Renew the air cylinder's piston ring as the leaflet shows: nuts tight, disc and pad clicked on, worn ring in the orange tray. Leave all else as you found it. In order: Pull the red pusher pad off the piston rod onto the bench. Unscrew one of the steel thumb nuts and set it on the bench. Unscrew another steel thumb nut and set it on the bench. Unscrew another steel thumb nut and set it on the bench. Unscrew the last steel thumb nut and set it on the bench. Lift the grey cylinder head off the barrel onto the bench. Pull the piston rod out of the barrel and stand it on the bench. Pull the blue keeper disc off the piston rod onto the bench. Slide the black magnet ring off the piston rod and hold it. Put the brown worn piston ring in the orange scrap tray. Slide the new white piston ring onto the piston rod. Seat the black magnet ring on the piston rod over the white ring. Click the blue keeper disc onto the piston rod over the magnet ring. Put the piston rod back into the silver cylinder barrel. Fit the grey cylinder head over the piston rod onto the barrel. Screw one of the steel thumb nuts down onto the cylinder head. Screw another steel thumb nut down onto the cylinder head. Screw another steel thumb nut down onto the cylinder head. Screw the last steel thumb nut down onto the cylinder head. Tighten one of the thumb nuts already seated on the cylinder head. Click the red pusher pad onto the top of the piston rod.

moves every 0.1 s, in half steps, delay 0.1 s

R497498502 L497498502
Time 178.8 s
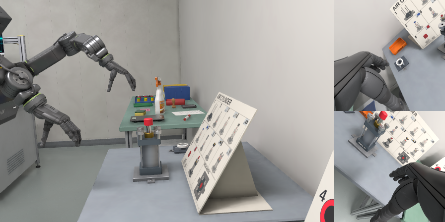C509 R423551472500600500600500508080t513490603i518589604m503590605r489590602l476588586e343462450 L453524576500600500400500491081t513510603i518411604m503410605r489410602l476412586e387473638

R498492501 L497494502
R498478501e503482501 L497480502e502484499
R498462501e503466498 L498464501e502466499
R497452502e504456495 L497452502e502452499
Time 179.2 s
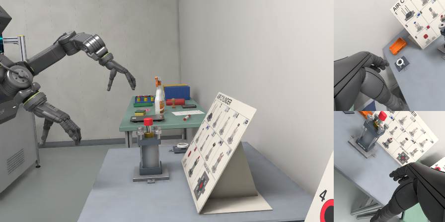C509 R423549472500600500600500508080t513490603i518589604m503590605r489590602l476588586e343461451 L453522576500600500400500491081t513510603i518411604m503410605r489410602l476412586e386472638

R497456502e505460497 L497456502e502456499
R497472502e503474498 L497472502e502472499
hold
L499496503
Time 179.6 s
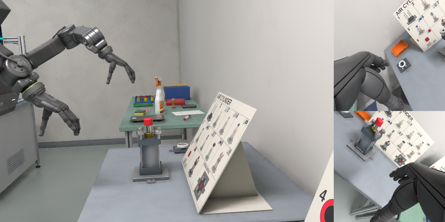C509 R423543472500600500600500508080t513490603i518589604m503590605r489590602l476588586e343454450 L453516576500600500400500491081t513510603i518411604m503410605r489410602l476412586e387465638

hold
hold
hold
R498478501e491496501
R498460501e478496500
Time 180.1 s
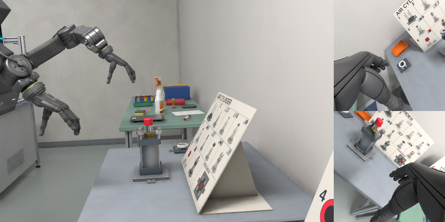C509 R423543472500600500600500508080t513490603i518589604m503590605r489590602l476588586e343454450 L453515576500600500400500491081t513510603i518411604m503410605r489410602l476412586e387465638

R497446502e469494501
R495446503
R495460503
hold
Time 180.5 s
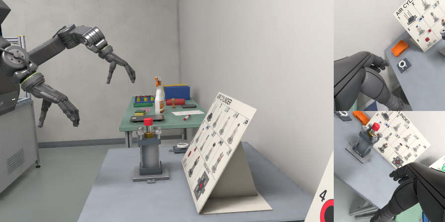C509 R423535472500600500600500508080t513490603i518589604m503590605r489590602l476588586e338453450 L453515576500600500400500491081t513510603i518411604m503410605r489410602l476412586e387465638

hold
hold
R499498503
hold
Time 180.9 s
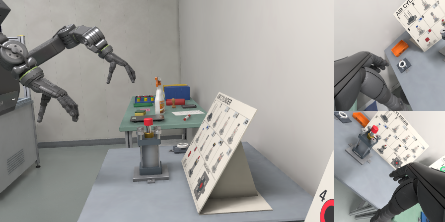C509 R423533472500600500600500508080t513490603i518589604m503590605r489590602l476588586e337453450 L453515576500600500400500491081t513510603i518411604m503410605r489410602l476412586e387465638

B501497500
B504489499
B508478499
B513467498
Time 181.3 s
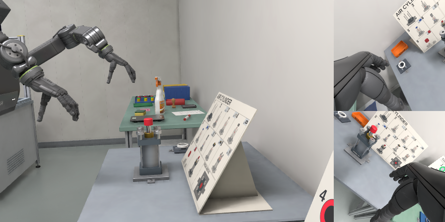C509 R424532470500600500600500508080t513490603i518589604m503590605r489590602l476588586e338453448 L454515574500600500400500492081t513510603i518411604m503410605r489410602l476412586e388465636

B516458498
B518451498
B520447497
B521445497
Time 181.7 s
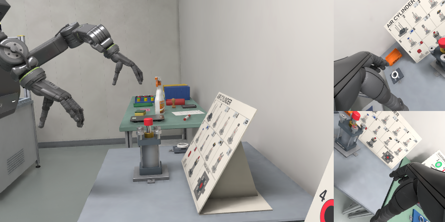C509 R433533449500600500600500507080t513490603i518589604m503590605r489590602l476588586e345453431 L464516553500600500400500492081t513510603i518411604m503410605r489410602l476412586e396465618

B520446497
B519450497
B517456497
B514464498
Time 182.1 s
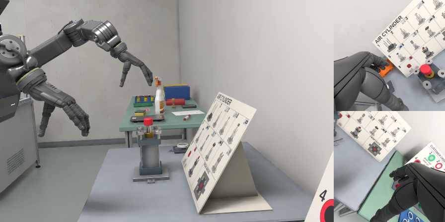C509 R443533425500600501600500506080t513490603i518589604m503590605r489590602l476588586e355453408 L474516529500600501400500493081t513510603i518411604m503410605r489410602l476412586e407465595

B510474499
B505486500
hold
hold
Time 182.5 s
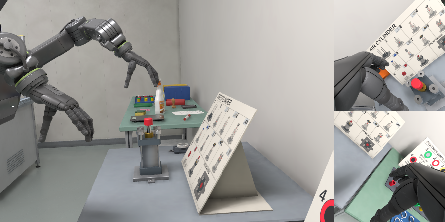C509 R447533416499600501600500506080t513490603i518589604m503590605r489590602l476588586e360453397 L479516519500600501400500493081t513510603i518411604m503410605r489410602l476412586e413464584

hold
hold
hold
hold
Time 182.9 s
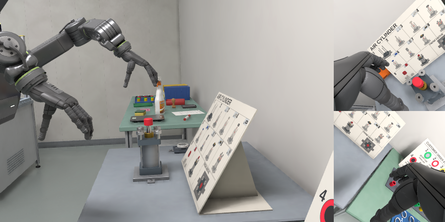C509 R446533417500600500600500506080t513490603i518589604m503590605r489590602l476588586e360453397 L478515521500600500400500493081t513510603i518411604m503410605r489410602l476412586e413465583

hold
hold
hold
hold
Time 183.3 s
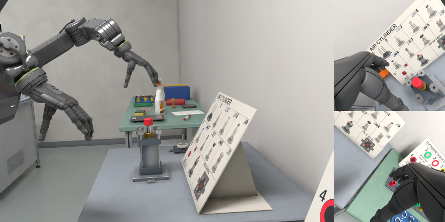C509 R446533417500600500600500506080t513490603i518589604m503590605r489590602l476588586e360453397 L478515520500600500400500493081t513510603i518411604m503410605r489410602l476412586e413465583

hold
hold
Li499500500m500504500r500501500
Li498500500m500524497r500515501l500505502
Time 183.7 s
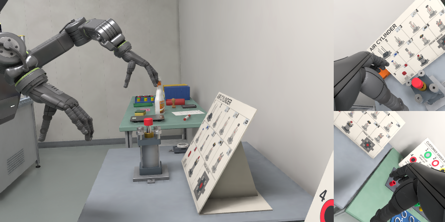C509 R446533416500600501600500506080t513490603i518589604m503590605r489590602l476588586e360453397 L478515520500600500400500493081t513510603i518411604m503411605r489410602l476412586e413465583

Li496500500m501545480r500540492l503528506
Li496500500m501544466r502552467l506550491
Lm501525463r502537454l505547467
Lm500508478l502525462
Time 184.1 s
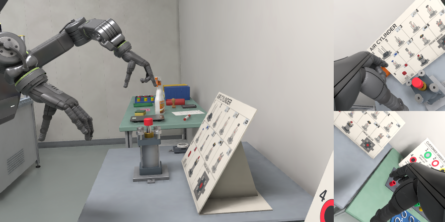C509 R446533417500600500600500506080t513490603i518589604m503590605r489590602l476588586e360453397 L478515520500600500400500493062t513510603i514411604m504460578r491461581l481455585e413465583

Lm501502491r501501485l501504475
Lm501501497l501499493
Lr500500499l500499497
L496500500498500501500m500500499r500500499l500499498
L491504494492498505500
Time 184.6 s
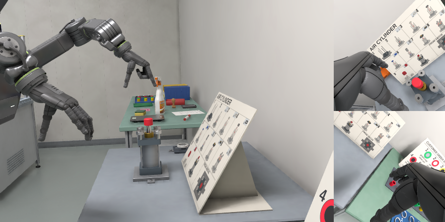C509 R446533417500600500600500506080t513490603i518589604m503590605r489590602l476588586e360453397 L478515520500600500400500493060t513511603i513412604m505464563r492467556l482468552e413465583

L485508484480494510500e502504503
L475512473467490519500e502506506
L468512461454486528500e501508509
L459510448442482535500e501512513
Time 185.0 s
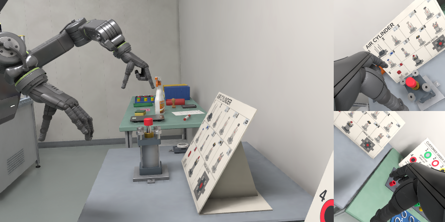C509 R446533417500600500600500506080t513490603i518589604m503590605r489590602l476588586e360453397 L476517517495599491401494491060t513511603i513412604m505464562r492467555l482467550e413465584

L454500437428476544500e501514516
L452486429418468553500e501516521
L456468424407458562500e502520522
L463448424401448571500e502522525
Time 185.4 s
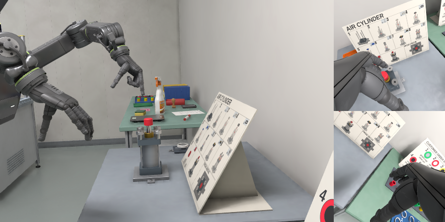C509 R446533417500600500600500506080t513490603i518589604m503590605r489590602l476588586e360453397 L468517506476585453407466486060t513511603i513412604m505464562r492467555l482467550e413467586

L477426431393440581500e501526528
L499404443388430591500e501528531
L525390465385424602500e501530531
L552386493384418612500e499532532
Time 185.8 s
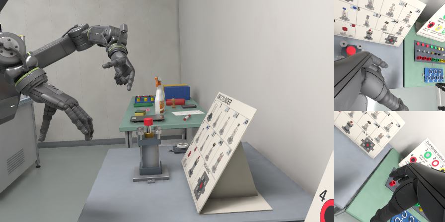C509 R446533417500600500600500506080t513490603i518589604m503590605r489590602l476588586e360453397 L464505491475529408437423493060t513511603i513412604m505464562r492467555l482467550e413470590

L580394525383412621500e497532533
L603416557384408630500e497534535
L617446589388408636500e496532534
L620486613391408641500e494534535
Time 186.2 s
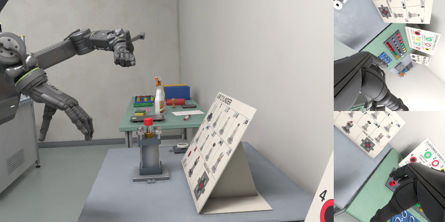C509 R446533417500600500600500506080t513490603i518589604m503590605r489590602l476588586e360453397 L477485492528463412492407537060t513511603i513412604m505464562r492467555l482467550e412474596

L612526630393408645500
L592564636396410645500e493532530
L566596631403414645500e490534533
L535616625410418641500e491532530
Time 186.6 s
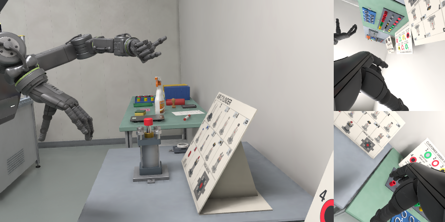C509 R446533417500600500600500506080t513490603i518589604m503590605r489590602l476588586e360453397 L499487514592478469519456588060t513511603i513412604m505464562r492467555l482467550e411479601

L509626621420420637500e488522526
L489620619430420628500e486518526
L471604618443424618500e484516527
L456588605453432609500e483512525
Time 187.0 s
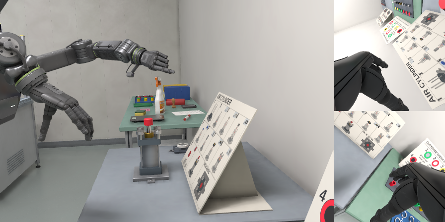C509 R446533417500600500600500506080t513490603i518589604m503590605r489590602l476588586e360453397 L503509536586550509485509598060t513511603i513412604m505464562r492467555l482467550e409484606

L441572586461444599500e485510521
L433556567465456589500e486508519
L432538546469466577500
L438524533473474565500
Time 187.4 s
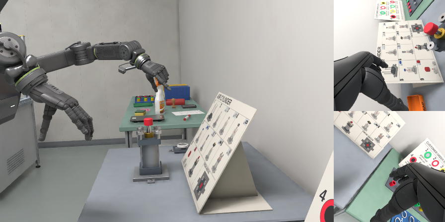C509 R446533417500600500600500506080t513490603i518589604m503590605r489590602l476588586e360453397 L494524552538592513445511583060t513511603i513412604m505464562r492467555l482467550e406486611

L447514522479482552500
L459508514484488539500
L474502507491492523500
L485500503496496512500
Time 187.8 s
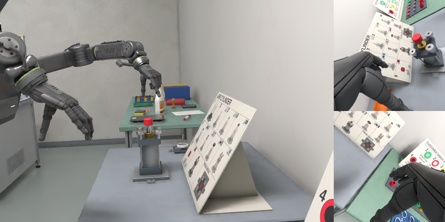C509 R446533417500600500600500506080t513490603i518589604m503590605r489590602l476588586e360453397 L484528556505600502432502574060t513511603i513412604m505464562r492467555l482467550e404487613

hold
hold
hold
hold
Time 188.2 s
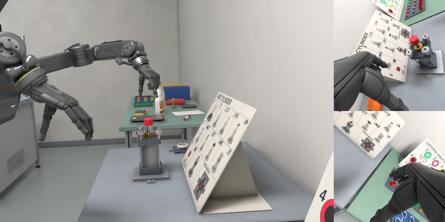C509 R446533417500600500600500506080t513490603i518589604m503590605r489590602l476588586e360453397 L482528556500600500431500572060t513511603i513412604m505464562r492467555l482467550e404488613

hold
L497498502
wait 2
Rm500499500
Ri498500500m500487500r500493501l500499501
Ri497500500m500460488r500468497l501483506
Ri496500500m501454471r501447475l505457499
Ri497500500m502466461r502456458l506448476
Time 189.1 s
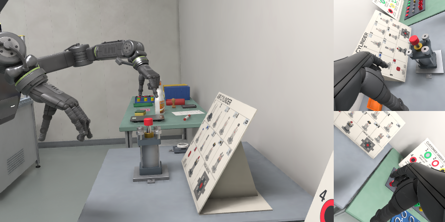C509 R446533417500600500600500506072t513490603i515589604m503560599r490566602l477576591e360453397 L482528557500600500431500572060t513511603i513412604m505464562r492467555l482467550e404487614

Rm502486470r501479463l504467460
Rm501496486r500498480
Rm500499495r500500492l500501485
Rr501500496
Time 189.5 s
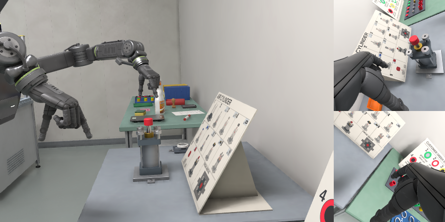C509 R446533417500600500600500506060t513489603i513589604m505536563r491534559l482533553e360453397 L482528557500600500431500572060t513511603i513412604m505464562r492467555l482467550e404487614

R497498499r501500498
R498496494502504499500r500500499
R499492484505508497500r500500499e490514488
R502490470508516495500e480528477
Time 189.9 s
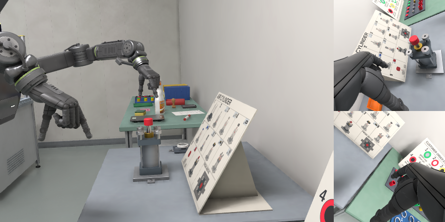C509 R446533416500600501600500505060t513489603i513589604m505536562r492534556l482533550e360453397 L482528557500600500431500572060t513511603i513412604m505464562r492467555l482467550e404487614

R502488456515522493500e472542468
R503490446520528494500e468556461
R505494442526532493500e466572455
R508502442532532494500e469588451
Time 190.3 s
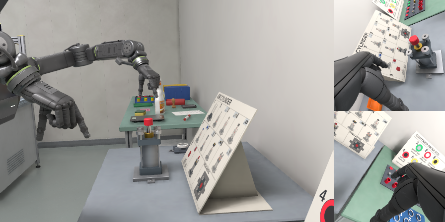C509 R447531409504599510600497492060t513489603i513589604m505536562r492534556l482533550e355459392 L482528557500600500431500572060t513511603i513412604m505464562r492467555l482467550e404487614

R515514453537530495500e481606448
R528532473541524497500e500626448
R548548507545514500500e534642452
R573562555545496500500e573650462
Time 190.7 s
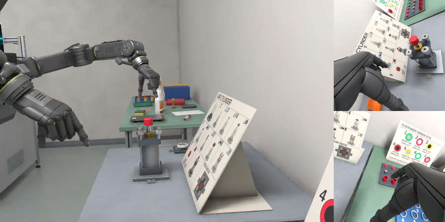C509 R451534402510594531597498475060t513489603i513589604m505536562r492534556l482533550e350476383 L481528556500600500431500572060t513511603i513412604m505464562r492467555l482467550e404487614

R594564609540478500500e615646479
R606556658532462498500e643634501
R609538696523450495500e669614527
R602516725512442492500e680572551
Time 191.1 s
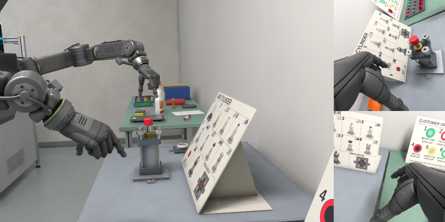C509 R467544421503585553599504488060t513489603i513589604m505536562r492534556l482533550e366501379 L482528556500600500431499572060t513511603i513412604m505464562r492467555l482467550e404488614

R590492744501436490500e689536576
R572472749489432486500e686498597
R552460743479434482500e669470610
R533452729472436478500e650446622
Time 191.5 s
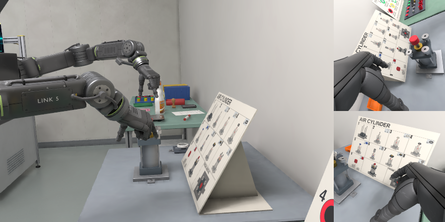C509 R482544461487584552597499526060t513489603i513589604m505536562r492534556l482533550e397510390 L482528556500600500431499572060t513511603i513412604m505464562r492467555l482467550e404487614

R517448708465442475500e626426629 Le503502498
R506448684462448474500e603418631
R498450656461454473500e576410625
R495454629461462473500e554412617 Le502500496
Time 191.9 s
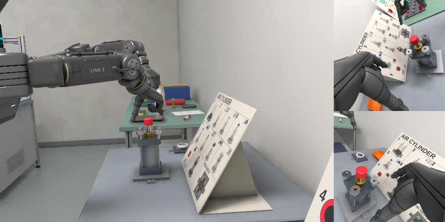C509 R485536495484594529582496557060t513489603i513589604m505536562r492534556l482533550e420500411 L482528557500600500431500572060t513511603i513412604m505464562r492467555l482467550e403487614

R492460603464468473500e536420603
R493464581469474477500e521430589
R493472559475480480500e514450570
R494480539481488486500e506464551
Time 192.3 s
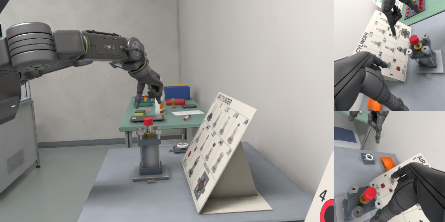C509 R485530512495600507569499572060t513489603i513589604m505536562r492534556l482533550e427485429 L482528557500600500431500572060t513511603i513412604m505464562r492467555l482467550e403487614

R497488521489494490500
hold
R497496499
hold
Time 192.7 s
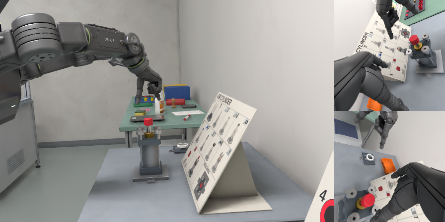C509 R485528516500600500566500575060t513489603i513589604m505536562r492534556l482533550e428481435 L482528557500600500431500572060t513511603i513412604m505464562r492467555l482467550e403487614

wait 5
R496498498
hold
hold
R496498498
hold
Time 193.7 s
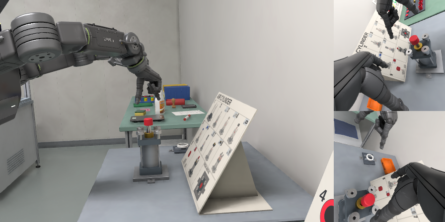C509 R484528515500600500566500575060t513489603i513589604m505536562r492534556l482533550e428480435 L482528557500600500431500572060t513511603i513412604m505464562r492467555l482467550e403487614

hold
R494516499t500504501i500496501 L494520499t500496501i500504501
R493534500t500510501i500491501 L492540498t500490501i500510501
R493550500t500512501i500488501 L492556498499500498500t500488501i500512500
R493556500t500513500i500487500 L493558500t500487500i500509499
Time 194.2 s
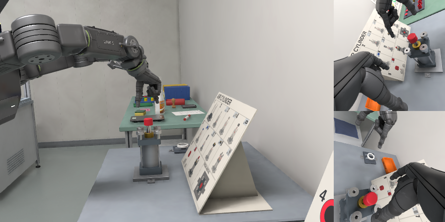C509 R484531515500600500566500575049t513497605i513581605m505536562r492534556l482533550e428481434 L481532557500600500431500572049t513503605i513421606m505464562r492467555l482467550e403488614

R494558499t500512500i500488500 L494542499t500488500i500509499
R494556499t500505500i500494500e508522505 Lt500488500i500505500
R494552499t501519498i501481498m500500498r500500498l500500498e507518507 L496506498t500495500i500506500
R496546498t500504500i500496500m500500501r499500500l501500500 Lt500497500i500505500
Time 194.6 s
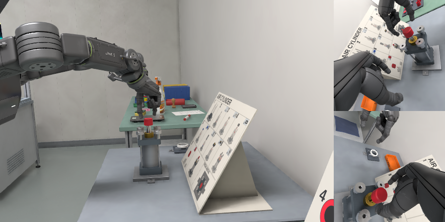C509 R483541515500600500566500575031t513509605i513568605m505536562r492534555l482533550e429485434 L481539557500600500431501572029t513489605i513431605m505464562r492467555l482467550e403492615

R497532499t499502500i499496500m500500501r500500501
Rt499501501i499503501r500500501l500500501 Lt501485498i501515498m500500498r500499498l501500498
Rt500503500 Lt500499500i500501500m500499500r500499500l501500500
Rt500505500i500501500 Lm500500501r500500501
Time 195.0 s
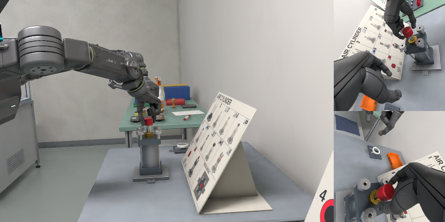C509 R483546516500600500566500575021t512516605i513563605m505536562r492534556l482533550e430487435 L481539557500600500431501572015t513481604i513442604m505464561r492466554l482467549e403492615

Rt500506500 Li499493501m500500501l500500501
hold
Rt500501500i500498500
Rt502516495i502483496m500500498r500500498l501500499
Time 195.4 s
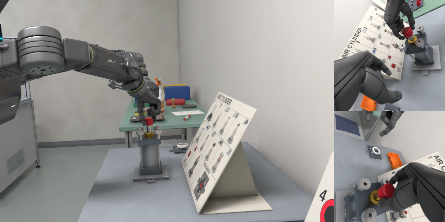C509 R483546516500600500566500575016t513521605i513563605m505536562r492534556l482533550e430487435 L480539557500600500431501572024t513486605i513435605m505463562r492466556l482467550e403492615

Rt503530488i504469489m500500497l501500498
Rt505537481i506464483r500500497
Rm500500497l500500498
Rt506537481i504464482r500500498l500500498
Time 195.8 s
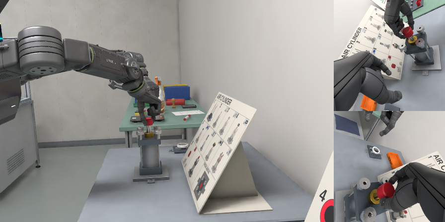C509 R483546515500600500566500575010t512524604i514558605m505536560r492534553l482533548e430487434 L481539557500600500431500572024t513486605i512435605m505463562r492466556l482467550e403492615

Rt505530486i504470487m500500497r500500498
R497498499t504523491i503478492r500500498l501500498
Rt505527489i503474490m500500497r500500498
Rt505526490i503475491r500500498l500500498
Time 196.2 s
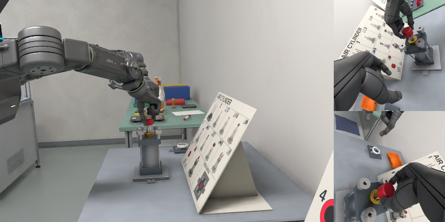C509 R483546515500600500566500575011t512524604i513559605m505536556r492533551l483533546e430487434 L481539557500600500431500572024t513486605i512435605m505463562r492466556l482467550e403492615

Rt503518494i502483495m500500498r500500498l500500498
Rt504522492i501479493m500501498r500501498
Rt504521493i501480494l500501499
Rt503518494i502483495l500501499
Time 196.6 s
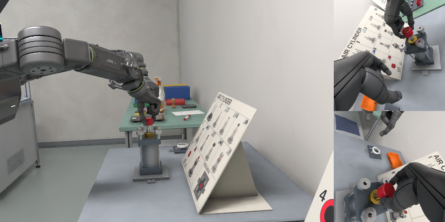C509 R483546515500600500566500575012t513523604i512559605m505537553r492534548l482533544e430487434 L481539557500600500431500572024t513486605i512435605m505463562r492466556l482467550e403492615

Rr500501499
Rl500501499
hold
hold
Rr499501499
hold
L498498497
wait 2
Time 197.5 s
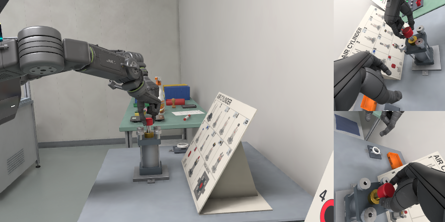C509 R483546515500600500566500575012t513523604i512559605m505537553r491536547l482535543e430488434 L481539557500600500431500572024t513486605i512435605m505463562r492466556l482467550e403492615

hold
R497482499
R497466499
R497454499t501520493i503481494
R497452499t501524491i504477492
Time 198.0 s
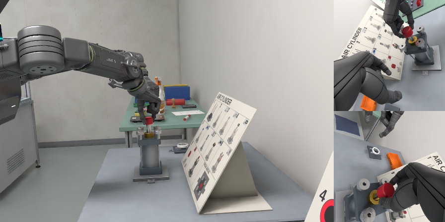C509 R483545515500600500566500575012t514523604i512559605m505537553r491536547l482535543e430487434 L481539556500600500431500572024t513486605i512435605m505463562r492466556l482467550e403492615

R497454499t502528489i505473490
R497460499t503531486i505470487
R497466499t504534483i506467484
R497464499t505537480i507464481
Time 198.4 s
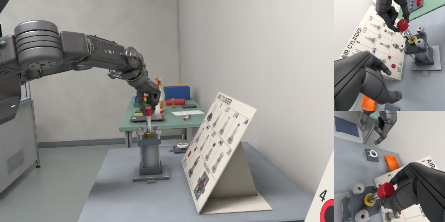C509 R483538515500600500566500575011t513524604i512558605m505537553r491536547l482535543e429484434 L481539556500600500431501572024t513486605i512435605m505463562r492466556l482467550e403492615

R496462498t505536481
R496458498t505533484i505466484
R497468499t504525490i504473490m500501499r500501500e497484507
Rt503517494i503481494r500501499l500501499
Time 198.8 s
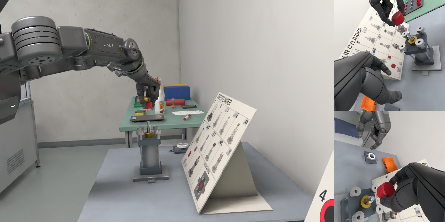C509 R483531515500600500566500575010t512525604i513559605m505537553r491536547l482535543e428482434 L481539556500600500431501572024t513486605i512435605m505463562r492466556l482467550e403492615

Rt502516495i503483495
hold
Rr500500501l500499501
hold
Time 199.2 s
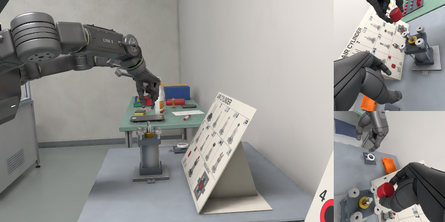C509 R483529516500600500566500575012t513523604i513559605m505538552r491536546l481536542e428480434 L481539556500600500431501572024t513486605i512435605m505463562r492466556l482467550e403492615

R496498486500502500500t501515495i502485496 L496500491500508500500t500496500i500503500
R492498469500506500500t501514496i502487497 L494502475500522500500t501489498i501510498m500500499r500500498l500500499
R489498443500514500500t501512497i502488497 L490504459500536500500t500496500i500504500m499500500r500500499
R485498414500520500500i502489497 L491506449500544500500t500502500i500499500m500500501r499500500e530510469
R485502391502526499500i502488497 L490506444500548500500m500500501r500500501e536512463
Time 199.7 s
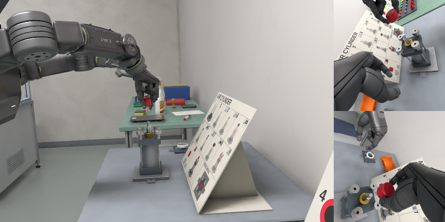C509 R483529512500600500569500573013t513523604i513559605m505538552r491536547l481535543e427480431 L480540553500600500439500579014t513479604i513442605m505463562r492466555l482467550e405493614

R481510379502530499500 L489506443500548500500l500500501
R480526377503532501500t501514496i501487497 L489506443500548500500t500501500
R479546383501528502500t501516495i501485496m500500501e454518420 L489508445499550498500
R482568395500520500500t501518494i502483495e458528432 L489508445499550498500
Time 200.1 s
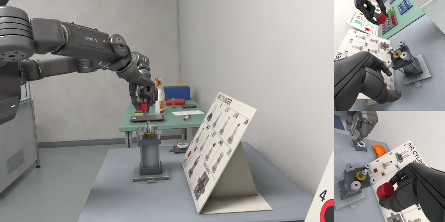C509 R480531492501600501580498560013t513523604i513559605m505538552r491536547l481535543e419480415 L479541544500600500463500593020t513484604i513438605m505464563r492466555l482467550e411495608

R484588413t502520493i503481494 L489508445500550500500
R488604429498504501500t502517494i503483495 L490508447500548500500
R489614443t501510498i501490498 L490508447500548500500
R490618452t501508498i501491498 L490508447500548500500
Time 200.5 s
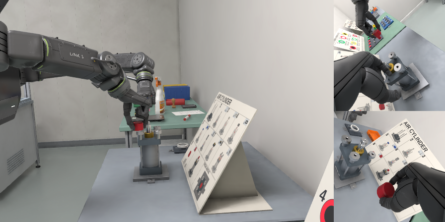C509 R478545476501600501585498553012t512524604i513559605m505538553r491536547l481535543e413486405 L477543535500600500492500600020t513484604i513438605m505464563r492466556l482467550e416498600

R489620457e499554487 L489510450500548500500
R490620459e499550491 L490516454500544500500e528508437
R490614459t501511498i501490498e500550493 L491526460499538498500e525500439
R492600465t501513497i501487497e500544496 L493536471499526498500t500495500i500504500
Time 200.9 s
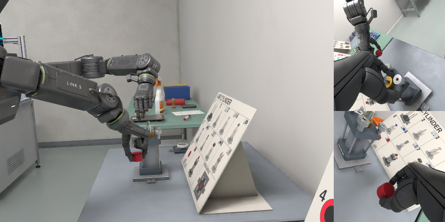C509 R477565468500600501585499553013t513523604i513559605m505538553r491536547l481535543e412495401 L476545526500600500520500598020t513484604i513438605m505464563r492466556l482467550e422501589

R492580472t502515496i502485496e501538497 L494542483500514500500
R494552483t502517494i502483495e504528502 L496538493i500504500
R495526492t501510497i501490498e505516504 L497524499t500496500i500504500
Rt501509498i501491498e501506502 L497510502500498500500t500499500i500504500
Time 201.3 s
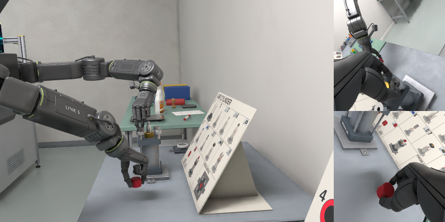C509 R476580463500600501585499553012t513524604i513559605m505538553r491536547l481535543e411502400 L476551522500600500531500595014t513479604i513442605m505464563r492466556l482467550e424502584

L496502500499492498500t500501500i500504500
R498498501 L496500500502464499500i500504500
L498498501502424499500i500504500e475478561
L498498504500390500500i500504500
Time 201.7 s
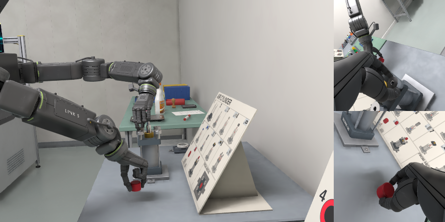C509 R476581462501600501585499553013t513523605i513559605m505538553r491536547l481535543e411503400 L476553522500600500525500597013t513481604i513446605m505464563r492466556l482467550e423503586

L498498504499372498500t500494499i500504499m500500499l500500499e465422560
L500502504496370500500t502484497i502512496m500500498r500500498l500500498
L501500502494380499500t502478493i503520491m500500497r500500497l501500498
L497498502496390500500t502478493i504521491m500500497l501500498e486396471
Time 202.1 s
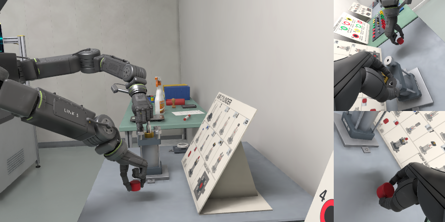C509 R476581463501600501585499553013t513523605i513559605m505538553r491536547l481535543e411503400 L475553522500600502459498591011t513479604i513447605m505463562r492466555l482467549e418492595

L495498503498388501500t501477492i504521491m500500497r500500498l501500498e498442468
L495498503497380499500t501478493m500500497r500500498l500500498
L498498504498370497500t503480493r500500498l500500498
L499498503500364496500t505481494m500500497r500500498l500500498e526490422
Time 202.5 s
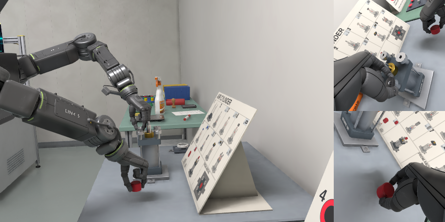C509 R476582462501600501585499553013t513523605i513559605m505538553r491536547l481535543e412502400 L475553522498600501411498546008t510476604i515447605m505463558r492466552l483467547e417479591

L499498503501360497500
L498498504502360499500t505482494m500500498r500500498l500500499e528494385
L495498503503416498500t502491498i500510497m501500500r500500499
L494498502503506498500t499500500i500499500m500500501r500500501l500500501
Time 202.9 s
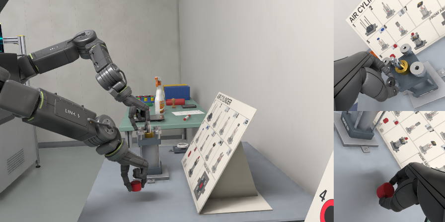C509 R476581462501600501585499553013t513523605i513559605m505538553r491536547l481535543e411502400 L476553522499600499405499469008t511476604i515447605m505463555r492467550l482467545e421477577

L492498503502582499500t499501500e485496557
L493498504500624500500t500501500i501499500e477502586
L495498503500634500500t499502500i500499500m500500501e475510587
L497498502500634500500t499503500i500498500
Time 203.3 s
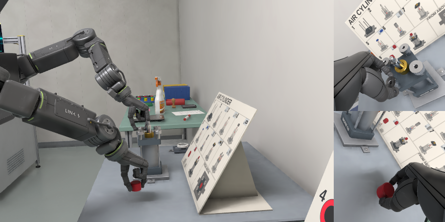C509 R476581463501600501585499553013t513523605i513559605m505538553r491536547l481535543e412502400 L476553522500600500400500491012t511478604i515444606m505463556r492467551l482467546e419476581

L498498501499628498500
L500496500496620498500i501499499
L503496501495614496500e503606553
L502496503496618498500t501500500i499499500m500500502r500500501l500500501
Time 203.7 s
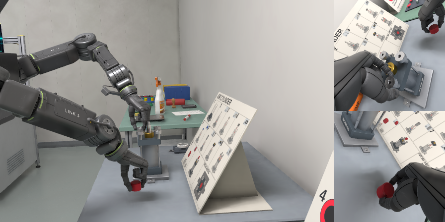C509 R476581462501600501585499553013t513523605i513559605m505538553r491536547l481535543e411502400 L475553522499600502422498562015t510480604i515442606m505463557r492467551l482467546e417480593

L502498506497628499500t503499500i497498500m500500506r500500505l500500504
L498498504496638500500t503495500i497502500
L496498500494642502500i498504500
L493496497492608503500e533538422
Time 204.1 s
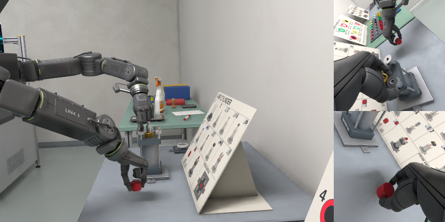C509 R476581463501600501585499553013t513523605i513559605m505538553r491536547l481535543e411503400 L476553523500600503482497598014t512479604i513441605m505464561r492467555l482467549e419499594

L494498494494556502500t500497500i499500500
L495498496498486501500t500499500i501503499
L497498499500426500500t500490497i502511497m500500499r500499499l500500499
L496498500500386500500t501481494i503518494m500500497r500500497l500500498e467452571
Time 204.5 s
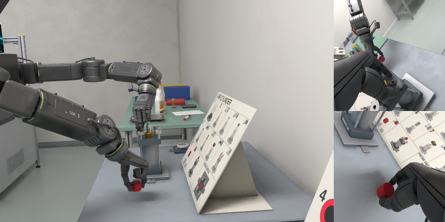C509 R476581462501600501585499553013t513523605i513559605m505538553r491536547l481535543e411503400 L476553522501600500522500597012t513478605i513443605m505463562r492467556l482467550e423504587

L497498502500368500500t502479493i502517494l501500498
L497498499496368500500t505479493i503519493m500500497r500500497l501499498
Rt500509498 L494498499496376500500m500500497l501499498
L493498500496382500500r500500498l500500498e493424478
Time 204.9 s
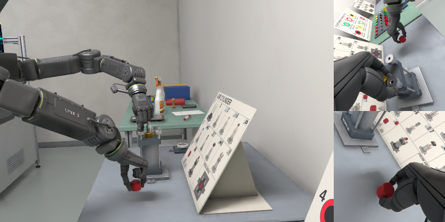C509 R476581463501600501585499553013t513523605i513559605m505538553r491536547l481535543e411502400 L476553522500600503454498589009t512477604i513447605m505463559r492467553l482467548e418492596

L494498499497378499500m500500497r500500498l500500498
L496498498499368498500
L496498498500362496500t508481493m500500498r500500498l500500498
L496498498501358497500t509481493m500500498r500499498e532490406
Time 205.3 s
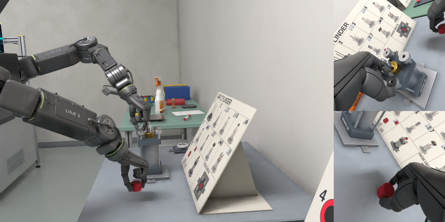C509 R476581463501600501585499553013t512523605i513559605m505538553r491536547l481535543e411503400 L476553522498600501407498537008t509475604i516446605m505463556r492467550l482466545e417481592

L496498498501358497500e530486388
L496498498502372499500e523480381
L495498496503414498500t508480493i501520492m500499499r499499499l500499499
hold
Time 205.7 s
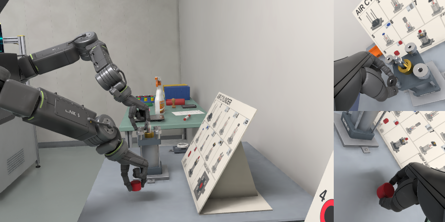C509 R476581463501600501585499553013t512523605i513559605m505538553r491536547l481535543e411502400 L476553523500600498409499458008t511475604i516446605m505463554r492466548l482466544e422479576

hold
hold
Lt509481493i500521491r500499499
L497498499500500500500
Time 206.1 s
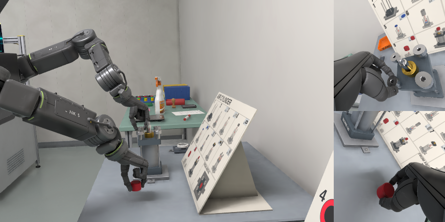C509 R476581463501600501585499553013t512523605i513559605m505538553r491536547l481535543e411502400 L476552523501600500419501442009t511475604i517446605m505462553r491465547l482465543e422477570

hold
Lt508480493i501520492
hold
hold
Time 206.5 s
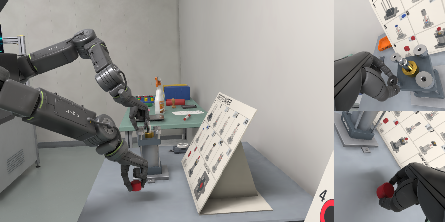C509 R476581463501600501585499553013t512523605i513559605m505538553r491536547l481535543e411502400 L475552523501600500418501442009t514476604i515446605m505462553r491464547l482465543e422477571

R498518501 L500500496499546503500t502490497i500510497
R498534501 L498500494501592502500t499500500i501500500e486498566
R498542501503500501500 L498500494501626502500t499501500i501499500
R498538501 L498498497500638500500t500502500i501499500e473506596
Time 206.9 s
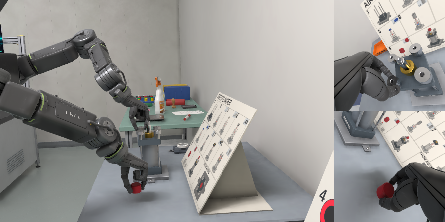C509 R476584463501600501585499553013t512523605i513559605m505538553r491536547l481535543e412504401 L476553522500600500408500461010t514476604i513445605m505462553r491464547l482465543e421477575

R498528501 L496498500500636500500t500502500i501500500
R498518501t501509498i501492498 L495496503499632498500t500503500i500498500
Rt500504499i500496499 L498496504497624499500i500499500
R498504501t500499500i500501500 L501496502496616498500e497580554
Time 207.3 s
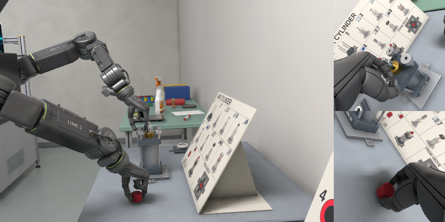C509 R476589462500600502585499553013t512523605i513559605m505538553r491536547l481535543e413507402 L475553522498600502407498538014t514479604i515443605m505462553r491464547l482465543e417479590

L504496500496614498500e507616541
R498498501t500498500i500501500 L502498503497622499500t499501500i499499500m500501503r500500502l500500502
R498496501t500498500i500502500 L499498506496632500500i498502500m500501509r500502509l501502507
R498494501t500496500i500504500 L498500504494640502500t498500500i498503500
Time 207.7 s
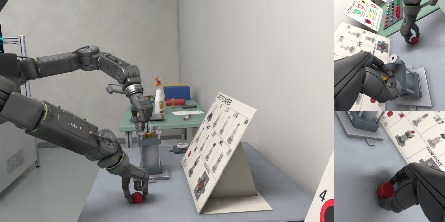C509 R476590463500600502585499553016t512521605i512561605m505538553r491536547l481535543e413508402 L476553522500600503452498588016t515481604i515442605m505463554r491464547l482465543e418493597

R497488499t500489500i500509500m500499504r500498502l501499503 L494498499494632502500i499504500e540554410
R497470499t500486500i500513500m500498506r500499502 L493498497494588502500i500501500
R498446501i500508500m500499506r500498505l501499505 L492500495497530502500t500494499i501507498r500499500
R500416504m500500505l500500503 L496498500499460503500t501485497i502514496m500500498r500500498l500500498e489486531
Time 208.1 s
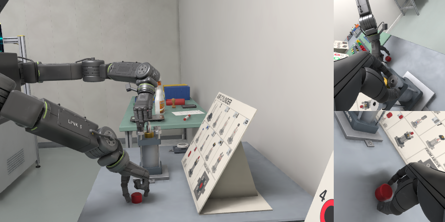C509 R477588463500600502585499553030t512511605i512570605m505537557r491535549l482534545e413506402 L476552522501600500523500597015t513481604i513444606m506463562r492466555l482467550e423504587

R504392509t501498500l500500502 L496498505501406502500t502478494i503520493m500500497
R504376514t501499500m500500502r500500502l500500501 L496498505501376502500t503478493r500500498e464436570
R508372516l500500501e493442500 L497500502498364501500t504478493i503520492m500500497r500500498l501500498
R512380518r500500502e496444505 L496498500496370500500i504521491r500500498
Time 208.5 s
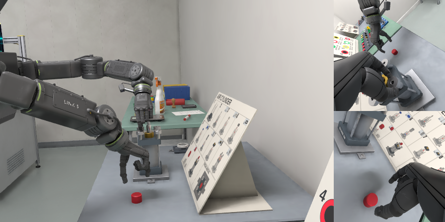C509 R477572463501600502585498553037t512505605i512573605m505537561r491534553l482534548e410498400 L476553522501600502484498599009t511477604i513447605m506463559r492467553l482467548e420499594

R514388522r500500502 L493498500496380500500m500500497r500500498l501500498e486410493
R515404524498492501500l501500501 L491500501497382499500r500500498l500500498e496450483
R518422524498478501500t500499500i500499500l501499501 L493500500497374499500
R518436529497464499500t500505500i500495500 L494498499499364498500t507481494i504521492m500500498r500500498l500500498
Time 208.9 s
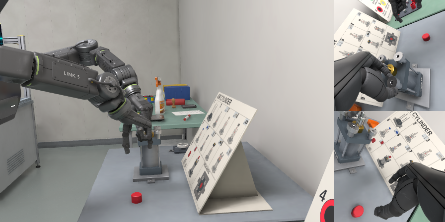C509 R480553467500600502584499554037t513505605i512573605m505537562r492534555l482534549e410489401 L476553522499600501422498563009t509476604i513447605m506463556r492467551l483467546e417484595

R518446529497458499500t500509500i500495500 L496498498500358496500e529486419
R521452529497456499500t500504500i500495500 L495498496501358497500i501523490m500500498r500499498l500499499e532480394
R520456528498458501500t500503500i500495500 L496498493503360498500t509483495i495522490m500499498e526468371
R516468521500466500500t500499500i500499500 L497498495503416498500t505492498i497511496m500499500r500499500e512464404
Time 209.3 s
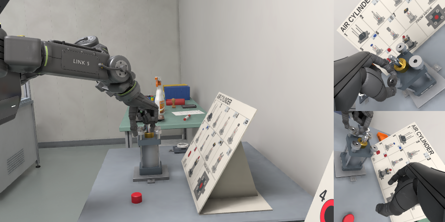C509 R484543472500600500570500571029t513511605i512568605m505537562r492534555l482533550e413488404 L476553523499600499401498488006t507474603i520447605m506463554r492466549l482467544e420481584

R507480515t500506499i501494499 L496498498502504496500t498499499i509502500m500500501r500501501l500501500
Rt500501500i500499500 L496498500501582497500t498500499i508501500e482486550
R499496506t500504500i500495500 L496498500499624498500t500501500i505500500
Rt499500500i500501500 L497498502499634498500t500501500i502499500e474508588
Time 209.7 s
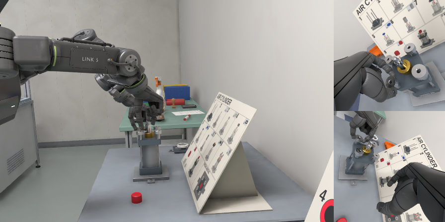C509 R486539474499600500559500581023t513514604i513563605m505537562r492534555l482533550e416488408 L476553522500600500404500473009t508476603i520446605m506463554r492467549l482467544e421477578

Rt500501500i500501500 L498498504499632498500t500503500i501498500m500500501r500500501l500500501
Rt500499500 L498496504499626498500t502504500i498497500m500501503r500500502
L501496502498620497500i497497500e495562555
L504494500498614497500i496498500m500500504r500500502l501500501e503608553
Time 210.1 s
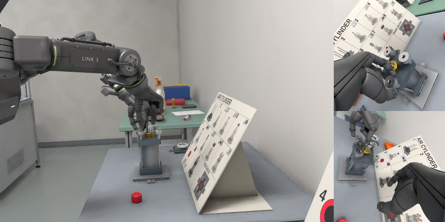C509 R486539474500600500559500581023t512514605i513564605m505537562r492534555l482533550e416489408 L475553522498600501412498548013t509479603i522444605m506463555r492467550l482467544e417478591

L504496502496618498500t502501501i495498500m500500504l500499503
L499498506497628499500t503500501i495497500m500500505r500499504l500500505
L498500504496638500500t502500501i495502500r500499504l500500504
L496500500494642502500e542566414
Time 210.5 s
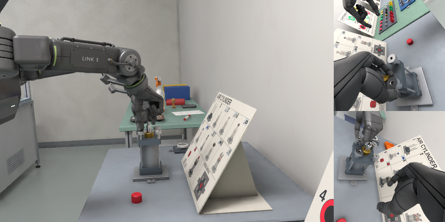C509 R486539474500600500559500581024t512514605i513564605m505537562r492534555l482533550e416488408 L476553522500600503463497593016t512481604i515441605m506464561r492467553l482467548e418496596

L493498497494608502500i499505500
L492496495494556502500t500498500i500502500
L495498496498486501500t501491498i502508498m500500499r499500500
L496498500501424502500t501482496i502516495m500500497r500500497l500500498e479474552
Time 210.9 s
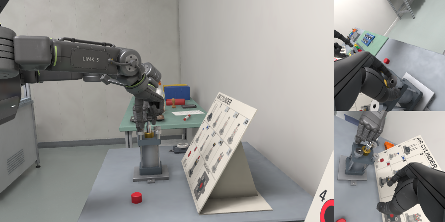C509 R486539474500600500559500581024t512514605i513564605m505537562r492534555l482533550e416488408 L476553522501600500526500597015t513481605i512444606m506464562r492466555l482467550e423504586

L495498503501384502500t502476492i503521491l501500498
L495498503500366500500i503519492m500500497
L496498500497368499500t506478493i504521492m500500497r500500498l501499498e472400527
L494496499496378500500r500500498
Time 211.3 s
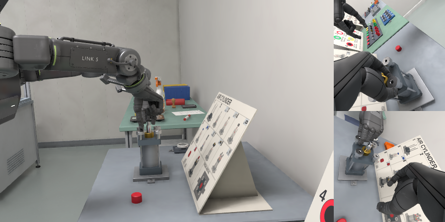C509 R486539474500600500559500581024t512514605i513564605m505537562r492534555l482533550e416488408 L476553522500600502472498596009t510477604i513447605m506464559r492466553l482467548e419497595

L490498499496382500500i503520492m500500497r500500498l500500498e493426481
L492498498497378499500t509479493r500500498l500500498e506460468
L493498497499368498500
L497498499500362496500t512481493m500500498r500500498l500500498e527486428
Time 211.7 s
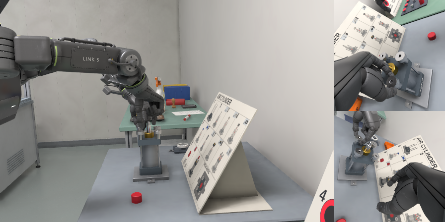C509 R486539474499600500559500581024t512514605i513564605m505537562r492534555l482533550e416488408 L475553522498600501416498554008t507475604i516446605m506464556r492466550l482466545e417483594

L497498499501358497500e530480402
L496498498501358497500e530480383
R497498499 L495498496503386498500t506487496i500515495l500499500e520474390
L495498496503468498500t500496499i500503499l500500501
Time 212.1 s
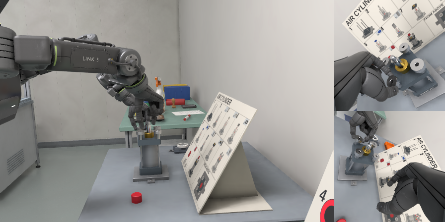C509 R486539475500600500559500581024t512514605i513564605m505537562r492534555l482533550e416488408 L476553523499600498403498476008t511476604i515446605m506464554r492466548l482466544e421480581

L498498497503554498500t498500500i501500500m500500501r500500501e488486526
L496498500502612499500t498502500i501500500
L497498502499632498500t499502500i501500500e474504588
L496498505499634498500t500503500i501498500
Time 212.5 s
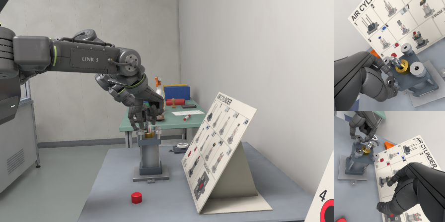C509 R486539474500600500559500581024t512514605i513564605m505537562r492534555l482533550e416488408 L476553522499600500401499484011t510477604i516443606m506464554r492466549l482466545e420477580

L498498504499630498500
L499496503498622497500i500499500
L503494501496616498500e500590552
L503496501496616498500t500502500i499500500m500500501r500500501l500500501e509624540
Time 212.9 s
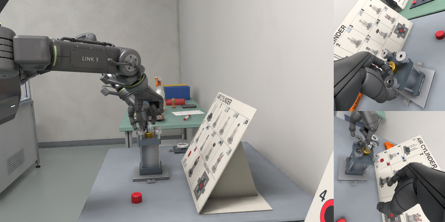C509 R486539474500600500559500581024t512514605i513564605m505537562r492534555l482533550e416488408 L475553522499600502418498557014t510479604i516442606m506464555r492466549l482466545e416480592

L502498503497624499500t501502500i498500500m500500504r500500502l500501502
L500500504496634500500t503500501i497503500m499500507r500500506l500501505
L497498502494642502500t503500501i498504500
L494498499494626502500i499505500e536546412
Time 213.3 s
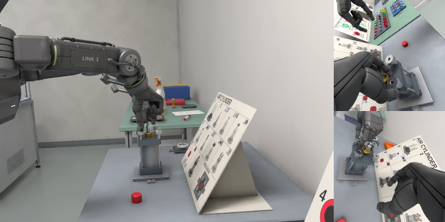C509 R486539474500600500559500581024t512514605i513564605m505537562r492534555l482533550e416488408 L476553522500600503474497597016t511481604i514442606m506464559r492467552l482467547e419499595

Lt501497499i500503499
L493498497498514501500t501491498i501510497r499499500l501500500
Re501502502 L496498500500446500500t501484496i502515495m500500498r500500498l501500498e484482539
L498498504500398500500t501481495i502516494m500500497
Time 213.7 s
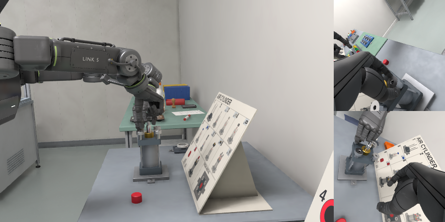C509 R486539474500600500559500581024t512514605i513564605m505537562r492534555l482533550e416488408 L476553522500600500525500597012t513479604i513446605m505464562r492466555l482467550e423504586

L498498504500372500500t502480494i502516494r500500497l501500498
L498498501497366499500t503479493i503519492m500500497l501500498e471410540
L496496500496374500500t504481493r500500498
L493498500496382500500m500500497r500500498l500500498e489410486
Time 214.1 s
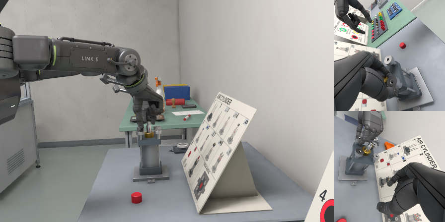C509 R486539474500600500559500581024t512514605i513564605m505537562r492534555l482533550e416488408 L476553522500600502461498592009t512477604i513447605m505464558r492467552l483467547e418495596

L493498500497380499500r500500498l500500498e500448474
L494498499499372498500m500500498r500500498
L496496498501364497500t504482494m500500498r500499498l500499498
L496496498500360496500e531482411
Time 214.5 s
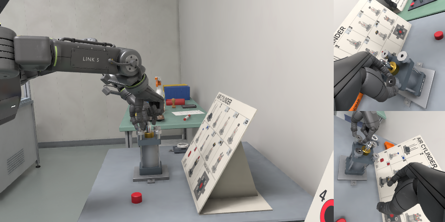C509 R486539474499600500559500581024t512514605i513564605m505537562r492534555l482533550e416488408 L476553522498600501410498544008t511475603i513445605m505464555r492467550l483467545e417483593

L496498498501358497500e531476390
L496498498503362498500i504521492m500499499r499499499l500499499e524466371
L495498496503396498500e515472390
L495496496503440498500
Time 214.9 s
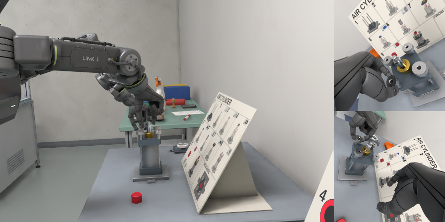C509 R486539474500600500559500581024t512514605i513564605m505537562r492534555l482533550e416488408 L476553523499600498406499465009t512476603i513446605m505463554r492466548l482466543e421479578

hold
Lt506483495r500499499l500499500
hold
hold
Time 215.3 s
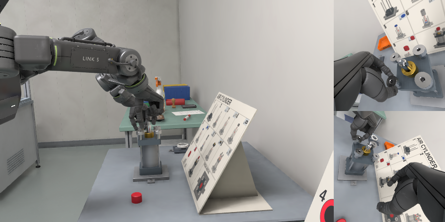C509 R486539474500600500559500581024t512514605i513564605m505537562r492534555l482533550e416488408 L476553523501600499419500442009t510475603i515445605m505463553r491465547l482465543e422477570

hold
Lt507483494
hold
R497498502
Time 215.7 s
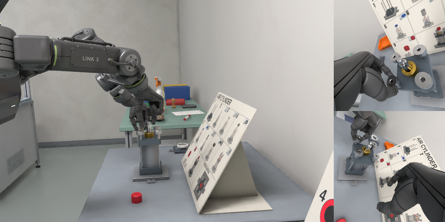C509 R486539474500600500559500581024t512514605i513564605m505537562r492534555l482533550e416488408 L476552523501600500419500441009t511475604i515445605m505463553r491464547l482465543e422477569

hold
hold
R497498499
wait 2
L497498499500500500500t507482494
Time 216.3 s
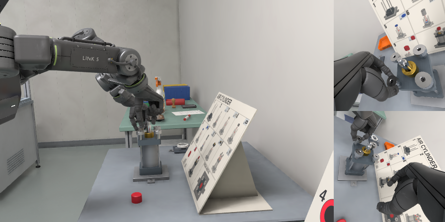C509 R486539475500600500559500581024t512514605i513564605m505537562r492534555l482533550e416488408 L476552523501600500419500441009t512475604i515445605m505463553r491464547l482465543e422477569

hold
hold
hold
hold
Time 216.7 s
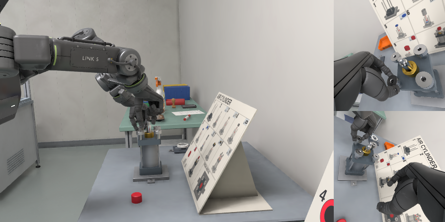C509 R486539474500600500559500581024t512514605i513564605m505537562r492534555l482533550e416488408 L475552523501600500419501441009t514476604i515445605m505463553r491464547l482465543e422477570

L498498497501548502500t502491498i500511497
L500498496501594502500t499500500i500500501e485496569
L498498497500628500500t500501500i501499500
L496498498500638500500t500501500i501499500e475506597
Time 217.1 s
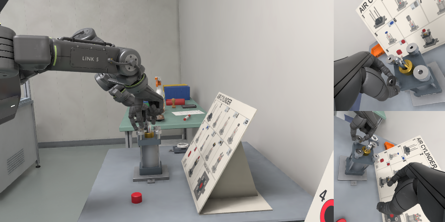C509 R486539474500600500559500581024t512514605i513564605m505537562r492534555l482533550e416488408 L476552522500600500405500470011t514477604i514444606m505463553r491464547l482465543e421476575

L496498500497636499500t500502500i501499499
L495498503497632499500t500502500i500498500
L498498504497624499500t500502500
L501496502498616497500e497578554
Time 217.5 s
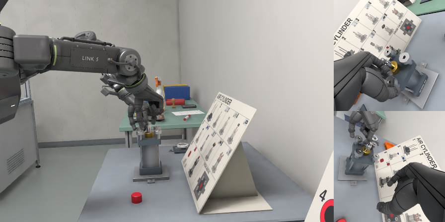C509 R486539474500600500559500581024t512514605i513564605m505537562r492534555l482533550e416488408 L475553522498600501411498546014t514479604i515442605m505463553r491464547l482465543e417478589

L504496500496614498500e507620543
L502498503497622499500t499501500m500501503r500501502l500501501
L499498506496634500500i498502500m500501509r500502508l501503507
L498498504494642502500i498504500
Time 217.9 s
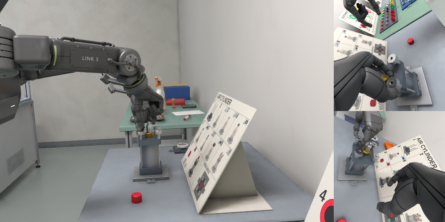C509 R486539474500600500559500581024t512514605i513564605m505537562r492534555l482533550e416488408 L476552522500600503461497592015t514480604i515442605m505463555r492465548l482465544e418493597

L494498499494634502500i498504500e540552410
L493498497494588502500t500499500i500502499r500500502
L492498495496528500500t500493499i501508498m500499500r500499500
L496498500498458501500t501485496i503515495m500500498r500500498l500500498
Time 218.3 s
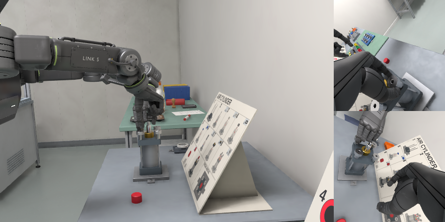C509 R486539474500600500559500581024t512514605i513564605m505537562r492534555l482533550e416488408 L476552522500600500525500597013t513480604i513444605m505464562r492466555l482468550e423504587

L495498503501406502500t501478493i503520492m500500497e471468566
L495498503500376500500t503478493i503519493r500500498l501500498
L497498502498366501500m500500497r500500498l501499498e468410547
L496496500496372500500t504481494r500500498
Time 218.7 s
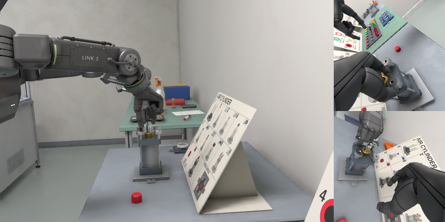C509 R486539474500600500559500581024t512514605i513564605m505537562r492534555l482533550e416488408 L476553522500600502474498597009t512477604i514446605m505463559r492466553l483468548e420499594

L493498500496380500500i502520492m500500497r500500498l500500498e487402484
L492498498497380499500t505480493r500500498l500500498e497438476
L494498499499374498500
L496498500498364497500m500500498r500499498l500499498
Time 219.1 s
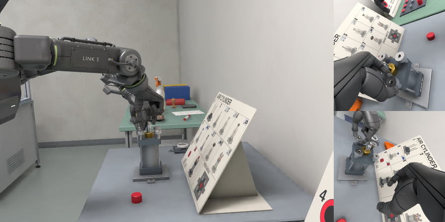C509 R486539474499600500559500581024t512514605i513564605m505537562r492534555l482533550e416488408 L476553522498600501417498555009t511476604i513446605m505463556r492466550l482467545e416484595

L496498498500360496500e528482418
L496498498501358497500e532482394
L496498498502360499500t504483495i504519493m500499499r500499499e528480377
L495498496503416498500t502492498i502510498e513476413
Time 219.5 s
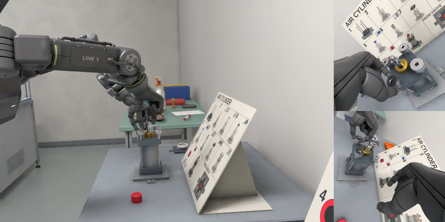C509 R486539475500600500559500581024t512514605i513564605m505537562r492534555l482533550e416488408 L476552523499600499402498478009t512476604i513446605m505463554r492465548l482466544e420480584

L496498498502506496500t500499500i499500500m500500501r500500501
L496498498502582499500t501501500i499499500m500501501r500501501e483490551
L496498500500624500500t502502500i500499500
L497498502499634498500t501502500i500499500e474508588
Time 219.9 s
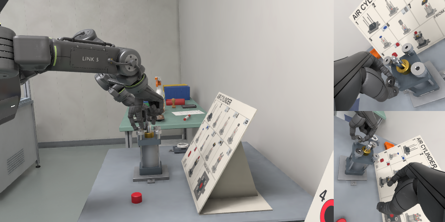C509 R486539474500600500559500581024t512514605i513564605m505537562r492534555l482533550e416488408 L476552522499600500402499482011t512477604i512443606m505463554r492466549l482466543e421477578

L497498502499632498500t500503500i500499499
L497498502499626498500t500502500
L501496502498620497500e494562556
L503494501496614498500e502604551
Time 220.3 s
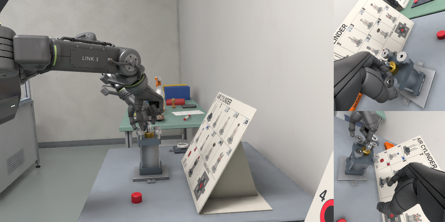C509 R486539474500600500559500581024t512514605i513564605m505537562r492534555l482533550e416488408 L475553522498600502417498555014t512479604i512441605m505464555r492466549l482466543e417479591

L505498504496618498500m500500501l500500501
L500500504496628500500t500500501i500499501m500500508r500500505l500501506
L498500504496638500500t500501501i500503501r500500507l500501506
L496498500494642502500
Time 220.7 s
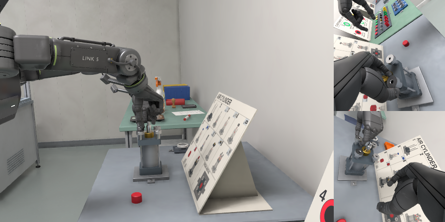C509 R486539475500600500559500581024t512514605i513564605m505537562r492534555l482533550e416488408 L476553523500600503472497596015t512480604i513441605m505464559r492466552l482467547e418496596

L493496497494608502500t500501500i500506500e535534418
L492498495495556503500t500497499i500503499
L494498499498484501500t501491498i502509497m500500499r500500499
L497498502500424500500t501484496i502515495m500500497r500500497l500500498
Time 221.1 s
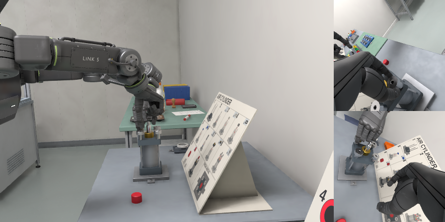C509 R486539474500600500559500581024t512514605i513564605m505537562r492534555l482533550e416488408 L476552522500600500526500597013t512480604i513445605m505464562r492466556l482467550e423504586

L496498505500384500500t502477492i503520492l501500498e465452575
L497498502500366500500t504478493m500500497r500500497
L496498500496368500500i504520492m500500497r500500498l501499498
L493496500496376500500r500500498
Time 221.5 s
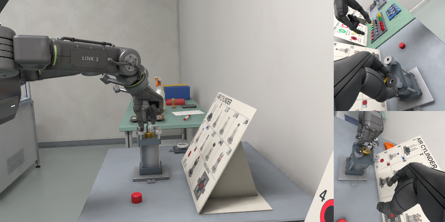C509 R486539474500600500559500581024t512514605i513564605m505537562r492534555l482533550e416488408 L476553522500600502463498593009t511477604i513447605m506463559r492466552l483467548e419497595

L490498499496382500500m500500497r500500498l500500498e494428483
L492498498497378499500t508480493r500500498l500500498e506460468
L493498497499368498500
L493496497500362496500t512481494m500500498r500500498l500500498
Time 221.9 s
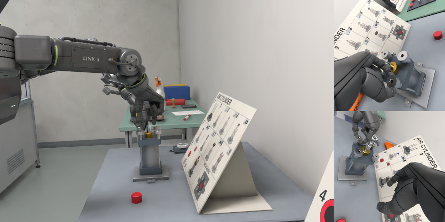C509 R486539474499600500559500581024t512514605i513564605m505537562r492534555l482533550e416488408 L476553523498600501411498546008t507475603i517446605m506463555r492466550l482466545e417483594

L495496496500358496500e532480401
L494498494501358497500e529472379
L496498493502386499500t507488497i498515495l500499500e519462381
L496498493503470498500t501497499i499503499l500500501e501468447
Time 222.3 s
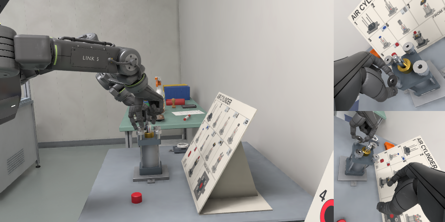C509 R486539475500600500559500581024t512514605i513564605m505537562r492534555l482533550e416488408 L476553523499600499406499467008t509475603i517446605m506463554r492466548l482466543e421480581

L498498494501554497500t499500500i501499500m500500501r500500501e488480522
L496498498501612497500t499501500
L497498502499632498500t501502500i502499500e476508589
L495498503499634498500
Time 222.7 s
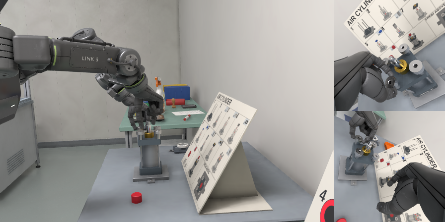C509 R486539474500600500559500581024t512514605i513564605m505537562r492534555l482533550e416488408 L475553522499600500400499494011t508477604i517444605m506463555r492466549l482466544e420476579

L497498502499630498500t500501500i501499500
L498496501496622498500t500502500i500499500m500500501
L502494499496616498500e501592554
L504494502496614498500t501502500i498499500m500500503r500500502l500500501e510626541
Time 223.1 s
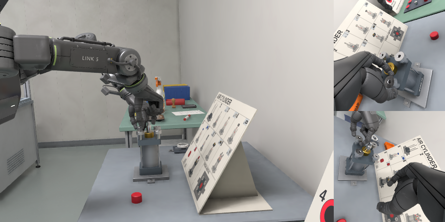C509 R486539474500600500559500581024t512514605i513564605m505537562r492534555l482533550e416488408 L475553522499600502423498563014t508479604i517442605m506463555r492466549l482466544e416479592

L503498505497624499500t503502501i497499500m500500504l500501503
L499500506496634500500t504501501i496501500m500500506r500500506l500501505
L497500502494642502500i497503500
L493498497494626502500i498504500e538546411
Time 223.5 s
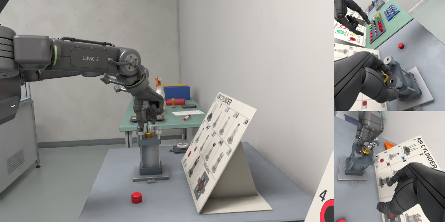C509 R486539475500600500559500581024t512514605i513564605m505537562r492534555l482533550e416488408 L476552523500600503484497599016t512481604i514442605m506464561r492467554l482468548e419498595

L492496495494578502500t501498500i500501500
L493498497497514502500t501492498i501507498r499499500
Re502502503 L496498500500446500500t501483496i502515496m500500498r500500498l501499498e484482539
L498498504502398499500t502477492i503520492m500500497
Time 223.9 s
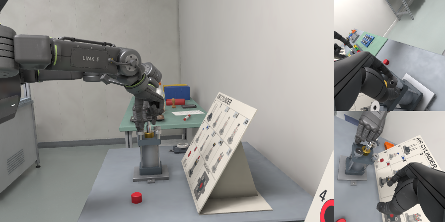C509 R486539474500600500559500581024t512514605i513564605m505537562r492534555l482533550e416488408 L476552522500600500522500598011t513479604i513446605m506464562r492466555l482467550e423504586

L497498502500372500500i503518493r500500498
L496498500497366499500t504479493i504519492m500500497r500500498l500500498e472408537
L494496499496374500500r500500498
L493498500496382500500i502520492m500500497r500500498l500500498e487406484
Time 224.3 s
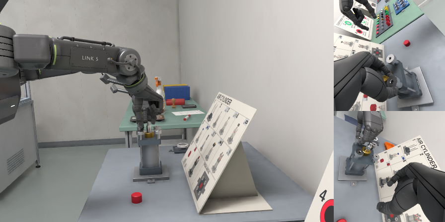C509 R486539475500600500559500581024t512514605i513564605m505537562r492534555l482533550e416488408 L476553522500600502452498588009t511477604i516447605m506463558r492466552l482467547e418494596

L492498498497380499500r500500498l500500498e498444475
L494498499499372498500t509480493m500500497r500500498
L496498498500364496500
L496498498500360496500t511481494i500520492r500499498l500499498e530486414
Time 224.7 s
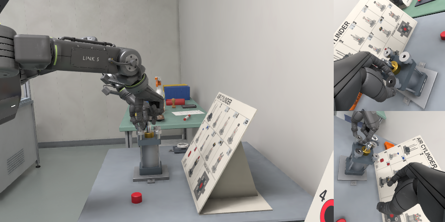C509 R486539474499600500559500581024t512514605i513564605m505537562r492534555l482533550e416488408 L476553522498600500406498535007t508475603i517446605m506463555r492466550l482467545e417482593

L496498498501358497500t511481494m500499499e531482392
L496498498502360499500e526476374
L495498496503394498500e516478392
L495498496503440498500m500499499r499499499l500499500
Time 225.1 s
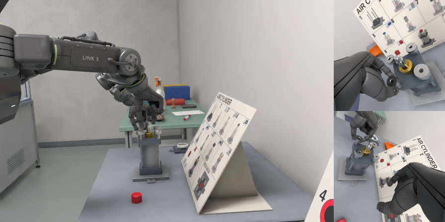C509 R486539475500600500559500581024t512514605i513564605m505537562r492534555l482533550e416488408 L476552523499600498410498456009t512476604i515446605m506463553r492466548l482466543e421479578

hold
hold
L498498497
hold
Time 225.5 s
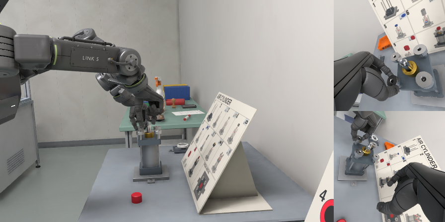C509 R486539475500600500559500581024t512514605i513564605m505537562r492534555l482533550e416488408 L475552523500600500419500442009t513475604i515446605m506462553r491465547l482465543e422477570

L497498499
hold
hold
hold
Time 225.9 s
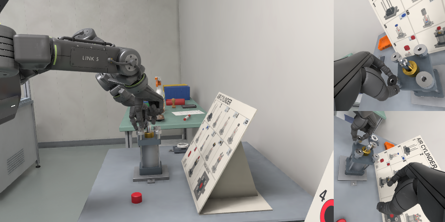C509 R486539474500600500559500581024t512514605i513564605m505537562r492534555l482533550e416488408 L475552523500600500419500442009t514476604i515446605m506462553r491465547l482465543e422477570

L500498496500546500500t504486496i500515495
L498500494500592500500t501496499i500504499e486496566
L498498494500628500500t500501500i501499500
L498498497499638498500t500501500i501499500e475508594
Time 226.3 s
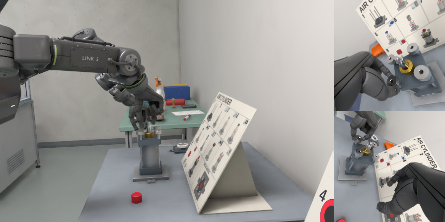C509 R486539474500600500559500581024t512514605i513564605m505537562r492534555l482533550e416488408 L476552522499600500405500469011t514476604i513444605m506462553r491465547l482465543e421476575

L497498499499636498500t500502500i501499500
L497498502497630499500t500503500i501499500
L497498502497624499500t500503500i501498500
L501496502496616498500e497578554
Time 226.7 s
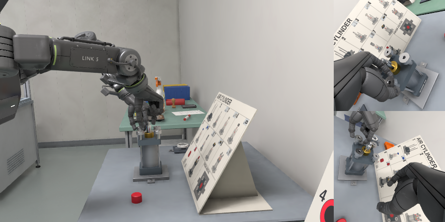C509 R486539474500600500559500581024t512514605i513564605m505537562r492534555l482533550e416488408 L475553522498600502411498546014t514479604i515442605m506462553r491465547l482465543e417478589

L504496502495614496500t500501500e507616543
L502498503496622498500t500501500i499500500m500501504r500502502l501502502
L499498506496632500500t498497500i497501500m500502510r500502508l501502507
L497498502496640500500t498500500i497503500
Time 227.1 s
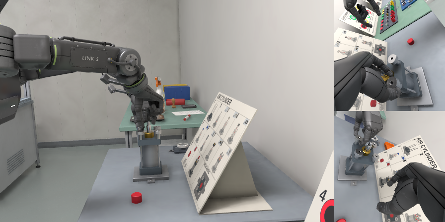C509 R486539474500600500559500581024t512514605i513564605m505537562r492534555l482533550e416488408 L476552522500600503461498592016t514481604i515441605m506463555r491466549l482466544e417493597

Re501502502 L494498499494632502500t499501500i499504500e540554410
L493498497495588503500i500505500
L493498497497530502500t500498500i500503499
L496498500500458500500t501492499i501507498m500500499r500499499l500500499
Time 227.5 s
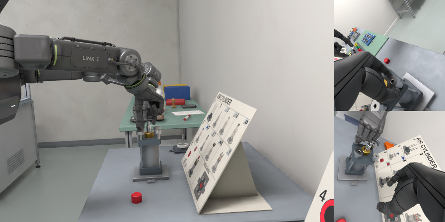C509 R486539474500600500559500581024t512514605i513564605m505537562r492534555l482533550e416488408 L476552522500600500525500597014t512481604i513445606m506464562r491467555l482467550e423504587

L495498503501406502500t501486497i502511496m500500497r500500497l500500498e471468566
L495498503500376500500t501484496i502514496
L497498502498366501500t503486496m500500497r500500498l501500498e468410547
L494496499496370500500m500500497r500500498l501500498
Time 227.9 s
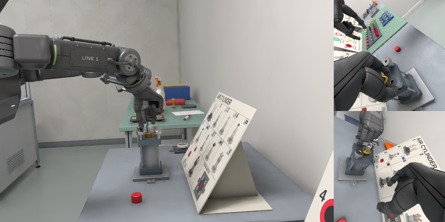C509 R486539474500600500559500581024t512514605i513564605m505537562r492534555l482533550e416488408 L476553522500600502474498597010t510477604i513446605m506464560r491467553l482467548e420499594

L492496498496380500500i502514495r500500498e486406490
L490498499497380499500t505487497m500500497r500500498l500500498e498442478
L492498498497374499500
L493496497498364497500i502514496m500500497r500499498l500500498
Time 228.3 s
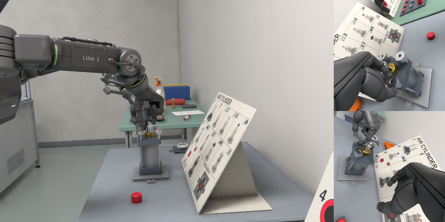C509 R486539474499600500559500581024t512514605i513564605m505537562r492534555l482533550e416488408 L476553523498600501417498556009t509476604i512445605m506464556r491467551l482467546e417484595

L495496496500360496500e528482418
L497498495501358497500e531478392
L497498495502360496500t505491498m500499499r500500499e525468369
L497498495503412498500t502495499i501507498e513466401
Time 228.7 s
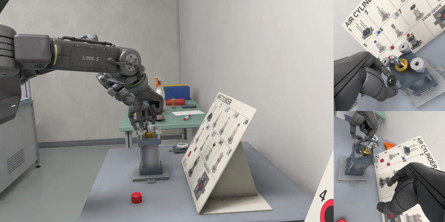C509 R486539475500600500559500581024t512514605i513564605m505537562r492534555l482533550e416488408 L476552523498600499402498478009t510476604i512444605m506464554r492466549l482467544e420480584

L497496495502492496500t500499500i500499500m500500501r500500501
L498498497502562499500t500501500i500499500m500501501r500500501e487486535
L497498499499600498500i500499500
L497498502499612498500t501502500i500499500e479504578
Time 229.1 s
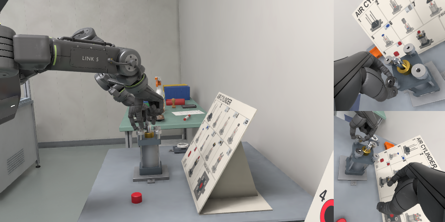C509 R486539474500600500559500581024t512514605i513564605m505537562r492534555l482533550e416488408 L476552522500600500403500475011t509477604i512442605m506464554r492466549l482467544e421476576

L498498504499616498500t501503500i500497500
L498498504499616498500t500504500i500497500
L498498504499616498500t501504500m500500503r500500502l500500502
L500496500498614497500t503496501i501506500m499500508r500500506l500501506e496562553
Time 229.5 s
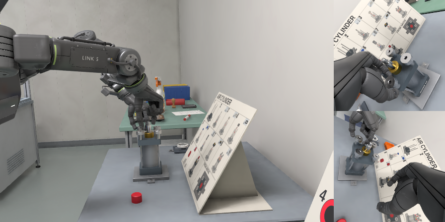C509 R486539474500600500559500581024t512514605i513564605m505537562r492534555l482533550e416488408 L475553522499600501409498541016t510480604i512439605m506464554r492466549l482467544e417477588

L503496501496612498500i501506500
L503496501496592498500i500506500
L499498503494554499500t500499500i500506500
L498498501497504499500t499497499i500502499
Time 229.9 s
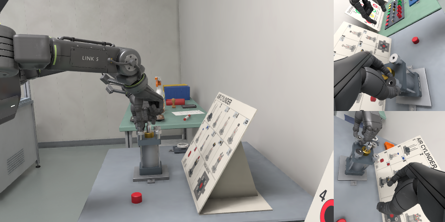C509 R486539474500600500559500581024t512514605i513564605m505537562r492534555l482533550e416488408 L475552522500600501447499585012t514478605i513445606m505464562r492466555l482468550e417488596

L497498502498452501500t499491498i501506498
L496498500501416502500t499485496i502512496m500500498r500500497l501499498e495430474
L496498500500392500500t500482495i502515495m500500497e502442466
L497498499500378500500l501500498
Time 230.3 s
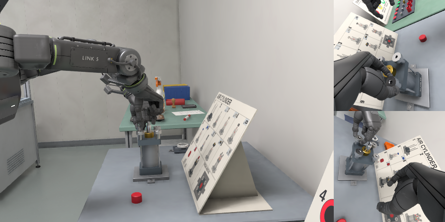C509 R486539474500600500559500581024t512514605i513564605m505537562r492534555l482533550e416488408 L475552522499600501427499568009t512476605i513445605m505464561r492466554l482467549e416485595

L500498500499366498500t504485495m500500497r500500498l500500498
L498498501500362496500t504487496i502514496e526484419
L498496501500386496500t501494499i501506499m500500499l500499500
L497496499502424496500t498500500i500499500m500500502r500500501l500500501
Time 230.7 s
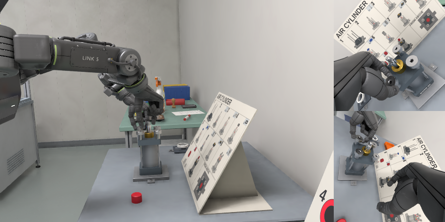C509 R486539474500600500559500581024t512514605i513564605m505537562r492534555l482533550e416488408 L476552522499600499400499499009t512476604i512445605m505464558r492466551l482467547e419479587

L497498499502458499500t498501500m500500502
L497500502500478500500t499501500i500499500
L497500502500486500500t500502500i500498500
L497498502500488500500t502497500i500501500m500500503r500500503l500500503
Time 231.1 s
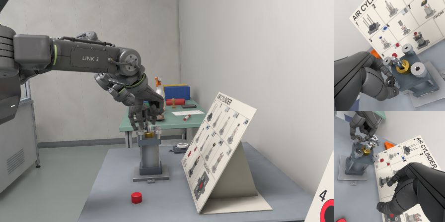C509 R486539474500600500559500581024t512514605i513564605m505537562r492534555l482533550e416488408 L476552522500600499404500473012t511478605i513443606m505464560r492466552l482467548e421479579

L497498502500486500500t502493500
L497498502500484500500
L498498501500484500500t501496499i501505499
L498500501500486500500t501492497i501512497m500500498r500500499l500500498
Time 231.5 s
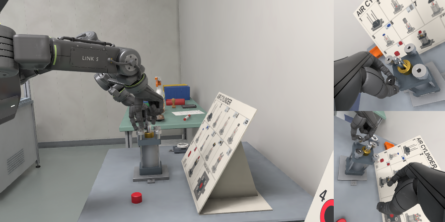C509 R486539474500600500559500581024t512514605i513564605m505537562r492534555l482533550e416488408 L475552522500600499406500465009t512475605i513442606m505464562r492466555l482467550e421479578

L498500501500488500500t501487495i502517495m500500497r500500497l501500498
L497498502500488500500t501485495l501500498
L497496502500486500500t502484495i503516495m500500497r500500498l501500498
L497494502500484500500r500500498
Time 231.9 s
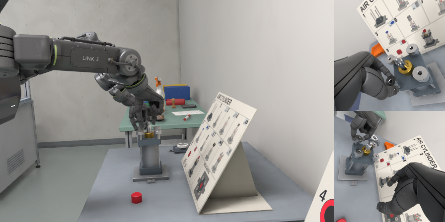C509 R486539474500600500559500581024t512514605i513564605m505537562r492534555l482533550e416488408 L476552522500600499409500458008t512475604i512444605m505464559r492466553l482467548e422479576

L497494502500482500500m500500497r500500498l500500498e502494477
L497492499500482500500r500500498l500500498
L498488501502480499500m500500497r500500498e499482472
L498486501500480500500r500500498l500500498e499482472
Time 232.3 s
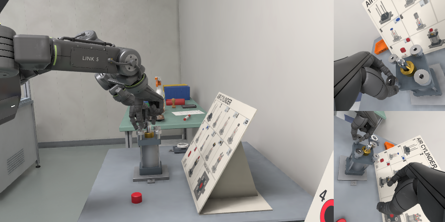C509 R486539474500600500559500581024t512514605i513564605m505537562r492534555l482533550e416488408 L476551522500600499414500448008t512474604i513444605m505464556r492466550l482467546e422478573

L497490502500486500500e499486477
L497494502500492500500m500499498r500499498l500499498
hold
hold
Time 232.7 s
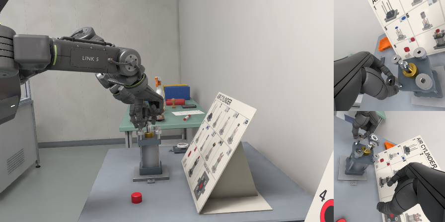C509 R486539474500600500559500581024t512514605i513564605m505537562r492534555l482533550e416488408 L476550522500600500419500442008t512474604i513444605m505463553r492466548l482466544e422476570

hold
Lr499499499l500499500
hold
L498498504
hold
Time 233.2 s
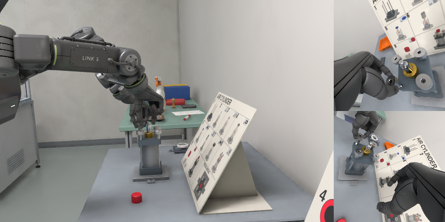C509 R486539474500600500559500581024t512514605i513564605m505537562r492534555l482533550e416488408 L476550522500600500419500442009t512474604i513444605m505463553r491465547l482465543e422475570

hold
hold
Rt500501500 L497482502t503482494i502518494r500499500e496486493
R498498504500502500500t500507499i500494499 L497468502500502500500t503478492i503522492e491476497
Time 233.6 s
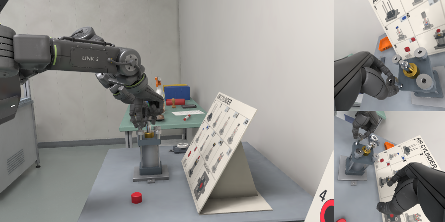C509 R486539474500600500559500581024t512514605i513564605m505537562r492534555l482533550e416488408 L475550522500600500419500442009t512474604i513444605m505463553r491465547l482465543e422475570

R499500513500514500500t500503500i500498500 L495464508500514500500
R499502524499528498500t500506499i500495499 L494474516502526499500
R501504535499540498500t500499501i500501501 L494486523502538499500i502522491
R503502538499544498500 L494494528502544499500
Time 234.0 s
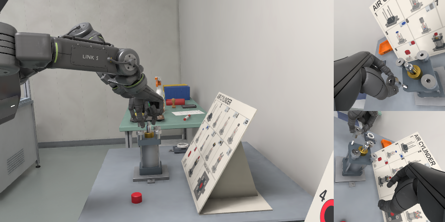C509 R486540476500600500567500574016t513519604i513560604m505537562r492534555l482533550e417487409 L475545523500600500414501450008t511474604i515445606m505463553r491464547l482465543e420471572

R503504538500546500500t500497500 L494498528501546497500t505477491
R502502537500546500500e515464542 L494498528501546497500e482496554
R502504537500546500500e519466547 L493498526501546497500
R502504537500546500500e518468550 L491498527502546499500
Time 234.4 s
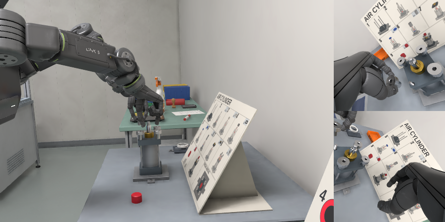C509 R487540483499600500584501554020t512517604i513562606m505537562r492534555l482533550e419481414 L475545528502600501403502474008t511474604i517445605m505463553r491464547l482465543e417470582

R502504537501548497500 L492500529502546499500
R502504537501548497500 L494502528501546497500t507478491
R503502538501548497500 L496504527501546497500
R502504537500546500500 L493508526501546497500
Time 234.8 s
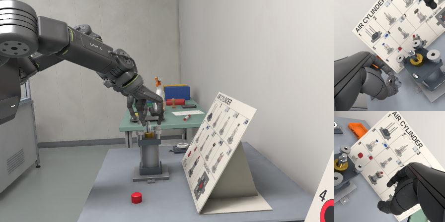C509 R488541489500600500596500529021t512516604i513562606m505537562r492534555l482533550e422476422 L474545532503600501400503502008t512474604i517445605m505463553r491464547l482465543e413471591

R502504537500546500500 L493512526502544499500e483528551
R502504537500546500500 L492516524501544497500e484538553
R502504537499546498500 L493526526501542497500e488548551
R504504536499546498500 L494540532501538497500e487546546
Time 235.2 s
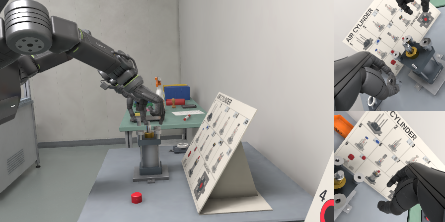C509 R489542495499600500600501501021t512516604i513562606m505537562r492534555l482533550e425475432 L473548537504600501404504528008t514474604i517445605m505463553r491464547l482465543e410475600

R503504534499546498500 L492568539500526500500e493554538
R501504535500546500500 L492594543e497572535
R501506535500546500500 L491610541500504500500e498592534
R503506534500546500500 L492614539e498590527
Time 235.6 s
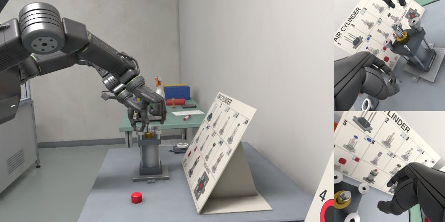C509 R490543501499600500597500474021t512516604i513562606m505537562r492534555l482533550e428474444 L472560543505600501409504541008t514474604i517445605m505463553r491464547l482465543e408484607

R503508531499546498500 L492598531e501572513
R501510528499546498500 L492576522t505477491
R501520523499538498500 L495544510
R499528520500528500500t500503501i500496500
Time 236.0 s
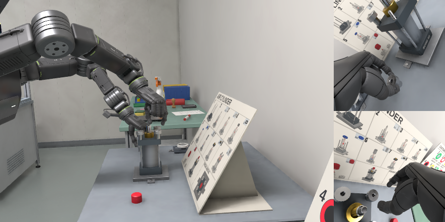C509 R491545506499600500586500449021t512516604i513562606m505537562r492534555l482533550e430477456 L471576548505600501409504542008t515475604i517445605m505463553r491464547l482465543e408497611

R500536514500516500500t500505501i500494500
R500540507t500505500i500494500e507526529 L497500499
R498532501t500506500i500494500
Rt500506500i500494500
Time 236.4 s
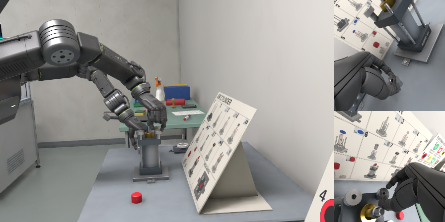C509 R491551509499600499581500441013t513521605i513557606m505537562r492534555l482533550e431482463 L471578549505600501409504541008t516475604i516445605m505463553r491464547l482465543e408499611

R496504498502494499500t500501499i500497499
R497500499502482499500t501509497i501489496m500500499r500500499l500500499 L498498497
R497500499500446500500t502517494i503481493m500500497r500500497l500500498
R496500498500408500500t503521493i504477491e506516406
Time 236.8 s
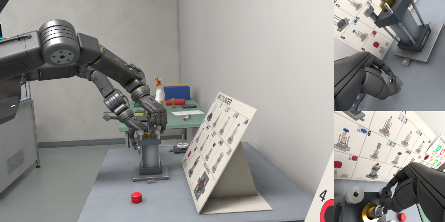C509 R491553509500600500584500446010t512523604i513555605m505537561r492534555l482533549e431482462 L471578549505600501409504541008t516475604i516445605m505463553r491464547l482465543e408499611

R496498498500380500500m500500497l501500498
R496498498503368501500t502520493m500500497r500500498l501501498
R497498499503364501500t503520493i500478491r500500498
R496498500502366499500t504520493m500500497r500500498l500500498
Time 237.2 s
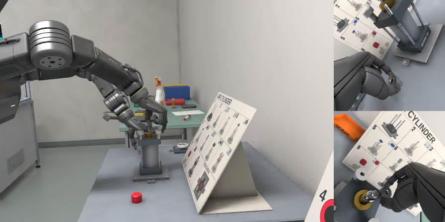C509 R491553509499600499599501511008t511525604i517554605m505537557r492534552l483533547e432484446 L471578548505600501409504541008t516475604i516445605m505463553r491464547l482465543e408499611

R497498499502368499500
R496498498503370498500t505519493m500500498r500500498l500500498
R498498497504368500500
R499500498503366501500m500501498r500501498
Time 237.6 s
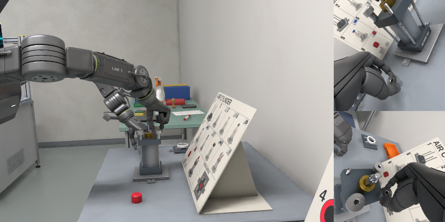C509 R491553509499600498563502578008t513524604i514555605m505537554r492534550l482533545e431492434 L471578549505600501409504541008t516475604i516445605m505463553r491464547l482465543e408499611

R497500499504364502500e521572581
R494500499504372502500t500516495i501482494
R494500499506444501500t499506498i500493498m500500501
R494500499504530500500t499499500i501500500r500499501e496490472
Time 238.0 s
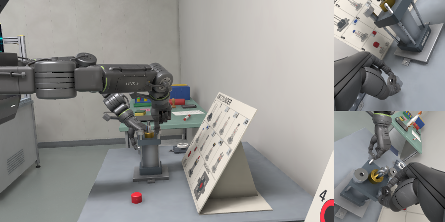C509 R491553509500600498494502600009t516525604i512555605m505538553r492534548l482534544e434504443 L471578549505600501409504541008t516475604i516445605m505463553r491464547l482465543e408499611

R493500497502596499500t498499500i501501500m500499501 Lt502477491
R493498497502626499500t499499500i501502500
R493498500504630500500t500498500i501502500e483404466
R494498502504626500500i501501500
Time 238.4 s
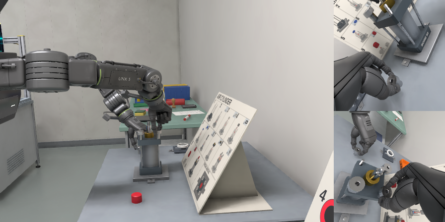C509 R491553509500600497543502590013t515522604i514559606m505537554r492533549l482534544e432500436 L471577548505600501409504541008t516475604i516445605m505463553r491464547l482465543e408498611

R494498502504626500500t500498500e494424528
R496496500502630499500t499498500i499501500m500500503r500500503l500500502
R499494498502636496500m500500505
R502494499500638496500t498499501i498500500m500500508r500500506l500499505
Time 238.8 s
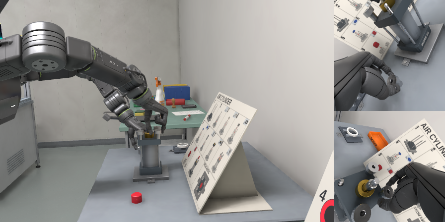C509 R490553509497600499593503537015t515520604i514560606m505537556r492533551l482533545e430485438 L471578549505600501409504541008t515475604i516445605m505463553r491464547l482465543e408499611

R502494499498640494500t498504501l500499505e513510598
R498496501498640497500e509510621
R496498500496608498500t500506500e500500607
R496496500496558498500t500504499i500496499
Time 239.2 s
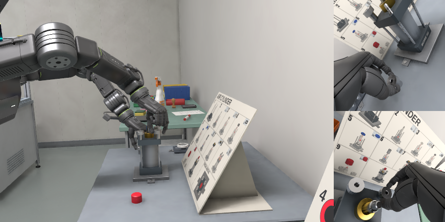C509 R491553509499600501591501459014t512522605i513560606m505537562r492533556l482532550e432484453 L471578549505600501409504541008t515475604i516445605m505463553r491464547l482465543e408499611

R497496499497492499500t502511497i501489498m500500498r500501498l500501499
R498498497500432500500t502517494i502482495m500500497r500500497l501500498
R497498495500392500500t502515495i502485496l501500498e499506403
R496498498500372500500t502516494i503485495m500500497r500500498l501500498
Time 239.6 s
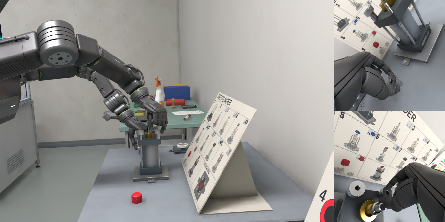C509 R491553509499600500594501465009t513524604i512556605m505537560r492534554l482533549e432483457 L471578549505600501409504541008t515475604i516445605m505463553r491464547l482465543e408499611

R496498498500364500500t501518493i503484494r500500498l501500498
R496498498502362499500t501520493i503481493m500500497r500500498l500500498
R497496499502366499500t501520493i503480493r500500498l500500498
R499496498503370498500m500500497r500500498l500500498
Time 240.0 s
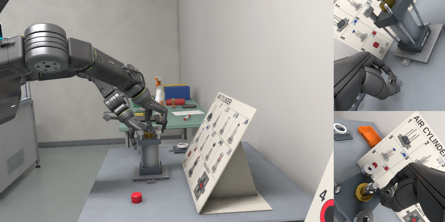C509 R491553509498600498591502541008t512526604i513556605m505537557r492533551l483533546e431486440 L471578549505600501409504541008t515475604i516445605m505463553r491464547l482465543e408499611

R499496498503372498500r500500498
R501498497504370500500
R499498498503366501500t503520493m500501498r500501498l500501499e516582554
R499498498504364502500e521554603
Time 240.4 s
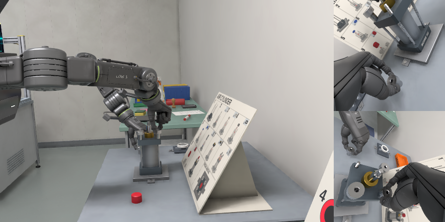C509 R491553509500600497538503592008t513525604i514556605m505537554r492533549l482533545e431498434 L471577549505600501409504541008t515475604i516445605m505463553r491464547l482465543e408499611

R497498499506382501500
R496498500506424501500
Rt500519493r499501499l500501499
hold
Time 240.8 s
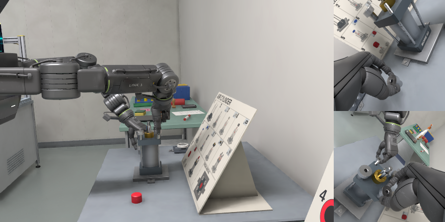C509 R491553509500600500479500598009t514525604i514556605m505538553r492534548l482534544e434505449 L471578549505600501409504541008t515475604i516445605m505463553r491464547l482465543e408499611

hold
hold
hold
hold
hold
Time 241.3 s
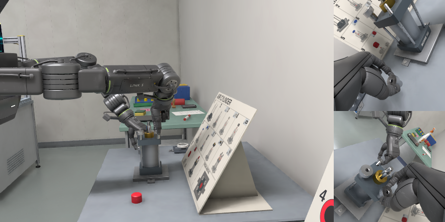C509 R491553509500600500476500597009t513525604i514556605m505538553r491535547l482535543e434506452 L471578548505600501409504541008t515475604i516445605m505463553r491464547l482465543e408499611

L499498498
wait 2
R497498499500544500500t501511497i501489497r500501500 L500516500502500499500
R497498499499590498500t500501500i500499500r500501500e488476401 L500532500504500500500
R496498498502624499500t500499500i500501500r500499500 L500542500506500498500
R494498499503634498500t500499500i500502500r500499500e478420421 L500538500
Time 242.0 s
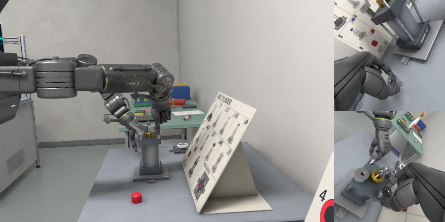C509 R491553509500600497507503600010t512524604i514556605m505538553r491536547l482535543e434504444 L472581549505600502409504541008t515475604i516445605m505463553r491464547l482465543e409500611

R493498500506632498500t501498500i500502500 L498528501
R491496501506626498500t501498500i500502500 L498518501t501479493
R491496501504626500500i500501500 L498510501t500490497i499509497
R494496502503630498500t500497500i500499500m500500501r500500501l500500501 L498504501t501500500i500499500
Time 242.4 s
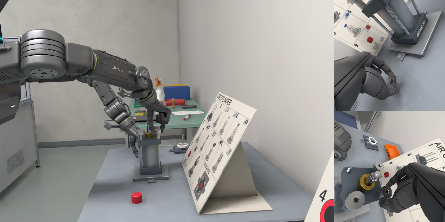C509 R491553509499600499574502567014t513522604i514559605m505538553r492535547l482535543e431489436 L472586549506600504409504541009t515475605i516445605m505463553r491464547l482465543e409504610

R500496500501636497500i499500500m500499505r500500503l500499503 Lt501501500
R502494499500638496500t500501500i499501500m500499509r500499507l500498507e511496588 Lt501502500i501499500
R502494499497640495500t500505500r500499507 L499494498t500502500i501499500
R499496498497638495500 L499492498t500503500i501497500
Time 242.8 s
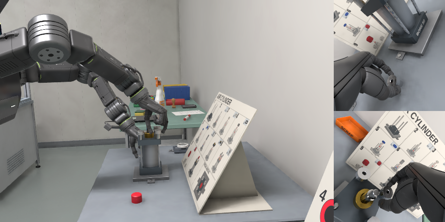C509 R491553509498600501600502495015t513521604i513560605m505536560r492534552l482533548e431480447 L472586549506600504409504542012t515477605i516442606m505463553r491464547l482465543e410504610

R497498499498604497500t500504500e505518592 L496478498t499510500i499490500m500501504r500502502l501502502
R496498500498552497500t501503499i500496499 L496460498t498514500i497486500m500501506r500502503l500501502
R497498499499486498500t502511497i501488498m500500499r500501498l501500498 L497432499i497490500m500501506r500501505l500501505
R498498497498428501500t503518494i502482495m500500497r500500497 L500408500i497496500m500500505l500501504
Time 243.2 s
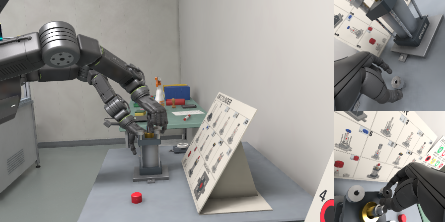C509 R491553509500600500584500446011t511523604i513558605m505537562r492534555l482533550e432483461 L472582549506600504409504541029t514488605i515431606m505464557r491466550l482466545e409502610

R497498495500388500500t503521493i503480494e502518396 L504388502t499503500m500500504r500500502l500500503e485424507
R497498495500370500500t502522492i503480493m500500497r500500498l501500498 L508378505r500500502
R497498495502366499500m500500497r500500498 L511376510l501500501
R498498497502364499500t500521492r500500498l500500498 L517380515501502502500t500499500i500498500r500500503l501501501
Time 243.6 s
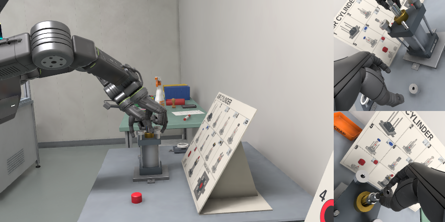C509 R491553509499600499600501505008t514525604i512556605m505537558r492534552l483533547e432484447 L473564550506600504409504541034t513493605i513429606m505464562r491466553l482467549e406491612

R498498497502366499500m500500497r500500498l500500498 L518400517499512503500t500496500i500502500
R500498496503368498500 L518424517499524506500e487482506
R502498496503368498500t500520493m500500498r500500498l500501498 L518444517497536507500t500497500e492506510
R502498496503366498500 L518452517497540507500t500496500i500503500
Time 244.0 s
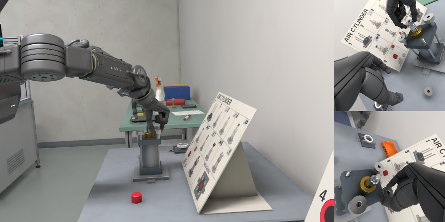C509 R490553509499600498568502574008t513526604i512556605m506537555r492534550l482533545e431492435 L476548553504600503413502549030t513490605i513430606m505464562r491466556l482468550e402483613

R502498496504364500500i504480493m500501498r500501498 L521456518496542505500i500504500
R503498498504364502500t499520493i503481494l500500499 L522460519496542505500
R500498500506418501500t499510497i501490497m500500499r500501500 L517470515496534505500t500497499i500504499
R496500500504504500500t499500500i499500500m500499501r500499501l500500501e502500496 L510482508t500489498i501511498m500500498r500500498l500499499
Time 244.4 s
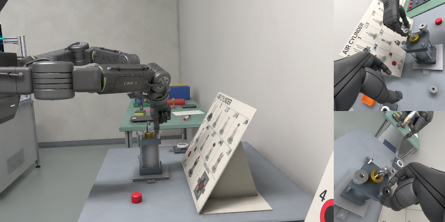C509 R491552509500600498498502600009t514525604i513557605m506538553r492534548l482534544e433505442 L480540556501600501427500568025t513486605i513434606m505464562r491466556l482468550e402486615

R494498499502580499500t499499500i500501500l500500501e486470430 Lt499500500i500501500m500499500r500501500l500499500
R493498497502620499500t499499500i500502500 Ll500500501
R492496498504630500500t500499500i500502500e484422449 Li499495501m500500501r500500501
R492496503506630498500t500498500
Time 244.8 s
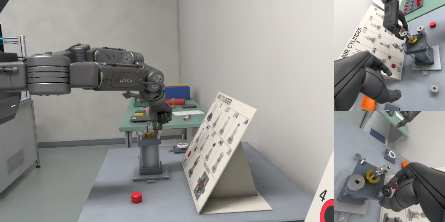C509 R491553508500600497538503592012t514523605i513558605m506537554r492533549l482534544e432501437 L481539557500600500431500572022t512484605i513437606m505463562r492467556l482467550e403487614

R494498502504628500500 Li500499500
R495498503503630498500t500497500m500500502r500500501l500500501e499424553
R498498501502636496500m500500504r500500503
R502496499500640496500t500498500l500500501
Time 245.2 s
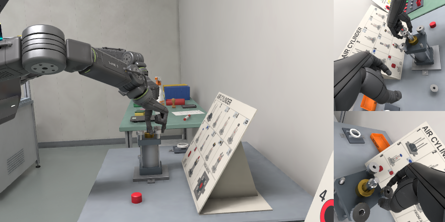C509 R490553509498600499591502541015t513520605i513560605m506536555r492533550l482534545e431487437 L481539557500600500431500572024t512486605i513435606m505464562r492466556l482467550e403487614

R502494499500640496500t499505500i500496500m500500507r500501505l501499505e513506598
R499496498498640497500e509510613
R497496499498618497500t499505500i500496500e502502613
R496496500497570499500t500500499i500496500
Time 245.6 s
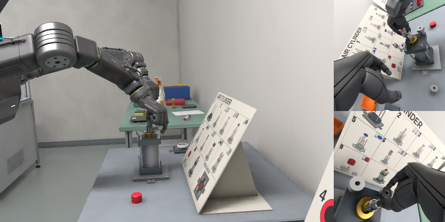C509 R491553509499600501593501462012t512522605i513557605m506536562r492534555l482533550e432484452 L481539557500600500431500572024t512486605i513435606m505464562r492466556l482467550e403487614

R496496500497506499500i500496500
R496498498498442501500t501506499
R495498496500398500500t502514497i502488496m500500498r500500498l500500498
R495498496500376500500t502522494i503481493m500500497
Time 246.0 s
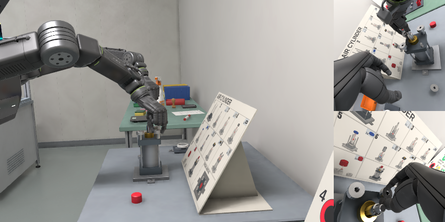C509 R491553509499600499593500463010t513523604i512555606m506536563r492534555l482533550e432483458 L481539557500600500431500572024t512486605i513435606m505464562r492466556l482467550e403487614

R496498498500366500500t502523492i504479491r500500497
R496498498501364502500t501522492i504478492m500500497l501500498
R496498498503366501500i504478491r500500498
R499498498504370500500m500500497r499500498l501500498
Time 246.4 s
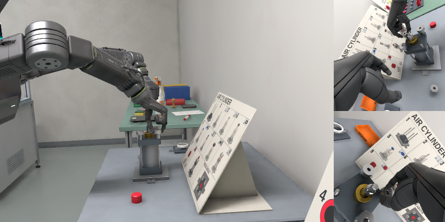C509 R491553509498600498593502538007t513526604i514556605m506536559r492534552l483533547e431485441 L481539557500600500431500572024t512486605i513435606m505464562r492466556l482467550e403487614

R499498498503372498500i503478491r499500498l500500498
R501498497503370498500
R499498498504368500500i502478491m500500497r500501498l500500498
R499500498504364502500e518564591
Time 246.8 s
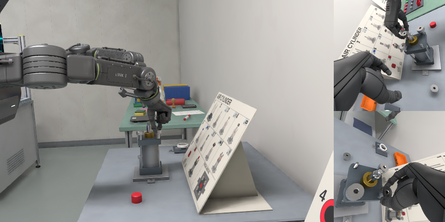C509 R491552509500600497542503591007t512525604i517555605m506536556r491534550l482533545e431497434 L481539557500600500431500572024t512486605i513435606m505464562r492466556l482467550e403487614

R497500499506390501500t502514496i500485495m500500499r500500499
R497498499504470500500t499503499i502496499m500500502r500499501l500500501
R497498499502552499500t498500500i503500500e492480455 Le503504498
R496498498500608500500t498500499i501502500
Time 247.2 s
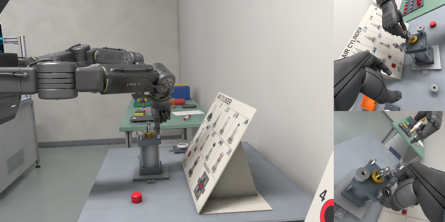C509 R491553509500600499497501600009t513524605i515555605m506536556r492534549l482533545e434505445 L481539557500600500431500572024t512486605i513435606m505464562r492466556l482467550e403487614

R493498497502628499500t498499500i501502500e481416441
R493498500504630500500t500498500i501502500 Le504496495
R493498500506626498500t500497500i501502500e489402512
R494498502503626498500i501501500e495430537
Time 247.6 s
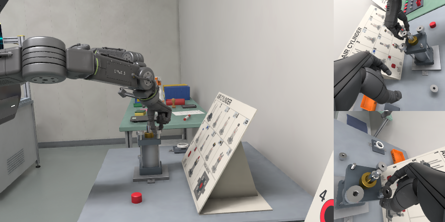C509 R491553509499600498564502577013t511522604i517559605m506537556r492534550l482533545e431493435 L481539557500600500431500572024t512486605i513435606m505464562r492466556l482467550e403488614

R496496500502630496500t501497500i499500500m500500502r500500502l500500501
R500496500500636496500i497499500m500500504r500500503e506470579
R503494501500640496500t501503500i495500500m499500506r500500505l500500505e512496592
R502496499498640497500t501505500i497502500
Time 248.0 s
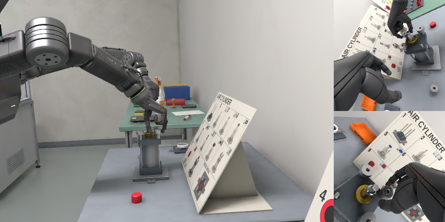C509 R490553509498600500599502512016t512519604i515560606m506536559r492534552l482533546e431483443 L481539557500600500431500572024t512486605i513435606m505464562r492466556l482467550e403487614

R499496498498634497500t500505500m500500502e508516616
R496496500498594497500t500499500i500499500
R496496500496540498500t501505499i500492499m500500499l501500499
R497498499497472499500t502513496i501485496m500500498r500500498l501500498
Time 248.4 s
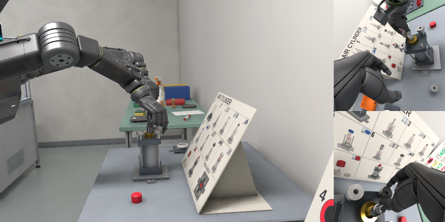C509 R491552509500600501585501447014t512522605i513560606m505536562r492534555l482533550e432484459 L481539557500600500431500572024t512486605i513435606m505464562r492466556l482467550e403487614

R498498497497418499500t503521493i503479493m500500497
R497498495500384500500t502521493i503480493m500500497r500500497l501500498
R497498495500370500500m500500497l501500498e492502398
R496498498502364499500m500500497r500500498
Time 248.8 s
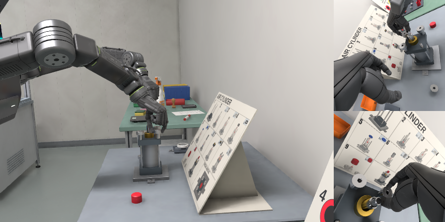C509 R491553509499600499599501489008t513525604i513555605m505536559r492534553l483533548e432483451 L481539557500600500431500572024t512486605i513435606m505464562r492466556l482467550e403487614

R496498498502364499500r500500498l500500498
R498498497502368499500m500500497r500500498l500500498
R500498496502372499500
R501498497503372498500i504480493m500500498r500500498l500501498
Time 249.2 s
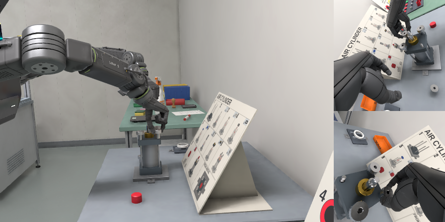C509 R491553509499600498578502562008t512526604i512556605m505536555r492533550l483533545e430487437 L481539557500600500431500572024t512486605i513435606m505464562r492466556l482467550e403487614

R501498497504368500500
R501500497504364502500m500501498r500501498e520578568
R499500498504364502500
R496498500506392501500
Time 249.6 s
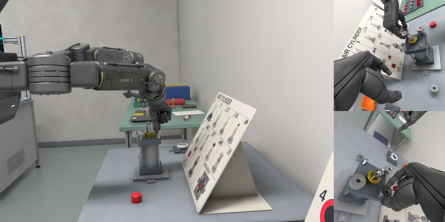C509 R491552509500600497514503599008t513526604i515556605m505537553r492534548l482534544e432501438 L481539557500600500431500572024t512486605i513435606m505464562r492466556l482467550e403487614

R494498502506436501500
hold
hold
Rt501519493r499501499l500501499
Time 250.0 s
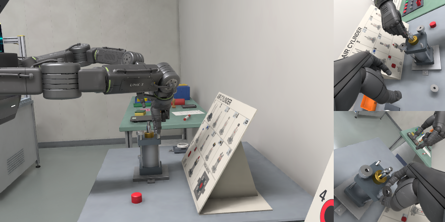C509 R491552509500600500477500597008t513526604i515556605m505537553r492534548l482534544e434505451 L481539557500600500431500572024t512486605i513435606m505464562r492466556l482467550e403487614

Rt501512496i499487496
R497500499500512500500t501506498i500493498
R497500499500554500500t500502500i500499500r501499500l500499501e496486438
R498498497500596500500t500501500i501501500r501499501
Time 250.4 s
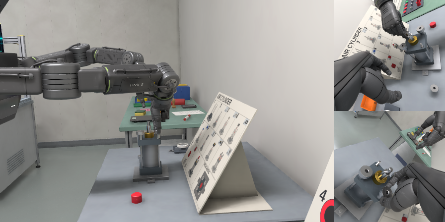C509 R491552509500600499481501598010t512524604i514555605m505537553r491535547l482535543e434505451 L481539557500600500431500572024t512486605i513435606m505464562r492466556l482467550e403487614

R495498496502624499500t501500500i501502500
R493498497503632498500t501499500i501502500
R491496501506630498500t501498500i501502500e483398478
R492496503506624498500i500501500e488396518
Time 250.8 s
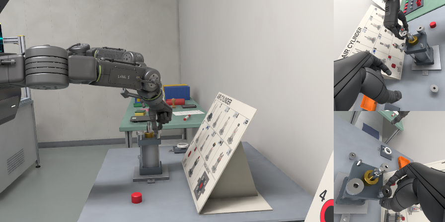C509 R491553509499600497548503588013t512523604i516559605m505537553r492534548l482534544e432497436 L481539557500600500431500572024t512486605i513435606m505464562r492466556l482467550e403487614

R494496502503626498500t500498500m500500501e494420542
R497498499502632496500t500497500i498500500m500499505r500500502l500499503
R500496500500636496500i498500500m500498506r499501504
R502496499500640496500t500503500i497502500m500500508r499500507l500500506
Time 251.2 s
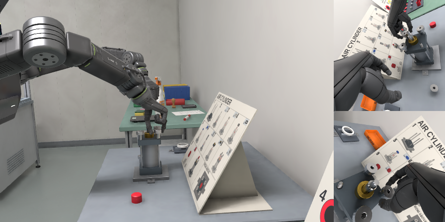C509 R490553509498600499595502531015t512520604i515560605m505536556r492534549l482533545e430483440 L481539557500600500431500572024t512486605i513435606m505464562r492466556l482467550e403487614

R502494499500640496500t500505500
R499496498498636497500
R496496500498594497500t501500500i500499500
R496498500497540499500t503507498i501493499r500500499l501500499e500508545
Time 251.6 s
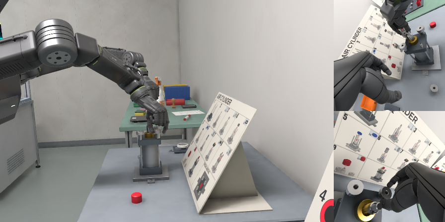C509 R491552509499600501589501455015t511521605i512562605m505537562r491534556l482533550e432482456 L481539557500600500431500572024t512486605i513435606m505464562r492466556l482467550e403487614

R497498499497472499500t503514496i502486497m500500497r500500497l501500498
R498498497500418500500t503520493i503480494e501502428
R497498495500384500500t502521493i502482494r500500498l501500498e502520392
R498498497500368500500m500500497r500500498l500500498
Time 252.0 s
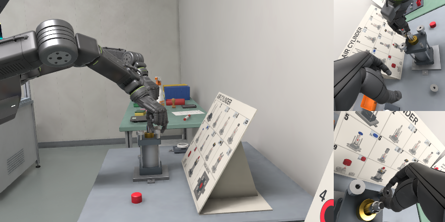C509 R491553509499600500596501470008t513525604i514555605m506537559r491534553l482533548e432482456 L481539557500600500431500572024t512486605i513435606m505464562r492466556l482467550e403487614

R496498498500364500500i502482494r500500498
R496498498502364499500i503482494m500500497r500500498l500500498
R498498497502366499500m500500497r500500498
R501498497503368498500
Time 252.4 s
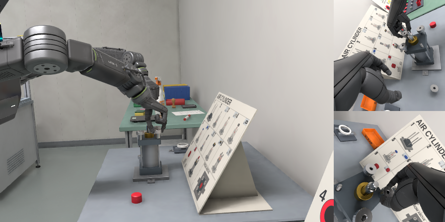C509 R490553509498600498588502547008t513526604i512556605m506537556r492534551l482533546e431487439 L481539557500600500431500572024t512486605i513435606m505464562r492466556l482467550e403487614

R501498497504368500500m500500498r500501498l500501498
R501498497504366500500
R501500497506364501500e522570574
R500500500506368501500t500517494i503484495m500501499r500501499l500500499
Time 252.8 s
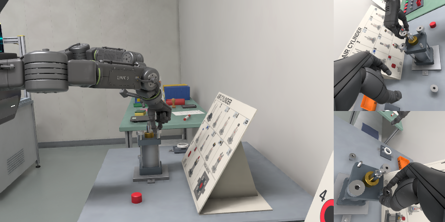C509 R491552509500600497531503595008t514526604i512556605m506537554r492535549l482534544e432500435 L481539557500600500431500572024t512486605i513435606m505464562r492466556l482467550e403487614

R498498501506434501500t499507498i501493498r500500499
R496498500504520500500t499499500i499500500m500500501r500500501l500500501e497494481
R496498498502590499500t499499500i500502500m500499501l500500501
R493498497502624499500t499499500i500503500e480430425
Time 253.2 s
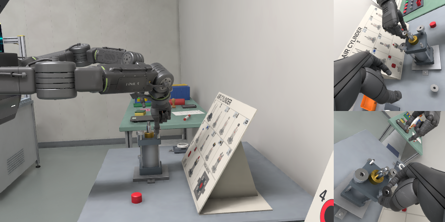C509 R491552509500600498505502600011t515524604i512557605m506537554r492535549l482534544e433505444 L481539557500600500431500572024t512486605i513435606m505464562r492466556l482467550e403487614

R493498500503630498500t499499500i500502500
R491498501506626498500t500498500i500502500
R494496502506624498500i500501500e494424523
R496496500503628498500t500498500i500499500m500500501r500499500
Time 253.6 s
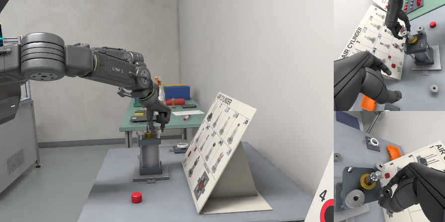C509 R491553509499600498572502570014t514522604i512560605m506537554r492535549l481534544e431491435 L481539557500600500431500572024t512486605i513435606m505464562r492466556l482467550e403487614

R498496501501634497500t499497500i500499500m500500504r500499502l501499502
R502496499500640496500m500500505r500498503l501499503
R502496499500640496500t499505500i500501500m500500507r500500506l501499505e515512597
R500496500498642497500t499505500e509514618
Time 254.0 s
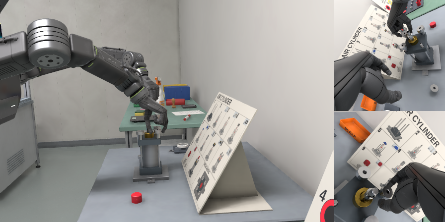C509 R491553509498600500600502500016t513519604i512559605m506537559r492533552l482533547e431483444 L481539557500600500431500572024t512486605i513435606m505464562r492466556l482467550e403487614

R496498500499614498500t499505500e502504610
R496498500499564498500t500502499i500498500
R496496500497500499500t502509498i501491499m500500499r500500498l500500499
R498498497498438501500t503517495i502484496m500500497l500500498
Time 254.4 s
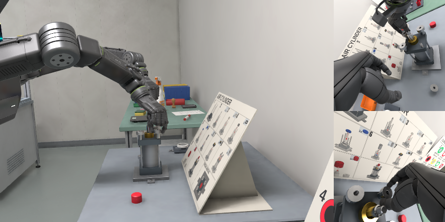C509 R491553509500600500584500446012t511523604i513559605m506537562r492534556l482533550e432484460 L481539557500600500431500572024t512486605i513435606m505464562r492466556l482467550e403487614

R497498495498396501500t503518494i502484495r500500497
R497498495500374500500t503515495i502488497m500500497l501500498
R496498498500366500500t501517494i502487496m500500497r500500498l501500498
R497498499503364501500t500519493i503485495r500500498
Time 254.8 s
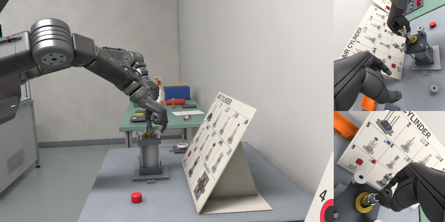C509 R491553509499600499600501500009t514525604i513556605m506537559r492534552l483533547e431483449 L481539557500600500431500572024t512486605i513435606m505464562r492466556l482467550e403487614

R499498498503366501500i503483494m500500497r500500498l500500498
R499496498504370500500t500520493i503480493r500500498l500500498
R501496497503372498500m500500498r500500498
R502498499503370498500m500500498r500500498l500501498
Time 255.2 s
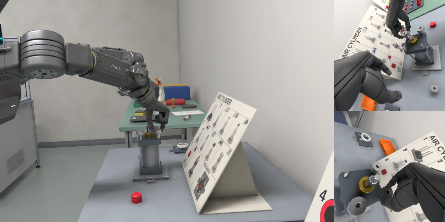C509 R491553509499600498571502571008t513526604i513556604m506537555r492534550l483533545e431490435 L481539557500600500431500572024t512486605i513435606m505464562r492466556l482467550e403487614

R501498497504366500500
R499500498504364502500e522560597
R497498499504396502500t499513496i502488497
R497498502506478501500t499501500i501497500
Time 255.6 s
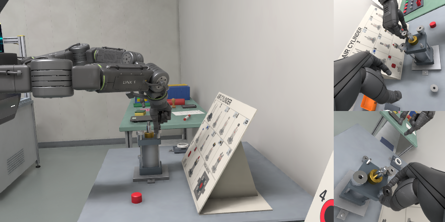C509 R491552509500600498502502600008t515526604i512556605m506537554r492534548l482534544e433503440 L481539557500600500431500572024t512486605i513435606m505464562r492466556l482467550e403487614

R496498500503560501500t499499500i500501500m500500501l500500501
R494498499502612499500t499499500i500502500e483448423
R493498497502628499500t499499500i499502500
R491498501504628500500i500501500
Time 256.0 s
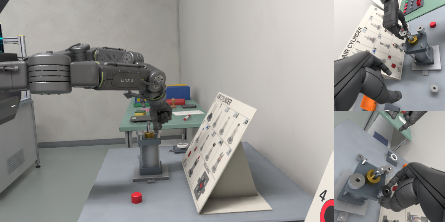C509 R491553509500600497532503595012t514523605i513558605m506537554r492534548l482534544e432501438 L481539557500600500431500572024t512486605i513435606m505464562r492466556l482467550e403487614

R492498503504624500500
R494496502504628500500t500498500r500500501e495426541
R497496499503632498500t499497500m500500504r500500502l500499502
R502496499501638494500
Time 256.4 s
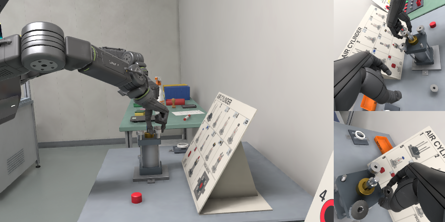C509 R490553509498600499588502548014t514521605i513560605m506537555r492534549l482534544e430486437 L481539557500600500431500572024t512486605i513435606m505464562r492466556l482467550e403487614

R502496499500640496500t499504500i500501500m499500507r500500506l500499505e513500594
R500496500498640497500t499506500
R497496499498632497500e508514619
R496496500496590498500t501503499i500498500
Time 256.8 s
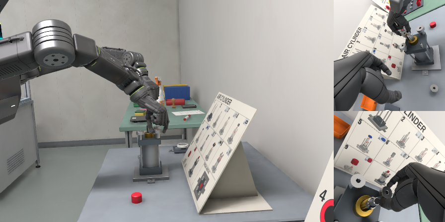C509 R491553509499600501595501470014t511522605i513561605m505536562r492533555l482532549e432483451 L481539557500600500431500572024t512486605i513435606m505464562r492466556l482467550e403487614

R496496500497534499500t503510497i501490498m500500499r500500499l500501499
R497498499498466501500t503517494i502483496m500500497r500500497l501500498
R500500496500414500500t503521492i503481494l501500498
R497498495500382500500m500500497r500500498l501500498
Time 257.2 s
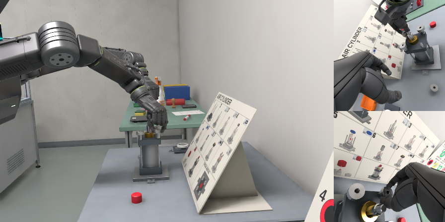C509 R491552509499600500590501457008t512525604i513556604m505536560r492534553l482533548e432483459 L481539557500600500431500572024t512486605i513435606m505464562r492466556l482467550e403487614

R498498497500370500500t503521492i502483494m500500497r500500498l501500498e492510396
R497498499500364500500r500500498l500500498
R497498499502364499500m500500497r500500498l500500498
R498498497502368499500i503482494r500500498l500500498
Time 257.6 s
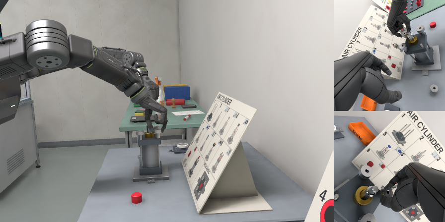C509 R491553509499600498595502530007t513526604i513556604m505536557r492533551l483533546e431484443 L481539557500600500431500572024t512486605i513435606m505464562r492466556l482467550e403487614

R501498497503372498500
R501498497504372500500t502519493m500501498r499501498l500501499
R502498499503368501500
R500500500504364502500e519576574
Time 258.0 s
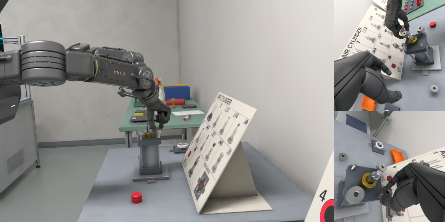C509 R491552509500600497549502587008t513526604i514556605m505537554r492534549l482533544e431495434 L481539557500600500431500572024t512486605i513435606m505464562r492466556l482467550e403487614

R498500501504366502500
R496500500506398501500t500520493m500500499r500501499l500501499
R494500502506440501500
hold
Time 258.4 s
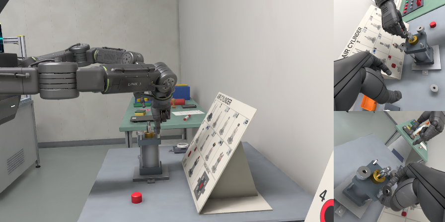C509 R491552509501600499482501598008t514526604i514556605m505537553r491535548l482534543e434505448 L481539557500600500431500572024t512486605i513435606m505464562r492466556l482467550e403487614

hold
hold
hold
R497500499498546501500t500513496i501489497r500501500e494486447
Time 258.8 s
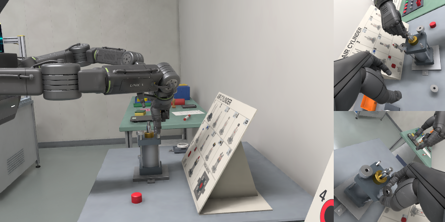C509 R491552509500600500476500597008t513526604i514556604m505537553r492535547l482535543e434506452 L481539557500600500431500572024t512486605i513435606m505464562r492466556l482467550e403487614

R497500499500590500500t500502500i500498500r500501500
R494500499502624499500t500499500i500501500r500499500
R494498499503634498500i500502500r500499500e479422423
R493498500506632498500t501499500i500502500
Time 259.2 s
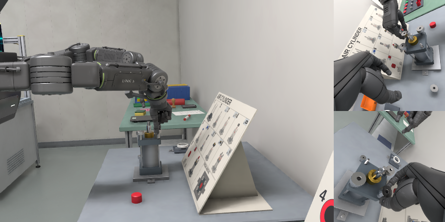C509 R491553509500600497526503596011t512524604i514557605m505537553r492535548l482535543e433502440 L481539557500600500431500572024t512486605i513435606m505464562r492466556l482467550e403487614

R493496500506626498500t501499500
R491496501504626500500e492416536
R496496500503630498500i500499500m500500501
R500496500501636497500t500497500m500499504r500500502l500499502
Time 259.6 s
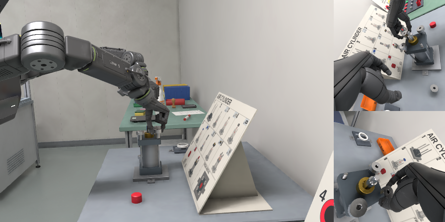C509 R490553509498600499585503553013t513522605i514559605m505537553r492535548l482535543e430485437 L481539557500600500431500572024t512486605i513435606m505464562r492466556l482467550e403487614

R502496499500640496500t500501500i499502500m500499508r500499505l500498505e511496588
R502494499498640494500t500505500m500500508r500499508l501498507
R499496498497640495500e509522613
R497496499498604497500t500502500r500500503
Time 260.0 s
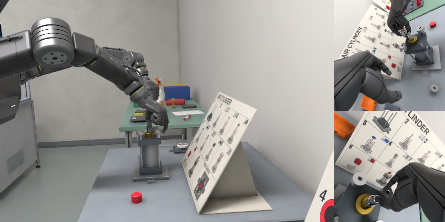C509 R491553509498600501597502475013t513523605i513561605m505536561r492533554l482532549e431482450 L481539557500600500431500572024t512486605i513435606m505464562r492466556l482467550e403487614

R497496499498554497500t501504499i500496500l500501500e500506555
R499498498499486498500t502509497i501491498m500500498r500500498l500500498
R500498496499426498500t502514495i501486497m500500497
R498498494500388500500t502514495r500500497l501500498
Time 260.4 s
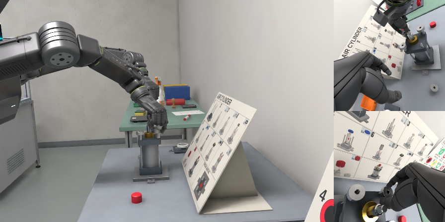C509 R491553509499600500588500453010t512524604i513557604m505537561r492534554l482533549e432483460 L481539557500600500431500572024t512486605i513435606m505464562r492466556l482467550e403487614

R497498495500372500500t501515496m500500497l501500498
R498498497500366500500r500500498
R498498497502364499500t499515496m500500497r500500498l500500498e493530414
R499498498502366499500t498514496i502489497r500500498l500500498
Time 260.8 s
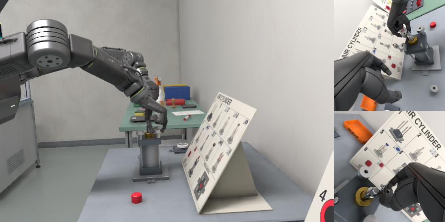C509 R490553509498600499597502524008t514526604i512557605m505537557r492533552l483533547e431484444 L481539557500600500431500572024t512486605i513435606m505464562r492466556l482467550e403487614

R501496497503370498500
R502498499503372498500t499513496m500500498r500500498l500501498
R503498498504370500500
R502498499504366500500
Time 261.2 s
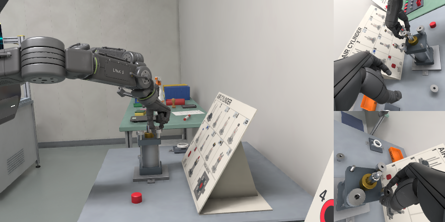C509 R491552509499600497554503584009t513526604i513557605m505537555r492533549l482533544e431493435 L481539557500600500431500572024t512486605i513435606m505464562r492466556l482467550e403487614

R502498499504362502500t498514495m500501498r500501499l500501499
R498498501506410501500t499507498i501494499m500500499
R494500502506496501500t500499500i500499500m500500501r500500501l500500501e502504503
R493498500503574498500t500499500i500501500r500499501l500499501
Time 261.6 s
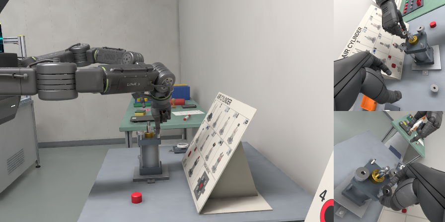C509 R491552509500600499492501600009t514525604i513557605m505537553r492534548l482534543e434505446 L481539557500600500431500572024t512486605i513435606m505464562r492466556l482467550e403487614

R493498497502616499500t500499500i500502500
R493498500504630500500t500499500i500503500e482414450
R492496503506630498500t500498500i500503500
R494496502504628500500t500498500
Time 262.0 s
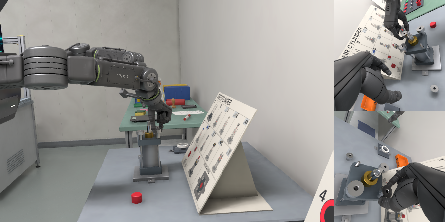C509 R491553509499600498554502584013t514523605i513560605m505537554r492533549l482533544e432497435 L481539557500600500431500572024t512486605i513435606m505464562r492466556l482467550e403487614

R496496500503630498500t500496500i499500500m500499501r500500501l500500501
R497496499501636497500t500495500i500499500m500499504r500500502l501499502
R502496499500640496500t499496500m500500505r500501504l501499502
R502494499500640496500t499505500i500497501m500500507r499501505l500500505e514508596
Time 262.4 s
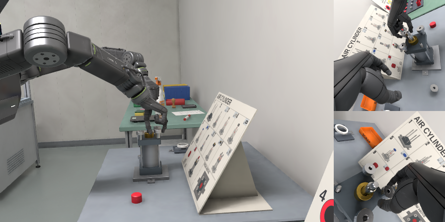C509 R490553509498600499597502524017t514518605i513561605m505536557r492533551l482533546e430482441 L481539557500600500431500572024t512486605i513435606m505464562r492466556l482467550e403487614

R500496500500640496500t499506500i500496501
R497498499498622497500i500496500r500500502e507522607
Rt501500500i500493500
R496498500497514499500t501500500i500494500
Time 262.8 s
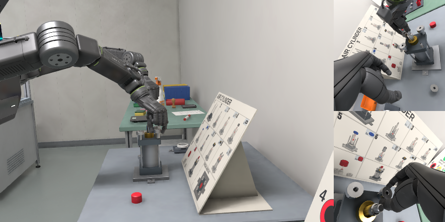C509 R491552509500600501587501451012t512521605i513557606m505536563r492534555l482533550e432483457 L481539557500600500431500572024t512486605i513435606m505464562r492466556l482467550e403487614

R496498498498448501500i500496500
R495500496501402502500t500506499i501494498m500500499l500500499
R493500497501378502500t501512497i502488496m500500498r500500498l500500498
R494498499500368500500t501517495i503484494m500500497l501500498
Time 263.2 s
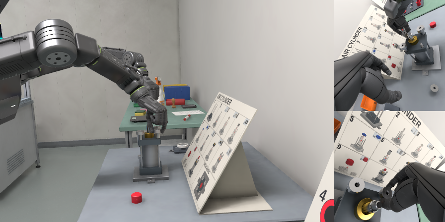C509 R491552509499600500597501478011t513522605i512555606m505536562r492534555l482533550e432482454 L481539557500600500431500572024t512486605i513435606m505464562r492466556l482467550e403487614

R494498499502366499500m500500497r500500497l501500498e494528409
R496498498502366499500t501514496m500500497l501500498
R496498498502372499500m500500497r500500498
R498498497504374500500i502484495r500500498l500500498
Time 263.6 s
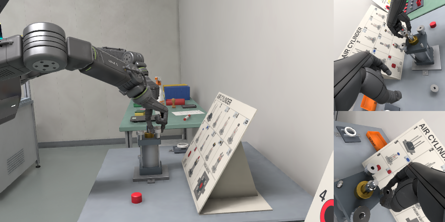C509 R491553509499600498585502553009t512524604i513555606m505536558r492534552l483533547e431486438 L481539557500600500431500572024t512486605i513435606m505464562r492466556l482467550e403487614

R500498496504374500500m500500497r500500498
R500498496504378500500t502509498i502489497m500500499
R499498498506406501500t500503499i500497499m500500501r500500501l500500501
R497500499506442501500t499500500i500501500
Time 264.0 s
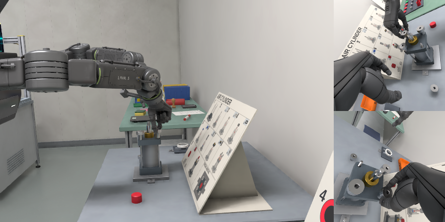C509 R491552509500600498530502595009t513524604i513555606m505536556r492534550l482533546e432499435 L481539557500600500431500572024t512486605i513435606m505464562r492466556l482467550e403487614

R496500500503470501500t499499500i500501500
R494498499500482500500t500498500i500502500
R496498498500486500500t500498500i500502500
R497498499500488500500t501504500i500496499m500500505r500500504l500500503
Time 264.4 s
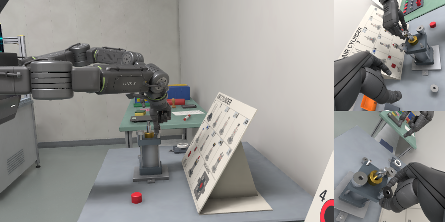C509 R491552509500600500510500600013t512522604i513558606m505536557r492534552l482533547e433504439 L481539557500600500431500572024t512486605i513435606m505464562r492466556l482467550e403487614

R497500499500486500500t502509498i501490498m500500504r500500503l500500502
R497500499500486500500t501502500i500497500m500500504r499500503l500500503
R496498498500486500500t500504499i500496499m500500501l500500501
R496498498500486500500t501510497i501491497m500500499r500501499l500500499
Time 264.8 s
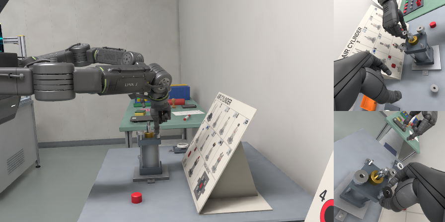C509 R491552509500600500501500600010t513523604i513556606m506536562r492533555l482533550e433505442 L481539557500600500431500572024t512486605i513435606m505464562r492466556l482467550e403487614

R496498498500488500500t501516495i502485495m500500497r500500497
R497498499500488500500t501515496l501500498
R497496499500486500500m500500497r500500498l501501498
R497494499500482500500m500500497r500500498
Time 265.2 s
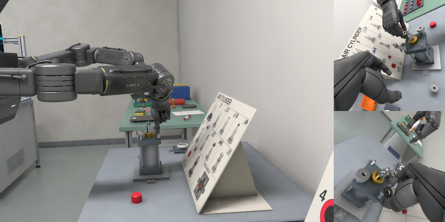C509 R491552509500600500494500600008t512524604i513555605m506536559r492534553l482533548e434506444 L481539557500600500431500572024t512486605i513435606m505464562r492466556l482467550e403487614

R497492499500482500500r500500498l500500498
R497490499500480500500m500500497r500500498l500500498
R496488498500480500500
R496488498500482500500m500500498r500500498l500500498
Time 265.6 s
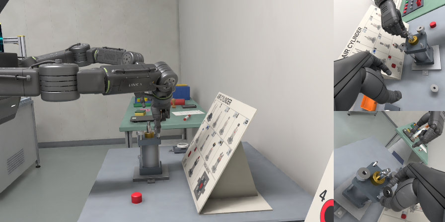C509 R491551509499600500483500599008t512524604i513555605m506536556r492534550l482534545e434506448 L481539557500600500431500572024t512486605i513435606m505464562r492466556l482467550e403487614

R496490498499488498500
Rm500501498r500501498l500501498
hold
hold
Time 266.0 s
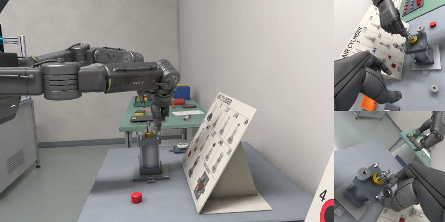C509 R491550509500600500476500597009t512524604i513555605m506537553r492534548l482534543e434505451 L481539557500600500431500572024t512486605i513435606m505464562r492466556l482467550e403487614

hold
Rr500501499
hold
R495500496
hold
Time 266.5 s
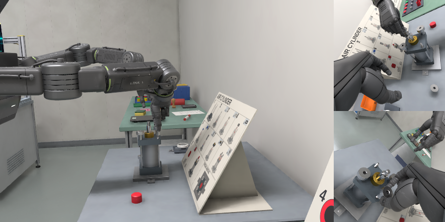C509 R491550509500600500476500597009t512524604i513555605m506537553r492535547l482535543e434505452 L481539557500600500431500572024t512486605i513435606m505464562r492466556l482467550e403487614

hold
R496498498
hold
hold
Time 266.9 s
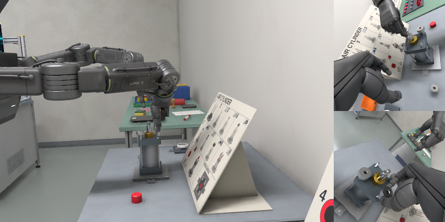C509 R491550509500600500476500597009t512524604i513555605m506537553r492535547l482535543e434505451 L481539557500600500431500572024t512486605i513435606m505464562r492466556l482467550e403487614

R495480496t502517495i503483495r499501500 Lt500498500i500502500
R496466493500502500500t502520493i503480493e501480497 Lt501492499i501508499r500500499l500500499
R495466489500516500500t502521492i503479492e498478475 Lt500498500i500502500
R496478483500530500500t503522492i504478491e494480454
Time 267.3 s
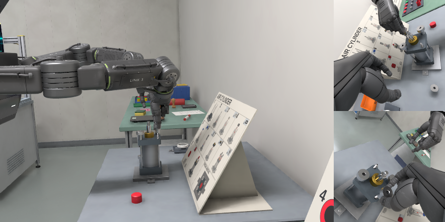C509 R491547508500600499477501597008t512525604i512555605m506537553r491536547l482535543e434504451 L481539557500600500431500572017t513481604i513440605m505464562r492466555l482467550e403487614

R497488481502542499500
R498494478502546499500 L497498495500502500500l501500501
R498496475502548499500 L501500480500514500500r500500501
R498498475502548499500 L506504465500526500500
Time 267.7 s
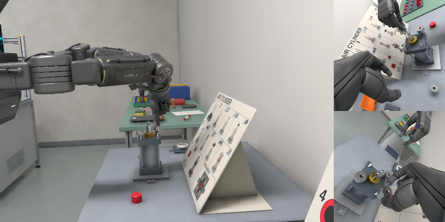C509 R491545505501600499501501600007t509526604i519554605m506537553r491536547l482535543e433501441 L481539557500600500431500573020t512483605i513438606m505464562r492466555l482467550e403487614

R497498476502548499500t508521492 L512508449500536500500
R498498478502546499500 L514510441500542500500
R498498478501546497500t510521492 L515510435499546498500
R498500478501546497500e487474468 L514508436499548498500
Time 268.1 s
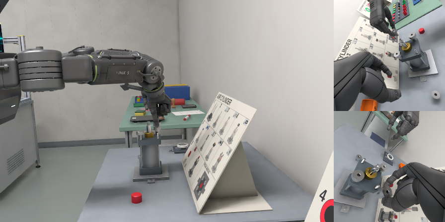C509 R491545502501600499528500596007t509526604i519554605m506537553r491536547l482535543e430499431 L483541548499600500448500586020t512483605i513438606m505464562r492466556l482467550e409490609

R498500478501548497500e488470474 L514508436499546498500
R498502478500548500500e487466480 L514508436499546498500
R498504478500548500500t508522492i497478491 L514510436502546499500
R498506478500546500500 L514510436502546499500
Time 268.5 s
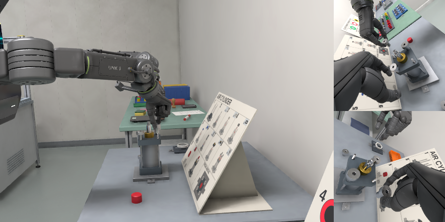C509 R491546498502600499554500584008t512525604i519554605m506537553r491536547l482535543e428493425 L486542538500600500474500597020t512483605i513438606m505464562r492466556l482467551e417495599

R499510479501546497500 L515512438499546498500
R499514479501546497500i503480493 L513516442499546498500
R499520479501546497500t499522492 L509522451499538498500
R498530475500542500500 L506532461500528500500t500497500i500504500
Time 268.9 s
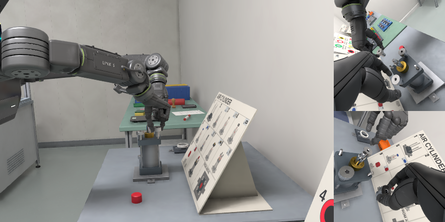C509 R492548494502600498575499566007t520526604i512555605m506537553r491536547l482535543e426489423 L489545528500600500501500600020t512483605i513438606m505464562r492466556l482467551e424499584

R498558468500530500500t497520492i504478491 L501540476500516500500t500494500i500506500
R499590458e501534490 L499542487i500506500e506522461
R498614456t496520492e505550492 L497532495t500495500i500506500e505510478
R498620461 L497516499t500495500i500506500e500506488
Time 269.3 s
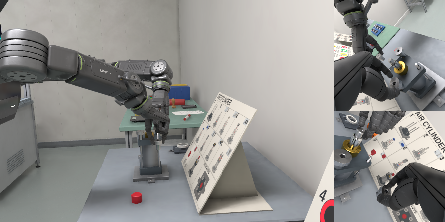C509 R492559488502600498585499553008t518525604i512555605m506537553r491536547l482535543e426490422 L490551523499600499511501599012t512478605i513444606m505464562r492466556l482467551e426504573

R498604468 L497504499501494497500t501499499i500503499
R498580478 L497500502502482499500t501490497i501510497m500500499r500500499l500500499
R496548486 L497500502502446499500t502482494i503517494m500500497r500500497l500500498
L498500504500408500500t503476492i504521492e475466590
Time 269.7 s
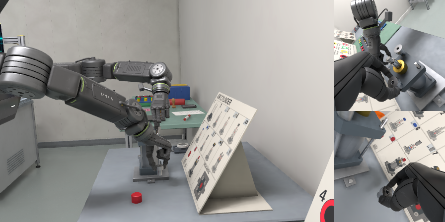C509 R492576483502600498585500553008t515525604i513555605m506537553r491536547l482535543e426499421 L490553523500600500504500600011t512478604i513446605m505464562r492466555l482467550e426504574

R497504499 L495498503500380500500i503521491m500500497r500500497l501500498
L494498502497370499500m500500497l501500498e474402548
Rt500521492 L492498498494374499500i499522491r500500498
L494500499494380499500i504521492m500500497r500500498l500500498
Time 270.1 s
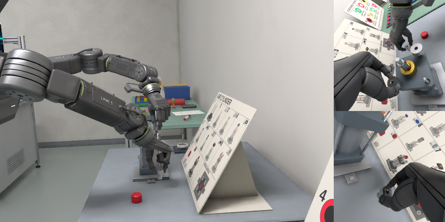C509 R492578482502600498585499553008t514525604i513555605m506537553r491536547l482535543e426501421 L490553523500600502441498581009t512477604i513447605m505463557r492466552l483467547e422494587

L493500500497384499500e491400434
L493498500500382500500t511478492i494519491m500500498r500500498l500500498e502450440
L497498499501376497500t514479492m500500498r500500498e513504454
L498498501501370497500
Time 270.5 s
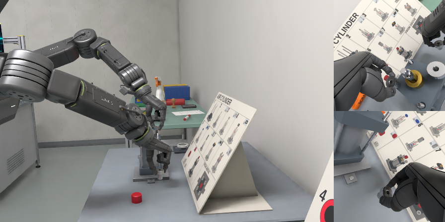C509 R492578482502600498585499553008t513525604i513555605m506537553r491536547l482535543e426501421 L490553523498600500403498525007t507475603i516446606m505463555r492467550l482467545e420476580

L499498503501366497500t511480493i503523491m500499499r500499498l500499499
L497498499502364499500
L495498496503402498500t500488497i502512496r500500499
L495498496503486498500t496498500i501500500m500501500r500501501l500501501
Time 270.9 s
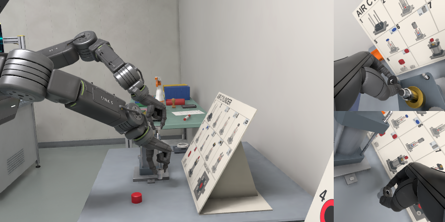C509 R492578483502600498585499553008t513525604i513555605m506537553r491536547l482535543e426501421 L490553524499600499413499451009t518476604i513446605m505463553r492466548l482466544e423479569

L496500498502566499500t496500500i500499500e500526567
Rt501521492 L497500502500616500500t498502500i500499500
L498498504499634498500t499503500
L497496502498638497500t500503500i501499500
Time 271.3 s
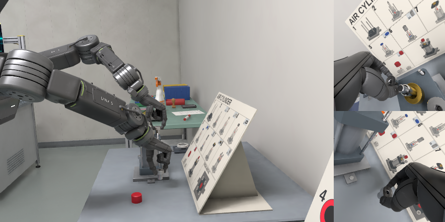C509 R492578482502600498585499553008t512525604i513555605m506537553r491536547l482535543e426501421 L490553523498600500402499482012t514477604i512442606m505464553r492467549l482467545e423483574

L498494501498638497500t500504500i501498500
L498496501498634497500
L502496503498630497500
L503496505496632498500m500500504r500500503l500500501
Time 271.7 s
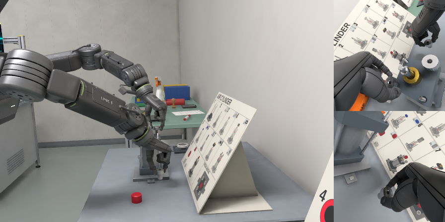C509 R492578482502600498585499553008t511525604i513555605m506537553r491536547l482535543e426501421 L489553523498600502418498558016t514481604i513440606m505464553r492467549l482467545e421490588

L502496503494636499500t499496500i500506499m500500509r500499506l500500505
L498498501494638499500i500507499
L496500498494626499500t499496500i500506500
L492500495494580499500t499496500i499500500
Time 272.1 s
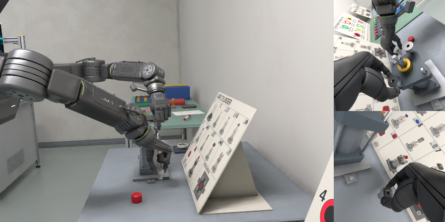C509 R492578482502600498585499553008t510525604i513555605m506537553r491536547l482535543e426501421 L491552524500600502483498598012t513478604i513443605m506464561r492466555l482467549e424504584

L492498498497520499500e507504474
L492498503500454500500t500495499i501507498
L495498503500404500500t502486496i503516495m500500498r500500498l501500498
L494498502500378500500t502484495i503518494m500500497e471446588
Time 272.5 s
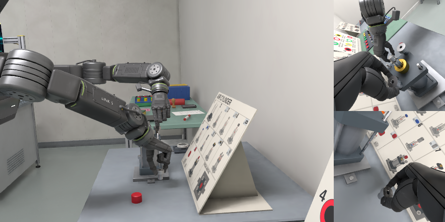C509 R492578482502600498585499553008t510525604i513555605m506537553r491536547l482535543e426500421 L490553523500600501490499599010t511477604i513444605m506464562r492466555l482467550e425506579

Rt504521492 L493498500497368499500t503483494i503520493r500500498
L492498498496370498500t504481493i503521492m500500497r500500498l501500498
L492498498496374498500t506480493i504522492r500500498e494404483
L493498497496372498500m500500497r500500498l500500498
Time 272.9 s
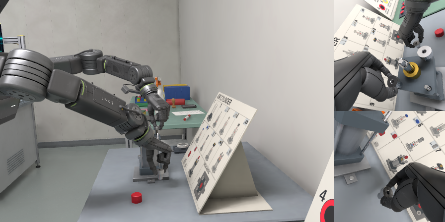C509 R492578482502600498585500553008t511525604i513555605m506537553r491536547l482535543e426500421 L490553524499600501424498565008t509476604i513446605m506464558r492466552l483467547e421495590

L493498497499370498500r500500498l500500498
L492496495501366497500t510482494i497523490m500500497r500500498
L493496493501364497500t513483494i496523489r499500498l500499498
L496496493502362496500t515483494i497523490m500500498r499499498
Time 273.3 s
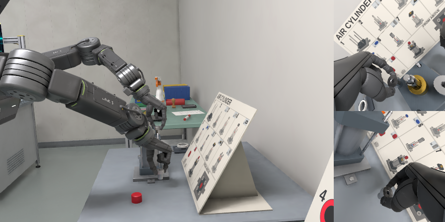C509 R493578483502600498585500553008t511525604i513555605m506537553r491536547l482535543e426500421 L490553524498600499400498495006t506474603i518447606m506464555r492466550l483467545e422484582

L495498496503370498500t513481493i501522491m500499498e518504377
Rt505522492 L494498494502408499500i504520492r500499499l500499499
Li500522491r500499499
L500498493502482499500i494524489
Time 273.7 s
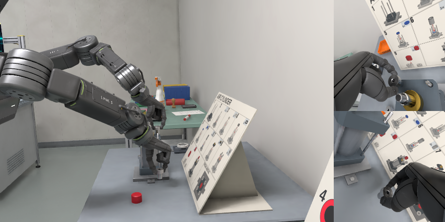C509 R492578483502600498585499553008t512525604i513555605m506537553r491536547l482535543e426500421 L490553524500600499425499434008t511475604i521447606m506463553r492465548l482466543e425484565

Lt510480493i499523490r500499499
Li503522491
Lt504480493i504521492
hold
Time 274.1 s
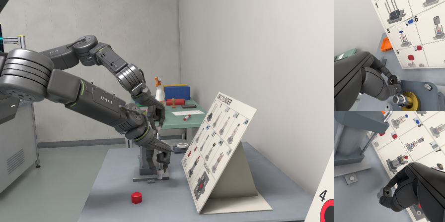C509 R492578483502600498585499553008t513525604i513554605m506537553r491536547l482535543e426500421 L490553524500600500428499431009t518475604i514446606m506463553r492464547l482465543e425484563

Lt500481493i502522491
R502500499
L500498496
hold
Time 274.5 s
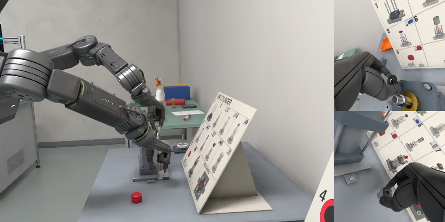C509 R493578482502600498585499553008t513525604i513554605m506537553r491536547l482535543e426501421 L490553524499600500428500431008t517475604i512446605m506463553r492464547l482465543e425484562

hold
Lt500482493
hold
hold
Rt502522492 L497498499500500500500
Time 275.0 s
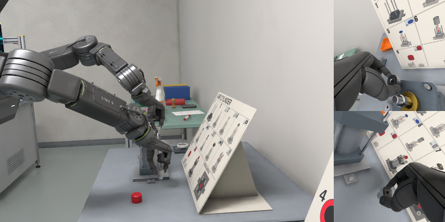C509 R493578482502600498585499553008t513525604i513554605m506537553r491536547l482535543e426501421 L490553524500600500428500431009t516475604i513446605m506463553r492464547l482465543e425484562

hold
Lt499482494i504523491
hold
L497498499
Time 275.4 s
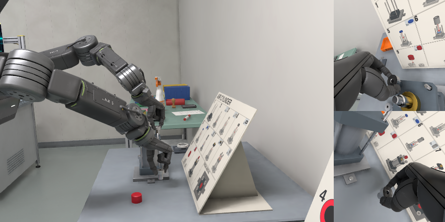C509 R493578482502600498585499553008t512525604i513554605m506537553r491536547l482535543e426501421 L490553524499600500428499431009t516475604i514445606m506463553r492464547l482465543e425484562

hold
Lt504481494i499524490
hold
R496502500 L497498499499510498500t504486496i499519492
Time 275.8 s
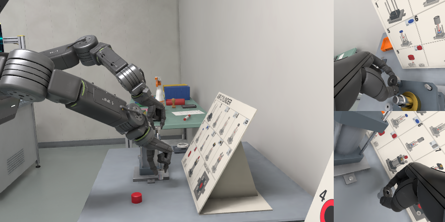C509 R493578482502600498585499553008t512525604i513554605m506537553r491536547l482535543e426501421 L490553524499600500428499431009t512475604i517446606m506463553r492464547l482465543e425484563

R496518500 L499498498499550498500t501496499i501505499
R497534502 L498498497499594498500t499500500i501500500
R497540502502500499500 L498498497499624498500t499501500i501499500e487510606
R497538502 L497498499499634498500t500502500i501499500
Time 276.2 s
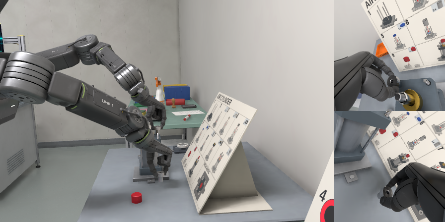C509 R493581482502600498585499553008t512525604i513554605m506537553r491536547l482535543e427502421 L490553523499600500414499450010t512476604i517444606m506463553r492464547l482465543e424483568

R498528501 L498498501499638498500t500503500i501499500
R498518501t502516495i502485495 L497496502498638497500t500503500i502498500
R497508502t501505499i501495499 L498496504498634497500i501498500m500500501r500500501l500500501
Rt500499500i500501500 L500496504496630498500i498498499m500501505r500500503l500500502
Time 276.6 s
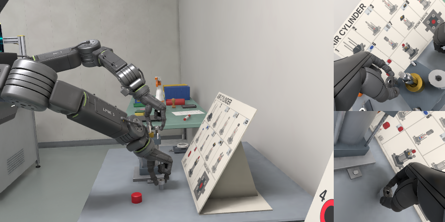C509 R493586482502600499585499553009t512525604i513555605m506537553r491536547l482535543e427506422 L490553523498600501404498526014t512479604i518442606m506463553r492464547l482465543e421487585

Rt500499500i500501500 L502496503496630498500t501501500i496499499m500502506r500501503l500501502
R497498499t500498500i500501500 L502498503494634499500t501498500i495501499m500500508r500502507l501502506
R497496499t500498500i500502500 L501498502494638499500t501496500i497503500
R497490499t500493500i500506500m500500502r500500501l500500501 L497500499494636499500i498503500
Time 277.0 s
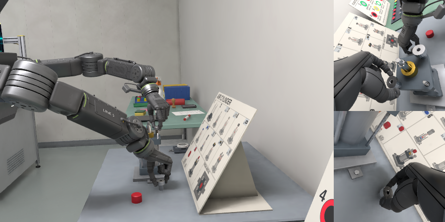C509 R493587483502600499585499553012t511522604i513557605m506537553r491536547l482535543e427506422 L490552524499600503449497586015t512480604i514441605m506464559r492466551l482467546e422500589

R497474499t501489500i500511500m500500505r500498503l500499503 L493500497494596499500t500496500i499504500
R494456499t501487500i500512500r501497504 L491500497496542500500i499500500e511504450
R493426500t501491500m500500505r500499506l501499504e494458490 L493498500500472500500i501504499
R492402498m500500505r500500504e489442483 L494498502502416499500t501488497i502512497m500500498r500500498l500499499
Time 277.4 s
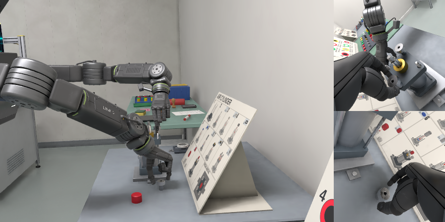C509 R493583482502600499585499553027t512512604i513567605m506537557r491534550l481534545e427504421 L490553523500600500505500600012t512478605i512443605m506463562r492466555l482467550e426507576

R491384497l500500502e485434481 L494498502500382500500t502480493i503519493m500500497l500500498
R488380493r500500502l500500501e481438479 L493498500497370499500t504479492i503520492r500500497e474436567
R487380487l500500501e477442475 L492496498496370500500t505479492i504521492m500500497l501500498
R484386482501498502500t500502500i500499500l501499502 L493496497496374498500r500500498l501500498
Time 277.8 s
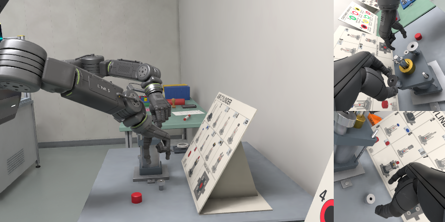C509 R492566482503600499585498553034t512507604i513571605m506537562r491534554l482533548e424494417 L490553524500600502451498587008t510475604i513445605m506463560r492466553l482467548e422499589

R481402481499488503500t500505500i500495500 L492498495496372498500t506480493m500500497r500500498
R481424481499476503500t500505500 L492498495499370498500t509481494r500500498l500500498
R484442482500464504500t500505500i500495500 L494496494501366497500
R485454481502458503500t500504500i500496500 L498498497501364497500t511481493i498521491m500500498r500500498l500500498
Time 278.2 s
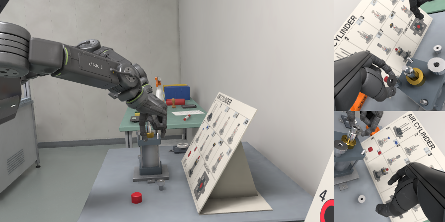C509 R489549479502600499582499558028t513511604i513567605m506537562r491534555l482532550e419487412 L490553524498600500405498530007t507474603i518445605m506463556r492466551l483467546e421484585

R484458482502456503500t500499500i500499500 L498498497502362496500t512481493m500500498r500499498l500499498
R483460480501458502500t500501500 L498498497503366498500t511482494i501520493m500500498e520516387
R486468485501468502500 L496498498503428498500t502490498i502509498m499500500r500500501l500500501
Rt500501500 L498498497502514496500t495498499i502500500m500500502e498494501
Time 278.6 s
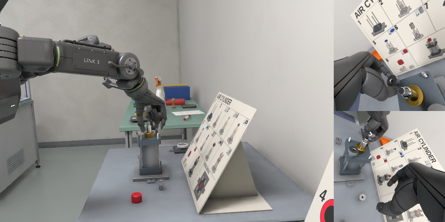C509 R487541476500600500565500576025t513513604i513565605m506537562r492534555l482532550e417489408 L490553524499600499412498453009t513476604i513445605m506463554r492466548l482466544e424483570

L497498499501586497500t495500499i503500500e491504570
L498498501499622498500t498501499i503499500
L498498504499634498500t499501500i501499500
L498496504499638498500t500502500i501499500
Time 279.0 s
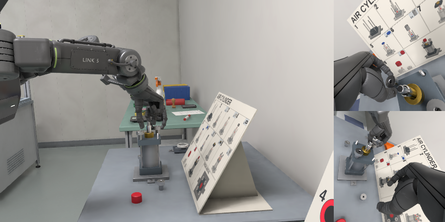C509 R486539474500600500559500581024t513514604i513565605m506537562r492534555l482532550e416490407 L490553523499600500402499478012t508477603i516442605m506463556r492466550l482467545e423484576

L498496504498636497500
L499494503497632495500t501503500i499500500m500500502r500500502l500500501
L502496503497630495500t502503501
L502496503496634498500t503502501i498500500m500500504l500500501
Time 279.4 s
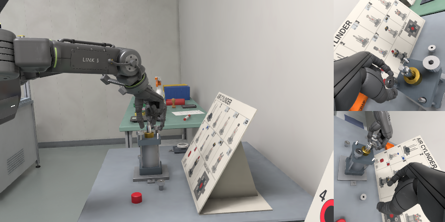C509 R486539474500600500559500581024t513514604i513565605m506537562r492534555l482532550e416490407 L489553523498600501416498554014t508479604i516441605m506463557r492466550l482467545e421491589

L502498503497636499500t504496501i497504500m499500505r500500504l500500504
L498500501496640500500t503494500i498504500
L494500499493614500500t502494500i499505500
L491498497493566500500t501495500i500501500e516510428
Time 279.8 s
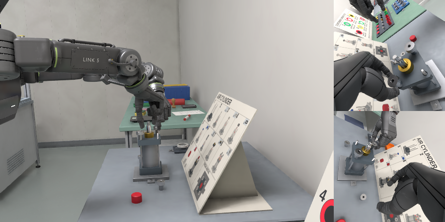C509 R486539475500600500559500581024t513514604i513565605m506537562r492534555l482532550e416490407 L491552524500600503479497598012t512477605i513443606m505463562r492466554l482467549e424505583

L492498498497500499500t501493498i502509497m500500499
L494498502502436499500t502484494i503517494m500500497r500500498l500500498
L495498503503394501500t503476491i503522492l501500498
L494498502500372500500m500500497r500500497
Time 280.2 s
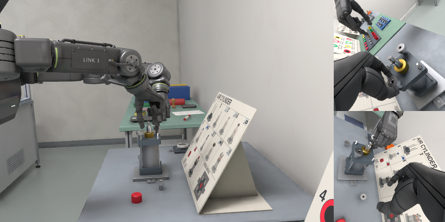C509 R486539474500600500559500581024t513514604i513565605m506537562r492534555l482532550e416489407 L490553523500600501493499600010t511477604i513445605m505463561r492466555l482467549e425505580

L493496500497368499500i504521492m500500497l501500498e479414545
L492496498496370498500r500500498
L492498498496374498500t506479492m500500497r500500498l500500498
L493498497496372498500
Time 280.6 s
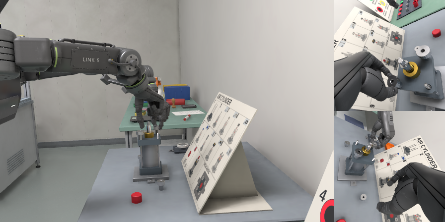C509 R486539475500600500559500581024t513514604i513565605m506537562r492534555l482532550e416489407 L490553524499600502427498568008t509475604i514446605m505463557r492466552l483467547e421493590

L493498497499368498500t509479493m500500498r500500498l500500498
L496498498501364497500t509480493m500500498r500500498
L496498498502362496500
L498498497503362498500e522508383
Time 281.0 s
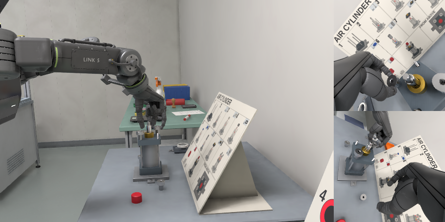C509 R486539475500600500559500581024t513514604i513565605m506537562r492534555l482532550e416489407 L490553524498600499400498499008t509474604i514445605m505463555r492466549l482467545e422483581

L497498495503396498500t505488497i501514496e512498397
L498498497502480496500t500498500i500502500
L498498497501560497500t499500500i500499500m500500501
L497498499499612498500t501501500i501499500
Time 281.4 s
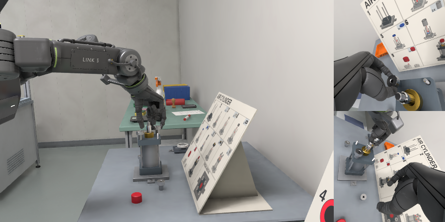C509 R486539474500600500559500581024t513514604i513565605m506537562r492534555l482532550e416490408 L490552524499600500417499444009t508475604i513444606m505463554r492467549l482467544e424483567

L497498502499632498500t501501500i501499500
L498496504499638498500t500502500i500498500
L498496504498638497500t500503500i500497500
L499496503498634497500
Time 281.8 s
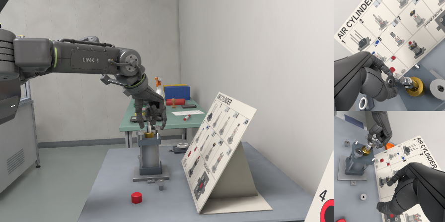C509 R486539474500600500559500581024t513514604i513565605m506537562r492534555l482532550e416490407 L490553523498600501401498510013t509477604i514441606m505463555r492467549l482467544e422484582

L500496504497630495500t501503500i500500499m500500502r500500502l500500501
L502496503495632496500t502502500i499501499m500501505r500500503l500500503
L502498503496636498500t503496500i498504500m500500507r499500506l500500506
L499498503494638499500t503495500
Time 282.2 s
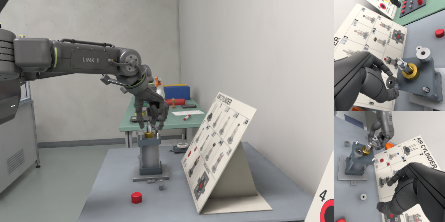C509 R486539474500600500559500581024t513514604i513565605m506537562r492534555l482532550e416490407 L490552523499600502436498577016t510481604i514440605m505463557r492467551l482467545e421496590

L497500499494628499500i500504500
L493500497494584499500t501496501i500501500m500500501
R496498500 L491500497497528499500t500501500i500503499e511504465
L493498500500460500500t500491497i501511497m500500499r500500499l500500499e493488540
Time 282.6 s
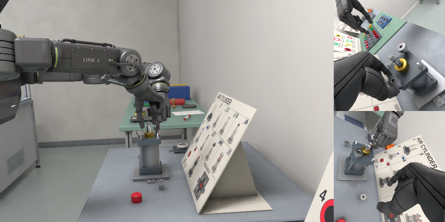C509 R486539474500600500559500581024t513514604i513565605m506537562r492534555l482532550e416489407 L491552523500600500502500600011t513477605i513443606m505463562r491467555l482467550e426506577

L495498503503410501500t502482494i503518494m500500497r500500498l500500498
L495498503500380500500t503477492i504520492r500500497e473446587
L494498502497368499500i503520492m500500497l501500498
L493498500496370498500m500500497r500500498l501500498
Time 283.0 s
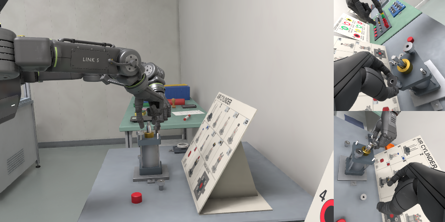C509 R486539474500600500559500581024t513514604i513565605m506537562r492534555l482532550e416489407 L490553523500600502465498594009t511476604i515446605m505463560r491467553l482467549e423502586

L493498500496372498500t506480493i502520492r500500498
L494498499497372499500t506479493m500500497r500500498l500500498
L494498499499368498500i503520493r500500498e508436431
L496498498501366497500
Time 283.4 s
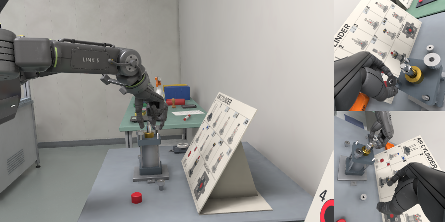C509 R486539475500600500559500581024t513514604i513565605m506537562r492534555l482532550e416489407 L490553524498600501410498544008t509475604i515446605m505463556r492467551l482467546e421486587

L496496498502364496500t509481493m500500498r500499498l500499498e523498409
L497498499502364496500e524512397
L497498499502368496500e519512385
L496498498503402498500t505481493i504522492m500499499r500499499l500499499
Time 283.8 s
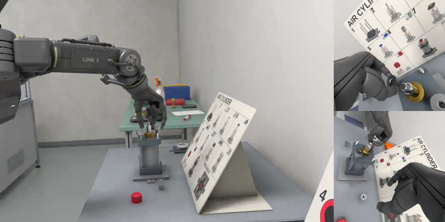C509 R486539475500600500559500581024t513514604i513565605m506537562r492534555l482532550e416489407 L490552524499600499405498468008t512475604i513445605m505463554r492466549l482466544e424483574

hold
L498498497502478499500
hold
Li502522491r500499499
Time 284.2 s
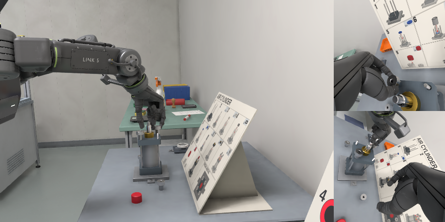C509 R486539475500600500559500581024t513514604i513565605m506537562r492534555l482532550e416489408 L490552524499600500427499431009t512475604i515445605m505462553r492465548l482465543e425484563

hold
L497498499
Lt507481493i498523490
L499498498
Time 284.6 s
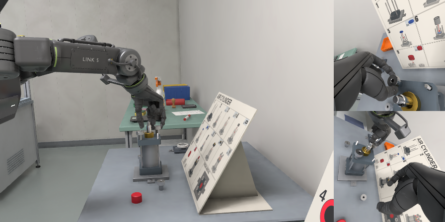C509 R486539475500600500559500581024t513514604i513565605m506537562r492534555l482532550e416489408 L490552524500600500428500431008t511475604i519446605m505462553r492464547l482465543e425484562

hold
L500498496500514500500t506487496i497517493
L500498496499556498500t501497499i498503499
L500498496499598498500t500501500i501499500
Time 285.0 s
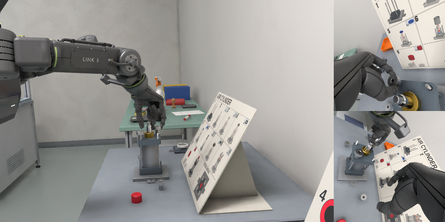C509 R486539475500600500559500581024t513514604i513565605m506537562r492534555l482532550e416489407 L490552524499600500427500432008t511475604i519446605m505462553r492464547l482465543e425484563

L500498496499626498500t500501500i501499500e487512609
L497498499499636498500t501502500i502499500
L497496502499638498500e480528601
L499496506496638498500t500503500i500499500m500500501r500500501l500500501
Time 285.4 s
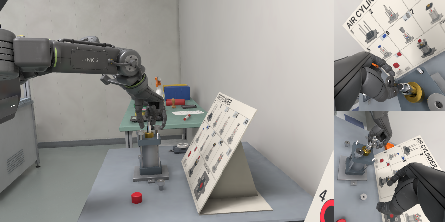C509 R486539474500600500559500581024t513514604i513565605m506537562r491534555l482532550e416489407 L490553522499600501401499488011t511477604i520444605m505462553r492464547l482465543e423484578

L500496504496634498500t500503500i499500500
L502496503495630496500t501503500i497499500m500501505r500502503
L502496503495630496500i496498500m500500505r500502505l501502503
L502498503496634498500t502498501i494499500m500501508r500501507l501502506
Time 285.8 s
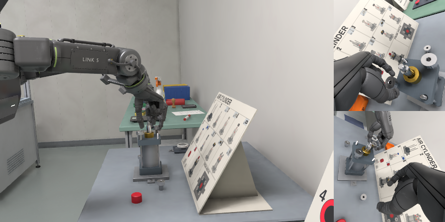C509 R486539474500600500559500581024t513514604i513565605m506537562r492534555l482532550e416489407 L490553523498600502422498562015t511480604i519443605m505463555r492465548l481465544e421492589

L499498503496638498500t501496501i495502500
L497500499494632499500t500495501i497504500
L493498497494590499500t500495500i499505500
L491500497496534500500t500494500i500501500e512506456
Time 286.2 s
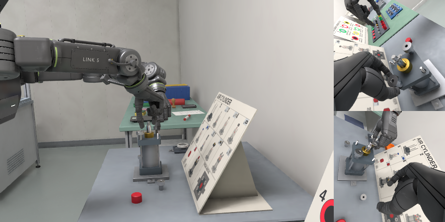C509 R486539475500600500559500581024t513514604i513565605m506537562r492534555l482532550e416489407 L491552524500600502488498599012t513478605i513443606m505464562r492466555l482467550e425505581

L493498500500466500500t501494498i501505498e492490536
L495498503503414501500t502484495i502513496m500500498r500500498l500500498
Re503500505 L494498502500382500500t503476492i503520493m500500497e472450589
L493498500499370498500t505476491i504522492r500500497
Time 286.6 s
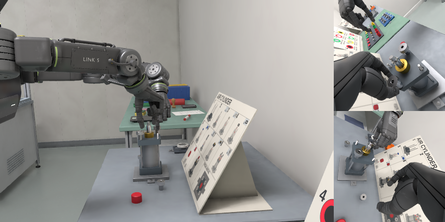C509 R486539475500600500559500581024t513514604i513565605m506537562r492534555l482532550e416489407 L491553523500600501485499599009t511476605i513445605m505464562r492466555l482467549e424505582

L492498498496370498500m500500497l501500498
L491498497496372498500r500500498
L491498497497372499500t509478492m500500497r500500498l501500498
L492496495499370498500t513479493i498521491r500500498l500500498
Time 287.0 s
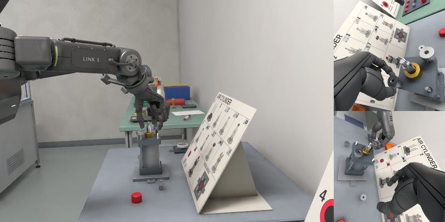C509 R486539475500600500559500581024t513514604i513565605m506537562r492534555l482532550e416489408 L491553524499600501421499561006t506473603i519447605m505464558r492466552l483467547e421491589

L495496496499366498500t515480493i497522491m500500497r500500498
L494496494501364497500t510482494i494519492r500500498l500500498
L495496492502364496500
L495496492503368498500t511484494i492517493m500499498r500500498e521510382
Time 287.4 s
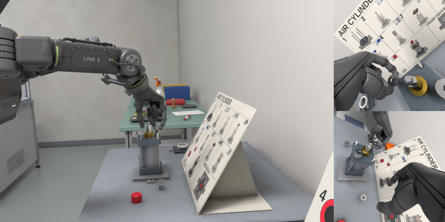C509 R486539475500600500559500581024t513514604i513565605m506537562r492534555l482532550e416489408 L490553524498600499401498489001t503470602i524449605m505464555r492466550l482467545e423483579

L497496495503436498500t511487496i497516494m500499500r500499500l500499500e509498432
L498498497503522498500t510498500i498506498m500500504r500500503l500500501
L497498499501592497500t510507502i499497500m500499506r499498505l500501504e489506576
L496498500501624497500t509508502i498495500m500500505r500500506l500501503
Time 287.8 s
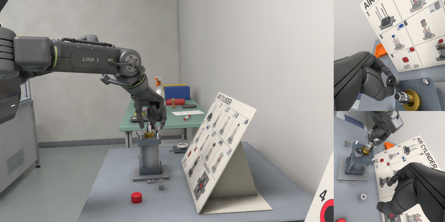C509 R486539474500600500559500581024t513514604i513565605m506537562r492534555l482532550e416489408 L490553523499600499415499448007t504473603i514445606m505463555r492466549l482466544e424483568

L497498499499636498500t508507501i499495500m500500504
L498496501499638498500t503504500m500501503l500500501
L499496503498636497500t500501500i500500499l500500501
L500494504497632495500i500501500l500500501
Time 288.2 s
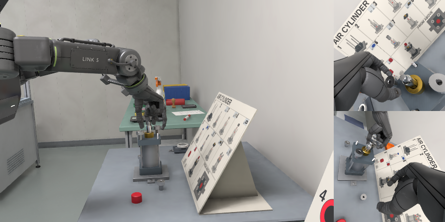C509 R486539474500600500559500581024t513514604i513565605m506537562r492534555l482532550e416489408 L490553523498600501402498521018t514482605i513439606m505463561r492466555l482467547e422486584

L502496506495630496500l500500501
L502496503496632498500t500498499i500499500l500500502
L499498503494636499500t500493500i500505500e528580439
Re504506502 L500500500496640500500t500494500
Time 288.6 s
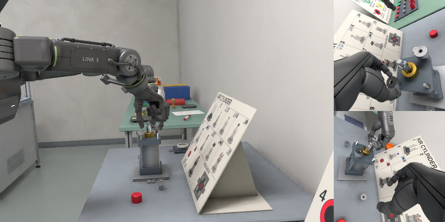C509 R486539475500600500559500581024t513514604i513565605m506537562r492534555l482532550e416489408 L490552523499600502444498583017t513481605i513440605m505464562r492466555l482468549e422499589

L494500499494610499500i500505500
L491498497494560499500t499499499i500502499
L492496498499492498500t500491497i501510497m500500499r500500499l501500499
Re502500503 L494498502502430499500t501481494i502517494m500500497r500500497l501500498e483482570
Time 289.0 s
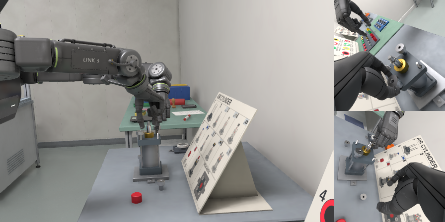C509 R486539474500600500559500581024t513514604i513565605m506537562r492534555l482532550e416489407 L490552523500600500505500600012t513478605i513444605m505464562r492466555l482468550e426506576

L495498503501390502500t502476492i503520493
L494496502498372501500t503477492m500500497l501500498
L496496500497370499500m500500497r499500498l501500498e480412539
L494498499496372498500i504520492r499500498
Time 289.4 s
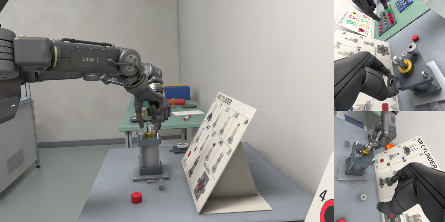C509 R486539475500600500559500581024t513514604i513565605m506537562r492534555l482532550e416489407 L490552523499600502456498590009t512476604i513445605m506464559r492466553l483467548e422501588

L494498499496374498500t504479492m500500497r500500498l500500498
L494498499499370498500
L496498498499368498500i501521492m500500498r500500498l500500498
L496498498501364497500t508481493m500500498r500500498
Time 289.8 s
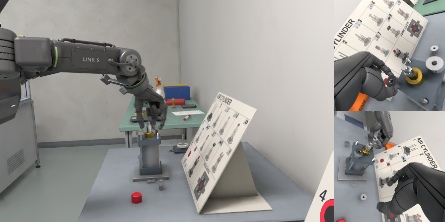C509 R486539475500600500559500581024t513514604i513565605m506537562r492534555l482532550e416489408 L490553524498600500407498535008t509474604i516445605m506463555r492466550l483467546e421486586

L497498499502364496500
L497498499503362498500e522508383
L496498498503402498500t503489497i502512497e513496401
L498498497503488498500t498499500i500501500m500500501
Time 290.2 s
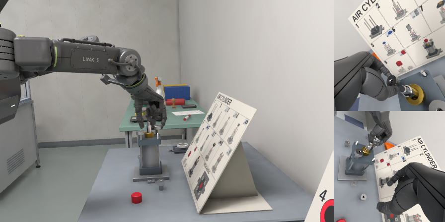C509 R486539475500600500559500581024t513514604i513565605m506537562r492534555l482532550e416489408 L490552524499600498409499458008t513475604i512445605m506463554r492466549l482467544e424483572

L499498498502568499500t498501500i500499500e492498550
L498498501502616499500t499501500i500499500
L496498505499632498500t500502500i500499500
L496496505499638498500t500503500i500498500
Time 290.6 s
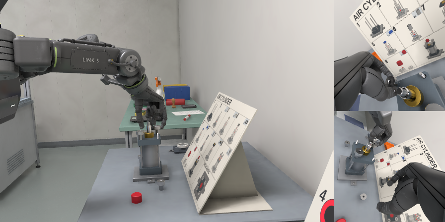C509 R486539474500600500559500581024t513514604i513565605m506537562r492534555l482532550e416489408 L490553523499600500404499473011t511477604i512442605m506463554r492466549l482467544e423482574

L498496504498638497500
L499496503498634497500
L502496503497630495500t500502500m500500503r500500503l500500501
L502496503495632496500t501502500m500500505l500500504
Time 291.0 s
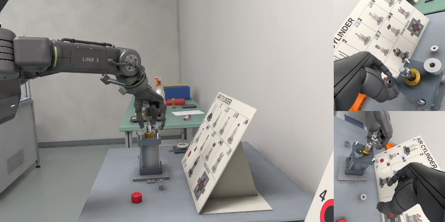C509 R486539474500600500559500581024t513514604i513565605m506537562r492534555l482532550e416489407 L489553523498600501413498550015t511479604i512440605m506463554r492466549l483467544e421489588

L502496503496636498500t502496500i501505500m500500507r500500506l500500506
L499498503496638500500i501506500
L497500499496624500500i500506500
L493500497494580499500t501500500i500502499
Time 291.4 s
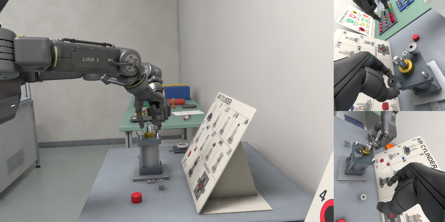C509 R486539475500600500559500581024t513514604i513565605m506537562r492534555l482532550e416489407 L491552524500600502473498596012t512478604i513443606m506464561r492466554l482468550e424503585

L492500498497522499500t501492498i502510497m500500499r500500499l500500499e504500476
L491498501500454500500t501483495i503517494m500500497r500500497l500500498
L493498504501404502500t502477492i503520493l501500498
L492498503498378501500m500500497r500500498l501500498
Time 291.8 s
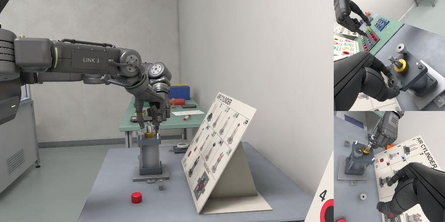C509 R486539474500600500559500581024t513514604i513565605m506537562r492534555l482532550e416489407 L491552523500600501497499600010t512477604i513446605m506464561r492466554l482467549e425505579

L493496500497368499500i503520492m500500497r500500498l501500498e475420557
L492496498496370498500t506480493i504521492r500500498l500500498
L493498497496374498500m500500497r500500498l500500498
L493498497497372499500e501414450
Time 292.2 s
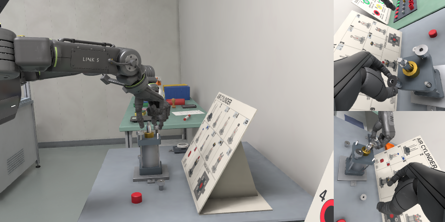C509 R486539475500600500559500581024t513514604i513565605m506537562r492534555l482532550e416489407 L490552524499600502431498572008t510476604i513446605m506463557r492466551l483467547e421494590

L492498495499368498500m500500498r500500498l500500498
L495498496501364497500t510480493m500500498l500499498
L495496496502364496500e523500409
L495498496502364496500t512481493m500499499r499499499e523512395
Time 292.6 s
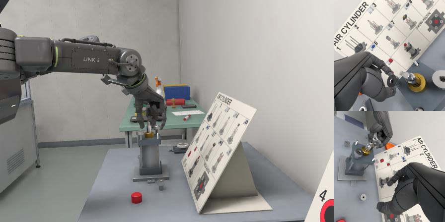C509 R486539475500600500559500581024t513514604i513565605m506537562r492534555l482532550e416489408 L490553524498600500400498505007t507474603i517446605m506463554r492466549l482467544e422482581

L497498495502370499500e519516385
L496498493502406499500
hold
L498498494t511480492m500500499r500499499l500499499
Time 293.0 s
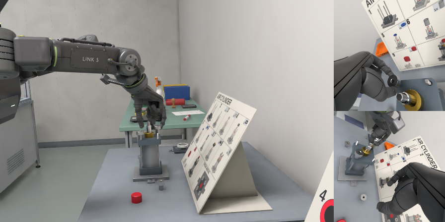C509 R486539475500600500559500581024t513514604i513565605m506537562r492534555l482532550e416489408 L490552524499600499422499437008t509475603i516446605m506463553r491466548l482466544e425483565

hold
L498498494501498497500
Lt511480493r500499499l500499500
hold
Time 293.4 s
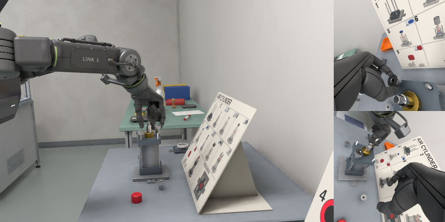C509 R486539475500600500559500581024t513514604i513565605m506537562r492534555l482532550e416489408 L490552524499600500428499431008t511475603i516445605m506463552r492465547l482465543e425484563

hold
L499500498500500500500
Lt511479492
hold
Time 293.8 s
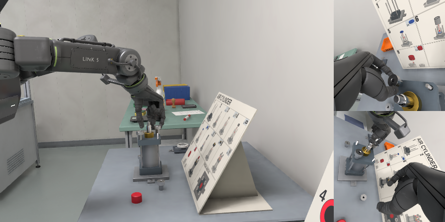C509 R486539475500600500559500581024t513514604i513565605m506537562r492534555l482532550e416489408 L489552524500600500428500431009t512475604i516445606m506463552r492464547l482465543e425484562

hold
L503498493499546498500t508481493
L503498491499592498500t503491498i500509498
L502498492497624499500t499500500i501500500e487508606
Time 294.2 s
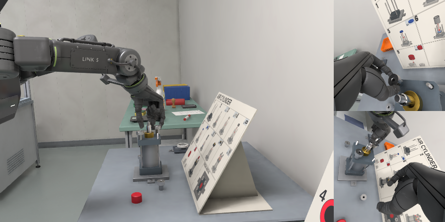C509 R486539475500600500559500581024t513514604i513565605m506537562r492534555l482532550e416489408 L489552524499600500424500435009t515476604i516445605m506463552r492464547l482465543e425483564

L500498493497636499500t499501500i501499500
L498498497499638498500t500502500i501499500
L497496499498638497500t500502500i500499500
L498496504495634496500t500503500i500498500
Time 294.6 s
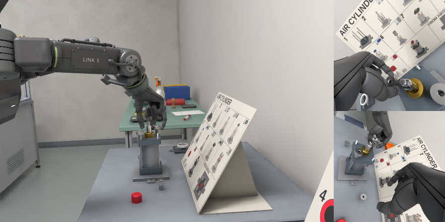C509 R486539474500600500559500581024t513514604i513565605m506537562r492534555l482532550e416489407 L490553523498600501400498504012t514477604i516443606m506463552r492464547l482465543e422485581

L500494504495630496500t500503500i499498500m500501503r500500501l500500501
L503494505495630496500i498498499m500501506r500502505l500502504
L502496503496634498500t499499500i496502499m499501509r500502509l501503507
L501498502494638499500t499496501i497504500l501502506e528576429
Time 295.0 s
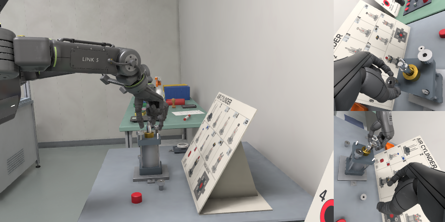C509 R486539475500600500559500581024t513514604i513565605m506537562r492534555l482532550e416489407 L490552523499600502432498573015t514480604i515441606m506464555r492465548l481465544e421495590

L497500499494638499500t499496500
L493498497494600499500t500495500i500505500r500500501
L491500497494548499500t500497500i500500499
L493498500500478500500t500494498i501506498r500500499l500500499
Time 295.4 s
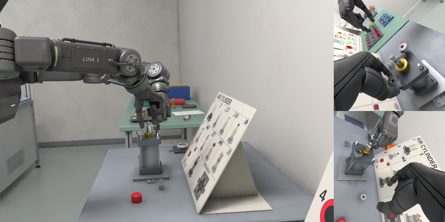C509 R486539474500600500559500581024t513514604i513565605m506537562r492534555l482532550e416489408 L491552523500600500500500600011t513477605i512444606m505464562r492466556l482467550e426506577

L497500502503422501500t501487496i502511497m500500498r500500498l500500498e479476578
L497498502502386499500t501483495i502515496m500500497r500500497
L494498502499370498500l501500498
L493498500496370498500t503485496i502515495m500500497r500500498l501499498
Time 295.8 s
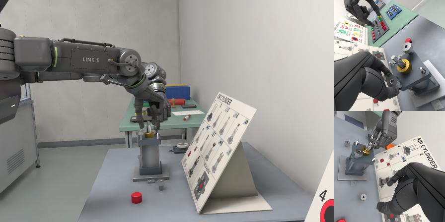C509 R486539475500600500559500581024t513514604i513565605m506537562r492534555l482532550e416489407 L490552523500600502470498595009t512477604i513446605m505464560r492466554l482467549e423503585

L494498499494372499500r500500498
L494498499497374499500m500500497r500500498l500500498
L494498499499370498500
L496498500501366497500t506486496m500500497r500500498l500500498e515452419
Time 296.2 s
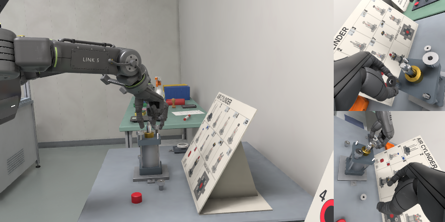C509 R486539475500600500559500581024t513514604i513565605m506537562r492534555l482532550e416489408 L490552523498600500413498549009t510476604i513446605m505464557r492466551l483467546e421488588

L497498499501364497500
L497498499502364496500m500499498r500500498l500499498
L497500499503364498500t505487497i501514496
L496498498503420498500t502494498i500507498l500500499e514510422
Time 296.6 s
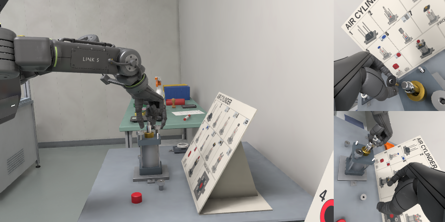C509 R486539475500600500559500581024t513514604i513565605m506537562r492534555l482532550e416489408 L490552524499600498404498473009t511476604i513445605m505463554r492466549l482466544e423482575

L496498498503506498500t499500500i501500500m500501501r500500501l500501501
L497500499502580499500t500501500i501499500e491506568
L497498502502620499500t500502500i501499500
L496498505499634498500t500502500i500499500
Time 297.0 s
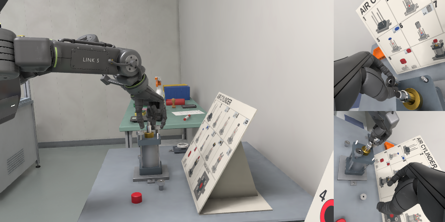C509 R486539474500600500559500581024t513514604i513565605m506537562r492534555l482532550e416489408 L490552523499600500409499459011t511477604i513442606m505464554r492466549l482467544e424483571

L498496504499638498500t499503500i500498500
L498496504498638497500t501505500i500496500m500500503r500500502l500500502
L499496503498632497500m500500505l500500503
L502496503495630496500m500500505r500499504l501501502
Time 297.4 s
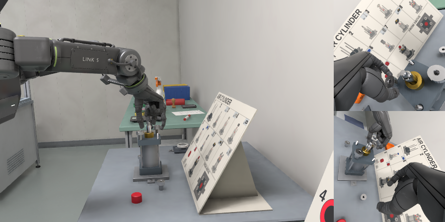C509 R486539474500600500559500581024t513514604i513565605m506537562r492534555l482532550e416489407 L489553523498600501407498536016t511480604i513440606m505464555r492466550l482467545e421488587

L502496503496632498500t501501500m500499504l501501502
L502498503494636499500t501495500i500505500m500499504r500500504l500500503
L499498503496640500500i499505500
L496500498494618499500i499505500m500500501
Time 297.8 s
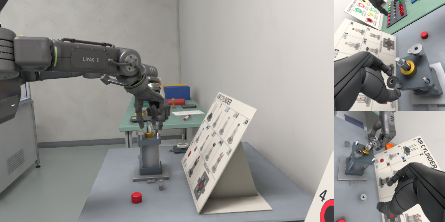C509 R486539475500600500559500581024t513514604i513565605m506537562r492534555l482532550e416489407 L490552524499600502458497590018t512482604i513439606m505464561r492466554l482468549e422501588

L492498495494570499500t500496500i500506500
L492498498497506499500i500501499e501498494
L494498502500442500500t500499500i500503499e483482563
L495498503500400500500t501493498i501508498m500500499r500500498l500500499
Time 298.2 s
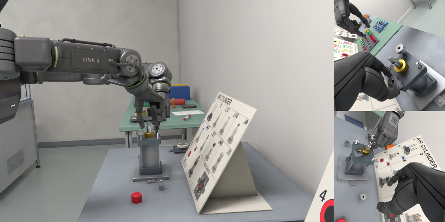C509 R486539474500600500559500581024t513514604i513565605m506537562r492534555l482532550e416489407 L491552523500600500504500600012t512479605i513445606m505464562r492466556l482467550e426506576

L494498502500376500500t502487496i502514496m500500497l501500498
L493498500497370499500t502486496i502515495r500500497
L492498498494372499500t503487496i502516495m500500497l501499498e486402511
L492498498494376499500m500500497r500500498l501500498
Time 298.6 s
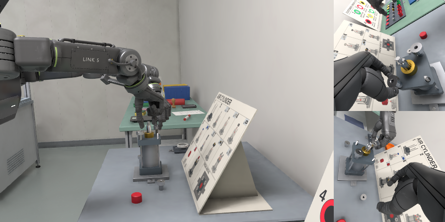C509 R486539475500600500559500581024t513514604i513565605m506537562r492534555l482532550e416489407 L491553524499600502443498582009t511476604i513446605m505463560r492466554l482467548e422498589

L492498498497374499500t505487497i502514496r500500498l500500498
L493498497499370498500t506487497i503515495m500500497r500500498l500500498
L496498498501366497500
L498498497502376496500t503493498i501511497m500500499e522504417
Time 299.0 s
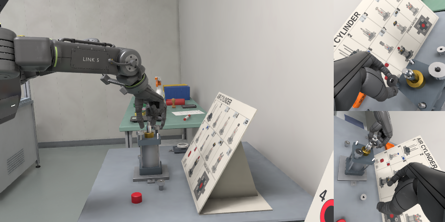C509 R486539475500600500559500581024t513514604i513565605m506537562r492534555l482532550e416489407 L490552524498600500403498522008t510475604i513445605m505463557r492466551l483467546e421484584

L498498497502408496500t500499500i499503500m500500501l500500501
L496498498502444499500t499501500i499499500m500500502r500500501
L497498499502470499500t500501500i500499500
L497500499502482499500t500502500i500499500
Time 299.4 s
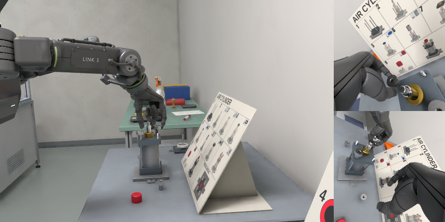C509 R486539474500600500559500581024t513514604i513565605m506537562r492534555l482532550e416489408 L490552523500600499406499465010t510476604i512443606m505463556r492466551l482467546e424484574

L497500499502488499500t500503500i500499500
L498498501500488500500t503497501i500503500m500500505r499500504l500500504
L498498501500486500500
L497498502500484500500t502495500
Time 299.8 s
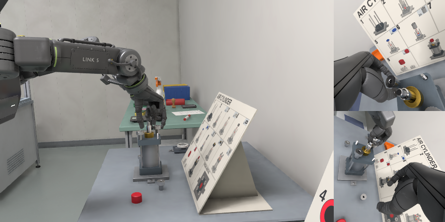C509 R486539474500600500559500581024t513514604i513565605m506537562r492534555l482532550e416489408 L490552523500600500410500457013t510478604i512442606m505464558r492467553l482467547e424484571

L497498502500486500500t501497499i501507498
L498498501500486500500t501492497i502513496m500500499r500500499l500500499
L498498501500488500500t502487496i503517495m500500497r500500497l501500498
L497498502500486500500t502484495i503516495
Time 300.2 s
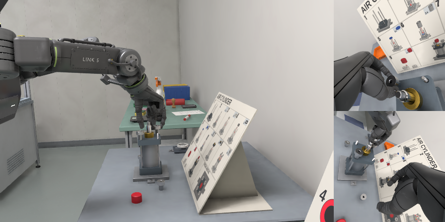C509 R486539474500600500559500581024t513514604i513565605m506537562r492534555l482532550e416489408 L490552523499600500414499449010t512476604i512445605m505464562r491466555l482467550e425485569

L497496502499486498500m500500497r500500498l501500498e501496483
L497494502500482500500m500500497r500500498l501500498
L496490500500482500500r500500498e500490474
L496490500500480500500m500500497r500500498l500500498e499490472
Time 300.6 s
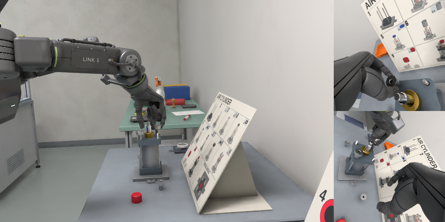C509 R486539474500600500559500581024t513514604i513565605m506537562r492534555l482532550e416489407 L490552523500600500419500442009t512476604i514445605m506463558r491466552l483467547e425484567

L497488499502480499500e498490471
L497488502500482500500m500500498r500500498l500500498e500492474
L497490502
L497494502500494500500m500499498r500499498l500499498
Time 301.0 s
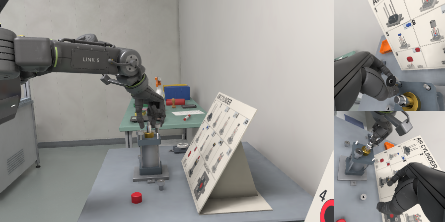C509 R486539474500600500559500581024t513514604i513565605m506537562r492534555l482532550e416489407 L490551523500600500426500433009t512476604i514445605m506463555r492467550l482467545e425482563

hold
hold
hold
Lr500499499l500499499
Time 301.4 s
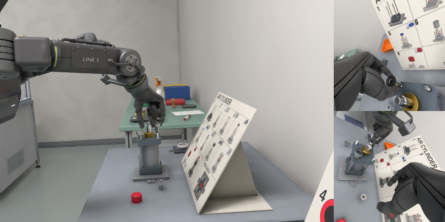C509 R486539474500600500559500581024t513514604i513565605m506537562r492534555l482532550e416489407 L490550523500600500428500431009t512476604i514445605m506462553r492466548l482466543e425482562

hold
L497498502
hold
hold
Ri500499500 L497480502t503483494i502518494r500499500
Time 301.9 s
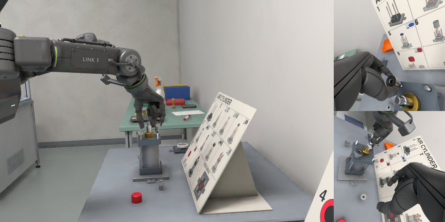C509 R486539474500600500559500581024t513514604i513565605m506537562r492534555l482532550e416489407 L490550523500600500428500431009t512476604i514445605m506462553r492465547l482465542e425482562

Rt500506499i500494499 L496466505499502498500t503479493i503521492e493478500
Rt500502500i500498500 L495466508499514498500t503478492i503522491e490472514
Rt500506499i500494499 L495476515500528500500e491476530
Rt500499500i500501500 L497486521500538500500e491484546
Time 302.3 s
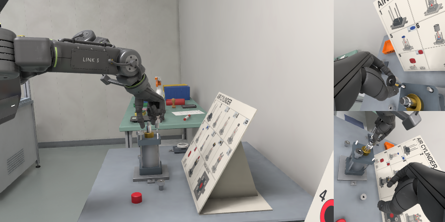C509 R486539474500600500559500581019t513517604i513561605m506537562r492534555l482532550e416489407 L490546523500600500426500433009t511475604i514445605m506462553r492464547l482465542e424479563

R498498504500502500500 L496494524500544500500e490488551
R494502513498514501500 L495496525500546500500
R492502524498528501500 L495498525500546500500
R487504535500540500500 L495498525500546500500
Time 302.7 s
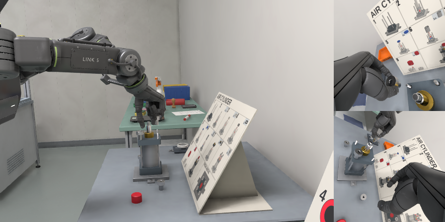C509 R486539475500600500561500579020t513517604i513562605m506537562r492534555l482532550e416489408 L490545527500600500412500452009t511475604i513446605m506462553r492464547l482465542e422476571

R487502539499544498500 L496498527500546500500
R485504540499546498500e511464528 L496498527500546500500
R485504540500546500500e513462535 L497498525499546498500
R487504539502546499500 L496500524499546498500
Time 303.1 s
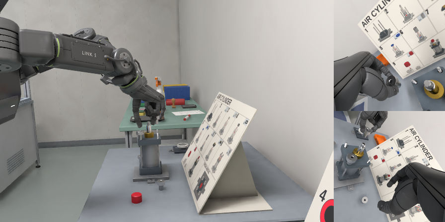C509 R484540481499600499578501562020t513516604i513562605m506537562r492534555l482532550e417484411 L489545531500600501403500478009t511475604i513446605m506462553r492464547l482465542e419475581

R487504539502546499500 L496502524500546500500
R487506539500548500500 L496506524500546500500e486512545
R487504539500548500500 L495510522500546500500
R487504539499548498500 L495512522500544500500
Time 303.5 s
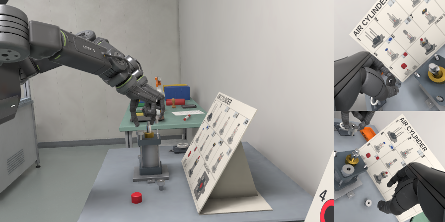C509 R482541487499600500592501539020t513516604i513562605m506537562r492534555l482532550e420479417 L489546535500600501400500505009t511475604i513446605m506462553r492464547l482465542e417477589

R487504539501546497500 L495516522499544498500
R487504539501546497500 L496522527499542498500
R487506539500546500500 L495536529500538500500
R486506537500546500500e523490569 L495564537500526500500e497542525
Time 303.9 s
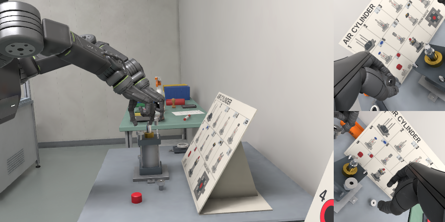C509 R481542494500600500599500512020t513516604i513562605m506537562r492534555l482532550e423476426 L489548538501600501405500531009t511475604i513446605m506462553r492464547l482465542e415481596

R486506537500546500500 L495592544e503552519
R488504536500546500500 L495610544e505564516
R488506536500546500500e515490578 L494614539
R488508534500548500500e509484584 L493598530
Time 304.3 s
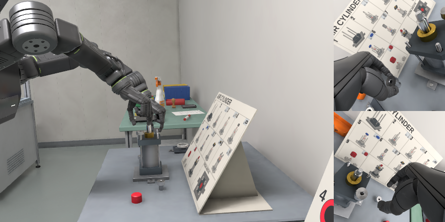C509 R479544500500600500599500485020t513516604i513562605m506537562r492534555l482532550e427475437 L488562545500600501409500541009t511475604i513446605m506462553r492464547l482465542e415489600

R489512531499546498500 L495576522
R488518526499538498500 L494544513
R491528523500528500500t500502500i500499500e507508559 L496520505
R493538514500516500500t500504500i500496500 L497504499
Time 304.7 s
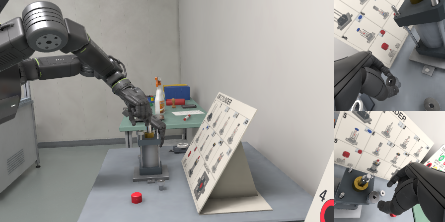C509 R477546506500600500591500459020t513516604i513562605m506537562r492534555l482532550e428473449 L488577550500600500409500542009t511475604i513446605m506462553r492464547l482465542e415497601

R495540508
R497530502t500504500i500496500
Ri500496500
R497504499500494500500t500503500i500496500
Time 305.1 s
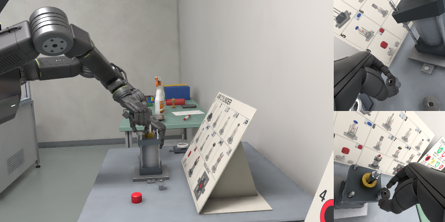C509 R477552508500600500588500453014t513520604i513558605m506537562r492534555l482532550e429475455 L488577550501600501409500541009t511475604i513446605m506462553r492464547l482465542e415498602

R496500498500482500500t500498500i500496500
R496500498500444500500t500499500i500500501
R498500497500406500500t500507498i501493498r500500499l500501499e492494424
R498498497500378500500t501516496i502485495m500500497r500500497l500500498
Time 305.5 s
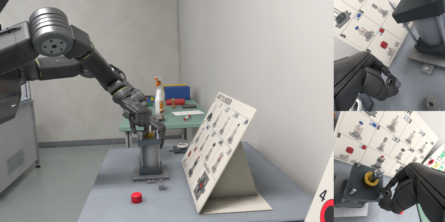C509 R477553508500600500593500463013t513520604i513556606m506537562r492534555l482532550e429475453 L488577550501600500409500541009t511475604i513446605m506462553r492464547l482465542e415497601

R496498498500366500500t502521494i503480492e486506404
R496496498502366499500l501500498
R496498498503370501500t501520493i504479492m500500497r500500498l501500498e491538420
R498496497503378501500r500500498
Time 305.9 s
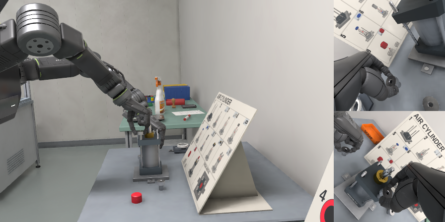C509 R477553508499600498594502535009t514524604i513554605m506537559r492534553l482533548e427476438 L488577550501600501409500541009t511475604i513446605m506462553r492464547l482465542e415497602

R499496498503386498500i503479492m500500497r500500498l500500498
R499498498503388498500t502518494m500500498r500500498l500500498
R499498498504380500500
R501498497504370502500m500500498r500501498l500501498e526606529
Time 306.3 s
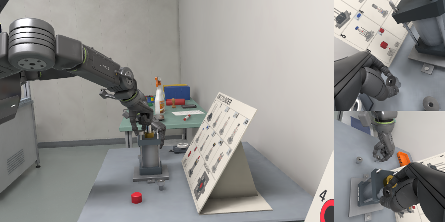C509 R476553508500600497550502587009t513525604i512555605m506537556r492534550l482533545e428486428 L488577550501600501409500541009t511475604i513446605m506462553r492464547l482465542e415497602

R499498498504362502500
R497498499507380503500t500513496i503484495r500500499
R496498498506458501500t499504499i501495499m500500501r500499501l500499501e508520528 Le502502496
R496498498503546501500t499499500i500501500
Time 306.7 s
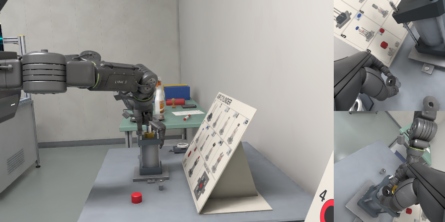C509 R477553508500600498478502598008t515525604i513555605m506537554r492534548l482534544e432501435 L488577550501600501409500541009t511475604i513446605m506462553r492464547l482465542e415497601

R498498497500608500500t499499500e477444439
R496498498502630499500t499498500i500501500
R496496500503628498500t500497500i500501500
R493496500506616498500t500497500i500501500
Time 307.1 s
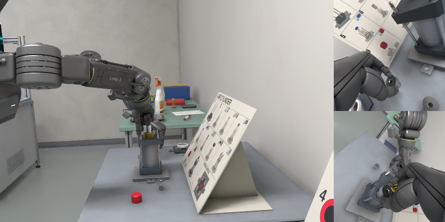C509 R477553508500600497519503598012t514523604i512558606m506537555r492533550l482533545e429494429 L488577550501600501409500541009t511475604i513446605m506462553r492464547l482465542e415497601

R491496501504612500500e490426525
R494496502503616501500t499498500m500499503r500500502l500500501e500462533
R498496501502626499500m500499504
R501494502501634494500l500500501
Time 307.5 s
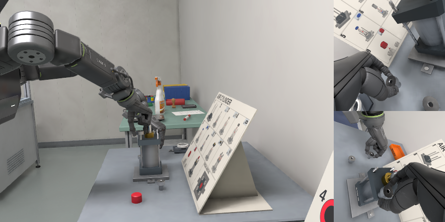C509 R476553508498600499577503564015t514520604i513559606m506537556r492533550l482533545e427480431 L488577550501600501409500541009t511475604i513446605m506462553r492464547l482465542e415497601

R501496502500640493500t499503501i500499500m499500505r500500504l500500505e520492594
R499496503500642496500t499504501i500499500e519494611
R498496501498628497500t499504500e511486617
Rt500503500
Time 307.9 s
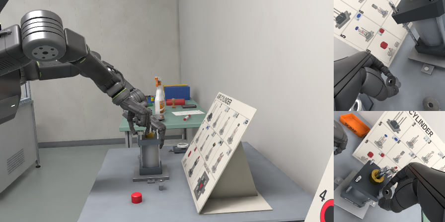C509 R477553508499600501599501490014t513521605i513559606m505536562r492533554l482532549e430479444 L488577550501600501409500541009t511475604i513446605m506462553r492464547l482465542e415497601

R497496499496522498500t502506499i501494499r500501500l501500500
R498498497497454499500t503513496i502486496m500500498r500501498l501501498 Lt504477491i503521492
R498498497500404500500t503520493i503481494m500500497r500500497
R497498495500374500500t501521492i502482493l501500498
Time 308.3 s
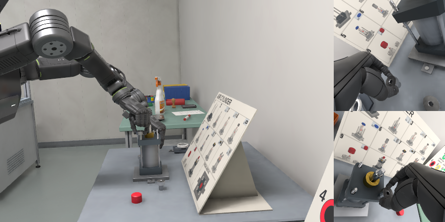C509 R477553508500600500594500466010t513523605i513556605m505536562r492534554l482533550e430477451 L488577550501600500409500541009t512475604i512446605m506462553r492464547l482465542e415497601

R497498495500364500500t500522492i502482494m500500497r500500498l500500498e484514401
R497498495500366500500r500500498l500500498
R497498495502372499500i503482493m500500497r500500498l500500498
R500498496502380499500t499520493i504480493r500500498l500500498
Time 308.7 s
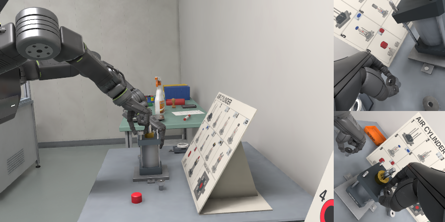C509 R476553508499600498592502539008t515525604i513555605m505536558r492534551l482533547e428478436 L488577550501600501409500541009t512475604i512445605m506462553r492464547l482465542e415497601

R502498496503386498500m500500497r500500498e505562463
R502498496504388500500
R503498498504378500500m500500498r500501498l500501498
R501498497504368502500
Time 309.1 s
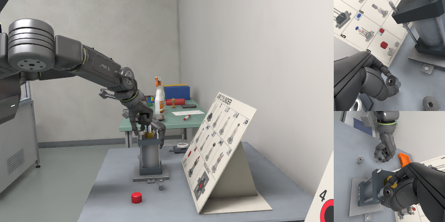C509 R476553508500600498547502588008t514525604i516555605m505536555r492534549l482533545e428487428 L488577550501600501409500541009t512475604i512445605m506462553r492464547l482465542e415497601

R501498497504360502500e530584573
R499498498505374504500m500501499r499501499l500501499 Lt502478492i504522492
R498498501507416503500
hold
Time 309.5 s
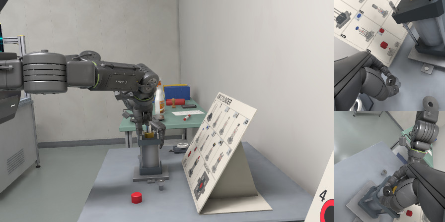C509 R477553508500600498473502596008t514526604i517555605m505537553r492535547l482535543e432501436 L488577550501600501409500541009t512475604i512445605m506462553r492464547l482465542e415497601

hold
hold
hold
R500500500499546498500t501516494i499483493r500501500e490484462 L497516499
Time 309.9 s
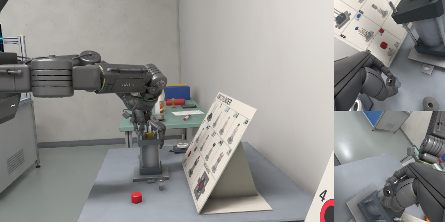C509 R476553508499600500457500590008t513526604i517555605m505537553r491535547l482535543e433503440 L488577550501600501409500541008t511475604i513445606m506462553r492464547l482465542e415497601

R500500500499592498500t500507498i499493498 L498534501499500498500
R499498498499628498500t500501500i501500500r500499500 L497542499
R499498498502636499500t499499500i501501500r500499500e472414442 L497540499497500499500
R498498501506630498500i501501500 L499530498
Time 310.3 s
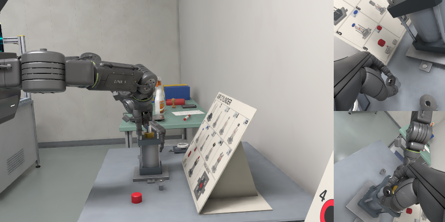C509 R477553508500600497497503600010t514524604i516557605m505537553r491535547l482535543e431498432 L488582550501600500409501541008t511475604i513445606m506462553r492464547l482465542e416500601

R496496500506618498500t499498500i500501500e480390510 L498520501
R491496501504610500500t500498500i500502500e489422524 L497510499t503487496i502514496
R491496501503614498500i500501500e499460532 Lt500498500i500502500
R497496502502624496500i500499500e509484544 Lt500501500i500499500
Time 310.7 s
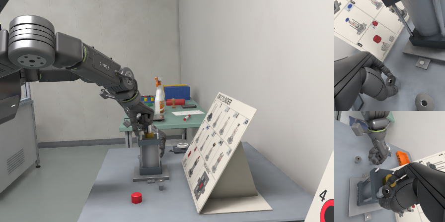C509 R477553508499600498564502577013t513522604i517559605m505537553r491535547l482535543e427481430 L488586550501600499409501541009t511475604i514445606m506462553r492464547l482465542e416503600

R501496502502634496500t500499500 L497498499t500501500i500499500
R503496501500640496500t499503500i495502500m500499509r500499509l501498507e520492590 L498496501t500501500i500499500
R501496502500642496500t499505500 L497494499t500502500i500498500
R497496502498632497500t500502500m500500507e513494616 L497486499t501508500i500493500m500501503r500500501l500501502
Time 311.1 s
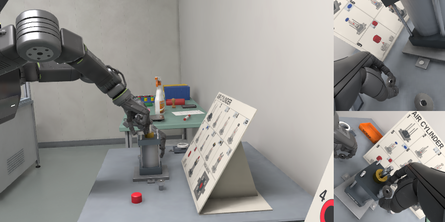C509 R477553508498600500599502513013t513522604i516559606m505537555r492534549l482534544e429479439 L488586550501600499409501541012t511477604i513442606m506462553r492464547l482465542e416503600

R497496502498586497500t502506499i500494499r500500501 L496468500t501512500i499489499m500501506r500503503e495496510
R496496500496528498500t503514496i502485496m500500498r500500498l500500499 L496444500t501513500i499489499m500501506r500502505l501502505e487490520
R499498498497460499500t503521493i503479493l500500498 L494410502t501509500m500500505r500501503l500500503e481468526
R498498497498408501500t503521492i502483494m500500497r500500497 L491384504m500500504r500500502l500500502e476448530
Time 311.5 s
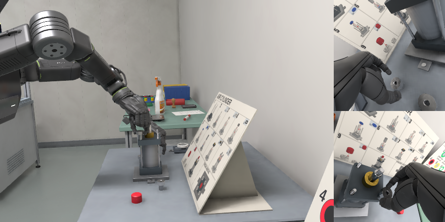C509 R477553508500600500591500459010t511523604i514555605m505536561r492534555l482533549e430478452 L488582550501600499409501541028t511488604i513432605m506464558r492466550l482467545e415502602

R498498497500376500500t503522492i502482494m500500497l501500498 L485366507r500500502l500500501e472436530
R496498498500364500500i502483494r500500498 L483368511500498500500l500500501e470434527
R496498498500366500500m500500497r500500498l501500498 L483390514497490502500r500500502l500500501
R498498497503372501500r500500498l500500498 L484416515492482503500t500501500i500499500r500500502l500500501
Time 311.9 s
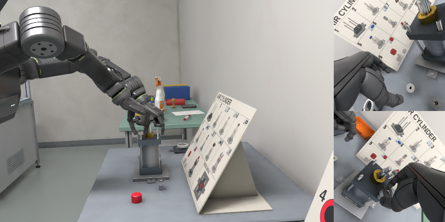C509 R476553508499600499598501518008t512525604i513555604m505536557r492534552l483533547e428477440 L486561551502600499409502541034t512493604i512429605m506464562r492466553l482467548e410492608

R499498498503378501500 L484440515489474505500t500506500i500493500l501501502
R501498497503384498500t501519493i503481493m500500498r500500498l500500498 L485456514486470504500t500512500i500488500
R502498499503384498500 L486464511486466504500t501516499i501485499
R501498497504376500500 L487468513484462505500i501489499
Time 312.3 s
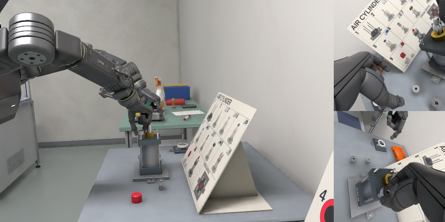C509 R476553508499600498562503579008t512525604i513555604m505536555r492533550l482533545e427483429 L484549554500600494404502529044t512499605i512422605m506464562r492466555l482467550e406487611

R501498497504366502500m500501499r500501499l500501499 L485468514483458506500i500495499
R499498498504360502500 L485468517482456505500
R497498499507390503500t499512497i502488497 L485472514483462504500
R497498499506476501500t499502500i500498500m500499500r500499500l500499500e506514517 L489480509489474502500e491498508
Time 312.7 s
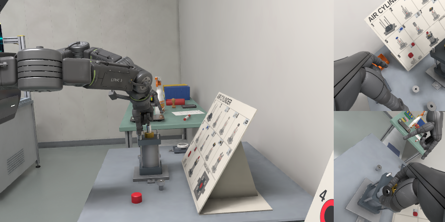C509 R477553508500600497492503600008t514526604i513555604m505537553r492534548l482534543e431500432 L481544556500599484400501505060t513510603i513412604m506464562r492466555l482468550e402485614

R497498499503560501500t499499500i500501500m500499501r500499501 Le497490499
R496500498500614500500t499499500i500501500
R496498498502630499500t499498500i500502500e475412454
R494496499504626500500
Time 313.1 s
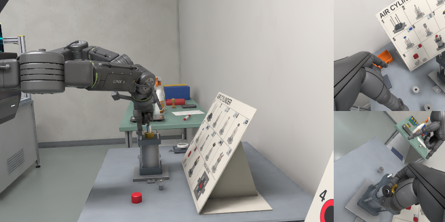C509 R477553508500600497503503600011t513523604i512558605m505536554r492533549l482533543e430499430 L481542557502598479400500493060t513510603i513411604m506464562r492466555l482468550e401484615

R493496500506618498500e485404510
R491498501504616500500i500499500e495448518
R494496502503624498500t500497500m500500503r500500502l501500501e505478530
R498496501502634496500i500499500
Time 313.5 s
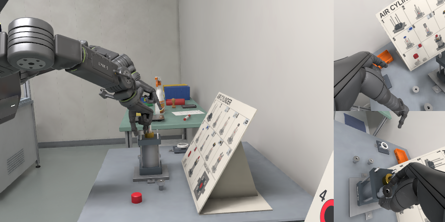C509 R476553508498600498569502573013t513522605i512559605m505536554r492533549l482533543e427483429 L480542557502598479400500493060t513510603i513411604m506464562r492466555l482468550e401483615

R503494501501640494500t500499500i500501500m500500504r500500503l500500504e520486582
R501496502500642496500t500506500m500500506r500501505l500500506e519478611
R501496502498644497500t500506500e515478626
R498496501498612497500t500505500
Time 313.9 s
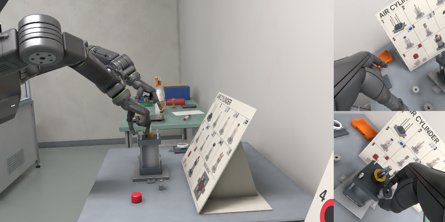C509 R477553508498600501600502503014t513521605i512560605m505536559r492533553l482533547e430481440 L481542557501598479400500494060t513510603i513411604m506464562r492466555l482468550e401483615

R497496499496560498500t501504499i500496500
R497496499497492499500t503511497i502489498m500501498r500500499l500500499
R498498497498430501500t504519494i503482495m500500497r500500497l500500498e494496449
R498498497500390500500t504522492i503481494
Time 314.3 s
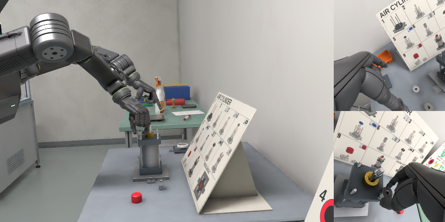C509 R476553508500600500592500461011t511523605i513557605m505536561r492534555l482533550e431479451 L480542558502598479400500494060t513510603i513411604m506464562r492466555l482468550e401483615

R498498497500368500500t503524491m500500497r500500498l501500498e483504404
R498498497500366500500i502482494r500500498l501500498
R498498497500368500500t502522492m500500497r500500498
R499498498503374501500i502481493r500500498l500500498
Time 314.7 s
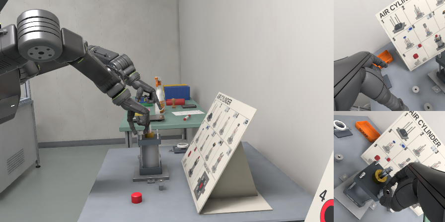C509 R476553508499600499596501528008t513525604i514555605m505537558r492534552l483533547e428479437 L480541557502598479400500494060t513510603i513411604m506464562r492466555l482468550e401483615

R501498497504380500500t501521492m500500497r499500498l500500498e498546456
R502498499503386498500
R502498499503380498500r500501498l500501498
R502498499503370501500t500521492m500501499
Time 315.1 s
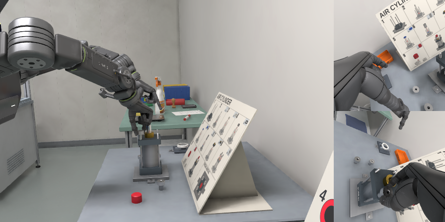C509 R476553508499600498555502584008t513526604i512556605m506537554r492534549l482533545e427485428 L480542557502598479400500493060t513510603i513411604m506464562r492466555l482468550e401483615

R499498498504362502500e527592554
R499498498505364504500t499518493i503483494r500501499
R497498499507432503500t499507498i501492498r499500500
R497498499506522501500t500499500i500499500m500499501r500500501e495496484 Le505502497
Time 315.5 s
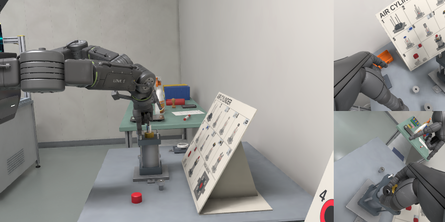C509 R477553508501600497482503598008t514526604i512556605m506537553r492535548l482534544e431501434 L480542557502598479400500493060t513510603i513411604m506464562r492466555l482468550e401483615

R497498499502594499500t499499500i500501500
R496498498502626499500t499499500i500502500e475424442
R494496499504628500500t499498500i500501500
R494496502506618498500t500497500i500502500
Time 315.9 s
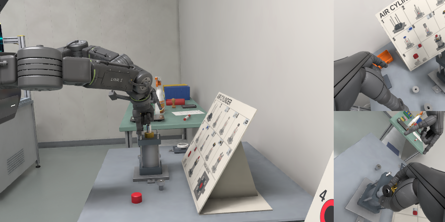C509 R477553508500600497514503599011t514523604i512558605m506536554r492535549l482534543e430496429 L480541557501598479400500494060t513510603i513411604m506464562r492466555l482468550e401483615

R491496501504612500500e487416520
R494496502504614500500t500497500i500501500m500500503r500500502l500499503e498454530
R496496500503622498500i500499500
R501496502502632496500l500500502
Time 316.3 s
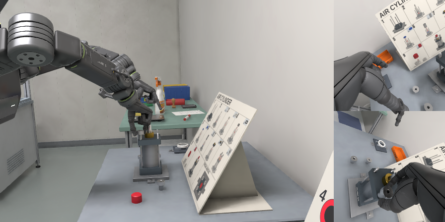C509 R476553508499600498573502568015t514520604i513560605m506536555r492535549l482534544e427481430 L480542557502598479400500494060t513510603i513411604m506464562r492466555l482468550e401484615

R503496501501640497500t499502500i500501500m500500506r500499505l500500504e520492587
R501496502500644496500t499505500i500501500e518488610
R500496500498638497500e512484623
R497496499498596497500t500502500
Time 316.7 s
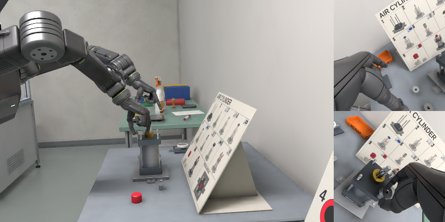C509 R477553508498600501600502496014t513521604i512561605m506536561r492534554l482533549e429479442 L481542557501598479400500494060t513510603i513411604m506464562r492466555l482468550e401484615

R497496499498542497500t502505499i501495499
R497498499497472499500t502513496i502487497m500500498r499500498l500500498
R498500497498416501500t502520493i502481494m500500497
R497498495501382502500t502521493i502483495r500500497l501500498
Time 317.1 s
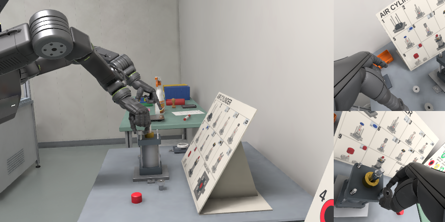C509 R477553508500600500593500463010t512523604i513556604m506536562r492534555l482533549e430477451 L480542558502598479400500494060t513510603i513411604m506464562r492466555l482468550e401483615

R497498495501366502500t502521493i503483495m500500497l501501498
R498498497500366500500r500500498e483516411
R498498497502370499500t501520493i503482494m500500497r500500498l500500498
R499498498502378499500r500500498l500500498
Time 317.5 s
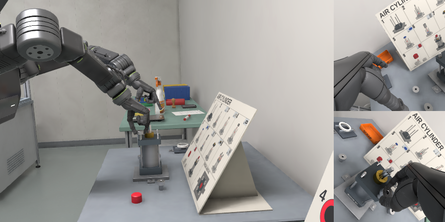C509 R476553508499600499594502533008t513525604i514556605m506536558r492534552l482534546e428479436 L480542557502598479400500494060t513510603i513411604m506464562r492466555l482468550e401484615

R501498497503382498500t501519493i502481493m500500497r500500498
R501498497503384498500e510584472
R501500497504378500500m500500498r500501498l500501498
R501500497504368502500
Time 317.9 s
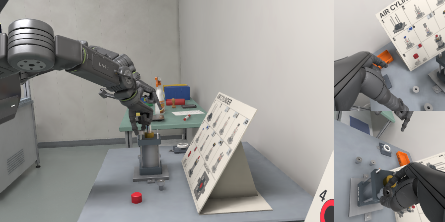C509 R476553508500600497550502586008t513525604i515555605m506536555r492534550l482534545e428487428 L480542557502598479400500494060t513510603i513411604m506464562r492466555l482468550e401484615

R499500498505362504500
R497500499505368504500m500501499r500501499e532562594
R497498499507408503500
R497498499504450502500
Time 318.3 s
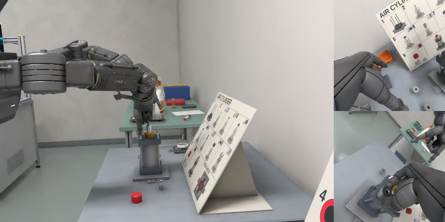C509 R477553508500600498477502597008t514526604i515556605m506537554r492535548l482535543e432501435 L480542557502598479400500493060t513510603i513411604m506464562r492466555l482468550e401484615

hold
hold
hold
hold
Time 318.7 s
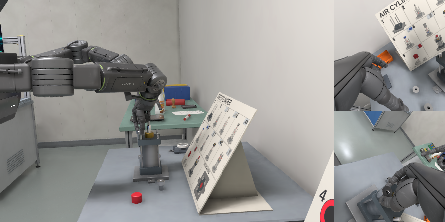C509 R477553508500600500457500590008t513525604i515556605m506537553r492535547l482535543e433503441 L480542557502598479400500494060t513510603i513411604m506464562r492466555l482468550e401484615

hold
hold
L498500497
R497500499
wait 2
R497500499500508500500t501518494r499501499
R497500499500546500500t501509498i500491498
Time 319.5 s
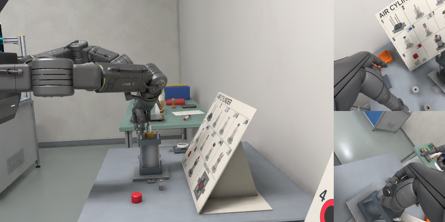C509 R477553508500600500456500590008t513525604i515556605m506537553r492535547l482535543e433503441 L480542557502598479400500494060t513510603i513411604m506464562r492466555l482468550e401484615

R499500498499590498500t501500500i500501500r500499500e480468428
R499500498501624497500t500499500r501499501
R497498499502636499500t500499500i500502500
R494496499506628498500t500498500i500501500
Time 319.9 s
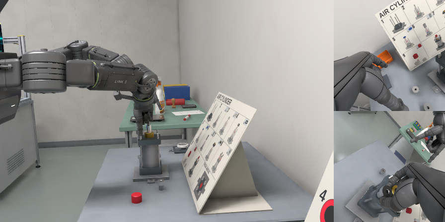C509 R477553508500600497497503600011t513524604i515557605m506537553r492535547l482535543e431498432 L480542557502598479400500494060t513510603i513411604m506464562r492466555l482468550e401484615

R493494500506616498500 L497498499
R493496500504612500500e489420524 L497498499
R494496502502616499500t501497500m500500502r500500501l500500501e500456533
R498496501501624497500t500497500i499500500m500499504r499500503l500498502
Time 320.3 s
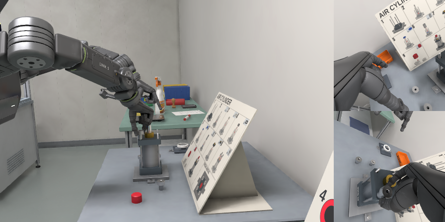C509 R476553508499600498564502577013t513522604i515558605m506537553r492535548l482535543e427482429 L480542557502598479400500494060t513510603i513411604m506464562r492466555l482468550e401484615

R503496501501634494500
R504496500501640494500t500504500i498502500m500500507r500499507l500499506e519490588
R502496499500642496500t500505500
R498494501498632497500t500505500r500499504e510484619
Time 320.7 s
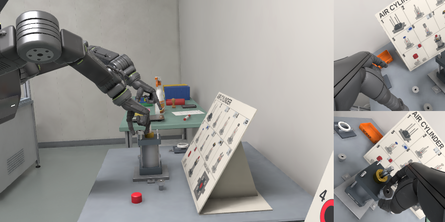C509 R476553508498600500599502513015t513520604i514559605m506536558r492534552l482533546e429480439 L481542557501598479400500494060t513510603i513411604m506464562r492466555l482468550e401484615

R496496500498586497500t500502500i500498500
R496496500496528498500t502509497i501490498m500500499r500500499l501500499
R499498498497460499500t502517495i502483496m500500497r500500497l501500498
R500498496498408501500t503521493i503481494
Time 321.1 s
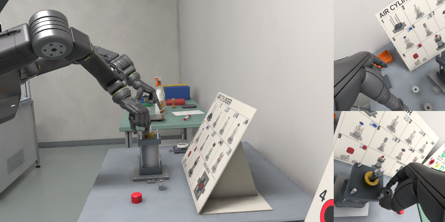C509 R476553508500600500591500459011t512523604i513557605m506537562r492534556l482533549e430477452 L480542557502598479400500494060t513510603i513411604m506464562r492466555l482468550e401484615

R498498497500376500500i502483494m500500497r500500497l500500498
R498498497500366500500t503522492i502483494m500500497l500500498e484512401
R498498497502366499500t502522492r500500498
R498498497502372499500m500500497r500500498l500501498
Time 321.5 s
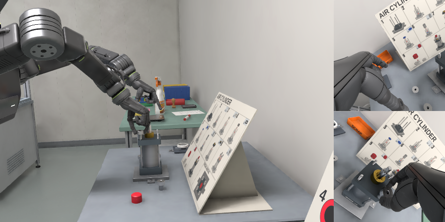C509 R476553508499600499598501518009t513525604i513555604m506537558r492534552l482533547e429478439 L480542557502598479400500494060t513510603i513411604m506464562r492466555l482468550e401484615

R498498497502380499500t501520493i502482494r500500498
R501498497503386498500e504560462
R502498499504386500500i503480493m500500498r500501498l500501498
R502498499504378500500
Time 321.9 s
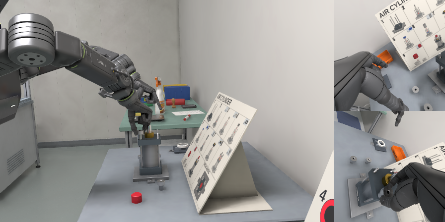C509 R476553508499600498562503578008t513526604i512556605m506537555r492534550l482534545e427483429 L481542557502598479400500493060t513510603i513411604m506464562r492466555l482468550e401484615

R502498499504368502500
R501498497504362502500e527580568
R497498499507386503500t499513496i502487497m500501500r500501499
R497498499506468501500t499503499i501497499m500501500r499500500
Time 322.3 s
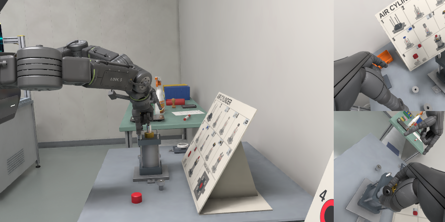C509 R477553508500600497494503600008t515526604i512556605m506537553r492534548l482535543e431499432 L480542557502598479400500493060t513510603i513411604m506464562r492466555l482468550e401484615

R497498499503552501500t499499500i500501500m500500501r500500501e490482466
R496498498499610498500t499499500m500499500
R496498498502630499500t499498500i499502500e474410452
R494498502505626497500t500497500
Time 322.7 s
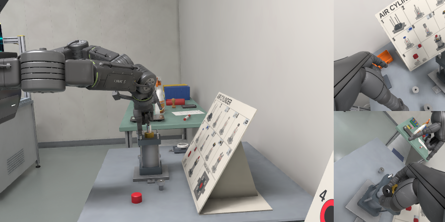C509 R477553508500600497501503600011t514524604i512558605m506537554r492535549l482535543e430498431 L481542557501598479400500494060t513510603i513411604m506464562r492466555l482468550e401483615

R494496502506616498500t500498500i500501500e481394515
R493496500504612500500e490430525
R496496500503616501500t500499500i500499500m500500501l500500501e502468532
R500496500502626499500i500499500
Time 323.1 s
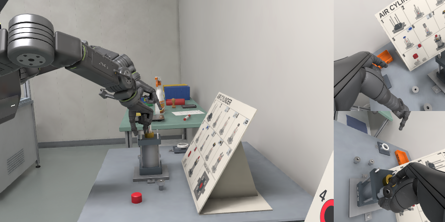C509 R476553508499600498566502575014t514521604i512559605m506537553r492535549l482535543e427481430 L480542557501598479400500494060t513510603i513411604m506464562r492466555l482468550e401484615

R503496501500634496500e517488575
R501496502500640496500t499504500i501501500m499500509r500499507l501498506
R498496501498644494500i500501500e517492611
R496496500498626497500t499504500e509486613
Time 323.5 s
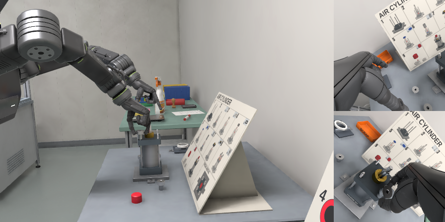C509 R477553508498600500600502509013t513521604i512559605m506536556r492534551l482534545e429479440 L481542557501598479400500494060t513510603i513411604m506464562r492466555l482468550e401484615

Ri500495499m500500501r499500501
R497498499497514499500t502511497i501488498m500500498r499500498l500500499
R499498498497446499500t504518494i503481495m500500497l500500498
R500498496500400500500t503516495i502485496m500500497r500500497
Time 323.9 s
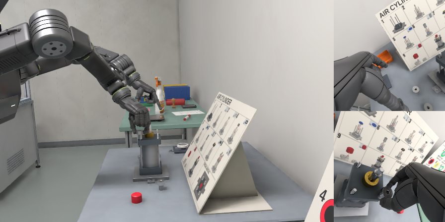C509 R476553508500600500591501459011t511523604i513557605m505536561r491534555l482533549e430477453 L480542557502598479400500494060t513510603i513411604m506464562r492466555l482468550e401483615

R498498497500374500500t502512497i501491498m500500497l501500498
R498498497500366500500t501514496i501490497r500500498l501500498e485514403
R496498498500366500500t500516495i502487496m500500497r500500498
R496498498503372501500t500518494i503484495r500500498l500500498
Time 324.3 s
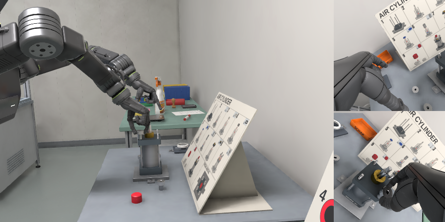C509 R476553508499600499598501522009t513524604i513555605m505536557r492533552l483533547e428478438 L480542557502598479400500494060t513510603i513411604m506464562r492466555l482468550e401484615

R499498498504380500500t500519493i503481493m500500497r500500498
R502498499503388498500r500500498l500500498e505566463
R502498499503386498500t501520493i504479493m500501498r500501498
R502498499503378501500l500501499
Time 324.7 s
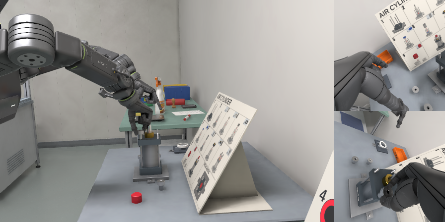C509 R476553508499600498559502581008t513525604i512556605m505536554r492533550l482533545e427484429 L481542557502598479400500493060t513510603i513411604m506464562r492466555l482468550e401483615

R500498500504366502500
R499500498505360504500e532582579
R496500500507400503500t500512496i500488496
R496498500506486501500t500501500i499498500
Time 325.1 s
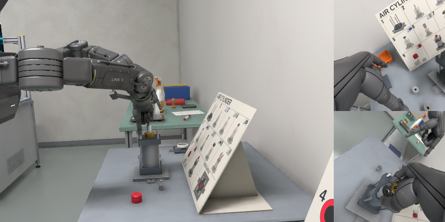C509 R477553508500600497490503599008t513526604i515556605m505537553r492534548l482534544e431500433 L480542557502598479400500493060t513510603i513411604m506464562r492466555l482468550e401483615

R496500498503568501500t500499500i500501500e485472455
R496498498500618500500t499499500
R496498498502630499500t499499500i500501500
R494496502504624500500t500498500i500501500e477388494
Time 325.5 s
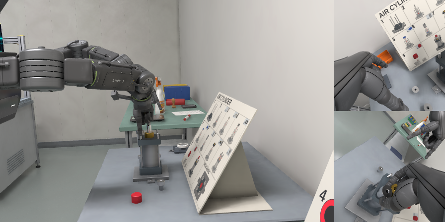C509 R477553508500600497505503600012t513523604i515559606m505537553r492534548l482534544e430497430 L480542557502598479400500494060t513510603i513411604m506464562r492466555l482468550e401483615

R492496503506614498500
R491498501504610500500t501497500m500500502r500500502l500500501e491424534
R494496499502616499500t500497500i499500500m500499504l500499503e503470534
R499496498502624499500m500499505
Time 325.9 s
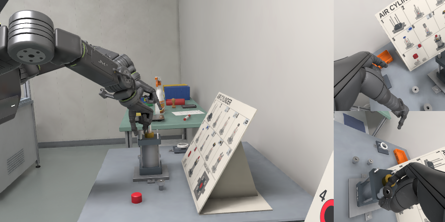C509 R476553508499600498568502573014t513521604i515559606m505537553r492534549l482534544e427479431 L480542557502598479400500494060t513510603i513411604m506464562r492466555l482468550e401484615

R503496501502634496500r500500502e518496572
R503496501501640494500t500505500i499500500m500500506r500500505l501500504
R501496502500644496500e518498612
R497496502498620497500t500505500e512496607
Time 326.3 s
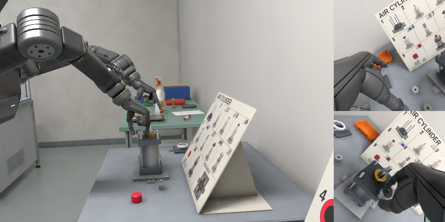C509 R477553508498600501600502507015t513520605i514559606m505536559r492534552l482533548e429478440 L481542557501598479400500494060t513510603i513411604m506464562r492466555l482468550e401483615

Rt501503499i500496499m500501500
R497498499497506499500t501509497i500489497m500500498r500500499l500500499
R498498497497442499500t502517495i502482495m500500497r500500497l500500498e496496460
R498498494498396501500t503521493i503481493m500500497
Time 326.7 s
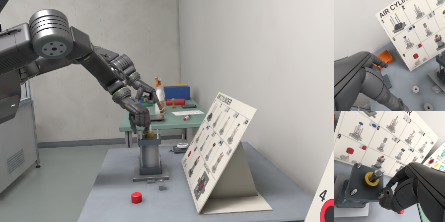C509 R477553509500600500591500460010t512523604i513556605m505536562r492534555l482533550e430477452 L480542557502598479400500494060t513510603i513411604m506464562r492466555l482468550e401483615

R497498495500372500500m500500497r500500498l500500498e486504404
R497498495500364500500t501522492i502482493m500500497r500500498l501500498
R496498498500368500500r500500498
R498498497502374499500m500500497r500500498l500500498
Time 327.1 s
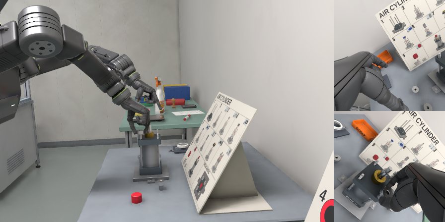C509 R476553508499600499597501524008t514525604i513554604m505536558r492534552l482533547e428477438 L480542557502598479400500494060t513510603i513411604m506464562r492466555l482468550e401483615

R500498496504382500500t500520493r500500498l500500498e497544452
R501498497504388500500
R503498498503386498500t500519493i504480493m500501498r500501498l500501498
R501498497503376501500
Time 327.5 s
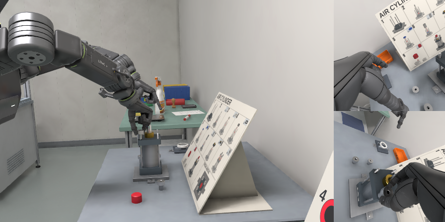C509 R476553508499600498558502581008t514525604i513555604m505536555r492534550l482533545e427483429 L480542557502598479400500493060t513510603i513411604m506464562r492466555l482468550e401484615

R501498497504366502500e525598539
R499500498505360504500
R497498499507382503500t499519493r499501499l500501499
R496498500507424503500
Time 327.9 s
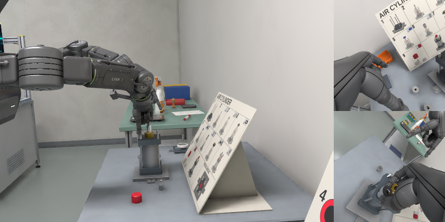C509 R477553508500600497488503599008t514526604i516556605m505537553r492535548l482534543e431499433 L480542557502598479400500493060t513510603i513411604m506464562r492466555l482468550e401484615

hold
hold
hold
hold
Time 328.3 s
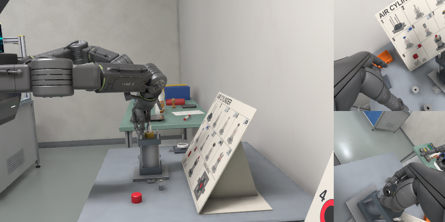C509 R477552508500600500457500590008t513526604i516555605m505537553r491536547l482535543e433503440 L481542557502598479400500494060t513510603i513411604m506464562r492466555l482468550e401484615

R499500498499546498500t501515495i500485495e492488462
R499500498499594498500t501505499i500495499
R499498498499628498500t501500500i500501500e473442417
R499500498502636499500t500499500i501501500
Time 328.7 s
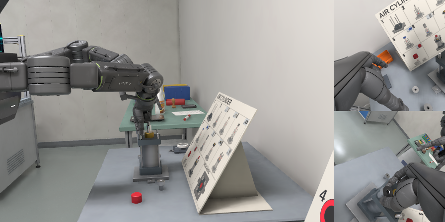C509 R477553508500600498477502597009t513525604i515556605m505537553r491536547l482535543e432501435 L480542557502598479400500494060t513510603i513411604m506464562r492466555l482468550e401484615

R497498499506628498500t499499500i500502500e475388480
R494496502506618498500t500498500i500501500
R491496501504610500500e486402533
R491496501503612501500i500499500e497452533
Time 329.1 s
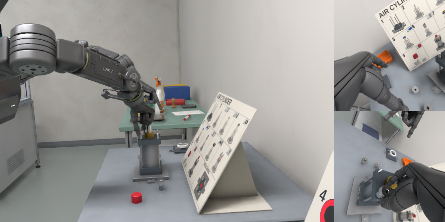C509 R477553508500600498551502586013t511522604i516558605m505537553r491536547l482535543e427484429 L481542557501598479400500494060t513510603i513411604m506464562r492466555l482468550e401484615

R496496500503620498500t500498500i499499500m500500502r500500501l500500501e507484541
R502496499501630494500m500499503l500499502
R504496500500638496500t500502500i497502500m500499509r500498508l501498507
R502496499500642496500t500505500e519500604
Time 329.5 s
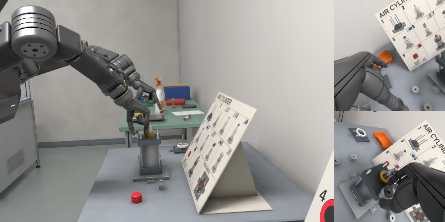C509 R476553508498600500594502534015t512521604i515559605m505537555r491535548l481535544e428477436 L480542557502598479400500494060t513510603i513411604m506464562r492466555l482468550e401484615

R498496501498634497500e514496617
R496496500497592495500t501501500i500498500
R497496502496534498500t503506499i501492499m500500499r500500499
R499498498497466499500t503512497i501487497m500500497r500500497l500500498e497494481
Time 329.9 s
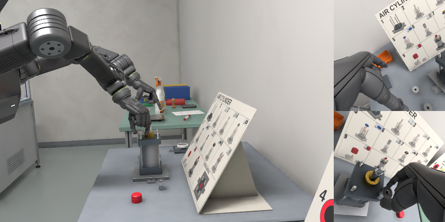C509 R476553508499600501592501462013t510522605i513560605m505536562r491534555l482533550e430476452 L480542557502598479400500494060t513510603i513411604m506464562r492466555l482468550e401483615

R500500496498412501500i501489497
R497500495500378500500m500500497l501500498e488500408
R497498495500366500500t500515495i502489497m500500497r500500498l501500498
R497498495502368499500t499516495i502488497r500500498e485514414
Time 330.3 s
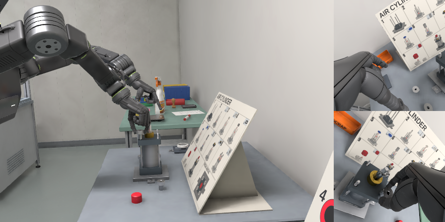C509 R477553508499600500600501496009t514524604i513555605m505536559r491534553l482533548e429476445 L480542557502598479400500494060t513510603i513411604m506464562r492466555l482468550e401483615

R497500495502374499500m500500497r500500498l500500498
R500498496502382499500t498514496r500500498l500500498
R502498496503386498500t498513496i501486496m500500497r500501498
R503498498503388498500
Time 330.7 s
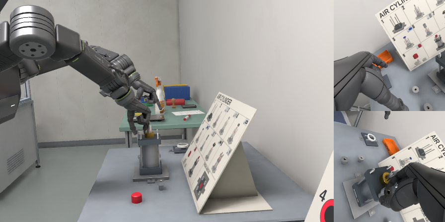C509 R476553508499600498576502565008t514526604i513556605m505536555r491533550l482533545e427478432 L480542557502598479400500493060t513510603i513411604m506464562r492466555l482468550e401483615

R502500496504380500500m500501498r500501498l500501499e517608486
R502500496503370501500
R502500496504362502500
R502500499505372504500t497511497i502490497r500501499l500500499
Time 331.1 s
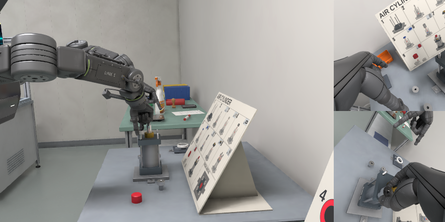C509 R476552508500600497518503598009t515525604i513556605m505537553r492534548l482534544e429494429 L480542557502598479400500493060t513510603i513411604m506464562r492466555l482468550e401484615

R499500498507442503500t498504499i500496499r500501500l501500500e514530541 Le502500499
R499500498504522500500t499499500i499500500r500500501l500500501
R499500498502582499500t499499500i500501500l500500501
R499498498502608499500t499498500i500501500e479444445
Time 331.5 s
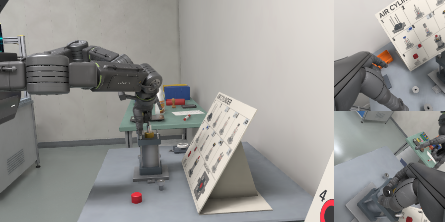C509 R477553508500600499476501597011t516524604i512557605m505537553r492535548l482534544e432501435 L481542557502598479400500494060t513510603i513411604m506464562r492466555l482468550e401484615

R496498500502616499500t499497500i500502500
R493496500504616500500t500496500i500504500e479388497
R491496501504612500500t499496500i500503500m500499502r500499501l500499501
R493496500504606500500t498501500i500499500m500499509r500499506l501499505e488414536
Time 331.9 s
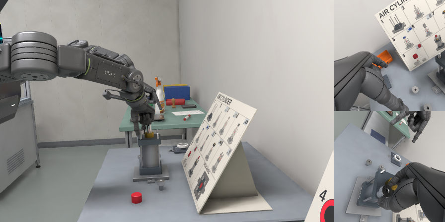C509 R477553508500600498540502592015t515521604i512560605m505537553r492535549l482534544e428488428 L481542557501598479400500494060t513510603i513411604m506464562r492466555l482468550e401483615

R494496499502606499500t498505500i500495500m500500509r500499507l501499506
R500496500502610499500r500500505
R503496501502584496500t499505500i500499500
R500496500502544496500t500504500i500501500
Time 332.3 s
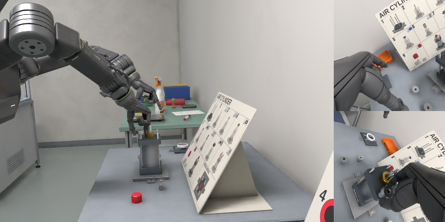C509 R476553508498600499586502551011t513523604i513558606m506537562r492533555l482533550e427476435 L481542557502598479400500494060t513510603i513411604m506464562r492466555l482468550e401483615

R497498499501486497500t501503499i501496499
R497500499498436501500t501509497i501489497m500500498r500500498l500500498
R499500498498404501500t502512496i502486496m500500497
R500498500500392500500t502513496i502486496r500500497l501500498e504570447
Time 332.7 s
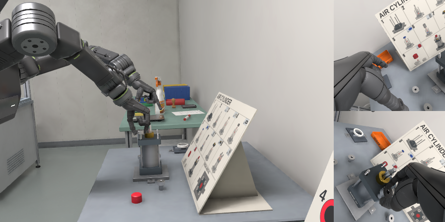C509 R476553508499600499588501547009t512524604i513557605m506537562r492534555l482533550e427476435 L480542557502598479400500494060t513510603i513411604m506464562r492466555l482468550e401483615

R500496500502390499500t501513496i502486496m500500497l501500498e512622445
R501496497503382501500r500500498e515644464
R500498496503372501500t501513496i502489497m500500498r500500498
R498498497506390501500t500506499i501495499m499500500r500500499
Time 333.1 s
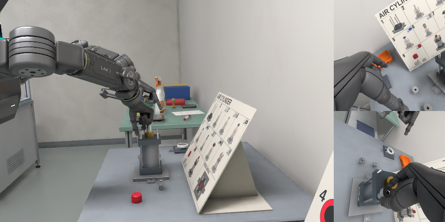C509 R477553508499600497543503590009t513524604i513555605m506537558r492534552l483533547e428491427 L481542557502598479400500493060t513510603i513411604m506464562r492466555l482468550e401483615

R496498500506424501500t499499500i500499500m500500502r500500501l500500501
R496498500504458500500t499498500i500501500
R496498498502478499500t500498500i500501500
R496498498500486500500t500498500i500502500
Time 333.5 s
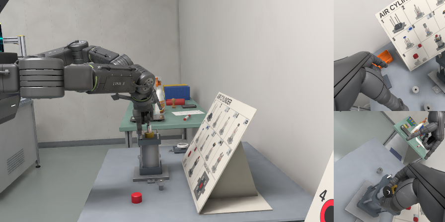C509 R477553508500600500493500600011t513522604i513556605m506537559r492533552l483533548e430503431 L481542557502598479400500493060t513510603i513411604m506464562r492466555l482468550e401483615

R497500499500488500500t500501500i500499500m500500503r500500503l500500502
R498500501500486500500t500505500i500496500
R497500499500486500500
R499498498500486500500t500501500i500499500
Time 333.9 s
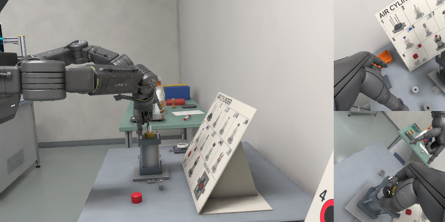C509 R477553508500600500485500599011t513523605i513557605m506537561r492533555l482533549e431504433 L481542557502598479400500494060t513510603i513411604m506464562r492466555l482468550e401483615

R497500499500486500500t500505498i501494498r500501500
R497500499499486498500t500510497i501489497m500500497r500500498l500500498
R497500499499488498500r500500497
R497498499500486500500l501500498
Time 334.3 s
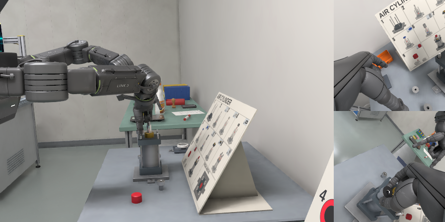C509 R477553508500600500477500597009t513524604i513555605m506537561r492534555l482533549e431505434 L481542557502598479400500494060t513510603i513411604m506464562r492466555l482468550e401483615

R497496499500484500500t501509498i502491498m500500497r500500498l501500498
R499492498500482500500t501506499i501494499r500500498
R497490499500482500500m500500497r500500498l500500498
R497488499498480501500m500500497r500501498e506490527
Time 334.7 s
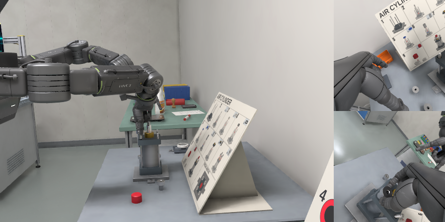C509 R477552508500600500468500595010t513524604i513555605m506537557r492533552l483533547e432505437 L481542557502598479400500494060t513510603i513411604m506464562r492466555l482468550e401483615

R497488499500480500500l500501499e507484526
R497490499500484500500e505488526
hold
Rr499501499l500501499
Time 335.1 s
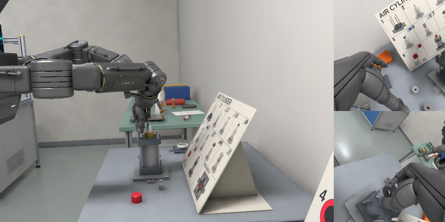C509 R477551508500600500457500590010t513524605i513555605m506537554r492534550l483534545e433503440 L481542557502598479400500494060t513510603i513411604m506464562r492466555l482468550e401484615

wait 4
R496498498
hold
hold
hold
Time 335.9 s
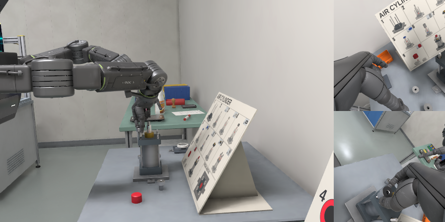C509 R476550508499600500456500590010t513524605i513555605m506537554r491535549l482535544e433503440 L481542557502598479400500494060t513510603i513411604m506464562r492466555l482468550e401483615

Li501500500m500500502
Li503500500m499498514
Li505499500m498488531
Li506499500m499462538
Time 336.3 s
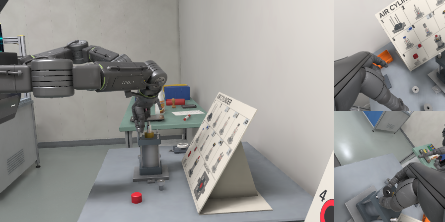C509 R476550508499600500456500590010t513524605i513555605m506537554r491535549l482535544e433503440 L481542557502598479400500494060t513510603i515412604m505464572r492466555l482468550e401483615

Lm501451526
Lm502462510
Lm501480501
hold
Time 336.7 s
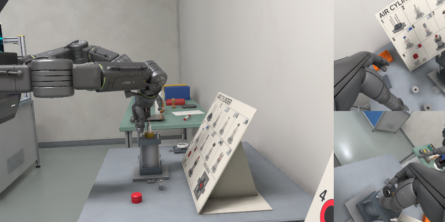C509 R477550508499600500456500590010t513524605i513555605m506537554r491535549l482535544e433503440 L481542557502598479400500494081t513510603i520411604m505415605r492466555l482468550e401483615

R496496498
R496486498
R497470495499502498500e500474500 Le503504498
R497466492499514498500e495468484
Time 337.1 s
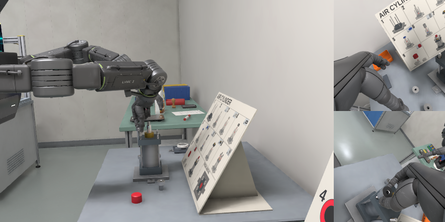C509 R476549508500600500456500590010t513524605i513555605m506537554r491535549l482535544e433503440 L481542557502598479400500494081t513510603i520411604m505410605r492466555l482468550e401483615

R497474488500530500500e491470468
R496486483500542500500e487484454 L499500487
R497494481502546499500e486496449 L498502468
R498498478502548499500t500508498i501493498e484494449 L503506441
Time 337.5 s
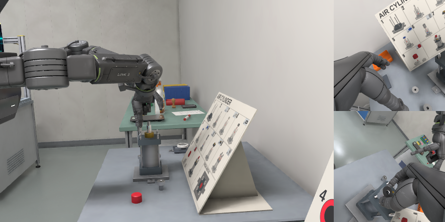C509 R476546506500600499472501596010t513524605i513555605m506537554r491535549l482535544e432498435 L481542556502598479400500494081t513510603i520411604m505410605r492466555l482468550e401484615

R498498478502548499500t500509497i501491497r500501499 L504510417
R498498478502550499500t500511497i501490497m500501499l500500499 L505512397
R496498479502550499500t501512497i502488497r500501499 L506514384e559498422
R496498479502550499500t501513496i502487496 L505512382e557498415
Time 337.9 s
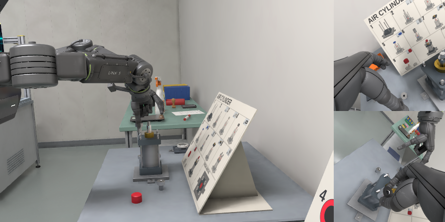C509 R477546503501600500501500600009t513524604i513555605m506538554r491536548l482535544e428496426 L482544542501598479400500494081t513510603i520411604m505410605r492466555l482468550e408483608

R496498479502548499500t501514496i502486496r500500499 L505514385e554502413
R497498481502548499500m500500499 L503510401e545506421
R497498481502548499500 L502508422e533506436
R495500482502548499500 L499504451
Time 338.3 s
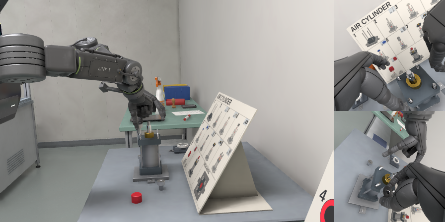C509 R477546499501600500530500595009t513524604i512555605m506538553r492536547l482535543e425492420 L483546523501598480400500493081t513510603i520411604m505410605r492466555l482468550e417483594

R495502482502548499500 L498502475
R496504483502550499500e487460494
R496506483500550500500
R496508483500550500500
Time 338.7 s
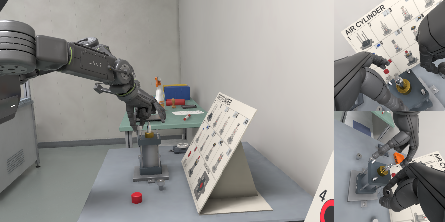C509 R477546496502600500556499583009t513524604i513555605m506538552r492536547l482535543e422486416 L483547519502598479400500494081t513510603i520411604m505410605r492466555l482468550e419483589

R496512483500548500500
R497514485502548499500
R496518483501548497500
R497544473501538497500t501513496i502487496l500501499
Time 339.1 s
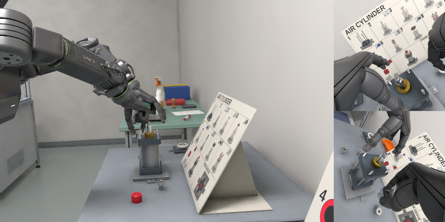C509 R476549492502600500577499564009t513524604i513555605m506538552r492536547l482535543e420481417 L483547519502598479400500494081t513510603i520411604m505410605r492466555l482468550e419483589

R497580459t501510497i502490497e505538490
R499610453500510500500t500507498i501493498
R497622454t500506499i501494499m500500501l500499501
R495614463t501507498i501493498r500500501
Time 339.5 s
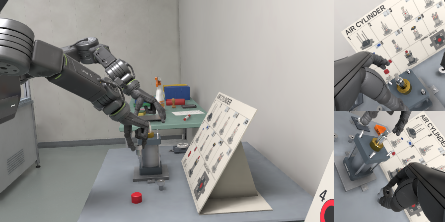C509 R477563486503600500585498553010t513524604i513555605m506538552r492536547l481536542e421486415 L483547519502598479400500494081t513510603i520411604m505410605r492466555l482468550e419483589

R494592473t501509498i502491498
R496560483t501510497i502489497
Rt501512497i502488497r500500499l501501499
Rt501509498i501491498m500500499
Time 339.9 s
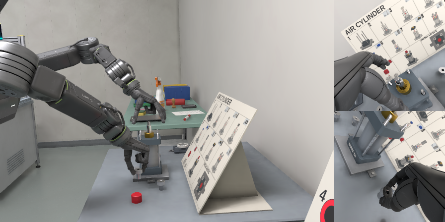C509 R476577481503600500585498553010t513524604i513555605m506538553r492536548l481534543e421497413 L483547519502598479400500494081t513510603i520411604m505410605r492466555l482468550e419483589

R497500499t501506498i500494498l501500500
Rt501506499m500500501r500500501
hold
Rl500500501
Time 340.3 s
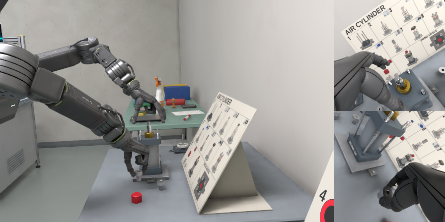C509 R476578481503600500585498553010t513523604i513555605m506538553r492536548l482535543e421498412 L483547519502598479400500494081t513510603i520411604m505410605r492466555l482468550e419483589

hold
R498498504 L498498504
hold
hold
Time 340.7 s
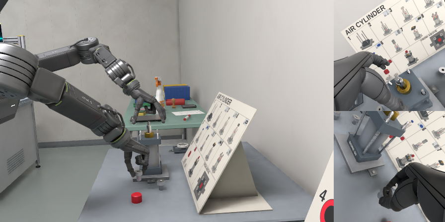C509 R476578481503600500585498553010t513524605i513555605m506538554r492536548l482535544e421498413 L483547519502598479400500494081t513510603i520411604m505410605r492466555l482468550e419483589

hold
R498498501
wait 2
R498516501498500501500t500508498i501492498m500499501 L498516497
R498532501497500499500t500510497i501491498m499500500e511514517 L498536494
R498540501t500511497m500500499r500500499l500500499e511522517 L498552489e514530484
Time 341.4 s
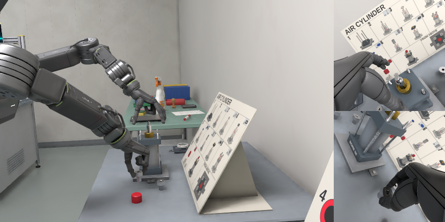C509 R476580481502600499585498553010t513524605i513555605m506537554r492536548l482535544e422498413 L483548519502598479400500494081t513510603i520411604m505410605r492466555l482468550e419484589

R498538501497500499500t501511497i502489497 L500558488t500498501i500506501m500503500
R498528501m500500499 L500556488t500496501i500509501m500505500
R496522500t501508498i502491498 L498554489t500496501
Rt500503499i500497499 L498536494500500500500t500495501i500506500m500505500
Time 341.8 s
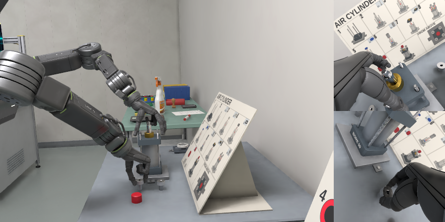C509 R477586481503600498585499553009t513524604i513555605m506538553r492536547l482535543e423501415 L484558517501598479400500494079t513508604i520418605m505414605r492466555l482468550e422489586

R497502502t500499500i499501500m500500501 Li500501500m500505500
Rt500499500i499502500 L497508499t500501500m500505500
Rt500498500i500502500 Lm500505500
Rt500498500i500502500 Lt499493502i500507501m500504500
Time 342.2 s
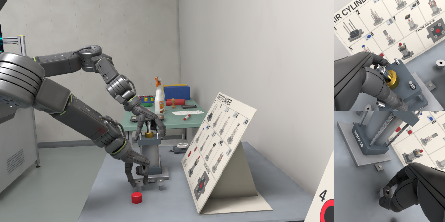C509 R476587482503600498585499553012t513523604i512558605m506538554r492536547l482535543e423503415 L484561516502598479400500493077t513508604i520418605m505418605r492467555l482468550e422491585

Rt500494500i500505500m500500501r500500501l500500501 Lt500482503i499512501m500508500r500499499l500500498
Rt500489500i500510500m500499504r500498503l500499503 Lt500474503i499515501m500512500r500500498
Rt500487500i500511500m500499506r500499505l500499502 Li499515501r500500497l501500498
Rm500499506r500499503l501499504 Lt500475502i499516500m500514499l501499498
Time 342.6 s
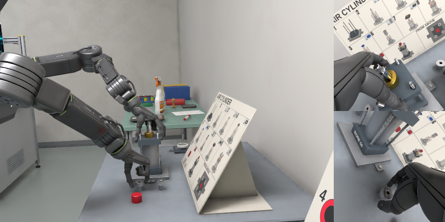C509 R476587482503600498585499553024t513515605i512565605m506537557r492534550l481534545e423503415 L484561516502598479400500493073t513505605i520420605m505420605r492467553l482468548e423492585

Rr500500502l500500503 Lm500513499r500500498
Rm500500502r500500502 Lr499500498l500500498
Rl500500501
Rr500500502l500500501 Lr500499498l500500498
Rm500500501r500500502
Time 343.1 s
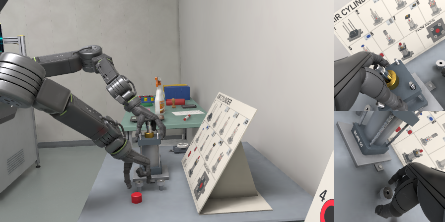C509 R476587482503600498585499553033t512507604i512571605m505536562r492534554l481534549e423503415 L484561516502598479400500493072t513505605i520421605m505420605r492466549l482467545e423492585

Rl501499502
hold
R498496501 Lt501475502r499499499l500499499
R498488501
R498470501
R498448501e492478488
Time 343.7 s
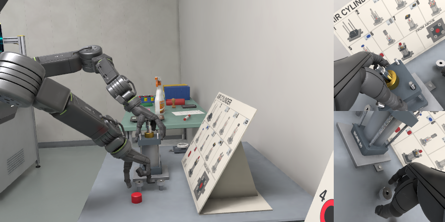C509 R476586482503600498585499553033t512507604i512571605m505536563r492534555l482533550e423502415 L484561516502598479400500493072t513505605i520421605m505420605r491465548l482466543e423492585

R502418499e486460483 Lr500499499l500499499
R504394495e481448479
R507376493e480432484
R511368491
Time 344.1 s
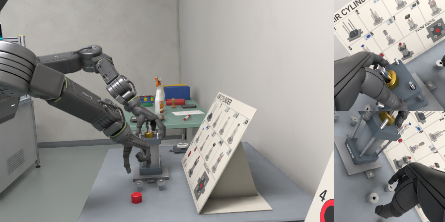C509 R477572481503600498585499552033t512507604i512571605m505536563r492534555l482533550e421496412 L484561516502598479400500493072t513505605i520421605m505420605r491464547l482465543e423492585

R517372486500494500500
R522382483499488503500t500503500i500497500
R528402480500476504500t500509500i500492500
R528420480500466504500t500502500i500497500
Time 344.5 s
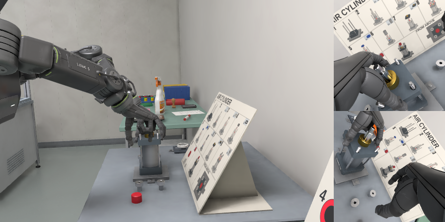C509 R480551479502600498583499556031t513509604i512569605m505536563r492534555l482533550e417485409 L484561516502598479400500493072t513505605i520421605m505420605r491464547l482465543e423492585

R528436480502460503500t500508499i501493499m500500499r500500499l500500499
R525448479502462503500t500501500i500497500m499500500r500499500l500500499
R517466486504472502500t500504500i500495500l500501500
R507482493t500503500r500500501l500500501
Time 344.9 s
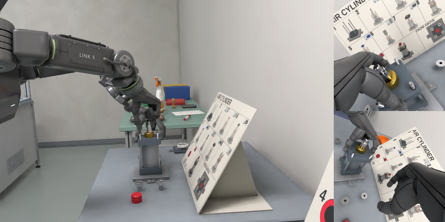C509 R485540475500600499569501572022t513515604i513562605m505536562r492534555l482533550e416485408 L484561516502598479400500493072t513505605i520421605m505420605r491464547l482465543e423492585

Rt500501500i500498500
Rt501510498i501490498m501500499r500501499l500500499
Rt500501500i500499500m501500500r499500500l500500499
Rt500505499i500495499
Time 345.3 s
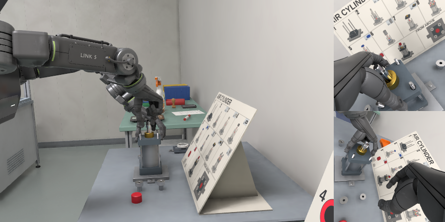C509 R486539475500600500566500575012t513521604i513556604m505536562r492534555l482533550e416486408 L484561516502598479400500493072t513505605i520421605m505420605r491464547l482465543e423492585

Rt499497501i499504501l500500501 L497496499
L497488499
Rr501500500 L497478499
R498498501i500501500 L497468502
L497462502
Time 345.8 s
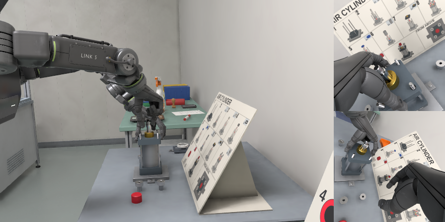C509 R486539475500600500566500575016t512519604i512559605m506536562r491534556l482533550e416486408 L484560516501598479400500493072t513505605i520421605m505421605r491464547l482465543e422491585

L497460502
L497460502
L497462502t500476502e496478498
L498456501
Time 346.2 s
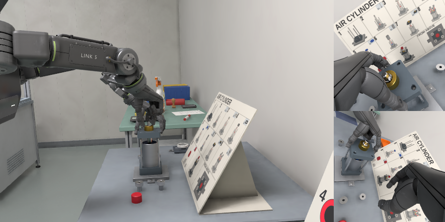C509 R486539475500600500566500575016t512519604i513559605m506536562r492534556l482533550e416486408 L484554516501598479400500494072t513505605i520421605m505420605r491464547l482465543e422488586

L497446499
L496438500
L497434502
L497444502
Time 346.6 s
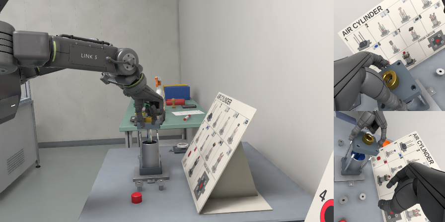C509 R486539475500600500566500575016t512519604i513559605m506536562r492534556l482533550e416486408 L484546516501598479400500494072t512505605i520421605m505420605r491464547l482465543e420483586

hold
hold
L498492501t502477503
hold
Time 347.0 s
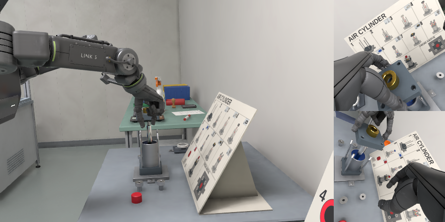C509 R486539475500600500566500575016t512519604i513559605m506536562r492534556l482533550e416486408 L484539516501598479400500494072t512505605i520421605m505420605r491464547l482465543e419481587

hold
hold
Rt500497501i500505501m499500504
Rt500488501i501511501m499504518
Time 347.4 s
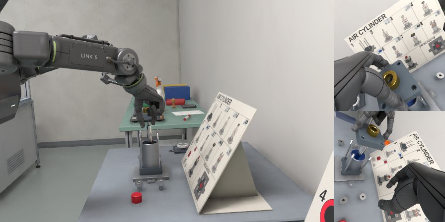C509 R486539475500600500566500575017t512518605i513560605m506536562r492534556l482533550e416486408 L484539516501598479400500494073t513506604i520421605m505421605r491464547l482465543e419481587

Rt500479500i503522500m498522535
Rt501479499i506523499m499542537
Rt501482498i505515499m500547522
Rt500490498i504508498m502529506
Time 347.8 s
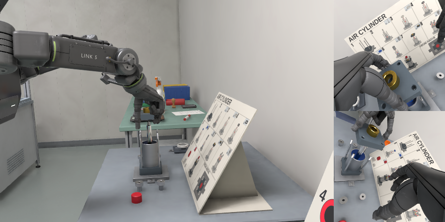C509 R486539475500600500566500575066t513497605i517584606m503566604r492534556l482533550e416486408 L484539516501598479400500494073t513506604i520421605m505421605r491464547l482465543e419481587

Rm502515500
hold
R496498505t500502501i501499500m500497500 L496498505
R494498520t500508501i501493500m500489499e511490517 L495498522e493496514
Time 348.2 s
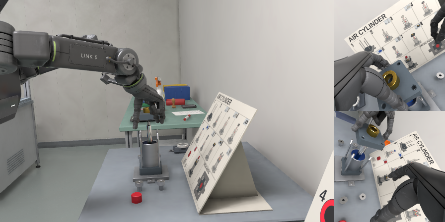C509 R486539475500600500566500575080t513490603i519586605m505589606r492534556l482533550e416486408 L484539516501598479400500494073t513506604i520421605m505421605r491464547l482465543e419481587

R494498542t500511501i500491500m500489500 L493496545e486498530
R493498574t500511501i500492499m500489500 L493496578e473500558
R491498601i500492499m500488500 L492498605e463506576
R490498618t500504499i500490500m500488500 L489502624e454510587
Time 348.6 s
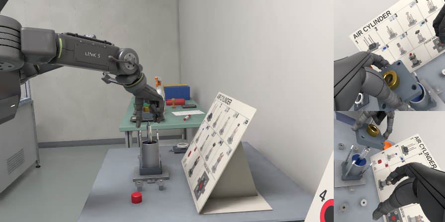C509 R486539482500600500566500575060t513502606i520575606m505574605r492534556l482533550e418484411 L483539524501598479400500494073t513506604i520421605m505421605r491464547l482465543e417480592

R489500626t500503498i500488500m500488500 L489510631e448516588
R489500626t500507499i500489500m500495500 L490526628e448524581
R489500619t500510500i500495500m500495500 L490544621500500500500e451532572
R490500599t500512500i500497500 L488568607e460542559
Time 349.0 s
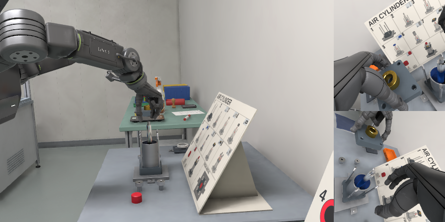C509 R484539503499600500566501575040t513508604i520561605m505562605r492534556l482533550e425480425 L482542546502598479400500494073t513506604i520421605m505421605r491464547l482465543e408482607

R492500576t500502500i500497500l500500499 L490586595t500476503i500515501m499512500e470548546
R493500545t500509498i500493498m500494498r500500498l500500498 L492602579e478554536
R496498519t500503500i500500499m500500499r499500500l501500500 L492608569e488552522
Rt500508499i500498500m500498499l501500500 L494610561
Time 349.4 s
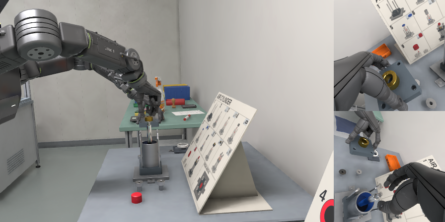C509 R483540516500600500566500575025t513518604i520556604m505557604r492534555l482533549e428479436 L481557562501598479400500494073t513506605i520421605m505421606r491464547l482465543e402490616

R496498498500500500500t500500501i500503501m500503501r500500501l500500501 L492606555
Ri500502501 L493588545
L494568535
Rt500499500 L495540518
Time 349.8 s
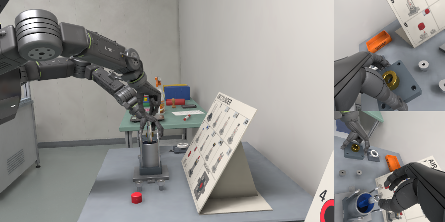C509 R483539516500600500566501575027t513520605i520559605m505559605r492534555l482533550e428479437 L480575571501598479400500494072t513506605i520421605m505421606r491464547l482465543e400499619

L495516508
hold
hold
hold
hold
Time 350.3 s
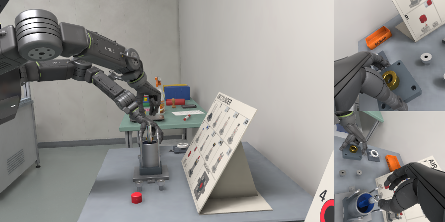C509 R483540516500600500566501575027t513519605i520559606m505559605r492534555l482533550e428479437 L480579573501598479400500494072t513506605i520421605m505421606r491464547l482465543e400502619

hold
R498498497 L498496497
R497498495 L498496494
hold
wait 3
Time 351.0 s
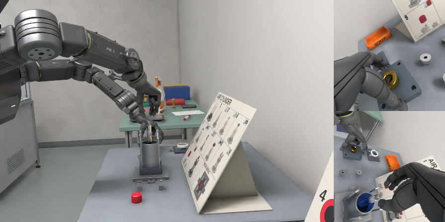C509 R483539516500600500566501575027t513519605i520559606m505559605r492534555l482533550e428479437 L480579573501598479400500494072t513506605i520421605m505421606r491464547l482465543e400502619

R496516498 L497514499t502478502i499514500m500511499
R498534497 L497534499t502480502
R498550497 L497544499i499513500m500510499e514522489
R499556498t500503500i500496500m500497500e510526508 L497542499502500499500t501481503e513522487
R499556498t500506500i500494500m500495500 L497530499t500482503i499512501m500509500
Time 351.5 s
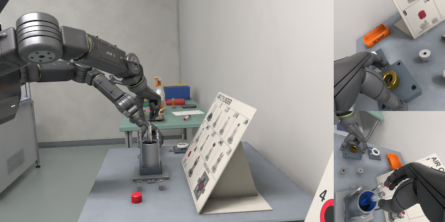C509 R483544516500600500566501575027t513519605i520559606m505559605r492534555l482533550e429481437 L480584573501598479400500494072t514506605i520422605m505421606r491464547l482465543e401504618

R496550498i500494500m500495500 L497520499t500486503i500509501m500506500
R496536498t500505500i500494500m500495500 L496512498t500495501i500503500m500502500
Rt500505500i500494500m500495500 Lt500499500i500499500m500499500
Rt500505500i500494500m500495500 Lt501500500i500499500m500499500
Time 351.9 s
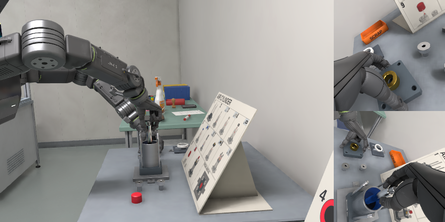C509 R483553516499600500566501575015t513525605i520552606m505554605r492534555l482533550e430485438 L480589573502598479400500494074t513507604i520421605m505421606r491464547l482465543e402507617

Rt500501500i500498500m500495500 Lt500501500i500499500m500498500
Rt500502500i500497499m500499500 L499498498t500502500i500498500m500498500
Rt501509498i499494498m500498499r500500499l500500499 Lt500503499i500493500m500493500r500501501l500501501
Rt501516495i498491497m500495497r500500498l501500498 Li500492499m500492500r500502503
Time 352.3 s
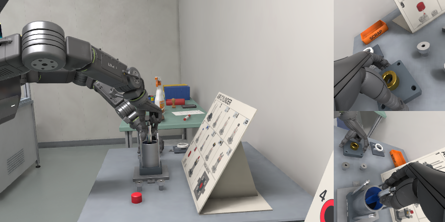C509 R484554516500600500566501575011t513526605i520549606m505550606r492534555l482533550e430485438 L480589573502598480400500494079t513509604i520418605m505418606r491464547l482465543e402507617

Rt502517494i498490497m500494497r500500497 Lt500501500r500501505l500502504
Rt502518494i498489497m499493497l501500498
Rt502517494i498489496r500500498l500500498 Lr500500502
Rr500500498l500500498 Lr500500502l501500501
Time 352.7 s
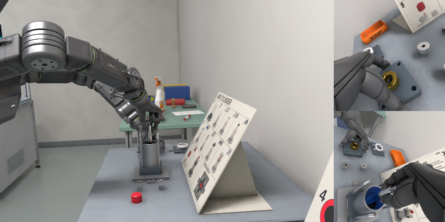C509 R483554516500600500566501575008t512528605i521548606m505549605r492533553l483533548e430485438 L480589573502598480400500494081t513511603i520413605m505410606r492466552l481467546e402507617

Rm500493497r500500498l500500498 Ll501500501
Lr500500502l501500501
Rt503518493r500500498l500501498 L497496499r500500502l500500501
Ri497490496m500492496r500500498 L497494499l500500501
Rr500501498l500501498 L497488499l500500501
L498472501r500500501l500500501
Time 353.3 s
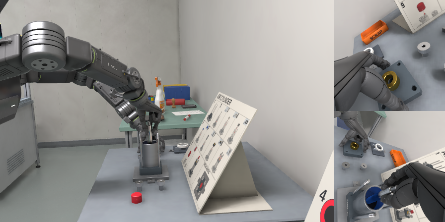C509 R483554516500600500566501575007t512529605i521548606m505549605r492533549l482534544e430485438 L480588573502598480400500494081t513510603i520413605m505410606r492466554l482467548e402507617

Rt503518493l500501499 L497454499497502499500l500500502
L498436482491510501500
Rr499501499 L499424462485518503500t499497501i500503501m500503500
L503422438479526504500t499492501i500508500m500508499
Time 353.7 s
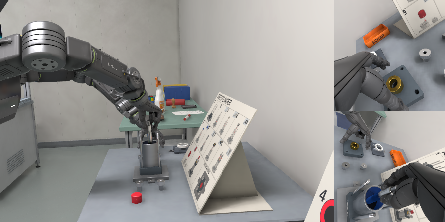C509 R483554516500600500566501575007t512528604i521548606m505549605r492534548l482535543e430485438 L480582573501598478400500495081t513510603i520412605m505410606r492466555l482467550e401503618

L503424424474530505500t500488501i500510500m500511499
L505424416472534504500t500497501i500501500m501500500
L505426411469534503500t500491501i500501501m500503501r500500499l500500499
L505428411470534505500t500498499i500502499m500504500r500501500
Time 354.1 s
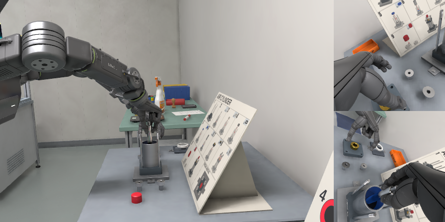C509 R484554516500600500566501575007t512528604i521548606m505549605r491535547l482535543e430485438 L481569561494594466401498512069t513501605i520421606m505419605r492466555l482467550e402498617

L504430414470534505500t500500499i500502499m500504500
L503440427474530505500t500501499i500501499m500503500r500500501l501500500
Rt504518494i497489496r500501499 L501454442479522501500t500495500i500502500m500504500r500499500
L499472465487514501500t500499500i500501500m500501500
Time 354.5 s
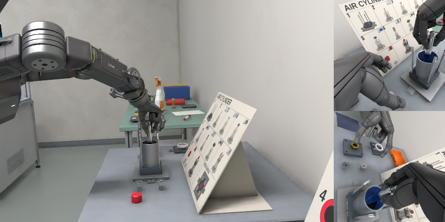C509 R484554516500600500566501575007t512528604i521548606m505549605r491535547l482535543e430485438 L482558546483587453405499531065t513499605i520422605m505422605r492467555l482467550e405501614

hold
L497494492
Rt504519492
Ri496488495
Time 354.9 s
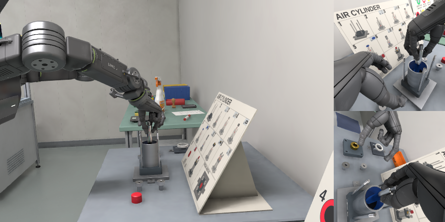C509 R484554516500600500566501575007t513528605i522547606m505549605r491536547l482535543e430485438 L482554542480584449407500537062t513498605i519424605m505423605r492466555l482467550e407504613

hold
hold
hold
L498500501
hold
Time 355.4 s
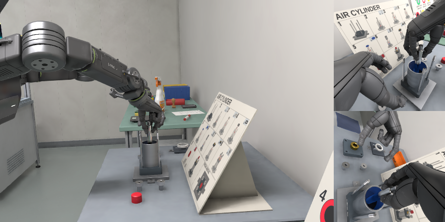C509 R484554516500600500566500575007t513528604i521548606m505549605r491536547l482535543e430485438 L482554542480584449407500537062t513498605i519424605m505423605r492466555l482467550e407504613

hold
hold
R496490498
R496480498
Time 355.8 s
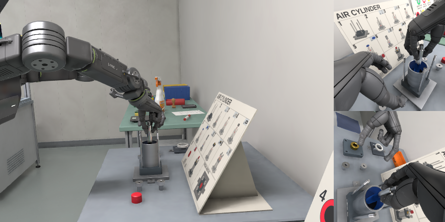C509 R484554516500600500566500575007t513528604i521548606m505549605r491536547l482535543e430485438 L482554542480584449407500537062t513498605i519424605m505423605r492466555l482467550e407504613

R497470499
R497464499
R497460499
R497460499
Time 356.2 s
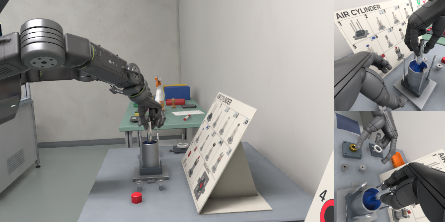C509 R484550516500600500566500575007t513528604i521548606m505549605r491536547l482535543e430484437 L482554542480584449407500537062t513498605i519424605m505423605r492466555l482467550e407504613

R496462498
R496464498
R496464498e497484502
R497464499
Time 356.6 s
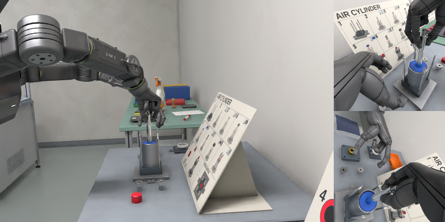C509 R483544516500600500566501575007t514528604i521548606m505549605r491536547l482535543e429482437 L482554542480584449407500537062t513498605i519424605m505423605r492466555l482467550e407504613

R497464499
R497464499
R496464498
R496460498
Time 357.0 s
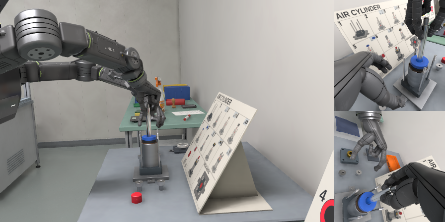C509 R483538516500600500566501575007t514528604i521548606m505549605r491536547l482535543e428479436 L482554542480584449407500537062t513498605i519424605m505423605r492466555l482467550e407504613

R497448499
R497436499
R497430499e492476505
R497432499t502519494
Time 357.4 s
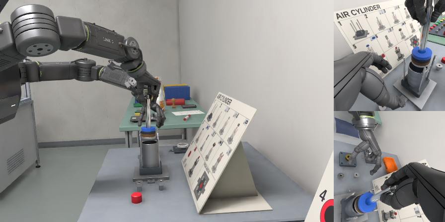C509 R483530516500600500566500575007t514529604i521548606m505549605r491536547l482535543e427476436 L482554542480584449407500537062t513498605i519424605m505423605r492466555l482467550e407504613

R497452499
hold
hold
hold
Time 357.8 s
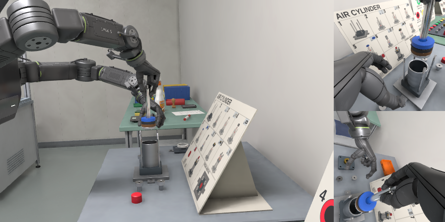C509 R483523516500600500566501575007t513528605i521548606m505549605r491536547l482535543e426473436 L482554542480584449407500537062t513498605i519424605m505423605r492466555l482467550e407504613

hold
R496496498
R484496498
R465496501
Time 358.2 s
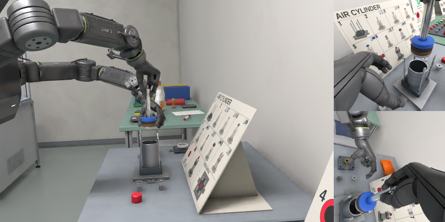C509 R483523516499600500566501575007t513528605i521548606m505549605r491536547l482535543e426473436 L482554542480584449407500537062t513498605i519424605m505423605r492466555l482467550e407504613

R437496505
R406496508e475464480
R385506510e471458481
R376520511e473460484
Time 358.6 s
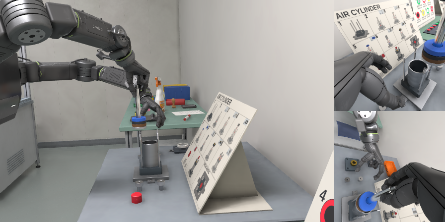C509 R473523517500600500566500575007t513528605i521548606m505549605r491536547l482535543e423469433 L482554542480584449407500537062t513498605i519424605m505423605r492466555l482467550e407504613

R391548508e485478495
R422582505e504502507
R452612503e522530516
R469628501e533548522
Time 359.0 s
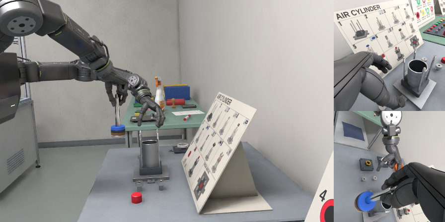C509 R456532518500600500566500575007t513529605i521548606m505549605r491536547l482535543e420464432 L482554542480584449407500537062t513498605i519424605m505423605r492466555l482467550e407504613

R477628501e537562521
R478622500t502519492i496486494m500493497e537570517
R481602500
R486578500
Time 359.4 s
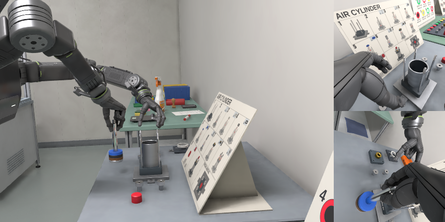C509 R453554519500600499566501575007t513528605i520548606m505549605r491536547l482535543e426473435 L482554542480584449407500537062t513498605i519424605m505423605r492466555l482467550e407504613

R490552499500500500500
R494532499
R496520498t501510497i499493498m500496499
Rt500500501i501500500m500499500
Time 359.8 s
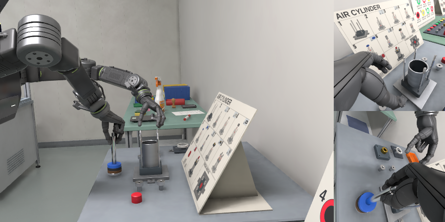C509 R452563519499600499566501575008t513528605i520548606m505549605r491536547l482535543e429482436 L482554542480584449407500537062t513498605i519424605m505423605r492466555l482467550e407504613

Rt500499500i500501500m500501500
Rt500499500i499502500m500502500
Rt500499499i499502500m500503500
Rt500499499i499503500m500503500
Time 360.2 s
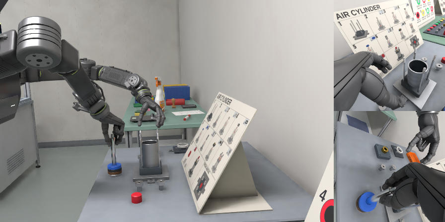C509 R452564519499600499566501575012t513525605i520550606m505551605r491536547l482535543e429483436 L482554542480584449407500537062t513498605i519424605m505423605r492466555l482467550e407504613

Rt500493499i500509499m500508500r500500502l500499502
R497498499t500487499i500513499m500512500r500499503l501498503
Rt500490500r500498506l501498505
Rt500496500m500505500r500499503l500499502
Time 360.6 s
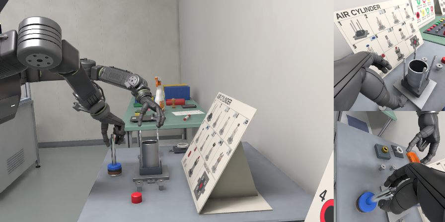C509 R452564519499600499566501575032t512516604i519561605m505561605r491535549l482533545e429483436 L482554542480584449407500537062t513498605i519424605m505423605r492466555l482467550e407504613

Ri501501500l500500501
Rr500500502l500500501
Rt500501500
Rl500500501
R497496499r500500502l500500501
R497494499l501500501
R497484499l501500501
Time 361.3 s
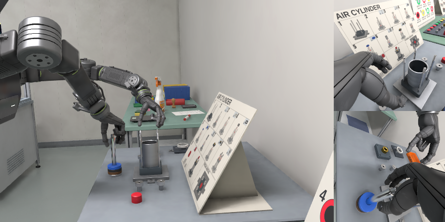C509 R452564519499600499566501575036t513515604i520563605m505564605r492534554l482533548e429483436 L482554542480584449407500537062t513498605i519424605m505423605r492466555l482467550e407504613

R499472498l500500501
R499456498l500500501
R497440499e483450499
R497434499
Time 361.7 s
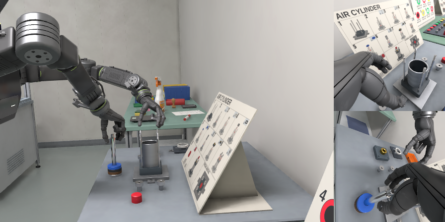C509 R452560519499600499566501575036t513515604i520563605m505564605r492534555l482533550e428480435 L482554542480584449407500537062t513498605i519424605m505423605r492466555l482467550e407504613

R497440499
R497456499
R499474498
R499488498
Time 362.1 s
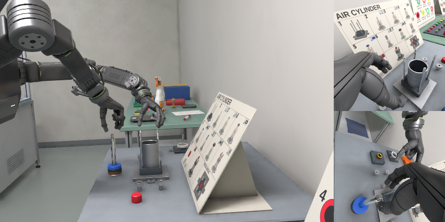C509 R452550519500600499566501575036t513515604i520563605m505564605r492534555l482533550e425472435 L482554542480584449407500537062t513498605i519424605m505423605r492466555l482467550e407504613

hold
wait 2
R497500499
Lt500502500i499498500m500505499
Lt500505500i497494500m499519492
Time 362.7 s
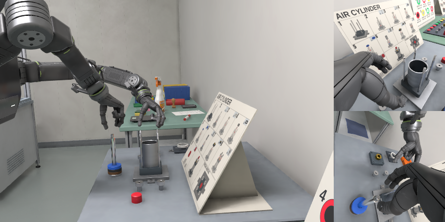C509 R452549519499600499566501575036t513515604i520563605m505564605r492534555l482533550e425471434 L482554542480584449407500537062t513498605i519424605m505423605r492466555l482467550e407504613

Lt500509500i495491500m499536475
Lt500510499i495493499m500532463
Li496494498
hold
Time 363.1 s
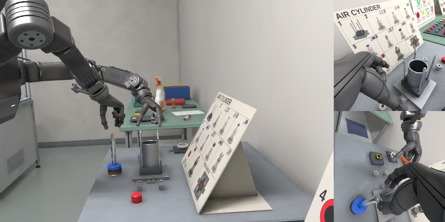C509 R452549519499600499566501575036t513515604i520563605m505564605r492534555l482533550e425472435 L482554542480584449407500537058t512507604i515414605m504459580r492466555l482467550e407504613

Lm501502494
Lt500501500m501500496
Lm500500497
Rt501500500i500501500
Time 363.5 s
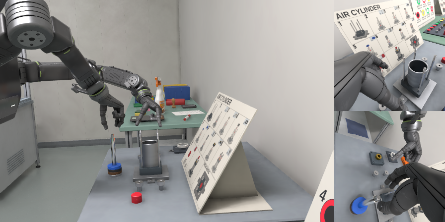C509 R452549519499600499566501575036t513515604i520563605m505564605r492534555l482533550e425472435 L482554542480584449407500537059t512510603i513414605m505464563r492466555l482467550e407504613

Rt517509500i500513500m500506501r500499503 Li500497499
Rt538526492i501530495m500525502r500500518l500499506
Rt542544478i502545484m499542496r497527542l496511529
Rt524553465i501539481m499552482r494572534l487543535
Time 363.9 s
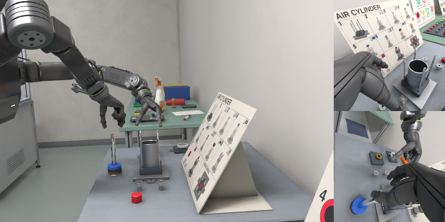C509 R452549519499600499566501575040t542530602i521586603m505581608r492532568l482532555e425472435 L482554542480584449407500537060t512510603i513413604m505464563r492466555l482467550e407504613

Rt501547465i500521486m499540478r494585504l483567514
Rt488530477i500508492m499521484l487557492
Rt493512490i500504496m499503497r500515491l495524488
Rt498498502i497491508m499488510l499506494
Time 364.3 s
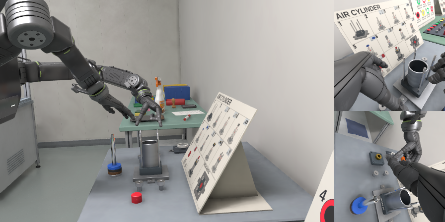C509 R452549519499600499566501575025t552584563i522616586m504628587r485618586l465598577e425472435 L482554542480584449407500537060t512510603i513413604m505464563r492466555l482467550e407504613

Rt497486510i492464521m499451518r502470515l501492506
Rt488474512i493438521m500421496r504434503l507463512
Rt477466505i497439509m502429467r505427474l514438493
Rt474467496i500461500m503462462r504451458l513447470
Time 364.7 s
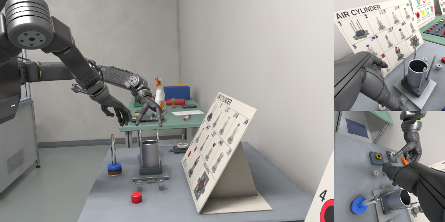C509 R452549519499600499566501575000t543566574i514570608m502558597r489564598l468573587e425472435 L482554542480584449407500537060t512510603i513413604m505464563r492466555l482467550e407504613

Rt480478494i500484497r502484468l514477467
Rt489488497i500494498l505496483
Rt495496498i500495498m500500495r500500495l501499495
Rt498498498i500498500r500500496l500499496
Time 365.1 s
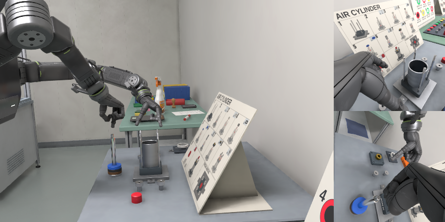C509 R452549519499600499566501575000t519539569i514542605m505536566r492533559l482533554e425472435 L482554542480584449407500537060t512510603i513413604m505464563r492466555l482467550e407504613

Ri500499500
Rr500500499 L490500499t500492501i500505501
L471506500t500491501i500510501
L444514502t500492501i500505501
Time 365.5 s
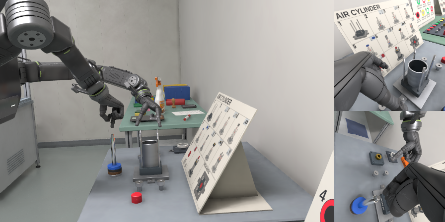C509 R452549519499600499566501575000t518538568i514541605m505537563r491533555l481532550e425472435 L481554542480584449407500537053t512506604i513417606m505464563r492466555l482467550e407504613

L413526506t500495500i500501499e458490541
L391532508t500496500i500501499
L377536508500500500500
L380536506t500495500i500503500
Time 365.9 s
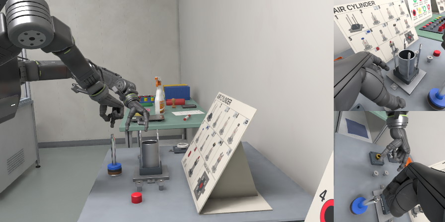C509 R452549519499600499566501575000t518537567i514541605m505537563r491533556l482532550e425471435 L467559544481584449407500536043t513499604i513422605m505464563r492466555l482467550e400502619

L398528504t500499500i500501500
Re499502503 L425520501t500501500e465496523
L457510499
hold
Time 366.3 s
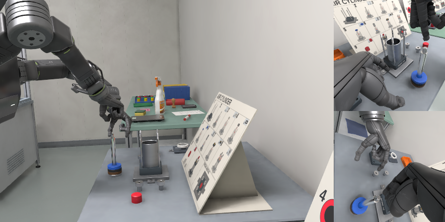C509 R452549519499600499566501575000t518537567i514541605m505537563r491533556l482532550e425471435 L451564545481584449407501536041t513497604i513423605m505464563r492466555l482467550e390501626

hold
L496500498
hold
L498500497
R497508495 L499508484
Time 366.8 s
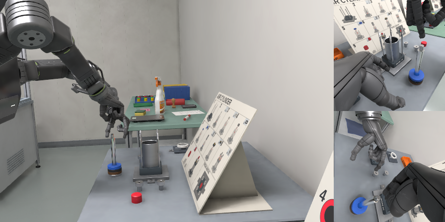C509 R452549519499600499566501575000t518537567i514541605m505537563r491533556l482532550e425471435 L450564545480584449407500536042t513498604i513423605m505464563r492466555l482467550e389501627

R496522491502500499500 L503518467
R497526488 L508532442
R498524489 L512546419
R498518494 L511554410
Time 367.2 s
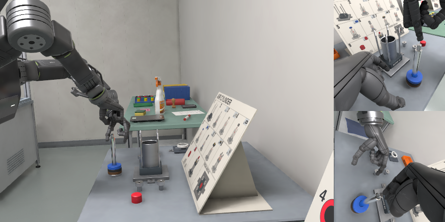C509 R452552518500600500566500575000t518537567i514541605m505537563r491533556l482532550e425473434 L451568539480584449407500537042t513498604i513423605m505464563r492466555l482467550e394501624

R498514497 L509556411
R497514499 L503554424
R496514498i500499500 L497550440t500499500i500502500
R496518498 L493548457t500496500i500505500
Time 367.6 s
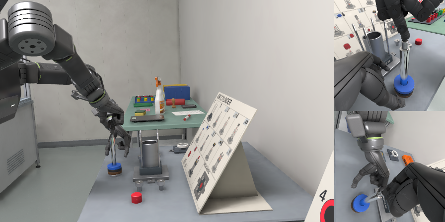C509 R452554518500600500566500575000t518537567i515539604m505537563r491533556l482532550e426475433 L453578525480584449407500537042t513498604i513423605m505464563r492466555l482467550e404510615

R496522498i500502501 L492546465i500505500
R496524498i500502501 L493534478t500496500i500505500
L497518488t500496500i500505500
L500506496t500496500i500505500
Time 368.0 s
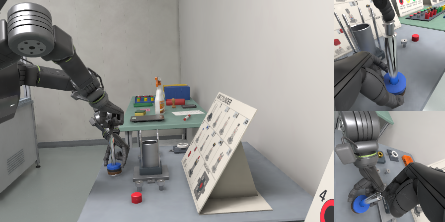C509 R452554518500600501566499575000t518537567i516535603m505537563r491533556l482532550e426476433 L452585519480584449407500537035t513494604i513430605m505464563r492466555l482467550e406519611

Ri498508503 Lt500497500i500505500
Ri498510504 Lt500496500i500505500
Ri498511504 Lt500496500i500499500
Ri498512504 Lt500496500i500499500
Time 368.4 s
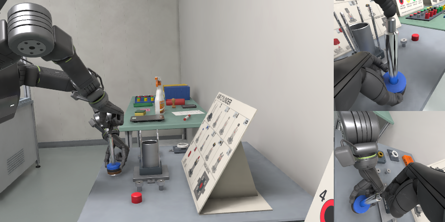C509 R452554518500600501566499575000t518537567i516532602m505537563r491533556l482532550e426476433 L452585519480584449407500536029t512490604i513433605m505464563r492466555l482467550e406520611

Ri497513504 Lt501492499i501510499m500500499
Ri498512504 Li501510499m500500498r500500499l500500499
Ri498513503 Lt501493499i501510499r500500498
Lt501491499i501511499m500500498l500500499
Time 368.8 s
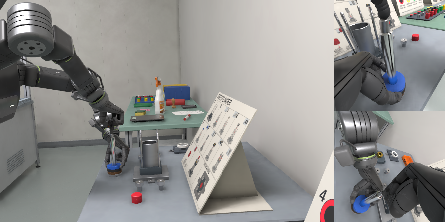C509 R452554518500600501566499575000t518537567i515538604m505537563r491533556l482532550e426476433 L452585519480584449407500536026t513487604i513434605m505463561r492466555l482467549e406520611

Ri498510503 Lt501489499i501512498r500500498l500500499
Ri498509503 Lt501488499i501513498m500500498
Ri498510503 Lt501487498i501514497l500500499
Ri498511503 Lt501486498i501515498m500500498r500500499l500499499
Ri498510503 Lt501485497i502517497m500500498r500500498l500499498
Lt501483497i502518497m500500498r500500498
Ri498511503 Lt501482497i502519496m500500498r500500498l500500498
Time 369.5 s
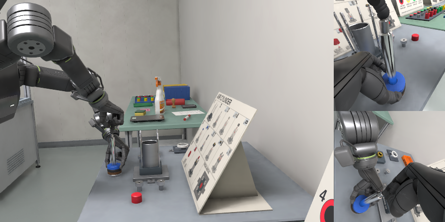C509 R452554518501600501566499575000t518537567i515539604m505537563r491533556l482532550e426476433 L452585519480584449407500537025t512487604i513435605m505463557r492466551l482466546e406520611

Lt502481496i502520495m500500498r500499498
Lt502480496i502521495l500499498
L500500500t502479495i503522494m500499498r500499498
hold
hold
Lt502478495i502523494m500500499r500499499l500500499
hold
Ri498512503
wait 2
Ri498513503
hold
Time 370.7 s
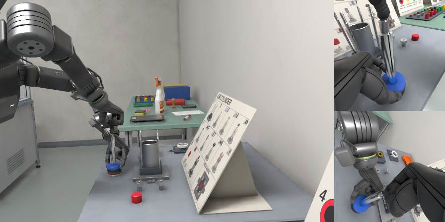C509 R452554518501600501566499575000t518537567i515539604m505537563r491533556l482532550e426476433 L452585519480584449407500537025t512486604i512435605m505463553r492464547l482465543e406520611

hold
Ri498514503
hold
hold
Ri497515503
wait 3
Ri497516503
hold
hold
L501500502
Ri497517503
hold
R499524498
hold
Ri497517503
Ri497518504
hold
Ri497517503
Ri497516503
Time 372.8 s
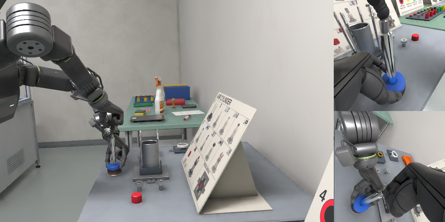C509 R452554518501600501566499575000t518537567i514540604m505537563r491533556l482532550e426476433 L452585519480584449407500537025t512486604i512435605m505463553r492464547l482465543e406520611

Ri497517504
Ri497516504
Ri497515504 L501500502
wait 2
L501496502
Ri498513503 L501492502
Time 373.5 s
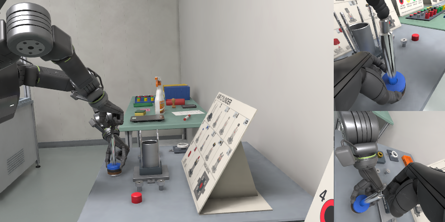C509 R452554518501600501566499575000t518537567i514540604m505537563r491533556l482532550e426476433 L452585519480584449407500537025t513486604i513435605m505463553r492464547l482465543e406520611

Ri498515503 L501486502
L501482502t502473493i503527492
L501482502t503468490i504531489
L500486500t501473492i504527492m500499499r499500499
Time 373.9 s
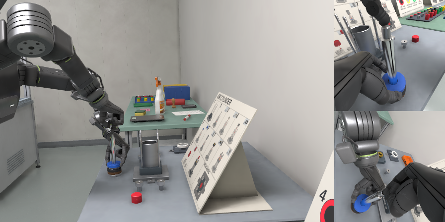C509 R452554518501600501566499575000t518537567i515541604m505537563r491533556l482532550e426476433 L452583519480584449407500536025t513487604i511436605m505463553r492464547l482465543e406519611

Ri498513504 L500486500t501468490i505531490
Ri498512504 L500486500t502464487i506535486
Ri498510503 Lt501471492i505529492r500499499
Ri498510503 Lt500478495i504522495
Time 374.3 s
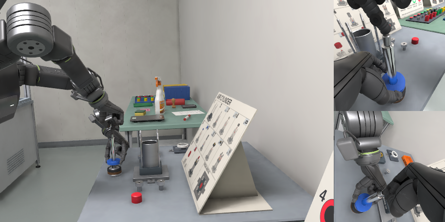C509 R452554518501600501566499575000t518537567i515540604m505537563r491533556l482532550e426476433 L452581519480584449407500536025t513486604i512436605m505462552r491464547l481465543e406518612

Ri498508502
hold
Ri499508503
hold
Ri499506502
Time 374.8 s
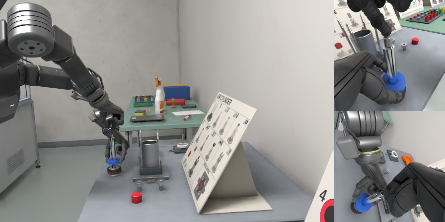C509 R452554518501600501566499575000t518537567i515539604m505537563r491533556l482532550e426476433 L452580519480584449407500536026t512487604i513435605m505462552r491463546l481465543e406517612

Ri499504501
hold
Ri499506502 Lt502475494i503525493
Ri499506502 Lt502470491i503529490r500500501
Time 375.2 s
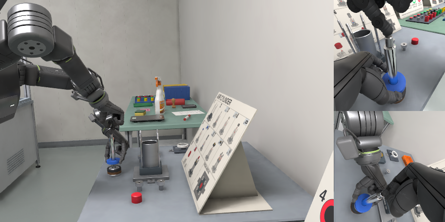C509 R452554518500600501566499575000t518537567i515536602m505537563r491533556l482532550e426476433 L452580519480584449407500536026t513487604i514436605m505462552r491463546l481465543e406517612

Ri499506503 Lt503465489i503533488
Ri499506503 Lt504461486i504536485
Ri499506503 Lt504457482i505540482
Ri499506503 Lt504453478i506542478
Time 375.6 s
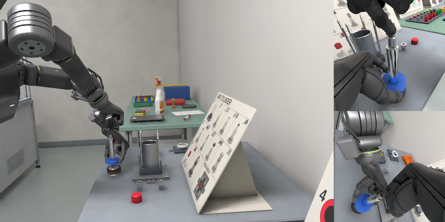C509 R452555518500600501566499575000t518537567i516533601m505537563r491533556l482532550e426476433 L451580519480584449407500537025t514487605i513437605m505462552r491463547l481465543e406517612

R497518495 L503500501t503459483i506538483
R497510495 Lt502463486i505535486
R498504497i499507503 Lt501465488i504533488
R498498497 Lt501467489i504530489
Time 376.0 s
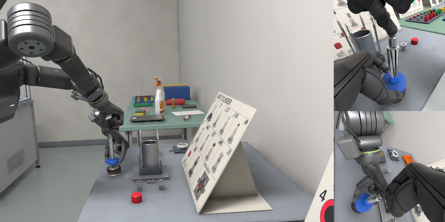C509 R452554518500600500566500575000t518537567i516533602m505537563r491533556l482532550e426476433 L452580519480584449407500537025t514487605i512437605m505462552r491463547l481465543e406517612

R498488489i499506502e492486495 Lt501469490i504529490
R499476477e484478479 Lt502470491i502528491
R499476462508504505500i499501501e480486461 Lt502478495i500521495r500500499
R500492452518512512500i500499500 Lt502487498i500512498
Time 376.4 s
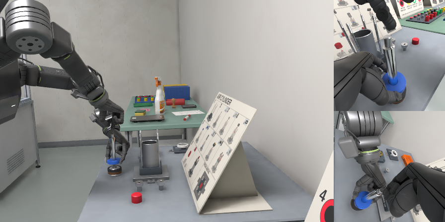C509 R452552516500600500566500575000t518537567i515540604m505537563r491533556l482532550e425474432 L452581519480584449407500536025t512487604i514436605m505462552r491463547l481465543e406517612

R501512447525520520500 L496490498i500512498e505488497
R504528443530522524500i500501500 L498474497
R503534441531522525500 L499458498
R503536441531524525500i500501500e472570420 L497446499
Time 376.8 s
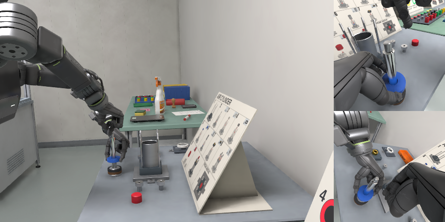C509 R452554507489598515574498567000t518537567i515539604m505537563r491533556l482532550e422478421 L452578519480584449407500536027t512488604i513436605m505462552r491463547l481465543e406516612

R503536441530524524500e467572423 L496440500
R503538441531524523500e463572428 L496438500
R504538443531522523500i500500501e462564441 L497438499
R503536446528522522500e461560447 L496436498
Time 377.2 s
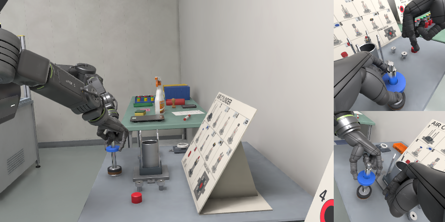C509 R453560498479591535583498556000t518537567i515540604m505537563r491533556l482532550e416489407 L452568519481584449407500536026t512488604i513436605m505462552r491463547l481465543e406510614

R501528457522518519500e468548461 L497438499
Re481528479 L497436499e499456506
L497440499
R497502499 L497442499
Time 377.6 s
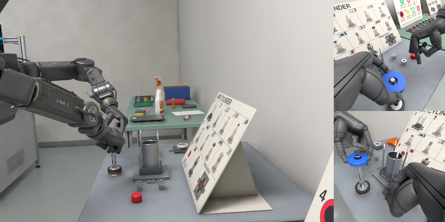C509 R453564492474584547588500548000t518537567i515540605m505537563r491533556l482532550e411498400 L452557519481584449407500536026t512488604i513436605m505462552r491463547l481465543e405503615

L497456499
L498472501
hold
hold
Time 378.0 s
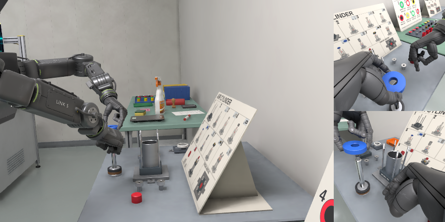C509 R453564492474584548588500548000t518537567i515540605m505537563r491533556l482532550e410498399 L452551519480584449407500536026t512488604i513436605m505462552r491463547l481465543e404498615

L497498499
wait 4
R498500504 L496498500
hold
hold
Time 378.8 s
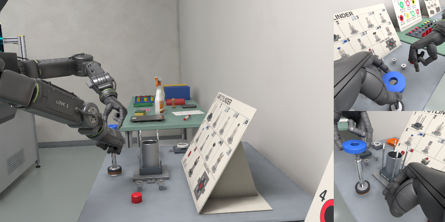C509 R453564492474584547588500548000t518537567i515540605m505537563r491533556l482532550e410498400 L452550519480584449407500536026t512488604i513436605m505462552r491463547l481465543e404498615

hold
R498498501502500499500
hold
Ri500501500
Rt500500507i499507502
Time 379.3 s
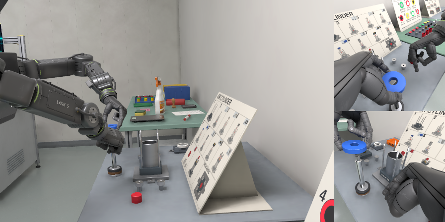C509 R453564492474584548588500548000t518537567i515540605m505537563r491533556l482532550e411498400 L452550519480584449407500536026t512488604i513436605m505462552r491463547l481465543e404498615

Rt498493525i497523504
Rt496473535i498538501
Rt496458527i499539497
Rt497462511l501501500
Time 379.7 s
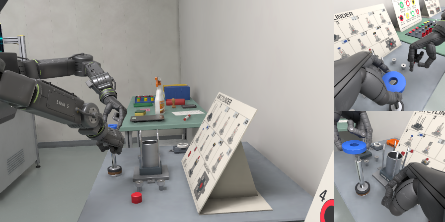C509 R454564492474584548588500548007t516530592i512563608m505537563r491533556l482532550e410498400 L452550519480584449407500536026t512488604i513436605m505462552r491463547l481465543e404498615

Rt499476500
hold
hold
hold
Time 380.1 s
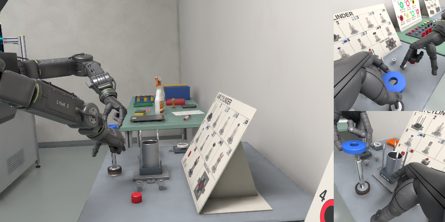C509 R454564492474584548588500548060t513490603i512588604m505537563r491533556l482533550e410498400 L452550519480584449407500536026t512488604i513436605m505462552r491463547l481465543e404498615

R497508514t500508501i500497501 L497500521
R498518530t500510501i500491501 L495502544
R499532553i500489501 L494510575498500501500
R501542571t499505500i500495500 L493522597497500502500t503487499i501512498
R501550580t500503500 L494544609e434518549
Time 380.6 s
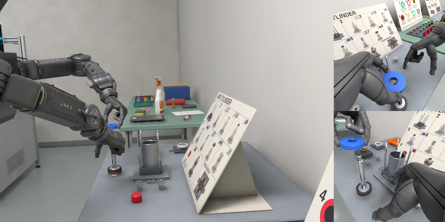C509 R454567496474584548588500548046t513499604i512579605m505537563r491533556l482533550e413501402 L451551525480584449407500536026t512488604i513436605m505462552r491463547l481465543e400498619

R501552580t500502500i500499500 L494564606
R501544568i500498500 L495586589t500485498i501513498
R501534554 L494602573500500500500t500482497i501516497
R501520531 L495610558t500480496i502519496
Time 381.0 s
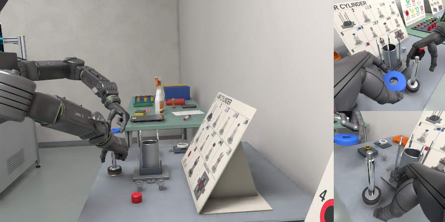C509 R454576509473584548588500548042t513502604i512577605m505537563r491533556l482533550e420511411 L451560542479583448407500536026t514488605i513436605m505462552r491463547l481465543e389503627

L495610548t501477495i503521495
R498502504 L497594535t501475493i503524493
L496574527t501472493i503527492
L497544514
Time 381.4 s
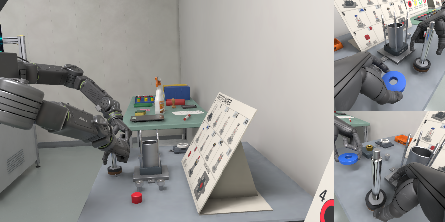C509 R454578513474584548588500548042t513502604i512577605m505537563r491533556l482533550e422515415 L450579551479582447407500537025t514487605i513436605m505462552r491463547l481465543e386512628

hold
Lt501476494i504523494
Lt500484497i503515497
Lt499488498i502512498
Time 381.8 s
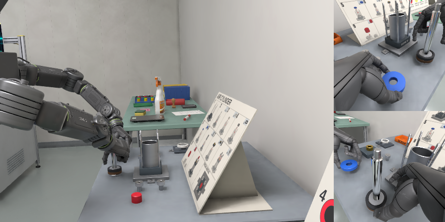C509 R454578513474584548588500548042t513502604i512577605m505537563r491533556l482533550e422515415 L450584553479583448407500537025t513487605i512436605m505462552r491463547l481465543e386515627

Lt500488498
hold
hold
R498498497 L499496498
hold
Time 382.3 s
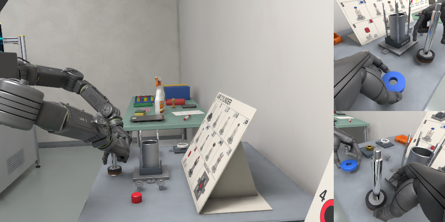C509 R454578513474584548588500548042t513502604i512577605m505537563r491533556l482533550e422515415 L450584553479583448407500536026t512487604i512435605m505462552r491463547l481465543e386515627

hold
hold
R494516509 L497514499501500497500
R490532518t500503500i500497500 L496530498501500494500t501489498i502511498
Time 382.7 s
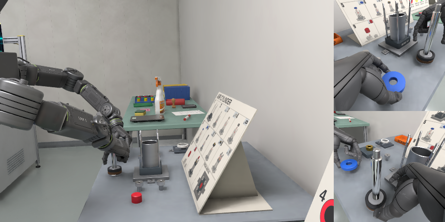C509 R454578513474584548588500548042t513502604i512577605m505537563r491533556l482533550e422515414 L450584553479583448407500536026t512487604i512435605m505462552r491463547l481465543e386515627

R487544525t500505500i500495500 L496536498i501510499
R485546524t500505500i500495500 L496532498500500496500t501490499e507516493
R488532518t500505500i500495500 L499524498i501509499
Rt500504500i500495500 L497516499t500493499i501507499
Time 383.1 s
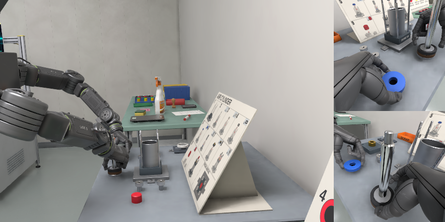C509 R453585517474584548588500548035t513507604i513572605m505537563r491533556l482533550e422521417 L450590553482583448407502537026t512487604i512435606m505462552r491463547l481465543e387518626

R497504502t500504500i500495500 L497508499t500498500i500502500
Rt500504500i500495500e506492506 Lt499500500i500499500
Rt500501500i500499500 Lt498502500i500499500
Rt500507500i501493500m500500499r500500499l500500499 Lt498503500i500499500
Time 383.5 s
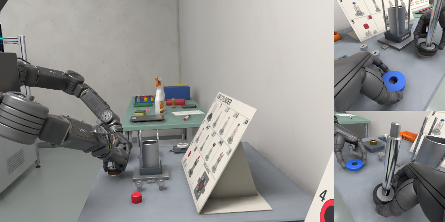C509 R452587518474584548588500548030t513510604i512568605m505537563r491533556l482533550e422523418 L450591553482583448407502537027t515487604i513433606m505462552r491463547l481465543e387518626

Rt501515498i502486498m500500497r500500497l500500498 Lt497504500i500498500
Rt501519497i502482497 Lt497507500i500494500m500501502r500501501l500500501
Rm500500497r500500497l501500498 Lt497515500i500488499m500501505r500503503
Rt501519497i501481496m500500497l501501498 Lt496522499i500483499m500502506r500502505l501502504
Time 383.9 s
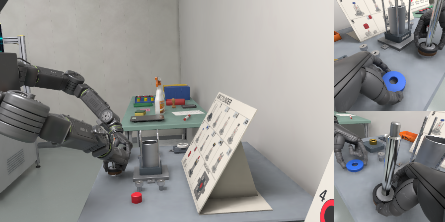C509 R452587518474584548588500548028t513511604i513566605m505537560r492533553l482533548e422522419 L450591553482583448407502537030t515488604i513428606m505462553r492464547l481465543e387518626

Rr500500498 Lt495523498i500490500m500501506r500501503l501501503
Rm500500497r500500498l500500498 Lt493518497i500498500m500500505r500499504l501501504
Ll500501503
Rm500500498r500500498l500500498 Lt496500500m500500502r500501504l500501503
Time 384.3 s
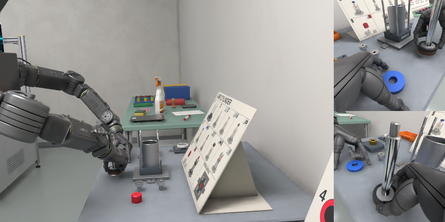C509 R452587518474584548588500548028t513511604i512566605m505537556r492533551l482534546e422522418 L450591553482583448407502536061t513514602i513416605m505463561r492465552l482467547e387519626

Rm501500498r500501498 Lt500493502
Lt501492503
Rm500501498r500501499l500501499 Lt501490503
Lt500490503i500507501
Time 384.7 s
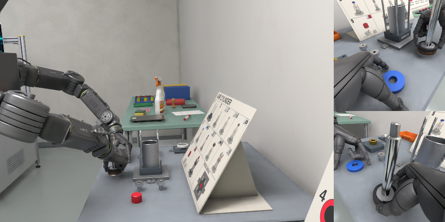C509 R452587518474584548588500548028t513511604i512566605m506537554r492534549l482534544e422522418 L450591553482583448407502536059t513512603i513416605m505464562r492467555l482468550e387519626

Lt499484504i500514502m500500498r500500498l501499498
Rr500501499l500501499 Lt499477504i501520502m500500497
Lt498481503i500516501r500500497
L497502499t497485501i500512500m500500497l500500498
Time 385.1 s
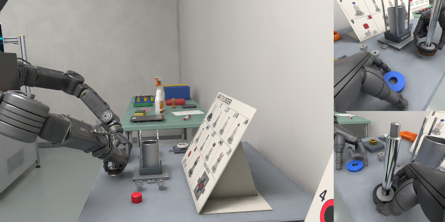C509 R452587518474584548588500548028t513511604i512566605m505538553r492535548l482535543e422522419 L450591553482583448407503536039t516498607i514430607m505464560r492467554l482467548e387518626

L497502499r500500498
L499498503t496492500i500503500m500500497r500500498l500500498
R499488498 L501482509t496497499i500496500r500500498
R497476499 L504462514t496496497i500503497m500500497r500500498l500499498
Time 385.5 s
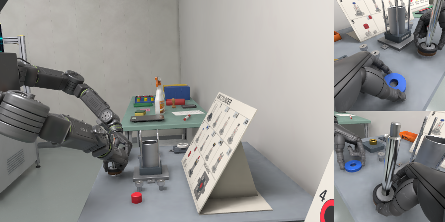C509 R452587518474584548588500548028t513511604i512566605m505538553r492535547l481535543e422522419 L450591553482583448407502537028t517490607i514435607m505464557r492467551l482467546e387518626

R497468499 L504430502t498502498i499501498m500499499r500499499
R496462500 L501408483503500501500t500501498i499503498m500500502r500499501l500500501
R497454499 L496398460t502495499i500506499
R499442498 L494400447502500503500t502495500i500504500m500500501r500499500e522444493
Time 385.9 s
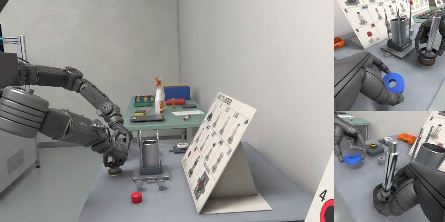C509 R452581518474584548588500548028t513511604i512566605m505538553r492535547l481535543e422520418 L451579553482584448407502536029t513491605i513436605m505463556r492466551l482466545e385514628

R499422498 L493416448t501495500i500504500e522454490
R499404498 L495434458501500502500t500496500i500503500
R497392499 L494460473501500502500t499497500i500503500m500500501r500500501
R496390500t500520497r500501499 Lt499498500i500502500m500500502l501500501
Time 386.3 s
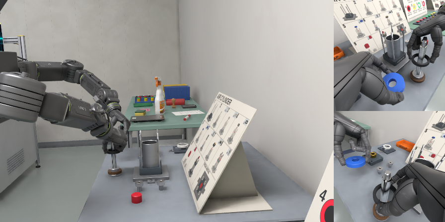C509 R452568517474584548588499548028t513511604i512566605m505538553r492535547l481535543e423512416 L450566545481584449407501536028t515490605i512436605m505463557r492465550l482466546e388505627

R496402500 Lr500501502l501500502
R497422499 Lm500500502
R497450499 Lr500500502
Lt499499500i500502500
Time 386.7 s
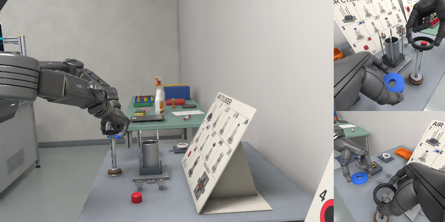C509 R452552518474584548588500548028t512511605i512566605m505538553r492536547l481535543e423501414 L450564545480584449407500536028t514490605i512436606m505463559r492466552l483466548e388504627

Lm500500501l500501501
hold
hold
R496496483 L500508486m500500501
R493492464e481486474 L502520470
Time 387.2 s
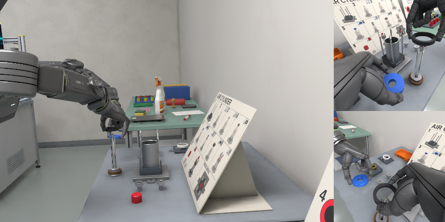C509 R452551518474584548588500548028t512511605i512566605m505538553r492536547l481535543e422499414 L450564545480584449407500536028t513490605i512436606m505463560r492466554l482467549e388504627

R492488436 L507538448i500501500
R491484416 L509550432
R490482399 L511558421r500500501
R489480391 L510560420e559544448
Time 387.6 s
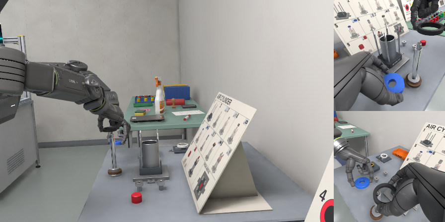C509 R451549509474584548588499548028t512511605i512566605m505538553r492536547l481535543e417497407 L452570538480584449407500536028t513490605i512435606m505464561r492466554l482467549e395507623

R486480390 L509552430
R488480396 L506540446
R490482414 L503522467
R492486436
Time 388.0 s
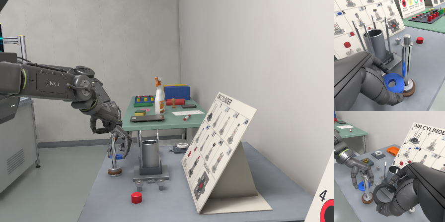C509 R450546491475584548588499548028t512511605i512566605m505538553r492536547l481535543e404497394 L454579525480584449407500537028t513490605i512435606m505464561r492466554l482467549e403514615

R494492461 L500502496
Lt500505500i501494500
Lt500502500m500500502r500501501l500500501
Lt500507500i500489500
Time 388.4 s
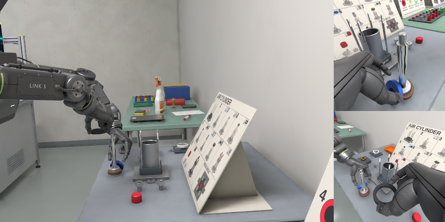C509 R449544482474584548588499548028t512511605i512566605m505538553r492536547l481535543e397498389 L454580523480584449407500536029t513490605i512434606m505463561r492466554l482467549e404516614

L498500501t500506500m500500501
hold
hold
L497498499
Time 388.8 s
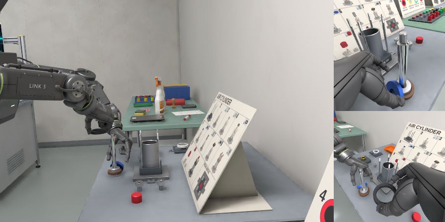C509 R449544482474584548588500548028t512511605i512566605m505538553r492536547l481535543e396498389 L454581524480584449407500536042t513498605i512424606m505464563r492467555l482467550e404516614

R497498502
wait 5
R497498502
Rt502520497
hold
hold
L496502512489492502500
L495506522480486506500
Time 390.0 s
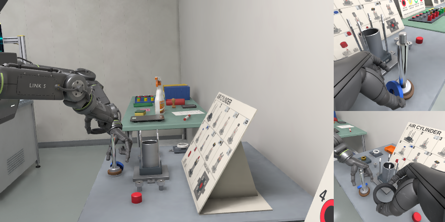C509 R449544482474584548588500548028t512511605i512566605m505538553r492536547l481535543e397498389 L454580523480584449407500536042t513498605i512424606m505464563r492467555l482467550e404516614

L493508530472480508500
L494510532468480509500
L494510532468478509500
L494510532469480508500
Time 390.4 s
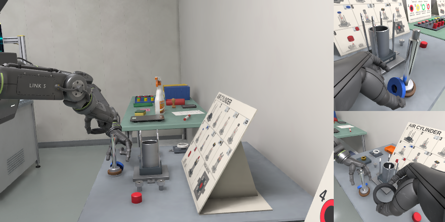C509 R449544482474584548588500548028t512511605i512566605m505538553r492536547l481535543e397498389 L454581527482575437404501527042t513498605i512424606m505464563r492467555l482467550e399520618

L495506522477486505500
L496504512488492503500
hold
hold
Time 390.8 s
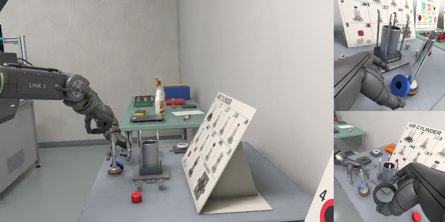C509 R449544482474584548588500548028t512511605i512566605m505538553r492536547l481535543e397498389 L453582531486565425402500518042t513498605i512424606m505464563r492467555l482467550e394523621

hold
L495506489
L494514480t500499500
L494522473t500497500i500503500
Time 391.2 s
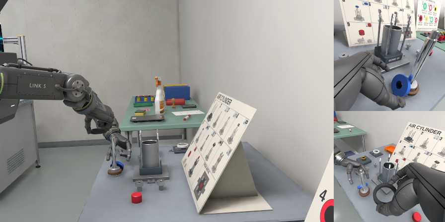C509 R449544482474584548588500548028t512511605i512566605m505538553r492536547l481535543e397498389 L453583531486564425402500518042t513498605i512424606m505464563r492467555l482467550e393524621

L494522473
L494516480t500497500
Lt500497500i500503500
hold
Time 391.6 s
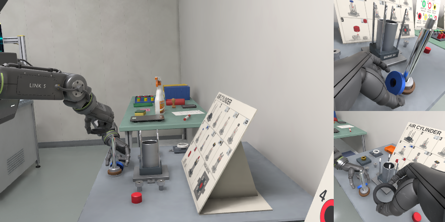C509 R449544482474584548588500548028t512511605i512566605m505538553r492536547l481535543e397498389 L452586526486564425402500518038t513496605i512426606m505464563r492467555l482467550e393530618

Lt500497500i500503500
Li500503500
Lt500497500i500503500
Lt500497500i500503500
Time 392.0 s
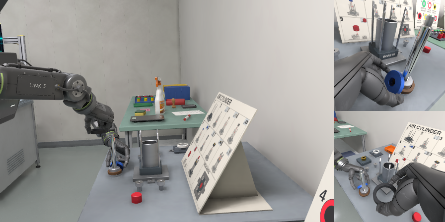C509 R449544482474584548588500548028t512511605i512566605m505538553r492536547l481535543e397498389 L452587526486564425402500518033t513492605i512430606m505464563r492467555l482467550e393531618

Lt500497500i500504500
Lt500496500i500505500
Li500506500
Lt500500499i500502500
L498496501t500493499i501508498m500500499r500500499
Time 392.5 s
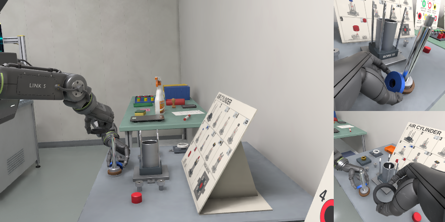C509 R449544482474584548588500548028t512511605i512566605m505538553r492536547l481535543e397498389 L452587526486564425402500518028t513489605i512435606m505464562r492467555l482467550e393531618

L498488508t501485498i502515497m500500497r500500498l500500498
L501478516t501481497i502518496r500500497l501500498
L500474526508502497500m500500497l501500498
L498476530516504495500t502480497i502518496m500500497r500500498l501500498
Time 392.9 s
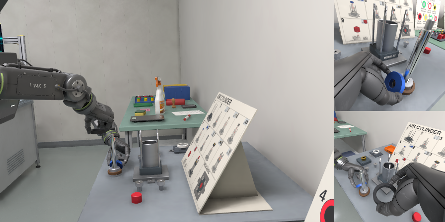C509 R449544482474584548588500548028t512511605i512566605m505538553r492536547l481535543e397498389 L453585527486564425402500518026t512488604i513437605m505464560r492467554l482467548e393529619

L495482529528506492500r500500498l500500498
L493490530538506490500m500500497r500500498l500500498
L492494529543508489500
L492496531545508488500m500500498r500500498l500499498
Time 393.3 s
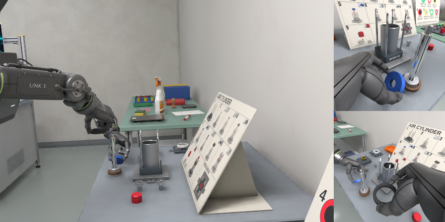C509 R449544482474584548588500548028t512511605i512566605m505538553r492536547l481535543e397498389 L453582533488575435402501520025t513488605i513437605m505463557r492467551l483467546e392524621

L492498531546508487500m500500498r500500498
L492498531546508487500
L492498529546508487500
L492498529545508488500m500499499r499499499l500499499e514480496
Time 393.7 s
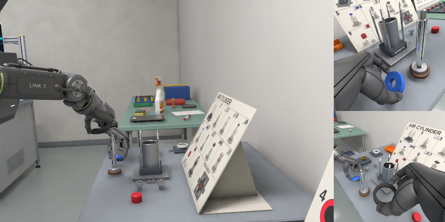C509 R449544482474584548588500548028t512511605i512566605m505538553r492536547l481535543e397498389 L451583539491590457403502525025t513488605i513437605m505463554r492467549l482466544e391522623

L491500530545508488500
L491500530546508487500
L491500530546508487500
L491500530546508487500r500499499
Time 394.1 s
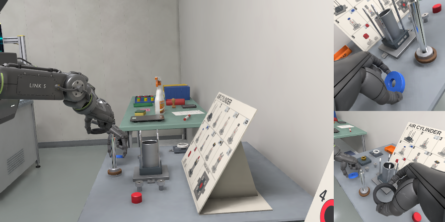C509 R449544482474584548588500548028t512511605i512566605m505538553r492536547l481535543e397498389 L451583545497598483405502530026t513488605i513437605m505462553r491466548l482465543e393519622

L491500530545508488500
L492502529542508487500
L493502519531506492500
hold
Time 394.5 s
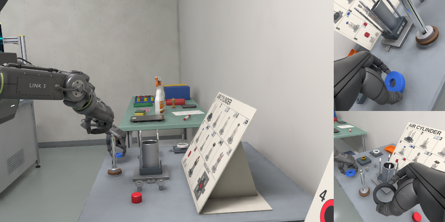C509 R449544482474584548588500548028t512511605i512566605m505538553r492536547l481535543e397498389 L450584551504600509406501535026t513488605i513437605m505462553r492465547l482465543e395518621

L498498504506500498500
hold
L498498501
hold
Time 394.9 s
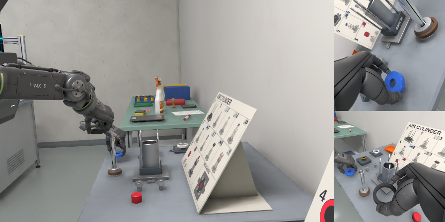C509 R449544482474584548588500548028t512511605i512566605m505538553r492536547l481535543e397498389 L449584552506599516407500536026t513488605i513437605m505462553r492465547l482465543e396518620

hold
hold
L498500501
hold
L497500502
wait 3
L500514500497500502500
L502526499493500504500
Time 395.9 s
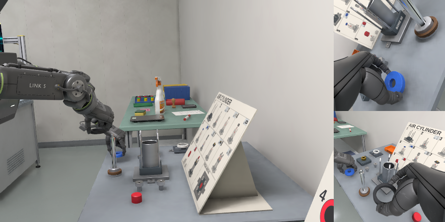C509 R449544482474584548588500548028t512511605i512566605m505538553r492536547l481535543e397498389 L449584552506599516407500536026t513488605i513437605m505462553r492465547l482465543e396518621

L502532499492500505500
L502526499493500504500
L500520500e503502498
L497514499t502485498i501514498r500499500
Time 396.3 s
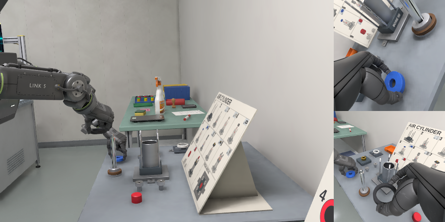C509 R449544482474584548588500548028t512511605i512566605m505538553r492536547l481535543e397498389 L450588552504599512407499536026t513488605i513437605m505462553r492465547l482465543e395520620

L498508501t500495500i500505500
Lt500501500i500499500r500501500
Lt499501500r500501500
Lt500501500i501498500
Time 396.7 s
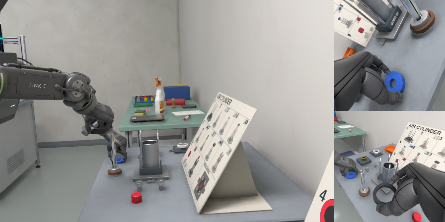C509 R449544482474584548588500548028t512511605i512566605m505538553r492536547l481535543e397498389 L450590552503599512407499536028t513489605i513436606m505462553r492465547l482465543e396520620

Lt500502500i500498500
Lt500505500i500493500m500500501r500500501l500500501
Lt500510500i500486500m500501505r500502502l500502502
Lt500513500i500479499m500501506r500501504l500501504
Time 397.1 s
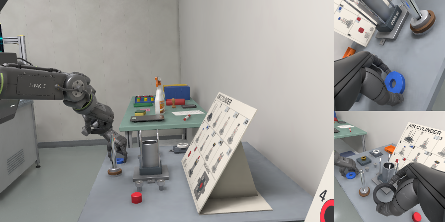C509 R449544482474584548588500548028t512511605i512566605m505538553r492536547l481535543e397498389 L450590552503599511407499536032t513492605i513433605m505462553r492466548l482465543e396520620

Rt503520496 Lt500509500i500481498m500501506
Li500492498m500500504l500500502
R498498501 Li500503501m500500503r500499504l500500501
Li500505501r500499503l500500501
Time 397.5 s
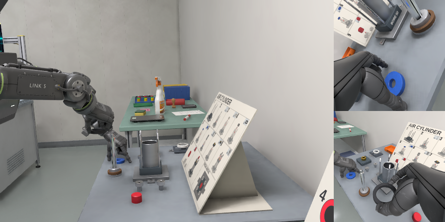C509 R449544482474584548588500548028t514511605i512566605m505538553r492536547l481535543e397498389 L450591552503599512407499536054t513504605i513412604m505464561r492467551l482467547e396520620

Lr500499503l500500501
Lr500500501l500500501
Rt500519497 Ll500500501
Ll501500502
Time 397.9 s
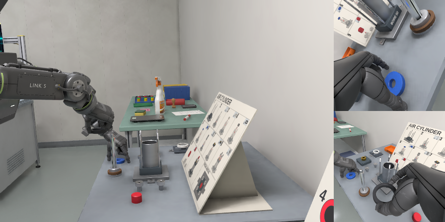C509 R449544482474584548588500548028t514511604i512566605m505538553r492536547l481535543e397498389 L450590552503599512407499536051t513504605i513417605m505464562r492466555l481467548e396520620

hold
hold
L497498499
L499492498
L497476495
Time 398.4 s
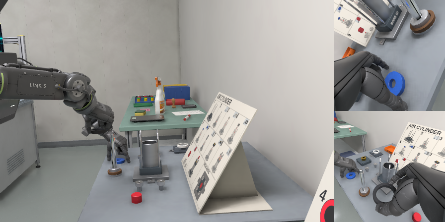C509 R449544482474584548588500548028t513511605i512566605m505538553r492536547l481535543e397498389 L450590552503599512407499536051t513504605i513417605m505464562r492466555l482467550e396520620

L497460492497500499500
L499452484491500504500
Rt500520496i503482497 L502452477481500507500
L505464471472500511500
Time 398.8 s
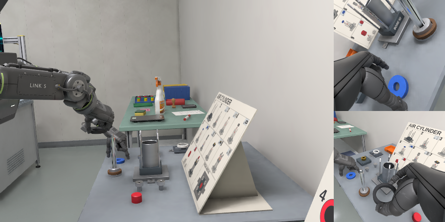C509 R449544482474584548588500548028t513511605i512566605m505538553r492536547l481535543e397498389 L450585550503599510407499536051t513504605i513417605m505464562r492466555l482467550e396518620

L506474468464500514500
L509482466459500514500
L508486464458500515500
L509488463459500514500
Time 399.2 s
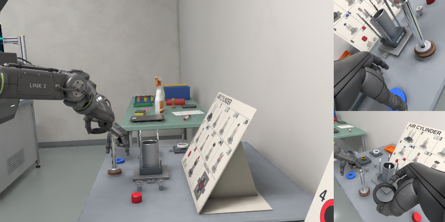C509 R449544482474584548588500548028t512512604i514567605m505538553r492536547l481535543e397498389 L451580544495599491407499536051t513504605i513417605m505464562r492466555l482467550e395517621

L508488464459500514500e505498497
L509490463458500513500
L508492461458498513500
L508496457463498512500
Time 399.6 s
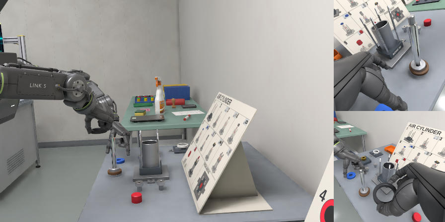C509 R449544482474584548588500548028t512512604i514567605m505538553r492536547l481535543e397498389 L452578537487594468407499537051t513504605i513417605m505464562r492466555l482467550e396517621

Rt503519497 L508502450469498511500
L506512446478500507500
L502518448
L499514462
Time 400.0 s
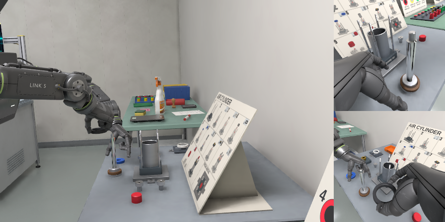C509 R449544482474584548588500548028t513512604i514567605m505538553r492536547l481535543e397498389 L454579529481585451407500536051t513504605i513417605m505464562r492466555l482467550e399520618

hold
hold
hold
hold
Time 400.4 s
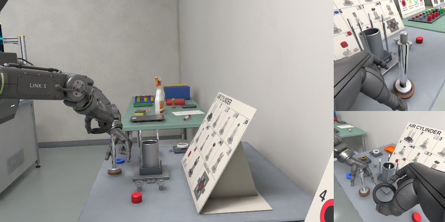C509 R449544482474584548588500548028t513512604i514567605m505538553r492536547l481535543e397498389 L454580524480584449407500536051t513504605i513417605m505464562r492466555l482467550e401523615

L494516490t500496500i500506500
L490532480
L485544474i500505500
L485544474t500497499i500505500
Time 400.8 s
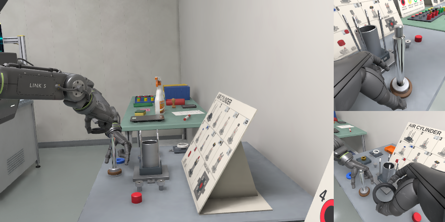C509 R449544482474584548588500548028t513512604i514567605m505538553r492536547l481535543e397498389 L453584522480584449407500537045t513501605i513423605m505464562r492466555l482467550e401524614

L490532480i500505500
Lt500497500i500505500
Lt500495500i500505500
Lt500495500i500505500
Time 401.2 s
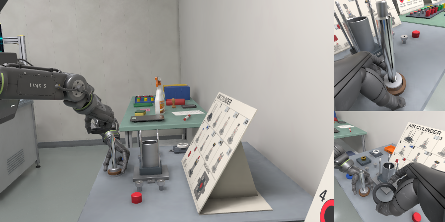C509 R449544482474584548588500548028t513512604i514567605m505538553r492536547l481535543e397498389 L452589519480584449407500536039t513497604i513429605m505464562r492466555l482467550e401530611

Li500505500
Lt500496500i500505500
Lt500496500i499500500
Rt503519496i501481496 Lt500495500i500499500
Lt500496500i500505499
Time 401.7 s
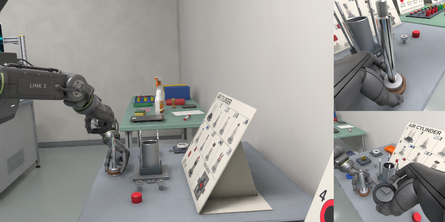C509 R449544482474584548588500548028t513512604i514567605m505538553r492536547l481535543e397498389 L452589519481584449407500536031t513492604i513433605m505464562r492466555l482467550e401530611

Lt500491499i501514498m500500498r500500498l500500498
L497488499t501484498i502520496m500500497
L497478499t501482498r500500497l500500498
L496468500t501481497i502520496m500500497l501500498e506478506
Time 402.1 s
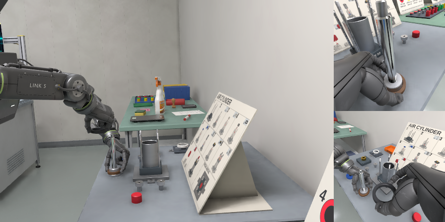C509 R449544482474584548588500548028t515512604i513566605m505538553r492536547l481535543e397498389 L452589519481584449407500536029t513491604i512435605m505464560r492466554l482467549e401530611

L497464502i502519496r500500498
L497458502m500500497r500500498l500500498
Rt500519497 L498446501r500500498l500500498
L497426499
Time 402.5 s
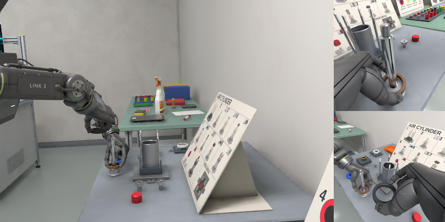C509 R449544482474584548588500548028t515512604i513566605m505538553r492536547l481535543e397498389 L452583519481584449407501536028t513490604i512435605m505464557r492466551l483467546e402526613

L497408499m500500498r500500498l500500498
L497396499
L497390499
L497390499m500499498r500499499l500499499e505440508
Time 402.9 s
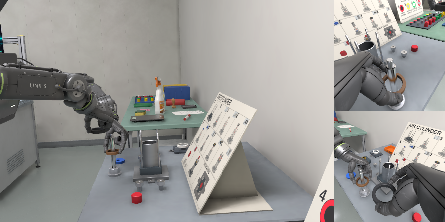C509 R449544482474584548588500548028t514511604i513566605m505538553r492536547l481535543e397498389 L452569519481584449407501536028t513490604i513435605m505464555r492466549l482467544e402520615

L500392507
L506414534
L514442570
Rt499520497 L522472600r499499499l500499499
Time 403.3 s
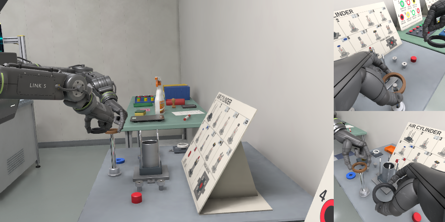C509 R449544482474584548588500548028t514511604i513566605m505538553r492536547l481535543e397498389 L452551520481584449407501536029t513490604i513435605m505463553r492465548l482466543e402510617

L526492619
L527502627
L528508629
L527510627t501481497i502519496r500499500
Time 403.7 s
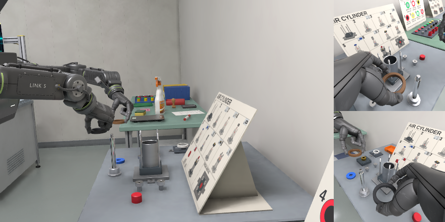C509 R449544482474584548588500548028t512511605i513566605m505538553r492536547l481535543e397498389 L456548539481584449407501536028t513490604i513435605m505463553r491465547l482465542e392508625

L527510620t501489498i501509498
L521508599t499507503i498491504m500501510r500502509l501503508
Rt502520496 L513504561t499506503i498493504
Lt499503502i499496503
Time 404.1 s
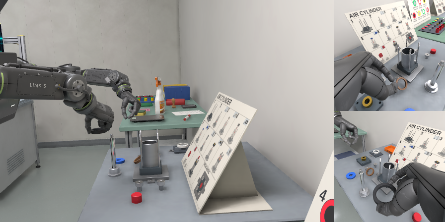C509 R449544482474584548588500548028t512511605i513566605m505538553r492536547l481535543e397498389 L461550559480584449407500536000t514471602i514454602m505464555r491465549l482466544e384510629

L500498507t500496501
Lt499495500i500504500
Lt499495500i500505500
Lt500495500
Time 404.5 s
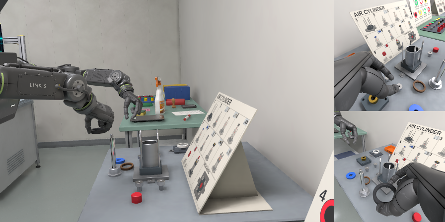C509 R449544482474584548588500548028t512511604i513566605m505538553r492536547l481535543e397498389 L462550563480584449407500536003t513473605i513450605m505464562r491466556l482468550e383510629

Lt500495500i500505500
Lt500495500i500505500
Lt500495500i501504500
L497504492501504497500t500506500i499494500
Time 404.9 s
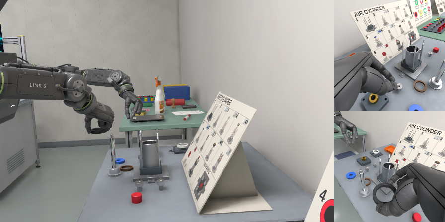C509 R449544482474584548588500548028t512511604i513566605m505538553r492536547l481535543e397498389 L462550563480584449407500536000t513467605i514455606m505464563r491466556l482468550e383510629

L497516481507514493500t500512500i499487500
L496528467511524488500t500517499i499482499
L495538456515532483500t500518500i499481499
Rt503519497 L495544451517536482500t500518500i500481499
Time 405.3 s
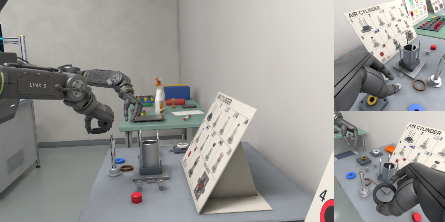C509 R449544482474584548588500548028t512511604i513566605m505538553r492536547l481535543e397498389 L462553560480586453409502542010t512477605i513445606m505464563r491466556l482468550e385511628

L495546448519536481500t500516500i500485500
L494546449519536481500
L493544448519538481500
L493546448519538481500
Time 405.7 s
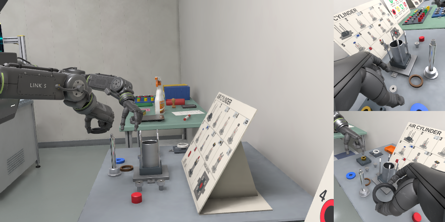C509 R449544482474584548588500548028t514511605i513566605m505538553r492536547l481535543e397498389 L461561552481592466421506561040t512496605i513425606m505464563r491466556l482468550e391514624

L493546448519538481500
L493548448519538481500
L493546448518538479500e539510465
L493546448518538479500e538510463
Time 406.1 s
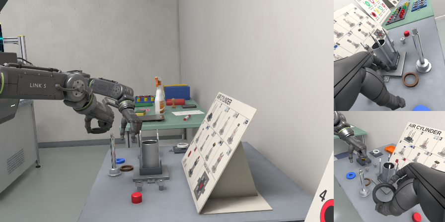C509 R449544482474584548588500548028t514511605i513566605m505538553r492536547l481535543e397498389 L461569544485597481437506578042t512498605i513424606m505464563r491466556l482468550e398518619

L493546448518536479500
Rt500520496 L492544450519536481500
L492542455517534482500
L493534464513526487500
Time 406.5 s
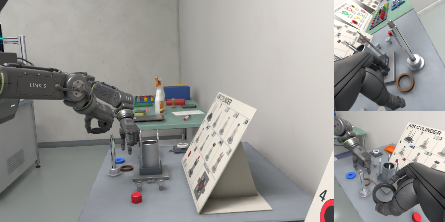C509 R449544482474584548588500548028t514511604i513566605m505538553r492536547l481535543e397498389 L460577535494600494457503590042t512498605i513424606m505464563r491466556l482468550e404520613

L495520477508516490500
hold
hold
L497498502500500500500
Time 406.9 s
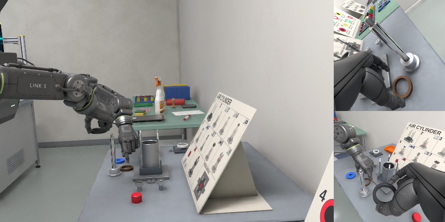C509 R449544482474584548588500548028t513511604i513566605m505538553r492536547l481535543e397498389 L460582531500600500468500595042t512498605i513424606m505464563r491466556l482468550e407521609

L498498501
L498500501
L498514501
L498532501
L498544501
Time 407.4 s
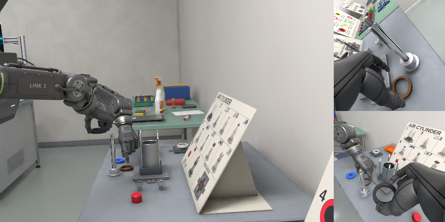C509 R449544482474584548588500548028t513511604i513566605m505538553r492536547l481535543e397498389 L460582531500600500468500595042t512498605i513424606m505464563r491466556l482468550e407522609

L498548501
L498536501
L498520501500500500500
hold
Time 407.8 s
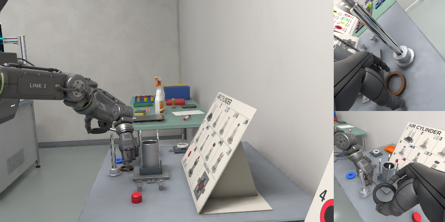C509 R449544482474584548588500548028t513511604i513566605m505538553r492536547l481535543e397498389 L460590531500600500468500595042t512498605i513424606m505464563r491466556l482468550e407526607

Lt500499500i500501500
Lt500496500i500503500
Lt500496500
Lt500496500i500504500
Lt500496500i500504500
Li500504500
Lt500496500i500504500
Li500505500
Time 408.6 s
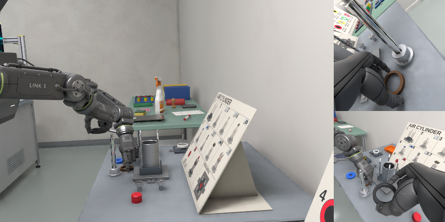C509 R449544482474584548588500548028t513511604i513566605m505538553r492536547l481535543e397498389 L460591531500600500468500595035t512493605i512427605m505464563r491466556l482468550e407526607

Lt500496500i500505500
Lt500496500i500505500
Lt500496500i500505500
Lt500496500
Lt501495500i501506500m500500499r500500499l500499499
Lt501488499i502512499m500500497r500500497l500500498
Lt501482497i502519497
Lm500500497r500500497l501500498
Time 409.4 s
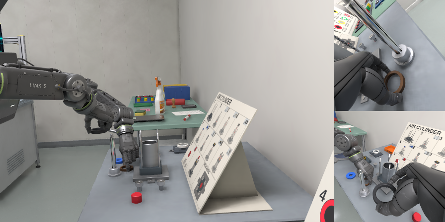C509 R449544482474584548588500548028t513511604i513566605m505538553r492536547l481535543e397498389 L460591531500600500468500595029t513489605i513432605m505464561r491466555l482467549e407526607

Lt501481497i502520497m500500497l501499498
Lr500500498
Lm500500497r500500498l500500498
hold
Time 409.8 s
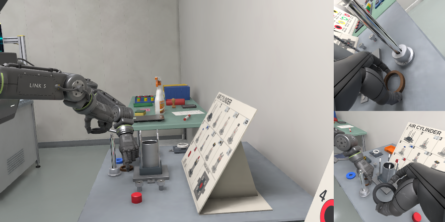C509 R449544482474584548588500548028t513511604i513566605m505538553r492536547l481535543e397498389 L460591531500600500468500595028t512488604i513432605m505463557r491466551l483467547e407526607

Lm500500497r500500498l500500498
hold
Lt502481497m500499498r500499498l500499498
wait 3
L497498502r500499499l500499499
L497484502
L498468504
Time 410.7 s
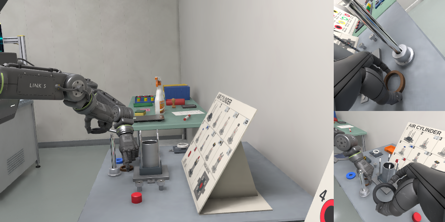C509 R449544482474584548588500548028t513511604i513566605m505538553r492536547l481535543e397498389 L460591531500600500468500595028t512488605i513432605m505462553r492465548l482466543e407526607

L499450506
L499442513
L499430532e490462525
L498420549
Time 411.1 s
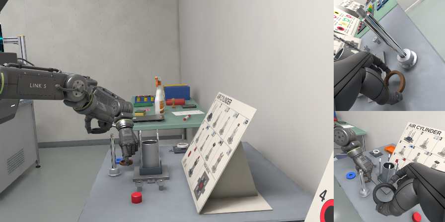C509 R449544482474584548588500548028t513511604i513566605m505538553r492536547l481535543e397498389 L460584532500600500468500595028t513488605i513433606m505462553r492465547l482465543e407523609

L500414562
L501414571500498500500
L502416577500486500500
L505418582500472500500
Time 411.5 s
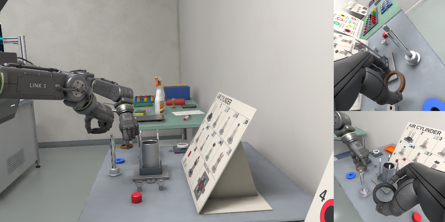C509 R449544482474584548588500548028t513511604i513566605m505538553r492536547l481535543e397498389 L460570541500600500467500595028t513488605i513433606m505462553r492465547l482465543e402516616

L507422588498462501500
L509428592499458503500
L508436583501460502500
L506448568501466502500e467472523
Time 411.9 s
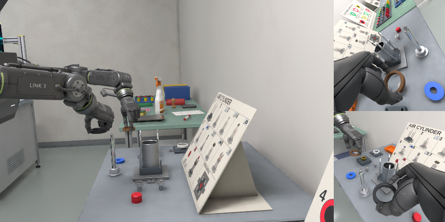C509 R449544482474584548588500548028t513511604i513566605m505538553r492536547l481535543e397498389 L462557556500600500450500587028t513488605i513433606m505462553r492465547l482465543e394510623

L504468543e479476516
Re503500501 L501484521500490500500e491486508
Le498498501
L498496501
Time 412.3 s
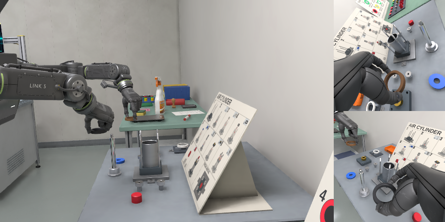C509 R449544482474584548588500548028t513511604i513566605m505538553r492536547l481535543e397499389 L463551565499600500438500578028t513488605i513433606m505462553r492465547l482465543e389506627

hold
Lt503481496i501519496r500499499
B502500500
B510500500
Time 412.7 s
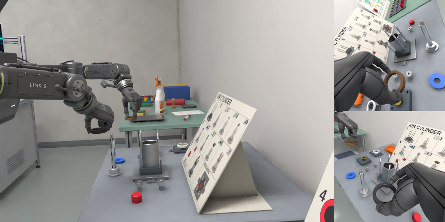C509 R449544482474584548588500548028t513511604i513566605m505538553r492536547l481535543e397498389 L463550565499600500437500578028t513488605i513433606m505462553r492464547l482465543e389506627

B521500500
B531500500
B540500500
B546500500
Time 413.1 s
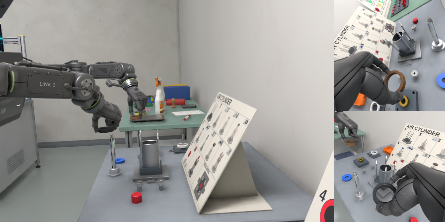C509 R457544483474584548588499548028t513511604i513566605m505538553r492536547l481535543e405498390 L470550565500600500437500578028t514489604i512433605m505462553r492464547l482465542e397506627

Lt500481497 B549500500
B549500500
B546500500
B541500500
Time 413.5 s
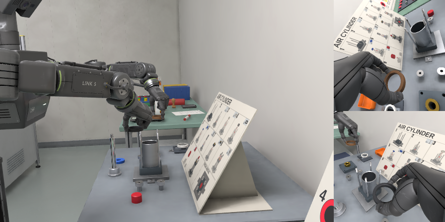C509 R479544484474584548588500548028t513511604i513566605m505538553r492536547l481535543e426498391 L492551567499600500438500578028t514489604i512433605m505462553r492464547l482465542e418506629

B533500500
B522500500
B511500500
hold
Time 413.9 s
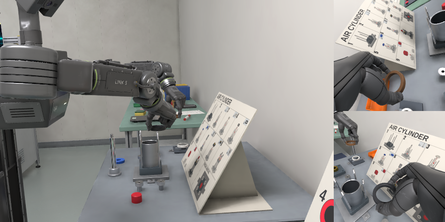C509 R494544485474584548588500548028t513511604i513566605m505538553r492536547l481535543e440498392 L507551568499600500438500578029t514489604i512433605m505462553r492464547l482465542e432506630

Lt500480497
hold
hold
L518504505497488502500
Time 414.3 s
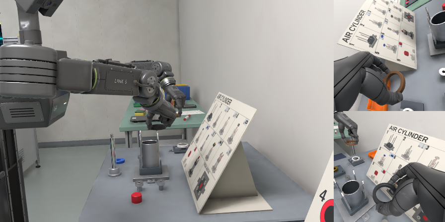C509 R493544485474584548588499548028t513511604i513566605m505538553r492536547l481535543e441498392 L507550568500600500438500578029t513489605i512433605m505462553r492464547l482465542e433506630

L529506512492476503500
L539508516489466505500
L545510518487460506500
L548510519485458507500
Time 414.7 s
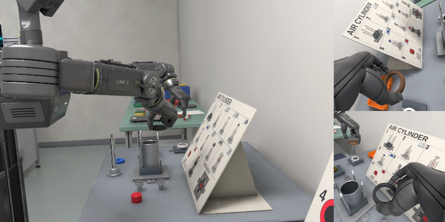C509 R494544485474584548588500548028t513511604i513566605m505538553r492536547l481535543e441498392 L511551569498600496429501571029t512489605i512433605m505462553r492464547l482465542e434507629

L551512520485458507500
L551512520484458505500
L549512521486458504500
L548510519486458504500
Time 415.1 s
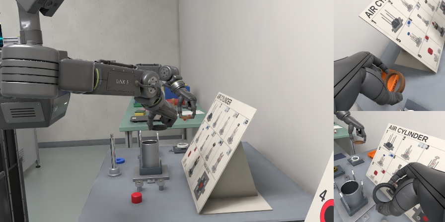C509 R494544485474584548588500548028t513511604i513566605m505538553r492536547l481535543e441498392 L520554572495599486414503551029t512489605i512433605m505462553r492464547l482465542e437508627

L547510517487456506500
L547514517487456506500
L546516513487456506500e528500480
L545518511487458506500
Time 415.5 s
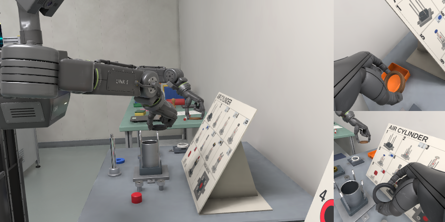C509 R494544485474584548588500548028t513511604i513566605m505538553r492536547l481535543e441498392 L528556575496597477404503528029t512489605i512433605m505462553r492464547l482465542e440510625

L546520509486460504500
L554532503491466504500
L566546496492474503500
L576560485
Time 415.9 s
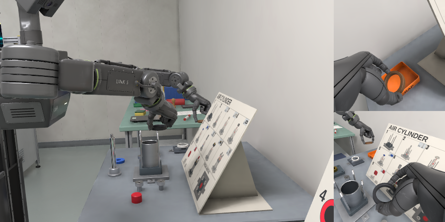C509 R494544485474584548588500548028t513511604i513566605m505538553r492536547l481535543e441498392 L537560576499595469400500505029t512489605i512433605m505462553r492464547l482465542e445510621

L575570476
L563566472
L546554475
L525534484
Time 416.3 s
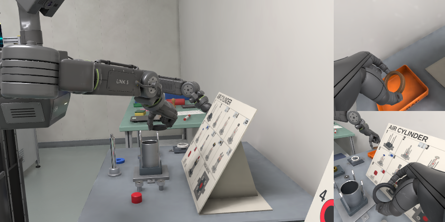C509 R494544485474584548588500548028t513511604i513566605m505538553r492536547l481535543e441498392 L550570573499594467400499499029t512489605i512433605m505462553r492464547l482465542e455517609

hold
hold
L499500498
hold
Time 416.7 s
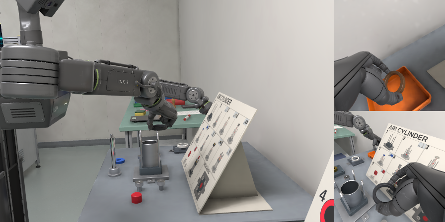C509 R494544485474584548588500548028t513511604i513566605m505538553r492536547l481535543e441498392 L553575571500595467400500499029t512489605i512433605m505462553r492464547l482465542e458519604

hold
L496522498
L495544496
L495560496
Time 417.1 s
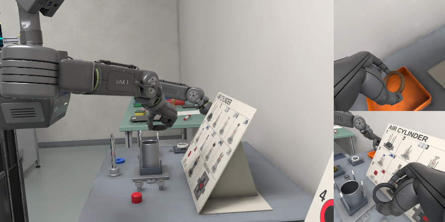C509 R494544485474584548588500548028t513511604i513566605m505538553r492536547l481535543e441498392 L553576571500595468400500499029t512489605i512433605m505462553r492464547l482465542e458520604

L496562498
L497550499
L496534500t500485498i502514498
L496518500t500495500i501505500
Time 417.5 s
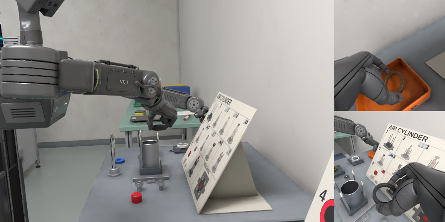C509 R494544485474584548588500548028t513511604i513566605m505538553r492536547l481535543e441498392 L553586571500595467400500499029t512489605i512433605m505462553r492464547l482465542e459525600

Lt500501500i500499500
Li499499500
Lt500501500i499498500
L497498499t501502500i500498500
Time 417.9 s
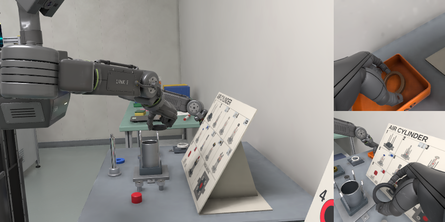C509 R494544485474584548588500548028t513511604i513566605m505538553r492536547l481535543e441498392 L553588571500595468400500499031t512491605i512431605m505462553r492464547l482465542e459527599

Lt500505500i500495500m500500501r500501501l500500501
Lt500504500i500496500m500501505r500503503l501502502
Lt500502500m500501506r500501504l500501503
Li501500500m500501506r500501503l501502503
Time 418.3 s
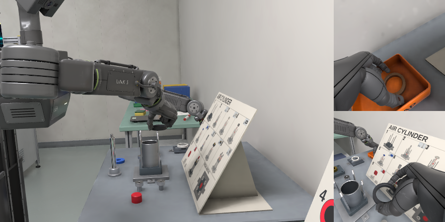C509 R494544485474584548588500548028t513511604i513566605m505538553r492536547l481535543e441498392 L553588571500595468400500499037t512495605i512427605m505463555r492465548l482466543e459527599

Lm500500504r500500505l500501504
L497494502m500500503
L498488504r500500503l500500502
L497472509r500500502l501500501e501482509
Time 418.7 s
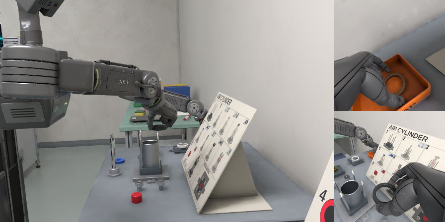C509 R494544485474584548588500548028t513511604i513566605m505538553r492536547l481535543e441498392 L553588571500595468400500499037t512495605i513427605m505464561r492466553l482468548e459527599

L495454515l501500501e497472518
L487432525l500500501e486460537
L474418533
L444430538
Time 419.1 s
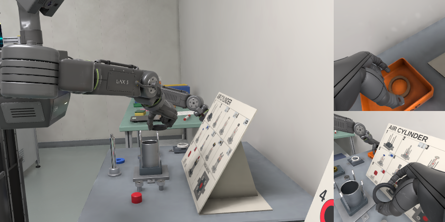C509 R494544485474584548588500548028t513511604i513566605m505538553r492536547l481535543e441498392 L553582573500595468400500499037t512495605i513427605m505464562r492466555l482468549e458523603

L414450541498502501500
L406478542492512503500
L410498541486522504500t500503500i500496500
L417512541479532504500
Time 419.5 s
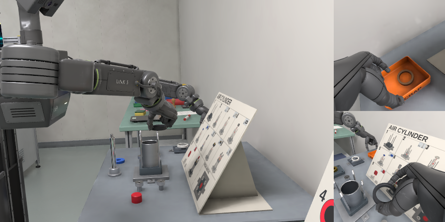C509 R494544485474584548588500548028t513511604i513566605m505538553r492536547l481535543e441498392 L542572580500594467400500500037t512495605i513427605m505464562r492466555l482468550e448517617

L420518542477536505500
L419522545474538505500
L419522545474536505500
L429520541478532502500
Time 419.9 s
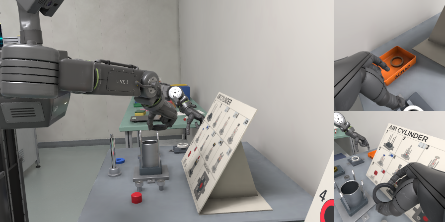C509 R494544485474584548588500548028t513511604i513566605m505538553r492536547l481535543e441498392 L528575586490590457402498519042t512498605i513423605m505464562r492466555l482468550e438521625

L442516532482528502500
L463510519488518500500
hold
hold
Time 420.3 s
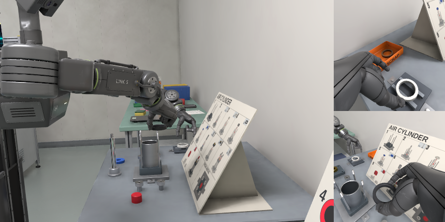C509 R494544485474584548588500548028t513511604i513566605m505538553r492536547l481535543e441498392 L517578592481585450406500535042t512498605i513423605m505464562r492466555l482468550e432525627

hold
hold
L491514487e506502498
R497498499 L487530473501500502500t500498500i500503500e502506496
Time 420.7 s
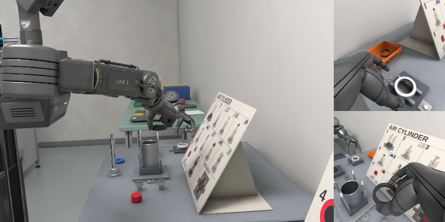C509 R494544485474584548588500548028t513511604i513566605m505538553r492536547l481535543e441498392 L517578592481584449407500536042t512498605i513423605m505464562r492466555l482468550e432525627

L484542465t500496500i500505500e503514493
L486544466i500505500e502518492
L489532479t500497500i500505500e501514494
Lt500497500i500505500
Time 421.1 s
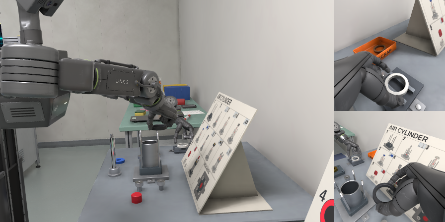C509 R494544485474584548588500548028t513511604i513566605m505538553r492536547l481535543e441498392 L515585587480584450407499536036t512495605i513428605m505464562r492466555l482468550e432527627

Lt500497500i500505500
Lt500497500i500505500
L498502497t500496500i500505500
Lt500496500i500502500
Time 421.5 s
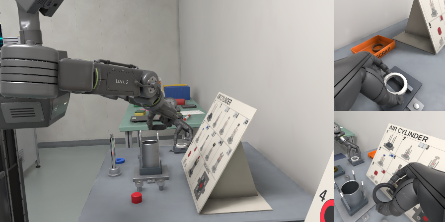C509 R494544485474584548588500548028t513511604i513566605m505538553r492536547l481535543e441498392 L514586586480584450407499536032t512493605i513434605m505464562r492466555l482468550e432527626

Lt500494500i500505499
L498500497t501486499i501512498m500500498r500500498l501499498
L498484497t502480498i502517497m500500497
L496466498r500500497
L490448499t502479497i502517496m500500497l500500498
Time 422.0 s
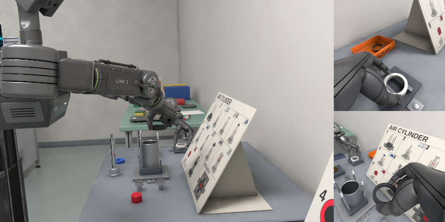C509 R494544485474584548588500548028t513511604i513566605m505538553r492536547l481535543e441498392 L514586586480584450407499536029t512492605i513436605m505464560r492466554l482467548e432527626

L477438498i501518496r500500498
L453424497m500500497r500500498l500500498
L431412497t501481497i502519496r500500498l500500498
L416404495
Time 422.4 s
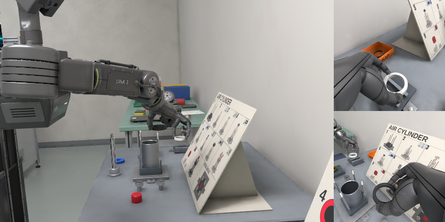C509 R494544485474584548588500548028t513511604i513566605m505538553r492536547l481535543e441498392 L511576586480584450407500536028t513491605i512436605m505464557r492466551l482467546e427522630

L410404494m500500498r500500498l500499498
L420414494
L437432495
L462458496m500499498r500499499l500499499
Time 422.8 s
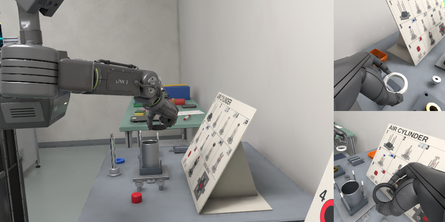C509 R494544485474584548588500548028t513511604i513566605m505538553r492536547l481535543e441498392 L497561585481585450406500535028t513491604i513436605m505464555r492466549l482466544e414513637

hold
hold
Lr499499499
L497498499
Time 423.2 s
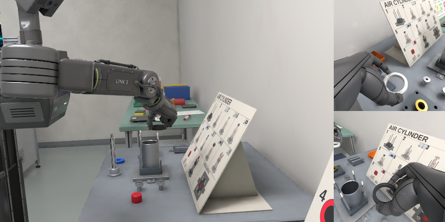C509 R494544485474584548588500548028t513511604i513566605m505538553r492536547l481535543e441498392 L493556585480584450407500536029t513491604i513436605m505463553r492465548l482465543e409510638

hold
B496500500
B486500500
B471500500
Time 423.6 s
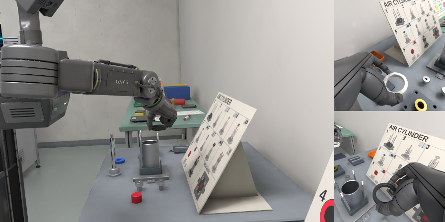C509 R493544485474584548588500548028t513511604i513566605m505538553r492536547l481535543e441498392 L492556585480584450407499536029t513491604i513436605m505463553r491465547l482465543e409510638

L490494499499500498500 B458501499
B449501499
B444501499
L500500500 B444501500
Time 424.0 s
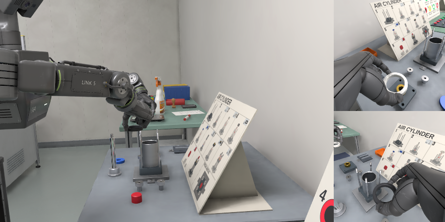C509 R472544484474584548588499548028t513511604i513566605m505538553r492536547l481535543e423498391 L472555583480584449407500536029t513491604i513436605m505463553r491465547l482465543e392510638

Rt500519496i502481497 B449501500
B458500499
B470500499
B485500500
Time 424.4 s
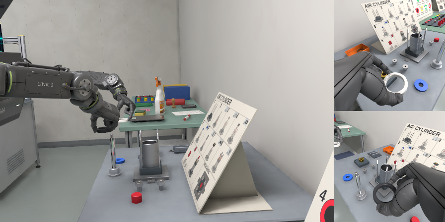C509 R451544483474584548588499548028t512512604i513567606m505538553r492536547l481535543e401498390 L451555582480584449407500536029t513491604i513436605m505463553r491465547l482465543e370511636

hold
hold
hold
hold
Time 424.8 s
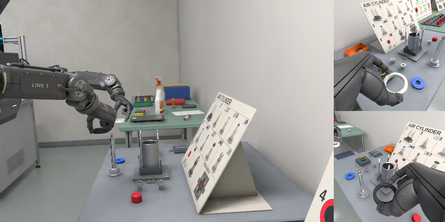C509 R451544483474584548588500548028t512512604i513567606m505538553r492536547l481535543e398498390 L450556582480584449407500536029t513491604i513436605m505463553r491465547l482465543e367511636

hold
L494494480
R500500500t503519497 L502492458
L503486427
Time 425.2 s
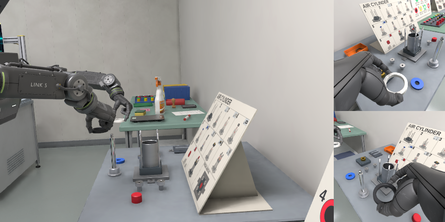C509 R450544483474584548588500548028t512512604i513567606m505538553r492536547l481535543e397498390 L449555580480584449407500536029t513491604i513436605m505463553r491465547l482465543e366510636

L502482404
L500478386
L499476377
L500478371497500499500t500481497r500499499
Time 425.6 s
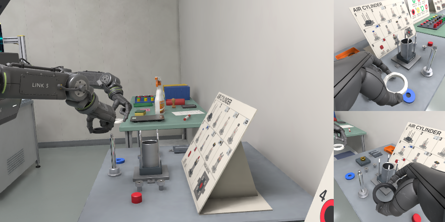C509 R450544483474584548588500548028t513512604i513567606m505538553r492536547l481535543e398498390 L450553564480584450407500536029t513491604i513436605m505463553r491465547l482465543e372512635

L500484371e577514467
L502490370
L500494371
L500498374
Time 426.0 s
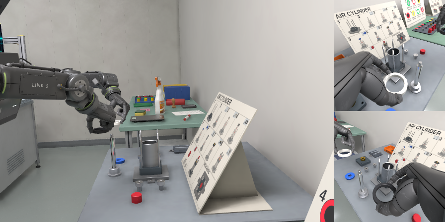C509 R450544483474584548588500548028t513512604i513567606m505538553r492536547l481535543e398498390 L451550543480584449407500536029t511491604i513436605m505463553r491464547l482465543e384515630

L499500380
L499500398
L500500422
L500500455
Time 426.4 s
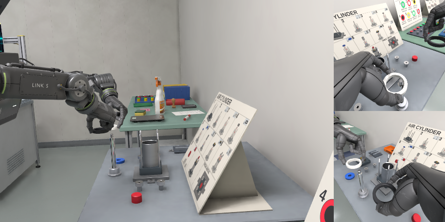C509 R450544483474584548588500548028t513512604i513567606m505538553r492536547l481535543e398498390 L451550523480583449407500537029t511491604i513436605m505463553r491464547l482465543e398519620

L499500479
hold
hold
hold
L498522501
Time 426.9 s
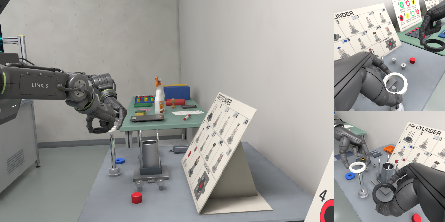C509 R450544483474584548588500548028t513512604i513567606m505538553r492536547l481535543e397498390 L452550519480583449407500536029t511491604i513436605m505463553r491464547l482465543e402520617

L498546501501500502500
L498576501e496528493
L498596501t503481498e493536493
L499610503498500501500e491544489
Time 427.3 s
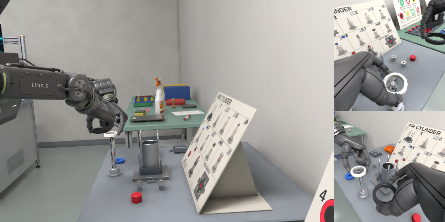C509 R450544483474584548588500548028t513512604i513567606m505538553r492536547l481535543e398498390 L452557519479583449407499536029t511491604i513436605m505463553r491464547l482465543e402523616

L498612501e491548487
L498600501
L498580501
L498552501
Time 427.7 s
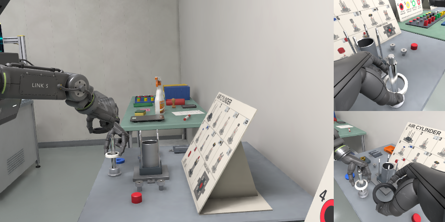C509 R450544483474584548588500548028t513512604i513567606m505538553r492536547l481535543e398498390 L452575519479583448407499537029t513491605i513436605m505463553r491464547l482465543e400530614

hold
hold
hold
hold
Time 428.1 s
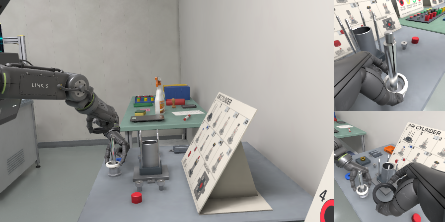C509 R450544483474584548588500548028t513512604i513567606m505538553r492536547l481535543e398498390 L452582519479583448407499537029t513491605i513436605m505463553r491464547l482465543e399533613

L497504502502500499500
L498510504503498498500
L498512504
L499510503
L498506501501500497500
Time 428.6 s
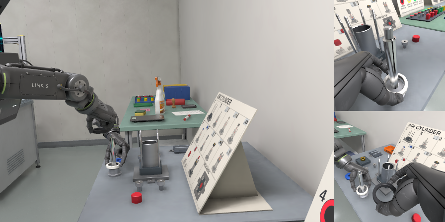C509 R450544483474584548588500548028t513512604i513567606m505538553r492536547l481535543e398498390 L452583519480584449407499536029t513491605i513436605m505463553r491464547l482465543e399534613

L498504497t500481497
Rt503519496i501481496 L497502499
L498502501
hold
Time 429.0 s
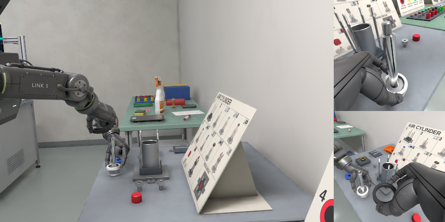C509 R450544483474584548588500548028t514512604i513567606m505538553r492536547l481535543e398498390 L452584519481584449407500536029t512491605i513436605m505463553r491464547l482465543e399535613

L497504499
L497506499
L498508501
Rt500519497
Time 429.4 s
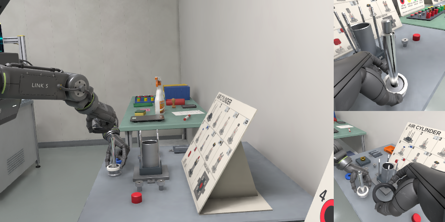C509 R450544483474584548588500548028t515512604i512566605m505538553r492536547l481535543e398498390 L452585519481584449407500536029t511491605i513436605m505463553r491464547l482465543e399535613

hold
Lt503481497
hold
Rt499520497
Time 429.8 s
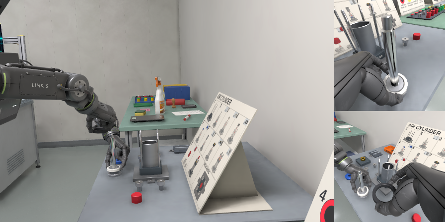C509 R450544483474584548588500548028t515511604i512566605m505538553r492536547l481535543e398498390 L452586519481584449407500536029t512491605i513436605m505463553r491464547l482465543e399535613

hold
R497500509 L497502499
R497502525 L497506499
R498508549 L497510499
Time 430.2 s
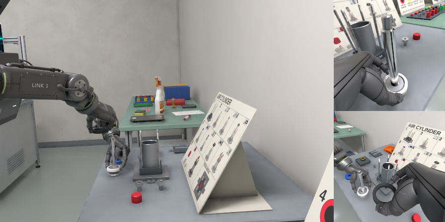C509 R450544483474584548588500548028t513511605i512566605m505538553r492536547l481535543e398498390 L452586519481584449407500536029t513491605i513436605m505463553r491464547l482465543e399535613

R499512572499500503500 L497514502
R499516591 L497512502t500490499i501510498
R501518604e583492573 Lt500501500i500501500
R499518610500500500500 Li500499500
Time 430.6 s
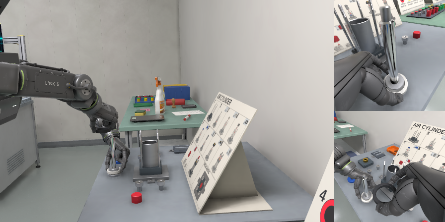C509 R450546493473584548588501548028t513511605i512566605m505538553r492536547l481535543e406497396 L452588519481584449407500536029t513491605i513436605m505463553r491464547l482465543e398536612

R498518608500500500500 L498498501t500501500i500499500
R498514596501500502500 Lt500502500i500498500
R499512577 Lt500503500i500498500
R499508550 L498496501t500507500i500491500m500501504r500501503l500501503
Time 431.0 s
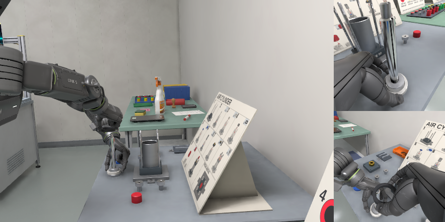C509 R451550511472584547588502548028t513511605i512566605m505538553r492536547l481535543e419497409 L452588520481584449407500536033t513493605i512433605m505463553r491464547l482465543e398537612

R498504527500500500500 L499494503t500511500i500486500m500500505
L502486506i500487500m500500505r500502506l500502505
L503476512m500500505l500500503
L505468518t500501500m500500504r500500503l500500502
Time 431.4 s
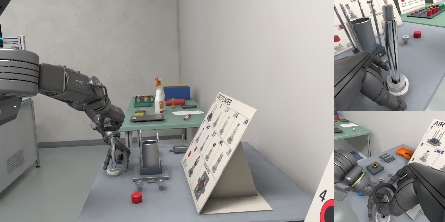C509 R451551518471583547587503548028t513511605i512566605m505538553r492536547l481535543e423499414 L452588520481584449407500536050t513504605i512419606m505463558r491465551l482466546e398536613

L506462520m500500503r500500502l501500501
L505468530t500495500i500504500m500500502r500500502l501501502e496466519
L499480543
L495492570t500496500i500503500r500500501
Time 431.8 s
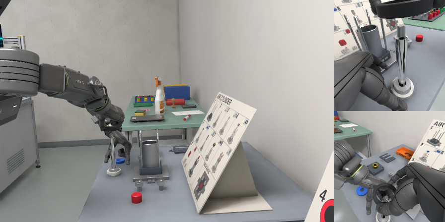C509 R451551518471583547587503548028t513511605i512566605m505538553r492536547l481535543e423499414 L454582524481584449407500536050t513503605i512418606m505463562r492466554l482467549e398532615

L491500596t500501500i500499500
L489502619t500495501i500505501m500500499
L488502629t500499500i500501500m500501500
L488502622t500498500i500502500m500500499
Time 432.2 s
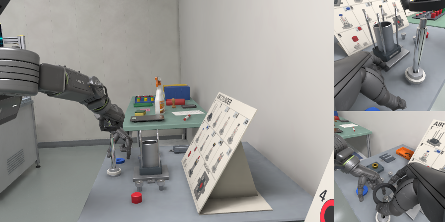C509 R451551518471583547588503548028t513511605i512566605m505538553r492536547l481535543e423499414 L453582538481584449407500536045t513500605i512421606m505463562r492466555l482467550e391526623

L491502601t500492500i500507500m500500498r500500498l500500499
Rt500520496 L494500568t500484500i501516500m500500497l500500498
L495500537t500502499i500498499m500500501r500500501l500500501
hold
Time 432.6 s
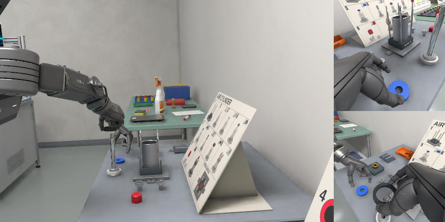C509 R451551518471583547588503548028t513511605i512566605m505538553r492536547l481535543e423499414 L451582556481584449407500536031t513491605i513431606m505464560r492466554l482467549e381522629

Li500491499
hold
hold
hold
hold
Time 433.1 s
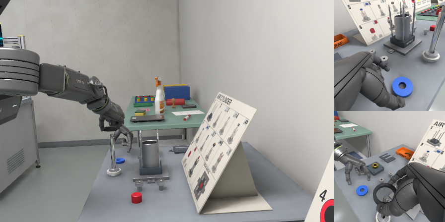C509 R451551518471583547588503548028t512511604i512566605m505538553r492536547l481535543e423499414 L451582558481584449407500536042t513498604i513423605m505464562r492466556l482467550e380522630

R498498497 L500498496
hold
hold
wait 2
R499522498 L494514490
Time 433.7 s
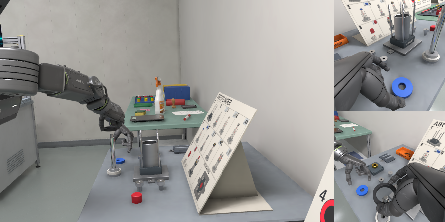C509 R451551518471583547588503548028t512511604i512566605m505538553r492536547l481535543e423498414 L451582558481584449407500536042t513498604i513423605m505464562r492466556l482467550e380522630

R499548498499500498500 L490530480
R496578498 L487542473
R496596498501500497500e505562511 L489544472t500496500i500504500
R496608498e502570511 L491530479t500493500i500506500
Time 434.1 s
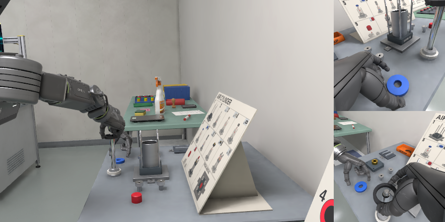C509 R451559518472584547588502548028t512511604i512566605m505538553r492536547l481535543e423503415 L450587555480584449407500536042t513498604i513424605m505464562r492466556l482467550e381524629

R496612498500500496500e499578513 L495516489500500500500i500506500
R496600498e496574512 Lt500495500i500506500
R496580498e495560510 Lt500496500i500506500
R496550498501502497500e496534505 Lt500496500i500505500
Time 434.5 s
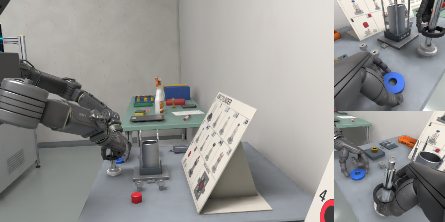C509 R451578517473584547587501549028t512511604i512566605m505538553r492536547l481535543e423515416 L449590553480584449407500536031t513491604i513432605m505464562r492466556l482467550e382526628

Re498518504 Lt500496500i500505500
Rt502519497 Lt500501500i499500500
Lt500494500i500506500r500500499l500500499
Lt501486499i501513498m500500497r500500497l501500498
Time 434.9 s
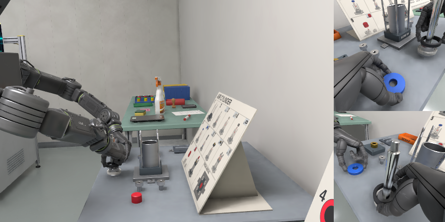C509 R451582517474584547588500548028t512511604i512566605m505538553r492536547l481535543e423520417 L449590553480584449407500536028t513490604i512434605m505464562r492466556l482467550e382526628

Lt501481497i502518496
Lm500500497r500500498l501500498
Lt501480496i502519496m500500497r500500498l501500498
Lr500500498
L497494499m500500497r500500498l500500498
L497478499
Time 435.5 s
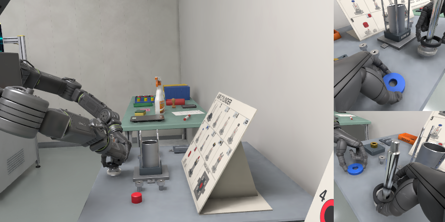C509 R451582517474584547588500548028t512511604i512566605m505538553r492536547l481535543e423520417 L449590553480584449407500536025t513487604i512436605m505463557r492466552l483467547e382526628

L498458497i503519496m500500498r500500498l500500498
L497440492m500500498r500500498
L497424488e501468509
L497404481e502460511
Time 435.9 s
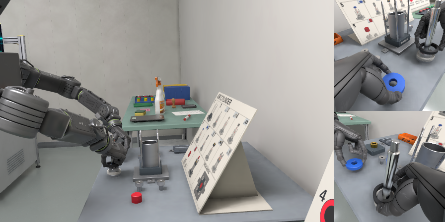C509 R451582517474584547588500548028t512511604i512566605m505538553r492536547l481535543e423520417 L449583553481584449407500536025t513487604i513436605m505463554r492466549l482467545e382524629

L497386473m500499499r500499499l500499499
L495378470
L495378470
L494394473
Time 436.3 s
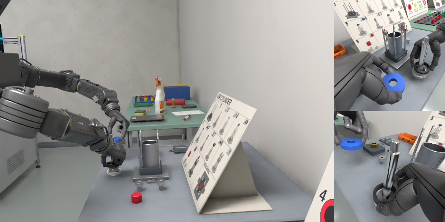C509 R451582517474584547588500548028t512511604i512566605m505538553r492536547l481535543e423520417 L449565549481584449407500536025t512486604i513436605m505462553r492466548l482466544e382517630

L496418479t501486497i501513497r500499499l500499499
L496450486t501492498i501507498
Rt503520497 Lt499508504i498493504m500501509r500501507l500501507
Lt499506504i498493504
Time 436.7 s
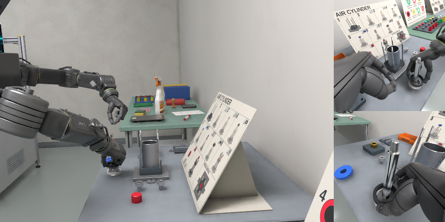C509 R451582517474584547588500548028t512511604i512566605m505538553r492536547l481535543e423520417 L449552546481584450407500536000t514466601i515456601m505463553r492465548l482465543e383513631

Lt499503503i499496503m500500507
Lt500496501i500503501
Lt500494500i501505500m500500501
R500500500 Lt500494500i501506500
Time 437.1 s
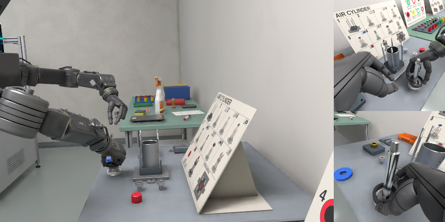C509 R451582517474584547588500548028t514511605i512566605m505538553r492536547l481535543e423520417 L449552546481584449407500536000t513470605i513452606m505463562r492466555l482467550e383513631

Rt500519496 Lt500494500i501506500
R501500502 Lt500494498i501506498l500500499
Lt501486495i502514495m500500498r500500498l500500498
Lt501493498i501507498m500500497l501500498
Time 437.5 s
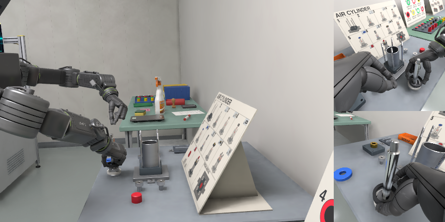C509 R451582518474584547588500548028t513511604i512566605m505538553r492536547l481535543e423520417 L449552546480584449407500536000t513465605i514456605m505464562r492466555l482467550e383513631

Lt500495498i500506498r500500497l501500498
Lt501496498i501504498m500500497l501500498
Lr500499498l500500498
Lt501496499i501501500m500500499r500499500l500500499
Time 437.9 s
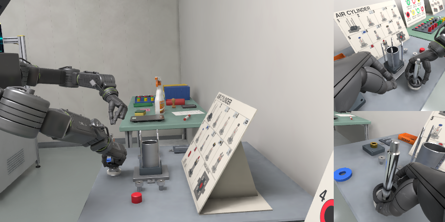C509 R451582518474584547588500548028t513511604i512566605m505538553r492536547l481535543e423520417 L449552546480584449407500536000t512467605i515458605m505463558r492466552l483467547e383513631

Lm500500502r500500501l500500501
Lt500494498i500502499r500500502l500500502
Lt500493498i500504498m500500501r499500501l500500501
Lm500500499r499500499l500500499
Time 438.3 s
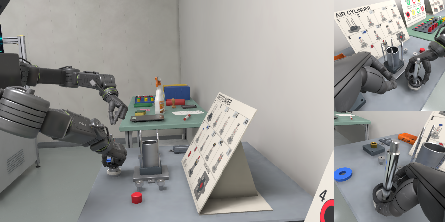C509 R451582518474584547588500548028t513511604i512566605m505538553r492536547l481535543e423520417 L449552546480584449407500536000t512465604i515457606m505464560r492466553l482467548e383513631

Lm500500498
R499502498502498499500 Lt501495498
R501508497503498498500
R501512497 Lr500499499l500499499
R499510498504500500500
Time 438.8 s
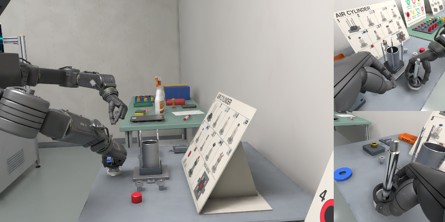C509 R451583518474584548587499548028t513511604i512566605m505538553r492536547l481535543e423520417 L449552546480584449407500536000t512465604i514456605m505463558r491466552l482467547e383513631

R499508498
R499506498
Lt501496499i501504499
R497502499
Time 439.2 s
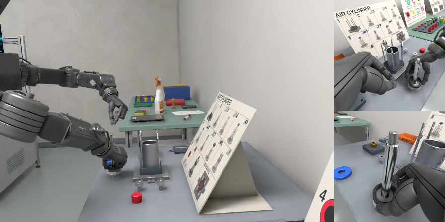C509 R452585517474583549587499548028t513511604i512566605m505538553r492536547l481535543e422522417 L449552546480584449407500536000t512465604i514456605m505464558r491465551l482466546e383513631

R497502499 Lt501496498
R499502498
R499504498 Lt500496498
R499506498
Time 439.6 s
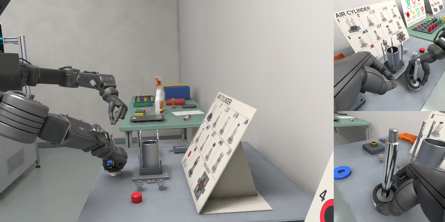C509 R452585517474583549587498548028t513511604i512566605m505538553r492536547l481535543e422522417 L449552546480584449407500536000t512465604i515456606m505464558r491465551l482466546e383513631

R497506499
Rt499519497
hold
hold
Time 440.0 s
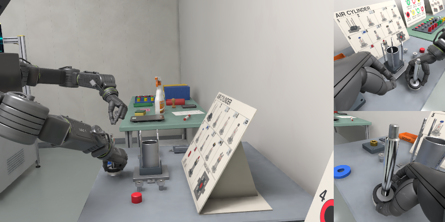C509 R452586517474583549587498548028t513511604i512566605m505538553r492536547l481535543e422523417 L449552546480584449407500536000t512465604i515456606m505464558r491465551l482466546e383513631

R499500498 L493520507t501497499
R499502498t501515498i501486498 L488544515t500505501i500495501r500500501l501500501
Rt501505500i501495500 L481576529t500523502i498477503m500500503r500501502l500500501
Rt500499500i500501500 L476600540t500535501i498465501m500500504r500501503l500500501
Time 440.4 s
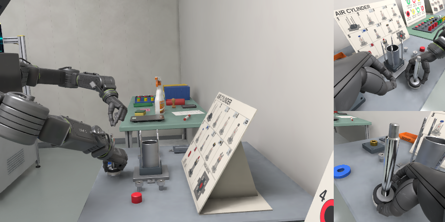C509 R452586517474583549587498548028t511511604i512566605m505538553r492536547l481535543e422523417 L448555547480584449407500536000t512466604i515456606m505464558r491465551l482466546e382513631

Rt500499500i500501500 L472616544t500530499i498471498m500500504r500501503l500500501
R497498499t500498500i500502500 L473618546r500500502l500500501
Rt500498500i500502500 L476604540t500506499i500495498r500500502l500500501
R498496497t500495500i500505500m500500501r500499501l500499501 L480580532i500497499l500500501
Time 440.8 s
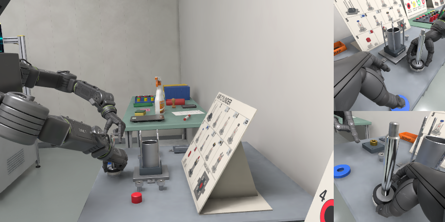C509 R452587517474583549587499548032t512509604i513569606m505538553r492536547l481535543e422523417 L444573554480584449407500536044t512500605i513423607m505464562r491466554l482466548e376518632

R500496496t500491500i500510500m500499505r500497503l501498504 L486548519i500497498
R500490493t500488500i500512500m500498506r500500504l500499503 Lt500499500i500497498
R504476483t501491500m500499506r500499503l501499504 L497506502i500497498
R508458469m500500505r500500505l500499503 Li500498498
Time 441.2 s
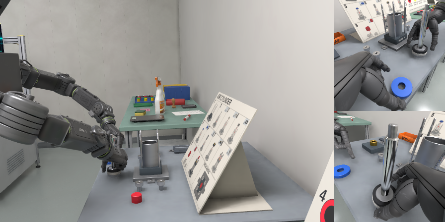C509 R452586517474583549588499548045t512500605i512579606m505537557r492534549l482534546e422523417 L442583558480584449407500536045t512501604i513424607m505464562r491466556l481466549e374520632

R509440440l500499503
R506428413r500500504 L499498498
R501422395e462386434 Le503504498
R500420388499498498500l501500501e453382438 Le506498498
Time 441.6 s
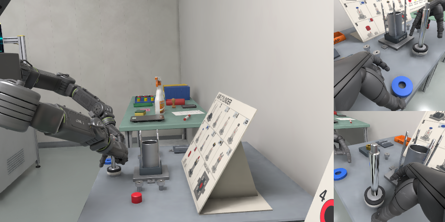C509 R454578508475583549588498548052t513495605i512583606m505537562r492534554l482533549e420513410 L442584558480584449407500536045t512501604i513422605m505464562r491466556l481466549e374520632

R495424408492494495500e454398451
R497432436484490489500t500503500i500498500e461430466
R494442466475482483500t500508500i500493500e475462480
R494452483470478479500t500512500i500489500e487476491
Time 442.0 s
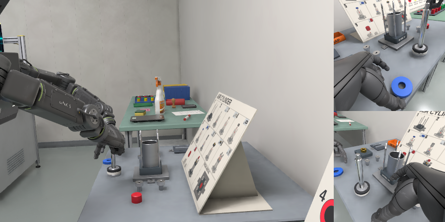C509 R454565492476586546586497550051t513496605i513582606m505537562r492534556l482533550e412497401 L442583558480584449407500536045t512501604i513422605m505464562r491466556l481466549e375520632

R494454494468476476500t500511500i500490500
R496454498467474474500t500511500i500490500
R496454500465474475500t500510500i500490500 L497498499
R495454503465476475500t500509500i500490500
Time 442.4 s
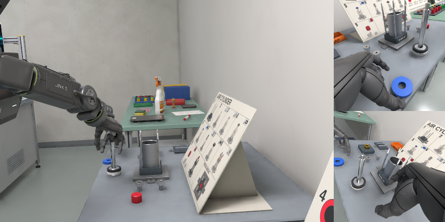C509 R453557489484595526578496562031t513509605i513569606m505537562r492534556l482533550e410492400 L442583558480584449407500536045t512501604i513422605m505464562r491466556l481466549e375520632

R493454504465476475500t500503500i500494500
R494456506468478476500t500503500
R497470502478484484500t500502499i500496499
Rt500502500i500499500
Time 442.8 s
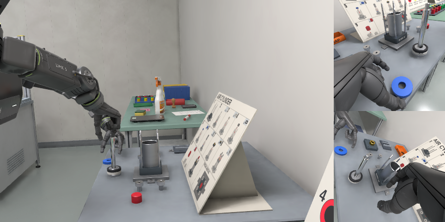C509 R453550489496600505568499573019t513517605i513560606m505537562r492534556l482533550e412484403 L442583558480584449407500536045t512501604i513422605m505464562r491466556l481466549e375520632

R497494499
R497498499i500501500
hold
hold
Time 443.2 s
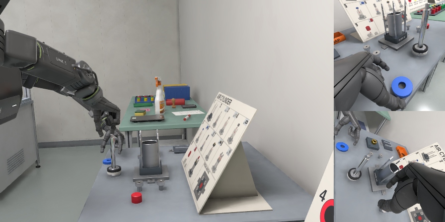C509 R453548489500600500566500575016t513519605i513559605m505537562r492534556l482533550e412483404 L442583558480584449407500536045t512501604i513422605m505464562r491466556l481466549e375520632

L495514492t501498500i500503500l501501501
L493528481t501492501i500509501m500500499r500500499
L490538473t500498500i500503500m500499500r500500499l501501501
L490538473i500498500m500500501r501500500
L491528482m500500501r500500501
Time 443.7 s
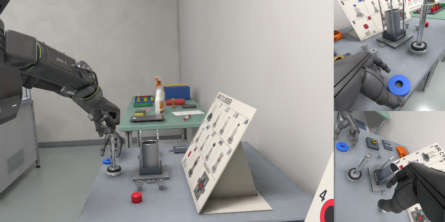C509 R453548489499600500566500575016t513519605i513559605m505537562r492534556l482533550e412483404 L441587555480584449407500536038t513496605i513428606m505463562r492466555l482467550e376522631

hold
hold
Lt500497500i500502500
Lt500495500i500504500
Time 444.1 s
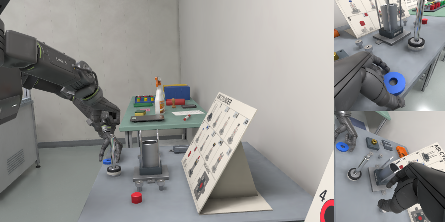C509 R453548489499600500566500575016t513519605i513559605m505537562r492534556l482533550e412483404 L440591553480584449407500536042t512498604i513424606m505463563r492466556l482467550e377523631

Lt500495500i500504500
Lt500496500i500504500
Lt500496500i500504500
Li500504500
Lt500497500i499504500
Lt500496500i499504500
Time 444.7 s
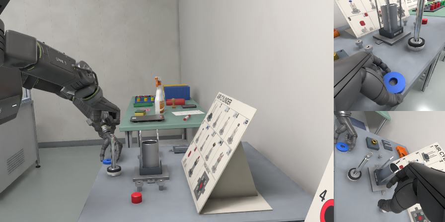C509 R453548489499600500566500575016t513519605i513559605m505537562r492534556l482533550e412483404 L440591553480584449407500536031t512490604i513431606m505463563r492466556l482467550e377523631

Lt500496500i500505500
Lt500501500i500502500
Lt501494499i501506499m500500499r500500499
Lt501487498i501513498m500500497r500500497l500500498
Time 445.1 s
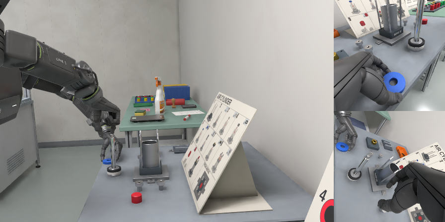C509 R453548489499600500566500575016t513519605i513559605m505537562r492534556l482533550e412483404 L440591553481584449407500536029t512489604i513432606m505463563r492466556l482467550e377523631

Lt502481497i502518497
Lm500500497r500500497l501500498
L499500498t502480497i502518497m500500497l501500498
Lr500500498
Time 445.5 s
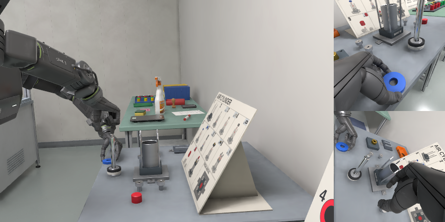C509 R453548489499600500566500575016t513519605i513559605m505537562r492534556l482533550e412483404 L440591553480584449407500536026t513487604i513435605m505463559r492467552l483467547e377523631

Lt501480496m500500497r500500498l500500498
Lt501486498i501512498r500500498l500500498
Lt501491499i500508499m500500497r500500498
Lr500499498l500499498
Lt501490499i500509499m500499498
Lt500488498i500511498
Lt501486498i501513498m500499499r500499499l500499499
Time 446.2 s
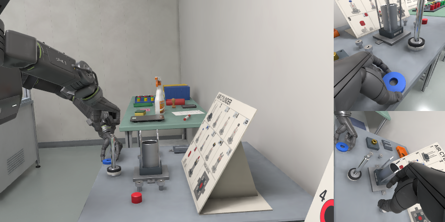C509 R453548489499600500566500575016t513519605i513559605m505537562r492534556l482533550e412483404 L440591553480584449407500536027t513488605i513434605m505462554r492466549l482466544e377524631

Lt500491499i500508499
L499498498t501489499i501510499
L506486498t501487498i501512498r499499499
L514474496t501485498i501514498
L530466490t501483497i501516497
L542466487t501481497i501518497
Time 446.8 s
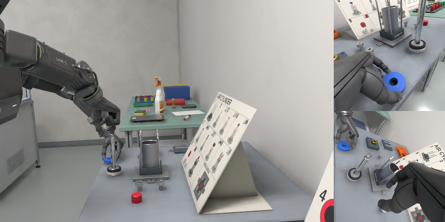C509 R453548489499600500566500575016t513519605i513559605m505537562r492534556l482533550e412483404 L442588553480584449407500536027t513487605i513434605m505462553r491464547l482465543e378523630

L549470483t501487498i501512498r500499499
L549472483t501491499i501508499
L533482488
Li501509499r500500501
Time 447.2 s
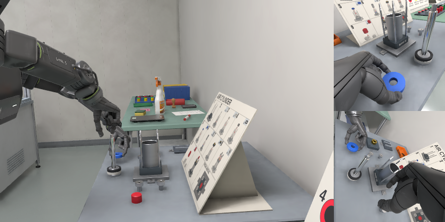C509 R453548489499600500566500575016t513519605i513559605m505537562r492534556l482533550e412483404 L450584551480584449407500536027t513487605i512433605m505462553r491464547l482465543e383523628

L503494498t500490499i501511499
Lt501488498i502513498
Lt501486498i502515498r500500499
Lt501484497i502517497
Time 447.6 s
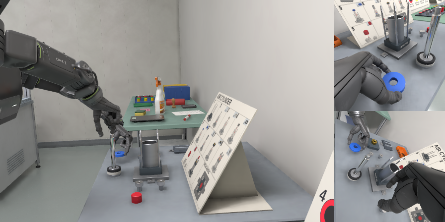C509 R453548489499600500566500575016t513519605i513559605m505537562r492534556l482533550e412483404 L451583550480584449407500536027t513487605i513434605m505462553r491464548l482465543e384524628

L500490496t501481496i501519496
L499472491t501484497i501516497
L499442484t501490499i501511499m500500499
L498414475t501492499i501509499
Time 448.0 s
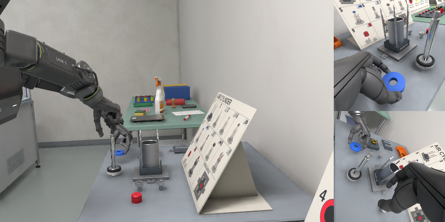C509 R453548489499600500566500575016t513519605i513559605m505537562r492534556l482533550e412483404 L451580549480584449407500536026t512487604i512434605m505462553r491464547l482465543e384523628

L497392469t501491499i501510499e512462504
L496380464500502500500t501489498i501512498e519460500
L497382452t501487498i501514498e529462493
L497396433t501485497i502516497
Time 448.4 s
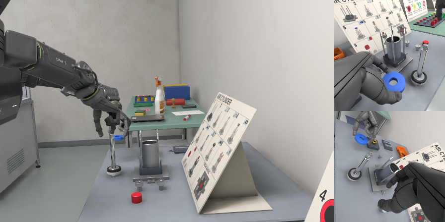C509 R453548489499600500566500575016t513519605i513559605m505537562r492534556l482533550e412483404 L451562544481584450407500536027t512487604i512434605m505462552r491464547l482465543e385517629

L498424411t501483497i502517497
L498458394t501481496i502519496
L498484394
L498496408
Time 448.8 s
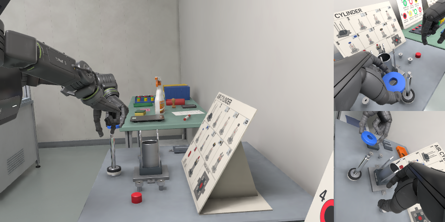C509 R453548489499600500566500575016t513519605i513559605m505537562r492534556l482533550e412483404 L451551530480584450407500537026t512487604i512434605m505462552r491464547l482465543e394514624

L498500435t502484497i502516497
L496500464t501490499i501511499
Lt501492499i501509499m500500501
hold
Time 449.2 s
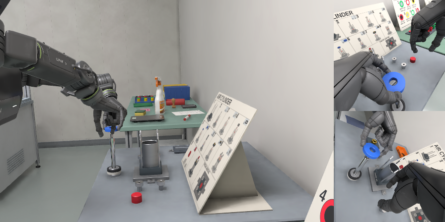C509 R453548489499600500566500575016t513519605i513559605m505537562r492534556l482533550e412483404 L452551519480584450407500537026t512487604i512434605m505462552r491464547l482465543e403517617

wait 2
Lt501489499i501511499
Lt501487498i501513498
L498498501t501486498i501515498
Lt501488498i501513498
Lt501492499i501509499
hold
Lt501491499
hold
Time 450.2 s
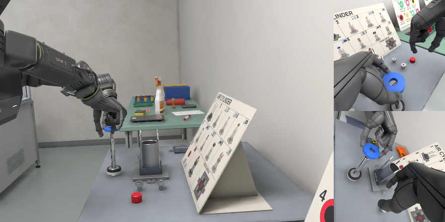C509 R453548489499600500566500575016t513519605i513559605m505537562r492534556l482533550e412483404 L452551519480584449407500537027t512488604i512434605m505462553r491464547l482465543e403517617

hold
L498502501t501489499i501511499
L497506499t501488498
L497512499497500499500i501511498
L497514499
L497514499t501489499i501512498
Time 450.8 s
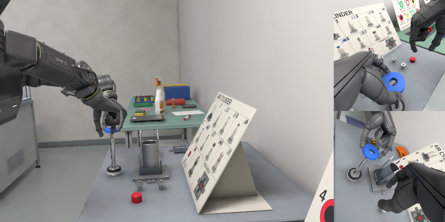C509 R453548489499600500566500575016t513519605i513559605m505537562r492534556l482533550e412483404 L452552519480584449407500537026t512487604i512434605m505462553r491464547l482465543e403517617

L497512499t501487498i501513498
L497512499t501485498i502515498
L497512499t501482497i502518497
L498514501t501485498i502515498m500500499
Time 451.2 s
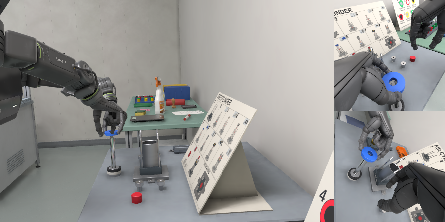C509 R453548489499600500566500575016t513519605i513559605m505537562r492534556l482533550e412483404 L451554519480583448407501537026t512487604i512434605m505462553r491464547l482465543e402519617

L498514501t501489498i501511498
L497512499
L497512499
L497512499t501487498i501513498
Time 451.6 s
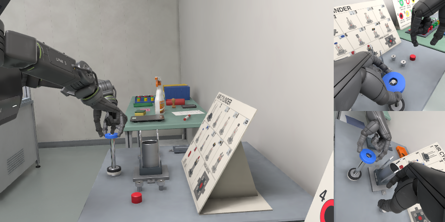C509 R453548489499600500566500575016t513519605i513559605m505537562r492534556l482533550e412483404 L452557519480583448407501537027t512487604i512434605m505462552r491464547l482465543e402520617

L498512501t502485498i502515498e502500499
Re502492506 L498512501t502482497i502517497
L498512501t502480496i502520496
Lt501482497i501517497
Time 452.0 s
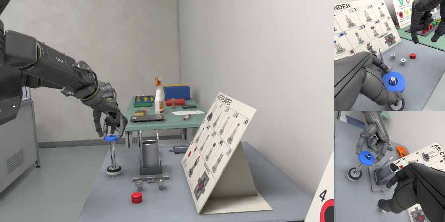C509 R453548489499600500566500575016t513519605i513559605m505537562r492534556l482533550e412483404 L452559519480583448407501537026t512487604i513434605m505462552r491464547l482465543e402520617

Lt501489499i501511499
hold
hold
L497518499
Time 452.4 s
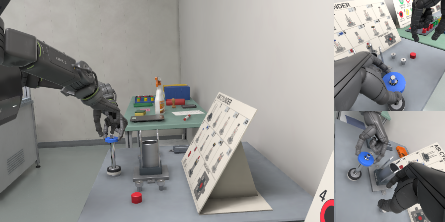C509 R453548489499600500566500575016t513519605i513559605m505537562r492534556l482533550e412482405 L451560519480583448407501537027t512487604i513434606m505462552r491464547l482465543e402521617

L497540499
L497558499
L498568501
L498572501
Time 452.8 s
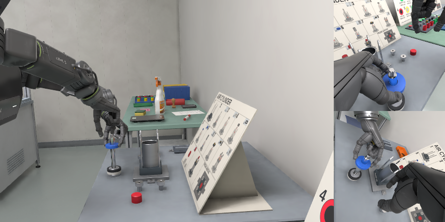C509 R453548489499600500566500575016t513519605i513559605m505537562r492534556l482533550e412482405 L451567519480583448407500537027t512487604i513434606m505462552r491464547l482465543e402523616

L498572501
L499568498t501486498i501514498
L497560499t501483497i501516497
L497542499t502480496i502518496
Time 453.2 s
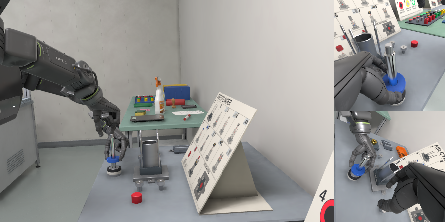C509 R453548489499600500566500575016t513519605i513559605m505537562r492534556l482533550e412482405 L452579519480583448407500537026t512487604i513435606m505462552r491464547l482465543e401529614

Lt501488498i501511498
hold
hold
hold
L498500501t502483497i502517497m500500501
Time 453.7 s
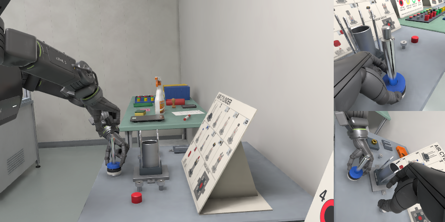C509 R453548489499600500566500575016t513519605i513559605m505537562r492534556l482533550e412482405 L451583519480583448407501537026t512487604i512434605m505462552r491464547l482465543e400532613

L498504501t502479496i502520496e503496498
L498510501t502478495i502521495e503498498
L499512498
L499514498i503521495
L498514501t501476494i503523494
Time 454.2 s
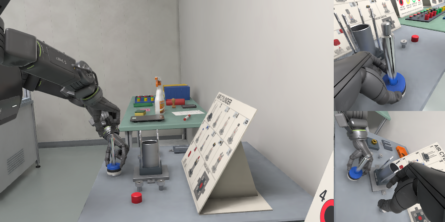C509 R453548489499600500566500575016t513519605i513559605m505537562r492534556l482533550e412482405 L452584519480583448407501537026t513487604i512435605m505462553r491464547l482465543e400532613

L498518501t502471492i504527492
L497522499t501467490i504531490
L497524499t501464488i505534488
L497528499t502460485i506538485
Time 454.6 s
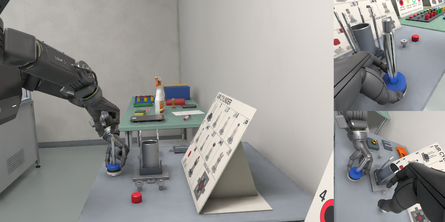C509 R453548489500600500566500575016t513519605i513559605m505537562r492534556l482533550e412482405 L452585519481583448407501537025t515487604i512436605m505462553r491464547l482465543e400532613

L497528499t503457482i508541482
hold
L499500498501500502500
hold
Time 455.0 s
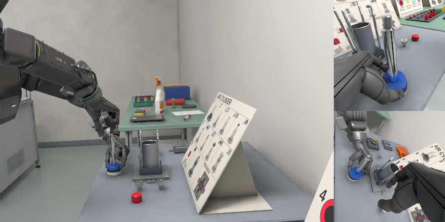C509 R453548489500600500566500575016t513519605i513559605m505537562r492534556l482533550e412482405 L452586519481583448407502537024t518486604i513436605m505462553r491464547l482465543e400533613

hold
hold
hold
hold
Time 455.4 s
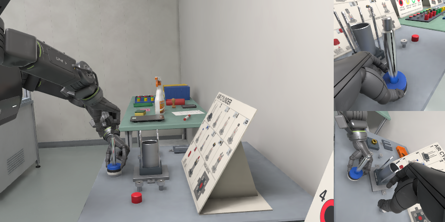C509 R453548489499600500566500575016t513519605i513559605m505537562r492534556l482533550e412482405 L452585519481583448407502537024t518486604i512436605m505462553r491464547l482465543e400532613

L496498498501498502500
L496494498
L496490498
L497486499t501460484i507539484m500500499
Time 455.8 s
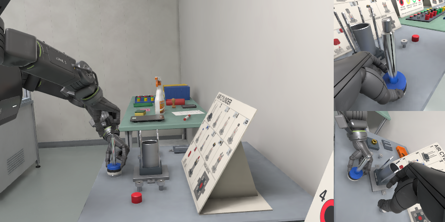C509 R453548489499600500566500575016t513519605i513559605m505537562r492534556l482533550e412482405 L452585519481583448407501536024t517485604i511435605m505462553r491464547l482465543e400533613

Lt500468490i505532490r500499499l500499499
Lt499476494i504524494m500500498
Lt499479495i503521495m500500499
hold
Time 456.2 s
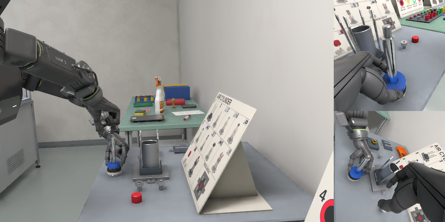C509 R453548489499600500566500575016t513519605i513559605m505537562r492534556l482533550e412482405 L452583519480583448407501536025t515486604i512435605m505462552r492463546l482464542e400532613

Lt501479495m500500501l500500501
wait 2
L497502499
L497504499t501489499i502511499
Lt499500500i500501500
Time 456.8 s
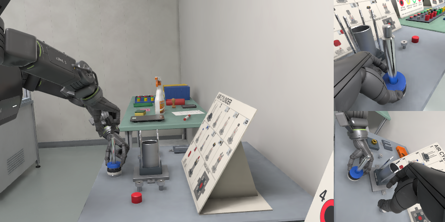C509 R453548489499600500566500575016t513519605i513559605m505537562r492534556l482533550e412482405 L452584519480583448407501536025t515486604i512435605m505462552r492463546l481464543e400532613

Lt500501500i500499500
Lt500501500i500498500
Lt500501500i500498500
Lt500503500i500498500
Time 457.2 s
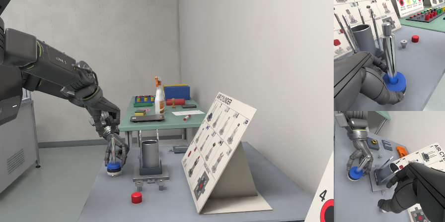C509 R453548489499600500566500575016t513519605i513559605m505537562r492534556l482533550e412482405 L452584519480583448407501536029t515489605i512432605m505462552r492463546l481464543e400532613

Lt499508500i500493500m500501504r500502502l501501503
Lt498509500i500491500m500501505r500503504l501502504
Li500494500m500500505r500501504l501503504
Li501498500m500500505r500501503l500501503
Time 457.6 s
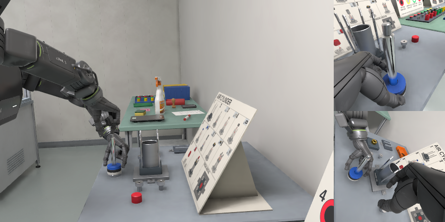C509 R453548489499600500566500575016t513519605i513559605m505537562r492534556l482533550e412482405 L452584519480583448407501536040t514497605i512424605m505463556r492466549l482466546e400532613

Lm500500505r500501505l500500502
Ll500500502
Lr500500503
hold
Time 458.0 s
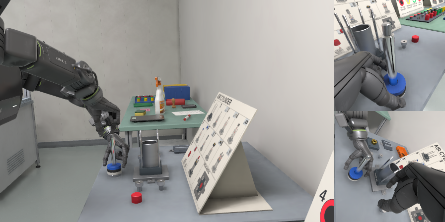C509 R453548489499600500566500575016t513519605i513559605m505537562r492534556l482533550e412482405 L452584519480583448407501536043t513499605i513424605m505463562r492466555l482467549e400532613

Lt500495500i500505500l501500501
L498498501r500500501
Li500505500
Lt500497500i500505500
Lt500497500i500505500
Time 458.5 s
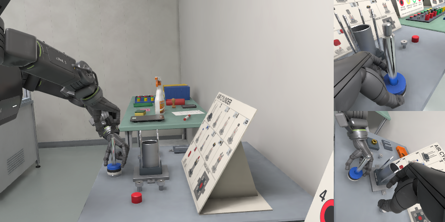C509 R453548489499600500566500575016t513519605i513559605m505537562r492534556l482533550e412482405 L452584519480583448407501536035t513494605i513429605m505463562r492466556l482467550e400532613

Lt500496500i500505500
Lt500496500i500505500
Lt500496500i499500500
Lt500496500i500499500
Lt500493499i501508499
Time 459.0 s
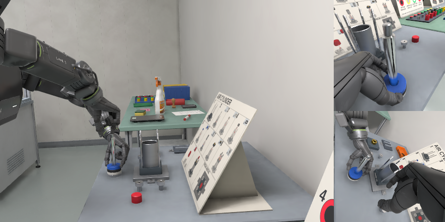C509 R453548489499600500566500575016t513519605i513559605m505537562r492534556l482533550e412482405 L452584519480583448407501536029t513490605i513434605m505463562r492466556l482467550e400532613

Lt501477496i503526494m500501498r500500498l500500498
Lt503463488i505539485m500500497
Lt504459484i506541481r500500497l500500498
Lt505457482i506542480m500500497l500500498
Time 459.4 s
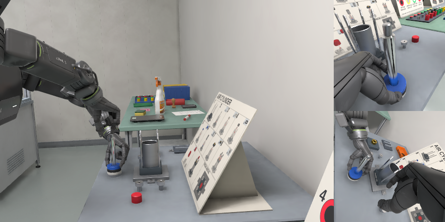C509 R453548489499600500566500575016t513519605i513559605m505537562r492534556l482533550e412482405 L452584519480583448407501536025t512487604i513436605m505463560r492466554l482467548e400532613

Lr500500498
Li506543479m500500497r500500498l501499498
Lt505460483r500500498
hold
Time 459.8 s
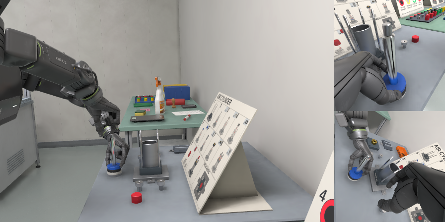C509 R453548489499600500566500575016t513519605i513559605m505537562r492534556l482533550e412482405 L452584519480583448407501536023t512485604i513435605m505463556r492467551l482466546e400532613

Lm500500498r500500498l500500498
hold
hold
Lm500499498r500499498l500499499
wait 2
L497502499t505457480i507546476r499499499
L497506499
L497510499
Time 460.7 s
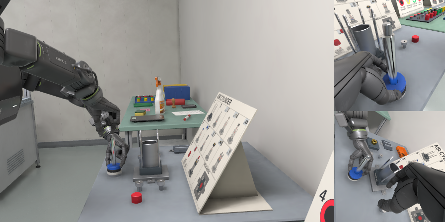C509 R453548489499600500566500575016t513519605i513559605m505537562r492534556l482533550e412482405 L452584519480583448407501536024t513484604i513434605m505462553r492465547l482465543e400532613

L499514498
L500518500t505458481i508548476r500499500
L500520500501498502500
L499524498
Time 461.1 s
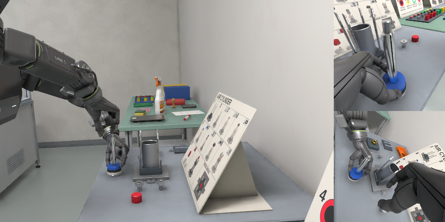C509 R453548489500600500566500575016t513519605i513559605m505537562r492534556l482533550e412482405 L452585519481583448407501536023t514484604i513434604m505462553r491465547l482465543e400533613

L499528498t503457479i507547477
L497528499
L497528499
Lt502457479i506547478
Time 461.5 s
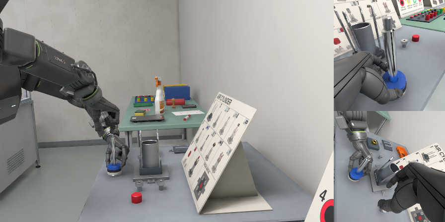C509 R453548489500600500566500575016t513519605i513559605m505537562r492534556l482533550e412482405 L452585519481583447407501536023t517483604i514433604m505462553r491464547l482465543e400533613

hold
Lt501458480
hold
L500522496
L500514496
L500508496
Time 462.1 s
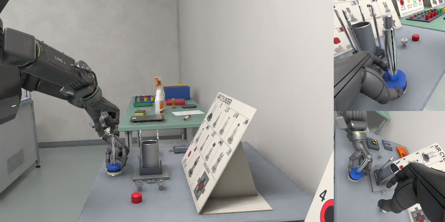C509 R453548490500600500566500575016t513519605i513559605m505537562r492534556l482533550e412482405 L452586519481583447407501536023t518483604i514433604m505462553r491464547l482465543e400533613

L498500497
L498494497
L497488499
L497484499
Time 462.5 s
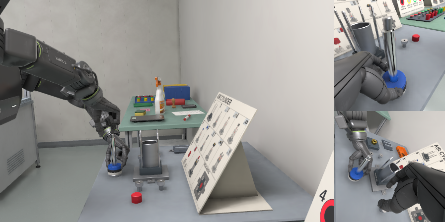C509 R453548489499600500566500575016t513519605i513559605m505537562r492534556l482533550e412482405 L452585519481583448407501536023t517483604i513433604m505462553r491464547l482465543e400533613

L497484499
L497490499
hold
hold
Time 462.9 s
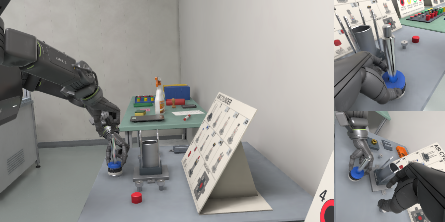C509 R453548489499600500566500575016t513519605i513559605m505537562r492534556l482533550e412482405 L452583519480583448407500536022t515482604i512432604m505462553r491464547l482465543e400532613

hold
L497502499t504461481i508548478
L497504499t503469488i505539487
Lt501489498i502514499
Lt499500500i500499500
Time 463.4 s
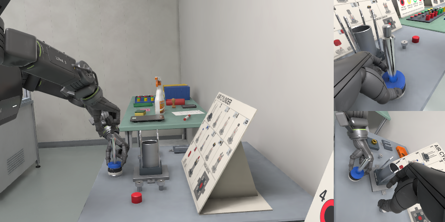C509 R453548489499600500566500575016t513519605i513559605m505537562r492534556l482533550e412482405 L452583519480583448407500536023t516482604i512432604m505462553r491464547l482465543e400532613

Lt499500500i499498500
Lt499500499i499498499
Lt500501500i500498500
L498500501t500506499i500495500m500500501r500501501l500500501
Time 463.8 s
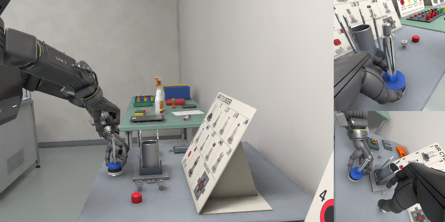C509 R453548489499600500566500575016t513519605i513559605m505537562r492534556l482533550e412482405 L452584519480583448407500536026t515485604i512429604m505462553r491464547l482465543e400533613

Lt499514500i500490501m500501505r500501504l500501503
Lr500501503l500501502
Lt498508501i500497501m500500505r500501505l501502503
Li501502500m500500505l501501503
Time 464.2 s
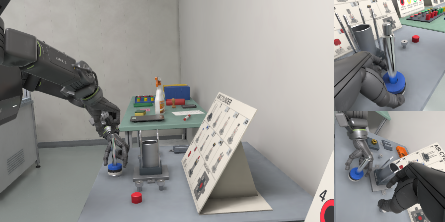C509 R453548489499600500566500575016t513519605i513559605m505537562r492534556l482533550e412482405 L452584519480583448407500536042t514496604i512419605m505463557r492465550l482466545e400533613

Li501504500r500500504l500501503
Lt499496500i500502500m500500503l500500503
Lt500496500i500506500
Lt500496500
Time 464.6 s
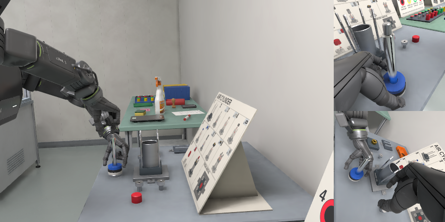C509 R453548489499600500566500575016t513519605i513559605m505537562r492534556l482533550e412482405 L452584519480583448407500536042t512497605i513423605m505463562r492466555l482467550e400533613

L497500499t500496500i500505500
Li500505500
Lt500497500i500505500
Lt500497500i500505500
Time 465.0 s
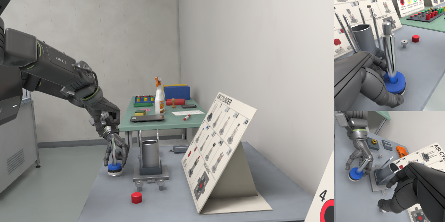C509 R453548489499600500566500575016t513519605i513559605m505537562r492534556l482533550e412482405 L452584519480583448407500536034t512493605i513430605m505463562r492466555l482467550e400533613

Lt500497500i500500501
Lt500496500i500499500
Lt500496500
Lt500496500
Lt500496500i500499500
Lt500496500
Lt500496500
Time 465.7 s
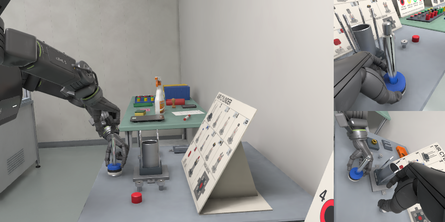C509 R453548489499600500566500575016t513519605i513559605m505537562r492534556l482533550e412482405 L452584519480583448407500536027t512486605i513429605m505463562r492466555l482467550e400533613

Lt501494499i501507500
Lt502478494i502524496m500500498r500500498l500500498
Lt504464485i504538488m500500497
Lt505460482i505542484r500500498l501500498
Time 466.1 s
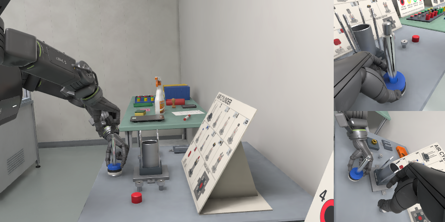C509 R453548489499600500566500575016t513519605i513559605m505537562r492534556l482533550e412482405 L452584519480583448407500536024t513483604i513431605m505463562r492466555l482467550e400533613

Lt505459481i503543482m500500497r500500498l501499498
Lr500500498
Lt507461481m500500497r500500498l500500498
Lr500500498l500500498
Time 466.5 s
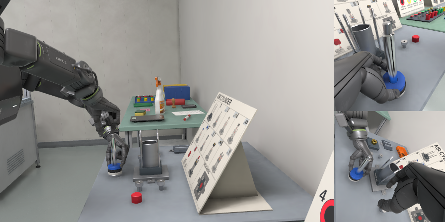C509 R453548489499600500566500575016t513519605i513559605m505537562r492534556l482533550e412482405 L452584519480583448407500536022t511481604i515431605m505463558r492466552l483466547e400533613

hold
Lt508461481i504544482m500500498r500500498l500500498
hold
Lm500500498r500499498l500499498
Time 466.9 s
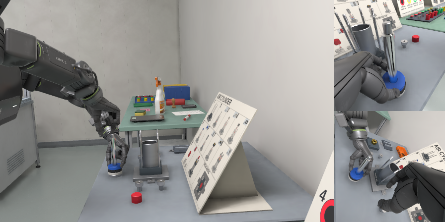C509 R453548489499600500566500575016t513519605i513559605m505537562r492534556l482533550e412482405 L452584519480583448407500536022t512481604i514431605m505463556r492466550l482466545e400533613

hold
hold
L500502500t502459479i508546481m500499499r500499499
L500506500t502458478i508546480l500499500
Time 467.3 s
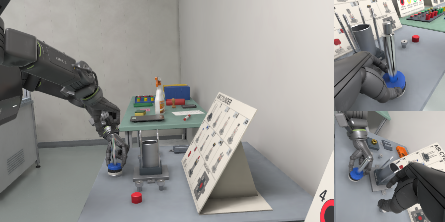C509 R453548489499600500566500575016t513519605i513559605m505537562r492534556l482533550e412482405 L452584519480583448407500536022t516481604i511431605m505463554r492465548l482465543e400533613

L497510499
L497514499
L497516499
L499520498t502460479i507548480
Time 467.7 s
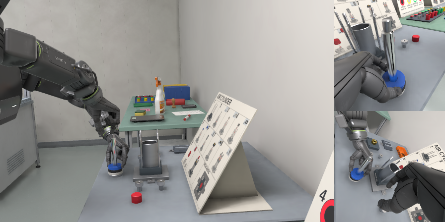C509 R453548489500600500566500575016t513519605i513559605m505537562r492534556l482533550e412482405 L452585519481583448407501536022t516480604i513430604m505462553r492464547l482465543e400533613

L499522498
L499526498t502459478i506547481
L499528498
Lt502459478
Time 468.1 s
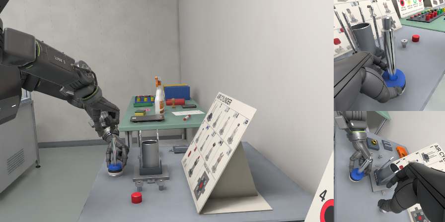C509 R453548489500600500566500575016t513519605i513559605m505537562r492534556l482533550e412482405 L452585519481583447407502536021t517480604i513430604m505462553r492464547l482465543e400534613

L499524498
hold
hold
L498514497
L498506497
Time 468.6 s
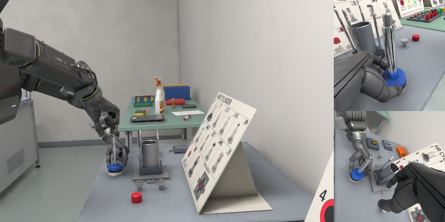C509 R453548489500600500566500575016t513519605i513559605m505537562r492534556l482533550e412482405 L452586519481583447407502536021t519479603i514429604m505462553r492464547l482465543e400534613

L500500496
L498494497
L499488498e507488500
L499484498
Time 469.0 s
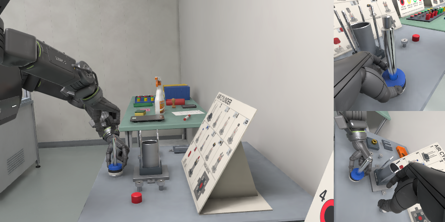C509 R453548489499600500566500575016t513519605i513559605m505537562r492534556l482533550e412482405 L452585519481583448407501536021t518479604i513429604m505462553r492464547l482465543e400534613

L499484498
hold
hold
hold
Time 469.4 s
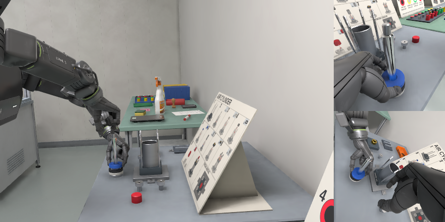C509 R453548489499600500566500575016t513519605i513559605m505537562r492534556l482533550e412482405 L452583519480583448407500536021t516478603i512429604m505462553r492464547l482465543e400532613

hold
L498502501t503461479i507548482
L498504501t502469487i505538491
Lt500489497i501514499
L497502499t500501500i498500500
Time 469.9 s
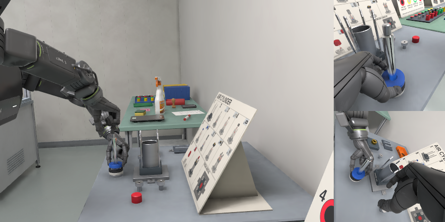C509 R453548489499600500566500575016t513519605i513559605m505537562r492534556l482533550e412482405 L452583519480583448407500536021t516478604i515428604m505462553r492464547l482465543e400532613

Lt501501500i495499499
Li498498499
Lt500501500i499498500
Lt500506500i499495500m500500501r500500501l500501501
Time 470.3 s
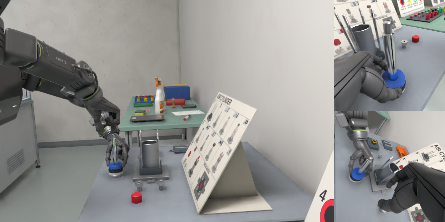C509 R453548489499600500566500575016t513519605i513559605m505537562r492534556l482533550e412482405 L452584519480583448407500536025t516481604i513426604m505462553r492464547l482465543e400532613

Lt498517500i500491501m500501504r500501504l500500502
Li500493501m500500505r500501503l500501503
Lt498510500i501499501m500500505r500503503l501502505
Lt498503500i500503500m500500504r500502503
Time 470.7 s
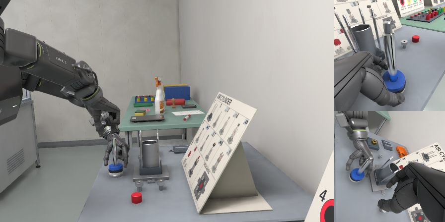C509 R453548489499600500566500575016t513519605i513559605m505537562r492534556l482533550e412482405 L452584519480583448407500536043t515495604i512417605m505463557r492465550l481465545e400532613

Li500505500m500501504l500500501
Lt499496500i500503500m500501503r500499503l500500502
Lt499494500i500507500
L498500501t500495500i500507500
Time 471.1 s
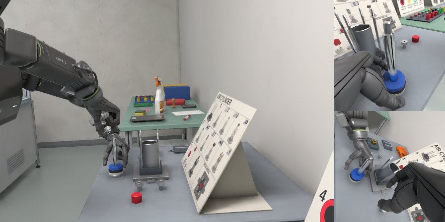C509 R453548489499600500566500575016t513519605i513559605m505537562r492534556l482533550e412482405 L452584519480583448407500536042t513497604i512421605m505463562r492467554l482467548e400532613

Lt500496500i500506500
Lt500497500i500506500
L497500499t500497500i500501500
Lt500496500
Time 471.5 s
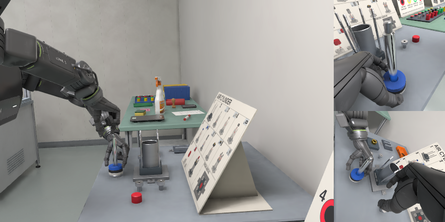C509 R453548489499600500566500575016t513519605i513559605m505537562r492534556l482533550e412482405 L452584519480583448407500536033t512491604i512428605m505463562r492466555l482467550e400532613

Lt500496500
Lt500496500
Lt500496500
hold
Lt500497500
Lt500497500
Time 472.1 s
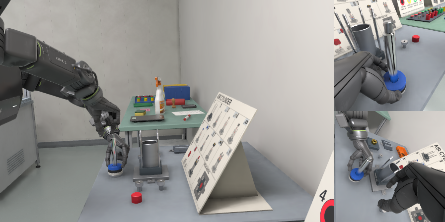C509 R453548489499600500566500575016t513519605i513559605m505537562r492534556l482533550e412482405 L452584519480583448407500536027t513485604i512428605m505463562r492466555l482467550e400532613

hold
Lt501495499i501509500
Lt502479494i503526496m500500498r500500498l500500498
Lt504464485i505540488m500500497
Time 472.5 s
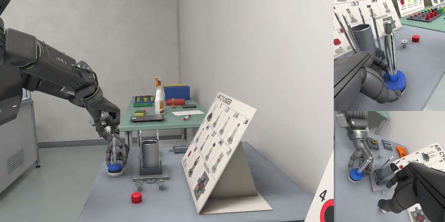C509 R453548489499600500566500575016t513519605i513559605m505537562r492534556l482533550e412482405 L452584519480583448407500536024t513483604i513430605m505463562r492466555l482467550e400532613

Lt505460482i505542485r500500497l501500498
Lt505459481i507543484m500500497l501500498
Lr500500498
Li507543483m500500497r500500498l500500498
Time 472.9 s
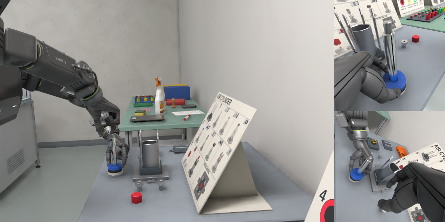C509 R453548489499600500566500575016t513519605i513559605m505537562r492534556l482533550e412482405 L452584519480583448407500536021t513481604i511431605m505463558r492466552l483467547e400532613

Lt504460480r500500498l500500498
hold
Lm500500498r500500498l500499498
hold
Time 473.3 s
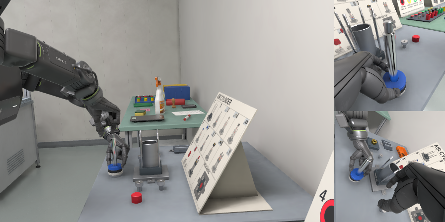C509 R453548489499600500566500575016t513519605i513559605m505537562r492534556l482533550e412482405 L452584519480583448407500536021t512480604i513430605m505463556r492466550l482467545e400532613

hold
Lt505461481i505545482m500499498r499499499l500499499
hold
hold
Lt502479494i502525496
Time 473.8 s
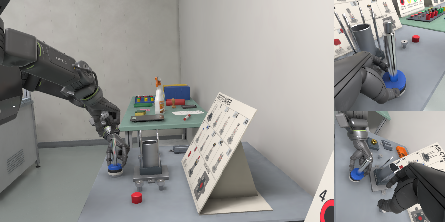C509 R453548489499600500566500575016t513519605i513559605m505537562r492534556l482533550e412482405 L452584519480583448407500536021t512480604i513430605m505462553r491466548l482465543e400532613

Lt500499500i501500500m500501501r501501500
Lt500501500i500499500
Lt500501500i500498500
Lt500501499i500499500
Lt500502499i500498500
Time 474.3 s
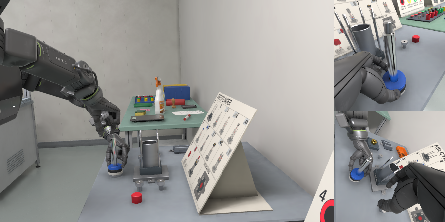C509 R453548489499600500566500575016t513519605i513559605m505537562r492534556l482533550e412482405 L452584519480583448407500536025t512483604i513427605m505463554r492466548l482465543e400532613

Lt501512500i500492500m500500503r499500503l500500502
Lt501516500i500490500m500500505l500500503
Lt501512501i500494500m500500505r499499504l500501502
Li499500500m500500505r500500504l501502504
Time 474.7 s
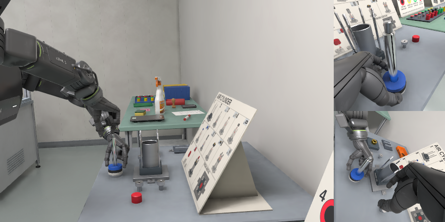C509 R453548489499600500566500575016t513519605i513559605m505537562r492534556l482533550e412482405 L452584519480583448407500536039t512493604i513419605m505463557r492467550l482465545e400532613

Li499503500
Li500504500l500501503
L498500501495500503500i500504500m500500501r500500502
L500502500485500507500l500500501
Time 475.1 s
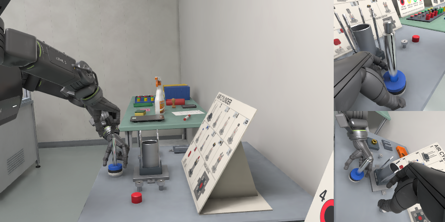C509 R453548489499600500566500575016t513519605i513559605m505537562r492534556l482533550e412482405 L452584519480583448407500536044t513499605i512421605m505464561r492467554l482467549e400532613

L502504499475500509500
L504504500470500512500
L504504500465500513500
L507506500465498513500
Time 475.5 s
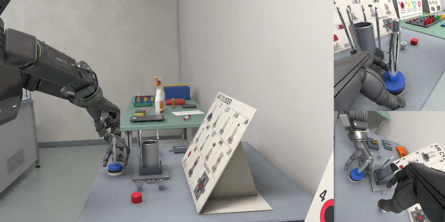C509 R453548489499600500566500575016t513519605i513559605m505537562r492534556l482533550e412482405 L452585518476576439407499536043t513499605i512423605m505464562r492467555l482467550e400532614

L507506500472498511500
L504502500483498506500
hold
hold
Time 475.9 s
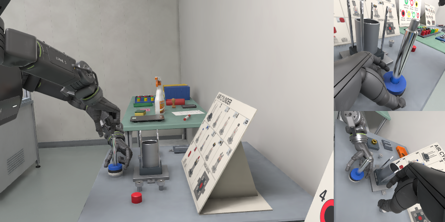C509 R453548489499600500566500575016t513519605i513559605m505537562r492534556l482533550e412482405 L453585518472563427407499536043t513499605i512423605m505464562r492467555l482467550e399535613

Lt500496500i500506500
hold
Li500505500
Lt500497500i500505500
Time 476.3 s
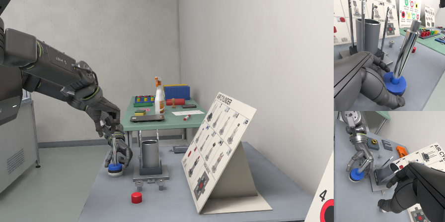C509 R453548489499600500566500575016t513519605i513559605m505537562r492534556l482533550e412482405 L453585518472562427407499536038t513496605i512428605m505464562r492467555l482467550e399535613

Lt500497500i500505500
Lt500497500i500505500
Lt500497500i500505500
Lt500496500i500505500
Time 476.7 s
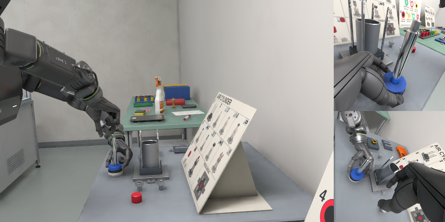C509 R453548489499600500566500575016t513519605i513559605m505537562r492534556l482533550e412482405 L453585518472562427407499536031t513493605i512434605m505464562r492467555l482467550e399535613

Lt500496500i501500500
Lt500501500i500499500
Lt500494499i501507499r500500499
Lt500487499i501515498m500500498r500500498l500500498
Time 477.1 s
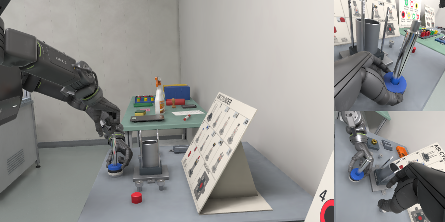C509 R453548489499600500566500575016t513519605i513559605m505537562r492534556l482533550e412482405 L453585518472562427407499536029t513490605i513434605m505464562r492467555l482467550e399535613

Lt501482497i502519496m500500497r500500497l501500498
Ll501500498
Lt501481497i502519496m500500497r500500498l501500498
Lr500500498
Li502520495m500500497r500500498l500500498
hold
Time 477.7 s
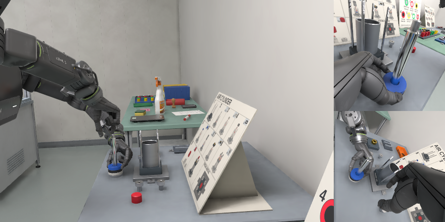C509 R453548489499600500566500575016t513519605i513559605m505537562r492534556l482533550e412482405 L453585518472562427407499536026t512488604i512437605m505463557r492467551l483467546e399535613

Lt502481497m500500497r500500498l500500498
hold
hold
Lm500499499r500499499l500499499
hold
hold
Lm500499499r500499499l500499499
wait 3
L496494500t501481496r499499499
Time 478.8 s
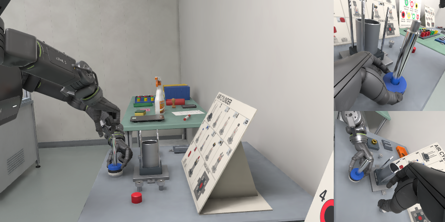C509 R453548489499600500566500575016t513519605i513559605m505537562r492534556l482533550e412482405 L453585518472562427407499536027t513489605i512437605m505462553r492465548l482465543e399535613

L496486500e507484503
L497476499
L497472499
L497466499
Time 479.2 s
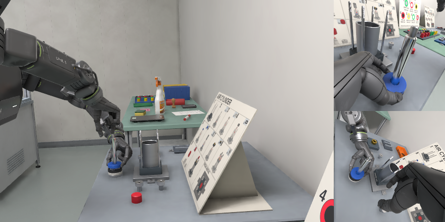C509 R453548489499600500566500575016t513519605i513559605m505537562r492534556l482533550e412482405 L453583518472562427407499536027t513489604i512437605m505462553r491465547l482465543e399533614

L497458499
L497448499
L499440498
L499434498
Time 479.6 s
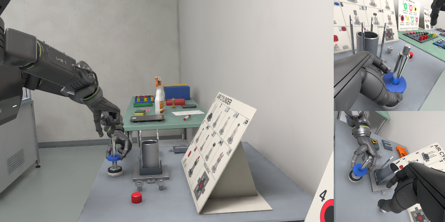C509 R453548489499600500566500575016t513519605i513559605m505537562r492534556l482533550e412482405 L453576518472562427407499535027t513489604i512437605m505462553r491465547l482465543e400528615

L497432499t500481497r500499500
L497432499
L497432499
L499432498e504464507
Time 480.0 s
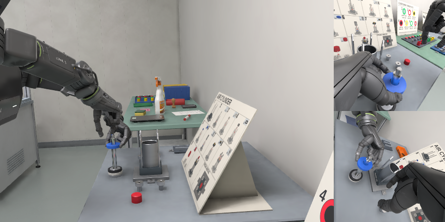C509 R453548489499600500566500575016t513519605i513559605m505537562r492534556l482533550e412482405 L453565518472562427406499535027t512489604i512437605m505462553r491464547l482465543e400523617

L497432499
L497436499
L496438498
L498450497
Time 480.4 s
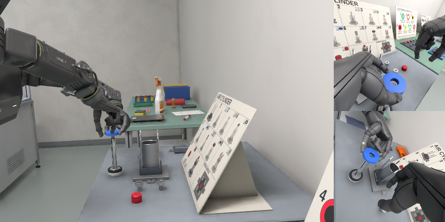C509 R453548489499600500566500575016t513519605i513559605m505537562r492534556l482533550e412482405 L453554518472562427406499535027t512489604i512437605m505462553r491464547l482465543e401517619

hold
L497488499
hold
hold
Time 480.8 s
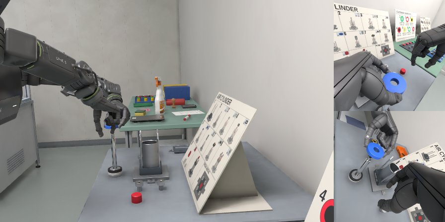C509 R453548489499600500566500575016t513519605i513559605m505537562r492534556l482533550e412482405 L453549518472562427407499535027t512489604i512437605m505462553r491464547l482465543e401514619

L497498499
L497498502502500499500
L497500514510506494500
L494502528521512489500
L494504539531518482500
L492504543536520482500
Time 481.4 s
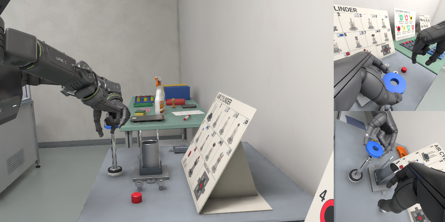C509 R453548489499600500566500575016t513519605i513559605m505537562r492534556l482533550e412482405 L453549520472566431408500538027t512489604i512437605m505462553r491464547l482465543e400513620

L492508543537520481500
L494510542537520481500
L493514540537520481500
L493518538538520478500e499478503
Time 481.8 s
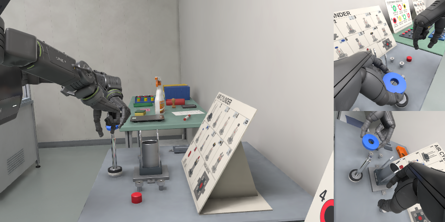C509 R453548489499600500566500575016t513519605i513559605m505537562r492534556l482533550e412482405 L452551528473582450413501549027t512489604i512437605m505462553r491464547l482465543e399510622

L492522536537516476500e498476504
L491526534538512473500e494484506
L491530534537510472500e495492503
L490534533537508472500e495498503
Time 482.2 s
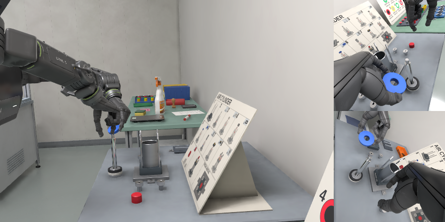C509 R453548489499600500566500575016t513519605i513559605m505537562r492534556l482533550e412482405 L452555535481594471418501557027t512489604i512437605m505462553r491464547l482465543e398506622

L491538530535508470500
L491540527535508470500
L490542525535508470500
L490544525535508470500
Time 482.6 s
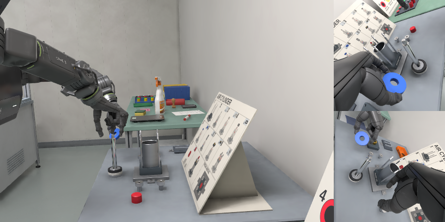C509 R453548489499600500566500575016t513519605i513559605m505537562r492534556l482533550e412482405 L451562541497600492421503561027t512489604i512437605m505462553r491464547l482465543e397507623

L490546525535508470500
L490546525535508470500
L490548525535508470500
L492546524535508470500
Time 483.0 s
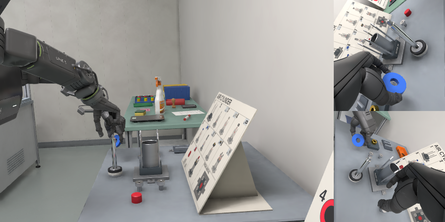C509 R453548489499600500566500575016t513519605i513559605m505537562r492534556l482533550e412482405 L450570546515598513425503566027t512489604i512437605m505462553r491464547l482465543e396510623

L493548526535508470500t503480497
L491546527535508470500e503532491
L490546525535508470500e505530490
L491542523532508472500
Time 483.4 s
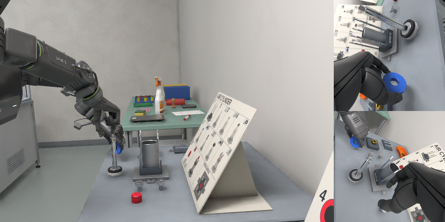C509 R453548489499600500566500575016t513519605i513559605m505537562r492534556l482533550e412482405 L450578551532589531428501570027t513489604i512437605m505462553r491464547l482465543e396516622

L494528516521506481500
hold
Lt500481497
L497500499502500499500
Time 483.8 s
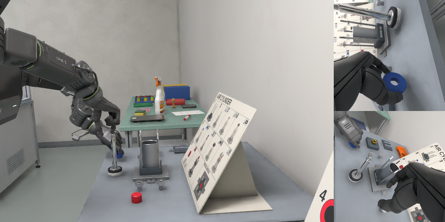C509 R453548489499600500566500575016t513519605i513559605m505537562r492534556l482533550e412482405 L449583555544579542431500572027t513489604i512437605m505462553r491464547l482465543e396519621

hold
hold
hold
L498504501
L497508499502500499500
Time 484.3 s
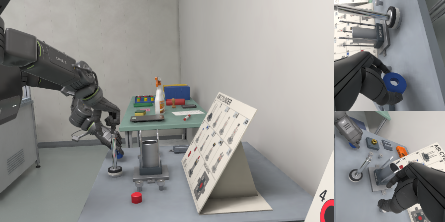C509 R453548489499600500566500575016t513519605i513559605m505537562r492534556l482533550e412482405 L449583555544579543431500572027t512489604i512437605m505462553r491464547l482465543e397520621

L497510499
L497510499501500497500
L497510499
L497510499t500485498i502514497
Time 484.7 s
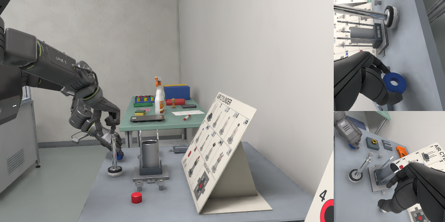C509 R453548489499600500566500575016t513519605i513559605m505537562r492534556l482533550e412482405 L449585555545578543431500572027t512489604i512437605m505462553r491464547l482465543e397521621

L497508499502500499500t500495500i501505500
Lt500501500i500499500
Li500499500
Lt501502500i500499500
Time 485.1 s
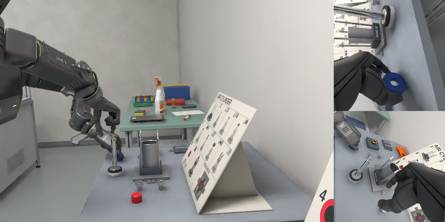C509 R453548489499600500566500575016t513519605i513559605m505537562r492534556l482533550e412482405 L449586555545578543431500572029t512490605i512436606m505462553r491464547l482465543e397522620

Lt501502500i500498500
Lt501505500i500493500m500501501r500501501l500500501
Lt500507500i500489500m500501505r500500503l501502502
Lt500505500m500502506r500501505l500501504
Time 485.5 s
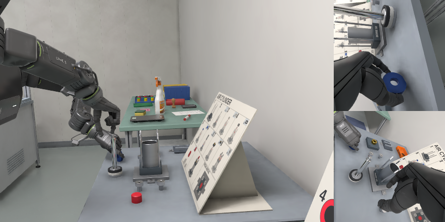C509 R453548489499600500566500575016t513519605i513559605m505537562r492534556l482533550e412482405 L449586555545578544431500572033t513493605i512433606m505462553r491464547l482465543e397522620

Lt500502500i501496500m500501506r500501503l500501503
Lm500500505r500502503
Lr500502503l500500501
L498498501498500501500l501500501
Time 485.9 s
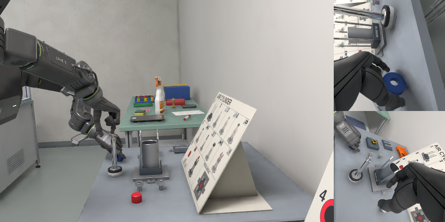C509 R453548489499600500566500575016t513519605i513559605m505537562r492534556l482533550e412482405 L449586555545578544431500572041t513498605i513424606m505464560r491466552l482467547e397522620

L498498504489500512500m500500501r500500502l501500501
L499496506478500521500l500500501
L500496507470500531500l500500501
L502494506467500533500l500500501
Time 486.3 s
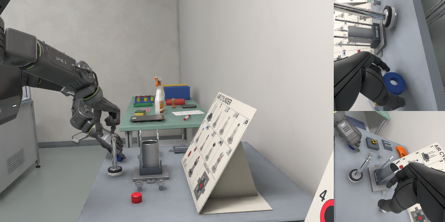C509 R453548489499600500566500575016t513519605i513559605m505537562r492534556l482533550e412482405 L449587555541582539431500572041t513497605i513424606m505463562r492467555l482467548e396520622

L502494506465500534500l500500501
L503494505465500534500l500500501
L503494505466500536500
L505496504466500536500l501500501
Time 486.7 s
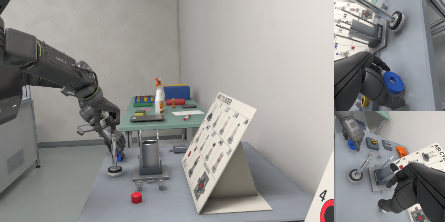C509 R453548489499600500566500575016t513519605i513559605m505537562r492534556l482533550e412482405 L449587556523595522431500572041t513497605i513424606m505463562r492467555l482467549e392515625

L505496504465498534500e507464500
L505496504465498534500
L505496504467498533500
L506496506467498533500
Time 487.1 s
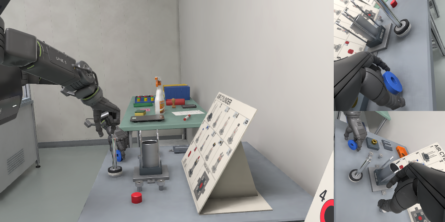C509 R453548489499600500566500575016t513519605i513559605m505537562r492534556l482533550e412482405 L449587556502600503431499572041t513497605i513424606m505463562r492467555l482467550e392510626

L506498506467498533500
L505498504465498534500
L504500502465500534500
L504500502465500534500
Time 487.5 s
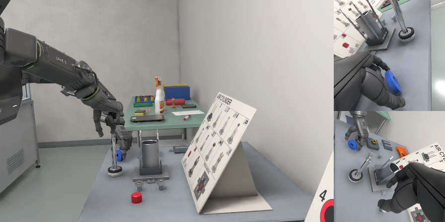C509 R453548489499600500566500575016t513519605i513559605m505537562r492534556l482533550e412482405 L449587556482597484430499572041t513497605i513424606m505463562r492467555l482467550e394509625

L504500502465500534500
L501500502465500534500
L501500502465500534500
L502502503465500534500
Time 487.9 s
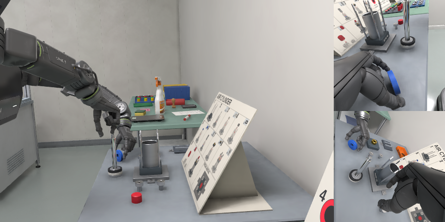C509 R453548489499600500566500575016t513519605i513559605m505537562r492534556l482533550e412482405 L450587556463586465431499572041t513497605i513424606m505463562r492467555l482467550e394517624

L502502503465500534500
L502504503467500533500e512556471
L501502502476500522500
hold
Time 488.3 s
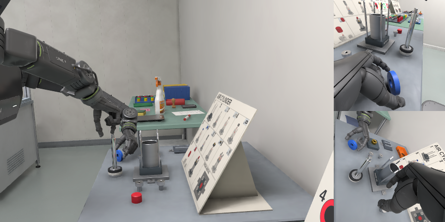C509 R453548489499600500566500575016t513519605i513559605m505537562r492534556l482533550e412482405 L450586556447568450431500572041t513497605i513424606m505463562r492467555l482467550e396525620

L497500499
hold
hold
hold
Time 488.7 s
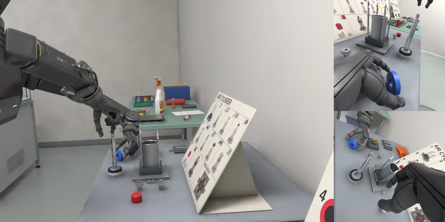C509 R453548489499600500566500575016t513519605i513559605m505537562r492534556l482533550e412482405 L450587556444563446431500572041t513497605i513424606m505463562r492467555l482467550e396528619

L498500501t500496500i500504500
Le498510497
L498500501t500496500
L498500501t500496500i500504500
hold
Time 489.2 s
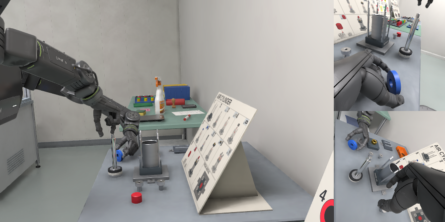C509 R453548489499600500566500575016t513519605i513559605m505537562r492534556l482533550e412481405 L450587557444563446431500572035t513493605i513428606m505463562r492467555l482467550e396529619

Lt500497500i500504500
Lt500496500i500504500
Lt500496500i500505500
Lt500496500i500505500
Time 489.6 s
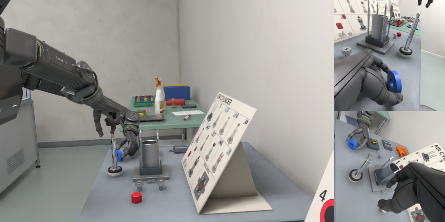C509 R453548489499600500566500575016t513519605i513559605m505537562r492534556l482533550e412481405 L450587557444563446431500572028t513489605i513434606m505463562r492467555l482467550e396529618

Lt500499500i500501500
Lt500492499i500507499m500500499l500500499
Lt501485498i501514497m500500497r500500498l500500498
Lt501482497i502518496
Lm500500497r500500497l501500498
Lt501480496i502518496m500500497l501500498
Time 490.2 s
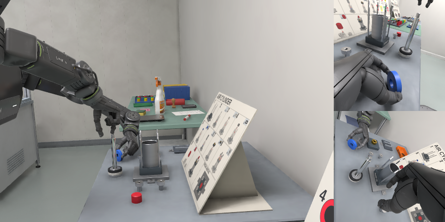C509 R453548489499600500566500575016t513519605i513559605m505537562r492534556l482533550e412481405 L450587557444563446431500572025t513488604i513436605m505463560r492467553l482467548e396529618

Lr500500498
L497496499m500500497r500500498l500500498
L497492499
L497488499i502519496m500500498r500500498l500500498
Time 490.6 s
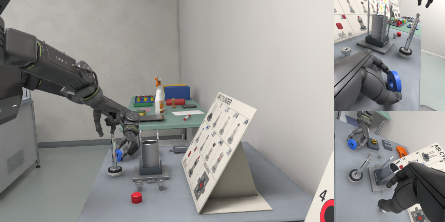C509 R453548489499600500566500575016t513519605i513559605m505537562r492534556l482533550e412481405 L450587557444563446431500572025t512487604i513436605m505463556r492467551l482467546e396529619

L497486499502500499500m500500498r500500498
L497484499510500489500
L496486498521500477500
L495486496527500468500m500499499r500499499l500499499
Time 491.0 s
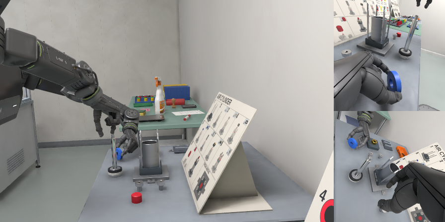C509 R453548489499600500566500575016t513519605i513559605m505537562r492534556l482533550e412481405 L450585557446566448431500572025t512487604i513436605m505463554r492467549l482467544e395527620

L494490494532500465500
L494492494532500465500
L494494494531500463500
L492496495531500463500
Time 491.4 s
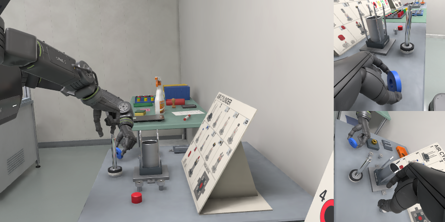C509 R453548489499600500566500575016t513519605i513559605m505537562r492534556l482533550e412481405 L450584557461584462431501572025t512487604i513436605m505462553r492466548l482466543e392522624

L491496494531500463500r500499499l500499499
L491498494532500465500
L493498493532500465500
L493500493531500463500
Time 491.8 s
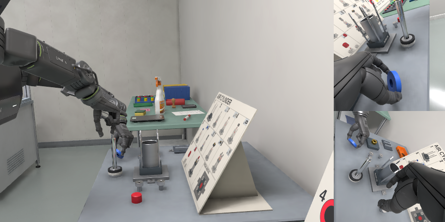C509 R453548489499600500566500575016t513519605i513559605m505537562r492534556l482533550e412481405 L449585556480596479431501572025t512487604i513436605m505462553r492465547l482465543e390516627

L493502493531502463500r499499500
L491502494531502463500
L492504495533500462500
L494504494533500462500
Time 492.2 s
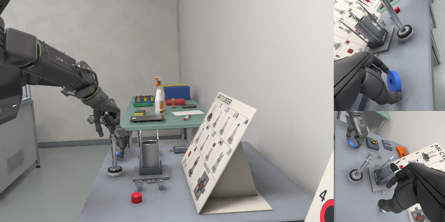C509 R453548489499600500566500575016t513519605i513559605m505537562r492534556l482533550e412481405 L449585556501600498432502573025t512487604i513436605m505462553r491465547l482465542e389514627

L494506494533500462500
L494508494533500462500
L494508494533500462500
L494508494533500462500
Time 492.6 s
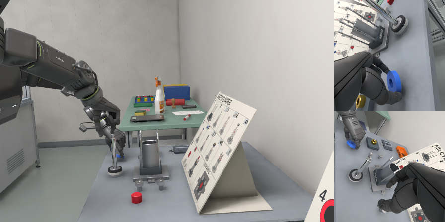C509 R453548489499600500566500575016t513519605i513559605m505537562r492534556l482533550e412481405 L449587556522596517433502574025t512487604i513436605m505462553r491464547l482465542e388518627

L494510494531500463500
L494510494531500463500
L494510494529500464500
L495506496521500474500
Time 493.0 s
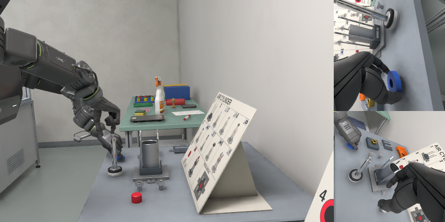C509 R453548489499600500566500575016t513519605i513559605m505537562r492534556l482533550e412481405 L449588556541585534433503574025t512487604i513436605m505462553r491464547l482465542e389524625

L496502498512500485500
hold
hold
hold
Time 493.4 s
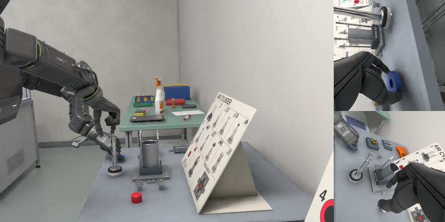C509 R453548489499600500566500575016t513519605i513559605m505537562r492534556l482533550e412481405 L448589556549578540433504574025t512487604i513436605m505462553r491464547l482465542e390528623

hold
L499504498503500501500
L499510498
L499514498504500502500
L497514499504500502500t502486498i502514498
L498508501504500502500t500495500i500505500
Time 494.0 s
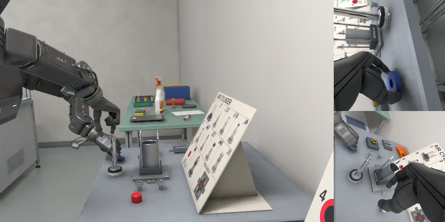C509 R453548489499600500566500575016t513519605i513559605m505537562r492534556l482533550e412481405 L449590555548578541433502575025t512487604i513436605m505462553r491464547l482465542e390529622

Lt500501500i500499500
L498502501t500501500i500499500
Lt501502500i501498500
Lt501502500i501497500
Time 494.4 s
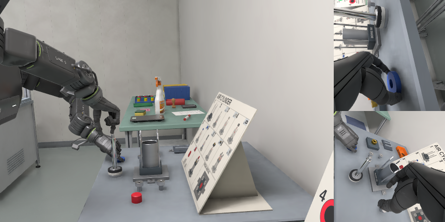C509 R453548489499600500566500575016t513519605i513559605m505537562r492534556l482533550e412481405 L448591555548577542433501575028t511489604i512434605m505462553r491464547l482465542e391529622

Lt501505500i501493500m500500501r500500501l500500501
Lt501511500i500486500m500501505r500502503l501502502
Lt502512499i501485499m500500505r500501505l500501503
Lt502510499i501489499m500500505r500501503l500501505
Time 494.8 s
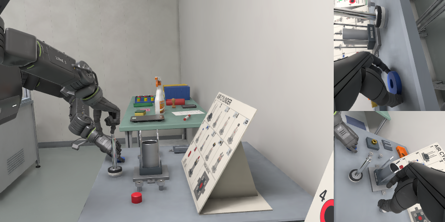C509 R453548489499600500566500575016t513519605i513559605m505537562r492534556l482533550e412481405 L448591555548577542433501575037t512494605i512428606m505463555r491465548l482465543e391529622

Li501494499m500500505r500500502l500501504
Lt502503500i501498500r500500502l501501503
Lt501499500i500502500r500500504l501500502
L498496501t501490502i500510502r500500502
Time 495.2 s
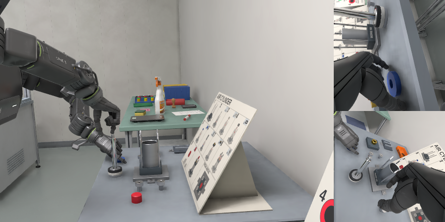C509 R453548489499600500566500575016t513519605i513559605m505537562r492534556l482533550e412481405 L448591555547577542433500575051t512504604i513417604m505463561r491466552l482467548e391530622

L498494501498500501500t501482501i500518502m500500497r500500499l500500499
L501492502488496508500t501478500i501521500l500500498
L502492503476492515500t501483499i501516499r500500498l501500498
L503492505469488522500t501489498i501512497m500500497r500500498l501499498
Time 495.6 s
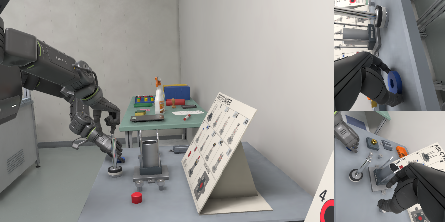C509 R453548489499600500566500575016t513519605i513559605m505537562r492534556l482533550e412481405 L448590555546579541433501574027t513488605i513434606m505463559r491466553l482467548e390529622

L503492508466486524500t500495499i500504499r500500498
L503492508466486524500t500499500i499499500m500500497r500500498l500500498
L503492508465486523500i500499500m500500501r500499500l500500499
L504492507465486523500t500499500m500500503r500500501l500500501
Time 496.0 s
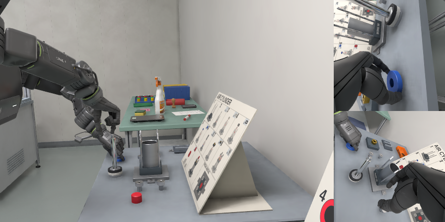C509 R453548489499600500566500575016t513519605i513559605m505537562r492534556l482533550e412481405 L449590556532591528427505569027t512488605i513434605m505463556r492466551l482466546e388526625

L504494507464486525500r500500503l500500502e491476513
L504494507464486525500m500500503l500501502e493476512
L503494508464486525500l500501502e494480509
L503494508465486523500r500500501e492480510
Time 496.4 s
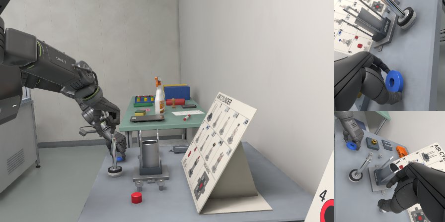C509 R453548489499600500566500575016t513519605i513559605m505537562r492534556l482533550e412481405 L449589557517598510421507561027t512488605i513433605m505463560r492466553l482467548e386522627

L503494508465486523500e493486507
L503494508466486524500e496486505
L503494508464486525500e498486504
L503496508464486525500e501486502
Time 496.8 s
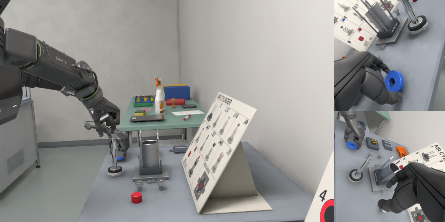C509 R453548489499600500566500575016t513519605i513559605m505537562r492534556l482533550e412482405 L449589557502600490415507553027t512488605i513433605m505463561r492466554l482467549e385519629

L503496508463486524500e501488502
L503496508465486523500e501490502
L504496509465484523500e501492502
L504496509466484524500e500500500
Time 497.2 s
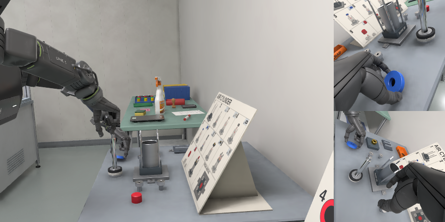C509 R453548489499600500566500575016t513519605i513559605m505537562r492534556l482533550e412482405 L449588558490595469411505545027t512488605i513433605m505463561r492466554l482467549e384517629

L503498508467486523500
L502498503475490516500
hold
hold
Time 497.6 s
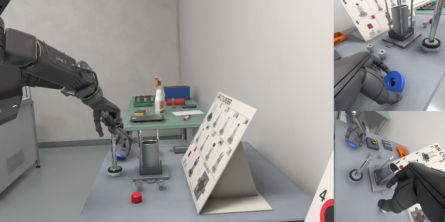C509 R453548489499600500566500575016t513519605i513559605m505537562r492534556l482533550e412482405 L450588559481585451407500537027t512488605i513433605m505463561r492466554l482467549e383518630

hold
hold
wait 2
L496502498
L495506496
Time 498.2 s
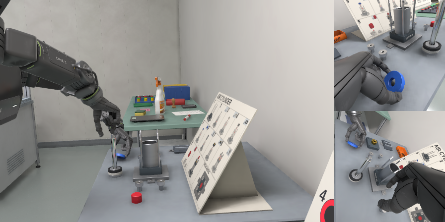C509 R453548489499600500566500575016t513519605i513559605m505537562r492534556l482533550e412482405 L450588559481584449407500536027t512488605i513433605m505463561r492466554l482467549e383518630

L494510494
L494510494
L494510494
L494510494
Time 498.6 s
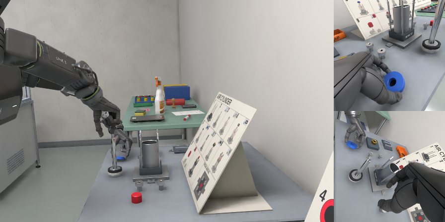C509 R453548489499600500566500575016t513519605i513559605m505537562r492534556l482533550e412482405 L449589558480584449407500536027t512488605i513433605m505463561r492466554l482467549e383519629

hold
hold
hold
Lt500495500i500507500
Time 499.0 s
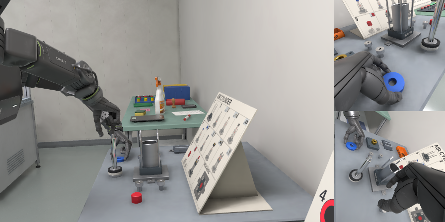C509 R453548489499600500566500575016t513519605i513559605m505537562r492534556l482533550e412482405 L449591558480584449407500536027t513488605i513432605m505463561r492466554l482467549e384519629

Lt501489498i501513498m500500499r500500499l501499499
Lt502482497i502518497m500500497r500500498l501499498
Lt502481496
Lt501484497i501514497m500500497r500500498l500500498
Lm500500497r500500498l500500498
Lt500484497i501515497r500500498
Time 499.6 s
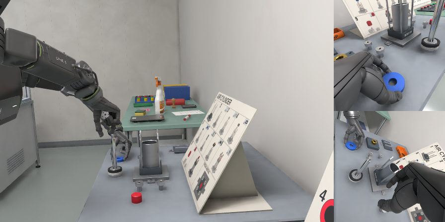C509 R453548489499600500566500575016t513519605i513559605m505537562r492534556l482533550e412482405 L449591558480584449407500536025t513486604i513435605m505463558r492466552l482466547e384519629

Lm500500498r500500498l500500498
hold
Lt500483497i502517497m500500498r500499498l500499498
Lm500499498
Lt500482497
L498494497r500499499l500499499
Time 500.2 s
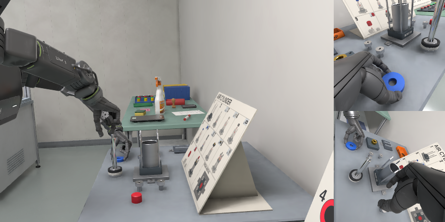C509 R453548489499600500566500575016t513519605i513559605m505537562r492534556l482533550e412482405 L449591558480584449407500536025t513486604i513435605m505463553r492465548l482466543e384519629

L498484497
L499474491
L499468484
L499466477
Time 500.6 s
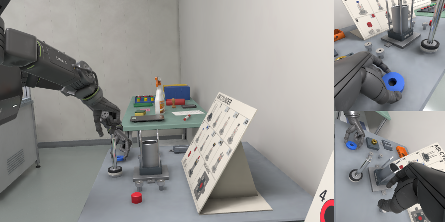C509 R453548489499600500566500575016t513519605i513559605m505537562r492534556l482533550e412482405 L449589557481584449407500536025t512486605i513435605m505462553r492464547l482465543e384518629

L499466472
L498474475
L499484484
hold
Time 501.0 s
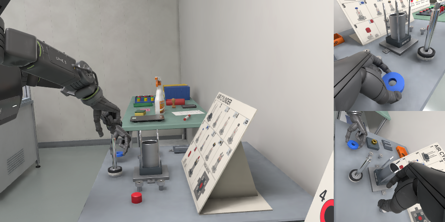C509 R453548489499600500566500575016t513519605i513559605m505537562r492534556l482533550e412482405 L449584554481584449407500536025t512486605i513435605m505462553r492464547l482465542e385516629

hold
Lt502482496r499499499
L497498499
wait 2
L497512499
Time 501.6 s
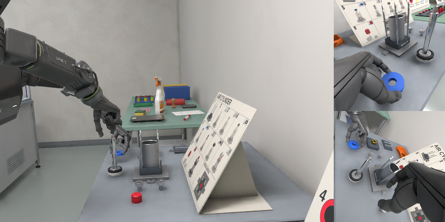C509 R453548489499600500566500575016t513519605i513559605m505537562r492534556l482533550e412482405 L449583553481584449407500536025t512486604i513434605m505462553r491464547l482465542e385516629

L497524499
L499532498
L499532498
L497528499
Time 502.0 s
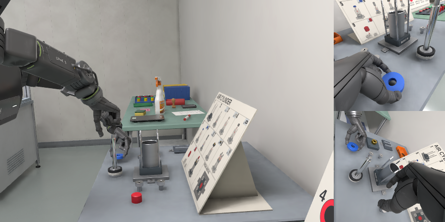C509 R453548489499600500566500575016t513519605i513559605m505537562r492534556l482533550e412482405 L449587553480584449407500536025t512486604i513434605m505462553r491464547l481465542e386517628

L497520499t502487498i501514498
L497512499t500496500i500505500
Lt500501500i500499500
Li500499500
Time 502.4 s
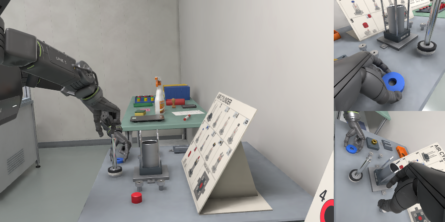C509 R453548489499600500566500575016t513519605i513559605m505537562r492534556l482533550e412482405 L449590553480584449407500536026t512487605i513434606m505462553r491464547l481465542e386519628

Lt500501500i500498500
Lt500502500i500498500
Lt500507500i500495500m500500501r500501501l500500501
Lt500511500i500490500m500501505l501502502
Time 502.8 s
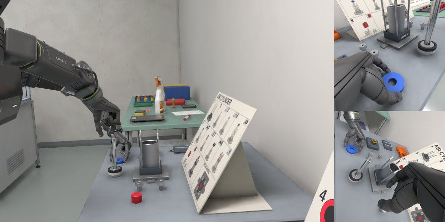C509 R453548489499600500566500575016t513519605i513559605m505537562r492534556l482533550e412482405 L449590553480584449407500536030t512489605i513431605m505462553r491464547l481465542e387520628

Lt500510500m500502506r500502505l500501503
Lm500501506r500501503l501502505
Lm500500505r501502503
Lr500500504l500500503
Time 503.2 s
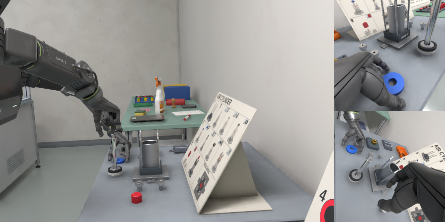C509 R453548489499600500566500575016t513519605i513559605m505537562r492534556l482533550e412482405 L449590553480584449407500536044t512500605i513422606m505464560r491466551l482467547e387519628

Lr500500504l500500501
Ll500500501
hold
Lr500500501l501500501
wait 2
L500500500t500496500i500504500
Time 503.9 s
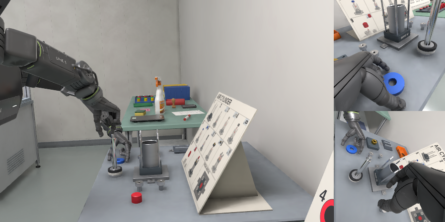C509 R453548489499600500566500575016t513519605i513559605m505537562r492534556l482533550e412482405 L449590553480584449407500536045t512500605i513422606m505463562r492466556l482467550e387519628

hold
L500502500t500496500i500504500
L498500501t500496500i500504500
Li500504500
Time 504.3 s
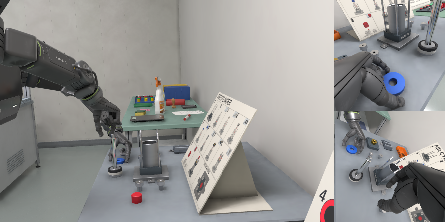C509 R453548489499600500566500575016t513519605i513559605m505537562r492534556l482533550e412482405 L450591553481584449407500536039t513497605i513426606m505463562r492466556l482467550e387520627

Lt500496500i500504500
Lt500497500i500504500
Lt500496500i500505500
Li500504500
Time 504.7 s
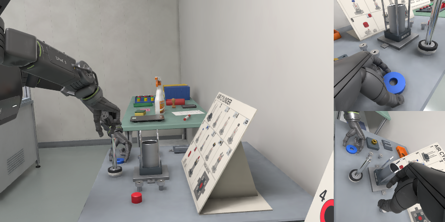C509 R453548489499600500566500575016t513519605i513559605m505537562r492534556l482533550e412482405 L450591553480584449407500536033t513493605i513431606m505463562r492466556l482467550e387520628

Lt500496500i500505500
Lt500496500i500505500
Lt499496500i500505500
hold
Lt500489499i501511498m500500498r500500498l500500499
Lt501482497i502517496m500500497l500500498
Lt501481497i502517496r500500497
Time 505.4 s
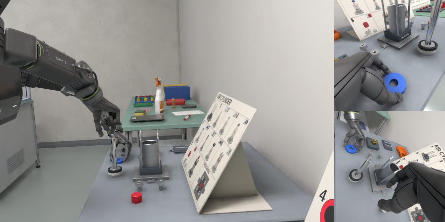C509 R453548489499600500566500575016t513519605i513559605m505537562r492534556l482533550e412482405 L450591553481584449407500536027t513490605i513437606m505463562r492466555l482467549e386520628

Lt500485498i501513497m500500497l501500498
L499498498t500491499i501509499r500500498l501500498
L498486497m500500497r500500498e506490498
L498470494r500500498l500500498
L500456488m500500497r500500498
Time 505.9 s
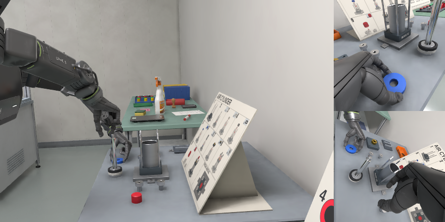C509 R453548489499600500566500575016t513519605i513559605m505537562r492534556l482533550e412482405 L449590553480584449407500536027t513489605i513437606m505463557r492466552l483467546e387519628

L498454482
L499466484
L498480489500502500500m500499499r500499498l500499499
hold
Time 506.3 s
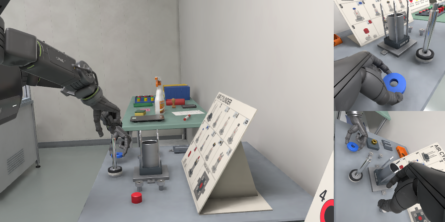C509 R453548489499600500566500575016t513519605i513559605m505537562r492534556l482533550e412481405 L450583551481584449407500536027t513489605i513437606m506463554r492467550l482467545e387516628

hold
Lr500499499l500499499
hold
L500488496t501488499i501512498
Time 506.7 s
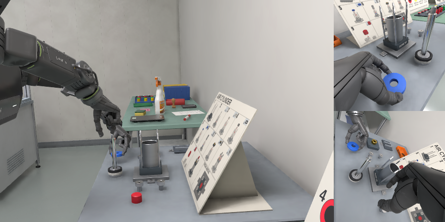C509 R453548489499600500566500575016t513519605i513559605m505537562r492534556l482533550e412481405 L450583551480584449407500537027t513489605i513437606m505462554r492465548l482465543e387515628

L499470491r499499499
L500440481m500500499
L499412472
L501390464t501487498i501513497e508454502
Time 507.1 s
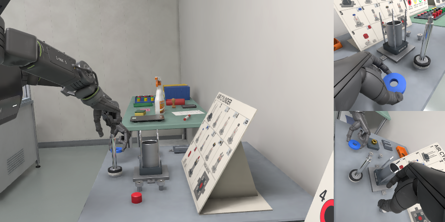C509 R453548489499600500566500575016t513519605i513559605m505537562r492534556l482533550e412481405 L450577549480584449407500536027t513489605i513437606m505462553r491464547l482465543e387514628

L501378461t501484497i501516496e510450501
L502382448t501481497i502518496e524456489
L503398427t501479496i502520495
L507426403502500499500t501476495i503522494
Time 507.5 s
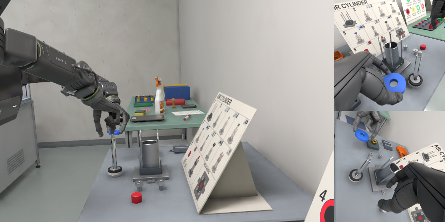C509 R453548489499600500566500575016t513519605i513559605m505537562r492534556l482533550e412482405 L451557542480584449407500536026t513489604i512438605m506462553r491464547l482465543e388506628

L507460386t502474494i504524493
L508486388500500500500i504524493
L507498403
L503500431
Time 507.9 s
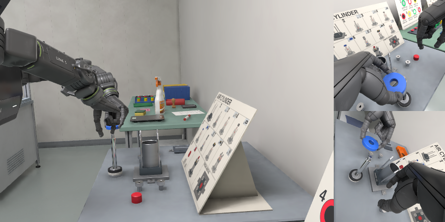C509 R453548489499600500566500575016t513519605i513559605m505537562r492534556l482533550e412482405 L452551524480584450407499536026t513488604i513437605m506462553r491464547l482465543e400503620

hold
Lt501479496i503521494
L498500497t501486498i502514497l500500499
Lt500489499i501511498
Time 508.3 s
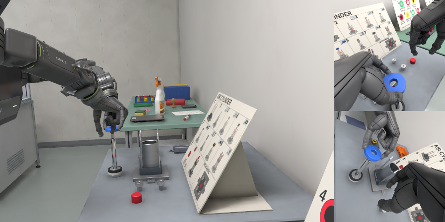C509 R453548489499600500566500575016t513519605i513559605m505537562r492534556l482533550e412482405 L453551517480584450407500536026t513488604i513437605m506462553r491464547l482465543e406504615

Li501512498
hold
L498504501
L498508501
L498512501
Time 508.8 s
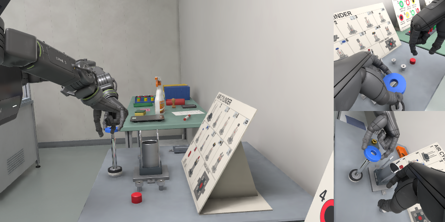C509 R453548489499600500566500575016t513519605i513559605m505537562r492534556l482533550e412482405 L453551517480584450407500536027t513489605i513437605m506462553r491464547l481465542e407505615

L498512501
L498514501
L498514501
L497514499e504504495
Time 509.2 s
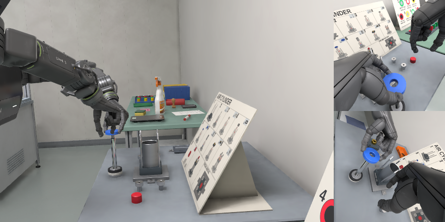C509 R453548489499600500566500575016t513519605i513559605m505537562r492534556l482533550e412482405 L453553517480584450407500536027t513489605i513437605m506462553r491464547l481465542e407506615

L497512499e504502495
L497512499e502502499
L497512499
L497512499
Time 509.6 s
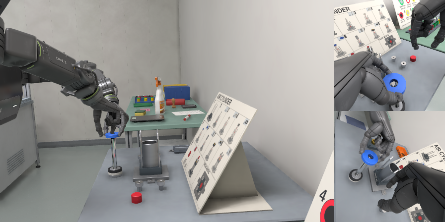C509 R453548489499600500566500575016t513519605i513559605m505537562r492534556l482533550e412482405 L453556517480584450407500536027t513489605i513437605m506462553r491464547l481465542e407507615

L498512501
L498512501
L498512501
L497512499
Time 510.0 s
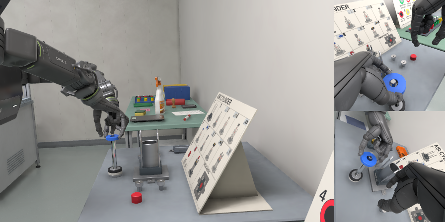C509 R453548489499600500566500575016t513519605i513559605m505537562r492534556l482533550e412482405 L453558517480584450407500536027t513489605i513437605m506462553r491464547l481465542e407508614

L497510499
L497506499
hold
hold
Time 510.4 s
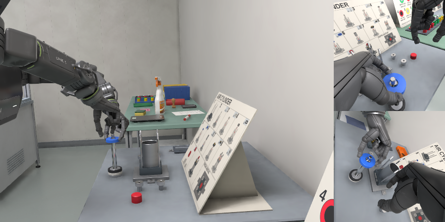C509 R453548489499600500566500575016t513519605i513559605m505537562r492534556l482533550e412482405 L453560517480584450407500536027t513489605i513437605m506462553r491464547l481465542e407509614

hold
L497518499
L497538499t501487498i501511498
L497558499
L498568501
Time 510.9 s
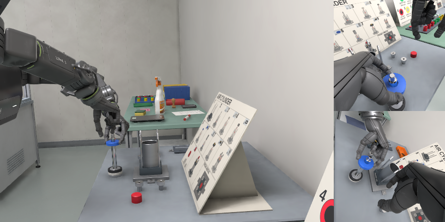C509 R453548489499600500566500575016t513519605i513559605m505537562r492534556l482533550e412482405 L453564517480584450407500536027t513489605i512437605m506462553r491464547l481465542e407511614

L497572499
L498574501
L497568499t502486498i502513497e503536486
L497560499t501488499i501511498
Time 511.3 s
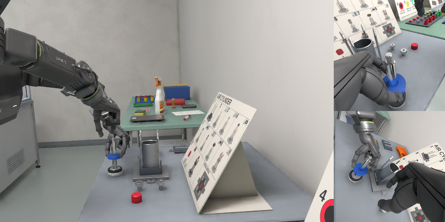C509 R453548489499600500566500575016t513519605i513559605m505537562r492534556l482533550e412482405 L453576517480584450407500537027t513489604i512437605m506462553r491464547l481465542e407518612

L497540499
hold
hold
hold
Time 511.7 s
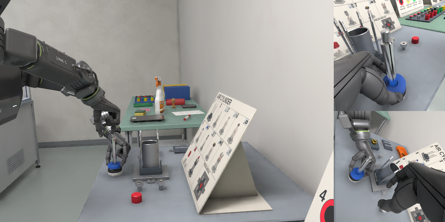C509 R453548489499600500566500575016t513519605i513559605m505537562r492534556l482533550e412482405 L453583517480584450407500537027t513489605i512437605m506462553r491464547l481465542e407522611

hold
L498502501t501482497i502517496l500500501
L498506501t501478496i503520495
L498510501t501477496i503521495
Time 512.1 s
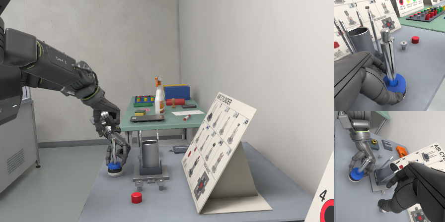C509 R453548489499600500566500575016t513519605i513559605m505537562r492534556l482533550e412482405 L453583517480584450407500536027t513489604i512437605m506462553r491464547l481465543e407522611

L497512499
L497512499l501500500
L497516499t501473493i504525492
L497520499t502468491i505529490
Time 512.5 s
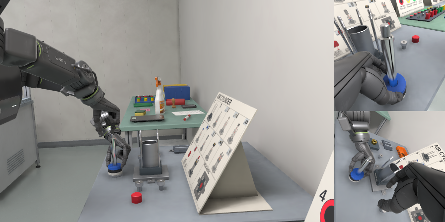C509 R453548489500600500566500575016t513519605i513559605m505537562r492534556l482533550e412482405 L453584517480584450407500537026t514489605i512438605m506462553r491464547l481465543e407523611

L497522499t502464489i506533487
L497524499t501461486i504536484
L496528498t502458484i503540481
L497528499501498502500t502456482i506541479
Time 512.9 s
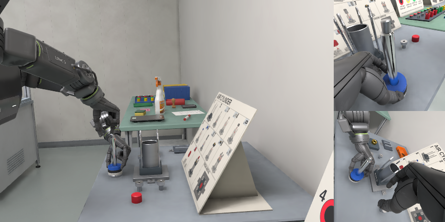C509 R453548489500600500566500575016t513519605i513559605m505537562r492534556l482533550e412482405 L453585517480584449407501537025t516488604i513438605m506462553r491464547l482465543e407523611

hold
L502500499500500500500
L499500498501500502500
hold
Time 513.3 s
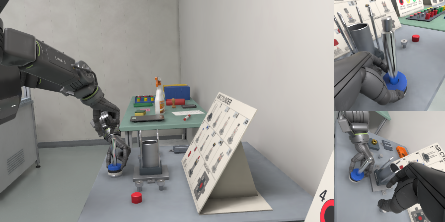C509 R453548489499600500566500575016t513519605i513559605m505537562r492534556l482533550e412482405 L453585517480584449407501537025t517487604i514437605m506462553r491464547l482465543e407524611

hold
hold
L497504499
L497502499
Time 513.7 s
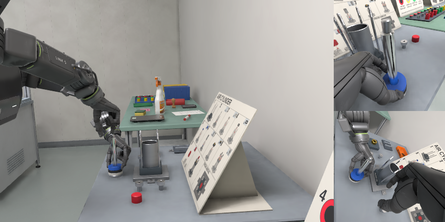C509 R453548489499600500566500575016t513519605i513559605m505537562r492534556l482533550e412482405 L453585517480584449407500537025t516487604i513437605m506462553r491464547l482465543e407524611

L497498499
L497494499
L497490499
L497488499t503460485i506539483
L497488499t503467490i504534488
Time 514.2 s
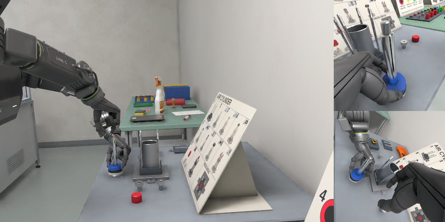C509 R453548489499600500566500575016t513519605i513559605m505537562r492534556l482533550e412482405 L453585517480584449407500536025t514487604i513437605m506462553r491464547l482465543e407523611

Lt505463487i506537485
Lt505459484i506541481
Lt505457482i506542479
Lt505457482
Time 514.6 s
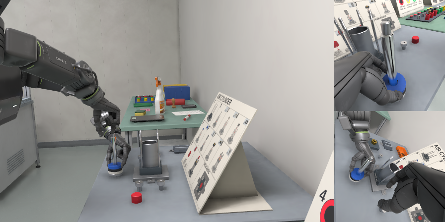C509 R453548489499600500566500575016t513519605i513559605m505537562r492534556l482533550e412482405 L453583517480584449407500536025t514487604i512437605m506462553r491464547l482465543e407523611

hold
hold
L496502500
L496504500t502477495i503524494
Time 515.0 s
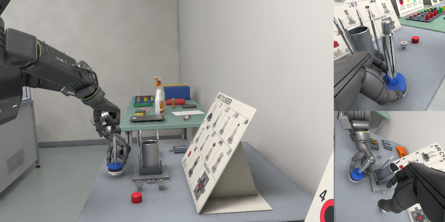C509 R453548489499600500566500575016t513519605i513559605m505537562r492534556l482533550e412482405 L453583517480584449407500536025t515487604i513437605m506462553r491464547l482465543e407523611

Lt499500500i500501500
L498500501t500501500i500499500
Lt500501500i500498500
Lt501501500i500498500
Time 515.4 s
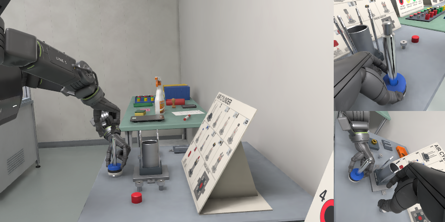C509 R453548489499600500566500575016t513519605i513559605m505537562r492534556l482533550e412482405 L453584517480584449407500537028t514489605i512435605m506462553r491464547l482465543e407523611

Lt500501500i500498500
Lt500507499i500493500m500501504r500500502l500501502
Lt499510500i500487500m500500505r500501503l501502503
Lt498513500i500484500m500500505r501503504l500501503
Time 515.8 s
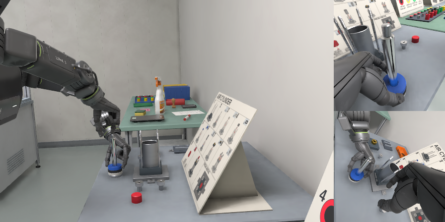C509 R453548489499600500566500575016t513519605i513559605m505537562r492534556l482533550e412482405 L453584517480584449407500536035t514494604i512429605m506463555r491464548l482466544e407523611

Li501490500m500500505r500501505
Lt499504500i500498500m500501504r500500503l500500501
Li500501500m500501503r500499503l500500501
Lm500500502r500500502l500500501
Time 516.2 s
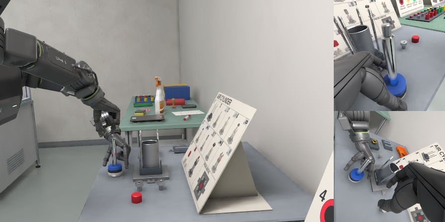C509 R453548489499600500566500575016t513519605i513559605m505537562r492534556l482533550e412482405 L453584517480584449407500537051t512505604i512418606m505464561r491466553l482467547e407523611

Ll500500501
Ll501500501
Lr500500501l501500501
Ll500500501
Ll500500501
Ll500500501
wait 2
Rt500497501i500505501m500500504 Ll500500501
Rt500488501i501513501m499501516
Rt500479500i502522500m498519535
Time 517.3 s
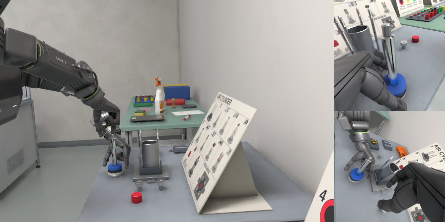C509 R453548489499600500566500575020t513517605i513563606m505536565r492534556l482533550e412482405 L453584517480584449407500537052t512504605i512417605m505463562r491466556l482467550e407523611

Rt500477498i505520499m499544537
Rt500482497i506515498m500545524
Ri505508498m502530507
Rm502516500
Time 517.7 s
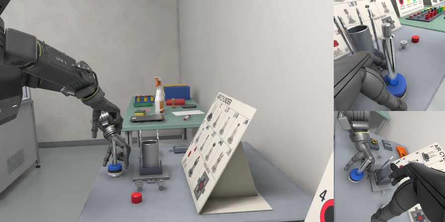C509 R453548489499600500566500575078t513492604i519587605m504579606r492534556l482533550e412482405 L453584517480584449407500537052t512504605i512417605m505463562r491466556l482467550e407523611

Rm501508499
hold
R499500506t500509501i500497500m500496500 L499494503
R497502521t500515501i500492500m500489500 L502480511
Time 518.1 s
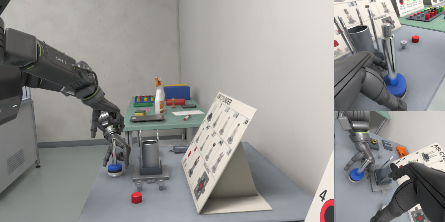C509 R453548489499600500566500575080t513490603i520586605m505589605r492534556l482533550e412482405 L453584517480584449407500537052t512504605i512417605m505463562r491466556l482467550e407523611

R497502543t500515501i500491500m500488500 L509466525
R495504570t500513500i500494499m500488500 L519454547
R495506591t500514500i500492499m500488500 L530450569
R493508604t500513500i500491499m500488500e558494591 L539456587
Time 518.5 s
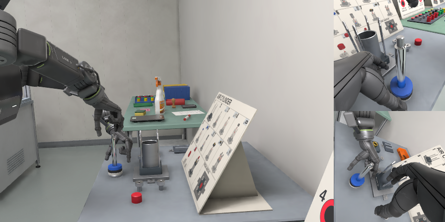C509 R453549497499600500566501575054t513508604i520575606m505574605r492534556l482533550e416481410 L455579522480584449407500536052t512504605i512417605m505463562r491466556l482467550e406519613

R492506603t500505500i500490500m500488500e552494592 L545464595
R492504588t500503500i500490500m500495500 L546470597
R495504565t500502500i500495500m500495500 L541474590
R495502537t500499500i500499500m500499500 L532478572
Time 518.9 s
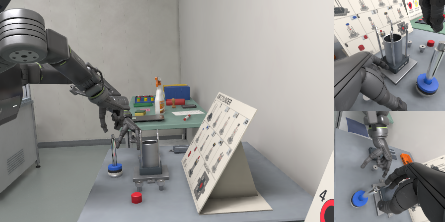C509 R452550513499600499566501575032t513517604i520562605m505562605r492534556l482533550e425480424 L463573538480584449407500536052t512504605i512417605m505463562r491466556l482467550e402510619

Rt500505499i500498499m500496499r500500499l500500499 L525486558503498501500t500504499i500496499
Rt500501500i500498500m500499500r499500500l499500500 L521496548509490499500t500506499i500494499
Rt500505499i500497500m500497499r500500499l500500499 L521504548515482497500
R499498498t500499500i500501500m500501500r499500500l500500501 L523514554521476496500i500498499e503468501
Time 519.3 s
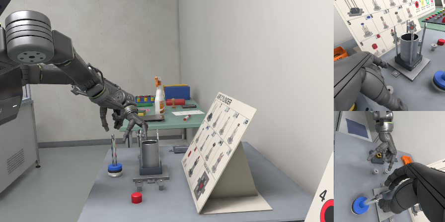C509 R452550517499600500566500575027t513520604i520560605m505559605r492534555l482533550e427480428 L468571549481585451406499533059t512509604i512412604m505463562r491466556l482467550e398510622

Ri500499500r500500501 L527518564526472495500
Rr500500501 L530520569530468495500
Ri500499500 L531520570530466495500
L531522570530466495500
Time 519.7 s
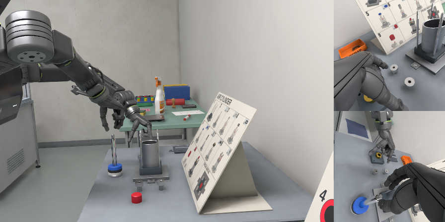C509 R452550517499600500566500575028t513519604i520559605m505560605r492534556l482533550e427480429 L473575560491592461402497517059t512510603i512415605m505463562r491466556l482467550e398505622

L530520569529466493500
L527518561527470494500
L521514548523476495500
L511508528
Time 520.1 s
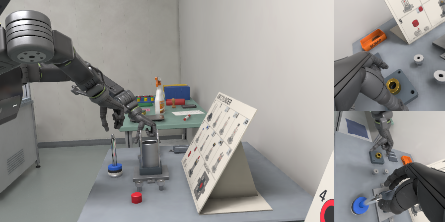C509 R452550517499600500566500575028t513519604i520559605m505560605r492534556l482533551e427480429 L479578572499597475400499498059t512510603i512415605m505463562r491466556l482467550e398505622

hold
L499500503
hold
L499498498500498500500
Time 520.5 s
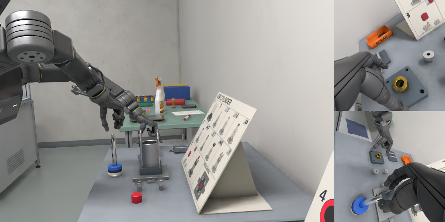C509 R452550517499600500566500575028t513519604i520559605m505560605r492534556l482533551e427480429 L480579575501598480400500494059t512510603i512415605m505463562r491466556l482467550e398506622

hold
hold
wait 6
Li501496499
Li502496499m499500508
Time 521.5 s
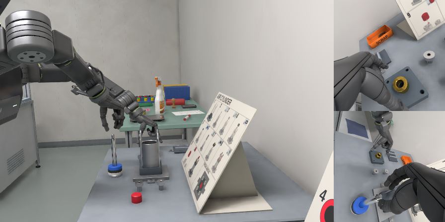C509 R452550517499600500566500575028t513519604i520559605m505560605r492534556l482533551e427480429 L480579575501598479400500493059t512510603i512415605m505463562r491466556l482467550e398506622

Li505497499m499491526
Li506499500m499466539
Li505499500m501455532
Lm501462514
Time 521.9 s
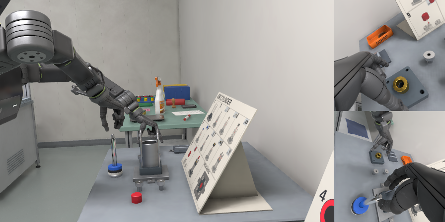C509 R452550517499600500566500575028t513519604i520559605m505560605r492534556l482533551e427480429 L480579575501598479400500493065t512510603i517412604m504453591r491466556l482467550e398506622

Lm501477502
Lm500489500
hold
R498508497 L498508497m500498500
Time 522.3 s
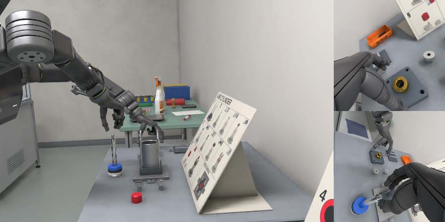C509 R452550517499600500566500575028t513519604i520559605m505560605r492534556l482533551e427480429 L480579575501598479400500493081t512510603i520411604m505412605r491466556l482467550e398506622

R498522497 L497526492
R498538497 L498542489t500496501i500505501m500505500
R499550498 L497552488m500505500
R498556497t500504500i500496500m500496500 L498548489t500495501i500505501m500505500
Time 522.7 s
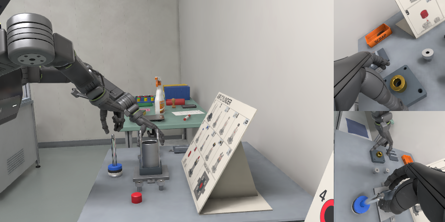C509 R452553517499600500566500575028t513519604i520559605m505560605r492534556l482533551e428483429 L480583574501598479400500493081t512509604i520412605m505412605r491466556l482467550e399508621

R498554497 Lt500494500i500505500m500505500
R498544497i500496500m500496500 Lt500498500i500505500m500505500
R498526497t500503500i500496500m500496500 L499502498t500500501i500504500m500505500
Rt500503500i500496500m500496500 Lt500495501i500501500m500501500
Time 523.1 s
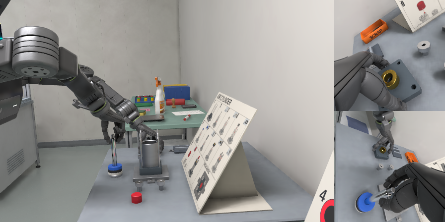C509 R452562516499600500566500575020t513522604i520555605m505556605r492534556l482533551e429489429 L480589573501598479400500493074t512505604i520419605m505418605r491466556l482467550e401512620

Ri500496500m500496500 Lt501486502i500503501m500503500r500500499l501500499
R497500499t500503500i500496500m500496500 Lt501479501i500507501m500506500r500500497l501500498
Rt500503500i500501500m500496500e500494504 Lt501478501i499510501m500509500
Rt500503500i500501500m500495500 Lt500480501i499511501m500510500l500500498e507494496
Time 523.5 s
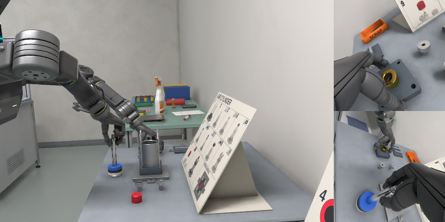C509 R452564516500600500566500575013t513525604i520551605m505551605r492534556l482533551e430490429 L480589573501598479400500493072t513503605i520418605m505418605r491466555l482467549e401512620

Rt500501500i500498500m500499500r500500499 Lt500481501r500500498l500500498
Rt500507498i499494499m500497498r500500498l500500498 Lr500500498
Rt501512496i499492498m499495497r500500497l501500498 Lr500500498l501499498
Ri499494498l501500498
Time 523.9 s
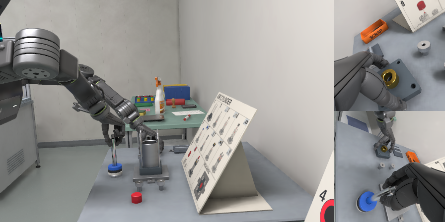C509 R452564516499600500566500575010t513527604i520550605m505549605r492534555l482533549e430490430 L480589573501598479400500493071t513503605i520419605m505419605r492466552l482466546e401511619

Ri499493498m500494498r500500498l501500498 Lr500500498l500500498
Rr500500498
Rr500500498l500500498
Rr500500498l500500498 L497498499r500499498l500499499
L497492499
Rr500500498l500501498 L497482499
R497490499 L499466498
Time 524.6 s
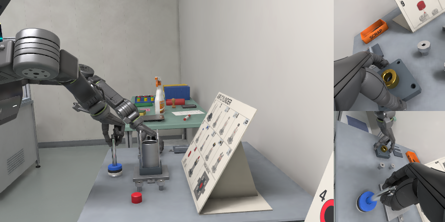C509 R453564516499600500566500575009t513528604i520550606m505549605r492534551l482533546e430490430 L480589573501598479400500493071t512503605i520419605m505419605r492465548l482465544e401511619

R496480498 L498450497
R496462498t501512496r500501498l500501499 L497436495
R496446498t501514496i499492497m499494497 L497428495
R497430499t501516495i498491497m499493496l500501499 L498412489
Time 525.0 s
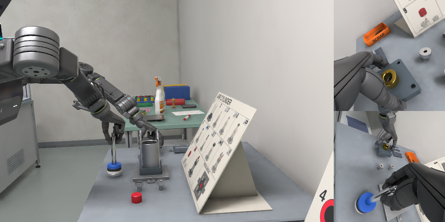C509 R453562516499600500566500575009t513528604i520550606m506549605r492534549l482534544e429488429 L480583573501598480400500493071t512503604i520419605m505419605r492465548l482465543e400508621

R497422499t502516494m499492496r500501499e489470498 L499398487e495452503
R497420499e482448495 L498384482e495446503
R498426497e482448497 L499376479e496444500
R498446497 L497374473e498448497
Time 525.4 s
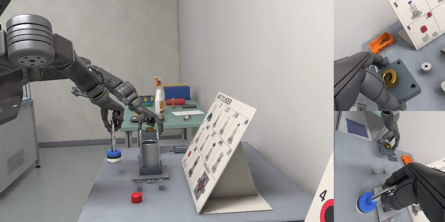C509 R453550516499600500566500575008t513528604i520550606m504548605r492535547l482535543e427481428 L480567571502598479400500493071t512503604i520419605m505419605r492465548l482465543e398501622

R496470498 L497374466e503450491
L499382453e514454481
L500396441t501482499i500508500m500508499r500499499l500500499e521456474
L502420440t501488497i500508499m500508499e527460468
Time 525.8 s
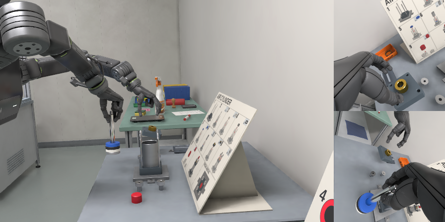C509 R452543516500600500566500575008t513529604i520550606m504548605r492535547l482535543e425476427 L480546566502598479400500493048t513488606i519428606m505427605r492465548l482465543e398492622

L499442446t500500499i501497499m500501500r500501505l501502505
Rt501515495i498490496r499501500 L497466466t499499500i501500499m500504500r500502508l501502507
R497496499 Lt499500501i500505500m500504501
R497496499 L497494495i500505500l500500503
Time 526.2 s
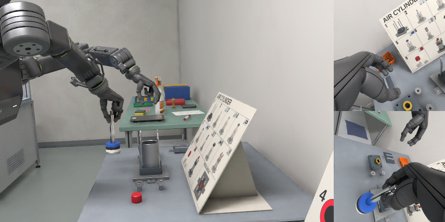C509 R452543516499600500566500575008t513528604i520550606m504548605r492536547l482535543e425476427 L481535557501598480400500493038t513481604i520430605m505432605r492466552l482467547e401486617

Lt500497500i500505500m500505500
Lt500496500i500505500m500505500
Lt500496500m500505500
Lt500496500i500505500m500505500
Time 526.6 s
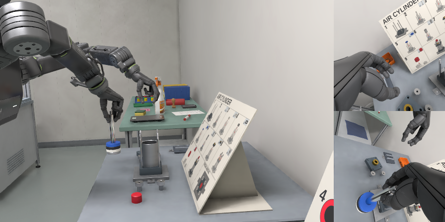C509 R452543516499600500566500575008t513528604i519550606m504548605r491536547l482535543e425476427 L481534557501598479400500493027t513478605i520437605m505438605r492467555l482467550e401486617

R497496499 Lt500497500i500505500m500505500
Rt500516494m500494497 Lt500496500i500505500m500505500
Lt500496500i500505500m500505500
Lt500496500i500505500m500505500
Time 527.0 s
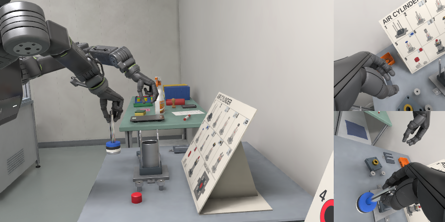C509 R452543516499600500566500575008t513528604i519550605m504548605r491536547l482535543e425476427 L481534557501598480400500493016t513473605i520444605m505445605r492467555l482467550e401486617

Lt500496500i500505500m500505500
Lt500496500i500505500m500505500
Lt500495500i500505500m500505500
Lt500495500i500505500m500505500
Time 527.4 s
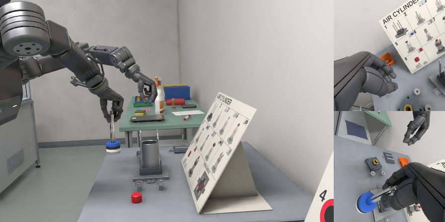C509 R452543516499600500566500575008t512528604i519549605m504548605r491536547l482535543e425476427 L481534557501598480400500493005t513468605i520450605m505451605r492467555l482467550e401486617

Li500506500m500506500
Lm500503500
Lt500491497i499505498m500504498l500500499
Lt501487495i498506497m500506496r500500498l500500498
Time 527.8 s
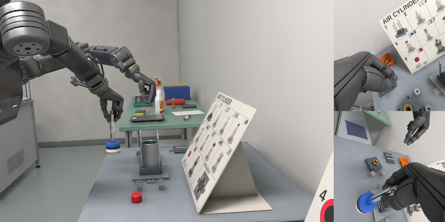C509 R452543516499600500566500575008t512528604i519549605m504548605r491536547l482535543e425476427 L481534557501598479400500493000t513465605i520456606m505456606r492467555l482467550e401486617

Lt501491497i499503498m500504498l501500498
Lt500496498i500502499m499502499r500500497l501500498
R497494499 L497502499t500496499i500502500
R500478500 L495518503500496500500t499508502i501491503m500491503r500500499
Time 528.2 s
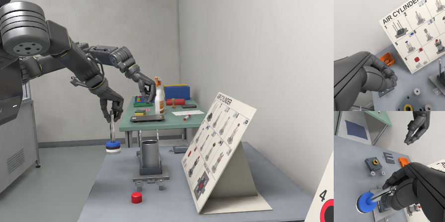C509 R452543516499600500566500575008t512528604i519549605m504548605r491536547l482535543e425476427 L481534557501598480400500493000t513463604i520456605m506457605r492467553l483467548e401486617

R502454499502500499500 L492542510500490500500t499531503i502473503m501473504r500500502l500500501
R506424498 L490576518500482500500t500545499i501463500m501458501r500500502l500500502
R515402497503500498500 L487602525500476500500t501538496i500466496m500468498l500500502
R537398498 L486622530500472500500i498480496m499479496r500500501e508546502
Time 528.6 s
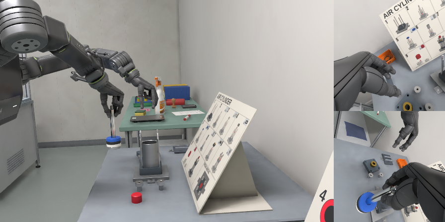C509 R453537516500600501566500575008t512528604i519549605m504548605r491536547l482535543e423474427 L480541559502598480401500488046t512490607i522431609m506431609r492467554l483467548e401488618

R564410497 L486630530500470500500r500500501l500500501
R592440495e510502520 L486630530499470498500
R611468495e522518531 L488626529500470500500
R613492494e528528537 L487606525502474499500
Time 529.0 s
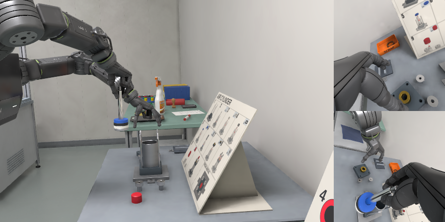C509 R463522516500600502566499575008t512528604i519549605m504548605r491536547l482535543e422471427 L478562564505598480404500472081t513511603i520411605m505410605r492467555l482467550e402497619

R603508493 L489580519502480499500
R572526494501502497500 L491546513
R541540497 L493520504
R518550498 L496506500
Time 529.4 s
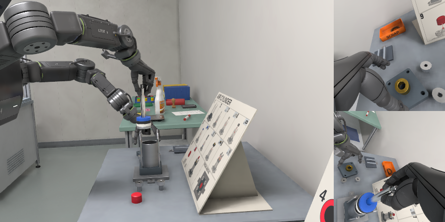C509 R481523516499600502566499575008t512528604i519549605m504548605r491536547l482535543e426476433 L477577568508598481408500460081t513511603i520411604m505410605r492467555l482467550e403505618

R503552498
R499536498
hold
hold
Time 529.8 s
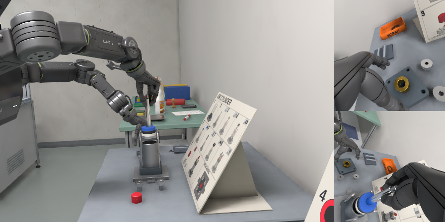C509 R483531515500600502566498575008t512528604i519549605m504548605r491536547l482535543e428480433 L477578568508598481409500459081t513511603i520411604m505410605r492467555l482467550e403505618

hold
hold
hold
hold
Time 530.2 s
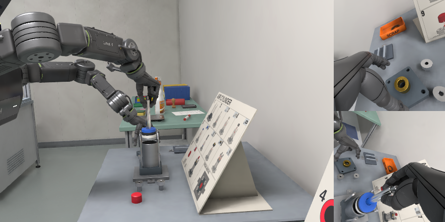C509 R483532516500600502566498575008t512528604i519549605m504548605r491536547l482535543e428480433 L477578568508598481409500459081t513511603i520411604m505410605r492467555l482467550e404505618

L498496497
hold
hold
hold
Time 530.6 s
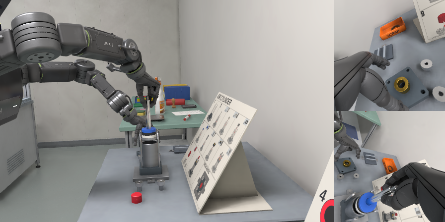C509 R483532516500600502566498575008t512528604i519549605m504548605r491536547l482535543e428480433 L477578568508598481409500459081t513511603i520411604m505410605r492467555l482467550e404505618

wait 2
R497498499
R497502499
R494506499
R494510499
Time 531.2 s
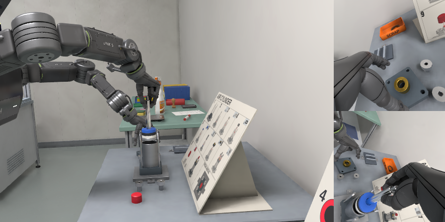C509 R483532516500600502566498575008t512528604i519549605m504548605r491536547l482535543e428480433 L477578568508598481409500459081t513511603i520411604m505410605r492467555l482467550e404505618

R496510498
R497510499
R497510499t503516494i499490496e502504503
R497510499e502504503
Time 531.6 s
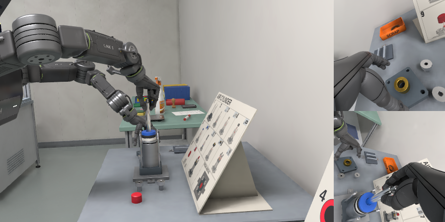C509 R483535516500600502566498575008t512528604i519549605m504548605r491536547l482535543e429481433 L477578568508598481409500459081t513511603i520411604m505410605r492467555l482467550e404505618

R496510498e502502503
R497510499
R497510499
R497510499
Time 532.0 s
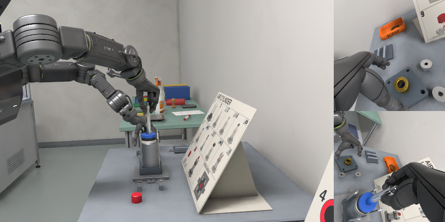C509 R483537516500600502566498575008t512528604i520549605m504548605r491536547l482535543e429482433 L477578568508598481409500459081t513511603i520411604m505410605r492467555l482467550e404505618

R496510498
R496510498
R496512498
R497512499
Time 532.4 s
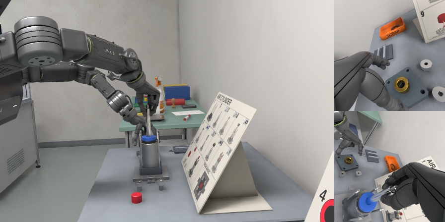C509 R483539516501600502566498575008t512528604i520549605m504548605r491536547l482535543e429483434 L477578568508598481409500459081t513511603i520411604m505410605r492467555l482467550e404505618

R497512499
R497510499
R496510498
R496506498
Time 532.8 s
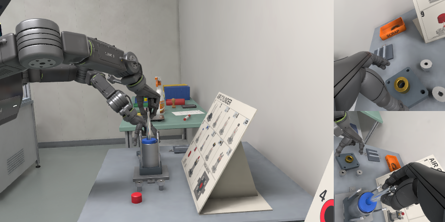C509 R483542516500600502566498575008t512528604i520549605m504548605r491536547l482535543e430484434 L477578568508598481409500459081t513511603i520411604m505410605r492467555l482467550e404505618

hold
hold
R497498499
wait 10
Ri498489495
hold
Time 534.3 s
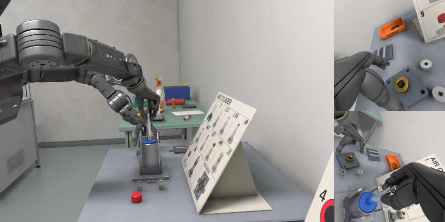C509 R483543516500600502566498575008t512528604i520549605m504548605r491536547l482535543e430484434 L477578568508598481409500459081t513511603i520411604m505410605r492467555l482467550e404505618

hold
hold
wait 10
R497510499 L500512496
R497524499t503520492i497487495m501491496 L500526493
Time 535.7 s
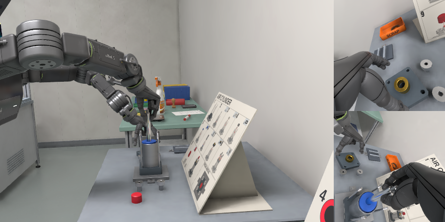C509 R483543516501600502566498575007t512528604i521548605m504548605r491536547l482535543e430484434 L477578568508598481409500459081t513511603i520411604m505410605r492467555l482467550e404505618

R497536499t503521491 L502540492
R498538497m500491495 L502544492
R498536497m499491495e504512507 L502544492
R496530498t503521491i496486494e504512507 L501540490t499491502i500502501m500503500
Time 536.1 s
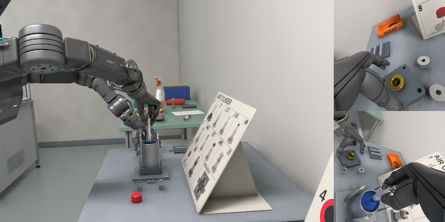C509 R483548516500600502566498575007t513529604i522548605m506549605r491536547l482535543e431487434 L478584567508598481409500459081t513511603i520411604m505410605r492467555l482467550e405508616

R496522500e503512505 L500526493t499489502i500505501m500505500
R496516498t503516494i496490495m499492496e503514501
Rt501505499i498497499m500497499e503506505 Lt500499500i500505500m500505500
Rt500499500i500501500m500501500 Li500499500m500505500
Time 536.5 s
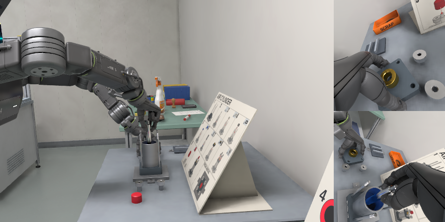C509 R483553516500600502566498575007t512529604i521548605m506549605r491536547l482535543e431489435 L478589565508598481409500459076t512503604i520415605m505414605r492467555l482467550e407511614

Rt500499500i501501500m500502500 L497500499m500505500
Rt500499500i501502500m500502500 Lt500494501i500504501m500502500
Rt500499500i500502500m500503500 Lt501484501i499510501m500506500r500499499l500500499
Rt500495500i500506500m500506500r500499501l500500501 Lt501475501i499513501m500511500r500500497l500500498
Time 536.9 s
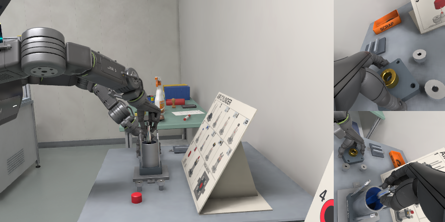C509 R483554516501600502566498575012t513526604i522550605m505551605r491536547l482535543e431489435 L478589566508598481409500459075t513504604i520415606m505417605r492467555l482467550e407512614

Rt500489500i499511500m500511500r500500503l500499503 Lt501473500i499513501m500513500
Ri499511500m500510500r500499505 Lt501473499i499514501m500514499r500500498l501500498
Rr500499503l501498504 Lr500500498l501500498
Ri499503500r500500502l500500503 Lr500500498
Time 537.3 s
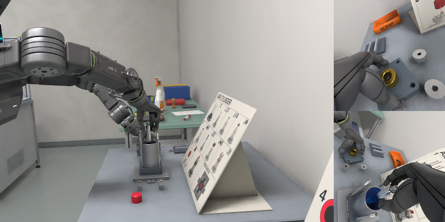C509 R483554516501600502566498575031t512517604i521561605m506561605r491535550l481534546e431489435 L478589566508598481409500459071t513501605i520418605m505418605r492467552l482467548e407512614

Rr500500502l500500501 Lr500500498l500500498
Rl500500501
R497498499r500500502 Lr500500498l500500498
Rl501500501
R497496499r500500501l501500501
R497490499r500499501
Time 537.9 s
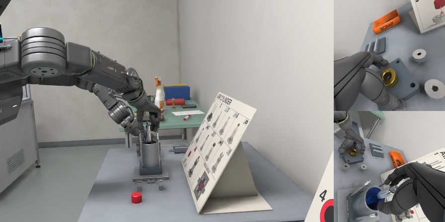C509 R483554516501600502566498575036t512515604i520564605m506563605r491535554l482533549e431489435 L478589566508598481409500459071t513501604i520418605m505418605r492467549l482467544e407512614

R497480499 Li500513501r499499499l500499499
R496468498
R496452498l500500501
R496442498
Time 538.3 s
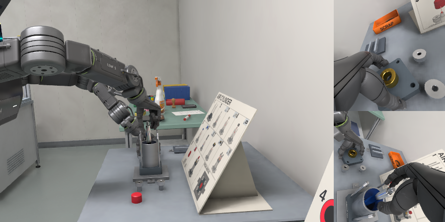C509 R483551516501600502566498575036t512515604i520564605m506563605r491534555l482533549e431487434 L478589566508598481409500459071t513501604i520418605m505418605r492466548l482466543e407512614

R496442498 Lt500474499r500499499l500499500
R497452495t500499500i500501500m500501500
R501470480500506500500
R508484461500514500500e490488480
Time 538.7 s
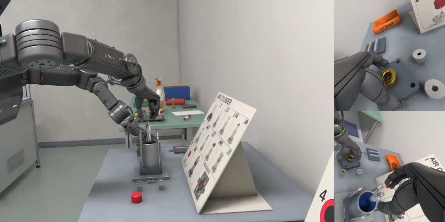C509 R483542515501600502566498575036t512515604i520564605m506564605r491534555l482533550e430484433 L478589566508598481409500459071t513501604i520418605m505418605r491465547l482465543e407512614

R517496437500524500500e485488469
R522504417498532501500e483492463
R524518408497536499500e482496461
R523534409496536500500
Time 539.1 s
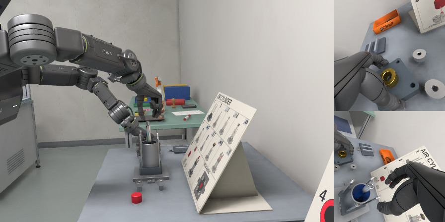C509 R486540507501600502575498567038t512514604i520564605m506564605r491534555l482533550e427482428 L478589566508598481409500459071t512501604i520418605m505418605r492465547l482465543e407512614

R522556417498526501500
R521576425
R517598437500506500500e505550482
R512608452
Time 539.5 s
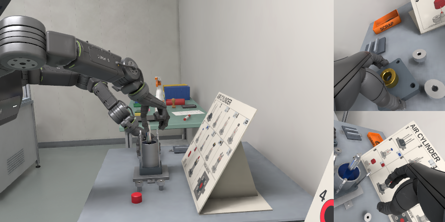C509 R490549492500600501585500553038t512514604i520564605m506564605r491534555l482533550e425485422 L478589566508598481409500459071t512501604i520418605m505418605r492465547l482465543e407512614

R508610461
R506606468
R504588473
R503568482
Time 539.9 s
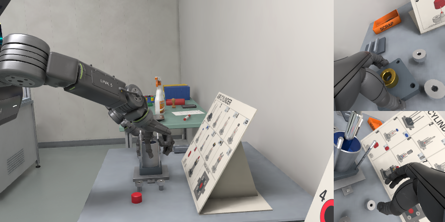C509 R492567485500600500585500553038t512514604i520564605m506564605r491534555l482533550e426494420 L478589565508598481409500459071t512501604i520418605m505418605r492465547l482465543e407512614

R501540490
Re506508510
Lt502474500m499514500r500499500
hold
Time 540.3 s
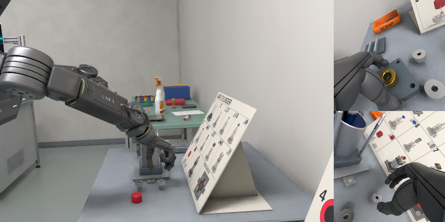C509 R493576482500600501585500553038t512514604i520564605m506564605r491534555l482533550e427499420 L478589565508598481409500459071t512501604i520418605m505418605r492465547l482465543e407512614

hold
hold
L499490498
L499482498
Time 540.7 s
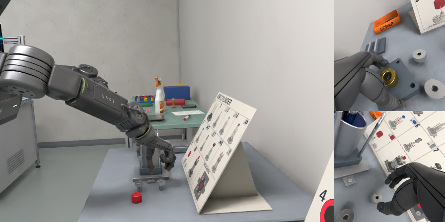C509 R493576482500600500585499553038t512514604i520564605m506564605r491534555l482533550e427499421 L478589565508598481409500459071t512502604i520418605m505418605r492464547l482465543e407512614

L499472498
L497464499
L497458499
L497458499e499478503
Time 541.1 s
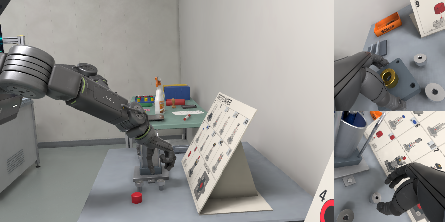C509 R493576482500600500585499553038t512514604i520564605m506564605r491534555l482533550e427499421 L478585565508598481409500459071t512502604i520418605m505418605r492464547l482465543e406510615

L497470499e499480503
hold
hold
hold
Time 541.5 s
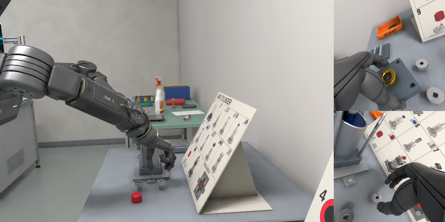C509 R493576482500600500585499553038t512514604i520564605m506564605r491534555l482533550e427499421 L478581565509598481409500459071t512502604i520418605m505418605r492464547l482465543e406507616

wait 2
Rt500497501i499504501m499497498
Rt500490501i497512501m499485490
Rt500482500i495519500m499475474
Rt501480499i495519498m500478467
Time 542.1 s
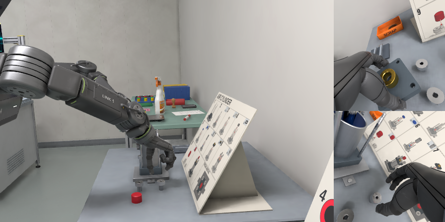C509 R493576482500600500585499553043t512507605i518573607m505553598r491534555l482533550e427499421 L478581565508598481409500459071t512502604i520418605m505418605r492464547l482465543e406507616

Rt500485498i495512497m501489473
Rt500493498i497505498m501499486
Rm500499493
Rm500499496
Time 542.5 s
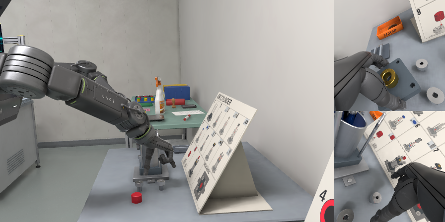C509 R493576482500600500585499553060t513490603i513589604m505538566r491534555l482533550e427499421 L478581565508598481409500459071t512502604i520418605m505418605r492464547l482465543e406507616

Rm500499497
hold
hold
R497518499t500508501i500497501 L500476496500504500500
R496536498t500514501i500491501 L499454491500510500500
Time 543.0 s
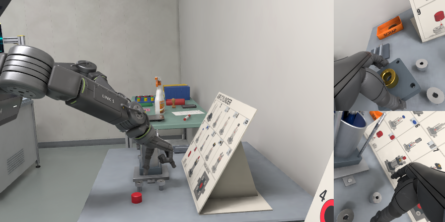C509 R493577482500600500585499553059t512490603i513588604m505536562r491534555l482533550e427499421 L478581565508598481409500459071t512502604i520418605m505418605r492464547l482465543e406507616

R496552498t500516501i500488501 L501420483500518500500
R497552499500500500500t500507500i500496500 L499394477500524500500e489448509
R497538499t500507500i500496500 L500374471500528500500e488436508
Rt500507500i500496500 L501364468500530500500e491432501
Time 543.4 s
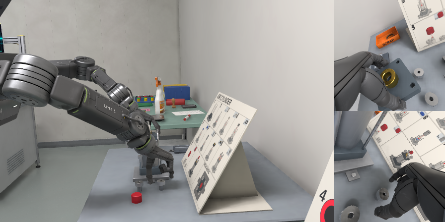C509 R493585482500600500585500553039t513505604i513578606m505536562r491534555l482533550e428503422 L478568563506598480405500469071t512502604i520419605m505418605r492464547l482465543e404502617

L501362461501532502500e497434492
Rt500504500i500496500 L503368453501532502500e501440487
Rt500503500i500496500 L506388427501528502500e522448467
Ri500496500 L508414402500520500500e541456445
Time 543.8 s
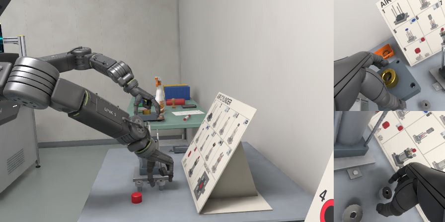C509 R493586482500600500585500553030t512512604i513572606m505536562r491534555l482533550e428505423 L479546556502598480401500487071t512502604i520419605m505418605r492464547l482465543e403491617

Rt500503500i500496500 L510448379e558468424
Rt500503500i500496500 L510476368e566480410
Rt500503500i500495500 L511494362500502500500e567488400
Rt500503500i500495500 L510502368
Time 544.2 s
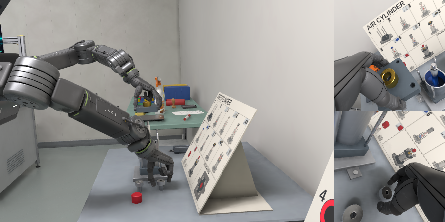C509 R493586482500600500585500553024t513515604i513567606m505536562r491534555l482533550e428505423 L481538536500598480400499493071t512502604i520418605m505418605r492464547l482465543e411484606

Rt500503500i500495500 L507508389
Rt500503500i500494500 L504510414
Rt500503500i500494500 L500508448
Rt500504500i500494500
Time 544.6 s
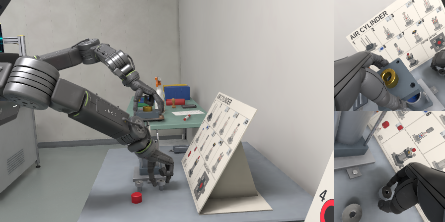C509 R493586482500600500585500553017t513518604i513560606m505536562r491534555l482533550e428505423 L483540517500598481400499494071t512502604i520418605m505418605r492464547l482465543e420484591

Ri500494500 Li499514501m500514499
Rt500504500i500494500 L498498501
Rt500504500i500494500
Rt500503499i500494498 L498496501
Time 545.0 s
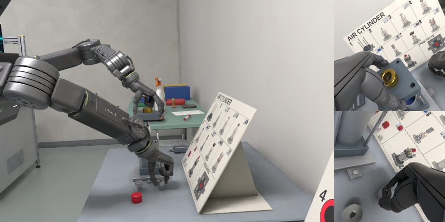C509 R493586482500600500585500553011t513522605i513555606m505536562r491534555l482533550e428505423 L483540516500598480400499494071t512502604i520419605m505419605r492464547l482465543e421485588

Rt501512497i502486495m500500498r500500498l500500498
Rt502521493i504479491m500500497
Rt502524491i504478490r500500497l501500498
Rt503525491i504478491m500500497l501501498
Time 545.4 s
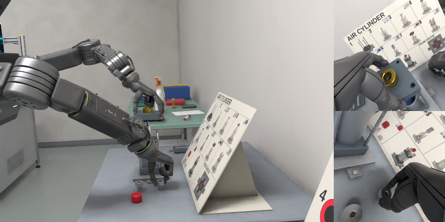C509 R493586482500600500585500553009t513522604i514552605m505536560r491534553l482533549e428505423 L483540516500598480400499494071t512502604i520419605m505419605r492464547l482465543e421485588

Rr500500498
Rm500500497r500500498l500500498
Ri504477490r500500498l500500498
R497494499
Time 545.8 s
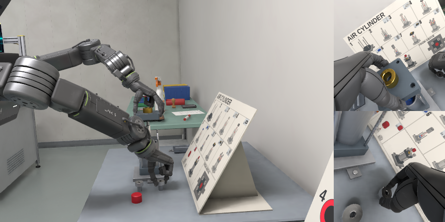C509 R493586482500600500585500553009t513523604i513553605m505537557r491534551l482534546e428505423 L483540516500598480400499494071t512502604i520419605m505419605r492464547l482465543e421485588

R496478500t503523492m500500498r500501498l500500498
R496458500
R496438500
R494424499t505523492m500501498r500501498l500501499e494456490
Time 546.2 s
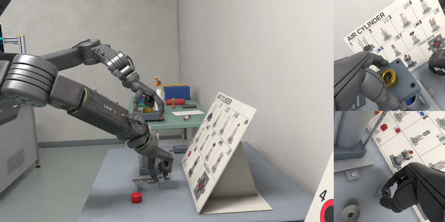C509 R493582482500600500585499553008t511524604i516553606m505537555r492535549l482534544e427503422 L483540516500598480400499494071t512502604i520419605m505419605r492464547l482465543e421485588

R492404495e487444484
R488386493e481438479
R485372488e475438473
R480370484498498501500e472442471
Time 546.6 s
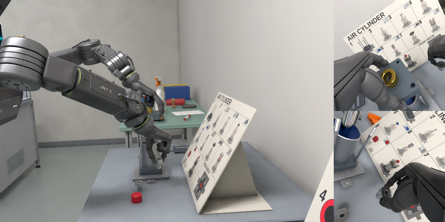C509 R492566481501600500585499553009t512524604i516553606m505538553r492536547l481535543e425494418 L483540516500598480400499494071t512502604i520419605m505419605r492464547l482465543e421485588

R479386482498488501500t506523492r500501500e472456471
R479410482500474500500e474476471
R479432482500464500500
R481444481500456500500
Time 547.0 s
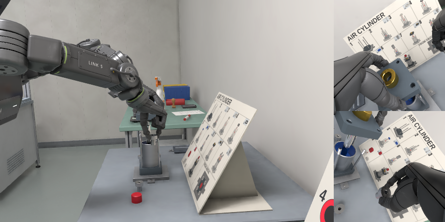C509 R489548478501600500580500560009t514523604i516553606m505538553r492536547l481535543e420486413 L483540516500598480400499494071t512502604i520419605m505419605r492464547l482465543e421485588

R479450482500454500500
R479456482500456500500
R485470488500470500500
R491482494501484502500
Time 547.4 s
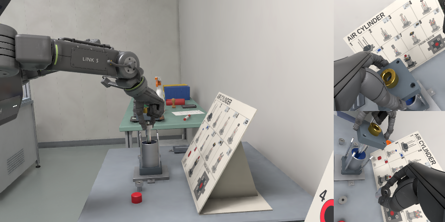C509 R486540475501600500563499578009t515523604i516553606m505538553r492536547l481535543e416487408 L483540515500598480400499494071t512502604i520419605m505419605r492464547l482465543e421485588

hold
hold
hold
R497498502
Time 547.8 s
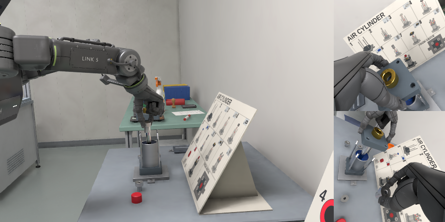C509 R486539474500600500559500581009t515523604i516553606m505538553r492536547l481535543e416488407 L483540516500598480400499494071t512502604i520419605m505419605r492464547l482465543e421485588

hold
Rt505523491
R496498505 L496496505
hold
hold
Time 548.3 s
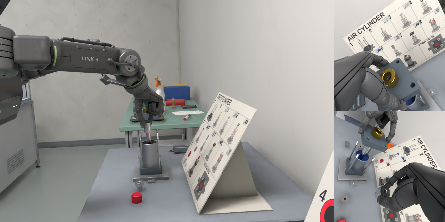C509 R486539474500600500559500581009t518523604i516553606m505538553r492536547l481535543e416488407 L483540516500598480400499494071t512502604i520419605m505419605r492464547l482465543e421485588

Rt500523492
hold
Lt501474499
hold
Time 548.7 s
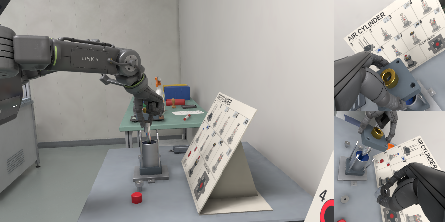C509 R486539475500600500559500581009t517523604i516553606m505538553r492536547l481535543e416488407 L483540516500598480400499494071t512502604i520419605m505419605r492464547l482465543e421485589

L497500502
L497504502
L497508502499502498500
L497510502
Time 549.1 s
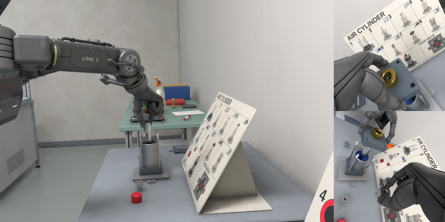C509 R486539475500600500559500581009t517523604i516553606m505538553r492536547l481535543e416488407 L483541516500598480400499494071t512502604i520419605m505419605r492464547l482465543e421485589

L497510502
L497510502
L497510502
L497512502
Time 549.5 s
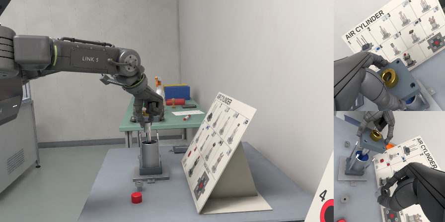C509 R486539475500600500559500581009t517523604i516553606m505538553r492536547l481535543e416488407 L483543516501598480400500495071t512502604i520419605m505419605r492464547l482465543e421486589

L497512502
L498510501
L498510501e503502493
L497510499
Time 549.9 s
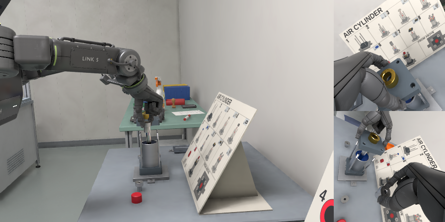C509 R486539475500600500559500581009t517523604i516553606m505538553r492536547l481535543e416488407 L483546516501598480400500495071t512502604i520419605m505419605r492464547l482465543e422488589

L496510500
L497510502
L497512502
L498512501
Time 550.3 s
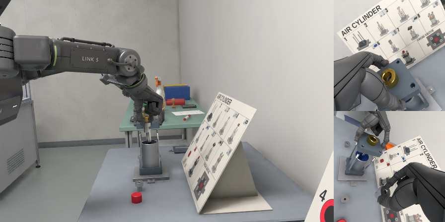C509 R486539475500600500559500581009t517523604i516553606m505538553r492536547l481535543e416488407 L483548516501598480400500495071t512502604i520419605m505419605r492464547l482465543e422488589

L498512501
L498510501
L497510502
L497510502
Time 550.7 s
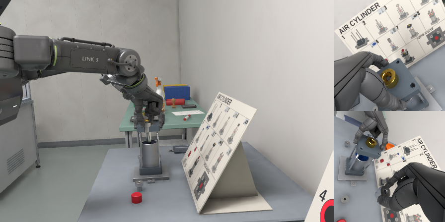C509 R486539475500600500559500581009t517523604i516553606m505538553r492536547l481535543e416488407 L483550516501598480400500495071t512502604i520419605m505419605r492464547l482465543e422490589

L497512502
L498512501
L498510501
L497510499
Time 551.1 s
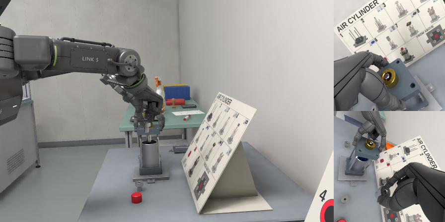C509 R486539475500600500559500581009t517523604i516553606m505538553r492536547l481535543e416488407 L483553516501598480400500495071t512502604i520419605m505419605r492464547l482465543e423491589

L496512500
L496512500
L497512502
L497510499
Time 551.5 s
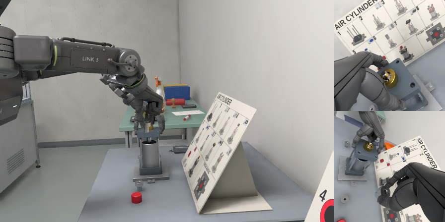C509 R486539475500600500559500581009t517523604i516553606m505538553r492536547l481535543e416488407 L483555516501598480400500494071t512502604i520419605m505419605r492464547l482465543e423492588

L497510499
L496510500t500475500i500514502
L497512502
L497512502
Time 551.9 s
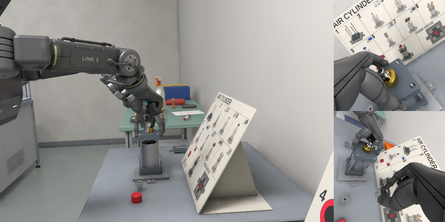C509 R486539475500600500559500581009t517523604i516553606m505538553r492536547l481535543e416488407 L483557516501598480400500494071t512502604i520418605m505419605r492464547l482465543e423494588

L497514499
L497514499e503502493
L496512500e503502493
R496498500 L496510500
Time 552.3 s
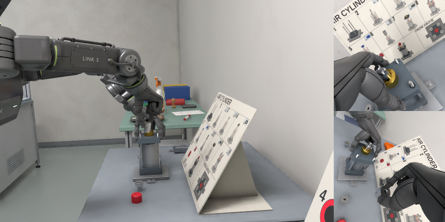C509 R486539475500600500559500581009t517523604i516553606m505538553r492536547l481535543e416488407 L483560516501598480400500494071t512502604i520419606m505419605r492464547l482465543e424495588

Rt500523491 L496508500
hold
hold
hold
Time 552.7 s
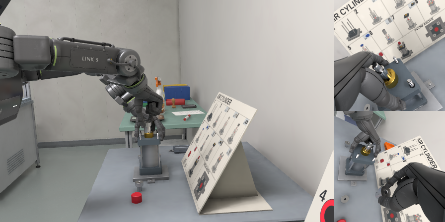C509 R486539475500600500559500581009t515523604i516553606m505538553r492536547l481535543e416488407 L483561516501598480400500494071t512502604i520418606m505419605r492464547l482465543e424495587

L498496501500500500500
hold
hold
hold
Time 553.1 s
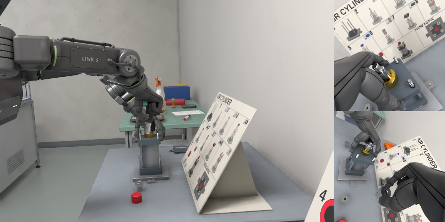C509 R486539475500600500559500581009t514524604i516553606m505538553r492536547l481535543e416488407 L483561516501598480400500494071t512502604i520419606m505419605r492464547l482465543e424495587

Rt504523492
hold
hold
hold
L497500502t501482501i500510501m500509500
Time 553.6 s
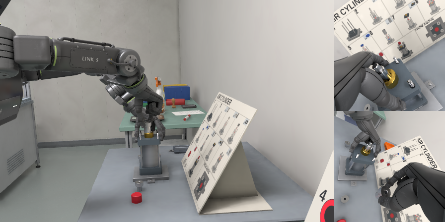C509 R486539475500600500559500581009t515523604i516553606m505538553r492536547l481535543e416488407 L483561516501598480400500494071t512502604i520419606m505419605r492464547l482465543e424495587

L496502500t500495500i500503500m500503500
Lt500501500i500499500m500499500
L496502500t500501500i500499500m500499500
Rt504522492i501477490 Lt500502500i500499500m500498500
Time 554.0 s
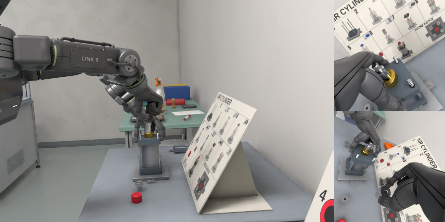C509 R486539474500600500559500581009t515523604i516553606m505538553r492536547l481535543e416488407 L483562516501598480400500494075t512504604i520417605m505417605r492464547l482465543e424496587

Lt500502500i500499500m500498500
Rt503522492i502478491 Lt500506499i500496499m500494500r500500501l500500501
Li500495499r500500503
Rt498522492i503479491 Lt501504499r500501503l500502504
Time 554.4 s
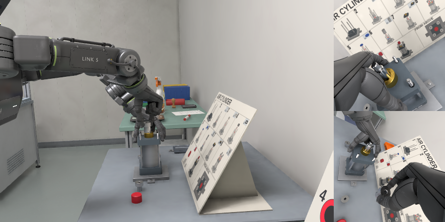C509 R486539474500600500559500581009t519523604i515553606m505537553r492536547l481535543e416488407 L483562516501598480400500494081t512508603i520413605m505412605r492464548l482465544e424496587

Lr500502505l500501503
Ri497477489 Lr500501504
Rt508521492i491477488 Lm501500500l500500501
Rt512520492i494476488 Lr500500502l500500501
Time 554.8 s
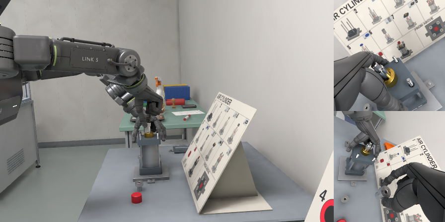C509 R486539474500600500559500581007t509525604i519552606m505537553r492536547l481535543e416488407 L483562516501598480400500494081t513511603i520410604m505411605r492466553l481466547e424496587

Rt511522492i501479491 Ll500500501
Rt504523492i503480492 Lr500500502l501500501
Rt499523492i501479491 Lr500500501l501501502
Rt498522492i497477489
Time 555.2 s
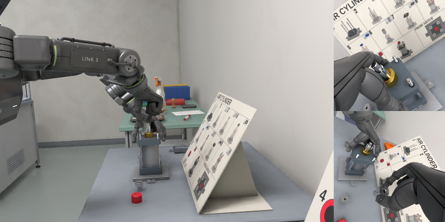C509 R486539474500600500559500581009t520523604i519552606m505537553r492536547l481535543e416488407 L483562516501598480400500494081t513511603i520410604m506411605r492466555l482467548e424496587

Ri500478490
Ri502479491
hold
hold
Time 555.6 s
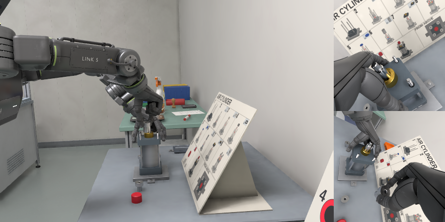C509 R486539474500600500559500581009t518523604i521552606m505537553r492536547l481535543e416488407 L483562516501598480400500494081t513511603i520410604m506411605r492466555l482467550e424496587

Ri493477489
Rt508522492i491477488 L498498501
L498494501
R499498506499498498500t508522492i500478490 L498488504
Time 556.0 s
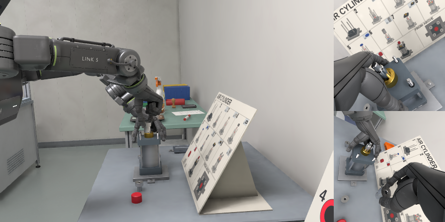C509 R486539474500600500559500581009t516523604i515552605m505537553r492536547l481535543e416488407 L483562516501598480400500494081t513511603i520410604m506411605r492466555l482467550e424496587

R501498521499486498500i503480492 L497468507
R503500538500474500500t499523492 L498450511
R506500553500464500500t497522492i500479491 L497438514
R507500559500460500500i497476489 L495440518503502501500t500491502i500506501m500504500
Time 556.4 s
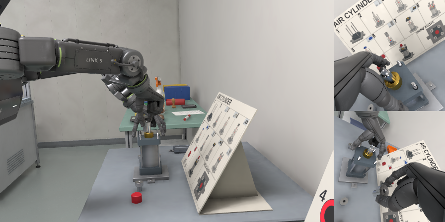C509 R486539478500600500551500586009t519523604i521552606m505537553r492536547l481535543e418489409 L483556517501598480400500494081t513511603i520410604m506411605r492466555l482467550e423494589

R510500563500456500500t501522493i499477490 L490456528506512498500t500485502i500512501m500509500e485472524
R510500563500456500500i504480492 L485478540511524498500t500483501i500514501m500512500e479480537
R508500564500454500500 L480492551512534497500t500488500i500512500m500512500e474486548
R508500564499456498500t498522492 L477502557515538497500t500489500i500512500m500512500
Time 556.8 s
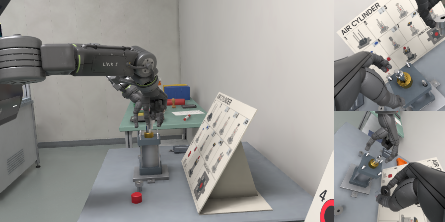C509 R488540488500600500528500596009t520523604i514553605m505537553r492536547l481535543e425492418 L482550522501599484400501503060t513495605i520424606m506421605r492466555l482467550e420489593

R508498564499456498500i502479491 L476506556517540496500i500509500m500512500
R508500564499456498500 L476512556518542498500t500495500i500505500m500505500
R507500562500456500500 L478516550518542498500i500502500m500505500
R507504559500456500500t501521492i499477489 L479526549515540497500t500494499i500503499m500502499
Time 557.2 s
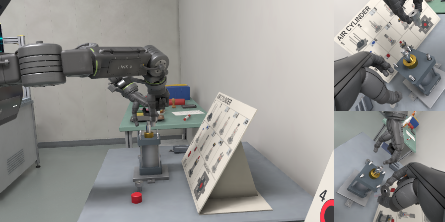C509 R490540499500600499502501600009t516524604i519553606m505537553r492536547l481535543e431496431 L478551532500600494404501526041t513487605i520434605m506433605r492466555l482467550e415488601

R506510553500460500500 L477550557511528498500t500499500i500501500m500502500
R505520544502466499500 L475574564t500501500e475536542
R501530531502478499500t503522492i503480492 L473594562e481546534
R497536518 L478600550e486548526
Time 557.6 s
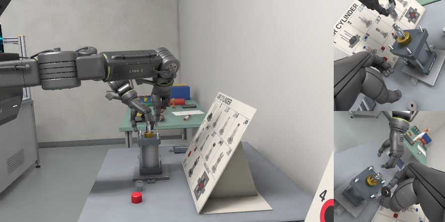C509 R492542508500600500479500598009t517522604i513552605m505537553r492536547l481535543e435499447 L475561542500600499409501541037t513485604i520436605m506435605r492466555l482467550e411491609

R497526507499496498500 L482590535
Rt499522492 L486570523
L491542513
R496500498
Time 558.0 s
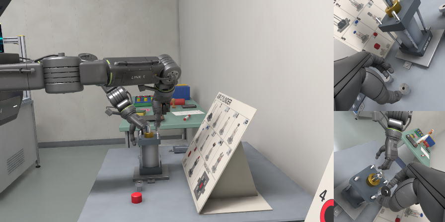C509 R492547510500600500476500597009t518523604i513552605m505537553r492536547l481535543e435502452 L472575548500600499409500541038t513486604i520436605m506435605r492466555l482467550e409499612

hold
Rt498522492i504479491
hold
hold
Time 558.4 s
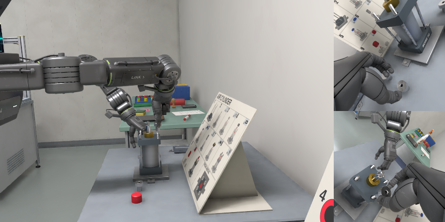C509 R492547510500600500476500597009t516523604i513553605m505537553r492536547l481535543e435502452 L472577549500600499409500541038t513486604i520436605m506435605r492466555l482467550e409500613

hold
hold
R495496496 L498498497
hold
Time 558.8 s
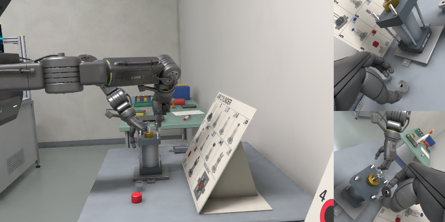C509 R492547510500600500476500597009t515523604i513553605m505537553r492536547l481535543e435502452 L472577549500600499409500541038t513486604i520436605m506435605r492466555l482467550e409500613

R497498495
hold
hold
hold
R494498499
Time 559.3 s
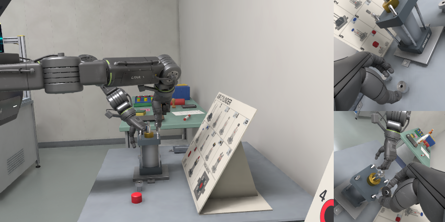C509 R492547509500600500476500597009t515523604i513553605m505537553r492536547l481535543e435502451 L472577548500600499409500541038t513486604i520436605m506435605r492466555l482467550e409500613

R492502498t500521493i504478491
R490506499
R490508499
R493510500
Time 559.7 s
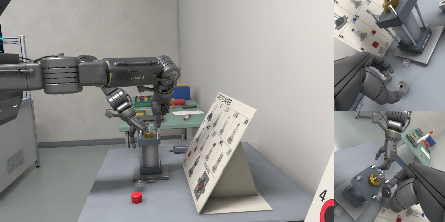C509 R491547509501600500476500597009t514523604i513553605m505537553r492536547l481535543e435502450 L472577548500600499409500541038t513486604i520436605m506435605r492466555l482467550e409500613

R494510499e500502507 Le504500495
R497512499e501502509
R497510499 L499498498
R496512498 L499498498
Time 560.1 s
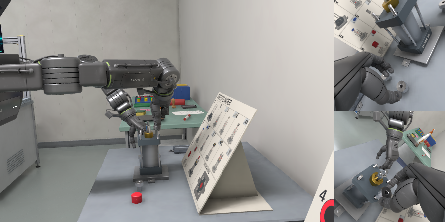C509 R491549509500600500476500597009t513523604i513553605m505537553r492536547l481535543e435503450 L472577548500600499409500541038t513486604i520436605m506435605r492466555l482467550e409500613

R496512498t501522492
R496512498
R496510498
R496510498
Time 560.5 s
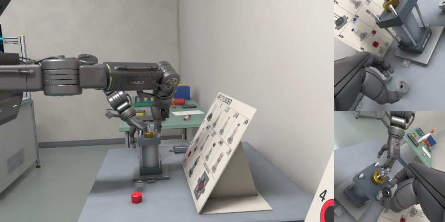C509 R491552509500600500476500597009t512523604i513553605m505537553r492536547l481535543e435503450 L472577548500600499409500541038t513486604i520436605m506435605r492466555l482467550e409500612

hold
hold
R496498498
hold
hold
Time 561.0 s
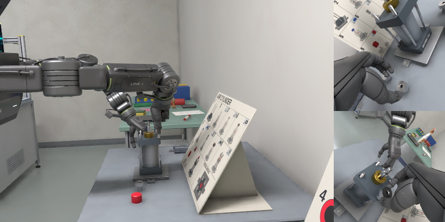C509 R491552509501600500476500597009t512523604i513553605m505537553r492536547l481535543e435504450 L472577548500600499409500541038t513486604i520436605m506435605r492466555l482467550e409500612

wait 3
Li500499500
Lt500505501i499494501m499506497
Lt500513501i497486501m499521485
Lt500517500i495483500m499524472
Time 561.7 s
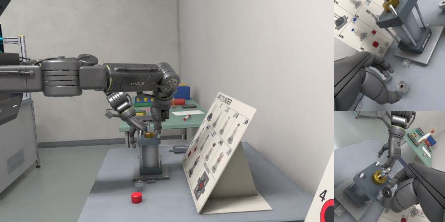C509 R491552509500600500476500597009t512523604i513553605m505537553r492536547l481535543e435504450 L472577548500600499409500541039t513487605i520433606m505437604r492466555l482467550e409500612

Lt500519498i495483497m500519464
Li495490497m501508477
Lm501502487
hold
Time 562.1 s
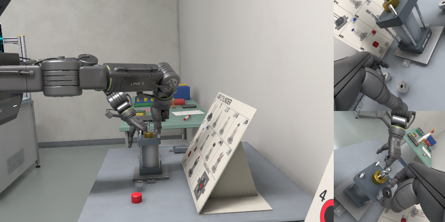C509 R491552509500600500476500597009t512523604i513553605m505537553r492536547l481535543e435504450 L472577548500600499409500541058t513508604i514413604m505463567r492466555l482467550e409500612

Li500499500m500500497
Rt504522492
hold
R497500495500504500500 L499508498t500495501i500511502
R496500493501510502500 L499528498t500490501i500512501
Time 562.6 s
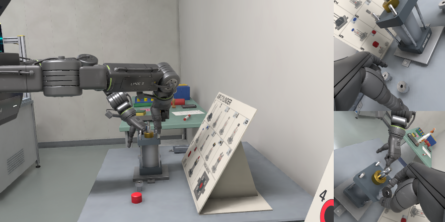C509 R491552510500600500476500597009t512523604i513553605m505537553r492536547l481535543e435504450 L472577548500600499409500541061t513510603i513411604m505463562r492466555l482467550e409500612

R496500493501534502500 L496544498t500487501i500511501
R497500492500574500500 L496554498t500488500i500510500
R496498493500608500500e482454409 L498544497t500496500i500505500
R496498493502628499500e480424428 L498526497t500495500i500504500
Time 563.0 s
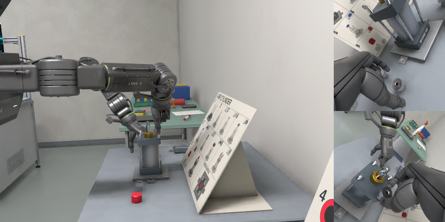C509 R491552509500600499494501600009t512524604i513553605m505537553r492536547l481535543e434503444 L472583548500600499409500541040t513497605i513426606m505463562r492466555l482467550e410504612

R494498494504630500500e479394468 Lt500495500i500504500
R492498495504626500500e482386509 Lt500496500i500505500
R492500495504622500500e487408532 L497500499t500497500i500505500
R493500497502626499500e497446547 Lt500496500i500505500
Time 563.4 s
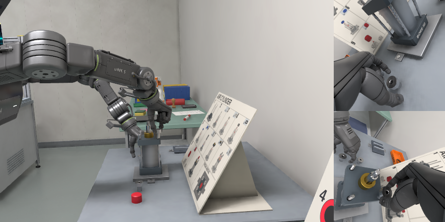C509 R491552509499600499563502577009t513524604i513554606m505537553r492536547l481535543e431487436 L472586548500600499409500541031t513491605i513432605m505463562r492466555l482467550e410506611

R493498497501630497500t504519493 Lt500496500i500505500
R496498498500636496500 Lt500496500i500505500
R496498498500636496500e514510588 Lt500496500i500506500
R497498499498638497500e512518607 Lt500496500i500506500
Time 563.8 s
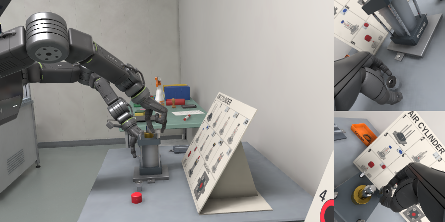C509 R491553509498600500599502514008t514525604i513555606m505537553r492536547l481535543e431479445 L472587548500600499409500541024t513487605i513438606m505463562r492466555l482467550e410506611

R497498499499610498500t500513496i502484495 Lt500495500i500506500
R497498499499530498500t499504499i500497499e502502532 Lt500495500i500506500
R496500498499448498500t500501500i500502500e500504455 Lt500495500i500506500
R495498496500392500500t501500500i500502500 Lt500495500i501506500
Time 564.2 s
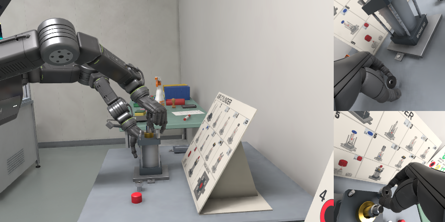C509 R491552509499600501589501455010t513523604i513554606m505537553r492536547l481535543e432481457 L472587548500600499409500541015t513482605i513445606m505463562r492466555l482467550e410507611

R495498496500370500500t501499500i501502500 Lt500499499i500503499
R496498498502362499500t500498500i501502500 Lt500491497i501511496m500500499r500500499
R497498499502362499500t500496500i501503500 Lt502482495i503518493m500500497r500500497l500500498
R499496498503366498500t499498500 Lt502476493i504521491l501500498
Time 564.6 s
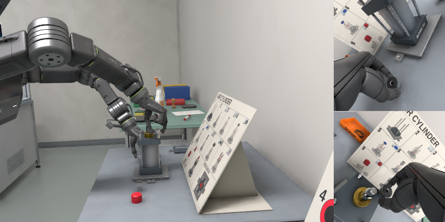C509 R490553509498600499598502521013t514522604i513559606m505537553r492536547l481535543e431483442 L472586548500600499409500541012t513481604i513448605m505463562r492466555l482467550e410507611

R502494499503370498500t500499500 Lm500500497l501500498
R503496498505368497500 Li503521491m500500497r500500498l501500498
R501498497504364500500t498502500i499495499m500499510r500497508l501498507 Lr500500498
R499500498504362500500t498504500i499493499 Lm500500497r500500498l500500498
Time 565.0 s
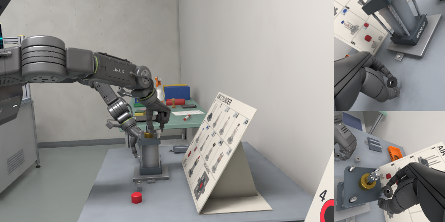C509 R491552509499600497555503583017t514520604i513561606m505537553r492536547l481535543e432495434 L472586548500600499409500541010t513479604i514449605m505463558r492466552l483467547e410507611

R497500502506368501500
R494500502506410501500t500503500i500499500r500500502 Lt505478493i500522490m500500498r500500498l500500498
R491498501504466500500t500503501e508504538 L497494499t506478493m500500498r500500498l500499498
R493498497502534499500 L496478498
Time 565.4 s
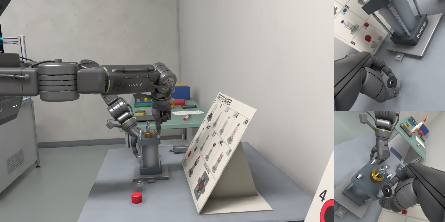C509 R491553509499600499486501599011t512524604i512558606m505536562r492533555l482533550e435506446 L472587548500600499409500541010t510478604i517449606m505463555r492466550l482467545e410507611

R495498496499588498500t501506498i501491498m500500499l500500499 L498458497
R495498496500618500500t502511496i502485496m500500497r500500498l500500498 L499438498t506478492m500499499r500499499l500499499
R494496499502630499500t503516493i503479493e480420439 L501424502e495448503
R493496500503630498500t503517493i504478492m500500497r500500497l501500498 L503408505
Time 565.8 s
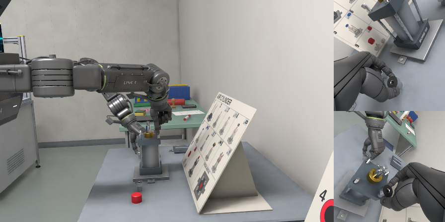C509 R491553508499600498521502598008t511526604i512558605m505536561r492533555l482533549e433502437 L472581548500600499409501541010t512478604i517449606m505463554r492466548l482466543e409503612

R493496500505628497500t503518493i504478492m500500497l501500498 L505392508
R491496501505628497500r500500498 L509380511t505478493r499499499l500499500
R494494502503630498500t505518494m500500497r500500498l500500498e500434567 L513374516
R496494500502634496500r500500498l500500498 L515386516500510500500
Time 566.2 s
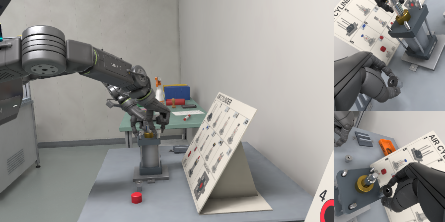C509 R491553508498600499583502556007t510527603i514556605m505536557r492533552l483533547e431486436 L474564550500600499409501541010t514478604i517449606m505462553r492465547l482465543e407493614

R497494502500636496500 L516406518500524500500
R498494501500636496500m500500498r500500498l500501498 L517428520500536500500
R498496501498630497500t504516495i502482494l500500499e508512612 L520442520500542500500
R498496501498564497500t501507498i500493498m500500499r500501500 L520452520500544500500
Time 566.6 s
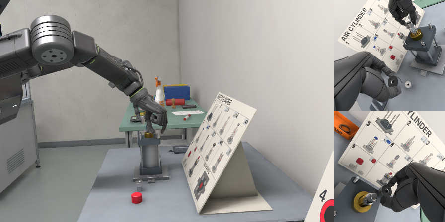C509 R491553508498600501598502482007t511525604i514555605m506536555r492533550l482533545e432481450 L477547553500600500414500550011t516479604i517449606m505462553r491465547l482465543e403486616

R498496501498478497500t500501499i500502500m500500501r500500501l500500501 L519456519500544500500
R497496499499410498500t501500499i501502500l500500501 L515466512499534498500
R496496498502376499500t501500500i501502500 Le506500494
R496496498502364499500t500499500i500502500
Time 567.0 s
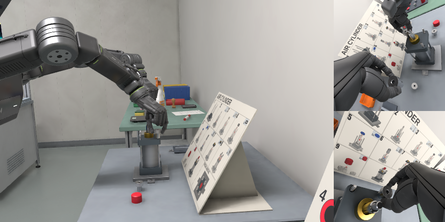C509 R491553509499600500597501474011t511523604i513558605m506536555r492533550l482533545e432481452 L480540556500600499428500570011t516479604i517449606m505462553r491465547l482465543e404488616

R496496498502360499500t500499500i500502500 L497496499502502499500
R499496498503364498500
R501496497503368498500
R502496496503370498500
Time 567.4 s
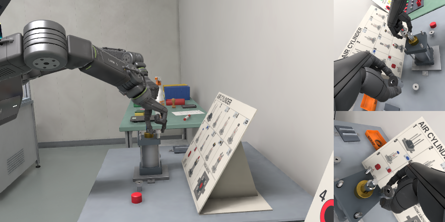C509 R490553509498600498586503551013t511522604i514561605m506536555r492533550l482533545e431486437 L481539557500600500431501572011t516479604i517449606m505462553r491465547l482465543e403487616

R502498496504368500500t502498501i499501500m500500505r500500503l500500503
R499500498504364500500t502503501i499497500m500500507r500501506l500500505
R498500501506360501500t501503501i499496500
R494500502507390500500t500504500i500501500
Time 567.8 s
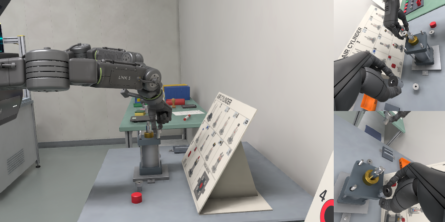C509 R491552508499600497527503596014t512522604i513561605m506536559r492533553l482533548e433501436 L481539557500600500431500572011t516479604i517449606m505462553r491465547l482465543e403487616

R492500503506440501500t500505500i500501500
R493498500502508499500t500503500e500494493 Lt504478493i501522490r500499500
R496498498499570498500t501506498i501493499r500500499e490474433
R496498498499610498500t502514495i502485496m500500498r500500497l500500498
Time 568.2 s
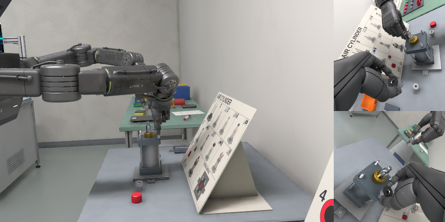C509 R491553509499600500484500599012t512524605i513561605m506536562r492534556l482533550e435506446 L481539557500600500431500572011t517479604i515449605m505462553r491464547l482465543e403487616

R494498499502628499500t503521492i503479493m500500497l501500498 Lt499478493i504520492
R493496500503630498500t503520492i503479493r499500498l501500498e482410461
R494496502505628497500m500500497r499500498l501500498 Lt496479493i504521491
R494496502503626498500t503520492i501480493r500500498
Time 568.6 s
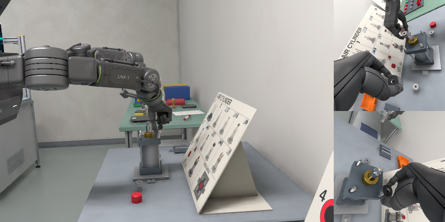C509 R491553508499600498550502586007t512527604i515557605m506537559r492534553l483533548e432496434 L480539557500600500431500572010t520477604i513448606m505462553r491464547l482465543e403487616

R494496502503628498500t505520492m500500497r500500498l500500498e497424559
R497496499502632496500r500500498l500500498
R499496498500636496500 Lt497480493i504523490
R500496500500636496500m500500498r500500498l500500498
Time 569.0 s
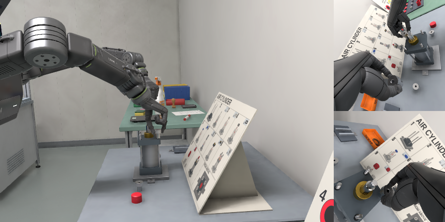C509 R490553509498600500596502529007t512527604i512557605m506537556r492534551l482533546e431482441 L481539557500600500431500572010t518477604i513448606m505462553r491464547l482465543e404487616

R500496500498636497500
R499496498498596497500t502512496i502489497m500500499e504506588
R499496498498512497500t500502500i500499500m500500501r500500501l500500501
R498496497499434498500t500501500i500502500e499502446
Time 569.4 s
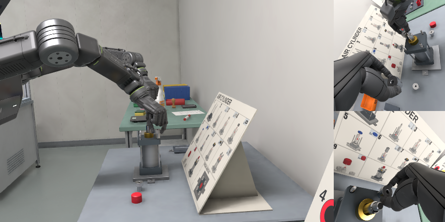C509 R491553509499600501590502457008t512526604i512556605m506537554r492534549l482533544e433482457 L480539557500600500431500572010t516478604i513448606m505462553r491464547l482465543e404487616

R498496497500386500500t501500500i500503500
R497498495500368500500t500500499i500503500 Lt498479493
R498498497501360497500t499499499i500502500
R498498497502362496500
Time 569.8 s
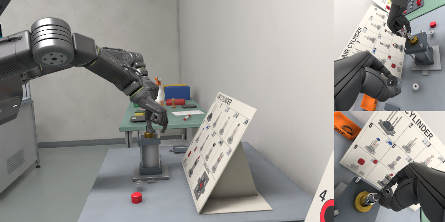C509 R491553509498600500600502504012t513523605i512560605m506537555r492534550l482533545e432483445 L480539557500600500431500572010t515478604i513448606m505462553r491464547l482465543e404487616

R501496497503368498500t500498500m500500501r500500501l500500501
R502496496503374498500t500496500m500500503r500500502
R502496496503372498500m500500504l500500501
R501498497504366500500t500502501i500498501m500500506r500500505l501500504
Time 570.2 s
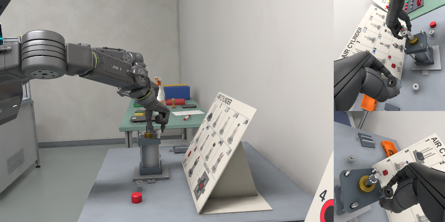C509 R490553509498600498568503573014t512522604i512561605m506537557r492534551l482533546e431492434 L480539557500600500431500572010t512478604i513448606m505462553r491464547l482465543e404487616

R499498498504362500500i500496501r500500504
R497500502506370501500i500495500e520548613
R494500502506408501500t500505500i500498500l500500501
Rt500505500 L497498499
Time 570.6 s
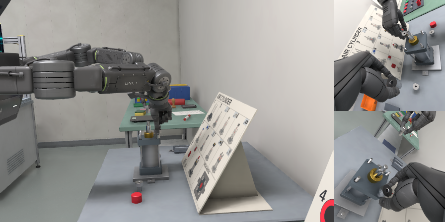C509 R491553508500600498498502600012t512523605i512560606m506536562r492534555l482533550e434505443 L481539557500600500431500572010t512478604i513448606m505462553r491464547l482465543e404487616

R492498498502482499500t500503500
Rt501509497i502489497m500500499r500500499 Lt503479493
R496498498t502517494i503481494m500500497r500500497l500500498
R497498499t503522491i504476491
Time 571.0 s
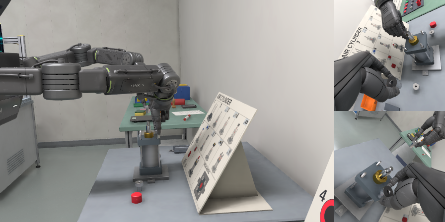C509 R491553509500600500476499597009t512525605i512558606m506536562r492534555l482533550e435506449 L481539556500600500431500572010t512478604i513448606m505462553r491464547l482465543e404487616

Rt503519493i503480494m500500497l501500498
Rt502512496i501488497m500500497r500500498l501500498
R496498498500502500500t502510497i501491498r500500498
R496498498500506500500i501490497m500500497r500500498l500500498
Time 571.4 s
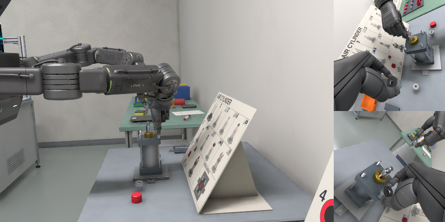C509 R491553509500600500476500597008t512526604i513556605m506537558r492534552l483533547e435506449 L481539557500600500431500572010t513478604i513448606m505462553r491464547l482465543e404487616

R496498498500520500500r500500498l500500498
R498498497499558498500m500500497r500500498
R498498497499596498500
R496498498502622499500t502512496i502489497m500501498r500501498l500501498e480446413
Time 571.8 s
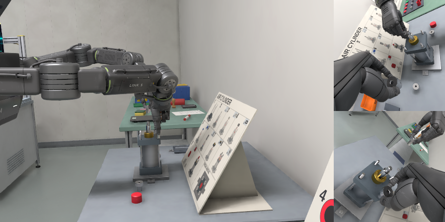C509 R491553509500600499489501599009t512525604i513556605m506537555r492534550l482533545e435505445 L481539557500600500431500572010t513478604i513448606m505462553r491464547l482465543e404487616

R496496498503632498500t501514496i502486496
R494496499506630498500t501516495i502484495
R494496499506626498500t501519494i503481494r499501499l500501499
R496496500503626498500t501520492i503479492e495416548
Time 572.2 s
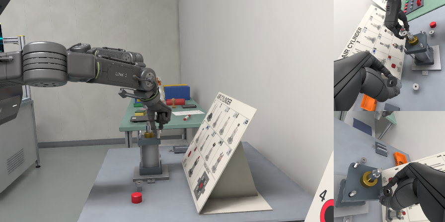C509 R491553509499600498558502581008t513526604i513557605m506538553r492534548l482534543e432493434 L480539557500600500431500572010t513478604i513448606m505462553r491464547l482465543e404487616

R497496499502630499500t502521492i504478492r500501499
R499496498501636497500r500501500e507462588
R501496497501638497500
R499496498498638497500
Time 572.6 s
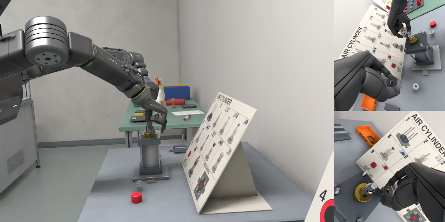C509 R491553509498600500598502520007t511527604i516556605m506538553r492536547l482535543e431482443 L481539557500600500431500572010t513478604i513448606m505462553r491464547l482465543e404487615

R499496498498628497500t504517494i498481493e508514609
R499496498499556498500t502508498i498494498
R496498498499470498500t501501500i501502500
R495498496500402500500t501501500
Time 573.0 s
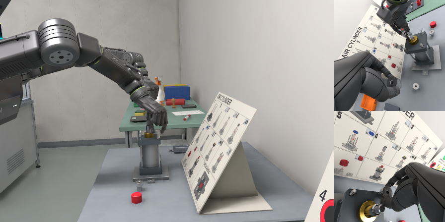C509 R491553509500600501589501454009t510524604i515555605m506538553r492536547l482535543e432482458 L481539557500600500431500572010t513478604i513448606m505462553r491464547l482465543e404487615

R496498493500372500500t500500499i501503500
R497498495500364500500t499499499i501503500
R496498498500362500500i501502500
R497496499502366499500i501501500
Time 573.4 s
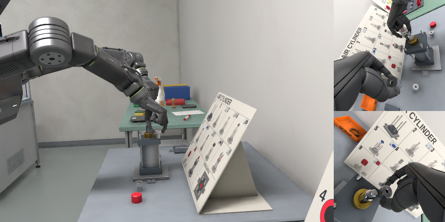C509 R491553508499600500599502515012t511523604i517559605m506538553r492536547l482535543e432483443 L481539556500600500431500572010t513478604i513448606m505462553r491464547l482465543e404487615

R500496500503370498500
R501496497505372497500
R502498496506368498500t502499501i498501500m500499504r500499503l500499503
R501498497504364500500t502503501i494498500m499499509r500498508l500498508
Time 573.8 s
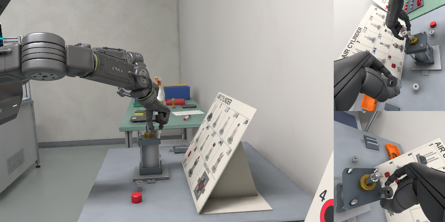C509 R490553509499600498561503579014t510522604i518560605m506538553r492536547l482535543e432493434 L481539557500600500431500572010t513478604i513448606m505462553r491464547l482465543e404487616

R500500500506360501500i495498500
R494498502506392501500t501505500i497496500
R491500504506442501500t500505500i499500500
R491498501503508501500t500502499i500498499e500496493
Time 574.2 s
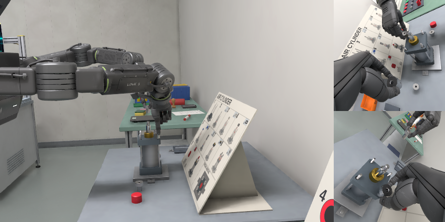C509 R492553508500600499490501599010t512525605i513560606m505536562r492534555l482533550e435506445 L481539557500600500431500572010t513478604i513448606m505462553r491464547l482465543e404487616

R494498499500568500500t501511496i501489497m500500499r500500499l501500499e490478437
R496498498500608500500t503520493i503482495m500500497r500500497l501500498
R494498499502628499500t504523491i503478493
R493496500503632498500m500500497l501500498e482408461
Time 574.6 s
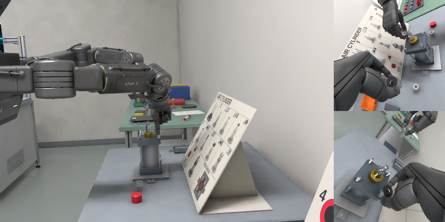C509 R491553508500600498513502599008t511526604i513557605m505536560r492534554l482533549e433503439 L481539556500600500431500572010t513478604i513448606m505462553r491464547l482465543e404487616

R494496502506628498500m500500497r500500498l501500498
R494496502506626498500r500500498
R496498500504628500500m500500497r500500498l500500498e498424560
R497496499502632499500
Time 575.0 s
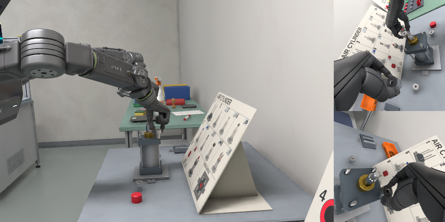C509 R491553509499600499578502563007t511527604i512557605m505536557r492534551l483533547e431487435 L481539557500600500431500572010t513478604i513448606m505462553r491464547l482465543e404487615

R500496500501636497500t505521492m500500498r500500498l500500498
R500496500498638497500
R501496497498638497500m500501498r500501498l500501498
R499496498496596498500t502513496i502489497m500500499r500500499l500500499e505510589
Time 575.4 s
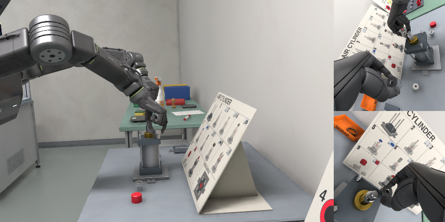C509 R491553509499600501599502490008t511526604i512556605m505536554r492534549l482533545e432481448 L480539557500600500431500572010t513478604i513448606m505462553r491464547l482465543e404487615

R499496498497512499500t500503499i500501500m500500501r500500501l500500501
R498498497497434499500t500501500i500502500e499504446
R497498495500386500500t501500500i500503500
R497498495500366500500t501500499i500503500
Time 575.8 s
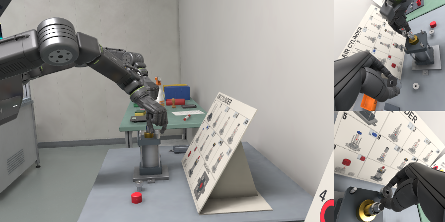C509 R491553509499600500594501467011t511523605i512557605m505537554r492534549l482533545e432482454 L481539557500600500431500572010t513478604i513448606m505462553r491464547l482465543e404487615

R496498498502360499500t500499499i500503500
R497498499502362499500
R499496498503370498500t500496500i500500501m500499503r500500502l500500501
R501496497503374498500t501496500i500499500m500500505r500500503
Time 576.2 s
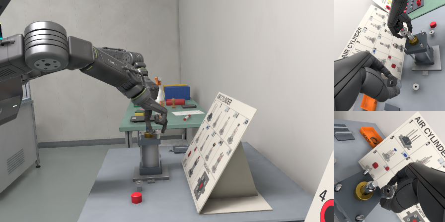C509 R490553509498600499590502544014t511522604i512561605m505537554r492534550l482533545e431486438 L481539556500600500431500572010t513478604i513448606m505462553r491464547l482465543e404487615

R502496496503372498500m500500505r500500503l500500501
R501498497504366500500t501503501i500495500m500501505r500500504l500499504
R499498498506360501500i500495500e522576579
R497500499506370501500t500504500i500497500m500500502
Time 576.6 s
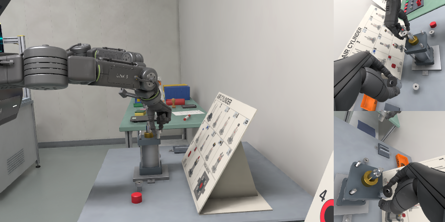C509 R491553508500600497536503593016t512520604i512560605m505536560r492534553l482533547e432499435 L481539556500600500431500572010t513478604i513448606m505462553r491464547l482465543e404487616

R494498502506414501500t500505500i500499500
R491498501504472500500t500505500
R492498498502540499500
R495498496499592498500t501505498i501492498e485470417 Le505504497
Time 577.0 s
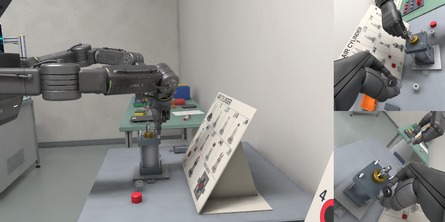C509 R491553509500600500482500598011t512524605i512559606m505536562r492534555l482532550e435506447 L481540557500600500431500572010t513478604i513448606m505462553r491464547l482465543e404487616

R496498498500622500500t503513495i503483495m500500498r500500498l501501498
R496498500503632498500t504520492i504476491m500500497
R493496500506630498500t503520492i503476491r500500497e485402481
R493496500506626498500i503478492m500500497l500500498
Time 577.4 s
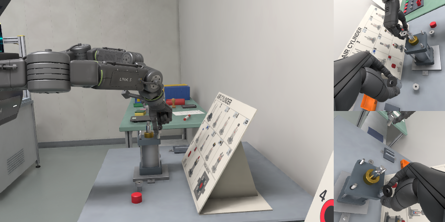C509 R491553508499600497542503591008t511526604i513557605m505536560r492534554l482533548e432498435 L481539557500600500431500572010t513478604i513448606m505462553r491464547l482465543e404487616

R493496500503626498500r500500498
R496496500502630499500t505520493m500500497r500500498l500500498e501436571
R497494502501634497500r500500498l501501498
R498494501500636496500
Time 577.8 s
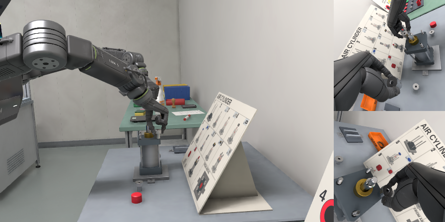C509 R491553508498600499592502538007t510527603i513557605m505536557r492534551l482533546e431483439 L481539557500600500431500572010t513478604i513448606m505462553r491464547l482465543e404487616

R500494500498638494500t506519493m500500498r500500498l500500498
R498496501498628497500t505516494i502482494l500500499e508514609
R498496501498556497500t501507498i500494498m500500499r499500500
R498496501499470498500t500501499i500502500m500500501r500500501l500500501
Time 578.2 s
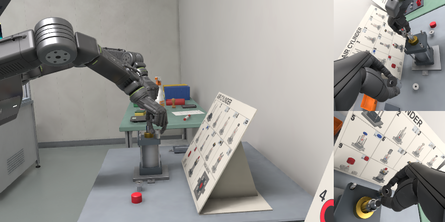C509 R491553508499600501592502462008t511525604i514555605m505536555r492534549l482534544e432482455 L480539557500600500431500572010t513478604i513448606m505462553r491464547l482465543e404488616

R496496498499404498500t500501500i500502500
R497496495502374499500t501500500i501502500
R497496495502364499500t500499500i500502500
R498498497502362499500t500498500i500503500
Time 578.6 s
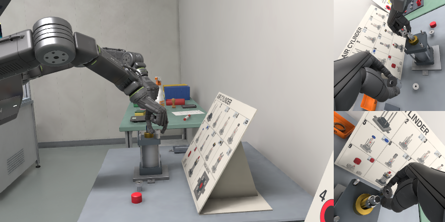C509 R491553509499600499600501495011t510524604i513558605m505536555r492534550l482534545e432482448 L481539557500600500431500572010t513478604i513448606m505462553r491464547l482465543e404487616

R499496498503366498500
R501496497503372498500
R501496497505374497500t500498500m500500501r500500501l500500501
R501498497504370500500t502499500m500500506r500500503l500499503
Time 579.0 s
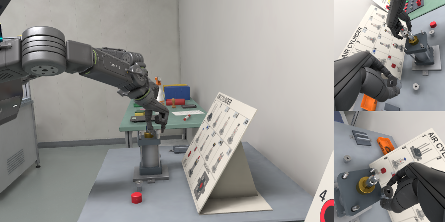C509 R490553509498600498574503567014t510522604i513561605m505536556r492534550l482534545e431489435 L481539557500600500431500572010t513478604i513448606m505462553r491464547l482465543e404487616

R501498497504364500500t503504500i500496500m500500507r499500505l500499505
R500500500506360501500i499496500
R496500500506388501500i499498500
R492500503506432501500t500503500i500501500
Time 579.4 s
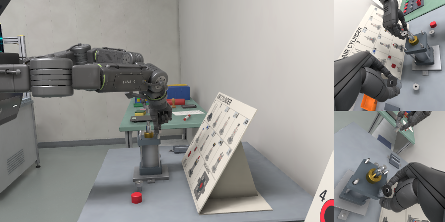C509 R491553508500600498506502600011t512524604i513560605m505536562r491533555l482533550e434504441 L481539556500600500431500572010t513478604i513448606m505462553r491464547l482465543e404487616

Rt500498500i501499500
Rt501508498i502490498m500500499r500500499l500500499
Rt501516495i502481495m500500497r500500498l501500498
Rt502518494i502482494r500500497
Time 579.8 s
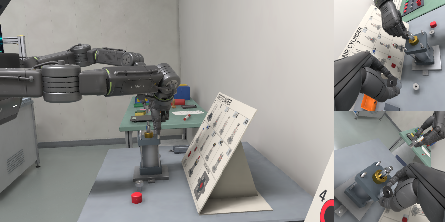C509 R491553509499600501477499597010t513524604i513558605m505536562r491534555l482533550e435507449 L481539557500600500431500572010t513478604i513448606m505462553r491464547l482465543e404487616

Ri502482494m500500497l501500498
R496498498499506498500t502519493i503482494m500500497r500500498l501500498
R496498498500520500500r500500498e498490478
R496498498500558500500t501520493i503481494m500500497r500500498l500500498
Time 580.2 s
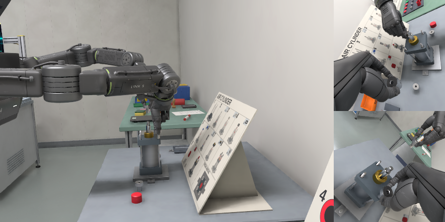C509 R491553509500600500477500597008t513526604i513556605m505536558r491534552l483533547e435507449 L481539557500600500431500572010t513478604i513448606m505462553r491464547l482465543e404487616

R496498498500596500500r500500498l500500498
R496498498502622499500i502480493m500500497r500500498
R496498498503630498500t503521492r500501498l500501498e479418442
R497498499503630498500
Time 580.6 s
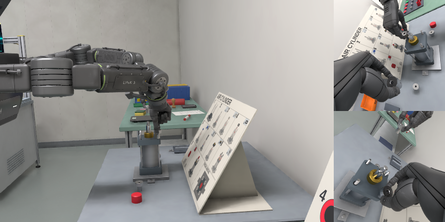C509 R491553509499600498523502597008t512526604i513556605m505536555r492533550l482533545e433502437 L480539557500600500431500572010t513478604i513448606m505462553r491464547l482465543e404488616

R497498499503626498500m500501499
R496498498503626498500
R498498497503630498500m500501499r500501499l500501499
R500498496502636499500
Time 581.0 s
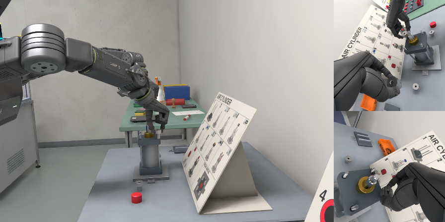C509 R490553509499600499583502555008t512526604i512556605m505537553r492534548l482534544e431485437 L481539557500600500431500572010t513478604i513448606m505462553r491464547l482465543e404488616

R501496497501638497500
R500496496499638498500
R498498497498626497500t501517494i503484495r500501499e508512609
R498498497499556498500t500507498i501494499r500501500
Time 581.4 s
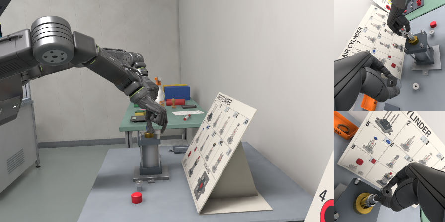C509 R491553509499600501598502479008t513525604i513555605m505538553r492535547l482535543e432482451 L480539557500600500431500572010t513478604i513448606m505462553r491464547l482465543e404488616

R498498497499468498500t500501500i500501500r500499500
R497498495500402500500t501500500i499502500r500499500
R497498495502372499500t500500499i499503500
R495498496502362499500t499499499i500503500
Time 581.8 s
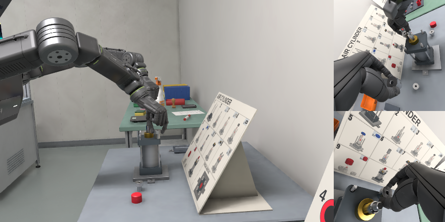C509 R491553509499600500597501475012t514523605i513557605m505538553r492535547l482535543e432482452 L481539557500600500431500572010t513478604i513448606m505462553r491464547l482465543e404487615

R496498498502360499500
R497496499503364498500
R500496500505370497500t499497500m500499502r500500501l500500501
R502496499505372497500
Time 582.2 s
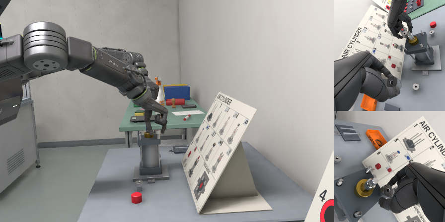C509 R490553508498600498586503551014t513522604i512561605m505538553r492535547l482535543e431487437 L481539556500600500431500572010t513478604i513448606m505462553r491464547l482465543e404488616

R501496497505368497500t499498501m500499504r500499503l500499503
R499496498504362500500t500503501i500496500m500500508r500499508l501498507
R500498500506360501500
R497498502507392500500t500505500i500501500
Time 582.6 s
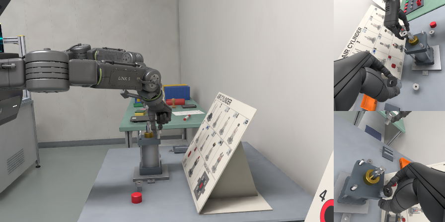C509 R491553508499600497526503596015t513520604i512560605m506536558r492534551l482533547e433501436 L481539556500600500431500572010t513478604i513448606m505462553r491464547l482465543e404488616

R492500503507442500500t500505500i501500500l500500501
R492498498502508499500t500504500e498498489
R495498496499568498500t500502499i500497499e491474434
R495498496499608498500t501510497i501490498m500500499r500500498l500500499
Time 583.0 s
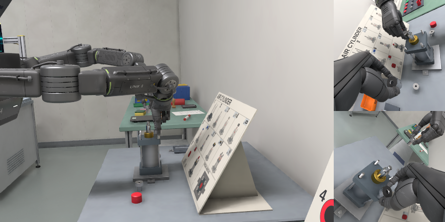C509 R491553509500600500485500599012t512524605i513560605m506537562r492534556l482533550e435506446 L481539557500600500431500572010t513478604i513448606m505462553r491464547l482465543e404487616

R494498499502628499500t502517494i502483495m500500497l501500498
R493496500504632500500t503520492i503478493r500500497
R492496503506628498500m500500497l501500498e487396501
R492496503506626498500t505519492m500500497r500500498l500500498
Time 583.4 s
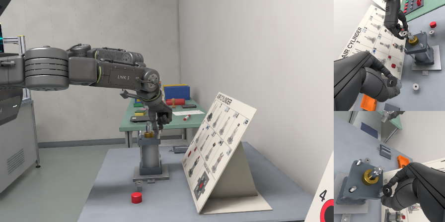C509 R491553508499600497550503586007t511527604i513557605m506537560r492534554l483533549e432496434 L481539556500600500431500572010t513478604i513448606m505462553r491464547l482465543e404488616

R494496502503628498500r500500498l500500498
R496496500501632497500m500500497r500500498l500500498
R498494501500636496500
R499494503500638496500t506519493m500500498r500500498l500500498
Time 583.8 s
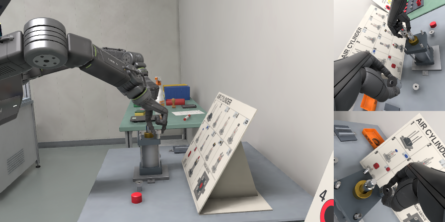C509 R491553508498600500596502529006t510528603i513557605m506537556r492534551l482533546e431482441 L481539556500600500431500572010t513478604i513448606m505462553r491464547l482465543e404487616

R501494502500638496500e510508615
R498496501498596497500t503512497i501490497
R498496501498512497500t500502499i500501500m500500501r500500501l500500501e499494520
R498496501499432498500t500501499i500502500e499506443
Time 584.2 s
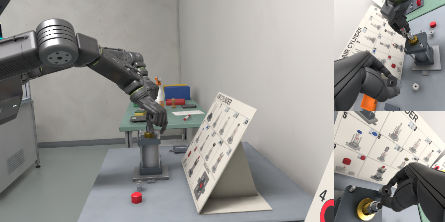C509 R491553509499600501590501456008t510525604i513555605m506537554r492533549l482533544e433482457 L480539557500600500431500572010t513478604i513448606m505462553r491464547l482465543e404487616

R498496497500386500500t501500499i500502500
R497496495502368499500t501500500i500502500
R497498495502362499500e490528404
R498498497503362498500
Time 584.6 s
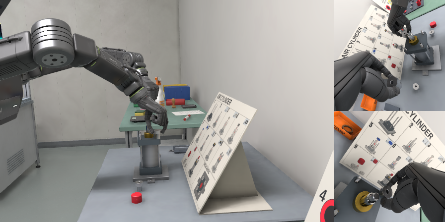C509 R491553509498600499600502504011t511524604i513559605m506537555r492533550l482533546e432483445 L481539557500600500431500572010t513478604i513448606m505462553r491464547l482465543e404487616

R499496498503368498500
R502496499505374497500
R503496498505372497500
R502498496503366498500t502501501i500498501m500500507r500500505l500500504
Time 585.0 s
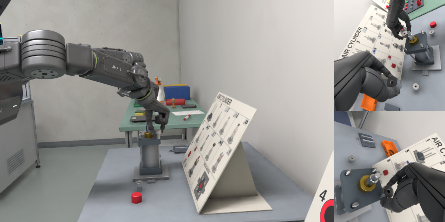C509 R490553509498600498568503573012t511524604i513560605m506537555r492533550l482533546e431491434 L481539557500600500431500572010t513478604i513448606m505462553r491464547l482465543e404487616

R501498497504362500500t502499500i500496500
R496500500506372501500i500498500
R492500503506416501500t501507498i501491498m500500501r499501500
R491498501504472500500t502516495i502484495m500500497r500500498l500501498e505504530
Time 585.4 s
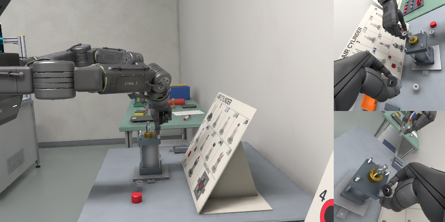C509 R491553508500600498498502600012t513524604i513560606m506537562r492533555l482533549e434505443 L481539557500600500431500572010t513478604i513448606m505462553r491464547l482465543e404487616

R494496499500540500500t502521493i503480493r500500497l501500498e494484461
R495496496499590498500t502521493m500500497l501500498
R495496496500620500500t502521493m500500497r500500498l501500498
R494496499503632498500t504520493r500500498e482422443
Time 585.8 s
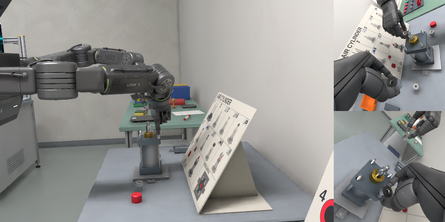C509 R491553509500600498504502600007t512526604i514556605m506537559r492534552l482533547e434504441 L481540557500600500431500572010t513478604i513448606m505462553r491464547l482465543e404488616

R494496499504630500500i501481493m500500497r500500498l500500498
R496496500506628498500r500500498l500500498e489398516
R496498500503626498500
R497496499502630496500t504520492m500500498r500501498l500501498 Lt503479493
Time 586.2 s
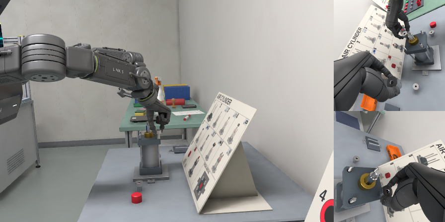C509 R491553509498600499572502569007t512526604i512556605m506537555r492533550l482533545e431490435 L481539557500600500431500572010t513478604i513448606m505462553r491464547l482465543e404487616

R497496499501634497500e506460587
R499496498500636496500
R499496498498638497500i503481494m500501499r499501499l500501499
R499496498498632497500
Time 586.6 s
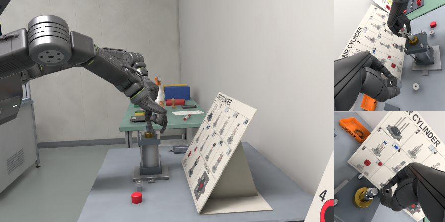C509 R491553509498600501600502500007t513526604i512556604m506537554r492534548l482534543e432481447 L481539557500600500431500572010t514478604i513448606m505462553r491464547l482465543e404487616

R499496498499598498500e504516588
R496496498499554498500
Rt503523491i503484494r500501499
hold
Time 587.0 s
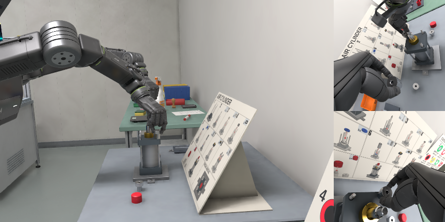C509 R491553509500600501582501443009t512525604i513555605m506538553r491535548l482535543e432483461 L481539557500600500431500572010t514478604i513448606m505462553r491464547l482465543e404487615

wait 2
Rt501513496i501490497
Rt500501500i500499500
Rt500499500i500501500
Rt500499500i500501500
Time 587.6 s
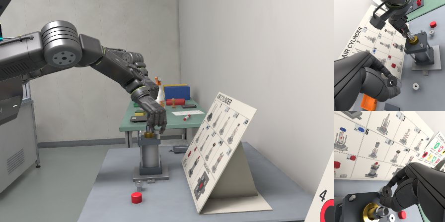C509 R491553509500600500581500441010t512524604i513556605m506538553r491536547l482535542e432483462 L481539557500600500431500572010t514478604i513448606m505462553r491464547l482465543e404487616

R498498497t500499500i500502500
Rt500498500i500503500
Rt500491499i500507500m500499503r500500501l500499501
Rm500499506r500498505l500498504
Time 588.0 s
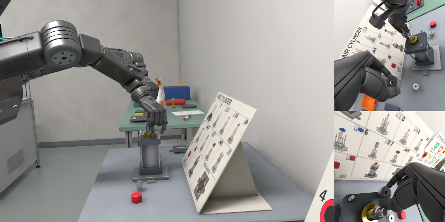C509 R491553509500600500581500441015t512521604i513559605m506538553r491536547l482535542e432482462 L481539557500600500431500572010t514478604i513448606m505462553r491464547l482465543e404487616

Rt500493500m500499506r500499504l500499503
Rt500494501m500500505r500498504l501499505 Lt501480493i504523489
Rt501494501m500500504r500499503
R496498500t501494500l500500503
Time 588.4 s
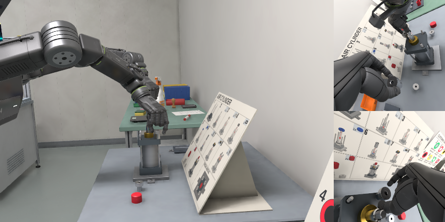C509 R491553508500600500580500441021t512517604i513564605m506536560r492534552l482533547e432483462 L481539557500600500431500572011t513479604i514449605m505462553r491464547l482465543e404487616

R496496500t501494500r500500502
R496492500t500493500l500500501 Lt503478493i502521490
R494484502r500500501
R494472502r500501501e496486505
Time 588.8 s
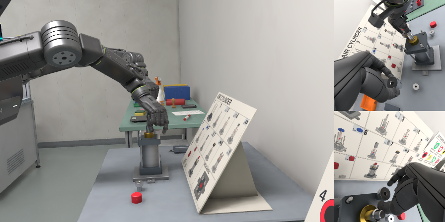C509 R491552508500600500581500441023t512515604i513564605m506536562r492533554l482533550e432482461 L481539556500600500431500572011t512479604i515450605m505462553r491464547l482465543e404487616

R496462500t501495500e490472511
R498456501e489468512
R495460496500494500500t501497501e490470499
R491474487500480500500t501500501e493476474
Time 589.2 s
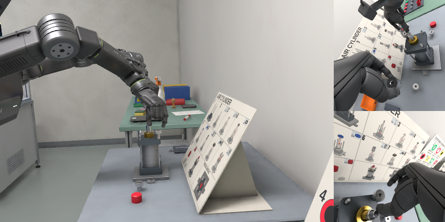C509 R491546509500600500581500441028t513510604i513564605m506536562r492534555l482533550e431478462 L481539557500600500431500572011t512479604i514450605m505462553r491464547l482465543e404488616

R488488477500466500500t500502500e496484450 Lt504477493i503521491
R484496472500458500500t500504500e498494435
R484498472500454500500e496494431 L496498491500494500500
R483498473500454500500 L494498480500478500500
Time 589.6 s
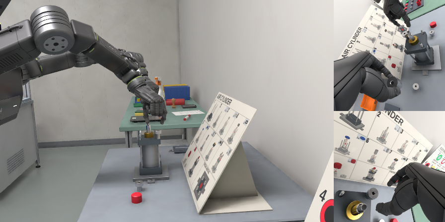C509 R489544506500600500590500457025t513512605i513564605m506536562r492534555l482533550e430474455 L481539557500600500431500572011t514479604i513449605m505462553r491464547l482465543e404487616

R484500475500452500500 L493498467500464500500
R484500475501454502500 L491498460500456500500
R485502474501454502500 L492498458500452500500
R485502474501454502500 L491500456500450500500
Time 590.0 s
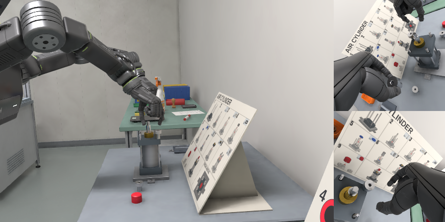C509 R487544502500600500599500484024t513513605i513564605m506536562r492534555l482533550e428473444 L480539552500600500418500557011t515479604i513449605m505462553r491464547l482465543e404483614

R487504475502454499500e488506444 L493498457500450500500
R485506476502454499500e485506448 L492498458500450500500
R486506478500454500500 L492500458500450500500t501478493i504522490
R486508478500454500500 L492498458500450500500
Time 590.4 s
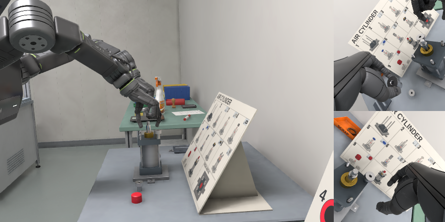C509 R485545497500600500599500511024t513513605i513564605m506536562r492534555l482533550e426474434 L479540545500600500405500530011t515479604i513449605m505462553r491464547l482465543e407478608

R488508477500454500500 L491500456500450500500
R489510479500454500500 L492498458500450500500e530478440
R486514478500456500500 L492500458500452500500e530480436
R482524471500460500500 L492498458500452500500
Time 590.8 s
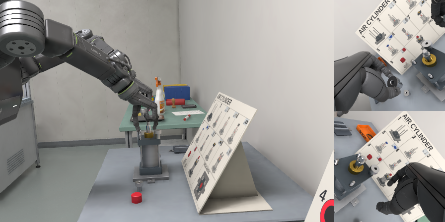C509 R483547494500600500593500538024t513513605i513564605m506536562r492534555l482533550e424476425 L478540538500600500400500501011t514479604i514449605m505462553r491464547l482465543e412474599

R478544462501470502500 L492500458500450500500
R474572455e491562449 L492498458502450499500
R472598454e494582449 L492500458502450499500
R475612457500498500500e497586462 L491502460500452500500e520486420
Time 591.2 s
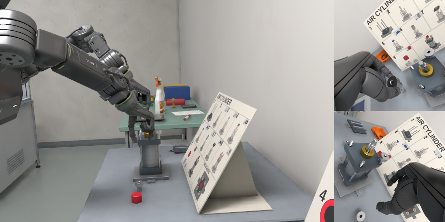C509 R480556488499600500585501552024t513513605i513564605m506536562r492534555l482533550e422482418 L477540531500600500404500472011t514479604i514449605m505462553r491464547l482465543e416471588

R478610466e499574477 L492506465500452500500e515482416
R482590476e501556487 L492510469500454500500e513490420
R487564484e501538494 L494520475500464500500
L494532480500478500500
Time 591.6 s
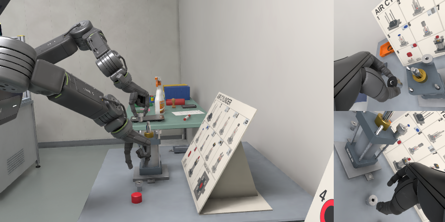C509 R477573482499600500585501553024t513513605i513564605m506536562r492534555l482533550e421494412 L476541524500600500415500447011t514479604i514449605m505462553r491464547l482465543e419469575

R494514499 L497534488
L497524495
hold
hold
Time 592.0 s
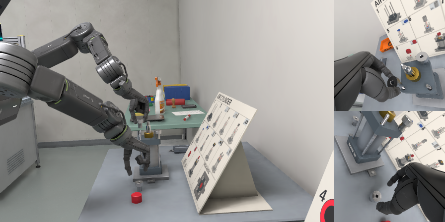C509 R476576481499600500585500552024t513513605i513564605m506536562r492534555l482533550e421497412 L476546522500600500419499441011t514479604i514449605m505462553r491464547l482465543e421472569

hold
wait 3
R500498504 L498498504
hold
L498498504
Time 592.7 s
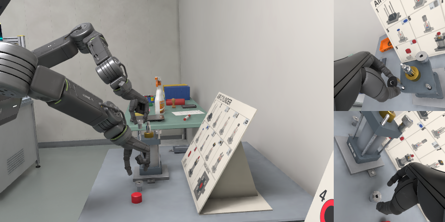C509 R476576481499600500585500552024t513513605i513564605m506536562r492534555l482533550e421497412 L476547522500600500419500442011t514479604i514449605m505462553r491464547l482465543e422472569

L498500504
hold
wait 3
L497502507t503478493
L497506507
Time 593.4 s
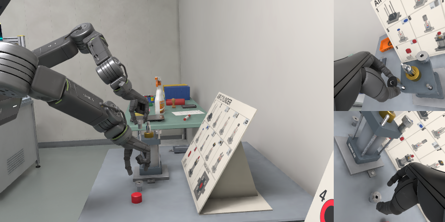C509 R477576481499600500585500552024t513513605i513564605m506536562r492534555l482533550e422497412 L476547522500600500419500442011t514479604i514449605m505462553r491464547l482465543e422472570

L497508507
L498510504
L497510502
L497512502
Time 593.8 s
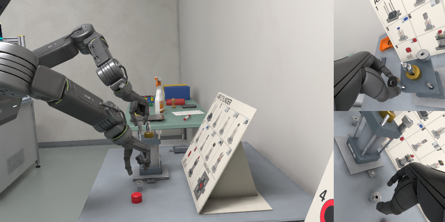C509 R477576481499600500585500552024t513513605i513564605m506536562r492534555l482533550e422497412 L476549523500600499419499442011t514479604i514449605m505462553r491464547l482465543e422473570

L498512501
L498512501
L498510501
L497510502
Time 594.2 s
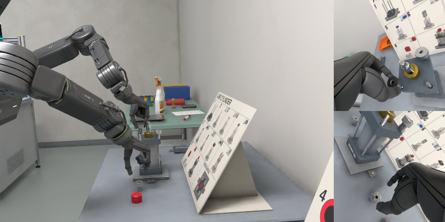C509 R477576481499600500585500552024t513513605i513564605m506536562r492534555l482533550e422497412 L476551523500600500419500442011t514479604i514449605m505462553r491464547l482465543e422474570

L497512502
L497510502
hold
L497498502
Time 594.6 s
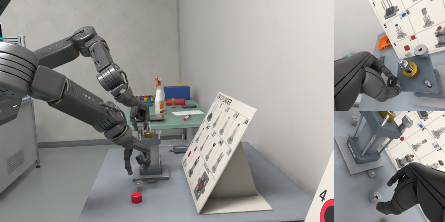C509 R477576481499600500585501552024t513513605i513564605m506536562r492534555l482533550e422497412 L476553523500600499419500442010t514478604i514448605m505462553r491464547l482465543e423475570

L497498499
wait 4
R498518501 L496498498502506499500
R498538501 L494498494502518499500
R497552502 L496500493502556499500
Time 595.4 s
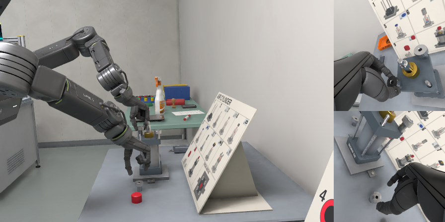C509 R477577481500600500585500552024t513513605i513564605m506536562r492534555l482533550e422497412 L476552523500600500418500442010t514478604i514448606m505462553r491464547l482465543e423475570

R497552499t500503499i500498500 L497500495502594499500e485496569
R496538500t500505499i500496500 L496498498500624500500t503481494
L494498499500636500500e475506594
Rt499504500i499496500 L494498499497636499500e478528595
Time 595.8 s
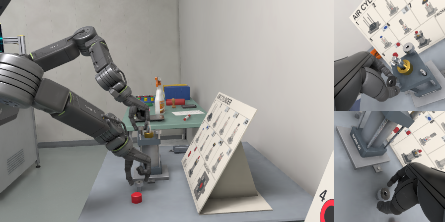C509 R477585482499600500585501553021t513516604i513562605m506536562r492534555l482533550e423503414 L476553523500600501401500483010t513477604i514447606m505462553r491464547l482465543e421474579

Ri499496500 L493498500497632499500
R497498499t500503500i500496500 L494498499497624499500
Rt500503500i500496500 L496498500496616498500
Rt500503500i500496500 L497498499496612498500
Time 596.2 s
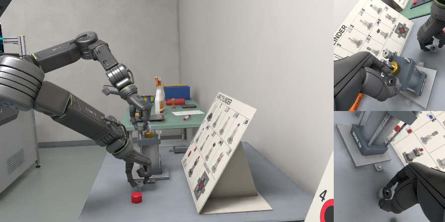C509 R477586481499600500585501552014t513520604i512558605m506536562r492534555l482533550e423504413 L476553522499600502418498557009t513476604i514446606m505462553r491464547l482465543e418479592

Rt500503500i500496500 L496498500497620499500
Rt500501500i500501500 L496498500497630499500t503482494i504525489e528606480
Rt500506499i501494499 L496498500496638500500
Rt501514496i502485495m500500498r500500498l500500498 L496498500494614502500t501488496i503517494
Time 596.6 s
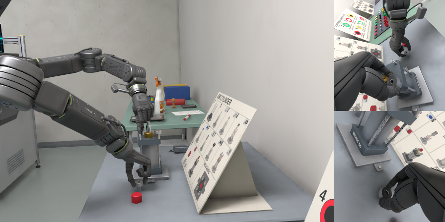C509 R477586481500600500585500552011t513522604i512556605m506536562r492534555l482533550e423504413 L476553522500600503473497596010t515477604i513447606m505462553r491464547l482465543e420495596

Rt502521493i504478492m500500497l501500498 L494498502496532500500t499497499i502504499e510516479
Rr500500498 L495498503497446499500t498501500i501499500
Rt502521493i503479492m500500497r500500498l501500498 L495498503502390499500t498501500i500498500
R497494502r500500498 L496498500499372498500t500502500i500498500e469404537
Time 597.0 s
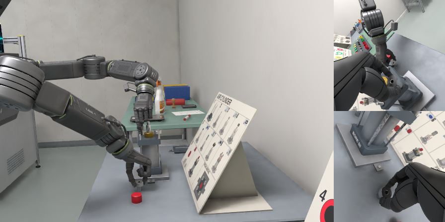C509 R477586481499600500585500552008t512524604i515554605m506537560r492534553l482533548e423504414 L476553522500600501504499600012t515478604i514445606m505462553r491464547l482465543e422500592

R498484501t504521493m500500497r500500498l500500498 L496498498496378498500t500502500i500499500e476376499
R500470500 L496496500494388499500t500504500i500496499m500501502r500500501l500500501e483380473
R499458498t503522492m500500497r500500498l500500498 L494498502497392499500t499503500m500501505r500500503l500502504e492424469
R499444498 L494496502499386498500t498501500i499498499m500501506r500501504l500501503e504468469
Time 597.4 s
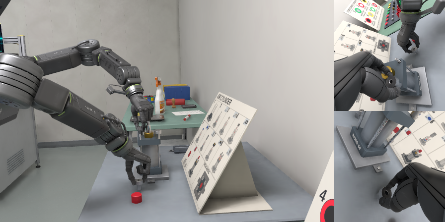C509 R477584482499600500585501552009t513523604i513553605m506537556r492534551l482533546e423503413 L476553522500600502437498578016t514480604i514442606m505462554r491464547l482465543e418483595

R502428499 L497496499498376497500i499499500m500500505r500503504l501502504
R505406497m500501498r500501498l500501499e487440491 L502494499498368494500m500500504r500502504l500500502e523490433
R510386494e482430490 L502496499500362493500t500497500i500498500m500500503r500501504l501501503
R512374490e477426491 L499496498501358494500t500496500i500499500
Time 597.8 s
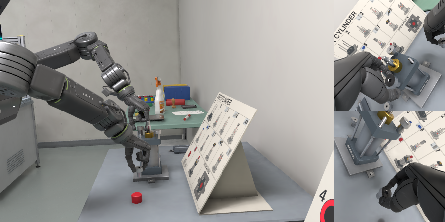C509 R477573481500600500585500552009t513524604i513554605m506537554r492534549l482533544e421495412 L475553523498600500402498519018t513482604i513440605m505463560r491466553l482467548e419478588

R516372485500496500500 L496496498502368496500t500496500e526498388
R518390484500486500500 L496496498503414498500t500497500i500499500l500500501
R521412484500474500500r500501499l500501499 L497498499503472498500t500499500i500502500
R520434487500462500500 L498500501502542499500t501492498i501510498m500500499r500500499l500500499e493494526
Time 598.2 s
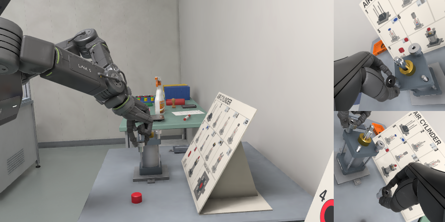C509 R480553479500600500584500555009t513524604i513554605m506538553r492535548l482534544e417484410 L476553522500600500414500449014t513478604i513438605m505464562r492466555l482467550e423477572

R520444487499456498500 L498500504500594500500t501485496i502518496m500500497r500500497l500500498
R522452486499456498500 L496498505500624500500t500502501i500500501m500500501r500500501l500500501e475498594
R519458485500458500500 L496498505500634500500t499495499i500501500m500500501r500500501l500500501
R513472491500470500500 L496498505499634498500t499486496i501510497m500500499r500499499l500499499e475510583
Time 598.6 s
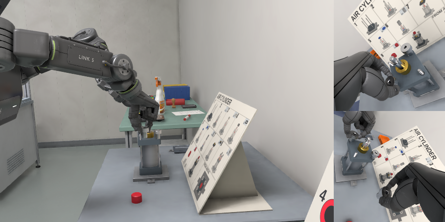C509 R484542476500600500569500572009t513524604i513554605m506538553r492536547l482535543e416484408 L476553522500600501401500485009t514476604i513444605m505464560r492467554l482467549e421476580

L498498504497628499500t499479492i502519493m500500497r500500497l501500498
L500496504497620499500l501500498
L503494505496612498500t499480492i503519493m500500497r500500498l501500498
R498498501 L505494504496610498500t499481493r500500498e506590539
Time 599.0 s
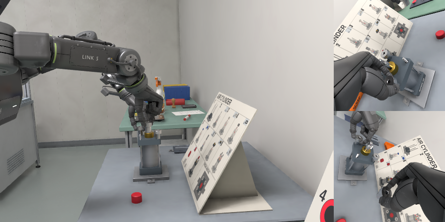C509 R486539474500600500559500581009t513524604i513554605m506538553r492536547l482535543e416486408 L475553522498600502418497557007t515473604i513444604m505464559r492466553l482467548e418478592

L505496504496618498500m500500497r500500498l500500498
L502496503494630499500t497479492r500500498l500500498
L502496503494638499500e537590447
L501496502493620500500t497485495i502513496m500500499r500500499
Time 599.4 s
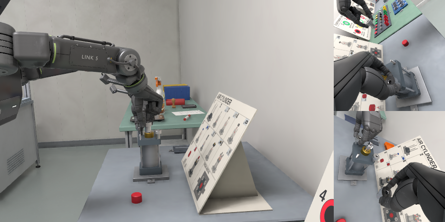C509 R486539474500600500559500581009t513524604i513554605m506538553r492536547l482535543e416487408 L475553522500600503471497596007t517474604i513445604m506464556r492466550l482467545e420494596

L502496499494542499500t499496499i501504499m500500501r500500501
L502496499497454499500t500501500i499500500m500500501l500500501
L500496500499394498500t499501500i499499500e473444551
L497496499499372498500t499501500i500499500
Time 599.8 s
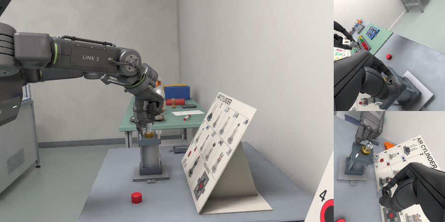C509 R486539474500600500559500581009t513524604i513554605m506538553r492536547l482535543e416487408 L476553523500600502505498600010t518476604i514444605m506464556r492467550l482467545e422500592

L494496499496378498500t499502500i500499500e476376499
L493496497494390499500
L493496500494398499500e487394451
L494496502497394499500i500501499e499450462
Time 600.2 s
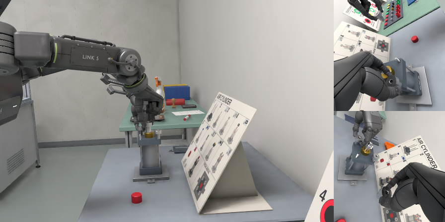C509 R486539475500600500559500581009t513524604i513554605m506538553r492536547l482535543e416487408 L476553522500600502438498579014t516479605i513442605m506464556r492466551l482467546e418482594

L496496500499384498500i500501500
L500496500500372496500i500502500
L503496501500364496500t496499500i499498501m500500506r500500505l500501504
Rt501521493 L502496499500360496500t496496500i500497500e529502401
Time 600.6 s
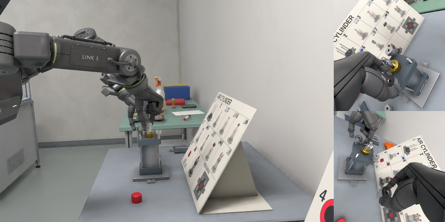C509 R486539474500600500559500581009t513524604i513554605m506538553r492536547l482535543e416486408 L475553522498600501403498525014t516479604i513442605m506464556r492466551l482467546e418475587

L497498499501360497500t497496500i500497500
L494498499503398498500t499497499i500504499
L496498500503452498500t501492497i501511498m500500499r500499499l501499499
L497498502502522499500t502485495i502518496m500500497r500500497l501499498e498498511
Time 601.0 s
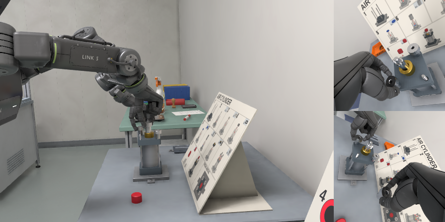C509 R486539474500600500559500581009t513524604i513554605m506538553r492536547l482535543e416487408 L476553522500600500413500451013t512477605i513440605m506464562r492467556l482468550e423475572

L498498504500580500500t503480493i503520493
L497498502500618500500m500500497r500500498l500500498e478496588
L497498502500634500500t502479493m500500497r500500498l500500498
L497498502500634500500i503518494r500500498e475510587
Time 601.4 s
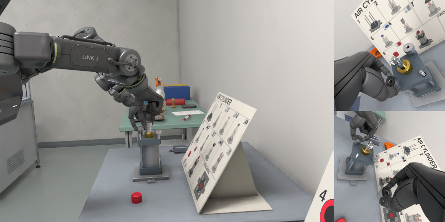C509 R486539474500600500559500581009t513524604i513554605m506538553r492536547l482535543e416486408 L476553522500600500402500479009t513476604i513446604m506464559r492466553l482467547e421475578

L497498502500630500500m500500497r500500498l500500498
L497498502497624499500
L500498500496616498500t500481493i503519493m500500498r500500498l500499498
L501498502496612498500
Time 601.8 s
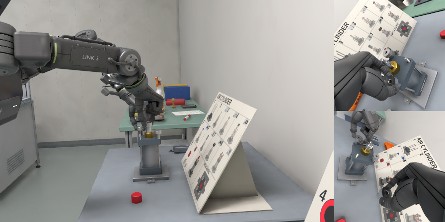C509 R486539474500600500559500581009t513524604i513554605m506538553r492536547l482535543e416486408 L475553522499600502415498553008t513474604i513444605m506464555r492466550l482467545e418477591

L501498502496618498500m500499498r500499498
L501498502497628499500
L500498500496638500500
L500498500494632502500t500484494i503515495l500499499
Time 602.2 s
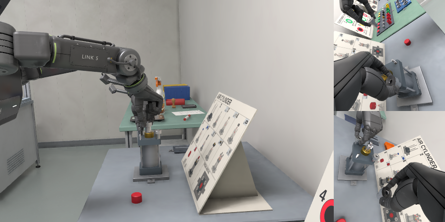C509 R486539474500600500559500581009t513524604i513554605m506538553r492536547l482535543e416486408 L475553523501600503467497594009t514475604i513445605m506463553r492466548l482466544e419493596

Re501502502 L497498499494560502500t499494498i501506498l500500499e518532462
L497498499496470500500t499500500i500499500l500500501
L498498501500402500500t498501500l500501501e473448551
L496496500499374498500t498501500i499498500
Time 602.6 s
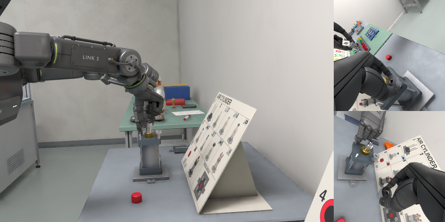C509 R486539474500600500559500581009t513524604i513554605m506538553r492536547l482535543e416487408 L476553522501600502508498600011t515477604i513445604m506463553r492465548l482466543e422501591

L494496499496376498500t500502500i500498500e474386512
L493496497494386499500
L492498498494394499500e490398459
L494498502497390499500i500501500e500452467
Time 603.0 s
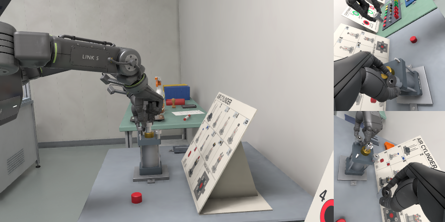C509 R486539475500600500559500581009t513524604i513554605m506538553r492536547l482535543e416486408 L476553522500600502441498581015t514479604i513442605m506463553r492465548l482466544e418484595

L497498502497380499500
L501496502498368497500
L503496501500360496500t499499500i500498500m500501507r500501506l501501505
Rt503521492 L500496500500358496500t498496500m499501510r500501507l501501506e532502401
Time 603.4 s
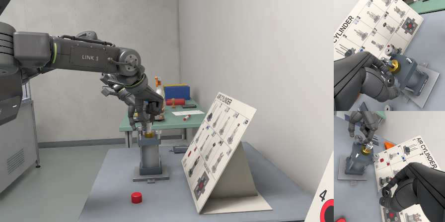C509 R486539474500600500559500581009t513524604i513554605m506538553r492536547l482535543e416486408 L475553522498600501403498526015t514479604i513441605m506463553r492465548l482466544e419477589

L497496499502360496500e529502386
L496496498503394498500t499500500l500500502
L496498498502438499500t502493498i501507499m500499500e510500439
Lt503485496i502515497m500500498r500500498l500500498
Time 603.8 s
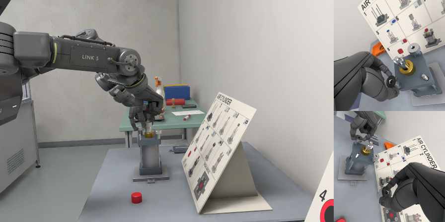C509 R486539474500600500559500581009t513524604i513554605m506538553r492536547l482535543e416486408 L476553522500600500413500451014t511478605i513439605m505464562r492466555l482467550e423477573

Lt503479493i503521494m500500497
Li502518494r500500497
L497498502t502480493i502518494m500500497l501500498
L497498502501502502500r500500498
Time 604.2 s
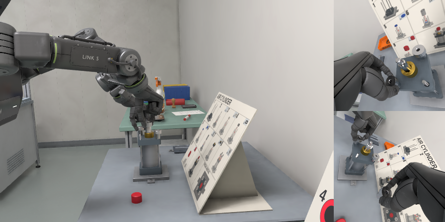C509 R486539474500600500559500581009t513524604i513554605m506538553r492536547l482535543e416487408 L476553522501600500419500441008t513475604i514444605m505464559r492466553l482467548e423477570

L497498502500508500500m500500497r500500498l501500498
L497498502500528500500r500500498l500500498
L498498504500568500500i502519493m500500497r500500498
L498498504500604500500e483496580
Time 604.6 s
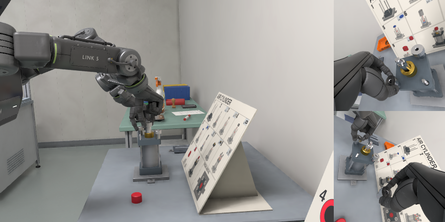C509 R486539474500600500559500581009t513524604i513554605m506538553r492536547l482535543e416487408 L476553522500600500416500446008t512474604i514444605m505464556r492467550l483467546e423476571

L498498504500628500500m501500498r499499498l500499498
L497498502500636500500e474508593
L497498502500634500500m500499499
L497498502497628499500
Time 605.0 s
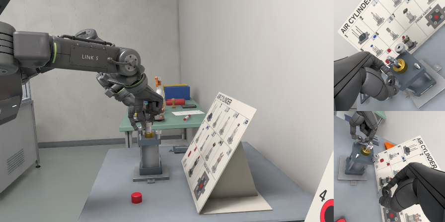C509 R486539474500600500559500581009t513524604i513554605m506538553r492536547l482535543e416486408 L475553522499600501400499509008t512475604i515444605m506464554r492466548l482466544e420476585

L498498501496618498500
L501498502496612498500t503480493r500499499l500499500
L501498502496614498500
L501498502497624499500
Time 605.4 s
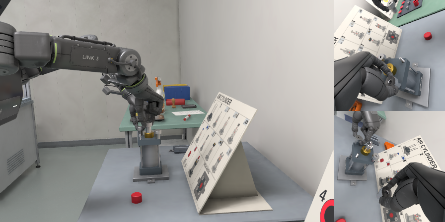C509 R486539474500600500559500581009t513524604i513554605m506538553r492536547l482535543e416486408 L475553522499600502430498572009t512475604i515445605m505463553r491466547l482466543e418482595

L500498500496634500500
L500498500496640500500
Re501502502 L497498499494600502500t500488496i500510497r500499500e529550438
L497498499494514502500t499499500i500501500r500500499
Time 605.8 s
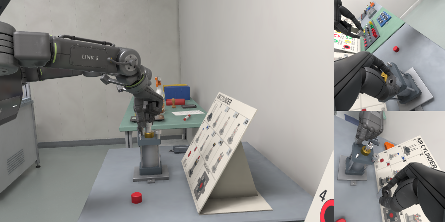C509 R486539474500600500559500581009t513524604i513554605m506538553r492536547l482535543e416486408 L476553523501600503497497600009t515475604i515444605m505463553r492465547l482465543e422500593

L497498499498432501500t499501500i500499500r500501500
L497498499500384500500t499501500i501498500r500501500e470436553
L496498500499372498500t499502500i500498500
L494496499496376498500
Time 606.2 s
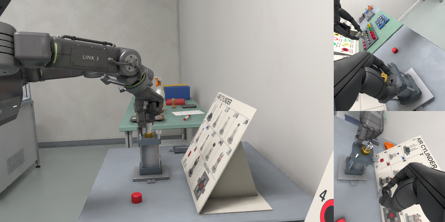C509 R486539474500600500559500581009t513524604i513554605m506538553r492536547l482535543e416486408 L476553523500600503482497598012t514477604i515443605m505463553r492465547l482465543e420498595

L492496498494384499500r500499500e485400481
L492496498496384498500e499444472
L496498498496376498500t500502500i500501500m500500502r500500501l500500501
L500496500498368497500i499501500m500501504r500500503
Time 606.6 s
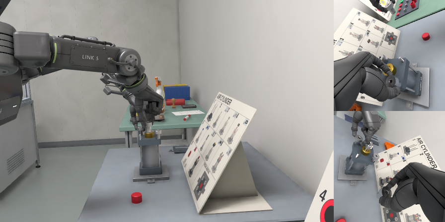C509 R486539474500600500559500581009t513524604i513554605m506538553r492536547l482535543e416486408 L475553523499600502422498563014t513479604i515442605m505463553r492465547l482465543e418482595

L503496501500360496500t499500500i498498500m500501506r500501504l500502504
L502496499502358496500t499495500i498497500m500500507r500501507l501502506e532486394
L500496500502356496500e528482377
L497496499502388496500t500495500
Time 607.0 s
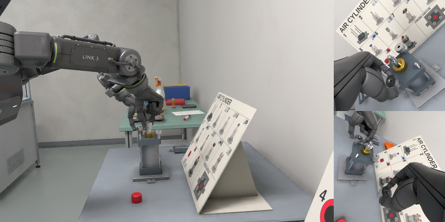C509 R486539474500600500559500581009t513524604i513554605m506538553r492536547l482535543e416486408 L476553522499600499401498489014t513478604i513440605m505464559r492466552l482467547e421480584

L496496500503440498500t501497499i500503500m500500501e513506446
L497498502504508500500t502490497i501510498m500500499r500500499l500500499
L498498504503570501500t502483494i502518496m500500497r500500497l500500498
L498498504500612500500t502483494i502516495e479500585
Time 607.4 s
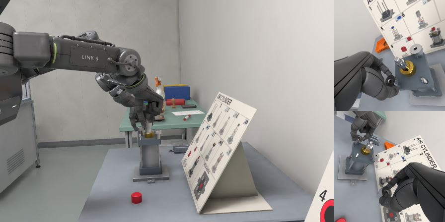C509 R486539474500600500559500581009t513524604i513554605m506538553r492536547l482535543e416486408 L476553522500600500414500448010t512475604i513441605m505463562r492466555l482467550e424479574

L498496504500632500500t501481493i502516495m500500497r500500498l501500498
L498496504499636498500t500480493i502516495m500500497r500500498l501500498e471506588
L498498504499634498500r500500498
L498498504499628498500m500500497r500500498l500500498
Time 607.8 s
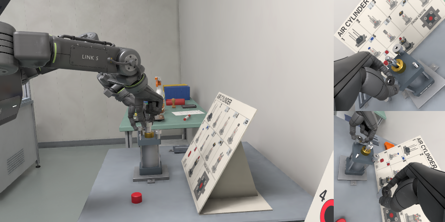C509 R486539474500600500559500581009t513524604i513554605m506538553r492536547l482535543e416486408 L475553522499600501401499515008t514474604i513444604m505463558r492466552l483467547e420479588

L500496504499622498500r500500498l500500498
L504496502496618498500e503574534
L504496502496622498500i503517494m500499498r500499498l500499498
L504496502494630499500
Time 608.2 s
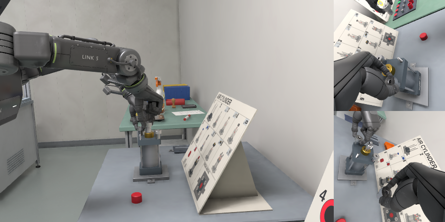C509 R486539474500600500559500581009t513524604i513554605m506538553r492536547l482535543e416486408 L475553522499600503436497577008t514474604i512444605m505463555r492466549l482467545e418485596

L503496501496638500500
L502496499494632502500t497484494i502513496e537570424
Rt501520493 L499496498494560502500t498494498i501505499
L499496498496470500500t499500500i499500500e492486517
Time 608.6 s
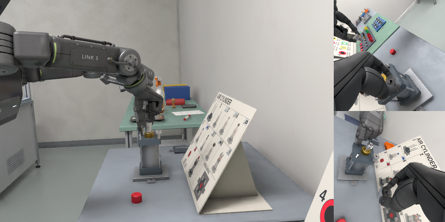C509 R486539474500600500559500581009t513524604i513554605m506538553r492536547l482535543e416486408 L475553523500600503506497600009t516474604i513444605m505462553r492465548l482466543e422501591

L499496498499402498500t499501500i500499500
L497498499499374498500t499501500i500498500e468416547
L494496499496376498500i500498500e474386512
L493496497494386499500
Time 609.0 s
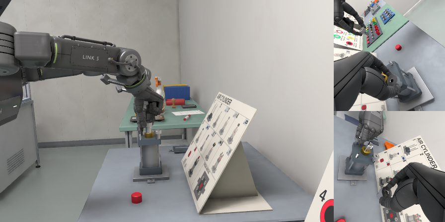C509 R486539475500600500559500581009t513524604i513554605m506538553r492536547l482535543e416486408 L476553523500600503472497596012t516477605i513442605m505462553r492465548l482466543e420495596

L492496498497394499500i500501500e489402464
L493498500497390499500i500502500e501456468
L497498499499380498500
L503496501500368496500
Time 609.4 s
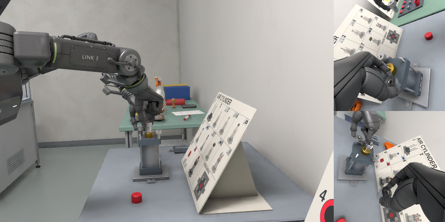C509 R486539474500600500559500581009t513524604i513554605m506538553r492536547l482535543e416486408 L475553522498600502419498559013t515478604i513442605m505462553r492465548l482466543e417478593

L503496501500362496500t497499500i500499500m500501508r500501506l500501505
L500496500501358494500t497496500m500501509r500501507l500501507
L497498499502360496500t498498499i500501500e527494383
L497496499503398498500t500490497i501510498m500500501r499499501l500500501e515486402
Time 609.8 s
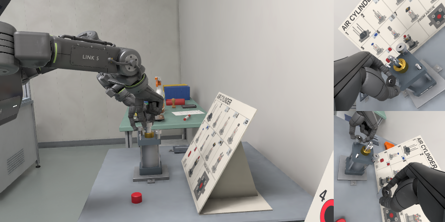C509 R486539474500600500559500581009t513524604i513554605m506538553r492536547l482535543e416486408 L476553523499600499401499485013t513478605i513441605m505464559r492467553l482467548e421478582

L497496499503452498500t502482494i502518495m500500497r500500498l500500498
L498496501502522499500t503479493i503519494l501500498
L497496502502580499500m500500497r500500498l501500498
L498496504500616500500t505479492i503519493m500500497r500500498l501499498
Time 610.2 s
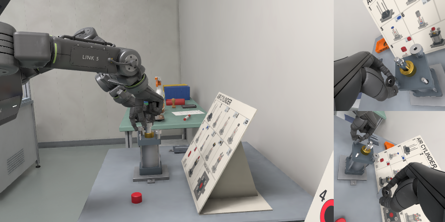C509 R486539474500600500559500581009t513524604i513554605m506538553r492536547l482535543e416486408 L476553522500600500413500450008t511475604i513445605m506463559r492466553l482467548e423476572

L497496502500634500500t504478492r500500498l500500498
L498496501500634500500m500500497r500500498l500500498e475516590
L498498501500630500500
L498496501499624498500t502479492m500500498r500500498l500500498
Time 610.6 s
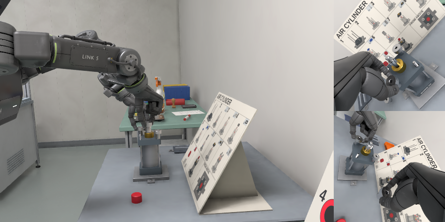C509 R486539475500600500559500581009t513524604i513554605m506538553r492536547l482535543e416486408 L475553522499600501402499518008t513475604i513445605m506463556r492466551l482467546e419477587

L498496501498616497500e495548544
L500496500496612498500
L500496500496618498500m500499499r499499499l500499499
L500496500496628500500
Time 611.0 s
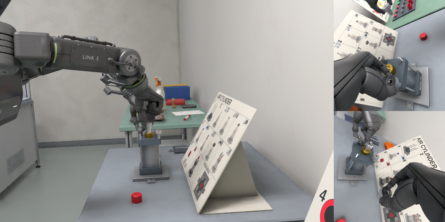C509 R486539474500600500559500581009t513524604i513554605m506538553r492536547l482535543e416487408 L475553523500600503436498577008t513475604i513445605m506463554r492467549l482467544e418484596

L500496500496636500500e535596454
L497496499496630500500t500483494i503515495r500499499
L496496498496560500500t499494498i501506498r501500500
L496496498498470501500t499501500i499500500r500501500e493488514
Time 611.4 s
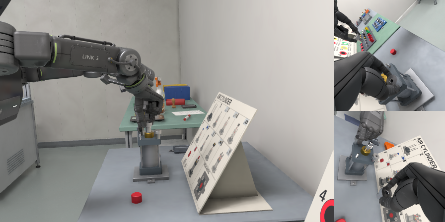C509 R486539474500600500559500581009t513524604i513554605m506538553r492536547l482535543e416486408 L476553523501600502506498600009t515475604i513445605m506462553r491465548l482466543e422500592

L496496500500402500500t499501500i499499500
L496496500500374500500t499500500i500497500e467412545
L494496499496376498500t500501500i500498500e475382506
L494496499494386499500i500498500e480376477
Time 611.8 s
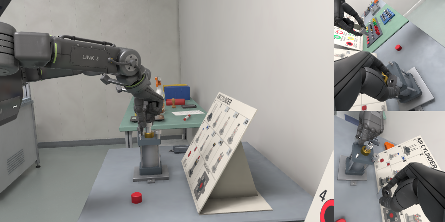C509 R486539474500600500559500581009t513524604i513554605m506538553r492536547l482535543e416486408 L476553523500600503472497596013t513478604i513443605m506462553r492466548l482466543e420494596

L493498500496394500500i500499500e489406464
L494500502497388499500i500501500e500454467
L497498502499380498500
L501496502500370496500
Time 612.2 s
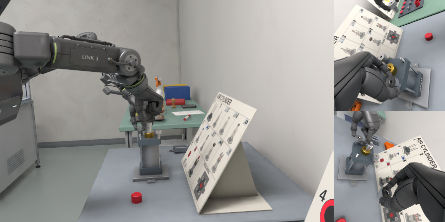C509 R486539474500600500559500581009t513524604i513554605m506538553r492536547l482535543e416486408 L475553522498600501419498559014t514479604i513442605m506462553r491466548l482466543e417478592

L503496501501362494500t499499500i500499500m500501507r500500506l500501505
L500496500502358496500t499495500i500498500m500501510r500500508l500501507e531498397
L499496498502360496500e528498385
L497498499503394498500t500499500i500500501
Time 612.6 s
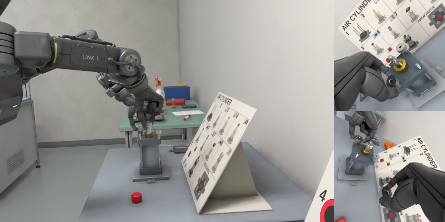C509 R486539474500600500559500581009t513524604i513554605m506538553r492536547l482535543e416486408 L476553523499600499401499485013t513478604i513441605m506464559r492467553l482467548e421477581

L497498499503438498500t502493498i501508499m499500500r500499500l501500500e510500439
Lt502485495i502516496m500500497r500500497l501500498
Lt502480492i503520493
Lt502480493m500500497l501500498
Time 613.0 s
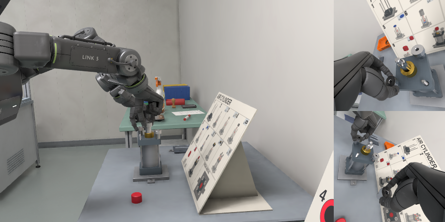C509 R486539474500600500559500581009t513524604i513554605m506538553r492536547l482535543e416486408 L476553522500600500419500442009t513475604i513444605m505464561r492466555l482467549e423476570

Lt502479493i502518494m500500497r500500498l500500498
L497498502500502500500r500500498
L497498502500508500500m500500497r500500498l500500498
L498498504500528500500r500500498
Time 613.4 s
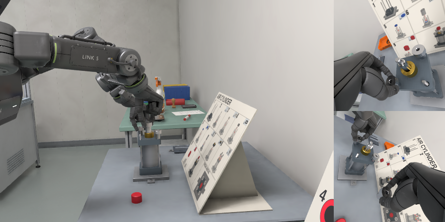C509 R486539474500600500559500581009t513524604i513554605m506538553r492536547l482535543e416486408 L476553522500600500419501441008t513474604i513444605m505463557r492467552l482467547e423476569

L498498504500568500500
L498498504500604500500i503519493m500500498r500500498l500499498e481496581
L498498504500628500500
L498498504500636500500e474506593
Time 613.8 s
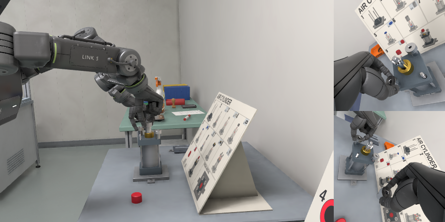C509 R486539474500600500559500581009t513524604i513554605m506538553r492536547l482535543e416486408 L476553522500600501405500470008t513474604i513444605m505463555r492467550l482467545e422475576

L498498504498634501500m500499499r500499499l500499499
L498498501497628499500
L501496502496620498500
L501496502496612498500
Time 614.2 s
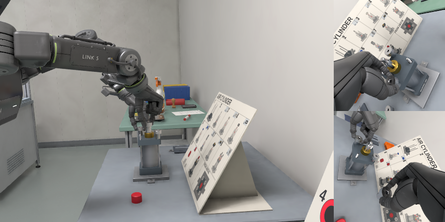C509 R486539474500600500559500581009t513524604i513554605m506538553r492536547l482535543e416486408 L475553522498600502411497545008t514474604i512444605m505463553r492466548l482465543e418477590

L501496502496614498500t500480492m500500499r500499499
L501498502496624498500
L500498500496634500500
L500498500496640500500
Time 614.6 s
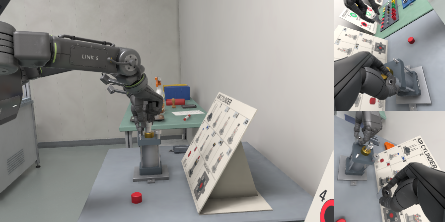C509 R486539474500600500559500581009t513524604i513554605m506538553r492536547l482535543e416486408 L475553523500600503458497591008t514475604i513445604m505462553r492465547l482465543e419491597

L499496498494600502500t499488496i502511497
L499496498494514502500t499499500i500501500e502506492
L497496499497432499500t499501500i500499500
L497496499499384498500t499501500i500498500
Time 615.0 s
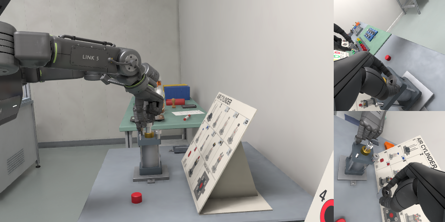C509 R486539474500600500559500581009t513524604i513554605m506538553r492536547l482535543e416486408 L476553523500600501513499599010t515476604i513444605m505463552r492465547l482465543e423502590

L494498499499372498500t499501500i500498500e470400531
L494496499494380499500t500501500i500498500e478378492
L494496499494390499500e484380465
L493498500497392499500t501500499i500501500e495426463
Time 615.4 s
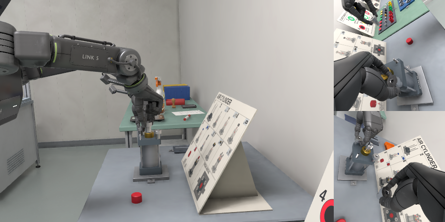C509 R486539475500600500559500581009t513524604i513554605m506538553r492536547l482535543e416486408 L476553523500600502447498585014t514479605i513442605m505463552r492465547l482465543e418487596

L494498499499386498500i500502500e507476467
L500496500499374498500
L503496501500366496500
L501496502500360496500t498498501i500499501m500501510r500501508l501502507e530496409
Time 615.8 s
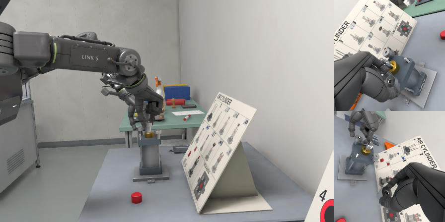C509 R486539474500600500559500581009t513524604i513554605m506538553r492536547l482535543e416486408 L475553522498600501406498535014t514479604i513442605m505463552r492465547l482465543e418478590

L498496501502356496500t498497501e530494388
L497496499502376496500t499497500i500498500e521486384
Lt500498499i500503499
L497498499503486498500t501492498i501510498m500500499r500500499l500500499
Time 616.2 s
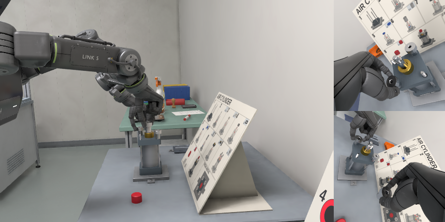C509 R486539474500600500559500581009t513524604i513554605m506538553r492536547l482535543e416486408 L476553522500600499410499457013t512478605i513440606m506464562r492466555l483467550e423477575

L498498504503552501500t502485495i502517495m500500497r500500497l500500498
Rt503520493 L498498504500600500500t502482494i503519494
L496498505500628500500t502481494i503518494m500500497r500500498l501500498
L495496503500636500500t500480493i503519494m500500497r500500498l501500498e476514596
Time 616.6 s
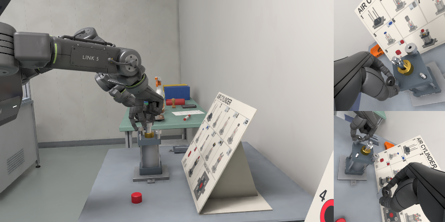C509 R486539474500600500559500581009t513524604i513554605m506538553r492536547l482535543e416486408 L476553522500600500405500470008t514475604i513445605m506464559r492466553l482467548e422476577

L497498502500632500500r500500498
L498498504499626498500i502519493m500500497r500500498l500500498
L499498503498620497500r500500498l500500498e489536550
L502496503496614498500
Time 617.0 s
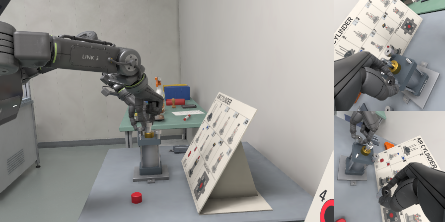C509 R486539474500600500559500581009t514524604i513554605m506538553r492536547l482535543e416486408 L475553522498600502411498545007t514474604i514445605m506464556r492466551l483467546e418478591

L504496502496614498500m500499498r500499498l500499499
L502496503497624499500e520612509
L502498503496634500500
L501498502496640500500
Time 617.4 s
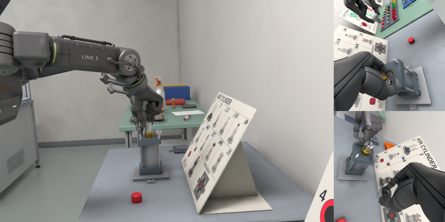C509 R486539474500600500559500581009t514524604i513554605m506538553r492536547l482535543e416486408 L475553522500600503458497591008t515475604i514445605m506463554r492465548l482466544e419491597

L500496500494600502500t498489497i501511497
L500496500496514500500t499499500i500501500e503506491
Rt501520493i504479491 L498498501497432499500t499501500i500499500
L498498501499384498500t498501500i500499500
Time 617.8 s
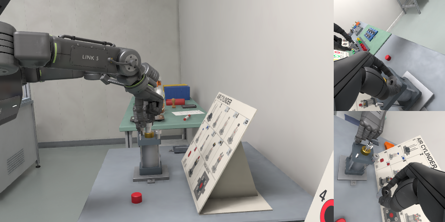C509 R486539474500600500559500581009t514524604i513554605m506538553r492536547l482535543e416486408 L476553522500600502513498599010t517476605i514445605m506463553r492465548l482466544e423501590

L496498500496372498500t498501500i500499500e471396528
L494496499494380499500t499502500i500498500
Rt509520493i494480491 L493496500494390499500e484384468
L492496498497392499500t501501499i500500499e494430466
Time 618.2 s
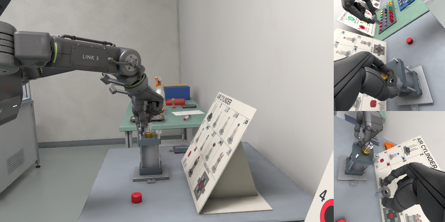C509 R486539475500600500559500581006t508525603i524551605m506538553r492536547l482535543e416486408 L476553523500600502447498585014t515479605i514442605m506463553r492465548l482466544e418486596

Rt512520493i498479491 L494496499497386499500
Rt506522492i504481493 L500496500498374497500t499502500i499500500m500501503r500500502l500500501
Rt501522492 L503496501500366496500
Rt497521492 L502496499500360496500t497497501i498497501m500500508r499501507l500501506
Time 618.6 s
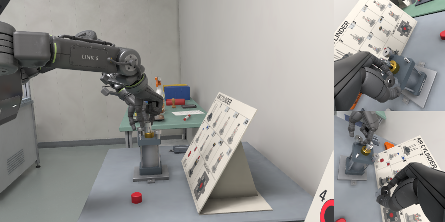C509 R486539474500600500559500581009t519523604i513553605m506538553r492536547l482535543e416486408 L475553522498600501406498535015t516480604i514441605m506463554r492465549l482466544e418477590

Rt497521493i501479492 L500496500502356496500t498496500e531504392
L497496499502376496500t499495500e523500392
Lt499495500r500500501
L496498500503486498500t500495499i501508499
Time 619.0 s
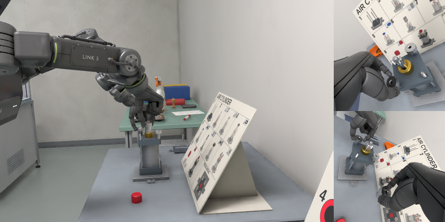C509 R486539474500600500559500581009t516524604i512554605m506538553r492536547l482535543e416486408 L476553522500600499410499457015t513478605i512438606m506463561r491466555l482467550e423476574

L497498502502552499500t502489497i502515497m500500498r500500498l500500498e490490533
L498498504500600500500t503482493i503521493m500500497l501500498
L498498504500628500500t503479492i503519493r500500497l501500498e477500593
L498498504500636500500t501478492i503520493m500500497l501500498
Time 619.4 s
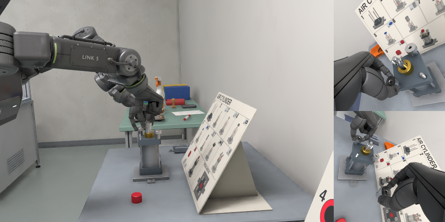C509 R486539474500600500559500581009t516524604i513554605m506538553r492536547l482535543e416486408 L476553522500600500405500470009t513475604i513445605m506463560r491466554l482467549e422475576

L497498502500632500500i503519493r500500498
L497498502500626500500m500500497r500500498l500500498
Rt499520493i504479491 L499496503499618498500r500500498l500500498e492538550
L501496502496610498500
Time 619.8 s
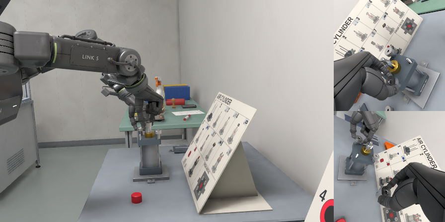C509 R486539474500600500559500581009t516524604i513554605m506538553r492536547l482535543e416486408 L475553522499600502411498545008t513474604i513445605m506463557r492466551l483467547e418477590

L501496502496610498500m500500498r500500498l500499498
L501496502496620498500e520614513
L501496502496632500500
L500496500494640502500t499478492m500499498r500499499l500499499
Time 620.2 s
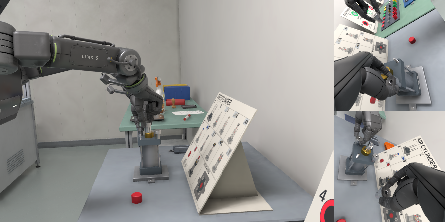C509 R486539474500600500559500581009t513524604i516553605m506538553r492536547l482535543e416486408 L475553523500600503456497590008t514475604i513445605m506463554r492467549l482466544e419490596

L499496498494608502500t498487496i502512497m500500499
L497498499494524502500t499498500i500502500m500500501r500500501l500501500e506516487
Rt504521493 L497498499497440499500t499501500i500499500r500501501l500501501
L497498499499388498500t499501500i500498500e470430550
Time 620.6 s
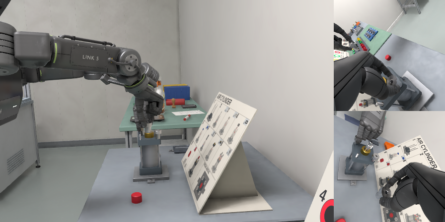C509 R486539474500600500559500581009t512524604i516553605m506538553r492536547l482535543e416486408 L476553523500600501514499599010t515476605i513444605m506463553r492466548l482466544e423501590

L496496498499374498500t499501499
L494496499494380499500t500501500i500498500e476372489
L494496499494392499500t501501500e483380463
L493498500497396499500t501501500i500500499e491418460
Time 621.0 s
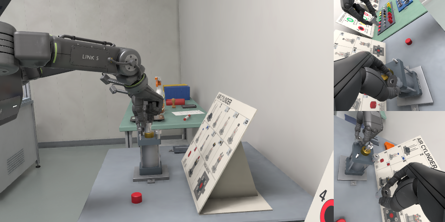C509 R486539475500600500559500581009t513523604i516553605m506538553r492536547l482535543e416486408 L476553522500600502449498586014t514479605i513442605m506463554r492467549l482467544e418486595

L494498502497392499500i500501500e502462463
Rt505522492 L498496501499382498500
L503496501500370496500
L503496501500362496500t498497500i499500500m499501508r500500506l501501506e527494413
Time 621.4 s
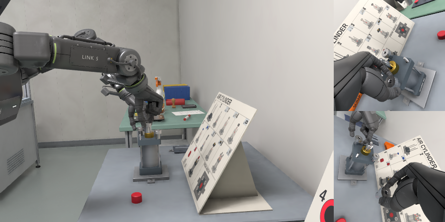C509 R486539474500600500559500581009t514523604i516553605m506538553r492536547l482535543e416487408 L475553522498600501408498540015t514480605i513441605m506463554r492467549l482467544e418475589

L500496500502358496500t498495500
L497496499502364496500t499495500i500499500r500499505e528508392
L494498499503402498500t500497499i500503499
Lt502490497i501510498m500500499r500499499l500499499
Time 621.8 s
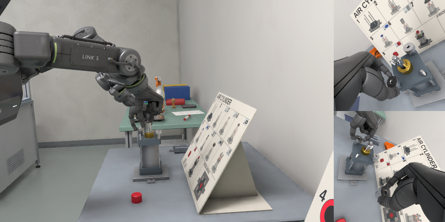C509 R486539474500600500559500581009t516523604i516553605m506538553r492536547l482535543e416486408 L476553523500600499408500462014t511478605i512440605m505464562r492467555l482468550e422475575

Lt502484494i502517495m500500497r500500497l500500498
L497498502500494500500t502479492i503520493
Lm500500497r500500498l501500498
Lm500500497r500500498l501499498
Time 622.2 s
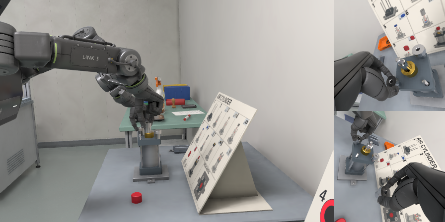C509 R486539474500600500559500581009t516523604i516553605m506538553r492536547l482535543e416486408 L476553522500600500419501442008t512475604i513445604m505464559r492466553l482468549e423476569

L497498502500504500500t502481493r500500498
L497498502500508500500m500500497r500500498l500500498
Rt501522492 L497498502500534500500r500500498l500500498
L498498501500576500500e488494555
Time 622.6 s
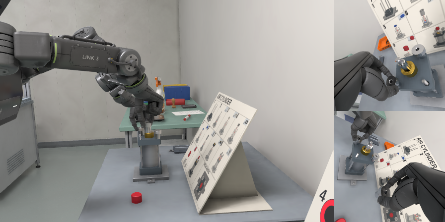C509 R486539474500600500559500581009t516523604i516553605m506538553r492536547l482535543e416486408 L476553522501600500418501443008t512475604i513444604m505464556r492466551l483467546e423476569

L499498503500612500500t502482494i503518494m500499498r500500498l500500498
L498498504500630500500e476502596
L498498504500636500500
L497498502498634501500m500499499r500499499l500499499e480532587
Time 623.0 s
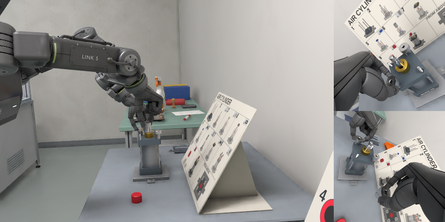C509 R486539474500600500559500581009t516523604i516553605m506538553r492536547l482535543e416486408 L476553522500600501400500493009t512475604i513445604m505463553r492466549l482467544e420475581

L498498501497628499500
L498496501496620498500
L501496502496614498500
L501496502496616498500r499499499l500499500
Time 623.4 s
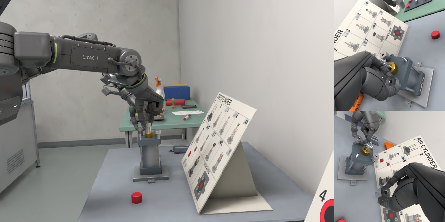C509 R486539474500600500559500581009t516523604i516553605m506538553r492536547l482535543e416486408 L475553522499600502423498563009t513475604i513445605m505462552r492465548l482466543e418480594

L500498500497626499500e525608494
L498498501496636500500
L497498499496640500500t497481493r500499500
L496498498494610502500
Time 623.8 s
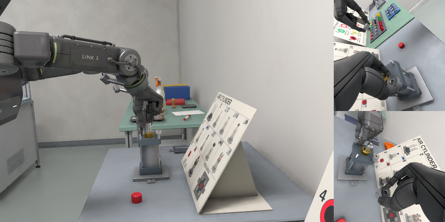C509 R486539474500600500559500581009t516523604i516553605m506538553r492536547l482535543e416486408 L476553523500600503482497598009t517475604i513445605m505462552r491464547l482465543e421497595

L494498499496566500500
L494496499498528501500t494482493
hold
hold
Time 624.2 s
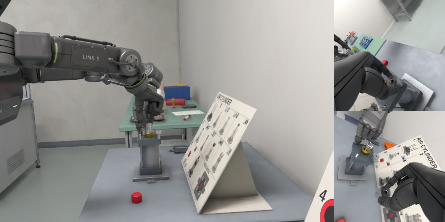C509 R486539474500600500559500581009t516523604i516553605m506538553r492536547l482535543e416486408 L476553523501600500530500595009t517475604i512445605m505462552r492464547l482465543e424504586

L496498500500500500500t492482493i503519493
hold
hold
hold
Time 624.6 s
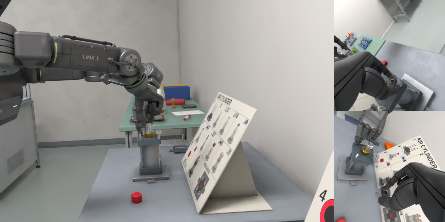C509 R486539474500600500559500581009t516523604i516553605m506538553r492536547l482535543e416486408 L476553523500600500530500595009t516475604i512445605m505462552r492464547l482465543e425504586

hold
L497498499500462500500t495487496i503514496
L498498501500424500500t498496499i501504499
L498498501499396498500t500501500i500499500e467464571
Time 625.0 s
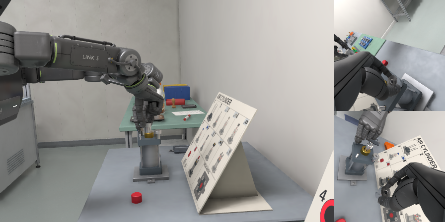C509 R486539474500600500559500581009t516523604i516553605m506538553r492536547l482535543e416486408 L476553522500600500525500597009t516475604i513445605m505462552r492464547l482465543e424503587

L497498502499388498500t501501500i499498500
L497498499497386499500t501501500i499498500e475414531
L494498499496386500500t501502500i500498500
L493498500496386500500e487406484
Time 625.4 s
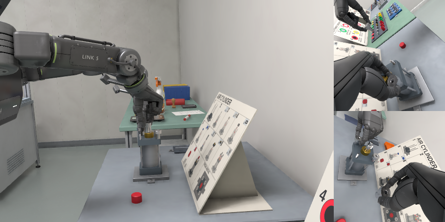C509 R486539474500600500559500581009t516523604i516553605m506538553r492536547l482535543e416486408 L476553523501600502463498593013t515478604i512442605m505462552r492464547l482465543e419495597

L493496500497388499500t498499500i500501501m500501510r500502508l501502507e497436473
L497496499497388499500t497500500i500503500
L500496500498388497500i500504500
L503496501500416496500t499499500i500502500
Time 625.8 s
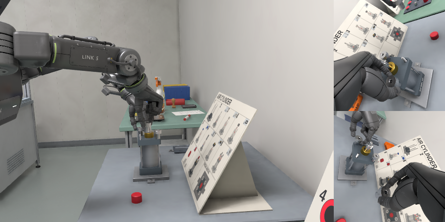C509 R486539474500600500559500581009t516523604i516553605m506538553r492536547l482535543e416486408 L475553522499600500414499551014t513479604i512442606m505464560r492466553l482467548e418482594

Lt500494499i501507499m501500500
L498496501501482497500t501487496i502513496m500500497r500500498l500500498
Lt502480493i503519493
Lt502480493i503519493m500500497r500500498
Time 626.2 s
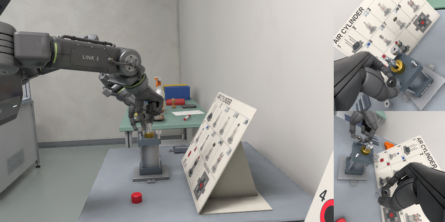C509 R486539474500600500559500581009t516523604i516553605m506538553r492536547l482535543e416486408 L476553522501600500401501517011t513477604i513445605m506463561r492466555l482467550e419481590

L498498501i503519493m500500497r500500498l501500498
L498498501500502500500r500500498
L497498499500508500500m500500497r500500498l500500498
L497498499501530502500r500500498l500500498
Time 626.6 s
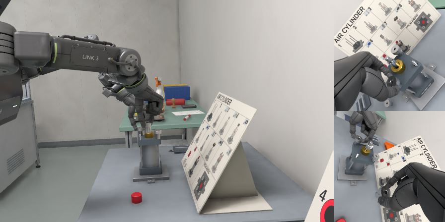C509 R486539474500600500559500581009t516523604i516553605m506538553r492536547l482535543e416486408 L476553522501600500401501516009t513476604i513445605m505463557r492466552l483467547e420481590

L496498500501568502500e490504525
L496498500501600502500m500500498r500500498l500500498
L497498502500614500500
L501496502496616498500e500586540
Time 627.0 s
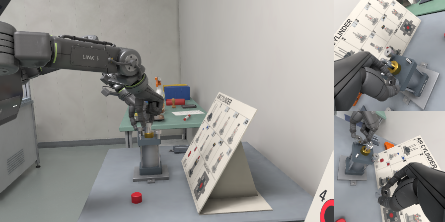C509 R486539474500600500559500581009t516523604i516553605m506538553r492536547l482535543e416486408 L475553522499600501412498547008t515475604i513445605m506463555r492466550l482467545e418481593

L501496502496622498500t496483495i503520493m500499499r500499499l500499499e508624528
L500496504494630499500
L499496506494606499500t490483494i503518493r500499499
L500498504493566500500
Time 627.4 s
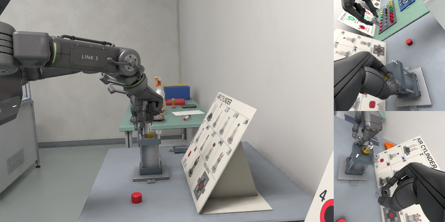C509 R486539474500600500559500581009t516523604i516553605m506538553r492536547l482535543e416486408 L475553522500600503462497593006t521474604i513448605m506462553r492465548l482466543e419497598

L502498503
Lt488485494r499499499l500499499
hold
Lt486485494i503517493
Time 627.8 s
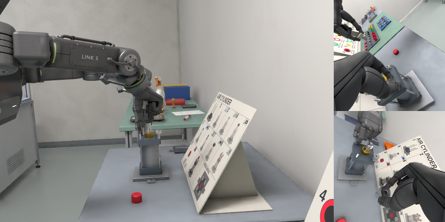C509 R486539474500600500559500581009t516523604i516553605m506538553r492536547l482535543e416486408 L475553522500600500490500600004t521472603i513448604m506462553r492465547l482466543e420503596

L498500501
hold
hold
hold
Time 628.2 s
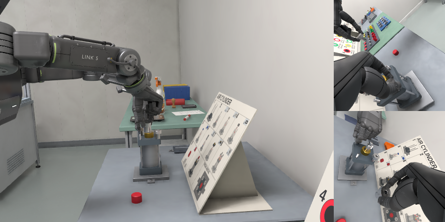C509 R486539474500600500559500581009t516523604i516553605m506538553r492536547l482535543e416486408 L474553522500600499490501600004t520472604i513448604m506462553r491464547l482465542e420503596

hold
Lt494492498i502510497
Lt500499500i500501500
Lt501501500i500499500
Lt500501500i500498500
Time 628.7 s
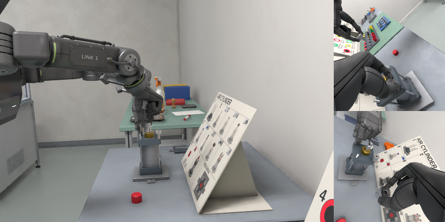C509 R486539474500600500559500581009t516523604i516553605m506538553r492536547l482535543e416486408 L474553522500600499490501600005t520473604i513448605m506462553r491464547l482465542e420503596

Rt503522492 Lt498502500i500498500
Lt497503500i500498500
Lt494510500i499492500m500501503r500500501l500500501
Lt492513500i500491500m500501506r500502505l501502504
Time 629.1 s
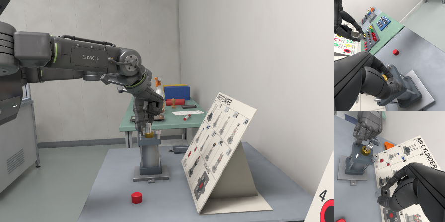C509 R486539474500600500559500581009t516523604i516553605m506538553r492536547l482535543e416486408 L475553522500600499490501600009t522475604i513445605m506462553r491464547l482465542e421503596

Lt492510500m500501506r500501504l500501503
Lt496504501i500496501m500500505l501501505
Lm500500504r500500502
L498498501t500499500l501501503
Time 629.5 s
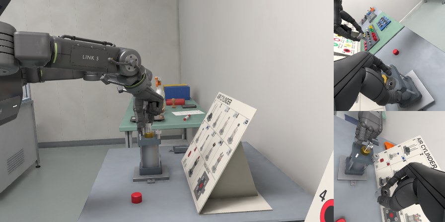C509 R486539474500600500559500581009t517523604i516553605m506538553r492536547l482535543e416486408 L475553522500600500490500600025t513487604i513436605m506464560r491465551l482466546e421503596

Lr500500502
L502496503r500500502l500500501
L502494503l500500501
L501490502r500500502
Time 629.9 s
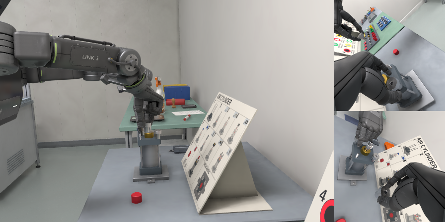C509 R486539474500600500559500581009t517523604i516553605m506538553r492536547l482535543e416486408 L475553522500600500490500600024t513486604i513435606m506463562r491466554l482467550e421503596

L498484501
L498472501
R495498508500494500500 L497462502
R491498523500480500500 L497456502
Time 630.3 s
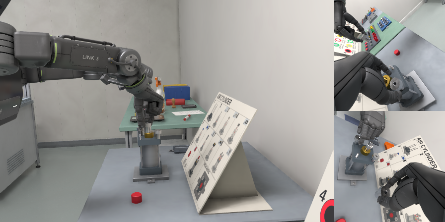C509 R486539474500600500559500581009t517523604i516553605m506538553r492536547l482535543e416486408 L476550522500600500490500600024t513486604i513435606m506463562r491466555l482467550e421502595

R488500536500466500500 L499462506500494500500
R485500547500458500500 L504474514500478500500
R485500550500454500500 L508488523500466500500
R482500554500454500500t501522492 L510496530500458500500e482478528
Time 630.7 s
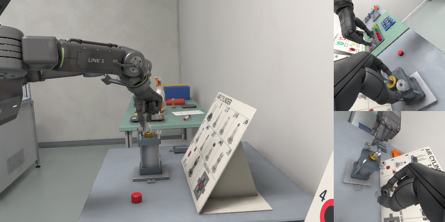C509 R485539480500600500542500591009t517523604i516553605m506538553r492536547l482535543e419489410 L476544523500600500483500599024t513486604i513435606m506463562r491466555l482467550e420499596

R482500554500454500500 L510500530500454500500
R482500554500452500500 L510498530500454500500
R483500551502452499500 L508500528500454500500
R483500551502452499500 L511502528500454500500
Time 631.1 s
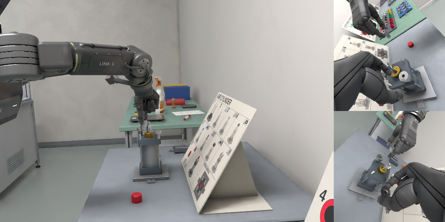C509 R482540489500600499516501599009t516523604i516553605m506538553r492536547l482535543e424491417 L478544528500600500458500591024t513486604i513435606m506463562r491466555l482467550e417495601

R483500551500454500500e530512557 L510504527500454500500
R483500551500454500500e528508563 L509504525500454500500e489474509
R483500551500452500500 L507506526500454500500
R483500551500452500500 L506506525500454500500
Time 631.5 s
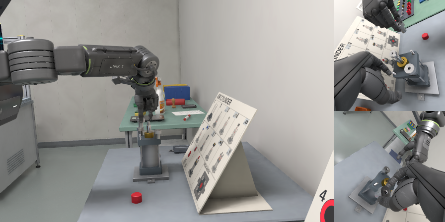C509 R480540498500600500488500599009t516523604i516553605m506538553r492536547l482535543e428494425 L480545533500600500435500576024t513486604i513435606m506463562r491466555l482467550e414492604

R484506549500454500500 L507508522500454500500
R487512542500458500500 L509508521500454500500
R487522532500466500500 L508516523500456500500
R491532523 L512524530502460499500
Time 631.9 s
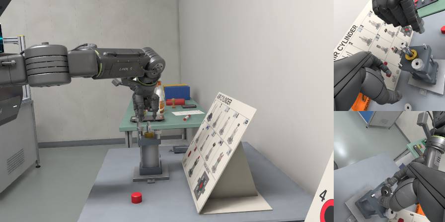C509 R477541506500600500462500593009t516523604i516553605m506538553r492536547l482535543e432496436 L482547537500600500417500556024t513486604i513435606m506463562r491466555l482467550e413488605

R493536514 L515546538502470499500e503512501
L518574546e503530505
L519598547500492500500e508546502
R497502499 L516612544e508560502
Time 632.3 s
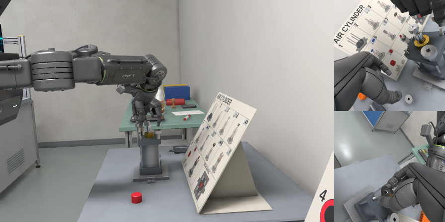C509 R477546508500600500457500590009t516523604i516553605m506538553r492536547l482535543e434499440 L485556544500600500409500542024t513486604i513435606m506463562r491466555l482467550e413489605

L513608535e511558495
L507590526
Rt500522492 L504564517
R496498498500498500500 L501534509
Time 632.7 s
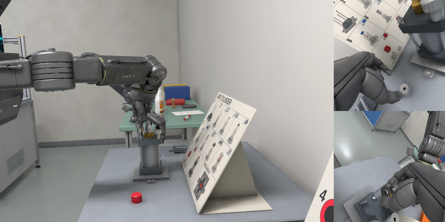C509 R477547508500600500457500590009t516523604i516553605m506538553r492536547l482535543e434499440 L488573550500600500409500541024t513486604i513435606m506463562r491466555l482467550e414498605

L498514501
hold
hold
hold
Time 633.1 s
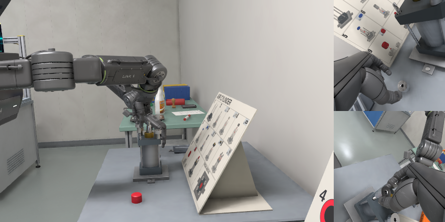C509 R477547508500600500456500590009t515524604i516553605m506538553r492536547l482535543e434499440 L488576550500600500409500541024t513486604i513435606m506463562r491466555l482467550e415501605

hold
hold
R498498497 L498498497
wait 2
R496498498 L496498498
hold
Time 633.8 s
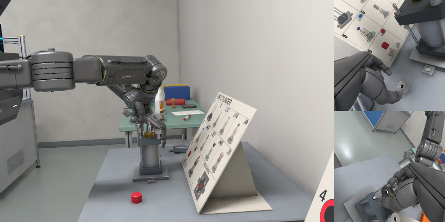C509 R477547508500600500456500590009t515524604i516553605m506538553r492536547l482535543e434499440 L488576550500600500409500541024t513486604i513435606m506463562r491466555l482467550e415501605

Rt503522492
hold
R497500499
R499504503
R498508504
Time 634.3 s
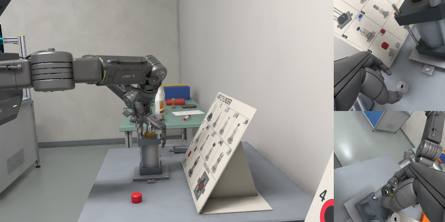C509 R477547508500600500456500590009t515523604i516553605m506538553r492536547l482535543e434499440 L488576550500600500409500541024t513486604i513435606m506463562r491466555l482467550e415501605

R498510504
R498510501
R497510499
R497512499
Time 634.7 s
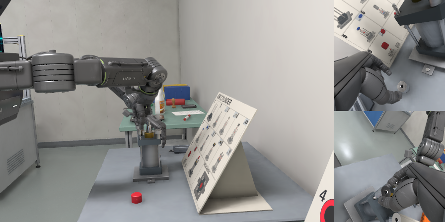C509 R477548509500600500456500590009t515523604i516553605m506538553r492536547l482535543e434500440 L488576550500600500409500541024t513486604i513435606m506463562r491466555l482467550e415501605

R497498499
hold
hold
hold
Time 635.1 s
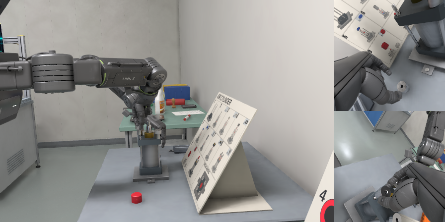C509 R477548509500600500456500590009t516523604i516553605m506538553r492536547l482535543e434501441 L488576550500600500409500541024t513486604i513435606m506463562r491466555l482467550e415501605

hold
hold
R496492498
R497486499
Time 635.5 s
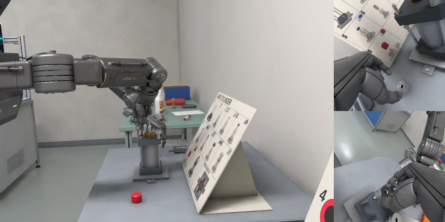C509 R477548509500600500456500590009t516523604i516553605m506538553r492536547l482535543e434501441 L488576550500600500409500541024t513486604i513435606m506463562r491466555l482467550e415501605

R497486499
hold
hold
hold
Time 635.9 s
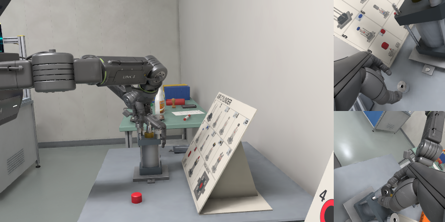C509 R477547509500600500456500590009t516523604i516553605m506538553r492536547l482535543e434500440 L488576550500600500409500541024t513486604i513435606m506463562r491466555l482467550e415501605

hold
R499500498500502500500
R499502498
R499506498
R499508498
R499510498
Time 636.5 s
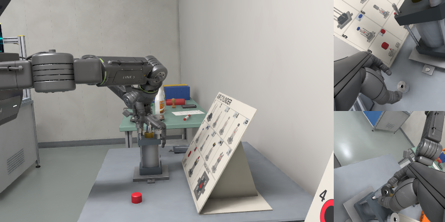C509 R477547509500600500457500590009t516523604i516553605m506538553r492536547l482535543e434500440 L488576550500600500409500541024t513486604i513435606m506463562r491466555l482467550e415501605

R497512499
R497512499
R497512499
R497512499
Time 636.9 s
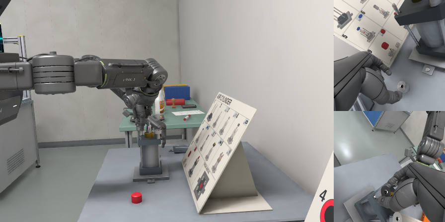C509 R477549509500600500457500590009t516523604i516553605m506538553r492536547l482535543e434501441 L488576550500600500409500541024t513486604i513435606m506463562r491466555l482467550e415501605

R497512499
R496510498
R496510498
R496508498
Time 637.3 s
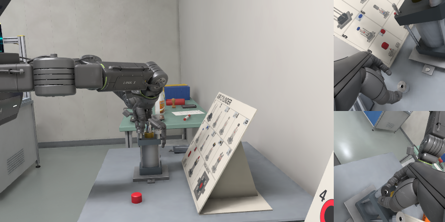C509 R477552509500600500457500590009t516523604i516553605m506538553r492536547l482535543e434503441 L488576550500600500409500541024t513486604i513435606m506463562r491466555l482467550e415501605

hold
R497498499
hold
hold
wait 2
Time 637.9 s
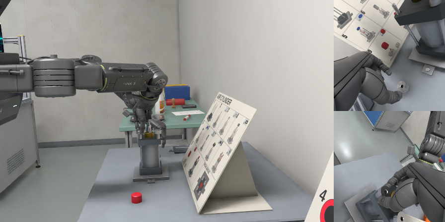C509 R477552509500600500457500590009t516524604i516553605m506538553r492536547l482535543e434503441 L488576550500600500409500541024t513486604i513435606m506463562r491466555l482467550e415501605

hold
R494500494502506499500 L497518499
R492500491502518499500 L497538499
R495500492502556499500 L497552499
R496500493500594500500e476468425 L496552498t500498500i500504500
R496500493500622500500t506521492 L496538498t500495500i500506500
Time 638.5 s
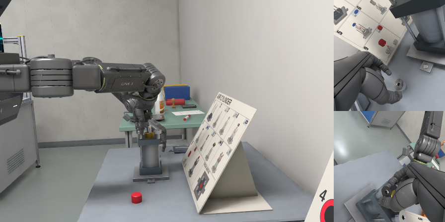C509 R477552508500600500468500595009t513524604i516554605m506538553r492536547l482535543e433503436 L488581550500600500409500541024t513486604i513435606m506463562r491466555l482467550e415504604

R494500494502630499500 Li500506500
R495500496504626500500 L497506499t500496500i500506500
R493500497506616498500 Lt499496500i500506500
R490500499504612500500e494442516 Li500506500
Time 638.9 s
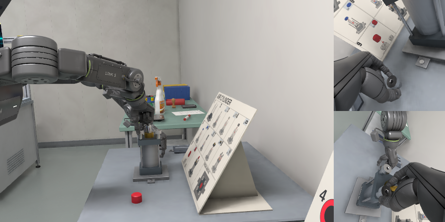C509 R477552508500600498538502592008t515525604i516555605m506538553r492536547l482535543e429491427 L488586550500600500409500541016t513482604i513442606m506463562r491466555l482467550e416507603

R493500500503620501500e506478527 Lt500496500i501507499
R496500500503632498500 Lt500498500i500502499
R496498500502638496500t504518493e522496571 Lt501493499i501508498
R497498502502640496500e522482600 Lt501484496i502516495m500500497r500500498l500500498
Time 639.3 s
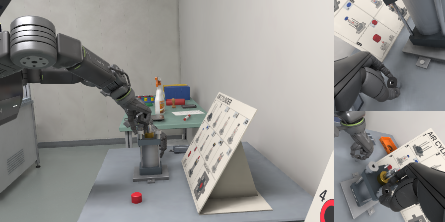C509 R477552507498600499589502546008t515526604i515555605m506538553r492536547l482535543e428483430 L488586550500600500409500541012t512480605i513447606m506463562r491466555l482467550e416507603

R497498502501640497500e516464628 Lt502477492i504523491l501500498
R498498501498608497500t502512497i500486496e504454617 Lr500500498
R498498501498522497500t501503500i500498500e494462547 Lt502477492i504523490m500500497r500500498l501499498
R498498501498440497500t501500500i500502500 Lr500500498l501500498
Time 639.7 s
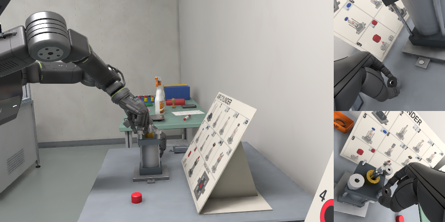C509 R476552507499600501596501471009t515524604i515554605m506538553r492536547l482535543e431478447 L488586550500600500409500541010t512478604i514448606m506463559r491466553l482467548e416507603

R499500498499386498500t501500499i501502500e485496422 Lt503478492m500500497r500500498l500500498
R498500497500368500500t501499499i501502500 L498492497
R498498497500366500500t500498500i501502500 L498476497t504478492m500500497r500500498l500500498
R496498498500370500500 L497460499
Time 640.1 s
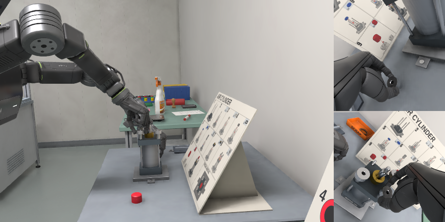C509 R476553508499600500598501518012t516522604i516557606m506538553r492536547l482535543e428476439 L488586550500600500409500541009t512478604i515448606m506463556r491466551l482467546e416507603

R499496498502378496500e497552440 L496448500
R502494499504384495500e506596444 L494442502t504478493m500499499r500499498l500499499
R502496499503384498500e513634458 L494426502
R502498496502376499500t499499500i499500500m500499503r500499502l500499501 L492406503
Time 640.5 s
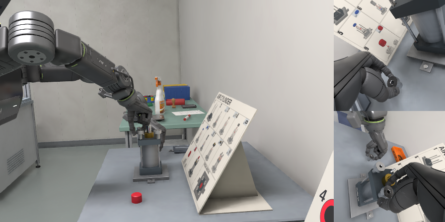C509 R476553508500600498561501579015t516521604i516559606m506538553r492536547l482535543e428483428 L488579550500600500409500541010t512478604i515448606m506463554r492466549l482467544e415503605

R500500496503364501500t497504501i496496500m499499510r500498508l501498507 L488384508e478438521
R496498498504358502500 L484372513t504477492m500500499r500499499l500499499e474432522
R494498502505378504500t498504500i498500499l500499505 L479376516500506500500
R492498503504428502500t499506499i500500499e517518560 L478396514500518500500
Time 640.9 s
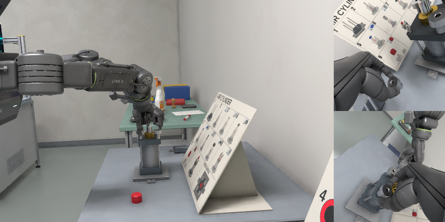C509 R477553507501600498490502600012t513523605i512560606m505536561r492533554l483533548e431502431 L487561551501600500409501541010t513478604i515449606m506462553r492465548l482466544e411493609

R494498502503494501500t500506499e503498508 L478418514501530502500
R497498499500560500500t501504499i501495499e486478457 L480436513501540502500e489492512
R497498499500604500500t502512496i502487497m500500498r500500499l500500499 L480448513501544502500e483504518
R496498498502626499500t503520492i503479494m500500497r500500497l501500498 L479452516500544500500e486508516
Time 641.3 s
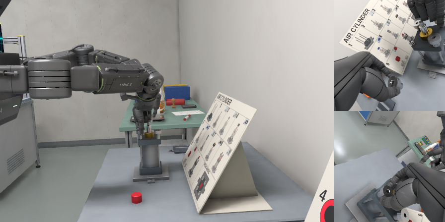C509 R477552508500600500473500596010t512525605i513559605m505537562r492534555l482533550e432503434 L483546554500600500415500553010t514478604i515449606m506462552r492464547l482465543e406488613

R496498500503630498500t503521492i503477493 L481462515497540499500
R496496500504624500500m500500497r500500498l501501498 L488476510
R493496500504616500500r500500498l501500498e490426511 L493488504
R493498500504618500500t504521492i502480493m500500497r500500498l500500498e500464519 L497496502500504500500
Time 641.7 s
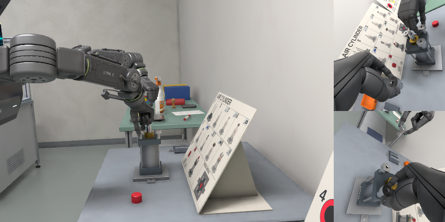C509 R477553507500600498545502589007t511526604i514557605m505537559r492534552l483533548e428490426 L481539556500600500430500571010t514478604i515449606m506462552r492464547l482465543e404489616

R496498500503628498500t505521492r500500498l500500498
R498496501502636496500
R501496502502640496500m500500498r500500498l500500498e522482590
R499496503500640496500e519464618
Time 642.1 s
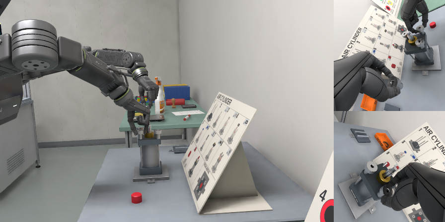C509 R476553507498600500593502537007t511527604i512557605m505537556r492533550l482533545e429485431 L481539557500600500431500572010t514478604i515449606m506462552r492464547l482465543e404489616

R501496502498636497500t504518493i503483494m500500498e508448635
R501496502498568497500t501508498i501493499m500500501
R502496499498478497500t500501500i500501500r500500501l500500501e491472504
R501496497498406497500t501500500i500502500
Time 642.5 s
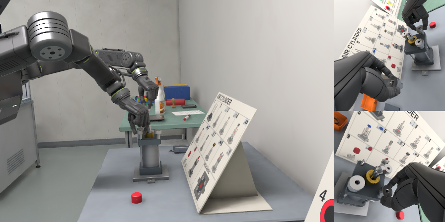C509 R476553508499600501594501467008t511525604i512556605m505537554r492533549l482533544e431478449 L480539557500600500431500572010t514478604i515449606m506462552r492464547l482465543e404489616

R500496496499372498500t502500500i500502500e482498409
R498498494499364498500t501500499i500503500
R498498497500366500500t500499499
R498498497502374499500i500501500 Lt504477492i502522491
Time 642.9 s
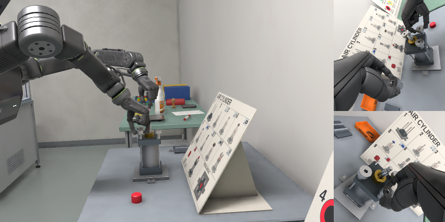C509 R476553508499600499596501528012t512523605i512559605m505537556r492533550l482533545e428477437 L480539557500600500431500572010t514478604i515449606m506462552r492464547l482465543e404489616

R502496499502382496500i500499500e500564448 L497498499
R504494500504386495500e509608454
R503496498503380498500t500498500m500500501r500500501l500500501
R501498494503368501500t500500501i500498500m500500507r499500506l500500505
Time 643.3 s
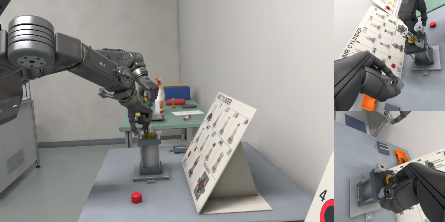C509 R476553508500600498555502584013t512522604i512560605m505537556r492533550l482533545e428486427 L480539557500600500431500572010t514478604i516448606m506462552r492464547l482465543e404490616

R498498497503360501500t500498501i500495500
R496498500506362501500t501499500i501499500
R494498502506402501500t501505499i501494499m500500501r500501501
R494498502504458502500t502513497i502487497m500500498r500501498l500500498
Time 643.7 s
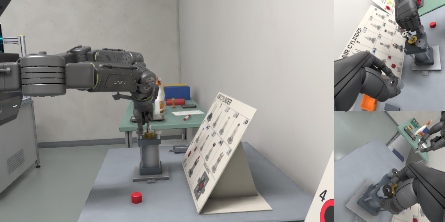C509 R477552507501600498481502598014t512521605i512559606m505536562r491533555l482533550e432503433 L481539557500600500431500572010t514478604i516448606m506462552r492464547l482465543e404490616

R496500498500528500500t502520494i503480494m500500497r500500497l501500498e494492480 Lt505477492i501523490
R496500498500586500500t501513496i502486496
R497498495500618500500t501515495i502485495m500500497r500500498l501501498e475448428
R496498498502630499500t503517494i502482493r500500498 Lt500477492i504521491
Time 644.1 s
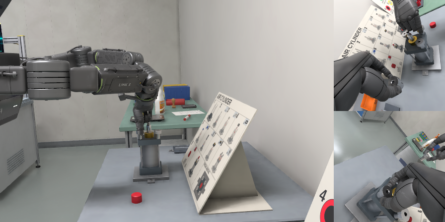C509 R477553508501600499480501598008t512525604i514556605m505536560r491533553l482533548e432503433 L480539557500600500431500572010t518478604i513449606m506462552r492464547l482465543e404489616

R496498498504628500500t504519493i503479492m500500497r500500498l500500498
R494498499506622498500m500500497r500500498l500500498
R494498499504622500500i502480493r500500498e494436516 Lt497477492
R496498500503628498500m500500498r500501498l500500498
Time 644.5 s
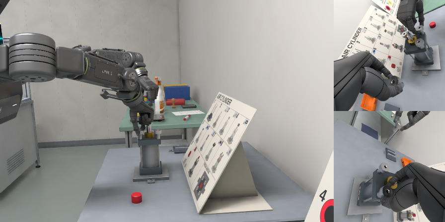C509 R477553508500600498552502585008t512526603i515556605m505536556r492534551l482534545e428490426 L480539557500600500431500572010t519478604i513449606m506462552r492464547l482465543e404489616

R497496499503634498500
R499496498502640496500e520480580
R500496500502640496500t505519494m500501499r500501499l500501499e520470606
R500498500500642496500e513456632
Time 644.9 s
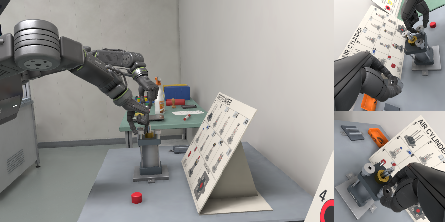C509 R476553508498600500597502526008t512526603i513556605m505536554r492534549l482534544e430484433 L480539557500600500431500572010t516478604i513448606m506462552r492464547l482465543e404489616

R499496498498600497500t502511497i502489497e502452610
R499496498498514497500t500502499i501500500m500499501r500499501l500499500 Lt498478492i504522490
R499496498498432497500t500500499i500502500e487480461
R500498496499382498500i499502500
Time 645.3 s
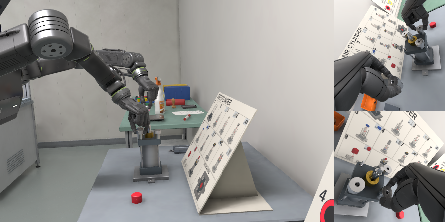C509 R476553508500600501595501469010t512524604i514556605m505537554r492535548l482534543e431477449 L480539557500600499431501572010t515478604i513448606m506462552r492464547l482465543e404489616

R497498495499366498500t500500499i499502500e482506409
R497498495500366500500t499500500i500502500
R496498498502370499500
R499496498503380498500t500498500i501500500m500500501l500500501 Lt505478492
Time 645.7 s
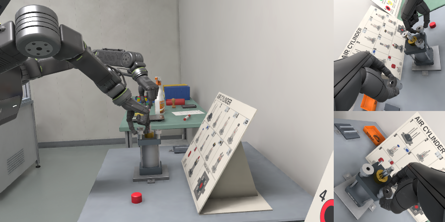C509 R476553508499600499592502539012t512522603i513559605m505536554r492534549l481533543e428477435 L480539556500600500431500572010t511478604i514448606m506462552r492464547l482465543e404490616

R503496501505388497500t500499500i500499500e505586449
R502496499503388498500e514624463
R501498497502376499500t500499500m500500502r500500502l501500501
R500500496503364501500t501503501i500496500m500500507r500500507l501499506
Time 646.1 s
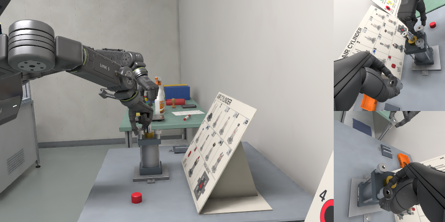C509 R476553508500600498547502588014t512521604i513559605m505536555r492534549l481533544e428488427 L480539557500600500431500572010t513478604i514448606m506462552r492464547l482465543e404489616

R496498498504358502500r500500506
R494498502507376503500i500501500e527548587
R492498503506420501500t500504500
R494498502503462501500t500504500
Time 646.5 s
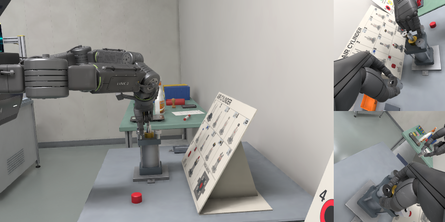C509 R477552507501600499472501596012t513524605i512560606m505536562r492534555l482532550e432503435 L481539557500600500431500572010t513478604i514448606m506462552r492464547l482465543e404489616

Rt500501500i500499500
R496498498t501508497i501491498m500500499r500500499l500501499
Rt501516494i502483495m500500497r500500497l501500498
Rt502522492i503479493l501500498
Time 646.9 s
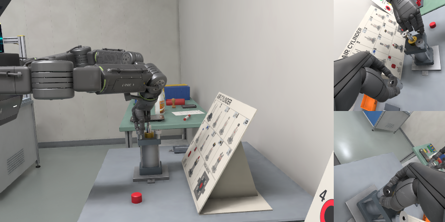C509 R477552508500600501457499590010t513525605i513558605m505536562r492534555l482533550e434504439 L480539557500600500431500572010t513478604i514448606m506462552r492464547l482465543e404490616

Rm500500497r500500498l501500498
R497498499500502500500t503521492m500500497r500500498l500500498
R497498499500508500500r500500498l500500498
R497498499500532500500m500500497r500500498l500500498
R497498499499572498500
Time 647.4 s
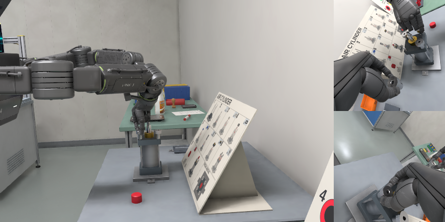C509 R477553508500600501458500591007t512526604i513556605m505536557r492534551l482533546e433504439 L480539557500600500431500572010t513478604i514448606m506462552r492464547l482465543e404490616

R499498498500608500500m500500498r500500498l500501498e477466427
R498498497502626499500
R497498499504628500500m500501498r500501498e476416459
R497498499506622498500
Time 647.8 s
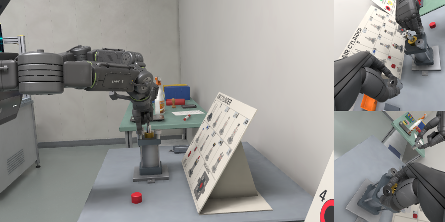C509 R477553508500600498509502600007t513526604i514557605m505536555r492534549l482534544e430499428 L480539557500600500431500572010t513478604i514448606m506462552r492464547l482465543e404489616

R496498500504616500500e489422509
R497498499504620500500
R498498501504630500500r499501499l500501499
R500496500503636498500
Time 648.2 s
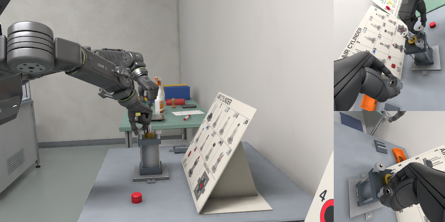C509 R476553508499600499572501570008t513527604i513557605m505537553r492535548l482534544e428485427 L480539557500600500431500572010t513478604i514448606m506462552r492464547l482465543e404489616

R500498500502640496500e522484590
R500498500501642497500e518468617 Lt504477492
R501498497499636498500t502518494i502484495e508452635
R501496497498568497500t501508498i501493499
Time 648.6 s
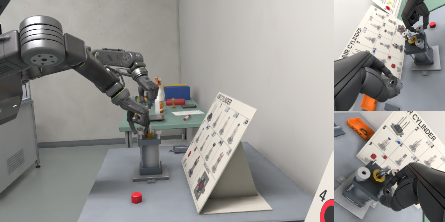C509 R476553508499600501600501498008t513526604i513556605m505537553r491535547l482535543e431481440 L480539557500600500431500572010t513478604i514448606m506462552r492464547l482465543e404490616

R501496497498478497500t500501500i500501500e491474501
R500498496497406499500t501500500i500502500
R498500494498372501500t501500500i500503500e483502411
R497498495498366501500t500500499i500503500
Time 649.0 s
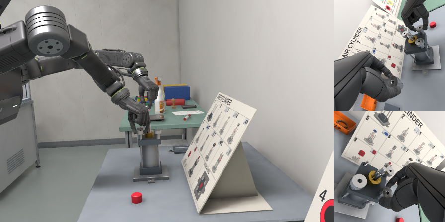C509 R477553508500600500599500489011t513523605i514557605m505537553r491535547l482535543e430476445 L480539557500600499431501572010t515478604i514449606m506462552r492464547l482465543e404489616

R497498495500368500500t499500499
R498496497502374499500i500499500
R500496500503382498500i500499500e503574441
R503494501503386498500e511618450
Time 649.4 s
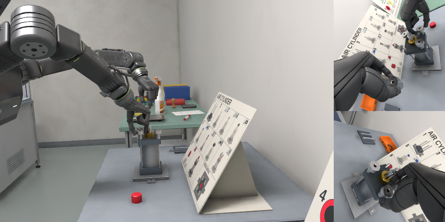C509 R476553507499600498579502561013t513523604i514560605m505537553r491535547l482535543e427478432 L480539557500600500431500572010t515478604i514449606m506462552r492464547l482465543e404490616

R503498498503380498500e516640473
R501500494503368501500t499498500i499500500m500499509r500498508l501498507
R500498496504360502500i499497500
R496498500505362504500t499500500i499500500e530558588
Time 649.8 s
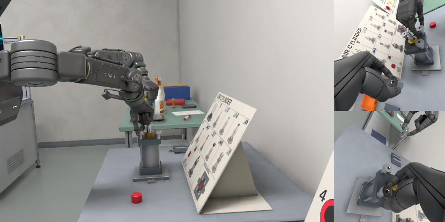C509 R477553507501600497522503598013t513522604i513559605m506537555r491534549l482534545e429497427 L480539556500600500431500572010t515478604i514449606m506462552r492464547l482465543e404490616

R494498502507402503500t501507499i501493499m500501501r500500501l500500501
R492498503506458501500t501515496i502485496m500500498r500501498l500500498
R494498499503530501500t502520493i503479493m500500497r500500497
R496498498500586500500m500500497l501500498e480470439
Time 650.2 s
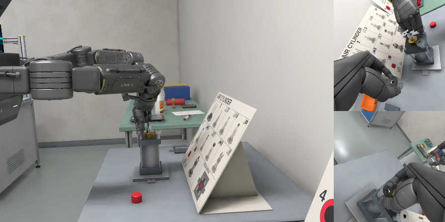C509 R477553508500600500462500592009t513525604i513558605m506536561r491534554l482533549e433504437 L481539557500600500431500572010t515478604i514449606m506462552r492464547l482465543e404489616

R498498497500618500500t503520493i503481494m500500497r500500498l501501498
R496496498502630499500r500500498
R494496499504628500500t504518494m500500497r500500498l500500498 Lt501477492
R493496500506620498500r500500498l500500498
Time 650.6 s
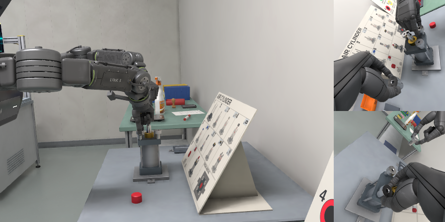C509 R477553507501600498518502598007t512527603i512557605m506536557r491534551l483533546e430497427 L480539557500600500431500572010t515478604i514449606m506462552r492464547l482465543e403490616

R493498500506618501500e495442515
R494496502504624500500m500501498r500501498l500501498
R497496502503632498500
R498496501504638495500
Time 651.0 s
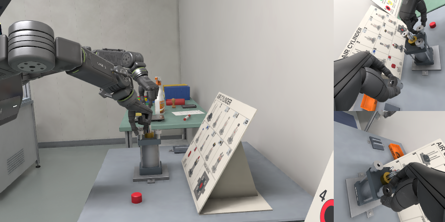C509 R476553507498600498578502563007t512527603i512557605m506537554r492534549l482534544e428485428 L481539557500600500431500572010t514478604i514449606m506462552r492464547l482465543e404490616

R499496503502640496500e522482597
R499498503501642497500r500501499l500501499e514456629
R499496503500608496500t502512496i502489497l500501500e501440623
R500496500498524494500t500503500i500499500r500500501l500500501
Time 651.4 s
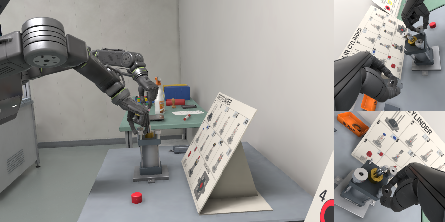C509 R476553507498600501599502487008t512526604i513556605m506537553r492535548l482534543e431482442 L480539556500600500431500572010t514478604i514449606m506462552r492464547l482465543e404489616

R502496499498440497500t501500500i500501500r500499501l500499500e486472471
R501496497499386498500t502500500i500502500l500499500
R497498495500366500500t502500499i500502500e482502409
R497498495502366499500
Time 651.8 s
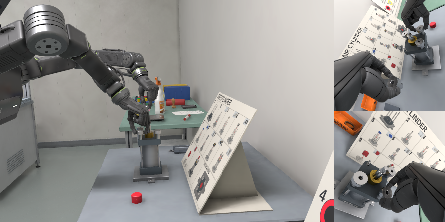C509 R477553508500600500600500498012t512523604i512557605m506537553r492534548l481534543e429476443 L480539557500600499431501572010t514478604i514449606m506462552r492464547l482465543e404489616

R495498496502370499500i500500499
R500496500503380498500i500499500e497550440
R501496502503388498500e506596444
R503496501503388498500e514636455
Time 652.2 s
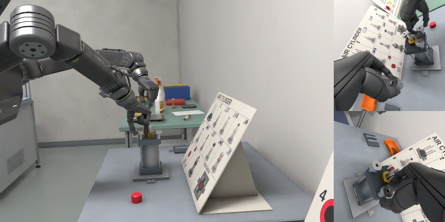C509 R476553508499600498573502568013t513523603i512559605m506537553r492534548l481534543e427479431 L480539557500600500431500572010t514478604i514449606m506462552r492464547l482465543e404489616

R502498496503378501500
R500498493503366501500t499497501i500497500m500499509r500500507l501499507
R498500497504360502500i500496500
R494498502507376503500t500504500i501493499r500500505l501500505e527546587 Le502502496
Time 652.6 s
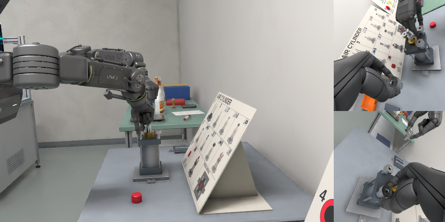C509 R477553507501600497513503599013t513522604i512559605m506537555r492534550l482533545e430499428 L480539556500600500431500572010t514478604i514449606m506462552r492464547l482465543e404489616

Rt502514497i503484496m500501500r500500499l500501499
R491498501503486501500t502521493i504477492m500500497r500500498
R496498498500552500500
R495498496500600500500t502520493i503479492m500500497r500500498l501500498e477462431
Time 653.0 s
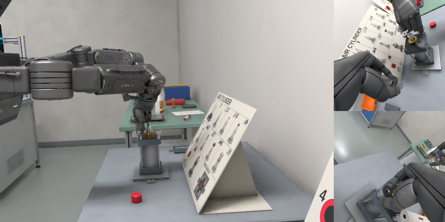C509 R477553508500600500463500593008t513525604i513556605m506537560r492534553l482534548e433504437 L481539557500600499431501572010t514478604i514449606m506462552r492464547l482465543e403489616

R497496495502626499500m500500497r500500498
R496496498503632501500r500500498l500500498
R496496498504624500500m500500497r500500498l500500498
R494498499504618500500e488420508
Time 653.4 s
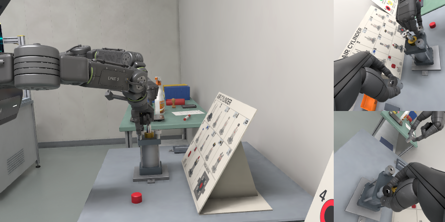C509 R477553508500600498526502597008t512526604i512556605m506536556r492533550l482534546e429495427 L480539557500600500431500572010t514478604i514449606m506462552r492464547l482465543e403489616

R494498499504620500500e497454518
R496496500503628498500t503519493m500501498r500501499l500501498
R497496499504634495500
R497496499504640495500e522484586
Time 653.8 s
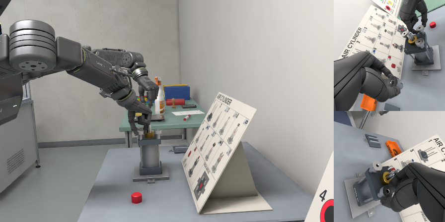C509 R476553508498600498583502556008t512526604i512556605m506537554r492534549l482534544e428485429 L481539557500600500431500572010t514478604i514449606m506462552r492464547l482465543e404489616

R498496501502640496500r499501499l500501499e519468611
R500496500501638497500t502517494i503481494e512456633
R500496500498576497500t501508498i501492498r500501500e500456588
R499496498498486497500t500501500i500501500r501499501l500499501
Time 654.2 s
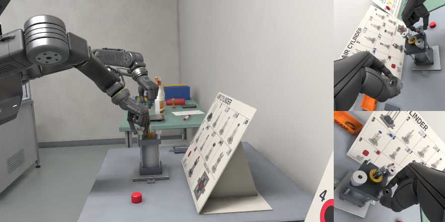C509 R476553508499600501598501479009t512525604i513555605m506538553r491535548l482535543e431480444 L480539557500600500431500572010t514478604i514449606m506462552r492464547l482465543e404489616

R498496497499412498500t501500500i500502500e485486440
R497496495499374498500t502500500i500502500
R497498495499364498500t501500499i500502500e481506412
R496500498500366500500t499499499i500502500
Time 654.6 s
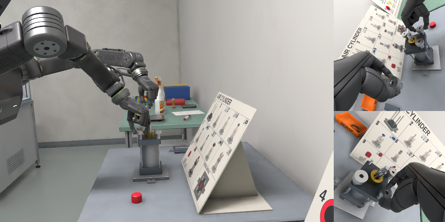C509 R477553508500600500600500506013t513522604i512557605m506538553r492534549l482534544e429477441 L480539557500600500431500572010t514478604i514449606m506462552r492464547l482465543e404489616

R497498499502374499500i500502500
R500496500503382498500i500501500e499562443
R503494501503386498500e508606450
R503496498503382498500
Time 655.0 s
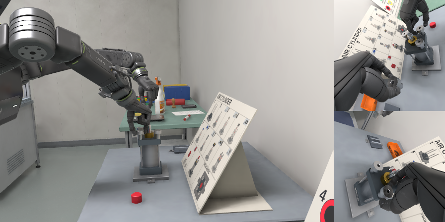C509 R476553508499600498569502572015t513521604i512560605m506538553r492534549l482534544e427480430 L480539557500600500431500572010t514478604i514449606m506462552r492464547l482465543e404489616

R500498496503372501500t500499501i500499500m500499507r499500505l501499504
R498500497504364502500t500502501i500495500m499499510r499500507l501498506
R496498500504360502500t500503501
R492498503506390501500t500504500i501500500l500500503
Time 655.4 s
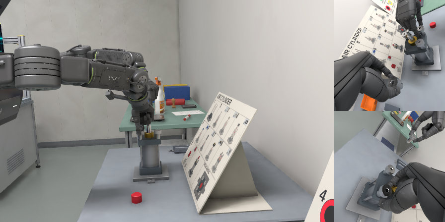C509 R477553507501600497504503600014t512521604i512560605m506536559r492534553l482533547e430499429 L481539556500600500431500572010t514478604i514449606m506462552r492464547l482465543e404489616

R492498503506434501500t500504500
Rt500504500
Rt500501499i500497499
Rt501510497i501488497m500500498r500500499l500500499
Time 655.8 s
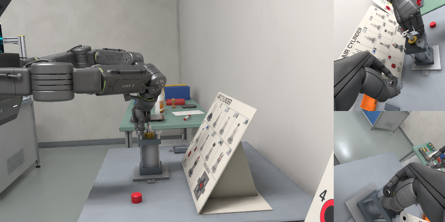C509 R477553508501600501457499590011t512524605i513560605m505536562r491534555l482533550e433505438 L480539557500600500431500572010t514478604i514449606m506462552r492464547l482465543e404489616

Rt502517494i502481495m500500497r500500497l500500498
R497498499500502500500t502515495i502485496l501500498
R497498499500508500500t502515495m500500497r500500498l501500498
R499498498500524500500t502516495i502486496r500500498l501500498e496490483
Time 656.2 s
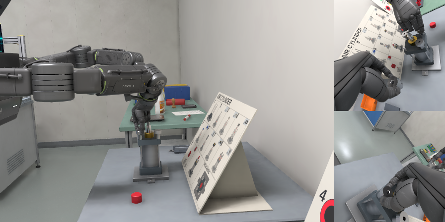C509 R477553508500600501457500590008t512525604i513556605m505536560r491534553l482533548e433505439 L480539557500600500431500572010t514478604i514449606m506462552r492464547l482465543e404489616

R499498498500564500500m500500497r500500498
R498498497500602500500t502517494i501485495r500500498l500500498
R498498497500624500500t502518494i502483495m500500497r500500498l500500498e473444429
R496498498502630499500t502520492i503481493r500500498
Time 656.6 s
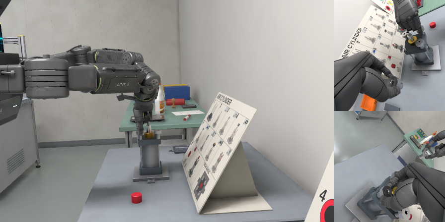C509 R477553508500600499486501599008t513526604i513556605m505536556r492534551l483533546e432502432 L480539557500600500431500572010t514478604i514449606m506462552r492464547l482465543e403489616

R497498499504624500500i503480493m500500498r500501498l500501498
R496498500506618498500m500501498r500501498
R494498499504618500500e497446521
R497498499504626500500
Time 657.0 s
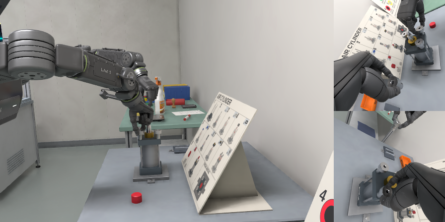C509 R476553508500600498556501583008t513526604i514556605m505537554r492534549l482534544e428488426 L480539557500600500431500572010t514478604i514449606m506462552r492464547l482465543e404489616

R500498500503636498500
R500496500502640496500e521482581
R500496500501642497500e519468611
R501498497499640498500t501519493i502481493r500501499e511452636
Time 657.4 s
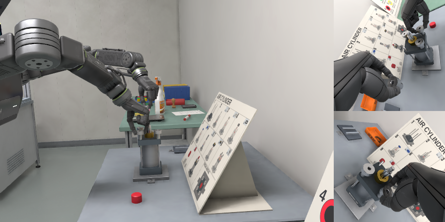C509 R476553508499600500598501522008t513526604i513556605m505537553r492534548l482534544e430484434 L480539557500600500431500572010t514478604i514449606m506462552r492464547l482465543e404489616

R501496497498584497500t501510498i501491498e501454597
R501496497498496497500t500501500i500501500r500499500
R500498496499418498500t501500499i501502500r500499501e487486447
R498498494500376500500t501500499i501503500
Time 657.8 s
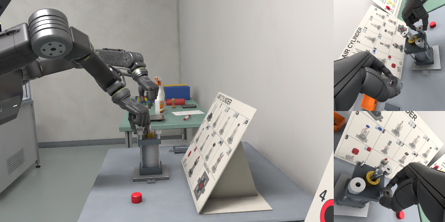C509 R477553508500600500596500471010t512523604i513556605m505537553r492535547l482534543e430477449 L480539557500600499431501572010t514478604i514449606m506462552r492464547l482465543e404489616

R496498493498366501500t500500499i501503500e482508409
R495498496500366500500e483514423
R497498499502372499500i499500500
R498496501503380498500e500566441
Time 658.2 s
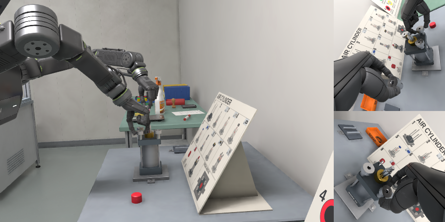C509 R476553507499600499591502542013t514522604i514559605m505537553r492534548l482534543e428477435 L480539556500600500431500572010t514478604i514449606m506462552r492464547l482465543e404489616

R501494502502386496500i500498500e510610449
R503496498503382498500i500498500e517642468
R501498494503370501500t499498501i500500501m500499505r500500503l500499503 Le503504498
R500500496504360502500t499497501i500497501m500499510r500500507l500499507
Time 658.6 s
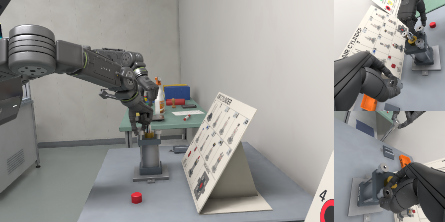C509 R476553508500600497543502590013t514522604i513558605m505537553r492534548l482534543e429491426 L480539557500600500431500572010t514478604i514449606m506462552r492464547l482465543e404489616

R497500499504358502500t499499501i500499500l500499506e528568584
R494498502507392503500t500509498i501489497m500500503r500500503l500500502
R492496503507444503500t502518495i503481494m500500498r500500498l501500498
R494498502503514501500t502520493i504477492r500500497e499492491
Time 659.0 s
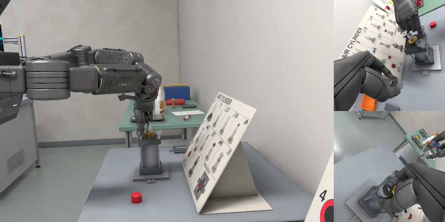C509 R477553507501600499469501595013t513522604i512560606m505536562r492533554l482533550e433504436 L481539557500600500431500572010t514478604i514449606m506462552r492464547l482465543e404489616

R494498499500576500500t502514495i503482494m500500497l501500498
R495496496500614500500t502517494i502482494m500500497r500500498l500500498
R495496496503630501500t504517494i502482493r500500498l500500498e473426439
R496496498504630500500m500500497r500500498
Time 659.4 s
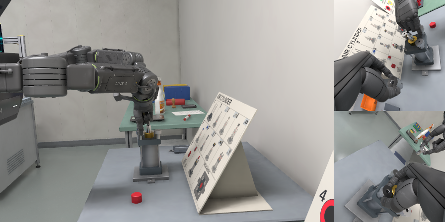C509 R477553508501600498495502600008t511526603i514556605m505536558r492533551l483533547e431501430 L480539557500600500431501572010t514478604i514449606m506462552r492464547l482465543e403489616

R494496499506622498500r500501498l500501498
R493496500504616500500e492438510
R494496502504622500500m500501498e503476519
R497496502504630500500
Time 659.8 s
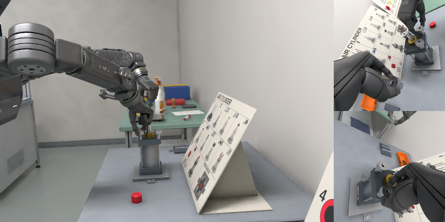C509 R477553507500600498563502578007t512526603i514556605m505536555r492534549l482534544e428486427 L480539557500600500431500572010t514478604i514449606m506462552r492464547l482465543e404489616

R498494501504638495500t506516494r499501499l500501499e521492565
R498494501502640496500e522474600
R499496503500642496500e514450629
R500496500500620496500t503512496i501487496e504442628
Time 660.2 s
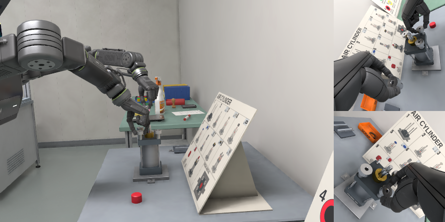C509 R476553507498600500599502512008t513526603i514556605m505537553r491535548l482535543e430484436 L480539556500600500431500572010t514478604i514449606m506462552r492464547l482465543e404489616

R500494500500540496500t501504499i500497499
R500494500498454497500t500501500i500502500e487472484
R501496497499394498500t501500500i500502500
R497498495500368500500i500502500e482502409
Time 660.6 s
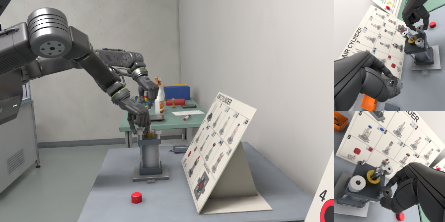C509 R476553508500600500597500477011t512523604i514557604m505537553r491535548l482535543e430476447 L480539557500600499431501572010t514478604i514449606m506462552r492464547l482465543e404489616

R497498495500366500500
R496498498500368500500
R498496501502378499500i501499500
R501494502505386497500e505584445
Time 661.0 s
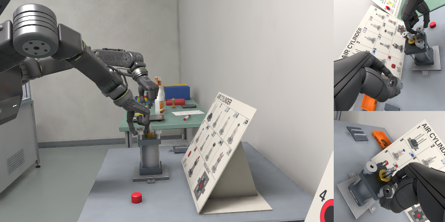C509 R476553507498600498586502550012t513524603i514559605m505537553r491535548l482535543e427477434 L480539557500600500431500572010t514478604i514449606m506462552r492464547l482465543e404489616

R501494502505388497500i501497500e512632449
R502496496503380498500
R501498494503368501500t500498501i498500501m500499509r500499508l501498507
R498500497504360502500i498498501
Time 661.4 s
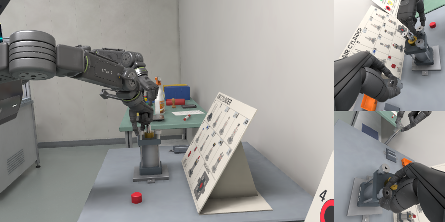C509 R477553508501600498536502593012t513523604i515557605m505537553r491535548l482535543e429493426 L480539557500600500431500572010t514478604i514449606m506462552r492464547l482465543e404489616

R496500500504368502500t500504500i499496499m500500506l500499505e529554589
R494498502506412501500t501514496i502487496m500501499r500500499l500500499
R493498500503472501500t502521493i504479493m500500497r500500497
R494498499500542500500i503480493e491488468
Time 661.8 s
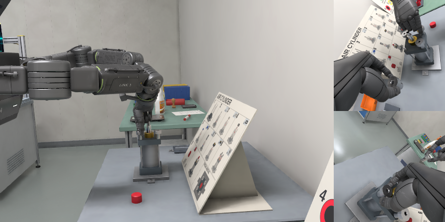C509 R477553508501600500465500594008t513526604i513558605m505536561r491534554l482533549e433504436 L481539557500600500431500572010t514478604i514449606m506462552r492464547l482465543e404489616

R496498498500594500500t501512496i501486496m500500497r500500498l501501498
R495496496500622500500t502515495i501485495r500500498e476444432
R496496498503630501500t503518494i502482494m500500497r500500498l501500498
R496496500504626500500t503519493i503480493r500500498l500500498e479400482
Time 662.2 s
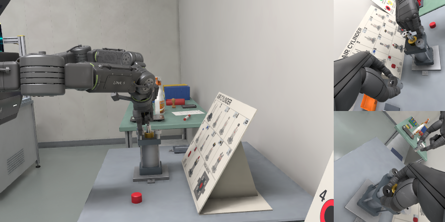C509 R477553508501600498503502600007t512526603i513557605m505536557r492534551l482533547e431500429 L480539557500600500431500572010t514478604i514449606m506462552r492464547l482465543e404489616

R494498499506618498500m500500498r500501498e486412504
R494498499504618500500m500500498r500501498l500500498e495450515
R496496500504624500500
R498496501503634498500
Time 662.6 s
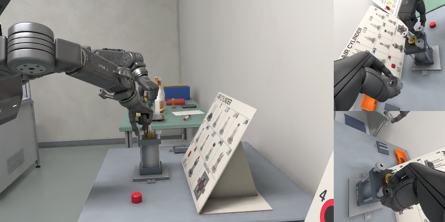C509 R476553507499600499568501573007t512527603i515556605m505536554r492534549l482533544e428486427 L480539557500600500431500572010t514478604i514449606m506462552r492464547l482465543e404489616

R498496501502640496500t504518493m500501499r500501499l500501499e521482581
R498496501502642496500e522472607
R500496500501642497500e513456632
R500496500498592497500t502510497i500491497e503458600
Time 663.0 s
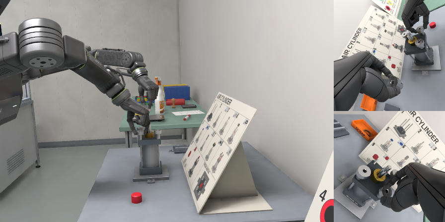C509 R476553508499600501600501503008t512526604i515556605m505537553r492535547l482534543e431483438 L480539556500600500431500572010t514478604i514449606m506462552r492464547l482465543e404489616

R500496500498504497500t500501500i500501500m500499500r500499500l500499500e493468526
R499496498497424499500t501501500i500502500e487482454
R497496495498378501500t502500500i501503501
R497498495500364500500t501500499i500503500e482506409
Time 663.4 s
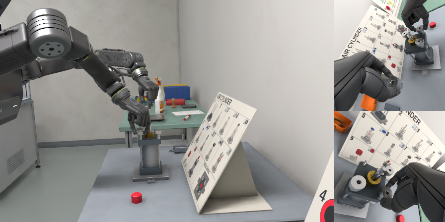C509 R477553508500600501599500483011t511523604i515556605m505537553r492534547l482534543e430477446 L480539557500600499431501572010t514478604i514449606m506462552r492464547l482465543e404489616

R497500495500366500500i500502500
R496498498502372499500
R499496498501380497500t500498500m500500502r500500501l501500501e498554444
R501496502502386496500m500500503e507600448
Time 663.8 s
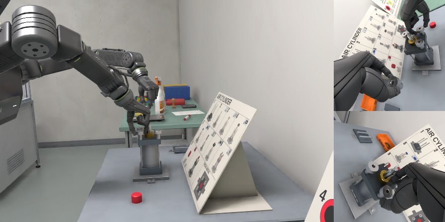C509 R476553508498600499582502557012t512523603i515559605m505536553r492534547l482533543e427478433 L480539557500600500431500572010t514478604i514449606m506462552r492464547l482465543e404489616

R502496499503384498500m500500502r500500501
R501498497503374501500t500498500i499499500m500500502r500500502l500500502
R500498496504366502500t501503501i498497500m500500507r500500507l500499506
R497498499504360502500
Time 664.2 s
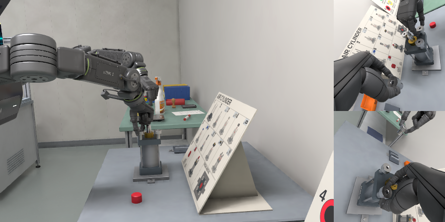C509 R477553508501600497528503596014t512521604i514559605m505536556r492534549l482533544e429494427 L480539557500600500431500572010t514478604i514449606m506462552r492464547l482465543e404489616

R494498502507382503500i499501500l500500504
R492498503506426501500t500504500i500501500
R492500503503466501500t500504500
Rt500502500
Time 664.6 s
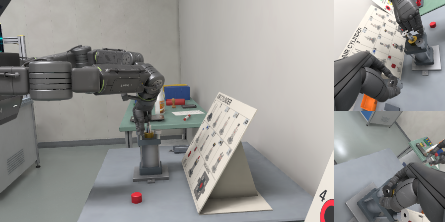C509 R477553508501600500461500592011t513524604i512561605m505536562r492534555l482533550e433505437 L481539557500600500431500572010t514478604i514449606m506462552r492464547l482465543e404489616

Rt501508498i501491499m500500499l500500499
Rt501516495i502483496m500500498r500500498l501500498
R497498499t502522492i503479493m500500497
Rt502518494i502484495m500500497r500500498l501500498
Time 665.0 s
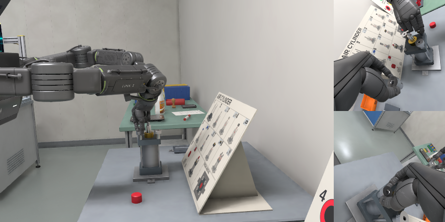C509 R477553508501600500457500590008t512525604i513557605m505536561r492534554l482533549e433505439 L480539557500600500431500572010t514478604i514449606m506462552r492464547l482465543e404489616

R497498499500506500500t502519493i502483495m500500497r500500498l501500498
R497498499500524500500t503519493i502484495m500500497r500500498
R499498498500564500500r500500498l500500498e485482448
R499498498500602500500m500500497r500500498l500500498
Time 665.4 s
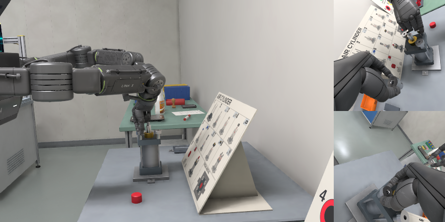C509 R477553508500600500464500593008t513526604i513556605m506536557r492534552l483533547e433505438 L480539557500600500431500572010t514478604i514449606m506462552r492464547l482465543e404489616

R498498497502624499500e473440429
R497498499504630500500t501521492i502480493m500500498r499500498l500500498
R497498499506624498500i503480493m500501498r499500498
R497498499504618500500l500501499e488420503
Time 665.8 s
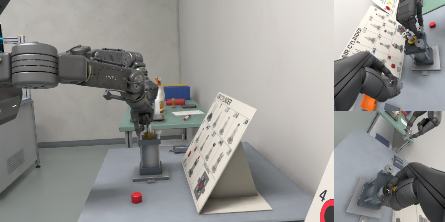C509 R476553508500600498533502594007t514526604i512556605m506536554r492534549l482533544e429496427 L480539557500600500431500572010t514478604i514449606m506462552r492464547l482465543e404489616

R497498499504618500500m500501499r500501499
R497498499504626500500
R500498500503634498500
R502496499502640496500e522484586
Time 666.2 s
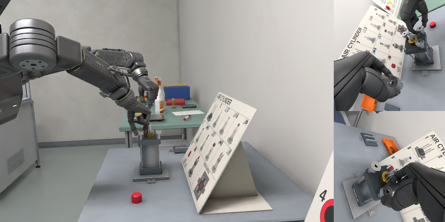C509 R476553508499600499586501550008t511527604i515557605m506538553r492535548l482534544e428485429 L480539557500600500431500572010t514478604i514449606m506462552r492464547l482465543e404489616

R502496499501642497500t505520493r500501499l500501499e520472613
R502498499501642497500e512456633
R501496497499614498500e503460619
R498496497499570498500t507522492i500483494r500501499
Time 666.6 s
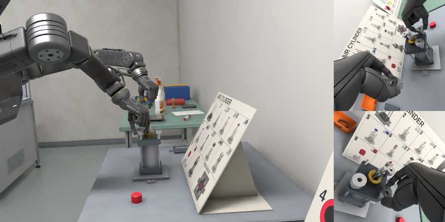C509 R476553508499600501596501472008t509525604i515555605m506538553r492535547l482535543e431480444 L480539557500600500431500572010t514478604i514449606m506462552r492464547l482465543e404489616

Rt509522492
hold
Rt511523492
hold
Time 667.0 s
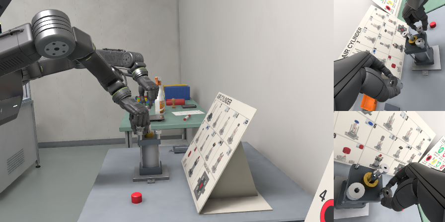C509 R476553508500600501588500453009t510525605i514555605m506538553r492536547l482535543e431477453 L481539557500600500431500572010t514478604i514449606m506462552r492464547l482465543e404489616

R496498498500500500500
hold
hold
hold
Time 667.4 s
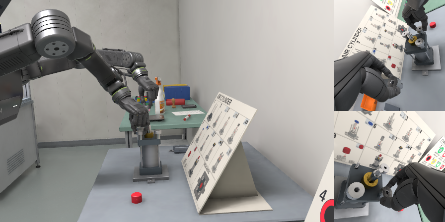C509 R476553508501600501588500453009t511525605i513555605m506538553r492536547l482535543e431477454 L480539557500600500431500572010t514478604i514449606m506462552r492464547l482465543e404489616

hold
R498498497500462500500t504512497i501491498
R498498497500424500500t499500500i500499500
R498498497499396498500t500499500i500501500e490498421
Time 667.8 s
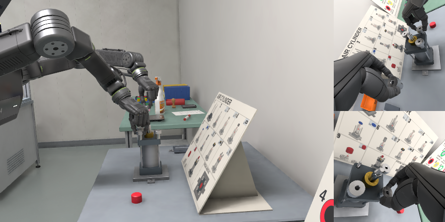C509 R476553508500600501593500463009t512525605i513556605m506538553r492536547l482535543e431477452 L480539557500600499431501572010t514478604i514449606m506462552r492464547l482465543e404489616

R498498497501386497500t499498500i500501500
R496500498502384499500t499498500i500502500e485508417
R496498498502382499500t499498500i500503500
R496498498500384500500t499497500i501503500
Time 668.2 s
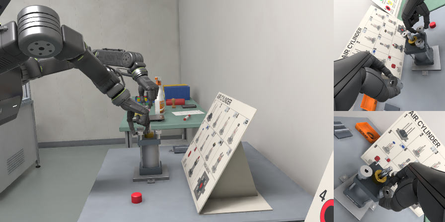C509 R476553508500600500596500527014t512522605i513559605m506538553r492536547l482535543e429477439 L480539557500600500431500572010t514478604i514449606m506462552r492464547l482465543e404489616

R499498498502388499500t501504499i500498500m500499507r500498506l500498505
R502496499502392496500t501508499i500495500m500499510r500498509l500498507e503566453
R503496501503394498500t501507500
R502496499503416498500t501500500i500498500
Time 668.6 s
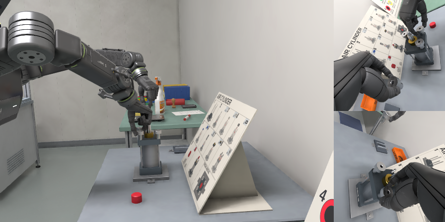C509 R476553508500600499560501580010t513524605i513558606m506536561r492534554l482533548e427481430 L480539557500600500431500572010t514478604i514449606m506462552r492464547l482465543e404489616

R499498498504448500500t499509497i501492498m499500500r499500500
R499498498504476500500t498517494i502485495m500500497r500500497l501501498
Rt500522492i503480493
Rt499515495i501487496m500500497
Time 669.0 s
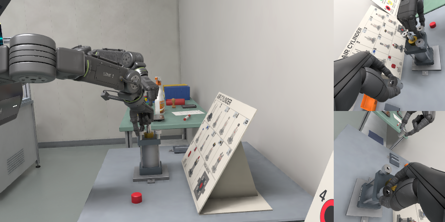C509 R476553508500600500534499594008t514525604i513556605m505536561r492534554l482533548e428492426 L481539557500600500431500572010t514478604i514449606m506462552r492464547l482465543e404489616

Rt499509497i501493498m500500497r500500498l500500498
Rr500500498
R499498498500506500500m500500497r500500498l500500498
R499496498498520501500i501492498r500500498l500500498
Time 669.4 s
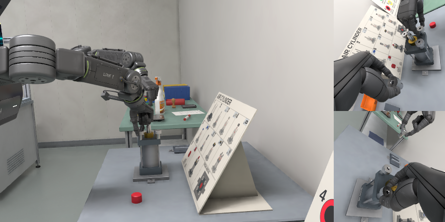C509 R476553508500600501533499594009t514525604i513557605m505536557r492534551l482534546e428492426 L480539557500600500431500572010t514478604i514449606m506462552r492464547l482465543e404489616

R499496498498550501500
R499496498498578501500m500500498r500500498l500501498
R496498498500602500500t499510497i501490497r500501498e498452523
R498498497500618500500t501513497i501488497m500501498
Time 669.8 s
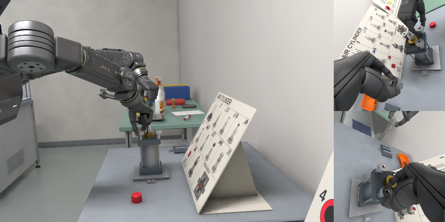C509 R476553508499600499560501580010t511525604i514557605m505537555r492534549l482534544e428486427 L480539557500600500431500572010t514478604i514449606m506462552r492464547l482465543e404489616

R501496497503630498500t503510498i501489498l500501499
R502494499502638496500t504510497i501487497m500501499r499501499
R498494501501622494500t506513496i501486496e518484584
R497496502500580496500t507515495i501485495
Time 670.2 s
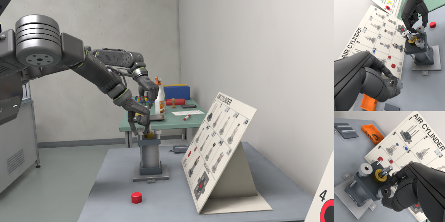C509 R477553507498600500598501517007t509526604i514555605m505538553r491535547l482535543e429482434 L481539556500600500431500572010t514478604i514449606m506462552r492464547l482465543e404489616

Rt508518494i502486495
Rt510520493i502485495
hold
Rt511519493
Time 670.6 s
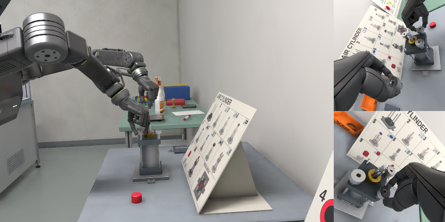C509 R477553507501600500600499493005t507527603i514553605m505538553r491536547l482535543e430480441 L480539556500600500431500572010t514478604i514449606m506462552r492464547l482465543e404489616

Rt512519493i501485494
R498498501500500500500
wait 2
R497498502t513519493i502487495
R497498502500496500500t511515495i502489497
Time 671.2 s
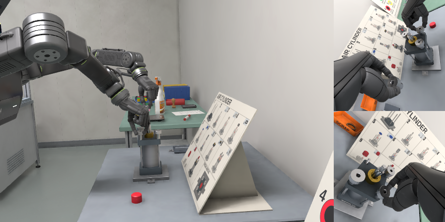C509 R477553507501600500600499493005t507527604i513552604m505538553r491536547l482535543e430480441 L480539556500600500431500572010t514478604i514449606m506462552r492464547l482465543e404489616

R496498505499468503500t504506499i500496499
R497496507499432503500t499500500i500501500
R497496507499406503500t500499500e487508442
R495498503500394500500t500499500i500501500
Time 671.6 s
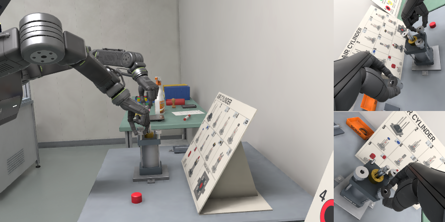C509 R477553507500600500599500516008t506525604i513555605m505538553r491536547l482535543e430481438 L480539557500600500431500572010t514478604i514449606m506462552r492464547l482465543e404489616

R496498500500390500500t501499500i501500500 Lt504477492i503521491
R497498499502388499500t506504500m500499510r501498508l501497507
R499496498504390500500t506512498i501490498m500499508r501498507l501498506
R499496498504394500500t505519494i502482494m500500503r500500503l500499503 Lt501476492
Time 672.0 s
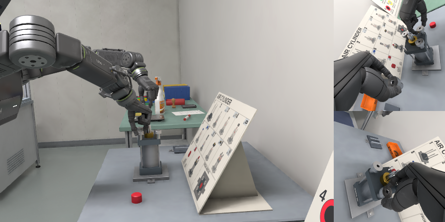C509 R476553508499600498569502572010t510524604i513558605m506536558r492534551l482533546e428483429 L480539557500600500431500572010t516478604i513449605m506462552r492464547l482465543e404489616

R500496500504422500500t502522492i503478492m500500497r500500498l500500498
R497498502503454498500
Rt498518494i503481494m500500497r500500498l501501498 Lt499477492
Rt498520493i504479493r500500498l501501498
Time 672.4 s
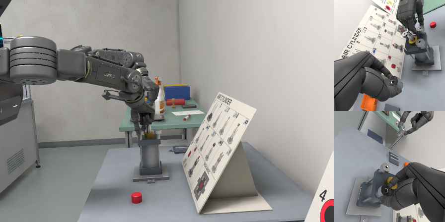C509 R477553507500600500535500594007t513527604i512556605m506536557r492534551l482533546e428493426 L481539556500600500431500572010t517478604i513448605m506462552r492464547l482465543e404489616

Rt497520492m500500497r500500498
Rr500500498l500500498
R494498502500502500500m500501498
R494498502500508500500
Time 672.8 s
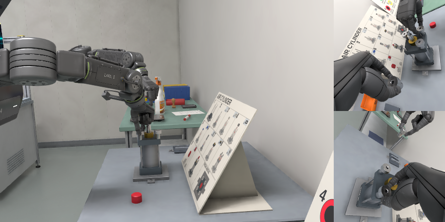C509 R477553508500600501533499594007t510527604i513556605m506537554r492534549l482534544e428494425 L481539556500600500431500572010t515478604i513448606m506462552r492464547l482465543e403489616

R496498500498526501500i503479492r500501499l500501499e498470508 Lt499477492i504522491
R496498500498560501500
R493498500498588501500e495436522
R493498500498612501500e502470522
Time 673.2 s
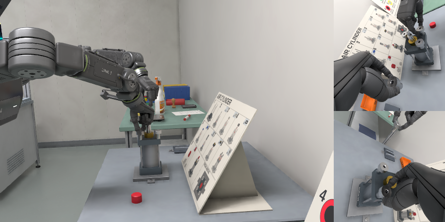C509 R477553508499600500553500585006t507527604i514555605m506538553r492535548l482535543e428489426 L480539556500600500431500572010t513477604i513448606m506462552r492464547l482465543e403489616

R496498500499628498500t505518494i502480493r499501499
R499496498501640497500t509517495
R499494498501640494500e521482584
R498494497500604493500t513516495i500482493r500501500
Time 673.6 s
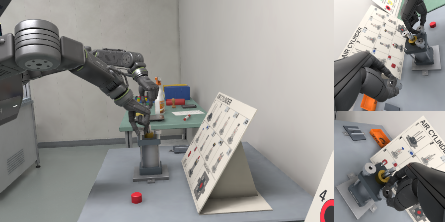C509 R477553508497600500596503528002t501531602i516554605m506538553r491535547l482535543e429485432 L481539557500600500431500572010t511477604i514448606m506462552r492464547l482465543e403489616

R496494498498558494500
Lt504478492
hold
R496498498500498500500
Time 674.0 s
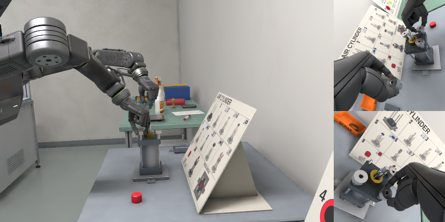C509 R477553508499600501600501494002t500531602i515554605m506538553r492536547l482535543e431483440 L481539557500600500431500572010t512477604i514448606m506462552r492464547l482465543e404489616

R496498498
hold
hold
hold
R496498498500500500500
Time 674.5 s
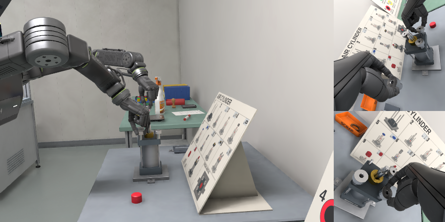C509 R477553508499600501600501496002t500531602i515554605m506538553r492536547l482535543e431483440 L481539557500600500431500572010t512477604i514448606m506462552r492464547l482465543e403489616

hold
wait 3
Rt513508498i500488496m500500502r500500501l500500501
R495498496499502498500t511494502i499501500m500499506r500497503l500499503
Rt509485502i498509500m500500506r500498507l501498506 Lt504478492
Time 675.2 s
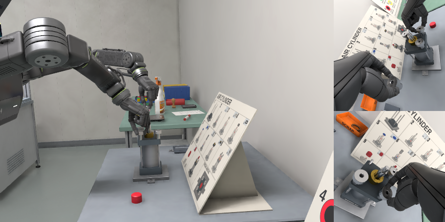C509 R477553508498600501600502496002t500531602i515554605m506538554r492536547l482535543e431483439 L481539557500600500431500572010t512477604i514448606m506462552r492464547l482465543e403489616

Rt510484502i498510500m500500505l500499504
Rt508487501i498509500m500500504r500500504
Rt504495501i499503500l500500501
R501498497r500500501l500500501
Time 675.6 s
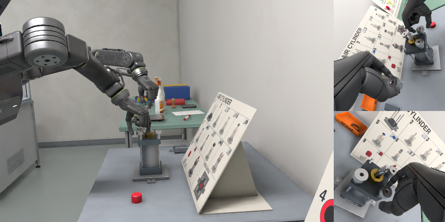C509 R476553508499600501600501496023t511515604i513565605m506537561r492534554l482533548e431483440 L480539557500600500431500572010t513477604i514448606m506462552r492464547l482465543e404489616

Rt500501500r500500501l500500501
Rl500500501
R497496499
R497492499
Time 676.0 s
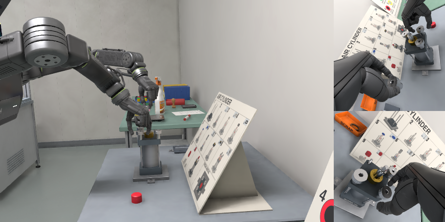C509 R476553508499600501600501496024t513514604i512565605m506537562r492534555l482533549e431483440 L480539557500600500431500572010t514477604i514448606m506462552r492464547l482465543e404489616

R499486498l501500501
R502470499
R503454498
R506456498500488500500
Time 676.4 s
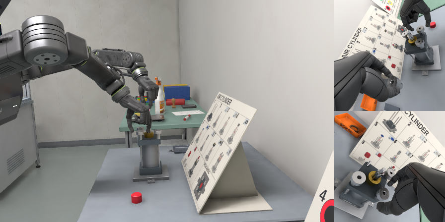C509 R477550508499600501600501495024t513514604i512565605m506537562r492534556l482533550e431482439 L480539557500600500431500572010t514477604i514448606m506462552r492464547l482465543e404489616

R508470497500472500500t499503500i500497500
R509484499500460500500t500504500
R508490497501456497500t500509499i501492499m500500498r500500498l500500498e493502474
R506494498501454497500t500502500i500498500m499500500r500500499l500499500
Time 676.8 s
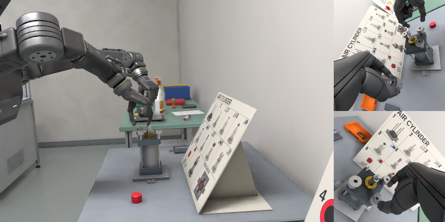C509 R478545508499600500599501511020t513517604i512562605m506537562r492534555l482533550e429480436 L480539557500600500431500572010t514477604i514448606m506462552r492464547l482465543e404489616

R506496498502454499500t500498500i500501500r500500501
R507496500500454500500m500500501r500500501l500500501
R509496499500454500500m500500501
R509498499502454499500
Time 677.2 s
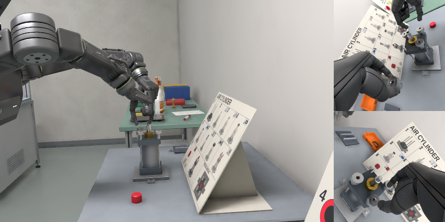C509 R480545508499600500593501538019t513517604i513562605m505537562r492534555l482533550e428481432 L480539557500600500431500572010t514477604i514448606m506462552r492464547l482465543e404489616

R509500499502454499500
R511498498502454499500
R511498498500454500500e503520493
R511500498500454500500e505522497
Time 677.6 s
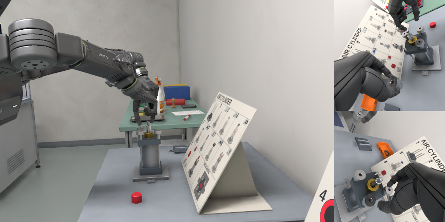C509 R482545508499600500579501561020t513516604i513562605m505537562r492534555l482533550e428484429 L480539557500600500431500572010t514477604i514448606m506462552r492464547l482465543e404489616

R512498500501452497500
R510500501501452497500
R512500500499454498500
R511500498500454500500
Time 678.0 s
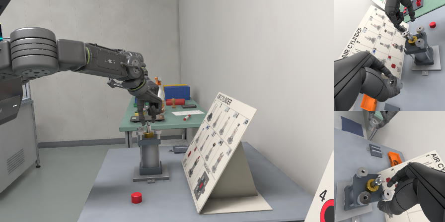C509 R484545508500600500559500581020t513516604i513562605m505537562r492534555l482533550e429488428 L480539557500600500431500572010t514477604i514448606m506462552r492464547l482465543e404489616

R509500499500454500500
R509500499500452500500
R509500499500452500500
R510500501502452499500
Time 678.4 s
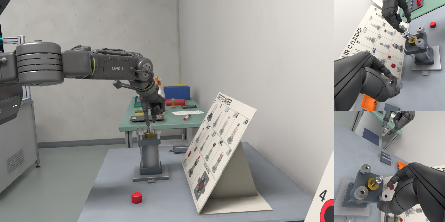C509 R486545508499600499535501594020t513516604i513562605m505537562r492534555l482533550e430495430 L480539557500600500431500572010t514477604i514448606m506462552r492464547l482465543e404489616

R507502500502454499500
R507502500501454497500
R506504498499454498500
R506504501499454498500e512514556
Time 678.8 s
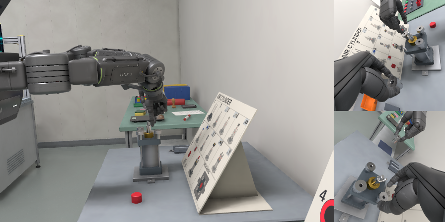C509 R488545508500600500508500600020t513516604i513562605m505537562r492534555l482533550e433500435 L480539557500600500431500572010t514477604i514448606m506462552r492464547l482465543e404489616

R506504501500454500500
R507510500500460500500
R509518499500468500500t500503500i500498500
R506530498t500505500i500496500
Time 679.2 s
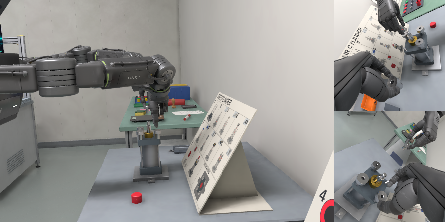C509 R490547508500600500482500598020t513517604i513562605m505537562r492534555l482533550e435503444 L480539557500600500431500572010t514477604i514448606m506462552r492464547l482465543e404489616

R503538498t500505500
R501530497499498498500t500504500i500496500
Rt500503500i500496500
Rt500503500i500501500
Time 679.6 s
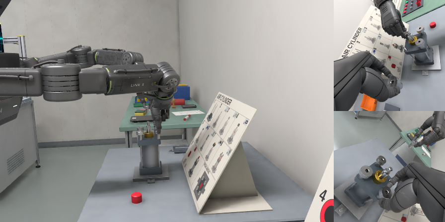C509 R491552509500600500477500597013t513522604i513559605m505537562r492534555l482533550e435506449 L480539557500600500431500572010t514477604i514448606m506462552r492464547l482465543e404489616

R496500498t500504500
hold
Rt500503500
Rt500502499i500497499
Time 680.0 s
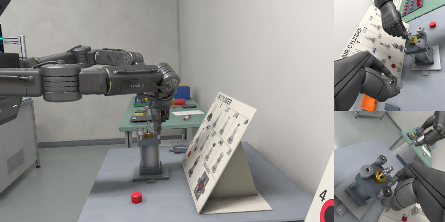C509 R491553508500600500477500597010t513525604i513560605m505537562r492534555l482533550e435506449 L480539557500600500431500572010t514477604i514448606m506462552r492464547l482465543e404489616

Rt501507498i501491498m500500498r500500498l500500498
R497498499500502500500t501514495i502485496m500500497
R496498498500508500500t502519493i503481494r500500497l501500498
R496498498500534500500m500500497l501500498
R496498498500574500500r500500498e489478424
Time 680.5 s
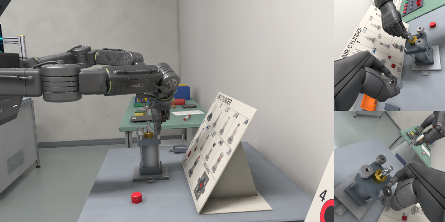C509 R491553508500600500480501598007t513527604i514557605m505537560r492534553l482533548e435506449 L480539557500600500431500572010t514477604i514448606m506462552r492464547l482465543e404489616

R496498498502608499500m500500497r500500498l500500498
R496498498503628498500r500500498l500500498
R496498498505632497500m500500497r500500498
R496498498506628498500r500500498l500501498
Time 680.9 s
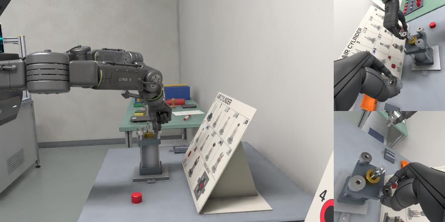C509 R491553508500600497540502592007t513527604i515557605m505537556r492533550l482533545e433500435 L480539557500600500431501572010t514477604i514448606m506462552r492464547l482465543e403489616

R497498499506626498500e492406529
R497498499504628500500t504518493m500501498r500501498
R499496498503632498500
R501496497502636496500
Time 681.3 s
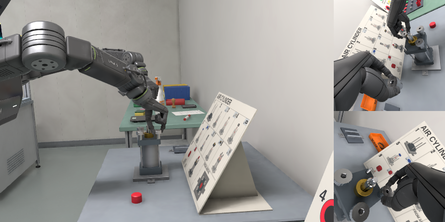C509 R490553509499600499592502540007t511527604i515557605m505538554r492534548l482534544e431485437 L480539557500600500431500572010t514477604i514448606m506462552r492464547l482465543e404489616

R502496496500638496500e511492602 Li504523490
R502496496500638496500t506519493i500483495r499501499l500501499
R500496496499620498500e505506611
R498498497499580498500t509521493i500487496
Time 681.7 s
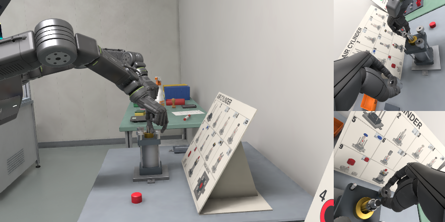C509 R491553509500600500593500463009t510525604i515554604m505538553r492535547l482535543e433483452 L480539557500600500431500572010t514477604i513448606m506462552r492464547l482465543e404489616

hold
Lt501478493
R497498495500494500500
Rt511522492r500501500
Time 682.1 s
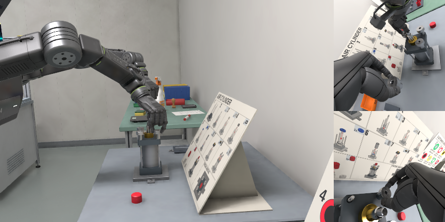C509 R491553509501600499581499441009t509524604i515554605m505538553r491535547l482535543e433483461 L480539557500600500431500572010t514478604i513448606m506462552r492464547l482465543e404489616

hold
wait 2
Rt507512497i500492498
R500498496503500501500t501501500i500499500
Rt500499500i500501500
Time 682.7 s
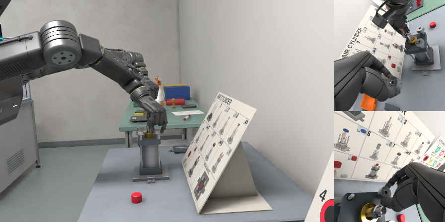C509 R491553509501600499583499445009t510524604i515555605m505538553r491536547l482535543e432482460 L480539557500600500431500572010t514478604i513448606m506462552r492464547l482465543e404489616

R501500497t500499500i500502500
Rt500499500i500502500 Lt500477492
Rt500499500i500503500
Rt502492499i500508500m500499503r500500501l500500501
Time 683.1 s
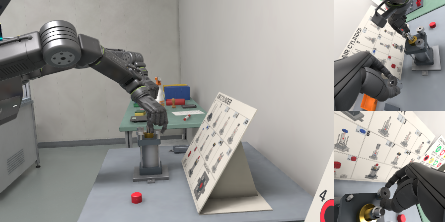C509 R491553508501600500583499445014t510521605i515557605m505538553r491536547l482535543e433483460 L480539557500600500431500572010t513478604i513448606m506462552r492464547l482465543e404489616

Rt503491499i498507500m500499506r500499503l500498504
Rt503494500i498504500m500499506l500499503
Rm500500505r500499505l501498503
Rm500500504r500499504l501499503
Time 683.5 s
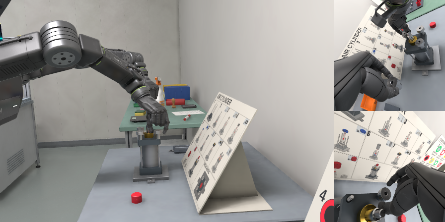C509 R491553508501600500583500445023t511515604i514564605m505537558r491535550l482534546e433483460 L481539557500600500431500572010t511478604i513448606m506462552r492464547l482465543e404489616

R496496500i499501500r500500503
R497494499r500500502
R497490499t502497500r500500502l500500501 Lt504478492
R497484499l500500501
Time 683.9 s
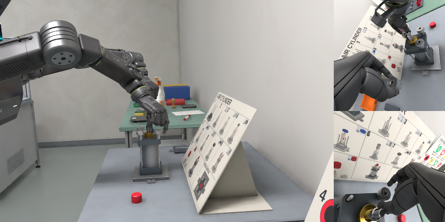C509 R491552508501600500583500445023t512515604i513565605m505537562r492534554l482532549e433483460 L480539557500600500431500572010t511478604i513448606m506462552r492464547l482465543e404489616

R497472499
R496462498e493474507
R498456497e488466508
R496462491500494500500t500496500i500503500e489468498 L498498494500492500500
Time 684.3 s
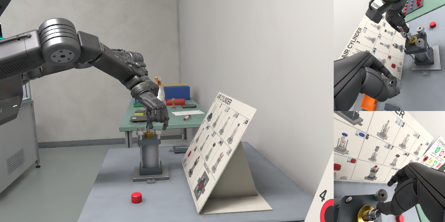C509 R491549509501600500583500445025t513513604i513565605m505537562r492534555l482532550e432480460 L480539557500600500431500572010t513478604i513448606m506462552r492464547l482465543e404489616

R493474478500480500500t499498500 L503498482500478500500
R488488463500466500500 L505498471500464500500
R485496455500458500500 L508498461500456500500
R483498451501454502500 L507498460500452500500
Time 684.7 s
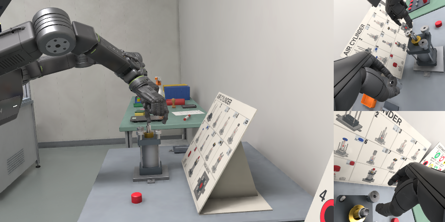C509 R490544506501600500588499453029t513511604i513567605m505537562r492534555l482532550e430475456 L481539555500600499424500565010t513478604i513448606m506462552r492464547l482465543e404487615

R481500453501454502500 L508498461500450500500
R482498454500454500500e483494423 L508498464500450500500
R482498454500454500500e481496422 L508498464502450499500
R482500454500452500500e479500423 L507498462502452499500
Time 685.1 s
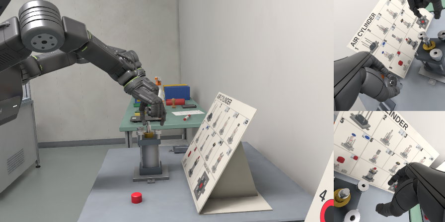C509 R488544498500600500598500478029t513511604i513568605m505537562r492534555l482532550e428473441 L483539549500600500409500541010t513478604i513448606m506462552r492464547l482465543e408482610

R482500454501452502500e478510421 L508498461499452498500
R482502454501452502500e479524419 L508498461499450498500
R484504456501454502500e478532421 L508500461500450500500
R485506458500454500500e478532429 L508500464500450500500
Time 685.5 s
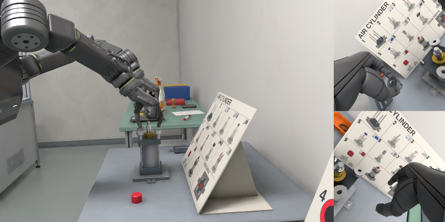C509 R486544491500600500600500506029t513511604i513568605m505537562r492534555l482532550e424474428 L485539542500600499401500513010t513478604i513448606m506462552r492464547l482465543e412478602

R486510459500454500500e477528439 L508500464500452500500
R485512462500454500500 L508498464500450500500
R487514465501454502500 L508498464502450499500e528492425
R486524459502458499500 L508498464502452499500e527494423
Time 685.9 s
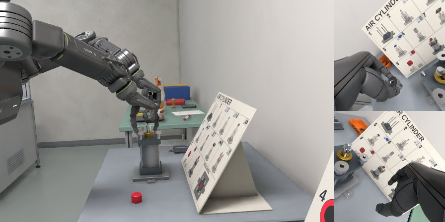C509 R483546484500600500594500533029t513511604i513568605m505537562r492534555l482532550e420478416 L487540536500600499401500484010t513478604i513448606m506462552r492464547l482465543e417476591

R481544448502468499500 L508500464502452499500e523496421
R477568439500480500500e475560447 L506500465500452500500e520490416
R476594437e480568454 L506502468500450500500e516492414
R478610443 L505504471500452500500t501478492e516502418
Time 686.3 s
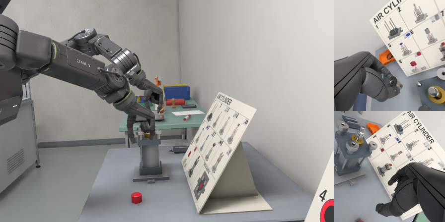C509 R481553475500600501586500552029t513511604i513568605m505537562r492534555l482532550e415485408 L488540530500600500410500456010t513478604i513448606m506462552r492464547l482465543e421475578

R480618451e489576472 L506510472500456500500e515512424
R481608460 L505520478500464500500e511514431
R484590468 L504532483e508514445
R488562477 L501534490502490499500
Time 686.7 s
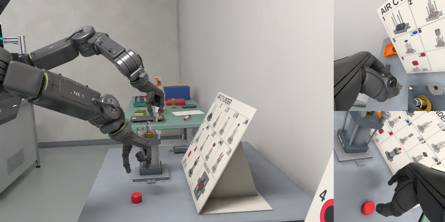C509 R478572466499600501585500553029t513511604i513568605m505537562r492534555l482532550e413497402 L490542525500600500425499434010t512478604i513448606m506462552r492464547l482465543e424475566

R492534488
L497510499
L498502501499500498500
hold
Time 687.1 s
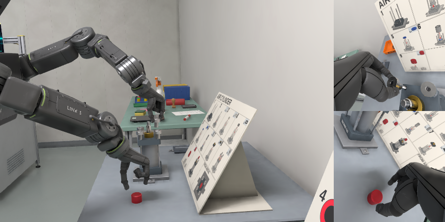C509 R477580463499600501585500553029t513511604i513568605m505537562r492534555l482532550e412501401 L490546524500600500428500431010t512478604i513448606m506462552r492464547l482465543e424477561

hold
L497498502
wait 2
R499496506
hold
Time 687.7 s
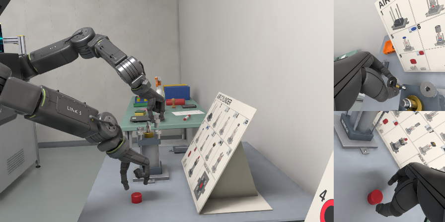C509 R477580463499600501585500553029t513511604i513568605m505537562r492534555l482532550e412501401 L490546524500600500428500431010t512478604i513448606m506462552r492464547l482465543e424477561

hold
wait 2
L497502502t503478492
L498506501
L499508503
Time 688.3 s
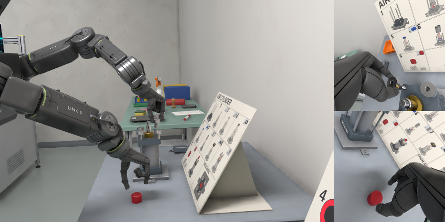C509 R477580463499600501585500553029t513511604i513568605m505537562r492534555l482532550e413501401 L490546524500600500428500431010t512478604i513448606m506462552r492464547l482465543e424477561

L499510503
L498510504
L497512502
L497512502
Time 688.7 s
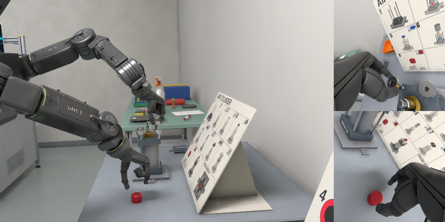C509 R477580463499600501585500553029t513511604i513568605m505537562r492534555l482532550e413501401 L491548524500600500428500431010t512478604i513448606m506462552r492464547l482465543e425478561

L497512502
L497512502
L496512500
L496512500
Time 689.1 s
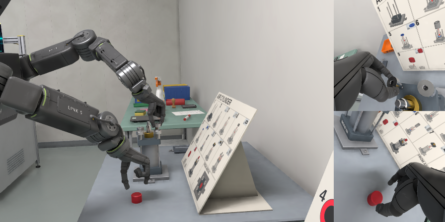C509 R477580463499600501585500553029t513511604i513568605m505537562r492534555l482532550e413501401 L491550524500600500428500431010t512477604i513448606m506462552r492464547l482465543e425479561

L496510500
L497508502
hold
L497498502
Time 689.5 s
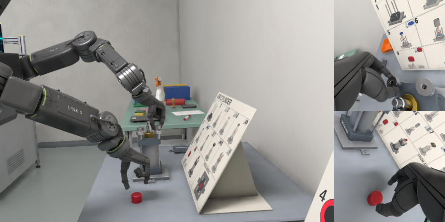C509 R477580464499600501585500553029t513511604i513568605m505537562r492534555l482532550e413501401 L490552524501600500428501431010t512477604i513448606m506462552r492464547l482465543e425480561

hold
hold
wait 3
R496516500 L496498498499506503500
R494534502499500498500 L494500494499518503500t504478492
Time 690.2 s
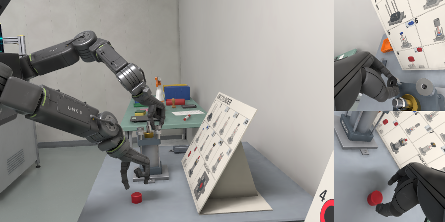C509 R477580463499600501585500553029t513511604i513568605m505537562r492534555l482532550e413501401 L490552524501600500428500431010t512477604i513448606m506462552r492464547l482465543e425480561

R494548502 L494500494499554503500
R494548502t500504500i500497500 L492500495498592501500e497516592
R496534500t500506500i500495500 L493500497497620499500e493538626
R497518502 L494498499497632499500t502480493
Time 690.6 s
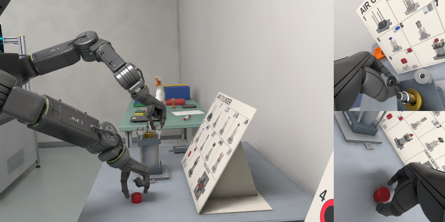C509 R477587463500600500585500553026t513512604i513566605m505537562r492534555l482532550e413505402 L490552523499600501409499459009t513476604i512446606m506462552r492464547l482465543e425480568

Rt500504500i500496500 L494498499497636499500
Rt500504500i500496500 L494498499497638499500
Ri500496500 L494498499496636498500
Rt500504500i500496500 L496498500495634496500
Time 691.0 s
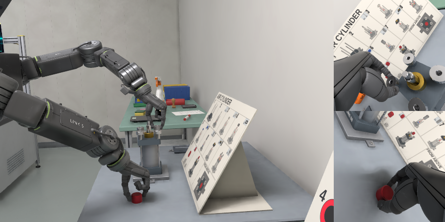C509 R477589464500600500585500553018t513518604i513561605m505537562r492534555l482532550e414507402 L490552523498600501407497536009t512476604i512446606m506462552r492464547l482465543e423487586

Rt500504500i500496500 L496498500495632496500
Rt499500500i500499500 L498498501494634499500
Rt500507498i501492498m500500499r500500499 L497498499496636500500e529570427
Rt501516496i502484496m500500497r500500497l501501498 L496500500496628500500t502483495i504520493
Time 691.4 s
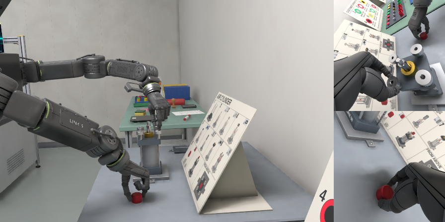C509 R476589463500600500585500553016t513519605i513559605m505537562r492534555l482532550e414507402 L490552523499600502459498591009t513477604i513447606m506462552r492464547l482465543e423500590

Rt502522493i503479493e503498505 L496498500494558499500t500493498i501508498e515514453
Rm500500497l501500498 L496498500497470499500t498500500i499499500
Rt503522493i503479493m500500497r500500498l500500498 L495498503500402500500t499500500i498498500e478454569
R497494502r500500498 L495498503500374500500t500500499i499497500
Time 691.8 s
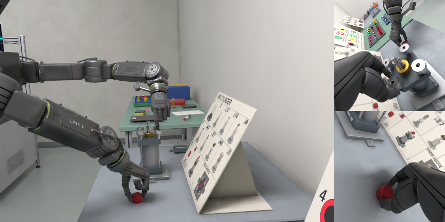C509 R477589463500600500585500553013t513521604i513558605m505537558r492534552l483533547e414507402 L490552523499600501480499598012t512479604i513446606m506462552r492464547l482465543e426504583

R498484501m500500497r500500498l500500498 L494498502499370498500t501501500i500498500
R498468501 L494498499498374497500t501504500i500495500m500500501r500500501l500500501
R498452501m500500498r500500498l500501498e498470497 L493498497498374497500i500495499m500501505e496422472
R499438503m500500498e498462497 L494496499499370498500t500501500i500497499m500500506r500502505l501502504
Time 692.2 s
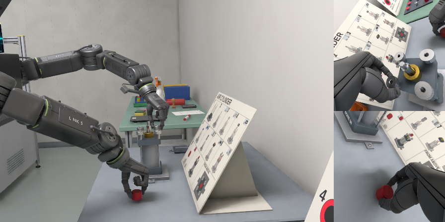C509 R476586464500600500585500553013t513521604i514558605m505537555r492534550l482533545e413506402 L490553523498600501419498558017t513481604i512441606m506463553r492464548l481465543e422490590

R502418506e495456496 L498496501501364497500m500500505r500501504l500501503
R504398509m500501498r500501498l500501499e492450495 L501496502502362496500m499500506r500501506l500501505e520490413
R506384510e491448497 L500496500502360496500t500495500i500504500l500501504
R508374512e489444498 L498498501503362498500t500496500m500500503e521514384
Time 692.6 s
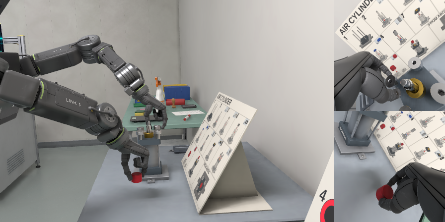C509 R477572464500600500585500553013t513521604i514558605m505537553r492535548l482535544e412499400 L490553523497600499401497484018t513481604i512439605m505463561r492466554l482467548e424482580

R511370517e493446504 L497496499503392498500t500496500i500504500e512504397
R514370522e500448512 L494496499503442498500t500497500i500505500
R516386525498492501500r500501499 L496496500503508498500t500497500i500501500
R516410528498478501500 L497498502502570499500t500497501i500500499
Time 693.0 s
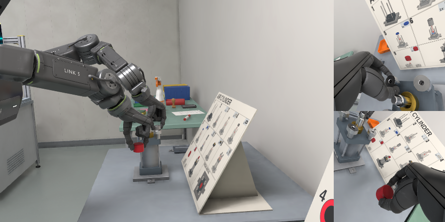C509 R480550467500600500585500553014t513521604i514558605m505538552r492535547l482535543e410490400 L490552523499600499424499435011t513476604i512442606m505463562r492466555l482468550e426483564

R516434528500466500500 L497498502499610498500t500497500e490506595
R517448527500458500500 L497498502499628498500t500497499i501508499
R522454526500456500500 L498498504499634498500t500488496i502515497m500500497r500500498l501499498
R523458528500456500500 L498498504498636497500t500481492i503522493
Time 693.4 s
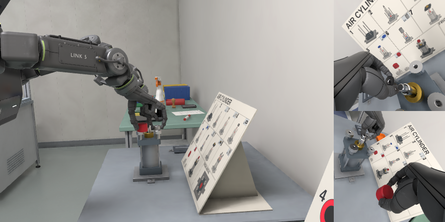C509 R483539471499600500573501568014t513521604i514558605m505538552r492536547l482535543e412486403 L490552522498600500401498489009t514475604i513443605m505463562r492466555l482467550e424483576

R518468524502466499500 L499496506496634498500t500480492i503522492m500500497r500500497l501500498
L499496506496630498500t500479492i504521492m500500497l500500498
Rt504522493 L502496506495628496500t500480492r500500498l500500498
R498496501 L503496505495630496500m500500497r500500498l500500498
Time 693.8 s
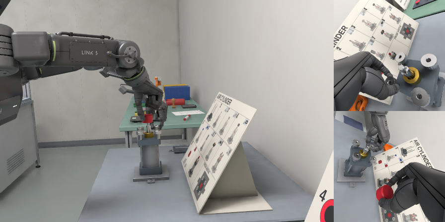C509 R486534474500600500560500580014t513521604i514558605m505538552r492536547l482535543e416487407 L489553523498600502421497562007t515474604i513446605m506463558r492466552l482467547e422490590

R498498501 L502496503494634499500r500500498l500500498e523580454
L502496503494638499500
L500496500494598499500t498488497i500511497
L500496500494514499500t499499500i500501500m500500501r500500501l500500501e503502491
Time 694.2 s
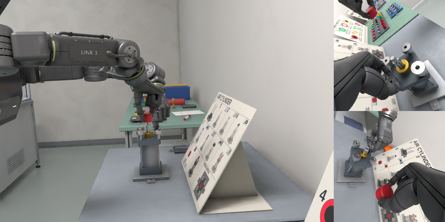C509 R486534474500600500559500580014t514521604i514557605m505538552r492536547l482535543e416488407 L490553523499600502486498599007t518475604i515446605m506463556r492466550l482467545e425503585

L500496500497434499500t498501500i500499500
L498496501500384500500t498500499i501498500
L496496500497370499500t498501500i500498500e478408543
L493496497496372498500t499501500i500498500
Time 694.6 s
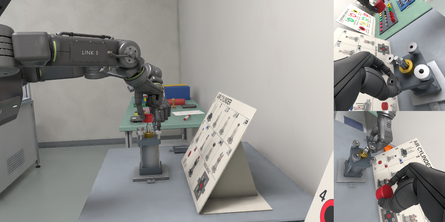C509 R486534475500600500559500580014t514521604i514557605m505538552r492536547l482535543e416488407 L490553523499600502453497588012t517478605i515443605m506463557r492466551l482467546e424500588

L492498498497376499500t500502500e492406477
L494498499497374499500t500501499i500500499
R497498499499500498500 L497498499499366498500t499502500i499500500m500500501r500500501l500500501
L500496500501362497500t498502500i499499500m500500503r500500502e517480420
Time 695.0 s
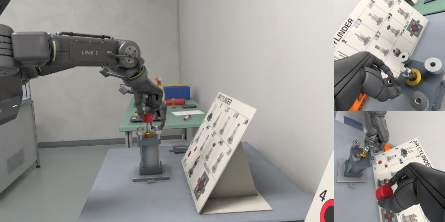C509 R486534474500600500559500580014t514521604i514557605m505538552r492536547l482535543e416487407 L489553523498600500406498534014t516480604i515442605m506463557r492466551l482467546e422484587

L501496502502360496500t497497500i498497500m500500505r500500504l500500504e524508411
L499496503503360498500t497495500
L497498499504370500500e519518385
L494498499t500498500
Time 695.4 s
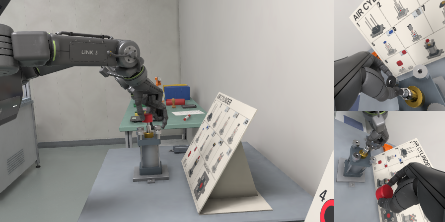C509 R486534474500600500559500580014t514521604i514557605m505538552r492536547l482535543e416487407 L490552523499600499410498456014t513478605i513439605m506463562r492466555l482467550e425483574

L494498499502472499500t501495498i500505499l501500500
L497498502502540499500t501488496i501514497m500500498r500500498l501500498
L496498505500590500500t502481493i503520494m500500497
L496498505500620500500t502481493i503519494r500500497l500500498
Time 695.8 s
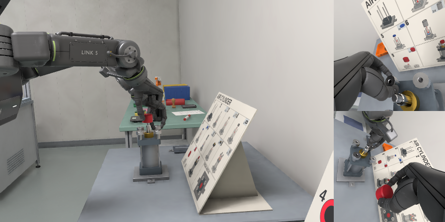C509 R486534474500600500559500580014t514521604i514557605m505538552r492536547l482535543e416487407 L490552523499600500415499447009t513474603i513443604m506463561r492466554l482467549e426483566

L497498502499632498500m500500497l500500498
L497498502497636499500t501480493r500500498
R498500501 L497498502497636499500m500500497r500500498l501500498
L499496503496632498500r500500498
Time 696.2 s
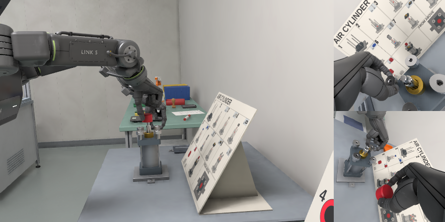C509 R486534474500600500559500580014t514521604i514557605m505538552r492536547l482535543e416487407 L490553523498600501402498519008t513474604i513444604m506463557r492466552l482467547e423484583

L501496502495628496500
L501496502495628496500m500500498r500500498l500500498
L503496501496632498500
L502498499494636499500
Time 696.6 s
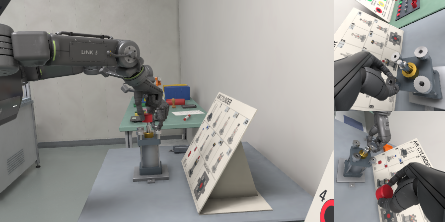C509 R486534475500600500559500580014t514521604i514557605m505538552r492536547l482535543e416487407 L490552523499600502442497581008t514474604i513444604m506463555r492466549l483467545e422495591

L499498498493628500500t500483494i502514496m500499499e534554397
L498498497493558500500t498493498i500505499m500499500
L498498497496472500500t498500500i500499500m500500501
Re501502502 L497498499498404501500t498500500i500498500e478458569
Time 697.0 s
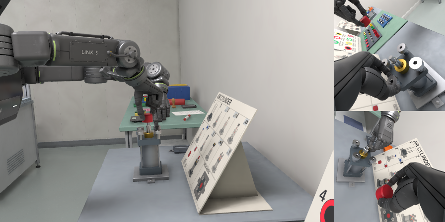C509 R486534474500600500559500580014t514521604i514557605m505538552r492536547l482535543e416487407 L490552523500600501493499600010t517476604i513445605m506462554r492466549l482467544e426505581

L496498500500374500500t498500500i500497500
L493498500497368499500t499500499l500500501
L491498497496370498500
L492496495496370498500e499432472
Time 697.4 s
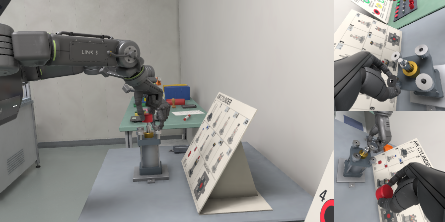C509 R486534475500600500559500580014t514521604i514557605m505538552r492536547l482535543e416487407 L490553524499600502430498571014t514478604i513442605m506463555r492466549l482467545e423495590

L496496498497368499500i500501500e510456449
L500496500499364498500t499503500m500501502r500500502l500500501
L503496501501360497500t498502501i499497501m499501508r499500506l500501505
L501498502503358498500t498498501r499500506e524496389
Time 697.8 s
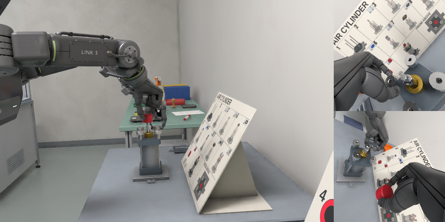C509 R486534474500600500559500580014t514521604i514557605m505538552r492536547l482535543e416487407 L490553523498600499400498503014t514479604i513441605m506463556r492467550l482467546e423485584

L498498501504360500500e518492369
L496496500504392500500t500495500m500499501e510490386
L494494499503436498500t500498499i500503499
Lt501492498i501509498m500500499r500500499l500499499
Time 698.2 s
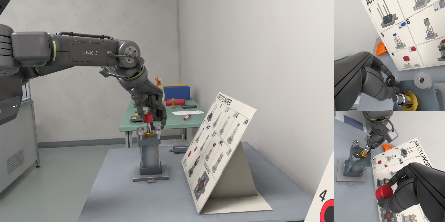C509 R486534474500600500559500580014t514521604i514557605m505538552r492536547l482535543e416487407 L490553523499600499423499436013t512477605i512438606m505464562r491467555l482468550e426483566

Lt502486495i502516496m500500497r500500498l501499498
Lt502483494i503518495r500500497
Li502517495m500500497l501500498
L497498502501502502500t501482494i502518495m500500497r500500498l500500498
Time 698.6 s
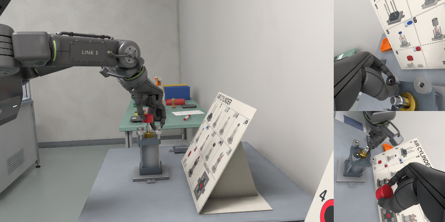C509 R486534474500600500559500580014t514521604i514557605m505538552r492536547l482535543e416487407 L490552523500600499428499431008t513474604i514443605m505464559r491467553l482467548e426483562

L497498502501506502500t501481493i502519494r500500498l500500498
L497500502500524500500m500500497r500500498l500500498
L497500502499562498500t501480492i502520493r500500498
L497500502497598499500t500484495i501515495m500500498r500499498l500499498
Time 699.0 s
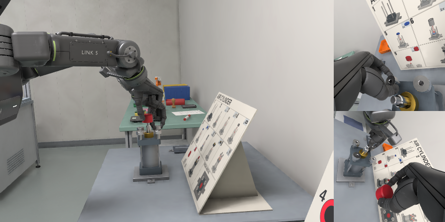C509 R486534474500600500559500580014t514521604i514557605m505538552r492536547l482535543e416487407 L490552523499600500422500437007t513473604i514443605m505464556r491467550l482467545e426482563

L498498504498622501500t501485495m500499498r500499498
L496498505497634499500t501483494i503517495l500499498
L498498504497636499500t501480493i503519494r500499499
L498498504496636498500t500479492m500499499r500499499l500499499
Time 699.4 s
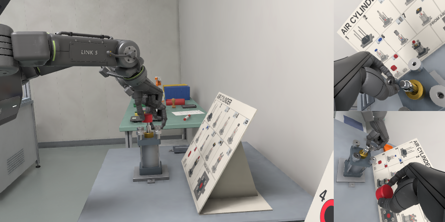C509 R486534474500600500559500580014t514521604i514557605m505538552r492536547l482535543e416487407 L490552523498600500400498501008t514474604i513444605m505463553r492466548l482466543e424482579

L499498503498632497500t500480492r500499499
L501498502495628496500r500499499
L502498503495628496500
L502498503494632499500
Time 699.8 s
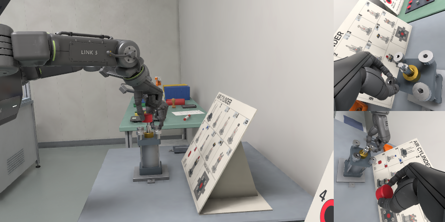C509 R486534475500600500559500580014t514521604i514557605m505538552r492536547l482535543e416487407 L489552523498600502429497570008t514474604i513445605m505462552r492464547l481465543e422491590

Rt501521493 L501498502494636499500e528574429
L502498499493624500500t498485495i502514496
L501498497494550499500t498495499i501505499e513512458
Re503494505 L499498498496462498500t498501500i500499500
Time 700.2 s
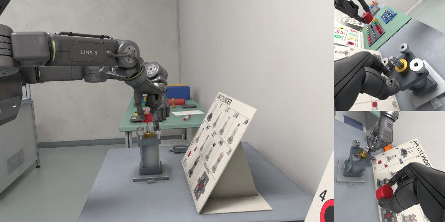C509 R486534474500600500559500580014t513521604i514558605m505538552r492536547l482535543e416488407 L490552523499600501493498600009t517475604i513445605m505462552r492464547l481465543e426504583

L497498499499398498500t497500500i500498500
L496498500497372499500t498500500i500498500
L494498499496372500500t499501500i500498500
L493498497496376500500t500501499i500498500
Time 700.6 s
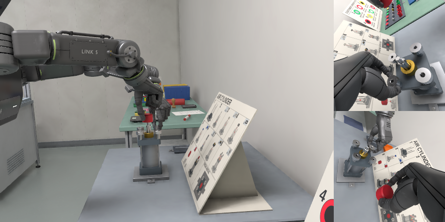C509 R486534475500600500559500580014t513521604i514558605m505538552r492536547l482535543e416487407 L490553524499600502443498582013t515478605i513443605m505462552r492464547l481465543e423497589

L493498497497374499500t500501499i499500500e497420462
L496496498499370498500i500501500
L499496498501364497500t499502500i500501500m500501503r500500501l500500501
L501496502502360496500t498501500i501499500m500502508r500502506l501502505e522496412
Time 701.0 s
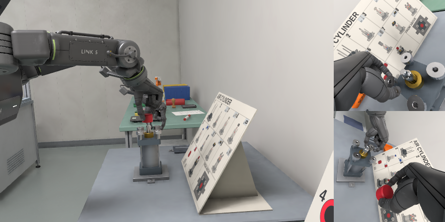C509 R486534474500600500559500580014t513521604i514558605m505538552r492536547l482535543e416486407 L490553523497600500403498523015t515479604i512441605m505462553r492464547l481465543e422483585

Rt503521493 L501496502503360498500t497497500i500499500m500501509r500502508l501502507
L498498501503360498500l501502506e521518384
L494496499503396498500i500499500r500500503e513508399
L494496499504446500500t501500500i500501500
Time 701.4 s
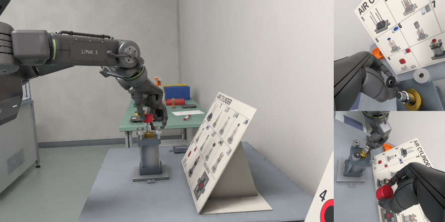C509 R486534474500600500559500580014t514521604i514558605m505538552r492536547l482535543e416486407 L490553523499600499416499446013t512478604i513440605m505463562r492466555l482467550e425482570

L496496500503514501500t501494499i501508499m500500499r500500499l500500499
L495500503500572500500t502487496i502516496m500500497r500500497l500500498
L496500505500612500500t502480493i503521493e488506600
L495498503499630498500m500500497r500500498l501500498
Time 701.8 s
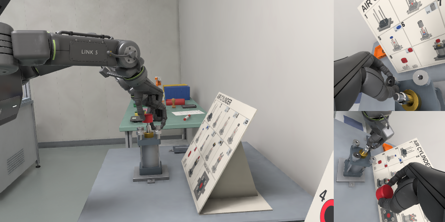C509 R486534474500600500559500580014t514521604i514558605m505538552r492536547l482535543e416486407 L490553523499600500411499455009t513475603i513444605m505463560r492466553l482467549e425482567

L497498502497636499500m500500497r500500498l501499498
L497498502497636499500r500500498
L498496501496634498500m500500497r500500498l500500498
L499496503496630498500
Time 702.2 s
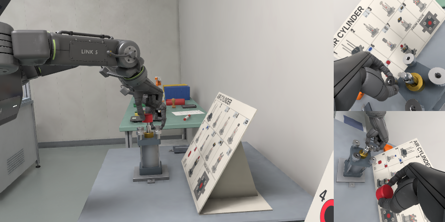C509 R486534475500600500559500580014t514521604i514558605m505538552r492536547l482535543e416487407 L490553523498600501405498531008t513474603i513444605m505463557r492466551l483467546e423485585

L501496502496628498500m500500498r500500498l500500498
L501496502496630498500
L501496502494634499500t501480493m500499498r500499498l500499498e524584449
L500498500493636500500
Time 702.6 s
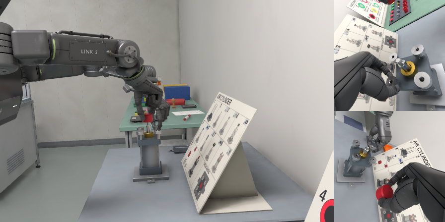C509 R486534475500600500559500580014t514521604i514558605m505538552r492536547l482535543e416487407 L490553523499600503451497587008t515475604i514445605m505463554r492466549l482467544e423498590

L499498498493590500500t499490497i501509497m500500499l500500499
L496498498493504500500t498500500i499500500m500501501r500501501l500501501
Re502500503 L496498498497426499500t498501500i500499500e482470557
L496496500500382500500t498500499i500498500
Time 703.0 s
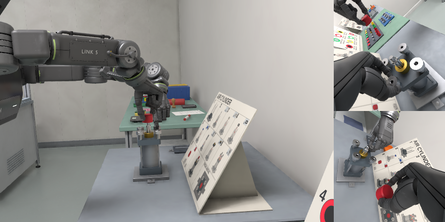C509 R486534474500600500559500581014t514521604i514558605m505538552r492536547l482535543e416486407 L490553523499600501486499599011t516477604i513445605m505463553r492466548l482467544e426505582

L493498500497370499500t498500499i500497500
L492498498497370499500
L493498497497372499500t501500500i500499500e494420480
L496496498497370499500t500501500i500501500m500500501r500500501l500500501
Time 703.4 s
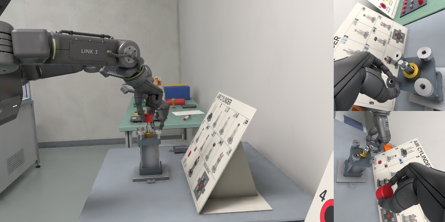C509 R486534475500600500559500580014t514521604i514558605m505538552r492536547l482535543e416486407 L490553523499600502423498563013t514478603i513442605m505463554r492467549l482467544e422493591

L499496498499364498500t500502501i500500501m500500504r500500502
L500496500501360497500t499502501m500500505l500500501
L501496502502358496500t499497500i499498500m500500507r500500506l501500505e524492397
L498496501503360498500t499496500e521498382
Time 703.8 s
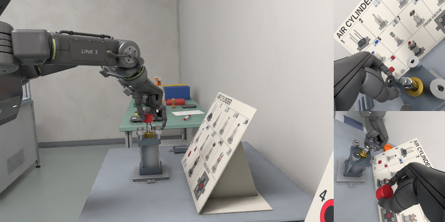C509 R486534474500600500559500580014t514521604i514558605m505538552r492536547l482535543e416486407 L490553523498600499400498490015t513480604i513441606m505464558r492467551l482467546e423484582

L497496499503378498500t499495500e514498384
Lt500501500i500501500l500500501
L497496499502486499500t501494499i501508499m500500499r500499499
L497498502503552501500t502486496i502516496m500500498r500500498l500500498
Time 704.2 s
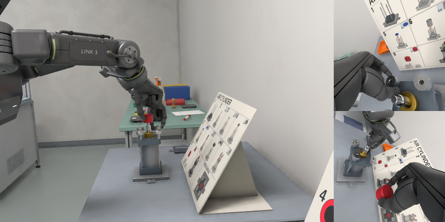C509 R486534474500600500559500580014t514521604i514558605m505538552r492536547l482535543e416486408 L490552523500600499424499435013t512477604i513440605m505464562r492467556l482467550e426483565

L495500503500598500500t502479493i503521493m500500497r500500497
L495498503500624500500m500500497l501500498
L495498503497634499500t500480493m500500497r500500498l501500498
L497498502497636499500i503519494m500500497r500500498
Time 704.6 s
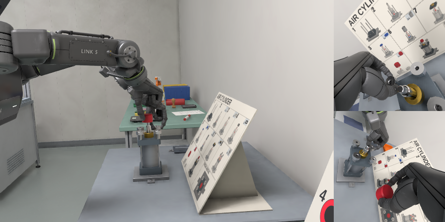C509 R486534474500600500559500580014t514521604i514558605m505538552r492536547l482535543e416486407 L490553523499600500401499484007t514474604i513445604m505464559r492467553l483467548e425482575

L498498504496634498500r500500498l500500498
L500496504498630497500m500500497r499500498l500500498
L500498504496628498500
L502498503496630498500t502480492m500500498r500500498l500500498
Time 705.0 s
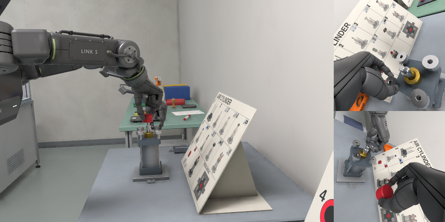C509 R486534475500600500559500580014t514521604i514558605m505538552r492536547l482535543e416486407 L489553523498600502418497557007t513474604i515445605m505464555r492467550l483467545e422489589

L502498503494634499500
L501498502494636499500
L500498500493618500500t499485495i500512496m500499499l500499500
L499498498493540500500t498496499i500504499m500499500l500500501e510516467
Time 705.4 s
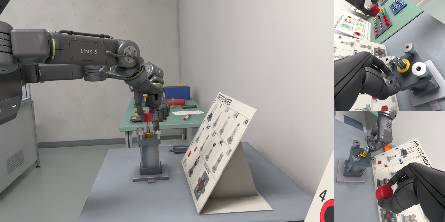C509 R486534475500600500559500580014t514521604i514558605m505538552r492536547l482535543e416486408 L490553523499600503480497598007t517474604i515445605m505464554r492467549l482467544e424503586

L499498498496456500500t497501500i501500500m500500501r500500501
L498498501500396500500t497501500i501499500m500501501
Rt504521494 L496498500499372498500t497500500i500498500e476424558
L494498499496368498500t499501500i500498500
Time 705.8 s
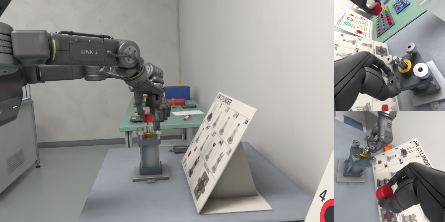C509 R486534475500600500559500580014t514521604i514558605m505538552r492536547l482535543e416487408 L490553523499600503459497591012t515478605i516443605m505464554r492467550l482467545e424503587

L492498498494372499500i500498500
L493498497496370500500t500501499i500499500e500432467
Rt501521493 L496496498499366498500i500501500
L500496500501362497500t500502500i499500500m500500503r500500501l500500501
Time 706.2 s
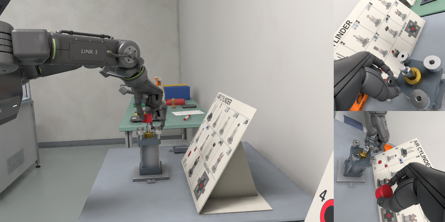C509 R486534474500600500559500580014t516521605i514557605m505538552r492536547l482535543e416486407 L489553523498600500407498538014t514479604i516442605m505464554r492467550l482467545e422488589

L501496502502360496500t498499500i497498500m500500508r499499506l500500505
L499496503503360498500t498497501e523496388
L497498499504364500500t499496500e517492368
L496496498504400500500t500496500r500500501
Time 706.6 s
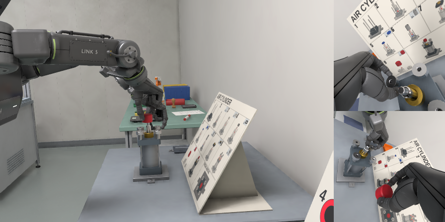C509 R486534474500600500559500580014t516521604i514558605m505538552r492536547l482535543e416486407 L490553523499600499409498459014t513478605i513440605m505464562r491466555l482467549e425484575

Rt499521493 L494496499503444498500t500498500i500501500e503494431
L496496500502478499500t501492498i501508498m500500499r500500499
Lt502485495i502516496m500500498r500500497l500500498
Lt503479492i503521493m500500497l501500498
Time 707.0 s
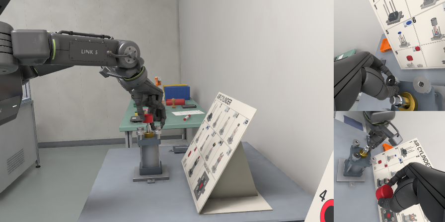C509 R486534474500600500559500580013t514521604i514558605m505538552r492536547l482535543e416486408 L490552523500600500427500431009t513475604i513442605m505464561r491466555l482467550e426483562

L497498502t502480492i502519494m500500497l501500498
L497498502500502500500t502479492i502519494m500500497r500500498l501500498
L497498502500508500500m500500497r500500498
L497498502500530500500r500500498l500500498
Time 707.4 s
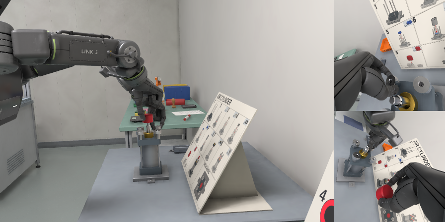C509 R486534474500600500559500580013t513521604i514558605m505538552r492536547l482535543e416486407 L490553523500600500427500432008t513474604i513443605m506464558r492466552l483467547e426482562

L497498502498570501500m500500497r500500498l500500498
L498498504498604501500e491506596
Rt503521493 L498498504497626499500r500499498l500499498
L498498504497634499500m500499499
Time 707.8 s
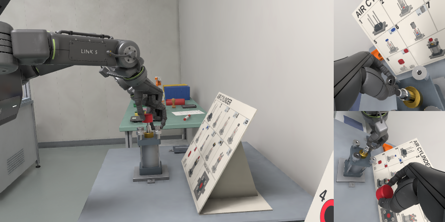C509 R486534474500600500559500580013t513521604i514558605m505538552r492536547l482535543e416486408 L490553523499600500406499467008t513474604i512444605m506464554r492466550l482467545e425482570

L498498501496636498500e481528593
L498498501496634498500
L500496500496630498500t501480492m500499499r500499499l500499499
L501496502496628498500
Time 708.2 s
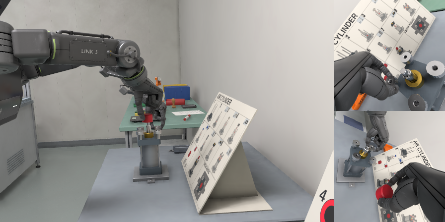C509 R486534475500600500559500580014t514521604i514558605m505538552r492536547l482535543e416486408 L489553523498600501410497543008t513474604i512444605m506463554r492465548l482466544e422486587

L501498502495630496500
L500498500494634499500
L500498500494636499500e532572417
L498498497493610500500t499486495i502512496
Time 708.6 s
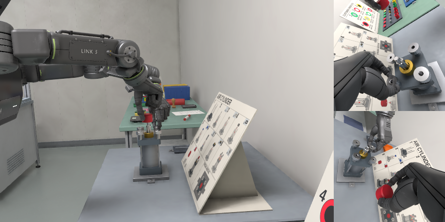C509 R486534475500600500559500580014t514521604i514558605m505538552r492536547l482535543e416486407 L490553524499600503464497593009t515475604i513445605m506462553r492465548l482465543e423500589

Re502500503 L498498497494530499500t498497499i500503499e509508473
L496498498497448499500t498501500i500499500
L496496500500392500500t498500500i500498500
L494496499498372501500t499500500i500497501e475412550
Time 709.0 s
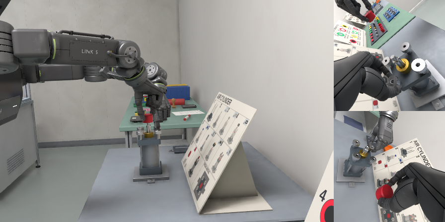C509 R486534474500600500559500581014t514521604i514558605m505538552r492536547l482535543e416486408 L490553523500600502475498597012t515478605i513444605m506462553r492465548l482465543e425504584

L493498497497370499500t500501500i500497500
L493498497497374499500i500498500e490398478
L493498497497374499500i500501500e499426458
L496498500499368498500i500501500
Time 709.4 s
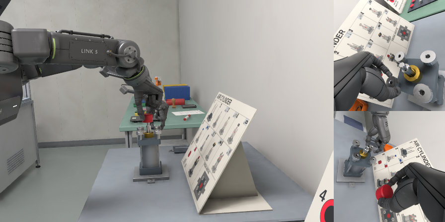C509 R486534474500600500559500580014t514521604i514558605m505538552r492536547l482535543e416486408 L490553523498600501416498554015t514479605i513441605m506462553r492465548l482465543e422488589

L498496501501364497500t500502500m500501503r500500501l500500501
L501496502502360496500t498498500i500499500m500501510r500502508l501502507e523500409
L501496502503360498500t498495500
L498498501504366500500l500501505e520516383
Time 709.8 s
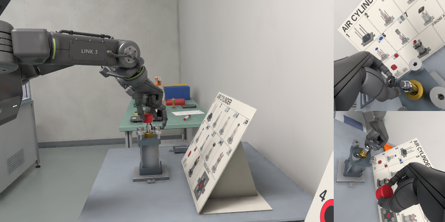C509 R486534474500600500559500580014t514521604i514558605m505538552r492536547l482535543e416486408 L490553523498600499402498478014t513479605i513441605m506464559r492466552l482467547e424481578

L496498500504406500500t500499500
L494498499503458498500t501494498i500505499m500500499r500499500
L496498500502528499500t502487496i502513497m500500497r500500498l500500498
L498498504500582500500t502480493i503521494l501500498
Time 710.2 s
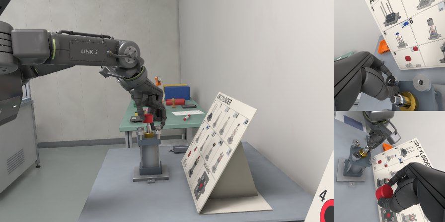C509 R486534474500600500559500580014t514521604i514558605m505538552r492536547l482535543e416486408 L490553523499600499423499436010t513475604i513441605m506463562r492466555l482467550e426483564

L496498505500616500500t502480493i503521493m500500497r500500497
L496496505499630498500m500500497l501500498
L495498503499636498500t500480492r500500498
L498498504499636498500m500500497r500500498l500500498
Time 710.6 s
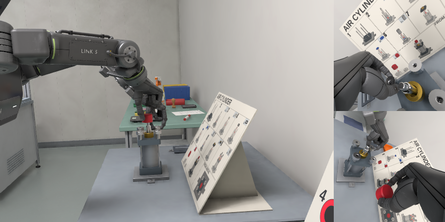C509 R486534474500600500559500580014t514521604i514558605m505538552r492536547l482535543e416486408 L490553523498600500400498495007t515474604i513444605m506463558r492466552l483467547e424482577

L498496504496632498500r500500498l500500498
L500496504496628498500
L502496503495628496500t499482493m500500498r500500498l500499498
L502496503496632498500
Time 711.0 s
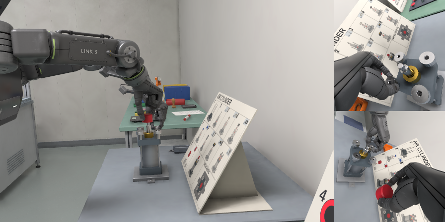C509 R486534475500600500559500580014t514521604i514558605m505538552r492536547l482535543e416486408 L489553523498600502425497566007t515473604i513445604m506463555r492467550l482467545e422490590

L502496503494636499500
L503498501493636500500t497482494i503516495m500499499r500499499e533558396
L500498500493574500500t497492498i501507498
L499496498494488499500t498500500i499500500m500500501r500500501
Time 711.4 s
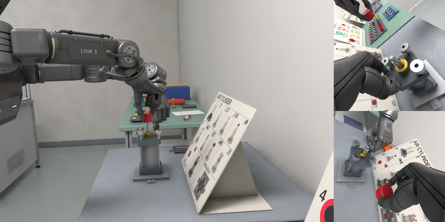C509 R486534474500600500559500580014t514521604i514558605m505538552r492536547l482535543e416486408 L490553523499600502491498600008t518474604i513445605m506462553r492466548l482466544e425504584

L500496500499414498500t498500500i499498500m500501501r500501501
L498496501500378500500t498500499i500498500e474436567
L494498499497368499500t498501500i500498500
L492498498494370499500t499501499i500498500
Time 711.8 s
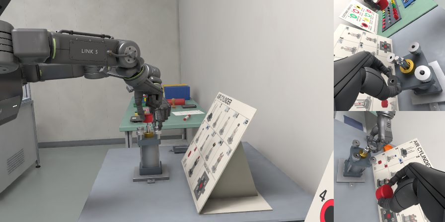C509 R486534475500600500559500580014t514521604i514558605m505538552r492536547l482535543e416486408 L491553524499600503448497586012t517478604i513443605m506463554r492467549l482466544e424500589

L492498495496372498500e497424476
Rt501521493 L494498499497368499500i500501500
L499496498499364498500l500500501
L501496502501360497500e521480408
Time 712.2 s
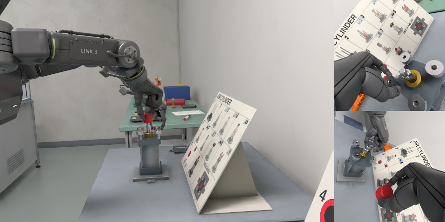C509 R486534474500600500559500580014t514521604i514558605m505538552r492536547l482535543e416486408 L489553523498600500404498527013t516478604i512441605m506463554r492467549l482466544e422486587

L501496502503360498500t496498501i500498501m499500508r500499506l500501506
L498496501504358500500e520498375
L496496500504386500500t497497500i500498500e513498387
L494496499503436498500t500498499i501504499
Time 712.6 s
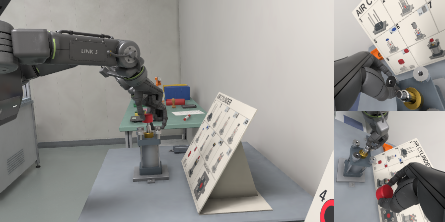C509 R486534474500600500559500580013t514521604i514558605m505538552r492536547l482535543e416486408 L490553523499600498414498449013t512477605i513440606m505464561r492466554l482467549e425484572

L496498500502500499500t501492498i501511498m500500499r499500499l500500499
L497498502500562500500t502485495i502518495m500500497r499500497l500500498
L495498503500604500500t503480493i503521493l501500498e490506592
L495498503500626500500t502481493m500500497r500500498l501499498
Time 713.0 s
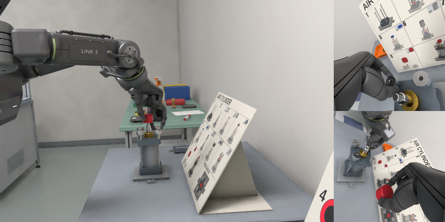C509 R486534474500600500559500580013t514521604i514558605m505538552r492536547l482535543e416486408 L490553523499600499412499452008t513475604i513444605m505463560r491466553l482467548e426482567

L497498502499634498500t501480493i503520493m500500497r500500498l501499498
L497498502499636498500r500500498l500500498
L498496501496636498500m500500497r500500498l500500498
L498498501496630498500r500500498l500500498
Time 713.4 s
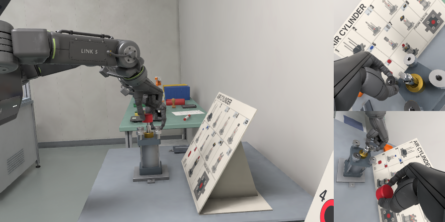C509 R486534475500600500559500580013t514521604i514558605m505538552r492536547l482535543e416486408 L490553523498600501404498527008t513474604i513444605m505463556r491466551l482466546e423485584

L501496502496628498500
L501496502496630498500m500499498r500499498l500499498
L501498502494634499500
L500498500493636500500e530564414
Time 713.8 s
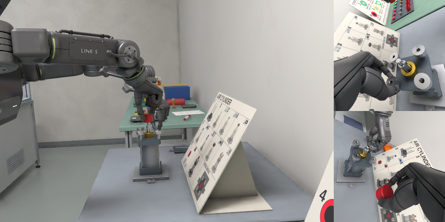C509 R486534475500600500559500580013t514521604i514558605m505538552r492536547l482535543e416486408 L490553523499600503448497586009t514475604i513445605m505463554r492465548l482466544e423497591

L499498498493604500500t499487496i502512497
L498498497494522499500t498498500i500502500m500500501l500500501
L496498498497440499500t498501500i500499500r500500501
L496498500500388500500t498500500i500498500
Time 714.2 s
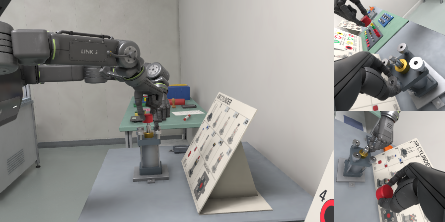C509 R486534474500600500559500580013t514521604i514558605m505538552r492536547l482535543e416486408 L490553523500600501489499599011t516477605i513445605m505462553r492465548l482465544e426505581

L493498500498370501500t499500499i500497500
L493496497497370499500t500501500i500497500e482400516
L493498497497372499500e493412485
L494496499497370499500t500501500i499500500
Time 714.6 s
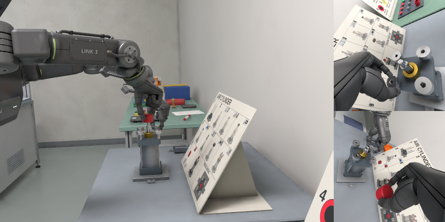C509 R486534475500600500559500580013t514521604i514558605m505538552r492536547l482535543e416486408 L490553523499600502425498566014t514479605i513441605m505462554r492465549l482465544e422494591

L497498499499364498500t500502500m500501503r500500502l501501502
L500496500501360497500t499502500i499500500m500500505l500501503
L501496502502360496500t499496500m500501508r500501506l501502506
L498496501503360498500t499495500e523500385
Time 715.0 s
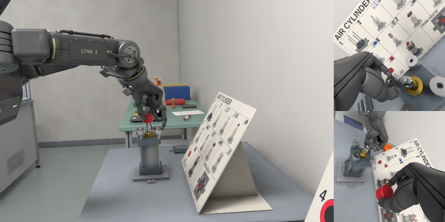C509 R486534474500600500559500580013t514521604i514558605m505538552r492536547l482535543e416486408 L490553523498600499400498494016t514480605i512441605m505463558r492465551l482466546e423485583

L498496501504370500500t499495500e515492372
L496496500504408500500t499500500
Lt501494498i501506499m500499500l500499499
Lt502486496i502515497m500500498r500500498l500500498
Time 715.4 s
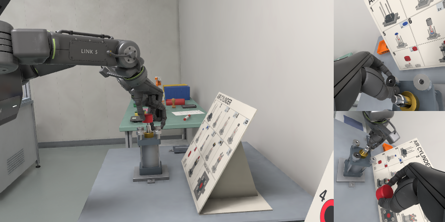C509 R486534474500600500559500580013t514521604i514558605m505538552r492536547l482535543e416486408 L490553523499600499425499434012t512477605i512441605m505464562r492466555l482468550e426483565

Lt502479492i503522493m500500497
L497498502r500500497l501500498
Lt501479492i503521492m500500497l501500498
L496498500500504500500t501480493i503520493r500500498l501500498
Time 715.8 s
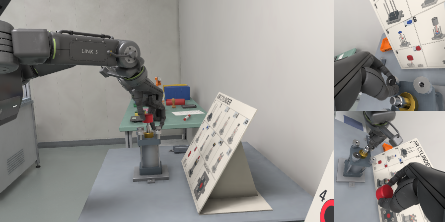C509 R486534474500600500559500580013t514521604i514558605m505538552r492536547l482535543e416486408 L490553523499600500428499431008t513474604i512444605m505464559r492466553l483467548e426483562

L497498502500510500500m500500497r500500498l500500498
L497498502500538500500t501481493r500500498l500500498
L497498502498578501500m500500497r500500498l500500498
L497498502497610499500
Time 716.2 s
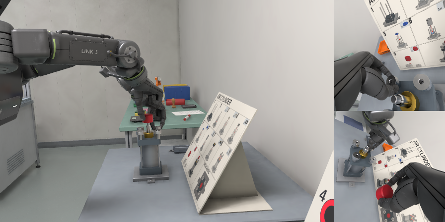C509 R486534474500600500559500580013t514521604i514558605m505538552r492536547l482535543e416486408 L490553523499600500420499441008t513474604i512444605m505464556r492466550l483467545e426483564

L497498502497628499500m500500498r500499498l500499499
L497498502496634498500
L498498501496636498500
L498498501496634498500m500499499r500499499l500499499
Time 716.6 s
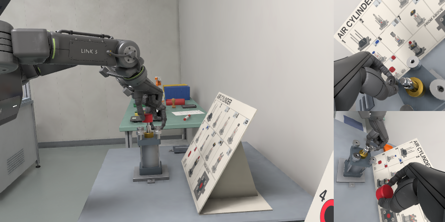C509 R486534475500600500559500580013t514521604i514558605m505538552r492536547l482535543e416486408 L490553523498600500400498510008t512474604i512444605m505464554r492466548l482467544e423483581

L499496503498630497500
L501496502495626496500
L501496502496628498500
L500498500494632499500i503519494m500499500r499499499l500499499
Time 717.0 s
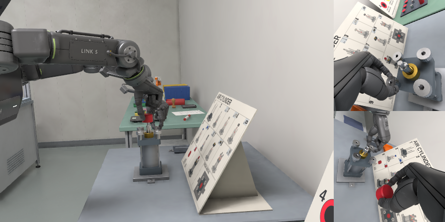C509 R486534475500600500559500580013t514521604i514558605m505538552r492536547l482535543e416486408 L490553523499600502434498575009t513475604i512444605m505463553r492465548l482466543e422493591

L500498500494636499500e535562406
Re503508501 L498498497493618500500
L495498496494578502500e519516412
Re505514504 Lt495480493
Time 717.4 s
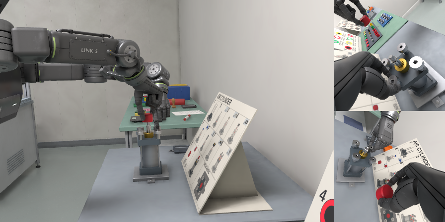C509 R486534474500600500559500580013t514521604i514558605m505538552r492536547l482535543e416485407 L490553523500600501501499600009t518475604i512445605m505462553r491464547l482465542e426505581

hold
hold
Lt493480492i503518493
L497498499500500500500
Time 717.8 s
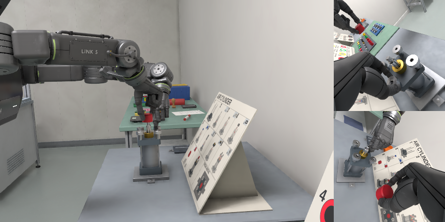C509 R486534475500600500559500580013t514521604i514558605m505538552r492536547l482535543e416487407 L490553523499600500511500599009t517475604i512445605m505462553r491464547l482465542e427505575

hold
hold
L497498499
L497498499500498500500t495483494i503516494
L499498498501468502500t496492498i501508498
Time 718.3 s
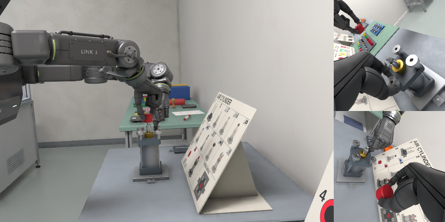C509 R486534475500600500559500580013t514521604i514558605m505538552r492536547l482535543e416487407 L490553523500600499511501599009t517475604i513445605m505462553r491464547l482465542e427505575

L499498498503424501500t500501500i500499500
L499498498503386501500e474452588
L496498498500368500500t500501500i500498500
L493498497497368499500t500501500i500498500
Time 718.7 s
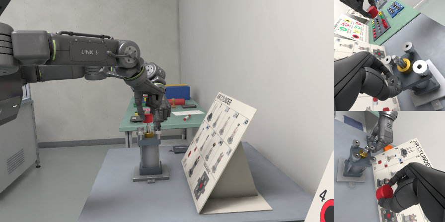C509 R486534474500600500559500580013t514521604i514558605m505538552r492536547l482535543e416487407 L491553523499600503467497594013t516478605i513444605m505462553r491464547l482465542e425502585

L491496497494374499500t501501499i500497500
L492496498496376498500t501500499i500499500e493400459
Rt503521493 L494496499499372498500t500501500m500500501r500500501l500500501e502440448
L498498501501366497500t498502500i500499500m500501504r500501503l500501503
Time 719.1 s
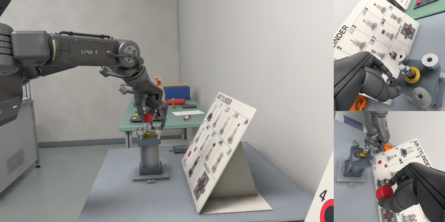C509 R486534474500600500559500580013t514521604i514558605m505538552r492536547l482535543e416487407 L490553523498600500411498546015t517479604i513441605m505462553r491464547l482465542e422484587

L501498502502360496500t497502500m500501506l500501502e523510428
L501496502502360496500t496496500m500501508r500502508l501502507e529536419
L498496501503360498500i500499500e527532397
L497498502504380500500e515512390
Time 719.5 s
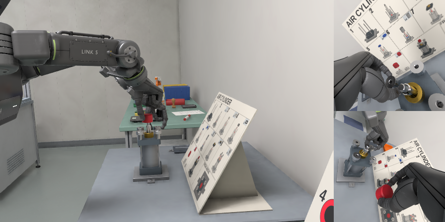C509 R486534474500600500559500580014t515521604i514558605m505538552r492536547l482535543e416487407 L490553523499600499405498469015t513479604i513440605m505463560r491466553l482467548e424482576

L496496500504422500500t500496500r500500501l500500501
Lt501500500
Lt501494498i501507499m500500499r500500499l500500499
Lt502487496i502514497m500500497r500500497l500500498
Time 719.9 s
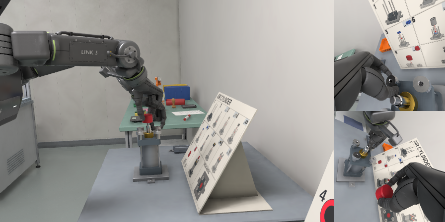C509 R486534474500600500559500580014t515521604i514558605m505538552r492536547l482535543e416487407 L490553523499600499427499431012t512476604i513440605m505463562r491466556l482467550e426484563

Lt502481493i503520494l501500498
Lm500500497r500500497l501500498
Lt501484495i501515496m500500497l501499498
Lt500490498i500509498r500500498l501500498
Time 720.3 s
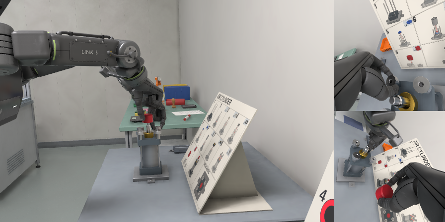C509 R486534474500600500559500580014t515521604i514558605m505538552r492536547l482535543e416487407 L490553523499600500428499431008t513474604i514443605m505463558r491466552l482467548e426484562

L497498507t500493499i500506499m500500497r500500498l500500498
Lt500493498r500500498l500500498
Lt500491497i501508498m500500498r500500498l500500498
Lt500488496i501510497m500500498r500499498
Lt500486496i501512497m500499498l500499499
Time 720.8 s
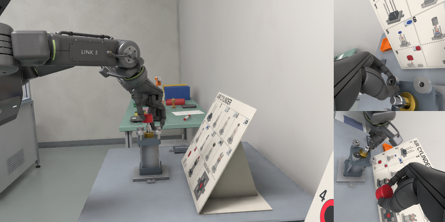C509 R486534474500600500559500580014t515521604i514558605m505538552r492536547l482535543e416487407 L490553523499600500428499431009t513475604i513443605m505463554r492466549l482467544e426483563

Lt500484495i501514496r500499499l500499499
Lt501481493i502516495r500499499
L496498505500504500500i503517494l500499499
L496498505500514500500t501481493r500499499
Rt501521493 L496498505499550498500
L498498504499590498500
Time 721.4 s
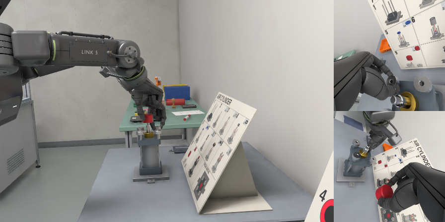C509 R486534474500600500559500580014t515521604i514558605m505538552r492536547l482535543e416487407 L490553523499600500424499435009t515474604i515444605m505462553r492465547l482465543e426483563

L498498504497618499500
L498498504497628499500
L498498504499610498500t496481493i501516495r500499500
L498498501498582497500
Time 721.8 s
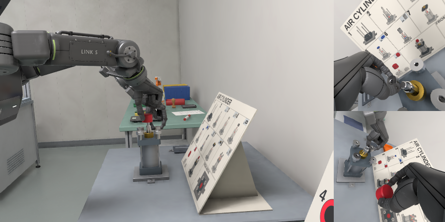C509 R486534475500600500559500581013t514521604i514558605m505538552r492536547l482535543e416487407 L490553523498600500400498493008t518474604i514444604m505462553r492464547l482465543e424483578

L498498501498562497500
L498496501499552498500t492482493i503517494
L498498501500500500500
hold
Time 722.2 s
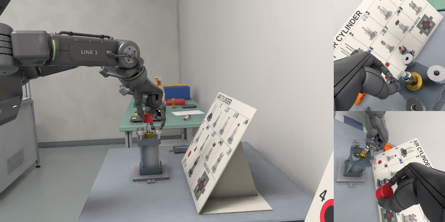C509 R486534474500600500559500580013t514521604i514558605m505538552r492536547l482535543e416487407 L490553523499600500404499529006t518472604i513445604m505462553r492464547l482465543e422486586

hold
hold
hold
L500500507500494500500
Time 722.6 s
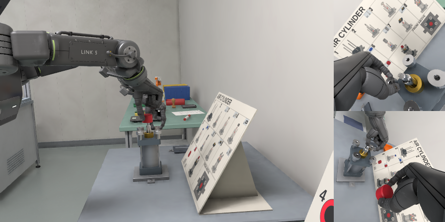C509 R486534474500600500559500580013t514521604i514558605m505538552r492536547l482535543e416487407 L490553522499600500402499520006t516473604i513445604m505462553r492464547l482465543e423485585

L500500507500472500500t494483493
L500500507502450499500e508490464
L498498508502454499500
hold
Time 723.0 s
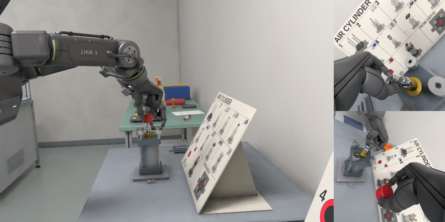C509 R486534474500600500559500580013t514521604i514558605m505538552r492536547l482535543e416487407 L490553522499600500400499503007t513473604i513445604m505462553r492464547l482465543e423485583

hold
hold
hold
hold
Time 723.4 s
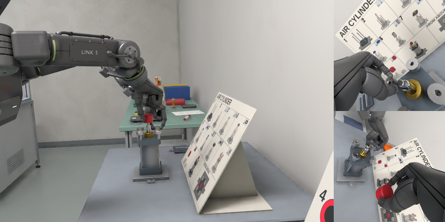C509 R486534474500600500559500580013t514521604i514558605m505538552r492536547l482535543e416487408 L490553522499600500400499496007t512473604i514445604m505462553r492464547l482465543e424484581

L500500514500504500500
L502500518501516497500
L502500518501556497500
L501500516500594500500
L501500516500618500500
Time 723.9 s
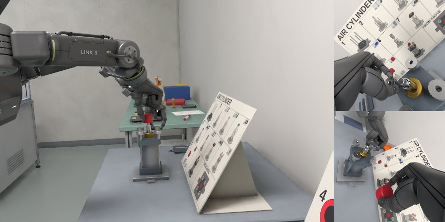C509 R486534474500600500559500580013t514521604i514558605m505538552r492536547l482535543e416487408 L490553522500600500400500507007t514474604i514445604m505462553r492464547l482465543e423485583

L503500515499626498500
L503498512498626497500
L505498511498628497500t488486494i503518494
L504498509495608496500e514574477
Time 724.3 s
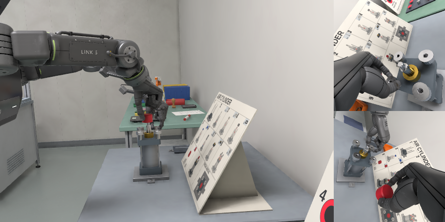C509 R486534474500600500559500580013t514521604i514558605m505538552r492536547l482535543e416487408 L489553523499600502428498569003t521469603i513444604m505462553r492464547l482465543e422494591

L503498508493570497500e514544477
Le506520484
Lt493487495
L506498510
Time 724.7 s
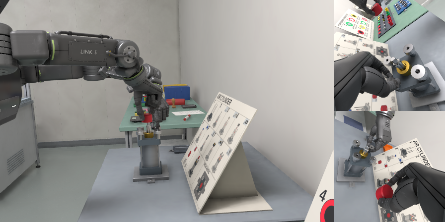C509 R486534474500600500559500580013t514521604i514558605m505538552r492536547l482535543e416487408 L489553523500600500468500595000t522467602i513446604m505462553r492464547l482465543e424503589

hold
L499500503500500500500
hold
Lt492487495i503517494
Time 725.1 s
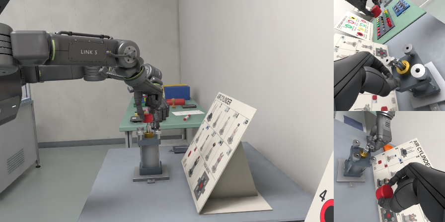C509 R486534474500600500559500580013t514521604i514558605m505538552r492536547l482535543e416487408 L489553523500600500469500595000t523466602i513446604m505462553r492464547l482465543e424503589

hold
L498498501
hold
hold
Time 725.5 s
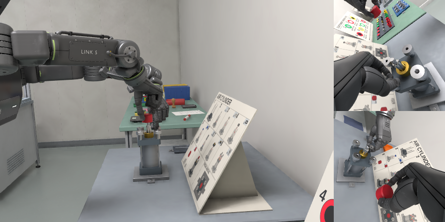C509 R486534474500600500559500580013t514521604i514558605m505538552r492536547l482535543e416487407 L489553523500600500469500595000t522466602i513448604m505462553r492464547l482465543e424503589

L500500504
Lt496486494i503516494
L504498507500476500500t495490496i502513496m500500501l500500501
L508498512502442499500t493500500i500504499m500501504r500501501l500500502
L509498513502410499500t492512502i499495501m500501507r500501504l501502505
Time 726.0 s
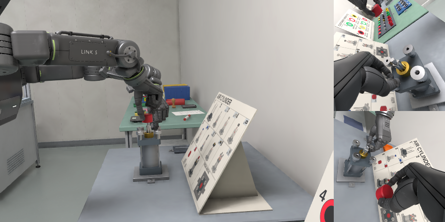C509 R486534474500600500559500580013t514521604i514558605m505538552r492536547l482535543e416487407 L489553523500600500463500593000t522467603i514448604m505462553r492464547l482465543e423503589

L508498512499394498500t491513502i499492501m500501507r500502507l501502506e491416504
L506500510499388498500t490513501i498493501m500500505e494410483
L500500504497388499500t492509500i499496500m500500502r500501504l500501502e499420462
L496496500499388498500t498503500i499499500m500500502l500500501
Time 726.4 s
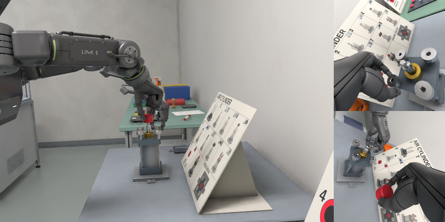C509 R486534475500600500559500580013t514521604i514558605m505538552r492536547l482535543e416487408 L490553524499600501416499555017t512481605i513440606m505464561r492466554l482467549e422491591

L494494499501388497500t501499500i500501500m500500501
L497494499500410496500
L500496500500444496500
L499498503501476497500
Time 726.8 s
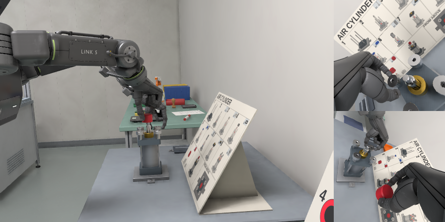C509 R486534474500600500559500580013t514521604i514558605m505538552r492536547l482535543e416487407 L490553524500600499400500499017t512482605i512440606m506464562r492466555l482467550e423483583

hold
L497500502
Lt501499500i500502500
Lt501495500i500506500
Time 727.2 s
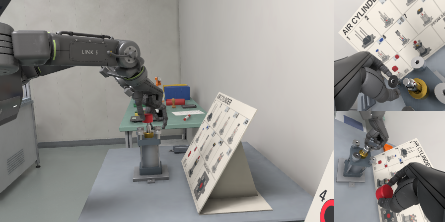C509 R486534475500600500559500580013t514521604i514558605m505538552r492536547l482535543e416487407 L490553524501600500400501493017t512481605i513440606m506464562r492466555l482467550e423483581

Li500506500
Lt500495500i500506500
Lt500499500i500503500
Lt501491498i502510497m500500499r500500499l500500499
Lt501483495i503517494m500500497r500500497l500500498
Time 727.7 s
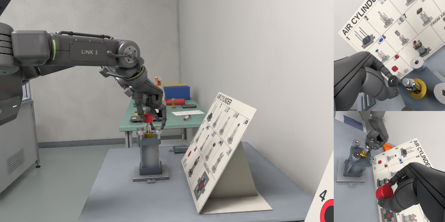C509 R486534474500600500559500580013t514521604i514558605m505538552r492536547l482535543e416487407 L490553524501600500400501493010t513477605i513446606m506464562r492466555l482467550e423483581

Lt502479492i504521491l501500498
Li503520492m500500497r500500498l501500498
Lt502479493i502521492m500500497r500500498l501500498
Lt502479493r500500498l500500498
Lm500500497r500500498l500500498
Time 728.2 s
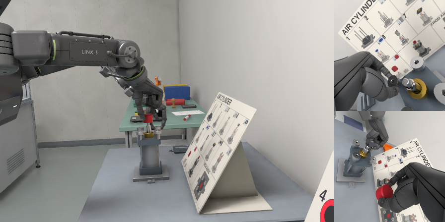C509 R486534474500600500559500580013t514521604i514558605m505538552r492536547l482535543e416487407 L490553524501600500400501493009t512477604i513447605m506464558r492466552l483467547e423483580

hold
Lt504479493m500500497r500500498l500500498
hold
hold
L497498502500504500500m500499499r499499499l500499499
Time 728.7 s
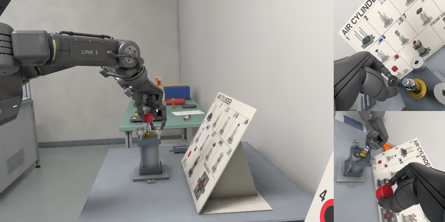C509 R486534474500600500559500580013t514521604i514558605m505538552r492536547l482535543e416487407 L490553524501600500400501493009t512477604i513447605m506464554r492466549l482467544e423483581

L497498502500514500500
L497498502500534500500e496504519
L497498502500556500500
L497498502500570500500t502479493r500499499l500499499
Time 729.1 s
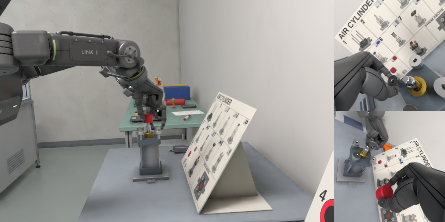C509 R486534474500600500559500580013t514521604i514558605m505538552r492536547l482535543e416487407 L490553524500600500400500505009t514476604i513446605m506463553r491466548l482466544e423483582

L497498499500574500500
L497498499499576498500t498480493r500499499
L497498499499574498500
L497496499499562498500t494481493i504522491r500499500
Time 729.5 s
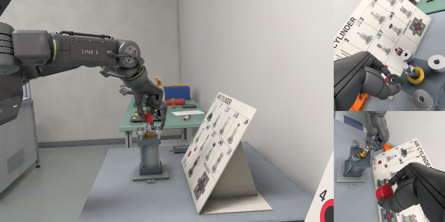C509 R486534475500600500559500580013t514521604i514558605m505538552r492536547l482535543e416487407 L490553524500600501411500547008t519475604i512446606m506463553r491465547l482465543e422486589

L496498498499546498500e500532512
L494498499499534498500t490482493i504523491
L496498500500488500500
hold
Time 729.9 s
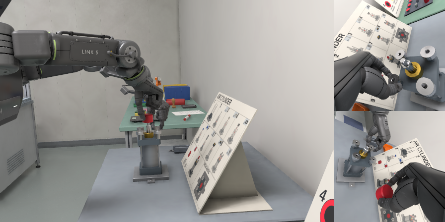C509 R486534475500600500559500580013t514521604i514558605m505538552r492536547l482535543e416487407 L491553524501600500426501567009t520475604i515445606m506463553r492464547l482465543e421491592

hold
hold
hold
Rt502531487i504469486m500500501r500500501 L496498500t498490497i497512495
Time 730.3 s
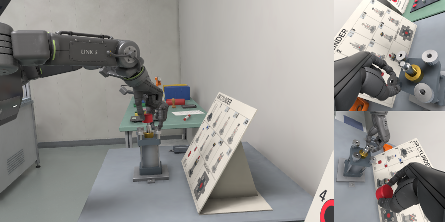C509 R486534474500600500559500580013t514521604i514558605m505538552r492536547l482535543e416487407 L490553523500600500419500559008t515476604i520448606m506463553r492464547l482465543e421489591

Rt503539480i506462479 L494498499t504501500i499498500
Rt504539479i506462478 L494498499t504501500i499497500
Rt506540479i507461477r499500499 L494496499t503502500i500497501
Ri507460477m500500499 L494492499t501502500i500497500
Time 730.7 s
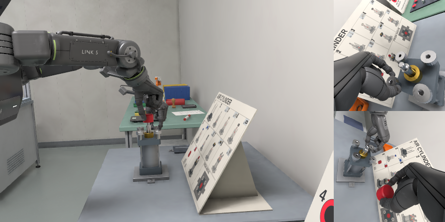C509 R486534475500600500559500580012t511523604i514558605m505538553r492536548l482535543e416487407 L490553523500600500419500559011t517477604i519445606m506463553r492464547l482465543e421489590

R495498503 L496486500t501503500i501497500
R496498519 L497470502t498508500i498492499m500501504r500501503l500501501
R495498541500502500500 L495456510t497507500i497492499m500501506l500502504
R494498573500504500500 L488452541t496505500i496495499m500501506r500503504l500501503
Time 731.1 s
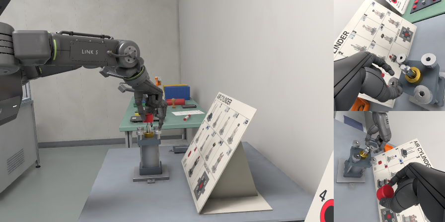C509 R486534476500600500559500580012t512523604i513558605m505538552r491536547l482535543e416487408 L489550523500600500420500559019t517482604i518438606m506463555r492465549l482466543e421488591

R492498598501506497500 L477458575t497502500i497498500m500500505r500502503l500500504
R489500619501508497500e538472571 L468460602500508500500t498501500i497500500r500502503l501500503
R488500629501508497500e542472584 L464462614500516500500r500500502l501501503
R488500629501508497500e540472591 L465460615501522502500
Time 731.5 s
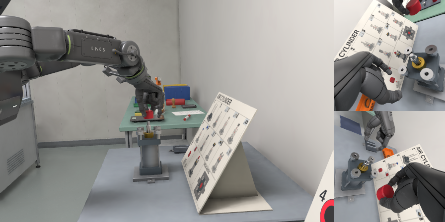C509 R485534492501600500562500578012t512523604i513558605m505538552r491536547l482535543e421484416 L486543535501600500421500561024t513486604i514435605m506464561r492467553l482467548e416486600

R490498621501506497500e535478592 L466462610501522502500t499500500m499500501r500500501
R490498599502506499500 L473466591499520503500r500500501l500500501
R493498574 L478472569499516503500
R495500544 L485482540r500499501
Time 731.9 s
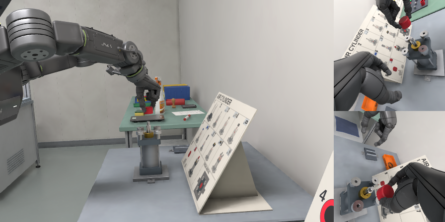C509 R484534512501600500565499576012t512523604i513558605m505538552r491536547l482535543e427479430 L481537553500600500429500570024t513486604i513435605m505464562r492467554l482468550e406487613

Rt508539479
L495496503
L497498499
R496498498
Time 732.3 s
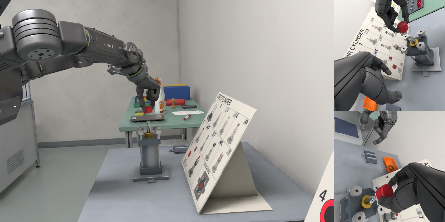C509 R483535516501600500566499575012t514523604i513558605m505538552r491536547l482535543e428479435 L480535557499600500431499572024t513486604i513435605m505464562r492466555l482467550e403488616

hold
hold
hold
R497500495 L500500496
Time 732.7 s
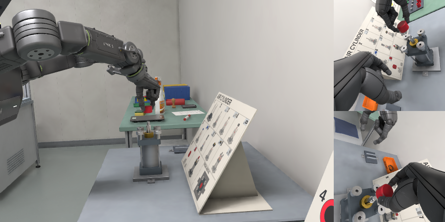C509 R483534516501600500566499575012t516523604i512558605m505538552r491536547l482535543e428479435 L480535557499600500431499572024t513486604i513435605m505464562r492466555l482467550e403488616

Rt502539479
hold
L498498497
hold
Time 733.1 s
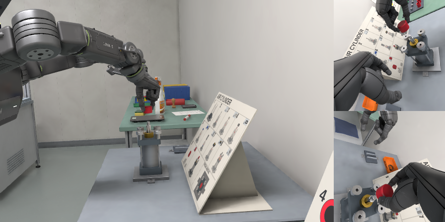C509 R483535515501600500566499575012t515523604i512558605m505538552r491536547l482535543e428479434 L480535556499600500431499572024t513486604i513435605m505464562r492466555l482467550e404488616

hold
R499500498
R497504499
R496510498
R494512499
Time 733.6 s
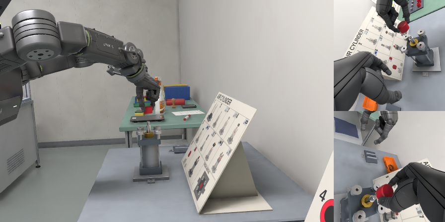C509 R483535515501600500566499575012t515523604i512558605m505538552r491536547l482535543e428479434 L480535556499600500431499572024t513486604i513435605m505464562r492466555l482467550e404488616

R496514498
R496512498t502538479i508459476
R497512499
R497512499
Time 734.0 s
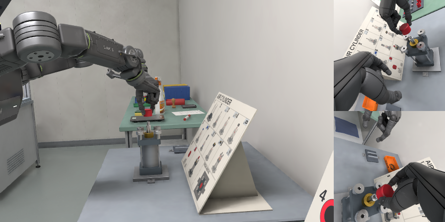C509 R483538515501600500566499575012t513523604i513558605m505538552r491536547l482535543e429480434 L480535556499600500431499572024t513486604i513435605m505464562r492466555l482467550e404488616

R497512499
R497514499
R497514499
R496514498t509537481
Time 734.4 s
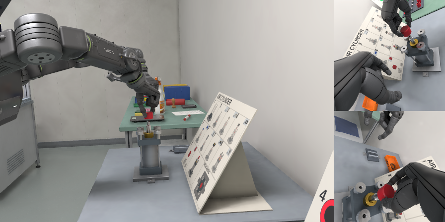C509 R483540515501600500566499575011t508524603i514559605m505538552r491536547l482535543e429481434 L480535556499600500431499572024t513486604i513435605m505464562r492466555l482467550e404488616

R498512497
R498512497t511537481i507458476
R497512499
R497514499
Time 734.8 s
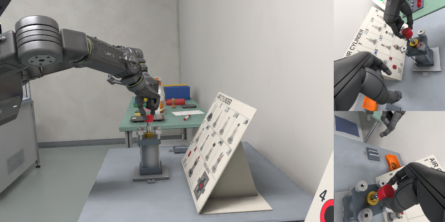C509 R483542515502600500566499575011t509524604i513559605m505538552r491536547l482535543e429482434 L480535556499600500431499572024t513486604i513435605m505464562r492466555l482467550e404488616

R497514499e502504503
R499514498e502504503
R499512498e502504503
R497512499e502506503
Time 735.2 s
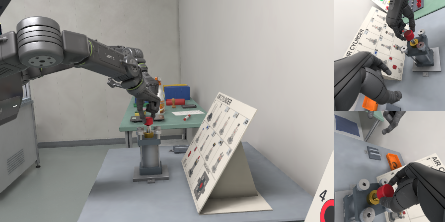C509 R483545515501600500566499575012t513524604i513559605m505538552r491536547l482535543e430483435 L480535556499600500431499572024t513486604i513435605m505464562r492466555l482467550e404488616

R496514498
R499518498
R498522497
R498526497
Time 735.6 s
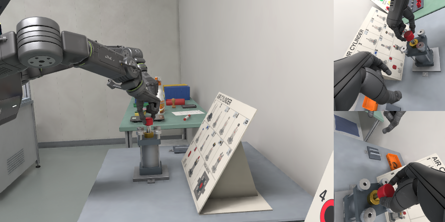C509 R483546515502600501566498575011t513524604i512558605m505538552r491536547l482535543e430483435 L480535556500600500431499572024t513486604i513435605m505464562r492466555l482467550e404488616

R498528497
Rt505538479i508460478
R499526498
hold
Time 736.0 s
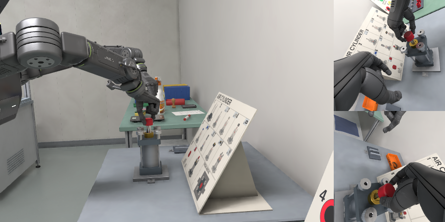C509 R483546515502600501566498575011t513525603i512559604m505538552r491536547l482535543e430484435 L480535556500600500431499572024t513486604i513435605m505464562r492466555l482467550e404488615

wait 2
R501516497
R499508498
R499502498
R499496498
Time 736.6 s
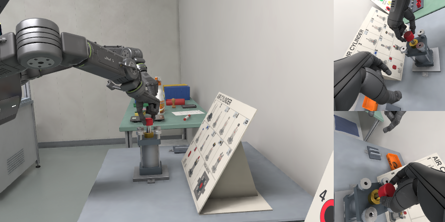C509 R483546515502600501566498575010t513525603i512559604m505538552r491536547l482535543e430484435 L480535556499600500431499572024t513486604i513435605m505464562r492466555l482467550e404488615

R499490498
R499484498
hold
hold
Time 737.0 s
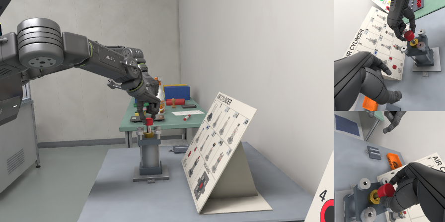C509 R483546515501600500566499575011t513525603i513559605m505538552r491536547l482535543e430483435 L480535556499600500431499572024t513486604i513435605m505464562r492466555l482467550e404488616

hold
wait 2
R497498499
R497502499
R497504499
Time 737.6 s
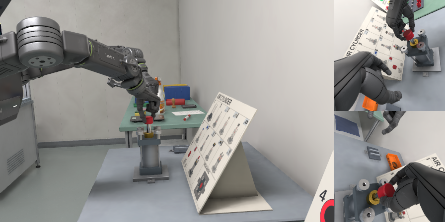C509 R483545515501600500566499575011t513525603i513559605m505538552r491536547l482535543e430483435 L480535556499600500431499572024t513486604i513435605m505464562r492466555l482467550e404488616

R497506499t504530486i506467486
Rt501511497i501488497
Rt500499500i500501500
hold
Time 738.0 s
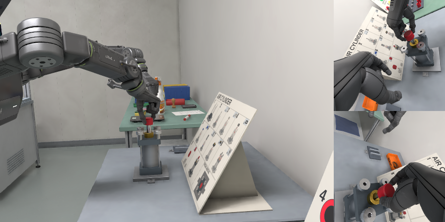C509 R483546515502600500566499575012t513524604i512559605m505538552r491536547l482535543e430484435 L480535556499600500431499572024t513486604i513435605m505464562r492466555l482467550e404488616

Rt500500499i500502500
Rt500499500i500502500
Rt500494500i500505500m500500502r500499501l500500501
Rt500484500i500512500m500499505r501498503l500499503
Rt500485500i500509500m500498506r500499505
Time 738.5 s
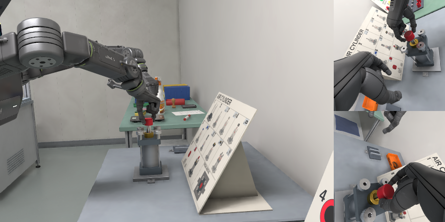C509 R483545515502600500566499575018t513520604i512564605m505538553r491535547l481535543e430483435 L480535556499600500431499572024t513486604i513435605m505464562r492466555l482467550e404488616

Rt500492500i501504500m500499506l501499504
Rt500499500i501499500m500500505r500500502l501499503
Rr500500502
Rl500499502
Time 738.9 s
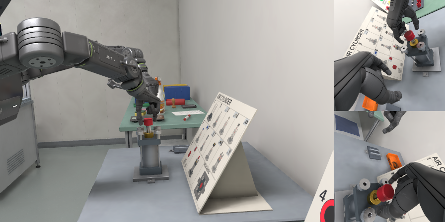C509 R483545515501600500566499575034t513507604i513572605m505536560r491534552l482533548e430483435 L480535556499600500431499572024t513486604i513435605m505464562r492466555l482467550e404488616

Rr500500502
R498498497r500500502
R498496497
R496490498r500500501
R496474498
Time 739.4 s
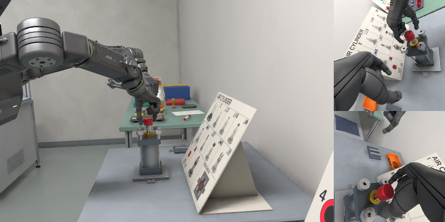C509 R483545515501600500566499575033t513508604i513571605m505536562r491534555l482532550e430483435 L480535556499600500431499572024t513486604i513435605m505464562r492466555l482467550e404488616

R497458492e493480497
R499446469
R501444442
R501454413
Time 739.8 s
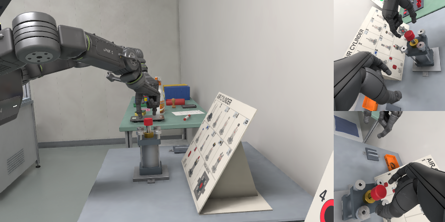C509 R483539513502600500566499575033t513508604i513571605m505536562r492534555l482532550e428481433 L480535556499600500431499572024t513486604i513435605m505464562r492466555l482467550e404488616

R505468392
R505478382e462512420
R506484380e460514423
R506484384500502500500e460514431
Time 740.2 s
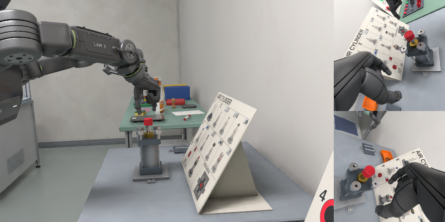C509 R484533495502600501566498575033t513508604i513571605m505536562r492534555l482532550e423481420 L480535556499600500431499572024t513486604i513435605m505464562r492466555l482467550e404488616

R505486392e463518438
R504488410e470514453
R502490432
R500494460
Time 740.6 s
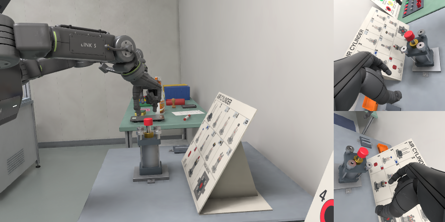C509 R486531478502600501566498575033t513508604i513571605m505536562r492534555l482532550e416483409 L480535556499600500431499572024t513486604i513435605m505464562r492466555l482467550e404488616

hold
hold
hold
hold
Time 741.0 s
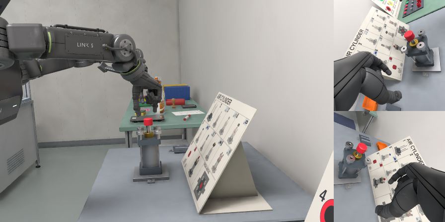C509 R486530474502600501566498575033t513508604i513571605m505536562r492534555l482532550e414484406 L480535556499600500431499572024t513486604i513435605m505464562r492466555l482467550e404488616

hold
hold
hold
hold
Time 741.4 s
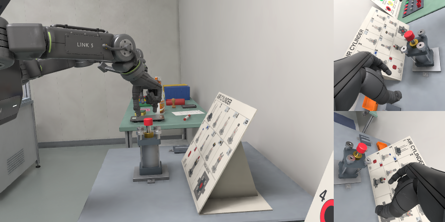C509 R486530474502600501566498575033t513508604i513571605m505536562r492534555l482532550e414484406 L480535556499600500431499572024t513486604i513435605m505464562r492466555l482467550e404488616

hold
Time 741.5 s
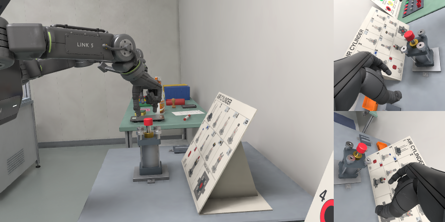C509 R486530474502600501566498575033t513508604i513571605m505536562r492534555l482532550e414484406 L480535556499600500431499572024t513486604i513435605m505464562r492466555l482467550e404488616

hold
hold
hold
hold
hold
hold
hold
hold
hold
R498498501
done
